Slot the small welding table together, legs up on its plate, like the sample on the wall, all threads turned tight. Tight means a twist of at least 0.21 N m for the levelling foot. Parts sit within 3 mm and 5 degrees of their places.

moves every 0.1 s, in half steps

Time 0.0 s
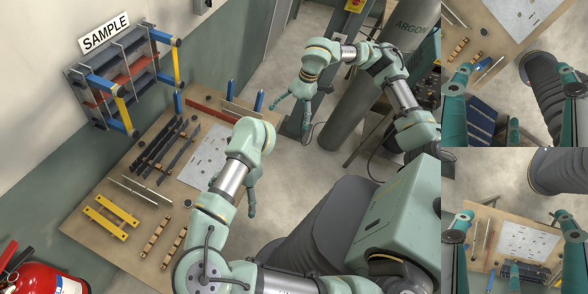C553 R582657411500600500437500422142t500418647i571541647m429541647e649612429 L527658330500600500563500578142t500582647i571459647m429459647e502613266

R502498498 L502498498
B503499499
B509496497
R500498500 B518493494
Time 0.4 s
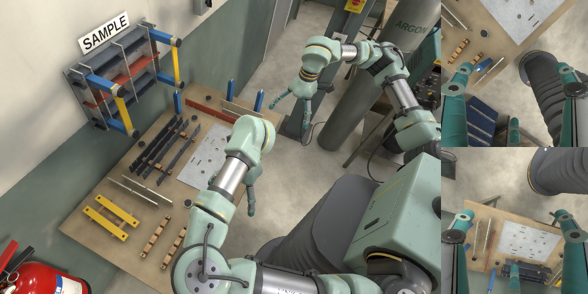C553 R582656413500600500437500422142t500418647i571541647m429541647e648612430 L526657332500600500563500577142t500582647i571459647m429459647e501613268

B527489491
B535486488
B541483486
B545481485
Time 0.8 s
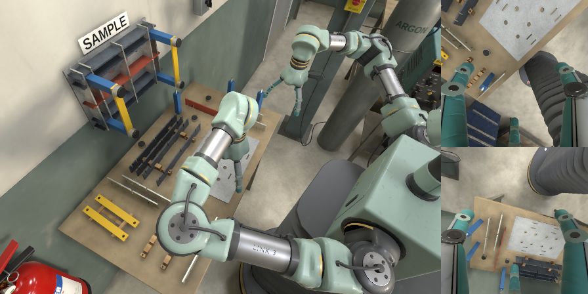C553 R577657431500600500434500425142t500418647i571541647m429541647e645612443 L519658352500600500566500575142t500582647i571459647m429459647e493613286

B548480484
B549480484
B548480484
B545481484
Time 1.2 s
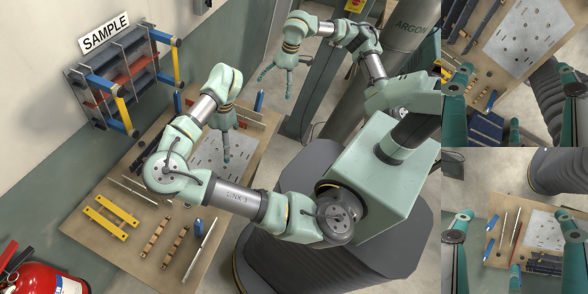C553 R574657454500600500430500428142t500418647i571541647m429541647e642612462 L512658378500600500570500572142t500582647i571459647m429459647e483613313

B541483485
L503496494 B536485488
B530488491
B521491493
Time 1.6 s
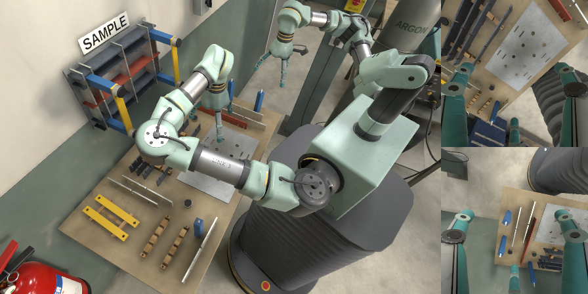C553 R572657470500600499428500431142t500418647i571541647m429541647e641612477 L507658396500600499572500569142t500582647i571459647m429459647e475613334

B512495495
hold
hold
hold
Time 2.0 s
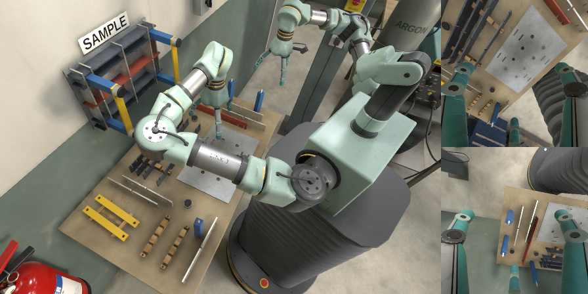C553 R573657471500600500428500431142t500418647i571541647m429541647e641612480 L507657398500600500573500569142t500582647i571459647m429459647e474613338

hold
hold
hold
hold
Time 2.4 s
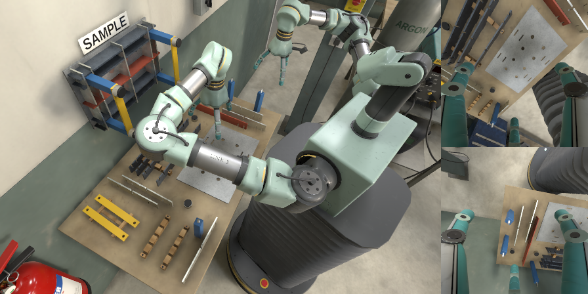C553 R572657472500600500428500431142t500418647i571541647m429541647e641612480 L507658398500600500573500569142t500582647i571459647m429459647e474613338

hold
hold
hold
hold
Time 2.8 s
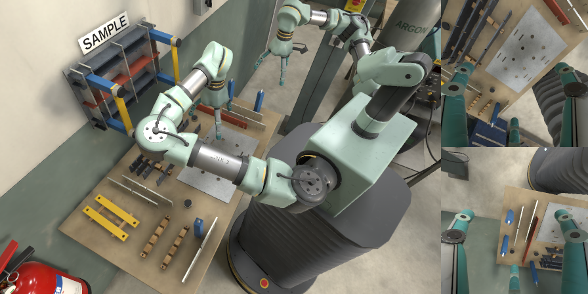C553 R572657471500600500428500431142t500418647i571541647m429541647e641612480 L507657398500600500573500569142t500582647i571459647m429459647e474613338

hold
Rt500507500i494497500m506497500 L496500500t500493500i494503500m506503500
Rt500512500i490494500m510494500 L494504499500502500500t500488500i489506500m511506500
Rt500511500i490494500m510494500 L490506499500504500500t500489500i490506500m510506500
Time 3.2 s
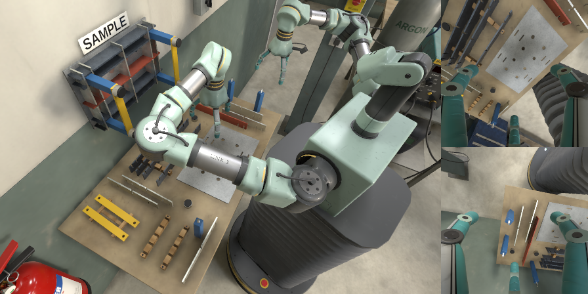C553 R572657472500600500428500431134t500425647i565537647m435537647e641612480 L506658398500600500573500569134t500575647i565462647m435462647e474613338

Rt500509499i491495499m509495499 L486508498500506500500t500491500i491506500m509506500
Rt500506500i491495500m509495500 L482510500500506500500t500494500i491506500m509506500
Rt500505500i490494500m510495500 L480512500500508500500t500495500i490505500m510505500
Rt500505500i490494500m510494500 L478512501502510500500t500495500i490505500m510505500
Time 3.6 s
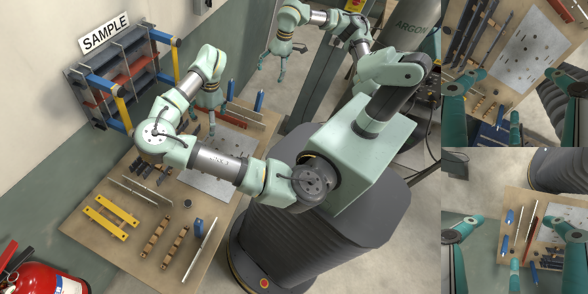C553 R572657471500600500428500431109t500435647i553531647m447531647e641612480 L503660399500600499576500566109t500565647i553470647m447470647e473614337

Rt500507500i490494500m510494500 L476514501502512500500t500493500i490505500m510505500
Rt500508500i490494500m510494500 L474516501500516500500t500492500i490506500m510506500
Rt500508500i490494500m510494500 L471518503500518500500t500492500i490506500m510506500
Rt500508500i490494500m510494500 L470518503500522500500t500492500i490506500m510506500
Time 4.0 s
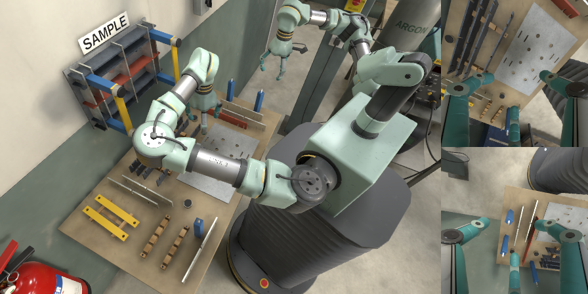C553 R572657471500600500428500431084t500444647i541523647m459524647e641612480 L498663400501600500581500558084t500556647i541476647m459476647e473615335

Rt500509500i490494500m510494500 L468520502500524502500t500492500i490506500m510506500
Rt500509500i489494500m511494500 L468520502500526502500t500492500i489506500m511506500
Rt500511500i495497500m506497500 L468520502500526500500t500489500i489507500m511507500
Rt500512500i495497500m505497500 L470518503502526500500t500488500i489507500m511507500
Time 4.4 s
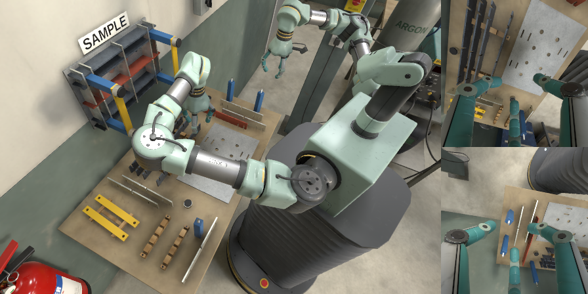C553 R572657471500600500428500431057t500458647i529517647m471517647e641612480 L491668401500600499591500542054t500543647i527485647m473484647e472616334

Rt500512500i497498500m503498500 L470518503502526500500t500488500i489507500m511507500
Rt500503499i495497499m505497499 L471518503502526500500t500487499i494503499m506503499
Rt500510497i485491494m515491494 L474520501500526500500t500487499i494503499m506503499
Rt500502499i498499499m502499499 L476520501500528500500t500487500
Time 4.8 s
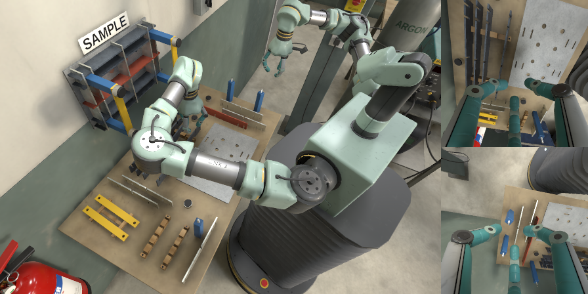C553 R572657471500600500428500431034t500469645i519511644m481511644e641612480 L486672401500600500596500527029t500526646i518490646m482490646e472618332

Rt500509498i492496497m508495497 L476520501500528500500t500498499i495503498m505503498
Rt500500502i507504503m493504503 L476522501500526500500t500491496i485509493m515509493
L478524501500526502500t500498500i499501500m501501500
L480524502500526502500t500491498i493504497m507504497
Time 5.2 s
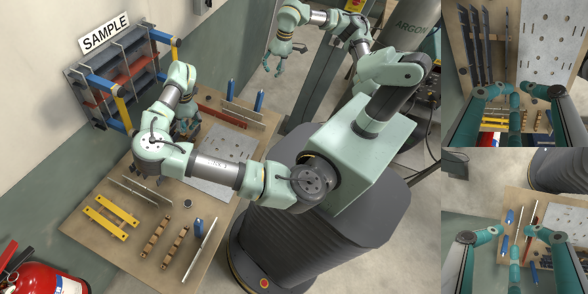C553 R572657471500600500428500431041t500470647i524514646m476514646e641612480 L481676402500600500600500510012t500519645i510494644m490494644e472619332

L480524502502528500500t500502502i508496504m492496504
L482526500500526500500t500499500i501499501m499499501
L482528500500526500500t500502502i507496503m493496503
L484530500500526500500
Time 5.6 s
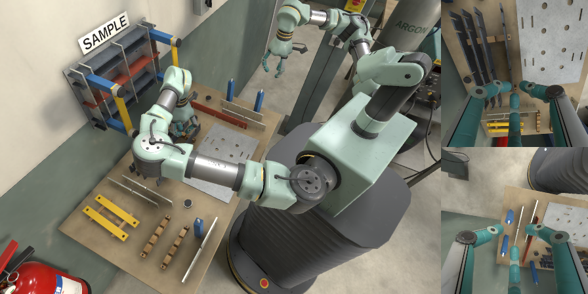C553 R572657471500600500428500431043t500470647i525515647m475515647e641612480 L478681403500600500600500495016t500518646i513493645m487493645e472621332

L484532500502526500500
L486534500502528500500
L488534501500526500500
L490536501500526500500
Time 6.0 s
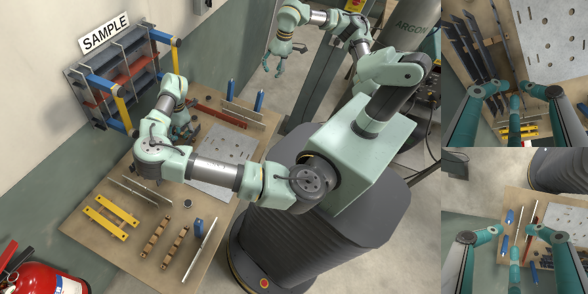C553 R572657471500600500428500431043t500470647i525515647m475515647e641612480 L475689403500600500597500476022t500519647i516491647m484491647e471624332

L492536499500524500500
L492536499500522502500
L494534499500518502500
L496532500500516500500
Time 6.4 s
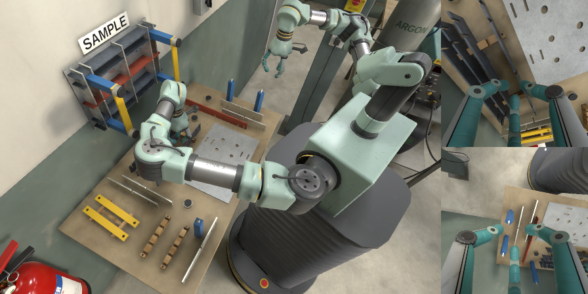C553 R572657471500600500428500431043t500470647i525515647m475515647e641612480 L473696404500600500593500463022t500519647i517491647m483491647e471627333

L498530498500512500500
L500526498502510500500
L500526498502508500500
L500522498500506500500
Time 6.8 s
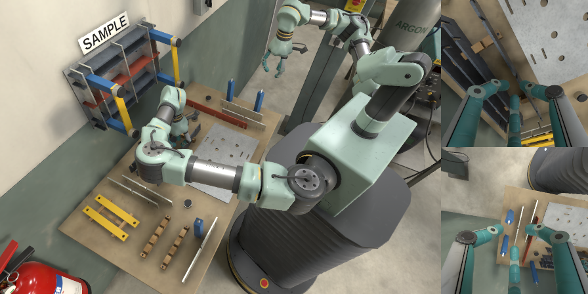C553 R572657471500600500428500431043t500470647i525515647m475515647e641612480 L473701404500600500590500457022t500519647i517491647m483491647e471631333

L500520498500504500500
L502516498
L502514498500502500500
hold
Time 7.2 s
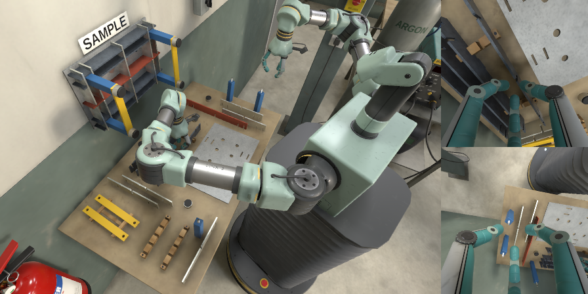C553 R572657471500600500428500431043t500470647i525515647m475515647e641612480 L473705403500600500589500455022t500519647i517491647m483491647e471633334

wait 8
R502496496 L502496498
hold
R502494496 L502496496
R502496496
hold
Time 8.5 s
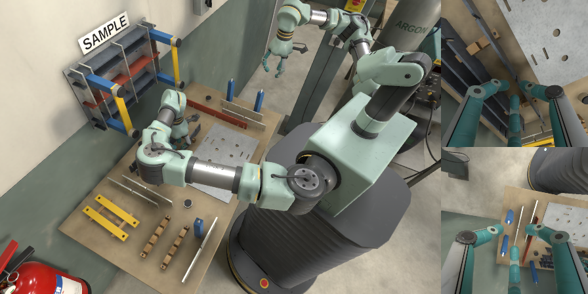C553 R572657471500600500428500431043t500470647i525515647m475515647e641612480 L473705403500600500589500455022t500519647i517491647m483491647e471633334

hold
L502510498
L502524500502500500500
L502536498
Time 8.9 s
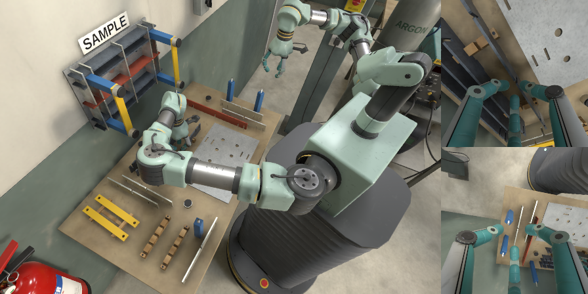C553 R572657471500600500428500431043t500470647i525515647m475515647e641612480 L473707403500600500589500455022t500519647i517491647m483491647e471634334

L502540498e503536508
L502538498
L502530498
L502516498
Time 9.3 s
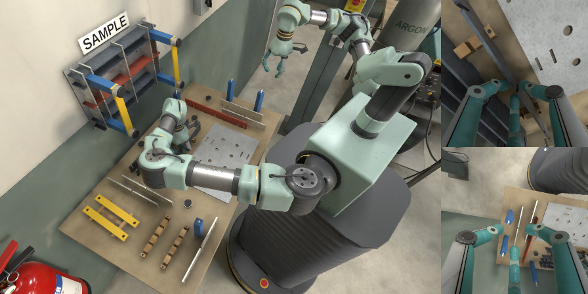C553 R572657471500600500428500431043t500470647i525515647m475515647e641612480 L473714403500600500589500455022t500519647i517491647m483491647e472639334

hold
hold
hold
Lt500495500i496502500m504502500
hold
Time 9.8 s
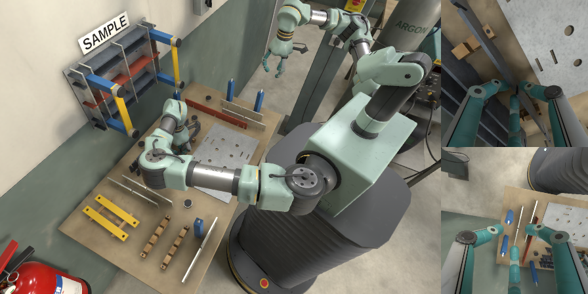C553 R572657471500600500428500431043t500470647i525515647m475515647e641612480 L473715403500600501589500455018t500516647i515491647m485491647e472640334

Lt500495500i496502500m504502500
Lt500495500i495503500m505503500
Lt500495500
Lt500499500i495503500m505503500
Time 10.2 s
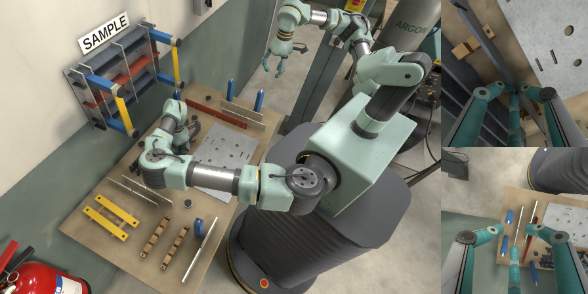C553 R572657471500600500428500431043t500470647i525515647m475515647e641612480 L473715403500600501589500455008t500512647i511494647m489494647e472640334

L500498498t500501499i495503499m501500499
Li494504499m500500499
Lt500498499i496503499m501501499
Lt500488495i488508492m513508493
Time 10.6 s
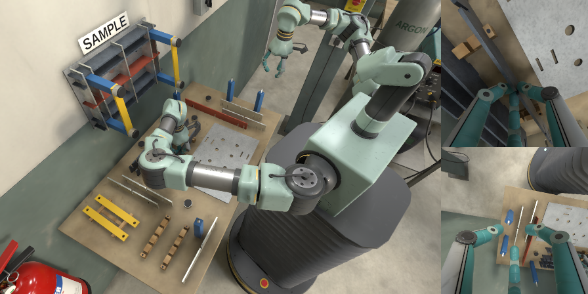C553 R572657471500600500428500431043t500470647i525515647m475515647e641612480 L473715404500600501589500455005t500513647i506495647m491494646e472640334

Lt500479489i478514482m524514483
Lt500473483i471518472m530518474
L502482498m528517475
L502458498
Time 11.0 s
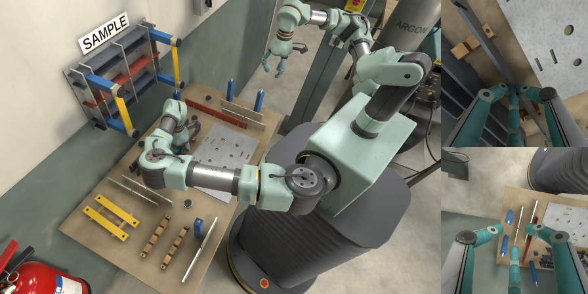C553 R572657471500600500428500431043t500470647i525515647m475515647e641612480 L473714403500600500589500455000t500510646i505496646m495496645e472640334

L502426498i472517474
L506400499
L533400494
L576426485
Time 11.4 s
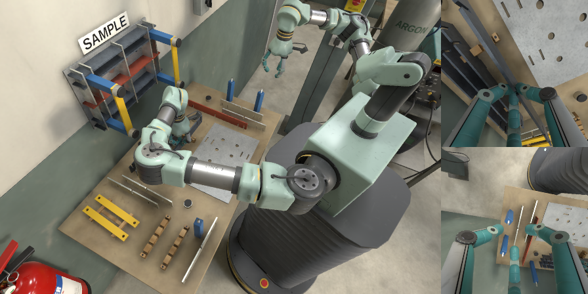C553 R572657471500600500428500431043t500470647i525515647m475515647e641612480 L476699403500600501589500455000t500510646i505496646m495496645e471631332

L613460477
L628482474
L632490475
L632494475
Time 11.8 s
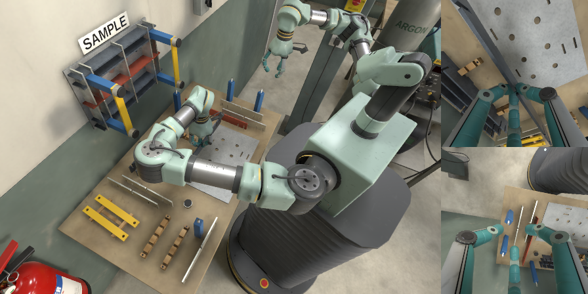C553 R572657471500600500428500431043t500470647i525515647m475515647e641612480 L496696399500600501589501455000t500510646i505496646m495496645e471629333

L632496473498498500500
L630498473e512520556
Re494504501 L630502473e517530564
L630510475
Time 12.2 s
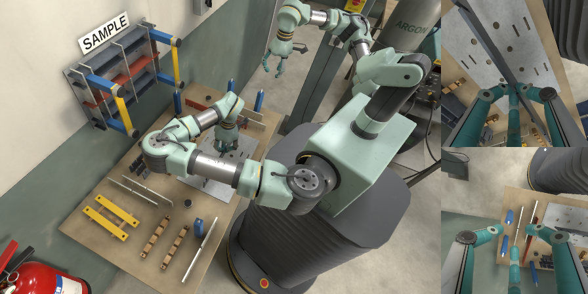C553 R572657471500600500428500431043t500470647i525515647m475515647e641612480 L523697393499600500590501456000t500510646i505496646m495496645e473632342

L622522476
L605544478
L574556482
L540562488
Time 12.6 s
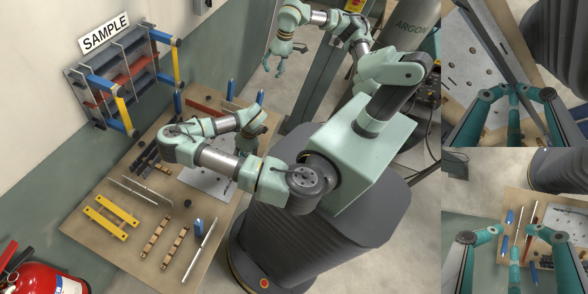C553 R572657471500600500428500431043t500470647i525515647m475515647e641612480 L540706390499600500590501456000t500510646i505496646m495496645e479641355

L513548493
L502526496
hold
hold
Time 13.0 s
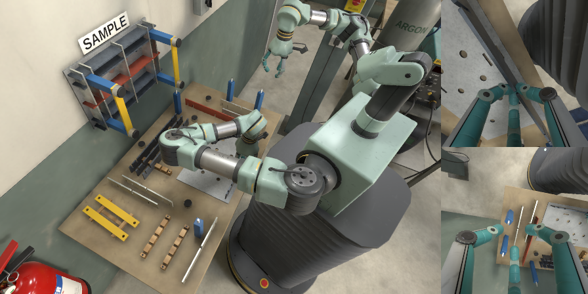C553 R572657471500600500428500431043t500470647i525515647m475515647e641612480 L541711389500600500590500456000t500510646i505496646m495496645e480646356

hold
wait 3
L500504498500498496500
L500514500501498494500
L500516500
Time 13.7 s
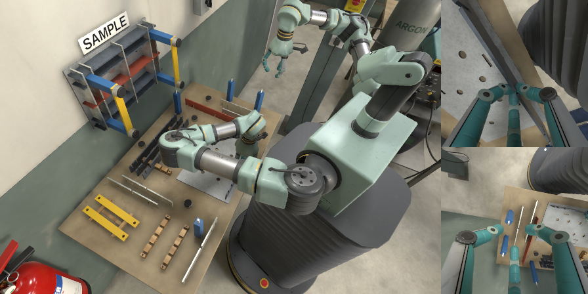C553 R572657471500600500428500431043t500470647i525515647m475515647e641612480 L541713390501600500590499457000t500510646i505496646m495496645e480648355

L500510500
L500502500
L498498500
L498496500
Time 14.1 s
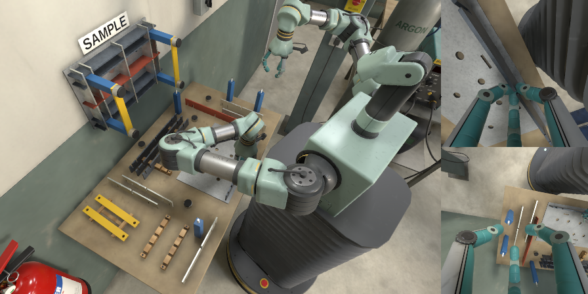C553 R572657471500600500428500431043t500470647i525515647m475515647e641612480 L541715390502600500590498457000t500510646i505496646m495496645e480649354

L496496500
L498498498
L500498498
L502500498
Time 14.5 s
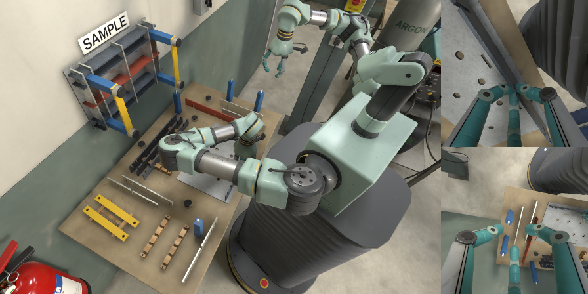C553 R572657471500600500428500431043t500470647i525515647m475515647e641612480 L540715390502600500590498457000t500510646i505496646m495496645e480649354

L502500498
hold
hold
hold
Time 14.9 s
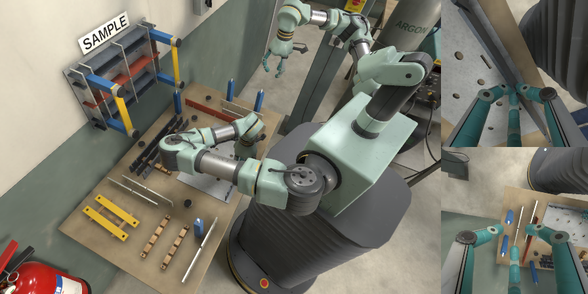C553 R572657471500600500428500431043t500470647i525515647m475515647e641612480 L541715390502600500590498457000t500510646i505496646m495496645e480650354

L500494498
hold
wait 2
L500498498t500484491i482511486m518511487
Lt500497499i497502498m503502498
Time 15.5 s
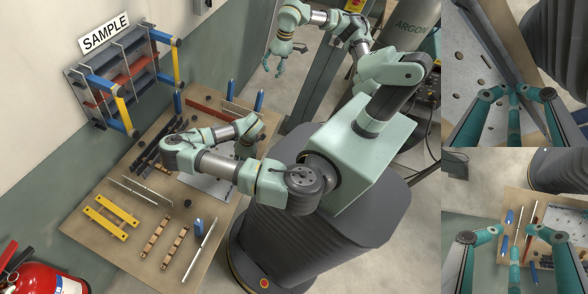C553 R572657471500600500428500431043t500470647i525515647m475515647e641612480 L541715390502600500590498457000t500511646i505496646m495496645e480650354

Lt500501500i501500500m499500500
Lt500502500i503499500m497499500
Lt500503499i503499499m496499499
Lt500505499i507496500m494497500
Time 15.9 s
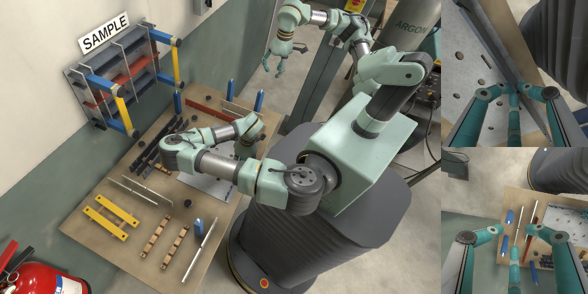C553 R572657471500600500428500431043t500470647i525515647m475515647e641612480 L541715390502600500590498457006t500514647i508494646m492494645e480650354

Lt500507499i509496500m493497501
Lt500505500m494497501
Lt500501500m496498501
Lt500499501
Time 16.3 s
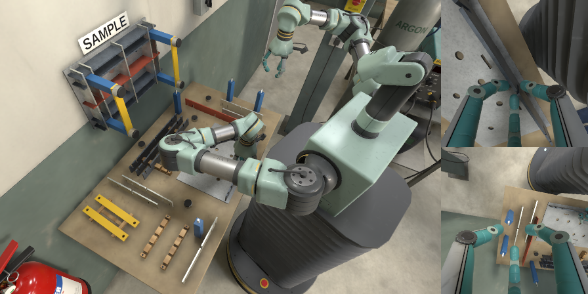C553 R572657471500600500428500431043t500470647i525515647m475515647e641612480 L540715390502600500590498457021t500520646i516491646m485491646e480650354

L502490498
L502472498
L490452501500492500500
L461440506500472500500
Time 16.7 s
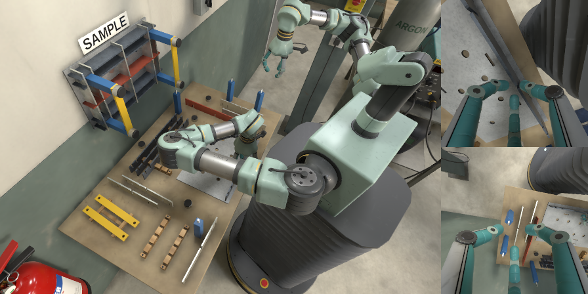C553 R572657471500600500428500431043t500470647i525515647m475515647e641612480 L540710391502600500591498459022t500519647i517490646m484491646e479647354

L434442511498450500500
L418456515498432500500
L416470517498422500500
L420480515498418502500
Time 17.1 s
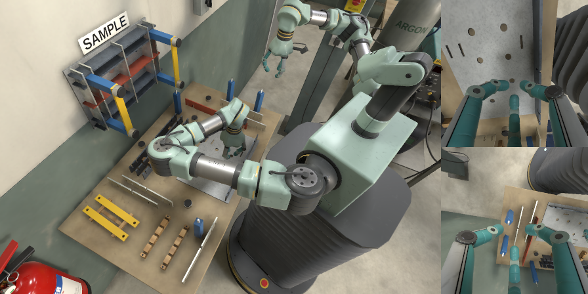C553 R572657471500600500428500431043t500470647i525515647m475515647e641612480 L525703394503600500600497501022t500519647i517490646m484491646e475642345

L426484516500418502500
L432486514500418502500e493512469
L436488515500418502500
L438490511498418500500
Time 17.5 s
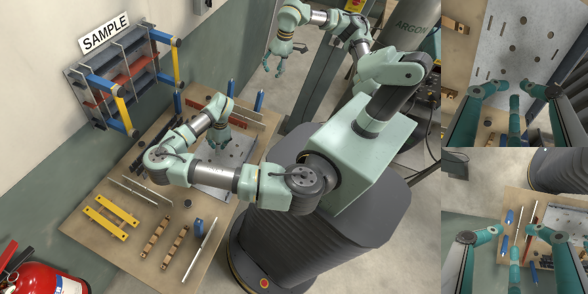C553 R572657471500600500428500431043t500470647i525515647m475515647e641612480 L514701397502600500589498546022t500519647i517490646m484491646e473643339

L440492511498418500500
L440492511500418502500
L442492512500418502500
L444492512500418502500
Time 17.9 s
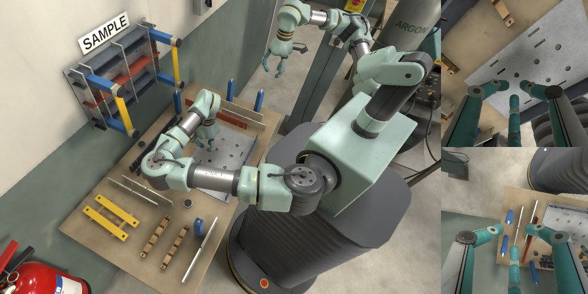C553 R572657471500600500428500431043t500470647i525515647m475515647e641612480 L501699400502600500548499588022t500519647i517490646m484491646e473645335

L442492512500418502500
L442492512500418502500
L440492511498418500500e504516504
L440494513498418500500
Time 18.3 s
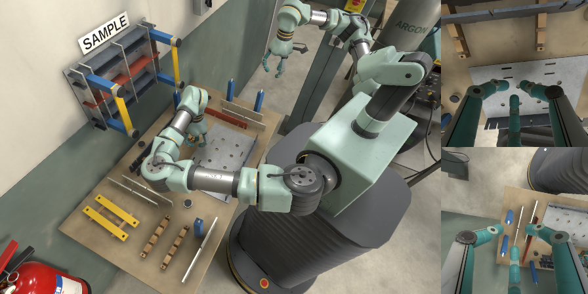C553 R572657471500600500428500431043t500470647i525515647m475515647e641612480 L490698402502600500497500600022t500519647i517490646m484491646e473646334

L438494513500420502500
L436494515500420502500
L432496514500418502500
L428498516500418502500
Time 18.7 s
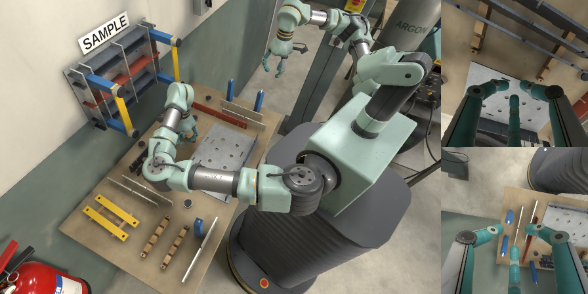C553 R572657471500600500428500431043t500470647i525515647m475515647e641612480 L478698406501600500447501585022t500519647i517490646m484491646e473648335

L422502517500420502500
L415510519500424502500e507498529
L420522517500434502500e509500531
L440534511500452502500e509508525
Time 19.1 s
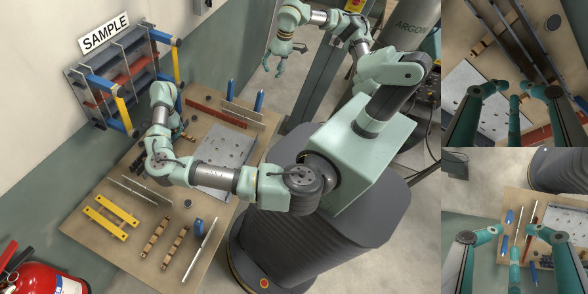C553 R572657471500600500428500431043t500470647i525515647m475515647e641612480 L463701410501600500415501553022t500519647i517490646m484491646e474648340

L467538504502472502500e506512517
L488526501
hold
L500498498500500500500
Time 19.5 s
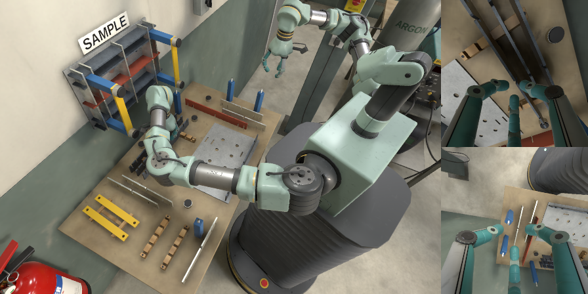C553 R572657471500600500428500431043t500470647i525515647m475515647e641612480 L460706410500600500411500545022t500519647i517490646m484491646e475649341

hold
hold
hold
hold
L504516498
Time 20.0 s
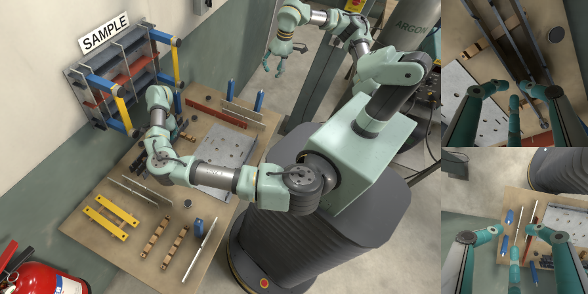C553 R572657471500600500428500431043t500470647i525515647m475515647e641612480 L460706410500600500411500545022t500519647i517490646m484491646e475649341

L504536498502500502500
L504548498
L502544498
L502526498
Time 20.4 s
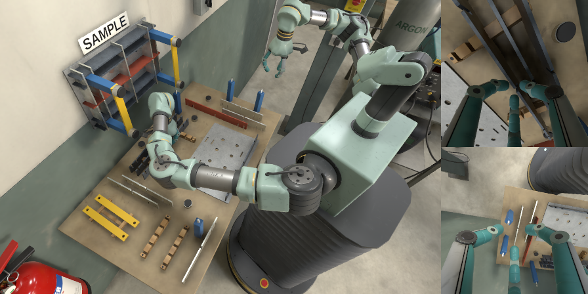C553 R572657471500600500428500431043t500470647i525515647m475515647e641612480 L460714410500600500411500545022t500519647i517490646m484491646e476654341

hold
L500500498
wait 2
Lt500495500i497501501m502502501
Lt500494500i497502501m503502501
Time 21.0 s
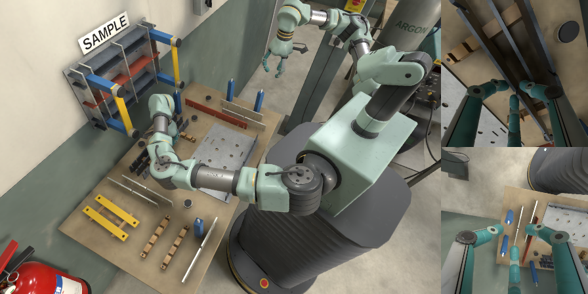C553 R572657471500600500428500431043t500470647i525515647m475515647e641612480 L460715410500600501411499545021t500518647i516491646m484491646e476655341

Lt500494500i496502500m504502500
Lt500494500i495503500m505503500
Lt500494500i495503500m505503500
Lt500500499i495503500m505503500
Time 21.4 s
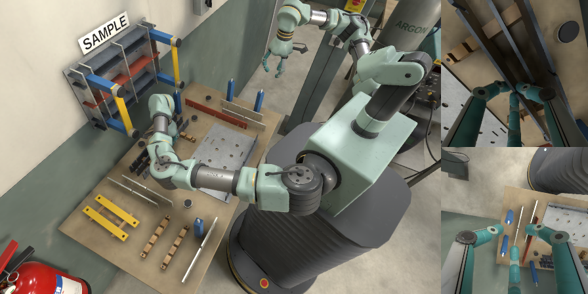C553 R572657471500600500428500431043t500470647i525515647m475515647e641612480 L460715410500600501411499545009t500511648i512493647m489493647e476655341

Lt500501499i494504499m500500499
Li494504499
Lt500498499i496503499m501501499
L502496498t500488494i488508491m514509492
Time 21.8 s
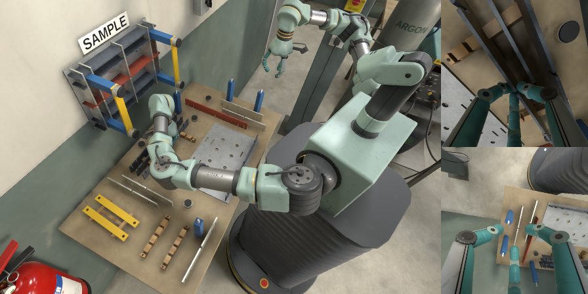C553 R572657471500600500428500431043t500470647i525515647m475515647e641612480 L460715410500600500411499545006t500513647i507495648m490494646e476655341

Lt500479488i478514481m525515483
Lt500473483i472518473m530518474
L502492498
L502474498
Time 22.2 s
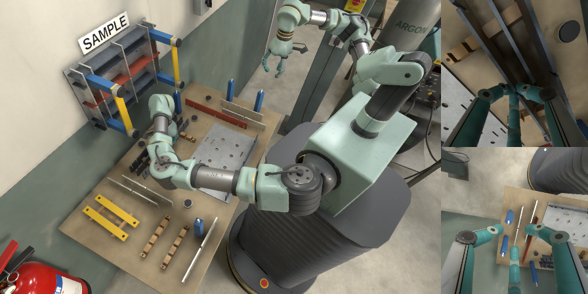C553 R572657471500600500428500431043t500470647i525515647m475515647e641612480 L460715410500600500411500545000t500511646i505496645m495496645e476655341

L502450498
L510422497
L525404493500500500500
L558414486
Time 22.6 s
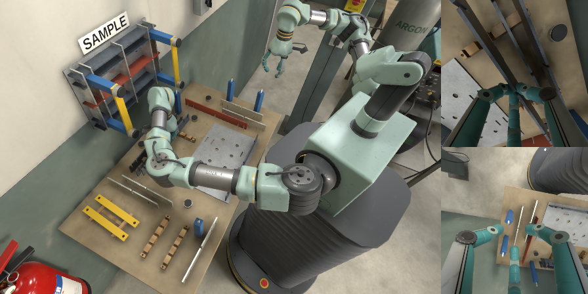C553 R572657471500600500428500431043t500470647i525515647m475515647e641612480 L462704410500600500411499545000t500511646i505496645m495496645e474649340

L589436480
L612464475
L620476473
L622484472
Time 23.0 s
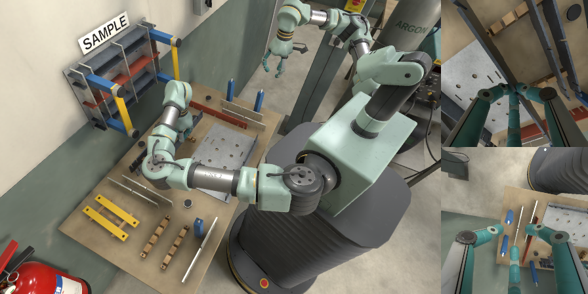C553 R572657471500600500428500431043t500470647i525515647m475515647e641612480 L479696406499600500411499545000t500511646i505496645m495496645e473646336

L622488472500498498500
L622492474
L622496474
L622498474
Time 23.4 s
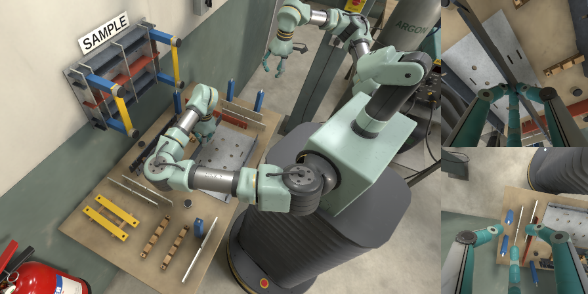C553 R572657471500600500428500431043t500470647i525515647m475515647e641612480 L502695401500600501410499544000t500511646i505496645m495496645e474650337

L620504471e516518540
L620512471498500500500e517514548
L616520473e518518550
L603534476e523526549
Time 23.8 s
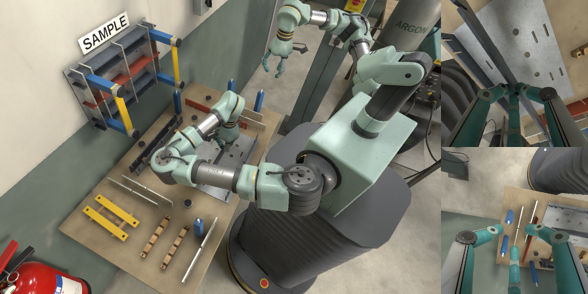C553 R572657471500600500428500431043t500470647i525515647m475515647e641612480 L523698396499600500410499544000t500511646i505496645m495496645e477653345

L587546480e524530541
L558554485500498498500e520536520
L531550489
L511532495
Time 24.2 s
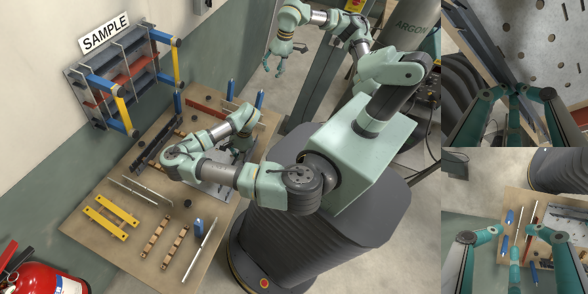C553 R572657471500600500428500431043t500470647i525515647m475515647e641612480 L536708393500600500410500544000t500511646i505496645m495496645e481659350

hold
L500498498
hold
hold
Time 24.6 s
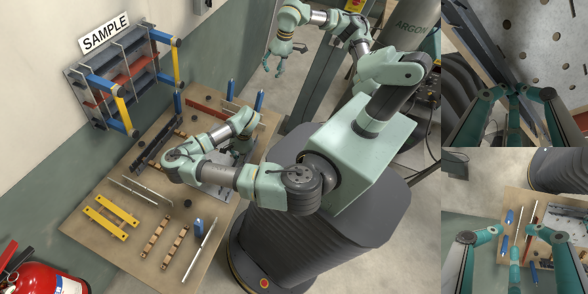C553 R572657471500600500428500431043t500470647i525515647m475515647e641612480 L536710393500600500410500543000t500511646i505496645m495496645e481661350

hold
hold
L498506498500500504500e498494502
L498518498501500506500e496492502
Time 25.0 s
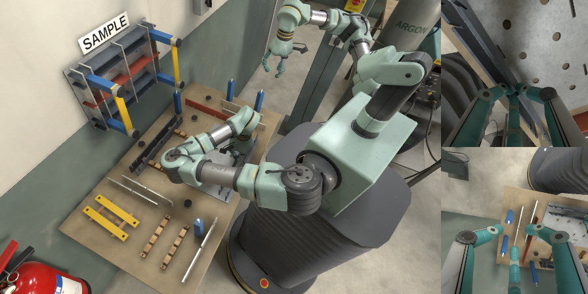C553 R572657471500600500428500431043t500470647i525515647m475515647e641612480 L536711393500600500410500543000t500511646i505496645m495496645e481661350

L498520498e498494502
L500512498e498500498
L502502496e500500500
hold
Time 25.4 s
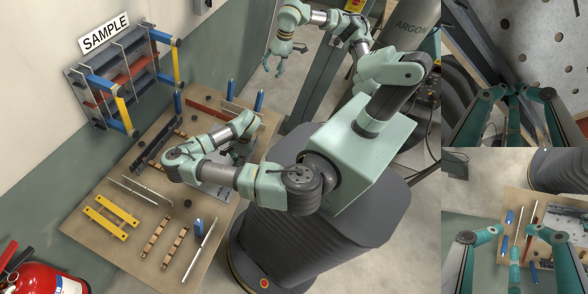C553 R572657471500600500428500431043t500470647i525515647m475515647e641612480 L535714393498600500410498543000t500511646i505496645m495496645e481660350

L505496494
L505496494
L502498496
hold
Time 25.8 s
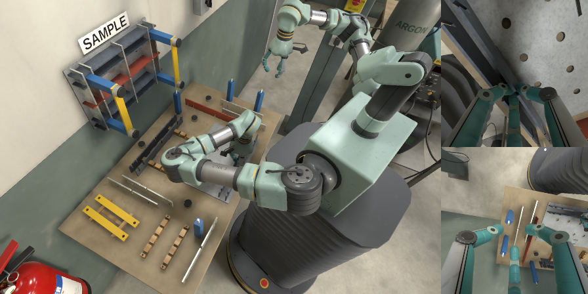C553 R572657471500600500428500431043t500470647i525515647m475515647e641612480 L536715392498600500410498543000t500511646i505496645m495496645e482661350

L500500498
L500500498
hold
hold
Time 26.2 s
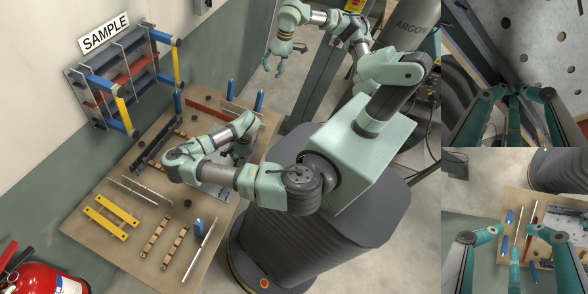C553 R572657471500600500428500431043t500470647i525515647m475515647e641612480 L536716392498600500410498543000t500511646i505496645m495496645e482661350

hold
L500500498t500487493i485509489m515509490
Lt500500501i499500500m501500500
Lt500501500i501499500m499499500
Lt500502500i502499500m498499500
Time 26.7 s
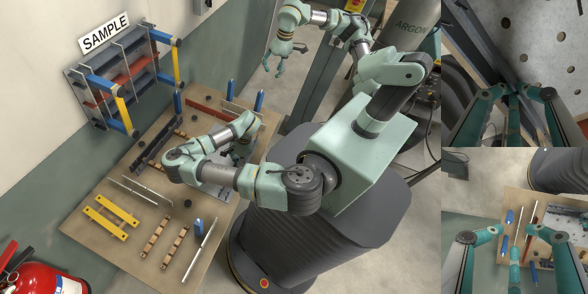C553 R572657471500600500428500431043t500470647i525515647m475515647e641612480 L536716392498600500410498543004t500513647i507495646m493494646e482661350

Lt500503499i503499499m497499499
Lt500507499i508496500m493497500
Li509496501m492497501
Lt500503500i507497501
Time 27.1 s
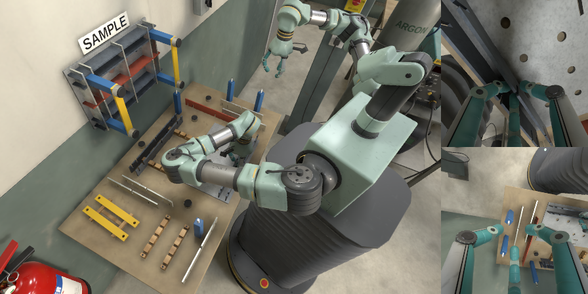C553 R572657471500600500428500431043t500470647i525515647m475515647e641612480 L536716393498600500410498543016t500519646i513492646m488492645e482661350

Lm496498501
hold
L500484498
L500464498
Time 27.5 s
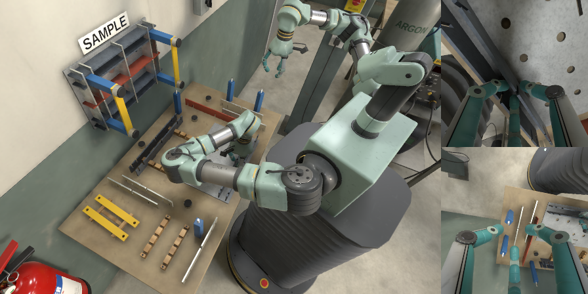C553 R572657471500600500428500431043t500470647i525515647m475515647e641612480 L536715393498600500410498543022t500519646i516491647m484491646e482661350

L494438499
L482418502
L455418509
L422438517
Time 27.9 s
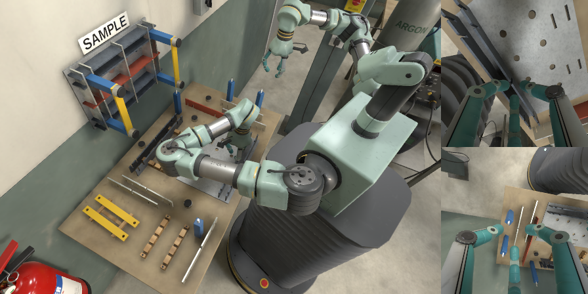C553 R572657471500600500428500431043t500470647i525515647m475515647e641612480 L531701394498600500410498543022t500519646i516491647m484490646e479652350

L393460524500500502500
L378476526502500502500
L376484528
L376488528504500504500
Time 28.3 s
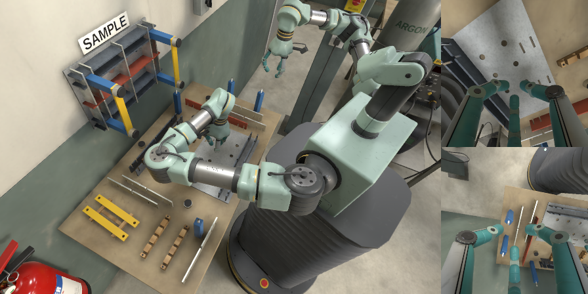C553 R572657471500600500428500431043t500470647i525515647m475515647e641612480 L509697400497600501410497543022t500519646i516491647m484490646e474644341

L378492528
L378494528
L378496526502500504500
L376498528
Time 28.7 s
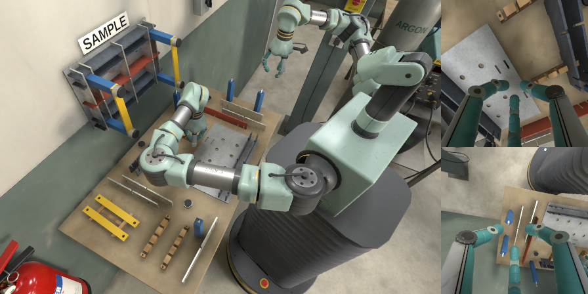C553 R572657471500600500428500431043t500470647i525515647m475515647e641612480 L486697406495600502410495544022t500519646i516491647m484490646e472640336

L376500528504500504500
L378504528504500504500
L384510527
L390520526502502504500
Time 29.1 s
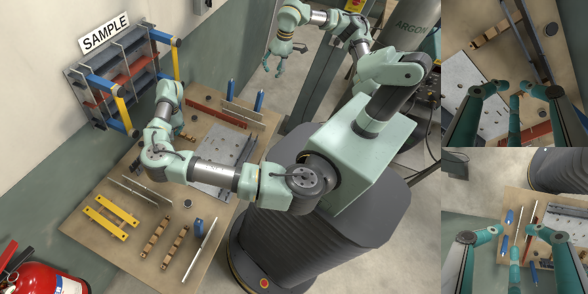C553 R572657471500600500428500431043t500470647i525515647m475515647e641612480 L466698411494600503410493543022t500519646i516491647m484490646e473638338

L411530520
L444542514
L473538505
L492524501
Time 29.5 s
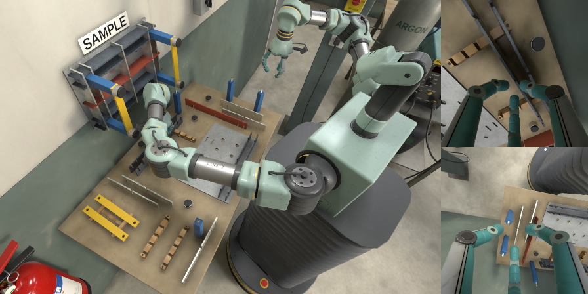C553 R572657471500600500428500431043t500470647i525515647m475515647e641612480 L453705414493600503411492544022t500519646i516491647m484490646e474641343

hold
hold
hold
hold
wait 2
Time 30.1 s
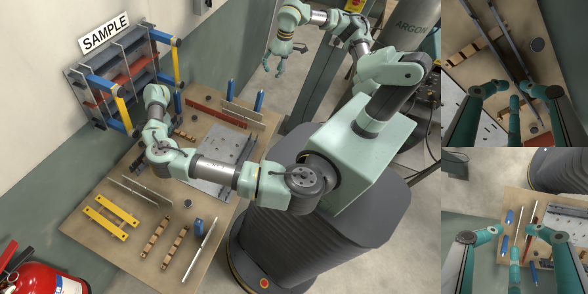C553 R572657471500600500428500431043t500470647i525515647m475515647e641612480 L453706414493600503411492544022t500519646i516491647m484490646e474642343

L504518496502500502500
L504536496
L504550496
L502544498
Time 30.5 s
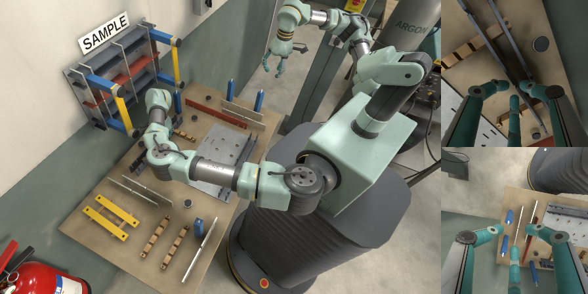C553 R572657471500600500428500431043t500470647i525515647m475515647e641612480 L453711414492600504411491544022t500519646i516491647m484490646e475645343

L502530498
hold
hold
hold
Lt500496500i496502500m503502500
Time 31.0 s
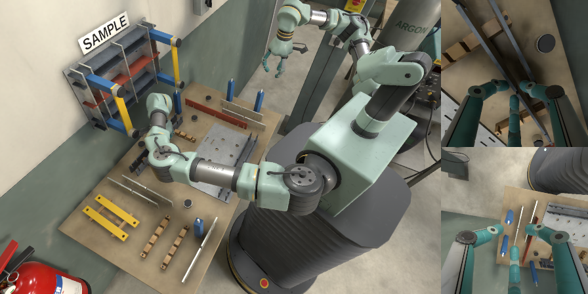C553 R572657471500600500428500431043t500470647i525515647m475515647e641612480 L453715414492600504411491544022t500519646i516491647m484490646e475648343

Lm504502500
Lt500495500i496503500m504502500
Lt500495500i496503500m504502500
Lt500496500i496503500m504502500
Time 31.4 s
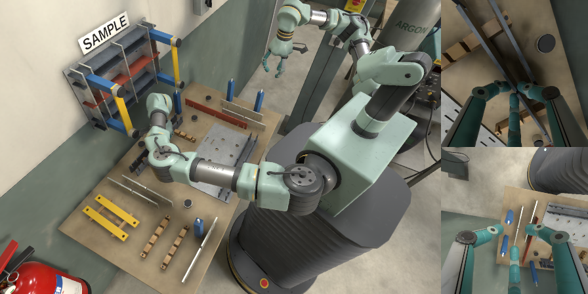C553 R572657471500600500428500431043t500470647i525515647m475515647e641612480 L453716414492600504411491544012t500514647i512493647m488493646e475648343

Lt500501500i495503500m504503500
Lt500501500i499500500m504503500
Lm504503500
Lm505503500
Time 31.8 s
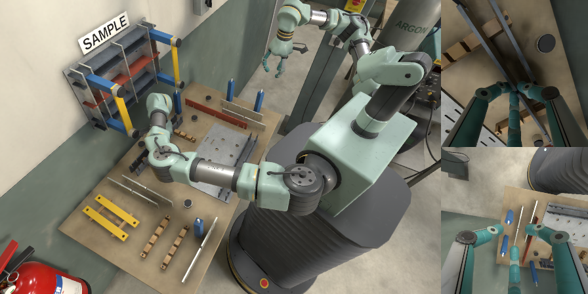C553 R572657471500600500428500431043t500470647i525515647m475515647e641612480 L453715414492600504411491544007t500514647i509494647m492495647e475648343

Lt500499499i498501499m502501499
Lt500489495i486508492m512508491
Lt500480489i475515482m523514481
L502494498t500474484i470518474m529517473
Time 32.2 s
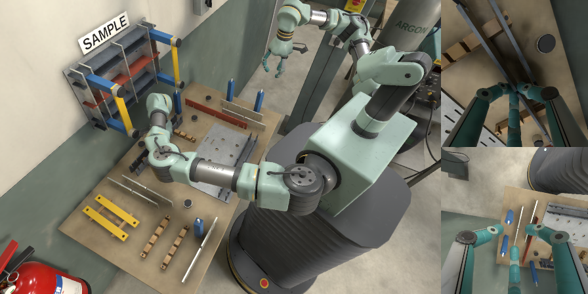C553 R572657471500600500428500431043t500470647i525515647m475515647e641612480 L453716414492600504411491544001t500512646i506496645m495496646e475648343

L502476498m528517474
L502452498
L506422499
L516402498
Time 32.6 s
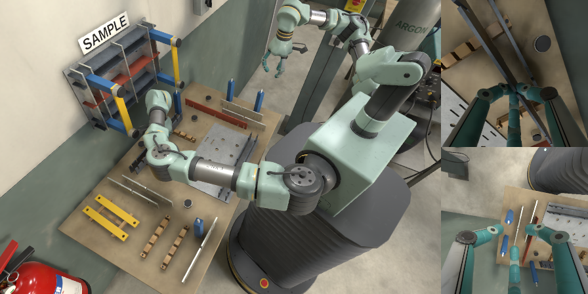C553 R572657471500600500428500431043t500470647i525515647m475515647e641612480 L453710414492600504411491544000t500511646i505496645m495496645e474644343

L547410493500500498500
L582430491498500498500
L606458488496500496500
L614474489496500496500e500502498
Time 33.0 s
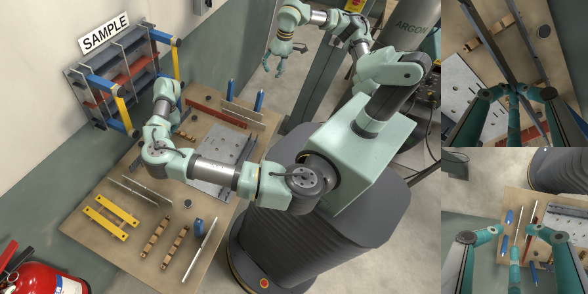C553 R572657471500600500428500431043t500470647i525515647m475515647e641612480 L465697413493600503411492544000t500511646i505497645m495496645e473637340

L618488487497500494500
L620496488497500494500
L618508487497500494500
L614520489499500494500
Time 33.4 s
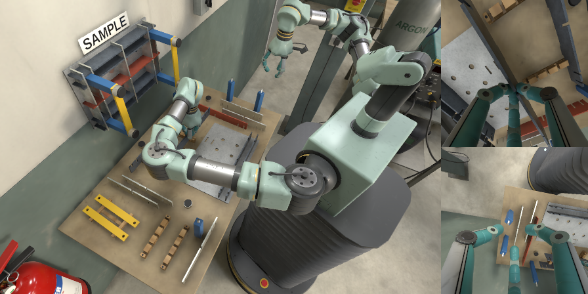C553 R572657471500600500428500431043t500470647i525515647m475515647e641612480 L487697410496600501410496544000t500511646i505497645m495496645e473640341

L598538489499500494500
L575552493498500496500
L547558493
L523552495
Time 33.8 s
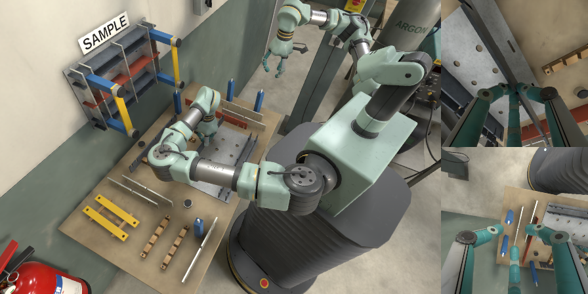C553 R572657471500600500428500431043t500470647i525515647m475515647e641612480 L502706409499600500410499544000t500511646i505497645m495496645e475648344

L508530497500500498500
L502510498
hold
hold
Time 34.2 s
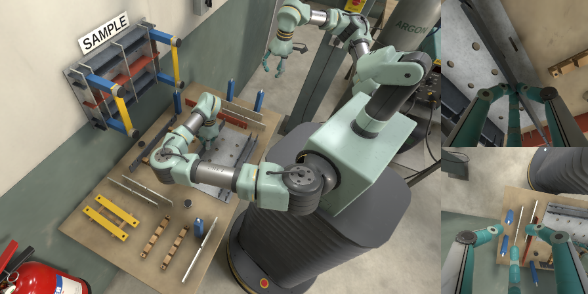C553 R572657471500600500428500431043t500470647i525515647m475515647e641612480 L503711409500600500410500544000t500511646i505497645m495496645e476651344

L502494498
hold
hold
L500500498500498502500
L498506498502494504500
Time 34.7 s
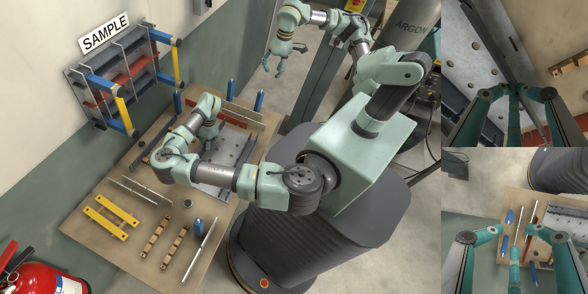C553 R572657471500600500428500431043t500470647i525515647m475515647e641612480 L503711409500600500410500544000t500511646i505497645m495496645e476651344

L498508498502492504500
L498508498502494504500
L500504498
L502500498500498502500
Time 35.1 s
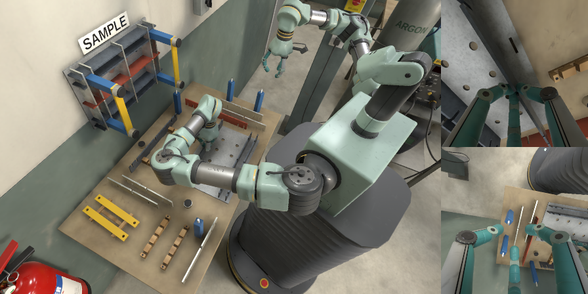C553 R572657471500600500428500431043t500470647i525515647m475515647e641612480 L502714409497600501409497540000t500511646i505497645m495496645e476652344

L502500498
L502500498
L502500496
hold
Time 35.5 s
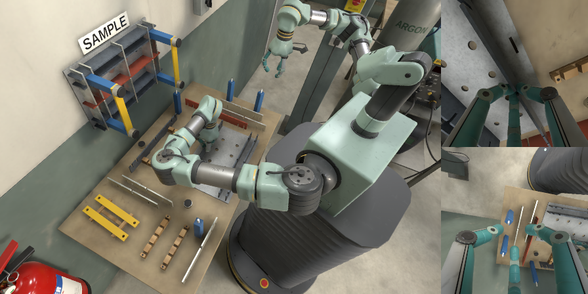C553 R572657471500600500428500431043t500470647i525515647m475515647e641612480 L502715409497600500408497540000t500511646i505497645m495496645e477653344

L505496494
hold
L504496496
L502498498
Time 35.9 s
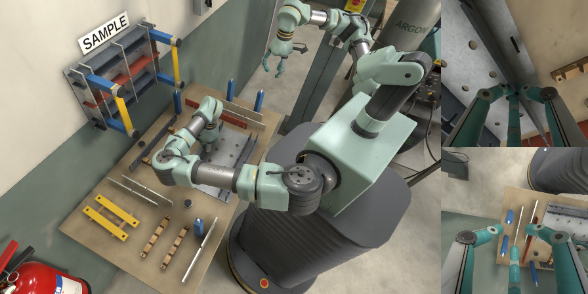C553 R572657471500600500428500431043t500470647i525515647m475515647e641612480 L503715409497600500408497540000t500511646i505497645m495496645e477653344

L500500498
L498500498
L500498498
hold
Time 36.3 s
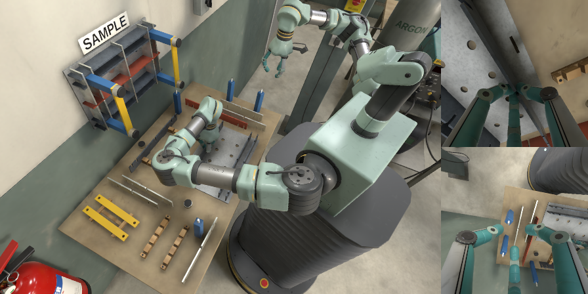C553 R572657471500600500428500431043t500470647i525515647m475515647e641612480 L503716409497600500408497540000t500511646i505497645m495496645e477654344

hold
L500498498t500482489i478513483m522514482
Lt500493497i492505495m508505495
Lt500501500i501500500m499500500
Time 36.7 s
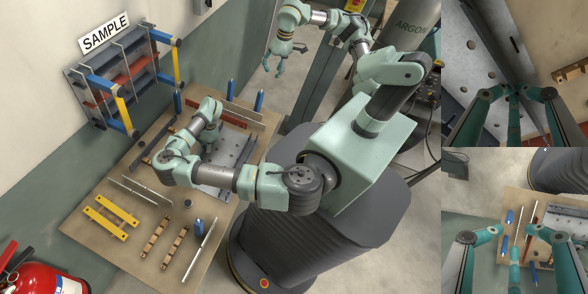C553 R572657471500600500428500431043t500470647i525515647m475515647e641612480 L503716409497600500408497540000t500511646i505496645m495496646e477654344

Lt500502500i502499500m498499500
Lt500503499i502499499m497499499
Lt500503499i503499499m497499499
Lt500507500i507496500m491495500
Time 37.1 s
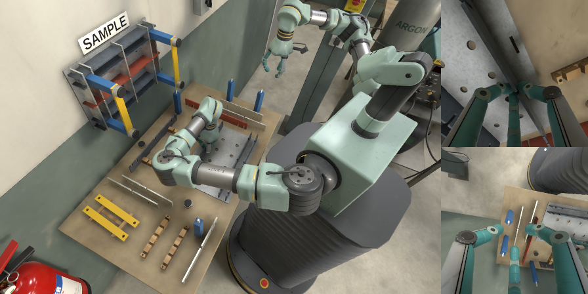C553 R572657471500600500428500431043t500470647i525515647m475515647e641612480 L502716409497600500408497540007t500515646i508495645m492494645e477654344

Lt500505501i507496501m491496501
Lt500502501i506497502
Lm497499501
L500494496
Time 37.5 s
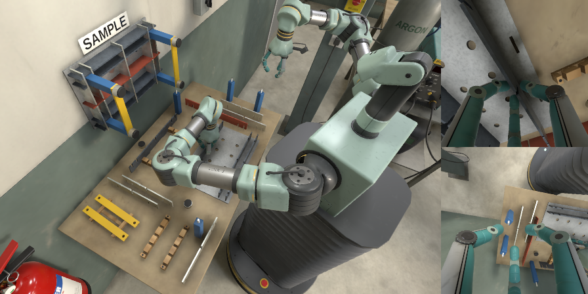C553 R572657471500600500428500431043t500470647i525515647m475515647e641612480 L503716409497600500408497540021t500520647i515491646m484490646e477654344

L500476496
L498454498
L488434501i501500500
L470428503502502502500
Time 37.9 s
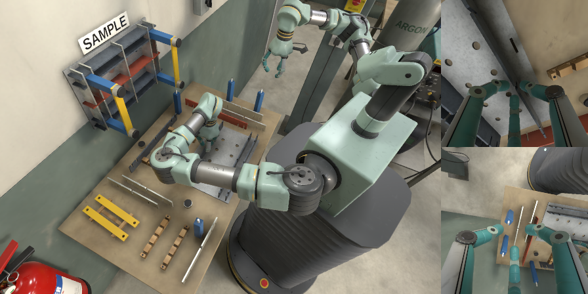C553 R572657471500600500428500431043t500470647i525515647m475515647e641612480 L502710409497600500408497540022t500519647i516491647m483490647e476650344

L437440507
L406460509504502504500
L386474511503502506500
L380478512505504509500
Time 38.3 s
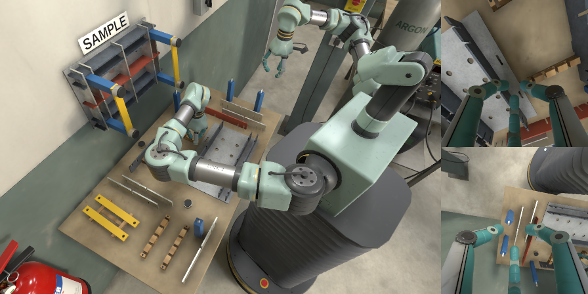C553 R572657471500600500428500431043t500470647i525515647m475515647e641612480 L487701411495600502409494541022t500519647i516491647m483490647e474642341

L382478513505504509500
L382480513505504509500
L382484513505504511500
L384490513505504511500
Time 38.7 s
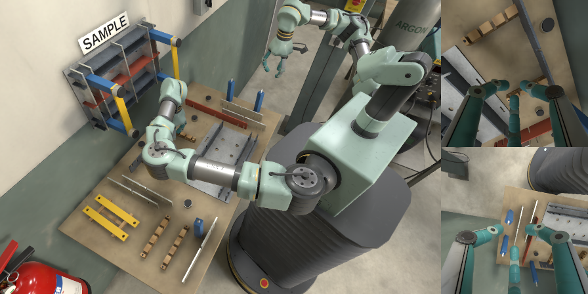C553 R572657471500600500428500431043t500470647i525515647m475515647e641612480 L467698414491599505410490543022t500519647i516491647m483490647e473638340

L390502514
L404514511503502506500
L439532507
L472542501
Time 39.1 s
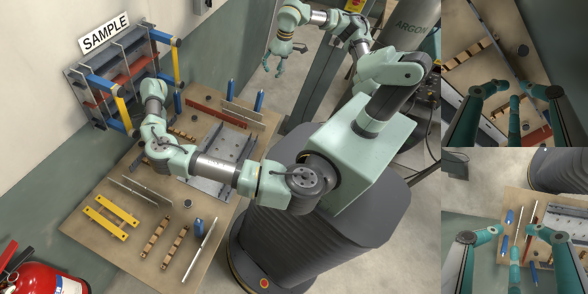C553 R572657471500600500428500431043t500470647i525515647m475515647e641612480 L446701417486599507412485544022t500519647i516491647m483490647e475639345

L494532499
L502516498
hold
hold
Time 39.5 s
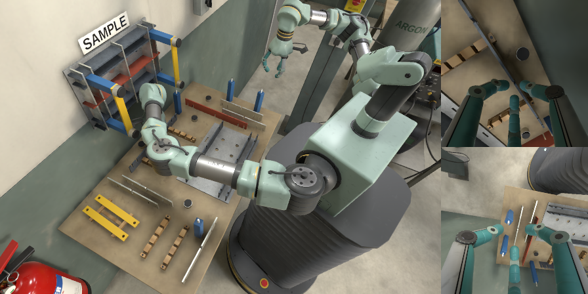C553 R572657471500600500428500431043t500470647i525515647m475515647e641612480 L445705417486599507412484544022t500519647i516491647m483490647e475642345

hold
hold
hold
L502508498
L502522498
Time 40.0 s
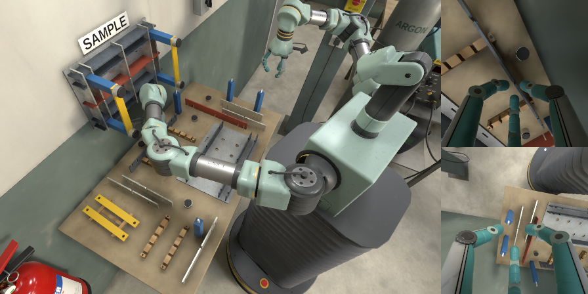C553 R572657471500600500428500431043t500470647i525515647m475515647e641612480 L445706417486599507412484544022t500519647i516491647m483490647e475642345

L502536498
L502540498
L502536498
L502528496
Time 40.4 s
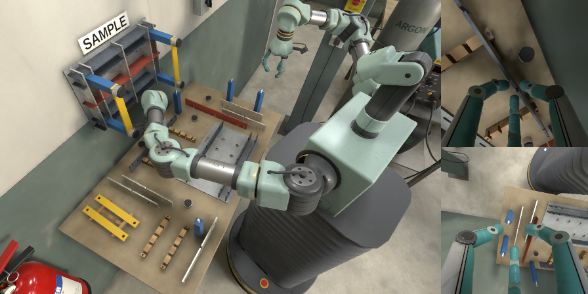C553 R572657471500600500428500431043t500470647i525515647m475515647e641612480 L445713417486599507412484544022t500519647i516491647m483490647e476646346

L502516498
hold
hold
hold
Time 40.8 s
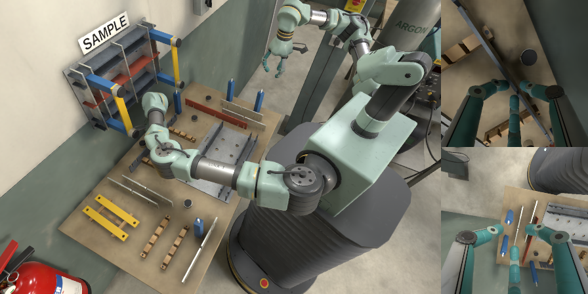C553 R572657471500600500428500431043t500470647i525515647m475515647e641612480 L445715418486599507412484544022t500519647i516491647m483490647e476648346

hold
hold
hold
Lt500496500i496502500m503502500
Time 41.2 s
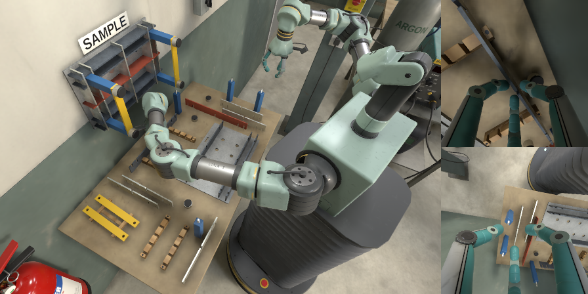C553 R572657471500600500428500431043t500470647i525515647m475515647e641612480 L445715418486599507412484544022t500519647i516491647m483490647e476648346

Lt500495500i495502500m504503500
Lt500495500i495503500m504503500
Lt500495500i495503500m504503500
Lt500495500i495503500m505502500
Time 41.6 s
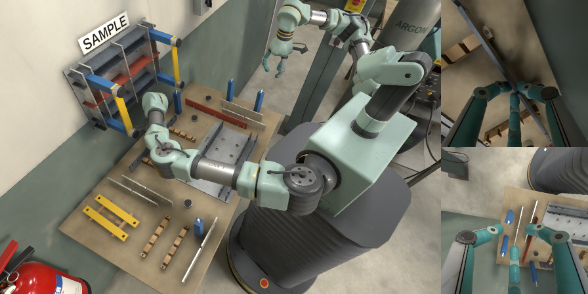C553 R572657471500600500428500431043t500470647i525515647m475515647e641612480 L445715418486599507412484544011t500514647i511494647m487493647e476648346

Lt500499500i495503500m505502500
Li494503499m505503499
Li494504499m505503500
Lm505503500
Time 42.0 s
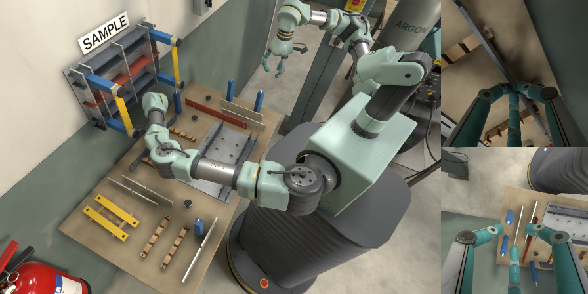C553 R572657471500600500428500431043t500470647i525515647m475515647e641612480 L446715417486599507412484544005t500514647i507495648m492495647e476648346

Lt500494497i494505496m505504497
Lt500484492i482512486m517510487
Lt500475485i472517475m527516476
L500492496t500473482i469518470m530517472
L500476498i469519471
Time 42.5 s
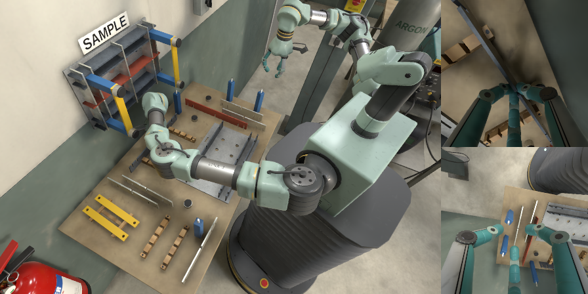C553 R572657471500600500428500431043t500470647i525515647m475515647e641612480 L446715417486599507412484544000t500511646i505496647m495496646e476648346

L500452498
L506422499500500500500t500475484m529518473
L516400498
L549406496498500498500e493458493
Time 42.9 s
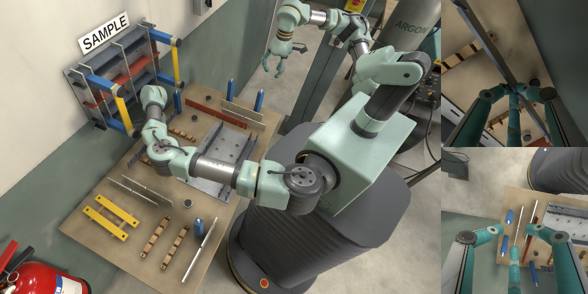C553 R572657471500600500428500431043t500470647i525515647m475515647e641612480 L446705417486599507412485544000t500511646i505496647m495496646e475641345

L582428491496500496500
L608456490497500494500
L614472489497500492500
L620486490495500489500
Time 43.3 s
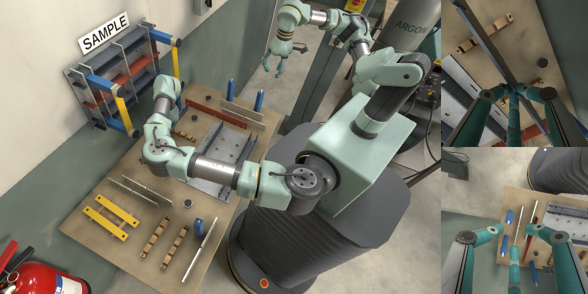C553 R572657471500600500428500431043t500470647i525515647m475515647e641612480 L463696416490599505411488545000t500511646i504496647m495496646e473638342

L620496488495498489500
R502498498 L618508487495498489500
L614520487495500489500
L598538489495500489500
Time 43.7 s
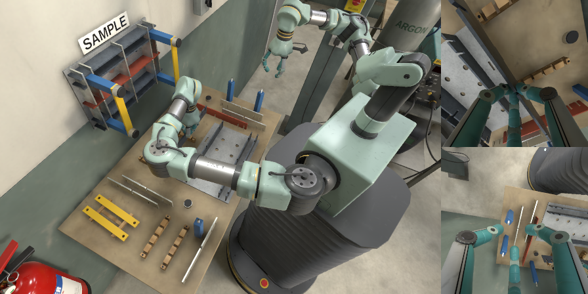C553 R572657471500600500428500431043t500470647i525515647m475515647e641612480 L485698413496600502410495544000t500511646i504496647m495496646e474640343

L577552493
L547558493496500496500
L525552497498500498500
L508532497
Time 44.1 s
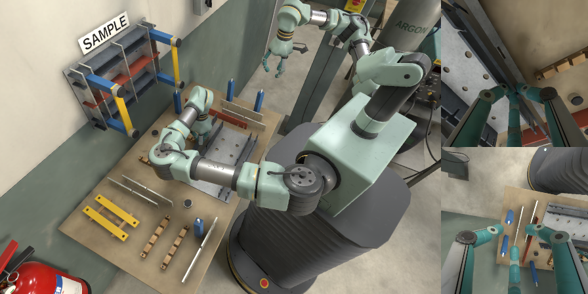C553 R572657471500600500428500431043t500470647i525515647m475515647e641612480 L495707412499600499410499544000t500511646i504496647m495496646e476648345

hold
hold
hold
hold
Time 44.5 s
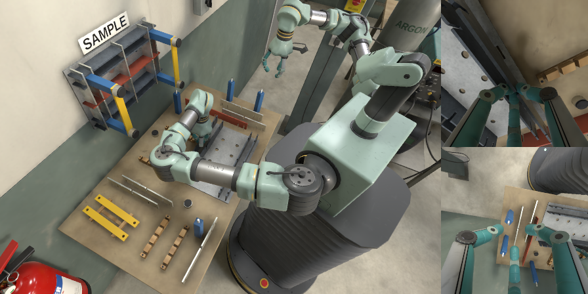C553 R572657471500600500428500431043t500470647i525515647m475515647e641612480 L495711412499600499410500544000t500511646i504496647m495496646e476649345

hold
hold
L500504498502502502500
L498514498504502504500
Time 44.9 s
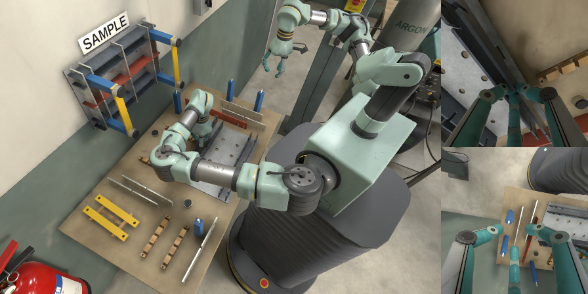C553 R572657471500600500428500431043t500470647i525515647m475515647e641612480 L495711412499600500410499544000t500511646i504496647m495496646e476649345

L500518496
L500510498
L502502496
L504498496
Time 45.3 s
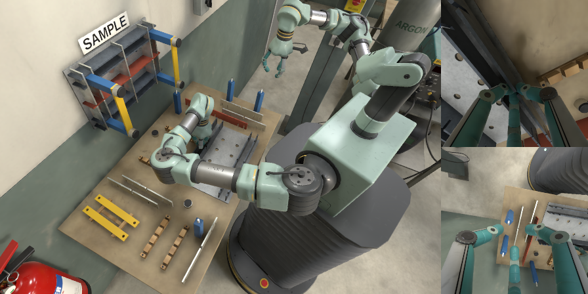C553 R572657471500600500428500431043t500470647i525515647m475515647e641612480 L495714412498600501411498545000t500511646i504496647m495496646e476652344

hold
L506496497
hold
L502496498
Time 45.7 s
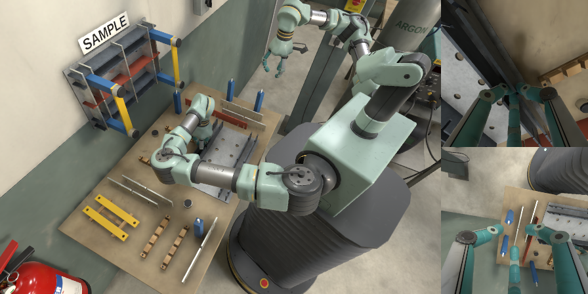C553 R572657471500600500428500431043t500470647i525515647m475515647e641612480 L496715412498600501411498545000t500511646i504496647m495496646e476652344

L500498498
L498500498
L500498498
hold
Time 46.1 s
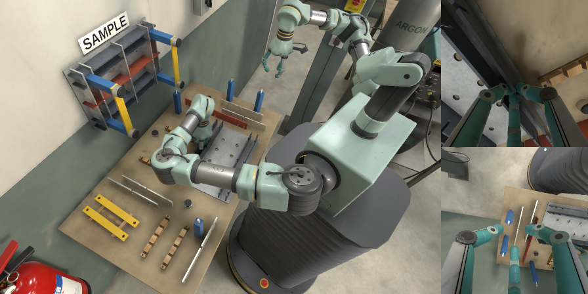C553 R572657471500600500428500431043t500470647i525515647m475515647e641612480 L495716412498600501411498545000t500511646i504496647m495496646e476652344

hold
R486510498500480500500t500505500i496498500m504498500 L500498498t500481488i476515480m523514481
R470524501500460500500t500511500i491495500 Lt500493497i491506495m509505495
R457536503500438500500t500506500i495497500m505497500 Lt500501500i501500500m499500500
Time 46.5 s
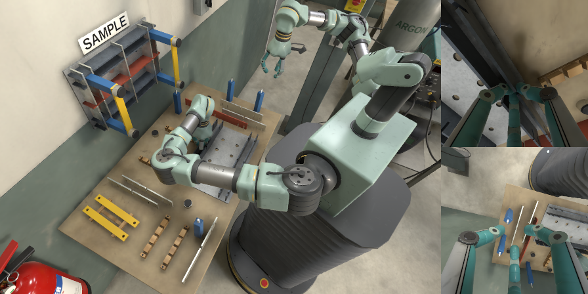C553 R570659471500600500436500424035t500475647i522513647m477513647e639613480 L495716412498600501411498545000t500511646i505496647m494496646e476652344

R455536503500426500500t500506500i495497500m505497500 Lt500502500i502499500m498499500
R459534503500420500500i497498500m505497500 Lt500503499i502499499m498499499
R464530502500418502500t500503499i497498499m502499499 Lt500503499i503499499m497499499
R468528502500416502500t500507497i492495496m507496496 Lt500506500i509496499m494497500
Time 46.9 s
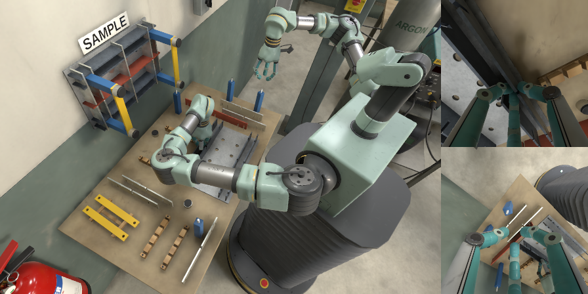C553 R562666473501600499479499402024t500481647i517510647m482510647e632614480 L495716412498600501411498545007t500515646i507494647m492494646e476652344

R470524501502416502500t500500499i499500500m501499500 L502494496t500504501
R472524501502416502500t500498501 L502478496t500500501i506498501m495498501
R474524501500418502500 L502456496
R476524501500418500500 L501430490
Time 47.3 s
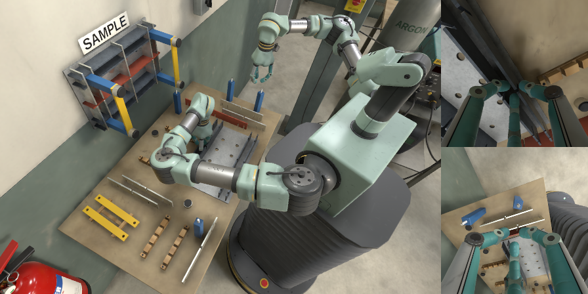C553 R557671473500600499532500405022t500481646i516509646m483509646e627615480 L495713412498600501411497545018t500517647i515491647m486492647e476650344

R478524501500416500500 L501414478i499500500
R480526500502416500500 L497406455500498500500
R480526500502416502500 L494412431500496498500
R482528498500416502500 L492424411500496498500
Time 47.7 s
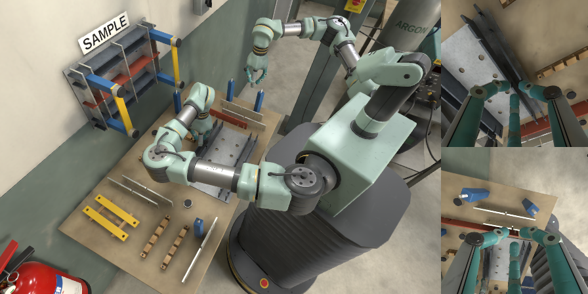C553 R552676474500600500576500435022t500481647i516509647m483510647e623615479 L495697405498600501410497544018t500517647i515491647m485492647e473641338

R484528498500416502500 L491436398500496498500
R486530500500418500500 L492448390498496498500
R486532500502418500500 L493456388498494498500
R486532500500416500500 L491462386
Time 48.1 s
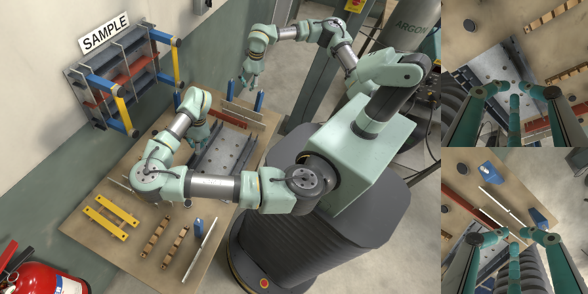C553 R549682474500600500598500482022t500481647i516509647m483510647e619617479 L493687386499600501409498541018t500517647i515491647m485492647e470635319

R488534501500416502500 L491466384498494500500
R490534501500416502500 L491468384
R492538499500416502500 L493468386498496498500
R492540499500416500500 L492470392498496498500
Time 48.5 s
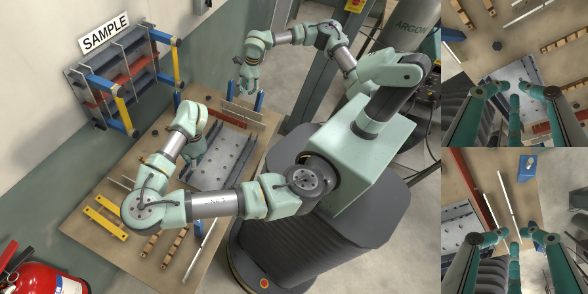C553 R546689474500600499594500535022t500481647i516509647m483510647e617619478 L490681365499600501408499539018t500517647i515491647m485492647e471631297

R494546501502418500500 L493472401
R494550501502418502500 L495476417
R498558500500420502500 L497480437500498500500
R500560500500434500500 L500488464
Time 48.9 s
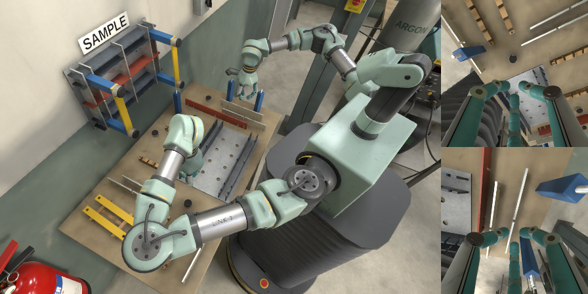C553 R545698475500600500564500577022t500481647i516509647m483510647e614623478 L489677349500600501407499537018t500517647i515491647m485492647e477629280

R500558500500452500500 L502494484
R502538500500472500500
R502516500
hold
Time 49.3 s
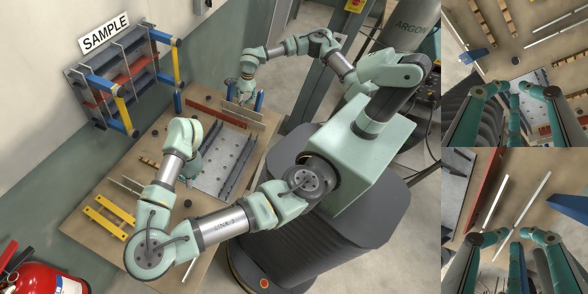C553 R545706475500600500545500589022t500481647i516509647m483510647e613627478 L488677347500600501407500537018t500517647i515491647m485492647e478629278

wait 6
R504498500
L504496500
hold
hold
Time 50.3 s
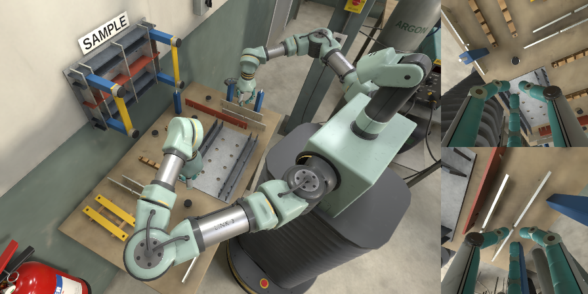C553 R545707475500600500545500589022t500481647i516509647m483510647e613627478 L489676347500600500407500537018t500517647i515491647m485492647e478629278

R504510502
R504524504
R504536502
R504540500
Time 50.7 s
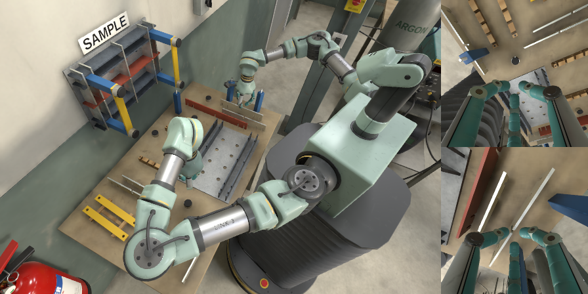C553 R545711475500600499545500589022t500481647i516509647m483510647e612629478 L489676347500600500407500537018t500517647i515491647m485492647e478629278

R504538500
R504530500
R502518498
hold
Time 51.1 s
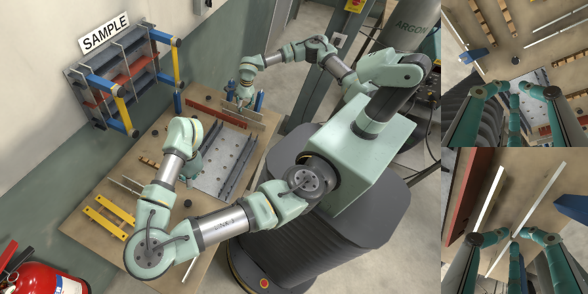C553 R545717475500600500545500589022t500481647i516509647m483510647e612633478 L489676347500600500407500537018t500517647i515491647m485492647e478629278

hold
hold
Rt500505500i497498500m504498500
Ri496497500
Rt500506500i496497500m504498500
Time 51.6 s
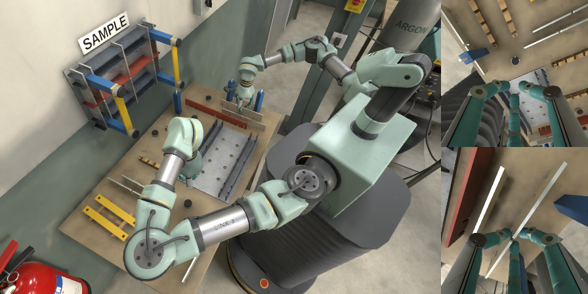C553 R545717475500600500545500589016t500484647i514508647m486508647e612634478 L489676347500600500407500537018t500517647i515491647m485492647e478629278

Rt500505500i495497500m505497500
Rt500505500i495497500
Rt500500499i495497500m505497500
Rt500499499i500500499m505497499
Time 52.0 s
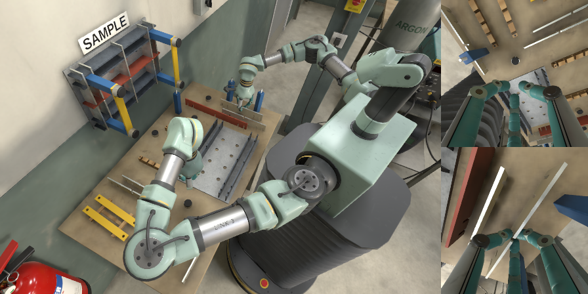C553 R545717475500600500545500589007t500487647i509506647m491506647e612633478 L488676347500600500407500537018t500517647i515491647m485492647e478629278

R504498500m505497499
Rm505497500
Rt500510495i487492493m511493492
Rt500518491i478487486m519488485
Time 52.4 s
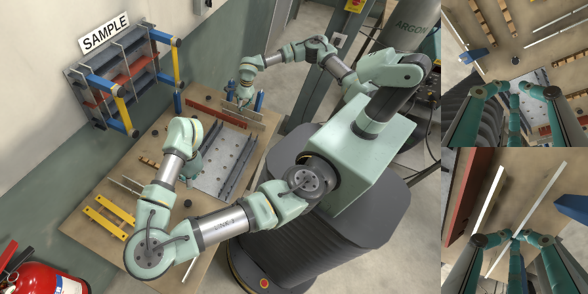C553 R545717475500600500545500589002t500487646i507504645m495504646e612634478 L489676347500600500407500537018t500517647i515491647m485492647e478629278

Rt500519489i477486484m521487482
R502492500t500519489i478487484
R502476498i478487483m521487482
R501456494t500519489m522487482
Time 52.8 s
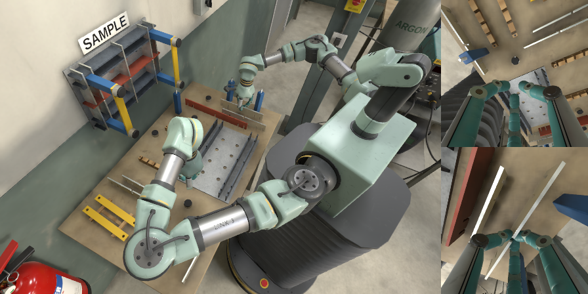C553 R545715475500600500545500589000t500488646i505503645m495503646e612633478 L488676347500600500407500537018t500517647i515491647m485492647e478629278

R496434479t500522486i475486479m525486478
R492418461t500524484i473484476m527484475
R485420434t500525484i472484475m528484474
R480430413
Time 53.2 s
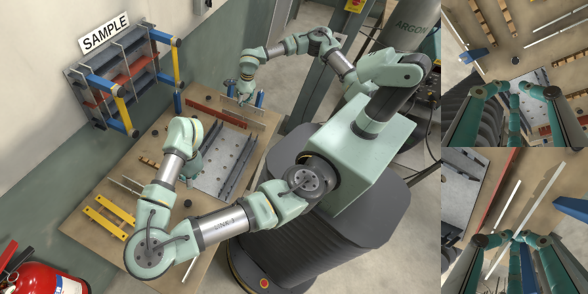C553 R543702467500600500545500589000t500489646i505503645m495503645e611625477 L489676347500600500407500537018t500517647i515491647m485492647e478629278

R475448399 L502498500
R474460392
R475474388500498502500
R475482388
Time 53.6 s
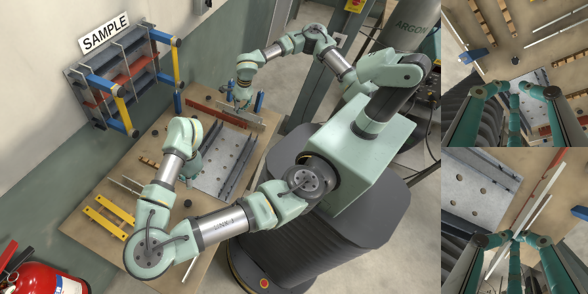C553 R537696447500600500544500590000t500489646i505503645m495503646e603621474 L488677347500600500407500537018t500517647i515491647m485492647e478629278

R476496395
R478510407500500500500
R485526434
R494534463
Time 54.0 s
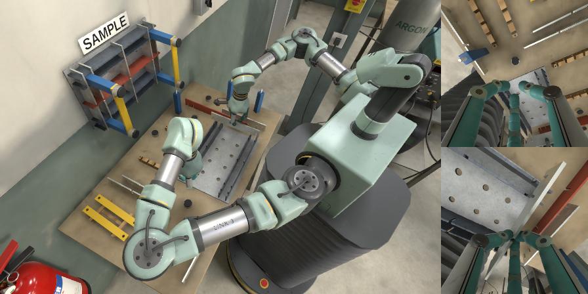C553 R533699432500600501544500590000t500489646i505503645m495503646e592622468 L488677347500600500407500537018t500517647i515491647m485492647e478629278

R500528486
R502510496
hold
hold
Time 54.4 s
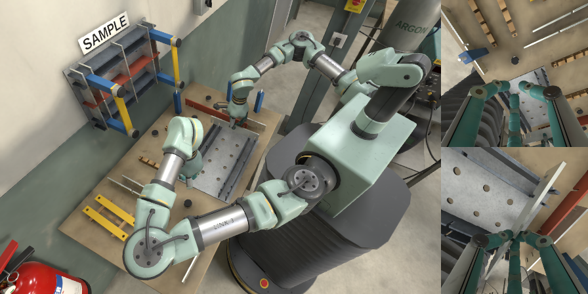C553 R533702431500600500544500590000t500489646i505503645m495503646e590625468 L489676347500600500407500537018t500517647i515491647m485492647e477629278

hold
hold
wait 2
R504498500
R504504498498502500500
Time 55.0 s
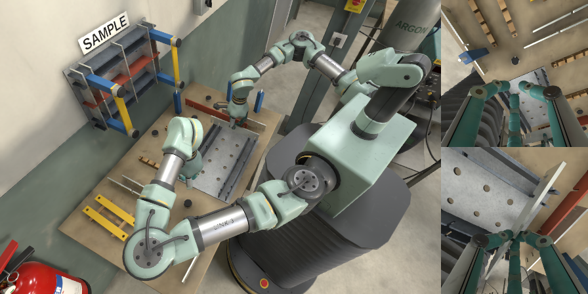C553 R533702431500600500544500590000t500489646i505503645m495503646e591625468 L488676347500600500407500537018t500517647i515491647m485492647e478629278

R504508498
R504508500
R502508500
R502508500
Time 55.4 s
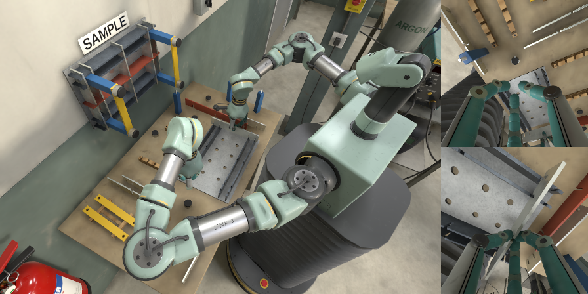C553 R533705431500600499545501589000t500489646i505504645m495503646e591627468 L488676347500600500407500537018t500517647i515491647m485492647e478629278

R502510498
R504510498
R504510500
R504508500
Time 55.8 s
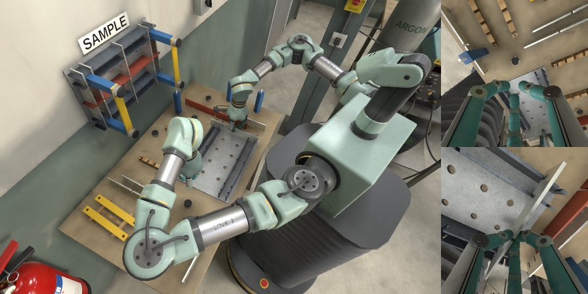C553 R533707431500600499545501589000t500489646i505504645m495503646e590629468 L488676347500600500407500537018t500517647i515491647m485492647e478629278

R502508500
R502508500
R502508500
R504508500
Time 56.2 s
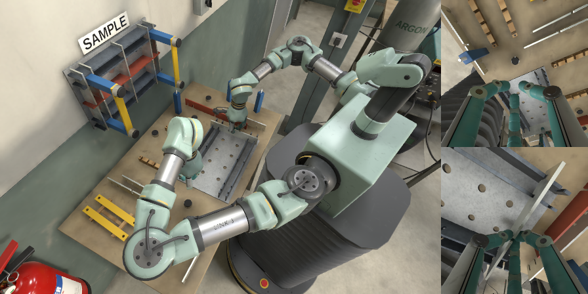C553 R533710431500600499545501589000t500489646i505503645m495503646e590630467 L488676347500600500407500537018t500517647i515491647m485492647e478629278

R504508498
R504510498
R504510500
R502508500
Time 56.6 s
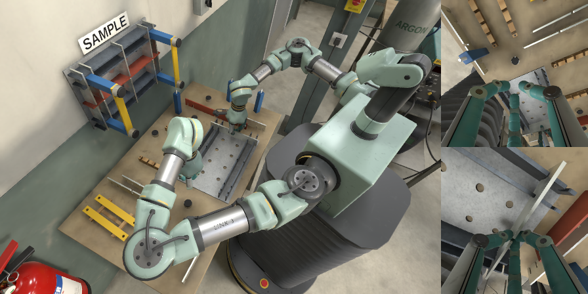C553 R533712431500600499545501589000t500489646i505503645m495503646e590632467 L488676347500600500407500537018t500517647i515491647m485492647e478629278

R502508500
R502508498
R504508498
R504508500
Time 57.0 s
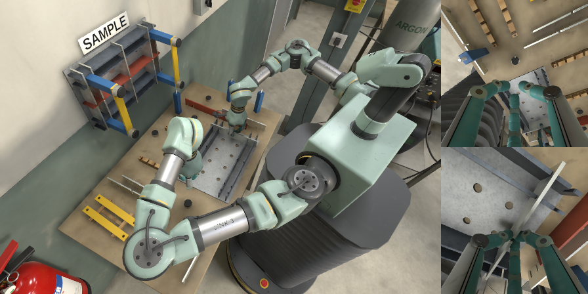C553 R533715431500600499545501589000t500489646i505503645m495503646e590634467 L488676347500600500407500537018t500517647i515491647m485492647e478629278

R504506500
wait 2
R502500500t500516491i481489486m519488485
Rt500504498i495497497m505497497
Rt500499500i501500500m499500500
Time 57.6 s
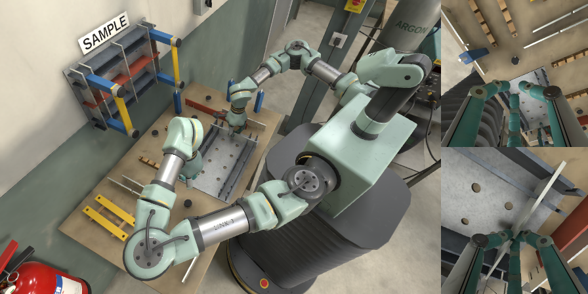C553 R533716431500600499545501589002t500488646i506504645m494504646e590634467 L489676347500600500407500537018t500517647i515491647m485492647e478629278

Rt500498500i502501500m498501500
Rt500497500i502501500m498501500
Rt500495500i505503500m494503500
Rt500493500i507504501m490505500
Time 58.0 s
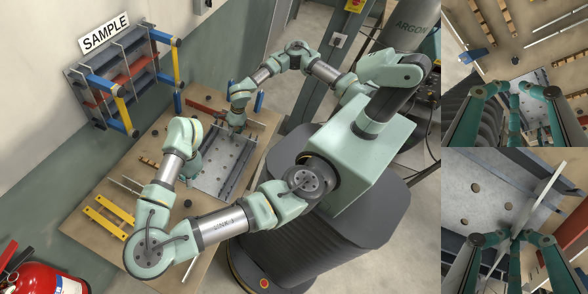C553 R533716431500600499545501589008t500484646i509506645m492506646e590635467 L488677347500600500407500537018t500517647i515491647m485492647e478629278

Rt500496500i507503501
Rt500499500i505502501m495502500
hold
R504492500
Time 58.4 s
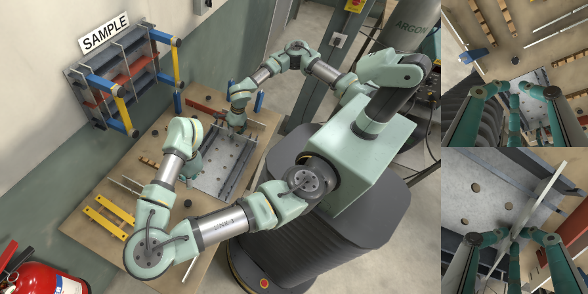C553 R533716431500600499545501589022t500480646i516509646m484509646e589635467 L488676347500600500407500537018t500517647i515491647m485492647e478629278

R504472500
R504454502500508500500
R507444507498530500500
R510448515498556500500
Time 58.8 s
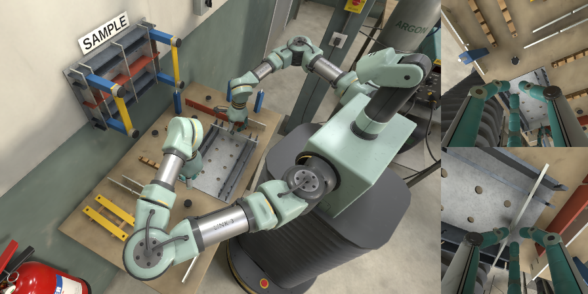C553 R533708432500600499554501584022t500480646i516509646m484509646e591631468 L488676347500600500407500537018t500517647i515491647m485492647e478629278

R514460522498572500500
R515472524498578500500
R515480524498578500500
R516484522498578500500
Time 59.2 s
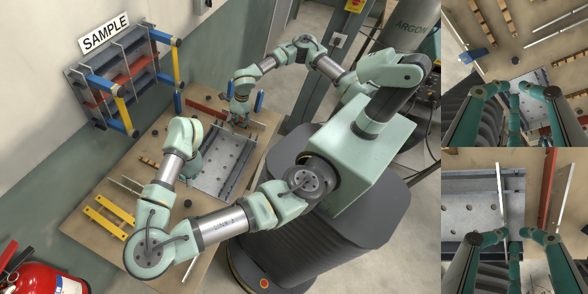C553 R535704436499600498584502554022t500480646i516509646m484509646e596630471 L488676347500600500407500537018t500517647i515491647m485492647e478629278

R516488522498578500500
R514488522496578500500
R514490522496580500500e523524511
R514490522496580500500
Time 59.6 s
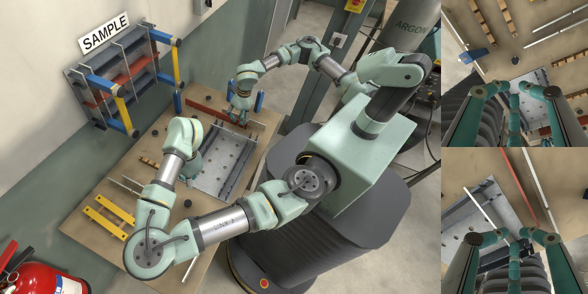C553 R538702440498600496600502500022t500480646i516509646m484509646e601632473 L488676347500600500407500537018t500517647i515491647m485492647e478629278

R514492522498580498500
R514492520496578498500
R514492520496578498500
R514490520496578498500
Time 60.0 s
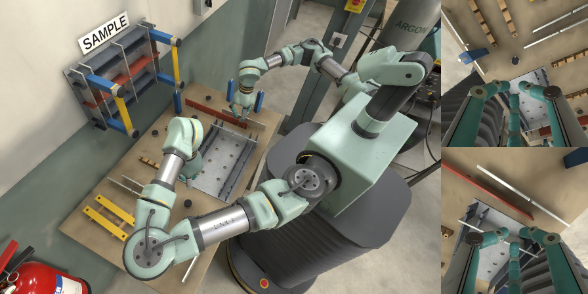C553 R540701444497600495587500451022t500480646i516509646m484509646e605636475 L488677347500600500407500537018t500517647i515491647m485492647e478629278

R514492522496580498500
R514492522496580498500
R514494522496578498500
R514494522496578496500
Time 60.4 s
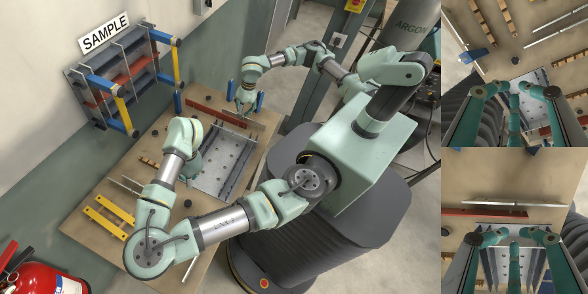C553 R542700448496600494553497415022t500480646i516509646m484509646e609638477 L488676347500600500407500537018t500517647i515491647m485492647e478629278

R514496522496578496500
R515498524496580496500
R517500526496580498500
R517504526494578495500
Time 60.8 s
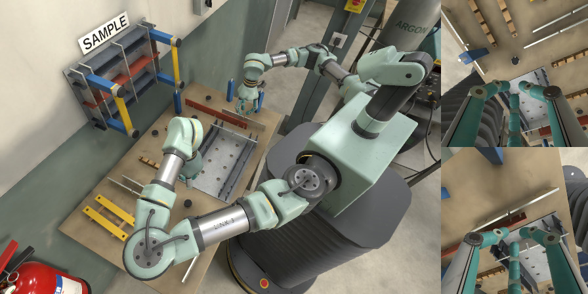C553 R544700452496600494511494401022t500480646i516509646m484509646e613642477 L488676347500600500407500537018t500517647i515491647m485492647e478629278

R515510526494578495500
R515522524494574495500
R512534517496562498500
R509538509498546498500
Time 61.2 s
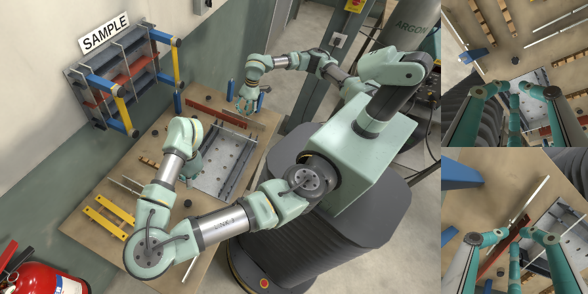C553 R546705456495600492462491408022t500480646i516509646m484509646e617647478 L488676347500600500407500537018t500517647i515491647m485492647e478629278

R506526503
R502510500500510500500
hold
hold
hold
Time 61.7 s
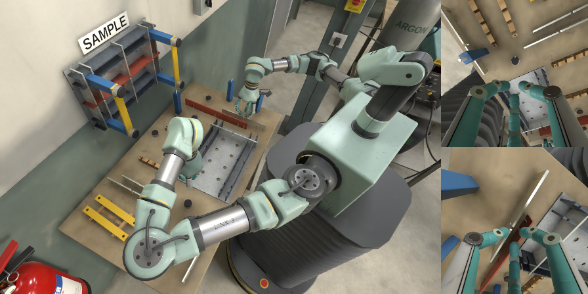C553 R546707456495600492455491411022t500480646i516509646m484509646e618650477 L488676347500600500407500537018t500517647i515491647m485492647e478629278

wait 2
R502518500
R502536500500498500500
R502550500
R502544500
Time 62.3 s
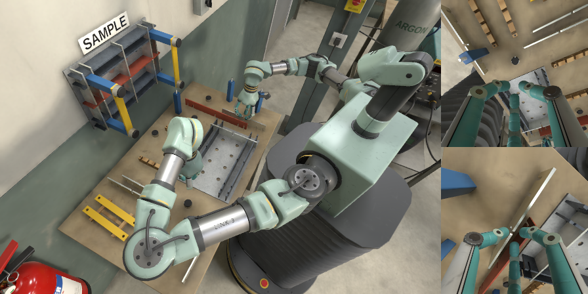C553 R546713457496600492455491411022t500480646i516509646m484509646e618654476 L488676347500600500407500537018t500517647i515491647m485492647e478629278

R502528500
R504512498
hold
hold
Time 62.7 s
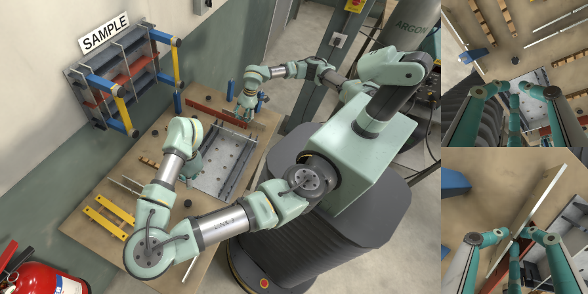C553 R546717457496600492455491411022t500480646i516509646m484509646e618656476 L488676347500600500407500537018t500517647i515491647m485492647e478629278

hold
R502498500t500503500i497498500m503499500
Rt500504500i496498500m503498500
Rt500504500i496498500m503498500
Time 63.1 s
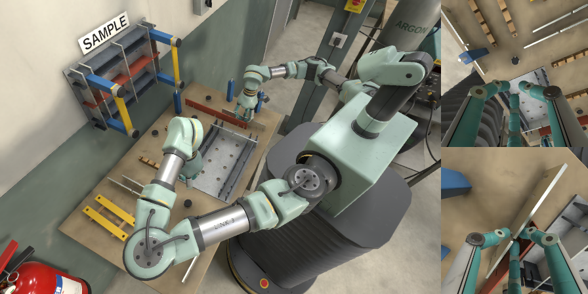C553 R546717457495600492455491411016t500484646i513508647m486508646e618656476 L488676347500600500407500537018t500517647i515491647m485492647e478629278

Rt500504500i496498500m503498500
Rt500504500i496497500m503498500
Rt500504500i496497500m504498500
Rt500504500i495497499m504498500
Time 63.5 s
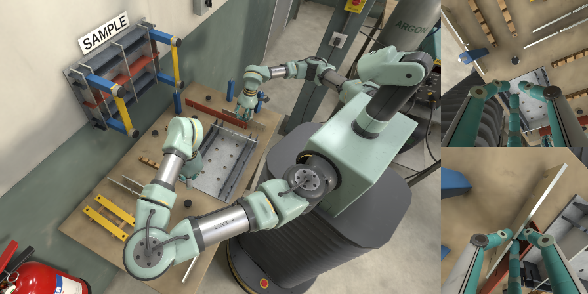C553 R546717457495600492455491411008t500487647i509506647m489506646e618656476 L488676347500600500407500537018t500517647i515491647m485492647e478629278

Rt500499500i495497499m504498500
Ri495497500m504497500
Rm504497500
Rm505497500
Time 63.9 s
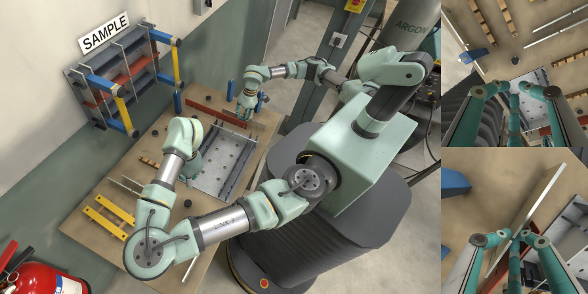C553 R546717457495600492455491411005t500486647i506504648m492505647e618656476 L488676347500600500407500537018t500517647i515491647m485492647e478629278

Rt500506498i492495495m507496496
Rt500516492i480488485m519489486
Rt500524485i471483473m528484474
R502494500t500526483i469482470m530483472
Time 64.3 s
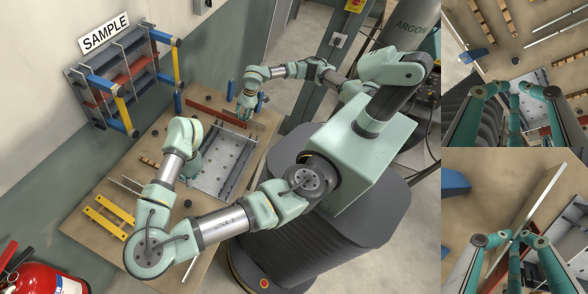C553 R546717457496600492455491411000t500488646i505503646m495503646e618656476 L488676347500600500407500537018t500517647i515491647m485492647e478629278

R502476498t500525484i469482471
R500454496
R495428487504500498500
R491412475
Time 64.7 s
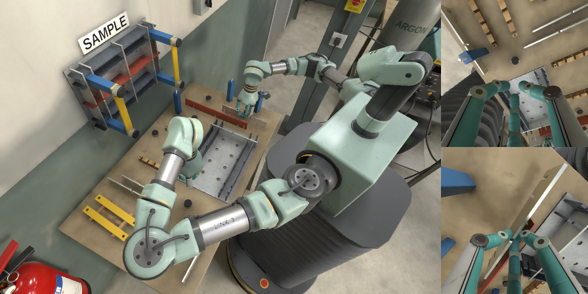C553 R545709456496600494455492411000t500488646i505503646m495503646e617652477 L489676347500600500407500537018t500517647i515491647m485492647e478629278

R478412449506500497500
R466424428508498497500
R458452413509498495500
R459480415508498497500
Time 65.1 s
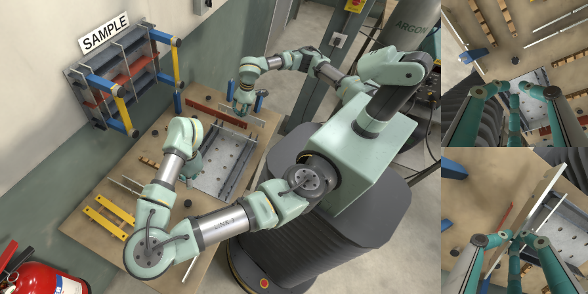C553 R539697443499600498456498410000t500488646i505503646m495503646e605644474 L488676347500600500407500537018t500517647i515491647m485492647e478629278

R471512438
R486530466
R497528488500500500500
hold
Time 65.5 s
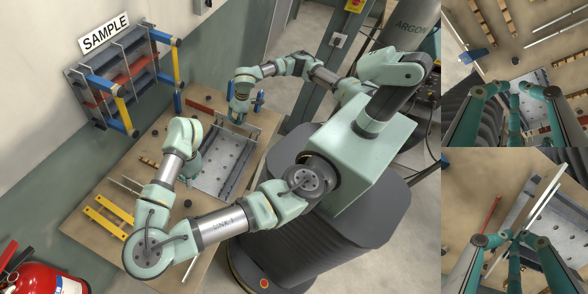C553 R535702436499600500456500410000t500488646i504503646m495503646e598646470 L488676347500600500407500537018t500517647i515491647m485492647e478629278

hold
hold
hold
hold
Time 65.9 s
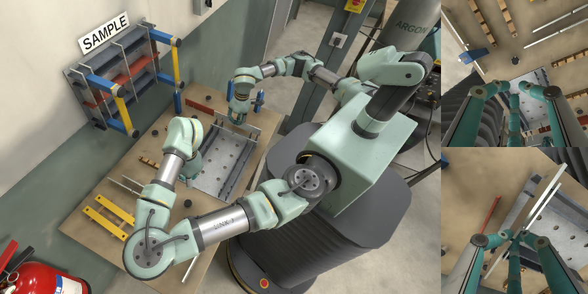C553 R535702436499600500456500410000t500488646i504503646m495503646e598647470 L488676347500600500407500537018t500517647i515491647m485492647e478629278

hold
hold
R504496498
R504500498498500500500
R502502496496498502500
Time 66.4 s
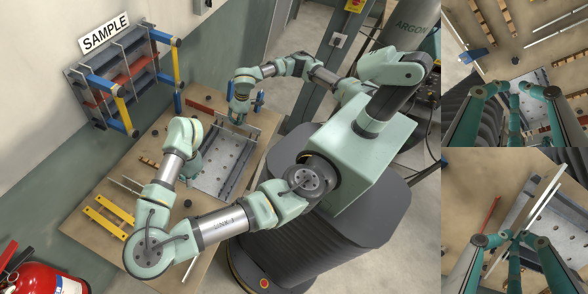C553 R535703436499600499456499410000t500488646i504503646m495503646e598647470 L488676347500600500407500537018t500517647i515491647m485492647e478629278

R502504498494498501500
R502502498494498501500
hold
R504500498
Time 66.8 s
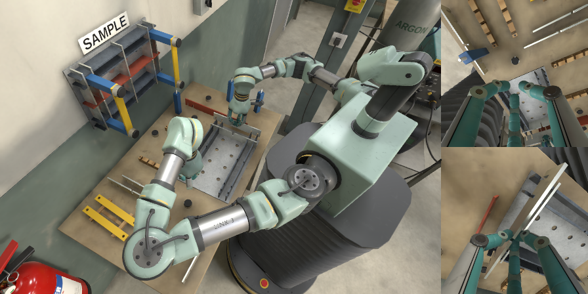C553 R535704436499600496457496410000t500488646i504503646m495503646e599649470 L488676347500600500407500537018t500517647i515491647m485492647e478629278

R504504498
R504508498
R502510500
R502508500
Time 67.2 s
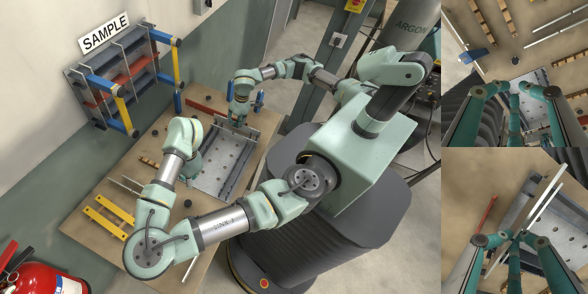C553 R535706436498600496457496410000t500488646i504503646m495503646e599650470 L488676347500600500407500537018t500517647i515491647m485492647e478629278

R502508500
R504508500
R504510500
R504510500
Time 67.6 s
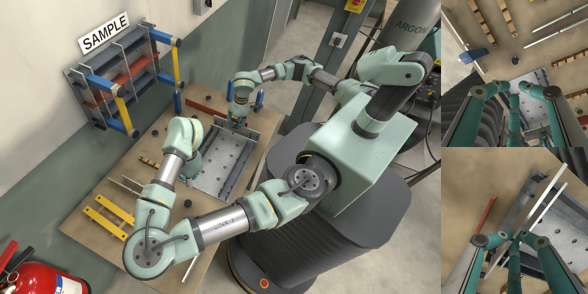C553 R535708436499600496457496410000t500488646i504503646m495503646e599652470 L488676347500600500407500537018t500517647i515491647m485492647e478629278

R502508498
R502508498
R502508498
R504508500
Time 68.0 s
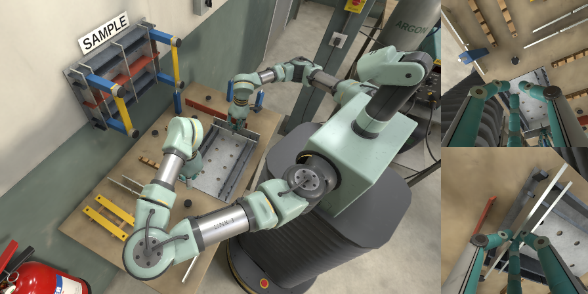C553 R535711436498600496457496410000t500488646i504503646m495503646e599653469 L488676347500600500407500537018t500517647i515491647m485492647e478629278

R504508500
R504510500
R502510500
R502508500
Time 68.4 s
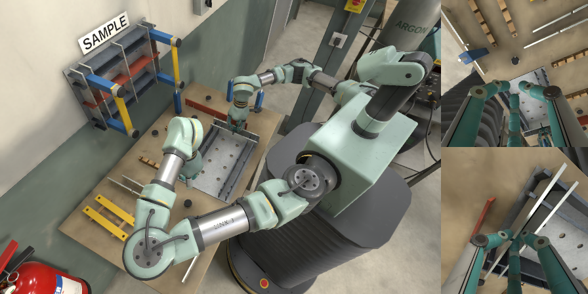C553 R535713436499600496457496410000t500488646i504503646m495503646e600655469 L488676347500600500407500537018t500517647i515491647m485492647e478629278

R502508498
R502508498
R504506498
hold
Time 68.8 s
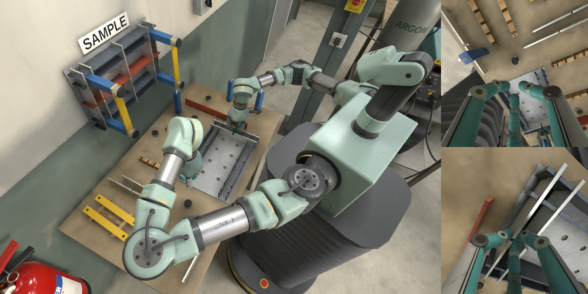C553 R535715436498600496457496410000t500488646i504503646m495503646e600656469 L488676347500600500407500537018t500517647i515491647m485492647e478629278

hold
Rt500522486i472484475m527485477 L484502502500494500500t500501500i501500500m499499500
R502498500t500511495i486492491m513493491 L461508506500486500500t500502500i502499500m498499500
Rt500499500i501500500m499500500 L432516510500468500500
Rt500498500i501501500m499501500 L414520512500452500500
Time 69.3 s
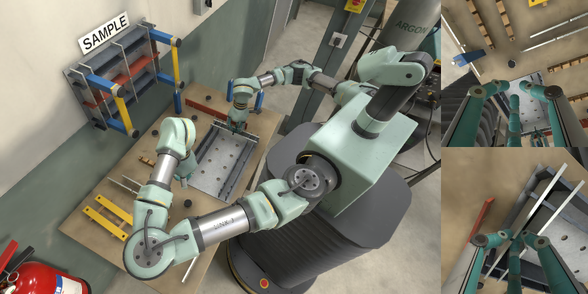C553 R535715436498600496457496410002t500487646i505504647m494504646e600656469 L482678348500600500404500528021t500518647i516491647m484491647e478629278

Rt500497500i502501500m498501500 L402524515500438500500
Rt500497499i503501499m497501499 L400524515500428502500
Rt500493500i510505500m492504500 L404522515500422502500
R504494500i509505500m492504500 L410522514500420502500
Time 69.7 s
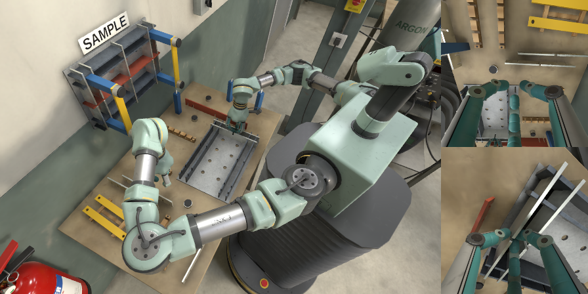C553 R535716436499600496457496410011t500482646i509506646m490505646e600656469 L463683351500600500401501485022t500519647i517490647m483491647e476632282

R504478500t500498501m494504501 L412524512500420502500
R506454501t500502500 L414528512500422502500
R514428504t500502500 L412538514500422502500
R527412509 L414548514500424502500
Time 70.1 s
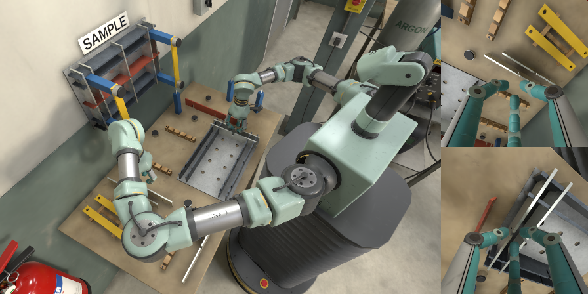C553 R535711436498600496457496410022t500481646i516509647m484509647e600652470 L449688353500600500417500444022t500519647i517490647m483491647e474635289

R552410518 L422562511500430502500
R577416527502500500500 L437572509500442502500
R597428535 L463572506500460502500
R604440538502502498500e592470537 L484560502500476502500
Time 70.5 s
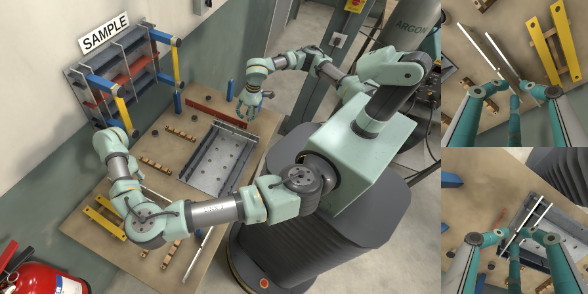C553 R548694440498600497457496410022t500481646i516510647m484509647e610642476 L434702356501600500450500413022t500519647i517490647m483491647e472642296

R610452541 L498536500
R612460541
R612466541502500498500
R614470541
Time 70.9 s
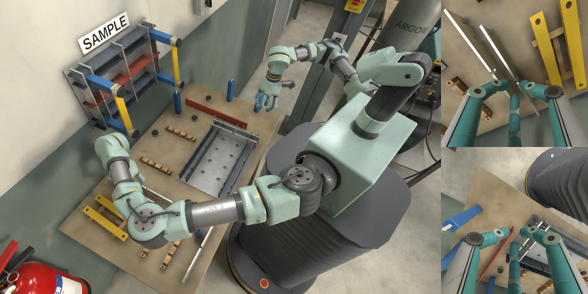C553 R568686448498600498457498410022t500481646i516510647m484509647e630638481 L433707356500600500454500411022t500519647i517490647m483491647e472645297

R614474541502500498500
R614474543
R614474543
R614474543502502498500
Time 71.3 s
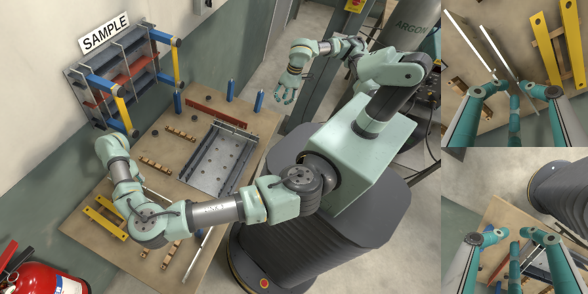C553 R589681456499600499457499410022t500481646i516510647m484509647e654634481 L433707356500600500454500411022t500519647i517490647m483491647e472645297

R610474541
R601476536
R585480530
R566484524 L502498500
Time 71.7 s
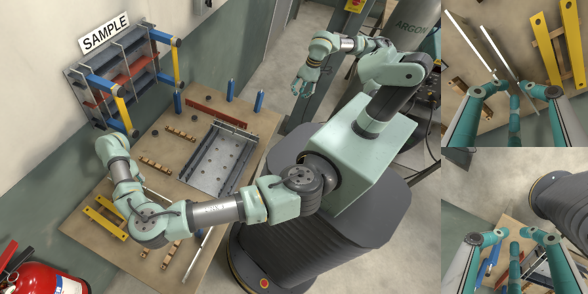C553 R607677462499600500456500410022t500481646i516510647m484509647e676630474 L433707356500600500454500411022t500519647i517490647m483491647e472645297

R539490514
hold
hold
hold
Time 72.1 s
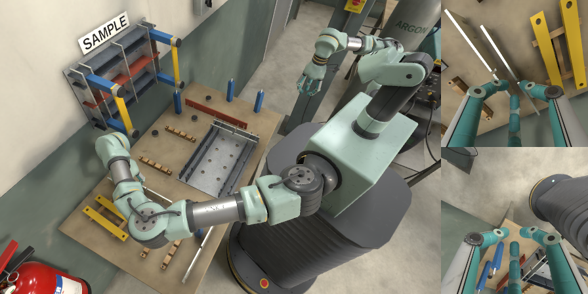C553 R612676464499600500456500410022t500481646i516510647m484509647e681630472 L433707356500600500454500411022t500519647i517490647m483491647e472645297

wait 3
L502496498
hold
hold
L498508496
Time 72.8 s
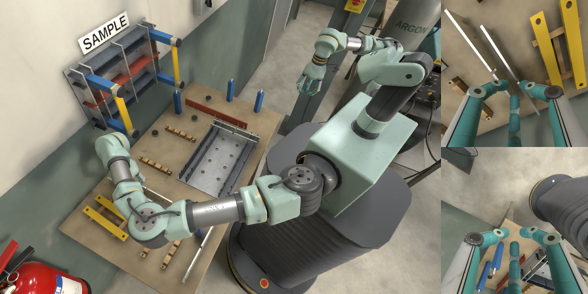C553 R612676464500600500456500410022t500481646i516510647m484509647e681630472 L433707356500600500454500411022t500519647i517490647m483491647e472645297

L496522496
L498534496
L500540498502500500500
L502536498
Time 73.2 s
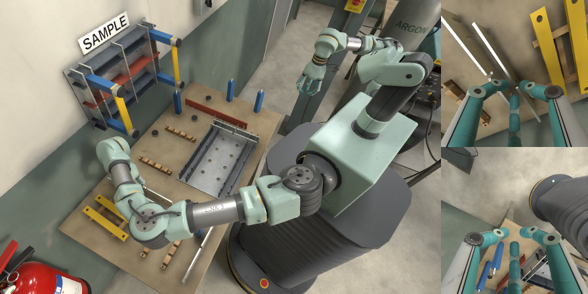C553 R612676464500600500456500410022t500481646i516510647m484509647e681630472 L432712355500600500454500411022t500519647i517490647m483491647e473647298

L502530498
L502516498
hold
R502498498
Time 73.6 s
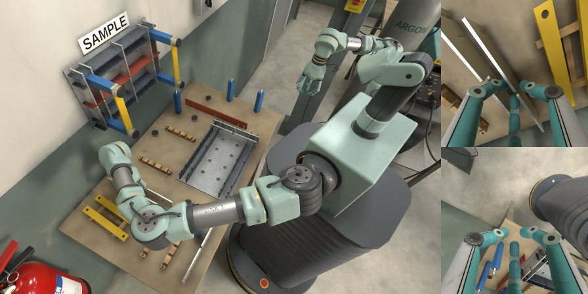C553 R612676464500600500456500410022t500481646i516510647m484509647e681630472 L433717355500600500454500411022t500519647i517490647m483491647e473649298

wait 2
Lt500494500i495503500m505503500
hold
Lt500494500i495503500m505503500
Lt500494500i494503500m505503500
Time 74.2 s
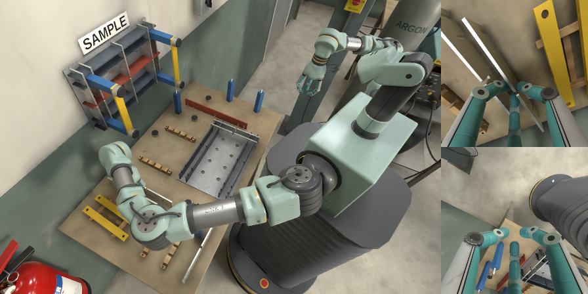C553 R612676464500600500456500410022t500481646i516510647m484509647e681630472 L433717355500600500454500411012t500513647i512493647m488493647e473649298

Lt500494500i495503500m505503500
Lt500499499i494504499m501500499
Lt500498499m502502499
Lt500487493i487509491m514509491
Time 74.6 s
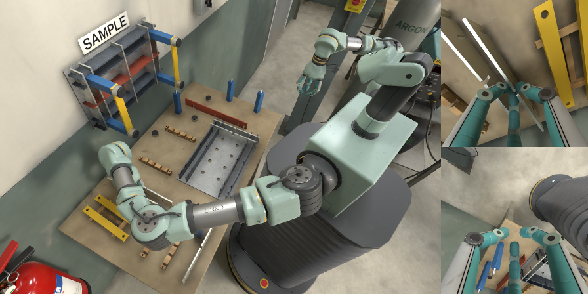C553 R612676464500600500456500410022t500481646i516510647m484509647e681630472 L433717355500600500454500411007t500512648i508494648m490493647e473649298

Lt500477486i477515481m524515482
Lt500471480i472519473m529519474
L502484500i473518475m527518476
L502462500t500472482m528518475
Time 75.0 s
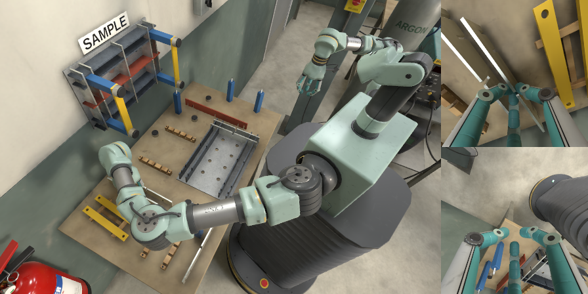C553 R612676464500600500456500410022t500481646i516510647m484509647e681630472 L433717355500600500454500411000t500510646i505495646m494495645e473649298

L504432500500502500500t500473482i472518474
L512408501500510500500
L537402508500526500500
L569414514500548500500
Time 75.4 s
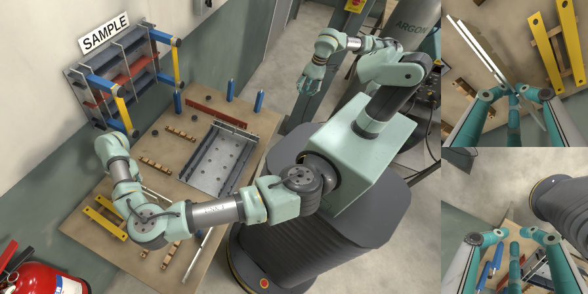C553 R612676464500600500456500410022t500481646i516510647m484509647e681630472 L435703356500600500448500415000t500509646i504495646m494495645e472643296

L594438521500566500500
L602460522500576500500
L600476522500578500500
L592484521500580498500
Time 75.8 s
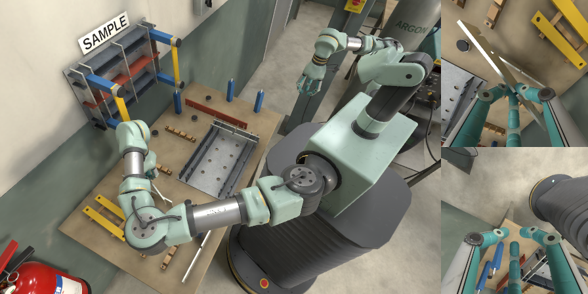C553 R612676464500600500456500410022t500481646i516510647m484509647e681630472 L452695360499600500416500446000t500509646i504495646m494495645e473639292

L586490520500580498500
L582492519500580500500
L580494519500580500500
L576494519500580500500
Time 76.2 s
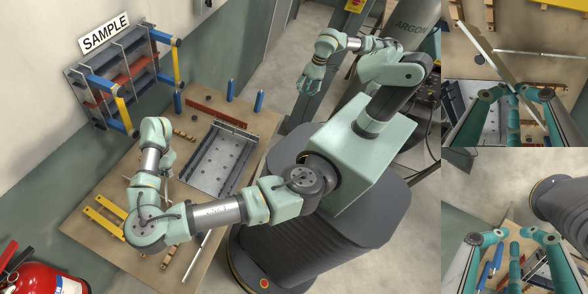C553 R612676464500600500456500410022t500481646i516510647m484509647e681630472 L467694363500600500400500494000t500509646i504495646m494495645e473638293

L574494521500580498500
L572494520500580500500
L570492524500580500500
L569492526500580500500
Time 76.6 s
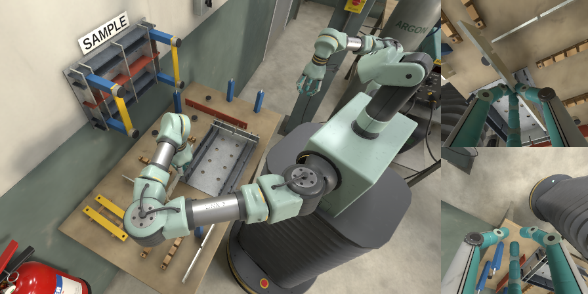C553 R612676464500600500456500410022t500481646i516510647m484509647e681630472 L480694367500600500410500544000t500509646i504495646m494495645e472637297

L569494528500580500500
L569494532500580500500
L568494536500580500500
L568494542500580498500
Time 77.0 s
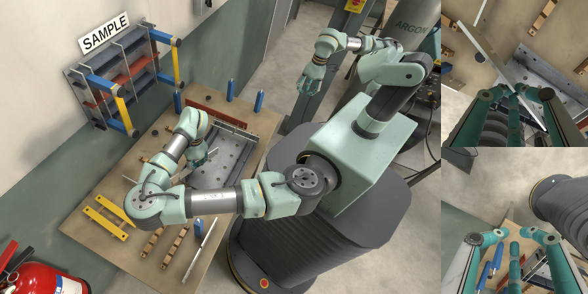C553 R612676464500600500456500410022t500481646i516510647m484509647e681630472 L493693373500600500444500583000t500509646i504495646m494495645e470636307

L565494548500580498500
L562492553500580498500
L561494563500580500500
L562494574502580500500
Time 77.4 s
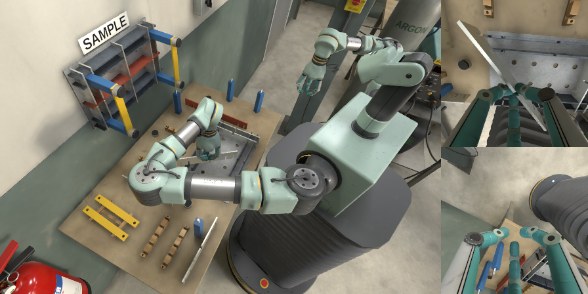C553 R612676464500600500456500410022t500481646i516510647m484509647e681630472 L505693383500600500492500600000t500509646i504495646m494495645e470634322

L561504579502576500500
L559516581502568500500
L549532568500554500500
L533542544500536500500
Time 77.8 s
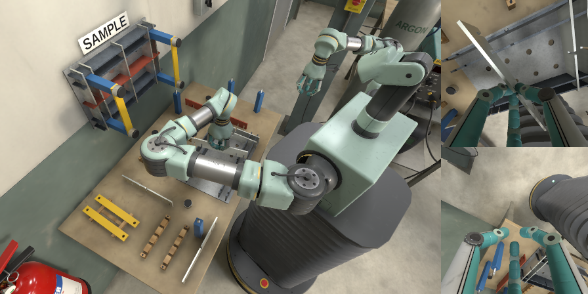C553 R612677464500600500456500410022t500481646i516510647m484509647e681630472 L514695396500600500532500595000t500509646i504495646m494495645e473634342

L516538520500520500500
L506520503
L500504498502502498500
L500496496
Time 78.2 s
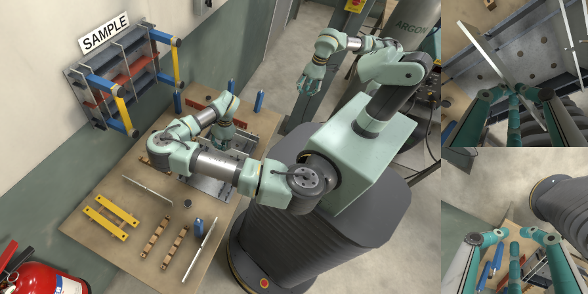C553 R612676464500600500456500410022t500481646i516510647m484509647e681630472 L518702401500600499544500590000t500509646i504495646m494495645e475637345

hold
hold
hold
hold
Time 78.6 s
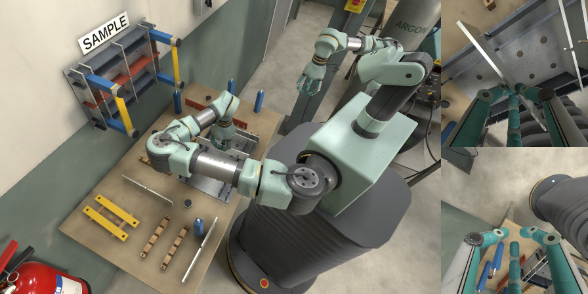C553 R612677464500600500456500410022t500481646i516510647m484509647e681630472 L518702400501600500544500590000t500509646i504495646m494495645e474637345

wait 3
L498496496
hold
hold
L498496498
hold
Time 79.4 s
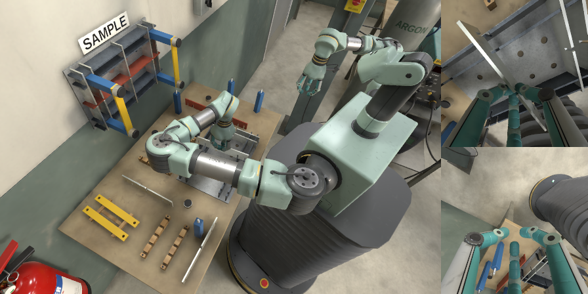C553 R612677464500600500456500410022t500481646i516510647m484509647e681630472 L517702400501600500544500590000t500509646i504495646m494495645e474637345

hold
L500496496
L500500496502504500500
L502504496502508500500
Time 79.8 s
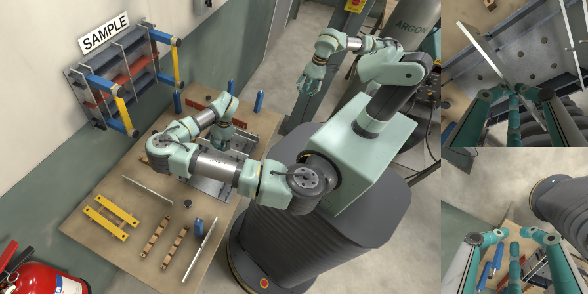C553 R612677464499600500456500410022t500481646i516510647m484509647e681630472 L517702400501600500544500590000t500509646i504495646m494495645e474637345

L502506498504510498500
L502506498504508498500
L500504496502506498500
hold
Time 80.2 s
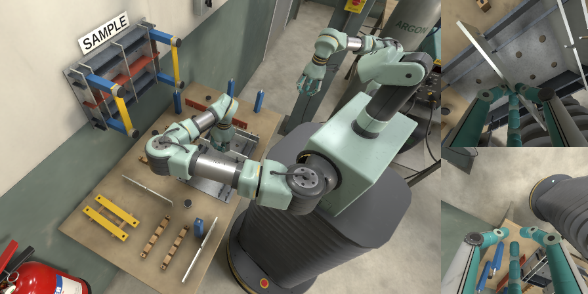C553 R612677464500600500456500410022t500481646i516510647m484509647e681630472 L517704400501600502549498587000t500509646i504495646m494495645e474638344

L500502496
L500506498
L500508498
L500508498
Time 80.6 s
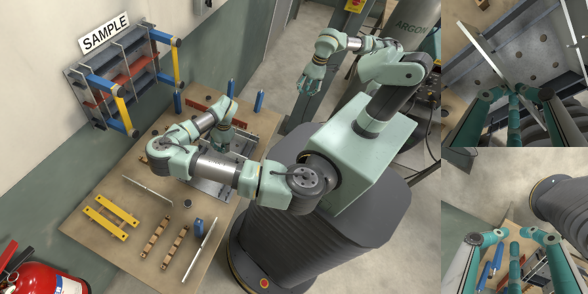C553 R612677464499600500456500410022t500481646i516510647m484509647e681630472 L518706400502600502549498587000t500509646i504495646m494495645e474640344

L500508498
L500510496
L500510496
L500510496
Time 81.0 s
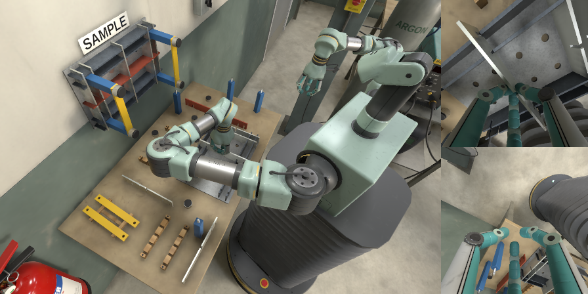C553 R612677464499600500456500410022t500481646i516510647m484509647e681630472 L518709400502600502549498587000t500509646i504495646m494495645e474641344

L500508498
L500508498
L500508498
L500510498
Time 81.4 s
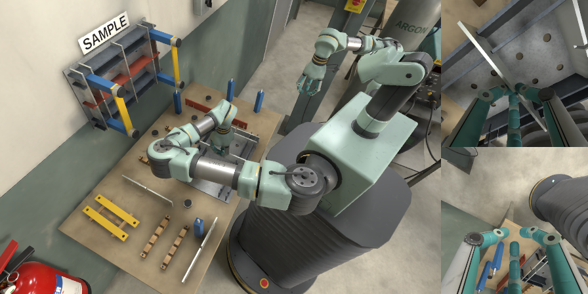C553 R612677464499600500456500410022t500481646i516510647m484509647e681630472 L517711401502600502549498587000t500509646i504495646m494495645e475643344

L500510496
L500510496
L500508496
L500508496
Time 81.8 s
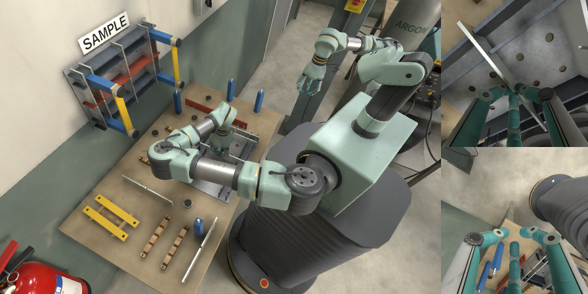C553 R612677464499600500456500410022t500481646i516510647m484509647e681630472 L518713400502600502549498587000t500509646i504495646m494495645e475644344

L500510496
L500510498
L498508498
hold
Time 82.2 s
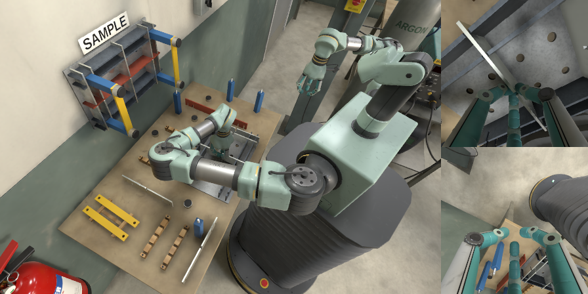C553 R612677464499600500456500410022t500481646i516510647m484509647e681630472 L518716400502600502549498587000t500509646i504495646m494495645e475646344

hold
L500496498
hold
hold
hold
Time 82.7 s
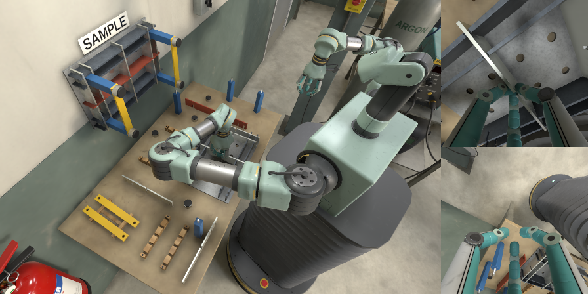C553 R612677464499600500456500410022t500481646i516510647m484509647e681630472 L518715401502600502549498587000t500509646i504495646m494495645e475646344

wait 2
Li473519474m527518475
Li474519474
L500498496t500477486i478516479m523515480
Lt500490495i491507493m509507493
Lt500501500i503500500m497500500
Lt500502500i505499500m495499500
L500498498t500503499i506499500m494499500
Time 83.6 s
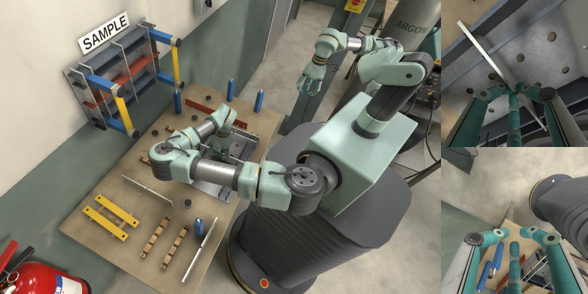C553 R612677464499600500456500410022t500481646i516510647m484509647e681630472 L518715400502600502549498587006t500512647i508493645m491494645e475646344

Lt500503499i505499500m495499500
L500498498t500507500i509496501m492496501
Lt500506500i509497501m494497501
Li506498501m496498501
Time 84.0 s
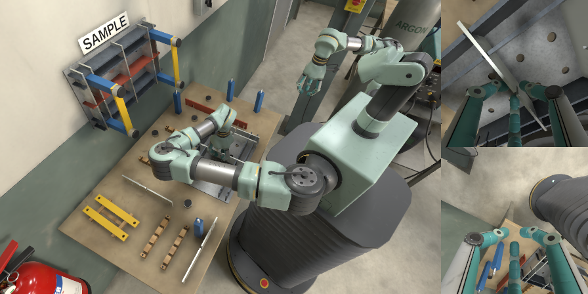C553 R612677464499600500456500410022t500481646i516510647m484509647e681630472 L518715401502600502549498587022t500519646i517490646m483491646e475646344

Lt500501500
Li500501500
L500484496
L498466496
L480450486i499500500m501500500
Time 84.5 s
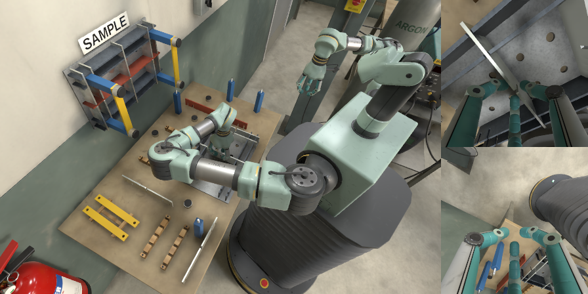C553 R612677464500600500456500410022t500481646i516510647m484509647e681630472 L517713400502600502549498587023t500519647i518491646m483491646e475644344

L457444471
L429452454
L412464442500498500500
L401474434
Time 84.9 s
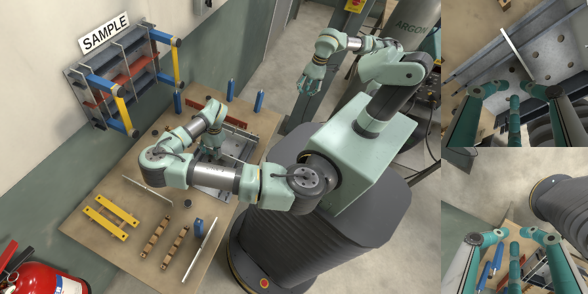C553 R612677464499600500456500410022t500481646i516510647m484509647e681630472 L506705394502600502549498587022t500519647i517490646m484491646e471637332

L399480434
L399482434
L399486434498498502500
L399486434
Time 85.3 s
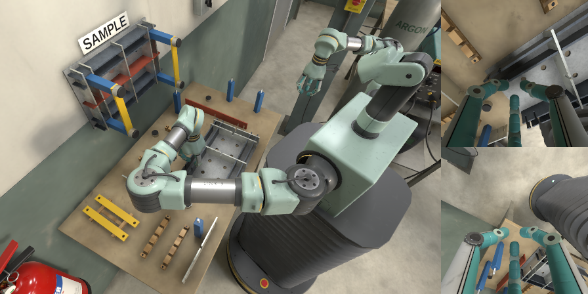C553 R612676464499600500456500410022t500481646i516510647m484509647e681630472 L490702384502600502549498587022t500519647i517490646m484491646e470633313

L399488434
L399490434
L399492434500498502500
L399496434
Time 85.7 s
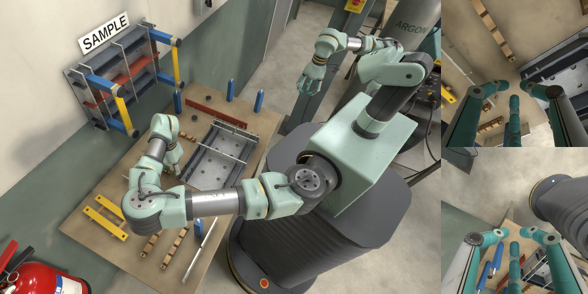C553 R612676464500600500456500410022t500481646i516510647m484509647e681630472 L468700371501600501548498588022t500519647i517490646m484491646e471631300

L399500434
L404510439
L414518444
L436530458
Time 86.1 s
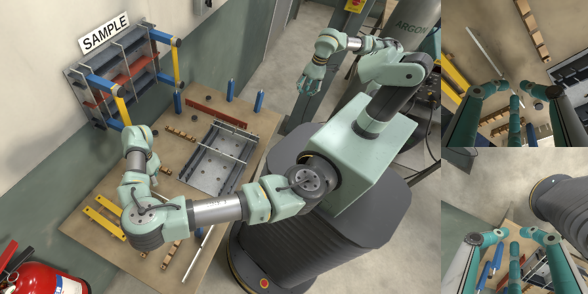C553 R612676464500600500456500410022t500481646i516510647m484509647e681630472 L450702360501600501547499588022t500519647i517490646m484491646e472631293

L463538474
L485532488498498502500
L496516496
L502502500500500502500
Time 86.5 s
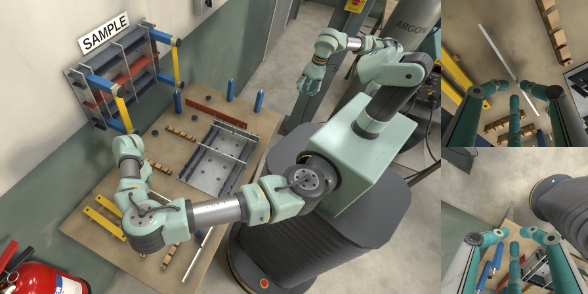C553 R612676464500600500456500410022t500481646i516510647m484509647e681630472 L445708356501600500547499588022t500519647i517490646m484491646e472633293

hold
hold
hold
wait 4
L504496500
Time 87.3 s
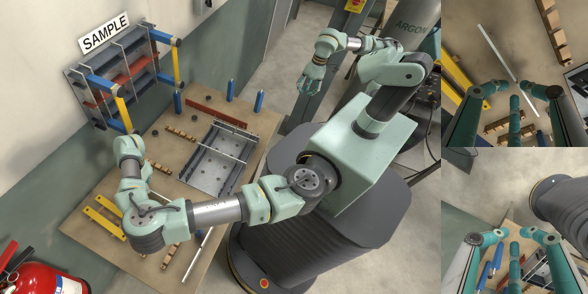C553 R612676464500600500456500410022t500481646i516510647m484509647e681630472 L445708357500600501547500588022t500519647i517490646m484491646e472634293

hold
hold
hold
L502518500
L502536498
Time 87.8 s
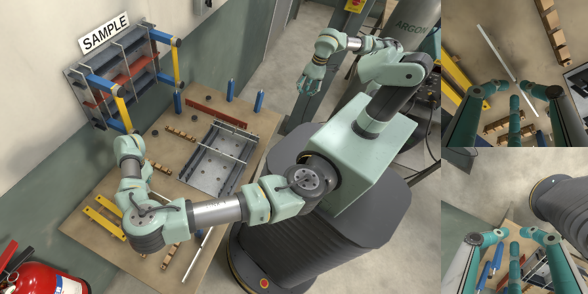C553 R612676464500600500456500410022t500481646i516510647m484509647e681630472 L445708357500600501547499588022t500519647i517490646m484491646e472634293

L502548498
L502542498
L502526500
hold
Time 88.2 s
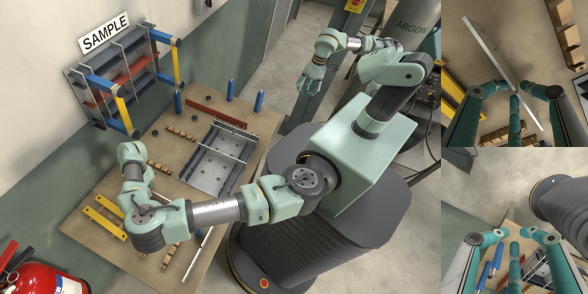C553 R612676464500600500456500410022t500481646i516510647m484509647e681630472 L445716357500600500547500588022t500519647i517490646m484491646e472637294

hold
hold
Lt500496500i497502500m503502500
Lt500495500i496502500
Lt500495500i496502500m504502500
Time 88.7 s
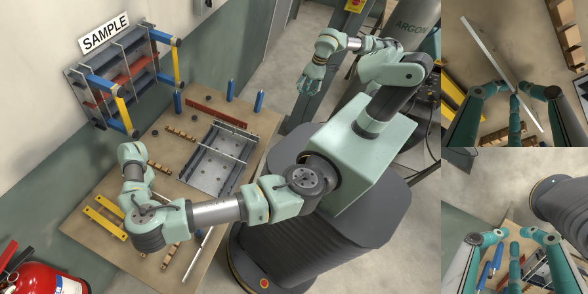C553 R612676464500600500456500410022t500481646i516510647m484509647e681630472 L445717357500600501547500588017t500516647i515492647m486492646e472637294

Lt500495500i496502500m504502500
Lt500495500i496502500m504502500
Lt500495500i496503500m504502500
Lt500500499i495503500m499500500
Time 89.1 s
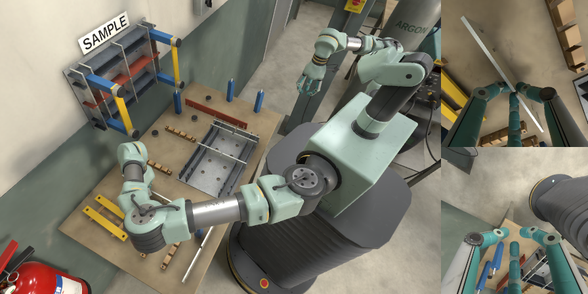C553 R612676464500600500456500410022t500481646i516510647m484509647e681630472 L445717357500600501547500588009t500511647i511493647m489493647e472637294

Li495504500m499500500
Lt500500499i494504499
L502498498t500495498i494505496m505504497
Lt500485493i483511487m518511489
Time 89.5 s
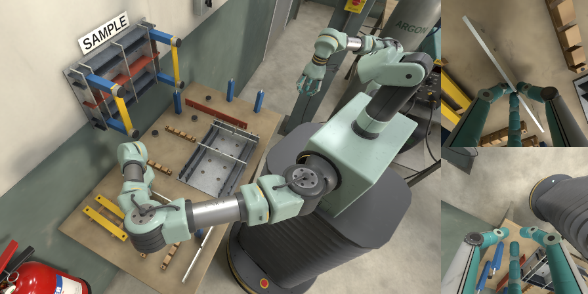C553 R612676464500600500456500410022t500481646i516510647m484509647e681630472 L445717357500600501547500588007t500513647i507495648m489493647e472637294

Lt500477486i474517476m527516479
L502494498t500474483i473518474m527516477
L508476501i473518474m526516477
L520456504500498500500
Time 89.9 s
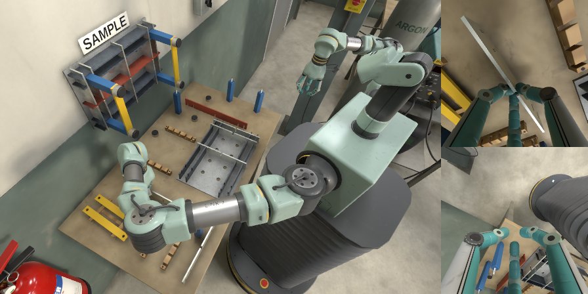C553 R612676464500600500456500410022t500481646i516510647m484509647e681630472 L445716357500600500547500588000t500510646i504496645m494496644e472637294

L549440514
L578434519
L604438526
L617446530500498500500
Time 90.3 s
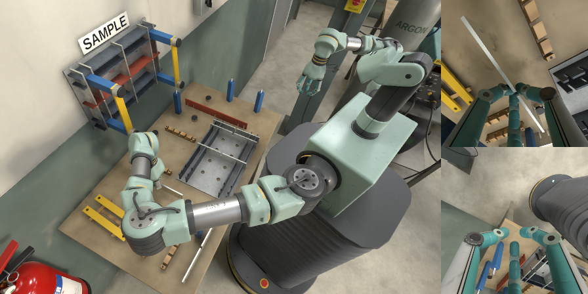C553 R612676464500600500456500410022t500481646i516510647m484509647e681630472 L455707359500600500546500589000t500510646i504496645m494496644e473633292

L623454532
L625460532498498500500
L625466532
L627472533500498498500e487494559
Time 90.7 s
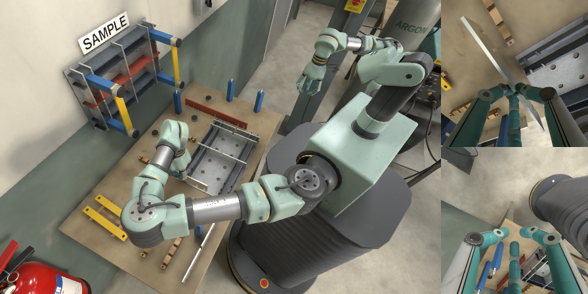C553 R612676464500600500456500410022t500481646i516510647m484509647e681630472 L480699366499600500545501589000t500510646i504496645m494496644e472632296

L623482530500498498500e489496565
L614494527
L584514520
L553530512500498498500
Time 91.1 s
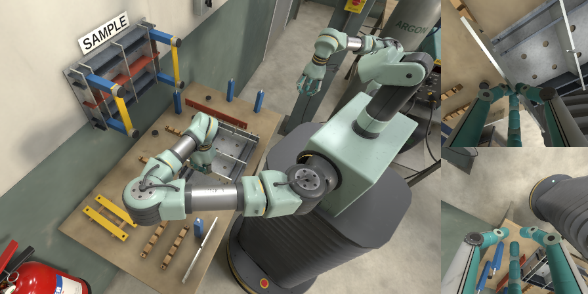C553 R612676464500600500456500410022t500481646i516510647m484509647e681630472 L501698371500600500544500590000t500510646i504496645m494496644e470632308

L526526505
hold
L502500498
hold
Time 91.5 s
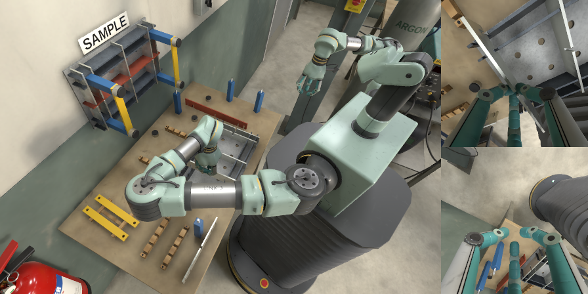C553 R612676464500600500456500410022t500481646i516510647m484509647e681630472 L504702372500600500544500590000t500510646i504496645m494496644e470635311

hold
hold
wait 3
L500496496
L498496496
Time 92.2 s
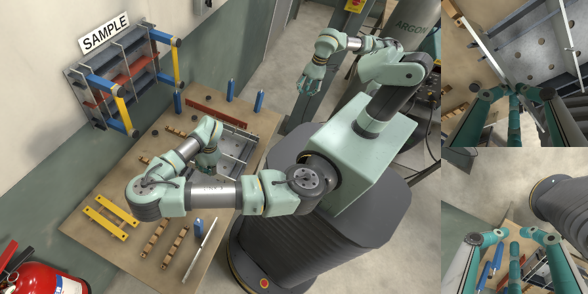C553 R612676464500600500456500410022t500481646i516510647m484509647e681630472 L504702372500600500544500590000t500510646i504496645m494496644e470635311

hold
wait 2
L502496498
L502500498502502500500
L502504496504502500500
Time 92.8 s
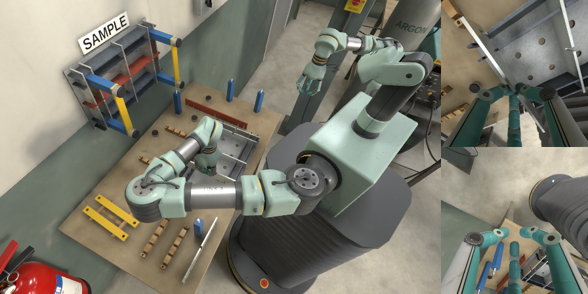C553 R612676464500600500456500410022t500481646i516510647m484509647e681630472 L504703372500600500544499590000t500510646i504496645m494496644e470635310

L501508494504502500500
L500508496
L500510498
L500510498
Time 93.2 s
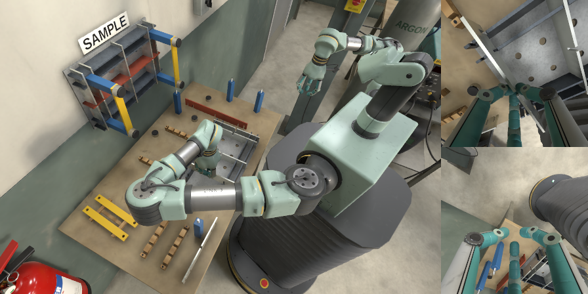C553 R612676464500600500456500410022t500481646i516510647m484509647e681630472 L503705371500600502545498589000t500510646i504496645m494496644e470637309

L502510498
L500508498
L500510498
L500510498
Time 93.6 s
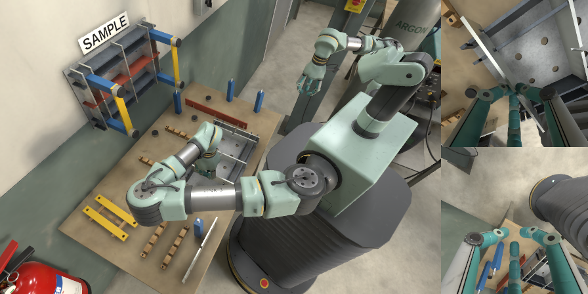C553 R612676464500600500456500410022t500481646i516510647m484509647e681630472 L503708371500600502545498589000t500510646i504496645m494496644e470638309

L500510498
L500508498
L502508496
L502508496
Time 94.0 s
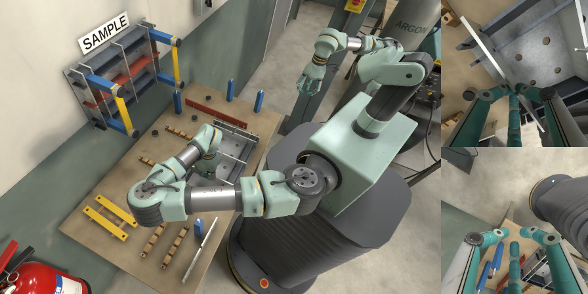C553 R612676464500600500456500410022t500481646i516510647m484509647e681630472 L503710371500600502545498589000t500510646i504496645m494496644e470639309

L500510498
L500510498
L500510498
L500510498
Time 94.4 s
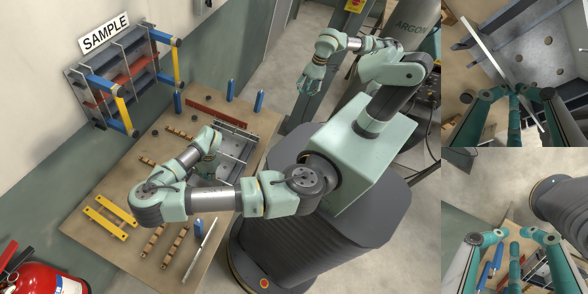C553 R612676464500600500456500410022t500481646i516510647m484509647e681630472 L503713371500600502545498589000t500510646i504496645m494496644e470641309

L500510498
L500510498
L500508498
L500506498
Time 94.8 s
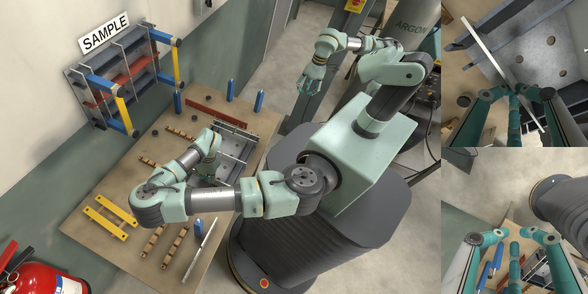C553 R612676464500600500456500410022t500481646i516510647m484509647e681630472 L503715371500600502545498589000t500510646i504496645m494496644e470642309

hold
L500500498
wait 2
L500500496t500485491i482511486m517510488
Lt500497499i497502498m503502498
Lt500501500i501500500m499500500
Lt500502500i502499500m498499500
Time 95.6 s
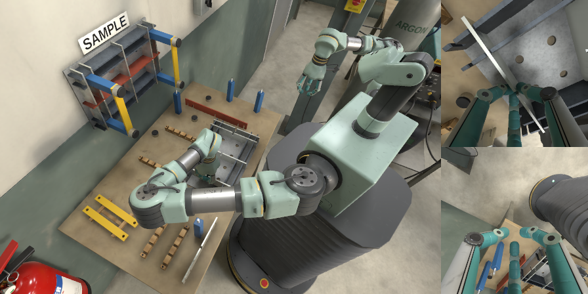C553 R612677464499600500456500410022t500481646i516510647m484509647e681630472 L503716371500600502545498589004t500512646i506495646m492494645e470643309

Lt500503500i503499500m497499500
L502500498t500506500i507496500m495497500
Lt500507500i508496500m494497501
Lt500504500i507497501m495497502
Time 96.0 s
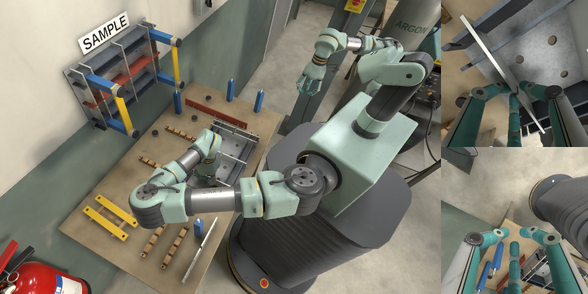C553 R612676464500600500456500410022t500481646i516510647m484509647e681630472 L503716371500600502545498589017t500519646i512491646m487492645e470643309

Lt500501500i505499501m496498502
hold
L500490498
L500474498m499500500
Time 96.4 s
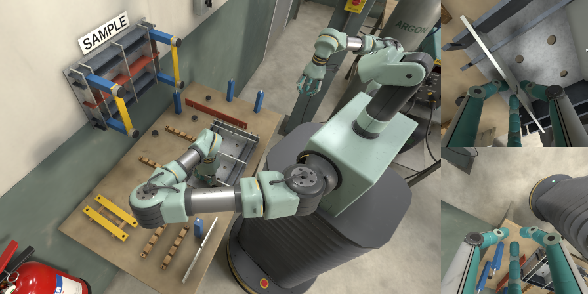C553 R612676464500600500456500410022t500481646i516510647m484509647e681630472 L503715371500600502545498589021t500519646i516491646m484490647e470643309

L500452498500496500500
L500430498500482500500
L502416498500464500500
L500412498500448500500
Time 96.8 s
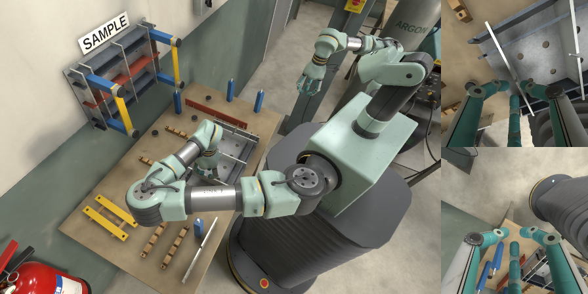C553 R612676464500600500456500410022t500481646i516510647m484509647e681630472 L503703371500600502531498595022t500519646i516491646m484490647e470637309

L502418498500444498500
L500430498500454498500
L500446498500468500500
L500468498
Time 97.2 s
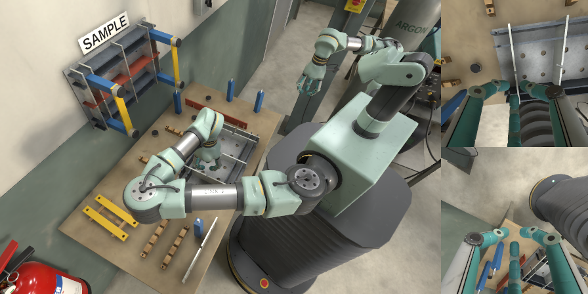C553 R612676464500600500456500410022t500481646i516510647m484509647e681630472 L503691371500600502505498600022t500519646i516491646m484490647e470632308

hold
hold
hold
B500500502
B500498509
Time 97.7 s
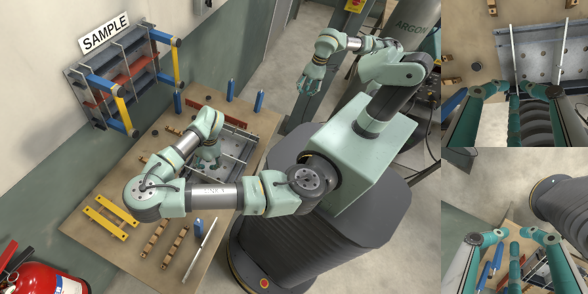C553 R612676464500600500456500410022t500481646i516510647m484509647e681630472 L503690371500600502504498600022t500519646i516491646m484490647e470631308

B500495521
B500492534
B500489545
B500487555
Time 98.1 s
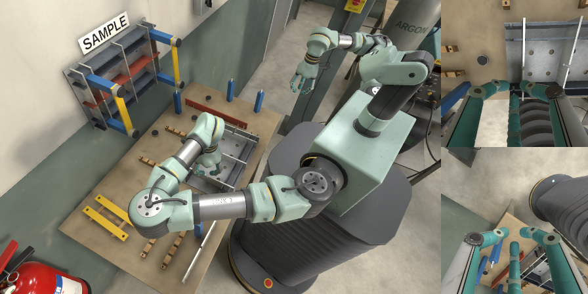C553 R603676466500600500465500407022t500481646i516510647m484509647e671630481 L504690363500600502494498600022t500519646i516491646m484490647e476631298

B500485564
B500484570
B500483574
B501483576
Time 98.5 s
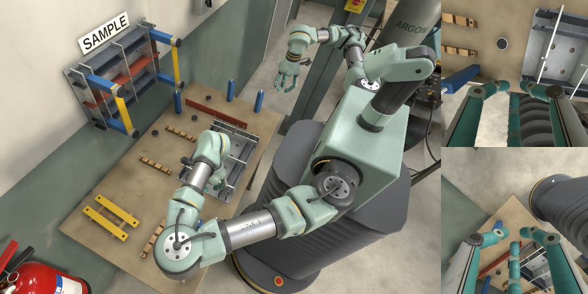C553 R583676468500600500484500401022t500481646i516510647m484509647e647630496 L507690347499600502474498597022t500519646i516491646m484490647e494631277

B501483576
B501483574
B500484569
B500485562
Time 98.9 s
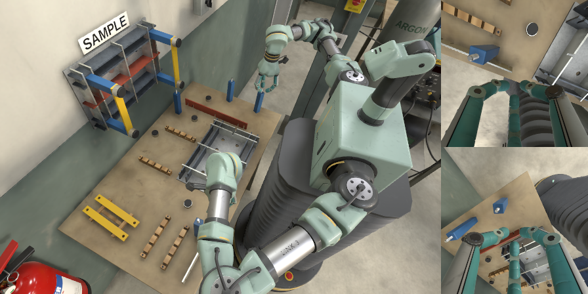C553 R561677465500600500507500400022t500481646i516510647m484509647e617630506 L514690330499600502453498588022t500519646i516491646m484490647e517631259

B500488554
B500490545
B500492533
B500495521
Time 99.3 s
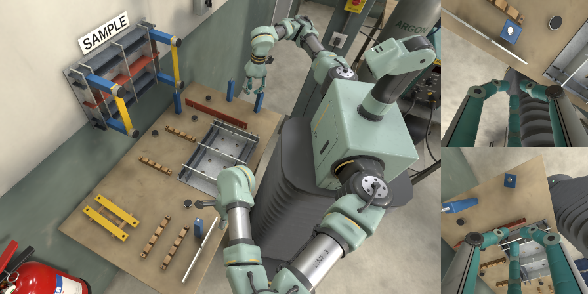C553 R549676461500600500521500402022t500481646i516510647m484509647e598630510 L521690320499600501441498581022t500519646i516491646m484490647e533631250

hold
hold
hold
hold
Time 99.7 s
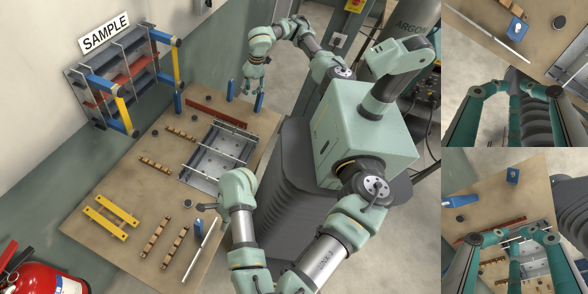C553 R547676460500600500522500402022t500481646i516510647m484509647e596630510 L521690319499600501440498580022t500519646i516491646m484490647e535631249

hold
L502498500
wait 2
L489498487500496500500
L475498473502488502500
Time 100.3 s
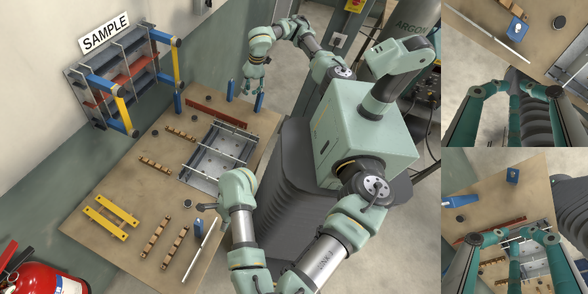C553 R547676460500600500522500402022t500481646i516510647m484509647e596630510 L521690319499600501440498580022t500519646i516491646m484490647e535631249

L455498455502476504500
L442500443504464504500
L431512434505452507500
L431528434505448507500
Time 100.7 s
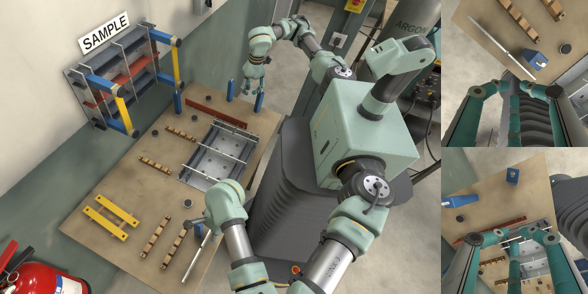C553 R547676460500600500522500402022t500481646i516510647m484509647e596630510 L510691310496600503425495566022t500519646i516491646m484491647e541632244

L445554449503454506500
L465570472504466504500
L483570490
L492556499
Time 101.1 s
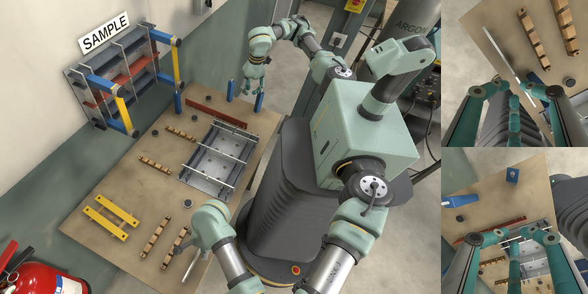C553 R547676460500600500522500402022t500481646i516510647m484509647e596630510 L502703303493600504412492546022t500519646i516491646m484491647e544638241

L498534502
hold
hold
hold
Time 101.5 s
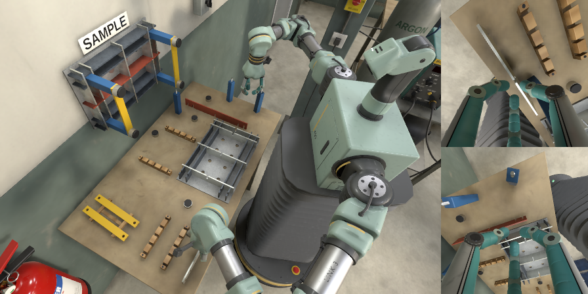C553 R547676460500600500522500402022t500481646i516510647m484509647e596630510 L502707304492600504412491546022t500519646i516491646m484491647e544641242

hold
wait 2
L502510498
L500524498500498500500
L502536498
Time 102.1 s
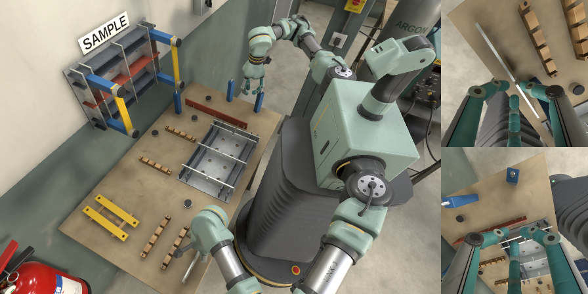C553 R547676460500600500522500402022t500481646i516510647m484509647e596630510 L502710303492600504411491546022t500519646i516491646m484491647e544642242

L500538500
L502536498
L502528500
L502516500
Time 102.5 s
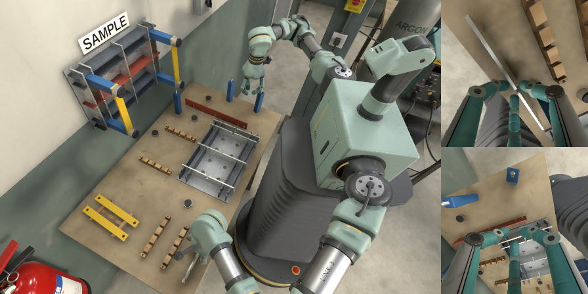C553 R547676460500600500522500402022t500481646i516510647m484509647e596630510 L502717303493600504411492545022t500519646i516491646m484491647e544645243

L502506500
hold
hold
hold
Lt500495500i496502500m504503500
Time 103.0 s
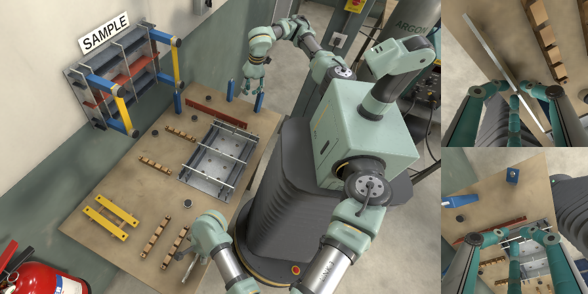C553 R547676460500600500522500402022t500481646i516510647m484509647e596630510 L502717303492600504411491545022t500519646i516491646m484491647e544645243

hold
Lt500495500i496503500m504503500
Lt500495500i496503500m505502500
Lt500495500i496503500m505502500
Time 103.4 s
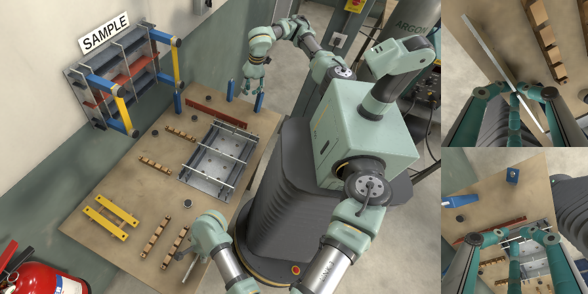C553 R547676460500600500522500402022t500481646i516510647m484509647e596630510 L502717303492600504411491545011t500513647i512494647m488494647e544645243

Lt500497500i495502500m505503500
Lt500501500i500500499m505503500
Li501500499m505504499
Lt500492497i492505496m507505495
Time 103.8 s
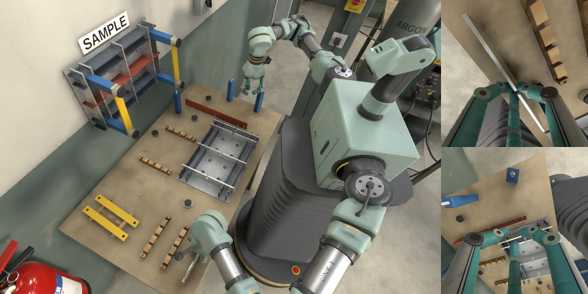C553 R547676460500600500522500402022t500481646i516510647m484509647e596630510 L502717303492600504411491545006t500514648i510494646m493495648e544645243

Lt500481491i480512488m518511486
Lt500473484i471517477m527516475
Lt500473482i471517474m529518473
L502484500
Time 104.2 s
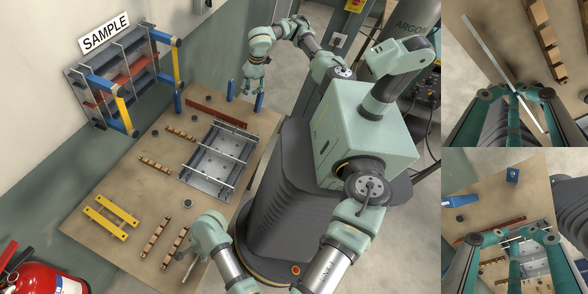C553 R547676460500600500522500402022t500481646i516510647m484509647e596630510 L502717303492600504411492545000t500510646i505495645m495495646e544645243

L502464500500496500500
L502434502500488500500i472518475
L505410507502478500500
L514390516502466498500
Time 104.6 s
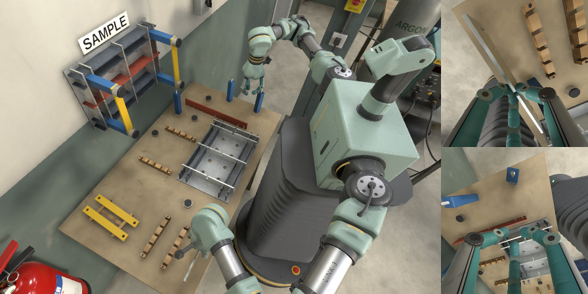C553 R547676460500600500522500402022t500481646i516510647m484509647e596630510 L502706304492600504407492537000t500510646i505496645m495495646e544642242

L525384529502454496500
L539396549503444494500
L554422571503438494500
L562452590503432494500
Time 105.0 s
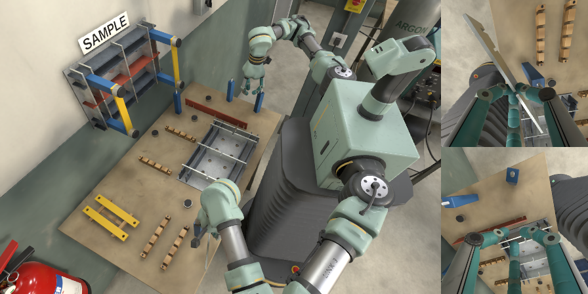C553 R547676460500600500522500402022t500481646i516510647m484509647e596630510 L510689314494600503400494502000t500510646i505496645m495495646e539636245

L559476603501428494500
L539490613501424494500e416518599
L514496620501422494500e414520617
L488496621502422496500
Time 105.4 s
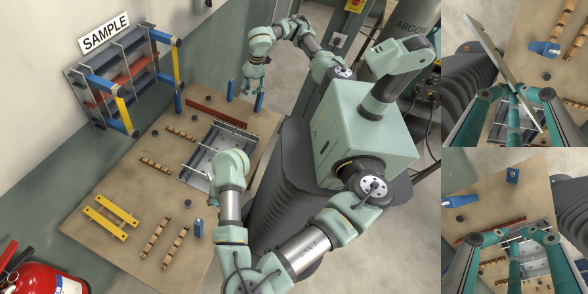C553 R547676460500600500522500402022t500481646i516510647m484509647e596630510 L516687335497600501410498456000t500510646i505496645m495495646e525638262

L466496619502426496500
L453502613500430496500
L443510608500436496500
L447526597500444498500
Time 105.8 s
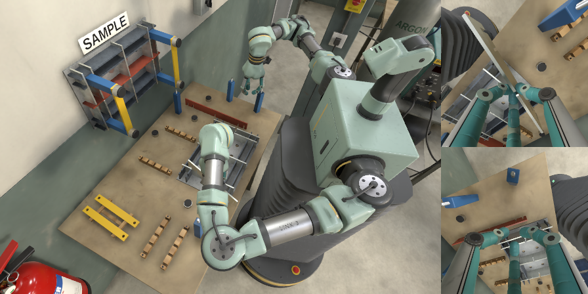C553 R547677460500600500522500402022t500481646i516510647m484509647e596630510 L508688354499600500434499425000t500510646i505496645m495495646e515642285

L453546579500454498500
L468560555500466500500
L483564528502478500500
L493548507502488502500
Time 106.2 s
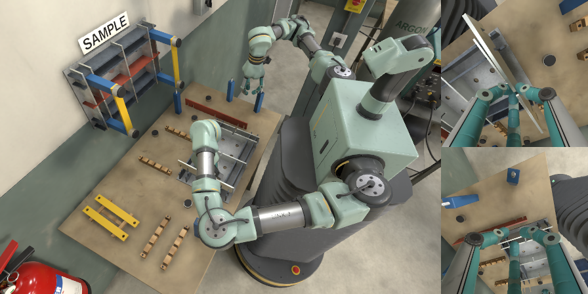C553 R547677461500600500522500402022t500481646i516510647m484509647e596630510 L501699366501600500454500411000t500510646i505496645m495495646e513650297

L500524498
hold
L502496498
hold
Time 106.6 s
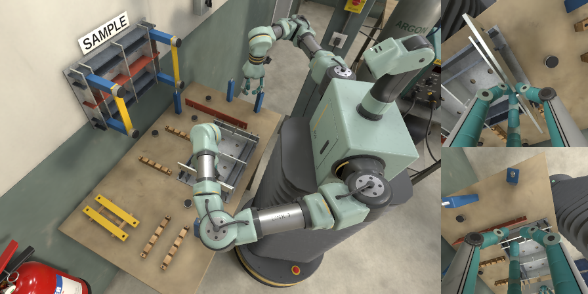C553 R547676460500600500522500402022t500481646i516510647m484509647e596630510 L501702366500600500456500410000t500510646i505496645m495495646e513653297

hold
hold
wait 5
L502498496498500500500
L502502496496498502500
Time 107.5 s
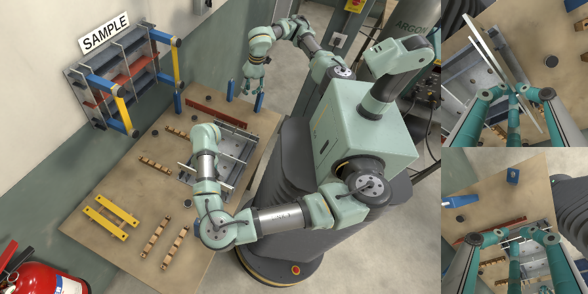C553 R547677460500600500522500402022t500481646i516510647m484509647e596630510 L501703366500600500456500410000t500510646i505496645m495495646e513653297

L502506498494496501500
L502508500496496502500
L502508498e499500506
L502508496e500500500
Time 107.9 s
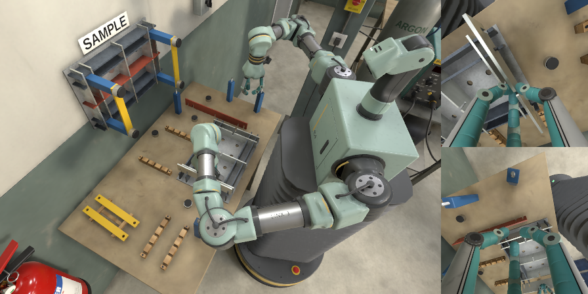C553 R547677460500600500522500402022t500481646i516510647m484509647e596630510 L501705366499600497458497409000t500510646i505496645m495495646e513653299

L502508496e500500500
L502508498e500500502
L502508498e500500502
L502510498e500502502
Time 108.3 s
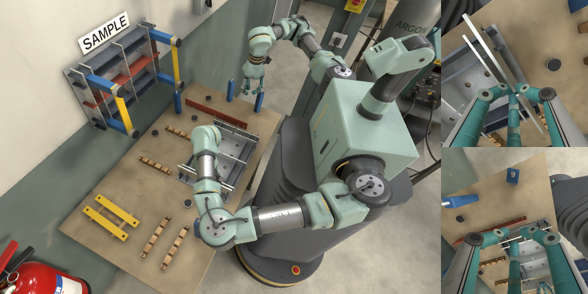C553 R547676460500600500522500402022t500481646i516510647m484509647e596630510 L501707366499600497458497409000t500510646i505496645m495495646e513653298

L502510496e500502502
L502510498e500502502
L502508498
L502508498
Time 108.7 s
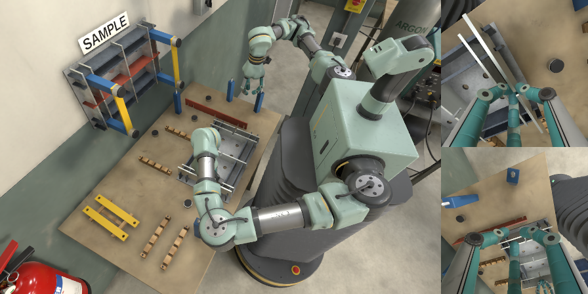C553 R547677460500600500522500402022t500481646i516510647m484509647e596630510 L501710366499600497458497409000t500510646i505496645m495495646e513654298

L502508498
L502508498
L502510496
L502510496
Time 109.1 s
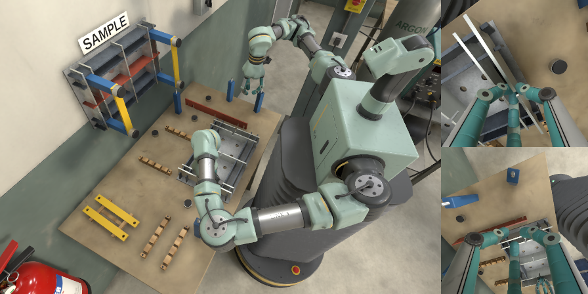C553 R547677460500600500522500402022t500481646i516510647m484509647e596630510 L501712366499600497458497409000t500510646i505496645m495495646e514655298

L502508496
L502508498
L502508498
L502510498
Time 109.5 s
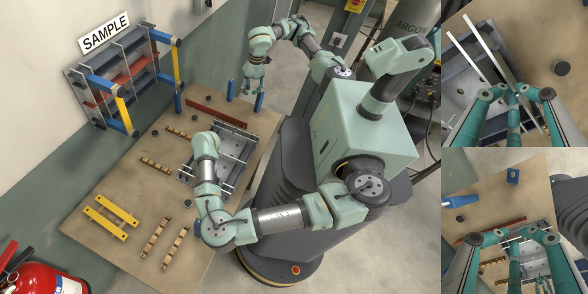C553 R547677460500600500522500402022t500481646i516510647m484509647e596630510 L501715366499600497458497409000t500510646i505495645m495495646e514657298

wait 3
L502498498t500478486i476515479m525516478
Lt500490495i489507493m511507493
Lt500501500i501500500m499500500
Lt500502500i501499500m499499500
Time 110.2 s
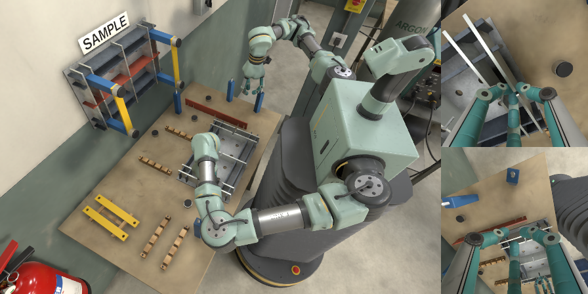C553 R547676460500600500522500402022t500481646i516510647m484509647e596630510 L501716366499600497458497409002t500511647i506495646m494495646e514657298

Lt500502500i502499500m498499500
Lt500503499i503499499m497499499
Lt500507499i507497500m492496500
L502498496i508497501m490496500
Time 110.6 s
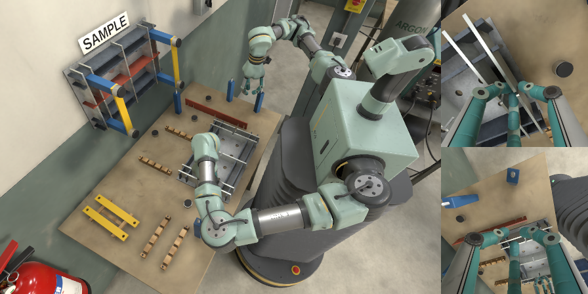C553 R547677460500600500522500402022t500481646i516510647m484509647e596630510 L501716366499600497458497409014t500517646i511493645m489492646e514657298

Lt500503500m493497500
Li504498501m497499500
Li503498501m499500501
L502482500i503498501m499500501
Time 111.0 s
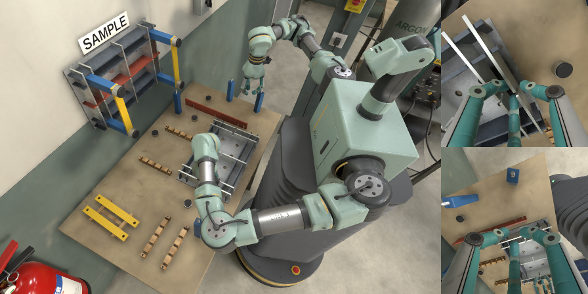C553 R547677460500600500522500402022t500481646i516510647m484509647e596630510 L501716366499600497458497409021t500519646i516492646m484490646e515657298

L502462498
L501434492
L502414482i499500500
L498404462
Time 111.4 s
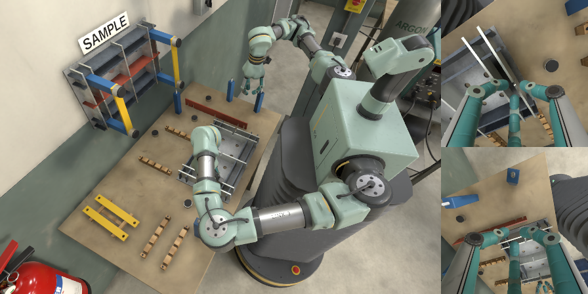C553 R547677461500600500522500402022t500481646i516510647m484509647e596630510 L501704364499600497458497409023t500519646i517490647m483490647e513651297

L499404439
L497414417502500498500
L497422405
L496434397502502498500
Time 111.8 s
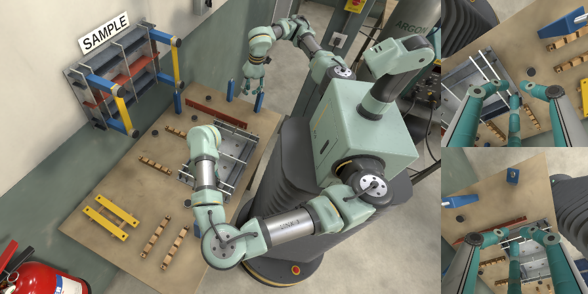C553 R547677460500600500522500402022t500481646i516510647m484509647e596630510 L500689349499600498458498409022t500519646i516490647m483490647e514640284

L496440393
L496448391502502498500
L497454389
L496466391
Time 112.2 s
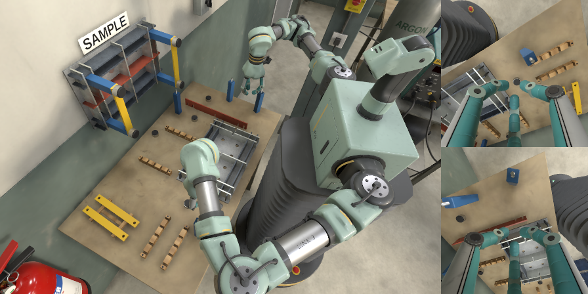C553 R547677460500600500522500402022t500481646i516510647m484509647e596630510 L499680332500600500456500410022t500519646i516490647m483490647e522633267

L496482397
L497506423500500500500
L499528454
L502530480
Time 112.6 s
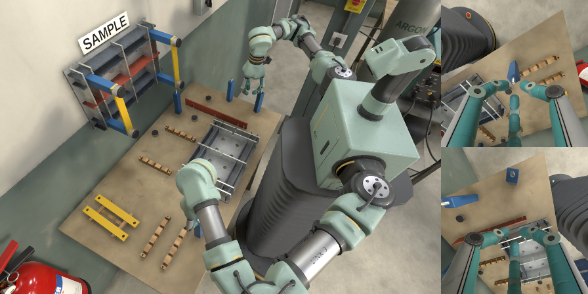C553 R547676460500600500522500402022t500481646i516510647m484509647e596630510 L498681317500600500456500410022t500519646i516490647m483490647e530632255

L501518494
hold
hold
hold
hold
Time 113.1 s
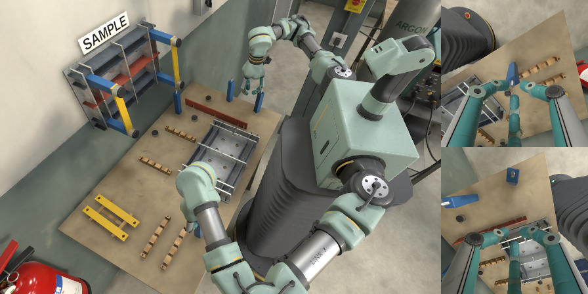C553 R547676460500600500522500402022t500481646i516510647m484509647e596630510 L497683316500600500456500410022t500519646i516490647m483490647e530633255

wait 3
L502498500
hold
L502498500
hold
hold
Lt500507500i506497500m494497500
Lt500512500i510494500m490494500
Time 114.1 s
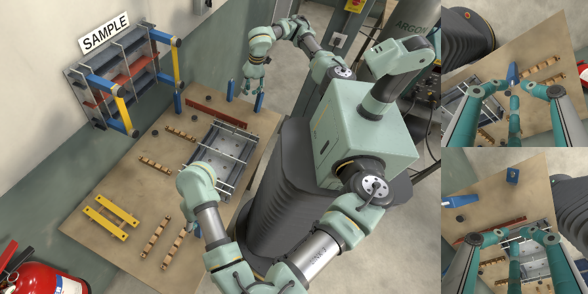C553 R547676460500600500522500402022t500481646i516510647m484509647e596630510 L497683317500600500457500410029t500523646i519489647m481489647e530633255

hold
hold
hold
hold
L502504498
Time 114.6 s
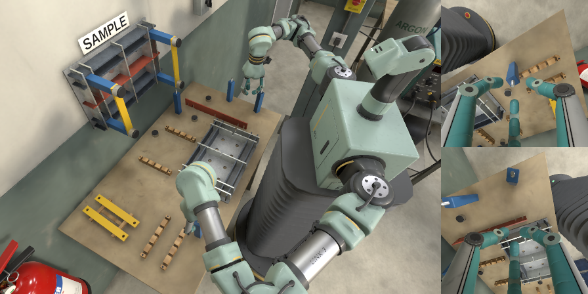C553 R547676460500600500522500402022t500481646i516510647m484509647e596630510 L497683317500600500456500410045t500531646i526485647m474485647e530633255

L500522498
L500540498502498500500
L500554498
L502556498
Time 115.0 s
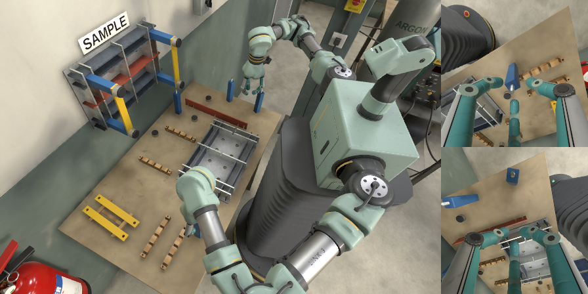C553 R547676460500600500522500402022t500481646i516510647m484509647e596630510 L497689317500600500457500410045t500531646i526484647m473485647e530637255

L502552498
L502540498
hold
L502506500
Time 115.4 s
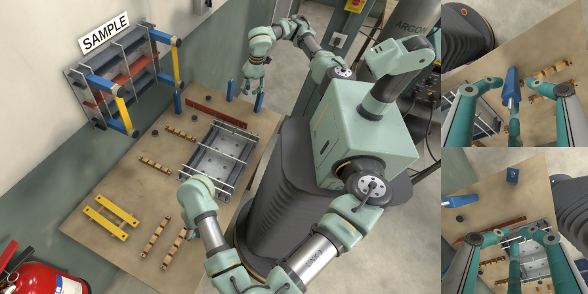C553 R547676460500600500522500402022t500481646i516510647m484509647e596630510 L497698316500600500457501410045t500531646i526484647m473485647e531642254

hold
hold
L502498498
Lt500496500i495503500m505503500
hold
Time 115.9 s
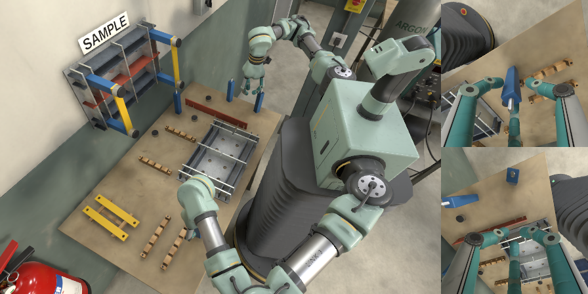C553 R547676460500600500522500402022t500481646i516510647m484509647e596630510 L497698316500600500457500410041t500529646i524486647m476486647e531642255

Lt500496501i495503500m505503500
Lt500496501i495503500m505503500
Lt500495500i495503500m505503500
Lt500494500i495503500m505503500
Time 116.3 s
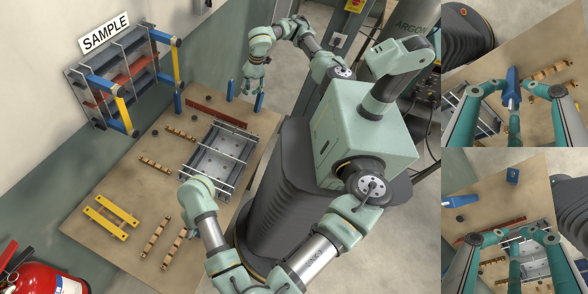C553 R547676460500600500522500402022t500481646i516510647m484509647e596630510 L497698316500600501457500410029t500523647i519489647m480489647e531642254

Lt500494500i499501500m501500500
Lt500494500m500500499
Lt500494500
Lt500494499i499500499
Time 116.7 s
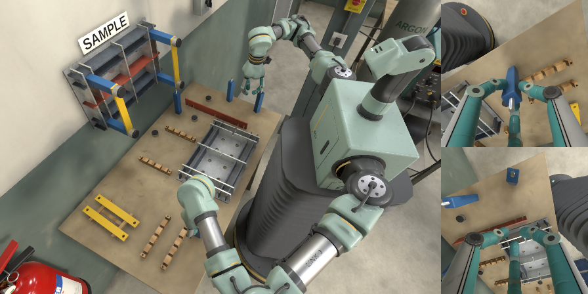C553 R547676460500600500522500402022t500481646i516510647m484509647e596630510 L497698316500600501457500410024t500516647i519489647m480489647e531642254

Lt500494500
Lt500495500m501500500
Lt500494497i489506496m510505496
Lt500488492i480511489m519510490
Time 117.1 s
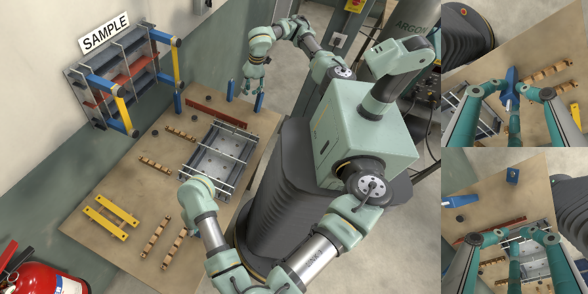C553 R547676460500600500522500402022t500481646i516510647m484509647e596630510 L497698316500600500457500410019t500511646i518490647m481490646e531642254

Lt500485489i475514484m524513485
Lt500486491i476512485m523512486
L504488502t500488493i476510486m523510487
L507468507
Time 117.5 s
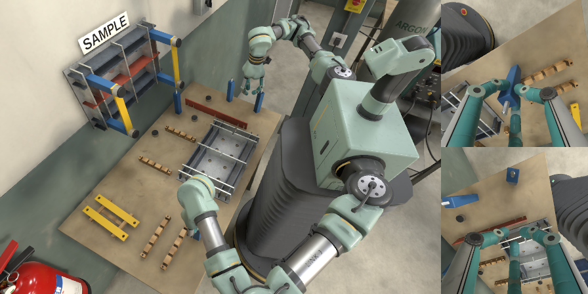C553 R547676460500600500522500402022t500481646i516510647m484509647e596630510 L497697317500600500457500410015t500508644i517493645m482492645e531642255

L514448522
L529436546502500498500m524508487
L544434571504500496500t500487492i473510483m527510484
L556440593506502497500t500485491i470512481m529511482
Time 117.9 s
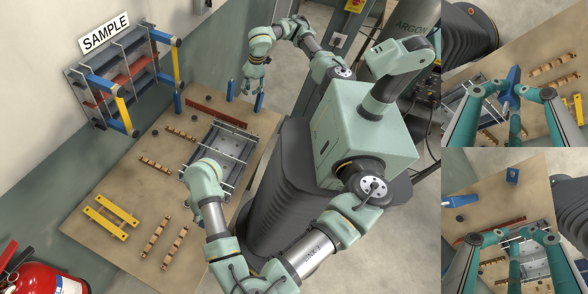C553 R547676460500600500522500402022t500481646i516510647m484509647e596630510 L503687326501600502457502410014t500508644i517493645m482492645e528638258

L561446604506502497500t500483489i467513478m532513479
L566454606506502497500
L566464606506502497500
L563476602m532512478
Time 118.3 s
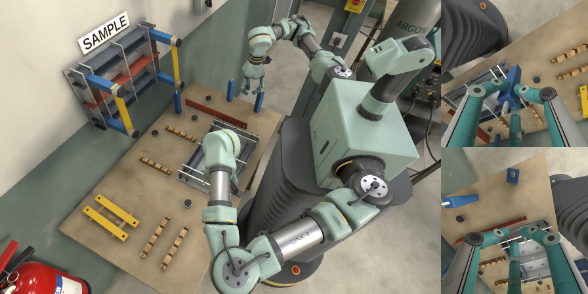C553 R547677460500600500522500402022t500481646i516510647m484509647e596630510 L515679346503600506456506410014t500507643i517493645m483492645e519637272

L556496589504500496500i467512477
L541520563504500498500
L524532535
L511524511
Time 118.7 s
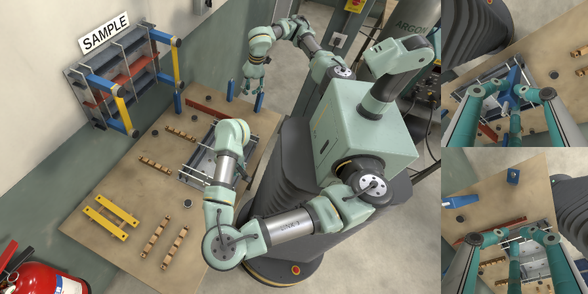C553 R547677461500600500522500402022t500481646i516510647m484509647e596630510 L521683357504600507456508410014t500507643i517492645m483492645e514641285

Lt500485491i466512477m533512478
hold
hold
hold
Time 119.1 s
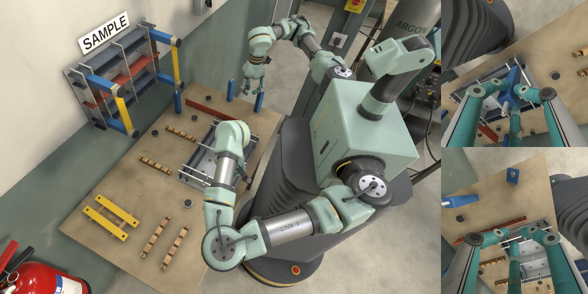C553 R547676460500600500522500402022t500481646i516510647m484509647e596630510 L521684357504600507456508410014t500507643i517492645m483492645e514642285

Lt500486491i465512476m534512477
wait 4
L502496496
Lt500487492m535511476
hold
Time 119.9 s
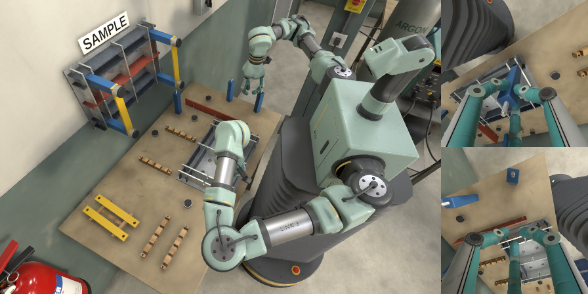C553 R547677460500600500522500402022t500481646i516510647m484509647e596630510 L521684357504600507456508410014t500507643i517492645m483492645e515642285

hold
L502498496502500498500i465511477m534511477
L501502494504500496500
L501506494508498497500
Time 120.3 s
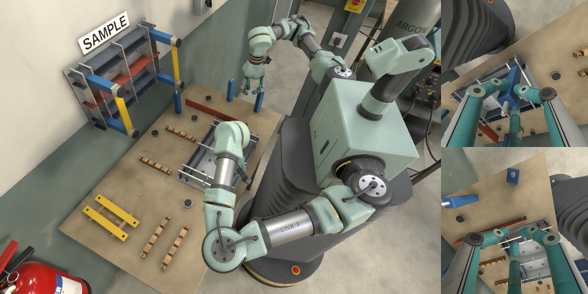C553 R547677460500600500522500402022t500481646i516510647m484509647e596630510 L521684357505600509456510411014t500507643i517492645m483492645e515643284

L501506494510498497500t500488493i465511476m535511476
L503504494508498497500
L503502494506500497500
L502502496
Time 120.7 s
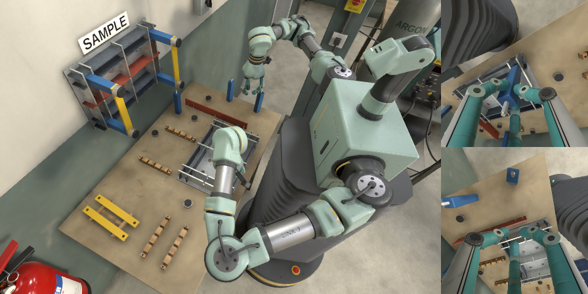C553 R547676460500600500522500402022t500481646i516510647m484509647e596630510 L521685356507599514458515411014t500507644i517492645m483492645e517646281

L502504498
L502506498t500489494m535510477
L502510498
L502510498i464510476
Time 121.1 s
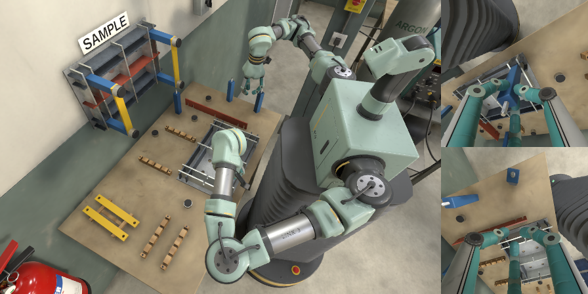C553 R547677460500600500522500402022t500481646i516510647m484509647e596630510 L521687356507599514457516411014t500507644i517492645m483492645e517648280

L502512498
L502510498t500490494
L502510498
L502510498
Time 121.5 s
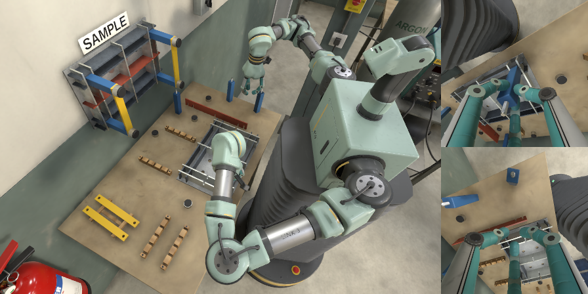C553 R547677460500600500522500402022t500481646i516510647m484509647e596630510 L521690356507599514457516411014t500507644i517492645m483492645e517649280

L502510496i464509476m535509477
L502510496
L502510498t500491495
L502510498
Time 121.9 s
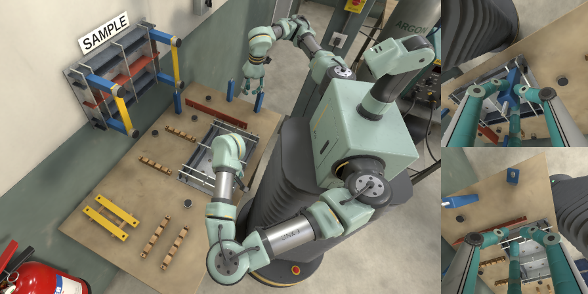C553 R547677460500600500522500402022t500481646i516510647m484509647e596630510 L521692356507599514457516411014t500507644i517492645m483491645e518651280

L502510498
L502510498
L502510498
L502510496
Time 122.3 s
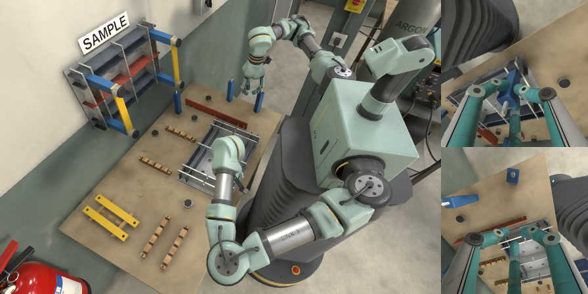C553 R547677460500600500522500402022t500481646i516510647m484509647e596630510 L521694356507599514457516411014t500507644i517492645m483491645e518652279

L502510496t500492496
L502510498
L502508498
L502504498m536509476
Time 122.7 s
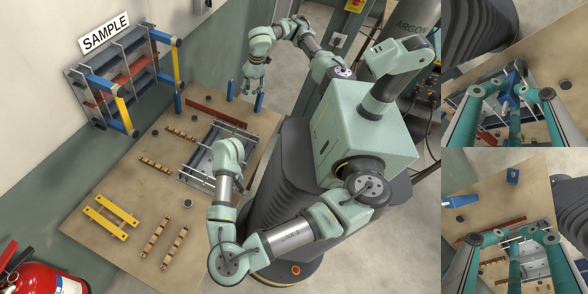C553 R547677460500600500522500402022t500481646i516510647m484509647e596630510 L521697356507599514457516411014t500507644i517492645m483492645e519654279

Lt500493496
Li464508476
Lm536508476
hold
L502496498i463508475
hold
Lt500494497
hold
R500498498 L502498498t500496498i471510482m528510483
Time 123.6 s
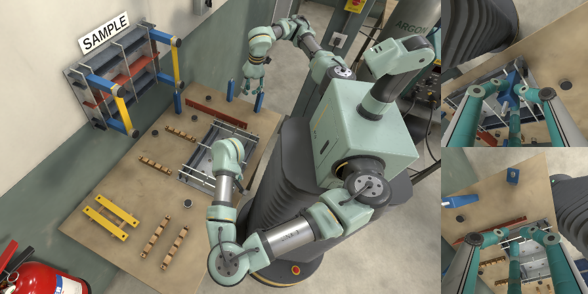C553 R547677460500600500522500402022t500481646i516510647m484509647e596630510 L521697356507599514457516411014t500507644i517491645m483491645e519654279

R484504500500504500500 Lt500498499i489503496m511502496
R466512502500510500500 Lt500501500i500499500m500499500
R439520505500522500500 Lt500502500i501498500m499498500
R418528509502532500500 Lt500503500i502498500m498498500
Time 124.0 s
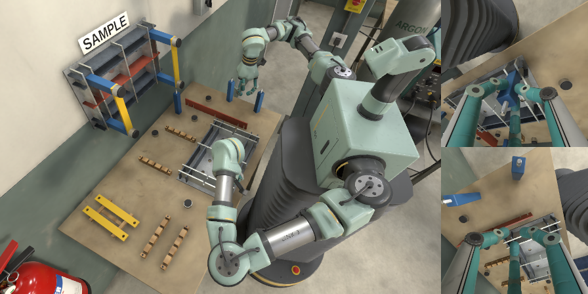C553 R539679462500600499513499401022t500481646i516510647m484509647e592631509 L521697356507599514457516411019t500509644i519491646m480490646e519654279

R404536511502546500500 Lt500504500i503498500m497498500
R398542512502556500500 Lt500518501i511492500m489493500
R400550511500560502500 Lt500518502i509493501m489492501
R408560510500560502500 Lt500514501i505496500m494495500
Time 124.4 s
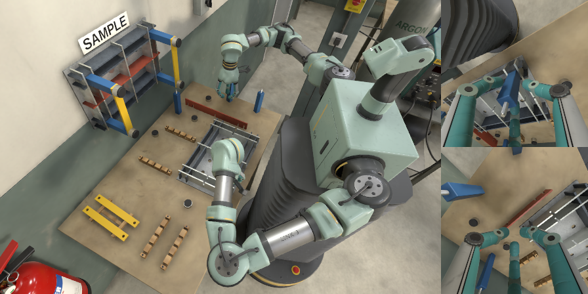C553 R521688464500600500479500402022t500481646i516510647m484509647e580636505 L521697356507599514457516411045t500526646i528484647m471484646e519654279

R429572508502552502500 Lt500507501i500499500m500499500
R447578506502542500500 Li499501500m503501500
R471572503502526502500
R488560501500514502500 L502494498
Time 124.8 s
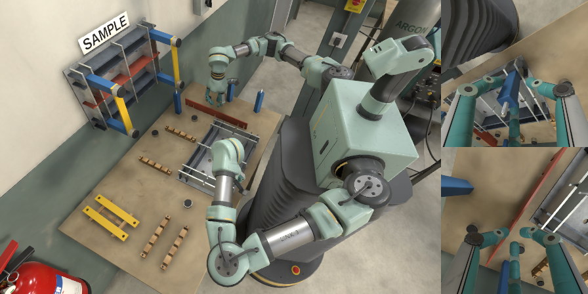C553 R511702466501600500456500410022t500481646i516510647m484509647e573644500 L521697356507599514457516411046t500531647i527485647m473484646e519654279

R498534500500506502500 L502478498
R502514498 L502456496
L504430486
L504418468498500502500
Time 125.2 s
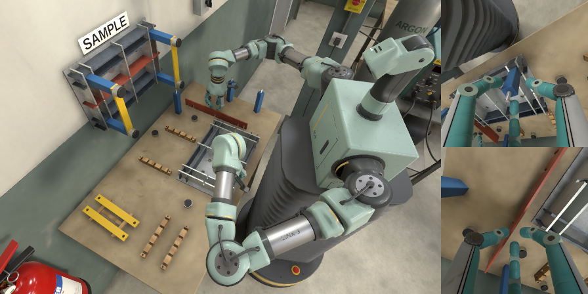C553 R511706466500600500454500411022t500481646i516510647m484509647e573647500 L522688355507599514457516411046t500531647i527485647m473484646e518650279

L506428434496500502500
L509450402494502501500
L512470381494502503500
L512480375491502505500
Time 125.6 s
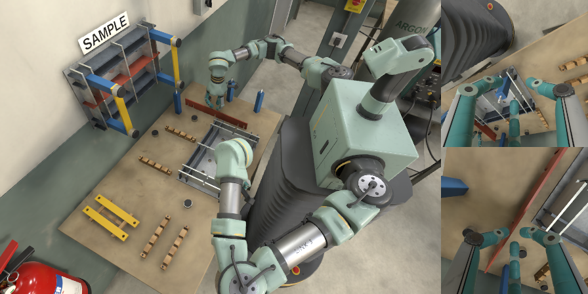C553 R511706466500600500454500411022t500481646i516510647m484509647e573647500 L522680337505599511456512411046t500531647i527485647m473484646e523641266

L512486375489502505500
L510488376489504505500
L510490376490504503500
L510490376490502503500
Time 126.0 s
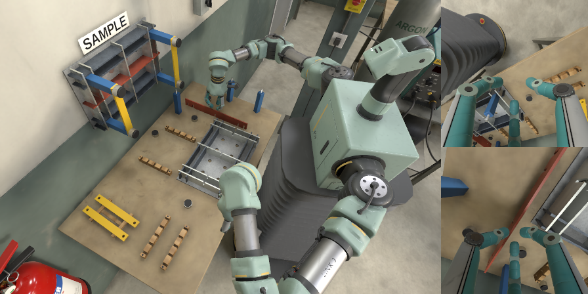C553 R511706466500600500454500411022t500481646i516510647m484509647e573647500 L523678314502600504454505411046t500531647i527485647m473484646e537635247

L512490381492502503500
L511492388494502503500
L508492408494502503500
L506494430
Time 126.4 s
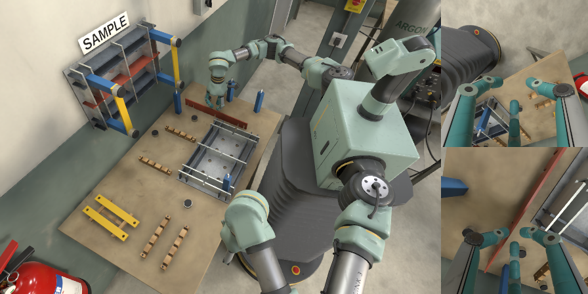C553 R511706465500600500454500411022t500481646i516510647m484509647e573647500 L525677295500600501453501412046t500531647i527485647m473484646e555632234

L505496460
hold
hold
L502496500
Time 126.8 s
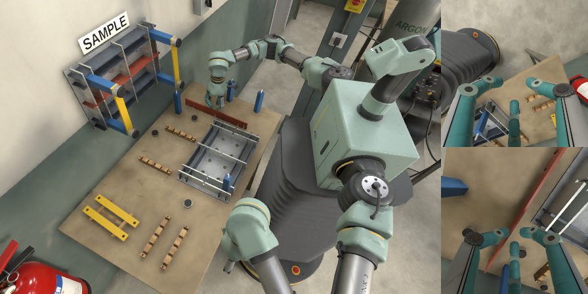C553 R511706466500600500454500411022t500481646i516510647m484509647e573647500 L525677291500600500453500412046t500531647i527485647m473484646e559631231

hold
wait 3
R502496498 L502498502
hold
hold
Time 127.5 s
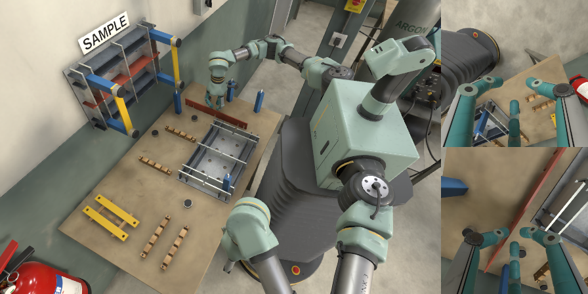C553 R511706465500600500454500411022t500481646i516510647m484509647e573647500 L525677291500600500453500412046t500531647i527485647m473484646e559631231

hold
R500510500
R498524500
R500536500
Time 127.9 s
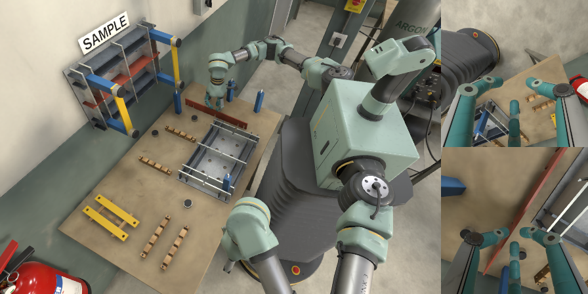C553 R511708465500600500454500411022t500481646i516510647m484509647e573648500 L525677291500600500453500412046t500531647i527485647m473484646e559631231

R500540498
R502536498
R502528500
R502516500
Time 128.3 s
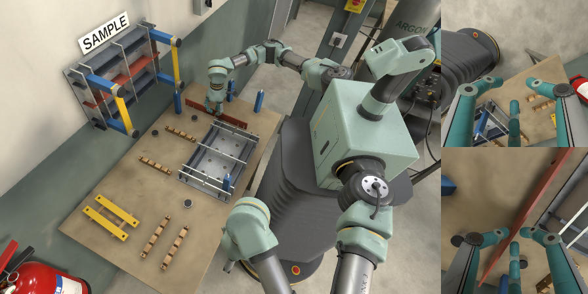C553 R511715465500600500454500411022t500481646i516510647m484509647e573651499 L525677291500600500453500412046t500531647i527485647m473484646e559631231

hold
hold
hold
Rt500504500i496497500m504498500
Ri495497500m505497500
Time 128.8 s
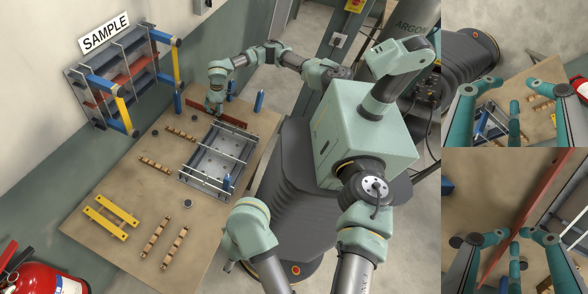C553 R511716465500600500454500411020t500482646i516509647m485509647e573652499 L525677291500600500453500412046t500531647i527485647m473484646e559631231

Rt500505500i495497500
Rt500505500i495497499m505497499
Rt500505500i495497500m505497500
Rt500499500i495497500
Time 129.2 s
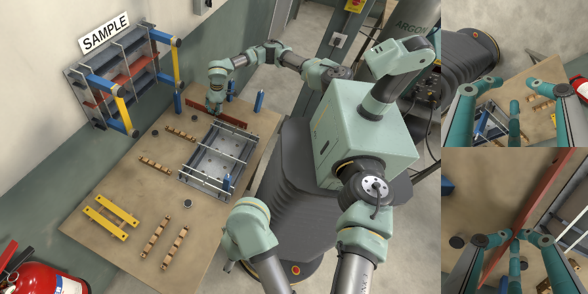C553 R511716465500600500454500411007t500487647i509506647m491506647e573652499 L525677291500600500453500412046t500531647i527485647m473484646e559631231

Ri500500499m505497500
Rt500502499i499499499
Rt500513495i487492492m512492492
Rt500522488i476486482m523486481
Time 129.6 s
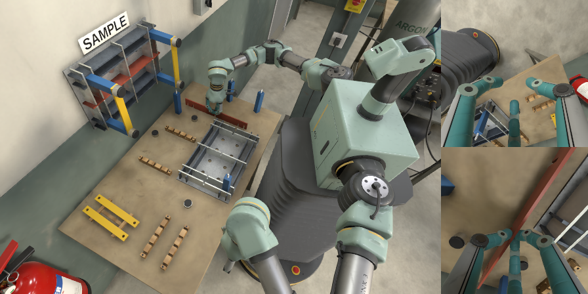C553 R511716465500600500454500411002t500488647i506504646m494504647e573652499 L525677291500600500453500412046t500531647i527485647m473484646e559631231

R504494500t500527483i470482473m529482472
R502474500i471483474
R502450496m528483473 L504498500
R502424478
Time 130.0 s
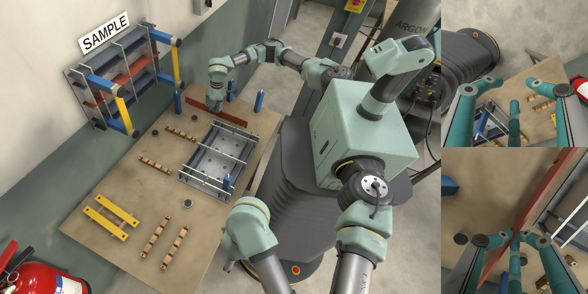C553 R511713465500600500454500411000t500489646i505504645m495504646e573650499 L525677292500600500453500412046t500531647i527485647m473484646e559631231

R509410455500498500500
R513420423500488500500
R515440403500476500500
R515462401500454500500
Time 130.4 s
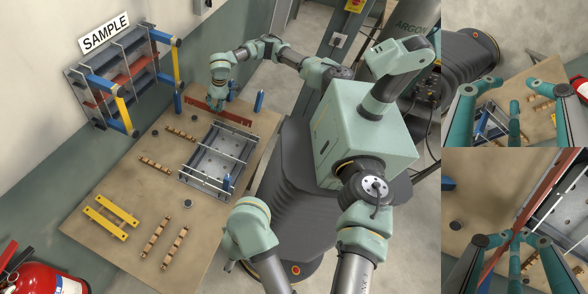C553 R513699451500600500463500407000t500489646i505504645m495504646e568645497 L525677291500600500453500412046t500531647i527485647m473484646e559631231

R514474415500434500500
R512480431500422500500
R511484441500418500500
R508486447500418500500
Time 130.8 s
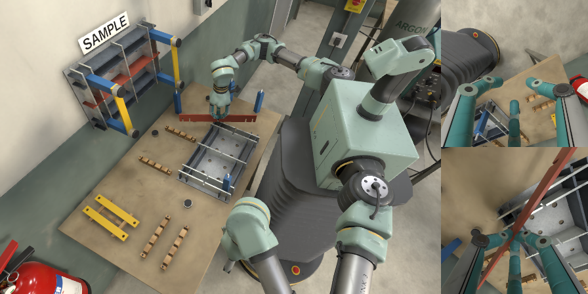C553 R514696438500600500511500401000t500489646i505504645m495504646e560642492 L525677291500600500453500412046t500531647i527485647m473484646e559631231

R510486447500418500500
R510488447500418500500
R510488445500418500500
R511488441500418500500
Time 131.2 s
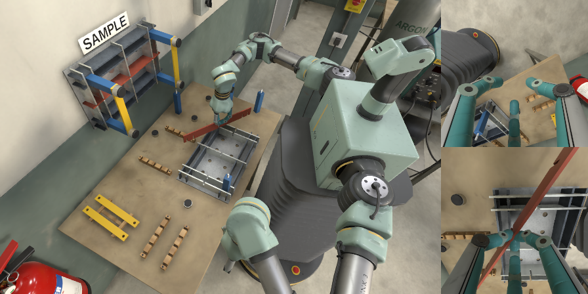C553 R515695428500600500560500420000t500489646i505504645m495504646e554639488 L525677291500600500453500412046t500531647i527485647m473484646e559631231

R511488437500420500500
R513488421500428500500
R515488405500440500500
R516496393500462500500
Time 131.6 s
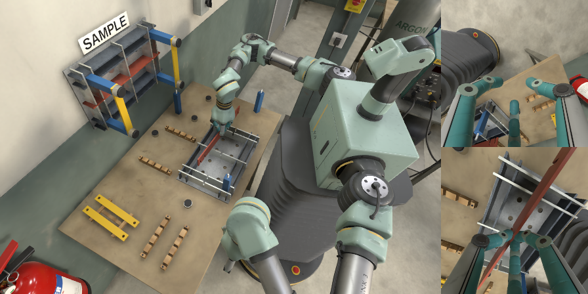C553 R517694413500600501588500453000t500489646i505504645m495504646e545636479 L525677291500600500453500412046t500531647i527485647m473484646e559631231

R516506397
R514526429
R508538465
R505532493
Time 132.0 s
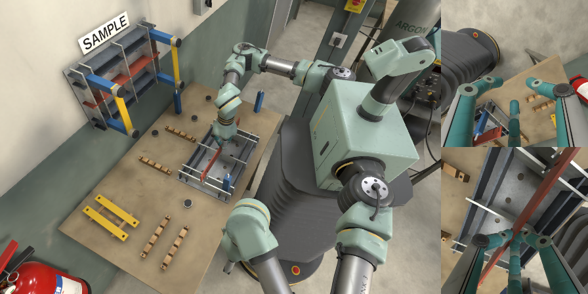C553 R519699400500600501590500456000t500489646i505504645m495504646e538640468 L525677291500600500453500412046t500531647i527485647m473484646e559631231

R502512502498500502500
hold
R504494502
hold
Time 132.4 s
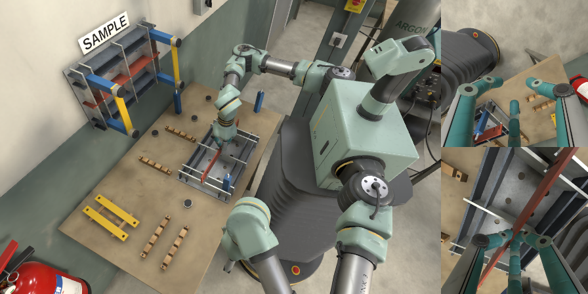C553 R519701401500600500590500456000t500489646i505504645m495504646e538642468 L525677291500600500453500412046t500531647i527485647m473484646e559631231

hold
hold
hold
hold
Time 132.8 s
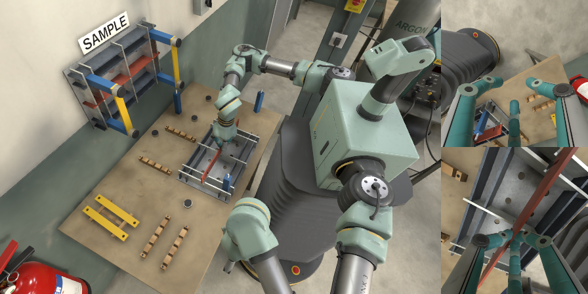C553 R519701401500600500590500456000t500489646i505504645m495504646e538642468 L525677291500600500453500412046t500531647i527485647m473484646e559631231

hold
hold
R502494502
hold
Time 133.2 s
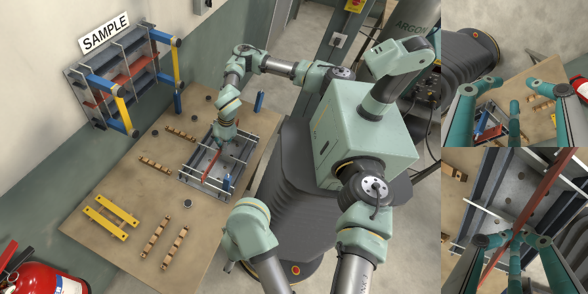C553 R519701401500600500590500456000t500489646i505504645m495504646e538642468 L525677291500600500453500412046t500531647i527485647m473484646e559631231

hold
R504496502
R504502500502498502500
R506506499504498504500
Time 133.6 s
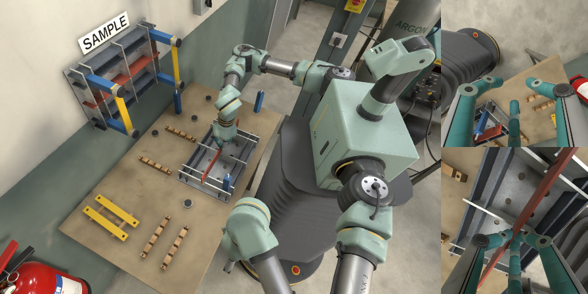C553 R519702401499600501590501457000t500489646i505504645m495504646e538642468 L525677291500600500453500412046t500531647i527485647m473484646e559631231

R504508498
R504506500
R502506502
R502508502
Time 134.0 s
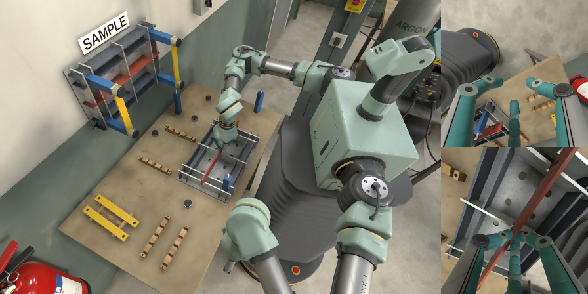C553 R519704401498600502590502457000t500489646i505504645m495504646e538643468 L525677291500600500453500412046t500531647i527485647m473484646e559631231

R502508502
R504508500
R502508500
R502508502
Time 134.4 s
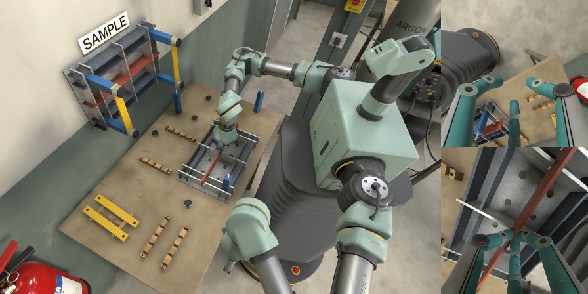C553 R519707400498600502590502457000t500489646i505504645m495504646e538645467 L525677291500600500453500412046t500531647i527485647m473484646e559631231

R502508502
R504508502
R504508502
R502508500
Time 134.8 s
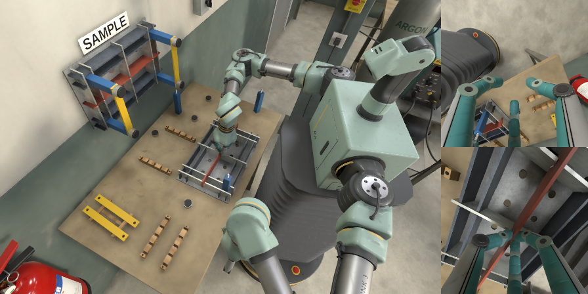C553 R519709401498600502590502457000t500489646i505504645m495504646e538646467 L525677291500600500453500412046t500531647i527485647m473484646e559631231

R502508500
R502506500
hold
hold
R502494502
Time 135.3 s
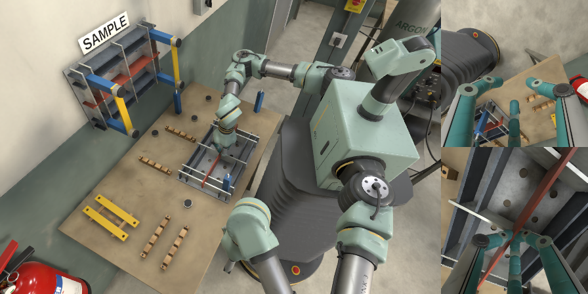C553 R519711400498600502590503457000t500489646i505504645m495504646e538648467 L525677291500600500453500412046t500531647i527485647m473484646e559631231

hold
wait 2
R502498500t500521488i477486481m523486480
Rt500508496i490494494m510494494
Rt500499500i501500500m499500500
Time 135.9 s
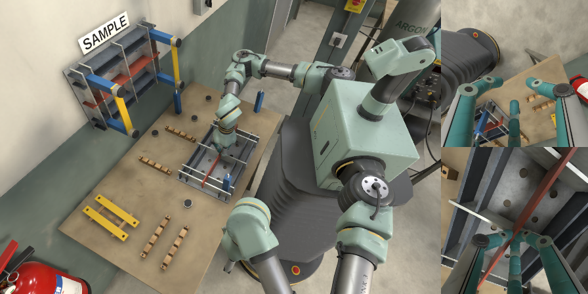C553 R519710400498600502590503457001t500488647i506504646m495504646e538647467 L525677291500600500453500412046t500531647i527485647m473484646e559631231

Rt500498500i503501500m497501500
Rt500497500i503501500m496501500
Rt500493500i508504500m491505500
Rt500495500i508504500m491505500
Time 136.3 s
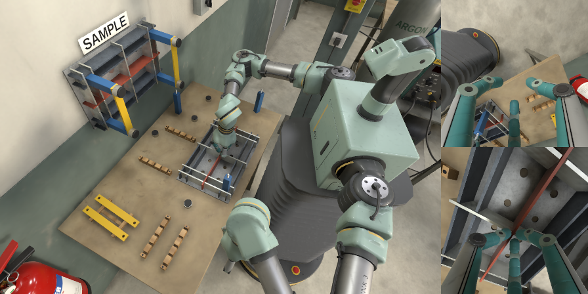C553 R519710400498600502590503457013t500483646i511507646m488507646e538647467 L525677291500600500453500412046t500531647i527485647m473484646e559631231

Rt500496500i507504500
Ri504502501
hold
R502496502
R502476502
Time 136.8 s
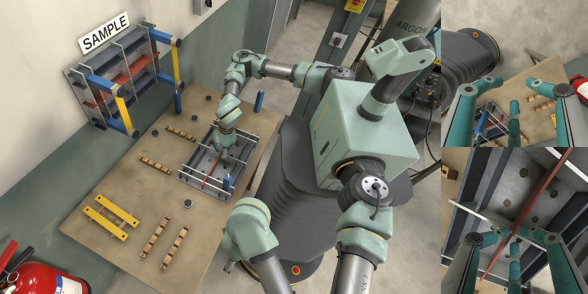C553 R519711400498600502590503457022t500481646i517509646m483510646e538647467 L525677291500600500453500412046t500531647i527485647m473484646e559631231

R502452502
R504422502
R504400500
R502384500
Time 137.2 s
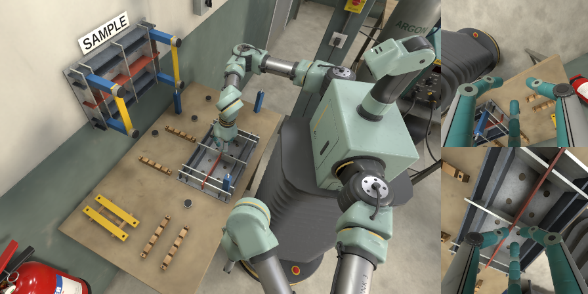C553 R519701401498600502590503457023t500481646i517510646m483510646e537640468 L525677291500600500453500412046t500531647i527485647m473484646e559631231

R500378502
R486384517500504500500
R470398535500508500500
R447428558500522500500
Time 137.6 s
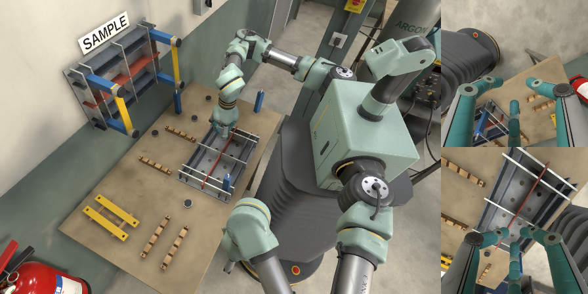C553 R516678403498600502589503455023t500481646i517510646m483510646e538625469 L525677291500600500453500412046t500531647i527485647m473484646e559631231

R431456579500534502500
R429474595502546504500
R438480606501556506500
R457474614501564508500
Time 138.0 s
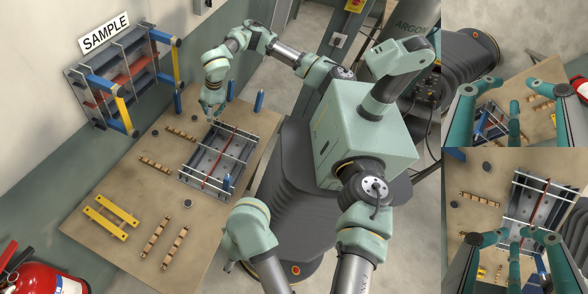C553 R504671419497600503574504433023t500481646i517509646m483510646e544621476 L525677291500600500453500412046t500531647i527485647m473484646e559631231

R474468618499570510500
R488464619499574510500
R492462620497576510500
R481462615497576510500
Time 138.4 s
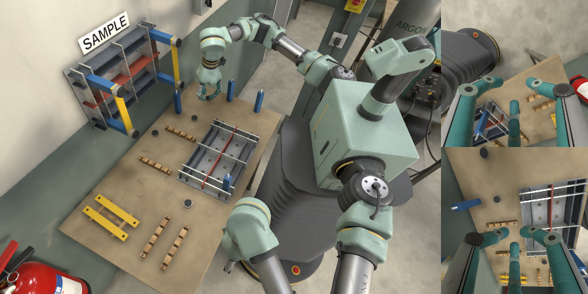C553 R500665441492600504536507407023t500481646i517509646m483510646e554619487 L525677291500600500453500412046t500531647i527485647m473484646e559631231

R463464609497574510500
R437470595497570510500
R416476581497568510500
R402486567497560510500
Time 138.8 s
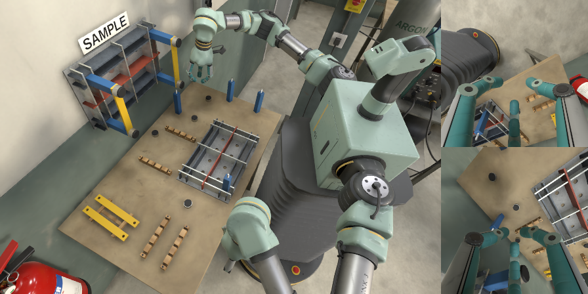C553 R492660457489599505496505400023t500481646i517509646m483510646e556618489 L525677291500600500453500412046t500531647i527485647m473484646e559631231

R395498556497554508500
R400526547497542508500
R413556538497530506500
R441584527500516504500
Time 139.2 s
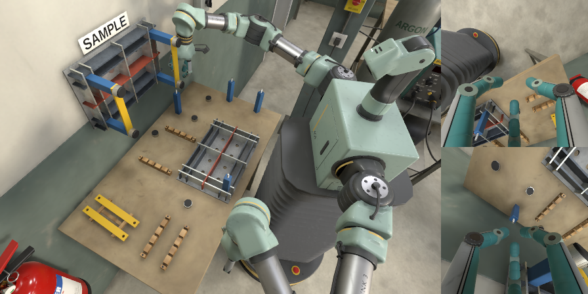C553 R471664469487599507462501408023t500481646i517509646m483510646e547620480 L525677291500600500453500412046t500531647i527485647m473484646e559631231

R464596518
R483590508
R491574505
R496544502
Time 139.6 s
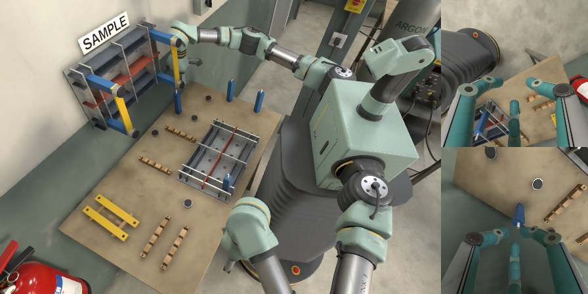C553 R466680472487599507459501409023t500481646i517509646m483510646e544629477 L525677291500600500453500412046t500531647i527485647m473484646e559631231

R500520500
hold
hold
hold
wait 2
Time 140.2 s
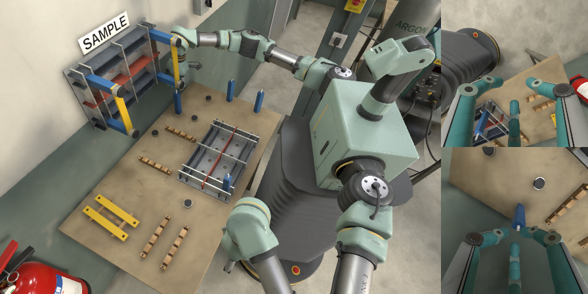C553 R465683472486599507460501409023t500481646i517509646m483510646e543631477 L525677291500600500453500412046t500531647i527485647m473484646e559631231

Rt500492500i507504500m493504500
Rt500488500i510506500m490506500
hold
hold
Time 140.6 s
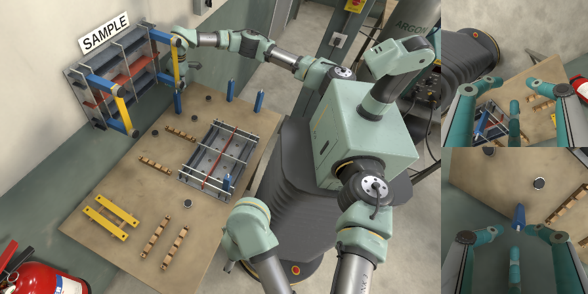C553 R465683472486599507460501409044t500470646i525515646m475515646e543631477 L525677291500600500453500412046t500531647i527485647m473484646e559631231

hold
hold
R504506500500502502500
R504522502498506502500
R504540502498508502500
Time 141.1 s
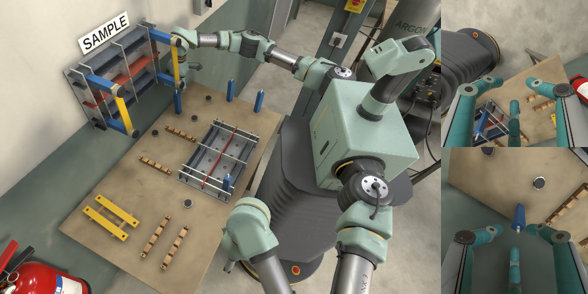C553 R465685472486599507458501409046t500469646i527515646m473516646e544632477 L525677291500600500453500412046t500531647i527485647m473484646e559631231

R502552502498506502500
R502554500
R504550500500502500500
R504538500
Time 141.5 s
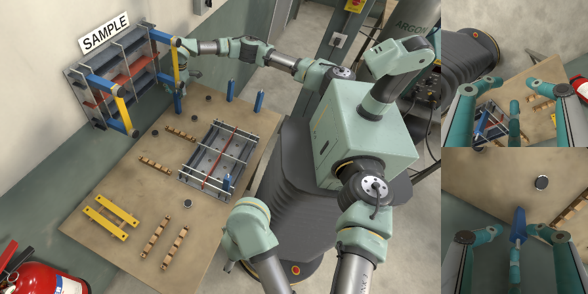C553 R465695472486599507456500410046t500469646i527515646m473516646e544638477 L525677291500600500453500412046t500531647i527485647m473484646e559631231

hold
R502506498
hold
hold
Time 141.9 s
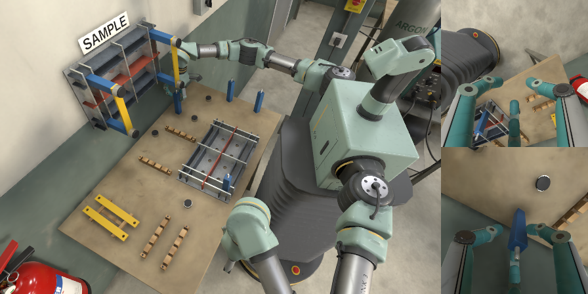C553 R465698472486599507455500410046t500469646i527515646m473516646e544640477 L525677291500600500453500412046t500531647i527485647m473484646e559631231

hold
Rt500504500i496498500m503498500
hold
Rt500504500i496498500m503498500
Rt500504500i496498500m503498500
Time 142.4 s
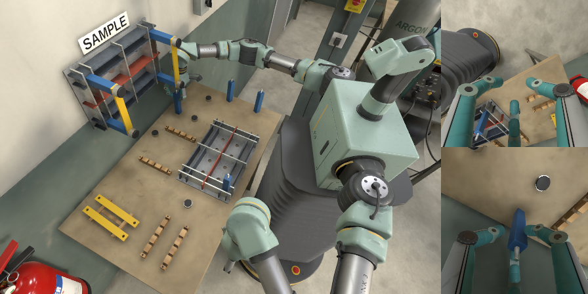C553 R465698472486599507455500410039t500473646i523514646m476514646e544640477 L525677291500600500453500412046t500531647i527485647m473484646e559631231

Rt500504500i496498500m503498500
Rt500504500i496498500m503498500
Rt500504500i496497500m504498500
Rt500504500i496497500
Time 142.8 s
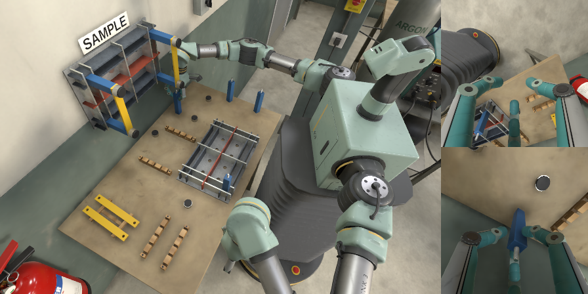C553 R465697472486599507455500410030t500478646i519511647m479512646e544640477 L525677291500600500453500412046t500531647i527485647m473484646e559631231

Rt500504500i500500499m499500500
Rt500504500i500501499m499501500
Rt500504500
Rt500504500
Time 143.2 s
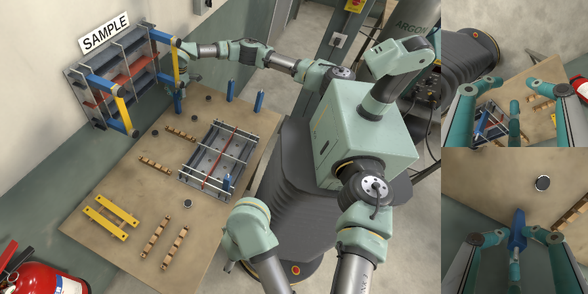C553 R465697472486599507455500410027t500483646i519511646m479512647e544640477 L525677291500600500453500412046t500531647i527485647m473484646e559631231

Rt500504500i501500500
Rt500504500
Rt500504500
Rt500504500
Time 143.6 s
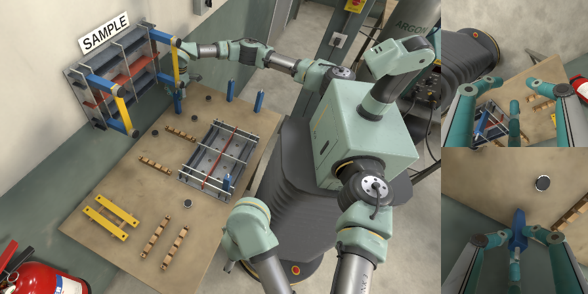C553 R465697472486599507455500410025t500487646i520511646m479512647e544640477 L525677291500600500453500412046t500531647i527485647m473484646e559631231

Rt500504500
Rt500505500
Rt500505500
Rt500502500i499500500m501499500
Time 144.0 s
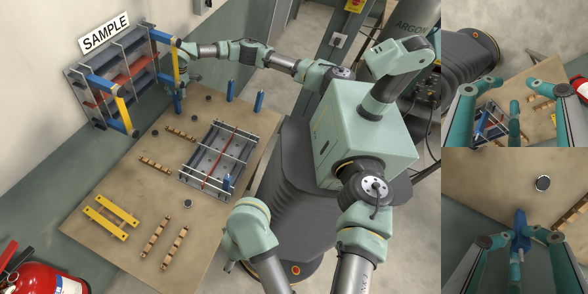C553 R465697472486599507455500410021t500493647i521511646m479512647e544640477 L525677291500600500453500412046t500531647i527485647m473484646e559631231

Rt500507496i489494496m511494496
Rt500511493i483491492m517490492
R504486500t500511493i483491492m517490492
R504460500t500512492i481490489m519490489
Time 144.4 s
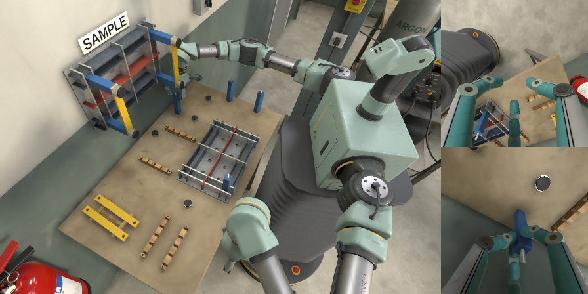C553 R465698472486599507455500410014t500496645i518509646m482510646e544640477 L525677291500600500453500412046t500531647i527485647m473484646e559631231

R504426502t500514491i478489487m522490487
R504396500t500515491i475488485m525489485
R504376500t500516489i472487482m527488482
R504366498t500517488i469487480m530486480
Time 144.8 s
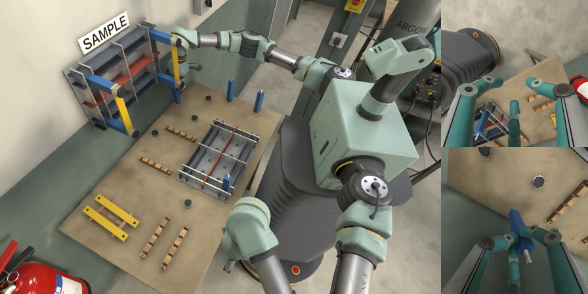C553 R465681472486599507455500410010t500500643i517507645m482508645e544630478 L525677291500600500453500412046t500531647i527485647m473484646e559631231

R508366497i469487479m530486479
R517366494
R538378488
R567400475i469488479m531487479
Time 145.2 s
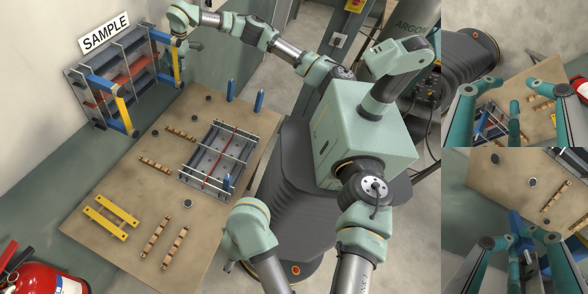C553 R468658471486599507456500410009t500500643i517507645m483508645e545616477 L525677291500600500453500412046t500531647i527485647m473484646e559631231

R595436465500498500500e547480550
R612478456498492498500
R611512446498480496500
R599532429499462492500t500515489i468488479m531488479
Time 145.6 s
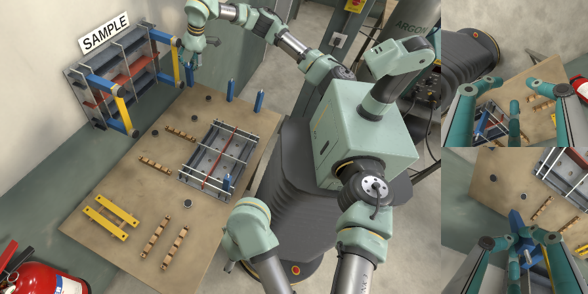C553 R486651463486599506460500408009t500500643i517507645m483508645e555614487 L525677291500600500453500412046t500531647i527485647m473484646e559631231

R575536410499442490500
R544532394499428488500
R513524387497420490500
R491516388497416490500
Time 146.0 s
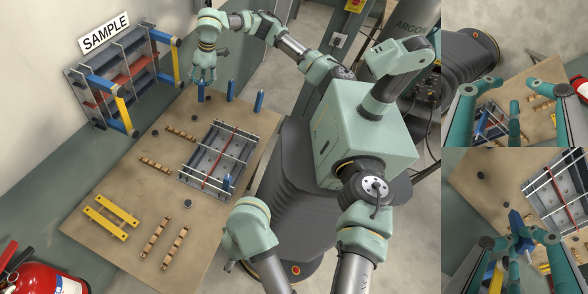C553 R495657447490599502494502400009t500500643i517507645m483508645e554617486 L525677292500600500453500412046t500531647i527485647m473484646e559631231

R476510395495416491500t500514490i468489478m532488478
R465506399493416493500
R459504401493418495500
R455502398493418495500
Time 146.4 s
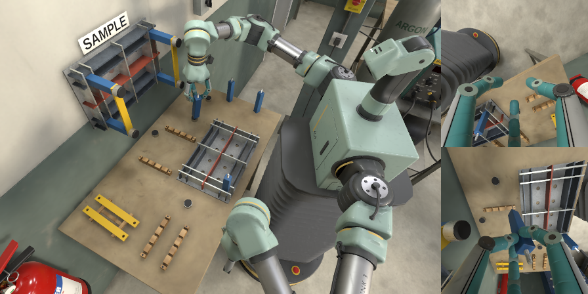C553 R489660425497600495552497414009t500500643i517507645m483508645e543616474 L525677291500600500453500412046t500531647i527485647m473484646e559631231

R452502394490420497500t500513491i467489477
R453502386490426499500
R457502380490440501500
R466500375494458501500
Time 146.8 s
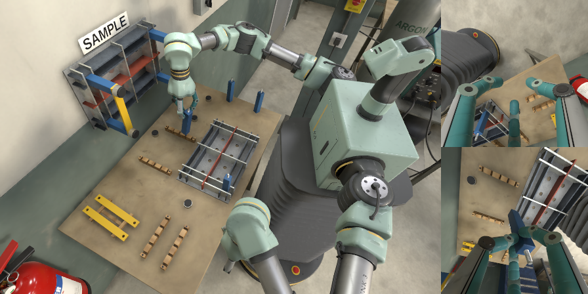C553 R479661404503599489585492447009t500500643i517507645m483508645e532614455 L525677291500600500453500412046t500531647i527485647m473484646e559631231

R484508379496476502500
R511528390t500512492i466489477m533488477
R526554414
R526580447
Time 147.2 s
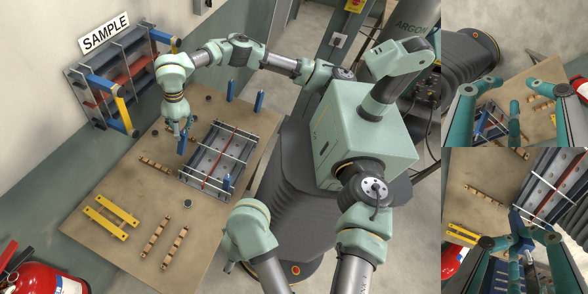C553 R478666383504599488590491457009t500500643i517507645m483508645e527617440 L525677291500600500453500412046t500531647i527485647m473484646e559631231

R517592474
R509586491e494572497
R504560496t500511493i465489476m534488477e498556496
R504530500e498530496
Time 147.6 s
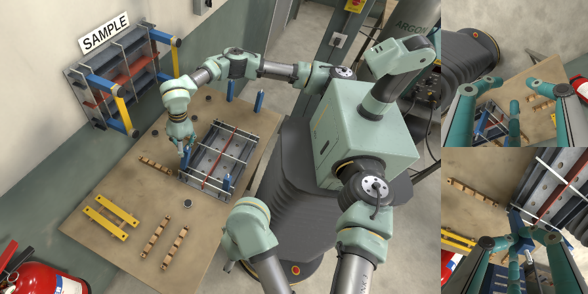C553 R480681380504599488590491457009t500500643i517507645m483508645e526629439 L525676291500600500453500412046t500531647i527485647m473484646e559630231

Re499508494
Ri465489475m534488476
hold
Rt500510493
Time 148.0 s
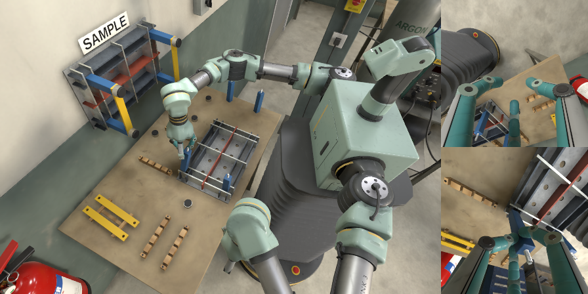C553 R480683379504599488590491457009t500500643i517507645m483508645e526630439 L525677291500600500453500412046t500531647i527485647m473484646e559631231

Rt500510494
Ri465490475
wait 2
R502498502500500498500
R500500502499500494500t500509494m535489476
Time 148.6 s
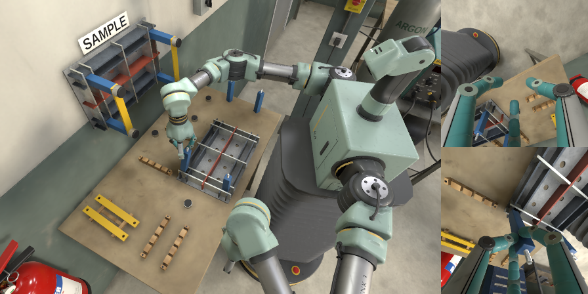C553 R480683380504599488590491457009t500500643i517507645m483508645e526630439 L525677291500600500453500412046t500531647i527485647m473484646e559631231

R496504502497500490500
R496506502498502486500
R496506504500502484500t500509495m534489476
R496504504500502486500
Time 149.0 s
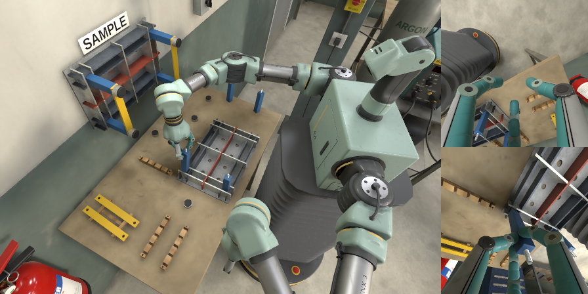C553 R479685380511599487589484456009t500500643i517507645m483508645e525630435 L525677291500600500453500412046t500531647i527485647m473484646e559631231

R496500502499500490500m535489476
R500500502499500494500i464490475
R502500502t500508495
R504504502
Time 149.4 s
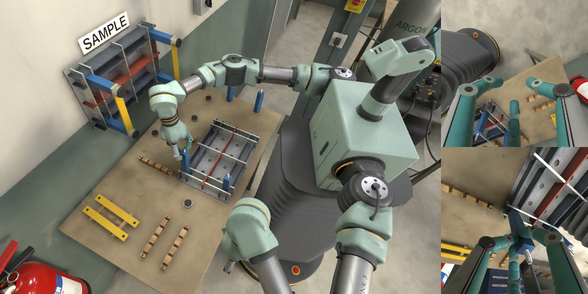C553 R478686380517598486587479456010t500499644i517507645m483508645e524630432 L525677291500600500453500412046t500531647i527485647m473484646e559631231

R504508502i464491475
R504510502
R504510502i465491475m534490476
R504510502
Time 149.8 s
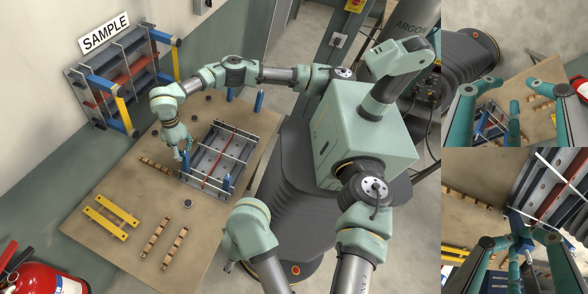C553 R478688380517598486587478456010t500500644i517508645m483508645e524632432 L525677291500600500453500412046t500531647i527485647m473484646e559631231

R504510502t500507496m535490476
R504510502
R504510502
R504510502
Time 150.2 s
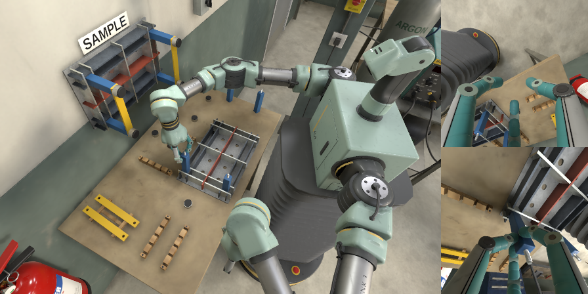C553 R478690380517598486587479456010t500499644i517507645m483508645e524633432 L525677291500600500453500412046t500531647i527485647m473484646e559631231

R504510502i464491475
R502508502t500506496
R502508500
R504508500i464492475
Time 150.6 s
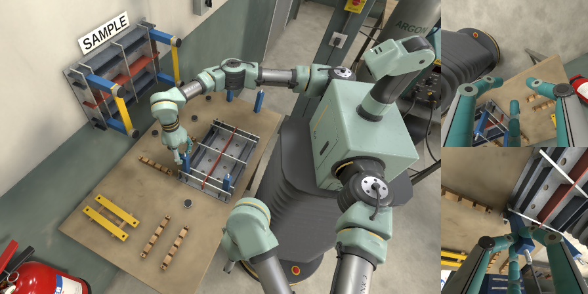C553 R478693380517598486587479456010t500499644i517507645m483508645e524635432 L525677291500600500453500412046t500531647i527485647m473484646e559631231

R504510500
R504510502t500506497
R504510502m535491476
R504510500
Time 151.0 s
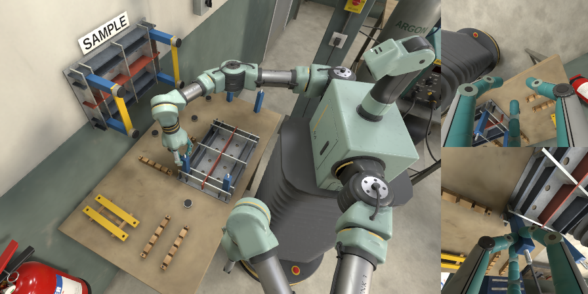C553 R478695380517598486587479456010t500499644i517507645m483508645e524636431 L525677291500600500453500412046t500531647i527485647m473484646e559631231

R504510500
R504508502t500505497
hold
hold
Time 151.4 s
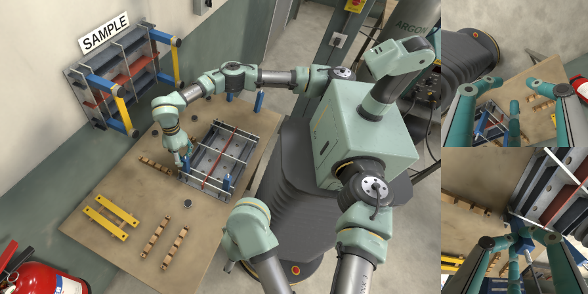C553 R478697380517598486587479456010t500499644i517508645m483508645e524637431 L525677291500600500453500412046t500531647i527485647m473484646e559631231

Rm535491477
hold
hold
R504496502t500504498
hold
hold
hold
Rm535492476
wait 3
Rt500503498i469491480m530491481
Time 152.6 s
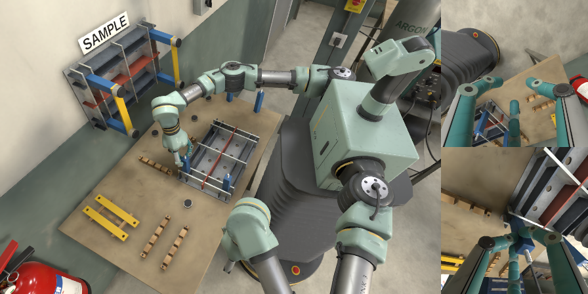C553 R478697380517598486587479456010t500499644i517507645m483508645e525637432 L525677291500600500453500412046t500531647i527485647m473484646e559631231

Rt500501500i488497495m512497495
Rt500499500i500501500m500501500
Rt500498500i501502500m499501500
Rt500497500i502502500m498502500
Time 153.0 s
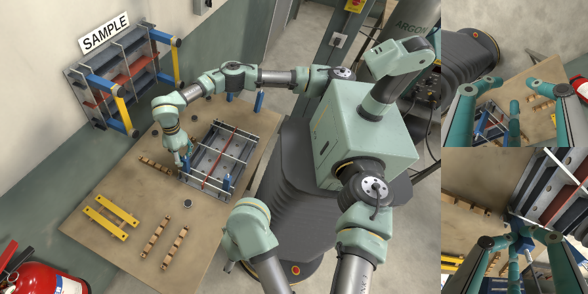C553 R478697380517598486587479456014t500497644i519508646m481509645e524637432 L525677291500600500453500412046t500531647i527485647m473484646e559631231

Rt500496500i502502500m497502500
Rt500480501i510508500m490507500
Rt500476502i513510501m487509501
Rt500480502i510507501m492506501
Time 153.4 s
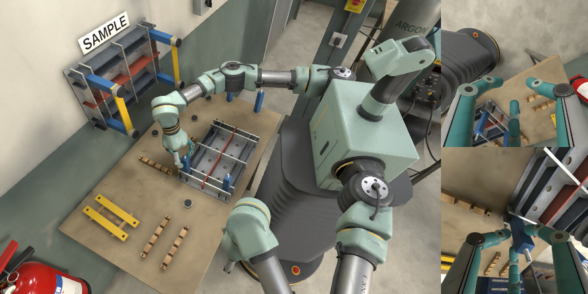C553 R478697380517598486587478456039t500480646i527515646m472515646e525637432 L525677291500600500453500412046t500531647i527485647m473484646e559631231

Rt500490501i503503501m498502501
R504496502i498499500m503499500
R504480500t500498500i495498500m504498500
R502456500i496498500
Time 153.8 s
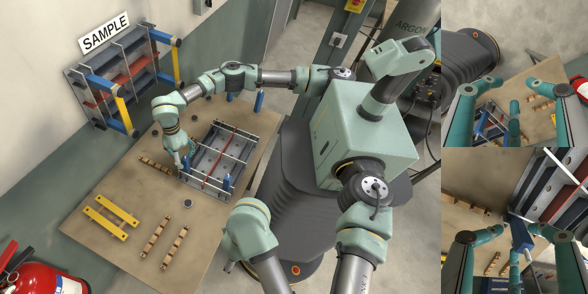C553 R478696380517598486587478456049t500470647i529517646m472516646e524637432 L525677291500600500453500412046t500531647i527485647m473484646e559631231

R504426502
R507410511
R521424545500502500500
R537452583502504500500
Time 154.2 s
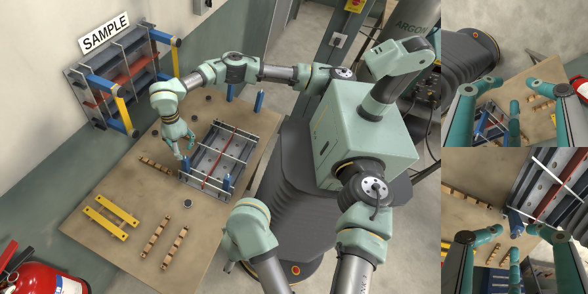C553 R479682382517598486587479456046t500469647i527515647m473515646e525628435 L525677291500600500453500412046t500531647i527485647m473484646e559631231

R550478610504506502500
R553486619504506502500
R553488619504506502500
R553488619504508502500
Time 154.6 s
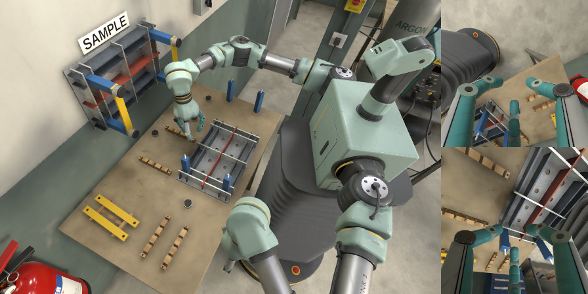C553 R488679403514598488586481452046t500469647i527515647m473515646e532626458 L525677292500600500453500412046t500531647i527485647m473484646e559631231

R553490617506508503500
R553490617506510503500e558502595
R551490617507510505500
R551490619506510505500
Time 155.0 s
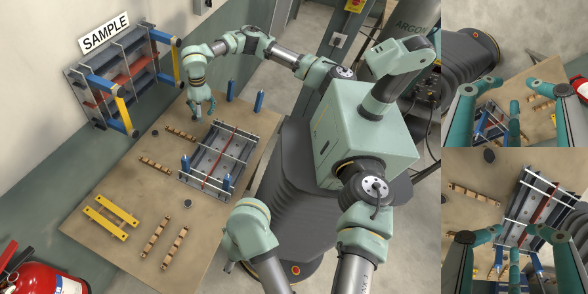C553 R497678424511599490583486446046t500469647i527515647m473515646e543626477 L525677291500600500453500412046t500531647i527485647m473484646e559631231

R551490619506510505500
R553490619506510505500
R553492617507510505500
R553492617507510505500
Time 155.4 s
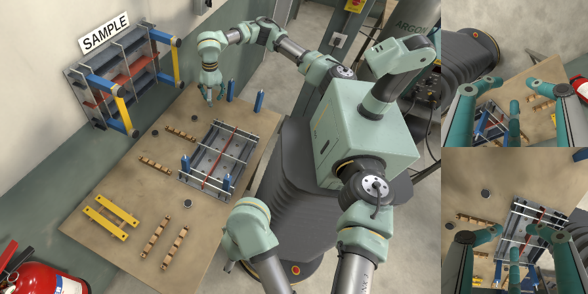C553 R507676446507600493580491440046t500469647i527515647m473515646e559625492 L525677291500600500453500412046t500531647i527485647m473484646e559631231

R551492617506510505500
R551492617506512505500
R551494617506510505500
R551496617506510505500
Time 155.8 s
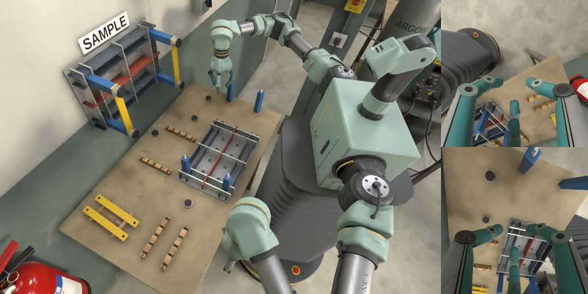C553 R516676468503600497576495435046t500469647i527515647m473515646e576624503 L525677291500600500453500412046t500531647i527485647m473484646e559631231

R551498617506508505500
R551500617504508502500
R550506610504506502500
R545516600
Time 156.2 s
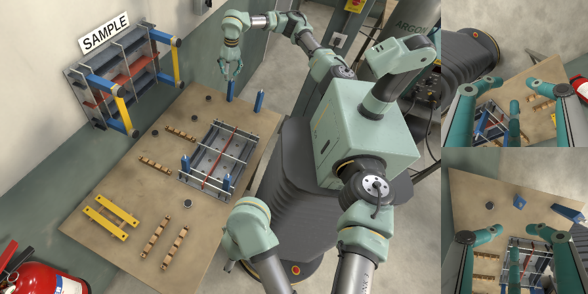C553 R525676489501600499572498431046t500469647i527515647m473515646e592625509 L525677291500600500453500412046t500531647i527485647m473484646e559631231

R532532570502502502500
R518542536
R505534509
R502516500
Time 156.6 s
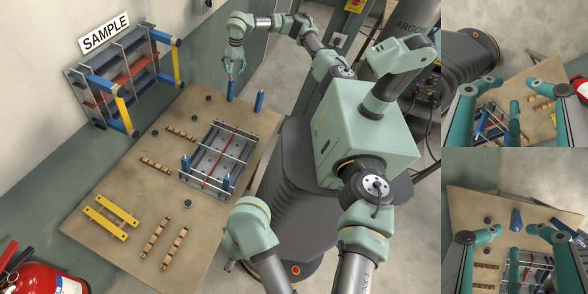C553 R530683498500600499572499430046t500469647i527515647m473515646e599628510 L525677292500600500453500412046t500531647i527485647m473484646e559631231

R500502498502500500500
hold
hold
hold
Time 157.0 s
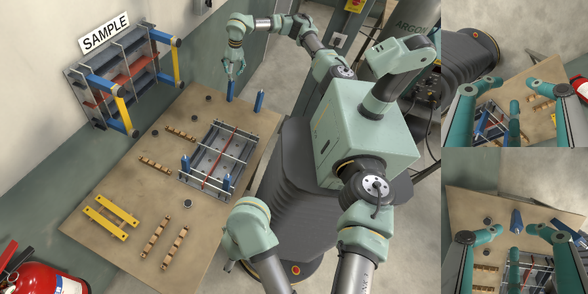C553 R529683498500600500572500430046t500469647i527515647m473515646e599628510 L525677292500600500453500412046t500531647i527485647m473484646e559631231

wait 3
R502496496
hold
R500498496
R500498498
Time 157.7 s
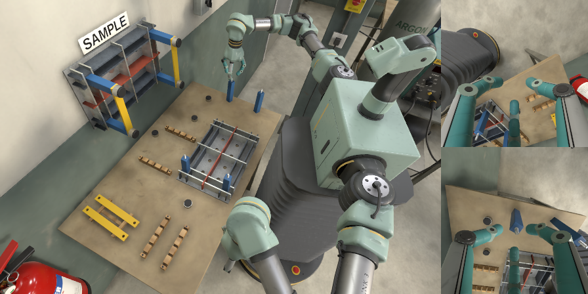C553 R529683498500600500572500430046t500469647i527515647m473515646e599628510 L525677292500600500453500412046t500531647i527485647m473484646e559631231

hold
hold
R502514500500506500500
R502534500500510500500
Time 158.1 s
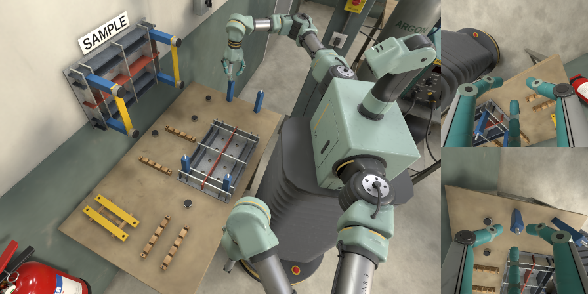C553 R529685498500600500570500429046t500469647i527515647m473515646e598628510 L525677291500600500453500412046t500531647i527485647m473484646e559631231

R502550500500510500500
R502554500500506502500
R502550498
R502542498
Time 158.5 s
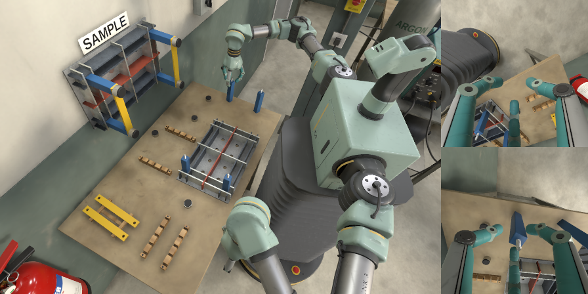C553 R529695498500600500568500426046t500469647i527515647m473515646e599631510 L525677292500600500453500412046t500531647i527485647m473484646e559631231

R502526498
hold
hold
hold
Rt500504500i496498500m503499500
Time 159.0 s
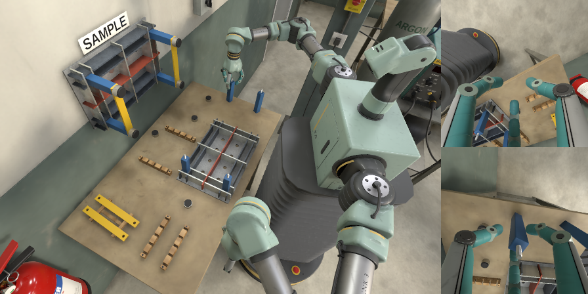C553 R529698498500600500568500426046t500469647i527515647m473515646e599632510 L525677292500600500453500412046t500531647i527485647m473484646e559631231

Rt500505500m504498500
Rt500505500i496498500
Rt500505500i496498500m504498500
Rt500505500i496498500m504498500
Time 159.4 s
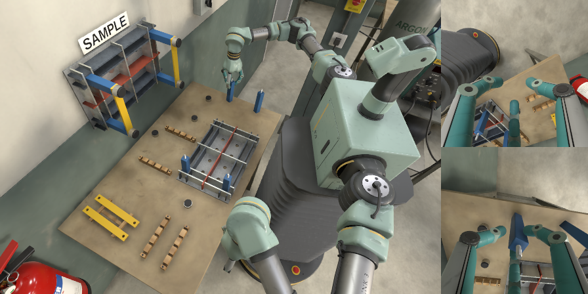C553 R529698498500600500568500426034t500476647i522513647m478513646e599632510 L525677292500600500453500412046t500531647i527485647m473484646e559631231

Rt500505500i496498500
Rt500505500i496497500m504498500
Rt500505500i496497500m504498500
Rt500505500i500500499m499500500
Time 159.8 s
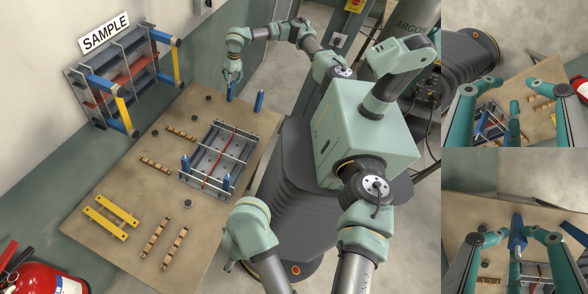C553 R529698498500600500568500426025t500482647i519510647m481511647e599632510 L525677292500600500453500412046t500531647i527485647m473484646e559631231

Rt500505500i500501499m499501500
Rt500505500m499501500
Rt500505500
Rt500505500
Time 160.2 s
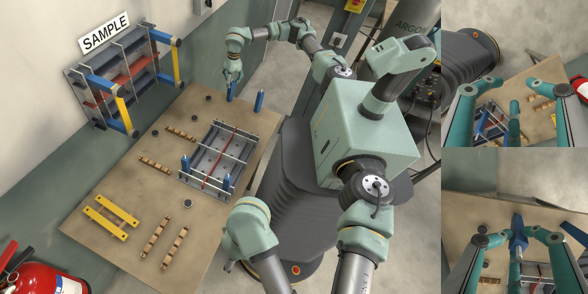C553 R529698498500600500568500426023t500488647i520511646m479512647e599632510 L525677292500600500453500412046t500531647i527485647m473484646e559631231

Rt500504498i495497498m506497498
Rt500510494i485491493m516491493
Rt500513491i480488489m521488489
R502494498t500515491i478489488m522488487
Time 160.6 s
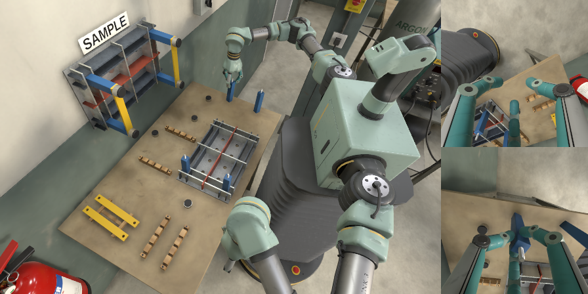C553 R529698498500600500568500426015t500493644i518508645m482509646e599632510 L525677292500600500453500412046t500531647i527485647m473484646e559631231

R501476494i478490488m522489487
R498458484500498500500i477491487m523489486
R489444456500492498500
R480438429498488498500t500512492i476491486m524489485
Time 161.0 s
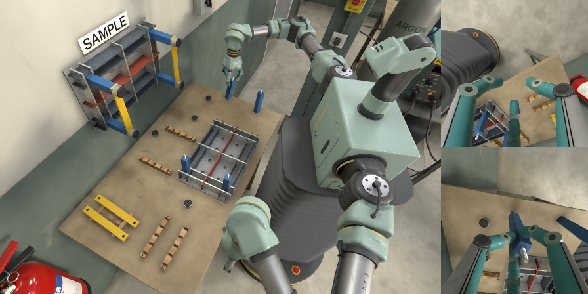C553 R528691493500600500570499428014t500494644i517507645m482508645e597631510 L525676292500600500453500412046t500531647i527485647m473484646e559631231

R471442404498482496500t500514490i473489483m527488482
R466448391498478496500t500517489i470488480m530486480
R465456383497474494500m530486479e415478470
R465460383497474494500e412472464
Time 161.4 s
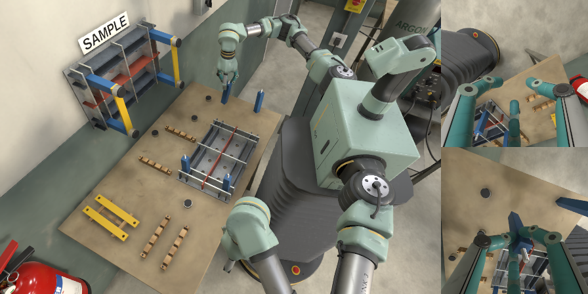C553 R521682474503600498579496439013t500495643i517508645m482508645e585627506 L525677291500600500453500412046t500531647i527485647m473484646e559631231

R467466384497474494500i470488479
R465470383496474496500t500515490
R467482385494478495500
R470496396496482498500
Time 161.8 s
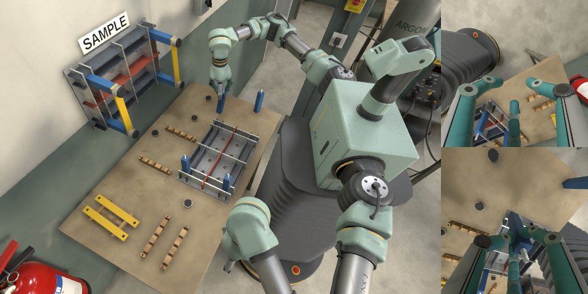C553 R514678453507600497587492452013t500495643i517508645m482508645e568623498 L525677291500600500453500412046t500531647i527485647m473484646e559631231

R480518425496488498500m531487479
R489532454
R496526481498498500500
R501512494
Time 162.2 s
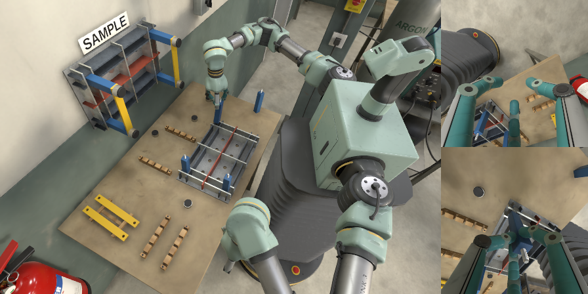C553 R512683444508600496589491456013t500495643i517508645m482508645e560626493 L525677291500600500453500412046t500531647i527485647m473484646e559631231

hold
Rt500514491i469488479m532488478
hold
hold
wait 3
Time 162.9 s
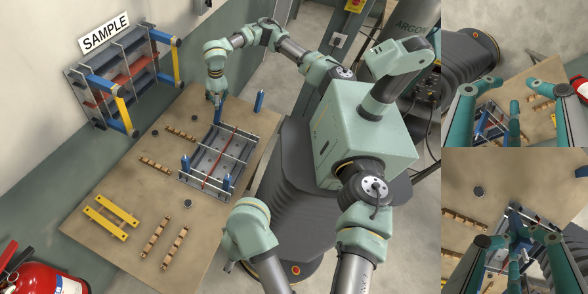C553 R511683444508600496589491456013t500495643i517508645m482508645e560626493 L525677291500600500453500412046t500531647i527485647m473484646e559631231

Ri468489478m533488477
R504496502t500513492
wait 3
R502498500
R500500500498498498500
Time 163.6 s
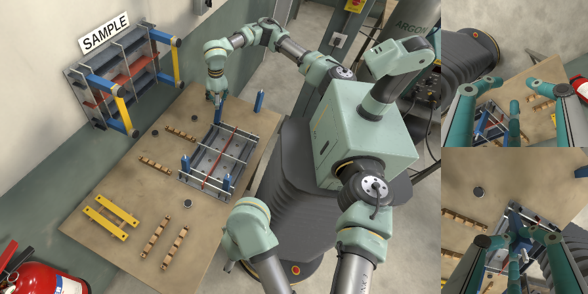C553 R512683445508600496589491456013t500495643i517508645m482508645e560626493 L525677291500600500453500412046t500531647i527485647m473484646e559631231

R500504500497496494500
R498506500497494492500t500512493i467489477
R500508500497494492500
R500504500499496494500
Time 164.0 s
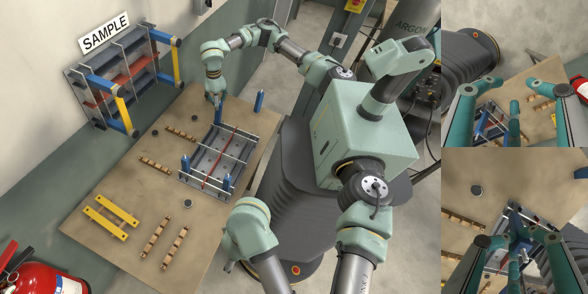C553 R511685444512599495590486459013t500495643i517508645m482508645e559627492 L525677291500600500453500412046t500531647i527485647m473484646e559631231

R502502500m534488476
R502502500
R502506500
R502510500
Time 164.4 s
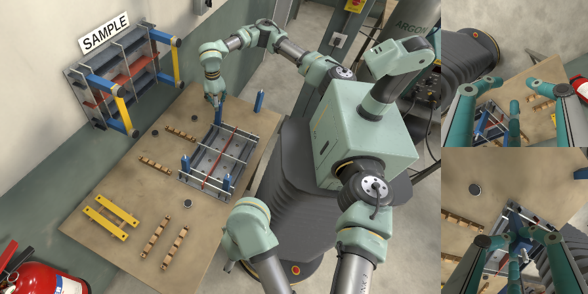C553 R511686444514599495590485459013t500495643i517508645m483508645e558628492 L525677291500600500453500412046t500531647i527485647m473484646e559631231

R502512500t500511493i466489476
R504510500
R504510500
R504510500
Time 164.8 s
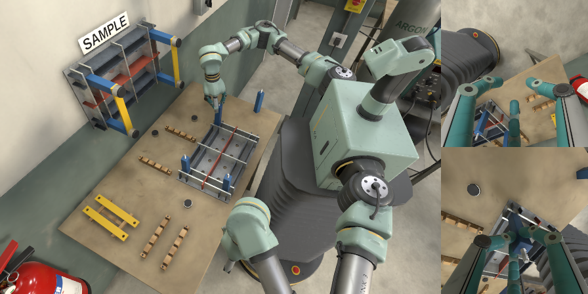C553 R511689444514599495590485459013t500495643i517508645m483508645e558629492 L525677291500600500453500412046t500531647i527485647m473484646e559631231

R502510500t500510494
R502510500
R502510500
R502510500
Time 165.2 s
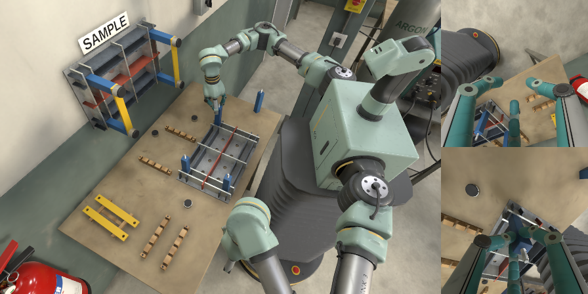C553 R511691444514599495590485459013t500495643i517508645m482508645e558631492 L525677291500600500453500412046t500531647i527485647m473484646e559631231

R502510500i466489475m535489475
R504510500
R504510500
R504510500t500509495i466489476m534489476
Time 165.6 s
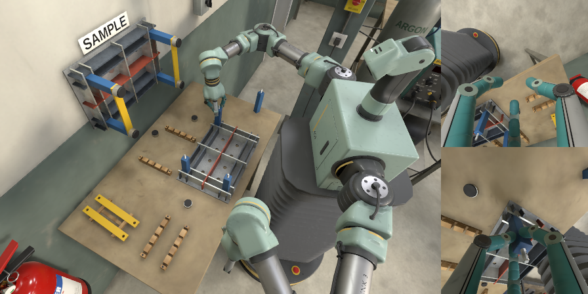C553 R511694444514599495590485459013t500495643i517508645m483508645e558632492 L525677291500600500453500412046t500531647i527485647m473484646e559631231

R502510500
R502510500
R502510500
R502510500m535489475
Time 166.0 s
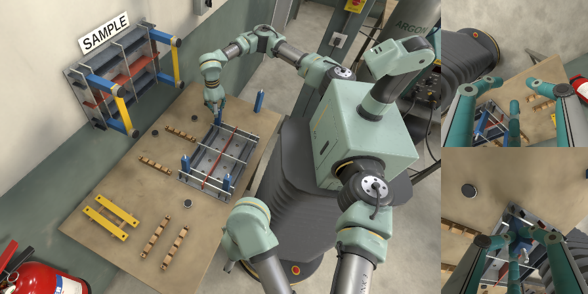C553 R511696444514599495590485459013t500494644i517508645m483508645e558633492 L525677291500600500453500412046t500531647i527485647m473484646e559631231

Rt500508495
Ri466490477m534490477
R504502500t500508496
hold
hold
R502498500
hold
R502498500i466490476m534490476
Rt500507496
R502496500
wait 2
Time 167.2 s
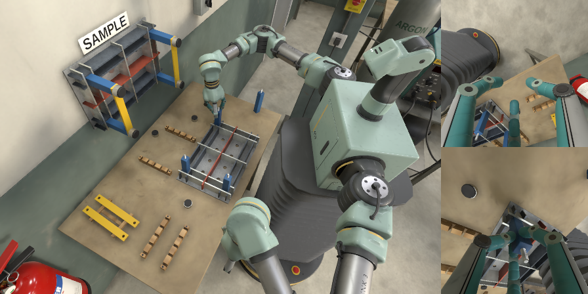C553 R511697444514599495590485459013t500494644i517508645m483508645e558633491 L525677291500600500453500412046t500531647i527485647m473484646e559631231

hold
R502498500t500505497i474489483m526489483
Rt500502499i490497496m510497496
Rt500499500i500501500m500501500
Rt500498500i501502500m499502500
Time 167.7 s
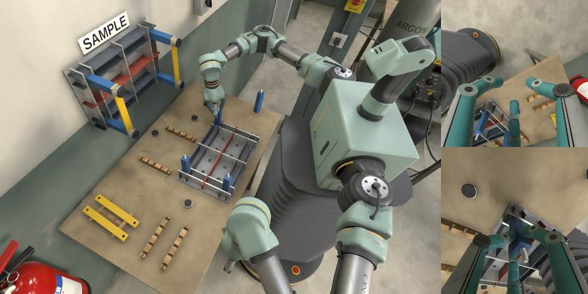C553 R511697444514599495590485459015t500493644i518508645m481508645e558633491 L525677291500600500453500412046t500531647i527485647m473484646e559631231

Rt500497500i502502500m498502500
Rt500496500i503502500m497502500
Rt500481502i511508501m489508501
Rt500481502i511508501
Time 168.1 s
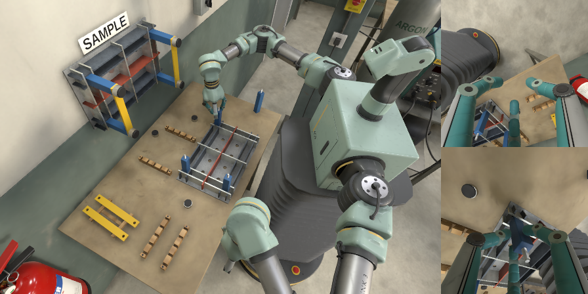C553 R511697444514599495590485459036t500480646i525513646m474513646e558634491 L525677291500600500453500412046t500531647i527485647m473484646e559631231

Rt500485502i507506501m495505501
Ri501502500m501501500
R504496500t500497500i497499500
R504482500
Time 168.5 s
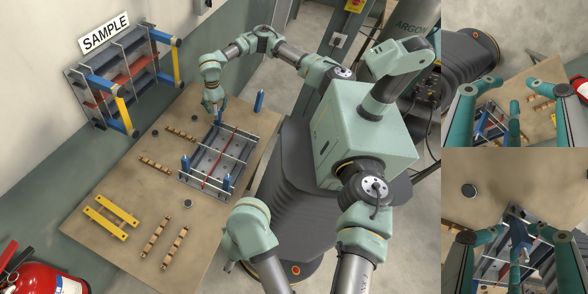C553 R511697444514599495590485459047t500470646i528516646m473516646e558634491 L525677291500600500453500412046t500531647i527485647m473484646e559631231

R504464500t500499500
R502442502
R498426504500498504500
R481428512503494510500
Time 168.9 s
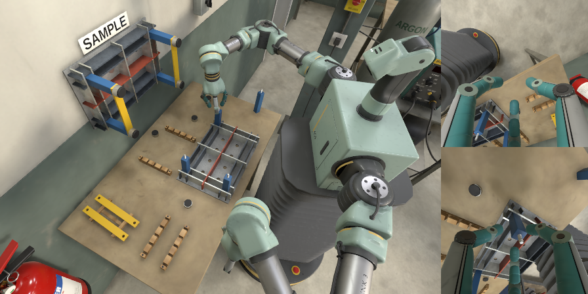C553 R510686445513599495591486460046t500469647i527515646m473516646e558629492 L525677291500600500453500412046t500531647i527485647m473484646e559631231

R462442520504490517500
R453462525506490517500
R457476521505492513500
R472486515
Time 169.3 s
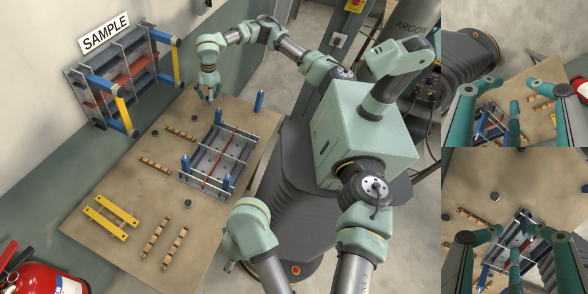C553 R503680448504600498593495465046t500469647i527515646m473516646e558623491 L525677291500600500453500412046t500531647i527485647m473484646e559631231

hold
hold
hold
hold
B500502494
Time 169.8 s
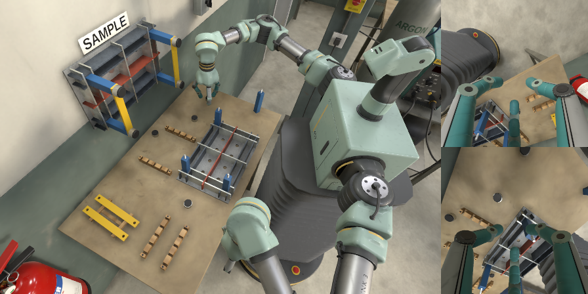C553 R501679449503600499594496465046t500469647i527515646m473516646e557623491 L525677291500600500453500412046t500531647i527485647m473484646e559631231

B500505482
B500510469
R502498498 B501513458
B501517448
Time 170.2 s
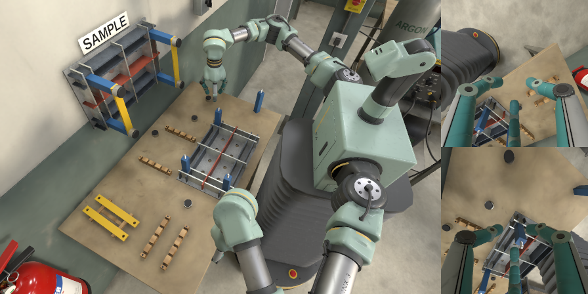C553 R510679457503600498590496456046t500469647i527515646m473516646e567623492 L517677297500600500444500417046t500531647i527485647m473484646e547631233

B501519439
B501521432
B502522427
B502524424
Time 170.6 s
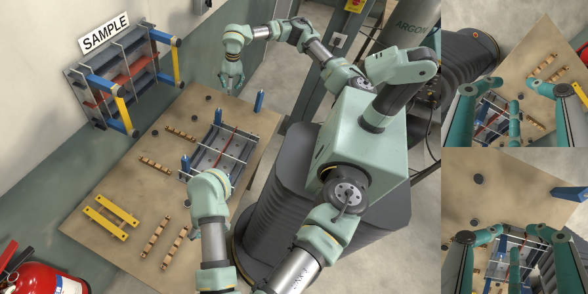C553 R529679468503600498578496438046t500469647i527515646m473516646e591623490 L503677310500600500428500430046t500531647i527485647m473484646e520631241

B502524423
B502523425
B502522429
B501520435
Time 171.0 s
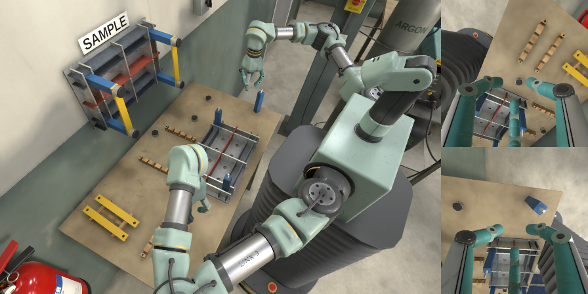C553 R551679475502600497563496422046t500469647i527515646m473516646e618623483 L491677327500600500415500448046t500531647i527485647m473484646e492631257

B501517443
B501514453
B500512463
B500508475
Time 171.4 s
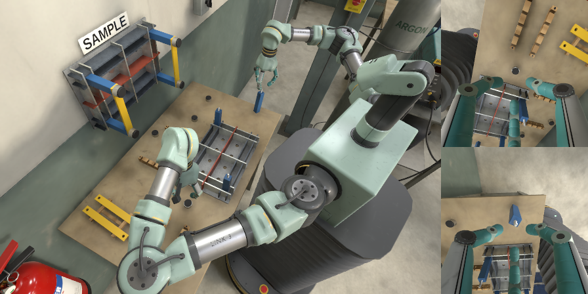C553 R565680478502600497552496414046t500469647i527515646m473516646e634623476 L486677339500600500408500460046t500531647i527485647m473484646e476631270

B500504488
hold
hold
R499500508502498502500
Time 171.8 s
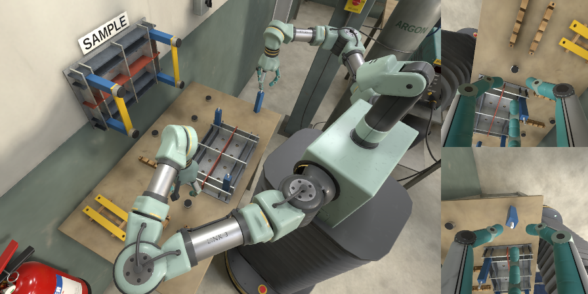C553 R567679478502600497551496414046t500469647i527515646m473516646e636623474 L486677340500600500408500461046t500531647i527485647m473484646e474631272

R494504513506496505500
R494512513
R497518506504498502500
R502514502
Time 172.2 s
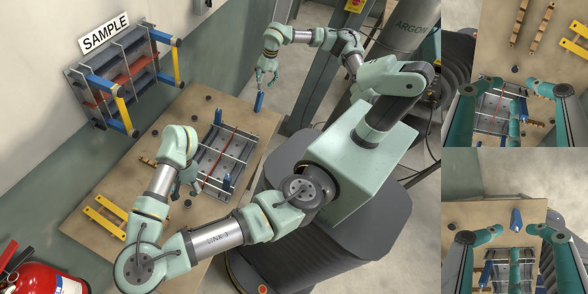C553 R565682480500600499552500415046t500469647i527515646m473516646e636624474 L485677340500600500408500461046t500531647i527485647m473484646e474631272

hold
hold
hold
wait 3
R498516498
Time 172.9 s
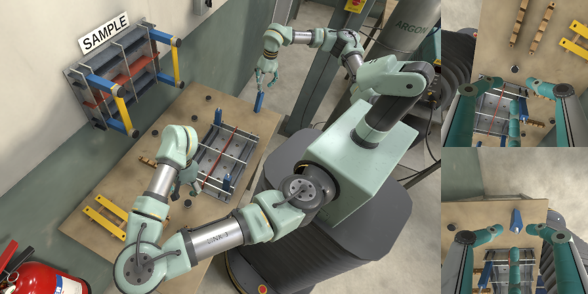C553 R565683480500600500553500415046t500469647i527515646m473516646e636625474 L485677340500600500408500461046t500531647i527485647m473484646e474631272

R496536498
R498554498
R500558498
R502556498
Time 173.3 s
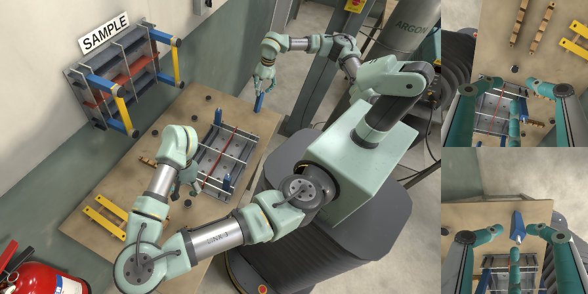C553 R565691480500600500552500415046t500469647i527515646m473516646e635630475 L485677340500600500408500461046t500531647i527485647m473484646e474631272

R502546498
R502528500
hold
R502500498
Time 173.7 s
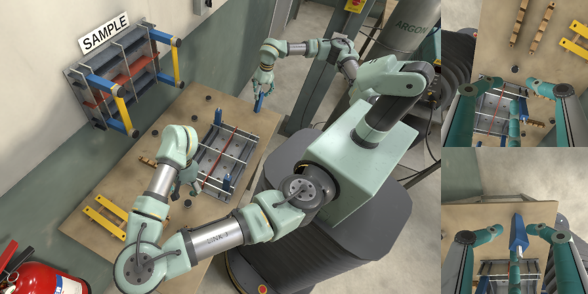C553 R565698480500600500552500415046t500469647i527515646m473516646e635633475 L486677340500600500408500461046t500531647i527485647m473484646e474631272

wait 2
Rt500504500i497498500m503498500
Rt500505500i496498500m504498500
Rt500505500m504498500
Rt500505500i496498500m504498500
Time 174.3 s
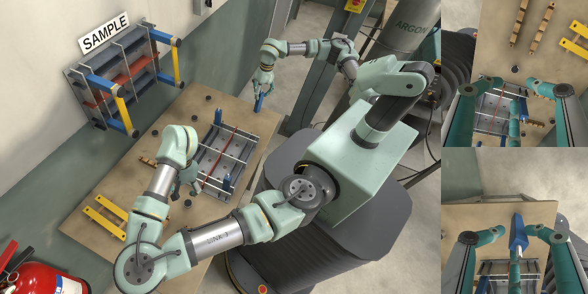C553 R565698480500600500553500415038t500474647i524514646m476514646e635633475 L485677340500600500408500461046t500531647i527485647m473484646e474631272

Rt500505500i496498500m504498500
Rt500505500i496498500m504498500
Rt500505500i496498500m504498500
Rt500505500i496498500m504497500
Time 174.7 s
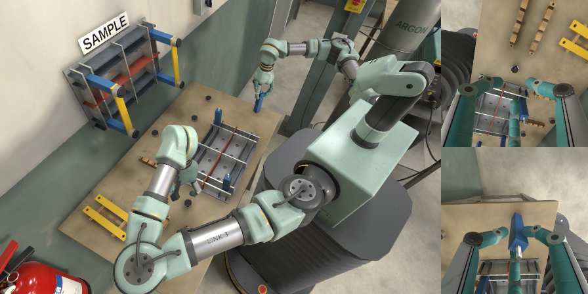C553 R565698480500600500552500415028t500480647i520512647m480512646e635633475 L486677340500600500408500461046t500531647i527485647m473484646e474631272

Rt500505500i501500500m499500500
Rt500505500m499500500
Rt500505500
Rt500505500
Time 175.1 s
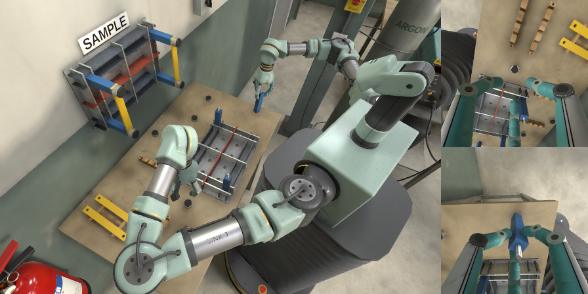C553 R565698480500600500552500415024t500486647i521512647m480511647e635633475 L486677340500600500408500461046t500531647i527485647m473484646e474631272

Rt500505500
Rt500505500
Rt500505500
Rt500502500i499500500m501500500
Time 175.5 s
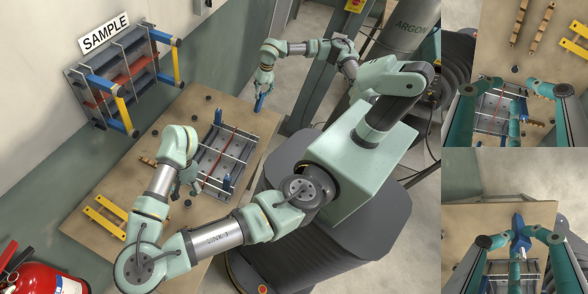C553 R565698480500600500552500415021t500492647i521512647m480511647e635633475 L486677340500600500408500461046t500531647i527485647m473484646e474631272

Rt500508495i488494495m512494495
Rt500512493i482490492m518490492
R502494498t500512493i482490491m517490491
R501478494500498500500t500513492i480490489m520489489
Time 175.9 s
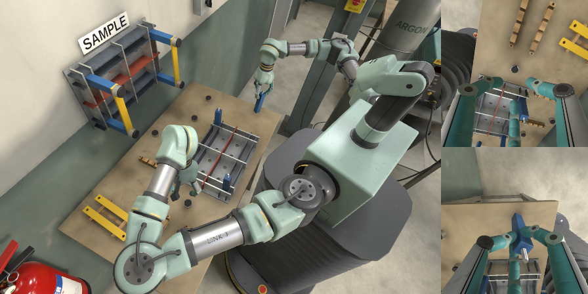C553 R565698480500600500553500415014t500496645i518509646m483509646e635633475 L486677340500600500408500461046t500531647i527485647m473484646e474631272

R498458484500496500500t500514491i477489487m523489486
R491444455500488498500i477490487
R484438426500482498500i476489486m525489485
R479442401498472496500t500515489i473488483m527488482
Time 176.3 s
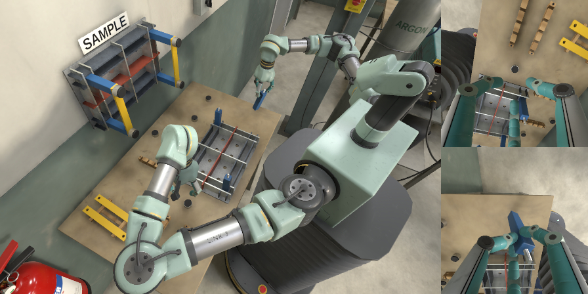C553 R563690473501600500558499418011t500498644i518508645m483508645e633629475 L486677340500600500408500461046t500531647i527485647m473484646e474631272

R478448389496468496500t500517488i470487481m530487480
R475456382495462493500t500518487i469486479m531486478
R475462380495460493500t500517488
R476468378494460495500m532486478
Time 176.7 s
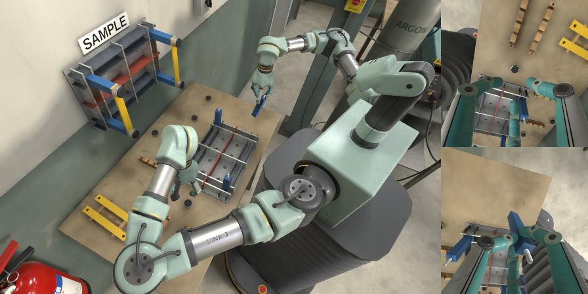C553 R558682452504600498575496434010t500499643i518508645m483507645e623623473 L485677340500600500408500461046t500531647i527485647m473484646e474631272

R478472379494462495500i469487479m532487478
R477482383494466497500
R480496395496472498500
R485518422496482498500
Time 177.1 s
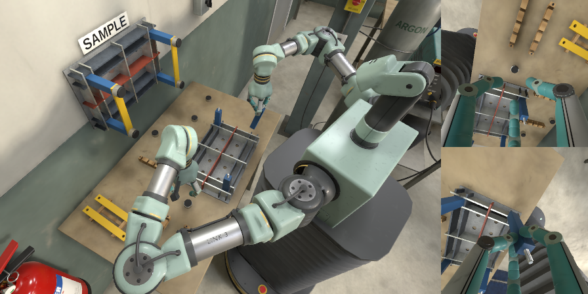C553 R553679431507600497587492452010t500499643i518508645m483507645e609621470 L485677340500600500408500461046t500531647i527485647m473484646e474631272

R494532451498490500500
R498526480498496500500t500516489i468487478
R503512494
hold
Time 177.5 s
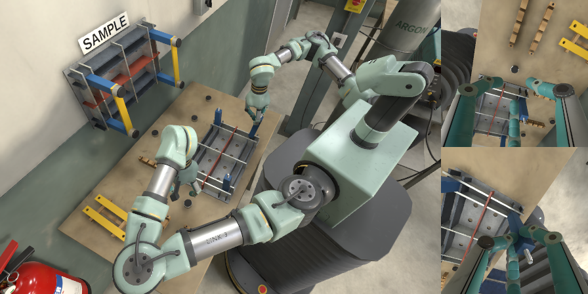C553 R552684425508600496589491456010t500499643i518508645m483507645e604625468 L485677340500600500408500461046t500531647i527485647m473484646e474631272

hold
hold
Rt500516490i467488478m533488477
hold
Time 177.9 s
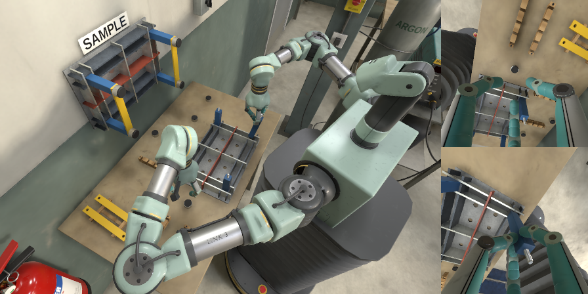C553 R552684424508600496589491456010t500499643i518508645m483507645e604625468 L485677340500600500408500461046t500531647i527485647m473484646e474631272

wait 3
R504498500
Rt500514490i466487477m534487476
hold
R504496500
hold
hold
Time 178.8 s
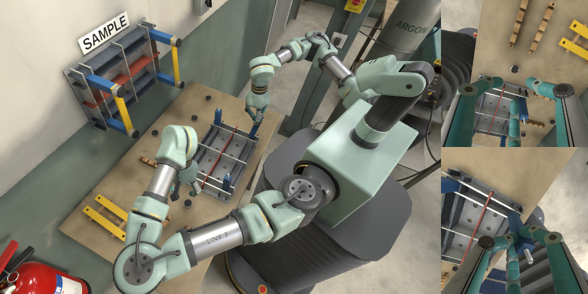C553 R552684425508600496589491456010t500499644i518508645m483508645e604625468 L485677340500600500408500461046t500531647i527485647m473484646e474631272

Rt500513491i466488476
R500500500496498496500
R496504500493498489500
R494508499492498485500
R494506499492498485500t500513492m535488475
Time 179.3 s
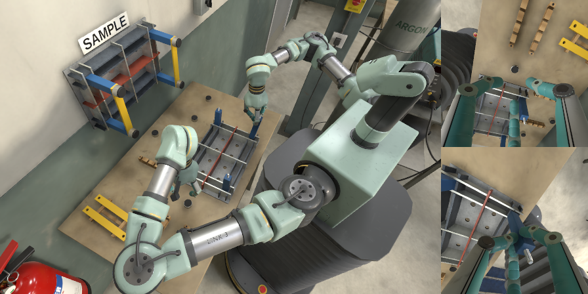C553 R551685425513599493589485457010t500499644i518508645m483508645e602626468 L485677340500600500408500461046t500531647i527485647m473484646e474631272

R496504502495498489500
R500502500
R502504500500500498500
R504506500
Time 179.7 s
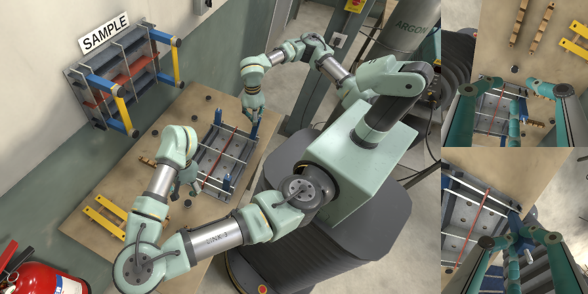C553 R550686425518598491589480459010t500499644i518508645m483508645e600626467 L485677340500600500408500461046t500531647i527485647m473484646e474631272

R504508500t500512492i465488475
R502510500
R502512498
R502510498
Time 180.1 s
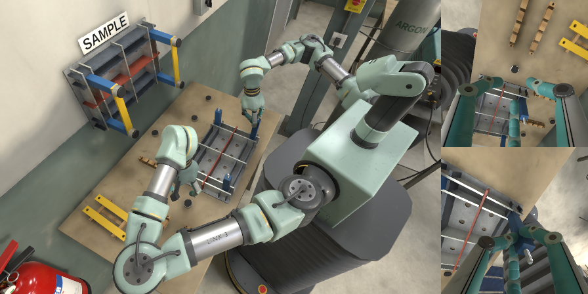C553 R550689425519598491589479458010t500499644i518508645m483508645e599627467 L485677340500600500408500461046t500531647i527485647m473484646e474631272

R504510498
R504510500t500511493i465489476m535489475
R504510500
R502510500
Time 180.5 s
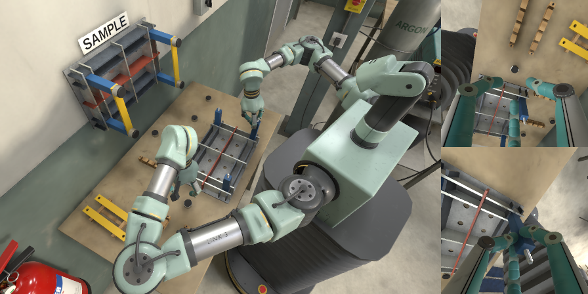C553 R550691425519598491589479458010t500499644i518508645m483508645e599629467 L485677340500600500408500461046t500531647i527485647m473484646e474631272

R502510500
R502510500
R502510498
R504510498t500510494
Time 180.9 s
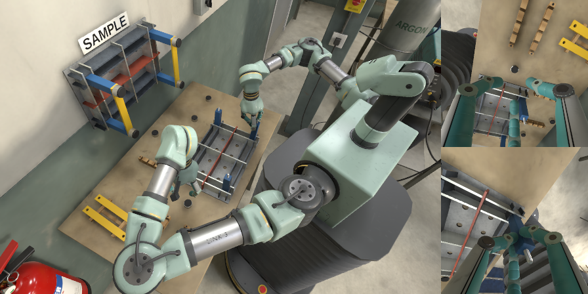C553 R550693425519598491589479458010t500499644i517508645m483508645e599631467 L485677340500600500408500461046t500531647i527485647m473484646e474631272

R504510498
R504510500
R502510500
R502510500
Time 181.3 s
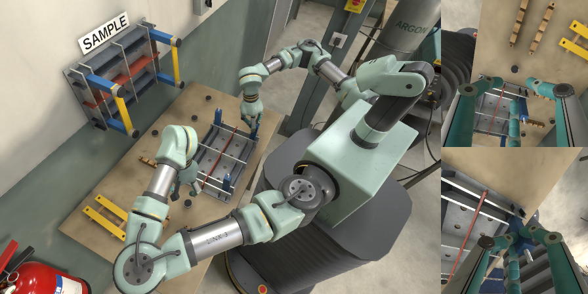C553 R550696425519598491589479458010t500499644i517508645m483508645e599632467 L485677340500600500408500461046t500531647i527485647m473484646e474631272

R502510498
Rt500509495
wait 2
R502496500
hold
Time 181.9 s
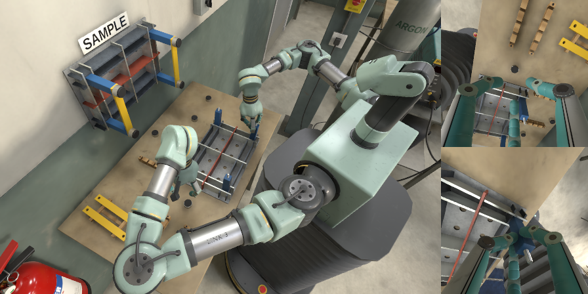C553 R550697425519598491588479458010t500498644i518508645m483508645e599633467 L485677340500600500408500461046t500531647i527485647m473484646e474631272

hold
Rt500508495i465489475m536490474
R504498498t500506497i474491484m527491483 L500498498t500497500i497501500m503502500
Rt500502499i491498497m509498497 L482502496500498500500t500495499i493503498m506504499
Rt500499500i501500500m499500500 L460508493500496500500t500498500i498501500m502502500
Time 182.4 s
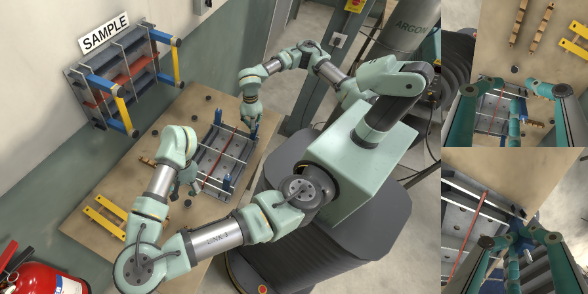C553 R550697425519598491589479458011t500498644i518508645m483508645e599633467 L485677340500600500408500461043t500529646i526485647m474485646e474631272

Rt500498500i501501500m498501500 L435514489500490500500t500494498i493504498m506504498
Rt500497500i502502500m498502500 L415518486500486500500t500501501i501499501m499499501
Rt500494500i503502500m497503500 L399520482500480502500i502499501
Rt500479501i512508500m489508500 L391522482500476502500t500503501
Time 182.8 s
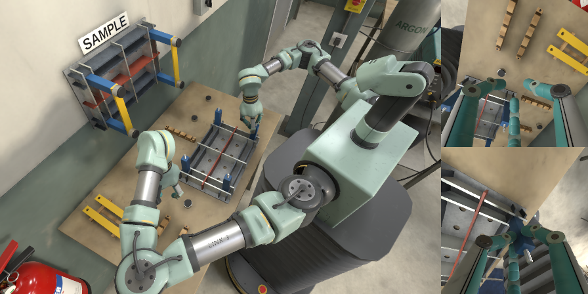C553 R550697425519598491589479458017t500495645i521510646m480509646e599633467 L472680338501600500411501455035t500526646i522487646m478487646e476632268

Rt500478502i513509501m488508501 L388524479500470502500
Rt500482502i509507501m493505501 L387526481500468502500
Rt500491501i502502501m499501501 L387526481500468502500
Ri498499500m503499500 L387528481500466502500
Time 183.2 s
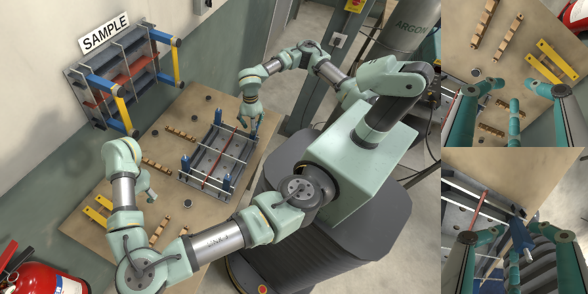C553 R550697425519598491589479458051t500471647i532518647m470516647e599633467 L448686334501600500422500437040t500528647i524486647m476486647e475634270

Ri495498500 L389534481500466502500
R502494500i495498500 L393540482500468502500
R504476500 L399550482500470502500
R506452501 L407560483500474502500
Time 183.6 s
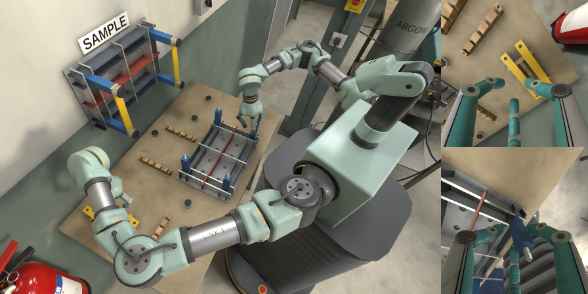C553 R550696425519598491589479458046t500470647i527516647m473515647e599632467 L427694331501600500437500422040t500528647i524486647m476486647e472637277

R517428508500502502500 L425572487500478504500
R536418516502504502500 L447576492500482504500
R568432536504510504500 L470570497
R595452549506514505500 L488556501502494502500
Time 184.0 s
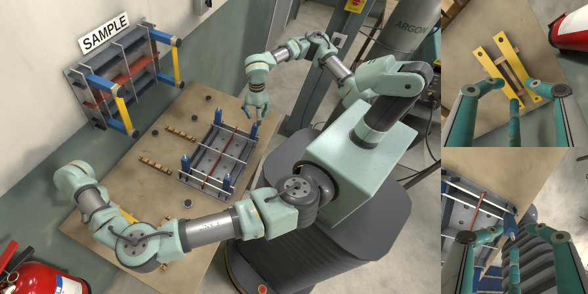C553 R556683428517598492588481456046t500469647i527516647m473515647e607624469 L415708329500600499447500415040t500528647i524486647m476486647e470643285

R612472559505520507500 L500532500
R616480562507522509500
R618486562509524511500
R616490562509526511500
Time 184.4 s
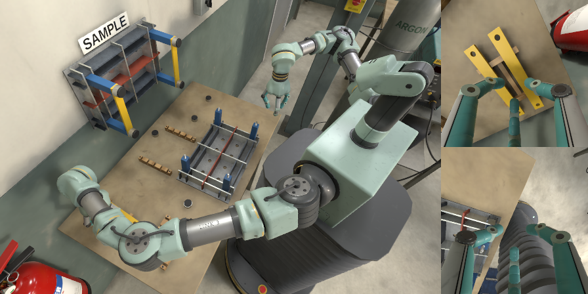C553 R576679439510599494582489444046t500469647i527516647m473515647e633622474 L415712329500600500448500415040t500528647i524486647m476486647e471645285

R616492562509526511500
R614492561507524511500
R610490559505520509500
R601492554503516506500
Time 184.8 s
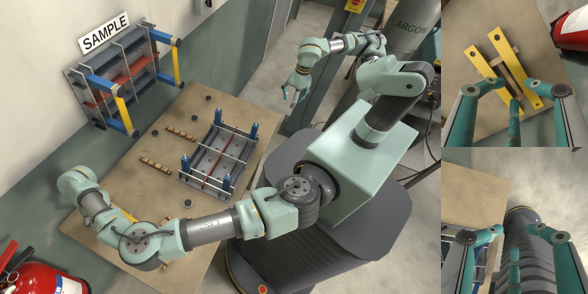C553 R597678450502600498573497431046t500469647i527516647m473515647e663623470 L415712329500600500448500415040t500528647i524486647m476486647e471645285

R583492546504512504500
R565494534
R538496518
hold
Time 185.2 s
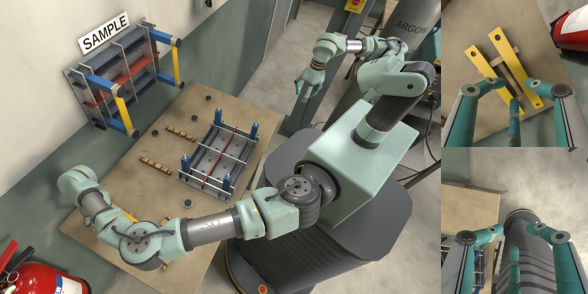C553 R609677457500600499569500427046t500469647i527516647m473515647e679625464 L415712329500600500448500415040t500528647i524486647m476486647e470645286

hold
hold
hold
hold
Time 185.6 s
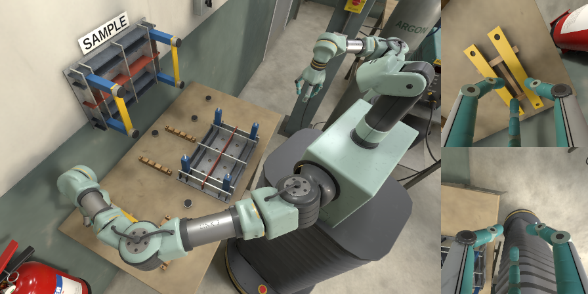C553 R610677457500600499569499427046t500469647i527516647m473515647e680625464 L415712329500600500448500415040t500528647i524486647m476486647e470645286

hold
hold
R500498498 L502496500
hold
hold
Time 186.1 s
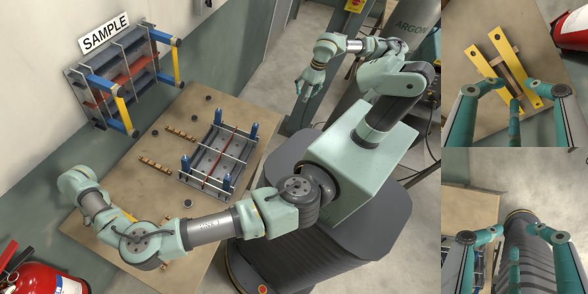C553 R609677457500600499569499427046t500469647i527516647m473515647e679625464 L415712329500600500448500415040t500528647i524486647m476486647e470645286

hold
Lt500515500i492505501m508505501
Lt500517500i493504501m507504501
R502498500 Li493504501m507504501
Li492505500m508505500
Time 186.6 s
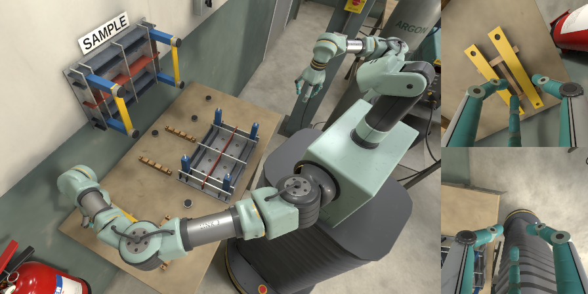C553 R609677457500600499569499428046t500469647i527516647m473515647e679625464 L415712329500600500448500415040t500544647i518490648m482490648e470645286

Li491505499m509505499
hold
hold
Lm502501499
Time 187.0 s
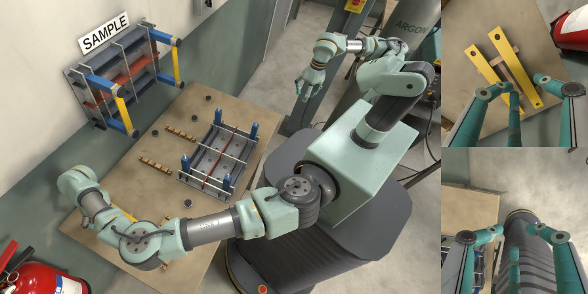C553 R609677457500600499569499427046t500469647i527516647m473515647e679625464 L415712329500600500448500415028t500545647i509495647m491495647e470645286

hold
hold
L502518498
L502538498
L502550500
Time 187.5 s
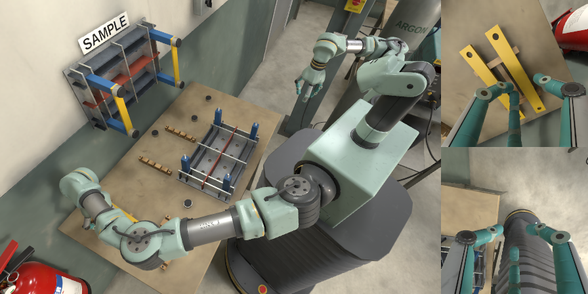C553 R609677457500600499569499427046t500469647i527516647m473515647e679625464 L415716329500600500447500415027t500545647i509495647m491495646e471646286

L502544500
L502528500
hold
hold
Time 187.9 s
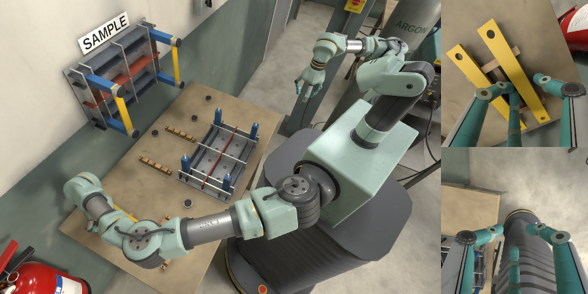C553 R609677457500600499569499427046t500469647i527516647m473515647e679625464 L415722330500600500448500415027t500545647i509495647m491495646e471649288

hold
Lt500484501
Lt500489503
Lt500487502
L504498498t500486500
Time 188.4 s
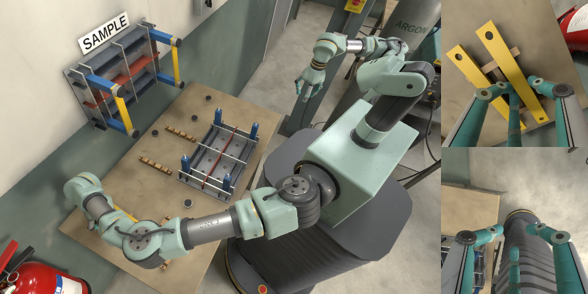C553 R609677457500600499569499427046t500469647i527516647m473515647e679625464 L415721329500600500448500415020t500534649i509495647m491495646e471649288

Lt500485499i499501499
Lt500484499i499503499m500502500
Lt500482497i500506499m500505500
Li500509498m500508499
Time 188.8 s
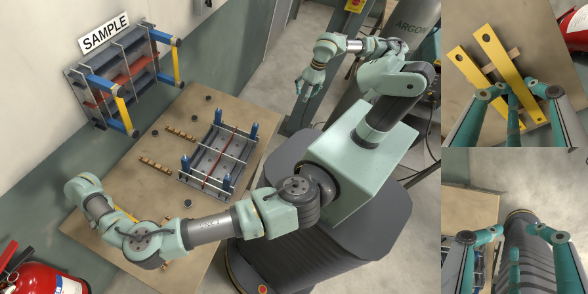C553 R609677457500600499569499427046t500469647i527516647m473515647e679625464 L415721329500600500448500415018t500527652i508492647m491492647e471649287

Li500512497m500511498
Li500515496m500514497
Li499515496m501515496
hold
hold
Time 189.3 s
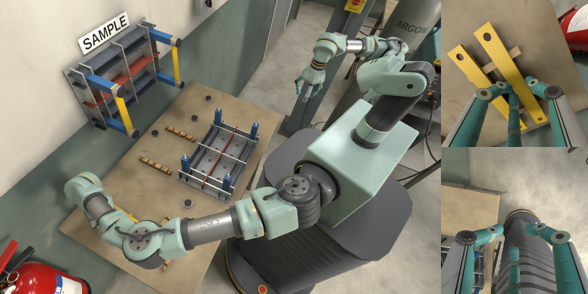C553 R609677457500600499569499427046t500469647i527516647m473515647e679625464 L415721330500600500448500415017t500529652i509494647m492494647e471649287

L502476498498504500500
L506454501498510500500
L519424508500526500500
L538408516502542500500
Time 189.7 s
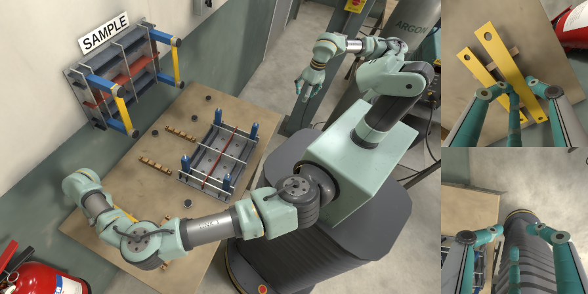C553 R609677457500600499569499428046t500469647i527516647m473515647e679625464 L415717330500600499444499417017t500530653i509495647m491495647e471646286

L560406525500560500500
L573416530500572500500
L577432533500580500500
L577444533500580498500
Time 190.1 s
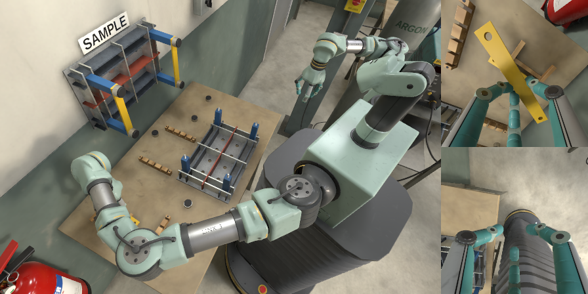C553 R609677457500600499569499427046t500469647i527516647m473515647e679625464 L428700335499600500413499450017t500530653i509495647m491495647e472639279

L575454533500580498500
L573458530500580498500
L571464528500582500500
L569466528500582500500
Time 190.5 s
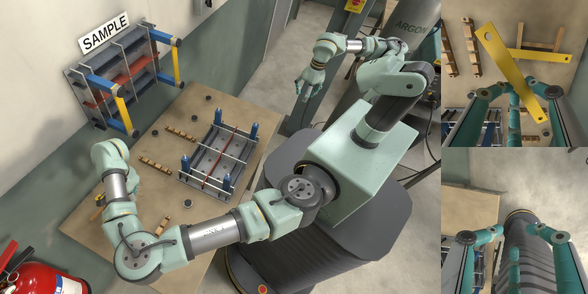C553 R609677457500600499569499427046t500469647i527516647m473515647e679625464 L441693341500600500400500500017t500530653i509495647m491495647e472636277

L567470528500580500500
L567470530500580498500
L567472530500580498500e492480515
L569474530500580500500
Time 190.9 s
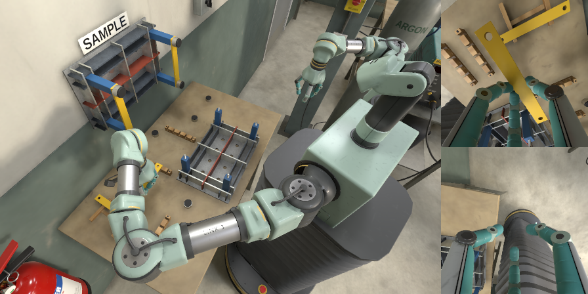C553 R609677457500600499569499427046t500469647i527516647m473515647e679625464 L453688346500600500413500549017t500530653i509495647m492495647e472633278

L569474528500580500500
L571474528500580500500
L573474530500582498500
L573476530500582500500
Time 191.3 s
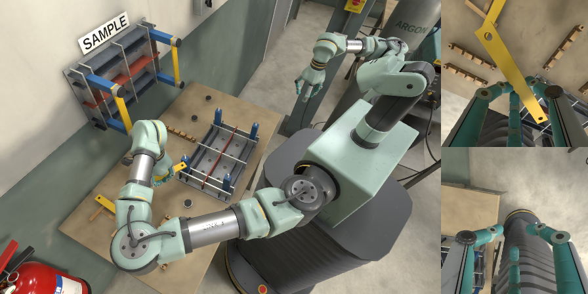C553 R609677457500600499569499427046t500469647i527516647m473515647e679625464 L466684351500600500449500586017t500530653i509495647m492495647e471630281

L577476533500580500500
L581476533500580500500
L588476536500580498500
L594478539500578498500
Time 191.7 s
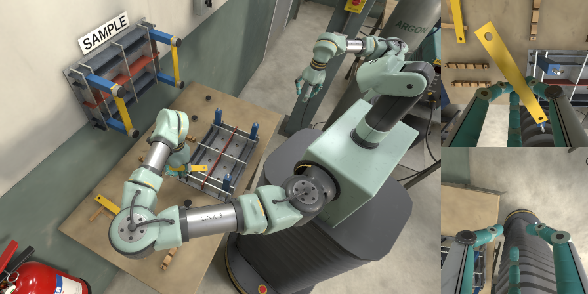C553 R609677457500600499569499427046t500469647i527516647m473515647e679625464 L481680358500600500498500600017t500530653i509495647m492495647e469627289

L598484541500572498500
L596492541500562500500
L577510531500546500500
L552524520500528500500
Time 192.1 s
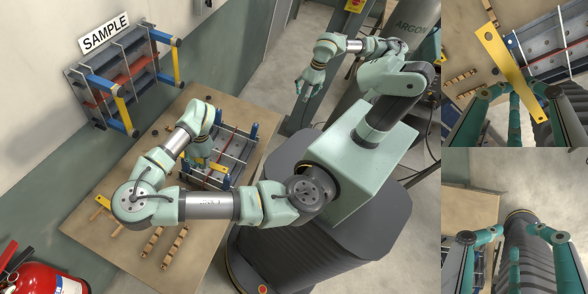C553 R609677457500600499569499427046t500469647i527516647m473515647e679625464 L496679364499600499536501593017t500530653i509495647m492495647e467626303

L525522507500512498500
hold
hold
L500496498502500500500
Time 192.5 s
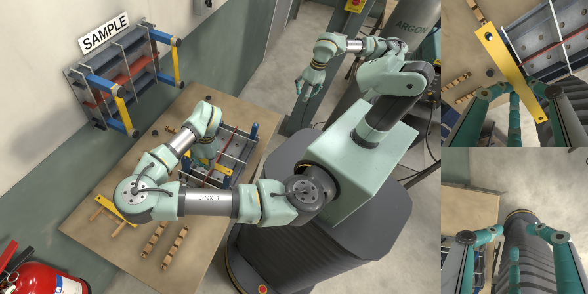C553 R609677457500600499569499428046t500469647i527516647m473515647e679625464 L501683366500600499544501590017t500530653i509495647m492495647e467627305

hold
hold
L500496498
hold
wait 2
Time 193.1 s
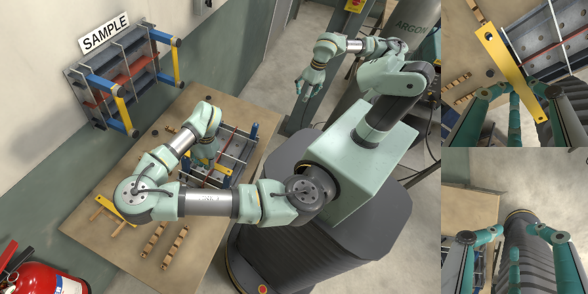C553 R609677457500600499569499427046t500469647i527516647m473515647e679625464 L501683366500600500544500590017t500530653i509495647m492495647e467627305

hold
L498498498
hold
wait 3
L500502496502500496500
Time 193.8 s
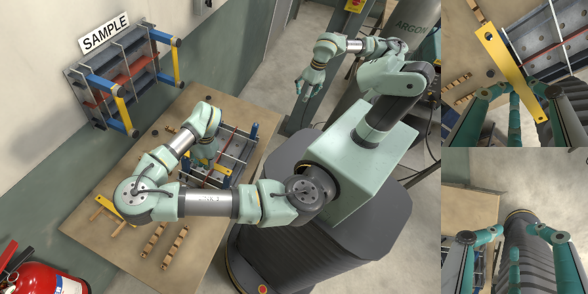C553 R609677457500600499569499427046t500469647i527516647m473515647e679625464 L500683366500600500544500590017t500530653i509495647m492495647e467627305

L501506494507500495500
L499508492509500493500
L501510492
L501510494
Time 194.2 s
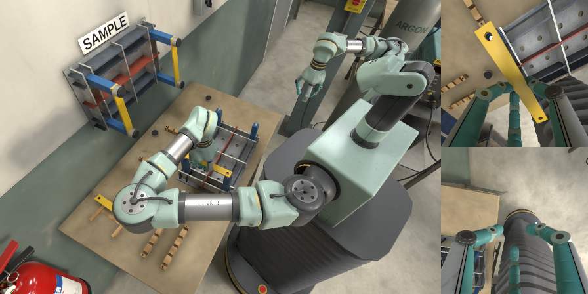C553 R609677457500600499569499428046t500469647i527516647m473515647e679625464 L500685365503600503544496590017t500530653i509495647m492495647e467630301

L502510498
L502510498
L500510498
L500510498
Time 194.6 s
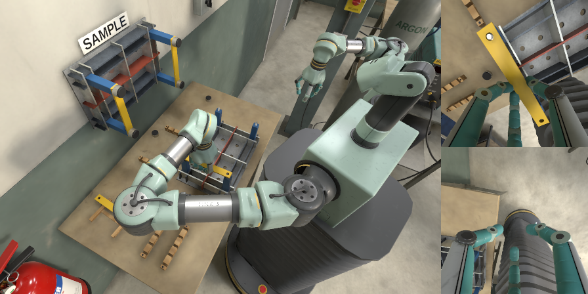C553 R609677457500600499569499427046t500469647i527516647m473515647e679625464 L500687365504600503544495590017t500530653i509495647m492495647e467631300

L500510498
L500510498
L500514498
L500514498
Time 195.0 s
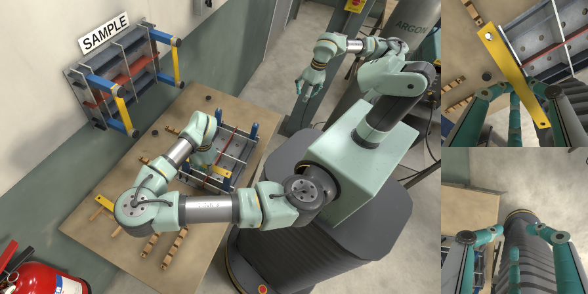C553 R610677457500600499569499427046t500469647i527516647m473515647e679625464 L500689365503600504544495590015t500528652i509497646m492497646e467632300

hold
hold
hold
L502480498
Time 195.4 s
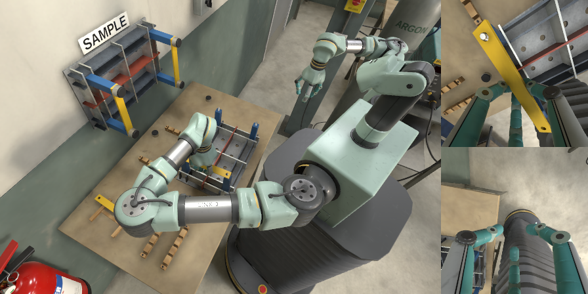C553 R609677457500600499569499428046t500469647i527516647m473515647e679625464 L500691365503600503544495590012t500523651i509498646m491499646e467633300

L502464498
L502454498
L502458498
L500470498i499497500m501493501
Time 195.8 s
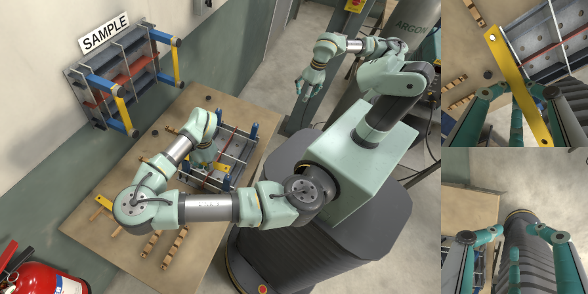C553 R609677457500600499569499427046t500469647i527516647m473515647e679625464 L500684365503600503544495590011t500522651i509497647m491501646e467630301

Li499495500m501487501
Li498495499m500485501
Lt500492498i497501498m500489500
Lt500491497i496508496m499501500
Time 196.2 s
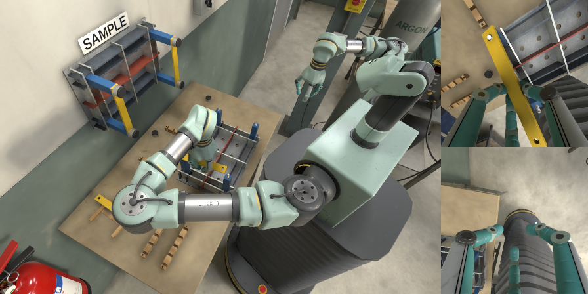C553 R609677457500600499569499427046t500469647i527516647m473515647e679625464 L500683365504600503544495590015t500515649i510488648m492487647e467629301

Lt500490497i495515495m499508500
hold
hold
Li498511498m501510499
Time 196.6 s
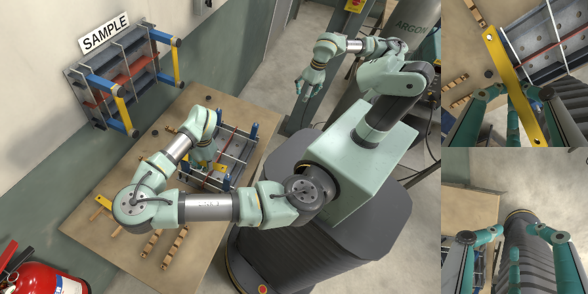C553 R609677457500600499569499427046t500469647i527516647m473515647e679625464 L500683365504600503544495590012t500514649i510489648m491490647e467629301

Li497516496m502514497
Li495518495m502516496
Li493519493m503516495
L502496498502498500500i492519491m504514494
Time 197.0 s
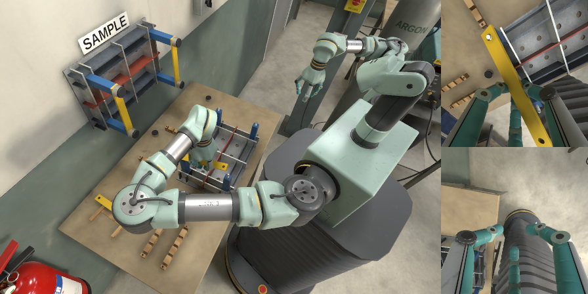C553 R609677457500600499569499427046t500469647i527516647m473515647e679625464 L500683365503600503544495590010t500518651i509493648m490498647e467629301

L504496500509496509500i492518491m505510494
L506500505516492518500
L505500507522490523500
L505502509523490525500
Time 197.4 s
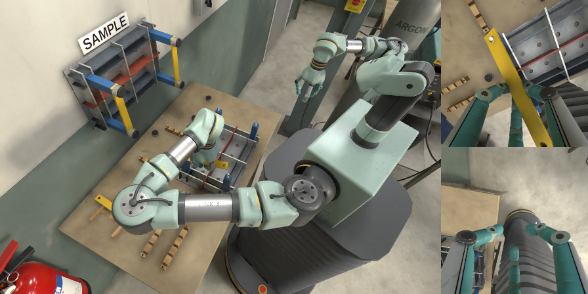C553 R609677457500600499569499427046t500469647i527516647m473515647e679625464 L500683366496599510541493591009t500519651i508494647m492500645e467629300

L501502510522492523500
L499500508514494516500
L500498504
Li504504499m497486505
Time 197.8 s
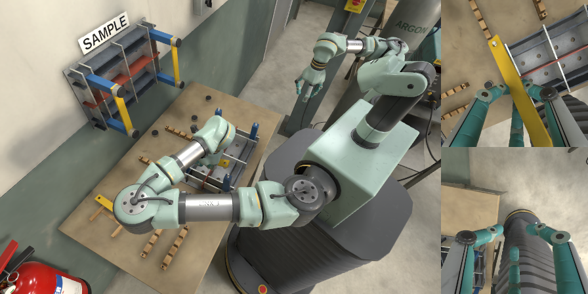C553 R610677457500600499569499427046t500469647i527516647m473515647e679625464 L500684368483596520538487592008t500518651i506493647m493503643e467630301

Li506506499m495482506
Li508509499m494481506
Li504513498m498495502
Li500515497m501506499
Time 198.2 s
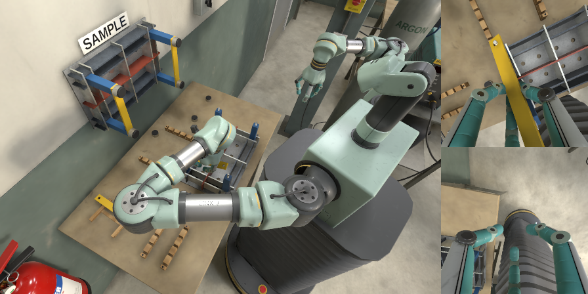C553 R610677457500600499569499427046t500469647i527516647m473515647e679625464 L500684368483596520537487592015t500512649i510488647m488484650e467630301

L500498498500502498500i496517496m503510497
L502500498496504496500
L504502496493504493500
L506504497491506491500
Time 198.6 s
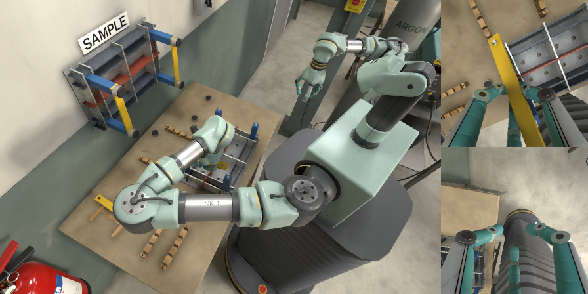C553 R609677457500600499569499427046t500469647i527516647m473515647e679625464 L501685368485597518538488592009t500512649i509489648m491493647e467630301

L509506495489506491500
L511508493489506491500i499510498m501503499
L509508493487506490500i499514497m502505499
L509508493487506488500i497517495m503506498
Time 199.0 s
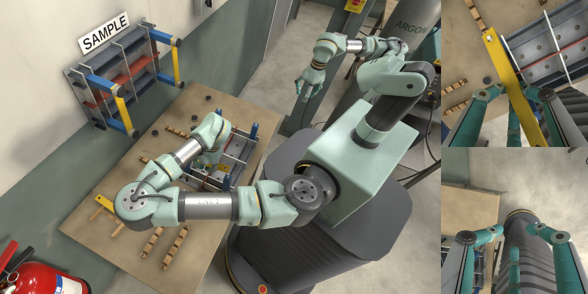C553 R609677457500600499569499427046t500469647i527516647m473515647e679625464 L502686367491599511541493591009t500513649i510490648m491493647e467631303

L505506494487506488500i494518493m504508497
L502508496489506491500i492519491m504509496
L502506498489504493500i492519490
L502504498493504493500t500492497i501496501m498496501
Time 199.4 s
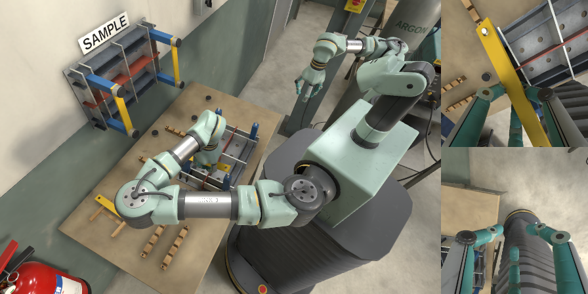C553 R609677457500600499569499428046t500469647i527516647m473515647e679625464 L503688366497600505543497590001t500511648i507499645m493500645e466631305

L502500498494502495500i503490504
L500500498496502496500t500491497i505487505
L500498498498502498500t500492497i505491504m499498501
Lt500491496i502499501
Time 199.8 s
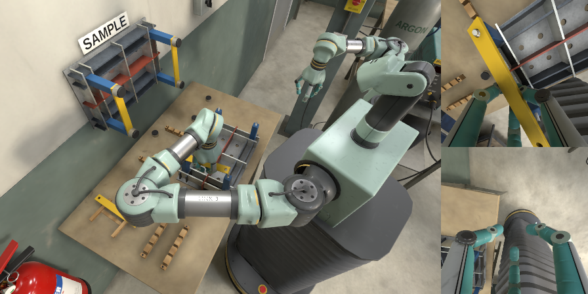C553 R610677457500600499569499427046t500469647i527516647m473515647e679625464 L503689366500600500545499589006t500505647i511487649m491494646e466632306

Lt500490496i499506498m500502501
hold
hold
Lt500491496i496511497m502506498
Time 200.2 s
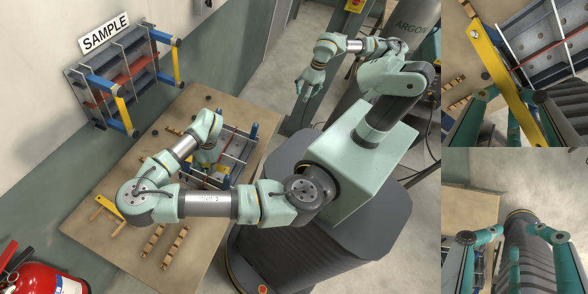C553 R609677457500600499569499427046t500469647i527516647m473515647e679625464 L503689366500600501545499589003t500501646i511489648m490492648e466632306

Li494515495m503509496
Li493519493m503511495
Li492519491m503511494
Li491518491m504511494
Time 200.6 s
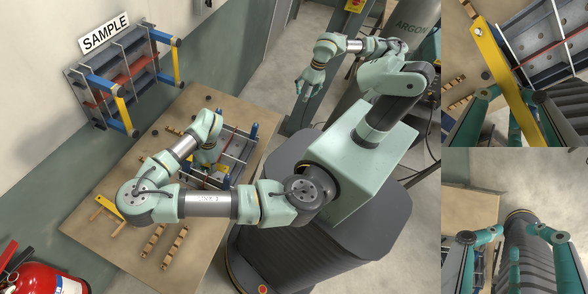C553 R609677457500600499569499427046t500469647i527516647m473515647e679625464 L503689366500600500545499589000t500502647i510495647m490495647e466632306

L502498498498500504500i491517490m506510494
L504500498495502506500
L504502498493502509500
L504502500491502511500
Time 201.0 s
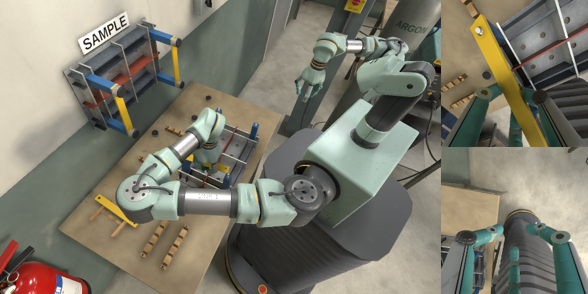C553 R609677457500600499569499427046t500469647i527516647m473515647e679625464 L503690366497600498545503589000t500503647i510497646m489497646e466631308

L504504500488502513500t500489494i498498500m503497501
L506504501488502515500t500487494i497496500m505495501
L506506499488502515500t500487494i496496500m507495501
L504504498488502515500t500488494i495501498m506500499
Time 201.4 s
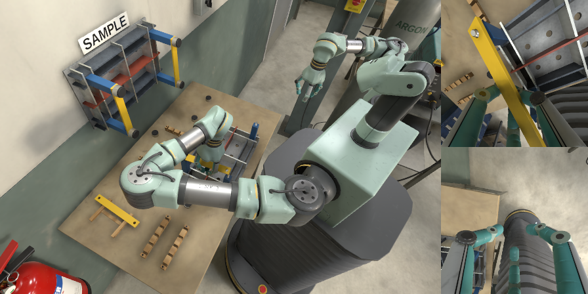C553 R609677457500600499569499427046t500469647i527516647m473515647e679625464 L503691366488599491545514588004t500498646i509490648m491490649e467629317

L504506498486502515500t500489494i494507497m505506497
L502504498486502515500t500488494i494513495m504512495
L502504498488502513500
L502502498490502513500
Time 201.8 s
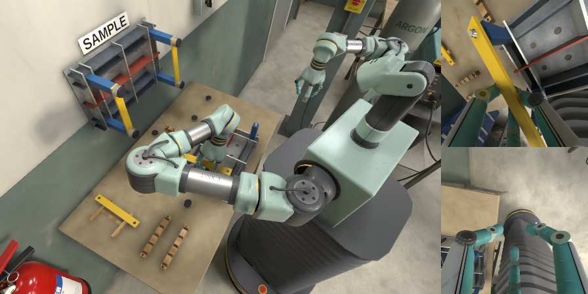C553 R610677457500600499569499428046t500469647i527516647m473515647e679625464 L503692366479596483544525586004t500497646i510491648m490491648e468627326

L502500498493502509500
L502500498495500507500
hold
Lt500487493i497507498m503506497
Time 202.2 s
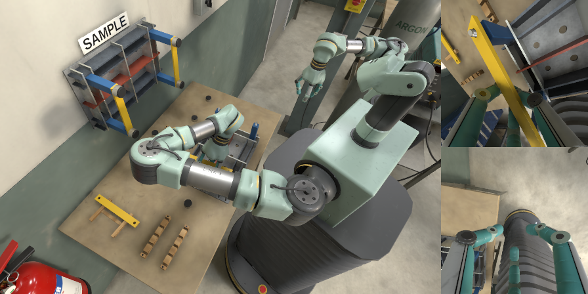C553 R610677457500600499569499428046t500469647i527516647m473515647e679625464 L504693366474594479543531585004t500496646i510491648m490492648e469626330

Li496511496m505509495
Lt500486492i495514494m506512494
Lt500486492i493518492m507515493
Lt500485491i492519491m509517491
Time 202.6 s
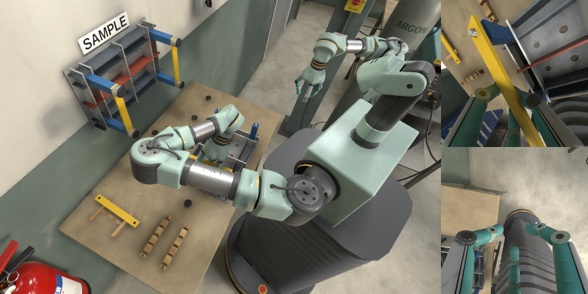C553 R610677457500600499569499427046t500469647i527516647m473515647e679625464 L503693366474594479543531585005t500496647i511492648m489492648e469626330

Li491519491m510516491
hold
Li496497499m501488503
Li499489503m493482508
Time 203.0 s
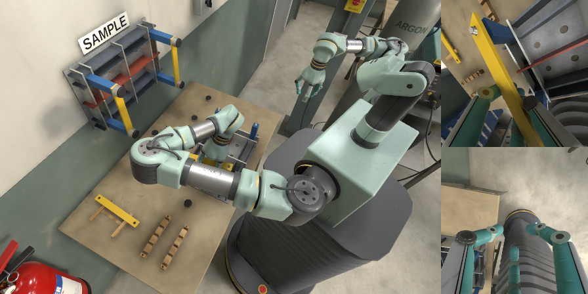C553 R610677457500600499569499427046t500469647i527516647m473515647e679625464 L503693366474594479543531585004t500484640i508499645m495505642e469626330

Li500486504m491480508
Li501490503m493484505
Lt500499499i500496501m499498501
L500498496502500496500t500500501i499503499m502505499
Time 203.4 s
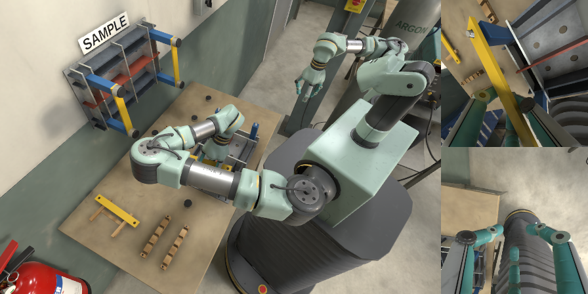C553 R610677457500600499569499427046t500469647i527516647m473515647e679625464 L504693366474594479543531585022t500480637i509486649m487484650e469626330

L500500496505500494500t500502501i499505498m503508497
L500500496509500489500t500503501i501504498m501504498
L500500496512498487500t500504501i502502499m498501499
L500498496514498483500t500505502i503500499m496499500
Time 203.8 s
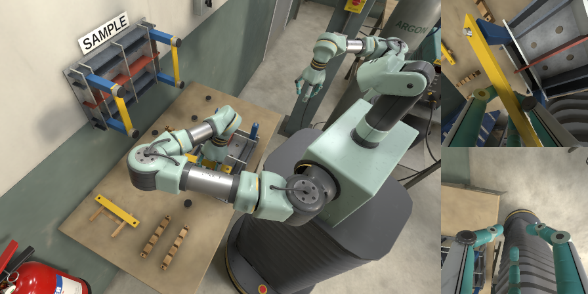C553 R610677457500600499569499428046t500469647i527516647m473515647e679625464 L504693366479596483544525586015t500483638i511490648m489491648e468628325

L500498496516498482500t500527507i510497498m491496499
L500496496518498480500t500537507i514495498m491496499
L500496496518496480500t500536504i513496498m495498499
L500496496516496482500t500519502i506499500m499501500
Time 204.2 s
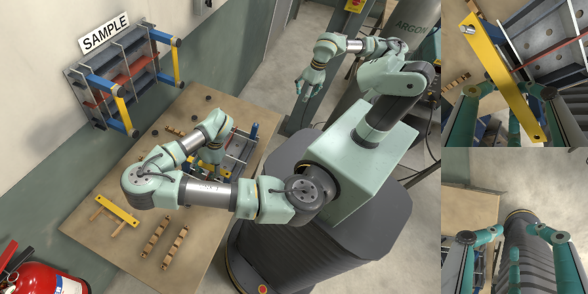C553 R610677457500600499569499427046t500469647i527516647m473515647e679625464 L504693366491599493545510589030t500519646i523486646m480488646e467631314

L500496496512498485500t500502500i497502501
L500494498509498489500t500496500i494503501m501501500
L500494498507500493500t500497500i494503500
L500494498
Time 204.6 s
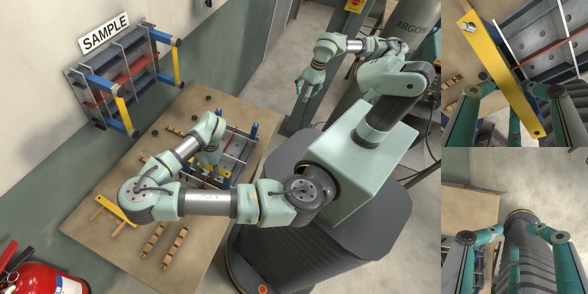C553 R609677457500600499569499427046t500469647i527516647m473515647e679625464 L504693366499600499544501590028t500521646i520489647m481489647e466634307

L500494498502500498500
hold
hold
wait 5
L502496498
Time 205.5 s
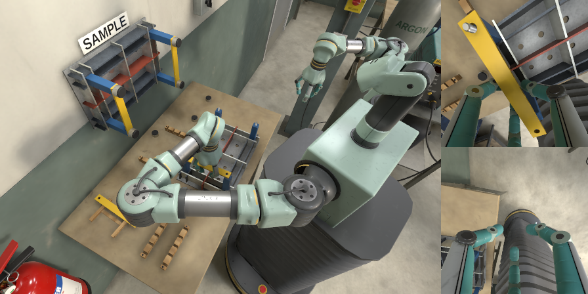C553 R609677457500600499569499428046t500469647i527516647m473515647e679625464 L504692366500600500544500590027t500521647i518489646m481489647e466634307

L502494498
L502492498
L502492498
L502492496
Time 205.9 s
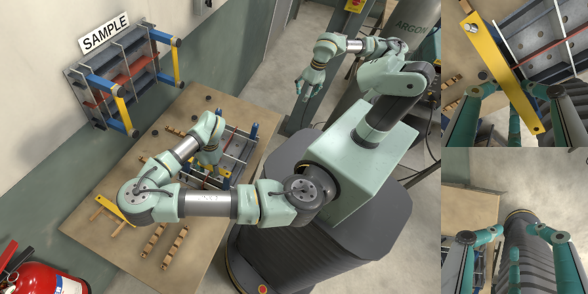C553 R609677457500600499569499428046t500469647i527516647m473515647e679625464 L504691366500600500544500590027t500521647i518489646m481489647e466633307

L504494496
L505496494
L506498497
L504498496
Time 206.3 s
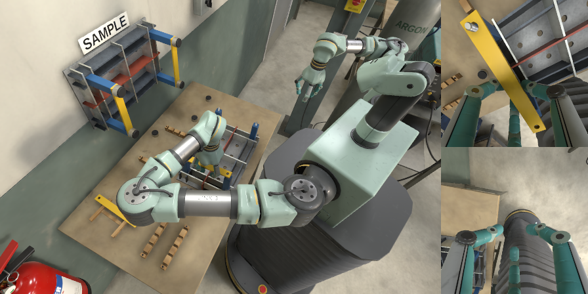C553 R609677457500600499569499427046t500469647i527516647m473515647e679625464 L505691366500600500544500590027t500521647i518489646m481489647e466633307

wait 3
Li500501501
hold
hold
L502496498
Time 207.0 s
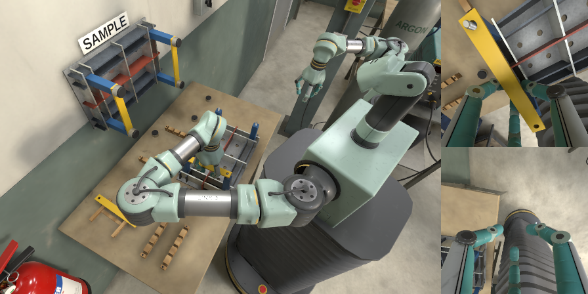C553 R610677457500600499569499427046t500469647i527516647m473515647e679625464 L505691366500600500544500590027t500521647i519489647m481489647e466633307

L502494498i500500499
L502492498
hold
L502494496
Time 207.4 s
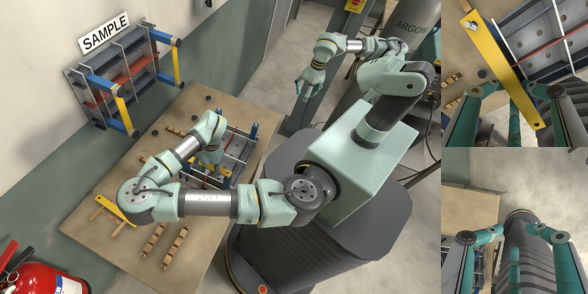C553 R609677457500600499569499427046t500469647i527516647m473515647e679625464 L505690366500600500544500590027t500521647i519489647m481489647e466633307

L504496496i499501500
L504496496
L504496496
hold
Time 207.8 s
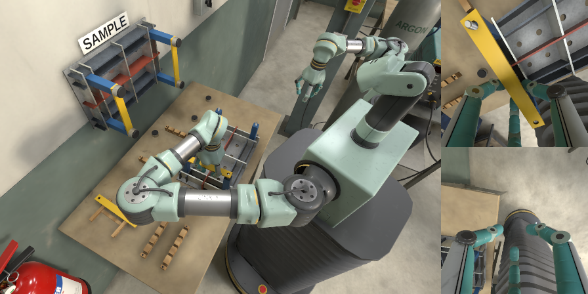C553 R609677457500600499569499427046t500469647i527516647m473515647e679625464 L506690365500600500544500590028t500522647i519488647m481489647e466632307

Lt500498499i499502499
hold
hold
Li499502499
hold
Lt500498499i499503499
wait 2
L502500498t500497499
L502502498i498503499
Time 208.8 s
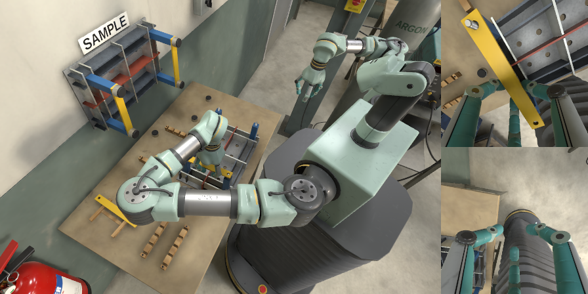C553 R609677457500600499569499427046t500469647i527516647m473515647e679625464 L506690365500600500544500590027t500522647i519489647m481489647e466633307

L502504498
L500506498
L500506498
L500506498t500497500m501501500
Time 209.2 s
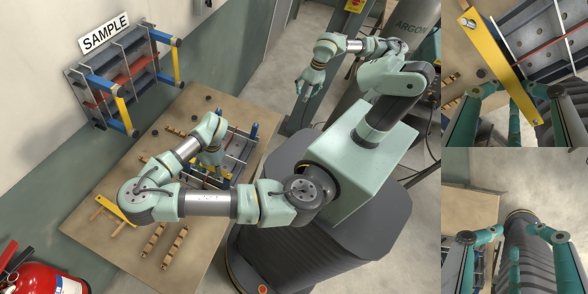C553 R609677457500600499569499427046t500469647i527516647m473515647e679625464 L506692365500600500544500590027t500521646i518489647m481489647e466634307

L500504498i499503499
L500504498
L502502498
L502502498
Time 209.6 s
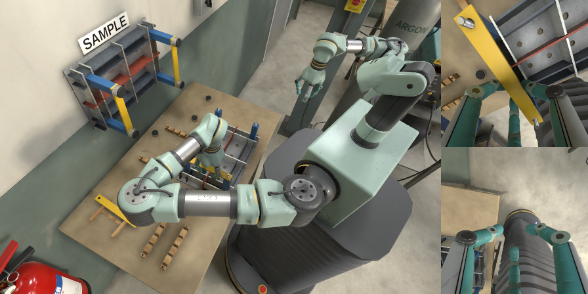C553 R609677457500600499569499427046t500469647i527516647m473515647e679625464 L506693365500600500544500590026t500521647i518489646m481489647e466634307

Lt500498499
hold
Lt500498499
Lt500498498m501502499
Li500502500
Lt500499499
hold
Lm500501500
hold
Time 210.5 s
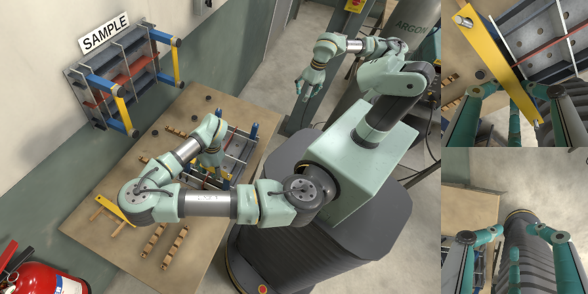C553 R609677457500600499569499427046t500469647i527516647m473515647e679625464 L506693365500600500544500590025t500521646i518490646m482490646e467634307

Lt500504500i504499500m496498500
Lt500514500i513493500m487493500
Lt500520500i519490500m483491500
Lt500513500i513492500m488493500
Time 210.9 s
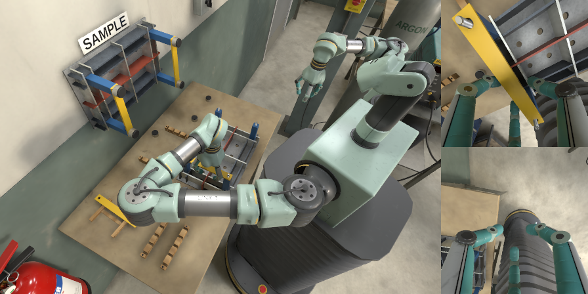C553 R610677457500600499569499427046t500469647i527516647m473515647e679625464 L506693366500600500544500590056t500537646i531483647m469483647e467634307

Lt500505500i505496500m495496500
Lm499499500
Lt500499500i499500500
L499496494i499500500
L499492492
L499472492
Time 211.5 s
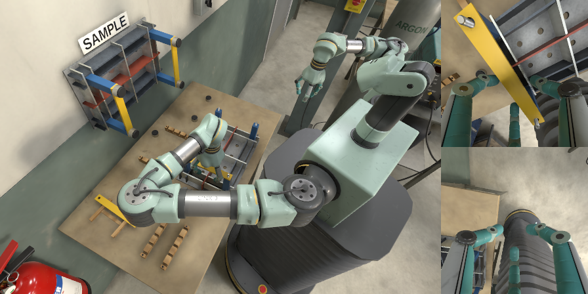C553 R609677457500600499569499427046t500469647i527516647m473515647e679625464 L506693365500600500544500590060t500538646i533481647m467481646e467634307

L496452496500498500500
L479438492500490500500
L457440485500478500500
L426464475500454500500
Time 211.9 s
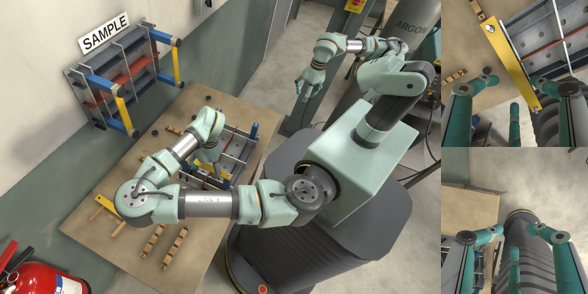C553 R610677457500600499569499427046t500469647i527516647m473515647e679625464 L502684364500600500538500592060t500538646i533481647m467481646e467629303

L407492469500434500500
L401510469500422500500
L409514469500418500500
L418514475500416500500
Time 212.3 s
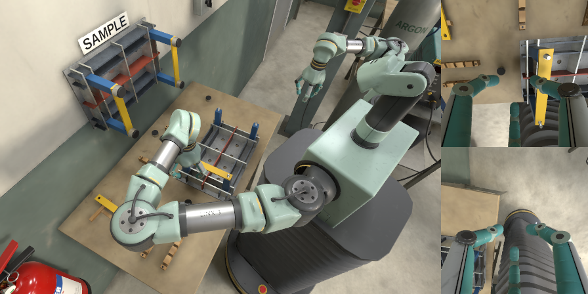C553 R609677457500600499569499427046t500469647i527516647m473515647e679625464 L485684359501600500494500600060t500538646i533481647m467481646e468630291

L424512475500416500500
L430512478500418502500
L432512478500418502500
L434512478500418502500
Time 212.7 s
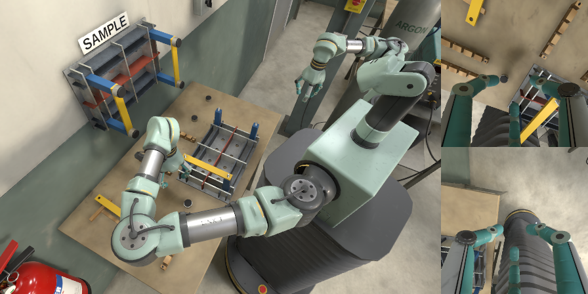C553 R609677457500600499569499427046t500469647i527516647m473515647e679625464 L471686355501600501444500583060t500538646i533481647m467481646e470632284

L436512479500416500500
L438512479500416500500
L438514479500416500500
L436514481498418502500
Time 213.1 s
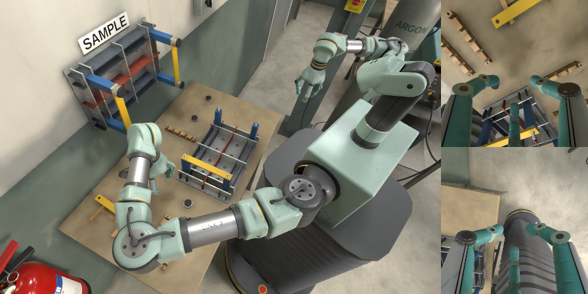C553 R609677457500600499569499427046t500469647i527516647m473515647e679625464 L459689352501600501409500542060t500538646i533481647m467481646e471635282

L438514481498418502500
L436516481500418500500
L436518479500416500500
L432520478500416500500
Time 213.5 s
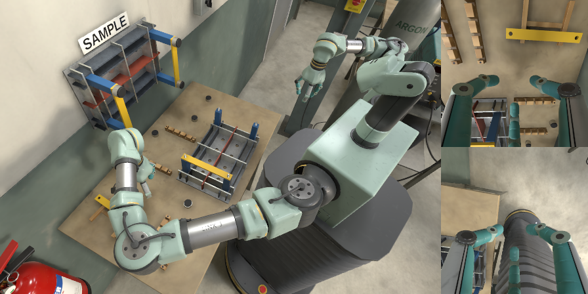C553 R609677457500600499569499427046t500469647i527516647m473515647e679625464 L447693348501600500400501490060t500538646i533481647m467481646e471637282

L432522478500416502500
L426528477500418502500
L424536475500418502500
L422548475500422502500
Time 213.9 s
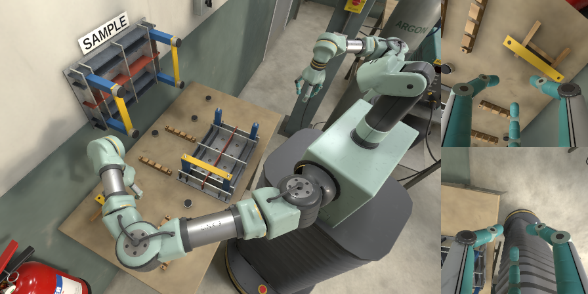C553 R609677457500600499569499427046t500469647i527516647m473515647e679625464 L433698345501600500419501441060t500538646i533481647m467481646e470641284

L428560478500430502500
L447564484500448502500
L473560491500468500500
L491538495500486502500
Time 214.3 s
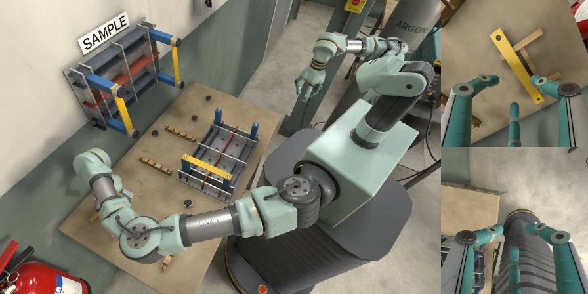C553 R609677457500600499569499427046t500469647i527516647m473515647e679625464 L422710342501600500446500416060t500538646i533481647m467481646e470646289

hold
L502500498
hold
hold
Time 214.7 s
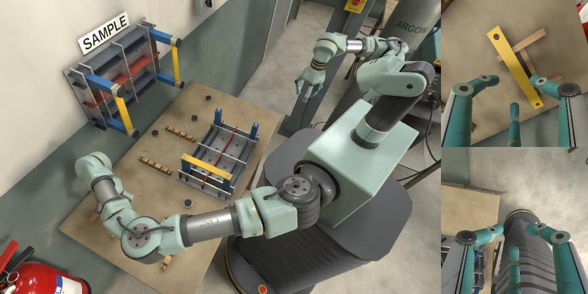C553 R609677457500600499569499427046t500469647i527516647m473515647e679625464 L422712341500600500447500415060t500538646i533481647m467481646e470648289

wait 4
L504496500
hold
hold
L502496500
hold
hold
Lt500507500i491505500m509505500
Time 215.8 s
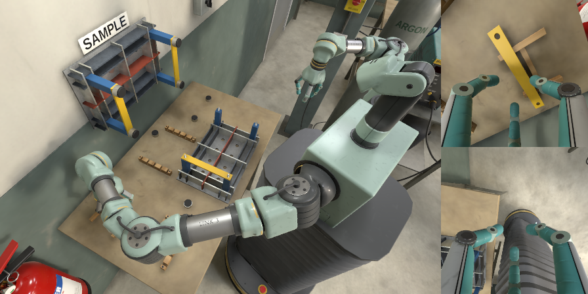C553 R609677457500600499569499427046t500469647i527516647m473515647e679625464 L422712342500600500447500415060t500538646i533481647m467481646e470648289

Li493504502m507504502
Li493504502m507504502
Li493504502m507504502
Li493504501m507504501
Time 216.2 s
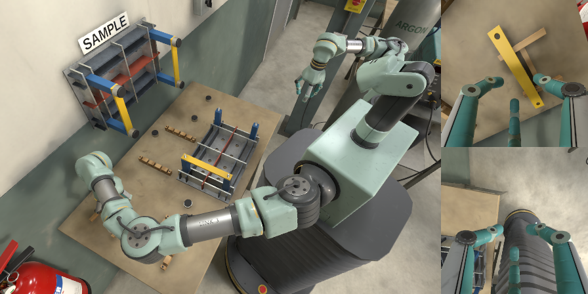C553 R609677457500600499569499427046t500469647i527516647m473515647e679625464 L422712342500600500447500415052t500545646i525486649m475486649e470648289

Li491505500m509505500
Li490506499m510506499
Li489506498m511506498
Li491505498m509505498
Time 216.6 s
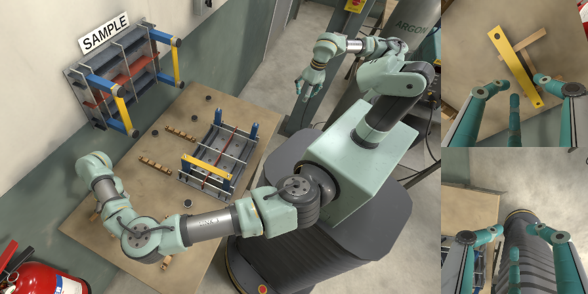C553 R609677457500600499569499427046t500469647i527516647m473515647e679625464 L422712342500600500447500415035t500545646i514492648m486492648e470648289

hold
hold
hold
L502518496
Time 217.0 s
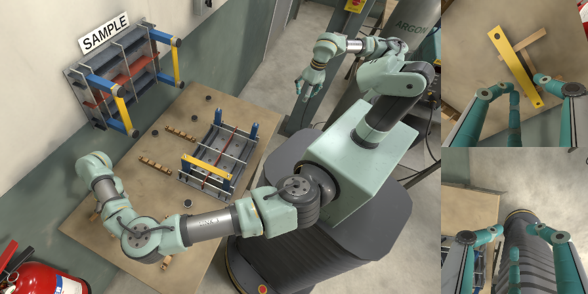C553 R609677457500600499569499427046t500469647i527516647m473515647e679625464 L422712342500600500447500415027t500545646i508495647m492495647e470648289

L504536496500498498500
L504548496
L502544498
L502530498
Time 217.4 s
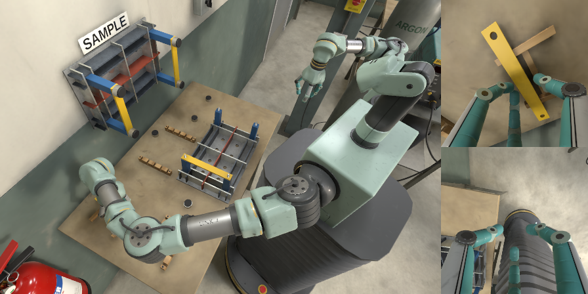C553 R609677457500600499569499427046t500469647i527516647m473515647e679625464 L423720341501600500448500415027t500545646i508495647m492495647e471651291

hold
hold
hold
Lt500490501
Lt500491504
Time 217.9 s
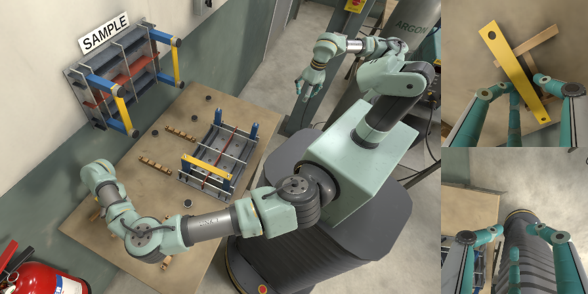C553 R609677457500600499569499428046t500469647i527516647m473515647e679625464 L423722341501600500448500415025t500543647i508495647m492495647e471652291

Lt500488503
Lt500488502
Lt500486501
Lt500485500
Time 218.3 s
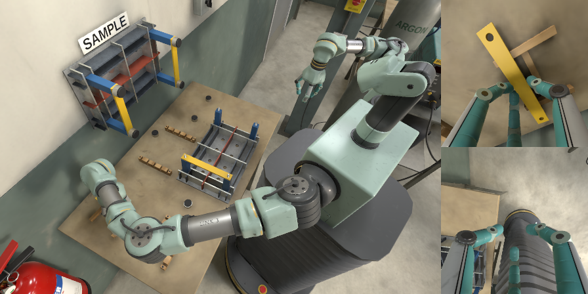C553 R609677457500600499569499427046t500469647i527516647m473515647e679625464 L422721341500600500448500415018t500532651i508494647m492494647e471652291

Lt500481496i501501499m499501499
Lt500483496i502503499m498503499
Li502506498m498506498
Li502511498m498510498
Li502514497m498514498
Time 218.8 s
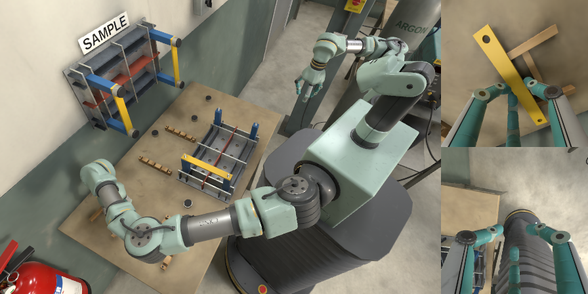C553 R609677457500600499569499427046t500469647i527516647m473515647e679625464 L423722341501600500448500415018t500527652i509491646m491491646e471652291

Li500515498m500515498
hold
hold
hold
L500498496
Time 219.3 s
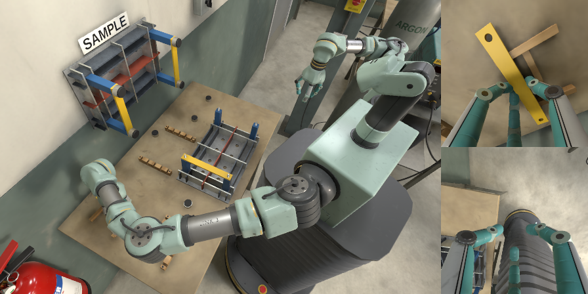C553 R609677457500600499569499427046t500469647i527516647m473515647e679625464 L423721342501600500448500415017t500529652i509495647m492495647e471652291

L498500496
hold
hold
hold
L502476498500504500500
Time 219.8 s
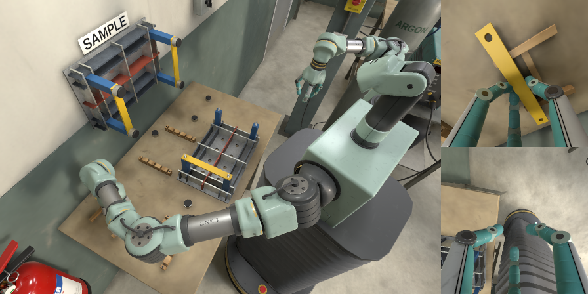C553 R609677457500600499569499427046t500469647i527516647m473515647e679625464 L422722341501600500448500415017t500529652i509495647m492495647e471652291

L504450498500508500500
L508416501502516502500
L517392506502524502500
L531380514500536500500
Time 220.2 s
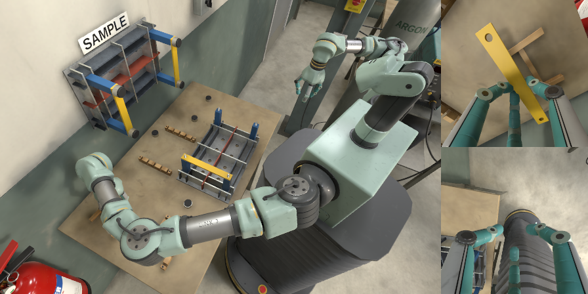C553 R609677457500600499569499428046t500469647i527516647m473515647e679625464 L423710341500600500440500420017t500530653i509495647m491495647e470646288

L546378519500546500500
L565388530500554500500
L581402535500560500500
L594420545500566500500
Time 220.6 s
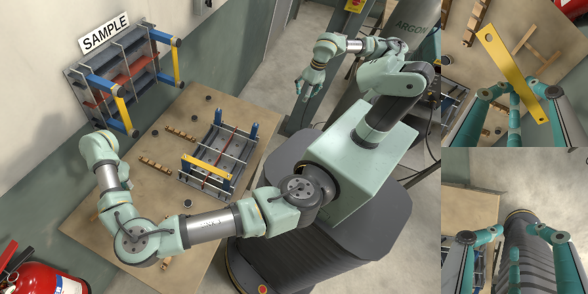C553 R609677457500600499569499427046t500469647i527516647m473515647e679625464 L432691345500600501421500439017t500530653i508495647m491495647e470637285

L603438548500570500500
L611454551500574500500
L617468554498578500500
L616478556498580498500
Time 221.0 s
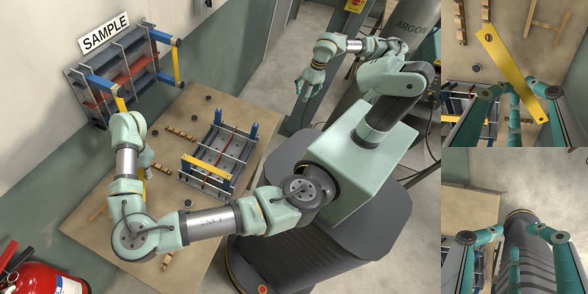C553 R609677457500600499569499427046t500469647i527516647m473515647e679625464 L451681354499600500402499480017t500530653i508495647m491495647e469633287

L616484558500582498500
L612490557500582498500
Re496498502 L610490559500582500500e488486567
L606490562500582500500
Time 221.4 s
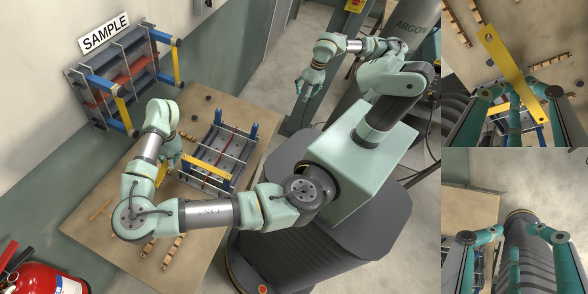C553 R609677457500600499569499427046t500469647i527516647m473515647e679625464 L474679366500600500408500538017t500530653i508495647m491495647e467631297

L605488566502582500500
L602490572500582500500
L600490576500582500500
L595490581500582500500
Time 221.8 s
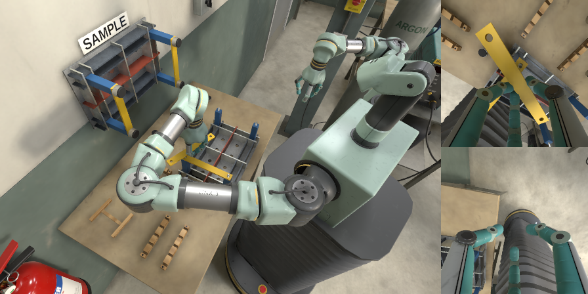C553 R609677457500600499569499427046t500469647i527516647m473515647e679625464 L493677379499600500440500580017t500530653i508495647m491495647e467628315

L593488587500582498500
L590488593500578498500
L585488598502574500500
L579488602502570500500
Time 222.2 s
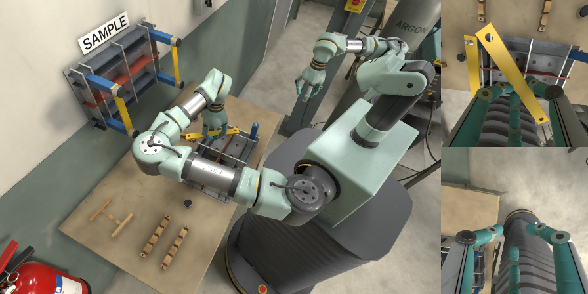C553 R609677457500600499569499428046t500469647i527516647m473515647e679625464 L508676394500600499480500598017t500530653i509495647m491495647e472624338

L573490605502566500500
L569492604500560500500
L569498604502554500500
L565506600502546500500
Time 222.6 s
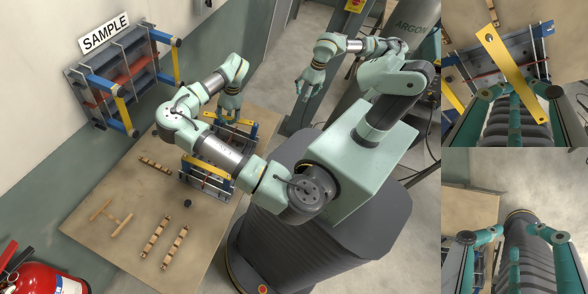C553 R610677457500600499569499427046t500469647i527516647m473515647e679625464 L523675416499600499526501597017t500530653i509495647m491495647e483620359

L558516591502536500500
L543532565502526500500
L526540539502516500500
L510530515
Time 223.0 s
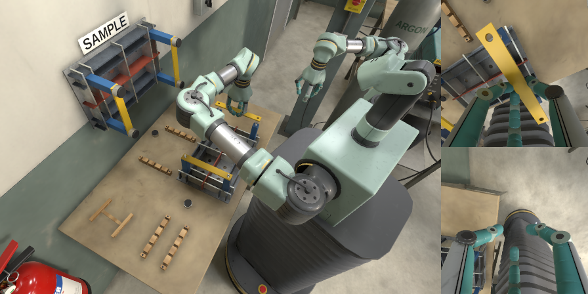C553 R610677457500600499569499427046t500469647i527516647m473515647e679625464 L533681430499600500544501590017t500530653i509495647m491495647e492622372

hold
hold
hold
hold
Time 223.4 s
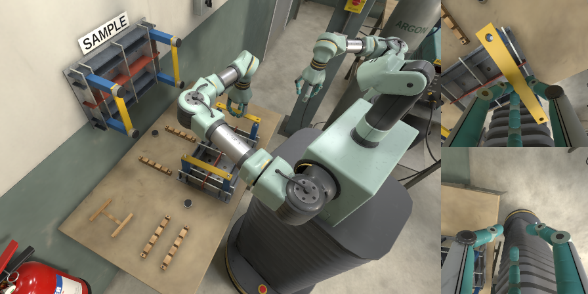C553 R609677457500600499569499428046t500469647i527516647m473515647e679625464 L533683431499600500544500590017t500530653i509495647m491495647e493623373

hold
hold
hold
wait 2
L498500496502502496500
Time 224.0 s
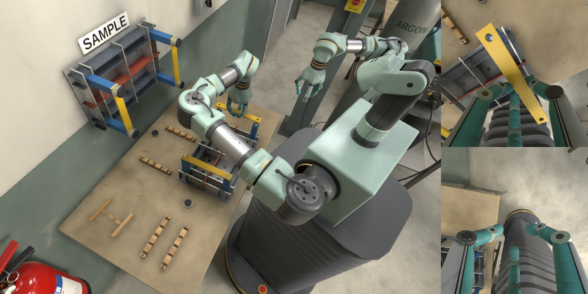C553 R610677457500600499569499427046t500469647i527516647m473515647e679625464 L533683431499600500544500590017t500530653i509495647m491495647e493623372

L497504494505502494500
L497506494
L498506496
L500502498502500500500
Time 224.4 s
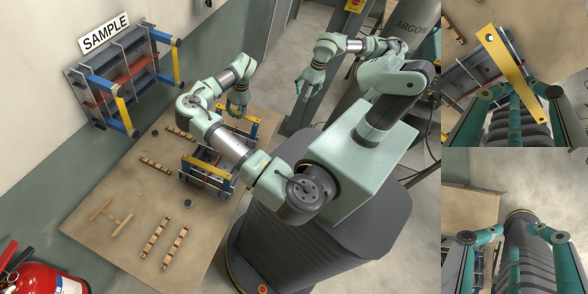C553 R610677457500600499569499427046t500469647i527516647m473515647e679625464 L532684430502600502545497589017t500530653i509495647m491495647e491625371

Le502510502
hold
hold
hold
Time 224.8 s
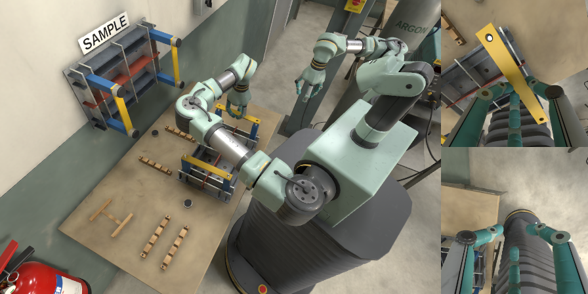C553 R610677457500600499569499427046t500469647i527516647m473515647e679625464 L532685431501600503545497589017t500530653i509495647m491495647e491626371

L498496496
hold
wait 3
L500498496
L500500496
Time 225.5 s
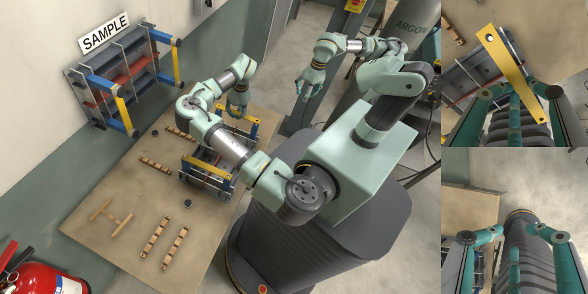C553 R610677457500600499569499428046t500469647i527516647m473515647e679625464 L532685430501600503545497589017t500530653i509495647m491495647e491626371

L500504496
L500506496
L500510496
L500510496
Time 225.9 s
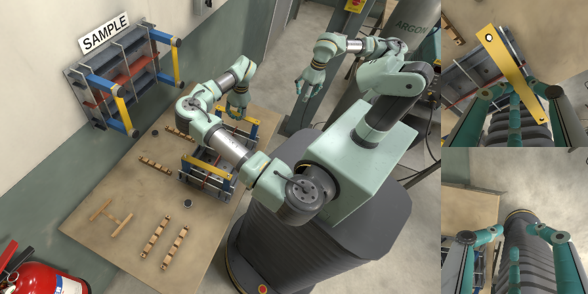C553 R610677457500600499569499427046t500469647i527516647m473515647e679625464 L532687430501600503545497589017t500530653i509495647m491496647e491627371

L500510496
L500510498
L500510498
L500510498
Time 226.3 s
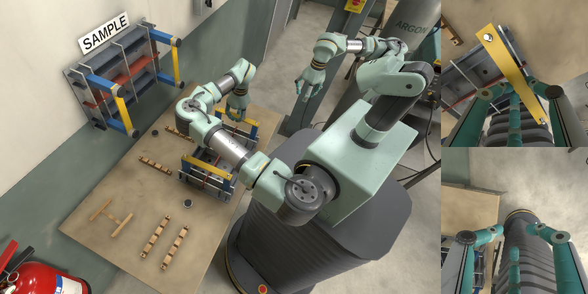C553 R610677457500600499569499427046t500469647i527516647m473515647e679625464 L532690430501600503545497589017t500530653i509495647m491496647e491629371

L500506496
hold
L500498496
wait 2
L500498498500502500500t500490498i500500499m500500499
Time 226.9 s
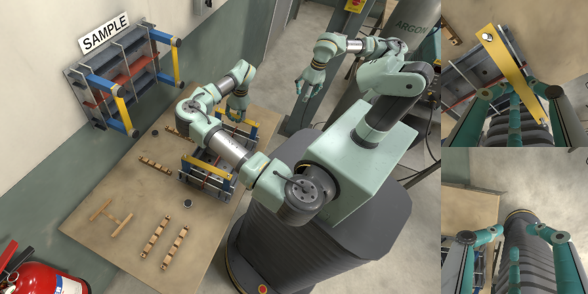C553 R610677457500600499569499427046t500469647i527516647m473515647e679625464 L532690430501600503545497589017t500530653i508495647m491496647e491630371

Lt500499500i500499500m501500500
Lt500502500i501500500m499500500
L500498496t500503499i503501500m497500500
Lt500504499i504500500m496499500
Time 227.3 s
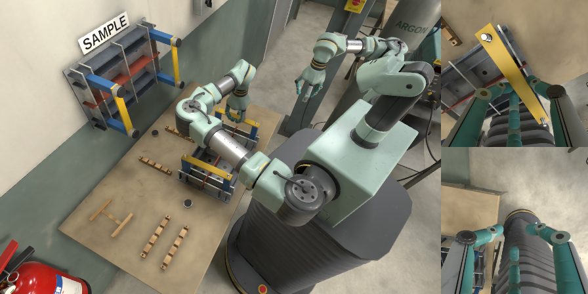C553 R610677457500600499569499427046t500469647i527516647m473515647e679625464 L532691430501600502546497589021t500533652i509494647m490494647e491630371

Lt500502498i509496500m492496500
Lt500503496i515492500m487493500
Lt500506496i519489500m482490500
Lt500503497m485491500
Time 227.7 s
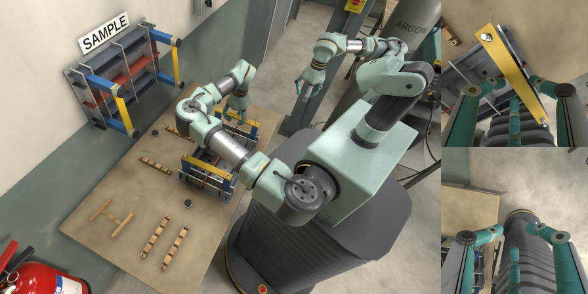C553 R610677457500600499569499428046t500469647i527516647m473515647e679625464 L532691430501600502546497589048t500538648i526485647m475486647e491630371

Lt500500498
Lt500498499
hold
L500488496t500499500
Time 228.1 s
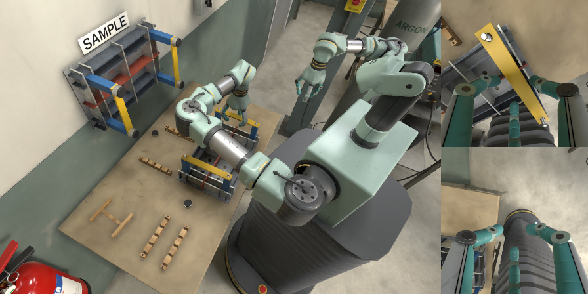C553 R610677457500600499569499427046t500469647i527516647m473515647e679625464 L532691430501600502546497589057t500537647i531482647m469482647e491630371

L500468496
L487454494502494500500
L461452491504480500500
L431470486506462501500
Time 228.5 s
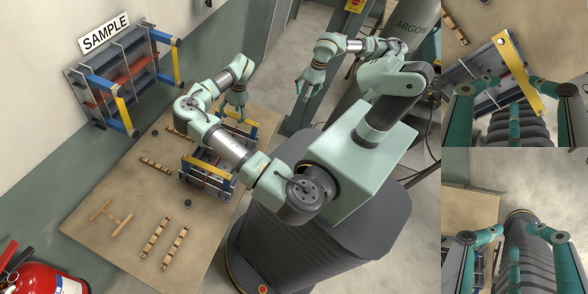C553 R610677457500600499569499427046t500469647i527516647m473515647e679625464 L528683430501600504539496592056t500536647i531482647m469482647e490626369

L410494482508444501500
L404516479510430501500
L408526481510424501500
Re498502502 L417526483512422501500e471544454
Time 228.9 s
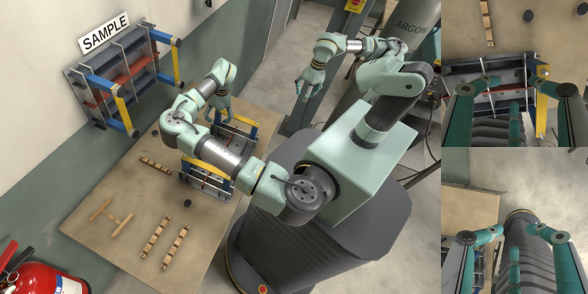C553 R609677457500600499569499428046t500469647i527516647m473515647e679625464 L513686428498600509502491600056t500536647i531482647m469482647e482629359

L423526483512422499500
L429524484514422500500
L431526484516422498500
L433524486517422496500
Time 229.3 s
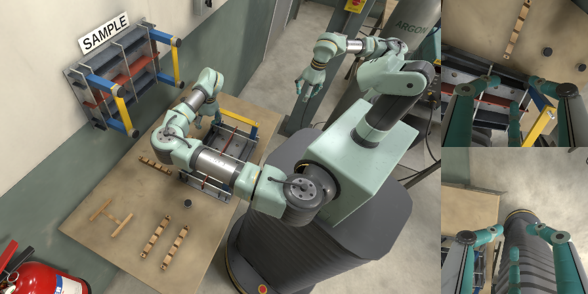C553 R610677457500600499569499427046t500469647i527516647m473515647e679625464 L497691425492598516449482584056t500536647i531482647m469482647e477637351

L433524486517424494500
L435524489519424494500
L437524489519424492500
L435524489521424490500
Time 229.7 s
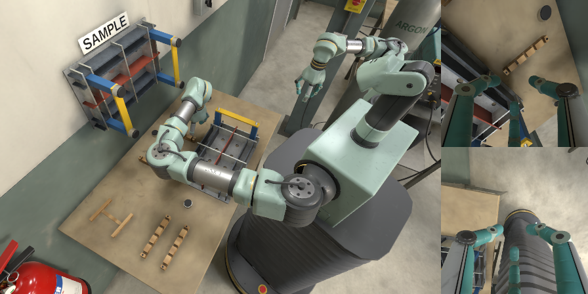C553 R610677457500600499569499428046t500469647i527516647m473515647e679625464 L485696424488597522415478548056t500536647i531482647m469482647e475645344

L433526488521424490500
L431528490521424488500e497538470
L428528494523424489500e497528473
L424530497524426487500e499524476
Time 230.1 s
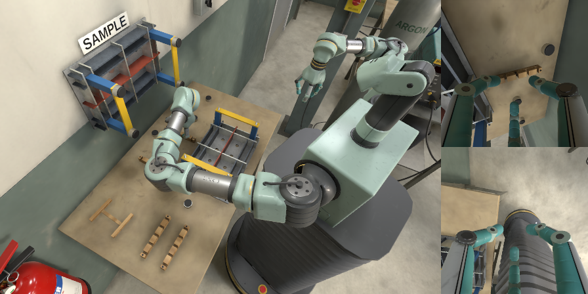C553 R610677457500600499569499428046t500469647i527516647m473515647e679625464 L472702423483594528402482499056t500536647i531482647m469482647e474651337

L419534501526426485500e504536482
L414536508526430485500e508536497
L415540519524436485500e513532514
L422538529519448488500e517524530
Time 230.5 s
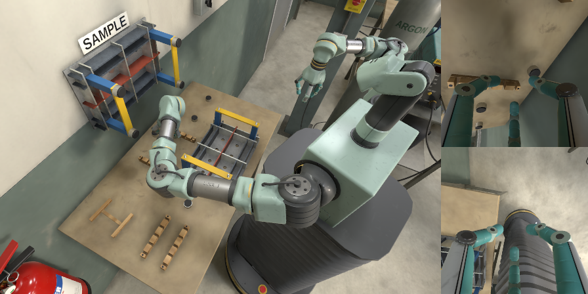C553 R610677457500600499569499427046t500469647i527516647m473515647e679625464 L456709426479592534410496456056t500536647i531482647m469482647e474657335

L439530537515466492500
L462520532508482497500
L484508518504492498500
L495500506
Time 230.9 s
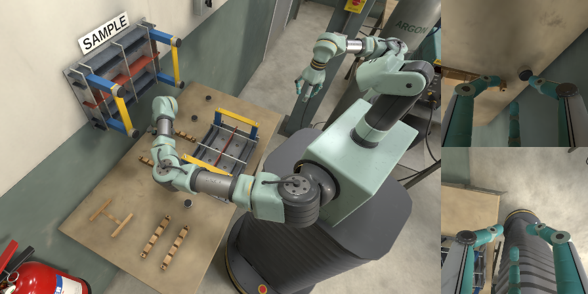C553 R610677457500600499569499427046t500469647i527516647m473515647e679626464 L450713432478591536416501446056t500536647i531482647m469482647e477660341

hold
hold
hold
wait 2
Lt500514500i492505501m508505501
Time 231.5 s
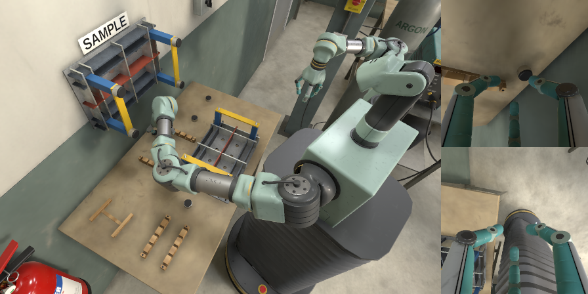C553 R610677457500600499569499427046t500469647i527516647m473515647e679626464 L449713432477591536416501445056t500536647i531482647m469482647e477660342

Li493504502m507504502
Li493504502m507504502
Li493504501m507505501
Li491505500m509505500
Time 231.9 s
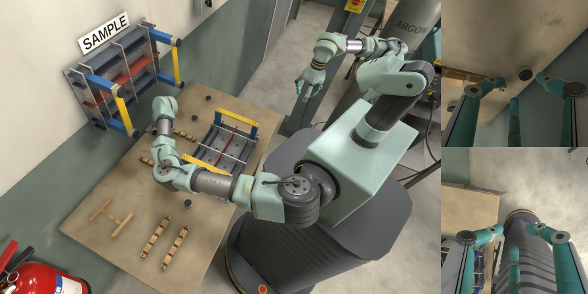C553 R610677457500600499569499427046t500469647i527516647m473515647e679626464 L449713432477591536416501445053t500550647i523487649m477486649e477660342

Li490506499m510506499
Li489506498m511506498
Li491505498m509505498
hold
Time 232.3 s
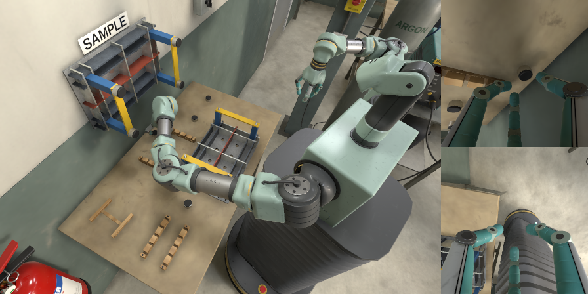C553 R610677457500600499569499427046t500469647i527516647m473515647e679626464 L449713432477591536416501445035t500550647i511494648m489493648e477660342

hold
hold
L494510499
L490522501500500502500
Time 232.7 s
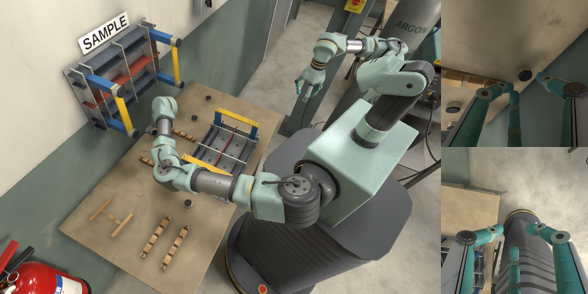C553 R610677457500600499569499427046t500469647i527516647m473515647e679626464 L449714432477591536416501445031t500550647i509495647m492495647e478660342

L487534507
L487536511
L489534511
L493528507
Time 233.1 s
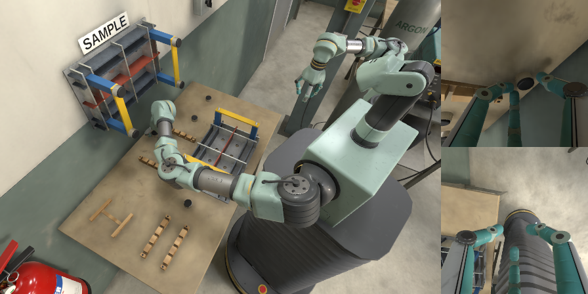C553 R610677457500600499569499427046t500469647i527516647m473515647e679626464 L446721434477591535416500445031t500550647i509495647m492495647e480663345

L498516504
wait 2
Li501499500
Li502498500
Lt500489500i503498500
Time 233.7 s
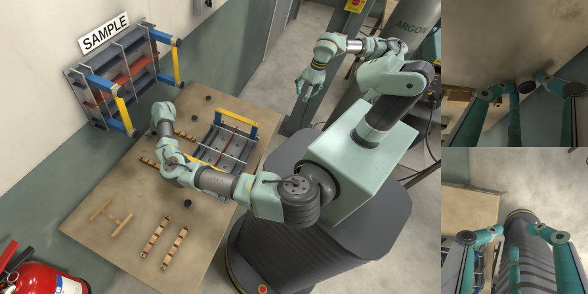C553 R610677457500600499569499428046t500469647i527516647m473515647e679626464 L446722435477591536416500445030t500550647i508496646m492495647e481664347

L500498496t500485502
Lt500486502i503498501
Lt500487502i503499502
Lt500487502i503500503m500501499
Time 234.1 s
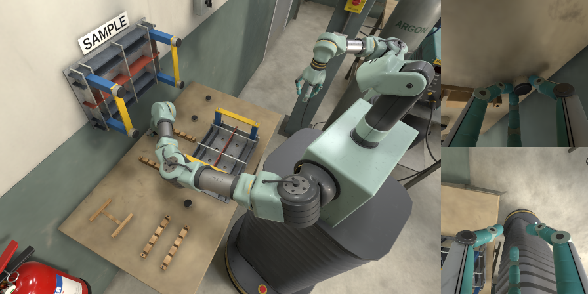C553 R610677457500600499569499427046t500469647i527516647m473515647e679626464 L446722435476590536416500445023t500536650i509493646m491494647e481664346

Lt500487501i501502502m500503498
Lt500484499i500504502m500505497
Lt500483497i499507500m502507496
Li498510498m504509496
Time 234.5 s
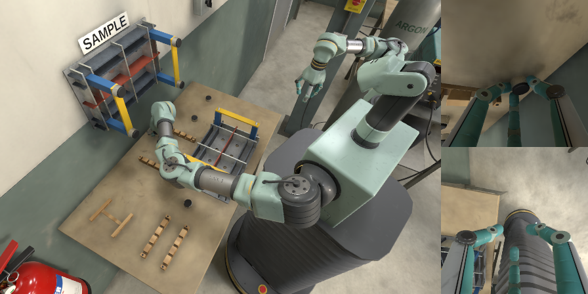C553 R610677457500600499569500428046t500469647i527516647m473515647e679626464 L446722435476590535416499445022t500532653i509492649m489493647e481664346

Li498512496m506511496
hold
hold
hold
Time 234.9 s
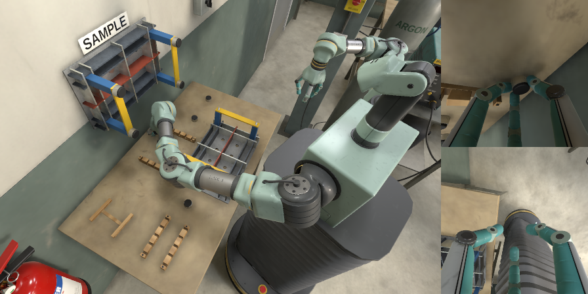C553 R610677457500600499569499427046t500469647i527516647m473515647e679626464 L446722435476590535416499445022t500533653i510493648m490494647e481664347

L500500498
L500498498
L500494498
L502486496
L507470491500502500500
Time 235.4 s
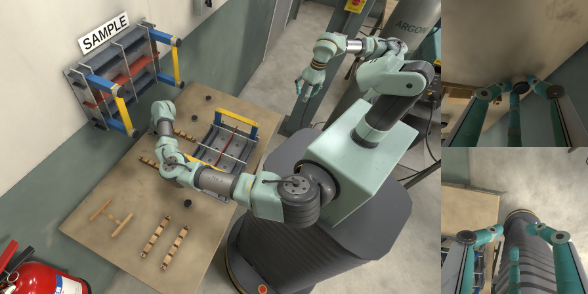C553 R609677457500600499569499428046t500469647i527516647m473515647e679626464 L446721435477591535416500445022t500533653i511494649m490494647e481663346

L512452481498508500500i497503496m502501499
L524432467492522499500m503502499
L533418454486538500500i495505495m504503498
L545414443482554500500i493510494m505508497
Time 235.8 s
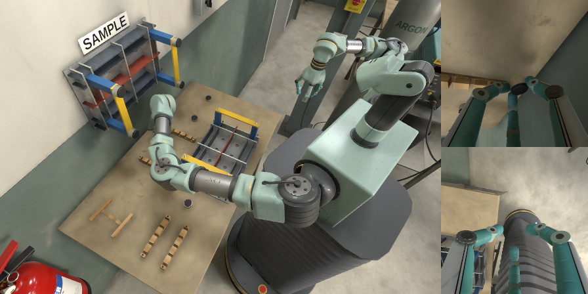C553 R610677457500600499569499428046t500469647i527516647m473515647e679626464 L451709429482592533409496459023t500530652i511490647m491491648e476657341

L554420436480566500500i490515493m505512496
L558434432478572498500i493516494m506516494
L558444434480576496500
L558454436485576494500
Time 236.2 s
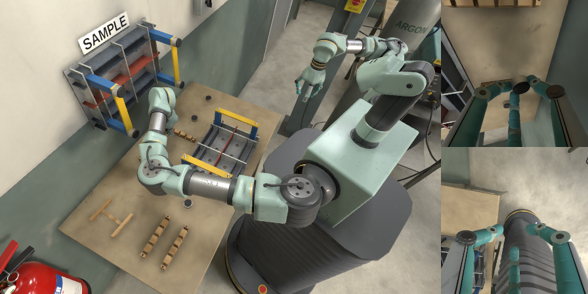C553 R610677457500600499569499427046t500469647i527516647m473515647e679626464 L461697417496596526400495504022t500534653i511494647m491495647e471646332

L557460438487578492500
L557468438491578491500
L555470440493578491500
L553470438497576490500
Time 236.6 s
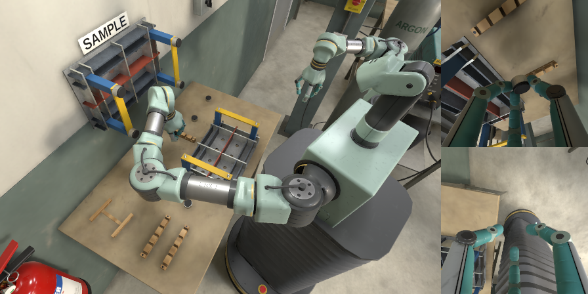C553 R610677457500600499569499427046t500469647i527516647m473515647e679626464 L472692406512597519414501551022t500534653i511495647m491495647e468640325

L553468438499576488500
L550464433504576486500
L546460429506576485500
L537452422510576483500
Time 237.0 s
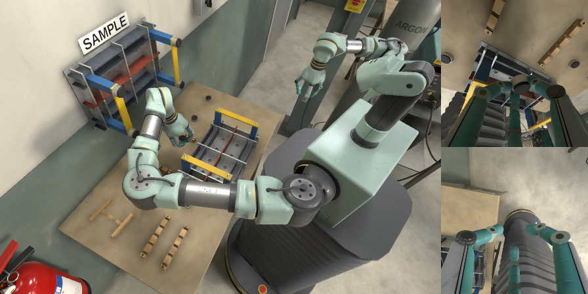C553 R610677457500600499569499427046t500469647i527516647m473515647e679626464 L481685393528595511448505585022t500534653i511495647m491495647e467636317

L528444415512574483500
L508442410514566483500
L492452413512556485500
L485488436509540489500
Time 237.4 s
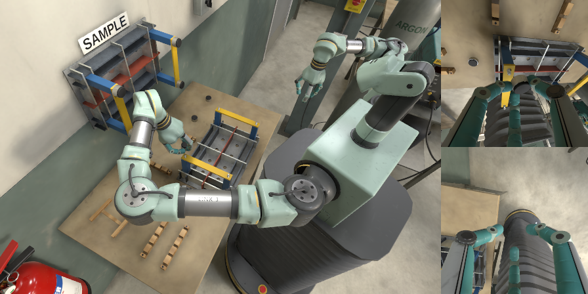C553 R610677457500600499569499427046t500469647i527516647m473515647e679626464 L482676377540591505486501599022t500534653i511495647m491495647e466630306

L490522463505526493500
L498528486502512496500
L500516496
hold
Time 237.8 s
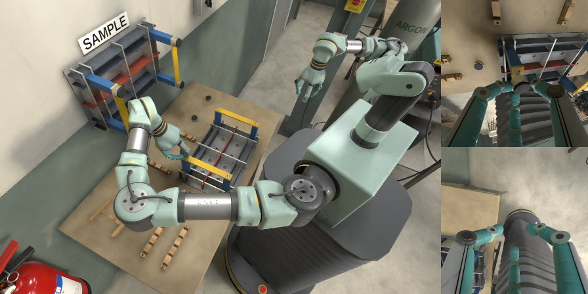C553 R609677457500600499569499427046t500469647i527516647m473515647e679626464 L481680375543590503494500600022t500534653i511495647m491495647e467631303

hold
hold
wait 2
L500498498
L500502498504500498500
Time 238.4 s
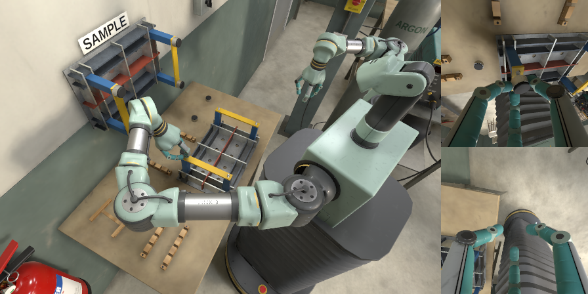C553 R609677457500600499569499427046t500469647i527516647m473515647e679626464 L481680374543590503493500600022t500534653i511495647m491495647e467632303

L502506498508500497500
L502508498510500497500
L502510498
L502510500
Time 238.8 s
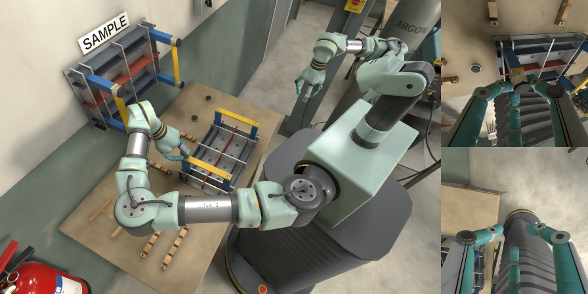C553 R609677457500600499569499428046t500469647i527516647m473515647e679626464 L482682375544589508493495600022t500534653i511495647m491495647e467634300

L502512500
L502512498
L500508498
L500504498
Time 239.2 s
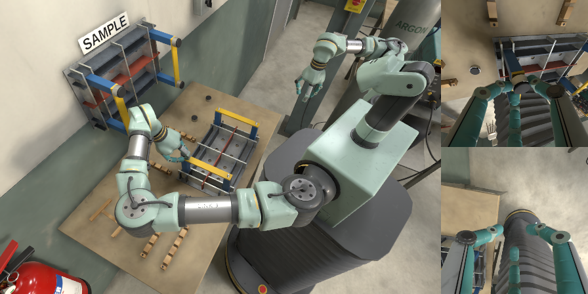C553 R609677457500600499569499427046t500469647i527516647m473515647e679626464 L482685375544589508493495600022t500534653i512495647m491495647e467635300

hold
hold
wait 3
Li496500500m501499500
Li494500499m501499499
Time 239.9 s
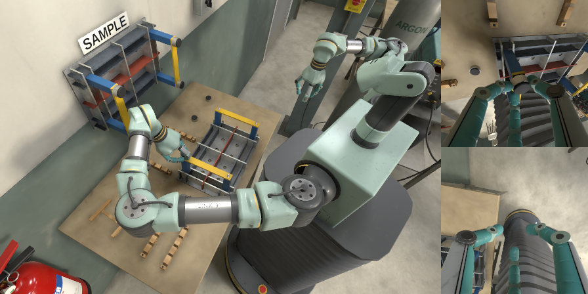C553 R609677457500600499569499427046t500469647i527516647m473515647e679626464 L482685375544589508493495600022t500534653i511494647m491494647e467635301

Li492502498
L502500498i491508495m503505497
Li491513493m505510495
Lt500505499i494508496m502506497
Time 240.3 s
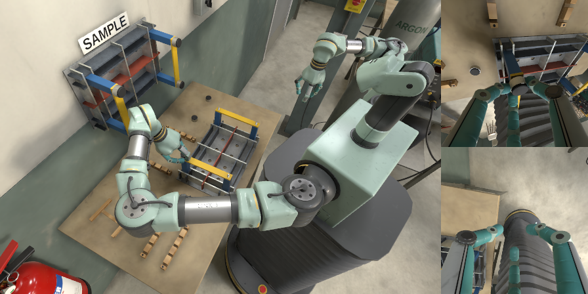C553 R609677457500600499569499428046t500469647i527516647m473515647e679626464 L481685375544589508493495600022t500530652i509490648m489491647e467635301

Lt500516499i496506496m500504497
Lt500514498i498503497m499500498
Lt500514498i502497500m498494501
Lt500518498i507491504m498494503
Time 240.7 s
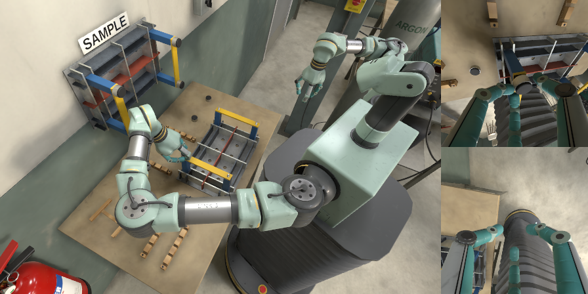C553 R609677457500600499569499428046t500469647i527516647m473515647e679626464 L482685375544589508493495600031t500547651i507494645m489493645e467635301

Lt500517497m499497502
Lt500510498i504496502
Lt500498499i502502500m499501500
Lt500492499i502504499m498502500
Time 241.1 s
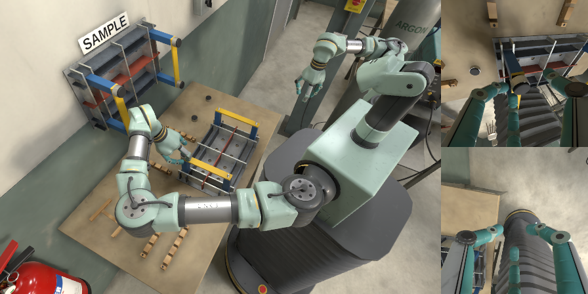C553 R609677457500600499569499427046t500469647i527516647m473515647e679626464 L482685375544589508493495600048t500561648i513487649m487490647e467635301

Lt500491499
Lt500494499i501502499
Lt500496499i501501499m499500499
hold
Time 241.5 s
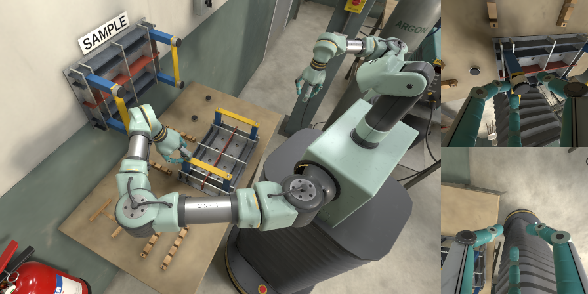C553 R609677457500600499569499427046t500469647i527516647m473515647e679626464 L482685375544589508493495600041t500552647i514491647m486491647e467635301

hold
L502480498
L502460500500498502500
L504442504492490515500
L507438511484478530500
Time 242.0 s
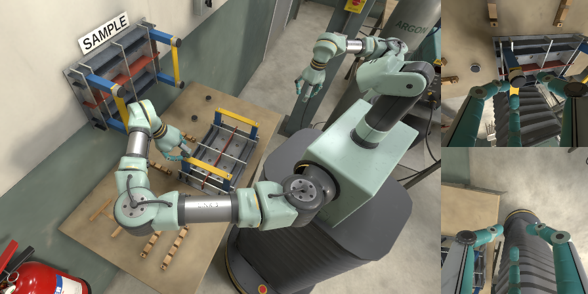C553 R609677457500600499569499427046t500469647i527516647m473515647e679626464 L482680375542591507491496600041t500551647i515491647m485491646e467632301

L510446521481466544500
L511458531480460550500
L512470538484462551500
L510476539489468543500
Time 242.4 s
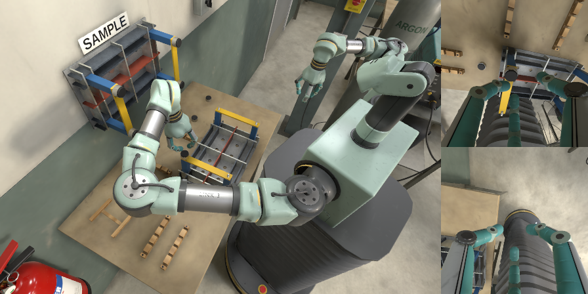C553 R610677457500600499569499427046t500469647i527516647m473515647e679625464 L482672380512599502470502595041t500551647i515491647m485491646e467623310

L507484527495478528500
L503490510
hold
L500498496500500500500
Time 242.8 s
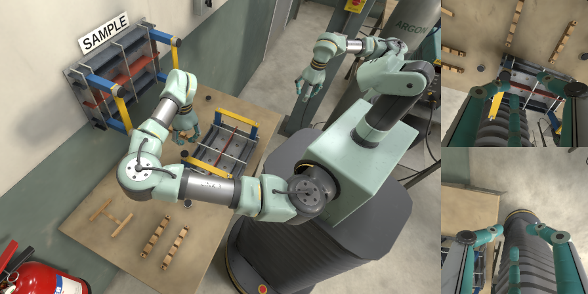C553 R610677457500600499569499428046t500469647i527516647m473515647e679626464 L483670384500600500460499592041t500551647i515491647m485491646e467620315

hold
hold
L500498498 B500495506
B500487518
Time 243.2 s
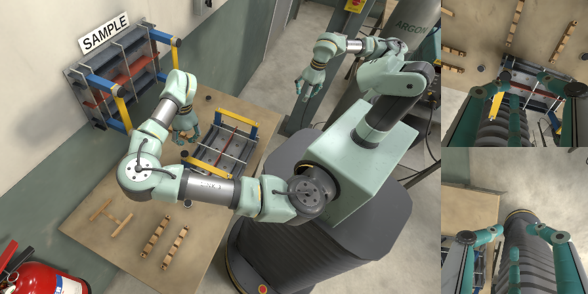C553 R609677457500600499569499428046t500469647i527516647m473515647e679626465 L483670384500600500460499592041t500551647i515491647m485491646e468620315

B501478531
B501470542
B502462552
B502456561
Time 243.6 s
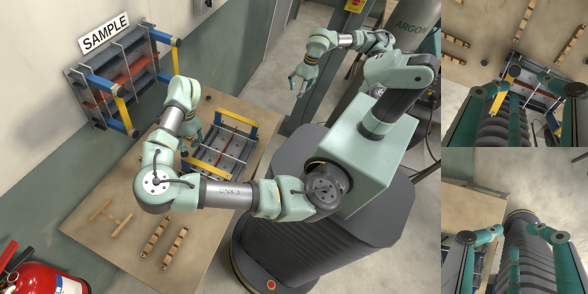C553 R603677466500600500577500437046t500469647i527516647m473515647e672626482 L487670377500600500449499586041t500551647i515491647m485491646e480620308

B503451568
B504448573
B504446576
B504445576
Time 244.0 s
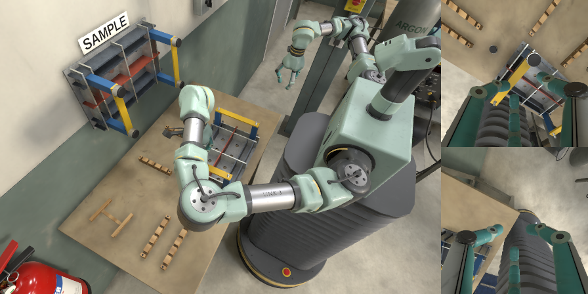C553 R590677480500600499589499455046t500469647i527516647m473515647e653626510 L496670368500600500432499573041t500551647i515491647m485491646e504620299

B504446575
B504449571
B503454565
B502460557
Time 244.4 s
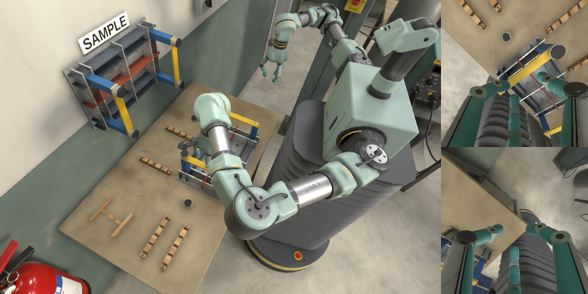C553 R575677492500600499597499475046t500469647i527516647m473515647e630626534 L506670362499600500418500557041t500551647i515491647m485491646e529620295

B501466547
B501474536
B501483525
B500492512
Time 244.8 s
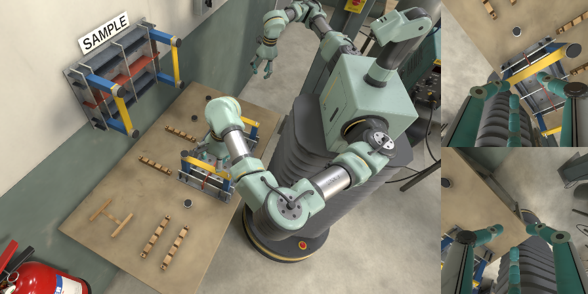C553 R565677496501600499599499487046t500469647i527516647m473515647e615625544 L512670359499600500412500547041t500551647i515491647m485491646e543620295

hold
hold
hold
hold
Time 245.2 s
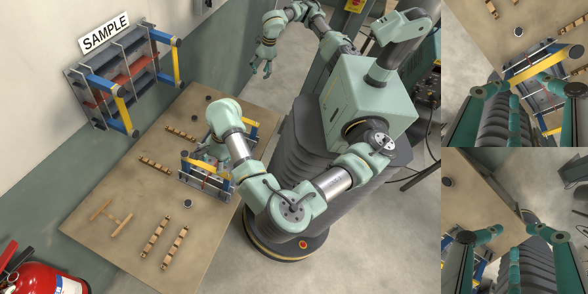C553 R565677495500600500599499487046t500469647i527516647m473515647e615625544 L513670358500600500411499546041t500551647i515491647m485491646e544620295

hold
hold
hold
hold
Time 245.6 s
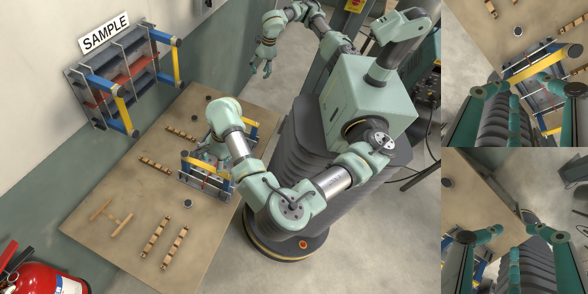C553 R565677495501600499599499487046t500469647i527516647m473515647e615626544 L512670359500600500411500547041t500551647i515491647m485491646e544620296

L487510488t500498500i506497500m495497500
L468524482t500490500i511494500m489494500
L447542472t500488500
L430552464t500488500i507496500
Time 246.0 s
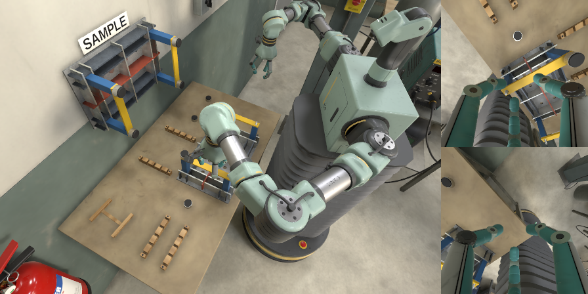C553 R565677495500600499599499487046t500469647i527516647m473515647e615626544 L509673357500600500411500546047t500545647i521488647m479487646e543622296

L420566459500498500500t500488500
L418576458t500498499i497502498m503502499
L428590462t500494497i488507495m512507495
L441598469500498502500t500498500i499501500m501501500
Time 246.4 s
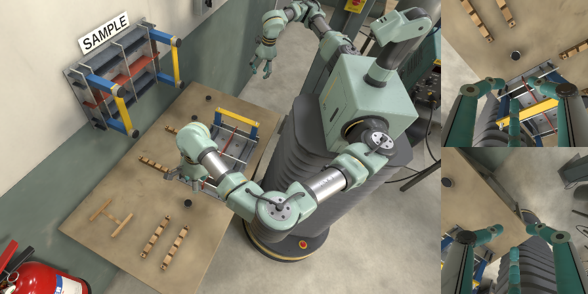C553 R565677495501600499599499487046t500469647i527516647m473515647e615626544 L492688349501600500411500546039t500534646i521488645m479488645e541629298

L460604477t500492499i495503499m505503499
L474602485t500488497i491505496m509505496
L487588492t500500501i506497502m494497502
L496570498
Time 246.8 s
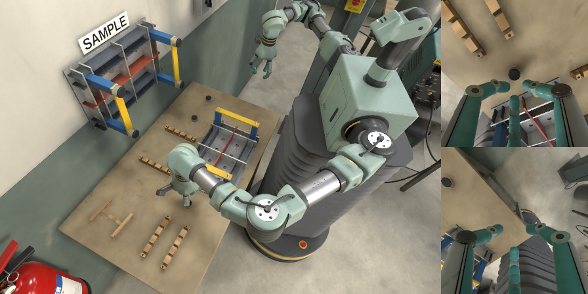C553 R565677495501600499599499487046t500469647i527516647m473515647e615626544 L486707346500600500411500545024t500524644i516491643m484491643e540639301

L502540498
hold
Li502499500
Lm499499500
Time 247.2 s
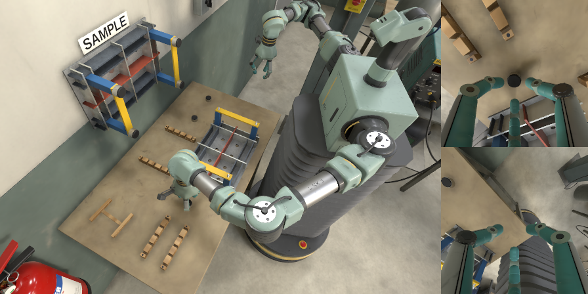C553 R565677495501600499599499487046t500469647i527516647m473515647e615626544 L486712346500600500411500545043t500530647i525486647m475486647e540642301

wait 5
L502496498
hold
hold
hold
L502510498
L502524498
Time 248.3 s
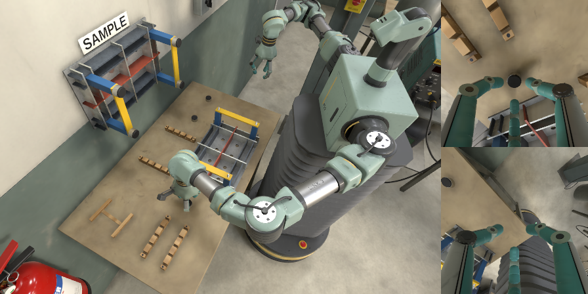C553 R565677495501600499599499487046t500469647i527516647m473515647e615626544 L486713346500600500411500545044t500530647i526485647m474485647e540642301

L502536498
L502538498
L502534500
L502528500
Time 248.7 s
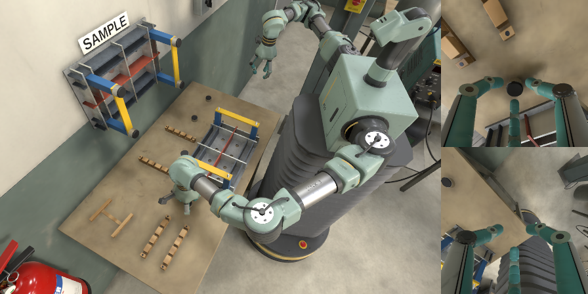C553 R565677495501600499599499487046t500469647i527516647m473515647e615626544 L486720346500600500411500545044t500530647i526485647m474485647e540646302

L502516500
hold
hold
hold
Lt500496500i496502500m504502500
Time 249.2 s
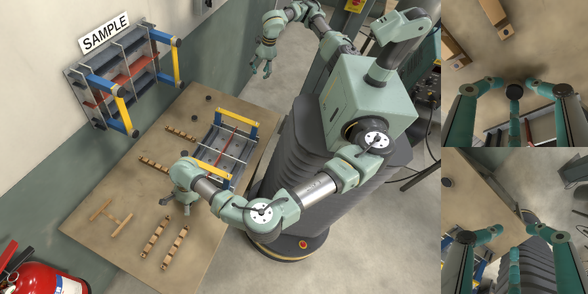C553 R565677495501600499599499487046t500469647i527516647m473515647e615626544 L486722346500600500411500545044t500530647i526485647m474485647e540648303

Lt500495500m505503500
Lt500495500i495502500
Lt500495500i495502500m505503500
Lt500495500i496503500m505503500
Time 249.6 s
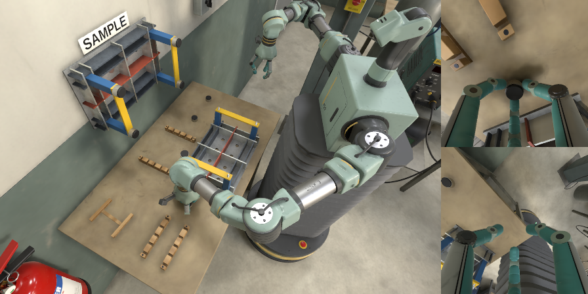C553 R565677495501600499599499487046t500469647i527516647m473515647e615626544 L486722346500600500411500545031t500523647i520488647m480488647e540648303

Lt500495500i496503500m505503500
Lt500499500i495503500m501500500
Lt500494497i493504496m508505496
Lt500484492i481511488m521512488
Lt500480490i477513485m525514484
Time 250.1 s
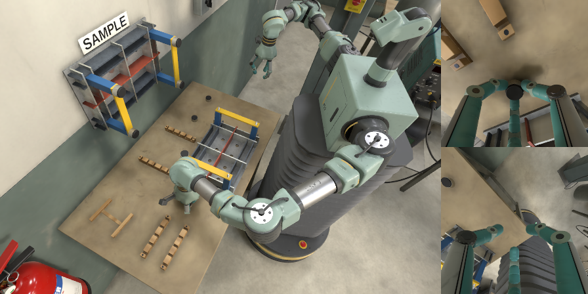C553 R565677495501600499599499487046t500469647i527516647m473515647e615626544 L486722346500600500411500545027t500521646i518489647m481489647e540648303

L502494498t500482491m524514485
L504476500i478512487
L506450501500504500500m523513486
L512422503500510500500
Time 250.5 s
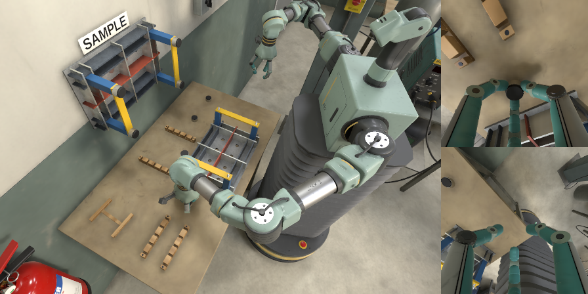C553 R565677495501600499599499487046t500469647i527516647m473515647e615626544 L486719346500600500411500546025t500520646i517490646m482490646e540646302

L522400504500516500500
L537390510500524500500t500480489i475514484m526515483
L552388518500530500500t500477488i473516482m529517481
L568394524500536498500t500475486i470517478m531518477
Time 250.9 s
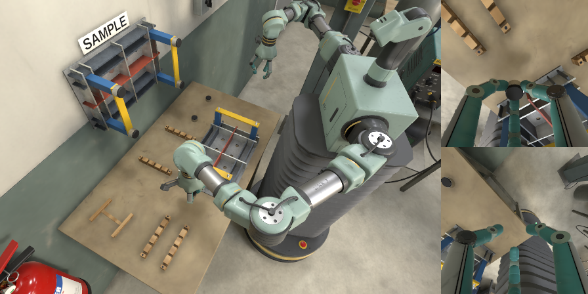C553 R565677495501600499599499487046t500469647i527516647m473515647e615626544 L492700348499600500418499557025t500520646i517490646m482490646e542635298

L579402527500536498500
L591412531500536498500i470517479
L597420533500534500500
L599432535500530500500
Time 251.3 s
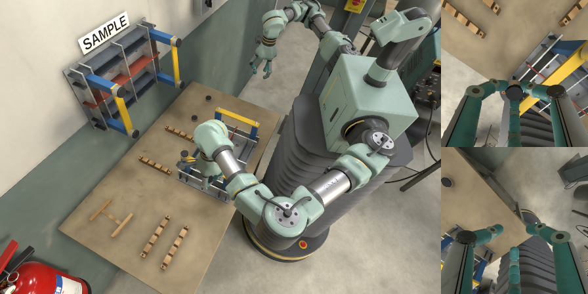C553 R565677495501600499599499487046t500469647i527516647m473515647e615626544 L507684353500600500433500575024t500520646i517490646m482490646e545625293

L593450533500524498500
L571484526500518498500
L549514516500510498500
L523522507
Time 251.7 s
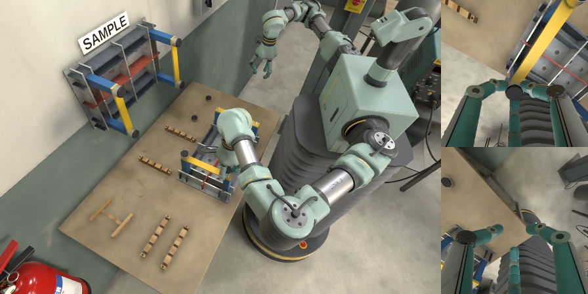C553 R565677495500600499599499487046t500469647i527516647m473515647e615626544 L521679358500600500443500582024t500520646i517490646m482490646e546622292

hold
hold
hold
hold
hold
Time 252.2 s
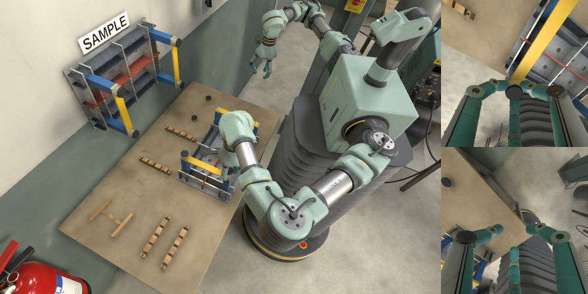C553 R565677495501600499599499487046t500469647i527516647m473515647e615626544 L522681359500600500444500583024t500520646i517490646m482490646e546624292

L502498500
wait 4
L502502498
L502506498
L502510498
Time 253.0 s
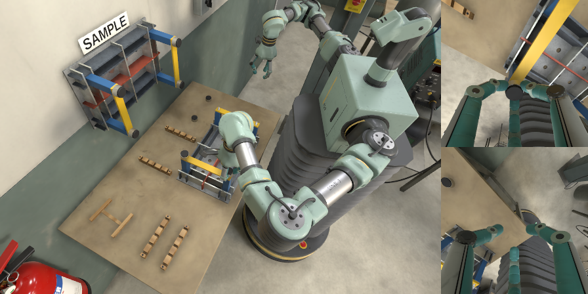C553 R565677495501600499599499487046t500469647i527516647m473515647e615626544 L522682359500600500444500583024t500520646i517490646m482490646e545624292

L502510500
L502512500
L502512498
L502512498
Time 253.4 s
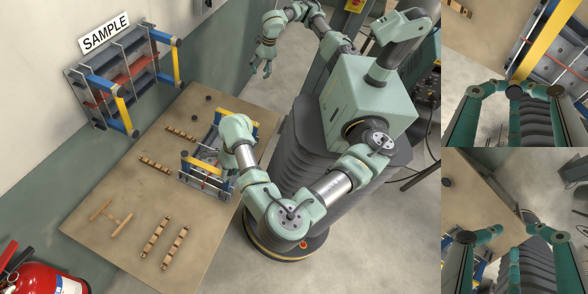C553 R565677495501600499599499487046t500469647i527516647m473515647e615626544 L522685359500600500444500583024t500520646i517490646m482490646e545626292

L502510498
L502506498
hold
hold
R482504498500502500500t500501500i499499500m501500500 Lt500486494i482510491m519511490
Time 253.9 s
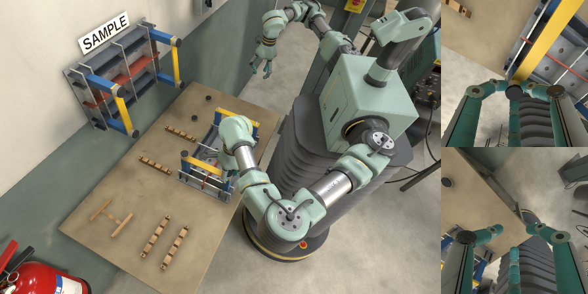C553 R565677495500600499599499487046t500469647i527516647m473515647e615626544 L522686359500600500444500583024t500520645i517490646m482490646e545626292

R458508499 Lt500499499i498501499m502501499
R430516498500506500500 Lt500501500i501499500m499499500
R410520498500510500500 Lt500502500i502499500m498499500
R394526498500514500500 Lt500503500i502499500m498499500
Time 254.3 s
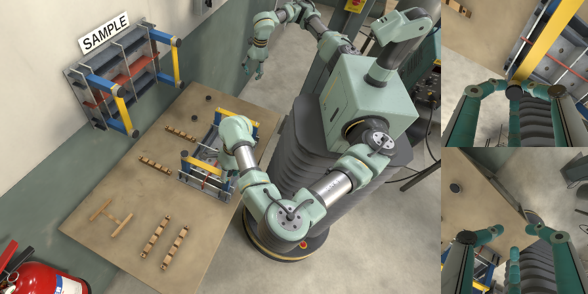C553 R554680495501600499599499484044t500470647i526515647m474515647e606626542 L522686359500600500443500583029t500522646i519488646m480488646e545626292

R385528499502516502500 Lt500507500i506497500m494497500
R383530499502518502500 Lt500508500i507496500m492496500
R383530499502520502500 Lm494497500
R385534499502520502500
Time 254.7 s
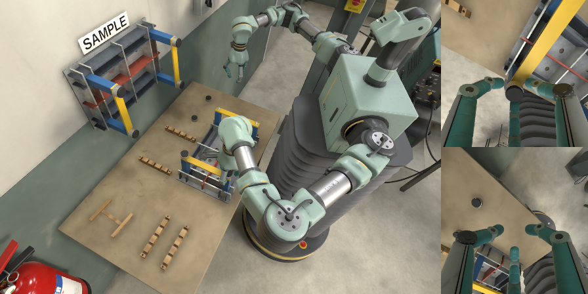C553 R532686496501600499596499473044t500470647i526515647m474515647e590628536 L522686359500600500444500583044t500530646i526485646m473485646e545627292

R387540499502520502500
R391550500500520502500 Lt500501501
R400562499500518502500 L502496500
R418574499502516502500 L502480500
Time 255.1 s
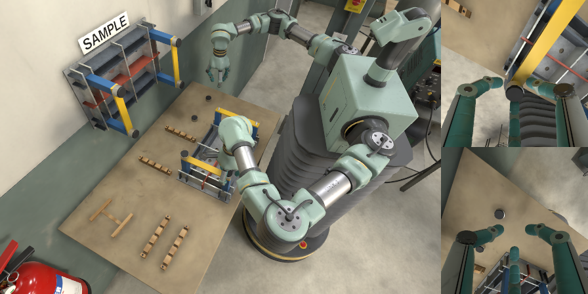C553 R511695496501600499592499461044t500470647i526515647m474515647e575633526 L522686359500600500444500583047t500531647i527484646m472484647e545626292

R438580499502512504500 L504462496
R464576500502508504500 L514448483500498500500
R486562500500504502500 L526444465500496500500
R498536500 L543458441500494500500
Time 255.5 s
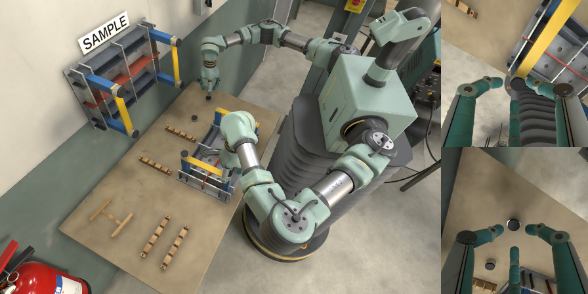C553 R502710496500600500589500455044t500470647i526515647m474515647e569641520 L524678356500600500443500582047t500532647i527484646m472484647e548622290

R502514498 L553476420500492500500
R502500498 L561492408500490500500
L561500406500488500500
L558504414500490500500
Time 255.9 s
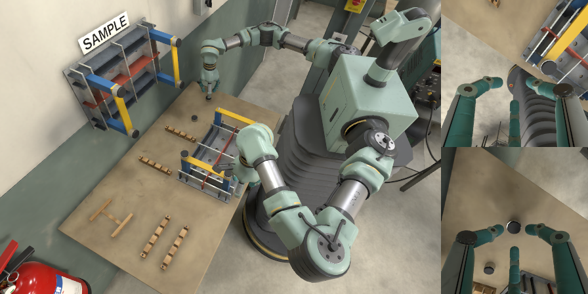C553 R502712496500600500589500455044t500470647i526515647m474515647e569642519 L533676340500600500438499578047t500532647i527484646m472484647e562622276

L553504424500492500500
L545504437500494500500
L536502452
L521500472
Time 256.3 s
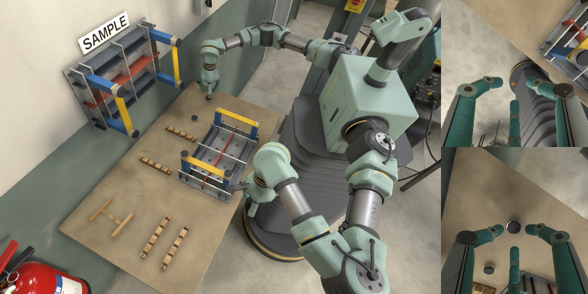C553 R502712496500600500589500455044t500470647i526515647m474515647e569642519 L542677328499600501435499576047t500532647i527484646m472484647e576625266

L509498489
hold
hold
hold
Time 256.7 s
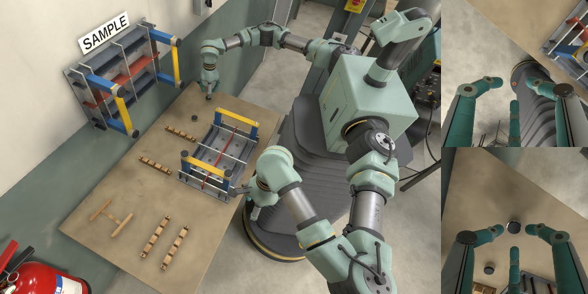C553 R502712496500600500589500455044t500470647i526515647m474515647e568642519 L543677326500600501435499576047t500532647i527484646m472484647e578625265

hold
hold
R502510500
R500524502
R500536502
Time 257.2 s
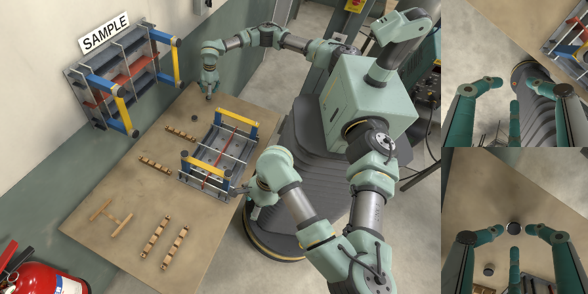C553 R502714496500600500589500455044t500470647i526515647m474515647e568643519 L543677326500600501435499576047t500532647i527484646m472484647e578625265

R500538500
R502536500
R504530500
R504516500
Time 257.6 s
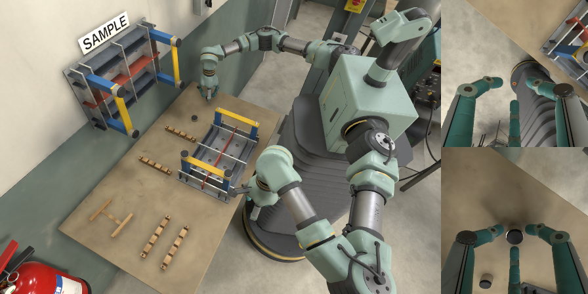C553 R502721496500600500589500455044t500470647i526515647m474515647e568647518 L542677326500600501435499576047t500532647i527484646m472484647e578625265

hold
hold
hold
Rt500505500i495497500m504497500
hold
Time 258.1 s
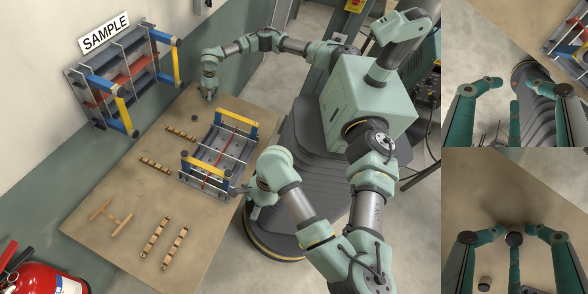C553 R502722496500600500589500455042t500472647i525514647m474515647e568648517 L543677326500600501435499576047t500532647i527484646m472484647e578625265

Rt500505500i495497500m504497500
Rt500505500i495497500m505498500
Rt500505500i495497500m505498500
Rt500506500i495497500m505498500
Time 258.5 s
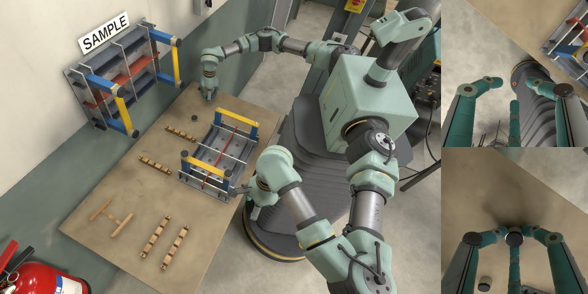C553 R502722496500600500589500455029t500478647i519511648m480512647e568648517 L543677326500600501435499576047t500532647i527484646m472484647e578625265

R502498500t500505497i493496496m506496497
Rt500515492i480489488m519489489
Rt500524487i470483479m529483480
Rt500526485i469482477m532482477
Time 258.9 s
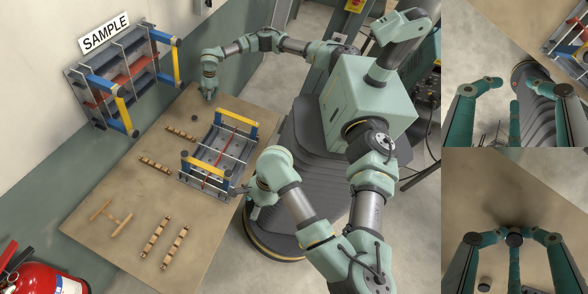C553 R502722496500600500589500455025t500480646i517511646m481511646e568648517 L542677326500600501435499576047t500532647i527484646m472484647e578625265

R502486500t500525486i470482478m531482478
R504466498500496502500
R509440491500490502500t500519491i477484485m526487485
R518420480500482500500t500517492i479485487m523488487
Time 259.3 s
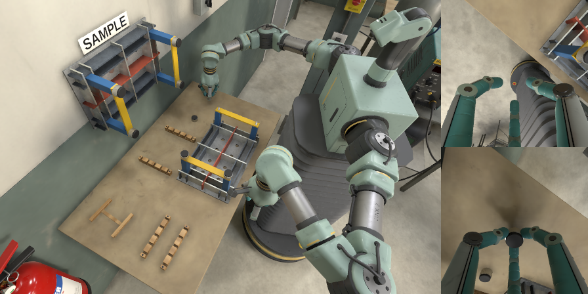C553 R503715495499600500591501459025t500480646i516511646m481510646e569645519 L542677326500600501435499576047t500532647i527484646m472484647e578625265

R531410461500472500500t500518491i478484486m525487486
R542410446500462500500t500521489i475483483m528486483
R554416432500452500500t500524487i472482480m530484480
R559424422500446498500t500525486i471481478m531483478
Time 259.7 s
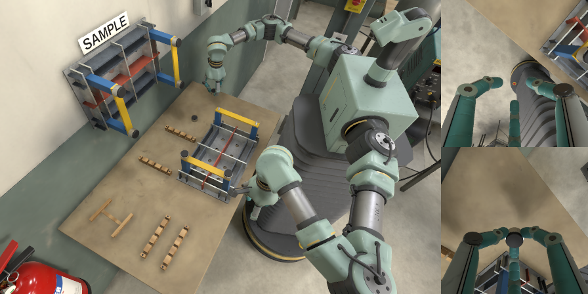C553 R510700485499600500599501483025t500480646i517510646m481510646e571636522 L543677326500600501435499576047t500532647i527484646m472484647e578625265

R564434417500442498500
R567442411500438500500
R569448409500434500500
R569452409500432500500
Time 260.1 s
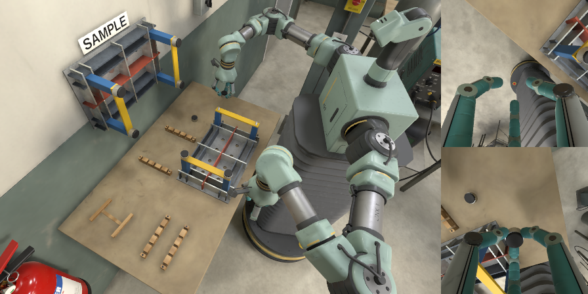C553 R522690468499600500597501523025t500480646i517510646m481510646e570629521 L543677326500600501435499576047t500532647i527484646m472484647e578625265

R571456407500432498500
R571458407500432498500
R571462405498434498500
R571464405498436500500
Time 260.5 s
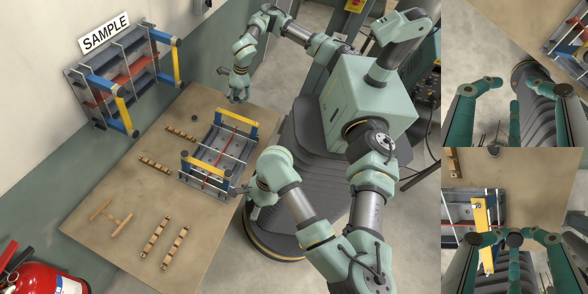C553 R534683451499600500579500562025t500480646i517510646m481510646e565623516 L543677326500600501435499576047t500532647i527484646m472484647e578625265

R571466405498442500500
R573468406500446500500
R571476407500454498500m532484479
R569484411500462500500
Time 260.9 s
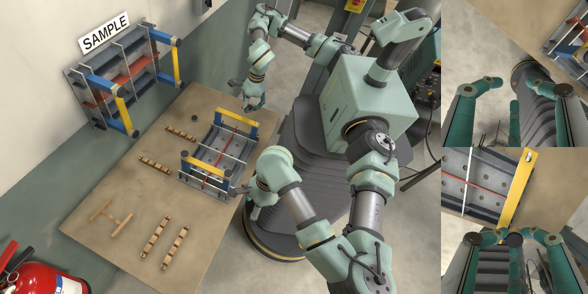C553 R547678433499600500554500584025t500480646i517510646m481511646e557618504 L543677326500600501435499576047t500532647i527484646m472484647e578625265

R557502428500472500500
R540520450498482500500
R523526474498490498500
R511516491
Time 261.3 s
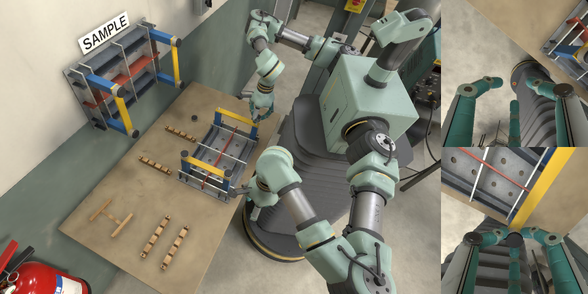C553 R553681424500600500544500590025t500480646i517510646m481511646e551620494 L542677326500600501434499576047t500532647i527484646m472484647e578625265

hold
hold
hold
hold
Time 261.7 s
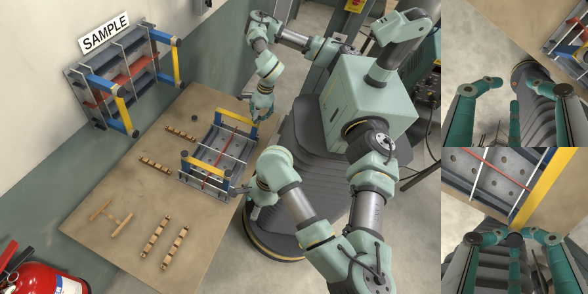C553 R553681424500600500544500590025t500480646i517510646m481511646e550621494 L543677326500600501435499576047t500532647i527484646m472484647e578625265

hold
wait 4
R502498504
hold
hold
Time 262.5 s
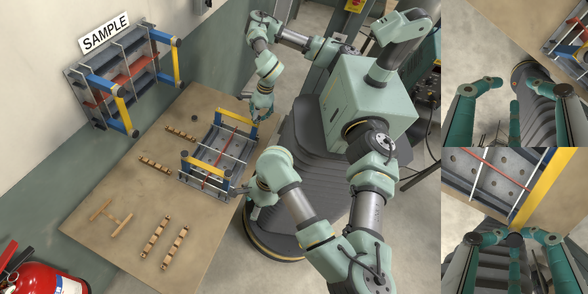C553 R553681424500600500544500590025t500480646i517510646m481511646e551621494 L543677326500600501435499576047t500532647i527484646m472484647e578625265

hold
R504498500i471480478
R504502500500500502500
R506506501
R504510502
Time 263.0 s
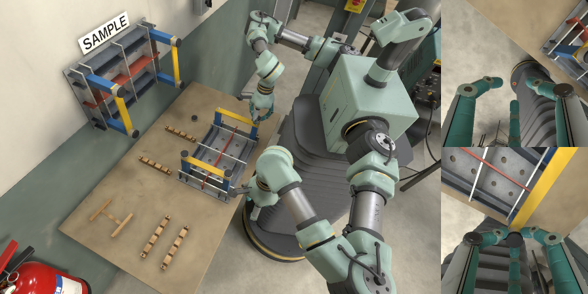C553 R553682424499600500544500590025t500480646i517510646m481511646e550621494 L543677326500600501435499576047t500532647i527484646m472484647e578625265

R504510502
R504512502
R504512502
R502510502
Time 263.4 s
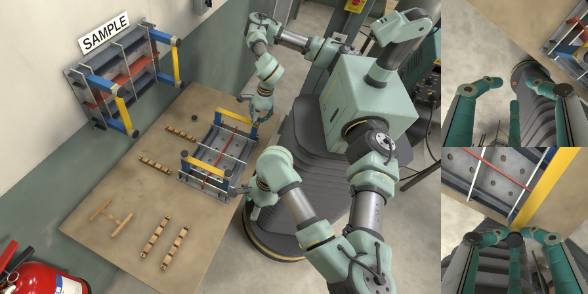C553 R554684424499600500544501590025t500480646i517510646m482511646e550623494 L543677326500600501435499576047t500532647i527484646m472484647e578625265

R502506502
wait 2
Rt500521489i475483483m527486483
Rt500509496i488492494m512494494
Rt500499500i501500500m500500501
Rt500498500i501501500m499501500
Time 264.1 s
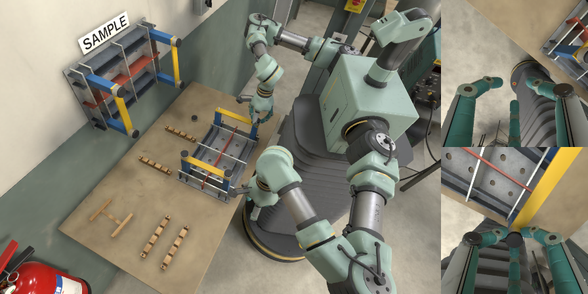C553 R554686424499600500544501590027t500479646i518510646m480511646e550623494 L543677326500600501435499576047t500532647i527484646m472484647e578625265

Rt500498500i502501500m498502500
Rt500497500i503502500m497502500
Rt500492500i508505500m493504500
hold
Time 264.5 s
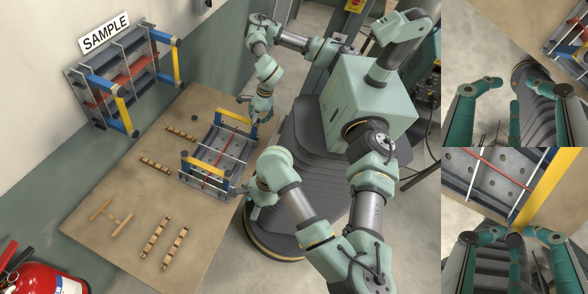C553 R554686424499600500544501590037t500474646i522513646m476514646e550624494 L542677326500600501435499576047t500532647i527484646m472484647e578625265

Rm496502500
hold
hold
R502482500
R502460502
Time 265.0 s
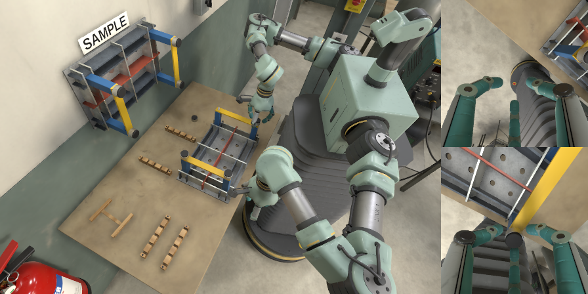C553 R554685424499600500544500590047t500469646i527516646m473516646e550623494 L543677326500600501435499576047t500532647i527484646m472484647e578625265

R489444509500502502500
R472442517500506500500
R442458532500514500500
R416480545500524500500
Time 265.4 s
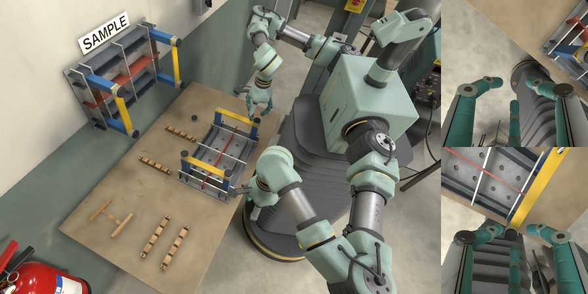C553 R550676426499600500546501589047t500469646i527516646m473516646e553616497 L543677326500600501435499576047t500532647i527484646m472484647e578625265

R399498555500534500500
R393504558500540500500
R393506558500546500500
R395506558500550502500
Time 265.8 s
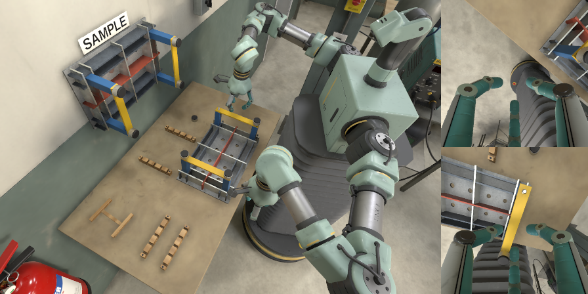C553 R531676435500600500564500577047t500469646i527516646m473516646e556617502 L542677326500600501435499576047t500532647i527484646m472484647e578625265

R395508556500552502500
R395510556500554502500
R395516556500554500500
R397524557500554500500
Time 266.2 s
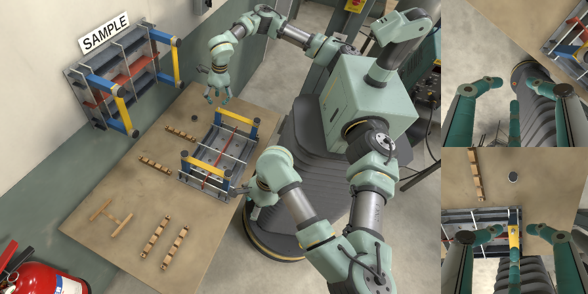C553 R509678447500600500588500547047t500469646i527516646m473516646e555619501 L543677326500600501435499576047t500532647i527484646m472484647e578625265

R399536553500550502500
R406550550502548502500
R421570543502542502500
R436588535502534502500
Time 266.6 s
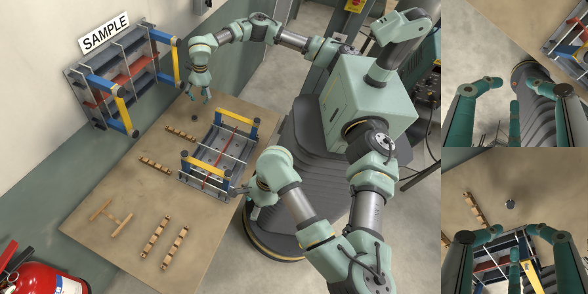C553 R491687456500600500598500518047t500469646i527516646m473516646e551625495 L542677326500600501435499576047t500532647i527484646m472484647e578625265

R461600524500524502500
R481602512500516502500
R496590504
R502572502
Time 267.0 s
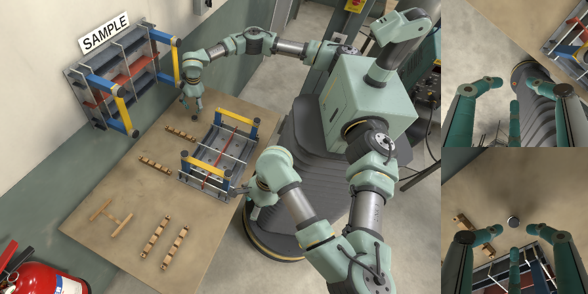C553 R485706459500600500600500506047t500469646i527516646m473516646e549637491 L542677326500600501435499576047t500532647i527484646m472484647e578625265

R504544500
R504520500
hold
hold
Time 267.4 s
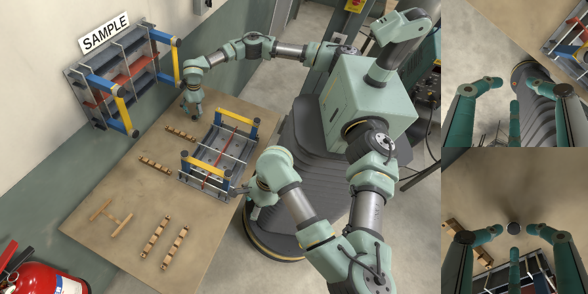C553 R486712459500600500600500506047t500469646i527516646m473516646e549641490 L543677326500600501435499576047t500532647i527484646m472484647e578625265

hold
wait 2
R502508500t500501500i499499500m501499500
R500522498t500504499i494496498m506497498
R502536496t500501500i498499500m502499500
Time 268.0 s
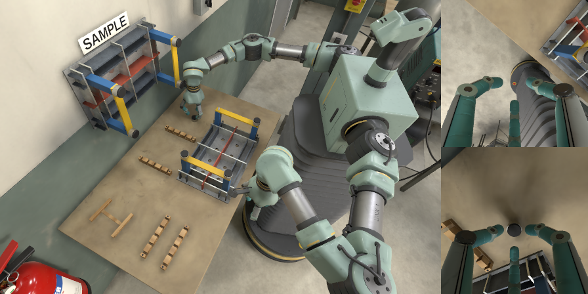C553 R485715459500600500600500506041t500471646i524514646m476514646e549642489 L543677326500600501435499576047t500532647i527484646m472484647e578625265

R502538498t500505499i494496498m506496498
R504536502t500499501i502501501m498501501
R504528502
R504516502t500497501
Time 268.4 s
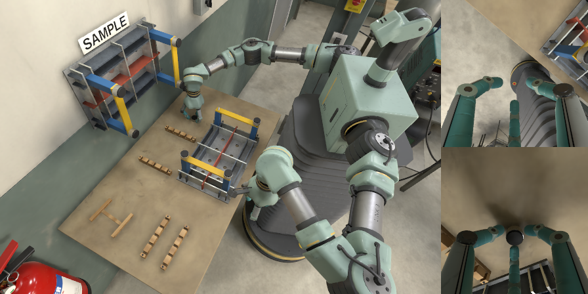C553 R485721459500600500600500506042t500471647i525514646m475514646e549646488 L542677326500600501435499576047t500532647i527484646m472484647e578625265

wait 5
R504496500
hold
hold
hold
Rt500505500i496498500m504498500
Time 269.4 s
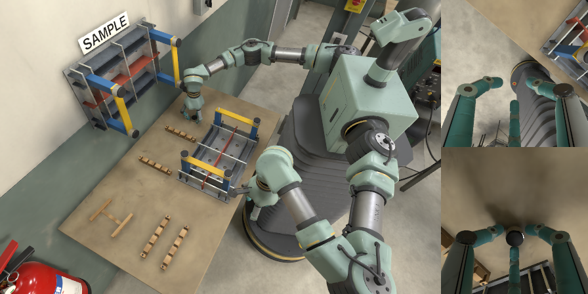C553 R485722459500600500600500506043t500470647i525514646m474515646e549647488 L543677326500600501435499576047t500532647i527484646m472484647e578625265

hold
Rt500505500i496498500m504498500
Rt500505500i496498500m504498500
Rt500505500i496498500m504498500
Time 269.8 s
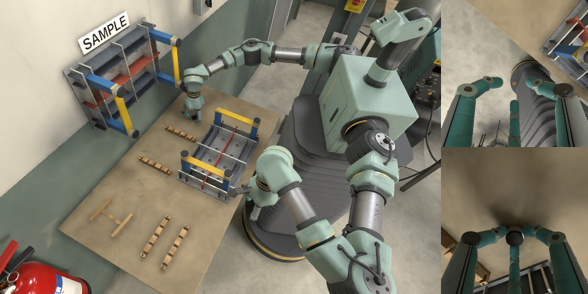C553 R485722459500600500600500506031t500477647i520512647m479512647e549647488 L543677326500600501435499576047t500532647i527484646m472484647e578625265

Rt500505500i496498500m504498500
Rt500501500i499500500m501500500
Rt500510495i487492494m512492494
Rt500520490i476485485m524485485
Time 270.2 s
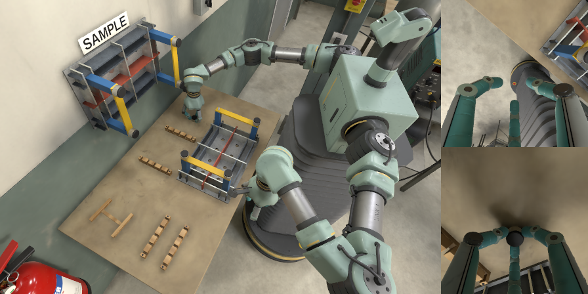C553 R485722459500600500600500506027t500480646i519511647m481511646e549647488 L543677326500600501435499576047t500532647i527484646m472484647e578625265

Rt500526485i468481477m531481477
R502484500m530482479
R504462500i469483478
R506432501500496500500
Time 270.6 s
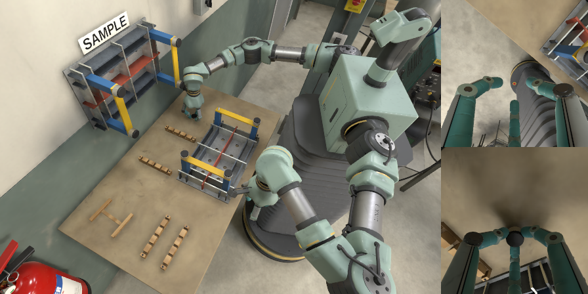C553 R485718459499600500600500506025t500481646i518510646m482511645e549645488 L542677326500600501435499576047t500532647i527484646m472484647e578625265

R512406497498490498500
R523388491498482500500
R540382482500472500500
R557386474500462500500e512436532
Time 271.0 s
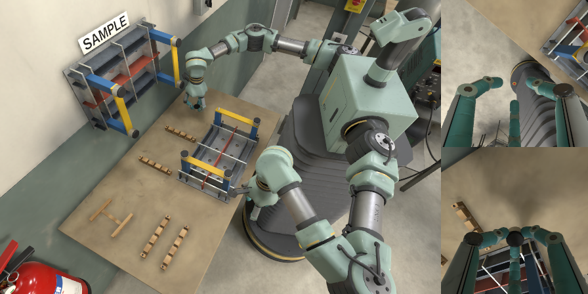C553 R490699456500600500598500519025t500481646i518510646m482511645e550633493 L542677326500600501435499576047t500532647i527484646m472484647e578625265

R572392466500456498500
R581400461498454498500
R587406458500456498500
R585420457500462498500
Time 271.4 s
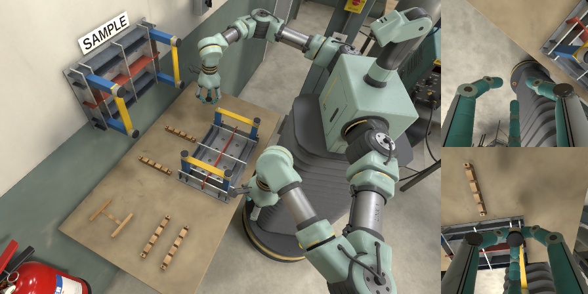C553 R504681449500600500589500546025t500481646i518510646m482511645e553622499 L543677326500600501434499576047t500532647i527484646m472484647e578625265

R581440461500470498500
R562476471498482498500
R536516484
R512534497498498500500
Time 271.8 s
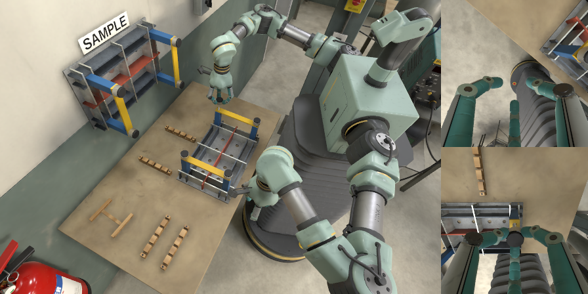C553 R514677443500600500583500555025t500481646i518510646m482511645e555618501 L543677326500600501435499576047t500532647i527484646m472484647e578625265

R504526502
R502510502
hold
hold
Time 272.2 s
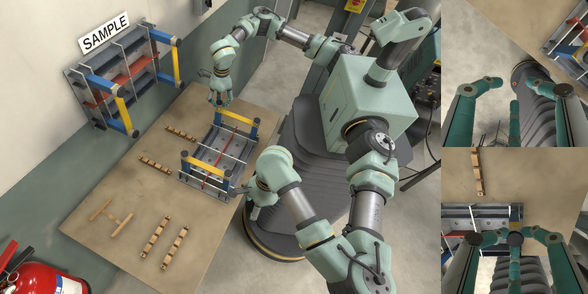C553 R514681443500600499583500556025t500481646i518510646m482511645e555620501 L542677326500600501435499576047t500532647i527484646m472484647e578625265

hold
hold
hold
Ri468484478m528481480
hold
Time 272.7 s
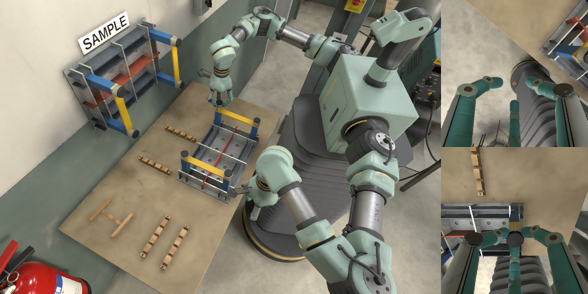C553 R514681443501600499583500556025t500481646i518511646m482511645e555620501 L542677326500600501435499576047t500532647i527484646m472484647e578625265

R502498502
hold
hold
R502500502502500500500
R504504502504500502500
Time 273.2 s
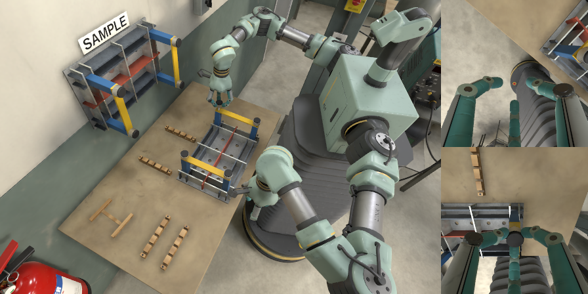C553 R514681443501600500583500556025t500481646i518511646m482510645e555620501 L543677326500600501435499576047t500532647i527484646m472484647e578625265

R504508500504500504500
R504510500
R504510502502500502500
R502510502
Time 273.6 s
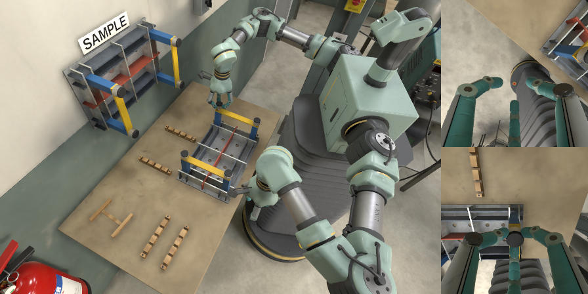C553 R514683443499600502583500556025t500481646i518511646m482510645e554621501 L543677326500600501435499576047t500532647i527484646m472484647e578625265

R502510502
R502512502
R504508502t500524487i470482478m530483480
hold
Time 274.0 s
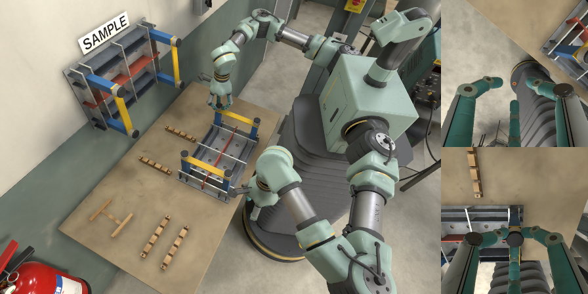C553 R514685443499600502583500556025t500481646i518511646m482510645e554622501 L542677326500600501434499576047t500532647i527484646m472484647e578625265

hold
hold
Rt500516492i478488487m520488488 L490492519500484500500
Rt500504499i494497498m505497498 L478486536500466500500
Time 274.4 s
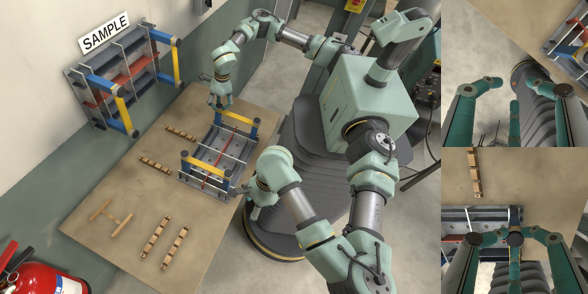C553 R514685443499600502583500555025t500481646i518511646m482511646e554622501 L542677327500600501433499574047t500532647i527484646m472484647e577625266

Rt500499500i501500500m499500500 L470484551498444500500
Rt500498500i502501500m498501500 L470484555498430500500
Rt500497500i502502500m498501500 L470484553500420500500
Rt500495500i504503500m496503500 L472484549500418500500
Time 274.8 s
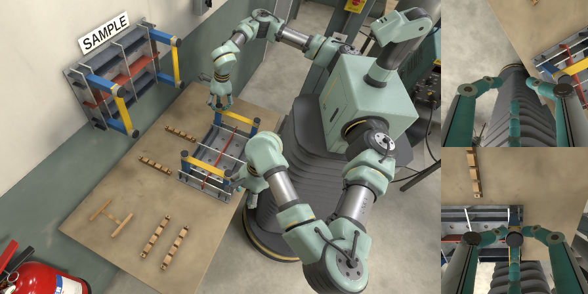C553 R514686444499600502583500555031t500477646i520512646m479512646e554623501 L536674336500600500409500541047t500532647i527484646m472484647e566624273

Rt500491500i507504500m492505500 L475486545500418500500
Rt500493500m494503500 L477488544500418500500
L475488543500418500500
L475488543500416500500
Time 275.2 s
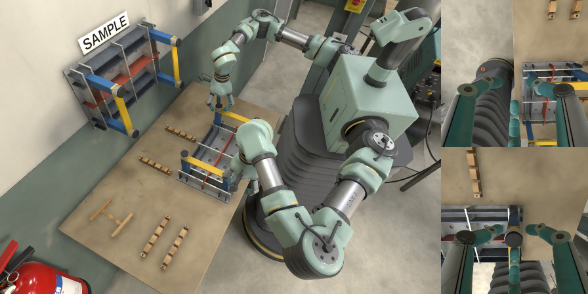C553 R514686444499600502583500555046t500469646i527515646m473516646e554623501 L531672344500600500400500490047t500532647i527484646m472484647e557624280

L475490545500418500500
R502494502 L475494545500418502500
R502476500 L470500549500418502500
R502458500500496500500 L470510551500420500500
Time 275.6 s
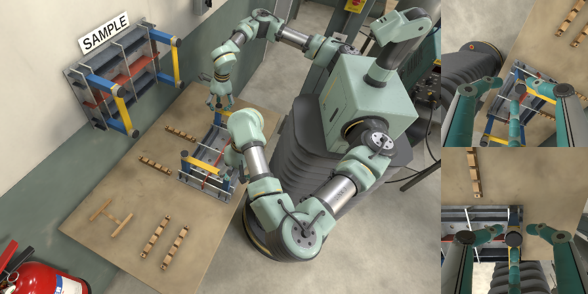C553 R514685444499600502583500556047t500469646i527516646m473516646e554622501 L526672352500600500419500441047t500532647i527484646m472484647e549626288

R502458500500472500500 L477526544500434500500
R504472500500444498500 L485540528500452500500
R502486500500424498500 L494532513500474502500
R504492500500418498500 L499514506
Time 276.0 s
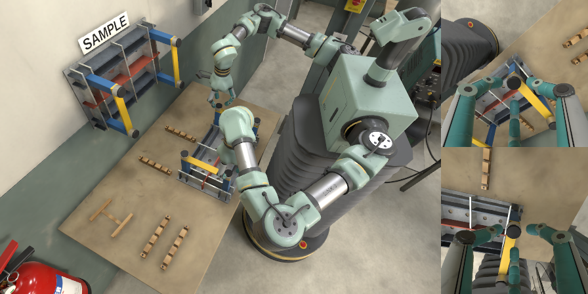C553 R514679444499600502564499577047t500469646i527516646m473516646e555617501 L522678358501600500443500418047t500532647i527484646m472484647e544632293

R502494500500416498500
R504494502498416498500
R502494502498416498500
R502494502498416500500
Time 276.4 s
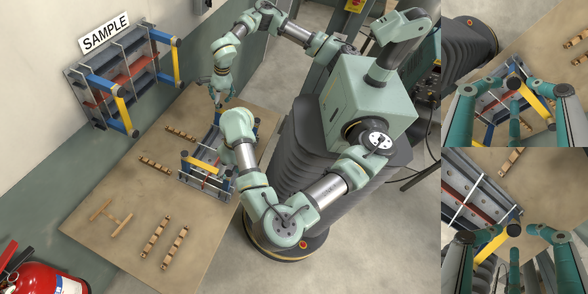C553 R514678444500600501516499599047t500469646i527516646m473516646e555613500 L522678359500600500444500417047t500532647i527484646m472484647e544632293

R504494500500416500500
R504494500500416500500
R504494500500416498500
R502494500500418498500
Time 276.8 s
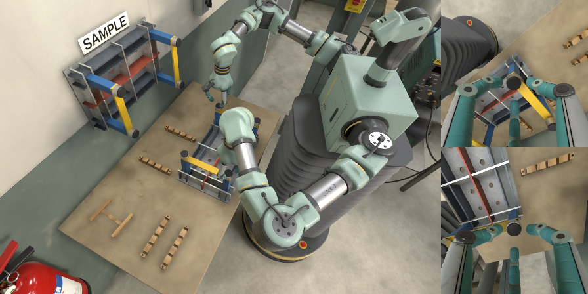C553 R514678444500600500463500593047t500469646i527516646m473516646e556611500 L522678359500600500444500417047t500532647i527484646m472484647e544632293

R502498500498426500500
R502502500498438500500
R504502502500460500500
hold
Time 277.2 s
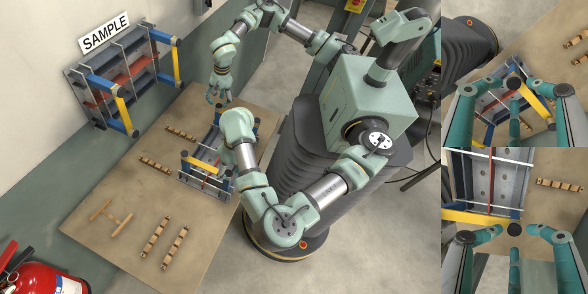C553 R514678443500600500431500573047t500469646i527516646m473516646e556609500 L522678358500600500444500417047t500532647i527484646m472484647e544632293

hold
hold
R502498500
hold
hold
L502498502
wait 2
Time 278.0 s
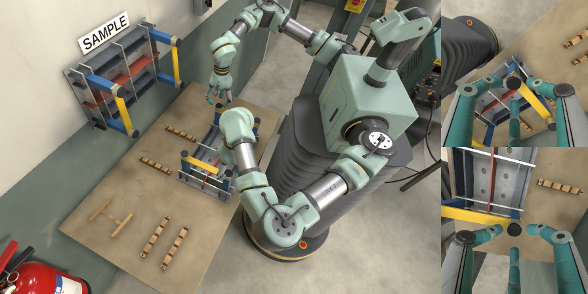C553 R514678444500600500428500570047t500469646i527516646m473516646e556609499 L522678359500600500444500417047t500532647i527484646m472484647e544632294

R504516500498500500500 L504514502
R504532500 L506530503
R504540502 L506538503
R502534502 L504534502
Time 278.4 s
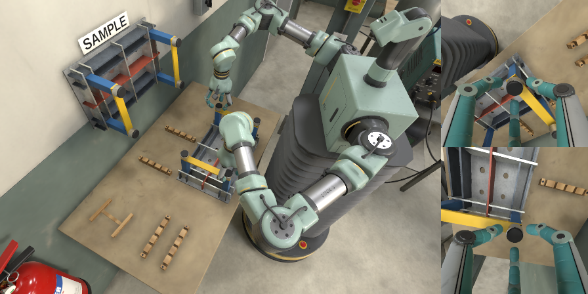C553 R514683443501600500428501570047t500469646i527516646m473516646e555612500 L522683359500600500444500417047t500532647i527484646m472484647e544635293

R502522500 L502522500
R504508500
L504500500
hold
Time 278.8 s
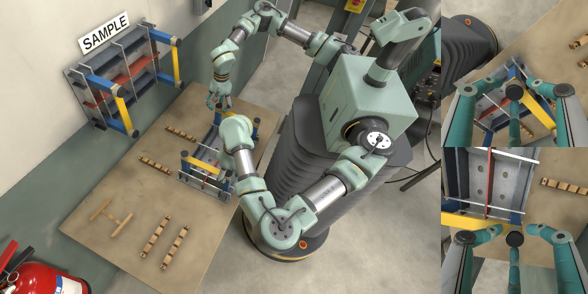C553 R514686444501600500428501570047t500469646i527516646m473516646e555614500 L522686359500600500444500417047t500532647i527484646m472484647e545637293

hold
R500496500500502502500t500504500i497498500m503499500 L502496502500504498500t500495500i497502500m504502500
R500496500500508502500t500512500i490494500m509495500 L502496502500508498500t500487500i490506500m510506500
R500496500500514500500 L502496502500514498500t500489500m510506500
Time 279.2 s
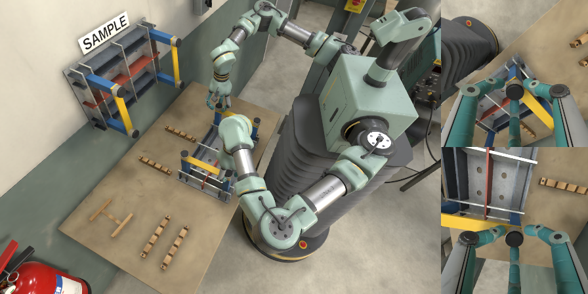C553 R514686443500600500430500572034t500476647i522513647m477513646e555614500 L522686359501600500441500419033t500523647i522487646m478488647e545637293

R502498500500524500500t500505500i496498500m508495500 L502498500500524500500t500496499i496503499m505503499
R502498500500558500500t500499500m503498501e496520500 L502498500500558500500t500492495i489506494m512506494
R504498500500596500500t500505498i494497497m503498498 L502498500502596500500t500485492i482511489m519510489
R504498502500622500500t500513495i485491493m511493494 L504496502502622500500t500484492i481511489m520509489
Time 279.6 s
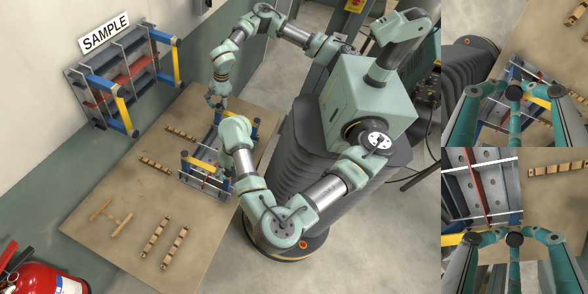C553 R514686443500600500466500594028t500479647i519511646m481511646e555617500 L522686359501600500413501450026t500520645i518489645m481491645e545635293

R504498502500630500500t500518492i479488489m519489488 L504496502502630500500t500482491i478514486m524511486
R502498502500632500500 L504496502500632502500t500481490i476515484m526512484
R504496500500632500500t500512495i485492493m514491493 L504494500500632502500t500480489i475516483m527512483
R504496502500632500500t500513494i484491492 L504494500502632500500t500480489i475517483m528512483
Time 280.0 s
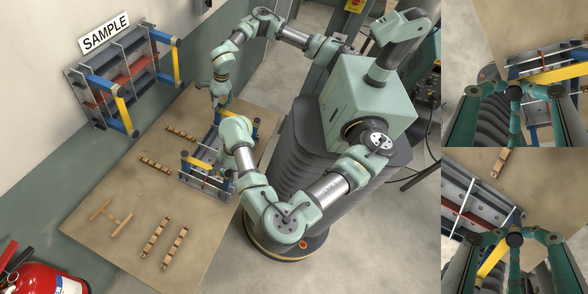C553 R514686443500600500547500588026t500480646i518510646m482511646e554620501 L522686359500600500405501531025t500519645i518489645m481491645e545629293

R504496500500632500500t500514494i483491492m515490492 L502494500502632500500t500479489i474517482m528512482
R502498502500632500500i482490491m516490491 L502494502502632500500m529512482
R502498500500632500500 L504494502500632500500t500479488i473518481m529513481
R504496500500632500500t500515493i482490490 L504494502500632500500
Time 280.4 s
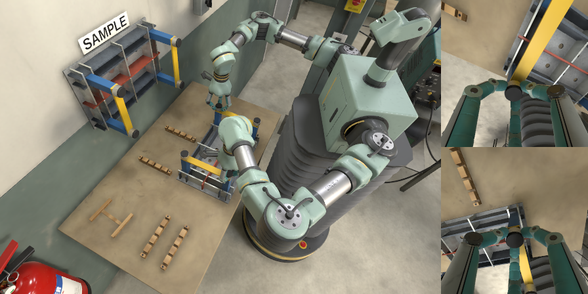C553 R514686443500600500597500525025t500480646i518511646m482511646e554625502 L522686359501600500460500591025t500519645i518489645m481491645e545625293

R504496502500632500500t500516492i480489489m518488489 L502494502500632500500m530512481
R504498502500632500500e496538498 L502494500502632500500
R504496500500632500500m518489490 L502494500502632500500
R504496500500632500500 L502496500502632500500
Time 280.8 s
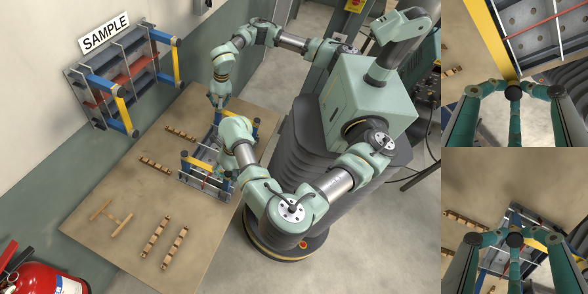C553 R514686443500600500588500453025t500480646i517511646m482511646e554631502 L522686359501600500531500595025t500519645i519489645m481491645e546620293

R502498500500632500500 L502496502500632500500
R502498500500632500500 L504496502500632500500
R502496500500632500500 L504494502502632500500
R502496500500632500500 L502494500502632500500
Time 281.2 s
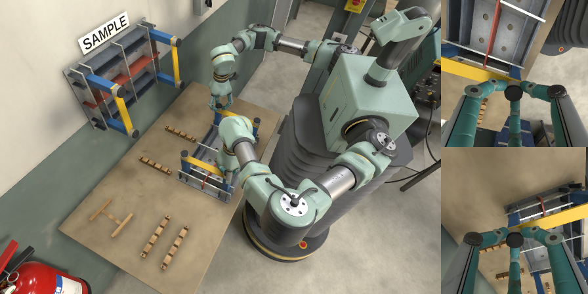C553 R514686443500600500514500401025t500480646i518511646m482511646e554636501 L522686359501600500595499531025t500519645i519489645m481491645e546616294

R502496500500632500500 L502494500500632500500
R504498500500632500500 L502494500500632500500
R504498500500624502500e499522494 L504496502500624500500
R504496502500584502500 L504496502500584500500
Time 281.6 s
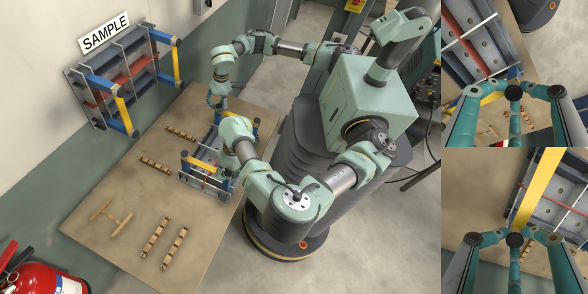C553 R514686443500600500445500416025t500480646i518511646m482511646e554642500 L522686359501600500592499460025t500519645i519489645m481491645e546612294

R502496502500542500500 L504494502500542500500
R502496502500512500500
Lt500480489m530511481
hold
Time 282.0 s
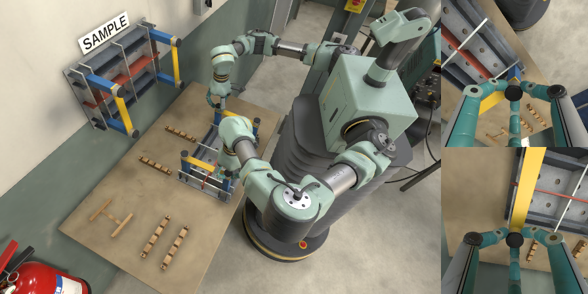C553 R514686443500600500431500428025t500480646i518511646m482511646e554642500 L522686359501600500583500444025t500519645i519489645m482490645e546612295

hold
hold
hold
R504496500 L504492502
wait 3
Rt500508497i489494495m510494496 Lt500489495i485510492m516507492
R502494502t500501500i499500500m501500500 L502492500t500501500i499500500m501500500
Rt500499500i501501500m499501500 Lt500501500i501499500m499499500
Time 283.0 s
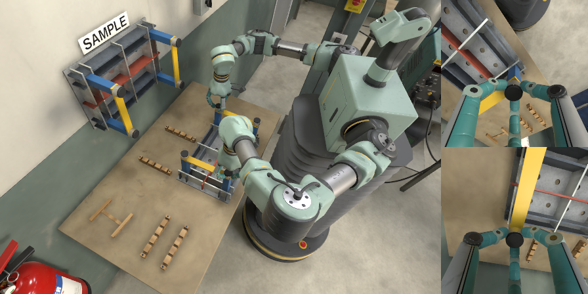C553 R514686443500600500431500427027t500479647i518511646m481511646e554642500 L522686359500600500583500444027t500520645i520489646m481490645e546612295

Rt500498500i502501500m498501500 L502494500500498500500t500502500i502499500m498498500
Rt500497499i503501499m497501499 Lt500503500i502499500m497498500
R504496500500492500500t500491500i507504500m493504500 L502498500500492500500t500507500i505497500m495497500
R504498500500454500500m494503500 L504498500500452500500t500508501m495497501
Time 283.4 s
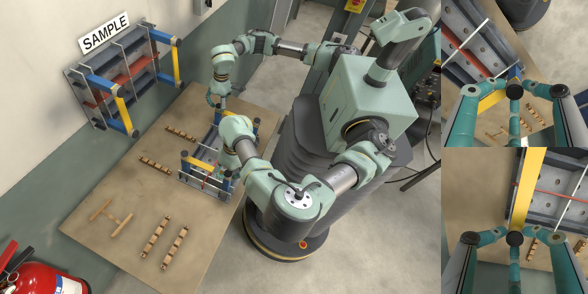C553 R514686443500600500431500427033t500476646i521513646m479513646e554641500 L522685359500600500584500445033t500523645i522487646m478488646e546611294

R502498500500410500500 L504498500500406500500m496497501
R502498502500382500500 L504498500500376500500t500503501i502499501
R502496500500372500500t500499500i501500500 L502498500500366500500m498499500
R504496500500370500500m499500500 L502496500500364500500t500501500
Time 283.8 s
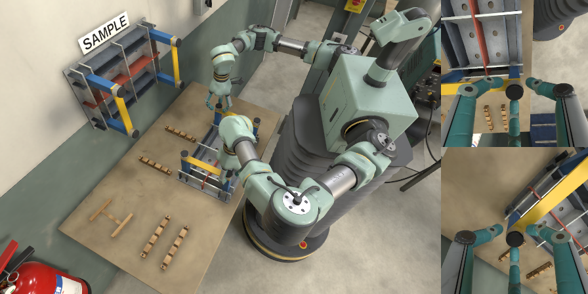C553 R514686443500600500490500400046t500469647i527516647m474515646e554636501 L522685359501600500599499510045t500531646i527485647m474484647e546615294

R502498500500370500500 L502498500498362500500t500501500
R502498502500370500500 L502498500498362500500
R502498502500370500500 L502498502498362500500
R504496502500370500500 L502496502500362500500
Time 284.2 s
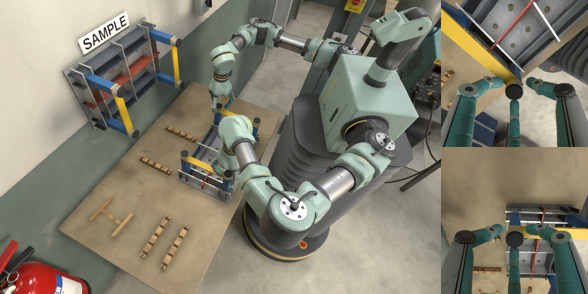C553 R514686443500600500567500425047t500469647i527516647m473515646e554630501 L522685359501600500556500583046t500531646i527485647m473484646e546619293

R504498500500370500500 L504498500500362500500
R504496500500370500500e500478498 L504498500500364502500
R502498500500370500500 L504498500498364500500
R502496500500370500500 L502496502498362500500
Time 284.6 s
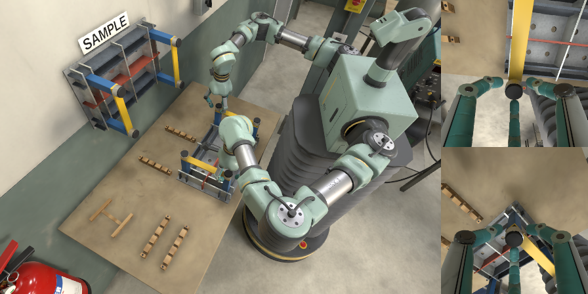C553 R514686443500600500600500499047t500469647i527516647m473515646e554625501 L522685359501600500473500596046t500531646i527485647m473484646e546623292

R502496500500370500500 L502496502498362500500
R502498500500370500500 L502498502498362502500
R504498500500370500500 L504498500500364500500
R504498500500370500500 L504498500500364500500
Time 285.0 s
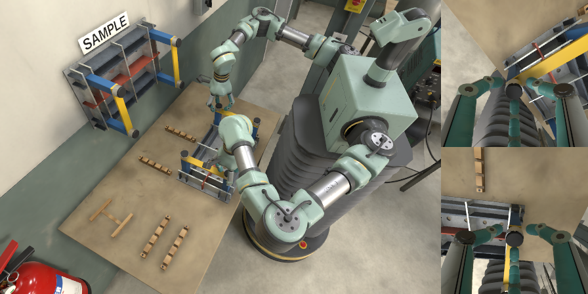C553 R514686443500600500569500573047t500469647i527516647m473515646e554620501 L522685359501600500409501540046t500531646i527485647m473484646e545628293

R502496502500370500500 L502498500500362500500
R502498502500370500500 L502498502498362500500
R502496502500370500500 L502498502498362500500
R504498500500370500500 L502496502498364500500
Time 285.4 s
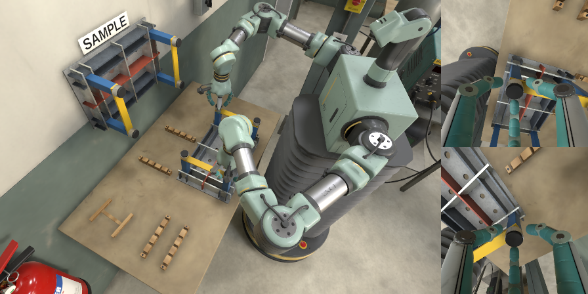C553 R514686443500600500493500600047t500469647i527516647m473515646e555616500 L522685359501600500410501456046t500531646i527485647m473484646e545634293

R502498500500370500500 L502496500498364500500
R502498500500370500500 L504496500500362500500
R502496500500370500500 L504498500500362500500
R504496502500370500500 L504498500498362500500
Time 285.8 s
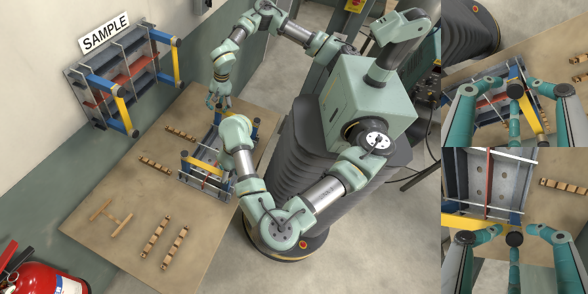C553 R514686443500600500422500563047t500469647i527516647m473515646e555612499 L522685359501600501476501403046t500531646i527485647m473484646e545639294

R504498500500368500500 L502498502498364500500
R502498502500370500500 L502498502498364500500
R502498500500376500500 L502498502500370500500
R502498502500416500500 L504498500500410500500
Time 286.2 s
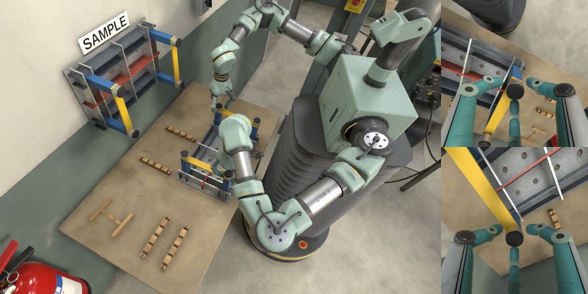C553 R514686443500600500401500486047t500469647i527516647m473515646e555609499 L522685359501600500558500419046t500531646i527485647m473484646e544646295

R502498500500458500500
hold
hold
hold
hold
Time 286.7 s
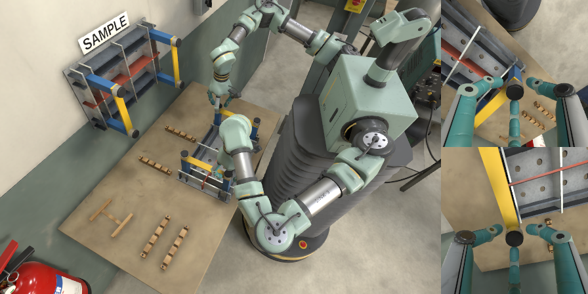C553 R514686443500600500405500468047t500469647i527516647m473515646e555609498 L522685359501600500572500431046t500531646i527485647m473484646e544647296

hold
L500498500
L500500500
hold
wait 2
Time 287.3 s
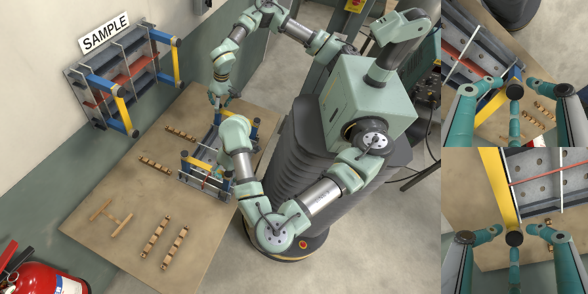C553 R514686443500600500405500468047t500469647i527516647m473515646e555609498 L522686359501600500572500431046t500531646i527485647m473484646e545647296

R504498500500504500500t500504500i497498500m503499500 L502496500500502500500t500496500i496502500m503502500
R504498500500508500500t500512500i490494500m510495500 L502496500500506500500t500489500i490506500m510506500
R504498500500514500500i490494500m510495500 L502496500500512502500t500489500m510506500
R502498502500524500500t500503499i496497499m504498499 L504498502500524502500t500494498i491505497m508505497
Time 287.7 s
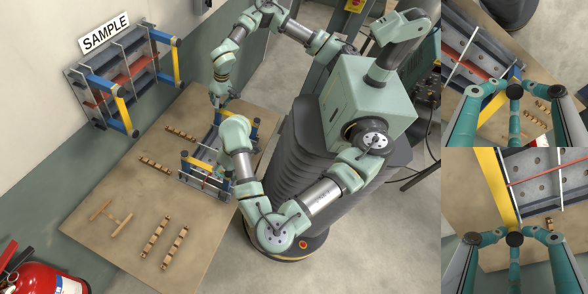C553 R514686443500600500403500474029t500478647i519511647m480512647e555609498 L522686359501600500568500427028t500522647i519489647m481489647e545647295

R502498502500560500500t500511495i486492493m513492494 L504498502500560500500t500486493i481511489m518510490
R502498502500598500500t500516492i480489488m519488489e496522504 L502498502500600500500t500484492i480512488m519510489
R502498500500624500500t500514494i482491491m516490492 L502496500500626500500t500484493i480513488m520510489
R504496502500632500500t500515494i481491490m517489491 L502496500500632500500t500485493i481512489
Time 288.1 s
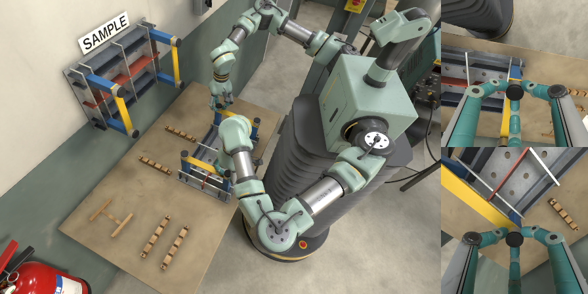C553 R514686443500600500406500534026t500479646i518510646m482511645e555612499 L522686359501600500513500401025t500521645i517489646m482490645e545643294

R504496502500636502500t500515493m517489490 L502496500500634500500
R504496500500636502500t500516492i479490488m519488489 L502496500502634500500
R502496500500636500500t500517492i478489488m520487488 L502496500502634500500t500484493i480514488m521511489
R502496500500634500500t500519490i476487485m522486486 L504496502502634500500t500482491i477515485m523512486
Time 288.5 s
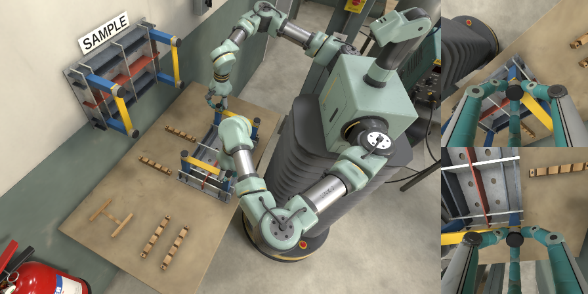C553 R514686443500600500464500593025t500480646i518510646m482511645e555615500 L522686359501600500434501425025t500521645i517490646m482490645e545636293

R502496502500634500500m522485486 L504496502500634500500t500479490i475517483m526514484
R504496502500634502500i475487485m523485485 L504496502500634500500t500481490i476516484m524513485
R504496502500634500500 L502496500500634502500t500486493i482513489m519510490
R504496500500634500500 L502496500502634500500t500485493i481513488m520510489
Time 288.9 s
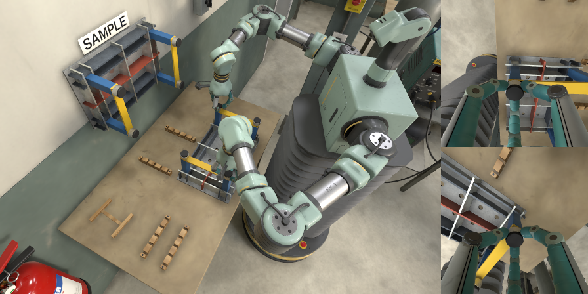C553 R514686443500600500546500589025t500480645i518510646m482511645e555618501 L522686359500600500400500500025t500521645i517490646m482490645e545631293

R502496500500636500500 L502496500502634500500
R504496500500636500500 L502496500502634500500t500482492i478515486m523512487
R504496500500634500500 L504496500500636500500t500480490i475516483m525514484
R504496500500634500500e496536500 L504496502500636500500t500479489i474517482m526514483
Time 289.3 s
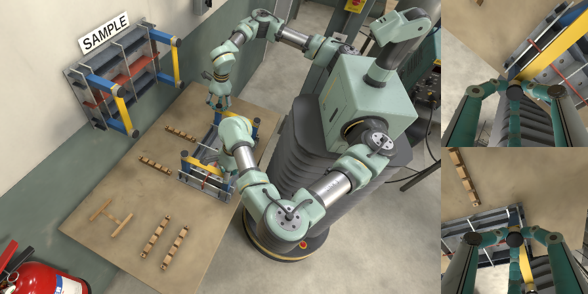C553 R514686443500600500594500533025t500480645i518510646m482511645e554622501 L522686359501600500426500568025t500521645i517490646m482490645e545626292

R504496500500634500500 L504496502500634500500
R504496500500634500500 L504496502502634500500i475517483m525514484
R504496502500634500500 L502496500502634500500
R502496500500634500500 L504496500502634500500t500485493i481513489m519510490
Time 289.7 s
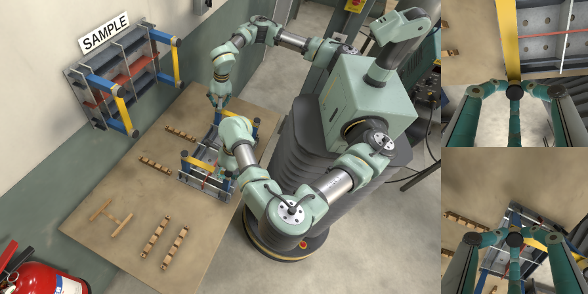C553 R514686443500600500582500442025t500480645i518510646m482511645e554629502 L522686359501600500513500599025t500521645i517490646m482490645e546621293

R502496500500636500500 L502496500500634500500t500484493i480514488m520511489
R502496500500636500500 L504496502500636500500t500485493i481513489m519510490
R504496500500634500500 L502496502500636500500
R504496500500634500500 L504496500502634500500
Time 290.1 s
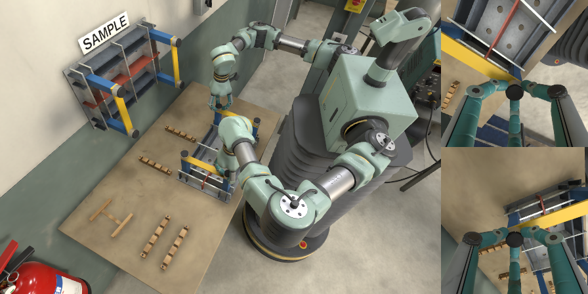C553 R514686443500600500510500400025t500480645i518510646m482511645e554634501 L522686359501600500584499555025t500521646i518490646m482490645e546617293

R504496500500634500500 L502496500502634500500t500483492i479515487m521511488
R502496500500634500500 L504496500500634500500t500481490i477516484m524513485
R502496500500634500500 L502496500500634500500t500482491i478515486m522512487
R502496502500626500500 L504496500500626500500t500481490i477515485m523513486
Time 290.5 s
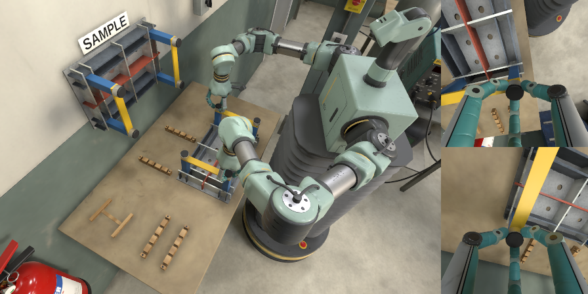C553 R514686443500600500440500420025t500480645i518510646m482511645e554640500 L522686359501600500599499484025t500521645i518490646m482490645e546613294

R504498502500588500500 L502496500500588500500t500486494i483512490m517509491
hold
R504496500500512500500 L504496500500512500500
Lm516509491
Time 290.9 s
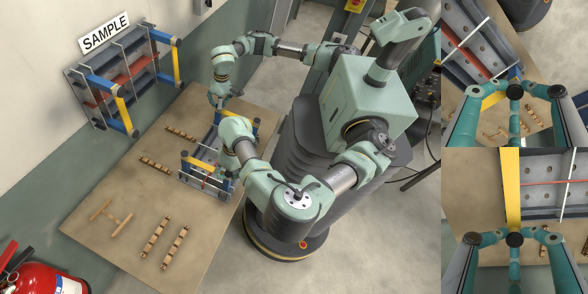C553 R514686443500600500414500449025t500480645i518510646m482511645e554643499 L522686359501600500585499447025t500521646i518490646m482490645e546612294

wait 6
Rt500510496i487493494m512492494 L504494500t500493497i491506496m508505496
Rt500501500i499500500m501500500 Lt500500499i499500500m501500500
Rt500499500i501501500m499501500 Lt500501500i501499500m499499500
R502496502t500497500i502501500m498501500 Lt500502500i502499500m498499500
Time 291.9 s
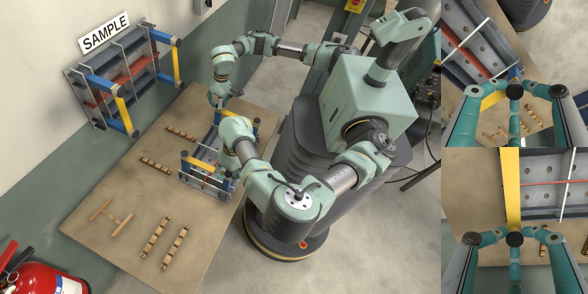C553 R514686443500600500414500449029t500478646i519512646m480512646e554643499 L522686359501600500585499448029t500523646i520489647m480489646e546612294

Rt500497499i503501499m497501499 Lt500503500i503499499m497499499
R502496500500490500500t500493500i507504500m494503500 L502496502500492500500t500507500i507496500m494497500
R502498500500452500500t500493500 L502496502500452500500m494496500
R502498500500406500500t500494501m495502501e498484500 L502498502500408500500t500505501m495497501
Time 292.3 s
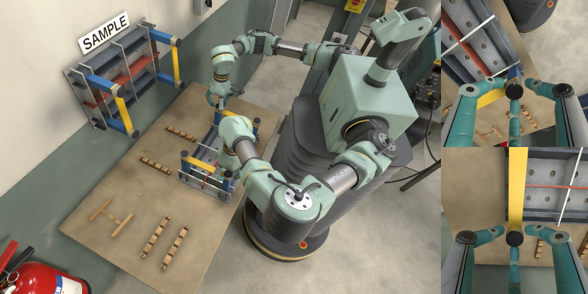C553 R514686443500600500424500435043t500471646i526515646m475515646e553642499 L522686359501600500593499463043t500529646i526485646m475486646e546612294

R504498500500376500500m497501501 L502498500498376500500
R504498500500366500500 L502498500498366500500i501499500
R504496500500364500500 L502498500498364502500
R502496500500364500500 L504498500500364502500
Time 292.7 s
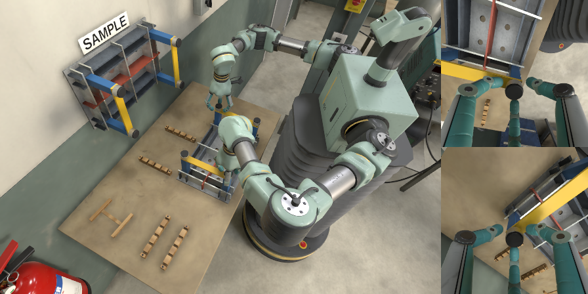C553 R514686443500600500498500400046t500469647i527516646m473515647e554636501 L522686359501600500590500544046t500531647i527484647m473485646e546615294

R502496500500364500500 L504496500500364502500
R502498502500364500500 L504498500500364500500
R504498502500364500500 L502498500500364500500
R504498502500364500500 L502498502500364500500
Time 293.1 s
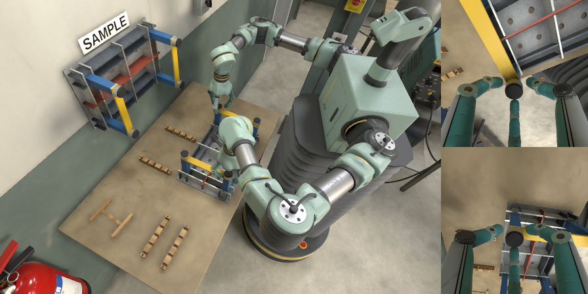C553 R514686443500600500575500434046t500469647i527516646m473515647e554630501 L522686359500600500524500597046t500531647i527484647m473485646e546620293

R502498500500364500500 L502496502498364500500
R502496500500364500500 L502496502498364500500
R502496500500362500500 L502498500500364500500
R502496500500362500500 L504498500500366500500
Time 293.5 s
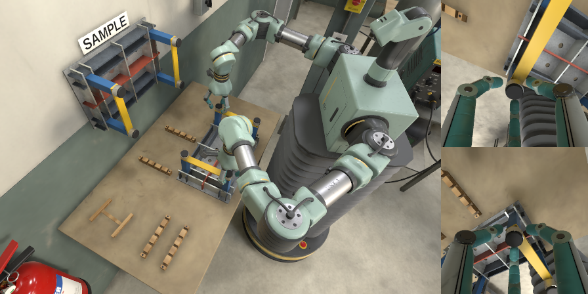C553 R514686443500600500599500515046t500469647i527516646m473515647e554624501 L522686359501600500442500582046t500531647i527484647m473485646e545624292

R502498500500362500500e499484494 L504498500500366500500
R504498500500364500500 L502498500498364500500
R504498502500364500500 L502498502498364500500
R502496502500364500500 L502496502498364500500
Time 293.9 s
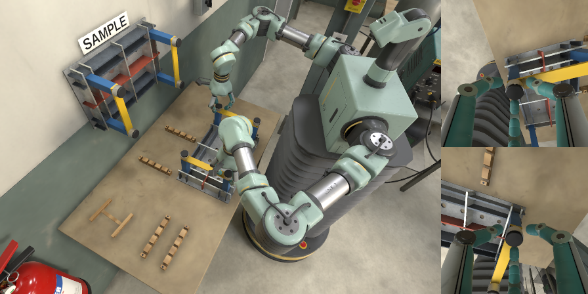C553 R514686443500600500562500579046t500469647i527516646m473515647e554620501 L522686359501600500402501520046t500531647i527484647m473485646e545630292

R502496500500364500500 L504496502498364500500e496518504
R502498500500364500500 L504498500498364500500
R504498500500362500500 L502498500498364502500
R504498500500362500500 L502498502500364500500
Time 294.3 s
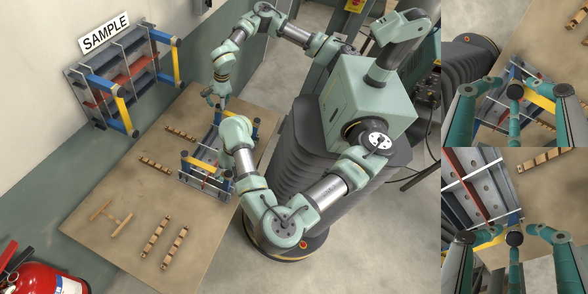C553 R514686443500600500469500595046t500469647i527516646m473515647e555615500 L522686359501600500428500430046t500531647i527484647m473485646e545633293

R502496500500364500500 L502498502500364500500
R502498502500364500500 L502498502500364500500
R502498502500364500500 L502498500498364500500
R502498502500362500500 L504496500498366500500
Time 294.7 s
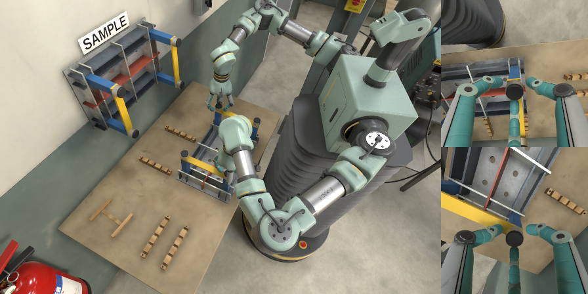C553 R514686443500600500407500538046t500469647i527516646m473515647e555612499 L522686359501600500506500400046t500531647i527484647m473485646e545639294

R504498500500364500500 L504496500498366500500
R502496500500372500500 L504498502500372500500
R504496500500412500500 L502498502500412500500
R502498502500456500500 L502498500500458500500
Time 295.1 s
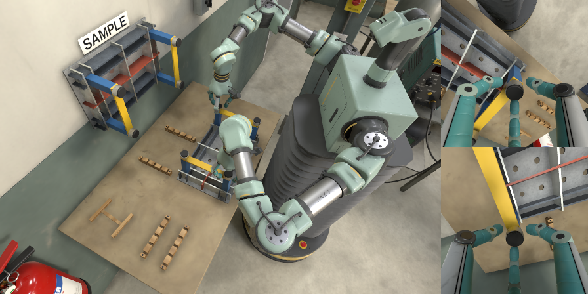C553 R514686443500600500404500473046t500469647i527516646m473515647e555609498 L522686359501600500566500425046t500531647i527484647m473485646e545645295

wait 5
L502498502
hold
hold
R502496500500504500500t500508500i493496500m508496500 L502498502500502500500t500491500i493504500m507504500
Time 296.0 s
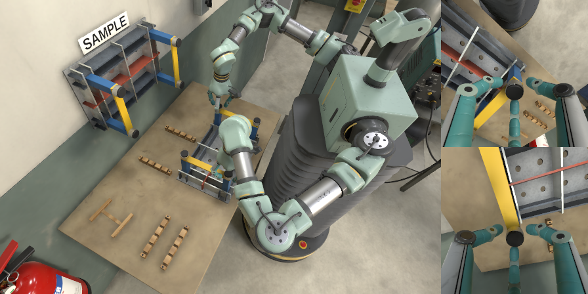C553 R514686443500600500405500467046t500469647i527516646m473515647e555609498 L522686359501600500570500428046t500531647i527484647m473485646e545645295

R502496500500508500500t500512500i490494500m511494500 L502498500500506500500t500488500i490506500m510506500
R502496500500514500500t500506500i496497500m505498500 L502498500500512500500t500497500i497501500m502501500
R504498500500524500500t500507497i491495496m510494495 L502498500500524500500t500492497i490506496m510505496
R504498500500560500500t500515493i481489490m519489489 L502498502500562502500t500486493i483510491m517510491
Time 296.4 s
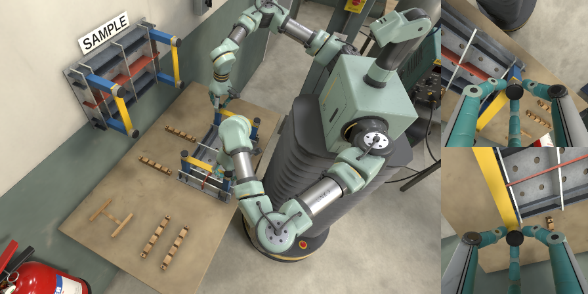C553 R514686443500600500403500476029t500478646i520511646m481511646e555609498 L522686359501600500564500423030t500523646i520488646m480489646e545645295

R504498500500598500500t500522489i473485483m527484483 L502498502500600502500t500479490i475515485m525515485
R502496500500624500500t500515493i480489489m519488489 L504496500500624500500t500478489i475515484m526514484
R502496500500632500500 L504496500500632500500m527513484
R502496500500634502500i480491490m517488490 L502496500502634500500i476516484
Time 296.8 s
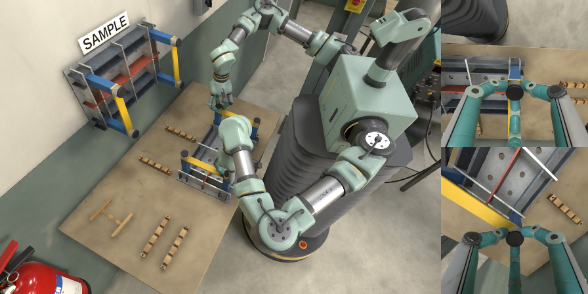C553 R514686443500600500410500543025t500480646i519510645m483511645e555611499 L522686359501600500500500400025t500520646i517489645m481491645e545639294

R504496500500634502500t500515493i479490489m518487490e497524506 L502496500502634500500
R504498502500634500500t500516492i478490488m519487488 L502496500500634500500t500478488i475517483m528514482
R502498502500636500500 L502496502500634500500
R502496502500636500500t500517491i477489487m520486487 L502496502500634500500t500479489i476516484m527514483
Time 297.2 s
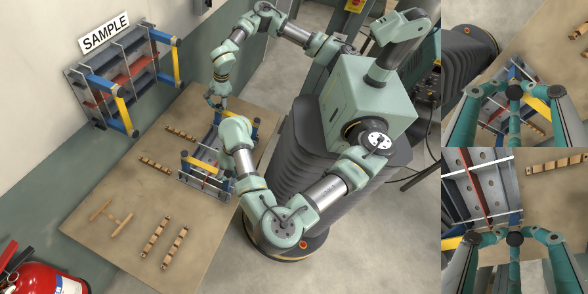C553 R514686443500600500463500593025t500480646i519510645m483511645e555615500 L522686359501600500432500427025t500520646i517489645m482490645e545633293

R502496502500634500500t500518491i476488486m522485486 L502496502502634500500
R502498502500634500500t500520489i474487484m524484484 L504496502502634500500
R504498500500634500500 L504496502502634500500
R504496500500636502500t500514493i480491490m518488490 L504496500500634500500
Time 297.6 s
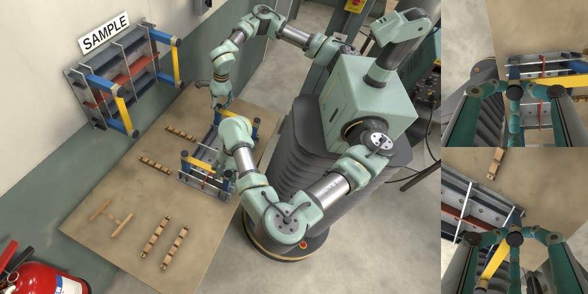C553 R514686443500600500555500584025t500480645i518510645m483510645e554619501 L522686359501600500401501513025t500520646i517489645m482490645e545628292

R504496502500634502500t500515493i479490489m519487489 L504496500500634500500
R504496502500634500500t500517492i477489487m520486487e496530500 L504496502500636500500
R504498502500634500500t500519490i475487484m523484484 L504496502502636500500
R502498500500636500500t500517491i477489487m521486487 L504496500502634500500
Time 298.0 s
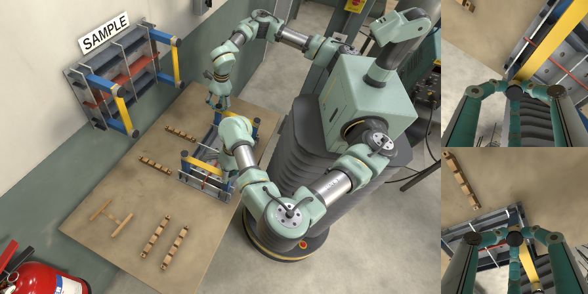C553 R514686443500600500597500524025t500480645i518510645m482510645e554624501 L522686359501600500437501577025t500520645i517489645m482490645e545623293

R504496500500636500500t500519490i475488485m523485485 L502496500502634500500
R504496500500634500500t500520490i474487484m525484484 L502496500500634500500m527513484
R504498502500634500500t500521489 L502496502500634500500
R502498502500634500500 L502496502500634500500
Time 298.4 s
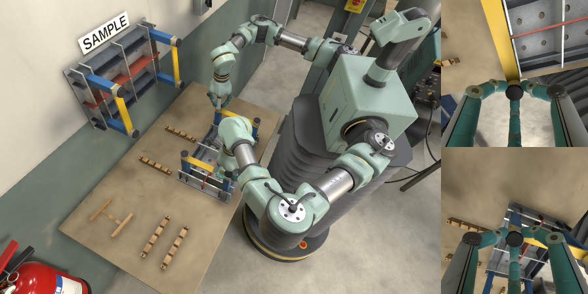C553 R514686443500600500582500443025t500480645i518510645m482510645e554629502 L522686359501600500516500599025t500520646i517489645m482490645e546619293

R502496500500634500500 L504496500502634500500i477517485
R504496500500634500500t500518491i477488486m522485486e498540496 L504496500502634500500
R504496500500634500500t500513494i482491491m516488491 L502496500502634500500
R504498500500634500500 L502496500500636500500
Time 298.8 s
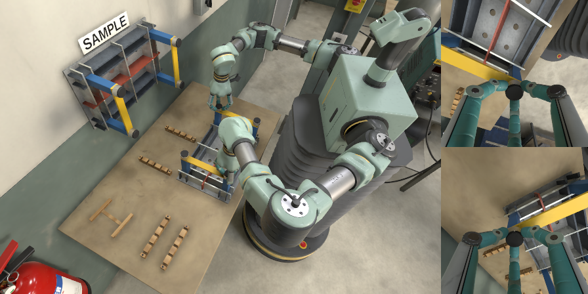C553 R514686443500600500500500400025t500480645i518510645m482510646e554635501 L522686359501600500590499543025t500520646i518490645m482490645e546616293

R504498500500634500500t500515493i480490489m518487489 L502496500500636500500
R502498500500634500500t500514493i482491490m517488490 L504496502500634500500
R502498500500628500500 L502496502500626500500
R502498500500588500500 L502496502500588500500t500480490m526513485
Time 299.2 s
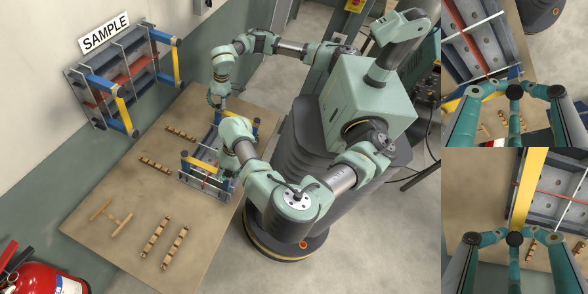C553 R514686443500600500433500426025t500479645i518510645m482510646e554641500 L522686359501600500596499471025t500520646i518490645m482490645e546612295

hold
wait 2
Li477515485m525512485
Rt500511495i486493493m513491493 Lt500485493i482512490m519509490
R504496502t500504499i495498498m505497498 Lt500495498i494504497m507503497
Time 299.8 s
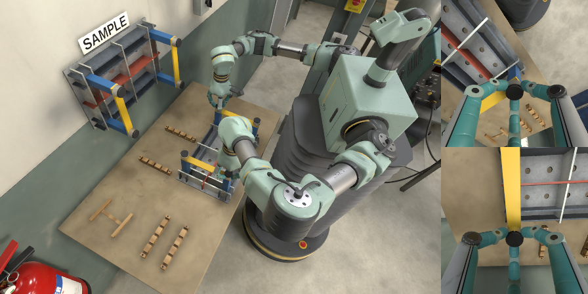C553 R514686443500600500415500448026t500479646i518510645m482510646e553643499 L522686359501600500584499445025t500521646i518490646m482490646e546611295

Rt500499500i501500500m499500500 L504494500t500501500i501500500m499500500
Rt500498500i502501500m498501500 Lt500502500i502499500m498499500
Rt500497500i502501500m498501500 Lt500503500i502499500m498498500
Rt500496500i503502500m497502500 Lt500504500i503498500m497498500
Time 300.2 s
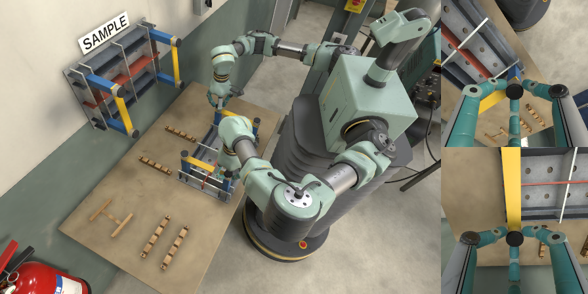C553 R514686443500600500415500448031t500477646i521512646m480511646e554642500 L522686359501600500584499445031t500523646i520488646m480488646e546611295

R502496500500492500500t500493500i506504500m494504500 L502498500500492500500t500507500i506496500m494496500
R502496500500452500500m494504500 L502498500500452500500t500506500m494497500
R502496500500408500500t500496501i504502501 L502498500500408500500
R502498500500378502500i502501501 L502498502500376500500t500502500i502499500
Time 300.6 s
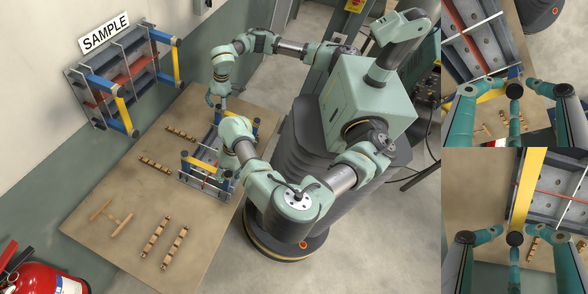C553 R514686443500600500439500421045t500469646i526515646m474515646e553640500 L522686359501600500598499479045t500531646i526485646m474485646e546612294

R502498500500366502500 L502498502500366500500i501499501m499499501
R504498500500364500500t500499500 L504498500498364500500
R504496502500364500500 L504496500498364502500
R502496502500364500500 L504498500498364500500
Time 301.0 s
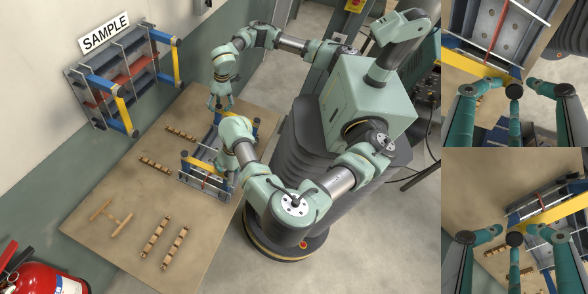C553 R514686443500600500510500400047t500469647i527516647m473516646e554634501 L522686359501600500586499551047t500531646i527484647m473484647e546616294

R502496502500364500500 L502498500500364500500
R502498500500364500500e500476500 L502498500500364500500
R502498500500364500500 L502496500498364502500
R502498500500364500500 L502496502498364502500
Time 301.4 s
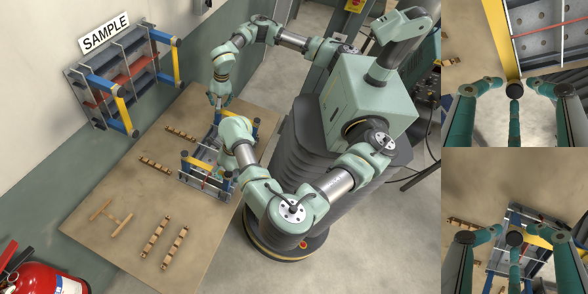C553 R514686443500600500588500452047t500468647i527516647m473516646e554628502 L522686359501600500506500600047t500531646i527484647m473484647e546620293

R504498502500364500500 L504498502498364500500
R504498500500364500500 L504498502500364500500
R502496500500364500500 L502498500500364500500
R502496500500364500500 L502498500500364502500
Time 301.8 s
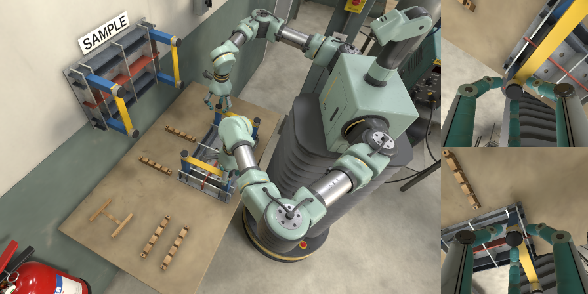C553 R514686443500600500593500536047t500468647i527516647m473516646e554622501 L522686359501600500428500569047t500531646i527484647m473484647e545625292

R502496500500364500500 L502498500498364500500
R502496500500364502500 L502496502498364500500
R504498500500364502500 L502498502500364500500
R504498502500364500500 L504498502500364500500
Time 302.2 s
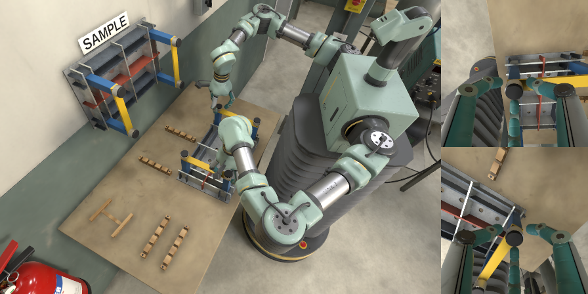C553 R514686443500600500533500594047t500468647i527516647m473516646e554618501 L522686359501600500401501490047t500531646i527484647m473484647e545630293

R504498502500364500500e499486492 L504498500498364500500
R502496500500364500500 L502496500498364500500
R502498500500362500500 L502498500498364500500
R502496500500362500500 L502496502500364500500
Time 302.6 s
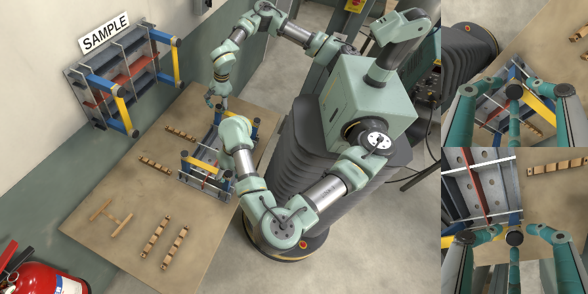C553 R514686443500600500459500591047t500468647i527516647m473516646e555614500 L522686359501600500435501424047t500531646i527484647m473484647e545635293

R502498500500364500500 L502498502500364500500
R502498502500364500500 L504498502498364500500
R502498502500364500500 L504498500498364500500
R504498502500364500500 L502496500498364500500
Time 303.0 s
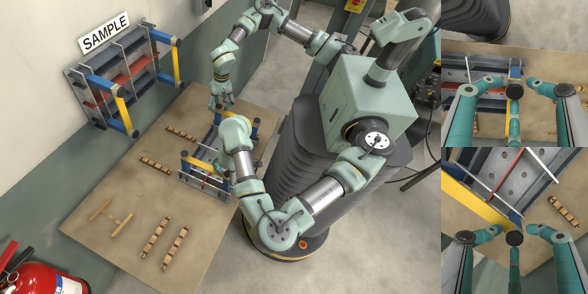C553 R514686443500600500402500518047t500468647i527516647m473516646e555611499 L522686359501600500526500403047t500531646i527484647m473484647e545641294

R504496500500372500500 L502498500500372500500
R504498500500412500500 L502498502500412500500
R502498500500456500500 L504498500500456500500
hold
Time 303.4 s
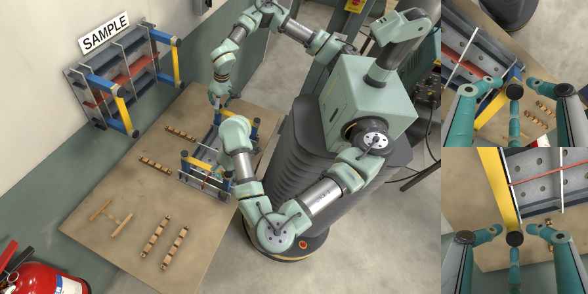C553 R514686443500600500405500468047t500468647i527516647m473516646e555609498 L522686359501600501569500428047t500531646i527484647m473484647e545646295

hold
hold
R504496500500504500500t500505500i496498500m503498501 L502496502500504502500t500497501i496503500m504503500
R502496500500508500500t500512500i489494500m509495501 L502496502500508502500t500489501i490506500m511506500
R502498500500514500500t500512500m510494500 L502496502500514500500t500488500
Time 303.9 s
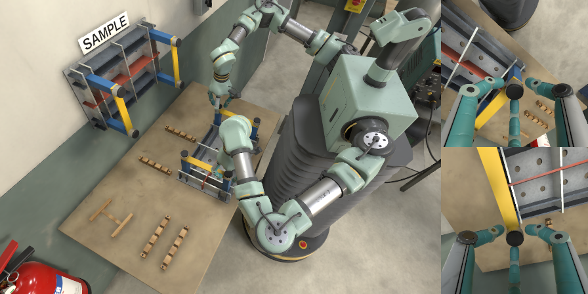C553 R514686443500600500405500470038t500474647i523514647m476514647e555609498 L522686359500600500568500427038t500527647i523486647m477487647e545646295

R502498500500526500500t500504499i494497498m506497498 L502498500500526500500t500493497i491506496m510506496
R504498502500562500500t500511495i486492493m514492493 L502498500500560500500t500487493i482511490m518511490
R502498502500598500500t500516493i480489489m518489490 L502496500500598500500t500489495i486508493m515509492
R502498500500624502500t500516493i480489489m518489490 L504496500500624500500t500487495i484509492m516509492
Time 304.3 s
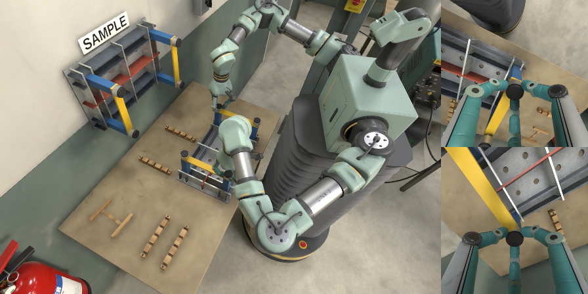C553 R514686443500600500400500495027t500479646i519511646m482511646e555610498 L522686359501600500548500412026t500522646i518490646m482490646e545643294

R502496500500632502500t500516492i479488488m519488489 L504494500500632500500t500485494i481511491m519511490
R504496502500634500500t500516492m520488489e497524506 L502494500500634500500i481511490
R504496502500634500500t500517492i478487487m521487488 L502496500500634500500t500486494
R504496502500636500500 L502496502502634500500t500487494i483510490m519510490
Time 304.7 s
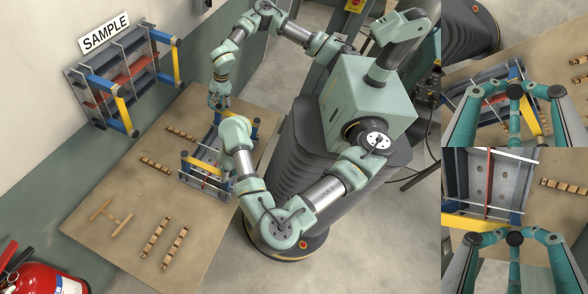C553 R514686443500600500436500577026t500480646i518510646m482511646e555613499 L522686359501600500458500409026t500521646i517490646m482490646e545637293

R504496500500636502500t500515493i480489489m518489490 L502496502502634500500
R504496500500634502500i479488488m518488489 L502496502502636500500t500485493i481512489m521511489
R502496500500634500500t500516492m519488489 L502496500500636502500t500483492i479513487m522512487
R502496502500634500500 L504496500500634502500m523513486
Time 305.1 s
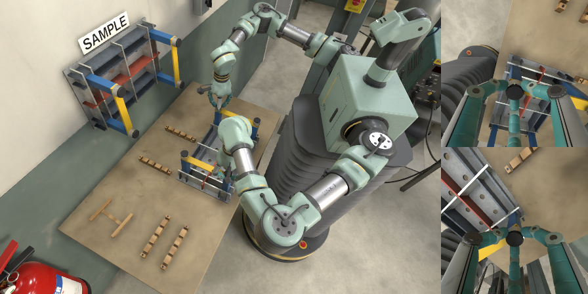C553 R514686443500600500516500599026t500480646i518510646m482511646e555617500 L522686359501600500404501473026t500521646i518490646m482490646e545631293

R502496502500636500500t500514494i482489490m516490491 L504496500502634500500
R504496502500634500500t500515493i480488489m518488490 L504496502502634500500m522513487
R504496500500634500500t500514493i482490490m516490491 L502496502500634500500
R504496500500634500500t500512494i484491491m514491492 L502496502500634500500
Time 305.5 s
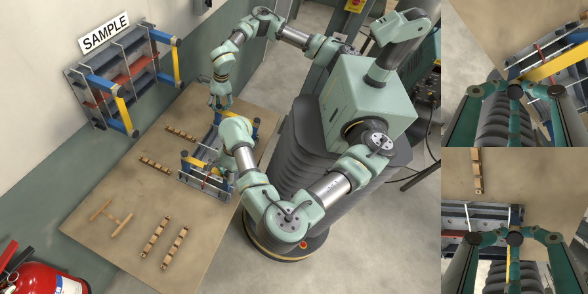C553 R514686443500600500585500553026t500479646i518510646m482511646e554621501 L522686359500600500416500554025t500521646i517490646m482490646e545626292

R504496500500634500500i484491492m514491493e496534500 L502496502500634500500t500486494i482511490m519510490
R504496502500634500500t500512495i485491492m513491493 L504496502502634500500t500485493i480512489m521512488
R504496502500636500500t500514494i483490491m515490492 L504496500502636500500t500484492i479512488m522512487
R502496500500636500500t500516493i480489489m518489490 L504496500500636500500
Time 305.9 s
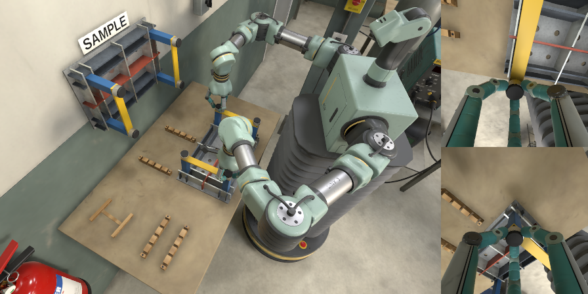C553 R514686443500600500596500471026t500479646i518510646m482510646e554626502 L522686359501600500486500599026t500521646i517490646m482490646e546622293

R502496500500634500500t500518491i478488487m520488488 L504496500500634500500
R502496500500634500500i478487487m521487488 L504496502500634500500t500486494i482511490m519511490
R504496502500634500500t500515493i481489489m518489490 L504496502502634500500t500488495i484510492m517510491
R504496500500634500500t500512495i485491492m514491493 L504496500502634500500t500489495i485509492m516509491
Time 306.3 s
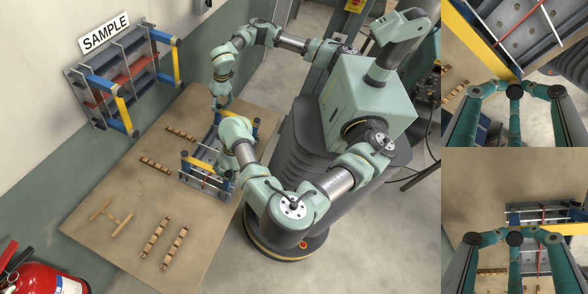C553 R514686443500600500541500409026t500479646i518510646m482510646e554632501 L522686359500600500565500576026t500521646i518490646m482490646e546617293

R504496500500634500500 L502496500500634500500t500488495i484510492m517510491
R504496500500634500500 L502496500500634500500t500489495i485509492m516509492
R504496502500634500500 L502496502500634500500t500488495i484510492m517509491
R502496502500634500500 L504496500500634500500t500489495i486509492m516509492
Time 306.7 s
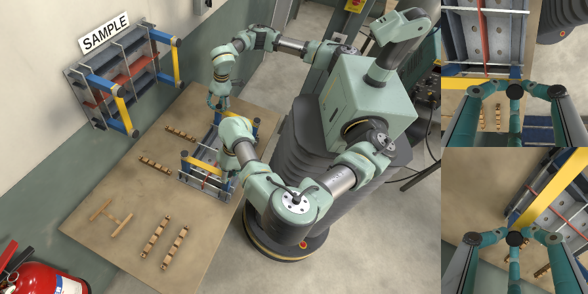C553 R514686443500600500458500409026t500479646i518510646m481510646e554637501 L522686359501600500600499501026t500522646i518490646m482490646e546614294

R502496500500628500500 L504496500500628500500t500487494i483510491m518510490
R502496500500588500500 L504496500500588500500t500489495i485509492m516509492
R504496500500542500500m514492493 L502496500500542500500
Ri486491492 L502496500500512500500
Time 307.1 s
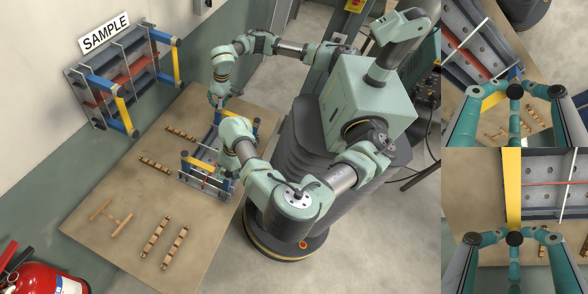C553 R514686443500600500414500448026t500479646i518510646m481510646e554642500 L522686359501600500583500445026t500522646i518490646m482490646e546611294

hold
Rm513491493 Lt500488495
Rt500509496i489493494m510493495 Lt500491496i489507494m512507494
Rt500503499i496498499m504498499 Lt500497499i496502498m504502498
Rt500499500i501500500m499500500 L504494500t500501500i501500500m499500500
Rt500498500i502501500m498501500 Lt500502500i501499500m498499500
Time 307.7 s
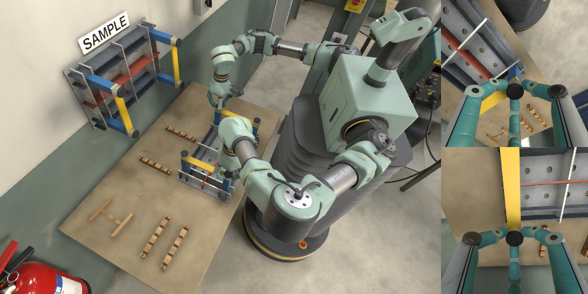C553 R514686443500600500414500449028t500478646i519511647m481511647e554642500 L522686359501600500583500444028t500523646i519489646m481489647e546611294

Rt500497500i503501500m497502500 L502496502500498500500t500503500i502499500m497499500
Rt500496500i503502500m497502500 L502496502t500504500i503498500m497498500
R502496500500492500500t500493500i506504500m494504500e498506496 L502498500500492500500t500507500i508496500m493496500
R502496500500452500500t500494500m495503500 L504498500500452500500i506496500
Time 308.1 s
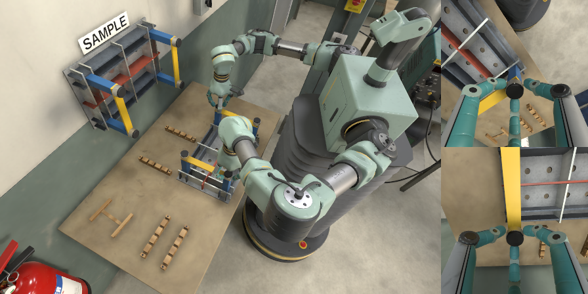C553 R514686443500600500414500448036t500474646i522513647m477513647e554642500 L522686359501600500583500445035t500527646i522488647m478488647e546611295

R502498500500406500500t500496500 L504498500500406500500
R502498502500374502500t500498500i502501500 L502496500498374500500
R502498502500364502500 L502498500498364500500
R504496500500362500500 L502498500498362500500
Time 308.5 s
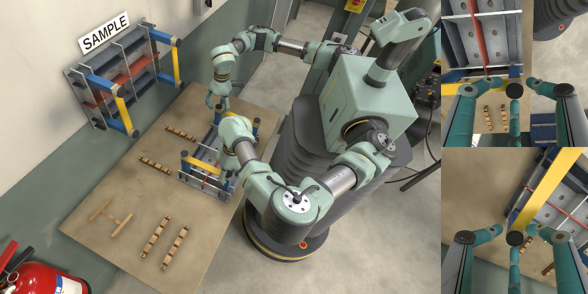C553 R514686443500600500457500410046t500469646i527516647m473515647e554637501 L522686359501600500600499500046t500531646i527484647m473485647e546614294

R502496500500362500500 L504498502500362500500
R502496500500362500500 L502498500500362502500
R502498500500362500500 L504498500500360500500
R504498500500362500500 L502496500498360500500
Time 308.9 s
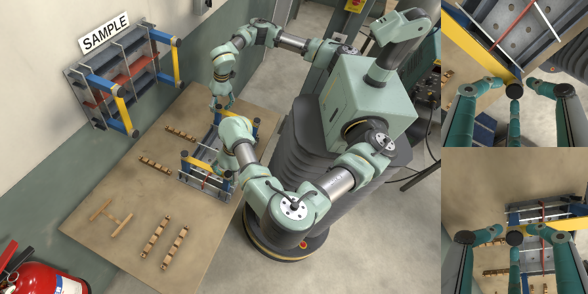C553 R514686443500600500552500415046t500469646i527516647m473516647e554630501 L522686359501600500555499583047t500531646i527484647m472485647e546619293

R502498502500362500500 L502496502498360500500
R502496502500362502500 L502496502498362500500e496516502
R502498502500360502500 L504498502500362502500
R504498500500360500500 L504498500500362502500
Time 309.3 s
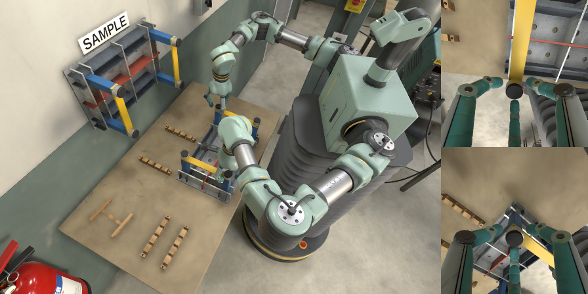C553 R514686443500600500597500475046t500469646i527516647m473516647e554624502 L522686359501600500481500598047t500531646i527484647m472485647e545622293

R504496500500362500500 L504498500500362500500
R502496500500362500500 L502498500500362500500
R502496500500362500500 L502498500498360500500
R502498500500362500500 L502498500498360500500
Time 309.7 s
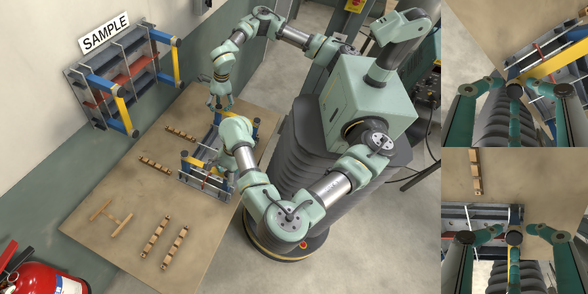C553 R514686443500600500574500567046t500469646i527516647m473516647e554619501 L522686359500600500408500538047t500531646i527484647m472485647e545627292

R502498500500362500500 L502498502498362500500
R502498502500360502500 L502498502500362500500
R504496500500360500500 L504498502500362500500
R504498500500362500500 L504496500500362500500
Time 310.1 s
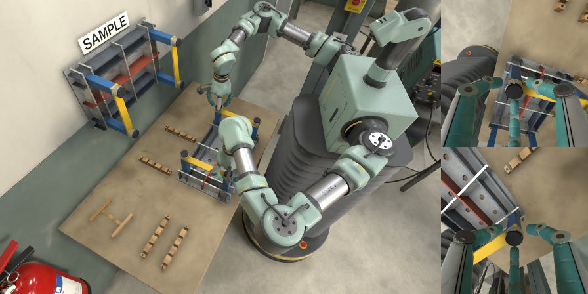C553 R514686443500600500495500600046t500469646i527516647m473516647e555615500 L522686359501600500412501453047t500531646i527484647m472485647e545632292

R504498500500362500500e499490494 L502496500498362500500
R502498502500362500500 L502498500498360500500
R502498502500370500500 L502498502498368500500
R502496502500410500500 L502498502500410500500
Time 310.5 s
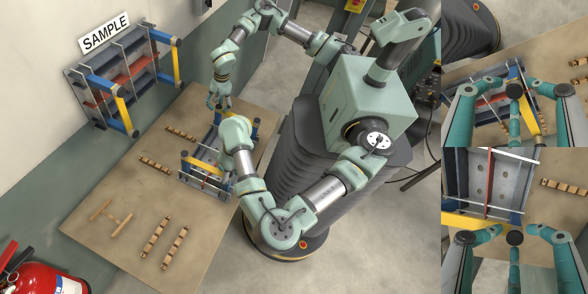C553 R514686443500600500421500561046t500469646i527516647m473516647e555612499 L522686359501600500479500402047t500531646i527484647m472485647e545638293

R504498500500456500500
L502498500500488500500
R502498500 L504498500
hold
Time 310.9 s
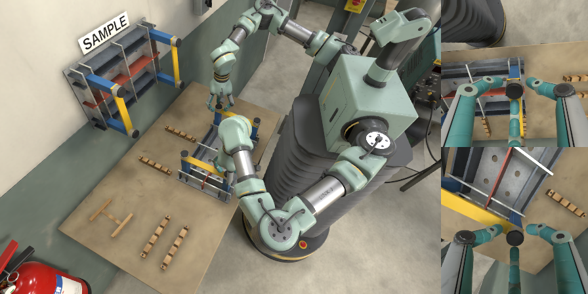C553 R514686443500600500410500545046t500469646i527516647m473516647e555611499 L522686359501600500499500400047t500531646i527484647m472485647e545639294

Rt500504500i497498500m504498500 L504496502500502500500t500497500i497502500m504502500
R502496502500504500500t500512500i490494500m510494500 L502496502500504500500t500489500i490506500m511506500
R504496500500508500500t500512500i490494500m510494500 L502496500500508500500t500489500i490506500
R504496500500514500500t500511500i490494500m509494500 L502498500500514500500t500489500i490506500m510505500
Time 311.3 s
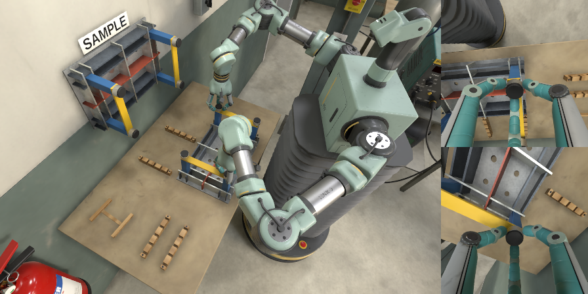C553 R514686443500600500411500546033t500476647i522512647m479512647e555611499 L522686359501600500497500400033t500524646i521487647m478488647e545639294

R502498500500524500500t500506497i492495496m509495496 L502498500500524502500t500495497i493505496m508504496
R502498502500556500500t500515491i480488487m520488487 L502498502500556502500t500486492i481512488m520511488
R502500502500590500500t500522486i472484479m528483479 L502498502500592500500t500477487i472517479m529517479
R502496500498614500500t500523487i471485480 L502496500500614500500t500477487i471517479m529516479
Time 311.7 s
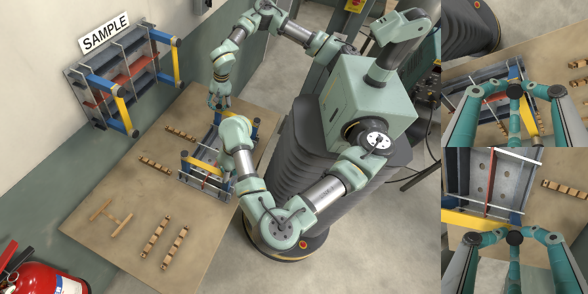C553 R514686443500600500430500572025t500479646i519510646m483510646e555613499 L522686359501600500465500406025t500521646i518490646m482490646e545637293

R504496500498622502500t500523487i471485480m528484480 L502496500502622500500t500476487m529516479
R504494500500624502500t500523487 L504494500502622500500
R504494500500622500500i471484479m528483479 L504494500500622500500
R502494500500622500500 L504494500500622500500
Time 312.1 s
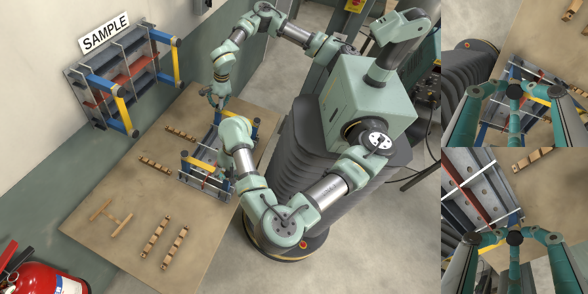C553 R514686443500600500500500600025t500480645i518510646m483510646e555615500 L522686359501600500410501457025t500520645i517490646m482490646e545632293

R502494502500624500500 L502496502500624500500
R502494502500624500500e496528502 L504496502502624500500
R504494500500624500500 L502494500502624500500
R504496500500622500500 L502494500502622500500
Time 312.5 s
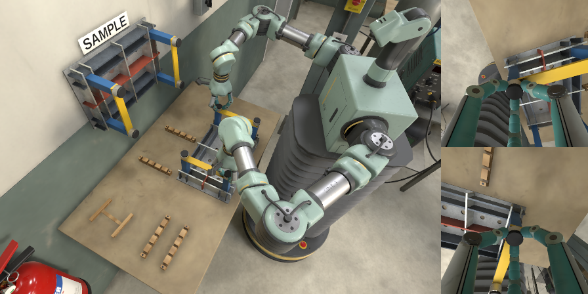C553 R514686443500600500571500571025t500480645i518510646m483510646e554620501 L522686359501600500406501534025t500520645i517489646m482490646e545627292

R504496500500622500500 L502494500500622500500
R504496502500624500500 L504494502500622502500
R504496502500620500500 L504496502502620500500
R504494502500602500500 L504496502502602500500
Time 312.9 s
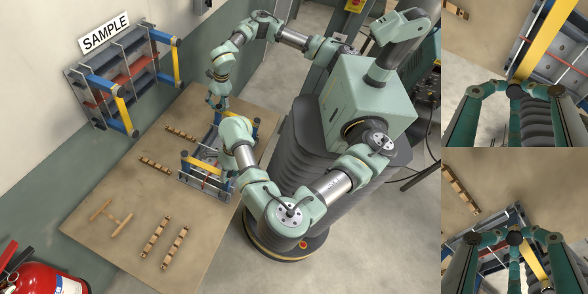C553 R514686443500600500600500501025t500480645i518510646m483510646e554624502 L522686359501600500456500590025t500520645i517489646m482490646e545623293

R504494500500580500500 L502494500500580500500
R502494500500558500500 L502494500500558500500
R502496500500542500500 L504494500500542500500i473518480m530516479
R502496502500534500500 L504494502500534500500
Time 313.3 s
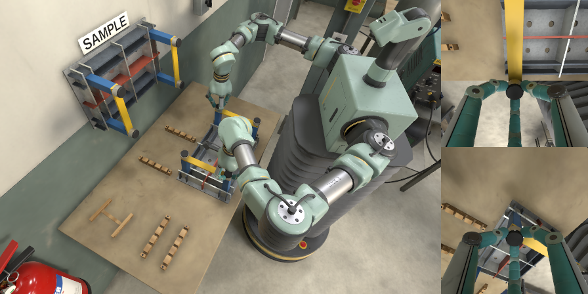C553 R514686443500600500591500459025t500480645i518510646m483510646e554626502 L522686359501600500497500600025t500521645i517489646m482491646e546621293

R504494500500530500500 L504494502500532500500
R504494500500530500500 L502494502500532500500
R504494502500532500500 L502494500500532500500
R504494502500532500500 L504494500500532500500
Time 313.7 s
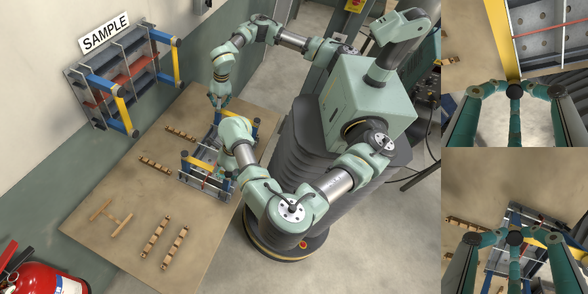C553 R514686443500600500582500442025t500480645i518510646m483510646e554627502 L522686359501600500517500599025t500521645i517489646m482491646e546620293

R504494502500532500500 L504494502500530500500
R502494500502530500500 L504494502500530500500
R504494500500530500500 L504494502500532500500
R504494500500532500500 L504494500500532500500i474520480m531515479
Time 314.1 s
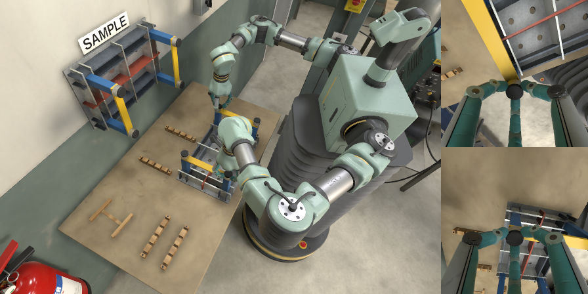C553 R514686443500600500569500427025t500480645i518510646m483510646e554628501 L522686359501600500536500593025t500521645i516489645m481491646e546619293

R504494502500530502500 L504494500500532500500
R504494502500524502500 L504494500500524500500
R504494502500518500500 L504494500500518500500
R504494500500514500500 L504494500500514500500
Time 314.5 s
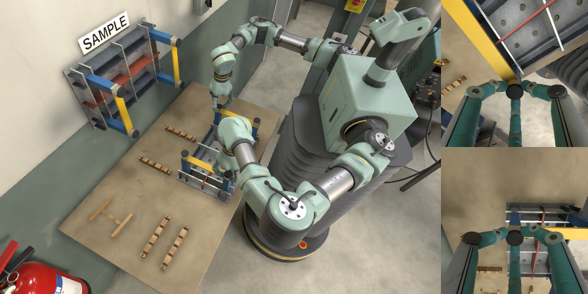C553 R514686443500600500556500417025t500480645i519509646m484511646e554630502 L522686359501600500550500587025t500521645i516489645m481492646e546618293

R504494500500512500500i469485479m527481479 L504494500500512500500i475521480m532513478
R504494500500510500500 L504494500500512502500
R504494502500510500500 L504494500500512502500
R504494500500512500500 L504494500500512500500
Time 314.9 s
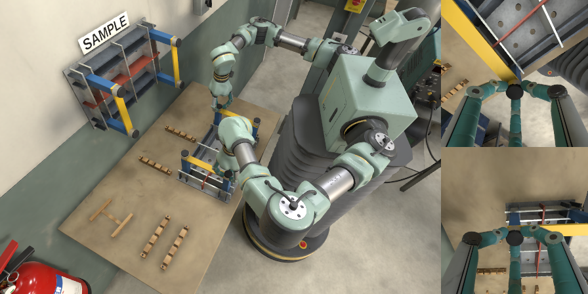C553 R514686443500600500552500414025t500480645i519509646m484511646e554630502 L522686359501600500555500583025t500521645i516489645m481492646e546618293

R504494500500512500500 L504494500500512500500
R504494500500512500500i469486479m526480480 L504494500500512500500i476523480m533512478
R504496500500496500500 L504496500500498500500
hold
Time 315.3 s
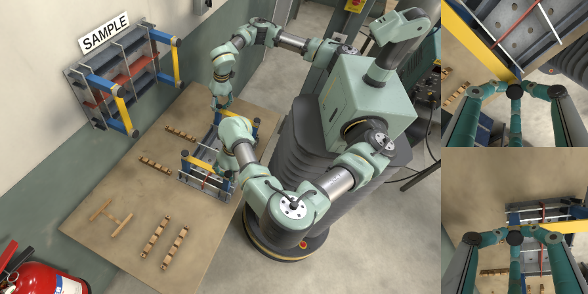C553 R514686443500600500547500412025t500480645i519509646m484510646e554630502 L522686359501600500559500581025t500521645i516488645m481492646e546618293

hold
hold
hold
R504496502500512500500 Lt500487494i485512491m520508490
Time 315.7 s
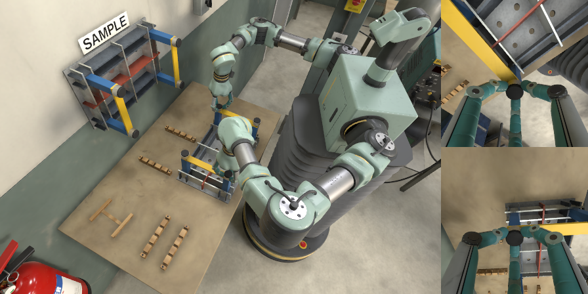C553 R514686443500600500549500413025t500480645i519509646m483510646e554630502 L522686359501600500557499582025t500521645i516489645m481492646e546618293

R504494502500524500500 Lt500499499i498501499m502501499
R504494504500532500500 Lt500501500i501500500m499499500
R504494502500532500500i468487479m526480480 Lt500502500i502499500m498499500
R504494502500532500500 Lt500503500i503499500m498498500
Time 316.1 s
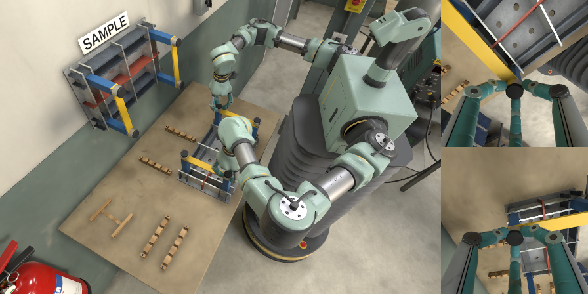C553 R514686443500600500533500406025t500480645i519509646m484511646e554631502 L522686359501600500557499582031t500524646i519487646m479491646e546618293

R504494502500532500500 Lt500507500i507497500m494495500
R504494502500526500500 Lt500507500i508497500m494495500
R504494502500520500500m525478480 Li506498500m496496500
R504498500500500500500 Lm498497500
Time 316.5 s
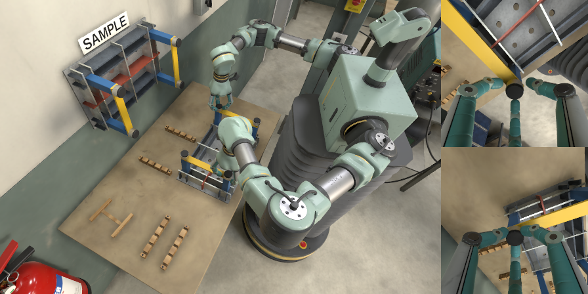C553 R514686444500600500520500402025t500480645i520508646m484511646e554632502 L522686359501600500558499582044t500531646i525484646m473486646e546618293

Lt500501500
Rt501523487i467489478m524477479 Lt500500501i501500501
R504496502 Lt500500501
hold
Rt501522488i469488480m525479481
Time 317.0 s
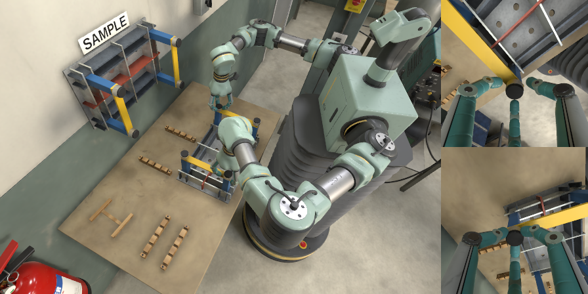C553 R514686444500600500523500403025t500480645i519509646m484511645e554632502 L522686359501600500558499582047t500531647i527484647m473484646e546618293

Rt500511495i484494492m512489492 L504484502
Rt500499500i499500500m500499500 L504462502
Rt500498500i501501500m499501500 L493444505500482500500
Rt500498500i502501500m498501500 L481442512500454500500
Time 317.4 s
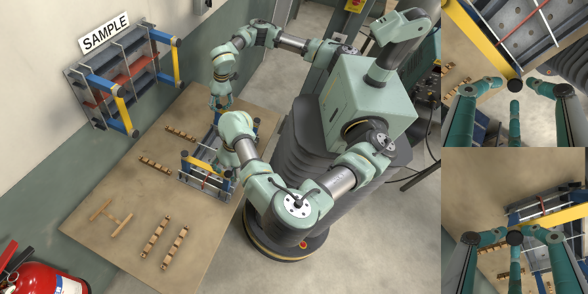C553 R514686444500600500522500403030t500477646i521510646m481513646e554632502 L521680359501600500552499585047t500531647i527484647m473484646e546615293

Rt500497500i503502500m498501500 L470452519500432500500
Rt500493500i506504500m493503500 L463468520498420500500
Ri505505500m491503499 L463478520498418500500
Rm493502500 L468486516498416500500
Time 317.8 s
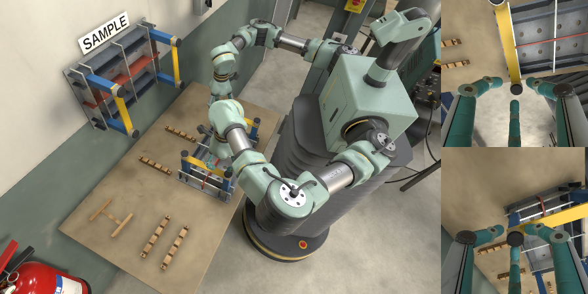C553 R514686444500600500522500402044t500470646i526514646m474515646e554632502 L515674363501600500505500600047t500531647i527484647m473484646e544613298

Rt500498500m497501500 L470486517500418502500
Rt500499501 L472488515500418502500
L472490515500418502500
L474492515500416502500
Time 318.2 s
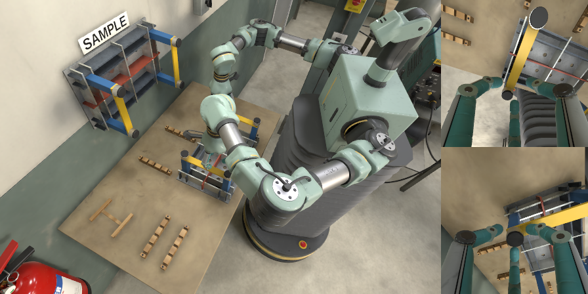C553 R514686444500600500522500402046t500469647i527515646m473516646e554632502 L509673365501600500454500589047t500531647i527484647m473484646e541614302

R502484500 L474492515498416502500
R502462500 L474492515498416500500
R508446497500482500500 L474492513500418500500
R521446490500454500500 L476494513500418500500
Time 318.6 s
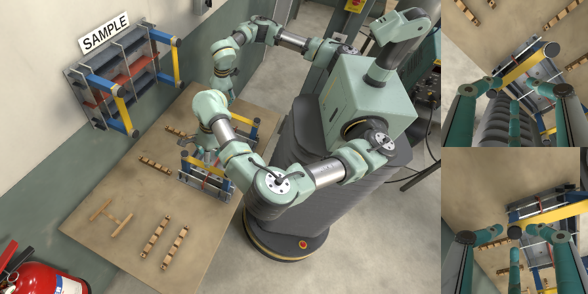C553 R514681444500600500525500403046t500469647i527515646m473516646e554628502 L504672368501600500419501558047t500531647i527484647m473484646e538615306

R532456486500430500500 L477492511500416502500
R536470484500420500500 L476492513500416502500
R534480486500418500500 L474494513500416502500
R532484488500418500500 L474496515500418500500
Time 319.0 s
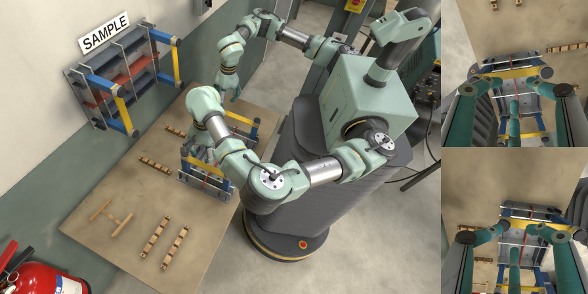C553 R520675440500600500571500430046t500469647i527515646m473516646e555622502 L499671370500600500400500502047t500531647i527484647m473484646e536617310

R530488487500418500500 L474496513500418500500
R530488487500418500500 L474494515500418500500
R530490487500418500500 L472496515500416502500
R528490487500416500500 L472498515498416502500
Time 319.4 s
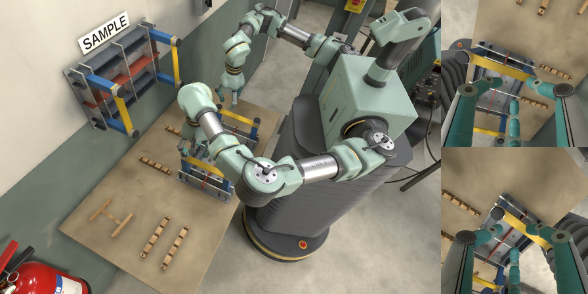C553 R525673438500600500595500468046t500469647i527515646m473516646e555617502 L494671373501600500410501457047t500531647i527484647m473484646e534619315

R527492489500416500500 L470498515500416502500
R525492489498418500500 L470500517500418500500
R525494491498418500500 L466504518500418500500
R525494489500418500500 L463510520500418500500
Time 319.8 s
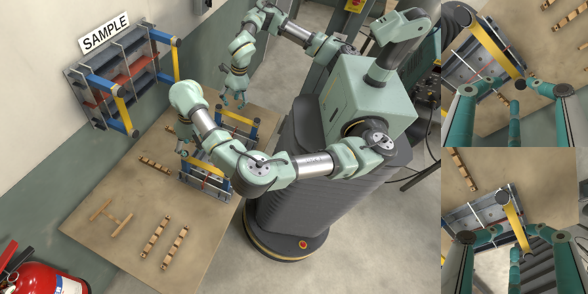C553 R529672436500600500596500527046t500469647i527515646m473516646e556614501 L487672376501600500449500414047t500531647i527484647m473484646e531621321

R525494491500416500500 L468522516500424502500
R525494489500416500500 L476536513500436502500
R525494489500418500500 L485534508500458502500
R525492489500418500500 L496520504500478500500
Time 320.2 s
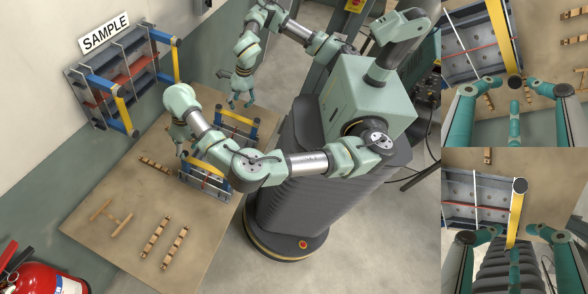C553 R534671434500600500569500572046t500469647i527515646m473516646e556610501 L482678379500600500484500401047t500531647i527484647m473484646e529626326

R525494489500418500500
R525494489500416500500
R525494489500416500500
R523496489500418500500
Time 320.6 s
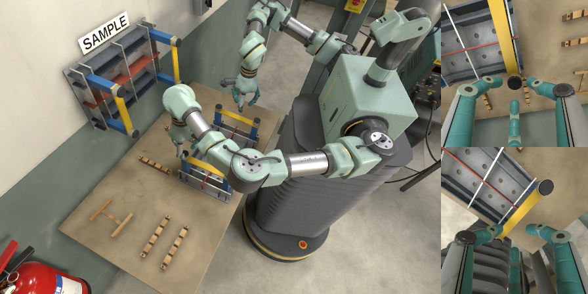C553 R538671432500600500523500597046t500469647i527515646m473516646e556607499 L482678379500600500485500401047t500531647i527484647m473484646e529627326

R525496489500418500500
R525496489500418500500
R525496489500418500500
R527496489500418500500
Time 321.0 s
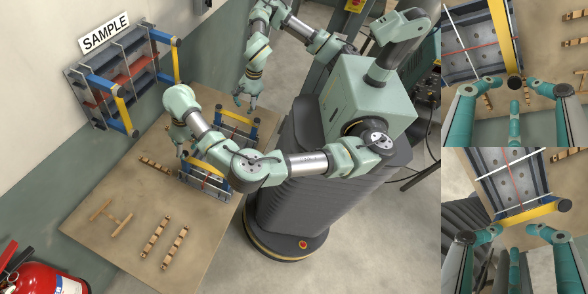C553 R542671430500600500471500596046t500469647i527515646m473516646e556604498 L482678379500600500485500401047t500531647i527484647m473484646e529627326

R528498487500416500500
R530498487500416500500
R532500488500416500500
R532502486500418500500
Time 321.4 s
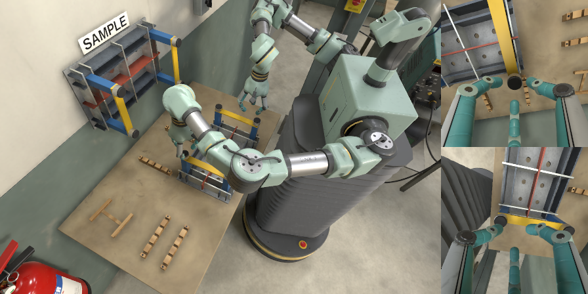C553 R547671427500600500426500567046t500469647i527515646m473516646e556602496 L482678379500600500485500401047t500531647i527484647m473484646e529627326

R534506486500418500500
R534512484500418500500
R532522486500424500500
R525534489500434500500
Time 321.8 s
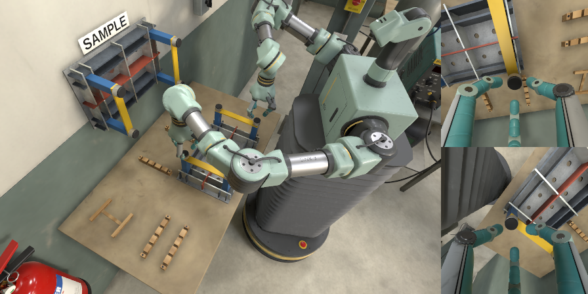C553 R553674424499600500403499523046t500469647i527515646m473516646e555601493 L482678379500600500485500401047t500531647i527484647m473484646e529627326

R517532494500456500500 L502498500
R508520497500478498500
hold
hold
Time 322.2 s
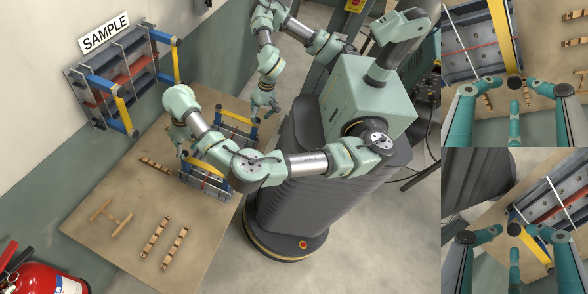C553 R554678424500600500400500508046t500469647i527515646m473516646e554604492 L482678379500600500485500401047t500531647i527484647m473484646e529627327

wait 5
R502498500
hold
hold
R504516500500500502500 L504514500
R506532501 L504530500
R506542501 L504540498
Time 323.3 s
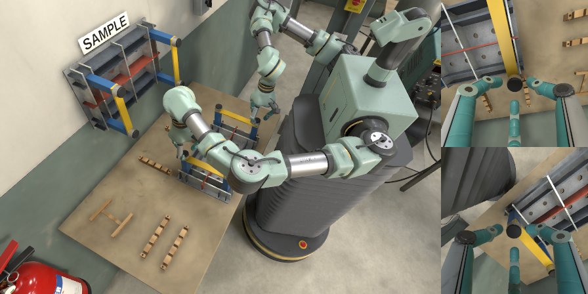C553 R554680424500600500400500509046t500469647i527515646m473516646e553605491 L482681379500600500485500401047t500531647i527484647m473484646e529629326

R504538500 L502534500
R502522500 L502522500
R502508500 L502508500500500502500
hold
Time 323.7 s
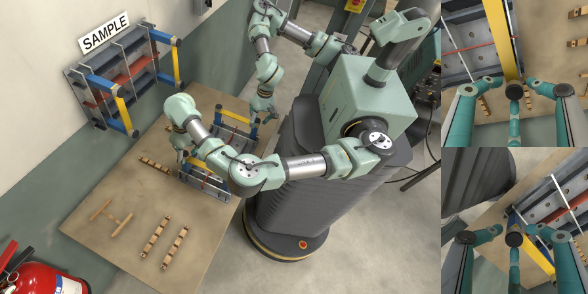C553 R554686424500600500400500509046t500469647i527515646m473516646e552609491 L482686379500600500485500401047t500531647i527484647m473484646e529632326

hold
hold
R502498500498502500500t500505500i497499501m503498501 L502498500500504500500t500495500i496503500m503502500
R502498500498506500500t500512500i490495501m509495501 L502498500500508498500t500488500i489507500m510506500
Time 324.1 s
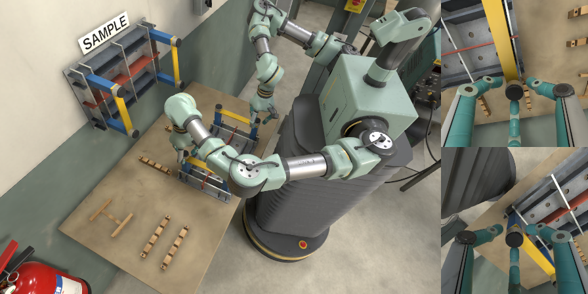C553 R554686424500600500400500509045t500470647i526515646m473516646e552609491 L482686378500600500485500401045t500530647i526484647m473485646e529632326

R502498500498514500500m510494500 L504498500500514498500m510506500
R504498500500524500500t500506500i495497500m505497500 L504496502500524500500t500496499i494504498m505503499
R502498500500560500500t500502499i498499499m502499499 L504496502500560500500t500490495i486508493m513507494
R502498500500598500500t500506497i493496496m506496497 L502498500500598500500t500485492i482511489m518509490e500494504
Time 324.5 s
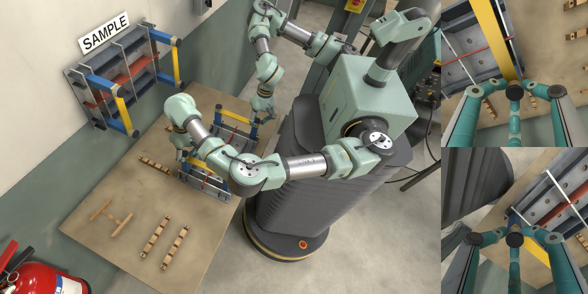C553 R554686424500600499402500520029t500479647i520511648m480512647e551610492 L482686379500600500473500404029t500523647i519489647m480489647e529631326

R502498500500622500500t500509496i488494494m510494495e495538509 L502496500500622500500t500484493
R502498500500630498500t500511495i486492493m513491493 L502496500502630500500t500484493i482512490m519510490
R504498500500632500500t500513494i484491492m515490492 L502496500500632500500t500482492i481513488m521511488
R504496500500634500500t500514494i483491492m516489492 L502496500500634500500t500482491i479514487m523512487
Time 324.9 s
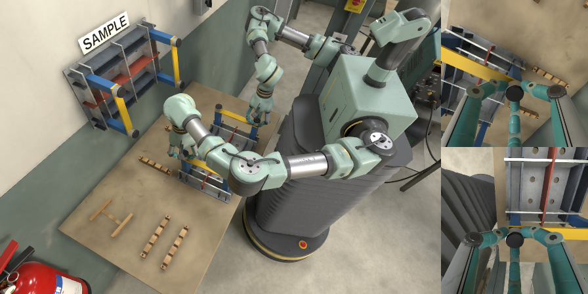C553 R554686423500600500451500587026t500480646i518510646m481511646e551617493 L482686378501600500410501457025t500520646i517489646m481490646e529628326

R504496500500634500500i482491491m517489491 L504496502500634502500t500481491i479515486m524512486
R502496500500634500500t500514493 L504496502502632500500
R502496500500632500500t500514494 L504496500502632500500
R504496500500632500500m515489492 L504496500500632500500
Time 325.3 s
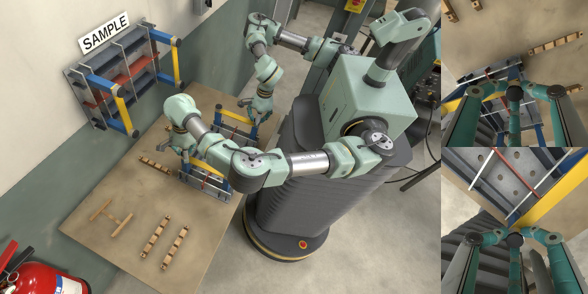C553 R554686423500600500533500594025t500480646i518510646m482511646e550623493 L482686379500600500408500539025t500520646i517489646m481490646e530624326

R504496500500632500500 L504496500500634500500
R504496500500634500500e498548502 L504496500500634500500
R504496500500634500500t500513494i483492492 L504496500500632500500t500482491i480515487m523512487
R504498498500632500500 L504496500500632500500
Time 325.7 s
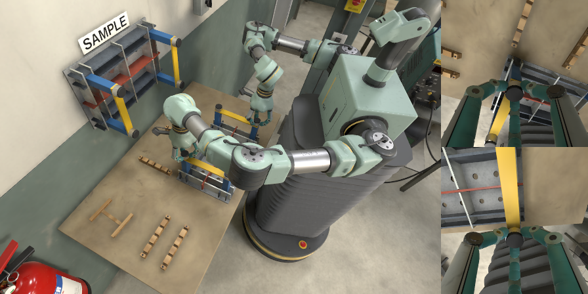C553 R554686424500600500593500538026t500480646i518510646m481511646e550632493 L482686379500600500468500595025t500520646i517489646m481490646e530621326

R504498498500632500500 L504496500500632500500
R504496498500632500500i484492492m514490492 L504496500502634500500
R504496498500632500500 L504496500502634500500
R504496498500632500500 L504496498500634500500
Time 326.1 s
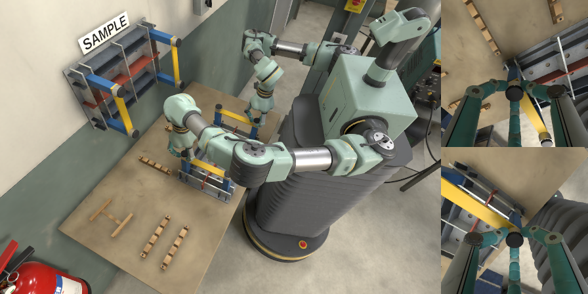C553 R554686424500600500590500456026t500480646i518510646m481511646e549639492 L482686379500600500550500587025t500520646i517489646m481490646e530618327

R504498498500632500500t500513494 L504496498500632500500
R504498498498632500500e505554493 L504496498500632500500
R502496498498630500500e505542494 L504496500500630500500
R502496498500624500500 L502496500500624500500
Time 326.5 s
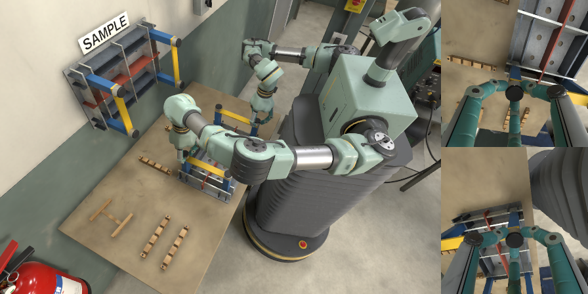C553 R554686424500600499528499404026t500480646i518510646m481511646e550648490 L482686379500600500598500521025t500520646i517489646m481490646e530616327

R502496498500588500500 L502496500500588500500i481516487
R502496498500544500500 L502496498500544500500
hold
hold
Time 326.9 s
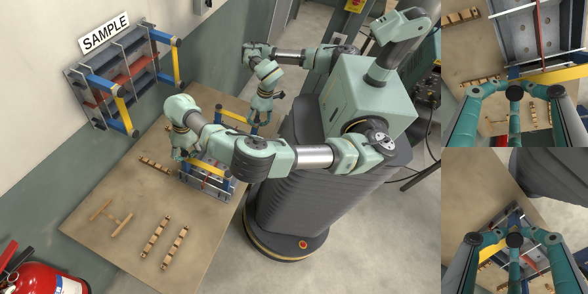C553 R554686424500600500489500401026t500480646i518510646m481511646e550650489 L482686379500600500599500483025t500520646i518490646m482490646e530615328

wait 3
L504494498
hold
hold
R502496500t500511495i488494494m512492494e501492510 L502494498t500485493i484512491m518511490
Rt500504498i495498498m505497498e501488510 L502492498t500494498i494505497m507504497
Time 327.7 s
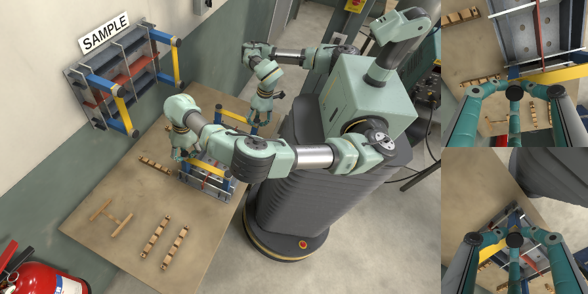C553 R554686424500600500490500401026t500480646i518510646m481511646e550650489 L482686378500600500599500483026t500521646i518490646m482490646e530615328

Rt500499500i501500500m499500500 Lt500501500i501500500m499500500
Rt500498500i502501500m498501500e499486506 Lt500502500i501499500m499499500
Rt500497500i502501500m497501500 Lt500503500i502499500m498498500
R504496500500492500500t500496500i503502500m497502500 L504498500500492500500t500503500i503498500m497498500
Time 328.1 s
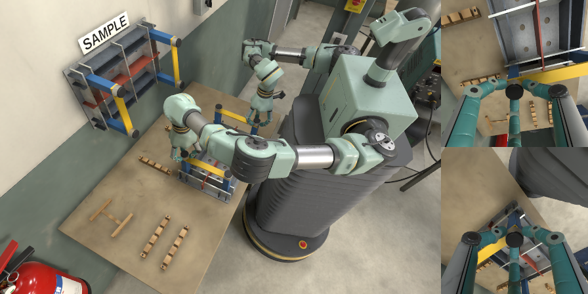C553 R554686423500600500490500401032t500476647i520511647m478512646e550647490 L482686378500600500599500483032t500524646i521488646m479488646e530615328

R504496500500454500500t500491500i507504500m494504500 L504498500500452500500t500507500i507496500m493496500
R502498500500410500500t500493500m495503500 L504498500500408500500
R502498500500380500500 L504498500500376500500t500505500e496520502
R502498500500370500500 L504498500500368500500
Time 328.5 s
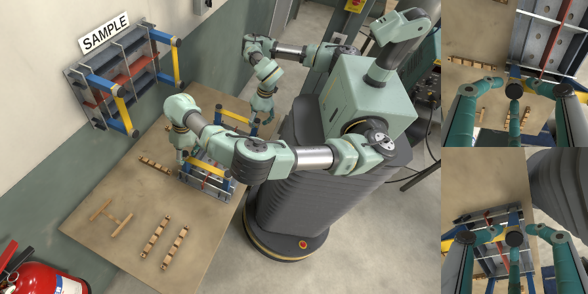C553 R554686423500600500544500410046t500469647i527515647m473515647e549642491 L482686378500600500592500539046t500531646i527485646m473485646e530616327

R502498500500368500500i501501500 L502498500500364500500
R502498500500368500500 L502498500500364500500
R502498502500370502500 L502498500500364502500
R504496502500370502500 L504496500500364502500
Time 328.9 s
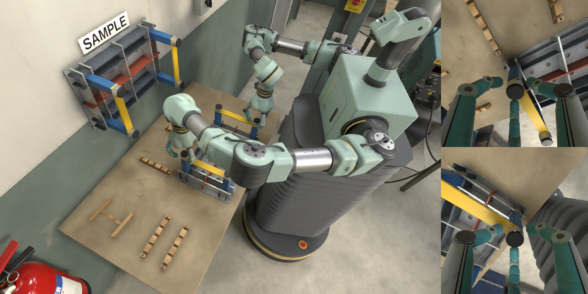C553 R554686424500600500596500473047t500469647i527516647m473515647e549633493 L482686378500600500530500595047t500531647i527485646m473484646e530619327

R504496500500368500500e502464504 L504498500500364500500
R504498500500368500500 L504496500500364500500
R502498500500368500500 L504498500500366500500
R502498500500368502500 L502498500500366500500e498524504
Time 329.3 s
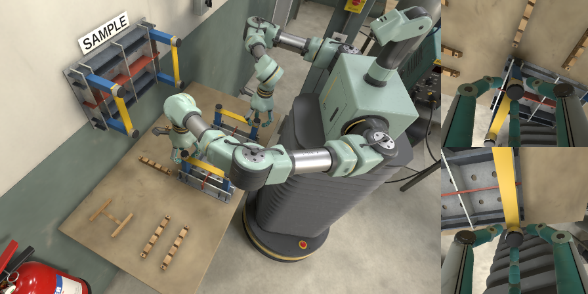C553 R554686424500600500584500553047t500469647i527516647m473515647e550626493 L482686378500600500447500585047t500531647i527485646m473484646e530621326

R502498500500368500500 L504498500500364500500
R502498500500368500500 L502498500500364500500
R502496500498368500500 L502496500500364500500
R502496500498368502500 L504498500500364500500
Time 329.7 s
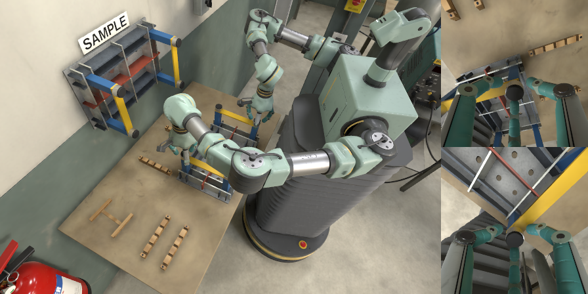C553 R554686424500600499517500599047t500469647i527516647m473515647e550619493 L482686378500600500401500515047t500531647i527485646m473484646e530624326

R504498500500368502500 L504496500500364500500
R504498500500368502500 L504496500500364500500
R502498500500368500500 L502498500500364500500e497526508
R502496500500368500500 L502498500500364500500
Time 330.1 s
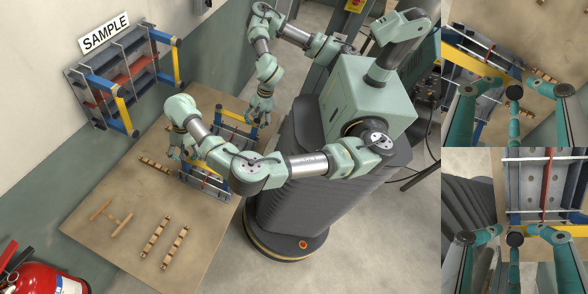C553 R554686424500600499446501584047t500469647i527516647m473515647e551613492 L482686378500600500418500443047t500531647i527485646m473484646e530628325

R502498500500370500500 L502498500500366500500
R502498500500370502500 L502496500500366500500
R502498500500368502500 L504496500500364500500
R502498500500368502500 L504498500500364500500e497528512
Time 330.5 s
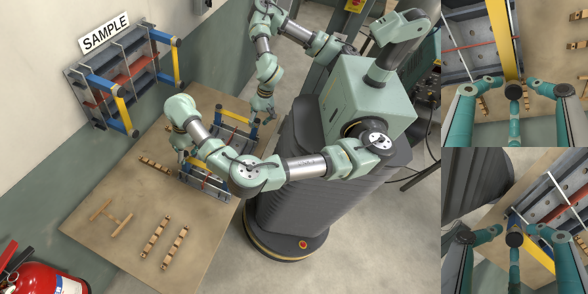C553 R554686423500600499400500506047t500469647i527516647m473515647e552607491 L482686378500600500500500400047t500531647i527485646m473484646e529632325

R502496500500368500500 L504498500500364500500
R502498500500368500500 L504498500500366500500
R502498500500368500500 L504498500500364500500
R504498500500376502500 L504498502500372500500
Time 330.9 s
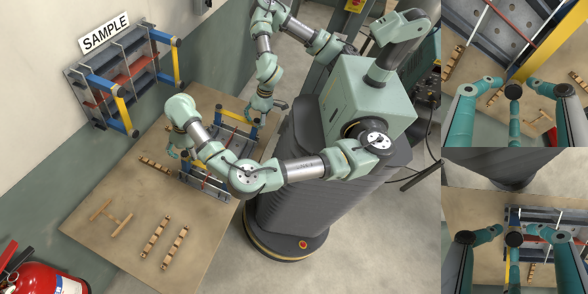C553 R554686423500600499428500430047t500469647i527516647m473515647e553602490 L482686378500600500576500435047t500531647i527485646m473484646e529637326

R504498500500414502500 L502498502500412500500
L502496500500458500500
R502498500500488500500 L502496500
hold
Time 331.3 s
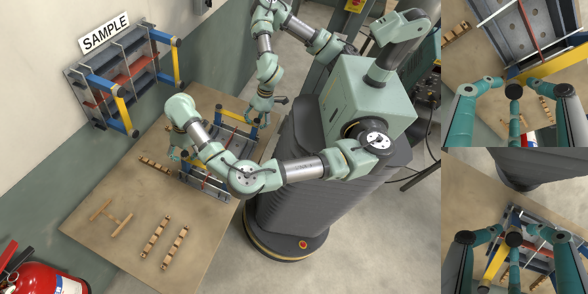C553 R554686423500600499451499413047t500469647i527516647m473515647e554601489 L482686378500600500591500459047t500531647i527485646m473484646e529639327

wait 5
L504498500
hold
hold
hold
R504498502500504500500t500509500i493496500m507496500 L502498500500504500500t500492500i493504500m506504500
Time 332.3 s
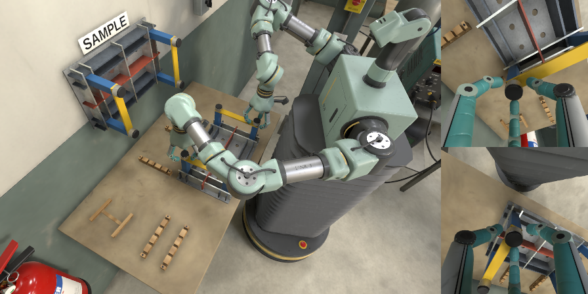C553 R554686423500600499450499413046t500469647i527516647m473515647e554601489 L482686378500600500591500458046t500531647i527485646m473485646e529639327

R504496502500508500500t500512500i490494500m510494500 L502498500500508500500t500488500i490506500m510505500
R502496500500514500500t500503500i497498500m502499500 L502496502500514500500i491505500m510505500
R502498500500524500500t500508497i489494496m511494496 L502496502500524500500t500494498i492505497m508504497
R502498498500560500500t500516493i481489490m519489490 L502496500500560500500t500488493i483510490m515509491
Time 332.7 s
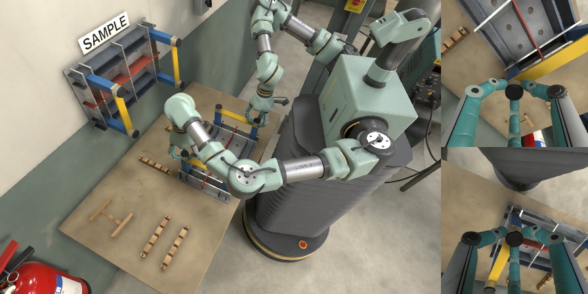C553 R554686424500600499440499420027t500479646i519511646m481511646e554601489 L482686378500600500585500448028t500522646i519489647m481489646e529638327

R502498500500598500500t500522489i474485484m526485484 L504496500500598500500t500487493m515508491
R502498500500622500500t500523488i473485482m527484482 L504496500500622500500t500488495i485509492m514507493e498480504
R504498500500630500500t500522489i473485483m526484483 L504494500500630500500t500486494i482511490m518509491
R504498500500632500500t500521489i474486483m525484484 L504494500500632500500t500485493i481512489m519510490
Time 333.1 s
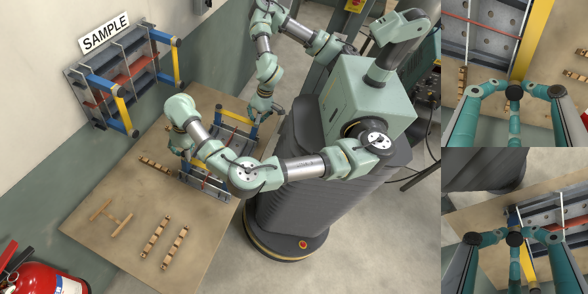C553 R554686424500600499402500482025t500480646i518510645m483511645e553604490 L482686378500600500526500403026t500521646i518489646m482490645e529635326

R502498500500634500500t500520490i474486484m524484485 L502494500500632500500
R502498500500634500500i475487485m524485485 L502494500500634500500
R502498500500634500500t500519490m523485485 L504494500502634500500
R502498500500634500500 L504494500502634500500t500484492i480513488m520510489
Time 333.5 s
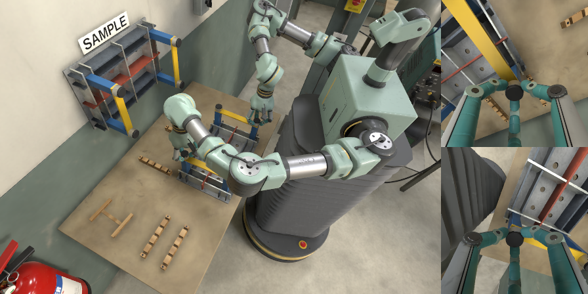C553 R554686424500600500415500553025t500480646i518510645m483511645e552610491 L482686378500600500454500411026t500521646i518489646m482490645e529630326

R504498500498634500500t500519491i476487486m523485486 L504494500500632500500t500482491i478514486m522512487
R504498500498632500500 L504494498500632502500t500485493i482512489m518509490
R504498500500632500500 L504494500500632500500
R502498500500632498500 L504494500500634500500
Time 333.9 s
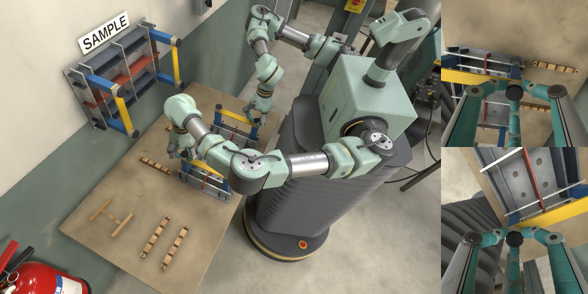C553 R554686424500600500494500600025t500480646i518510645m482510646e551615493 L482686378500600500401500485026t500521646i518490646m482490645e530626325

R502498500500634498500t500519491m522486487 L502494500500634500500e497490512
R502498500500634500500t500518491i477488487 L502494500500634500500
R504498500500634500500 L504496500500632500500
R504498500500632500500 L504494500500632500500m518510490
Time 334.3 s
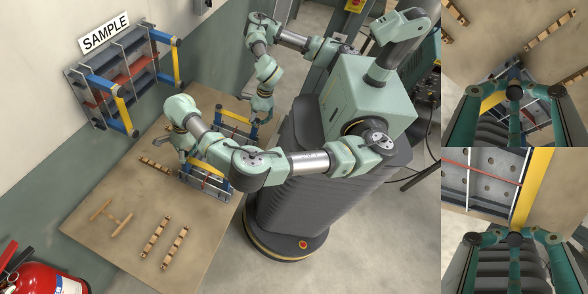C553 R554686424500600499571500570025t500480646i518510645m482510646e550622493 L482686378500600500423500564026t500521646i518490646m482490645e530624326

R504498500500632500500 L504494500500632500500
R502498500500632500500i478488487m521486487 L504494500500634500500
R504498500500634500500e498548498 L504494500500634500500
R504498500500634500500 L504496500500634500500
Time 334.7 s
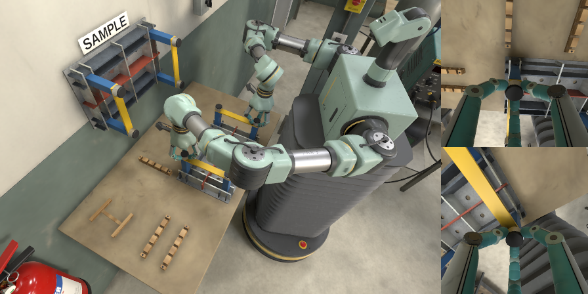C553 R554686424500600499600500505025t500480646i518510645m482510646e550629494 L482686378500600500487500599026t500521646i518490646m482490645e530620326

R504498500500634498500 L502494500500632500500t500483492i479514487m521511488
R502498500500632498500 L502494498500632500500t500484492i480513488m519510489
R502498498500632498500 L502494498500632500500t500485493i482512489m518510490
R502498498500632500500 L504494500500634500500t500484492i481513488m519510489
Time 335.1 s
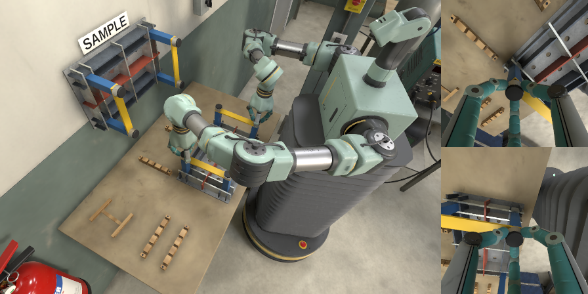C553 R554686424500600499562499421025t500480646i518510645m482510646e550638493 L482686378500600500572500569026t500521646i519490646m482490645e530618327

R504498500500634500500 L504496500500634500500t500485493i482512489m518510490
R504498500500634500500 L504496500500634500500t500484492i480513488m519511489
R504498500500626500500 L504494500500626500500t500485493i482512489m517510490
R502498500500586500500 L504494500500586500500
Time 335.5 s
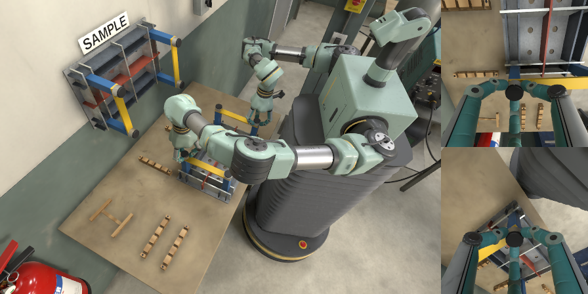C553 R554686424500600499485499401025t500480646i518510645m482510646e550646491 L482686378500600500600500495026t500521646i519490646m482490645e530616327

L504494500500542500500
R502498500500510500500
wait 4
L504492500
hold
hold
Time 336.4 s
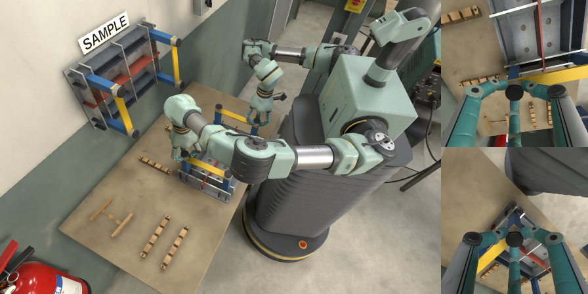C553 R554686424500600499476499403025t500480646i518510645m482510646e550647490 L482686378500600500599500485026t500521646i519490646m482490645e530615327

Rt500509496i489494495m512493494 Lt500492497i490506495m509505496
R504496500t500501500i499500500m501500500 Lt500499500i499500500m501500500
Rt500499500i501501500m499501500 L504492500t500501500i501499500m499499500
Rt500498500i502501500m498501500 Lt500502500i502499500m498499500
Rt500497500i503501500m497501500 Lt500504499i503499499m497499499
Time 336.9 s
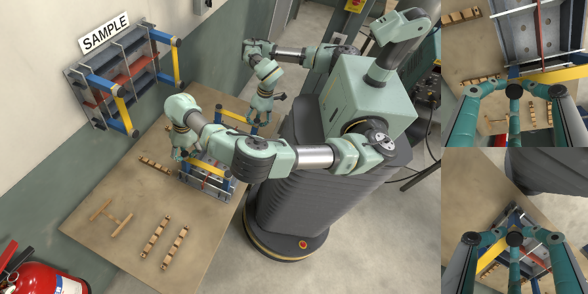C553 R554686424500600499476499403030t500477646i520512646m480512646e550647490 L482685379500600500599500485031t500523646i521488646m480488646e531615327

R502498500500492500500t500492500i507504500m493504500e502506500 L502498498500492500500t500507500i506497500m494497500
R502498500500452500500 L502498498500452500500t500507500i506496500
R502498500500408500500 L502498500500408500500t500505501m496497501e496520504
R502498500500378500500t500498500 L504498500500378500500m497498501
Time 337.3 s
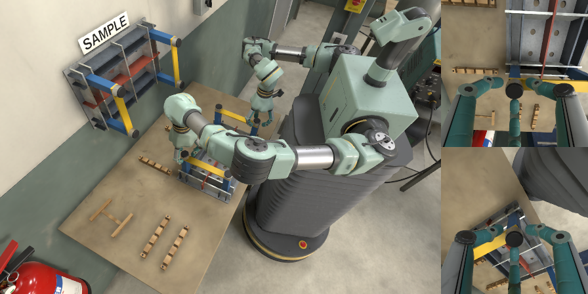C553 R554686424500600499512499401045t500470646i526515646m473515646e550645491 L482686378500600500598500521045t500531646i527485646m474485646e530615327

R502496500500368502500t500499500 L504498500500368500500
R502496500500364502500 L504498500500364500500
R502496500500364502500i501500500 L504498500500364500500i500500501
R502498500500364500500 L504496500500364500500
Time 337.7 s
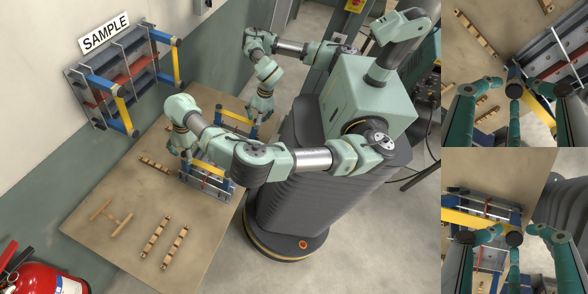C553 R554686424500600499583500444046t500469646i527515646m473516646e549636493 L482686378500600500548500587047t500531647i527484647m473484647e530618327

R502498500500366500500 L502496500500366500500
R502498500500366500500 L502498500500366500500
R502496500500366502500 L502498500500366500500
R502496500500364502500 L504498500500364500500
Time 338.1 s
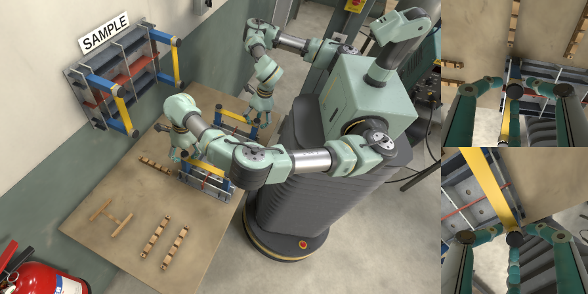C553 R554686424500600500596500526046t500469646i527515646m473516646e550628493 L482686378500600500466500594047t500531647i527484647m473484647e530620326

R504498500500364502500 L504496500500364502500
R504498500500364500500e504470504 L504498500500364500500
R504498500500364500500 L502498500500366500500
R502498500500366500500 L502498500500366500500
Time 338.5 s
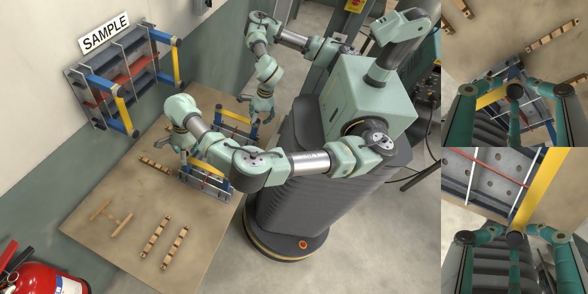C553 R554686424500600500552500585046t500469646i527515646m473516646e550621493 L482686378500600500411500545047t500531647i527484647m473484647e530623326

R500496500500366500500 L502496500498364500500
R502496500500364500500 L504496500500364500500
R504498500500364500500 L504496500500364500500e497526506
R504498500498364502500 L504498500500366500500
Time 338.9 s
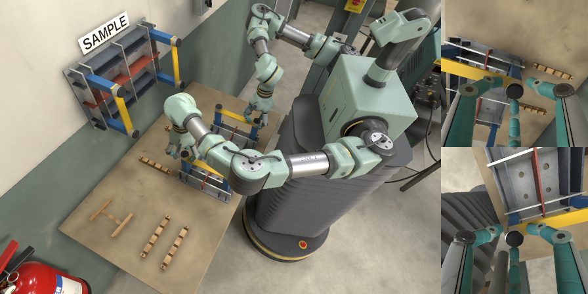C553 R554686424500600500459500591046t500469646i527515646m473516646e551614492 L482685378500600500412500452047t500531647i527484647m473484647e530626325

R502498500498364502500 L504500500500366500500
R502496500500366500500 L502496500500366500500
R502498500500366500500 L502498500500364500500
R502498500500364500500 L502496500500364500500
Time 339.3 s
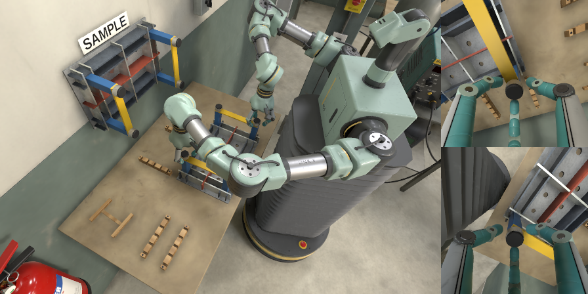C553 R554686423500600499404501529046t500469646i527515646m473516646e552608491 L482686378500600500479500402047t500531647i527484647m473484647e529631325

R502498500500364502500 L504498500500364500500
R502496500500364502500 L504498500500366500500e499534510
R504498500500364502500 L504498500500366500500
R502498500500364500500 L502498500500366500500
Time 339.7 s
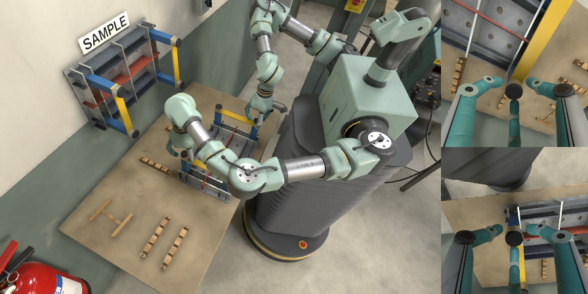C553 R554686423500600499416499446046t500469646i527515646m473516646e553603490 L482685378500600500560500420047t500531647i527484647m473484647e529636326

R504500500500372500500 L502498500500374500500
R502498500500412500500 L502498500500412500500
hold
hold
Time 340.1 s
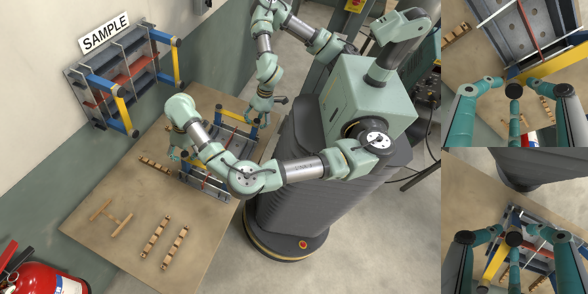C553 R554686423500600499452500412046t500469646i527515646m473516646e553600489 L482686378500600500591500458047t500531647i527484647m473484647e529639327

hold
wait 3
L504500500
hold
hold
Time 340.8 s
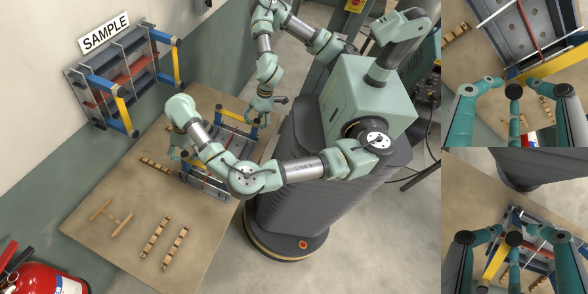C553 R554686423500600499452500412046t500469646i527515646m473516646e553600489 L482686378500600500591500458047t500531647i527484647m473484647e530639327

hold
R502498500500502500500t500504500i497499500m503498500 L502496500500502500500t500496500i496502500m504502500
R502496500500506500500t500512500i490495500m510494500 L502496500500506500500t500488500i489506500m510506500
R502496500500514500500 L502496502500512500500t500495500i497502499m503502500
R502498500500526500500t500502499i497498499m503498499 L502496502500524500500t500492497i489506495m510506496
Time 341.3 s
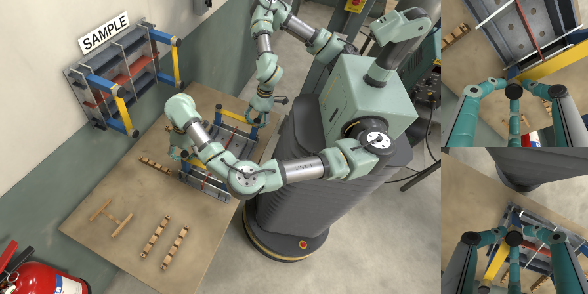C553 R554686423501600500448500414030t500478647i520512646m480512647e553600489 L482686378500600500589500454032t500523647i521488647m479488647e529639327

R502498500500560500500t500509495i488493494m512493493 L502496500500560500500t500484492i478512488m521512489
R504498500500598500500t500518490i478488487m523487486 L502496500500598500500t500476488i470517481m529517481
R504498500500622500500t500523488i473485483m527484482 L504496498500624500500t500475487i470518480m530516480
R504496500500630500500t500523488i473485482m526484482 L504496498500632502500i471518480
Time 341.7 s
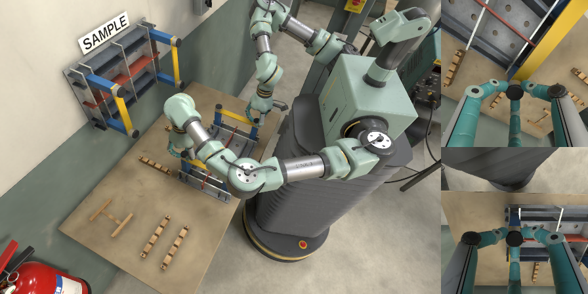C553 R554686424500600499412500452025t500480645i518510645m483511645e553603490 L482686378501600500554500416024t500520645i517489645m481491645e529636326

R504496500500632500500m526483482 L504496498500632502500m530515480
R502496500500634500500 L502496500500632500500t500477488
R502496500500634500500 L502496500500632500500i472519480
R502496500500634500500 L502496500500632500500
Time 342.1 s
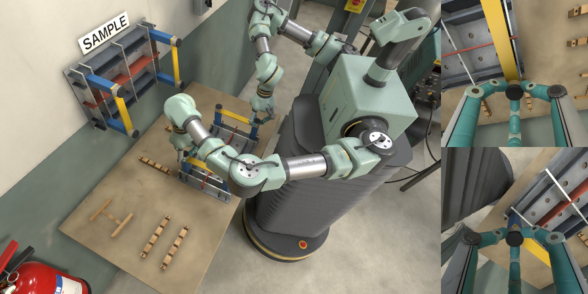C553 R554686424500600499406500533025t500480645i518510645m483511645e552608491 L482686378500600500474500404024t500520645i517489645m482490645e529631326

R502496500500632500500 L502496500500634500500
R502496500500632500500 L504496500500634500500
R502496500500632500500 L504496500500634500500t500478488i473518481m529515481
R504496500500634500500 L504496500500632500500e502488504
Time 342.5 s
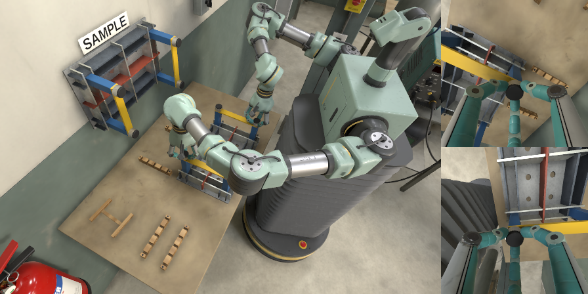C553 R554686424500600499462501592025t500480645i518510645m483511645e551614492 L482686378500600500410500456024t500520645i517489645m482490645e529627326

R504496500500634500500 L504496500500632500500
R504496500500634498500m525482482 L504496500500632500500
R504496500500632498500 L504496500500634500500
R502498500500632500500 L504496500500634500500
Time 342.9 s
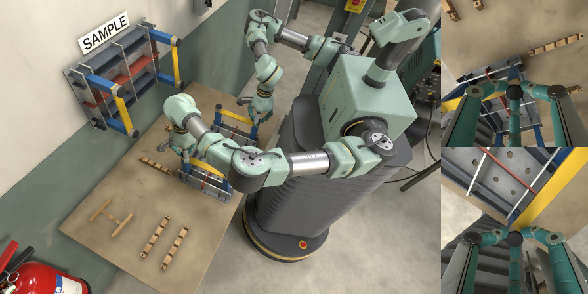C553 R554686424500600499544500590025t500480645i518510645m483510645e550620493 L482686378500600500407500537024t500520645i517490645m482490645e530624326

R502496500500632500500 L504496500500634500500
R504496500500634500500 L504496500500632500500
R504496500500634498500 L504496500502632500500
R504496498500634500500 L504496498500632500500
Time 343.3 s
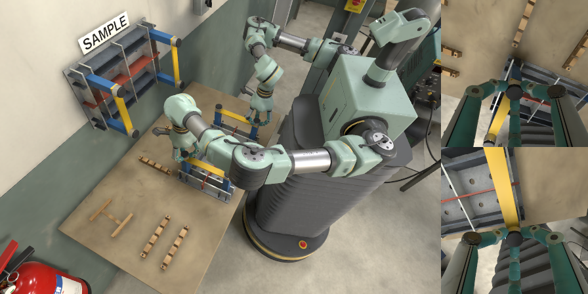C553 R554686424500600499593500537025t500480645i518510645m483510645e550627494 L482686378500600500457500590024t500520645i517490645m482490645e530620326

R502496498500632500500 L504496498500634500500
R502496498500632500500 L504496500500634500500i473519480m529514481
R502496500500632498500 L504496500500634500500
R504496500500632498500e501550494 L502496500500632500500
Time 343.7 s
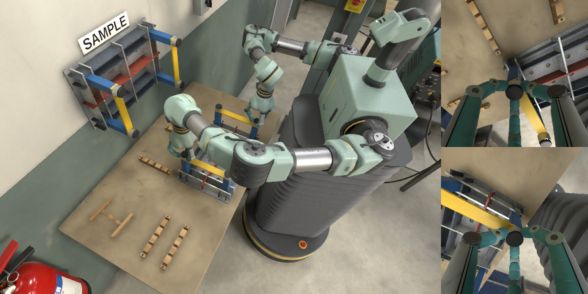C553 R554686424500600499584500446025t500480645i518510645m483510645e549635493 L482686378500600500548500588024t500520645i517490645m482490645e530618327

R504496500500632500500 L502496500500632500500
R504498500500634500500i473486482m525481482 L502496498500632500500
R502496500500634500500 L504496498500634500500
R502496500500626500500 L504496498500626500500
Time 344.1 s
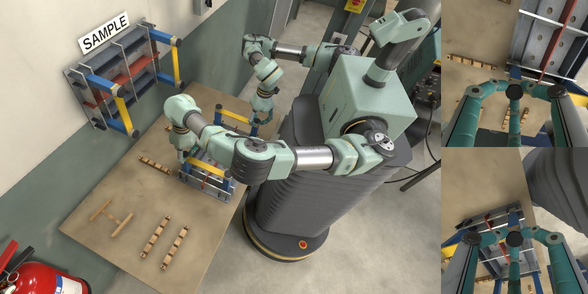C553 R554686424500600499516499401025t500480645i517510645m482510645e550643491 L482686378500600500597500523024t500520645i518490645m482490645e530616327

R502498498500586500500 L504496500500586500500
L502496500500542500500
R504496500
hold
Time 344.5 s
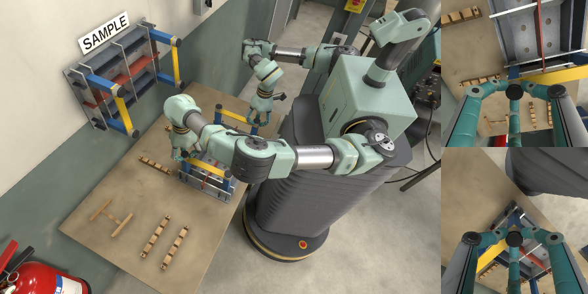C553 R554686424500600500478500402025t500480645i517510644m482509645e550647490 L482686378500600500599500484024t500520645i518490645m482490645e531615328

R502496500500500500500
Rt500517492i480488488m520486488 Lt500483492i478514487m522511488
Rt500506498i493496497m507495497 Lt500494498i492505497m508504497
Rt500499500i501500500m499500500 L504494500t500501500i501500500m499500500
R502496500t500498500i501501500m498501500 Lt500502500i501499500m498499500
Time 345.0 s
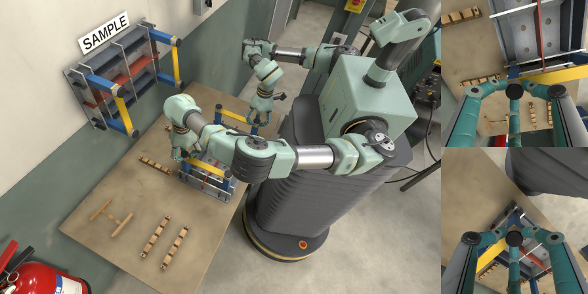C553 R554686424500600500478500402028t500478646i519511645m480510646e550647490 L482686378500600500599500484028t500522646i519489646m481489646e531615328

Rt500497500i502502500m498501500 Lt500503499i502499499m498499499
Rt500497500i503502500m497502500 Lt500503499i503499499m497498499
R504498500500492500500t500494500i506504500m495504500 L502498500500490500500t500507500i507496500m494496500
R504498500500452500500t500494501i506503501m495504501 L502498500500452500500t500506501i506496501m494497501
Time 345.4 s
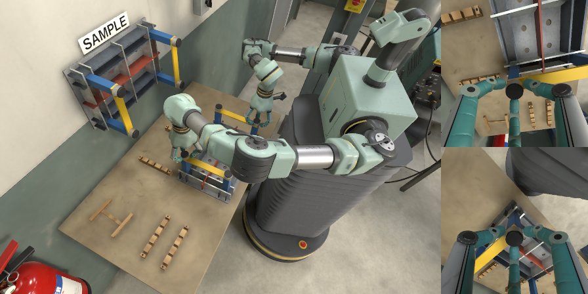C553 R554686424500600500479500402036t500474646i522513645m477512646e550647490 L482686378500600500599500486036t500526645i523488645m478487645e531615328

R504498500500408500500t500495501i505502501m496503501 L502498500500408500500t500505501m496497501
R502496500500378500500 L504496500498378500500m497499501e496520504
R502498500500368502500m498501500 L504496498498368500500
R502498500500366502500 L504498498500366500500
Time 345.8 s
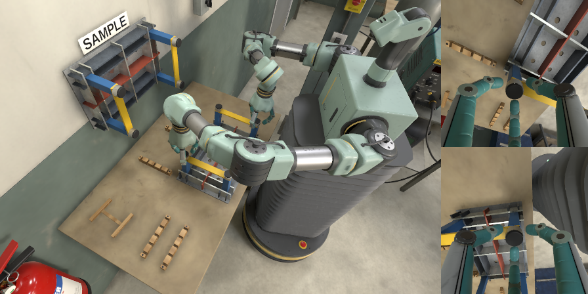C553 R554686424500600500554500416046t500469647i526515646m473515646e549639492 L482686378501600500581500559046t500531646i526485646m473485646e530617327

R504498500500364500500e501462508 L502498498500364502500
R502496500500366500500 L502498500500364502500
R502498500500366500500 L504496502500364500500
R502498502500366500500 L504498500500366500500
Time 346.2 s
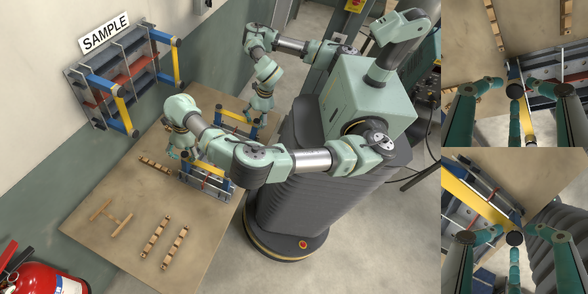C553 R554686423500600500599500485046t500469647i527515646m473516646e549632493 L482686378500600500508500600046t500531646i526485646m473485646e530619326

R504498500500364500500 L504498500500366500500
R504496500500364500500 L504498500500364500500
R502496500498366502500 L502496500500364500500
R502496500498366502500 L502496500500364500500
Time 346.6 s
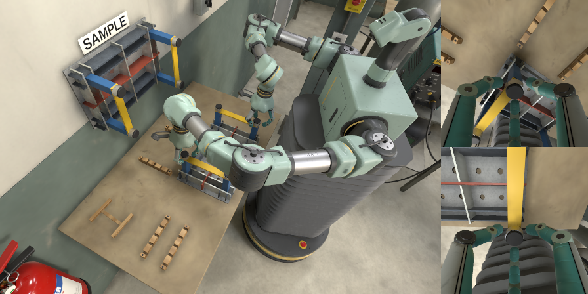C553 R554686424500600499576500565046t500469647i527515646m473516646e550624493 L482686378500600500429500571046t500531646i526485646m473485646e530622326

R502498500500366502500 L502498500500366500500
R504498500500364500500 L504498500500364500500
R502498500500364500500 L504498500498364500500
R502498500500366500500 L504498500498364500500
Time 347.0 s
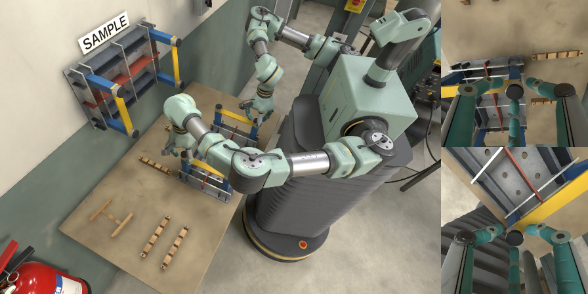C553 R554686424500600500500500600046t500469647i527515646m473516646e551616493 L482686378501600500400501493046t500531646i526485646m473485646e530625326

R502498500500366502500 L502496500500366500500
R502498500500366502500 L502496500500366502500e495528507
R502496500500364502500 L502498500500366500500
R502496500500364500500 L504498500500364500500
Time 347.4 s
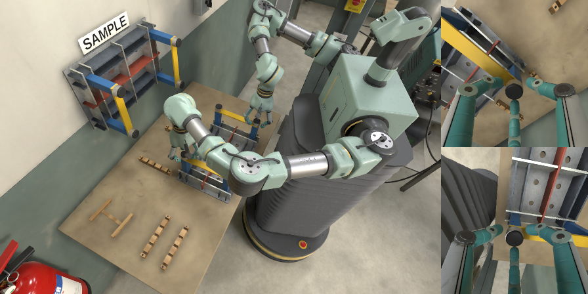C553 R554686423500600500424500565046t500469647i527515646m473516646e551610491 L482686378500600500440500420046t500531646i526485646m473485646e529629326

R504498500500364500500 L504498500500364500500
R502498500500366500500 L504498500500364500500
R502498500500366500500 L502496500500366500500
R502498500500366500500 L502498500500366500500
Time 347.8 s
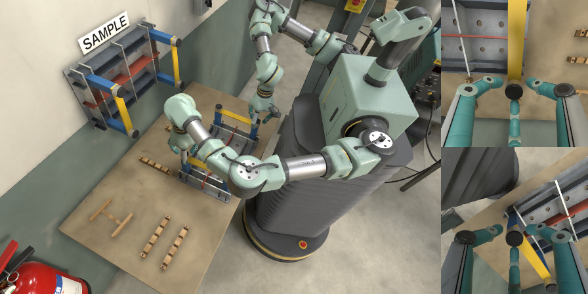C553 R554686424500600500401500486046t500469647i527515646m473516646e552604490 L482686378500600500521500402046t500531646i526485646m473485646e529633326

R502498500500364500500 L502496500500366500500
R502498500500364502500 L504498500500364500500
R502498500500372502500 L504498500500372500500
R504498500500414500500 L504498502500412500500
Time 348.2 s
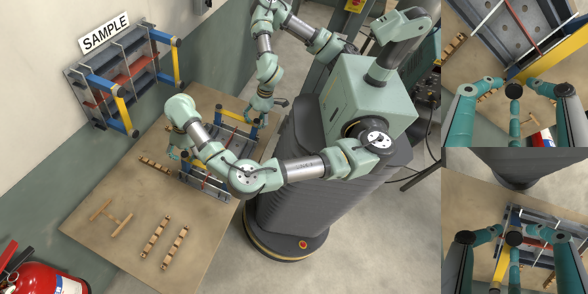C553 R554686424500600500443499418046t500469647i527515646m473516646e553600488 L482686378500600500586500450046t500531646i526485646m473485646e529637326

R504498500500458500500 L504496502500458500500
L502496500
hold
hold
R502496500500504500500t500508500i494496500m507496500 L504498500500504500500t500493500i494504500m507503500
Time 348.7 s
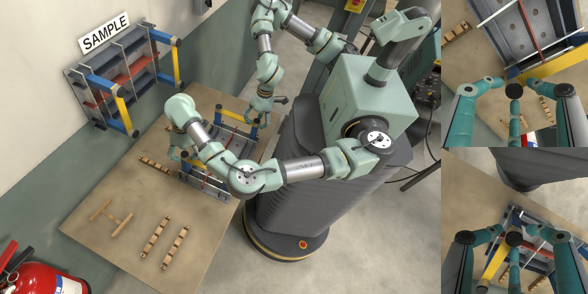C553 R554686423500600499452499412046t500469647i527515646m473516646e553599488 L482686378500600500591500459046t500531646i526485646m473485646e529638327

R502496500500508500500t500512500i491495500m510494500 L504498500500508500500t500489500i491505500m510505500
R502496500500514500500t500508500i491495500m510494500 L504498500500514500500t500490500i491505500m510505500
R502498500500524500500t500505500i496498500m504498500 L502496500500524500500t500495498i492504497m508505497
R502498500500560500500t500502499i499500500 L502496500500560500500t500487494i482511490m518510490
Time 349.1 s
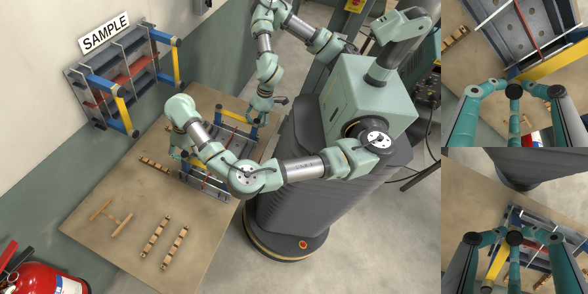C553 R554686424500600500445500416029t500477647i520511647m480512647e553599488 L482686378500600500587500451029t500522646i519488647m480489647e529638327

R502498500500598500500t500510496i491495496m510494495 L502498500500598500500t500482491i476515485m524513485
R504498500500624500500t500516492i483490490m517489490 L502496500500624502500e498484504
R504498500500632500500t500517492i480489489m519488489 L504496500500630502500t500482491i477515485m524511486
R504498500500634500500i481490490m517488490 L504496500500632500500i478515486
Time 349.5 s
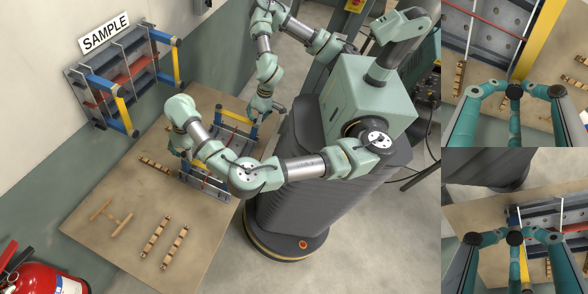C553 R554686424500600500404500471025t500480646i518510646m482511646e553603490 L482686378500600500536500407025t500520645i518489645m482491645e529635326

R502496500500634500500i481490490m518488490 L502496500500634500500t500483491
R502496500500634500500i481489489 L502496500500634500500t500486493i481514488m521509488
R502496500498634500500 L504496500500634500500t500487494i482513490m520508490
R502498500498634500500 L504496500500632500500t500484492i479515487m523510487
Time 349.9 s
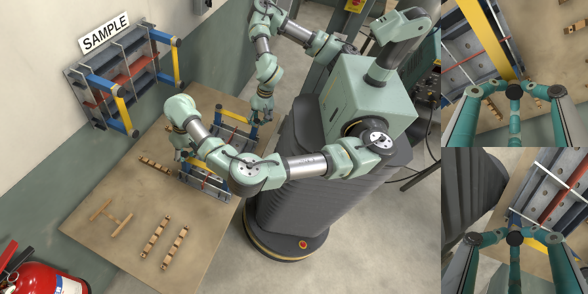C553 R554686424500600500415500553025t500480646i518510646m482511646e552608491 L482686378500600500454500411025t500520645i518489646m482490645e529630326

R502496500500632500500 L504496500500632500500t500482491i478516485m524511485
R502496500500632500500 L504496498500634500500t500485493i480514488m522509488
R504496500500634500500 L504496498500634500500t500486494i482514489m520508490
R504498500500634500500 L504496498500634500500t500485492i481515487m521509488
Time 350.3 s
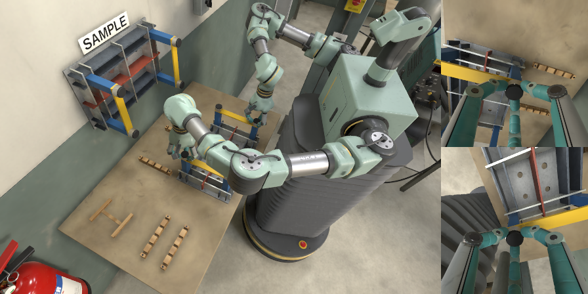C553 R554686424500600499483501598025t500480646i518510646m483511646e551614493 L482686378500600500403500476025t500520645i518489646m482490645e530626326

R504498500500634498500 L502496500500634500500t500482491i478516485m524511486
R502498500500634498500 L502496500500634500500
R504496500500634500500t500514494i483491491m515488492 L502496500500632500500t500480489i475517482m527512483
R504496500500632500500t500516493i481490490m517487490 L504496500502632500500
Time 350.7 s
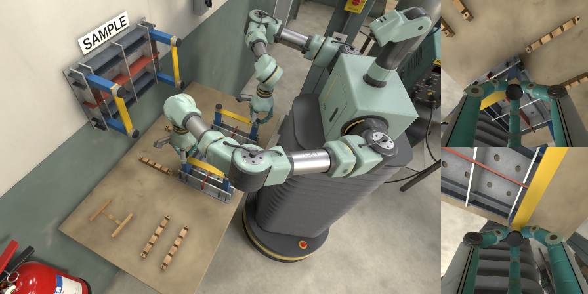C553 R554686424500600499563500578025t500480646i518510646m482511646e550621493 L482686378500600500417500556025t500520645i518489645m482490645e530622326

R504498500500632500500 L504496500500634500500t500479489i474518481m528513482e499494508
R502498500500634498500i481491490m517488490 L502496500500634500500i473519481
R502498500500634500500t500515493m516488490 L502496500500634500500
R504498500500634500500e498550496 L502494500500634500500
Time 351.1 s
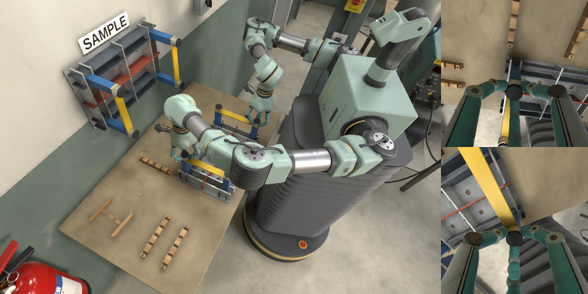C553 R554686424500600499600500505025t500480646i518510646m482510646e550628494 L482687378500600500487500599025t500520645i518489645m482490645e530620326

R504498498500632500500 L504496500500634500500
R504498498500632498500i483490491 L502496500500634500500
R502498500500632498500 L504496498500632500500
R502498500500634498500 L502496500500632500500
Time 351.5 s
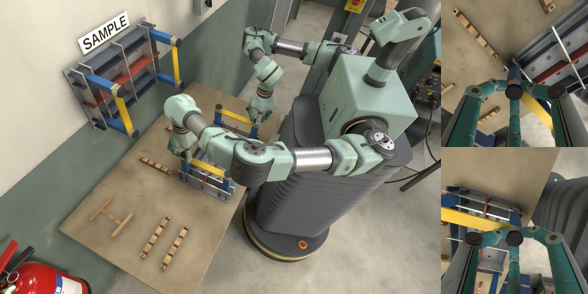C553 R554686424500600499570499429025t500480646i518510646m482510646e550637493 L482687378500600500566500575025t500520645i518489645m482490645e530618327

R502498500500634500500 L502496500500634500500
R504498500500634500500 L502496500500634500500
R504498500500626500500 L502496500500626500500
R502498500500586500500 L504496500500586500500
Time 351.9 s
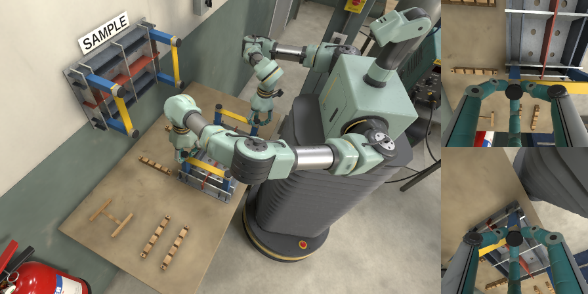C553 R554686424500600499504499400025t500480646i518510646m482510646e550645491 L482687378500600500599500511025t500520645i518490645m482490645e530616327

R502496500500542500500 L504494500500542500500
hold
hold
hold
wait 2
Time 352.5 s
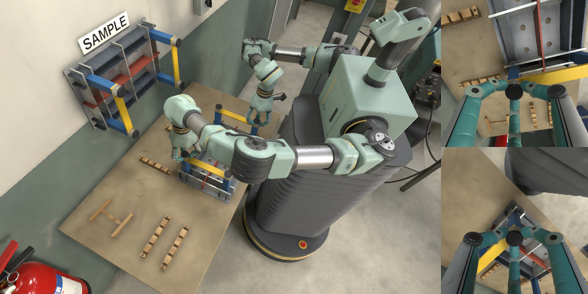C553 R554686424500600500476500403025t500480646i518510646m482510646e550646491 L482687378500600500599500483025t500520645i518490645m482490645e530615327

hold
L504492500
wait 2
Rt500508497i491495496m508494496 Lt500489495i486511492m515507492
Rt500501500i499500500m501500500 L504492500t500499500i499500500m501500500
Rt500498500i501501500m499501500 Lt500501500i501499500m499499500
R504496500500498500500t500497500i502501500m498501500 Lt500502500i502499500m498499500
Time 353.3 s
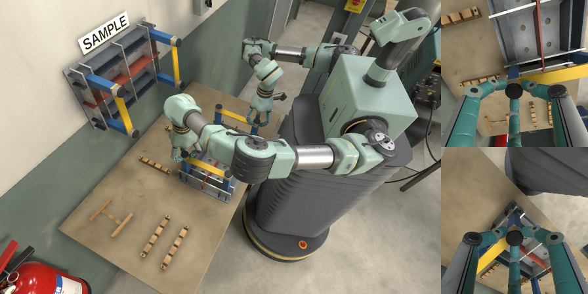C553 R554686424500600499476499403029t500478647i519511646m481511646e550646491 L482686378500600500599500484029t500522646i520488646m481489646e531615327

Rt500497499i503501499m497501499 Lt500503499i502499499m497499499
R502498500500492500500t500492500i507504500m493504500 L502498500500492500500t500507500i506497500m494497500
R502498500500454500500 L502498500500454500500t500507501m494496501
R502498500500412500500 L502498500500410500500t500506501i505497501m495497501
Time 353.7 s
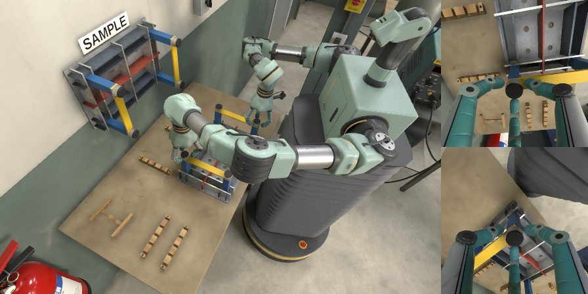C553 R554686424500600499493499400044t500470647i526515646m474515646e550645491 L482686378500600500600500500042t500529646i525485646m475486646e530615327

R502498500500382500500t500498500 L504498500500380500500t500503501
R502498500500372502500 L504498498500372500500
R502498500500368502500 L504498498500370500500e493520505
R504496500500368500500 L504496500500368500500
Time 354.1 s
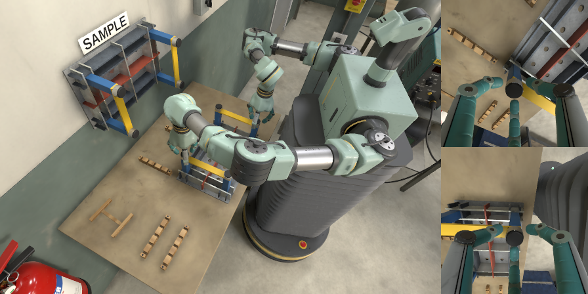C553 R554686424500600500567500426046t500469647i527515646m473515646e549637493 L482686378500600500569500572046t500531647i527484647m473485646e530616327

R504496500500368500500e501464506 L502498500500368500500e498514504
R502498500500370500500 L502498500500368500500e495518506
R502498500500370502500 L502498500500368500500
R502498500500370502500 L504498500500368500500
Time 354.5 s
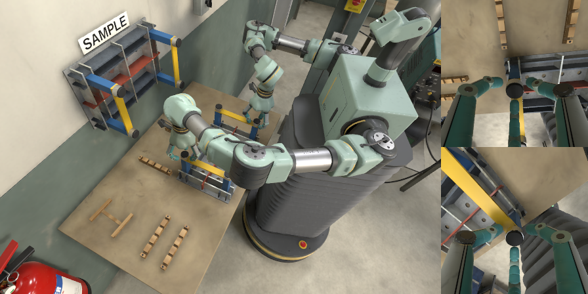C553 R554686424500600500600500500046t500469647i527515646m473515646e550630493 L482686378500600500492500600046t500531647i527484647m473485646e530619326

R502496500500368500500 L504496500500370500500
R502498500500368500500 L504496500500370500500
R502498500500368500500 L502496500498368500500
R504498500500370500500 L504498500498368500500
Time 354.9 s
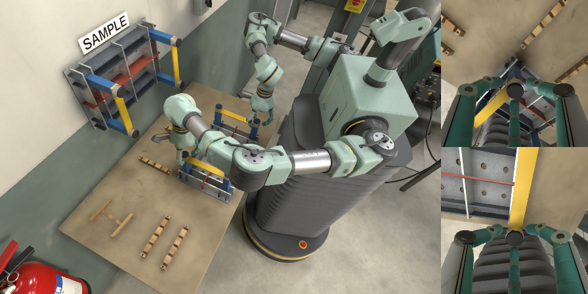C553 R554686424500600500567500574046t500469647i527515646m473515646e550622493 L482686378500600500421500561046t500531647i527484647m473485646e530622326

R504496500500370500500 L504498500500368500500
R502496500498368502500 L504498500500368500500
R502498500498368502500 L502498500500368500500
R502498500500368500500 L502498500500368500500e497524506
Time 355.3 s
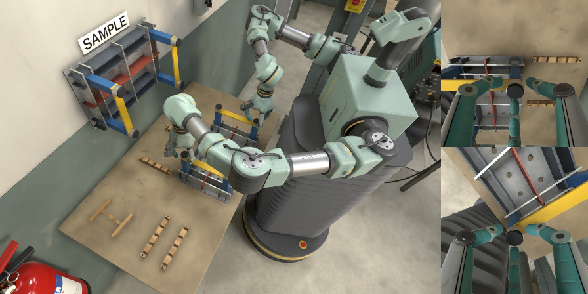C553 R554686424500600499490501599046t500469647i527515646m473515646e551615493 L482686378500600500402501482046t500531647i527484647m473485646e530624326

R502498500500370500500 L502496500500370500500
R502498500500370500500 L504496500500370500500
R504496500500368502500 L504496500498368500500
R504498500500368502500 L504498500498368500500
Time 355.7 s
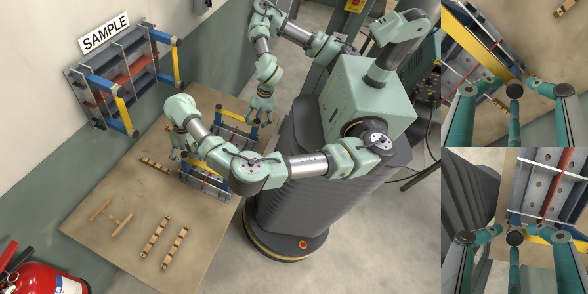C553 R554686424500600500420500559046t500469647i527515646m473515646e552609491 L482686378500600500447500415046t500531647i527484647m473485646e530628325

R504498500500368502500 L502498500500368500500e497530508
R502498500500370500500 L502498500500370502500
R502498500500368500500 L502498500500368500500
R502496500500376500500 L504498500500376500500
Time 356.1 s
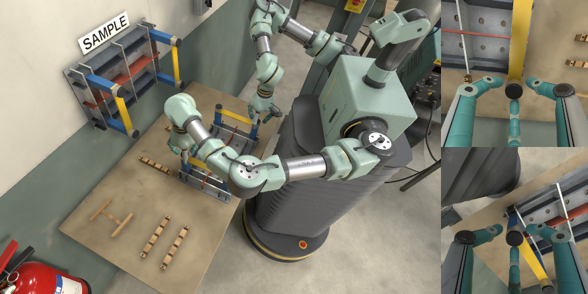C553 R554686424500600499402500480046t500469647i527515646m473515646e553605490 L482686378500600500527500404046t500531647i527484647m473485646e529633326

R502498500500414500500 L504496502500414500500
R502498500
L502496500
L502498500
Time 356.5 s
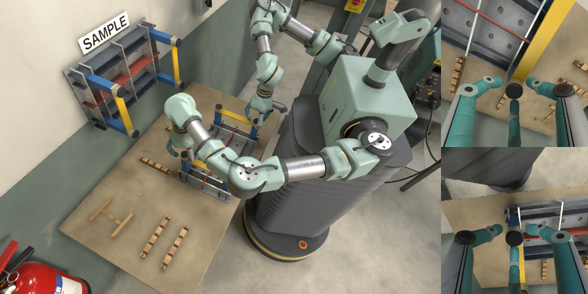C553 R554686424500600499411500455046t500469647i527515646m473515646e553603489 L482686378500600500552500415046t500531647i527484647m473485646e529635326

hold
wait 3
L502500500
hold
hold
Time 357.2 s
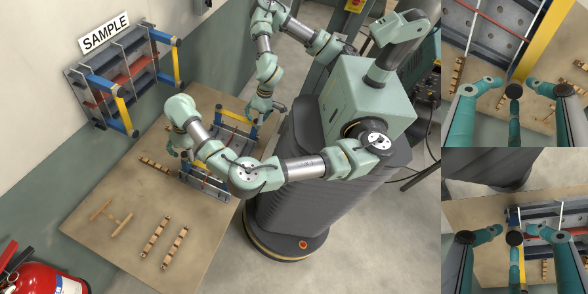C553 R554686424500600500411500455046t500469647i527515646m473515646e553603489 L482686378500600500552500414046t500531647i527484647m473485646e529635326

hold
R502498500500502500500t500505500i497498500m503498500 L504496500500502500500t500496500i496502500m503502500
R502498500500506500500t500512500i490494500m510494500 L504496500500506500500t500488500i490506500m510506500
R502498500500514500500t500512500m510494500 L504496500500514500500t500488500i489506500
R504498500500524500500t500506500i490495500m510494500 L502496500500524500500t500490500i491506500m510505500
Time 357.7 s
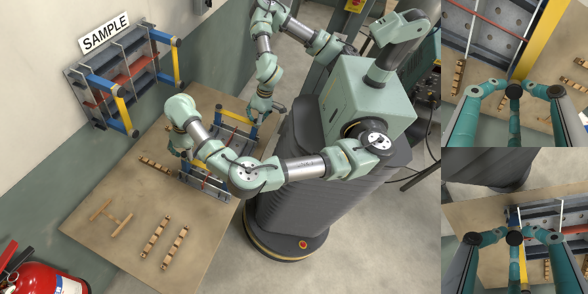C553 R554686424501600500408500460029t500478647i519511647m480511647e553603489 L482686378500600500547500412029t500521647i519488647m480489647e529635326

R504498500500558500500t500500499i498499500m501500500 L502496500500558500500t500494497i491505496m509505496
R502498500500596500500t500511495i488494494m512493493 L502498500500596500500t500485491i480512487m521511487
R502498500500620500500t500520490i478488486m523486485 L502498500500620500500t500478487i472517479m529515480
R502498500500628500500t500524488i473486482m527482481 L504496500500628500500t500478487m529514480
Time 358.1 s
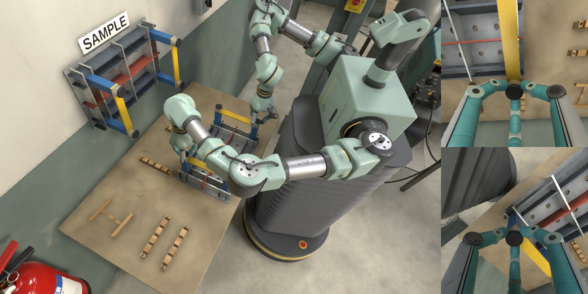C553 R554686423500600500402501518025t500480646i518509646m482511646e552606490 L482686378501600500490500401025t500520646i517489646m481491646e529632326

R504496500500630500500t500524488i473486482m527482481 L504494500500630502500t500477487i472518479m530514479
R504496500500630500500t500524487i472485481 L504494500500630500500m531514479
R504496500500630500500m528481480 L504494500500630500500i472519479
R504496500500630500500t500524487i471484480m528480479 L504494500500628500500
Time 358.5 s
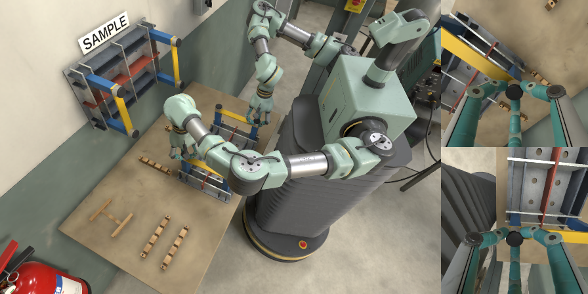C553 R554686423500600499438501578025t500480646i517510646m482512646e552611492 L482686378500600500426500432025t500519645i517489646m481491646e529627326

R504496500500630500500i471484479m529480478 L504494500500630500500
R504496500500630500500t500525486i470484479 L504494500500630500500
R504496500500630500500i470484478m530479477 L504494500500630500500
R504496500500630500500 L504494500500630500500
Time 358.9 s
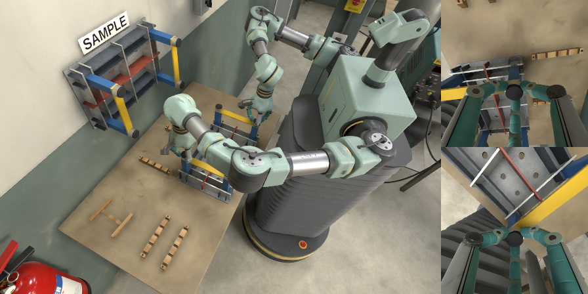C553 R554686424500600499525501597024t500480646i517510646m482511646e551616493 L482686378500600500402500518025t500519645i517489646m481491646e530624326

R504496500500628498500 L504494500500630500500e497496510
R504496500500624498500 L504494500500626500500i473520479m532513479
R504496500500606500500 L504494500500606500500
R504496500500584500500 L504494498500582500500
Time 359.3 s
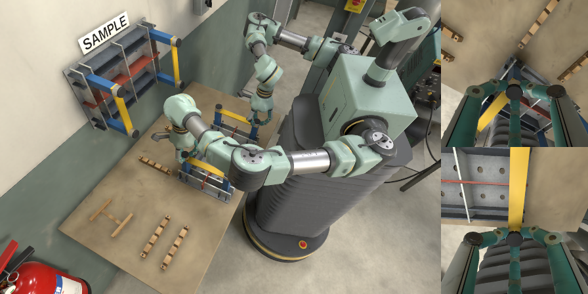C553 R554686424500600499580500560024t500480646i517510646m482511646e550622494 L482686378500600500434500576025t500520645i517489646m481490646e530622326

R504496498500558500500 L504494500500558500500
R504496498500542500500 L504494500500542500500
R504496498500534500500 L504494500500534500500
R504496498500532500500 L504494498500530500500
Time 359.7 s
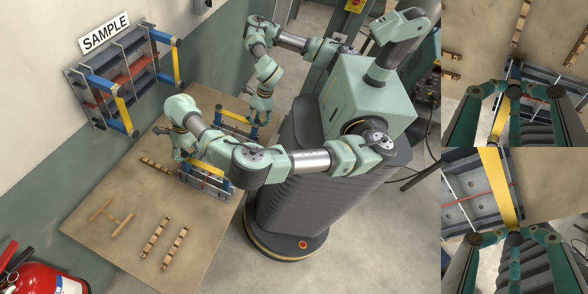C553 R554686424500600499596501529024t500480646i517510646m482511646e550625494 L482686379500600500464500593025t500520645i517489646m481490646e530621326

R504496500500530498500 L504494498500530500500
R504496500500530498500 L504494498500530500500
R504496500500530500500m529478478e500518498 L504494498500532500500
R504496498500532500500 L504494498500532500500
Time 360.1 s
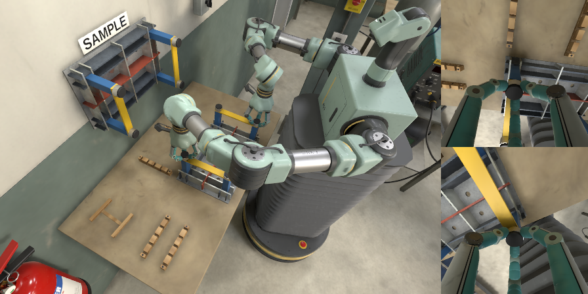C553 R554686424500600499599500510024t500480646i517510646m482511646e550627494 L482686378500600500483500598025t500520645i517489646m481490646e530620326

R504496498500532500500 L504494500500532500500
R504496498500532500500 L504494500500530500500
R504496498500530500500 L504494498500532500500
R504496498500530500500 L504494498500532500500
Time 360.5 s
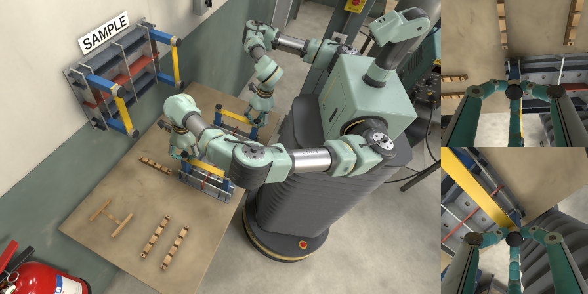C553 R554686424500600499599500490024t500480646i517510646m482510646e550630493 L482686378500600500503500600025t500520645i517489646m481491646e530620326

R502496498500530500500 L504494498500532500500
R502496498500532500500 L504494500500530500500
R504496498500532500500 L504494498500532500500
R504496498500532500500 L504496498500532500500
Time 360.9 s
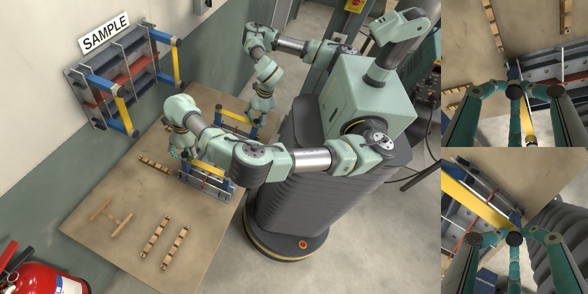C553 R554686424500600499595500470024t500480646i517510646m482510646e550631493 L482686379500600500522500598025t500519645i517489646m481491646e530619327

R504496500500530498500 L504496498500532500500i474521479m532512479
R502496500500530498500 L504494498500530500500
R502496498500524500500 L504494498500524500500
R502496498500518500500 L504494498500518500500i474523479m533510479
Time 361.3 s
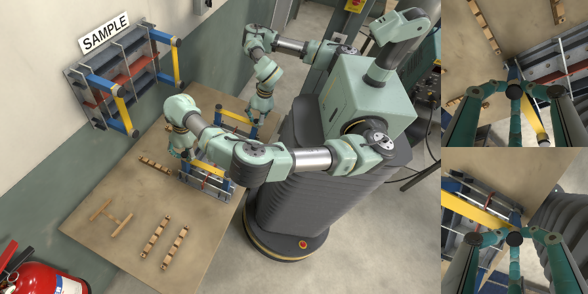C553 R554686424500600500589500454024t500480646i517509646m482511646e550633493 L482686378501600500538500592024t500519645i516488646m481492646e530618327

R504496498500512500500 L504494500500514502500
R504496500500510500500 L504494500500512502500
R504496500500510500500i470485479m529478477 L504494498500512500500
R502496500500512500500 L504494498500512500500i475524479
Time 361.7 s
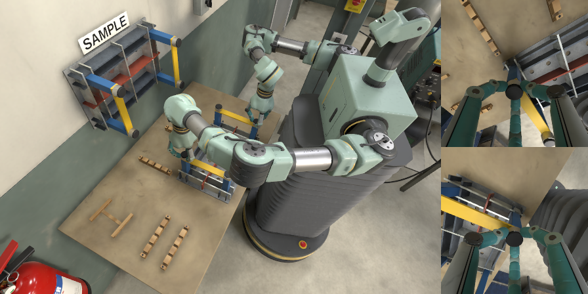C553 R554686424500600500586500449024t500480646i517509646m482511646e549634493 L482686378500600500545500589024t500520645i516488646m481492646e530618327

R502496498500512500500 L504496498500512500500
R502496498500512500500 L504496500500512500500
R502496498500510500500 L504496498500512500500m534509479
R502496498500510500500 L504494498500512500500
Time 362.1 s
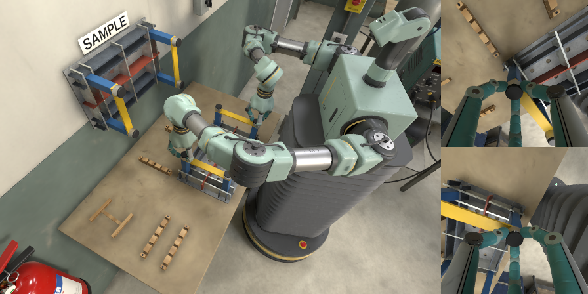C553 R554686424500600500582500443024t500480646i517509646m482511646e549634493 L482686379500600500550500586024t500519645i516488646m481491646e530618327

R504496500500512500500 L502494498500512500500i476525479
R504496500500512500500 L502494498500512500500
R504496500500512500500m528477477 L504496500500512500500
R502496498500512500500 L504496500500512500500
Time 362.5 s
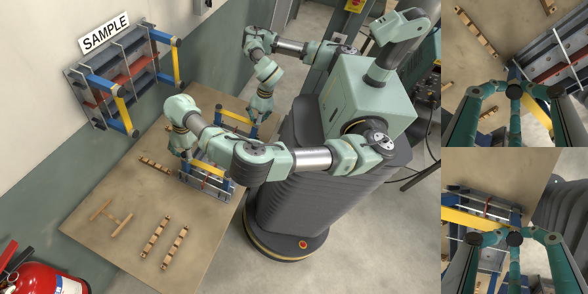C553 R554686424500600500579500438024t500480646i517509646m482511646e549635493 L482686378500600500555500584024t500520645i517488646m481491646e530618327

R502498500500498500500 L504496500500498500500
Lt499477487i476526478m534508478
hold
hold
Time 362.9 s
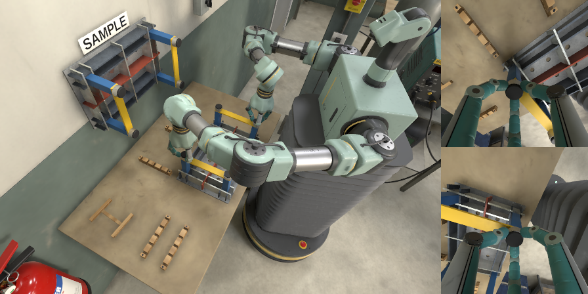C553 R554686424500600500580500439024t500480646i517510646m482511646e549635493 L482686379500600500553500585024t500520645i518490646m482490645e530618327

hold
R502496500500512500500 Lt499481490i477519483m526511484
R502494498500524500500 Lt500493497i491508495m511503495
R502494498500532500500 Lt500501500i500499500m499500500
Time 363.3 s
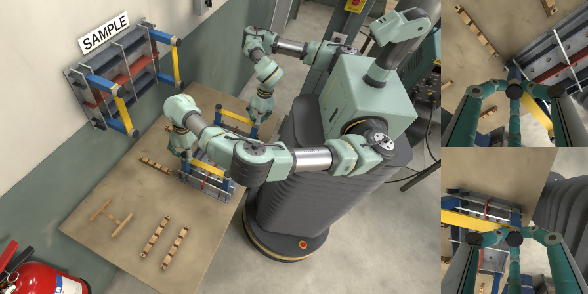C553 R554686424500600500574500433024t500480646i518509646m482511646e549635493 L482686379500600500554500584026t500521646i518489646m482490646e530618327

R502494498500532500500m528476476 Lt500502500i502499500m499499500
R504494500500532500500 Lt500502500i503499500m498498500
R504494500500532500500 L504498498t500503500i503499500m498498500
R502494500500526500500i469487479 Lt500508500i507496500m493495500
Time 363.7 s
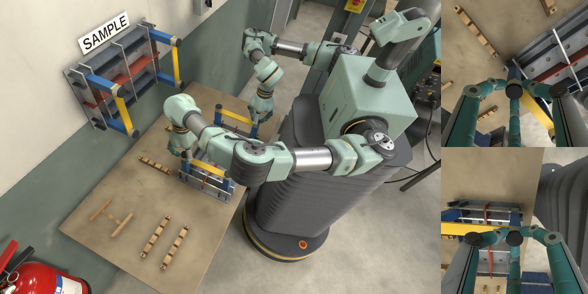C553 R554686424500600500561500421024t500480646i518508646m483511646e549637492 L482686379501600500554500584032t500524646i521488646m479488646e530618327

R502494500500518500500
R504494500498514500500i468489479m527474477
R504498500500498500500
Lm499500500
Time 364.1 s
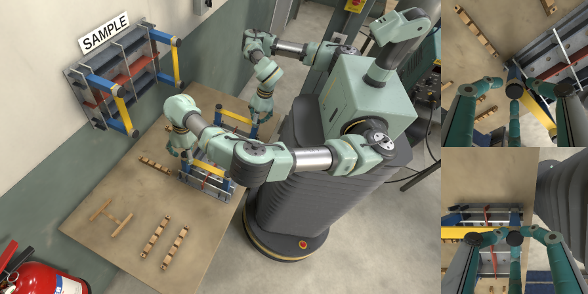C553 R554686424500600500557500418024t500480646i519508646m483512646e549638492 L482686378501600500554500584046t500531646i527484646m473484646e530618327

Lt500501501m500500501
R502496500500502500500
Rm526474477
Rt500521490i474489485m524479482 L504494500
Rt500508497i489496496m509491495 L504480500
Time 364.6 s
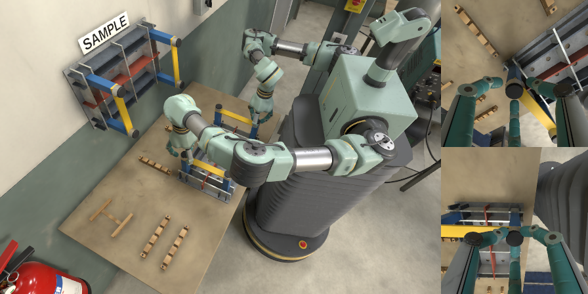C553 R554686424500600501558501418025t500480646i519508646m483511646e549637492 L482686378501600500554500584047t500532647i527484646m473484647e530618327

Rt500499500i500501500m499500500 L504460500
Rt500498500i501501500m498501500 L507438493500498500500
Rt500497500i502502500m497501500 L512424479500496500500
Rt500497499i502502499m497501499 L521422454500492500500
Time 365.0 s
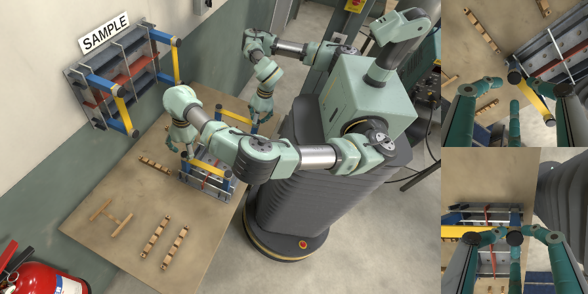C553 R554686424500600501557500418031t500477647i521510647m480513646e549637492 L483675376500600500553500585047t500532647i527484646m473484647e532612325

Rt500492500i507505500m492503500 L532430431500490500500
Ri506505500 L540444412500488500500
L545454405500486500500
Rt500498500 L545464406500488500500
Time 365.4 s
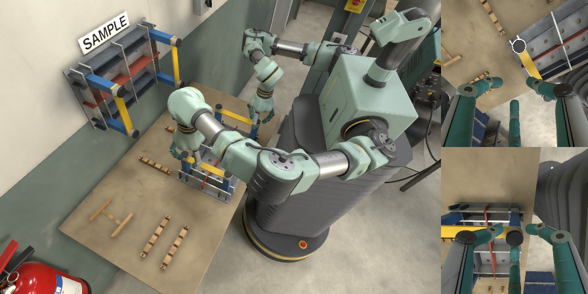C553 R554686424500600500557500418046t500469647i527515646m473516646e549637492 L490665360500600500546500589047t500532647i527484646m473484647e538605311

Rm499500500 L542470414500490500500
Ri500501500 L534476429500492500500
R502496502 L526480445
R502480502 L518488468498498500500
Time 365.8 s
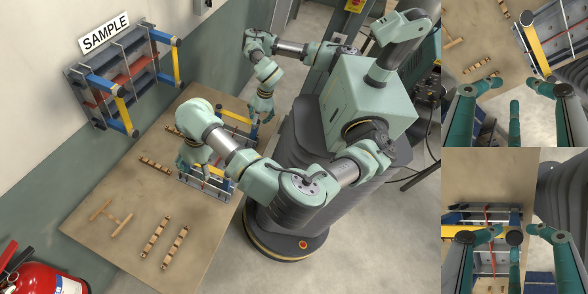C553 R554686423500600501557500418047t500469647i527516646m473516646e549637492 L495662347500600501542499591047t500532647i527484646m473484647e546604298

R504456504
R508432521
R513420542
R522424573
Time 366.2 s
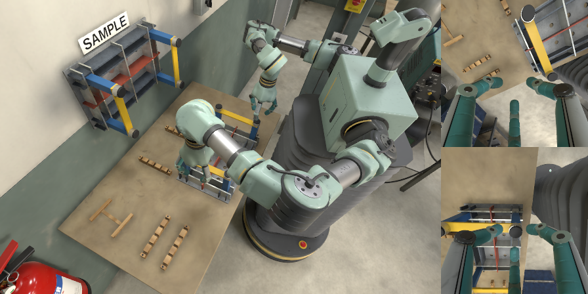C553 R555674428500600500557501418047t500469647i527516646m473516646e550630495 L496661346500600500542500591047t500532647i527484646m473484647e547603297

R527438596
R533454615
R535464619
R533472616
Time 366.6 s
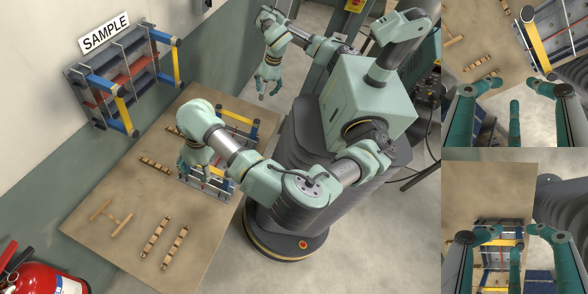C553 R560667446499600500557500418047t500469647i527516646m473516646e563624513 L496661346500600500542500591047t500532647i527484646m473484647e547603297

R532476608
R526480592
R522482571500500500500
R513488542
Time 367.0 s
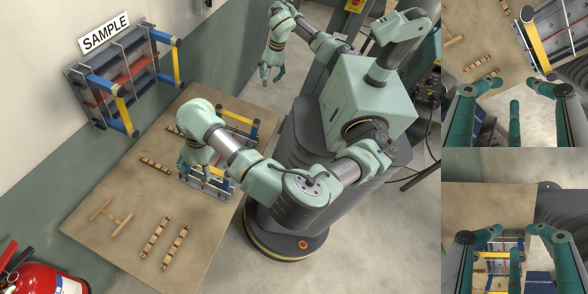C553 R565663464500600500557500418047t500469647i527516646m473516646e580621529 L496661347500600500542500591047t500532647i527484646m473484647e547603297

hold
hold
hold
hold
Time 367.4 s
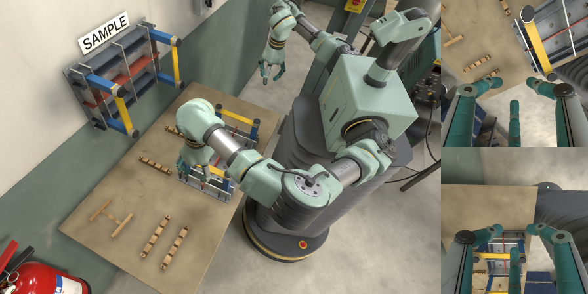C553 R565662465500600500557500418047t500469647i527516646m473516646e583621531 L496661346500600500542500591047t500532647i527484646m473484647e547603297

hold
R504498500
hold
hold
hold
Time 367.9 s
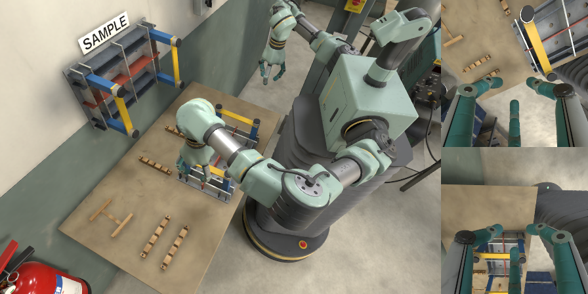C553 R566662466500600500557500418047t500469647i527516646m473516646e583621531 L496661346500600500542500591047t500532647i527484646m473484647e547603297

hold
hold
hold
hold
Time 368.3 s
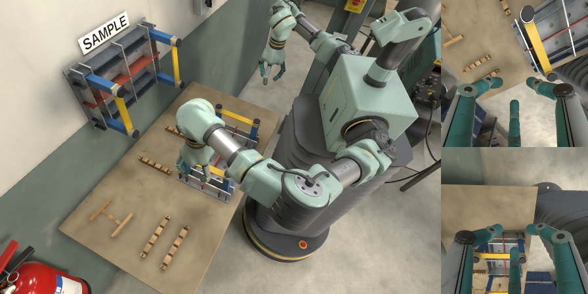C553 R566662466500600500557500418047t500469647i527516646m473516646e583621531 L496661346500600500542500591047t500532647i527484646m473484647e547603297

hold
hold
hold
hold
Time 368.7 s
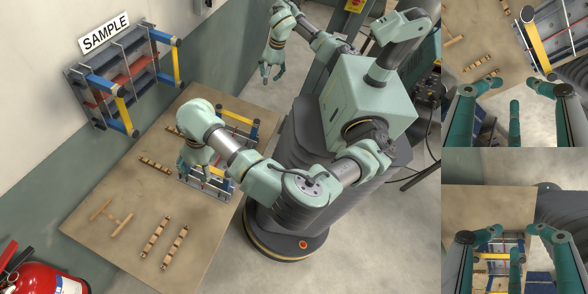C553 R566662466500600500557500418047t500469647i527516646m473516646e583621531 L496661346500600500542500591047t500532647i527484646m473484647e547603297

done
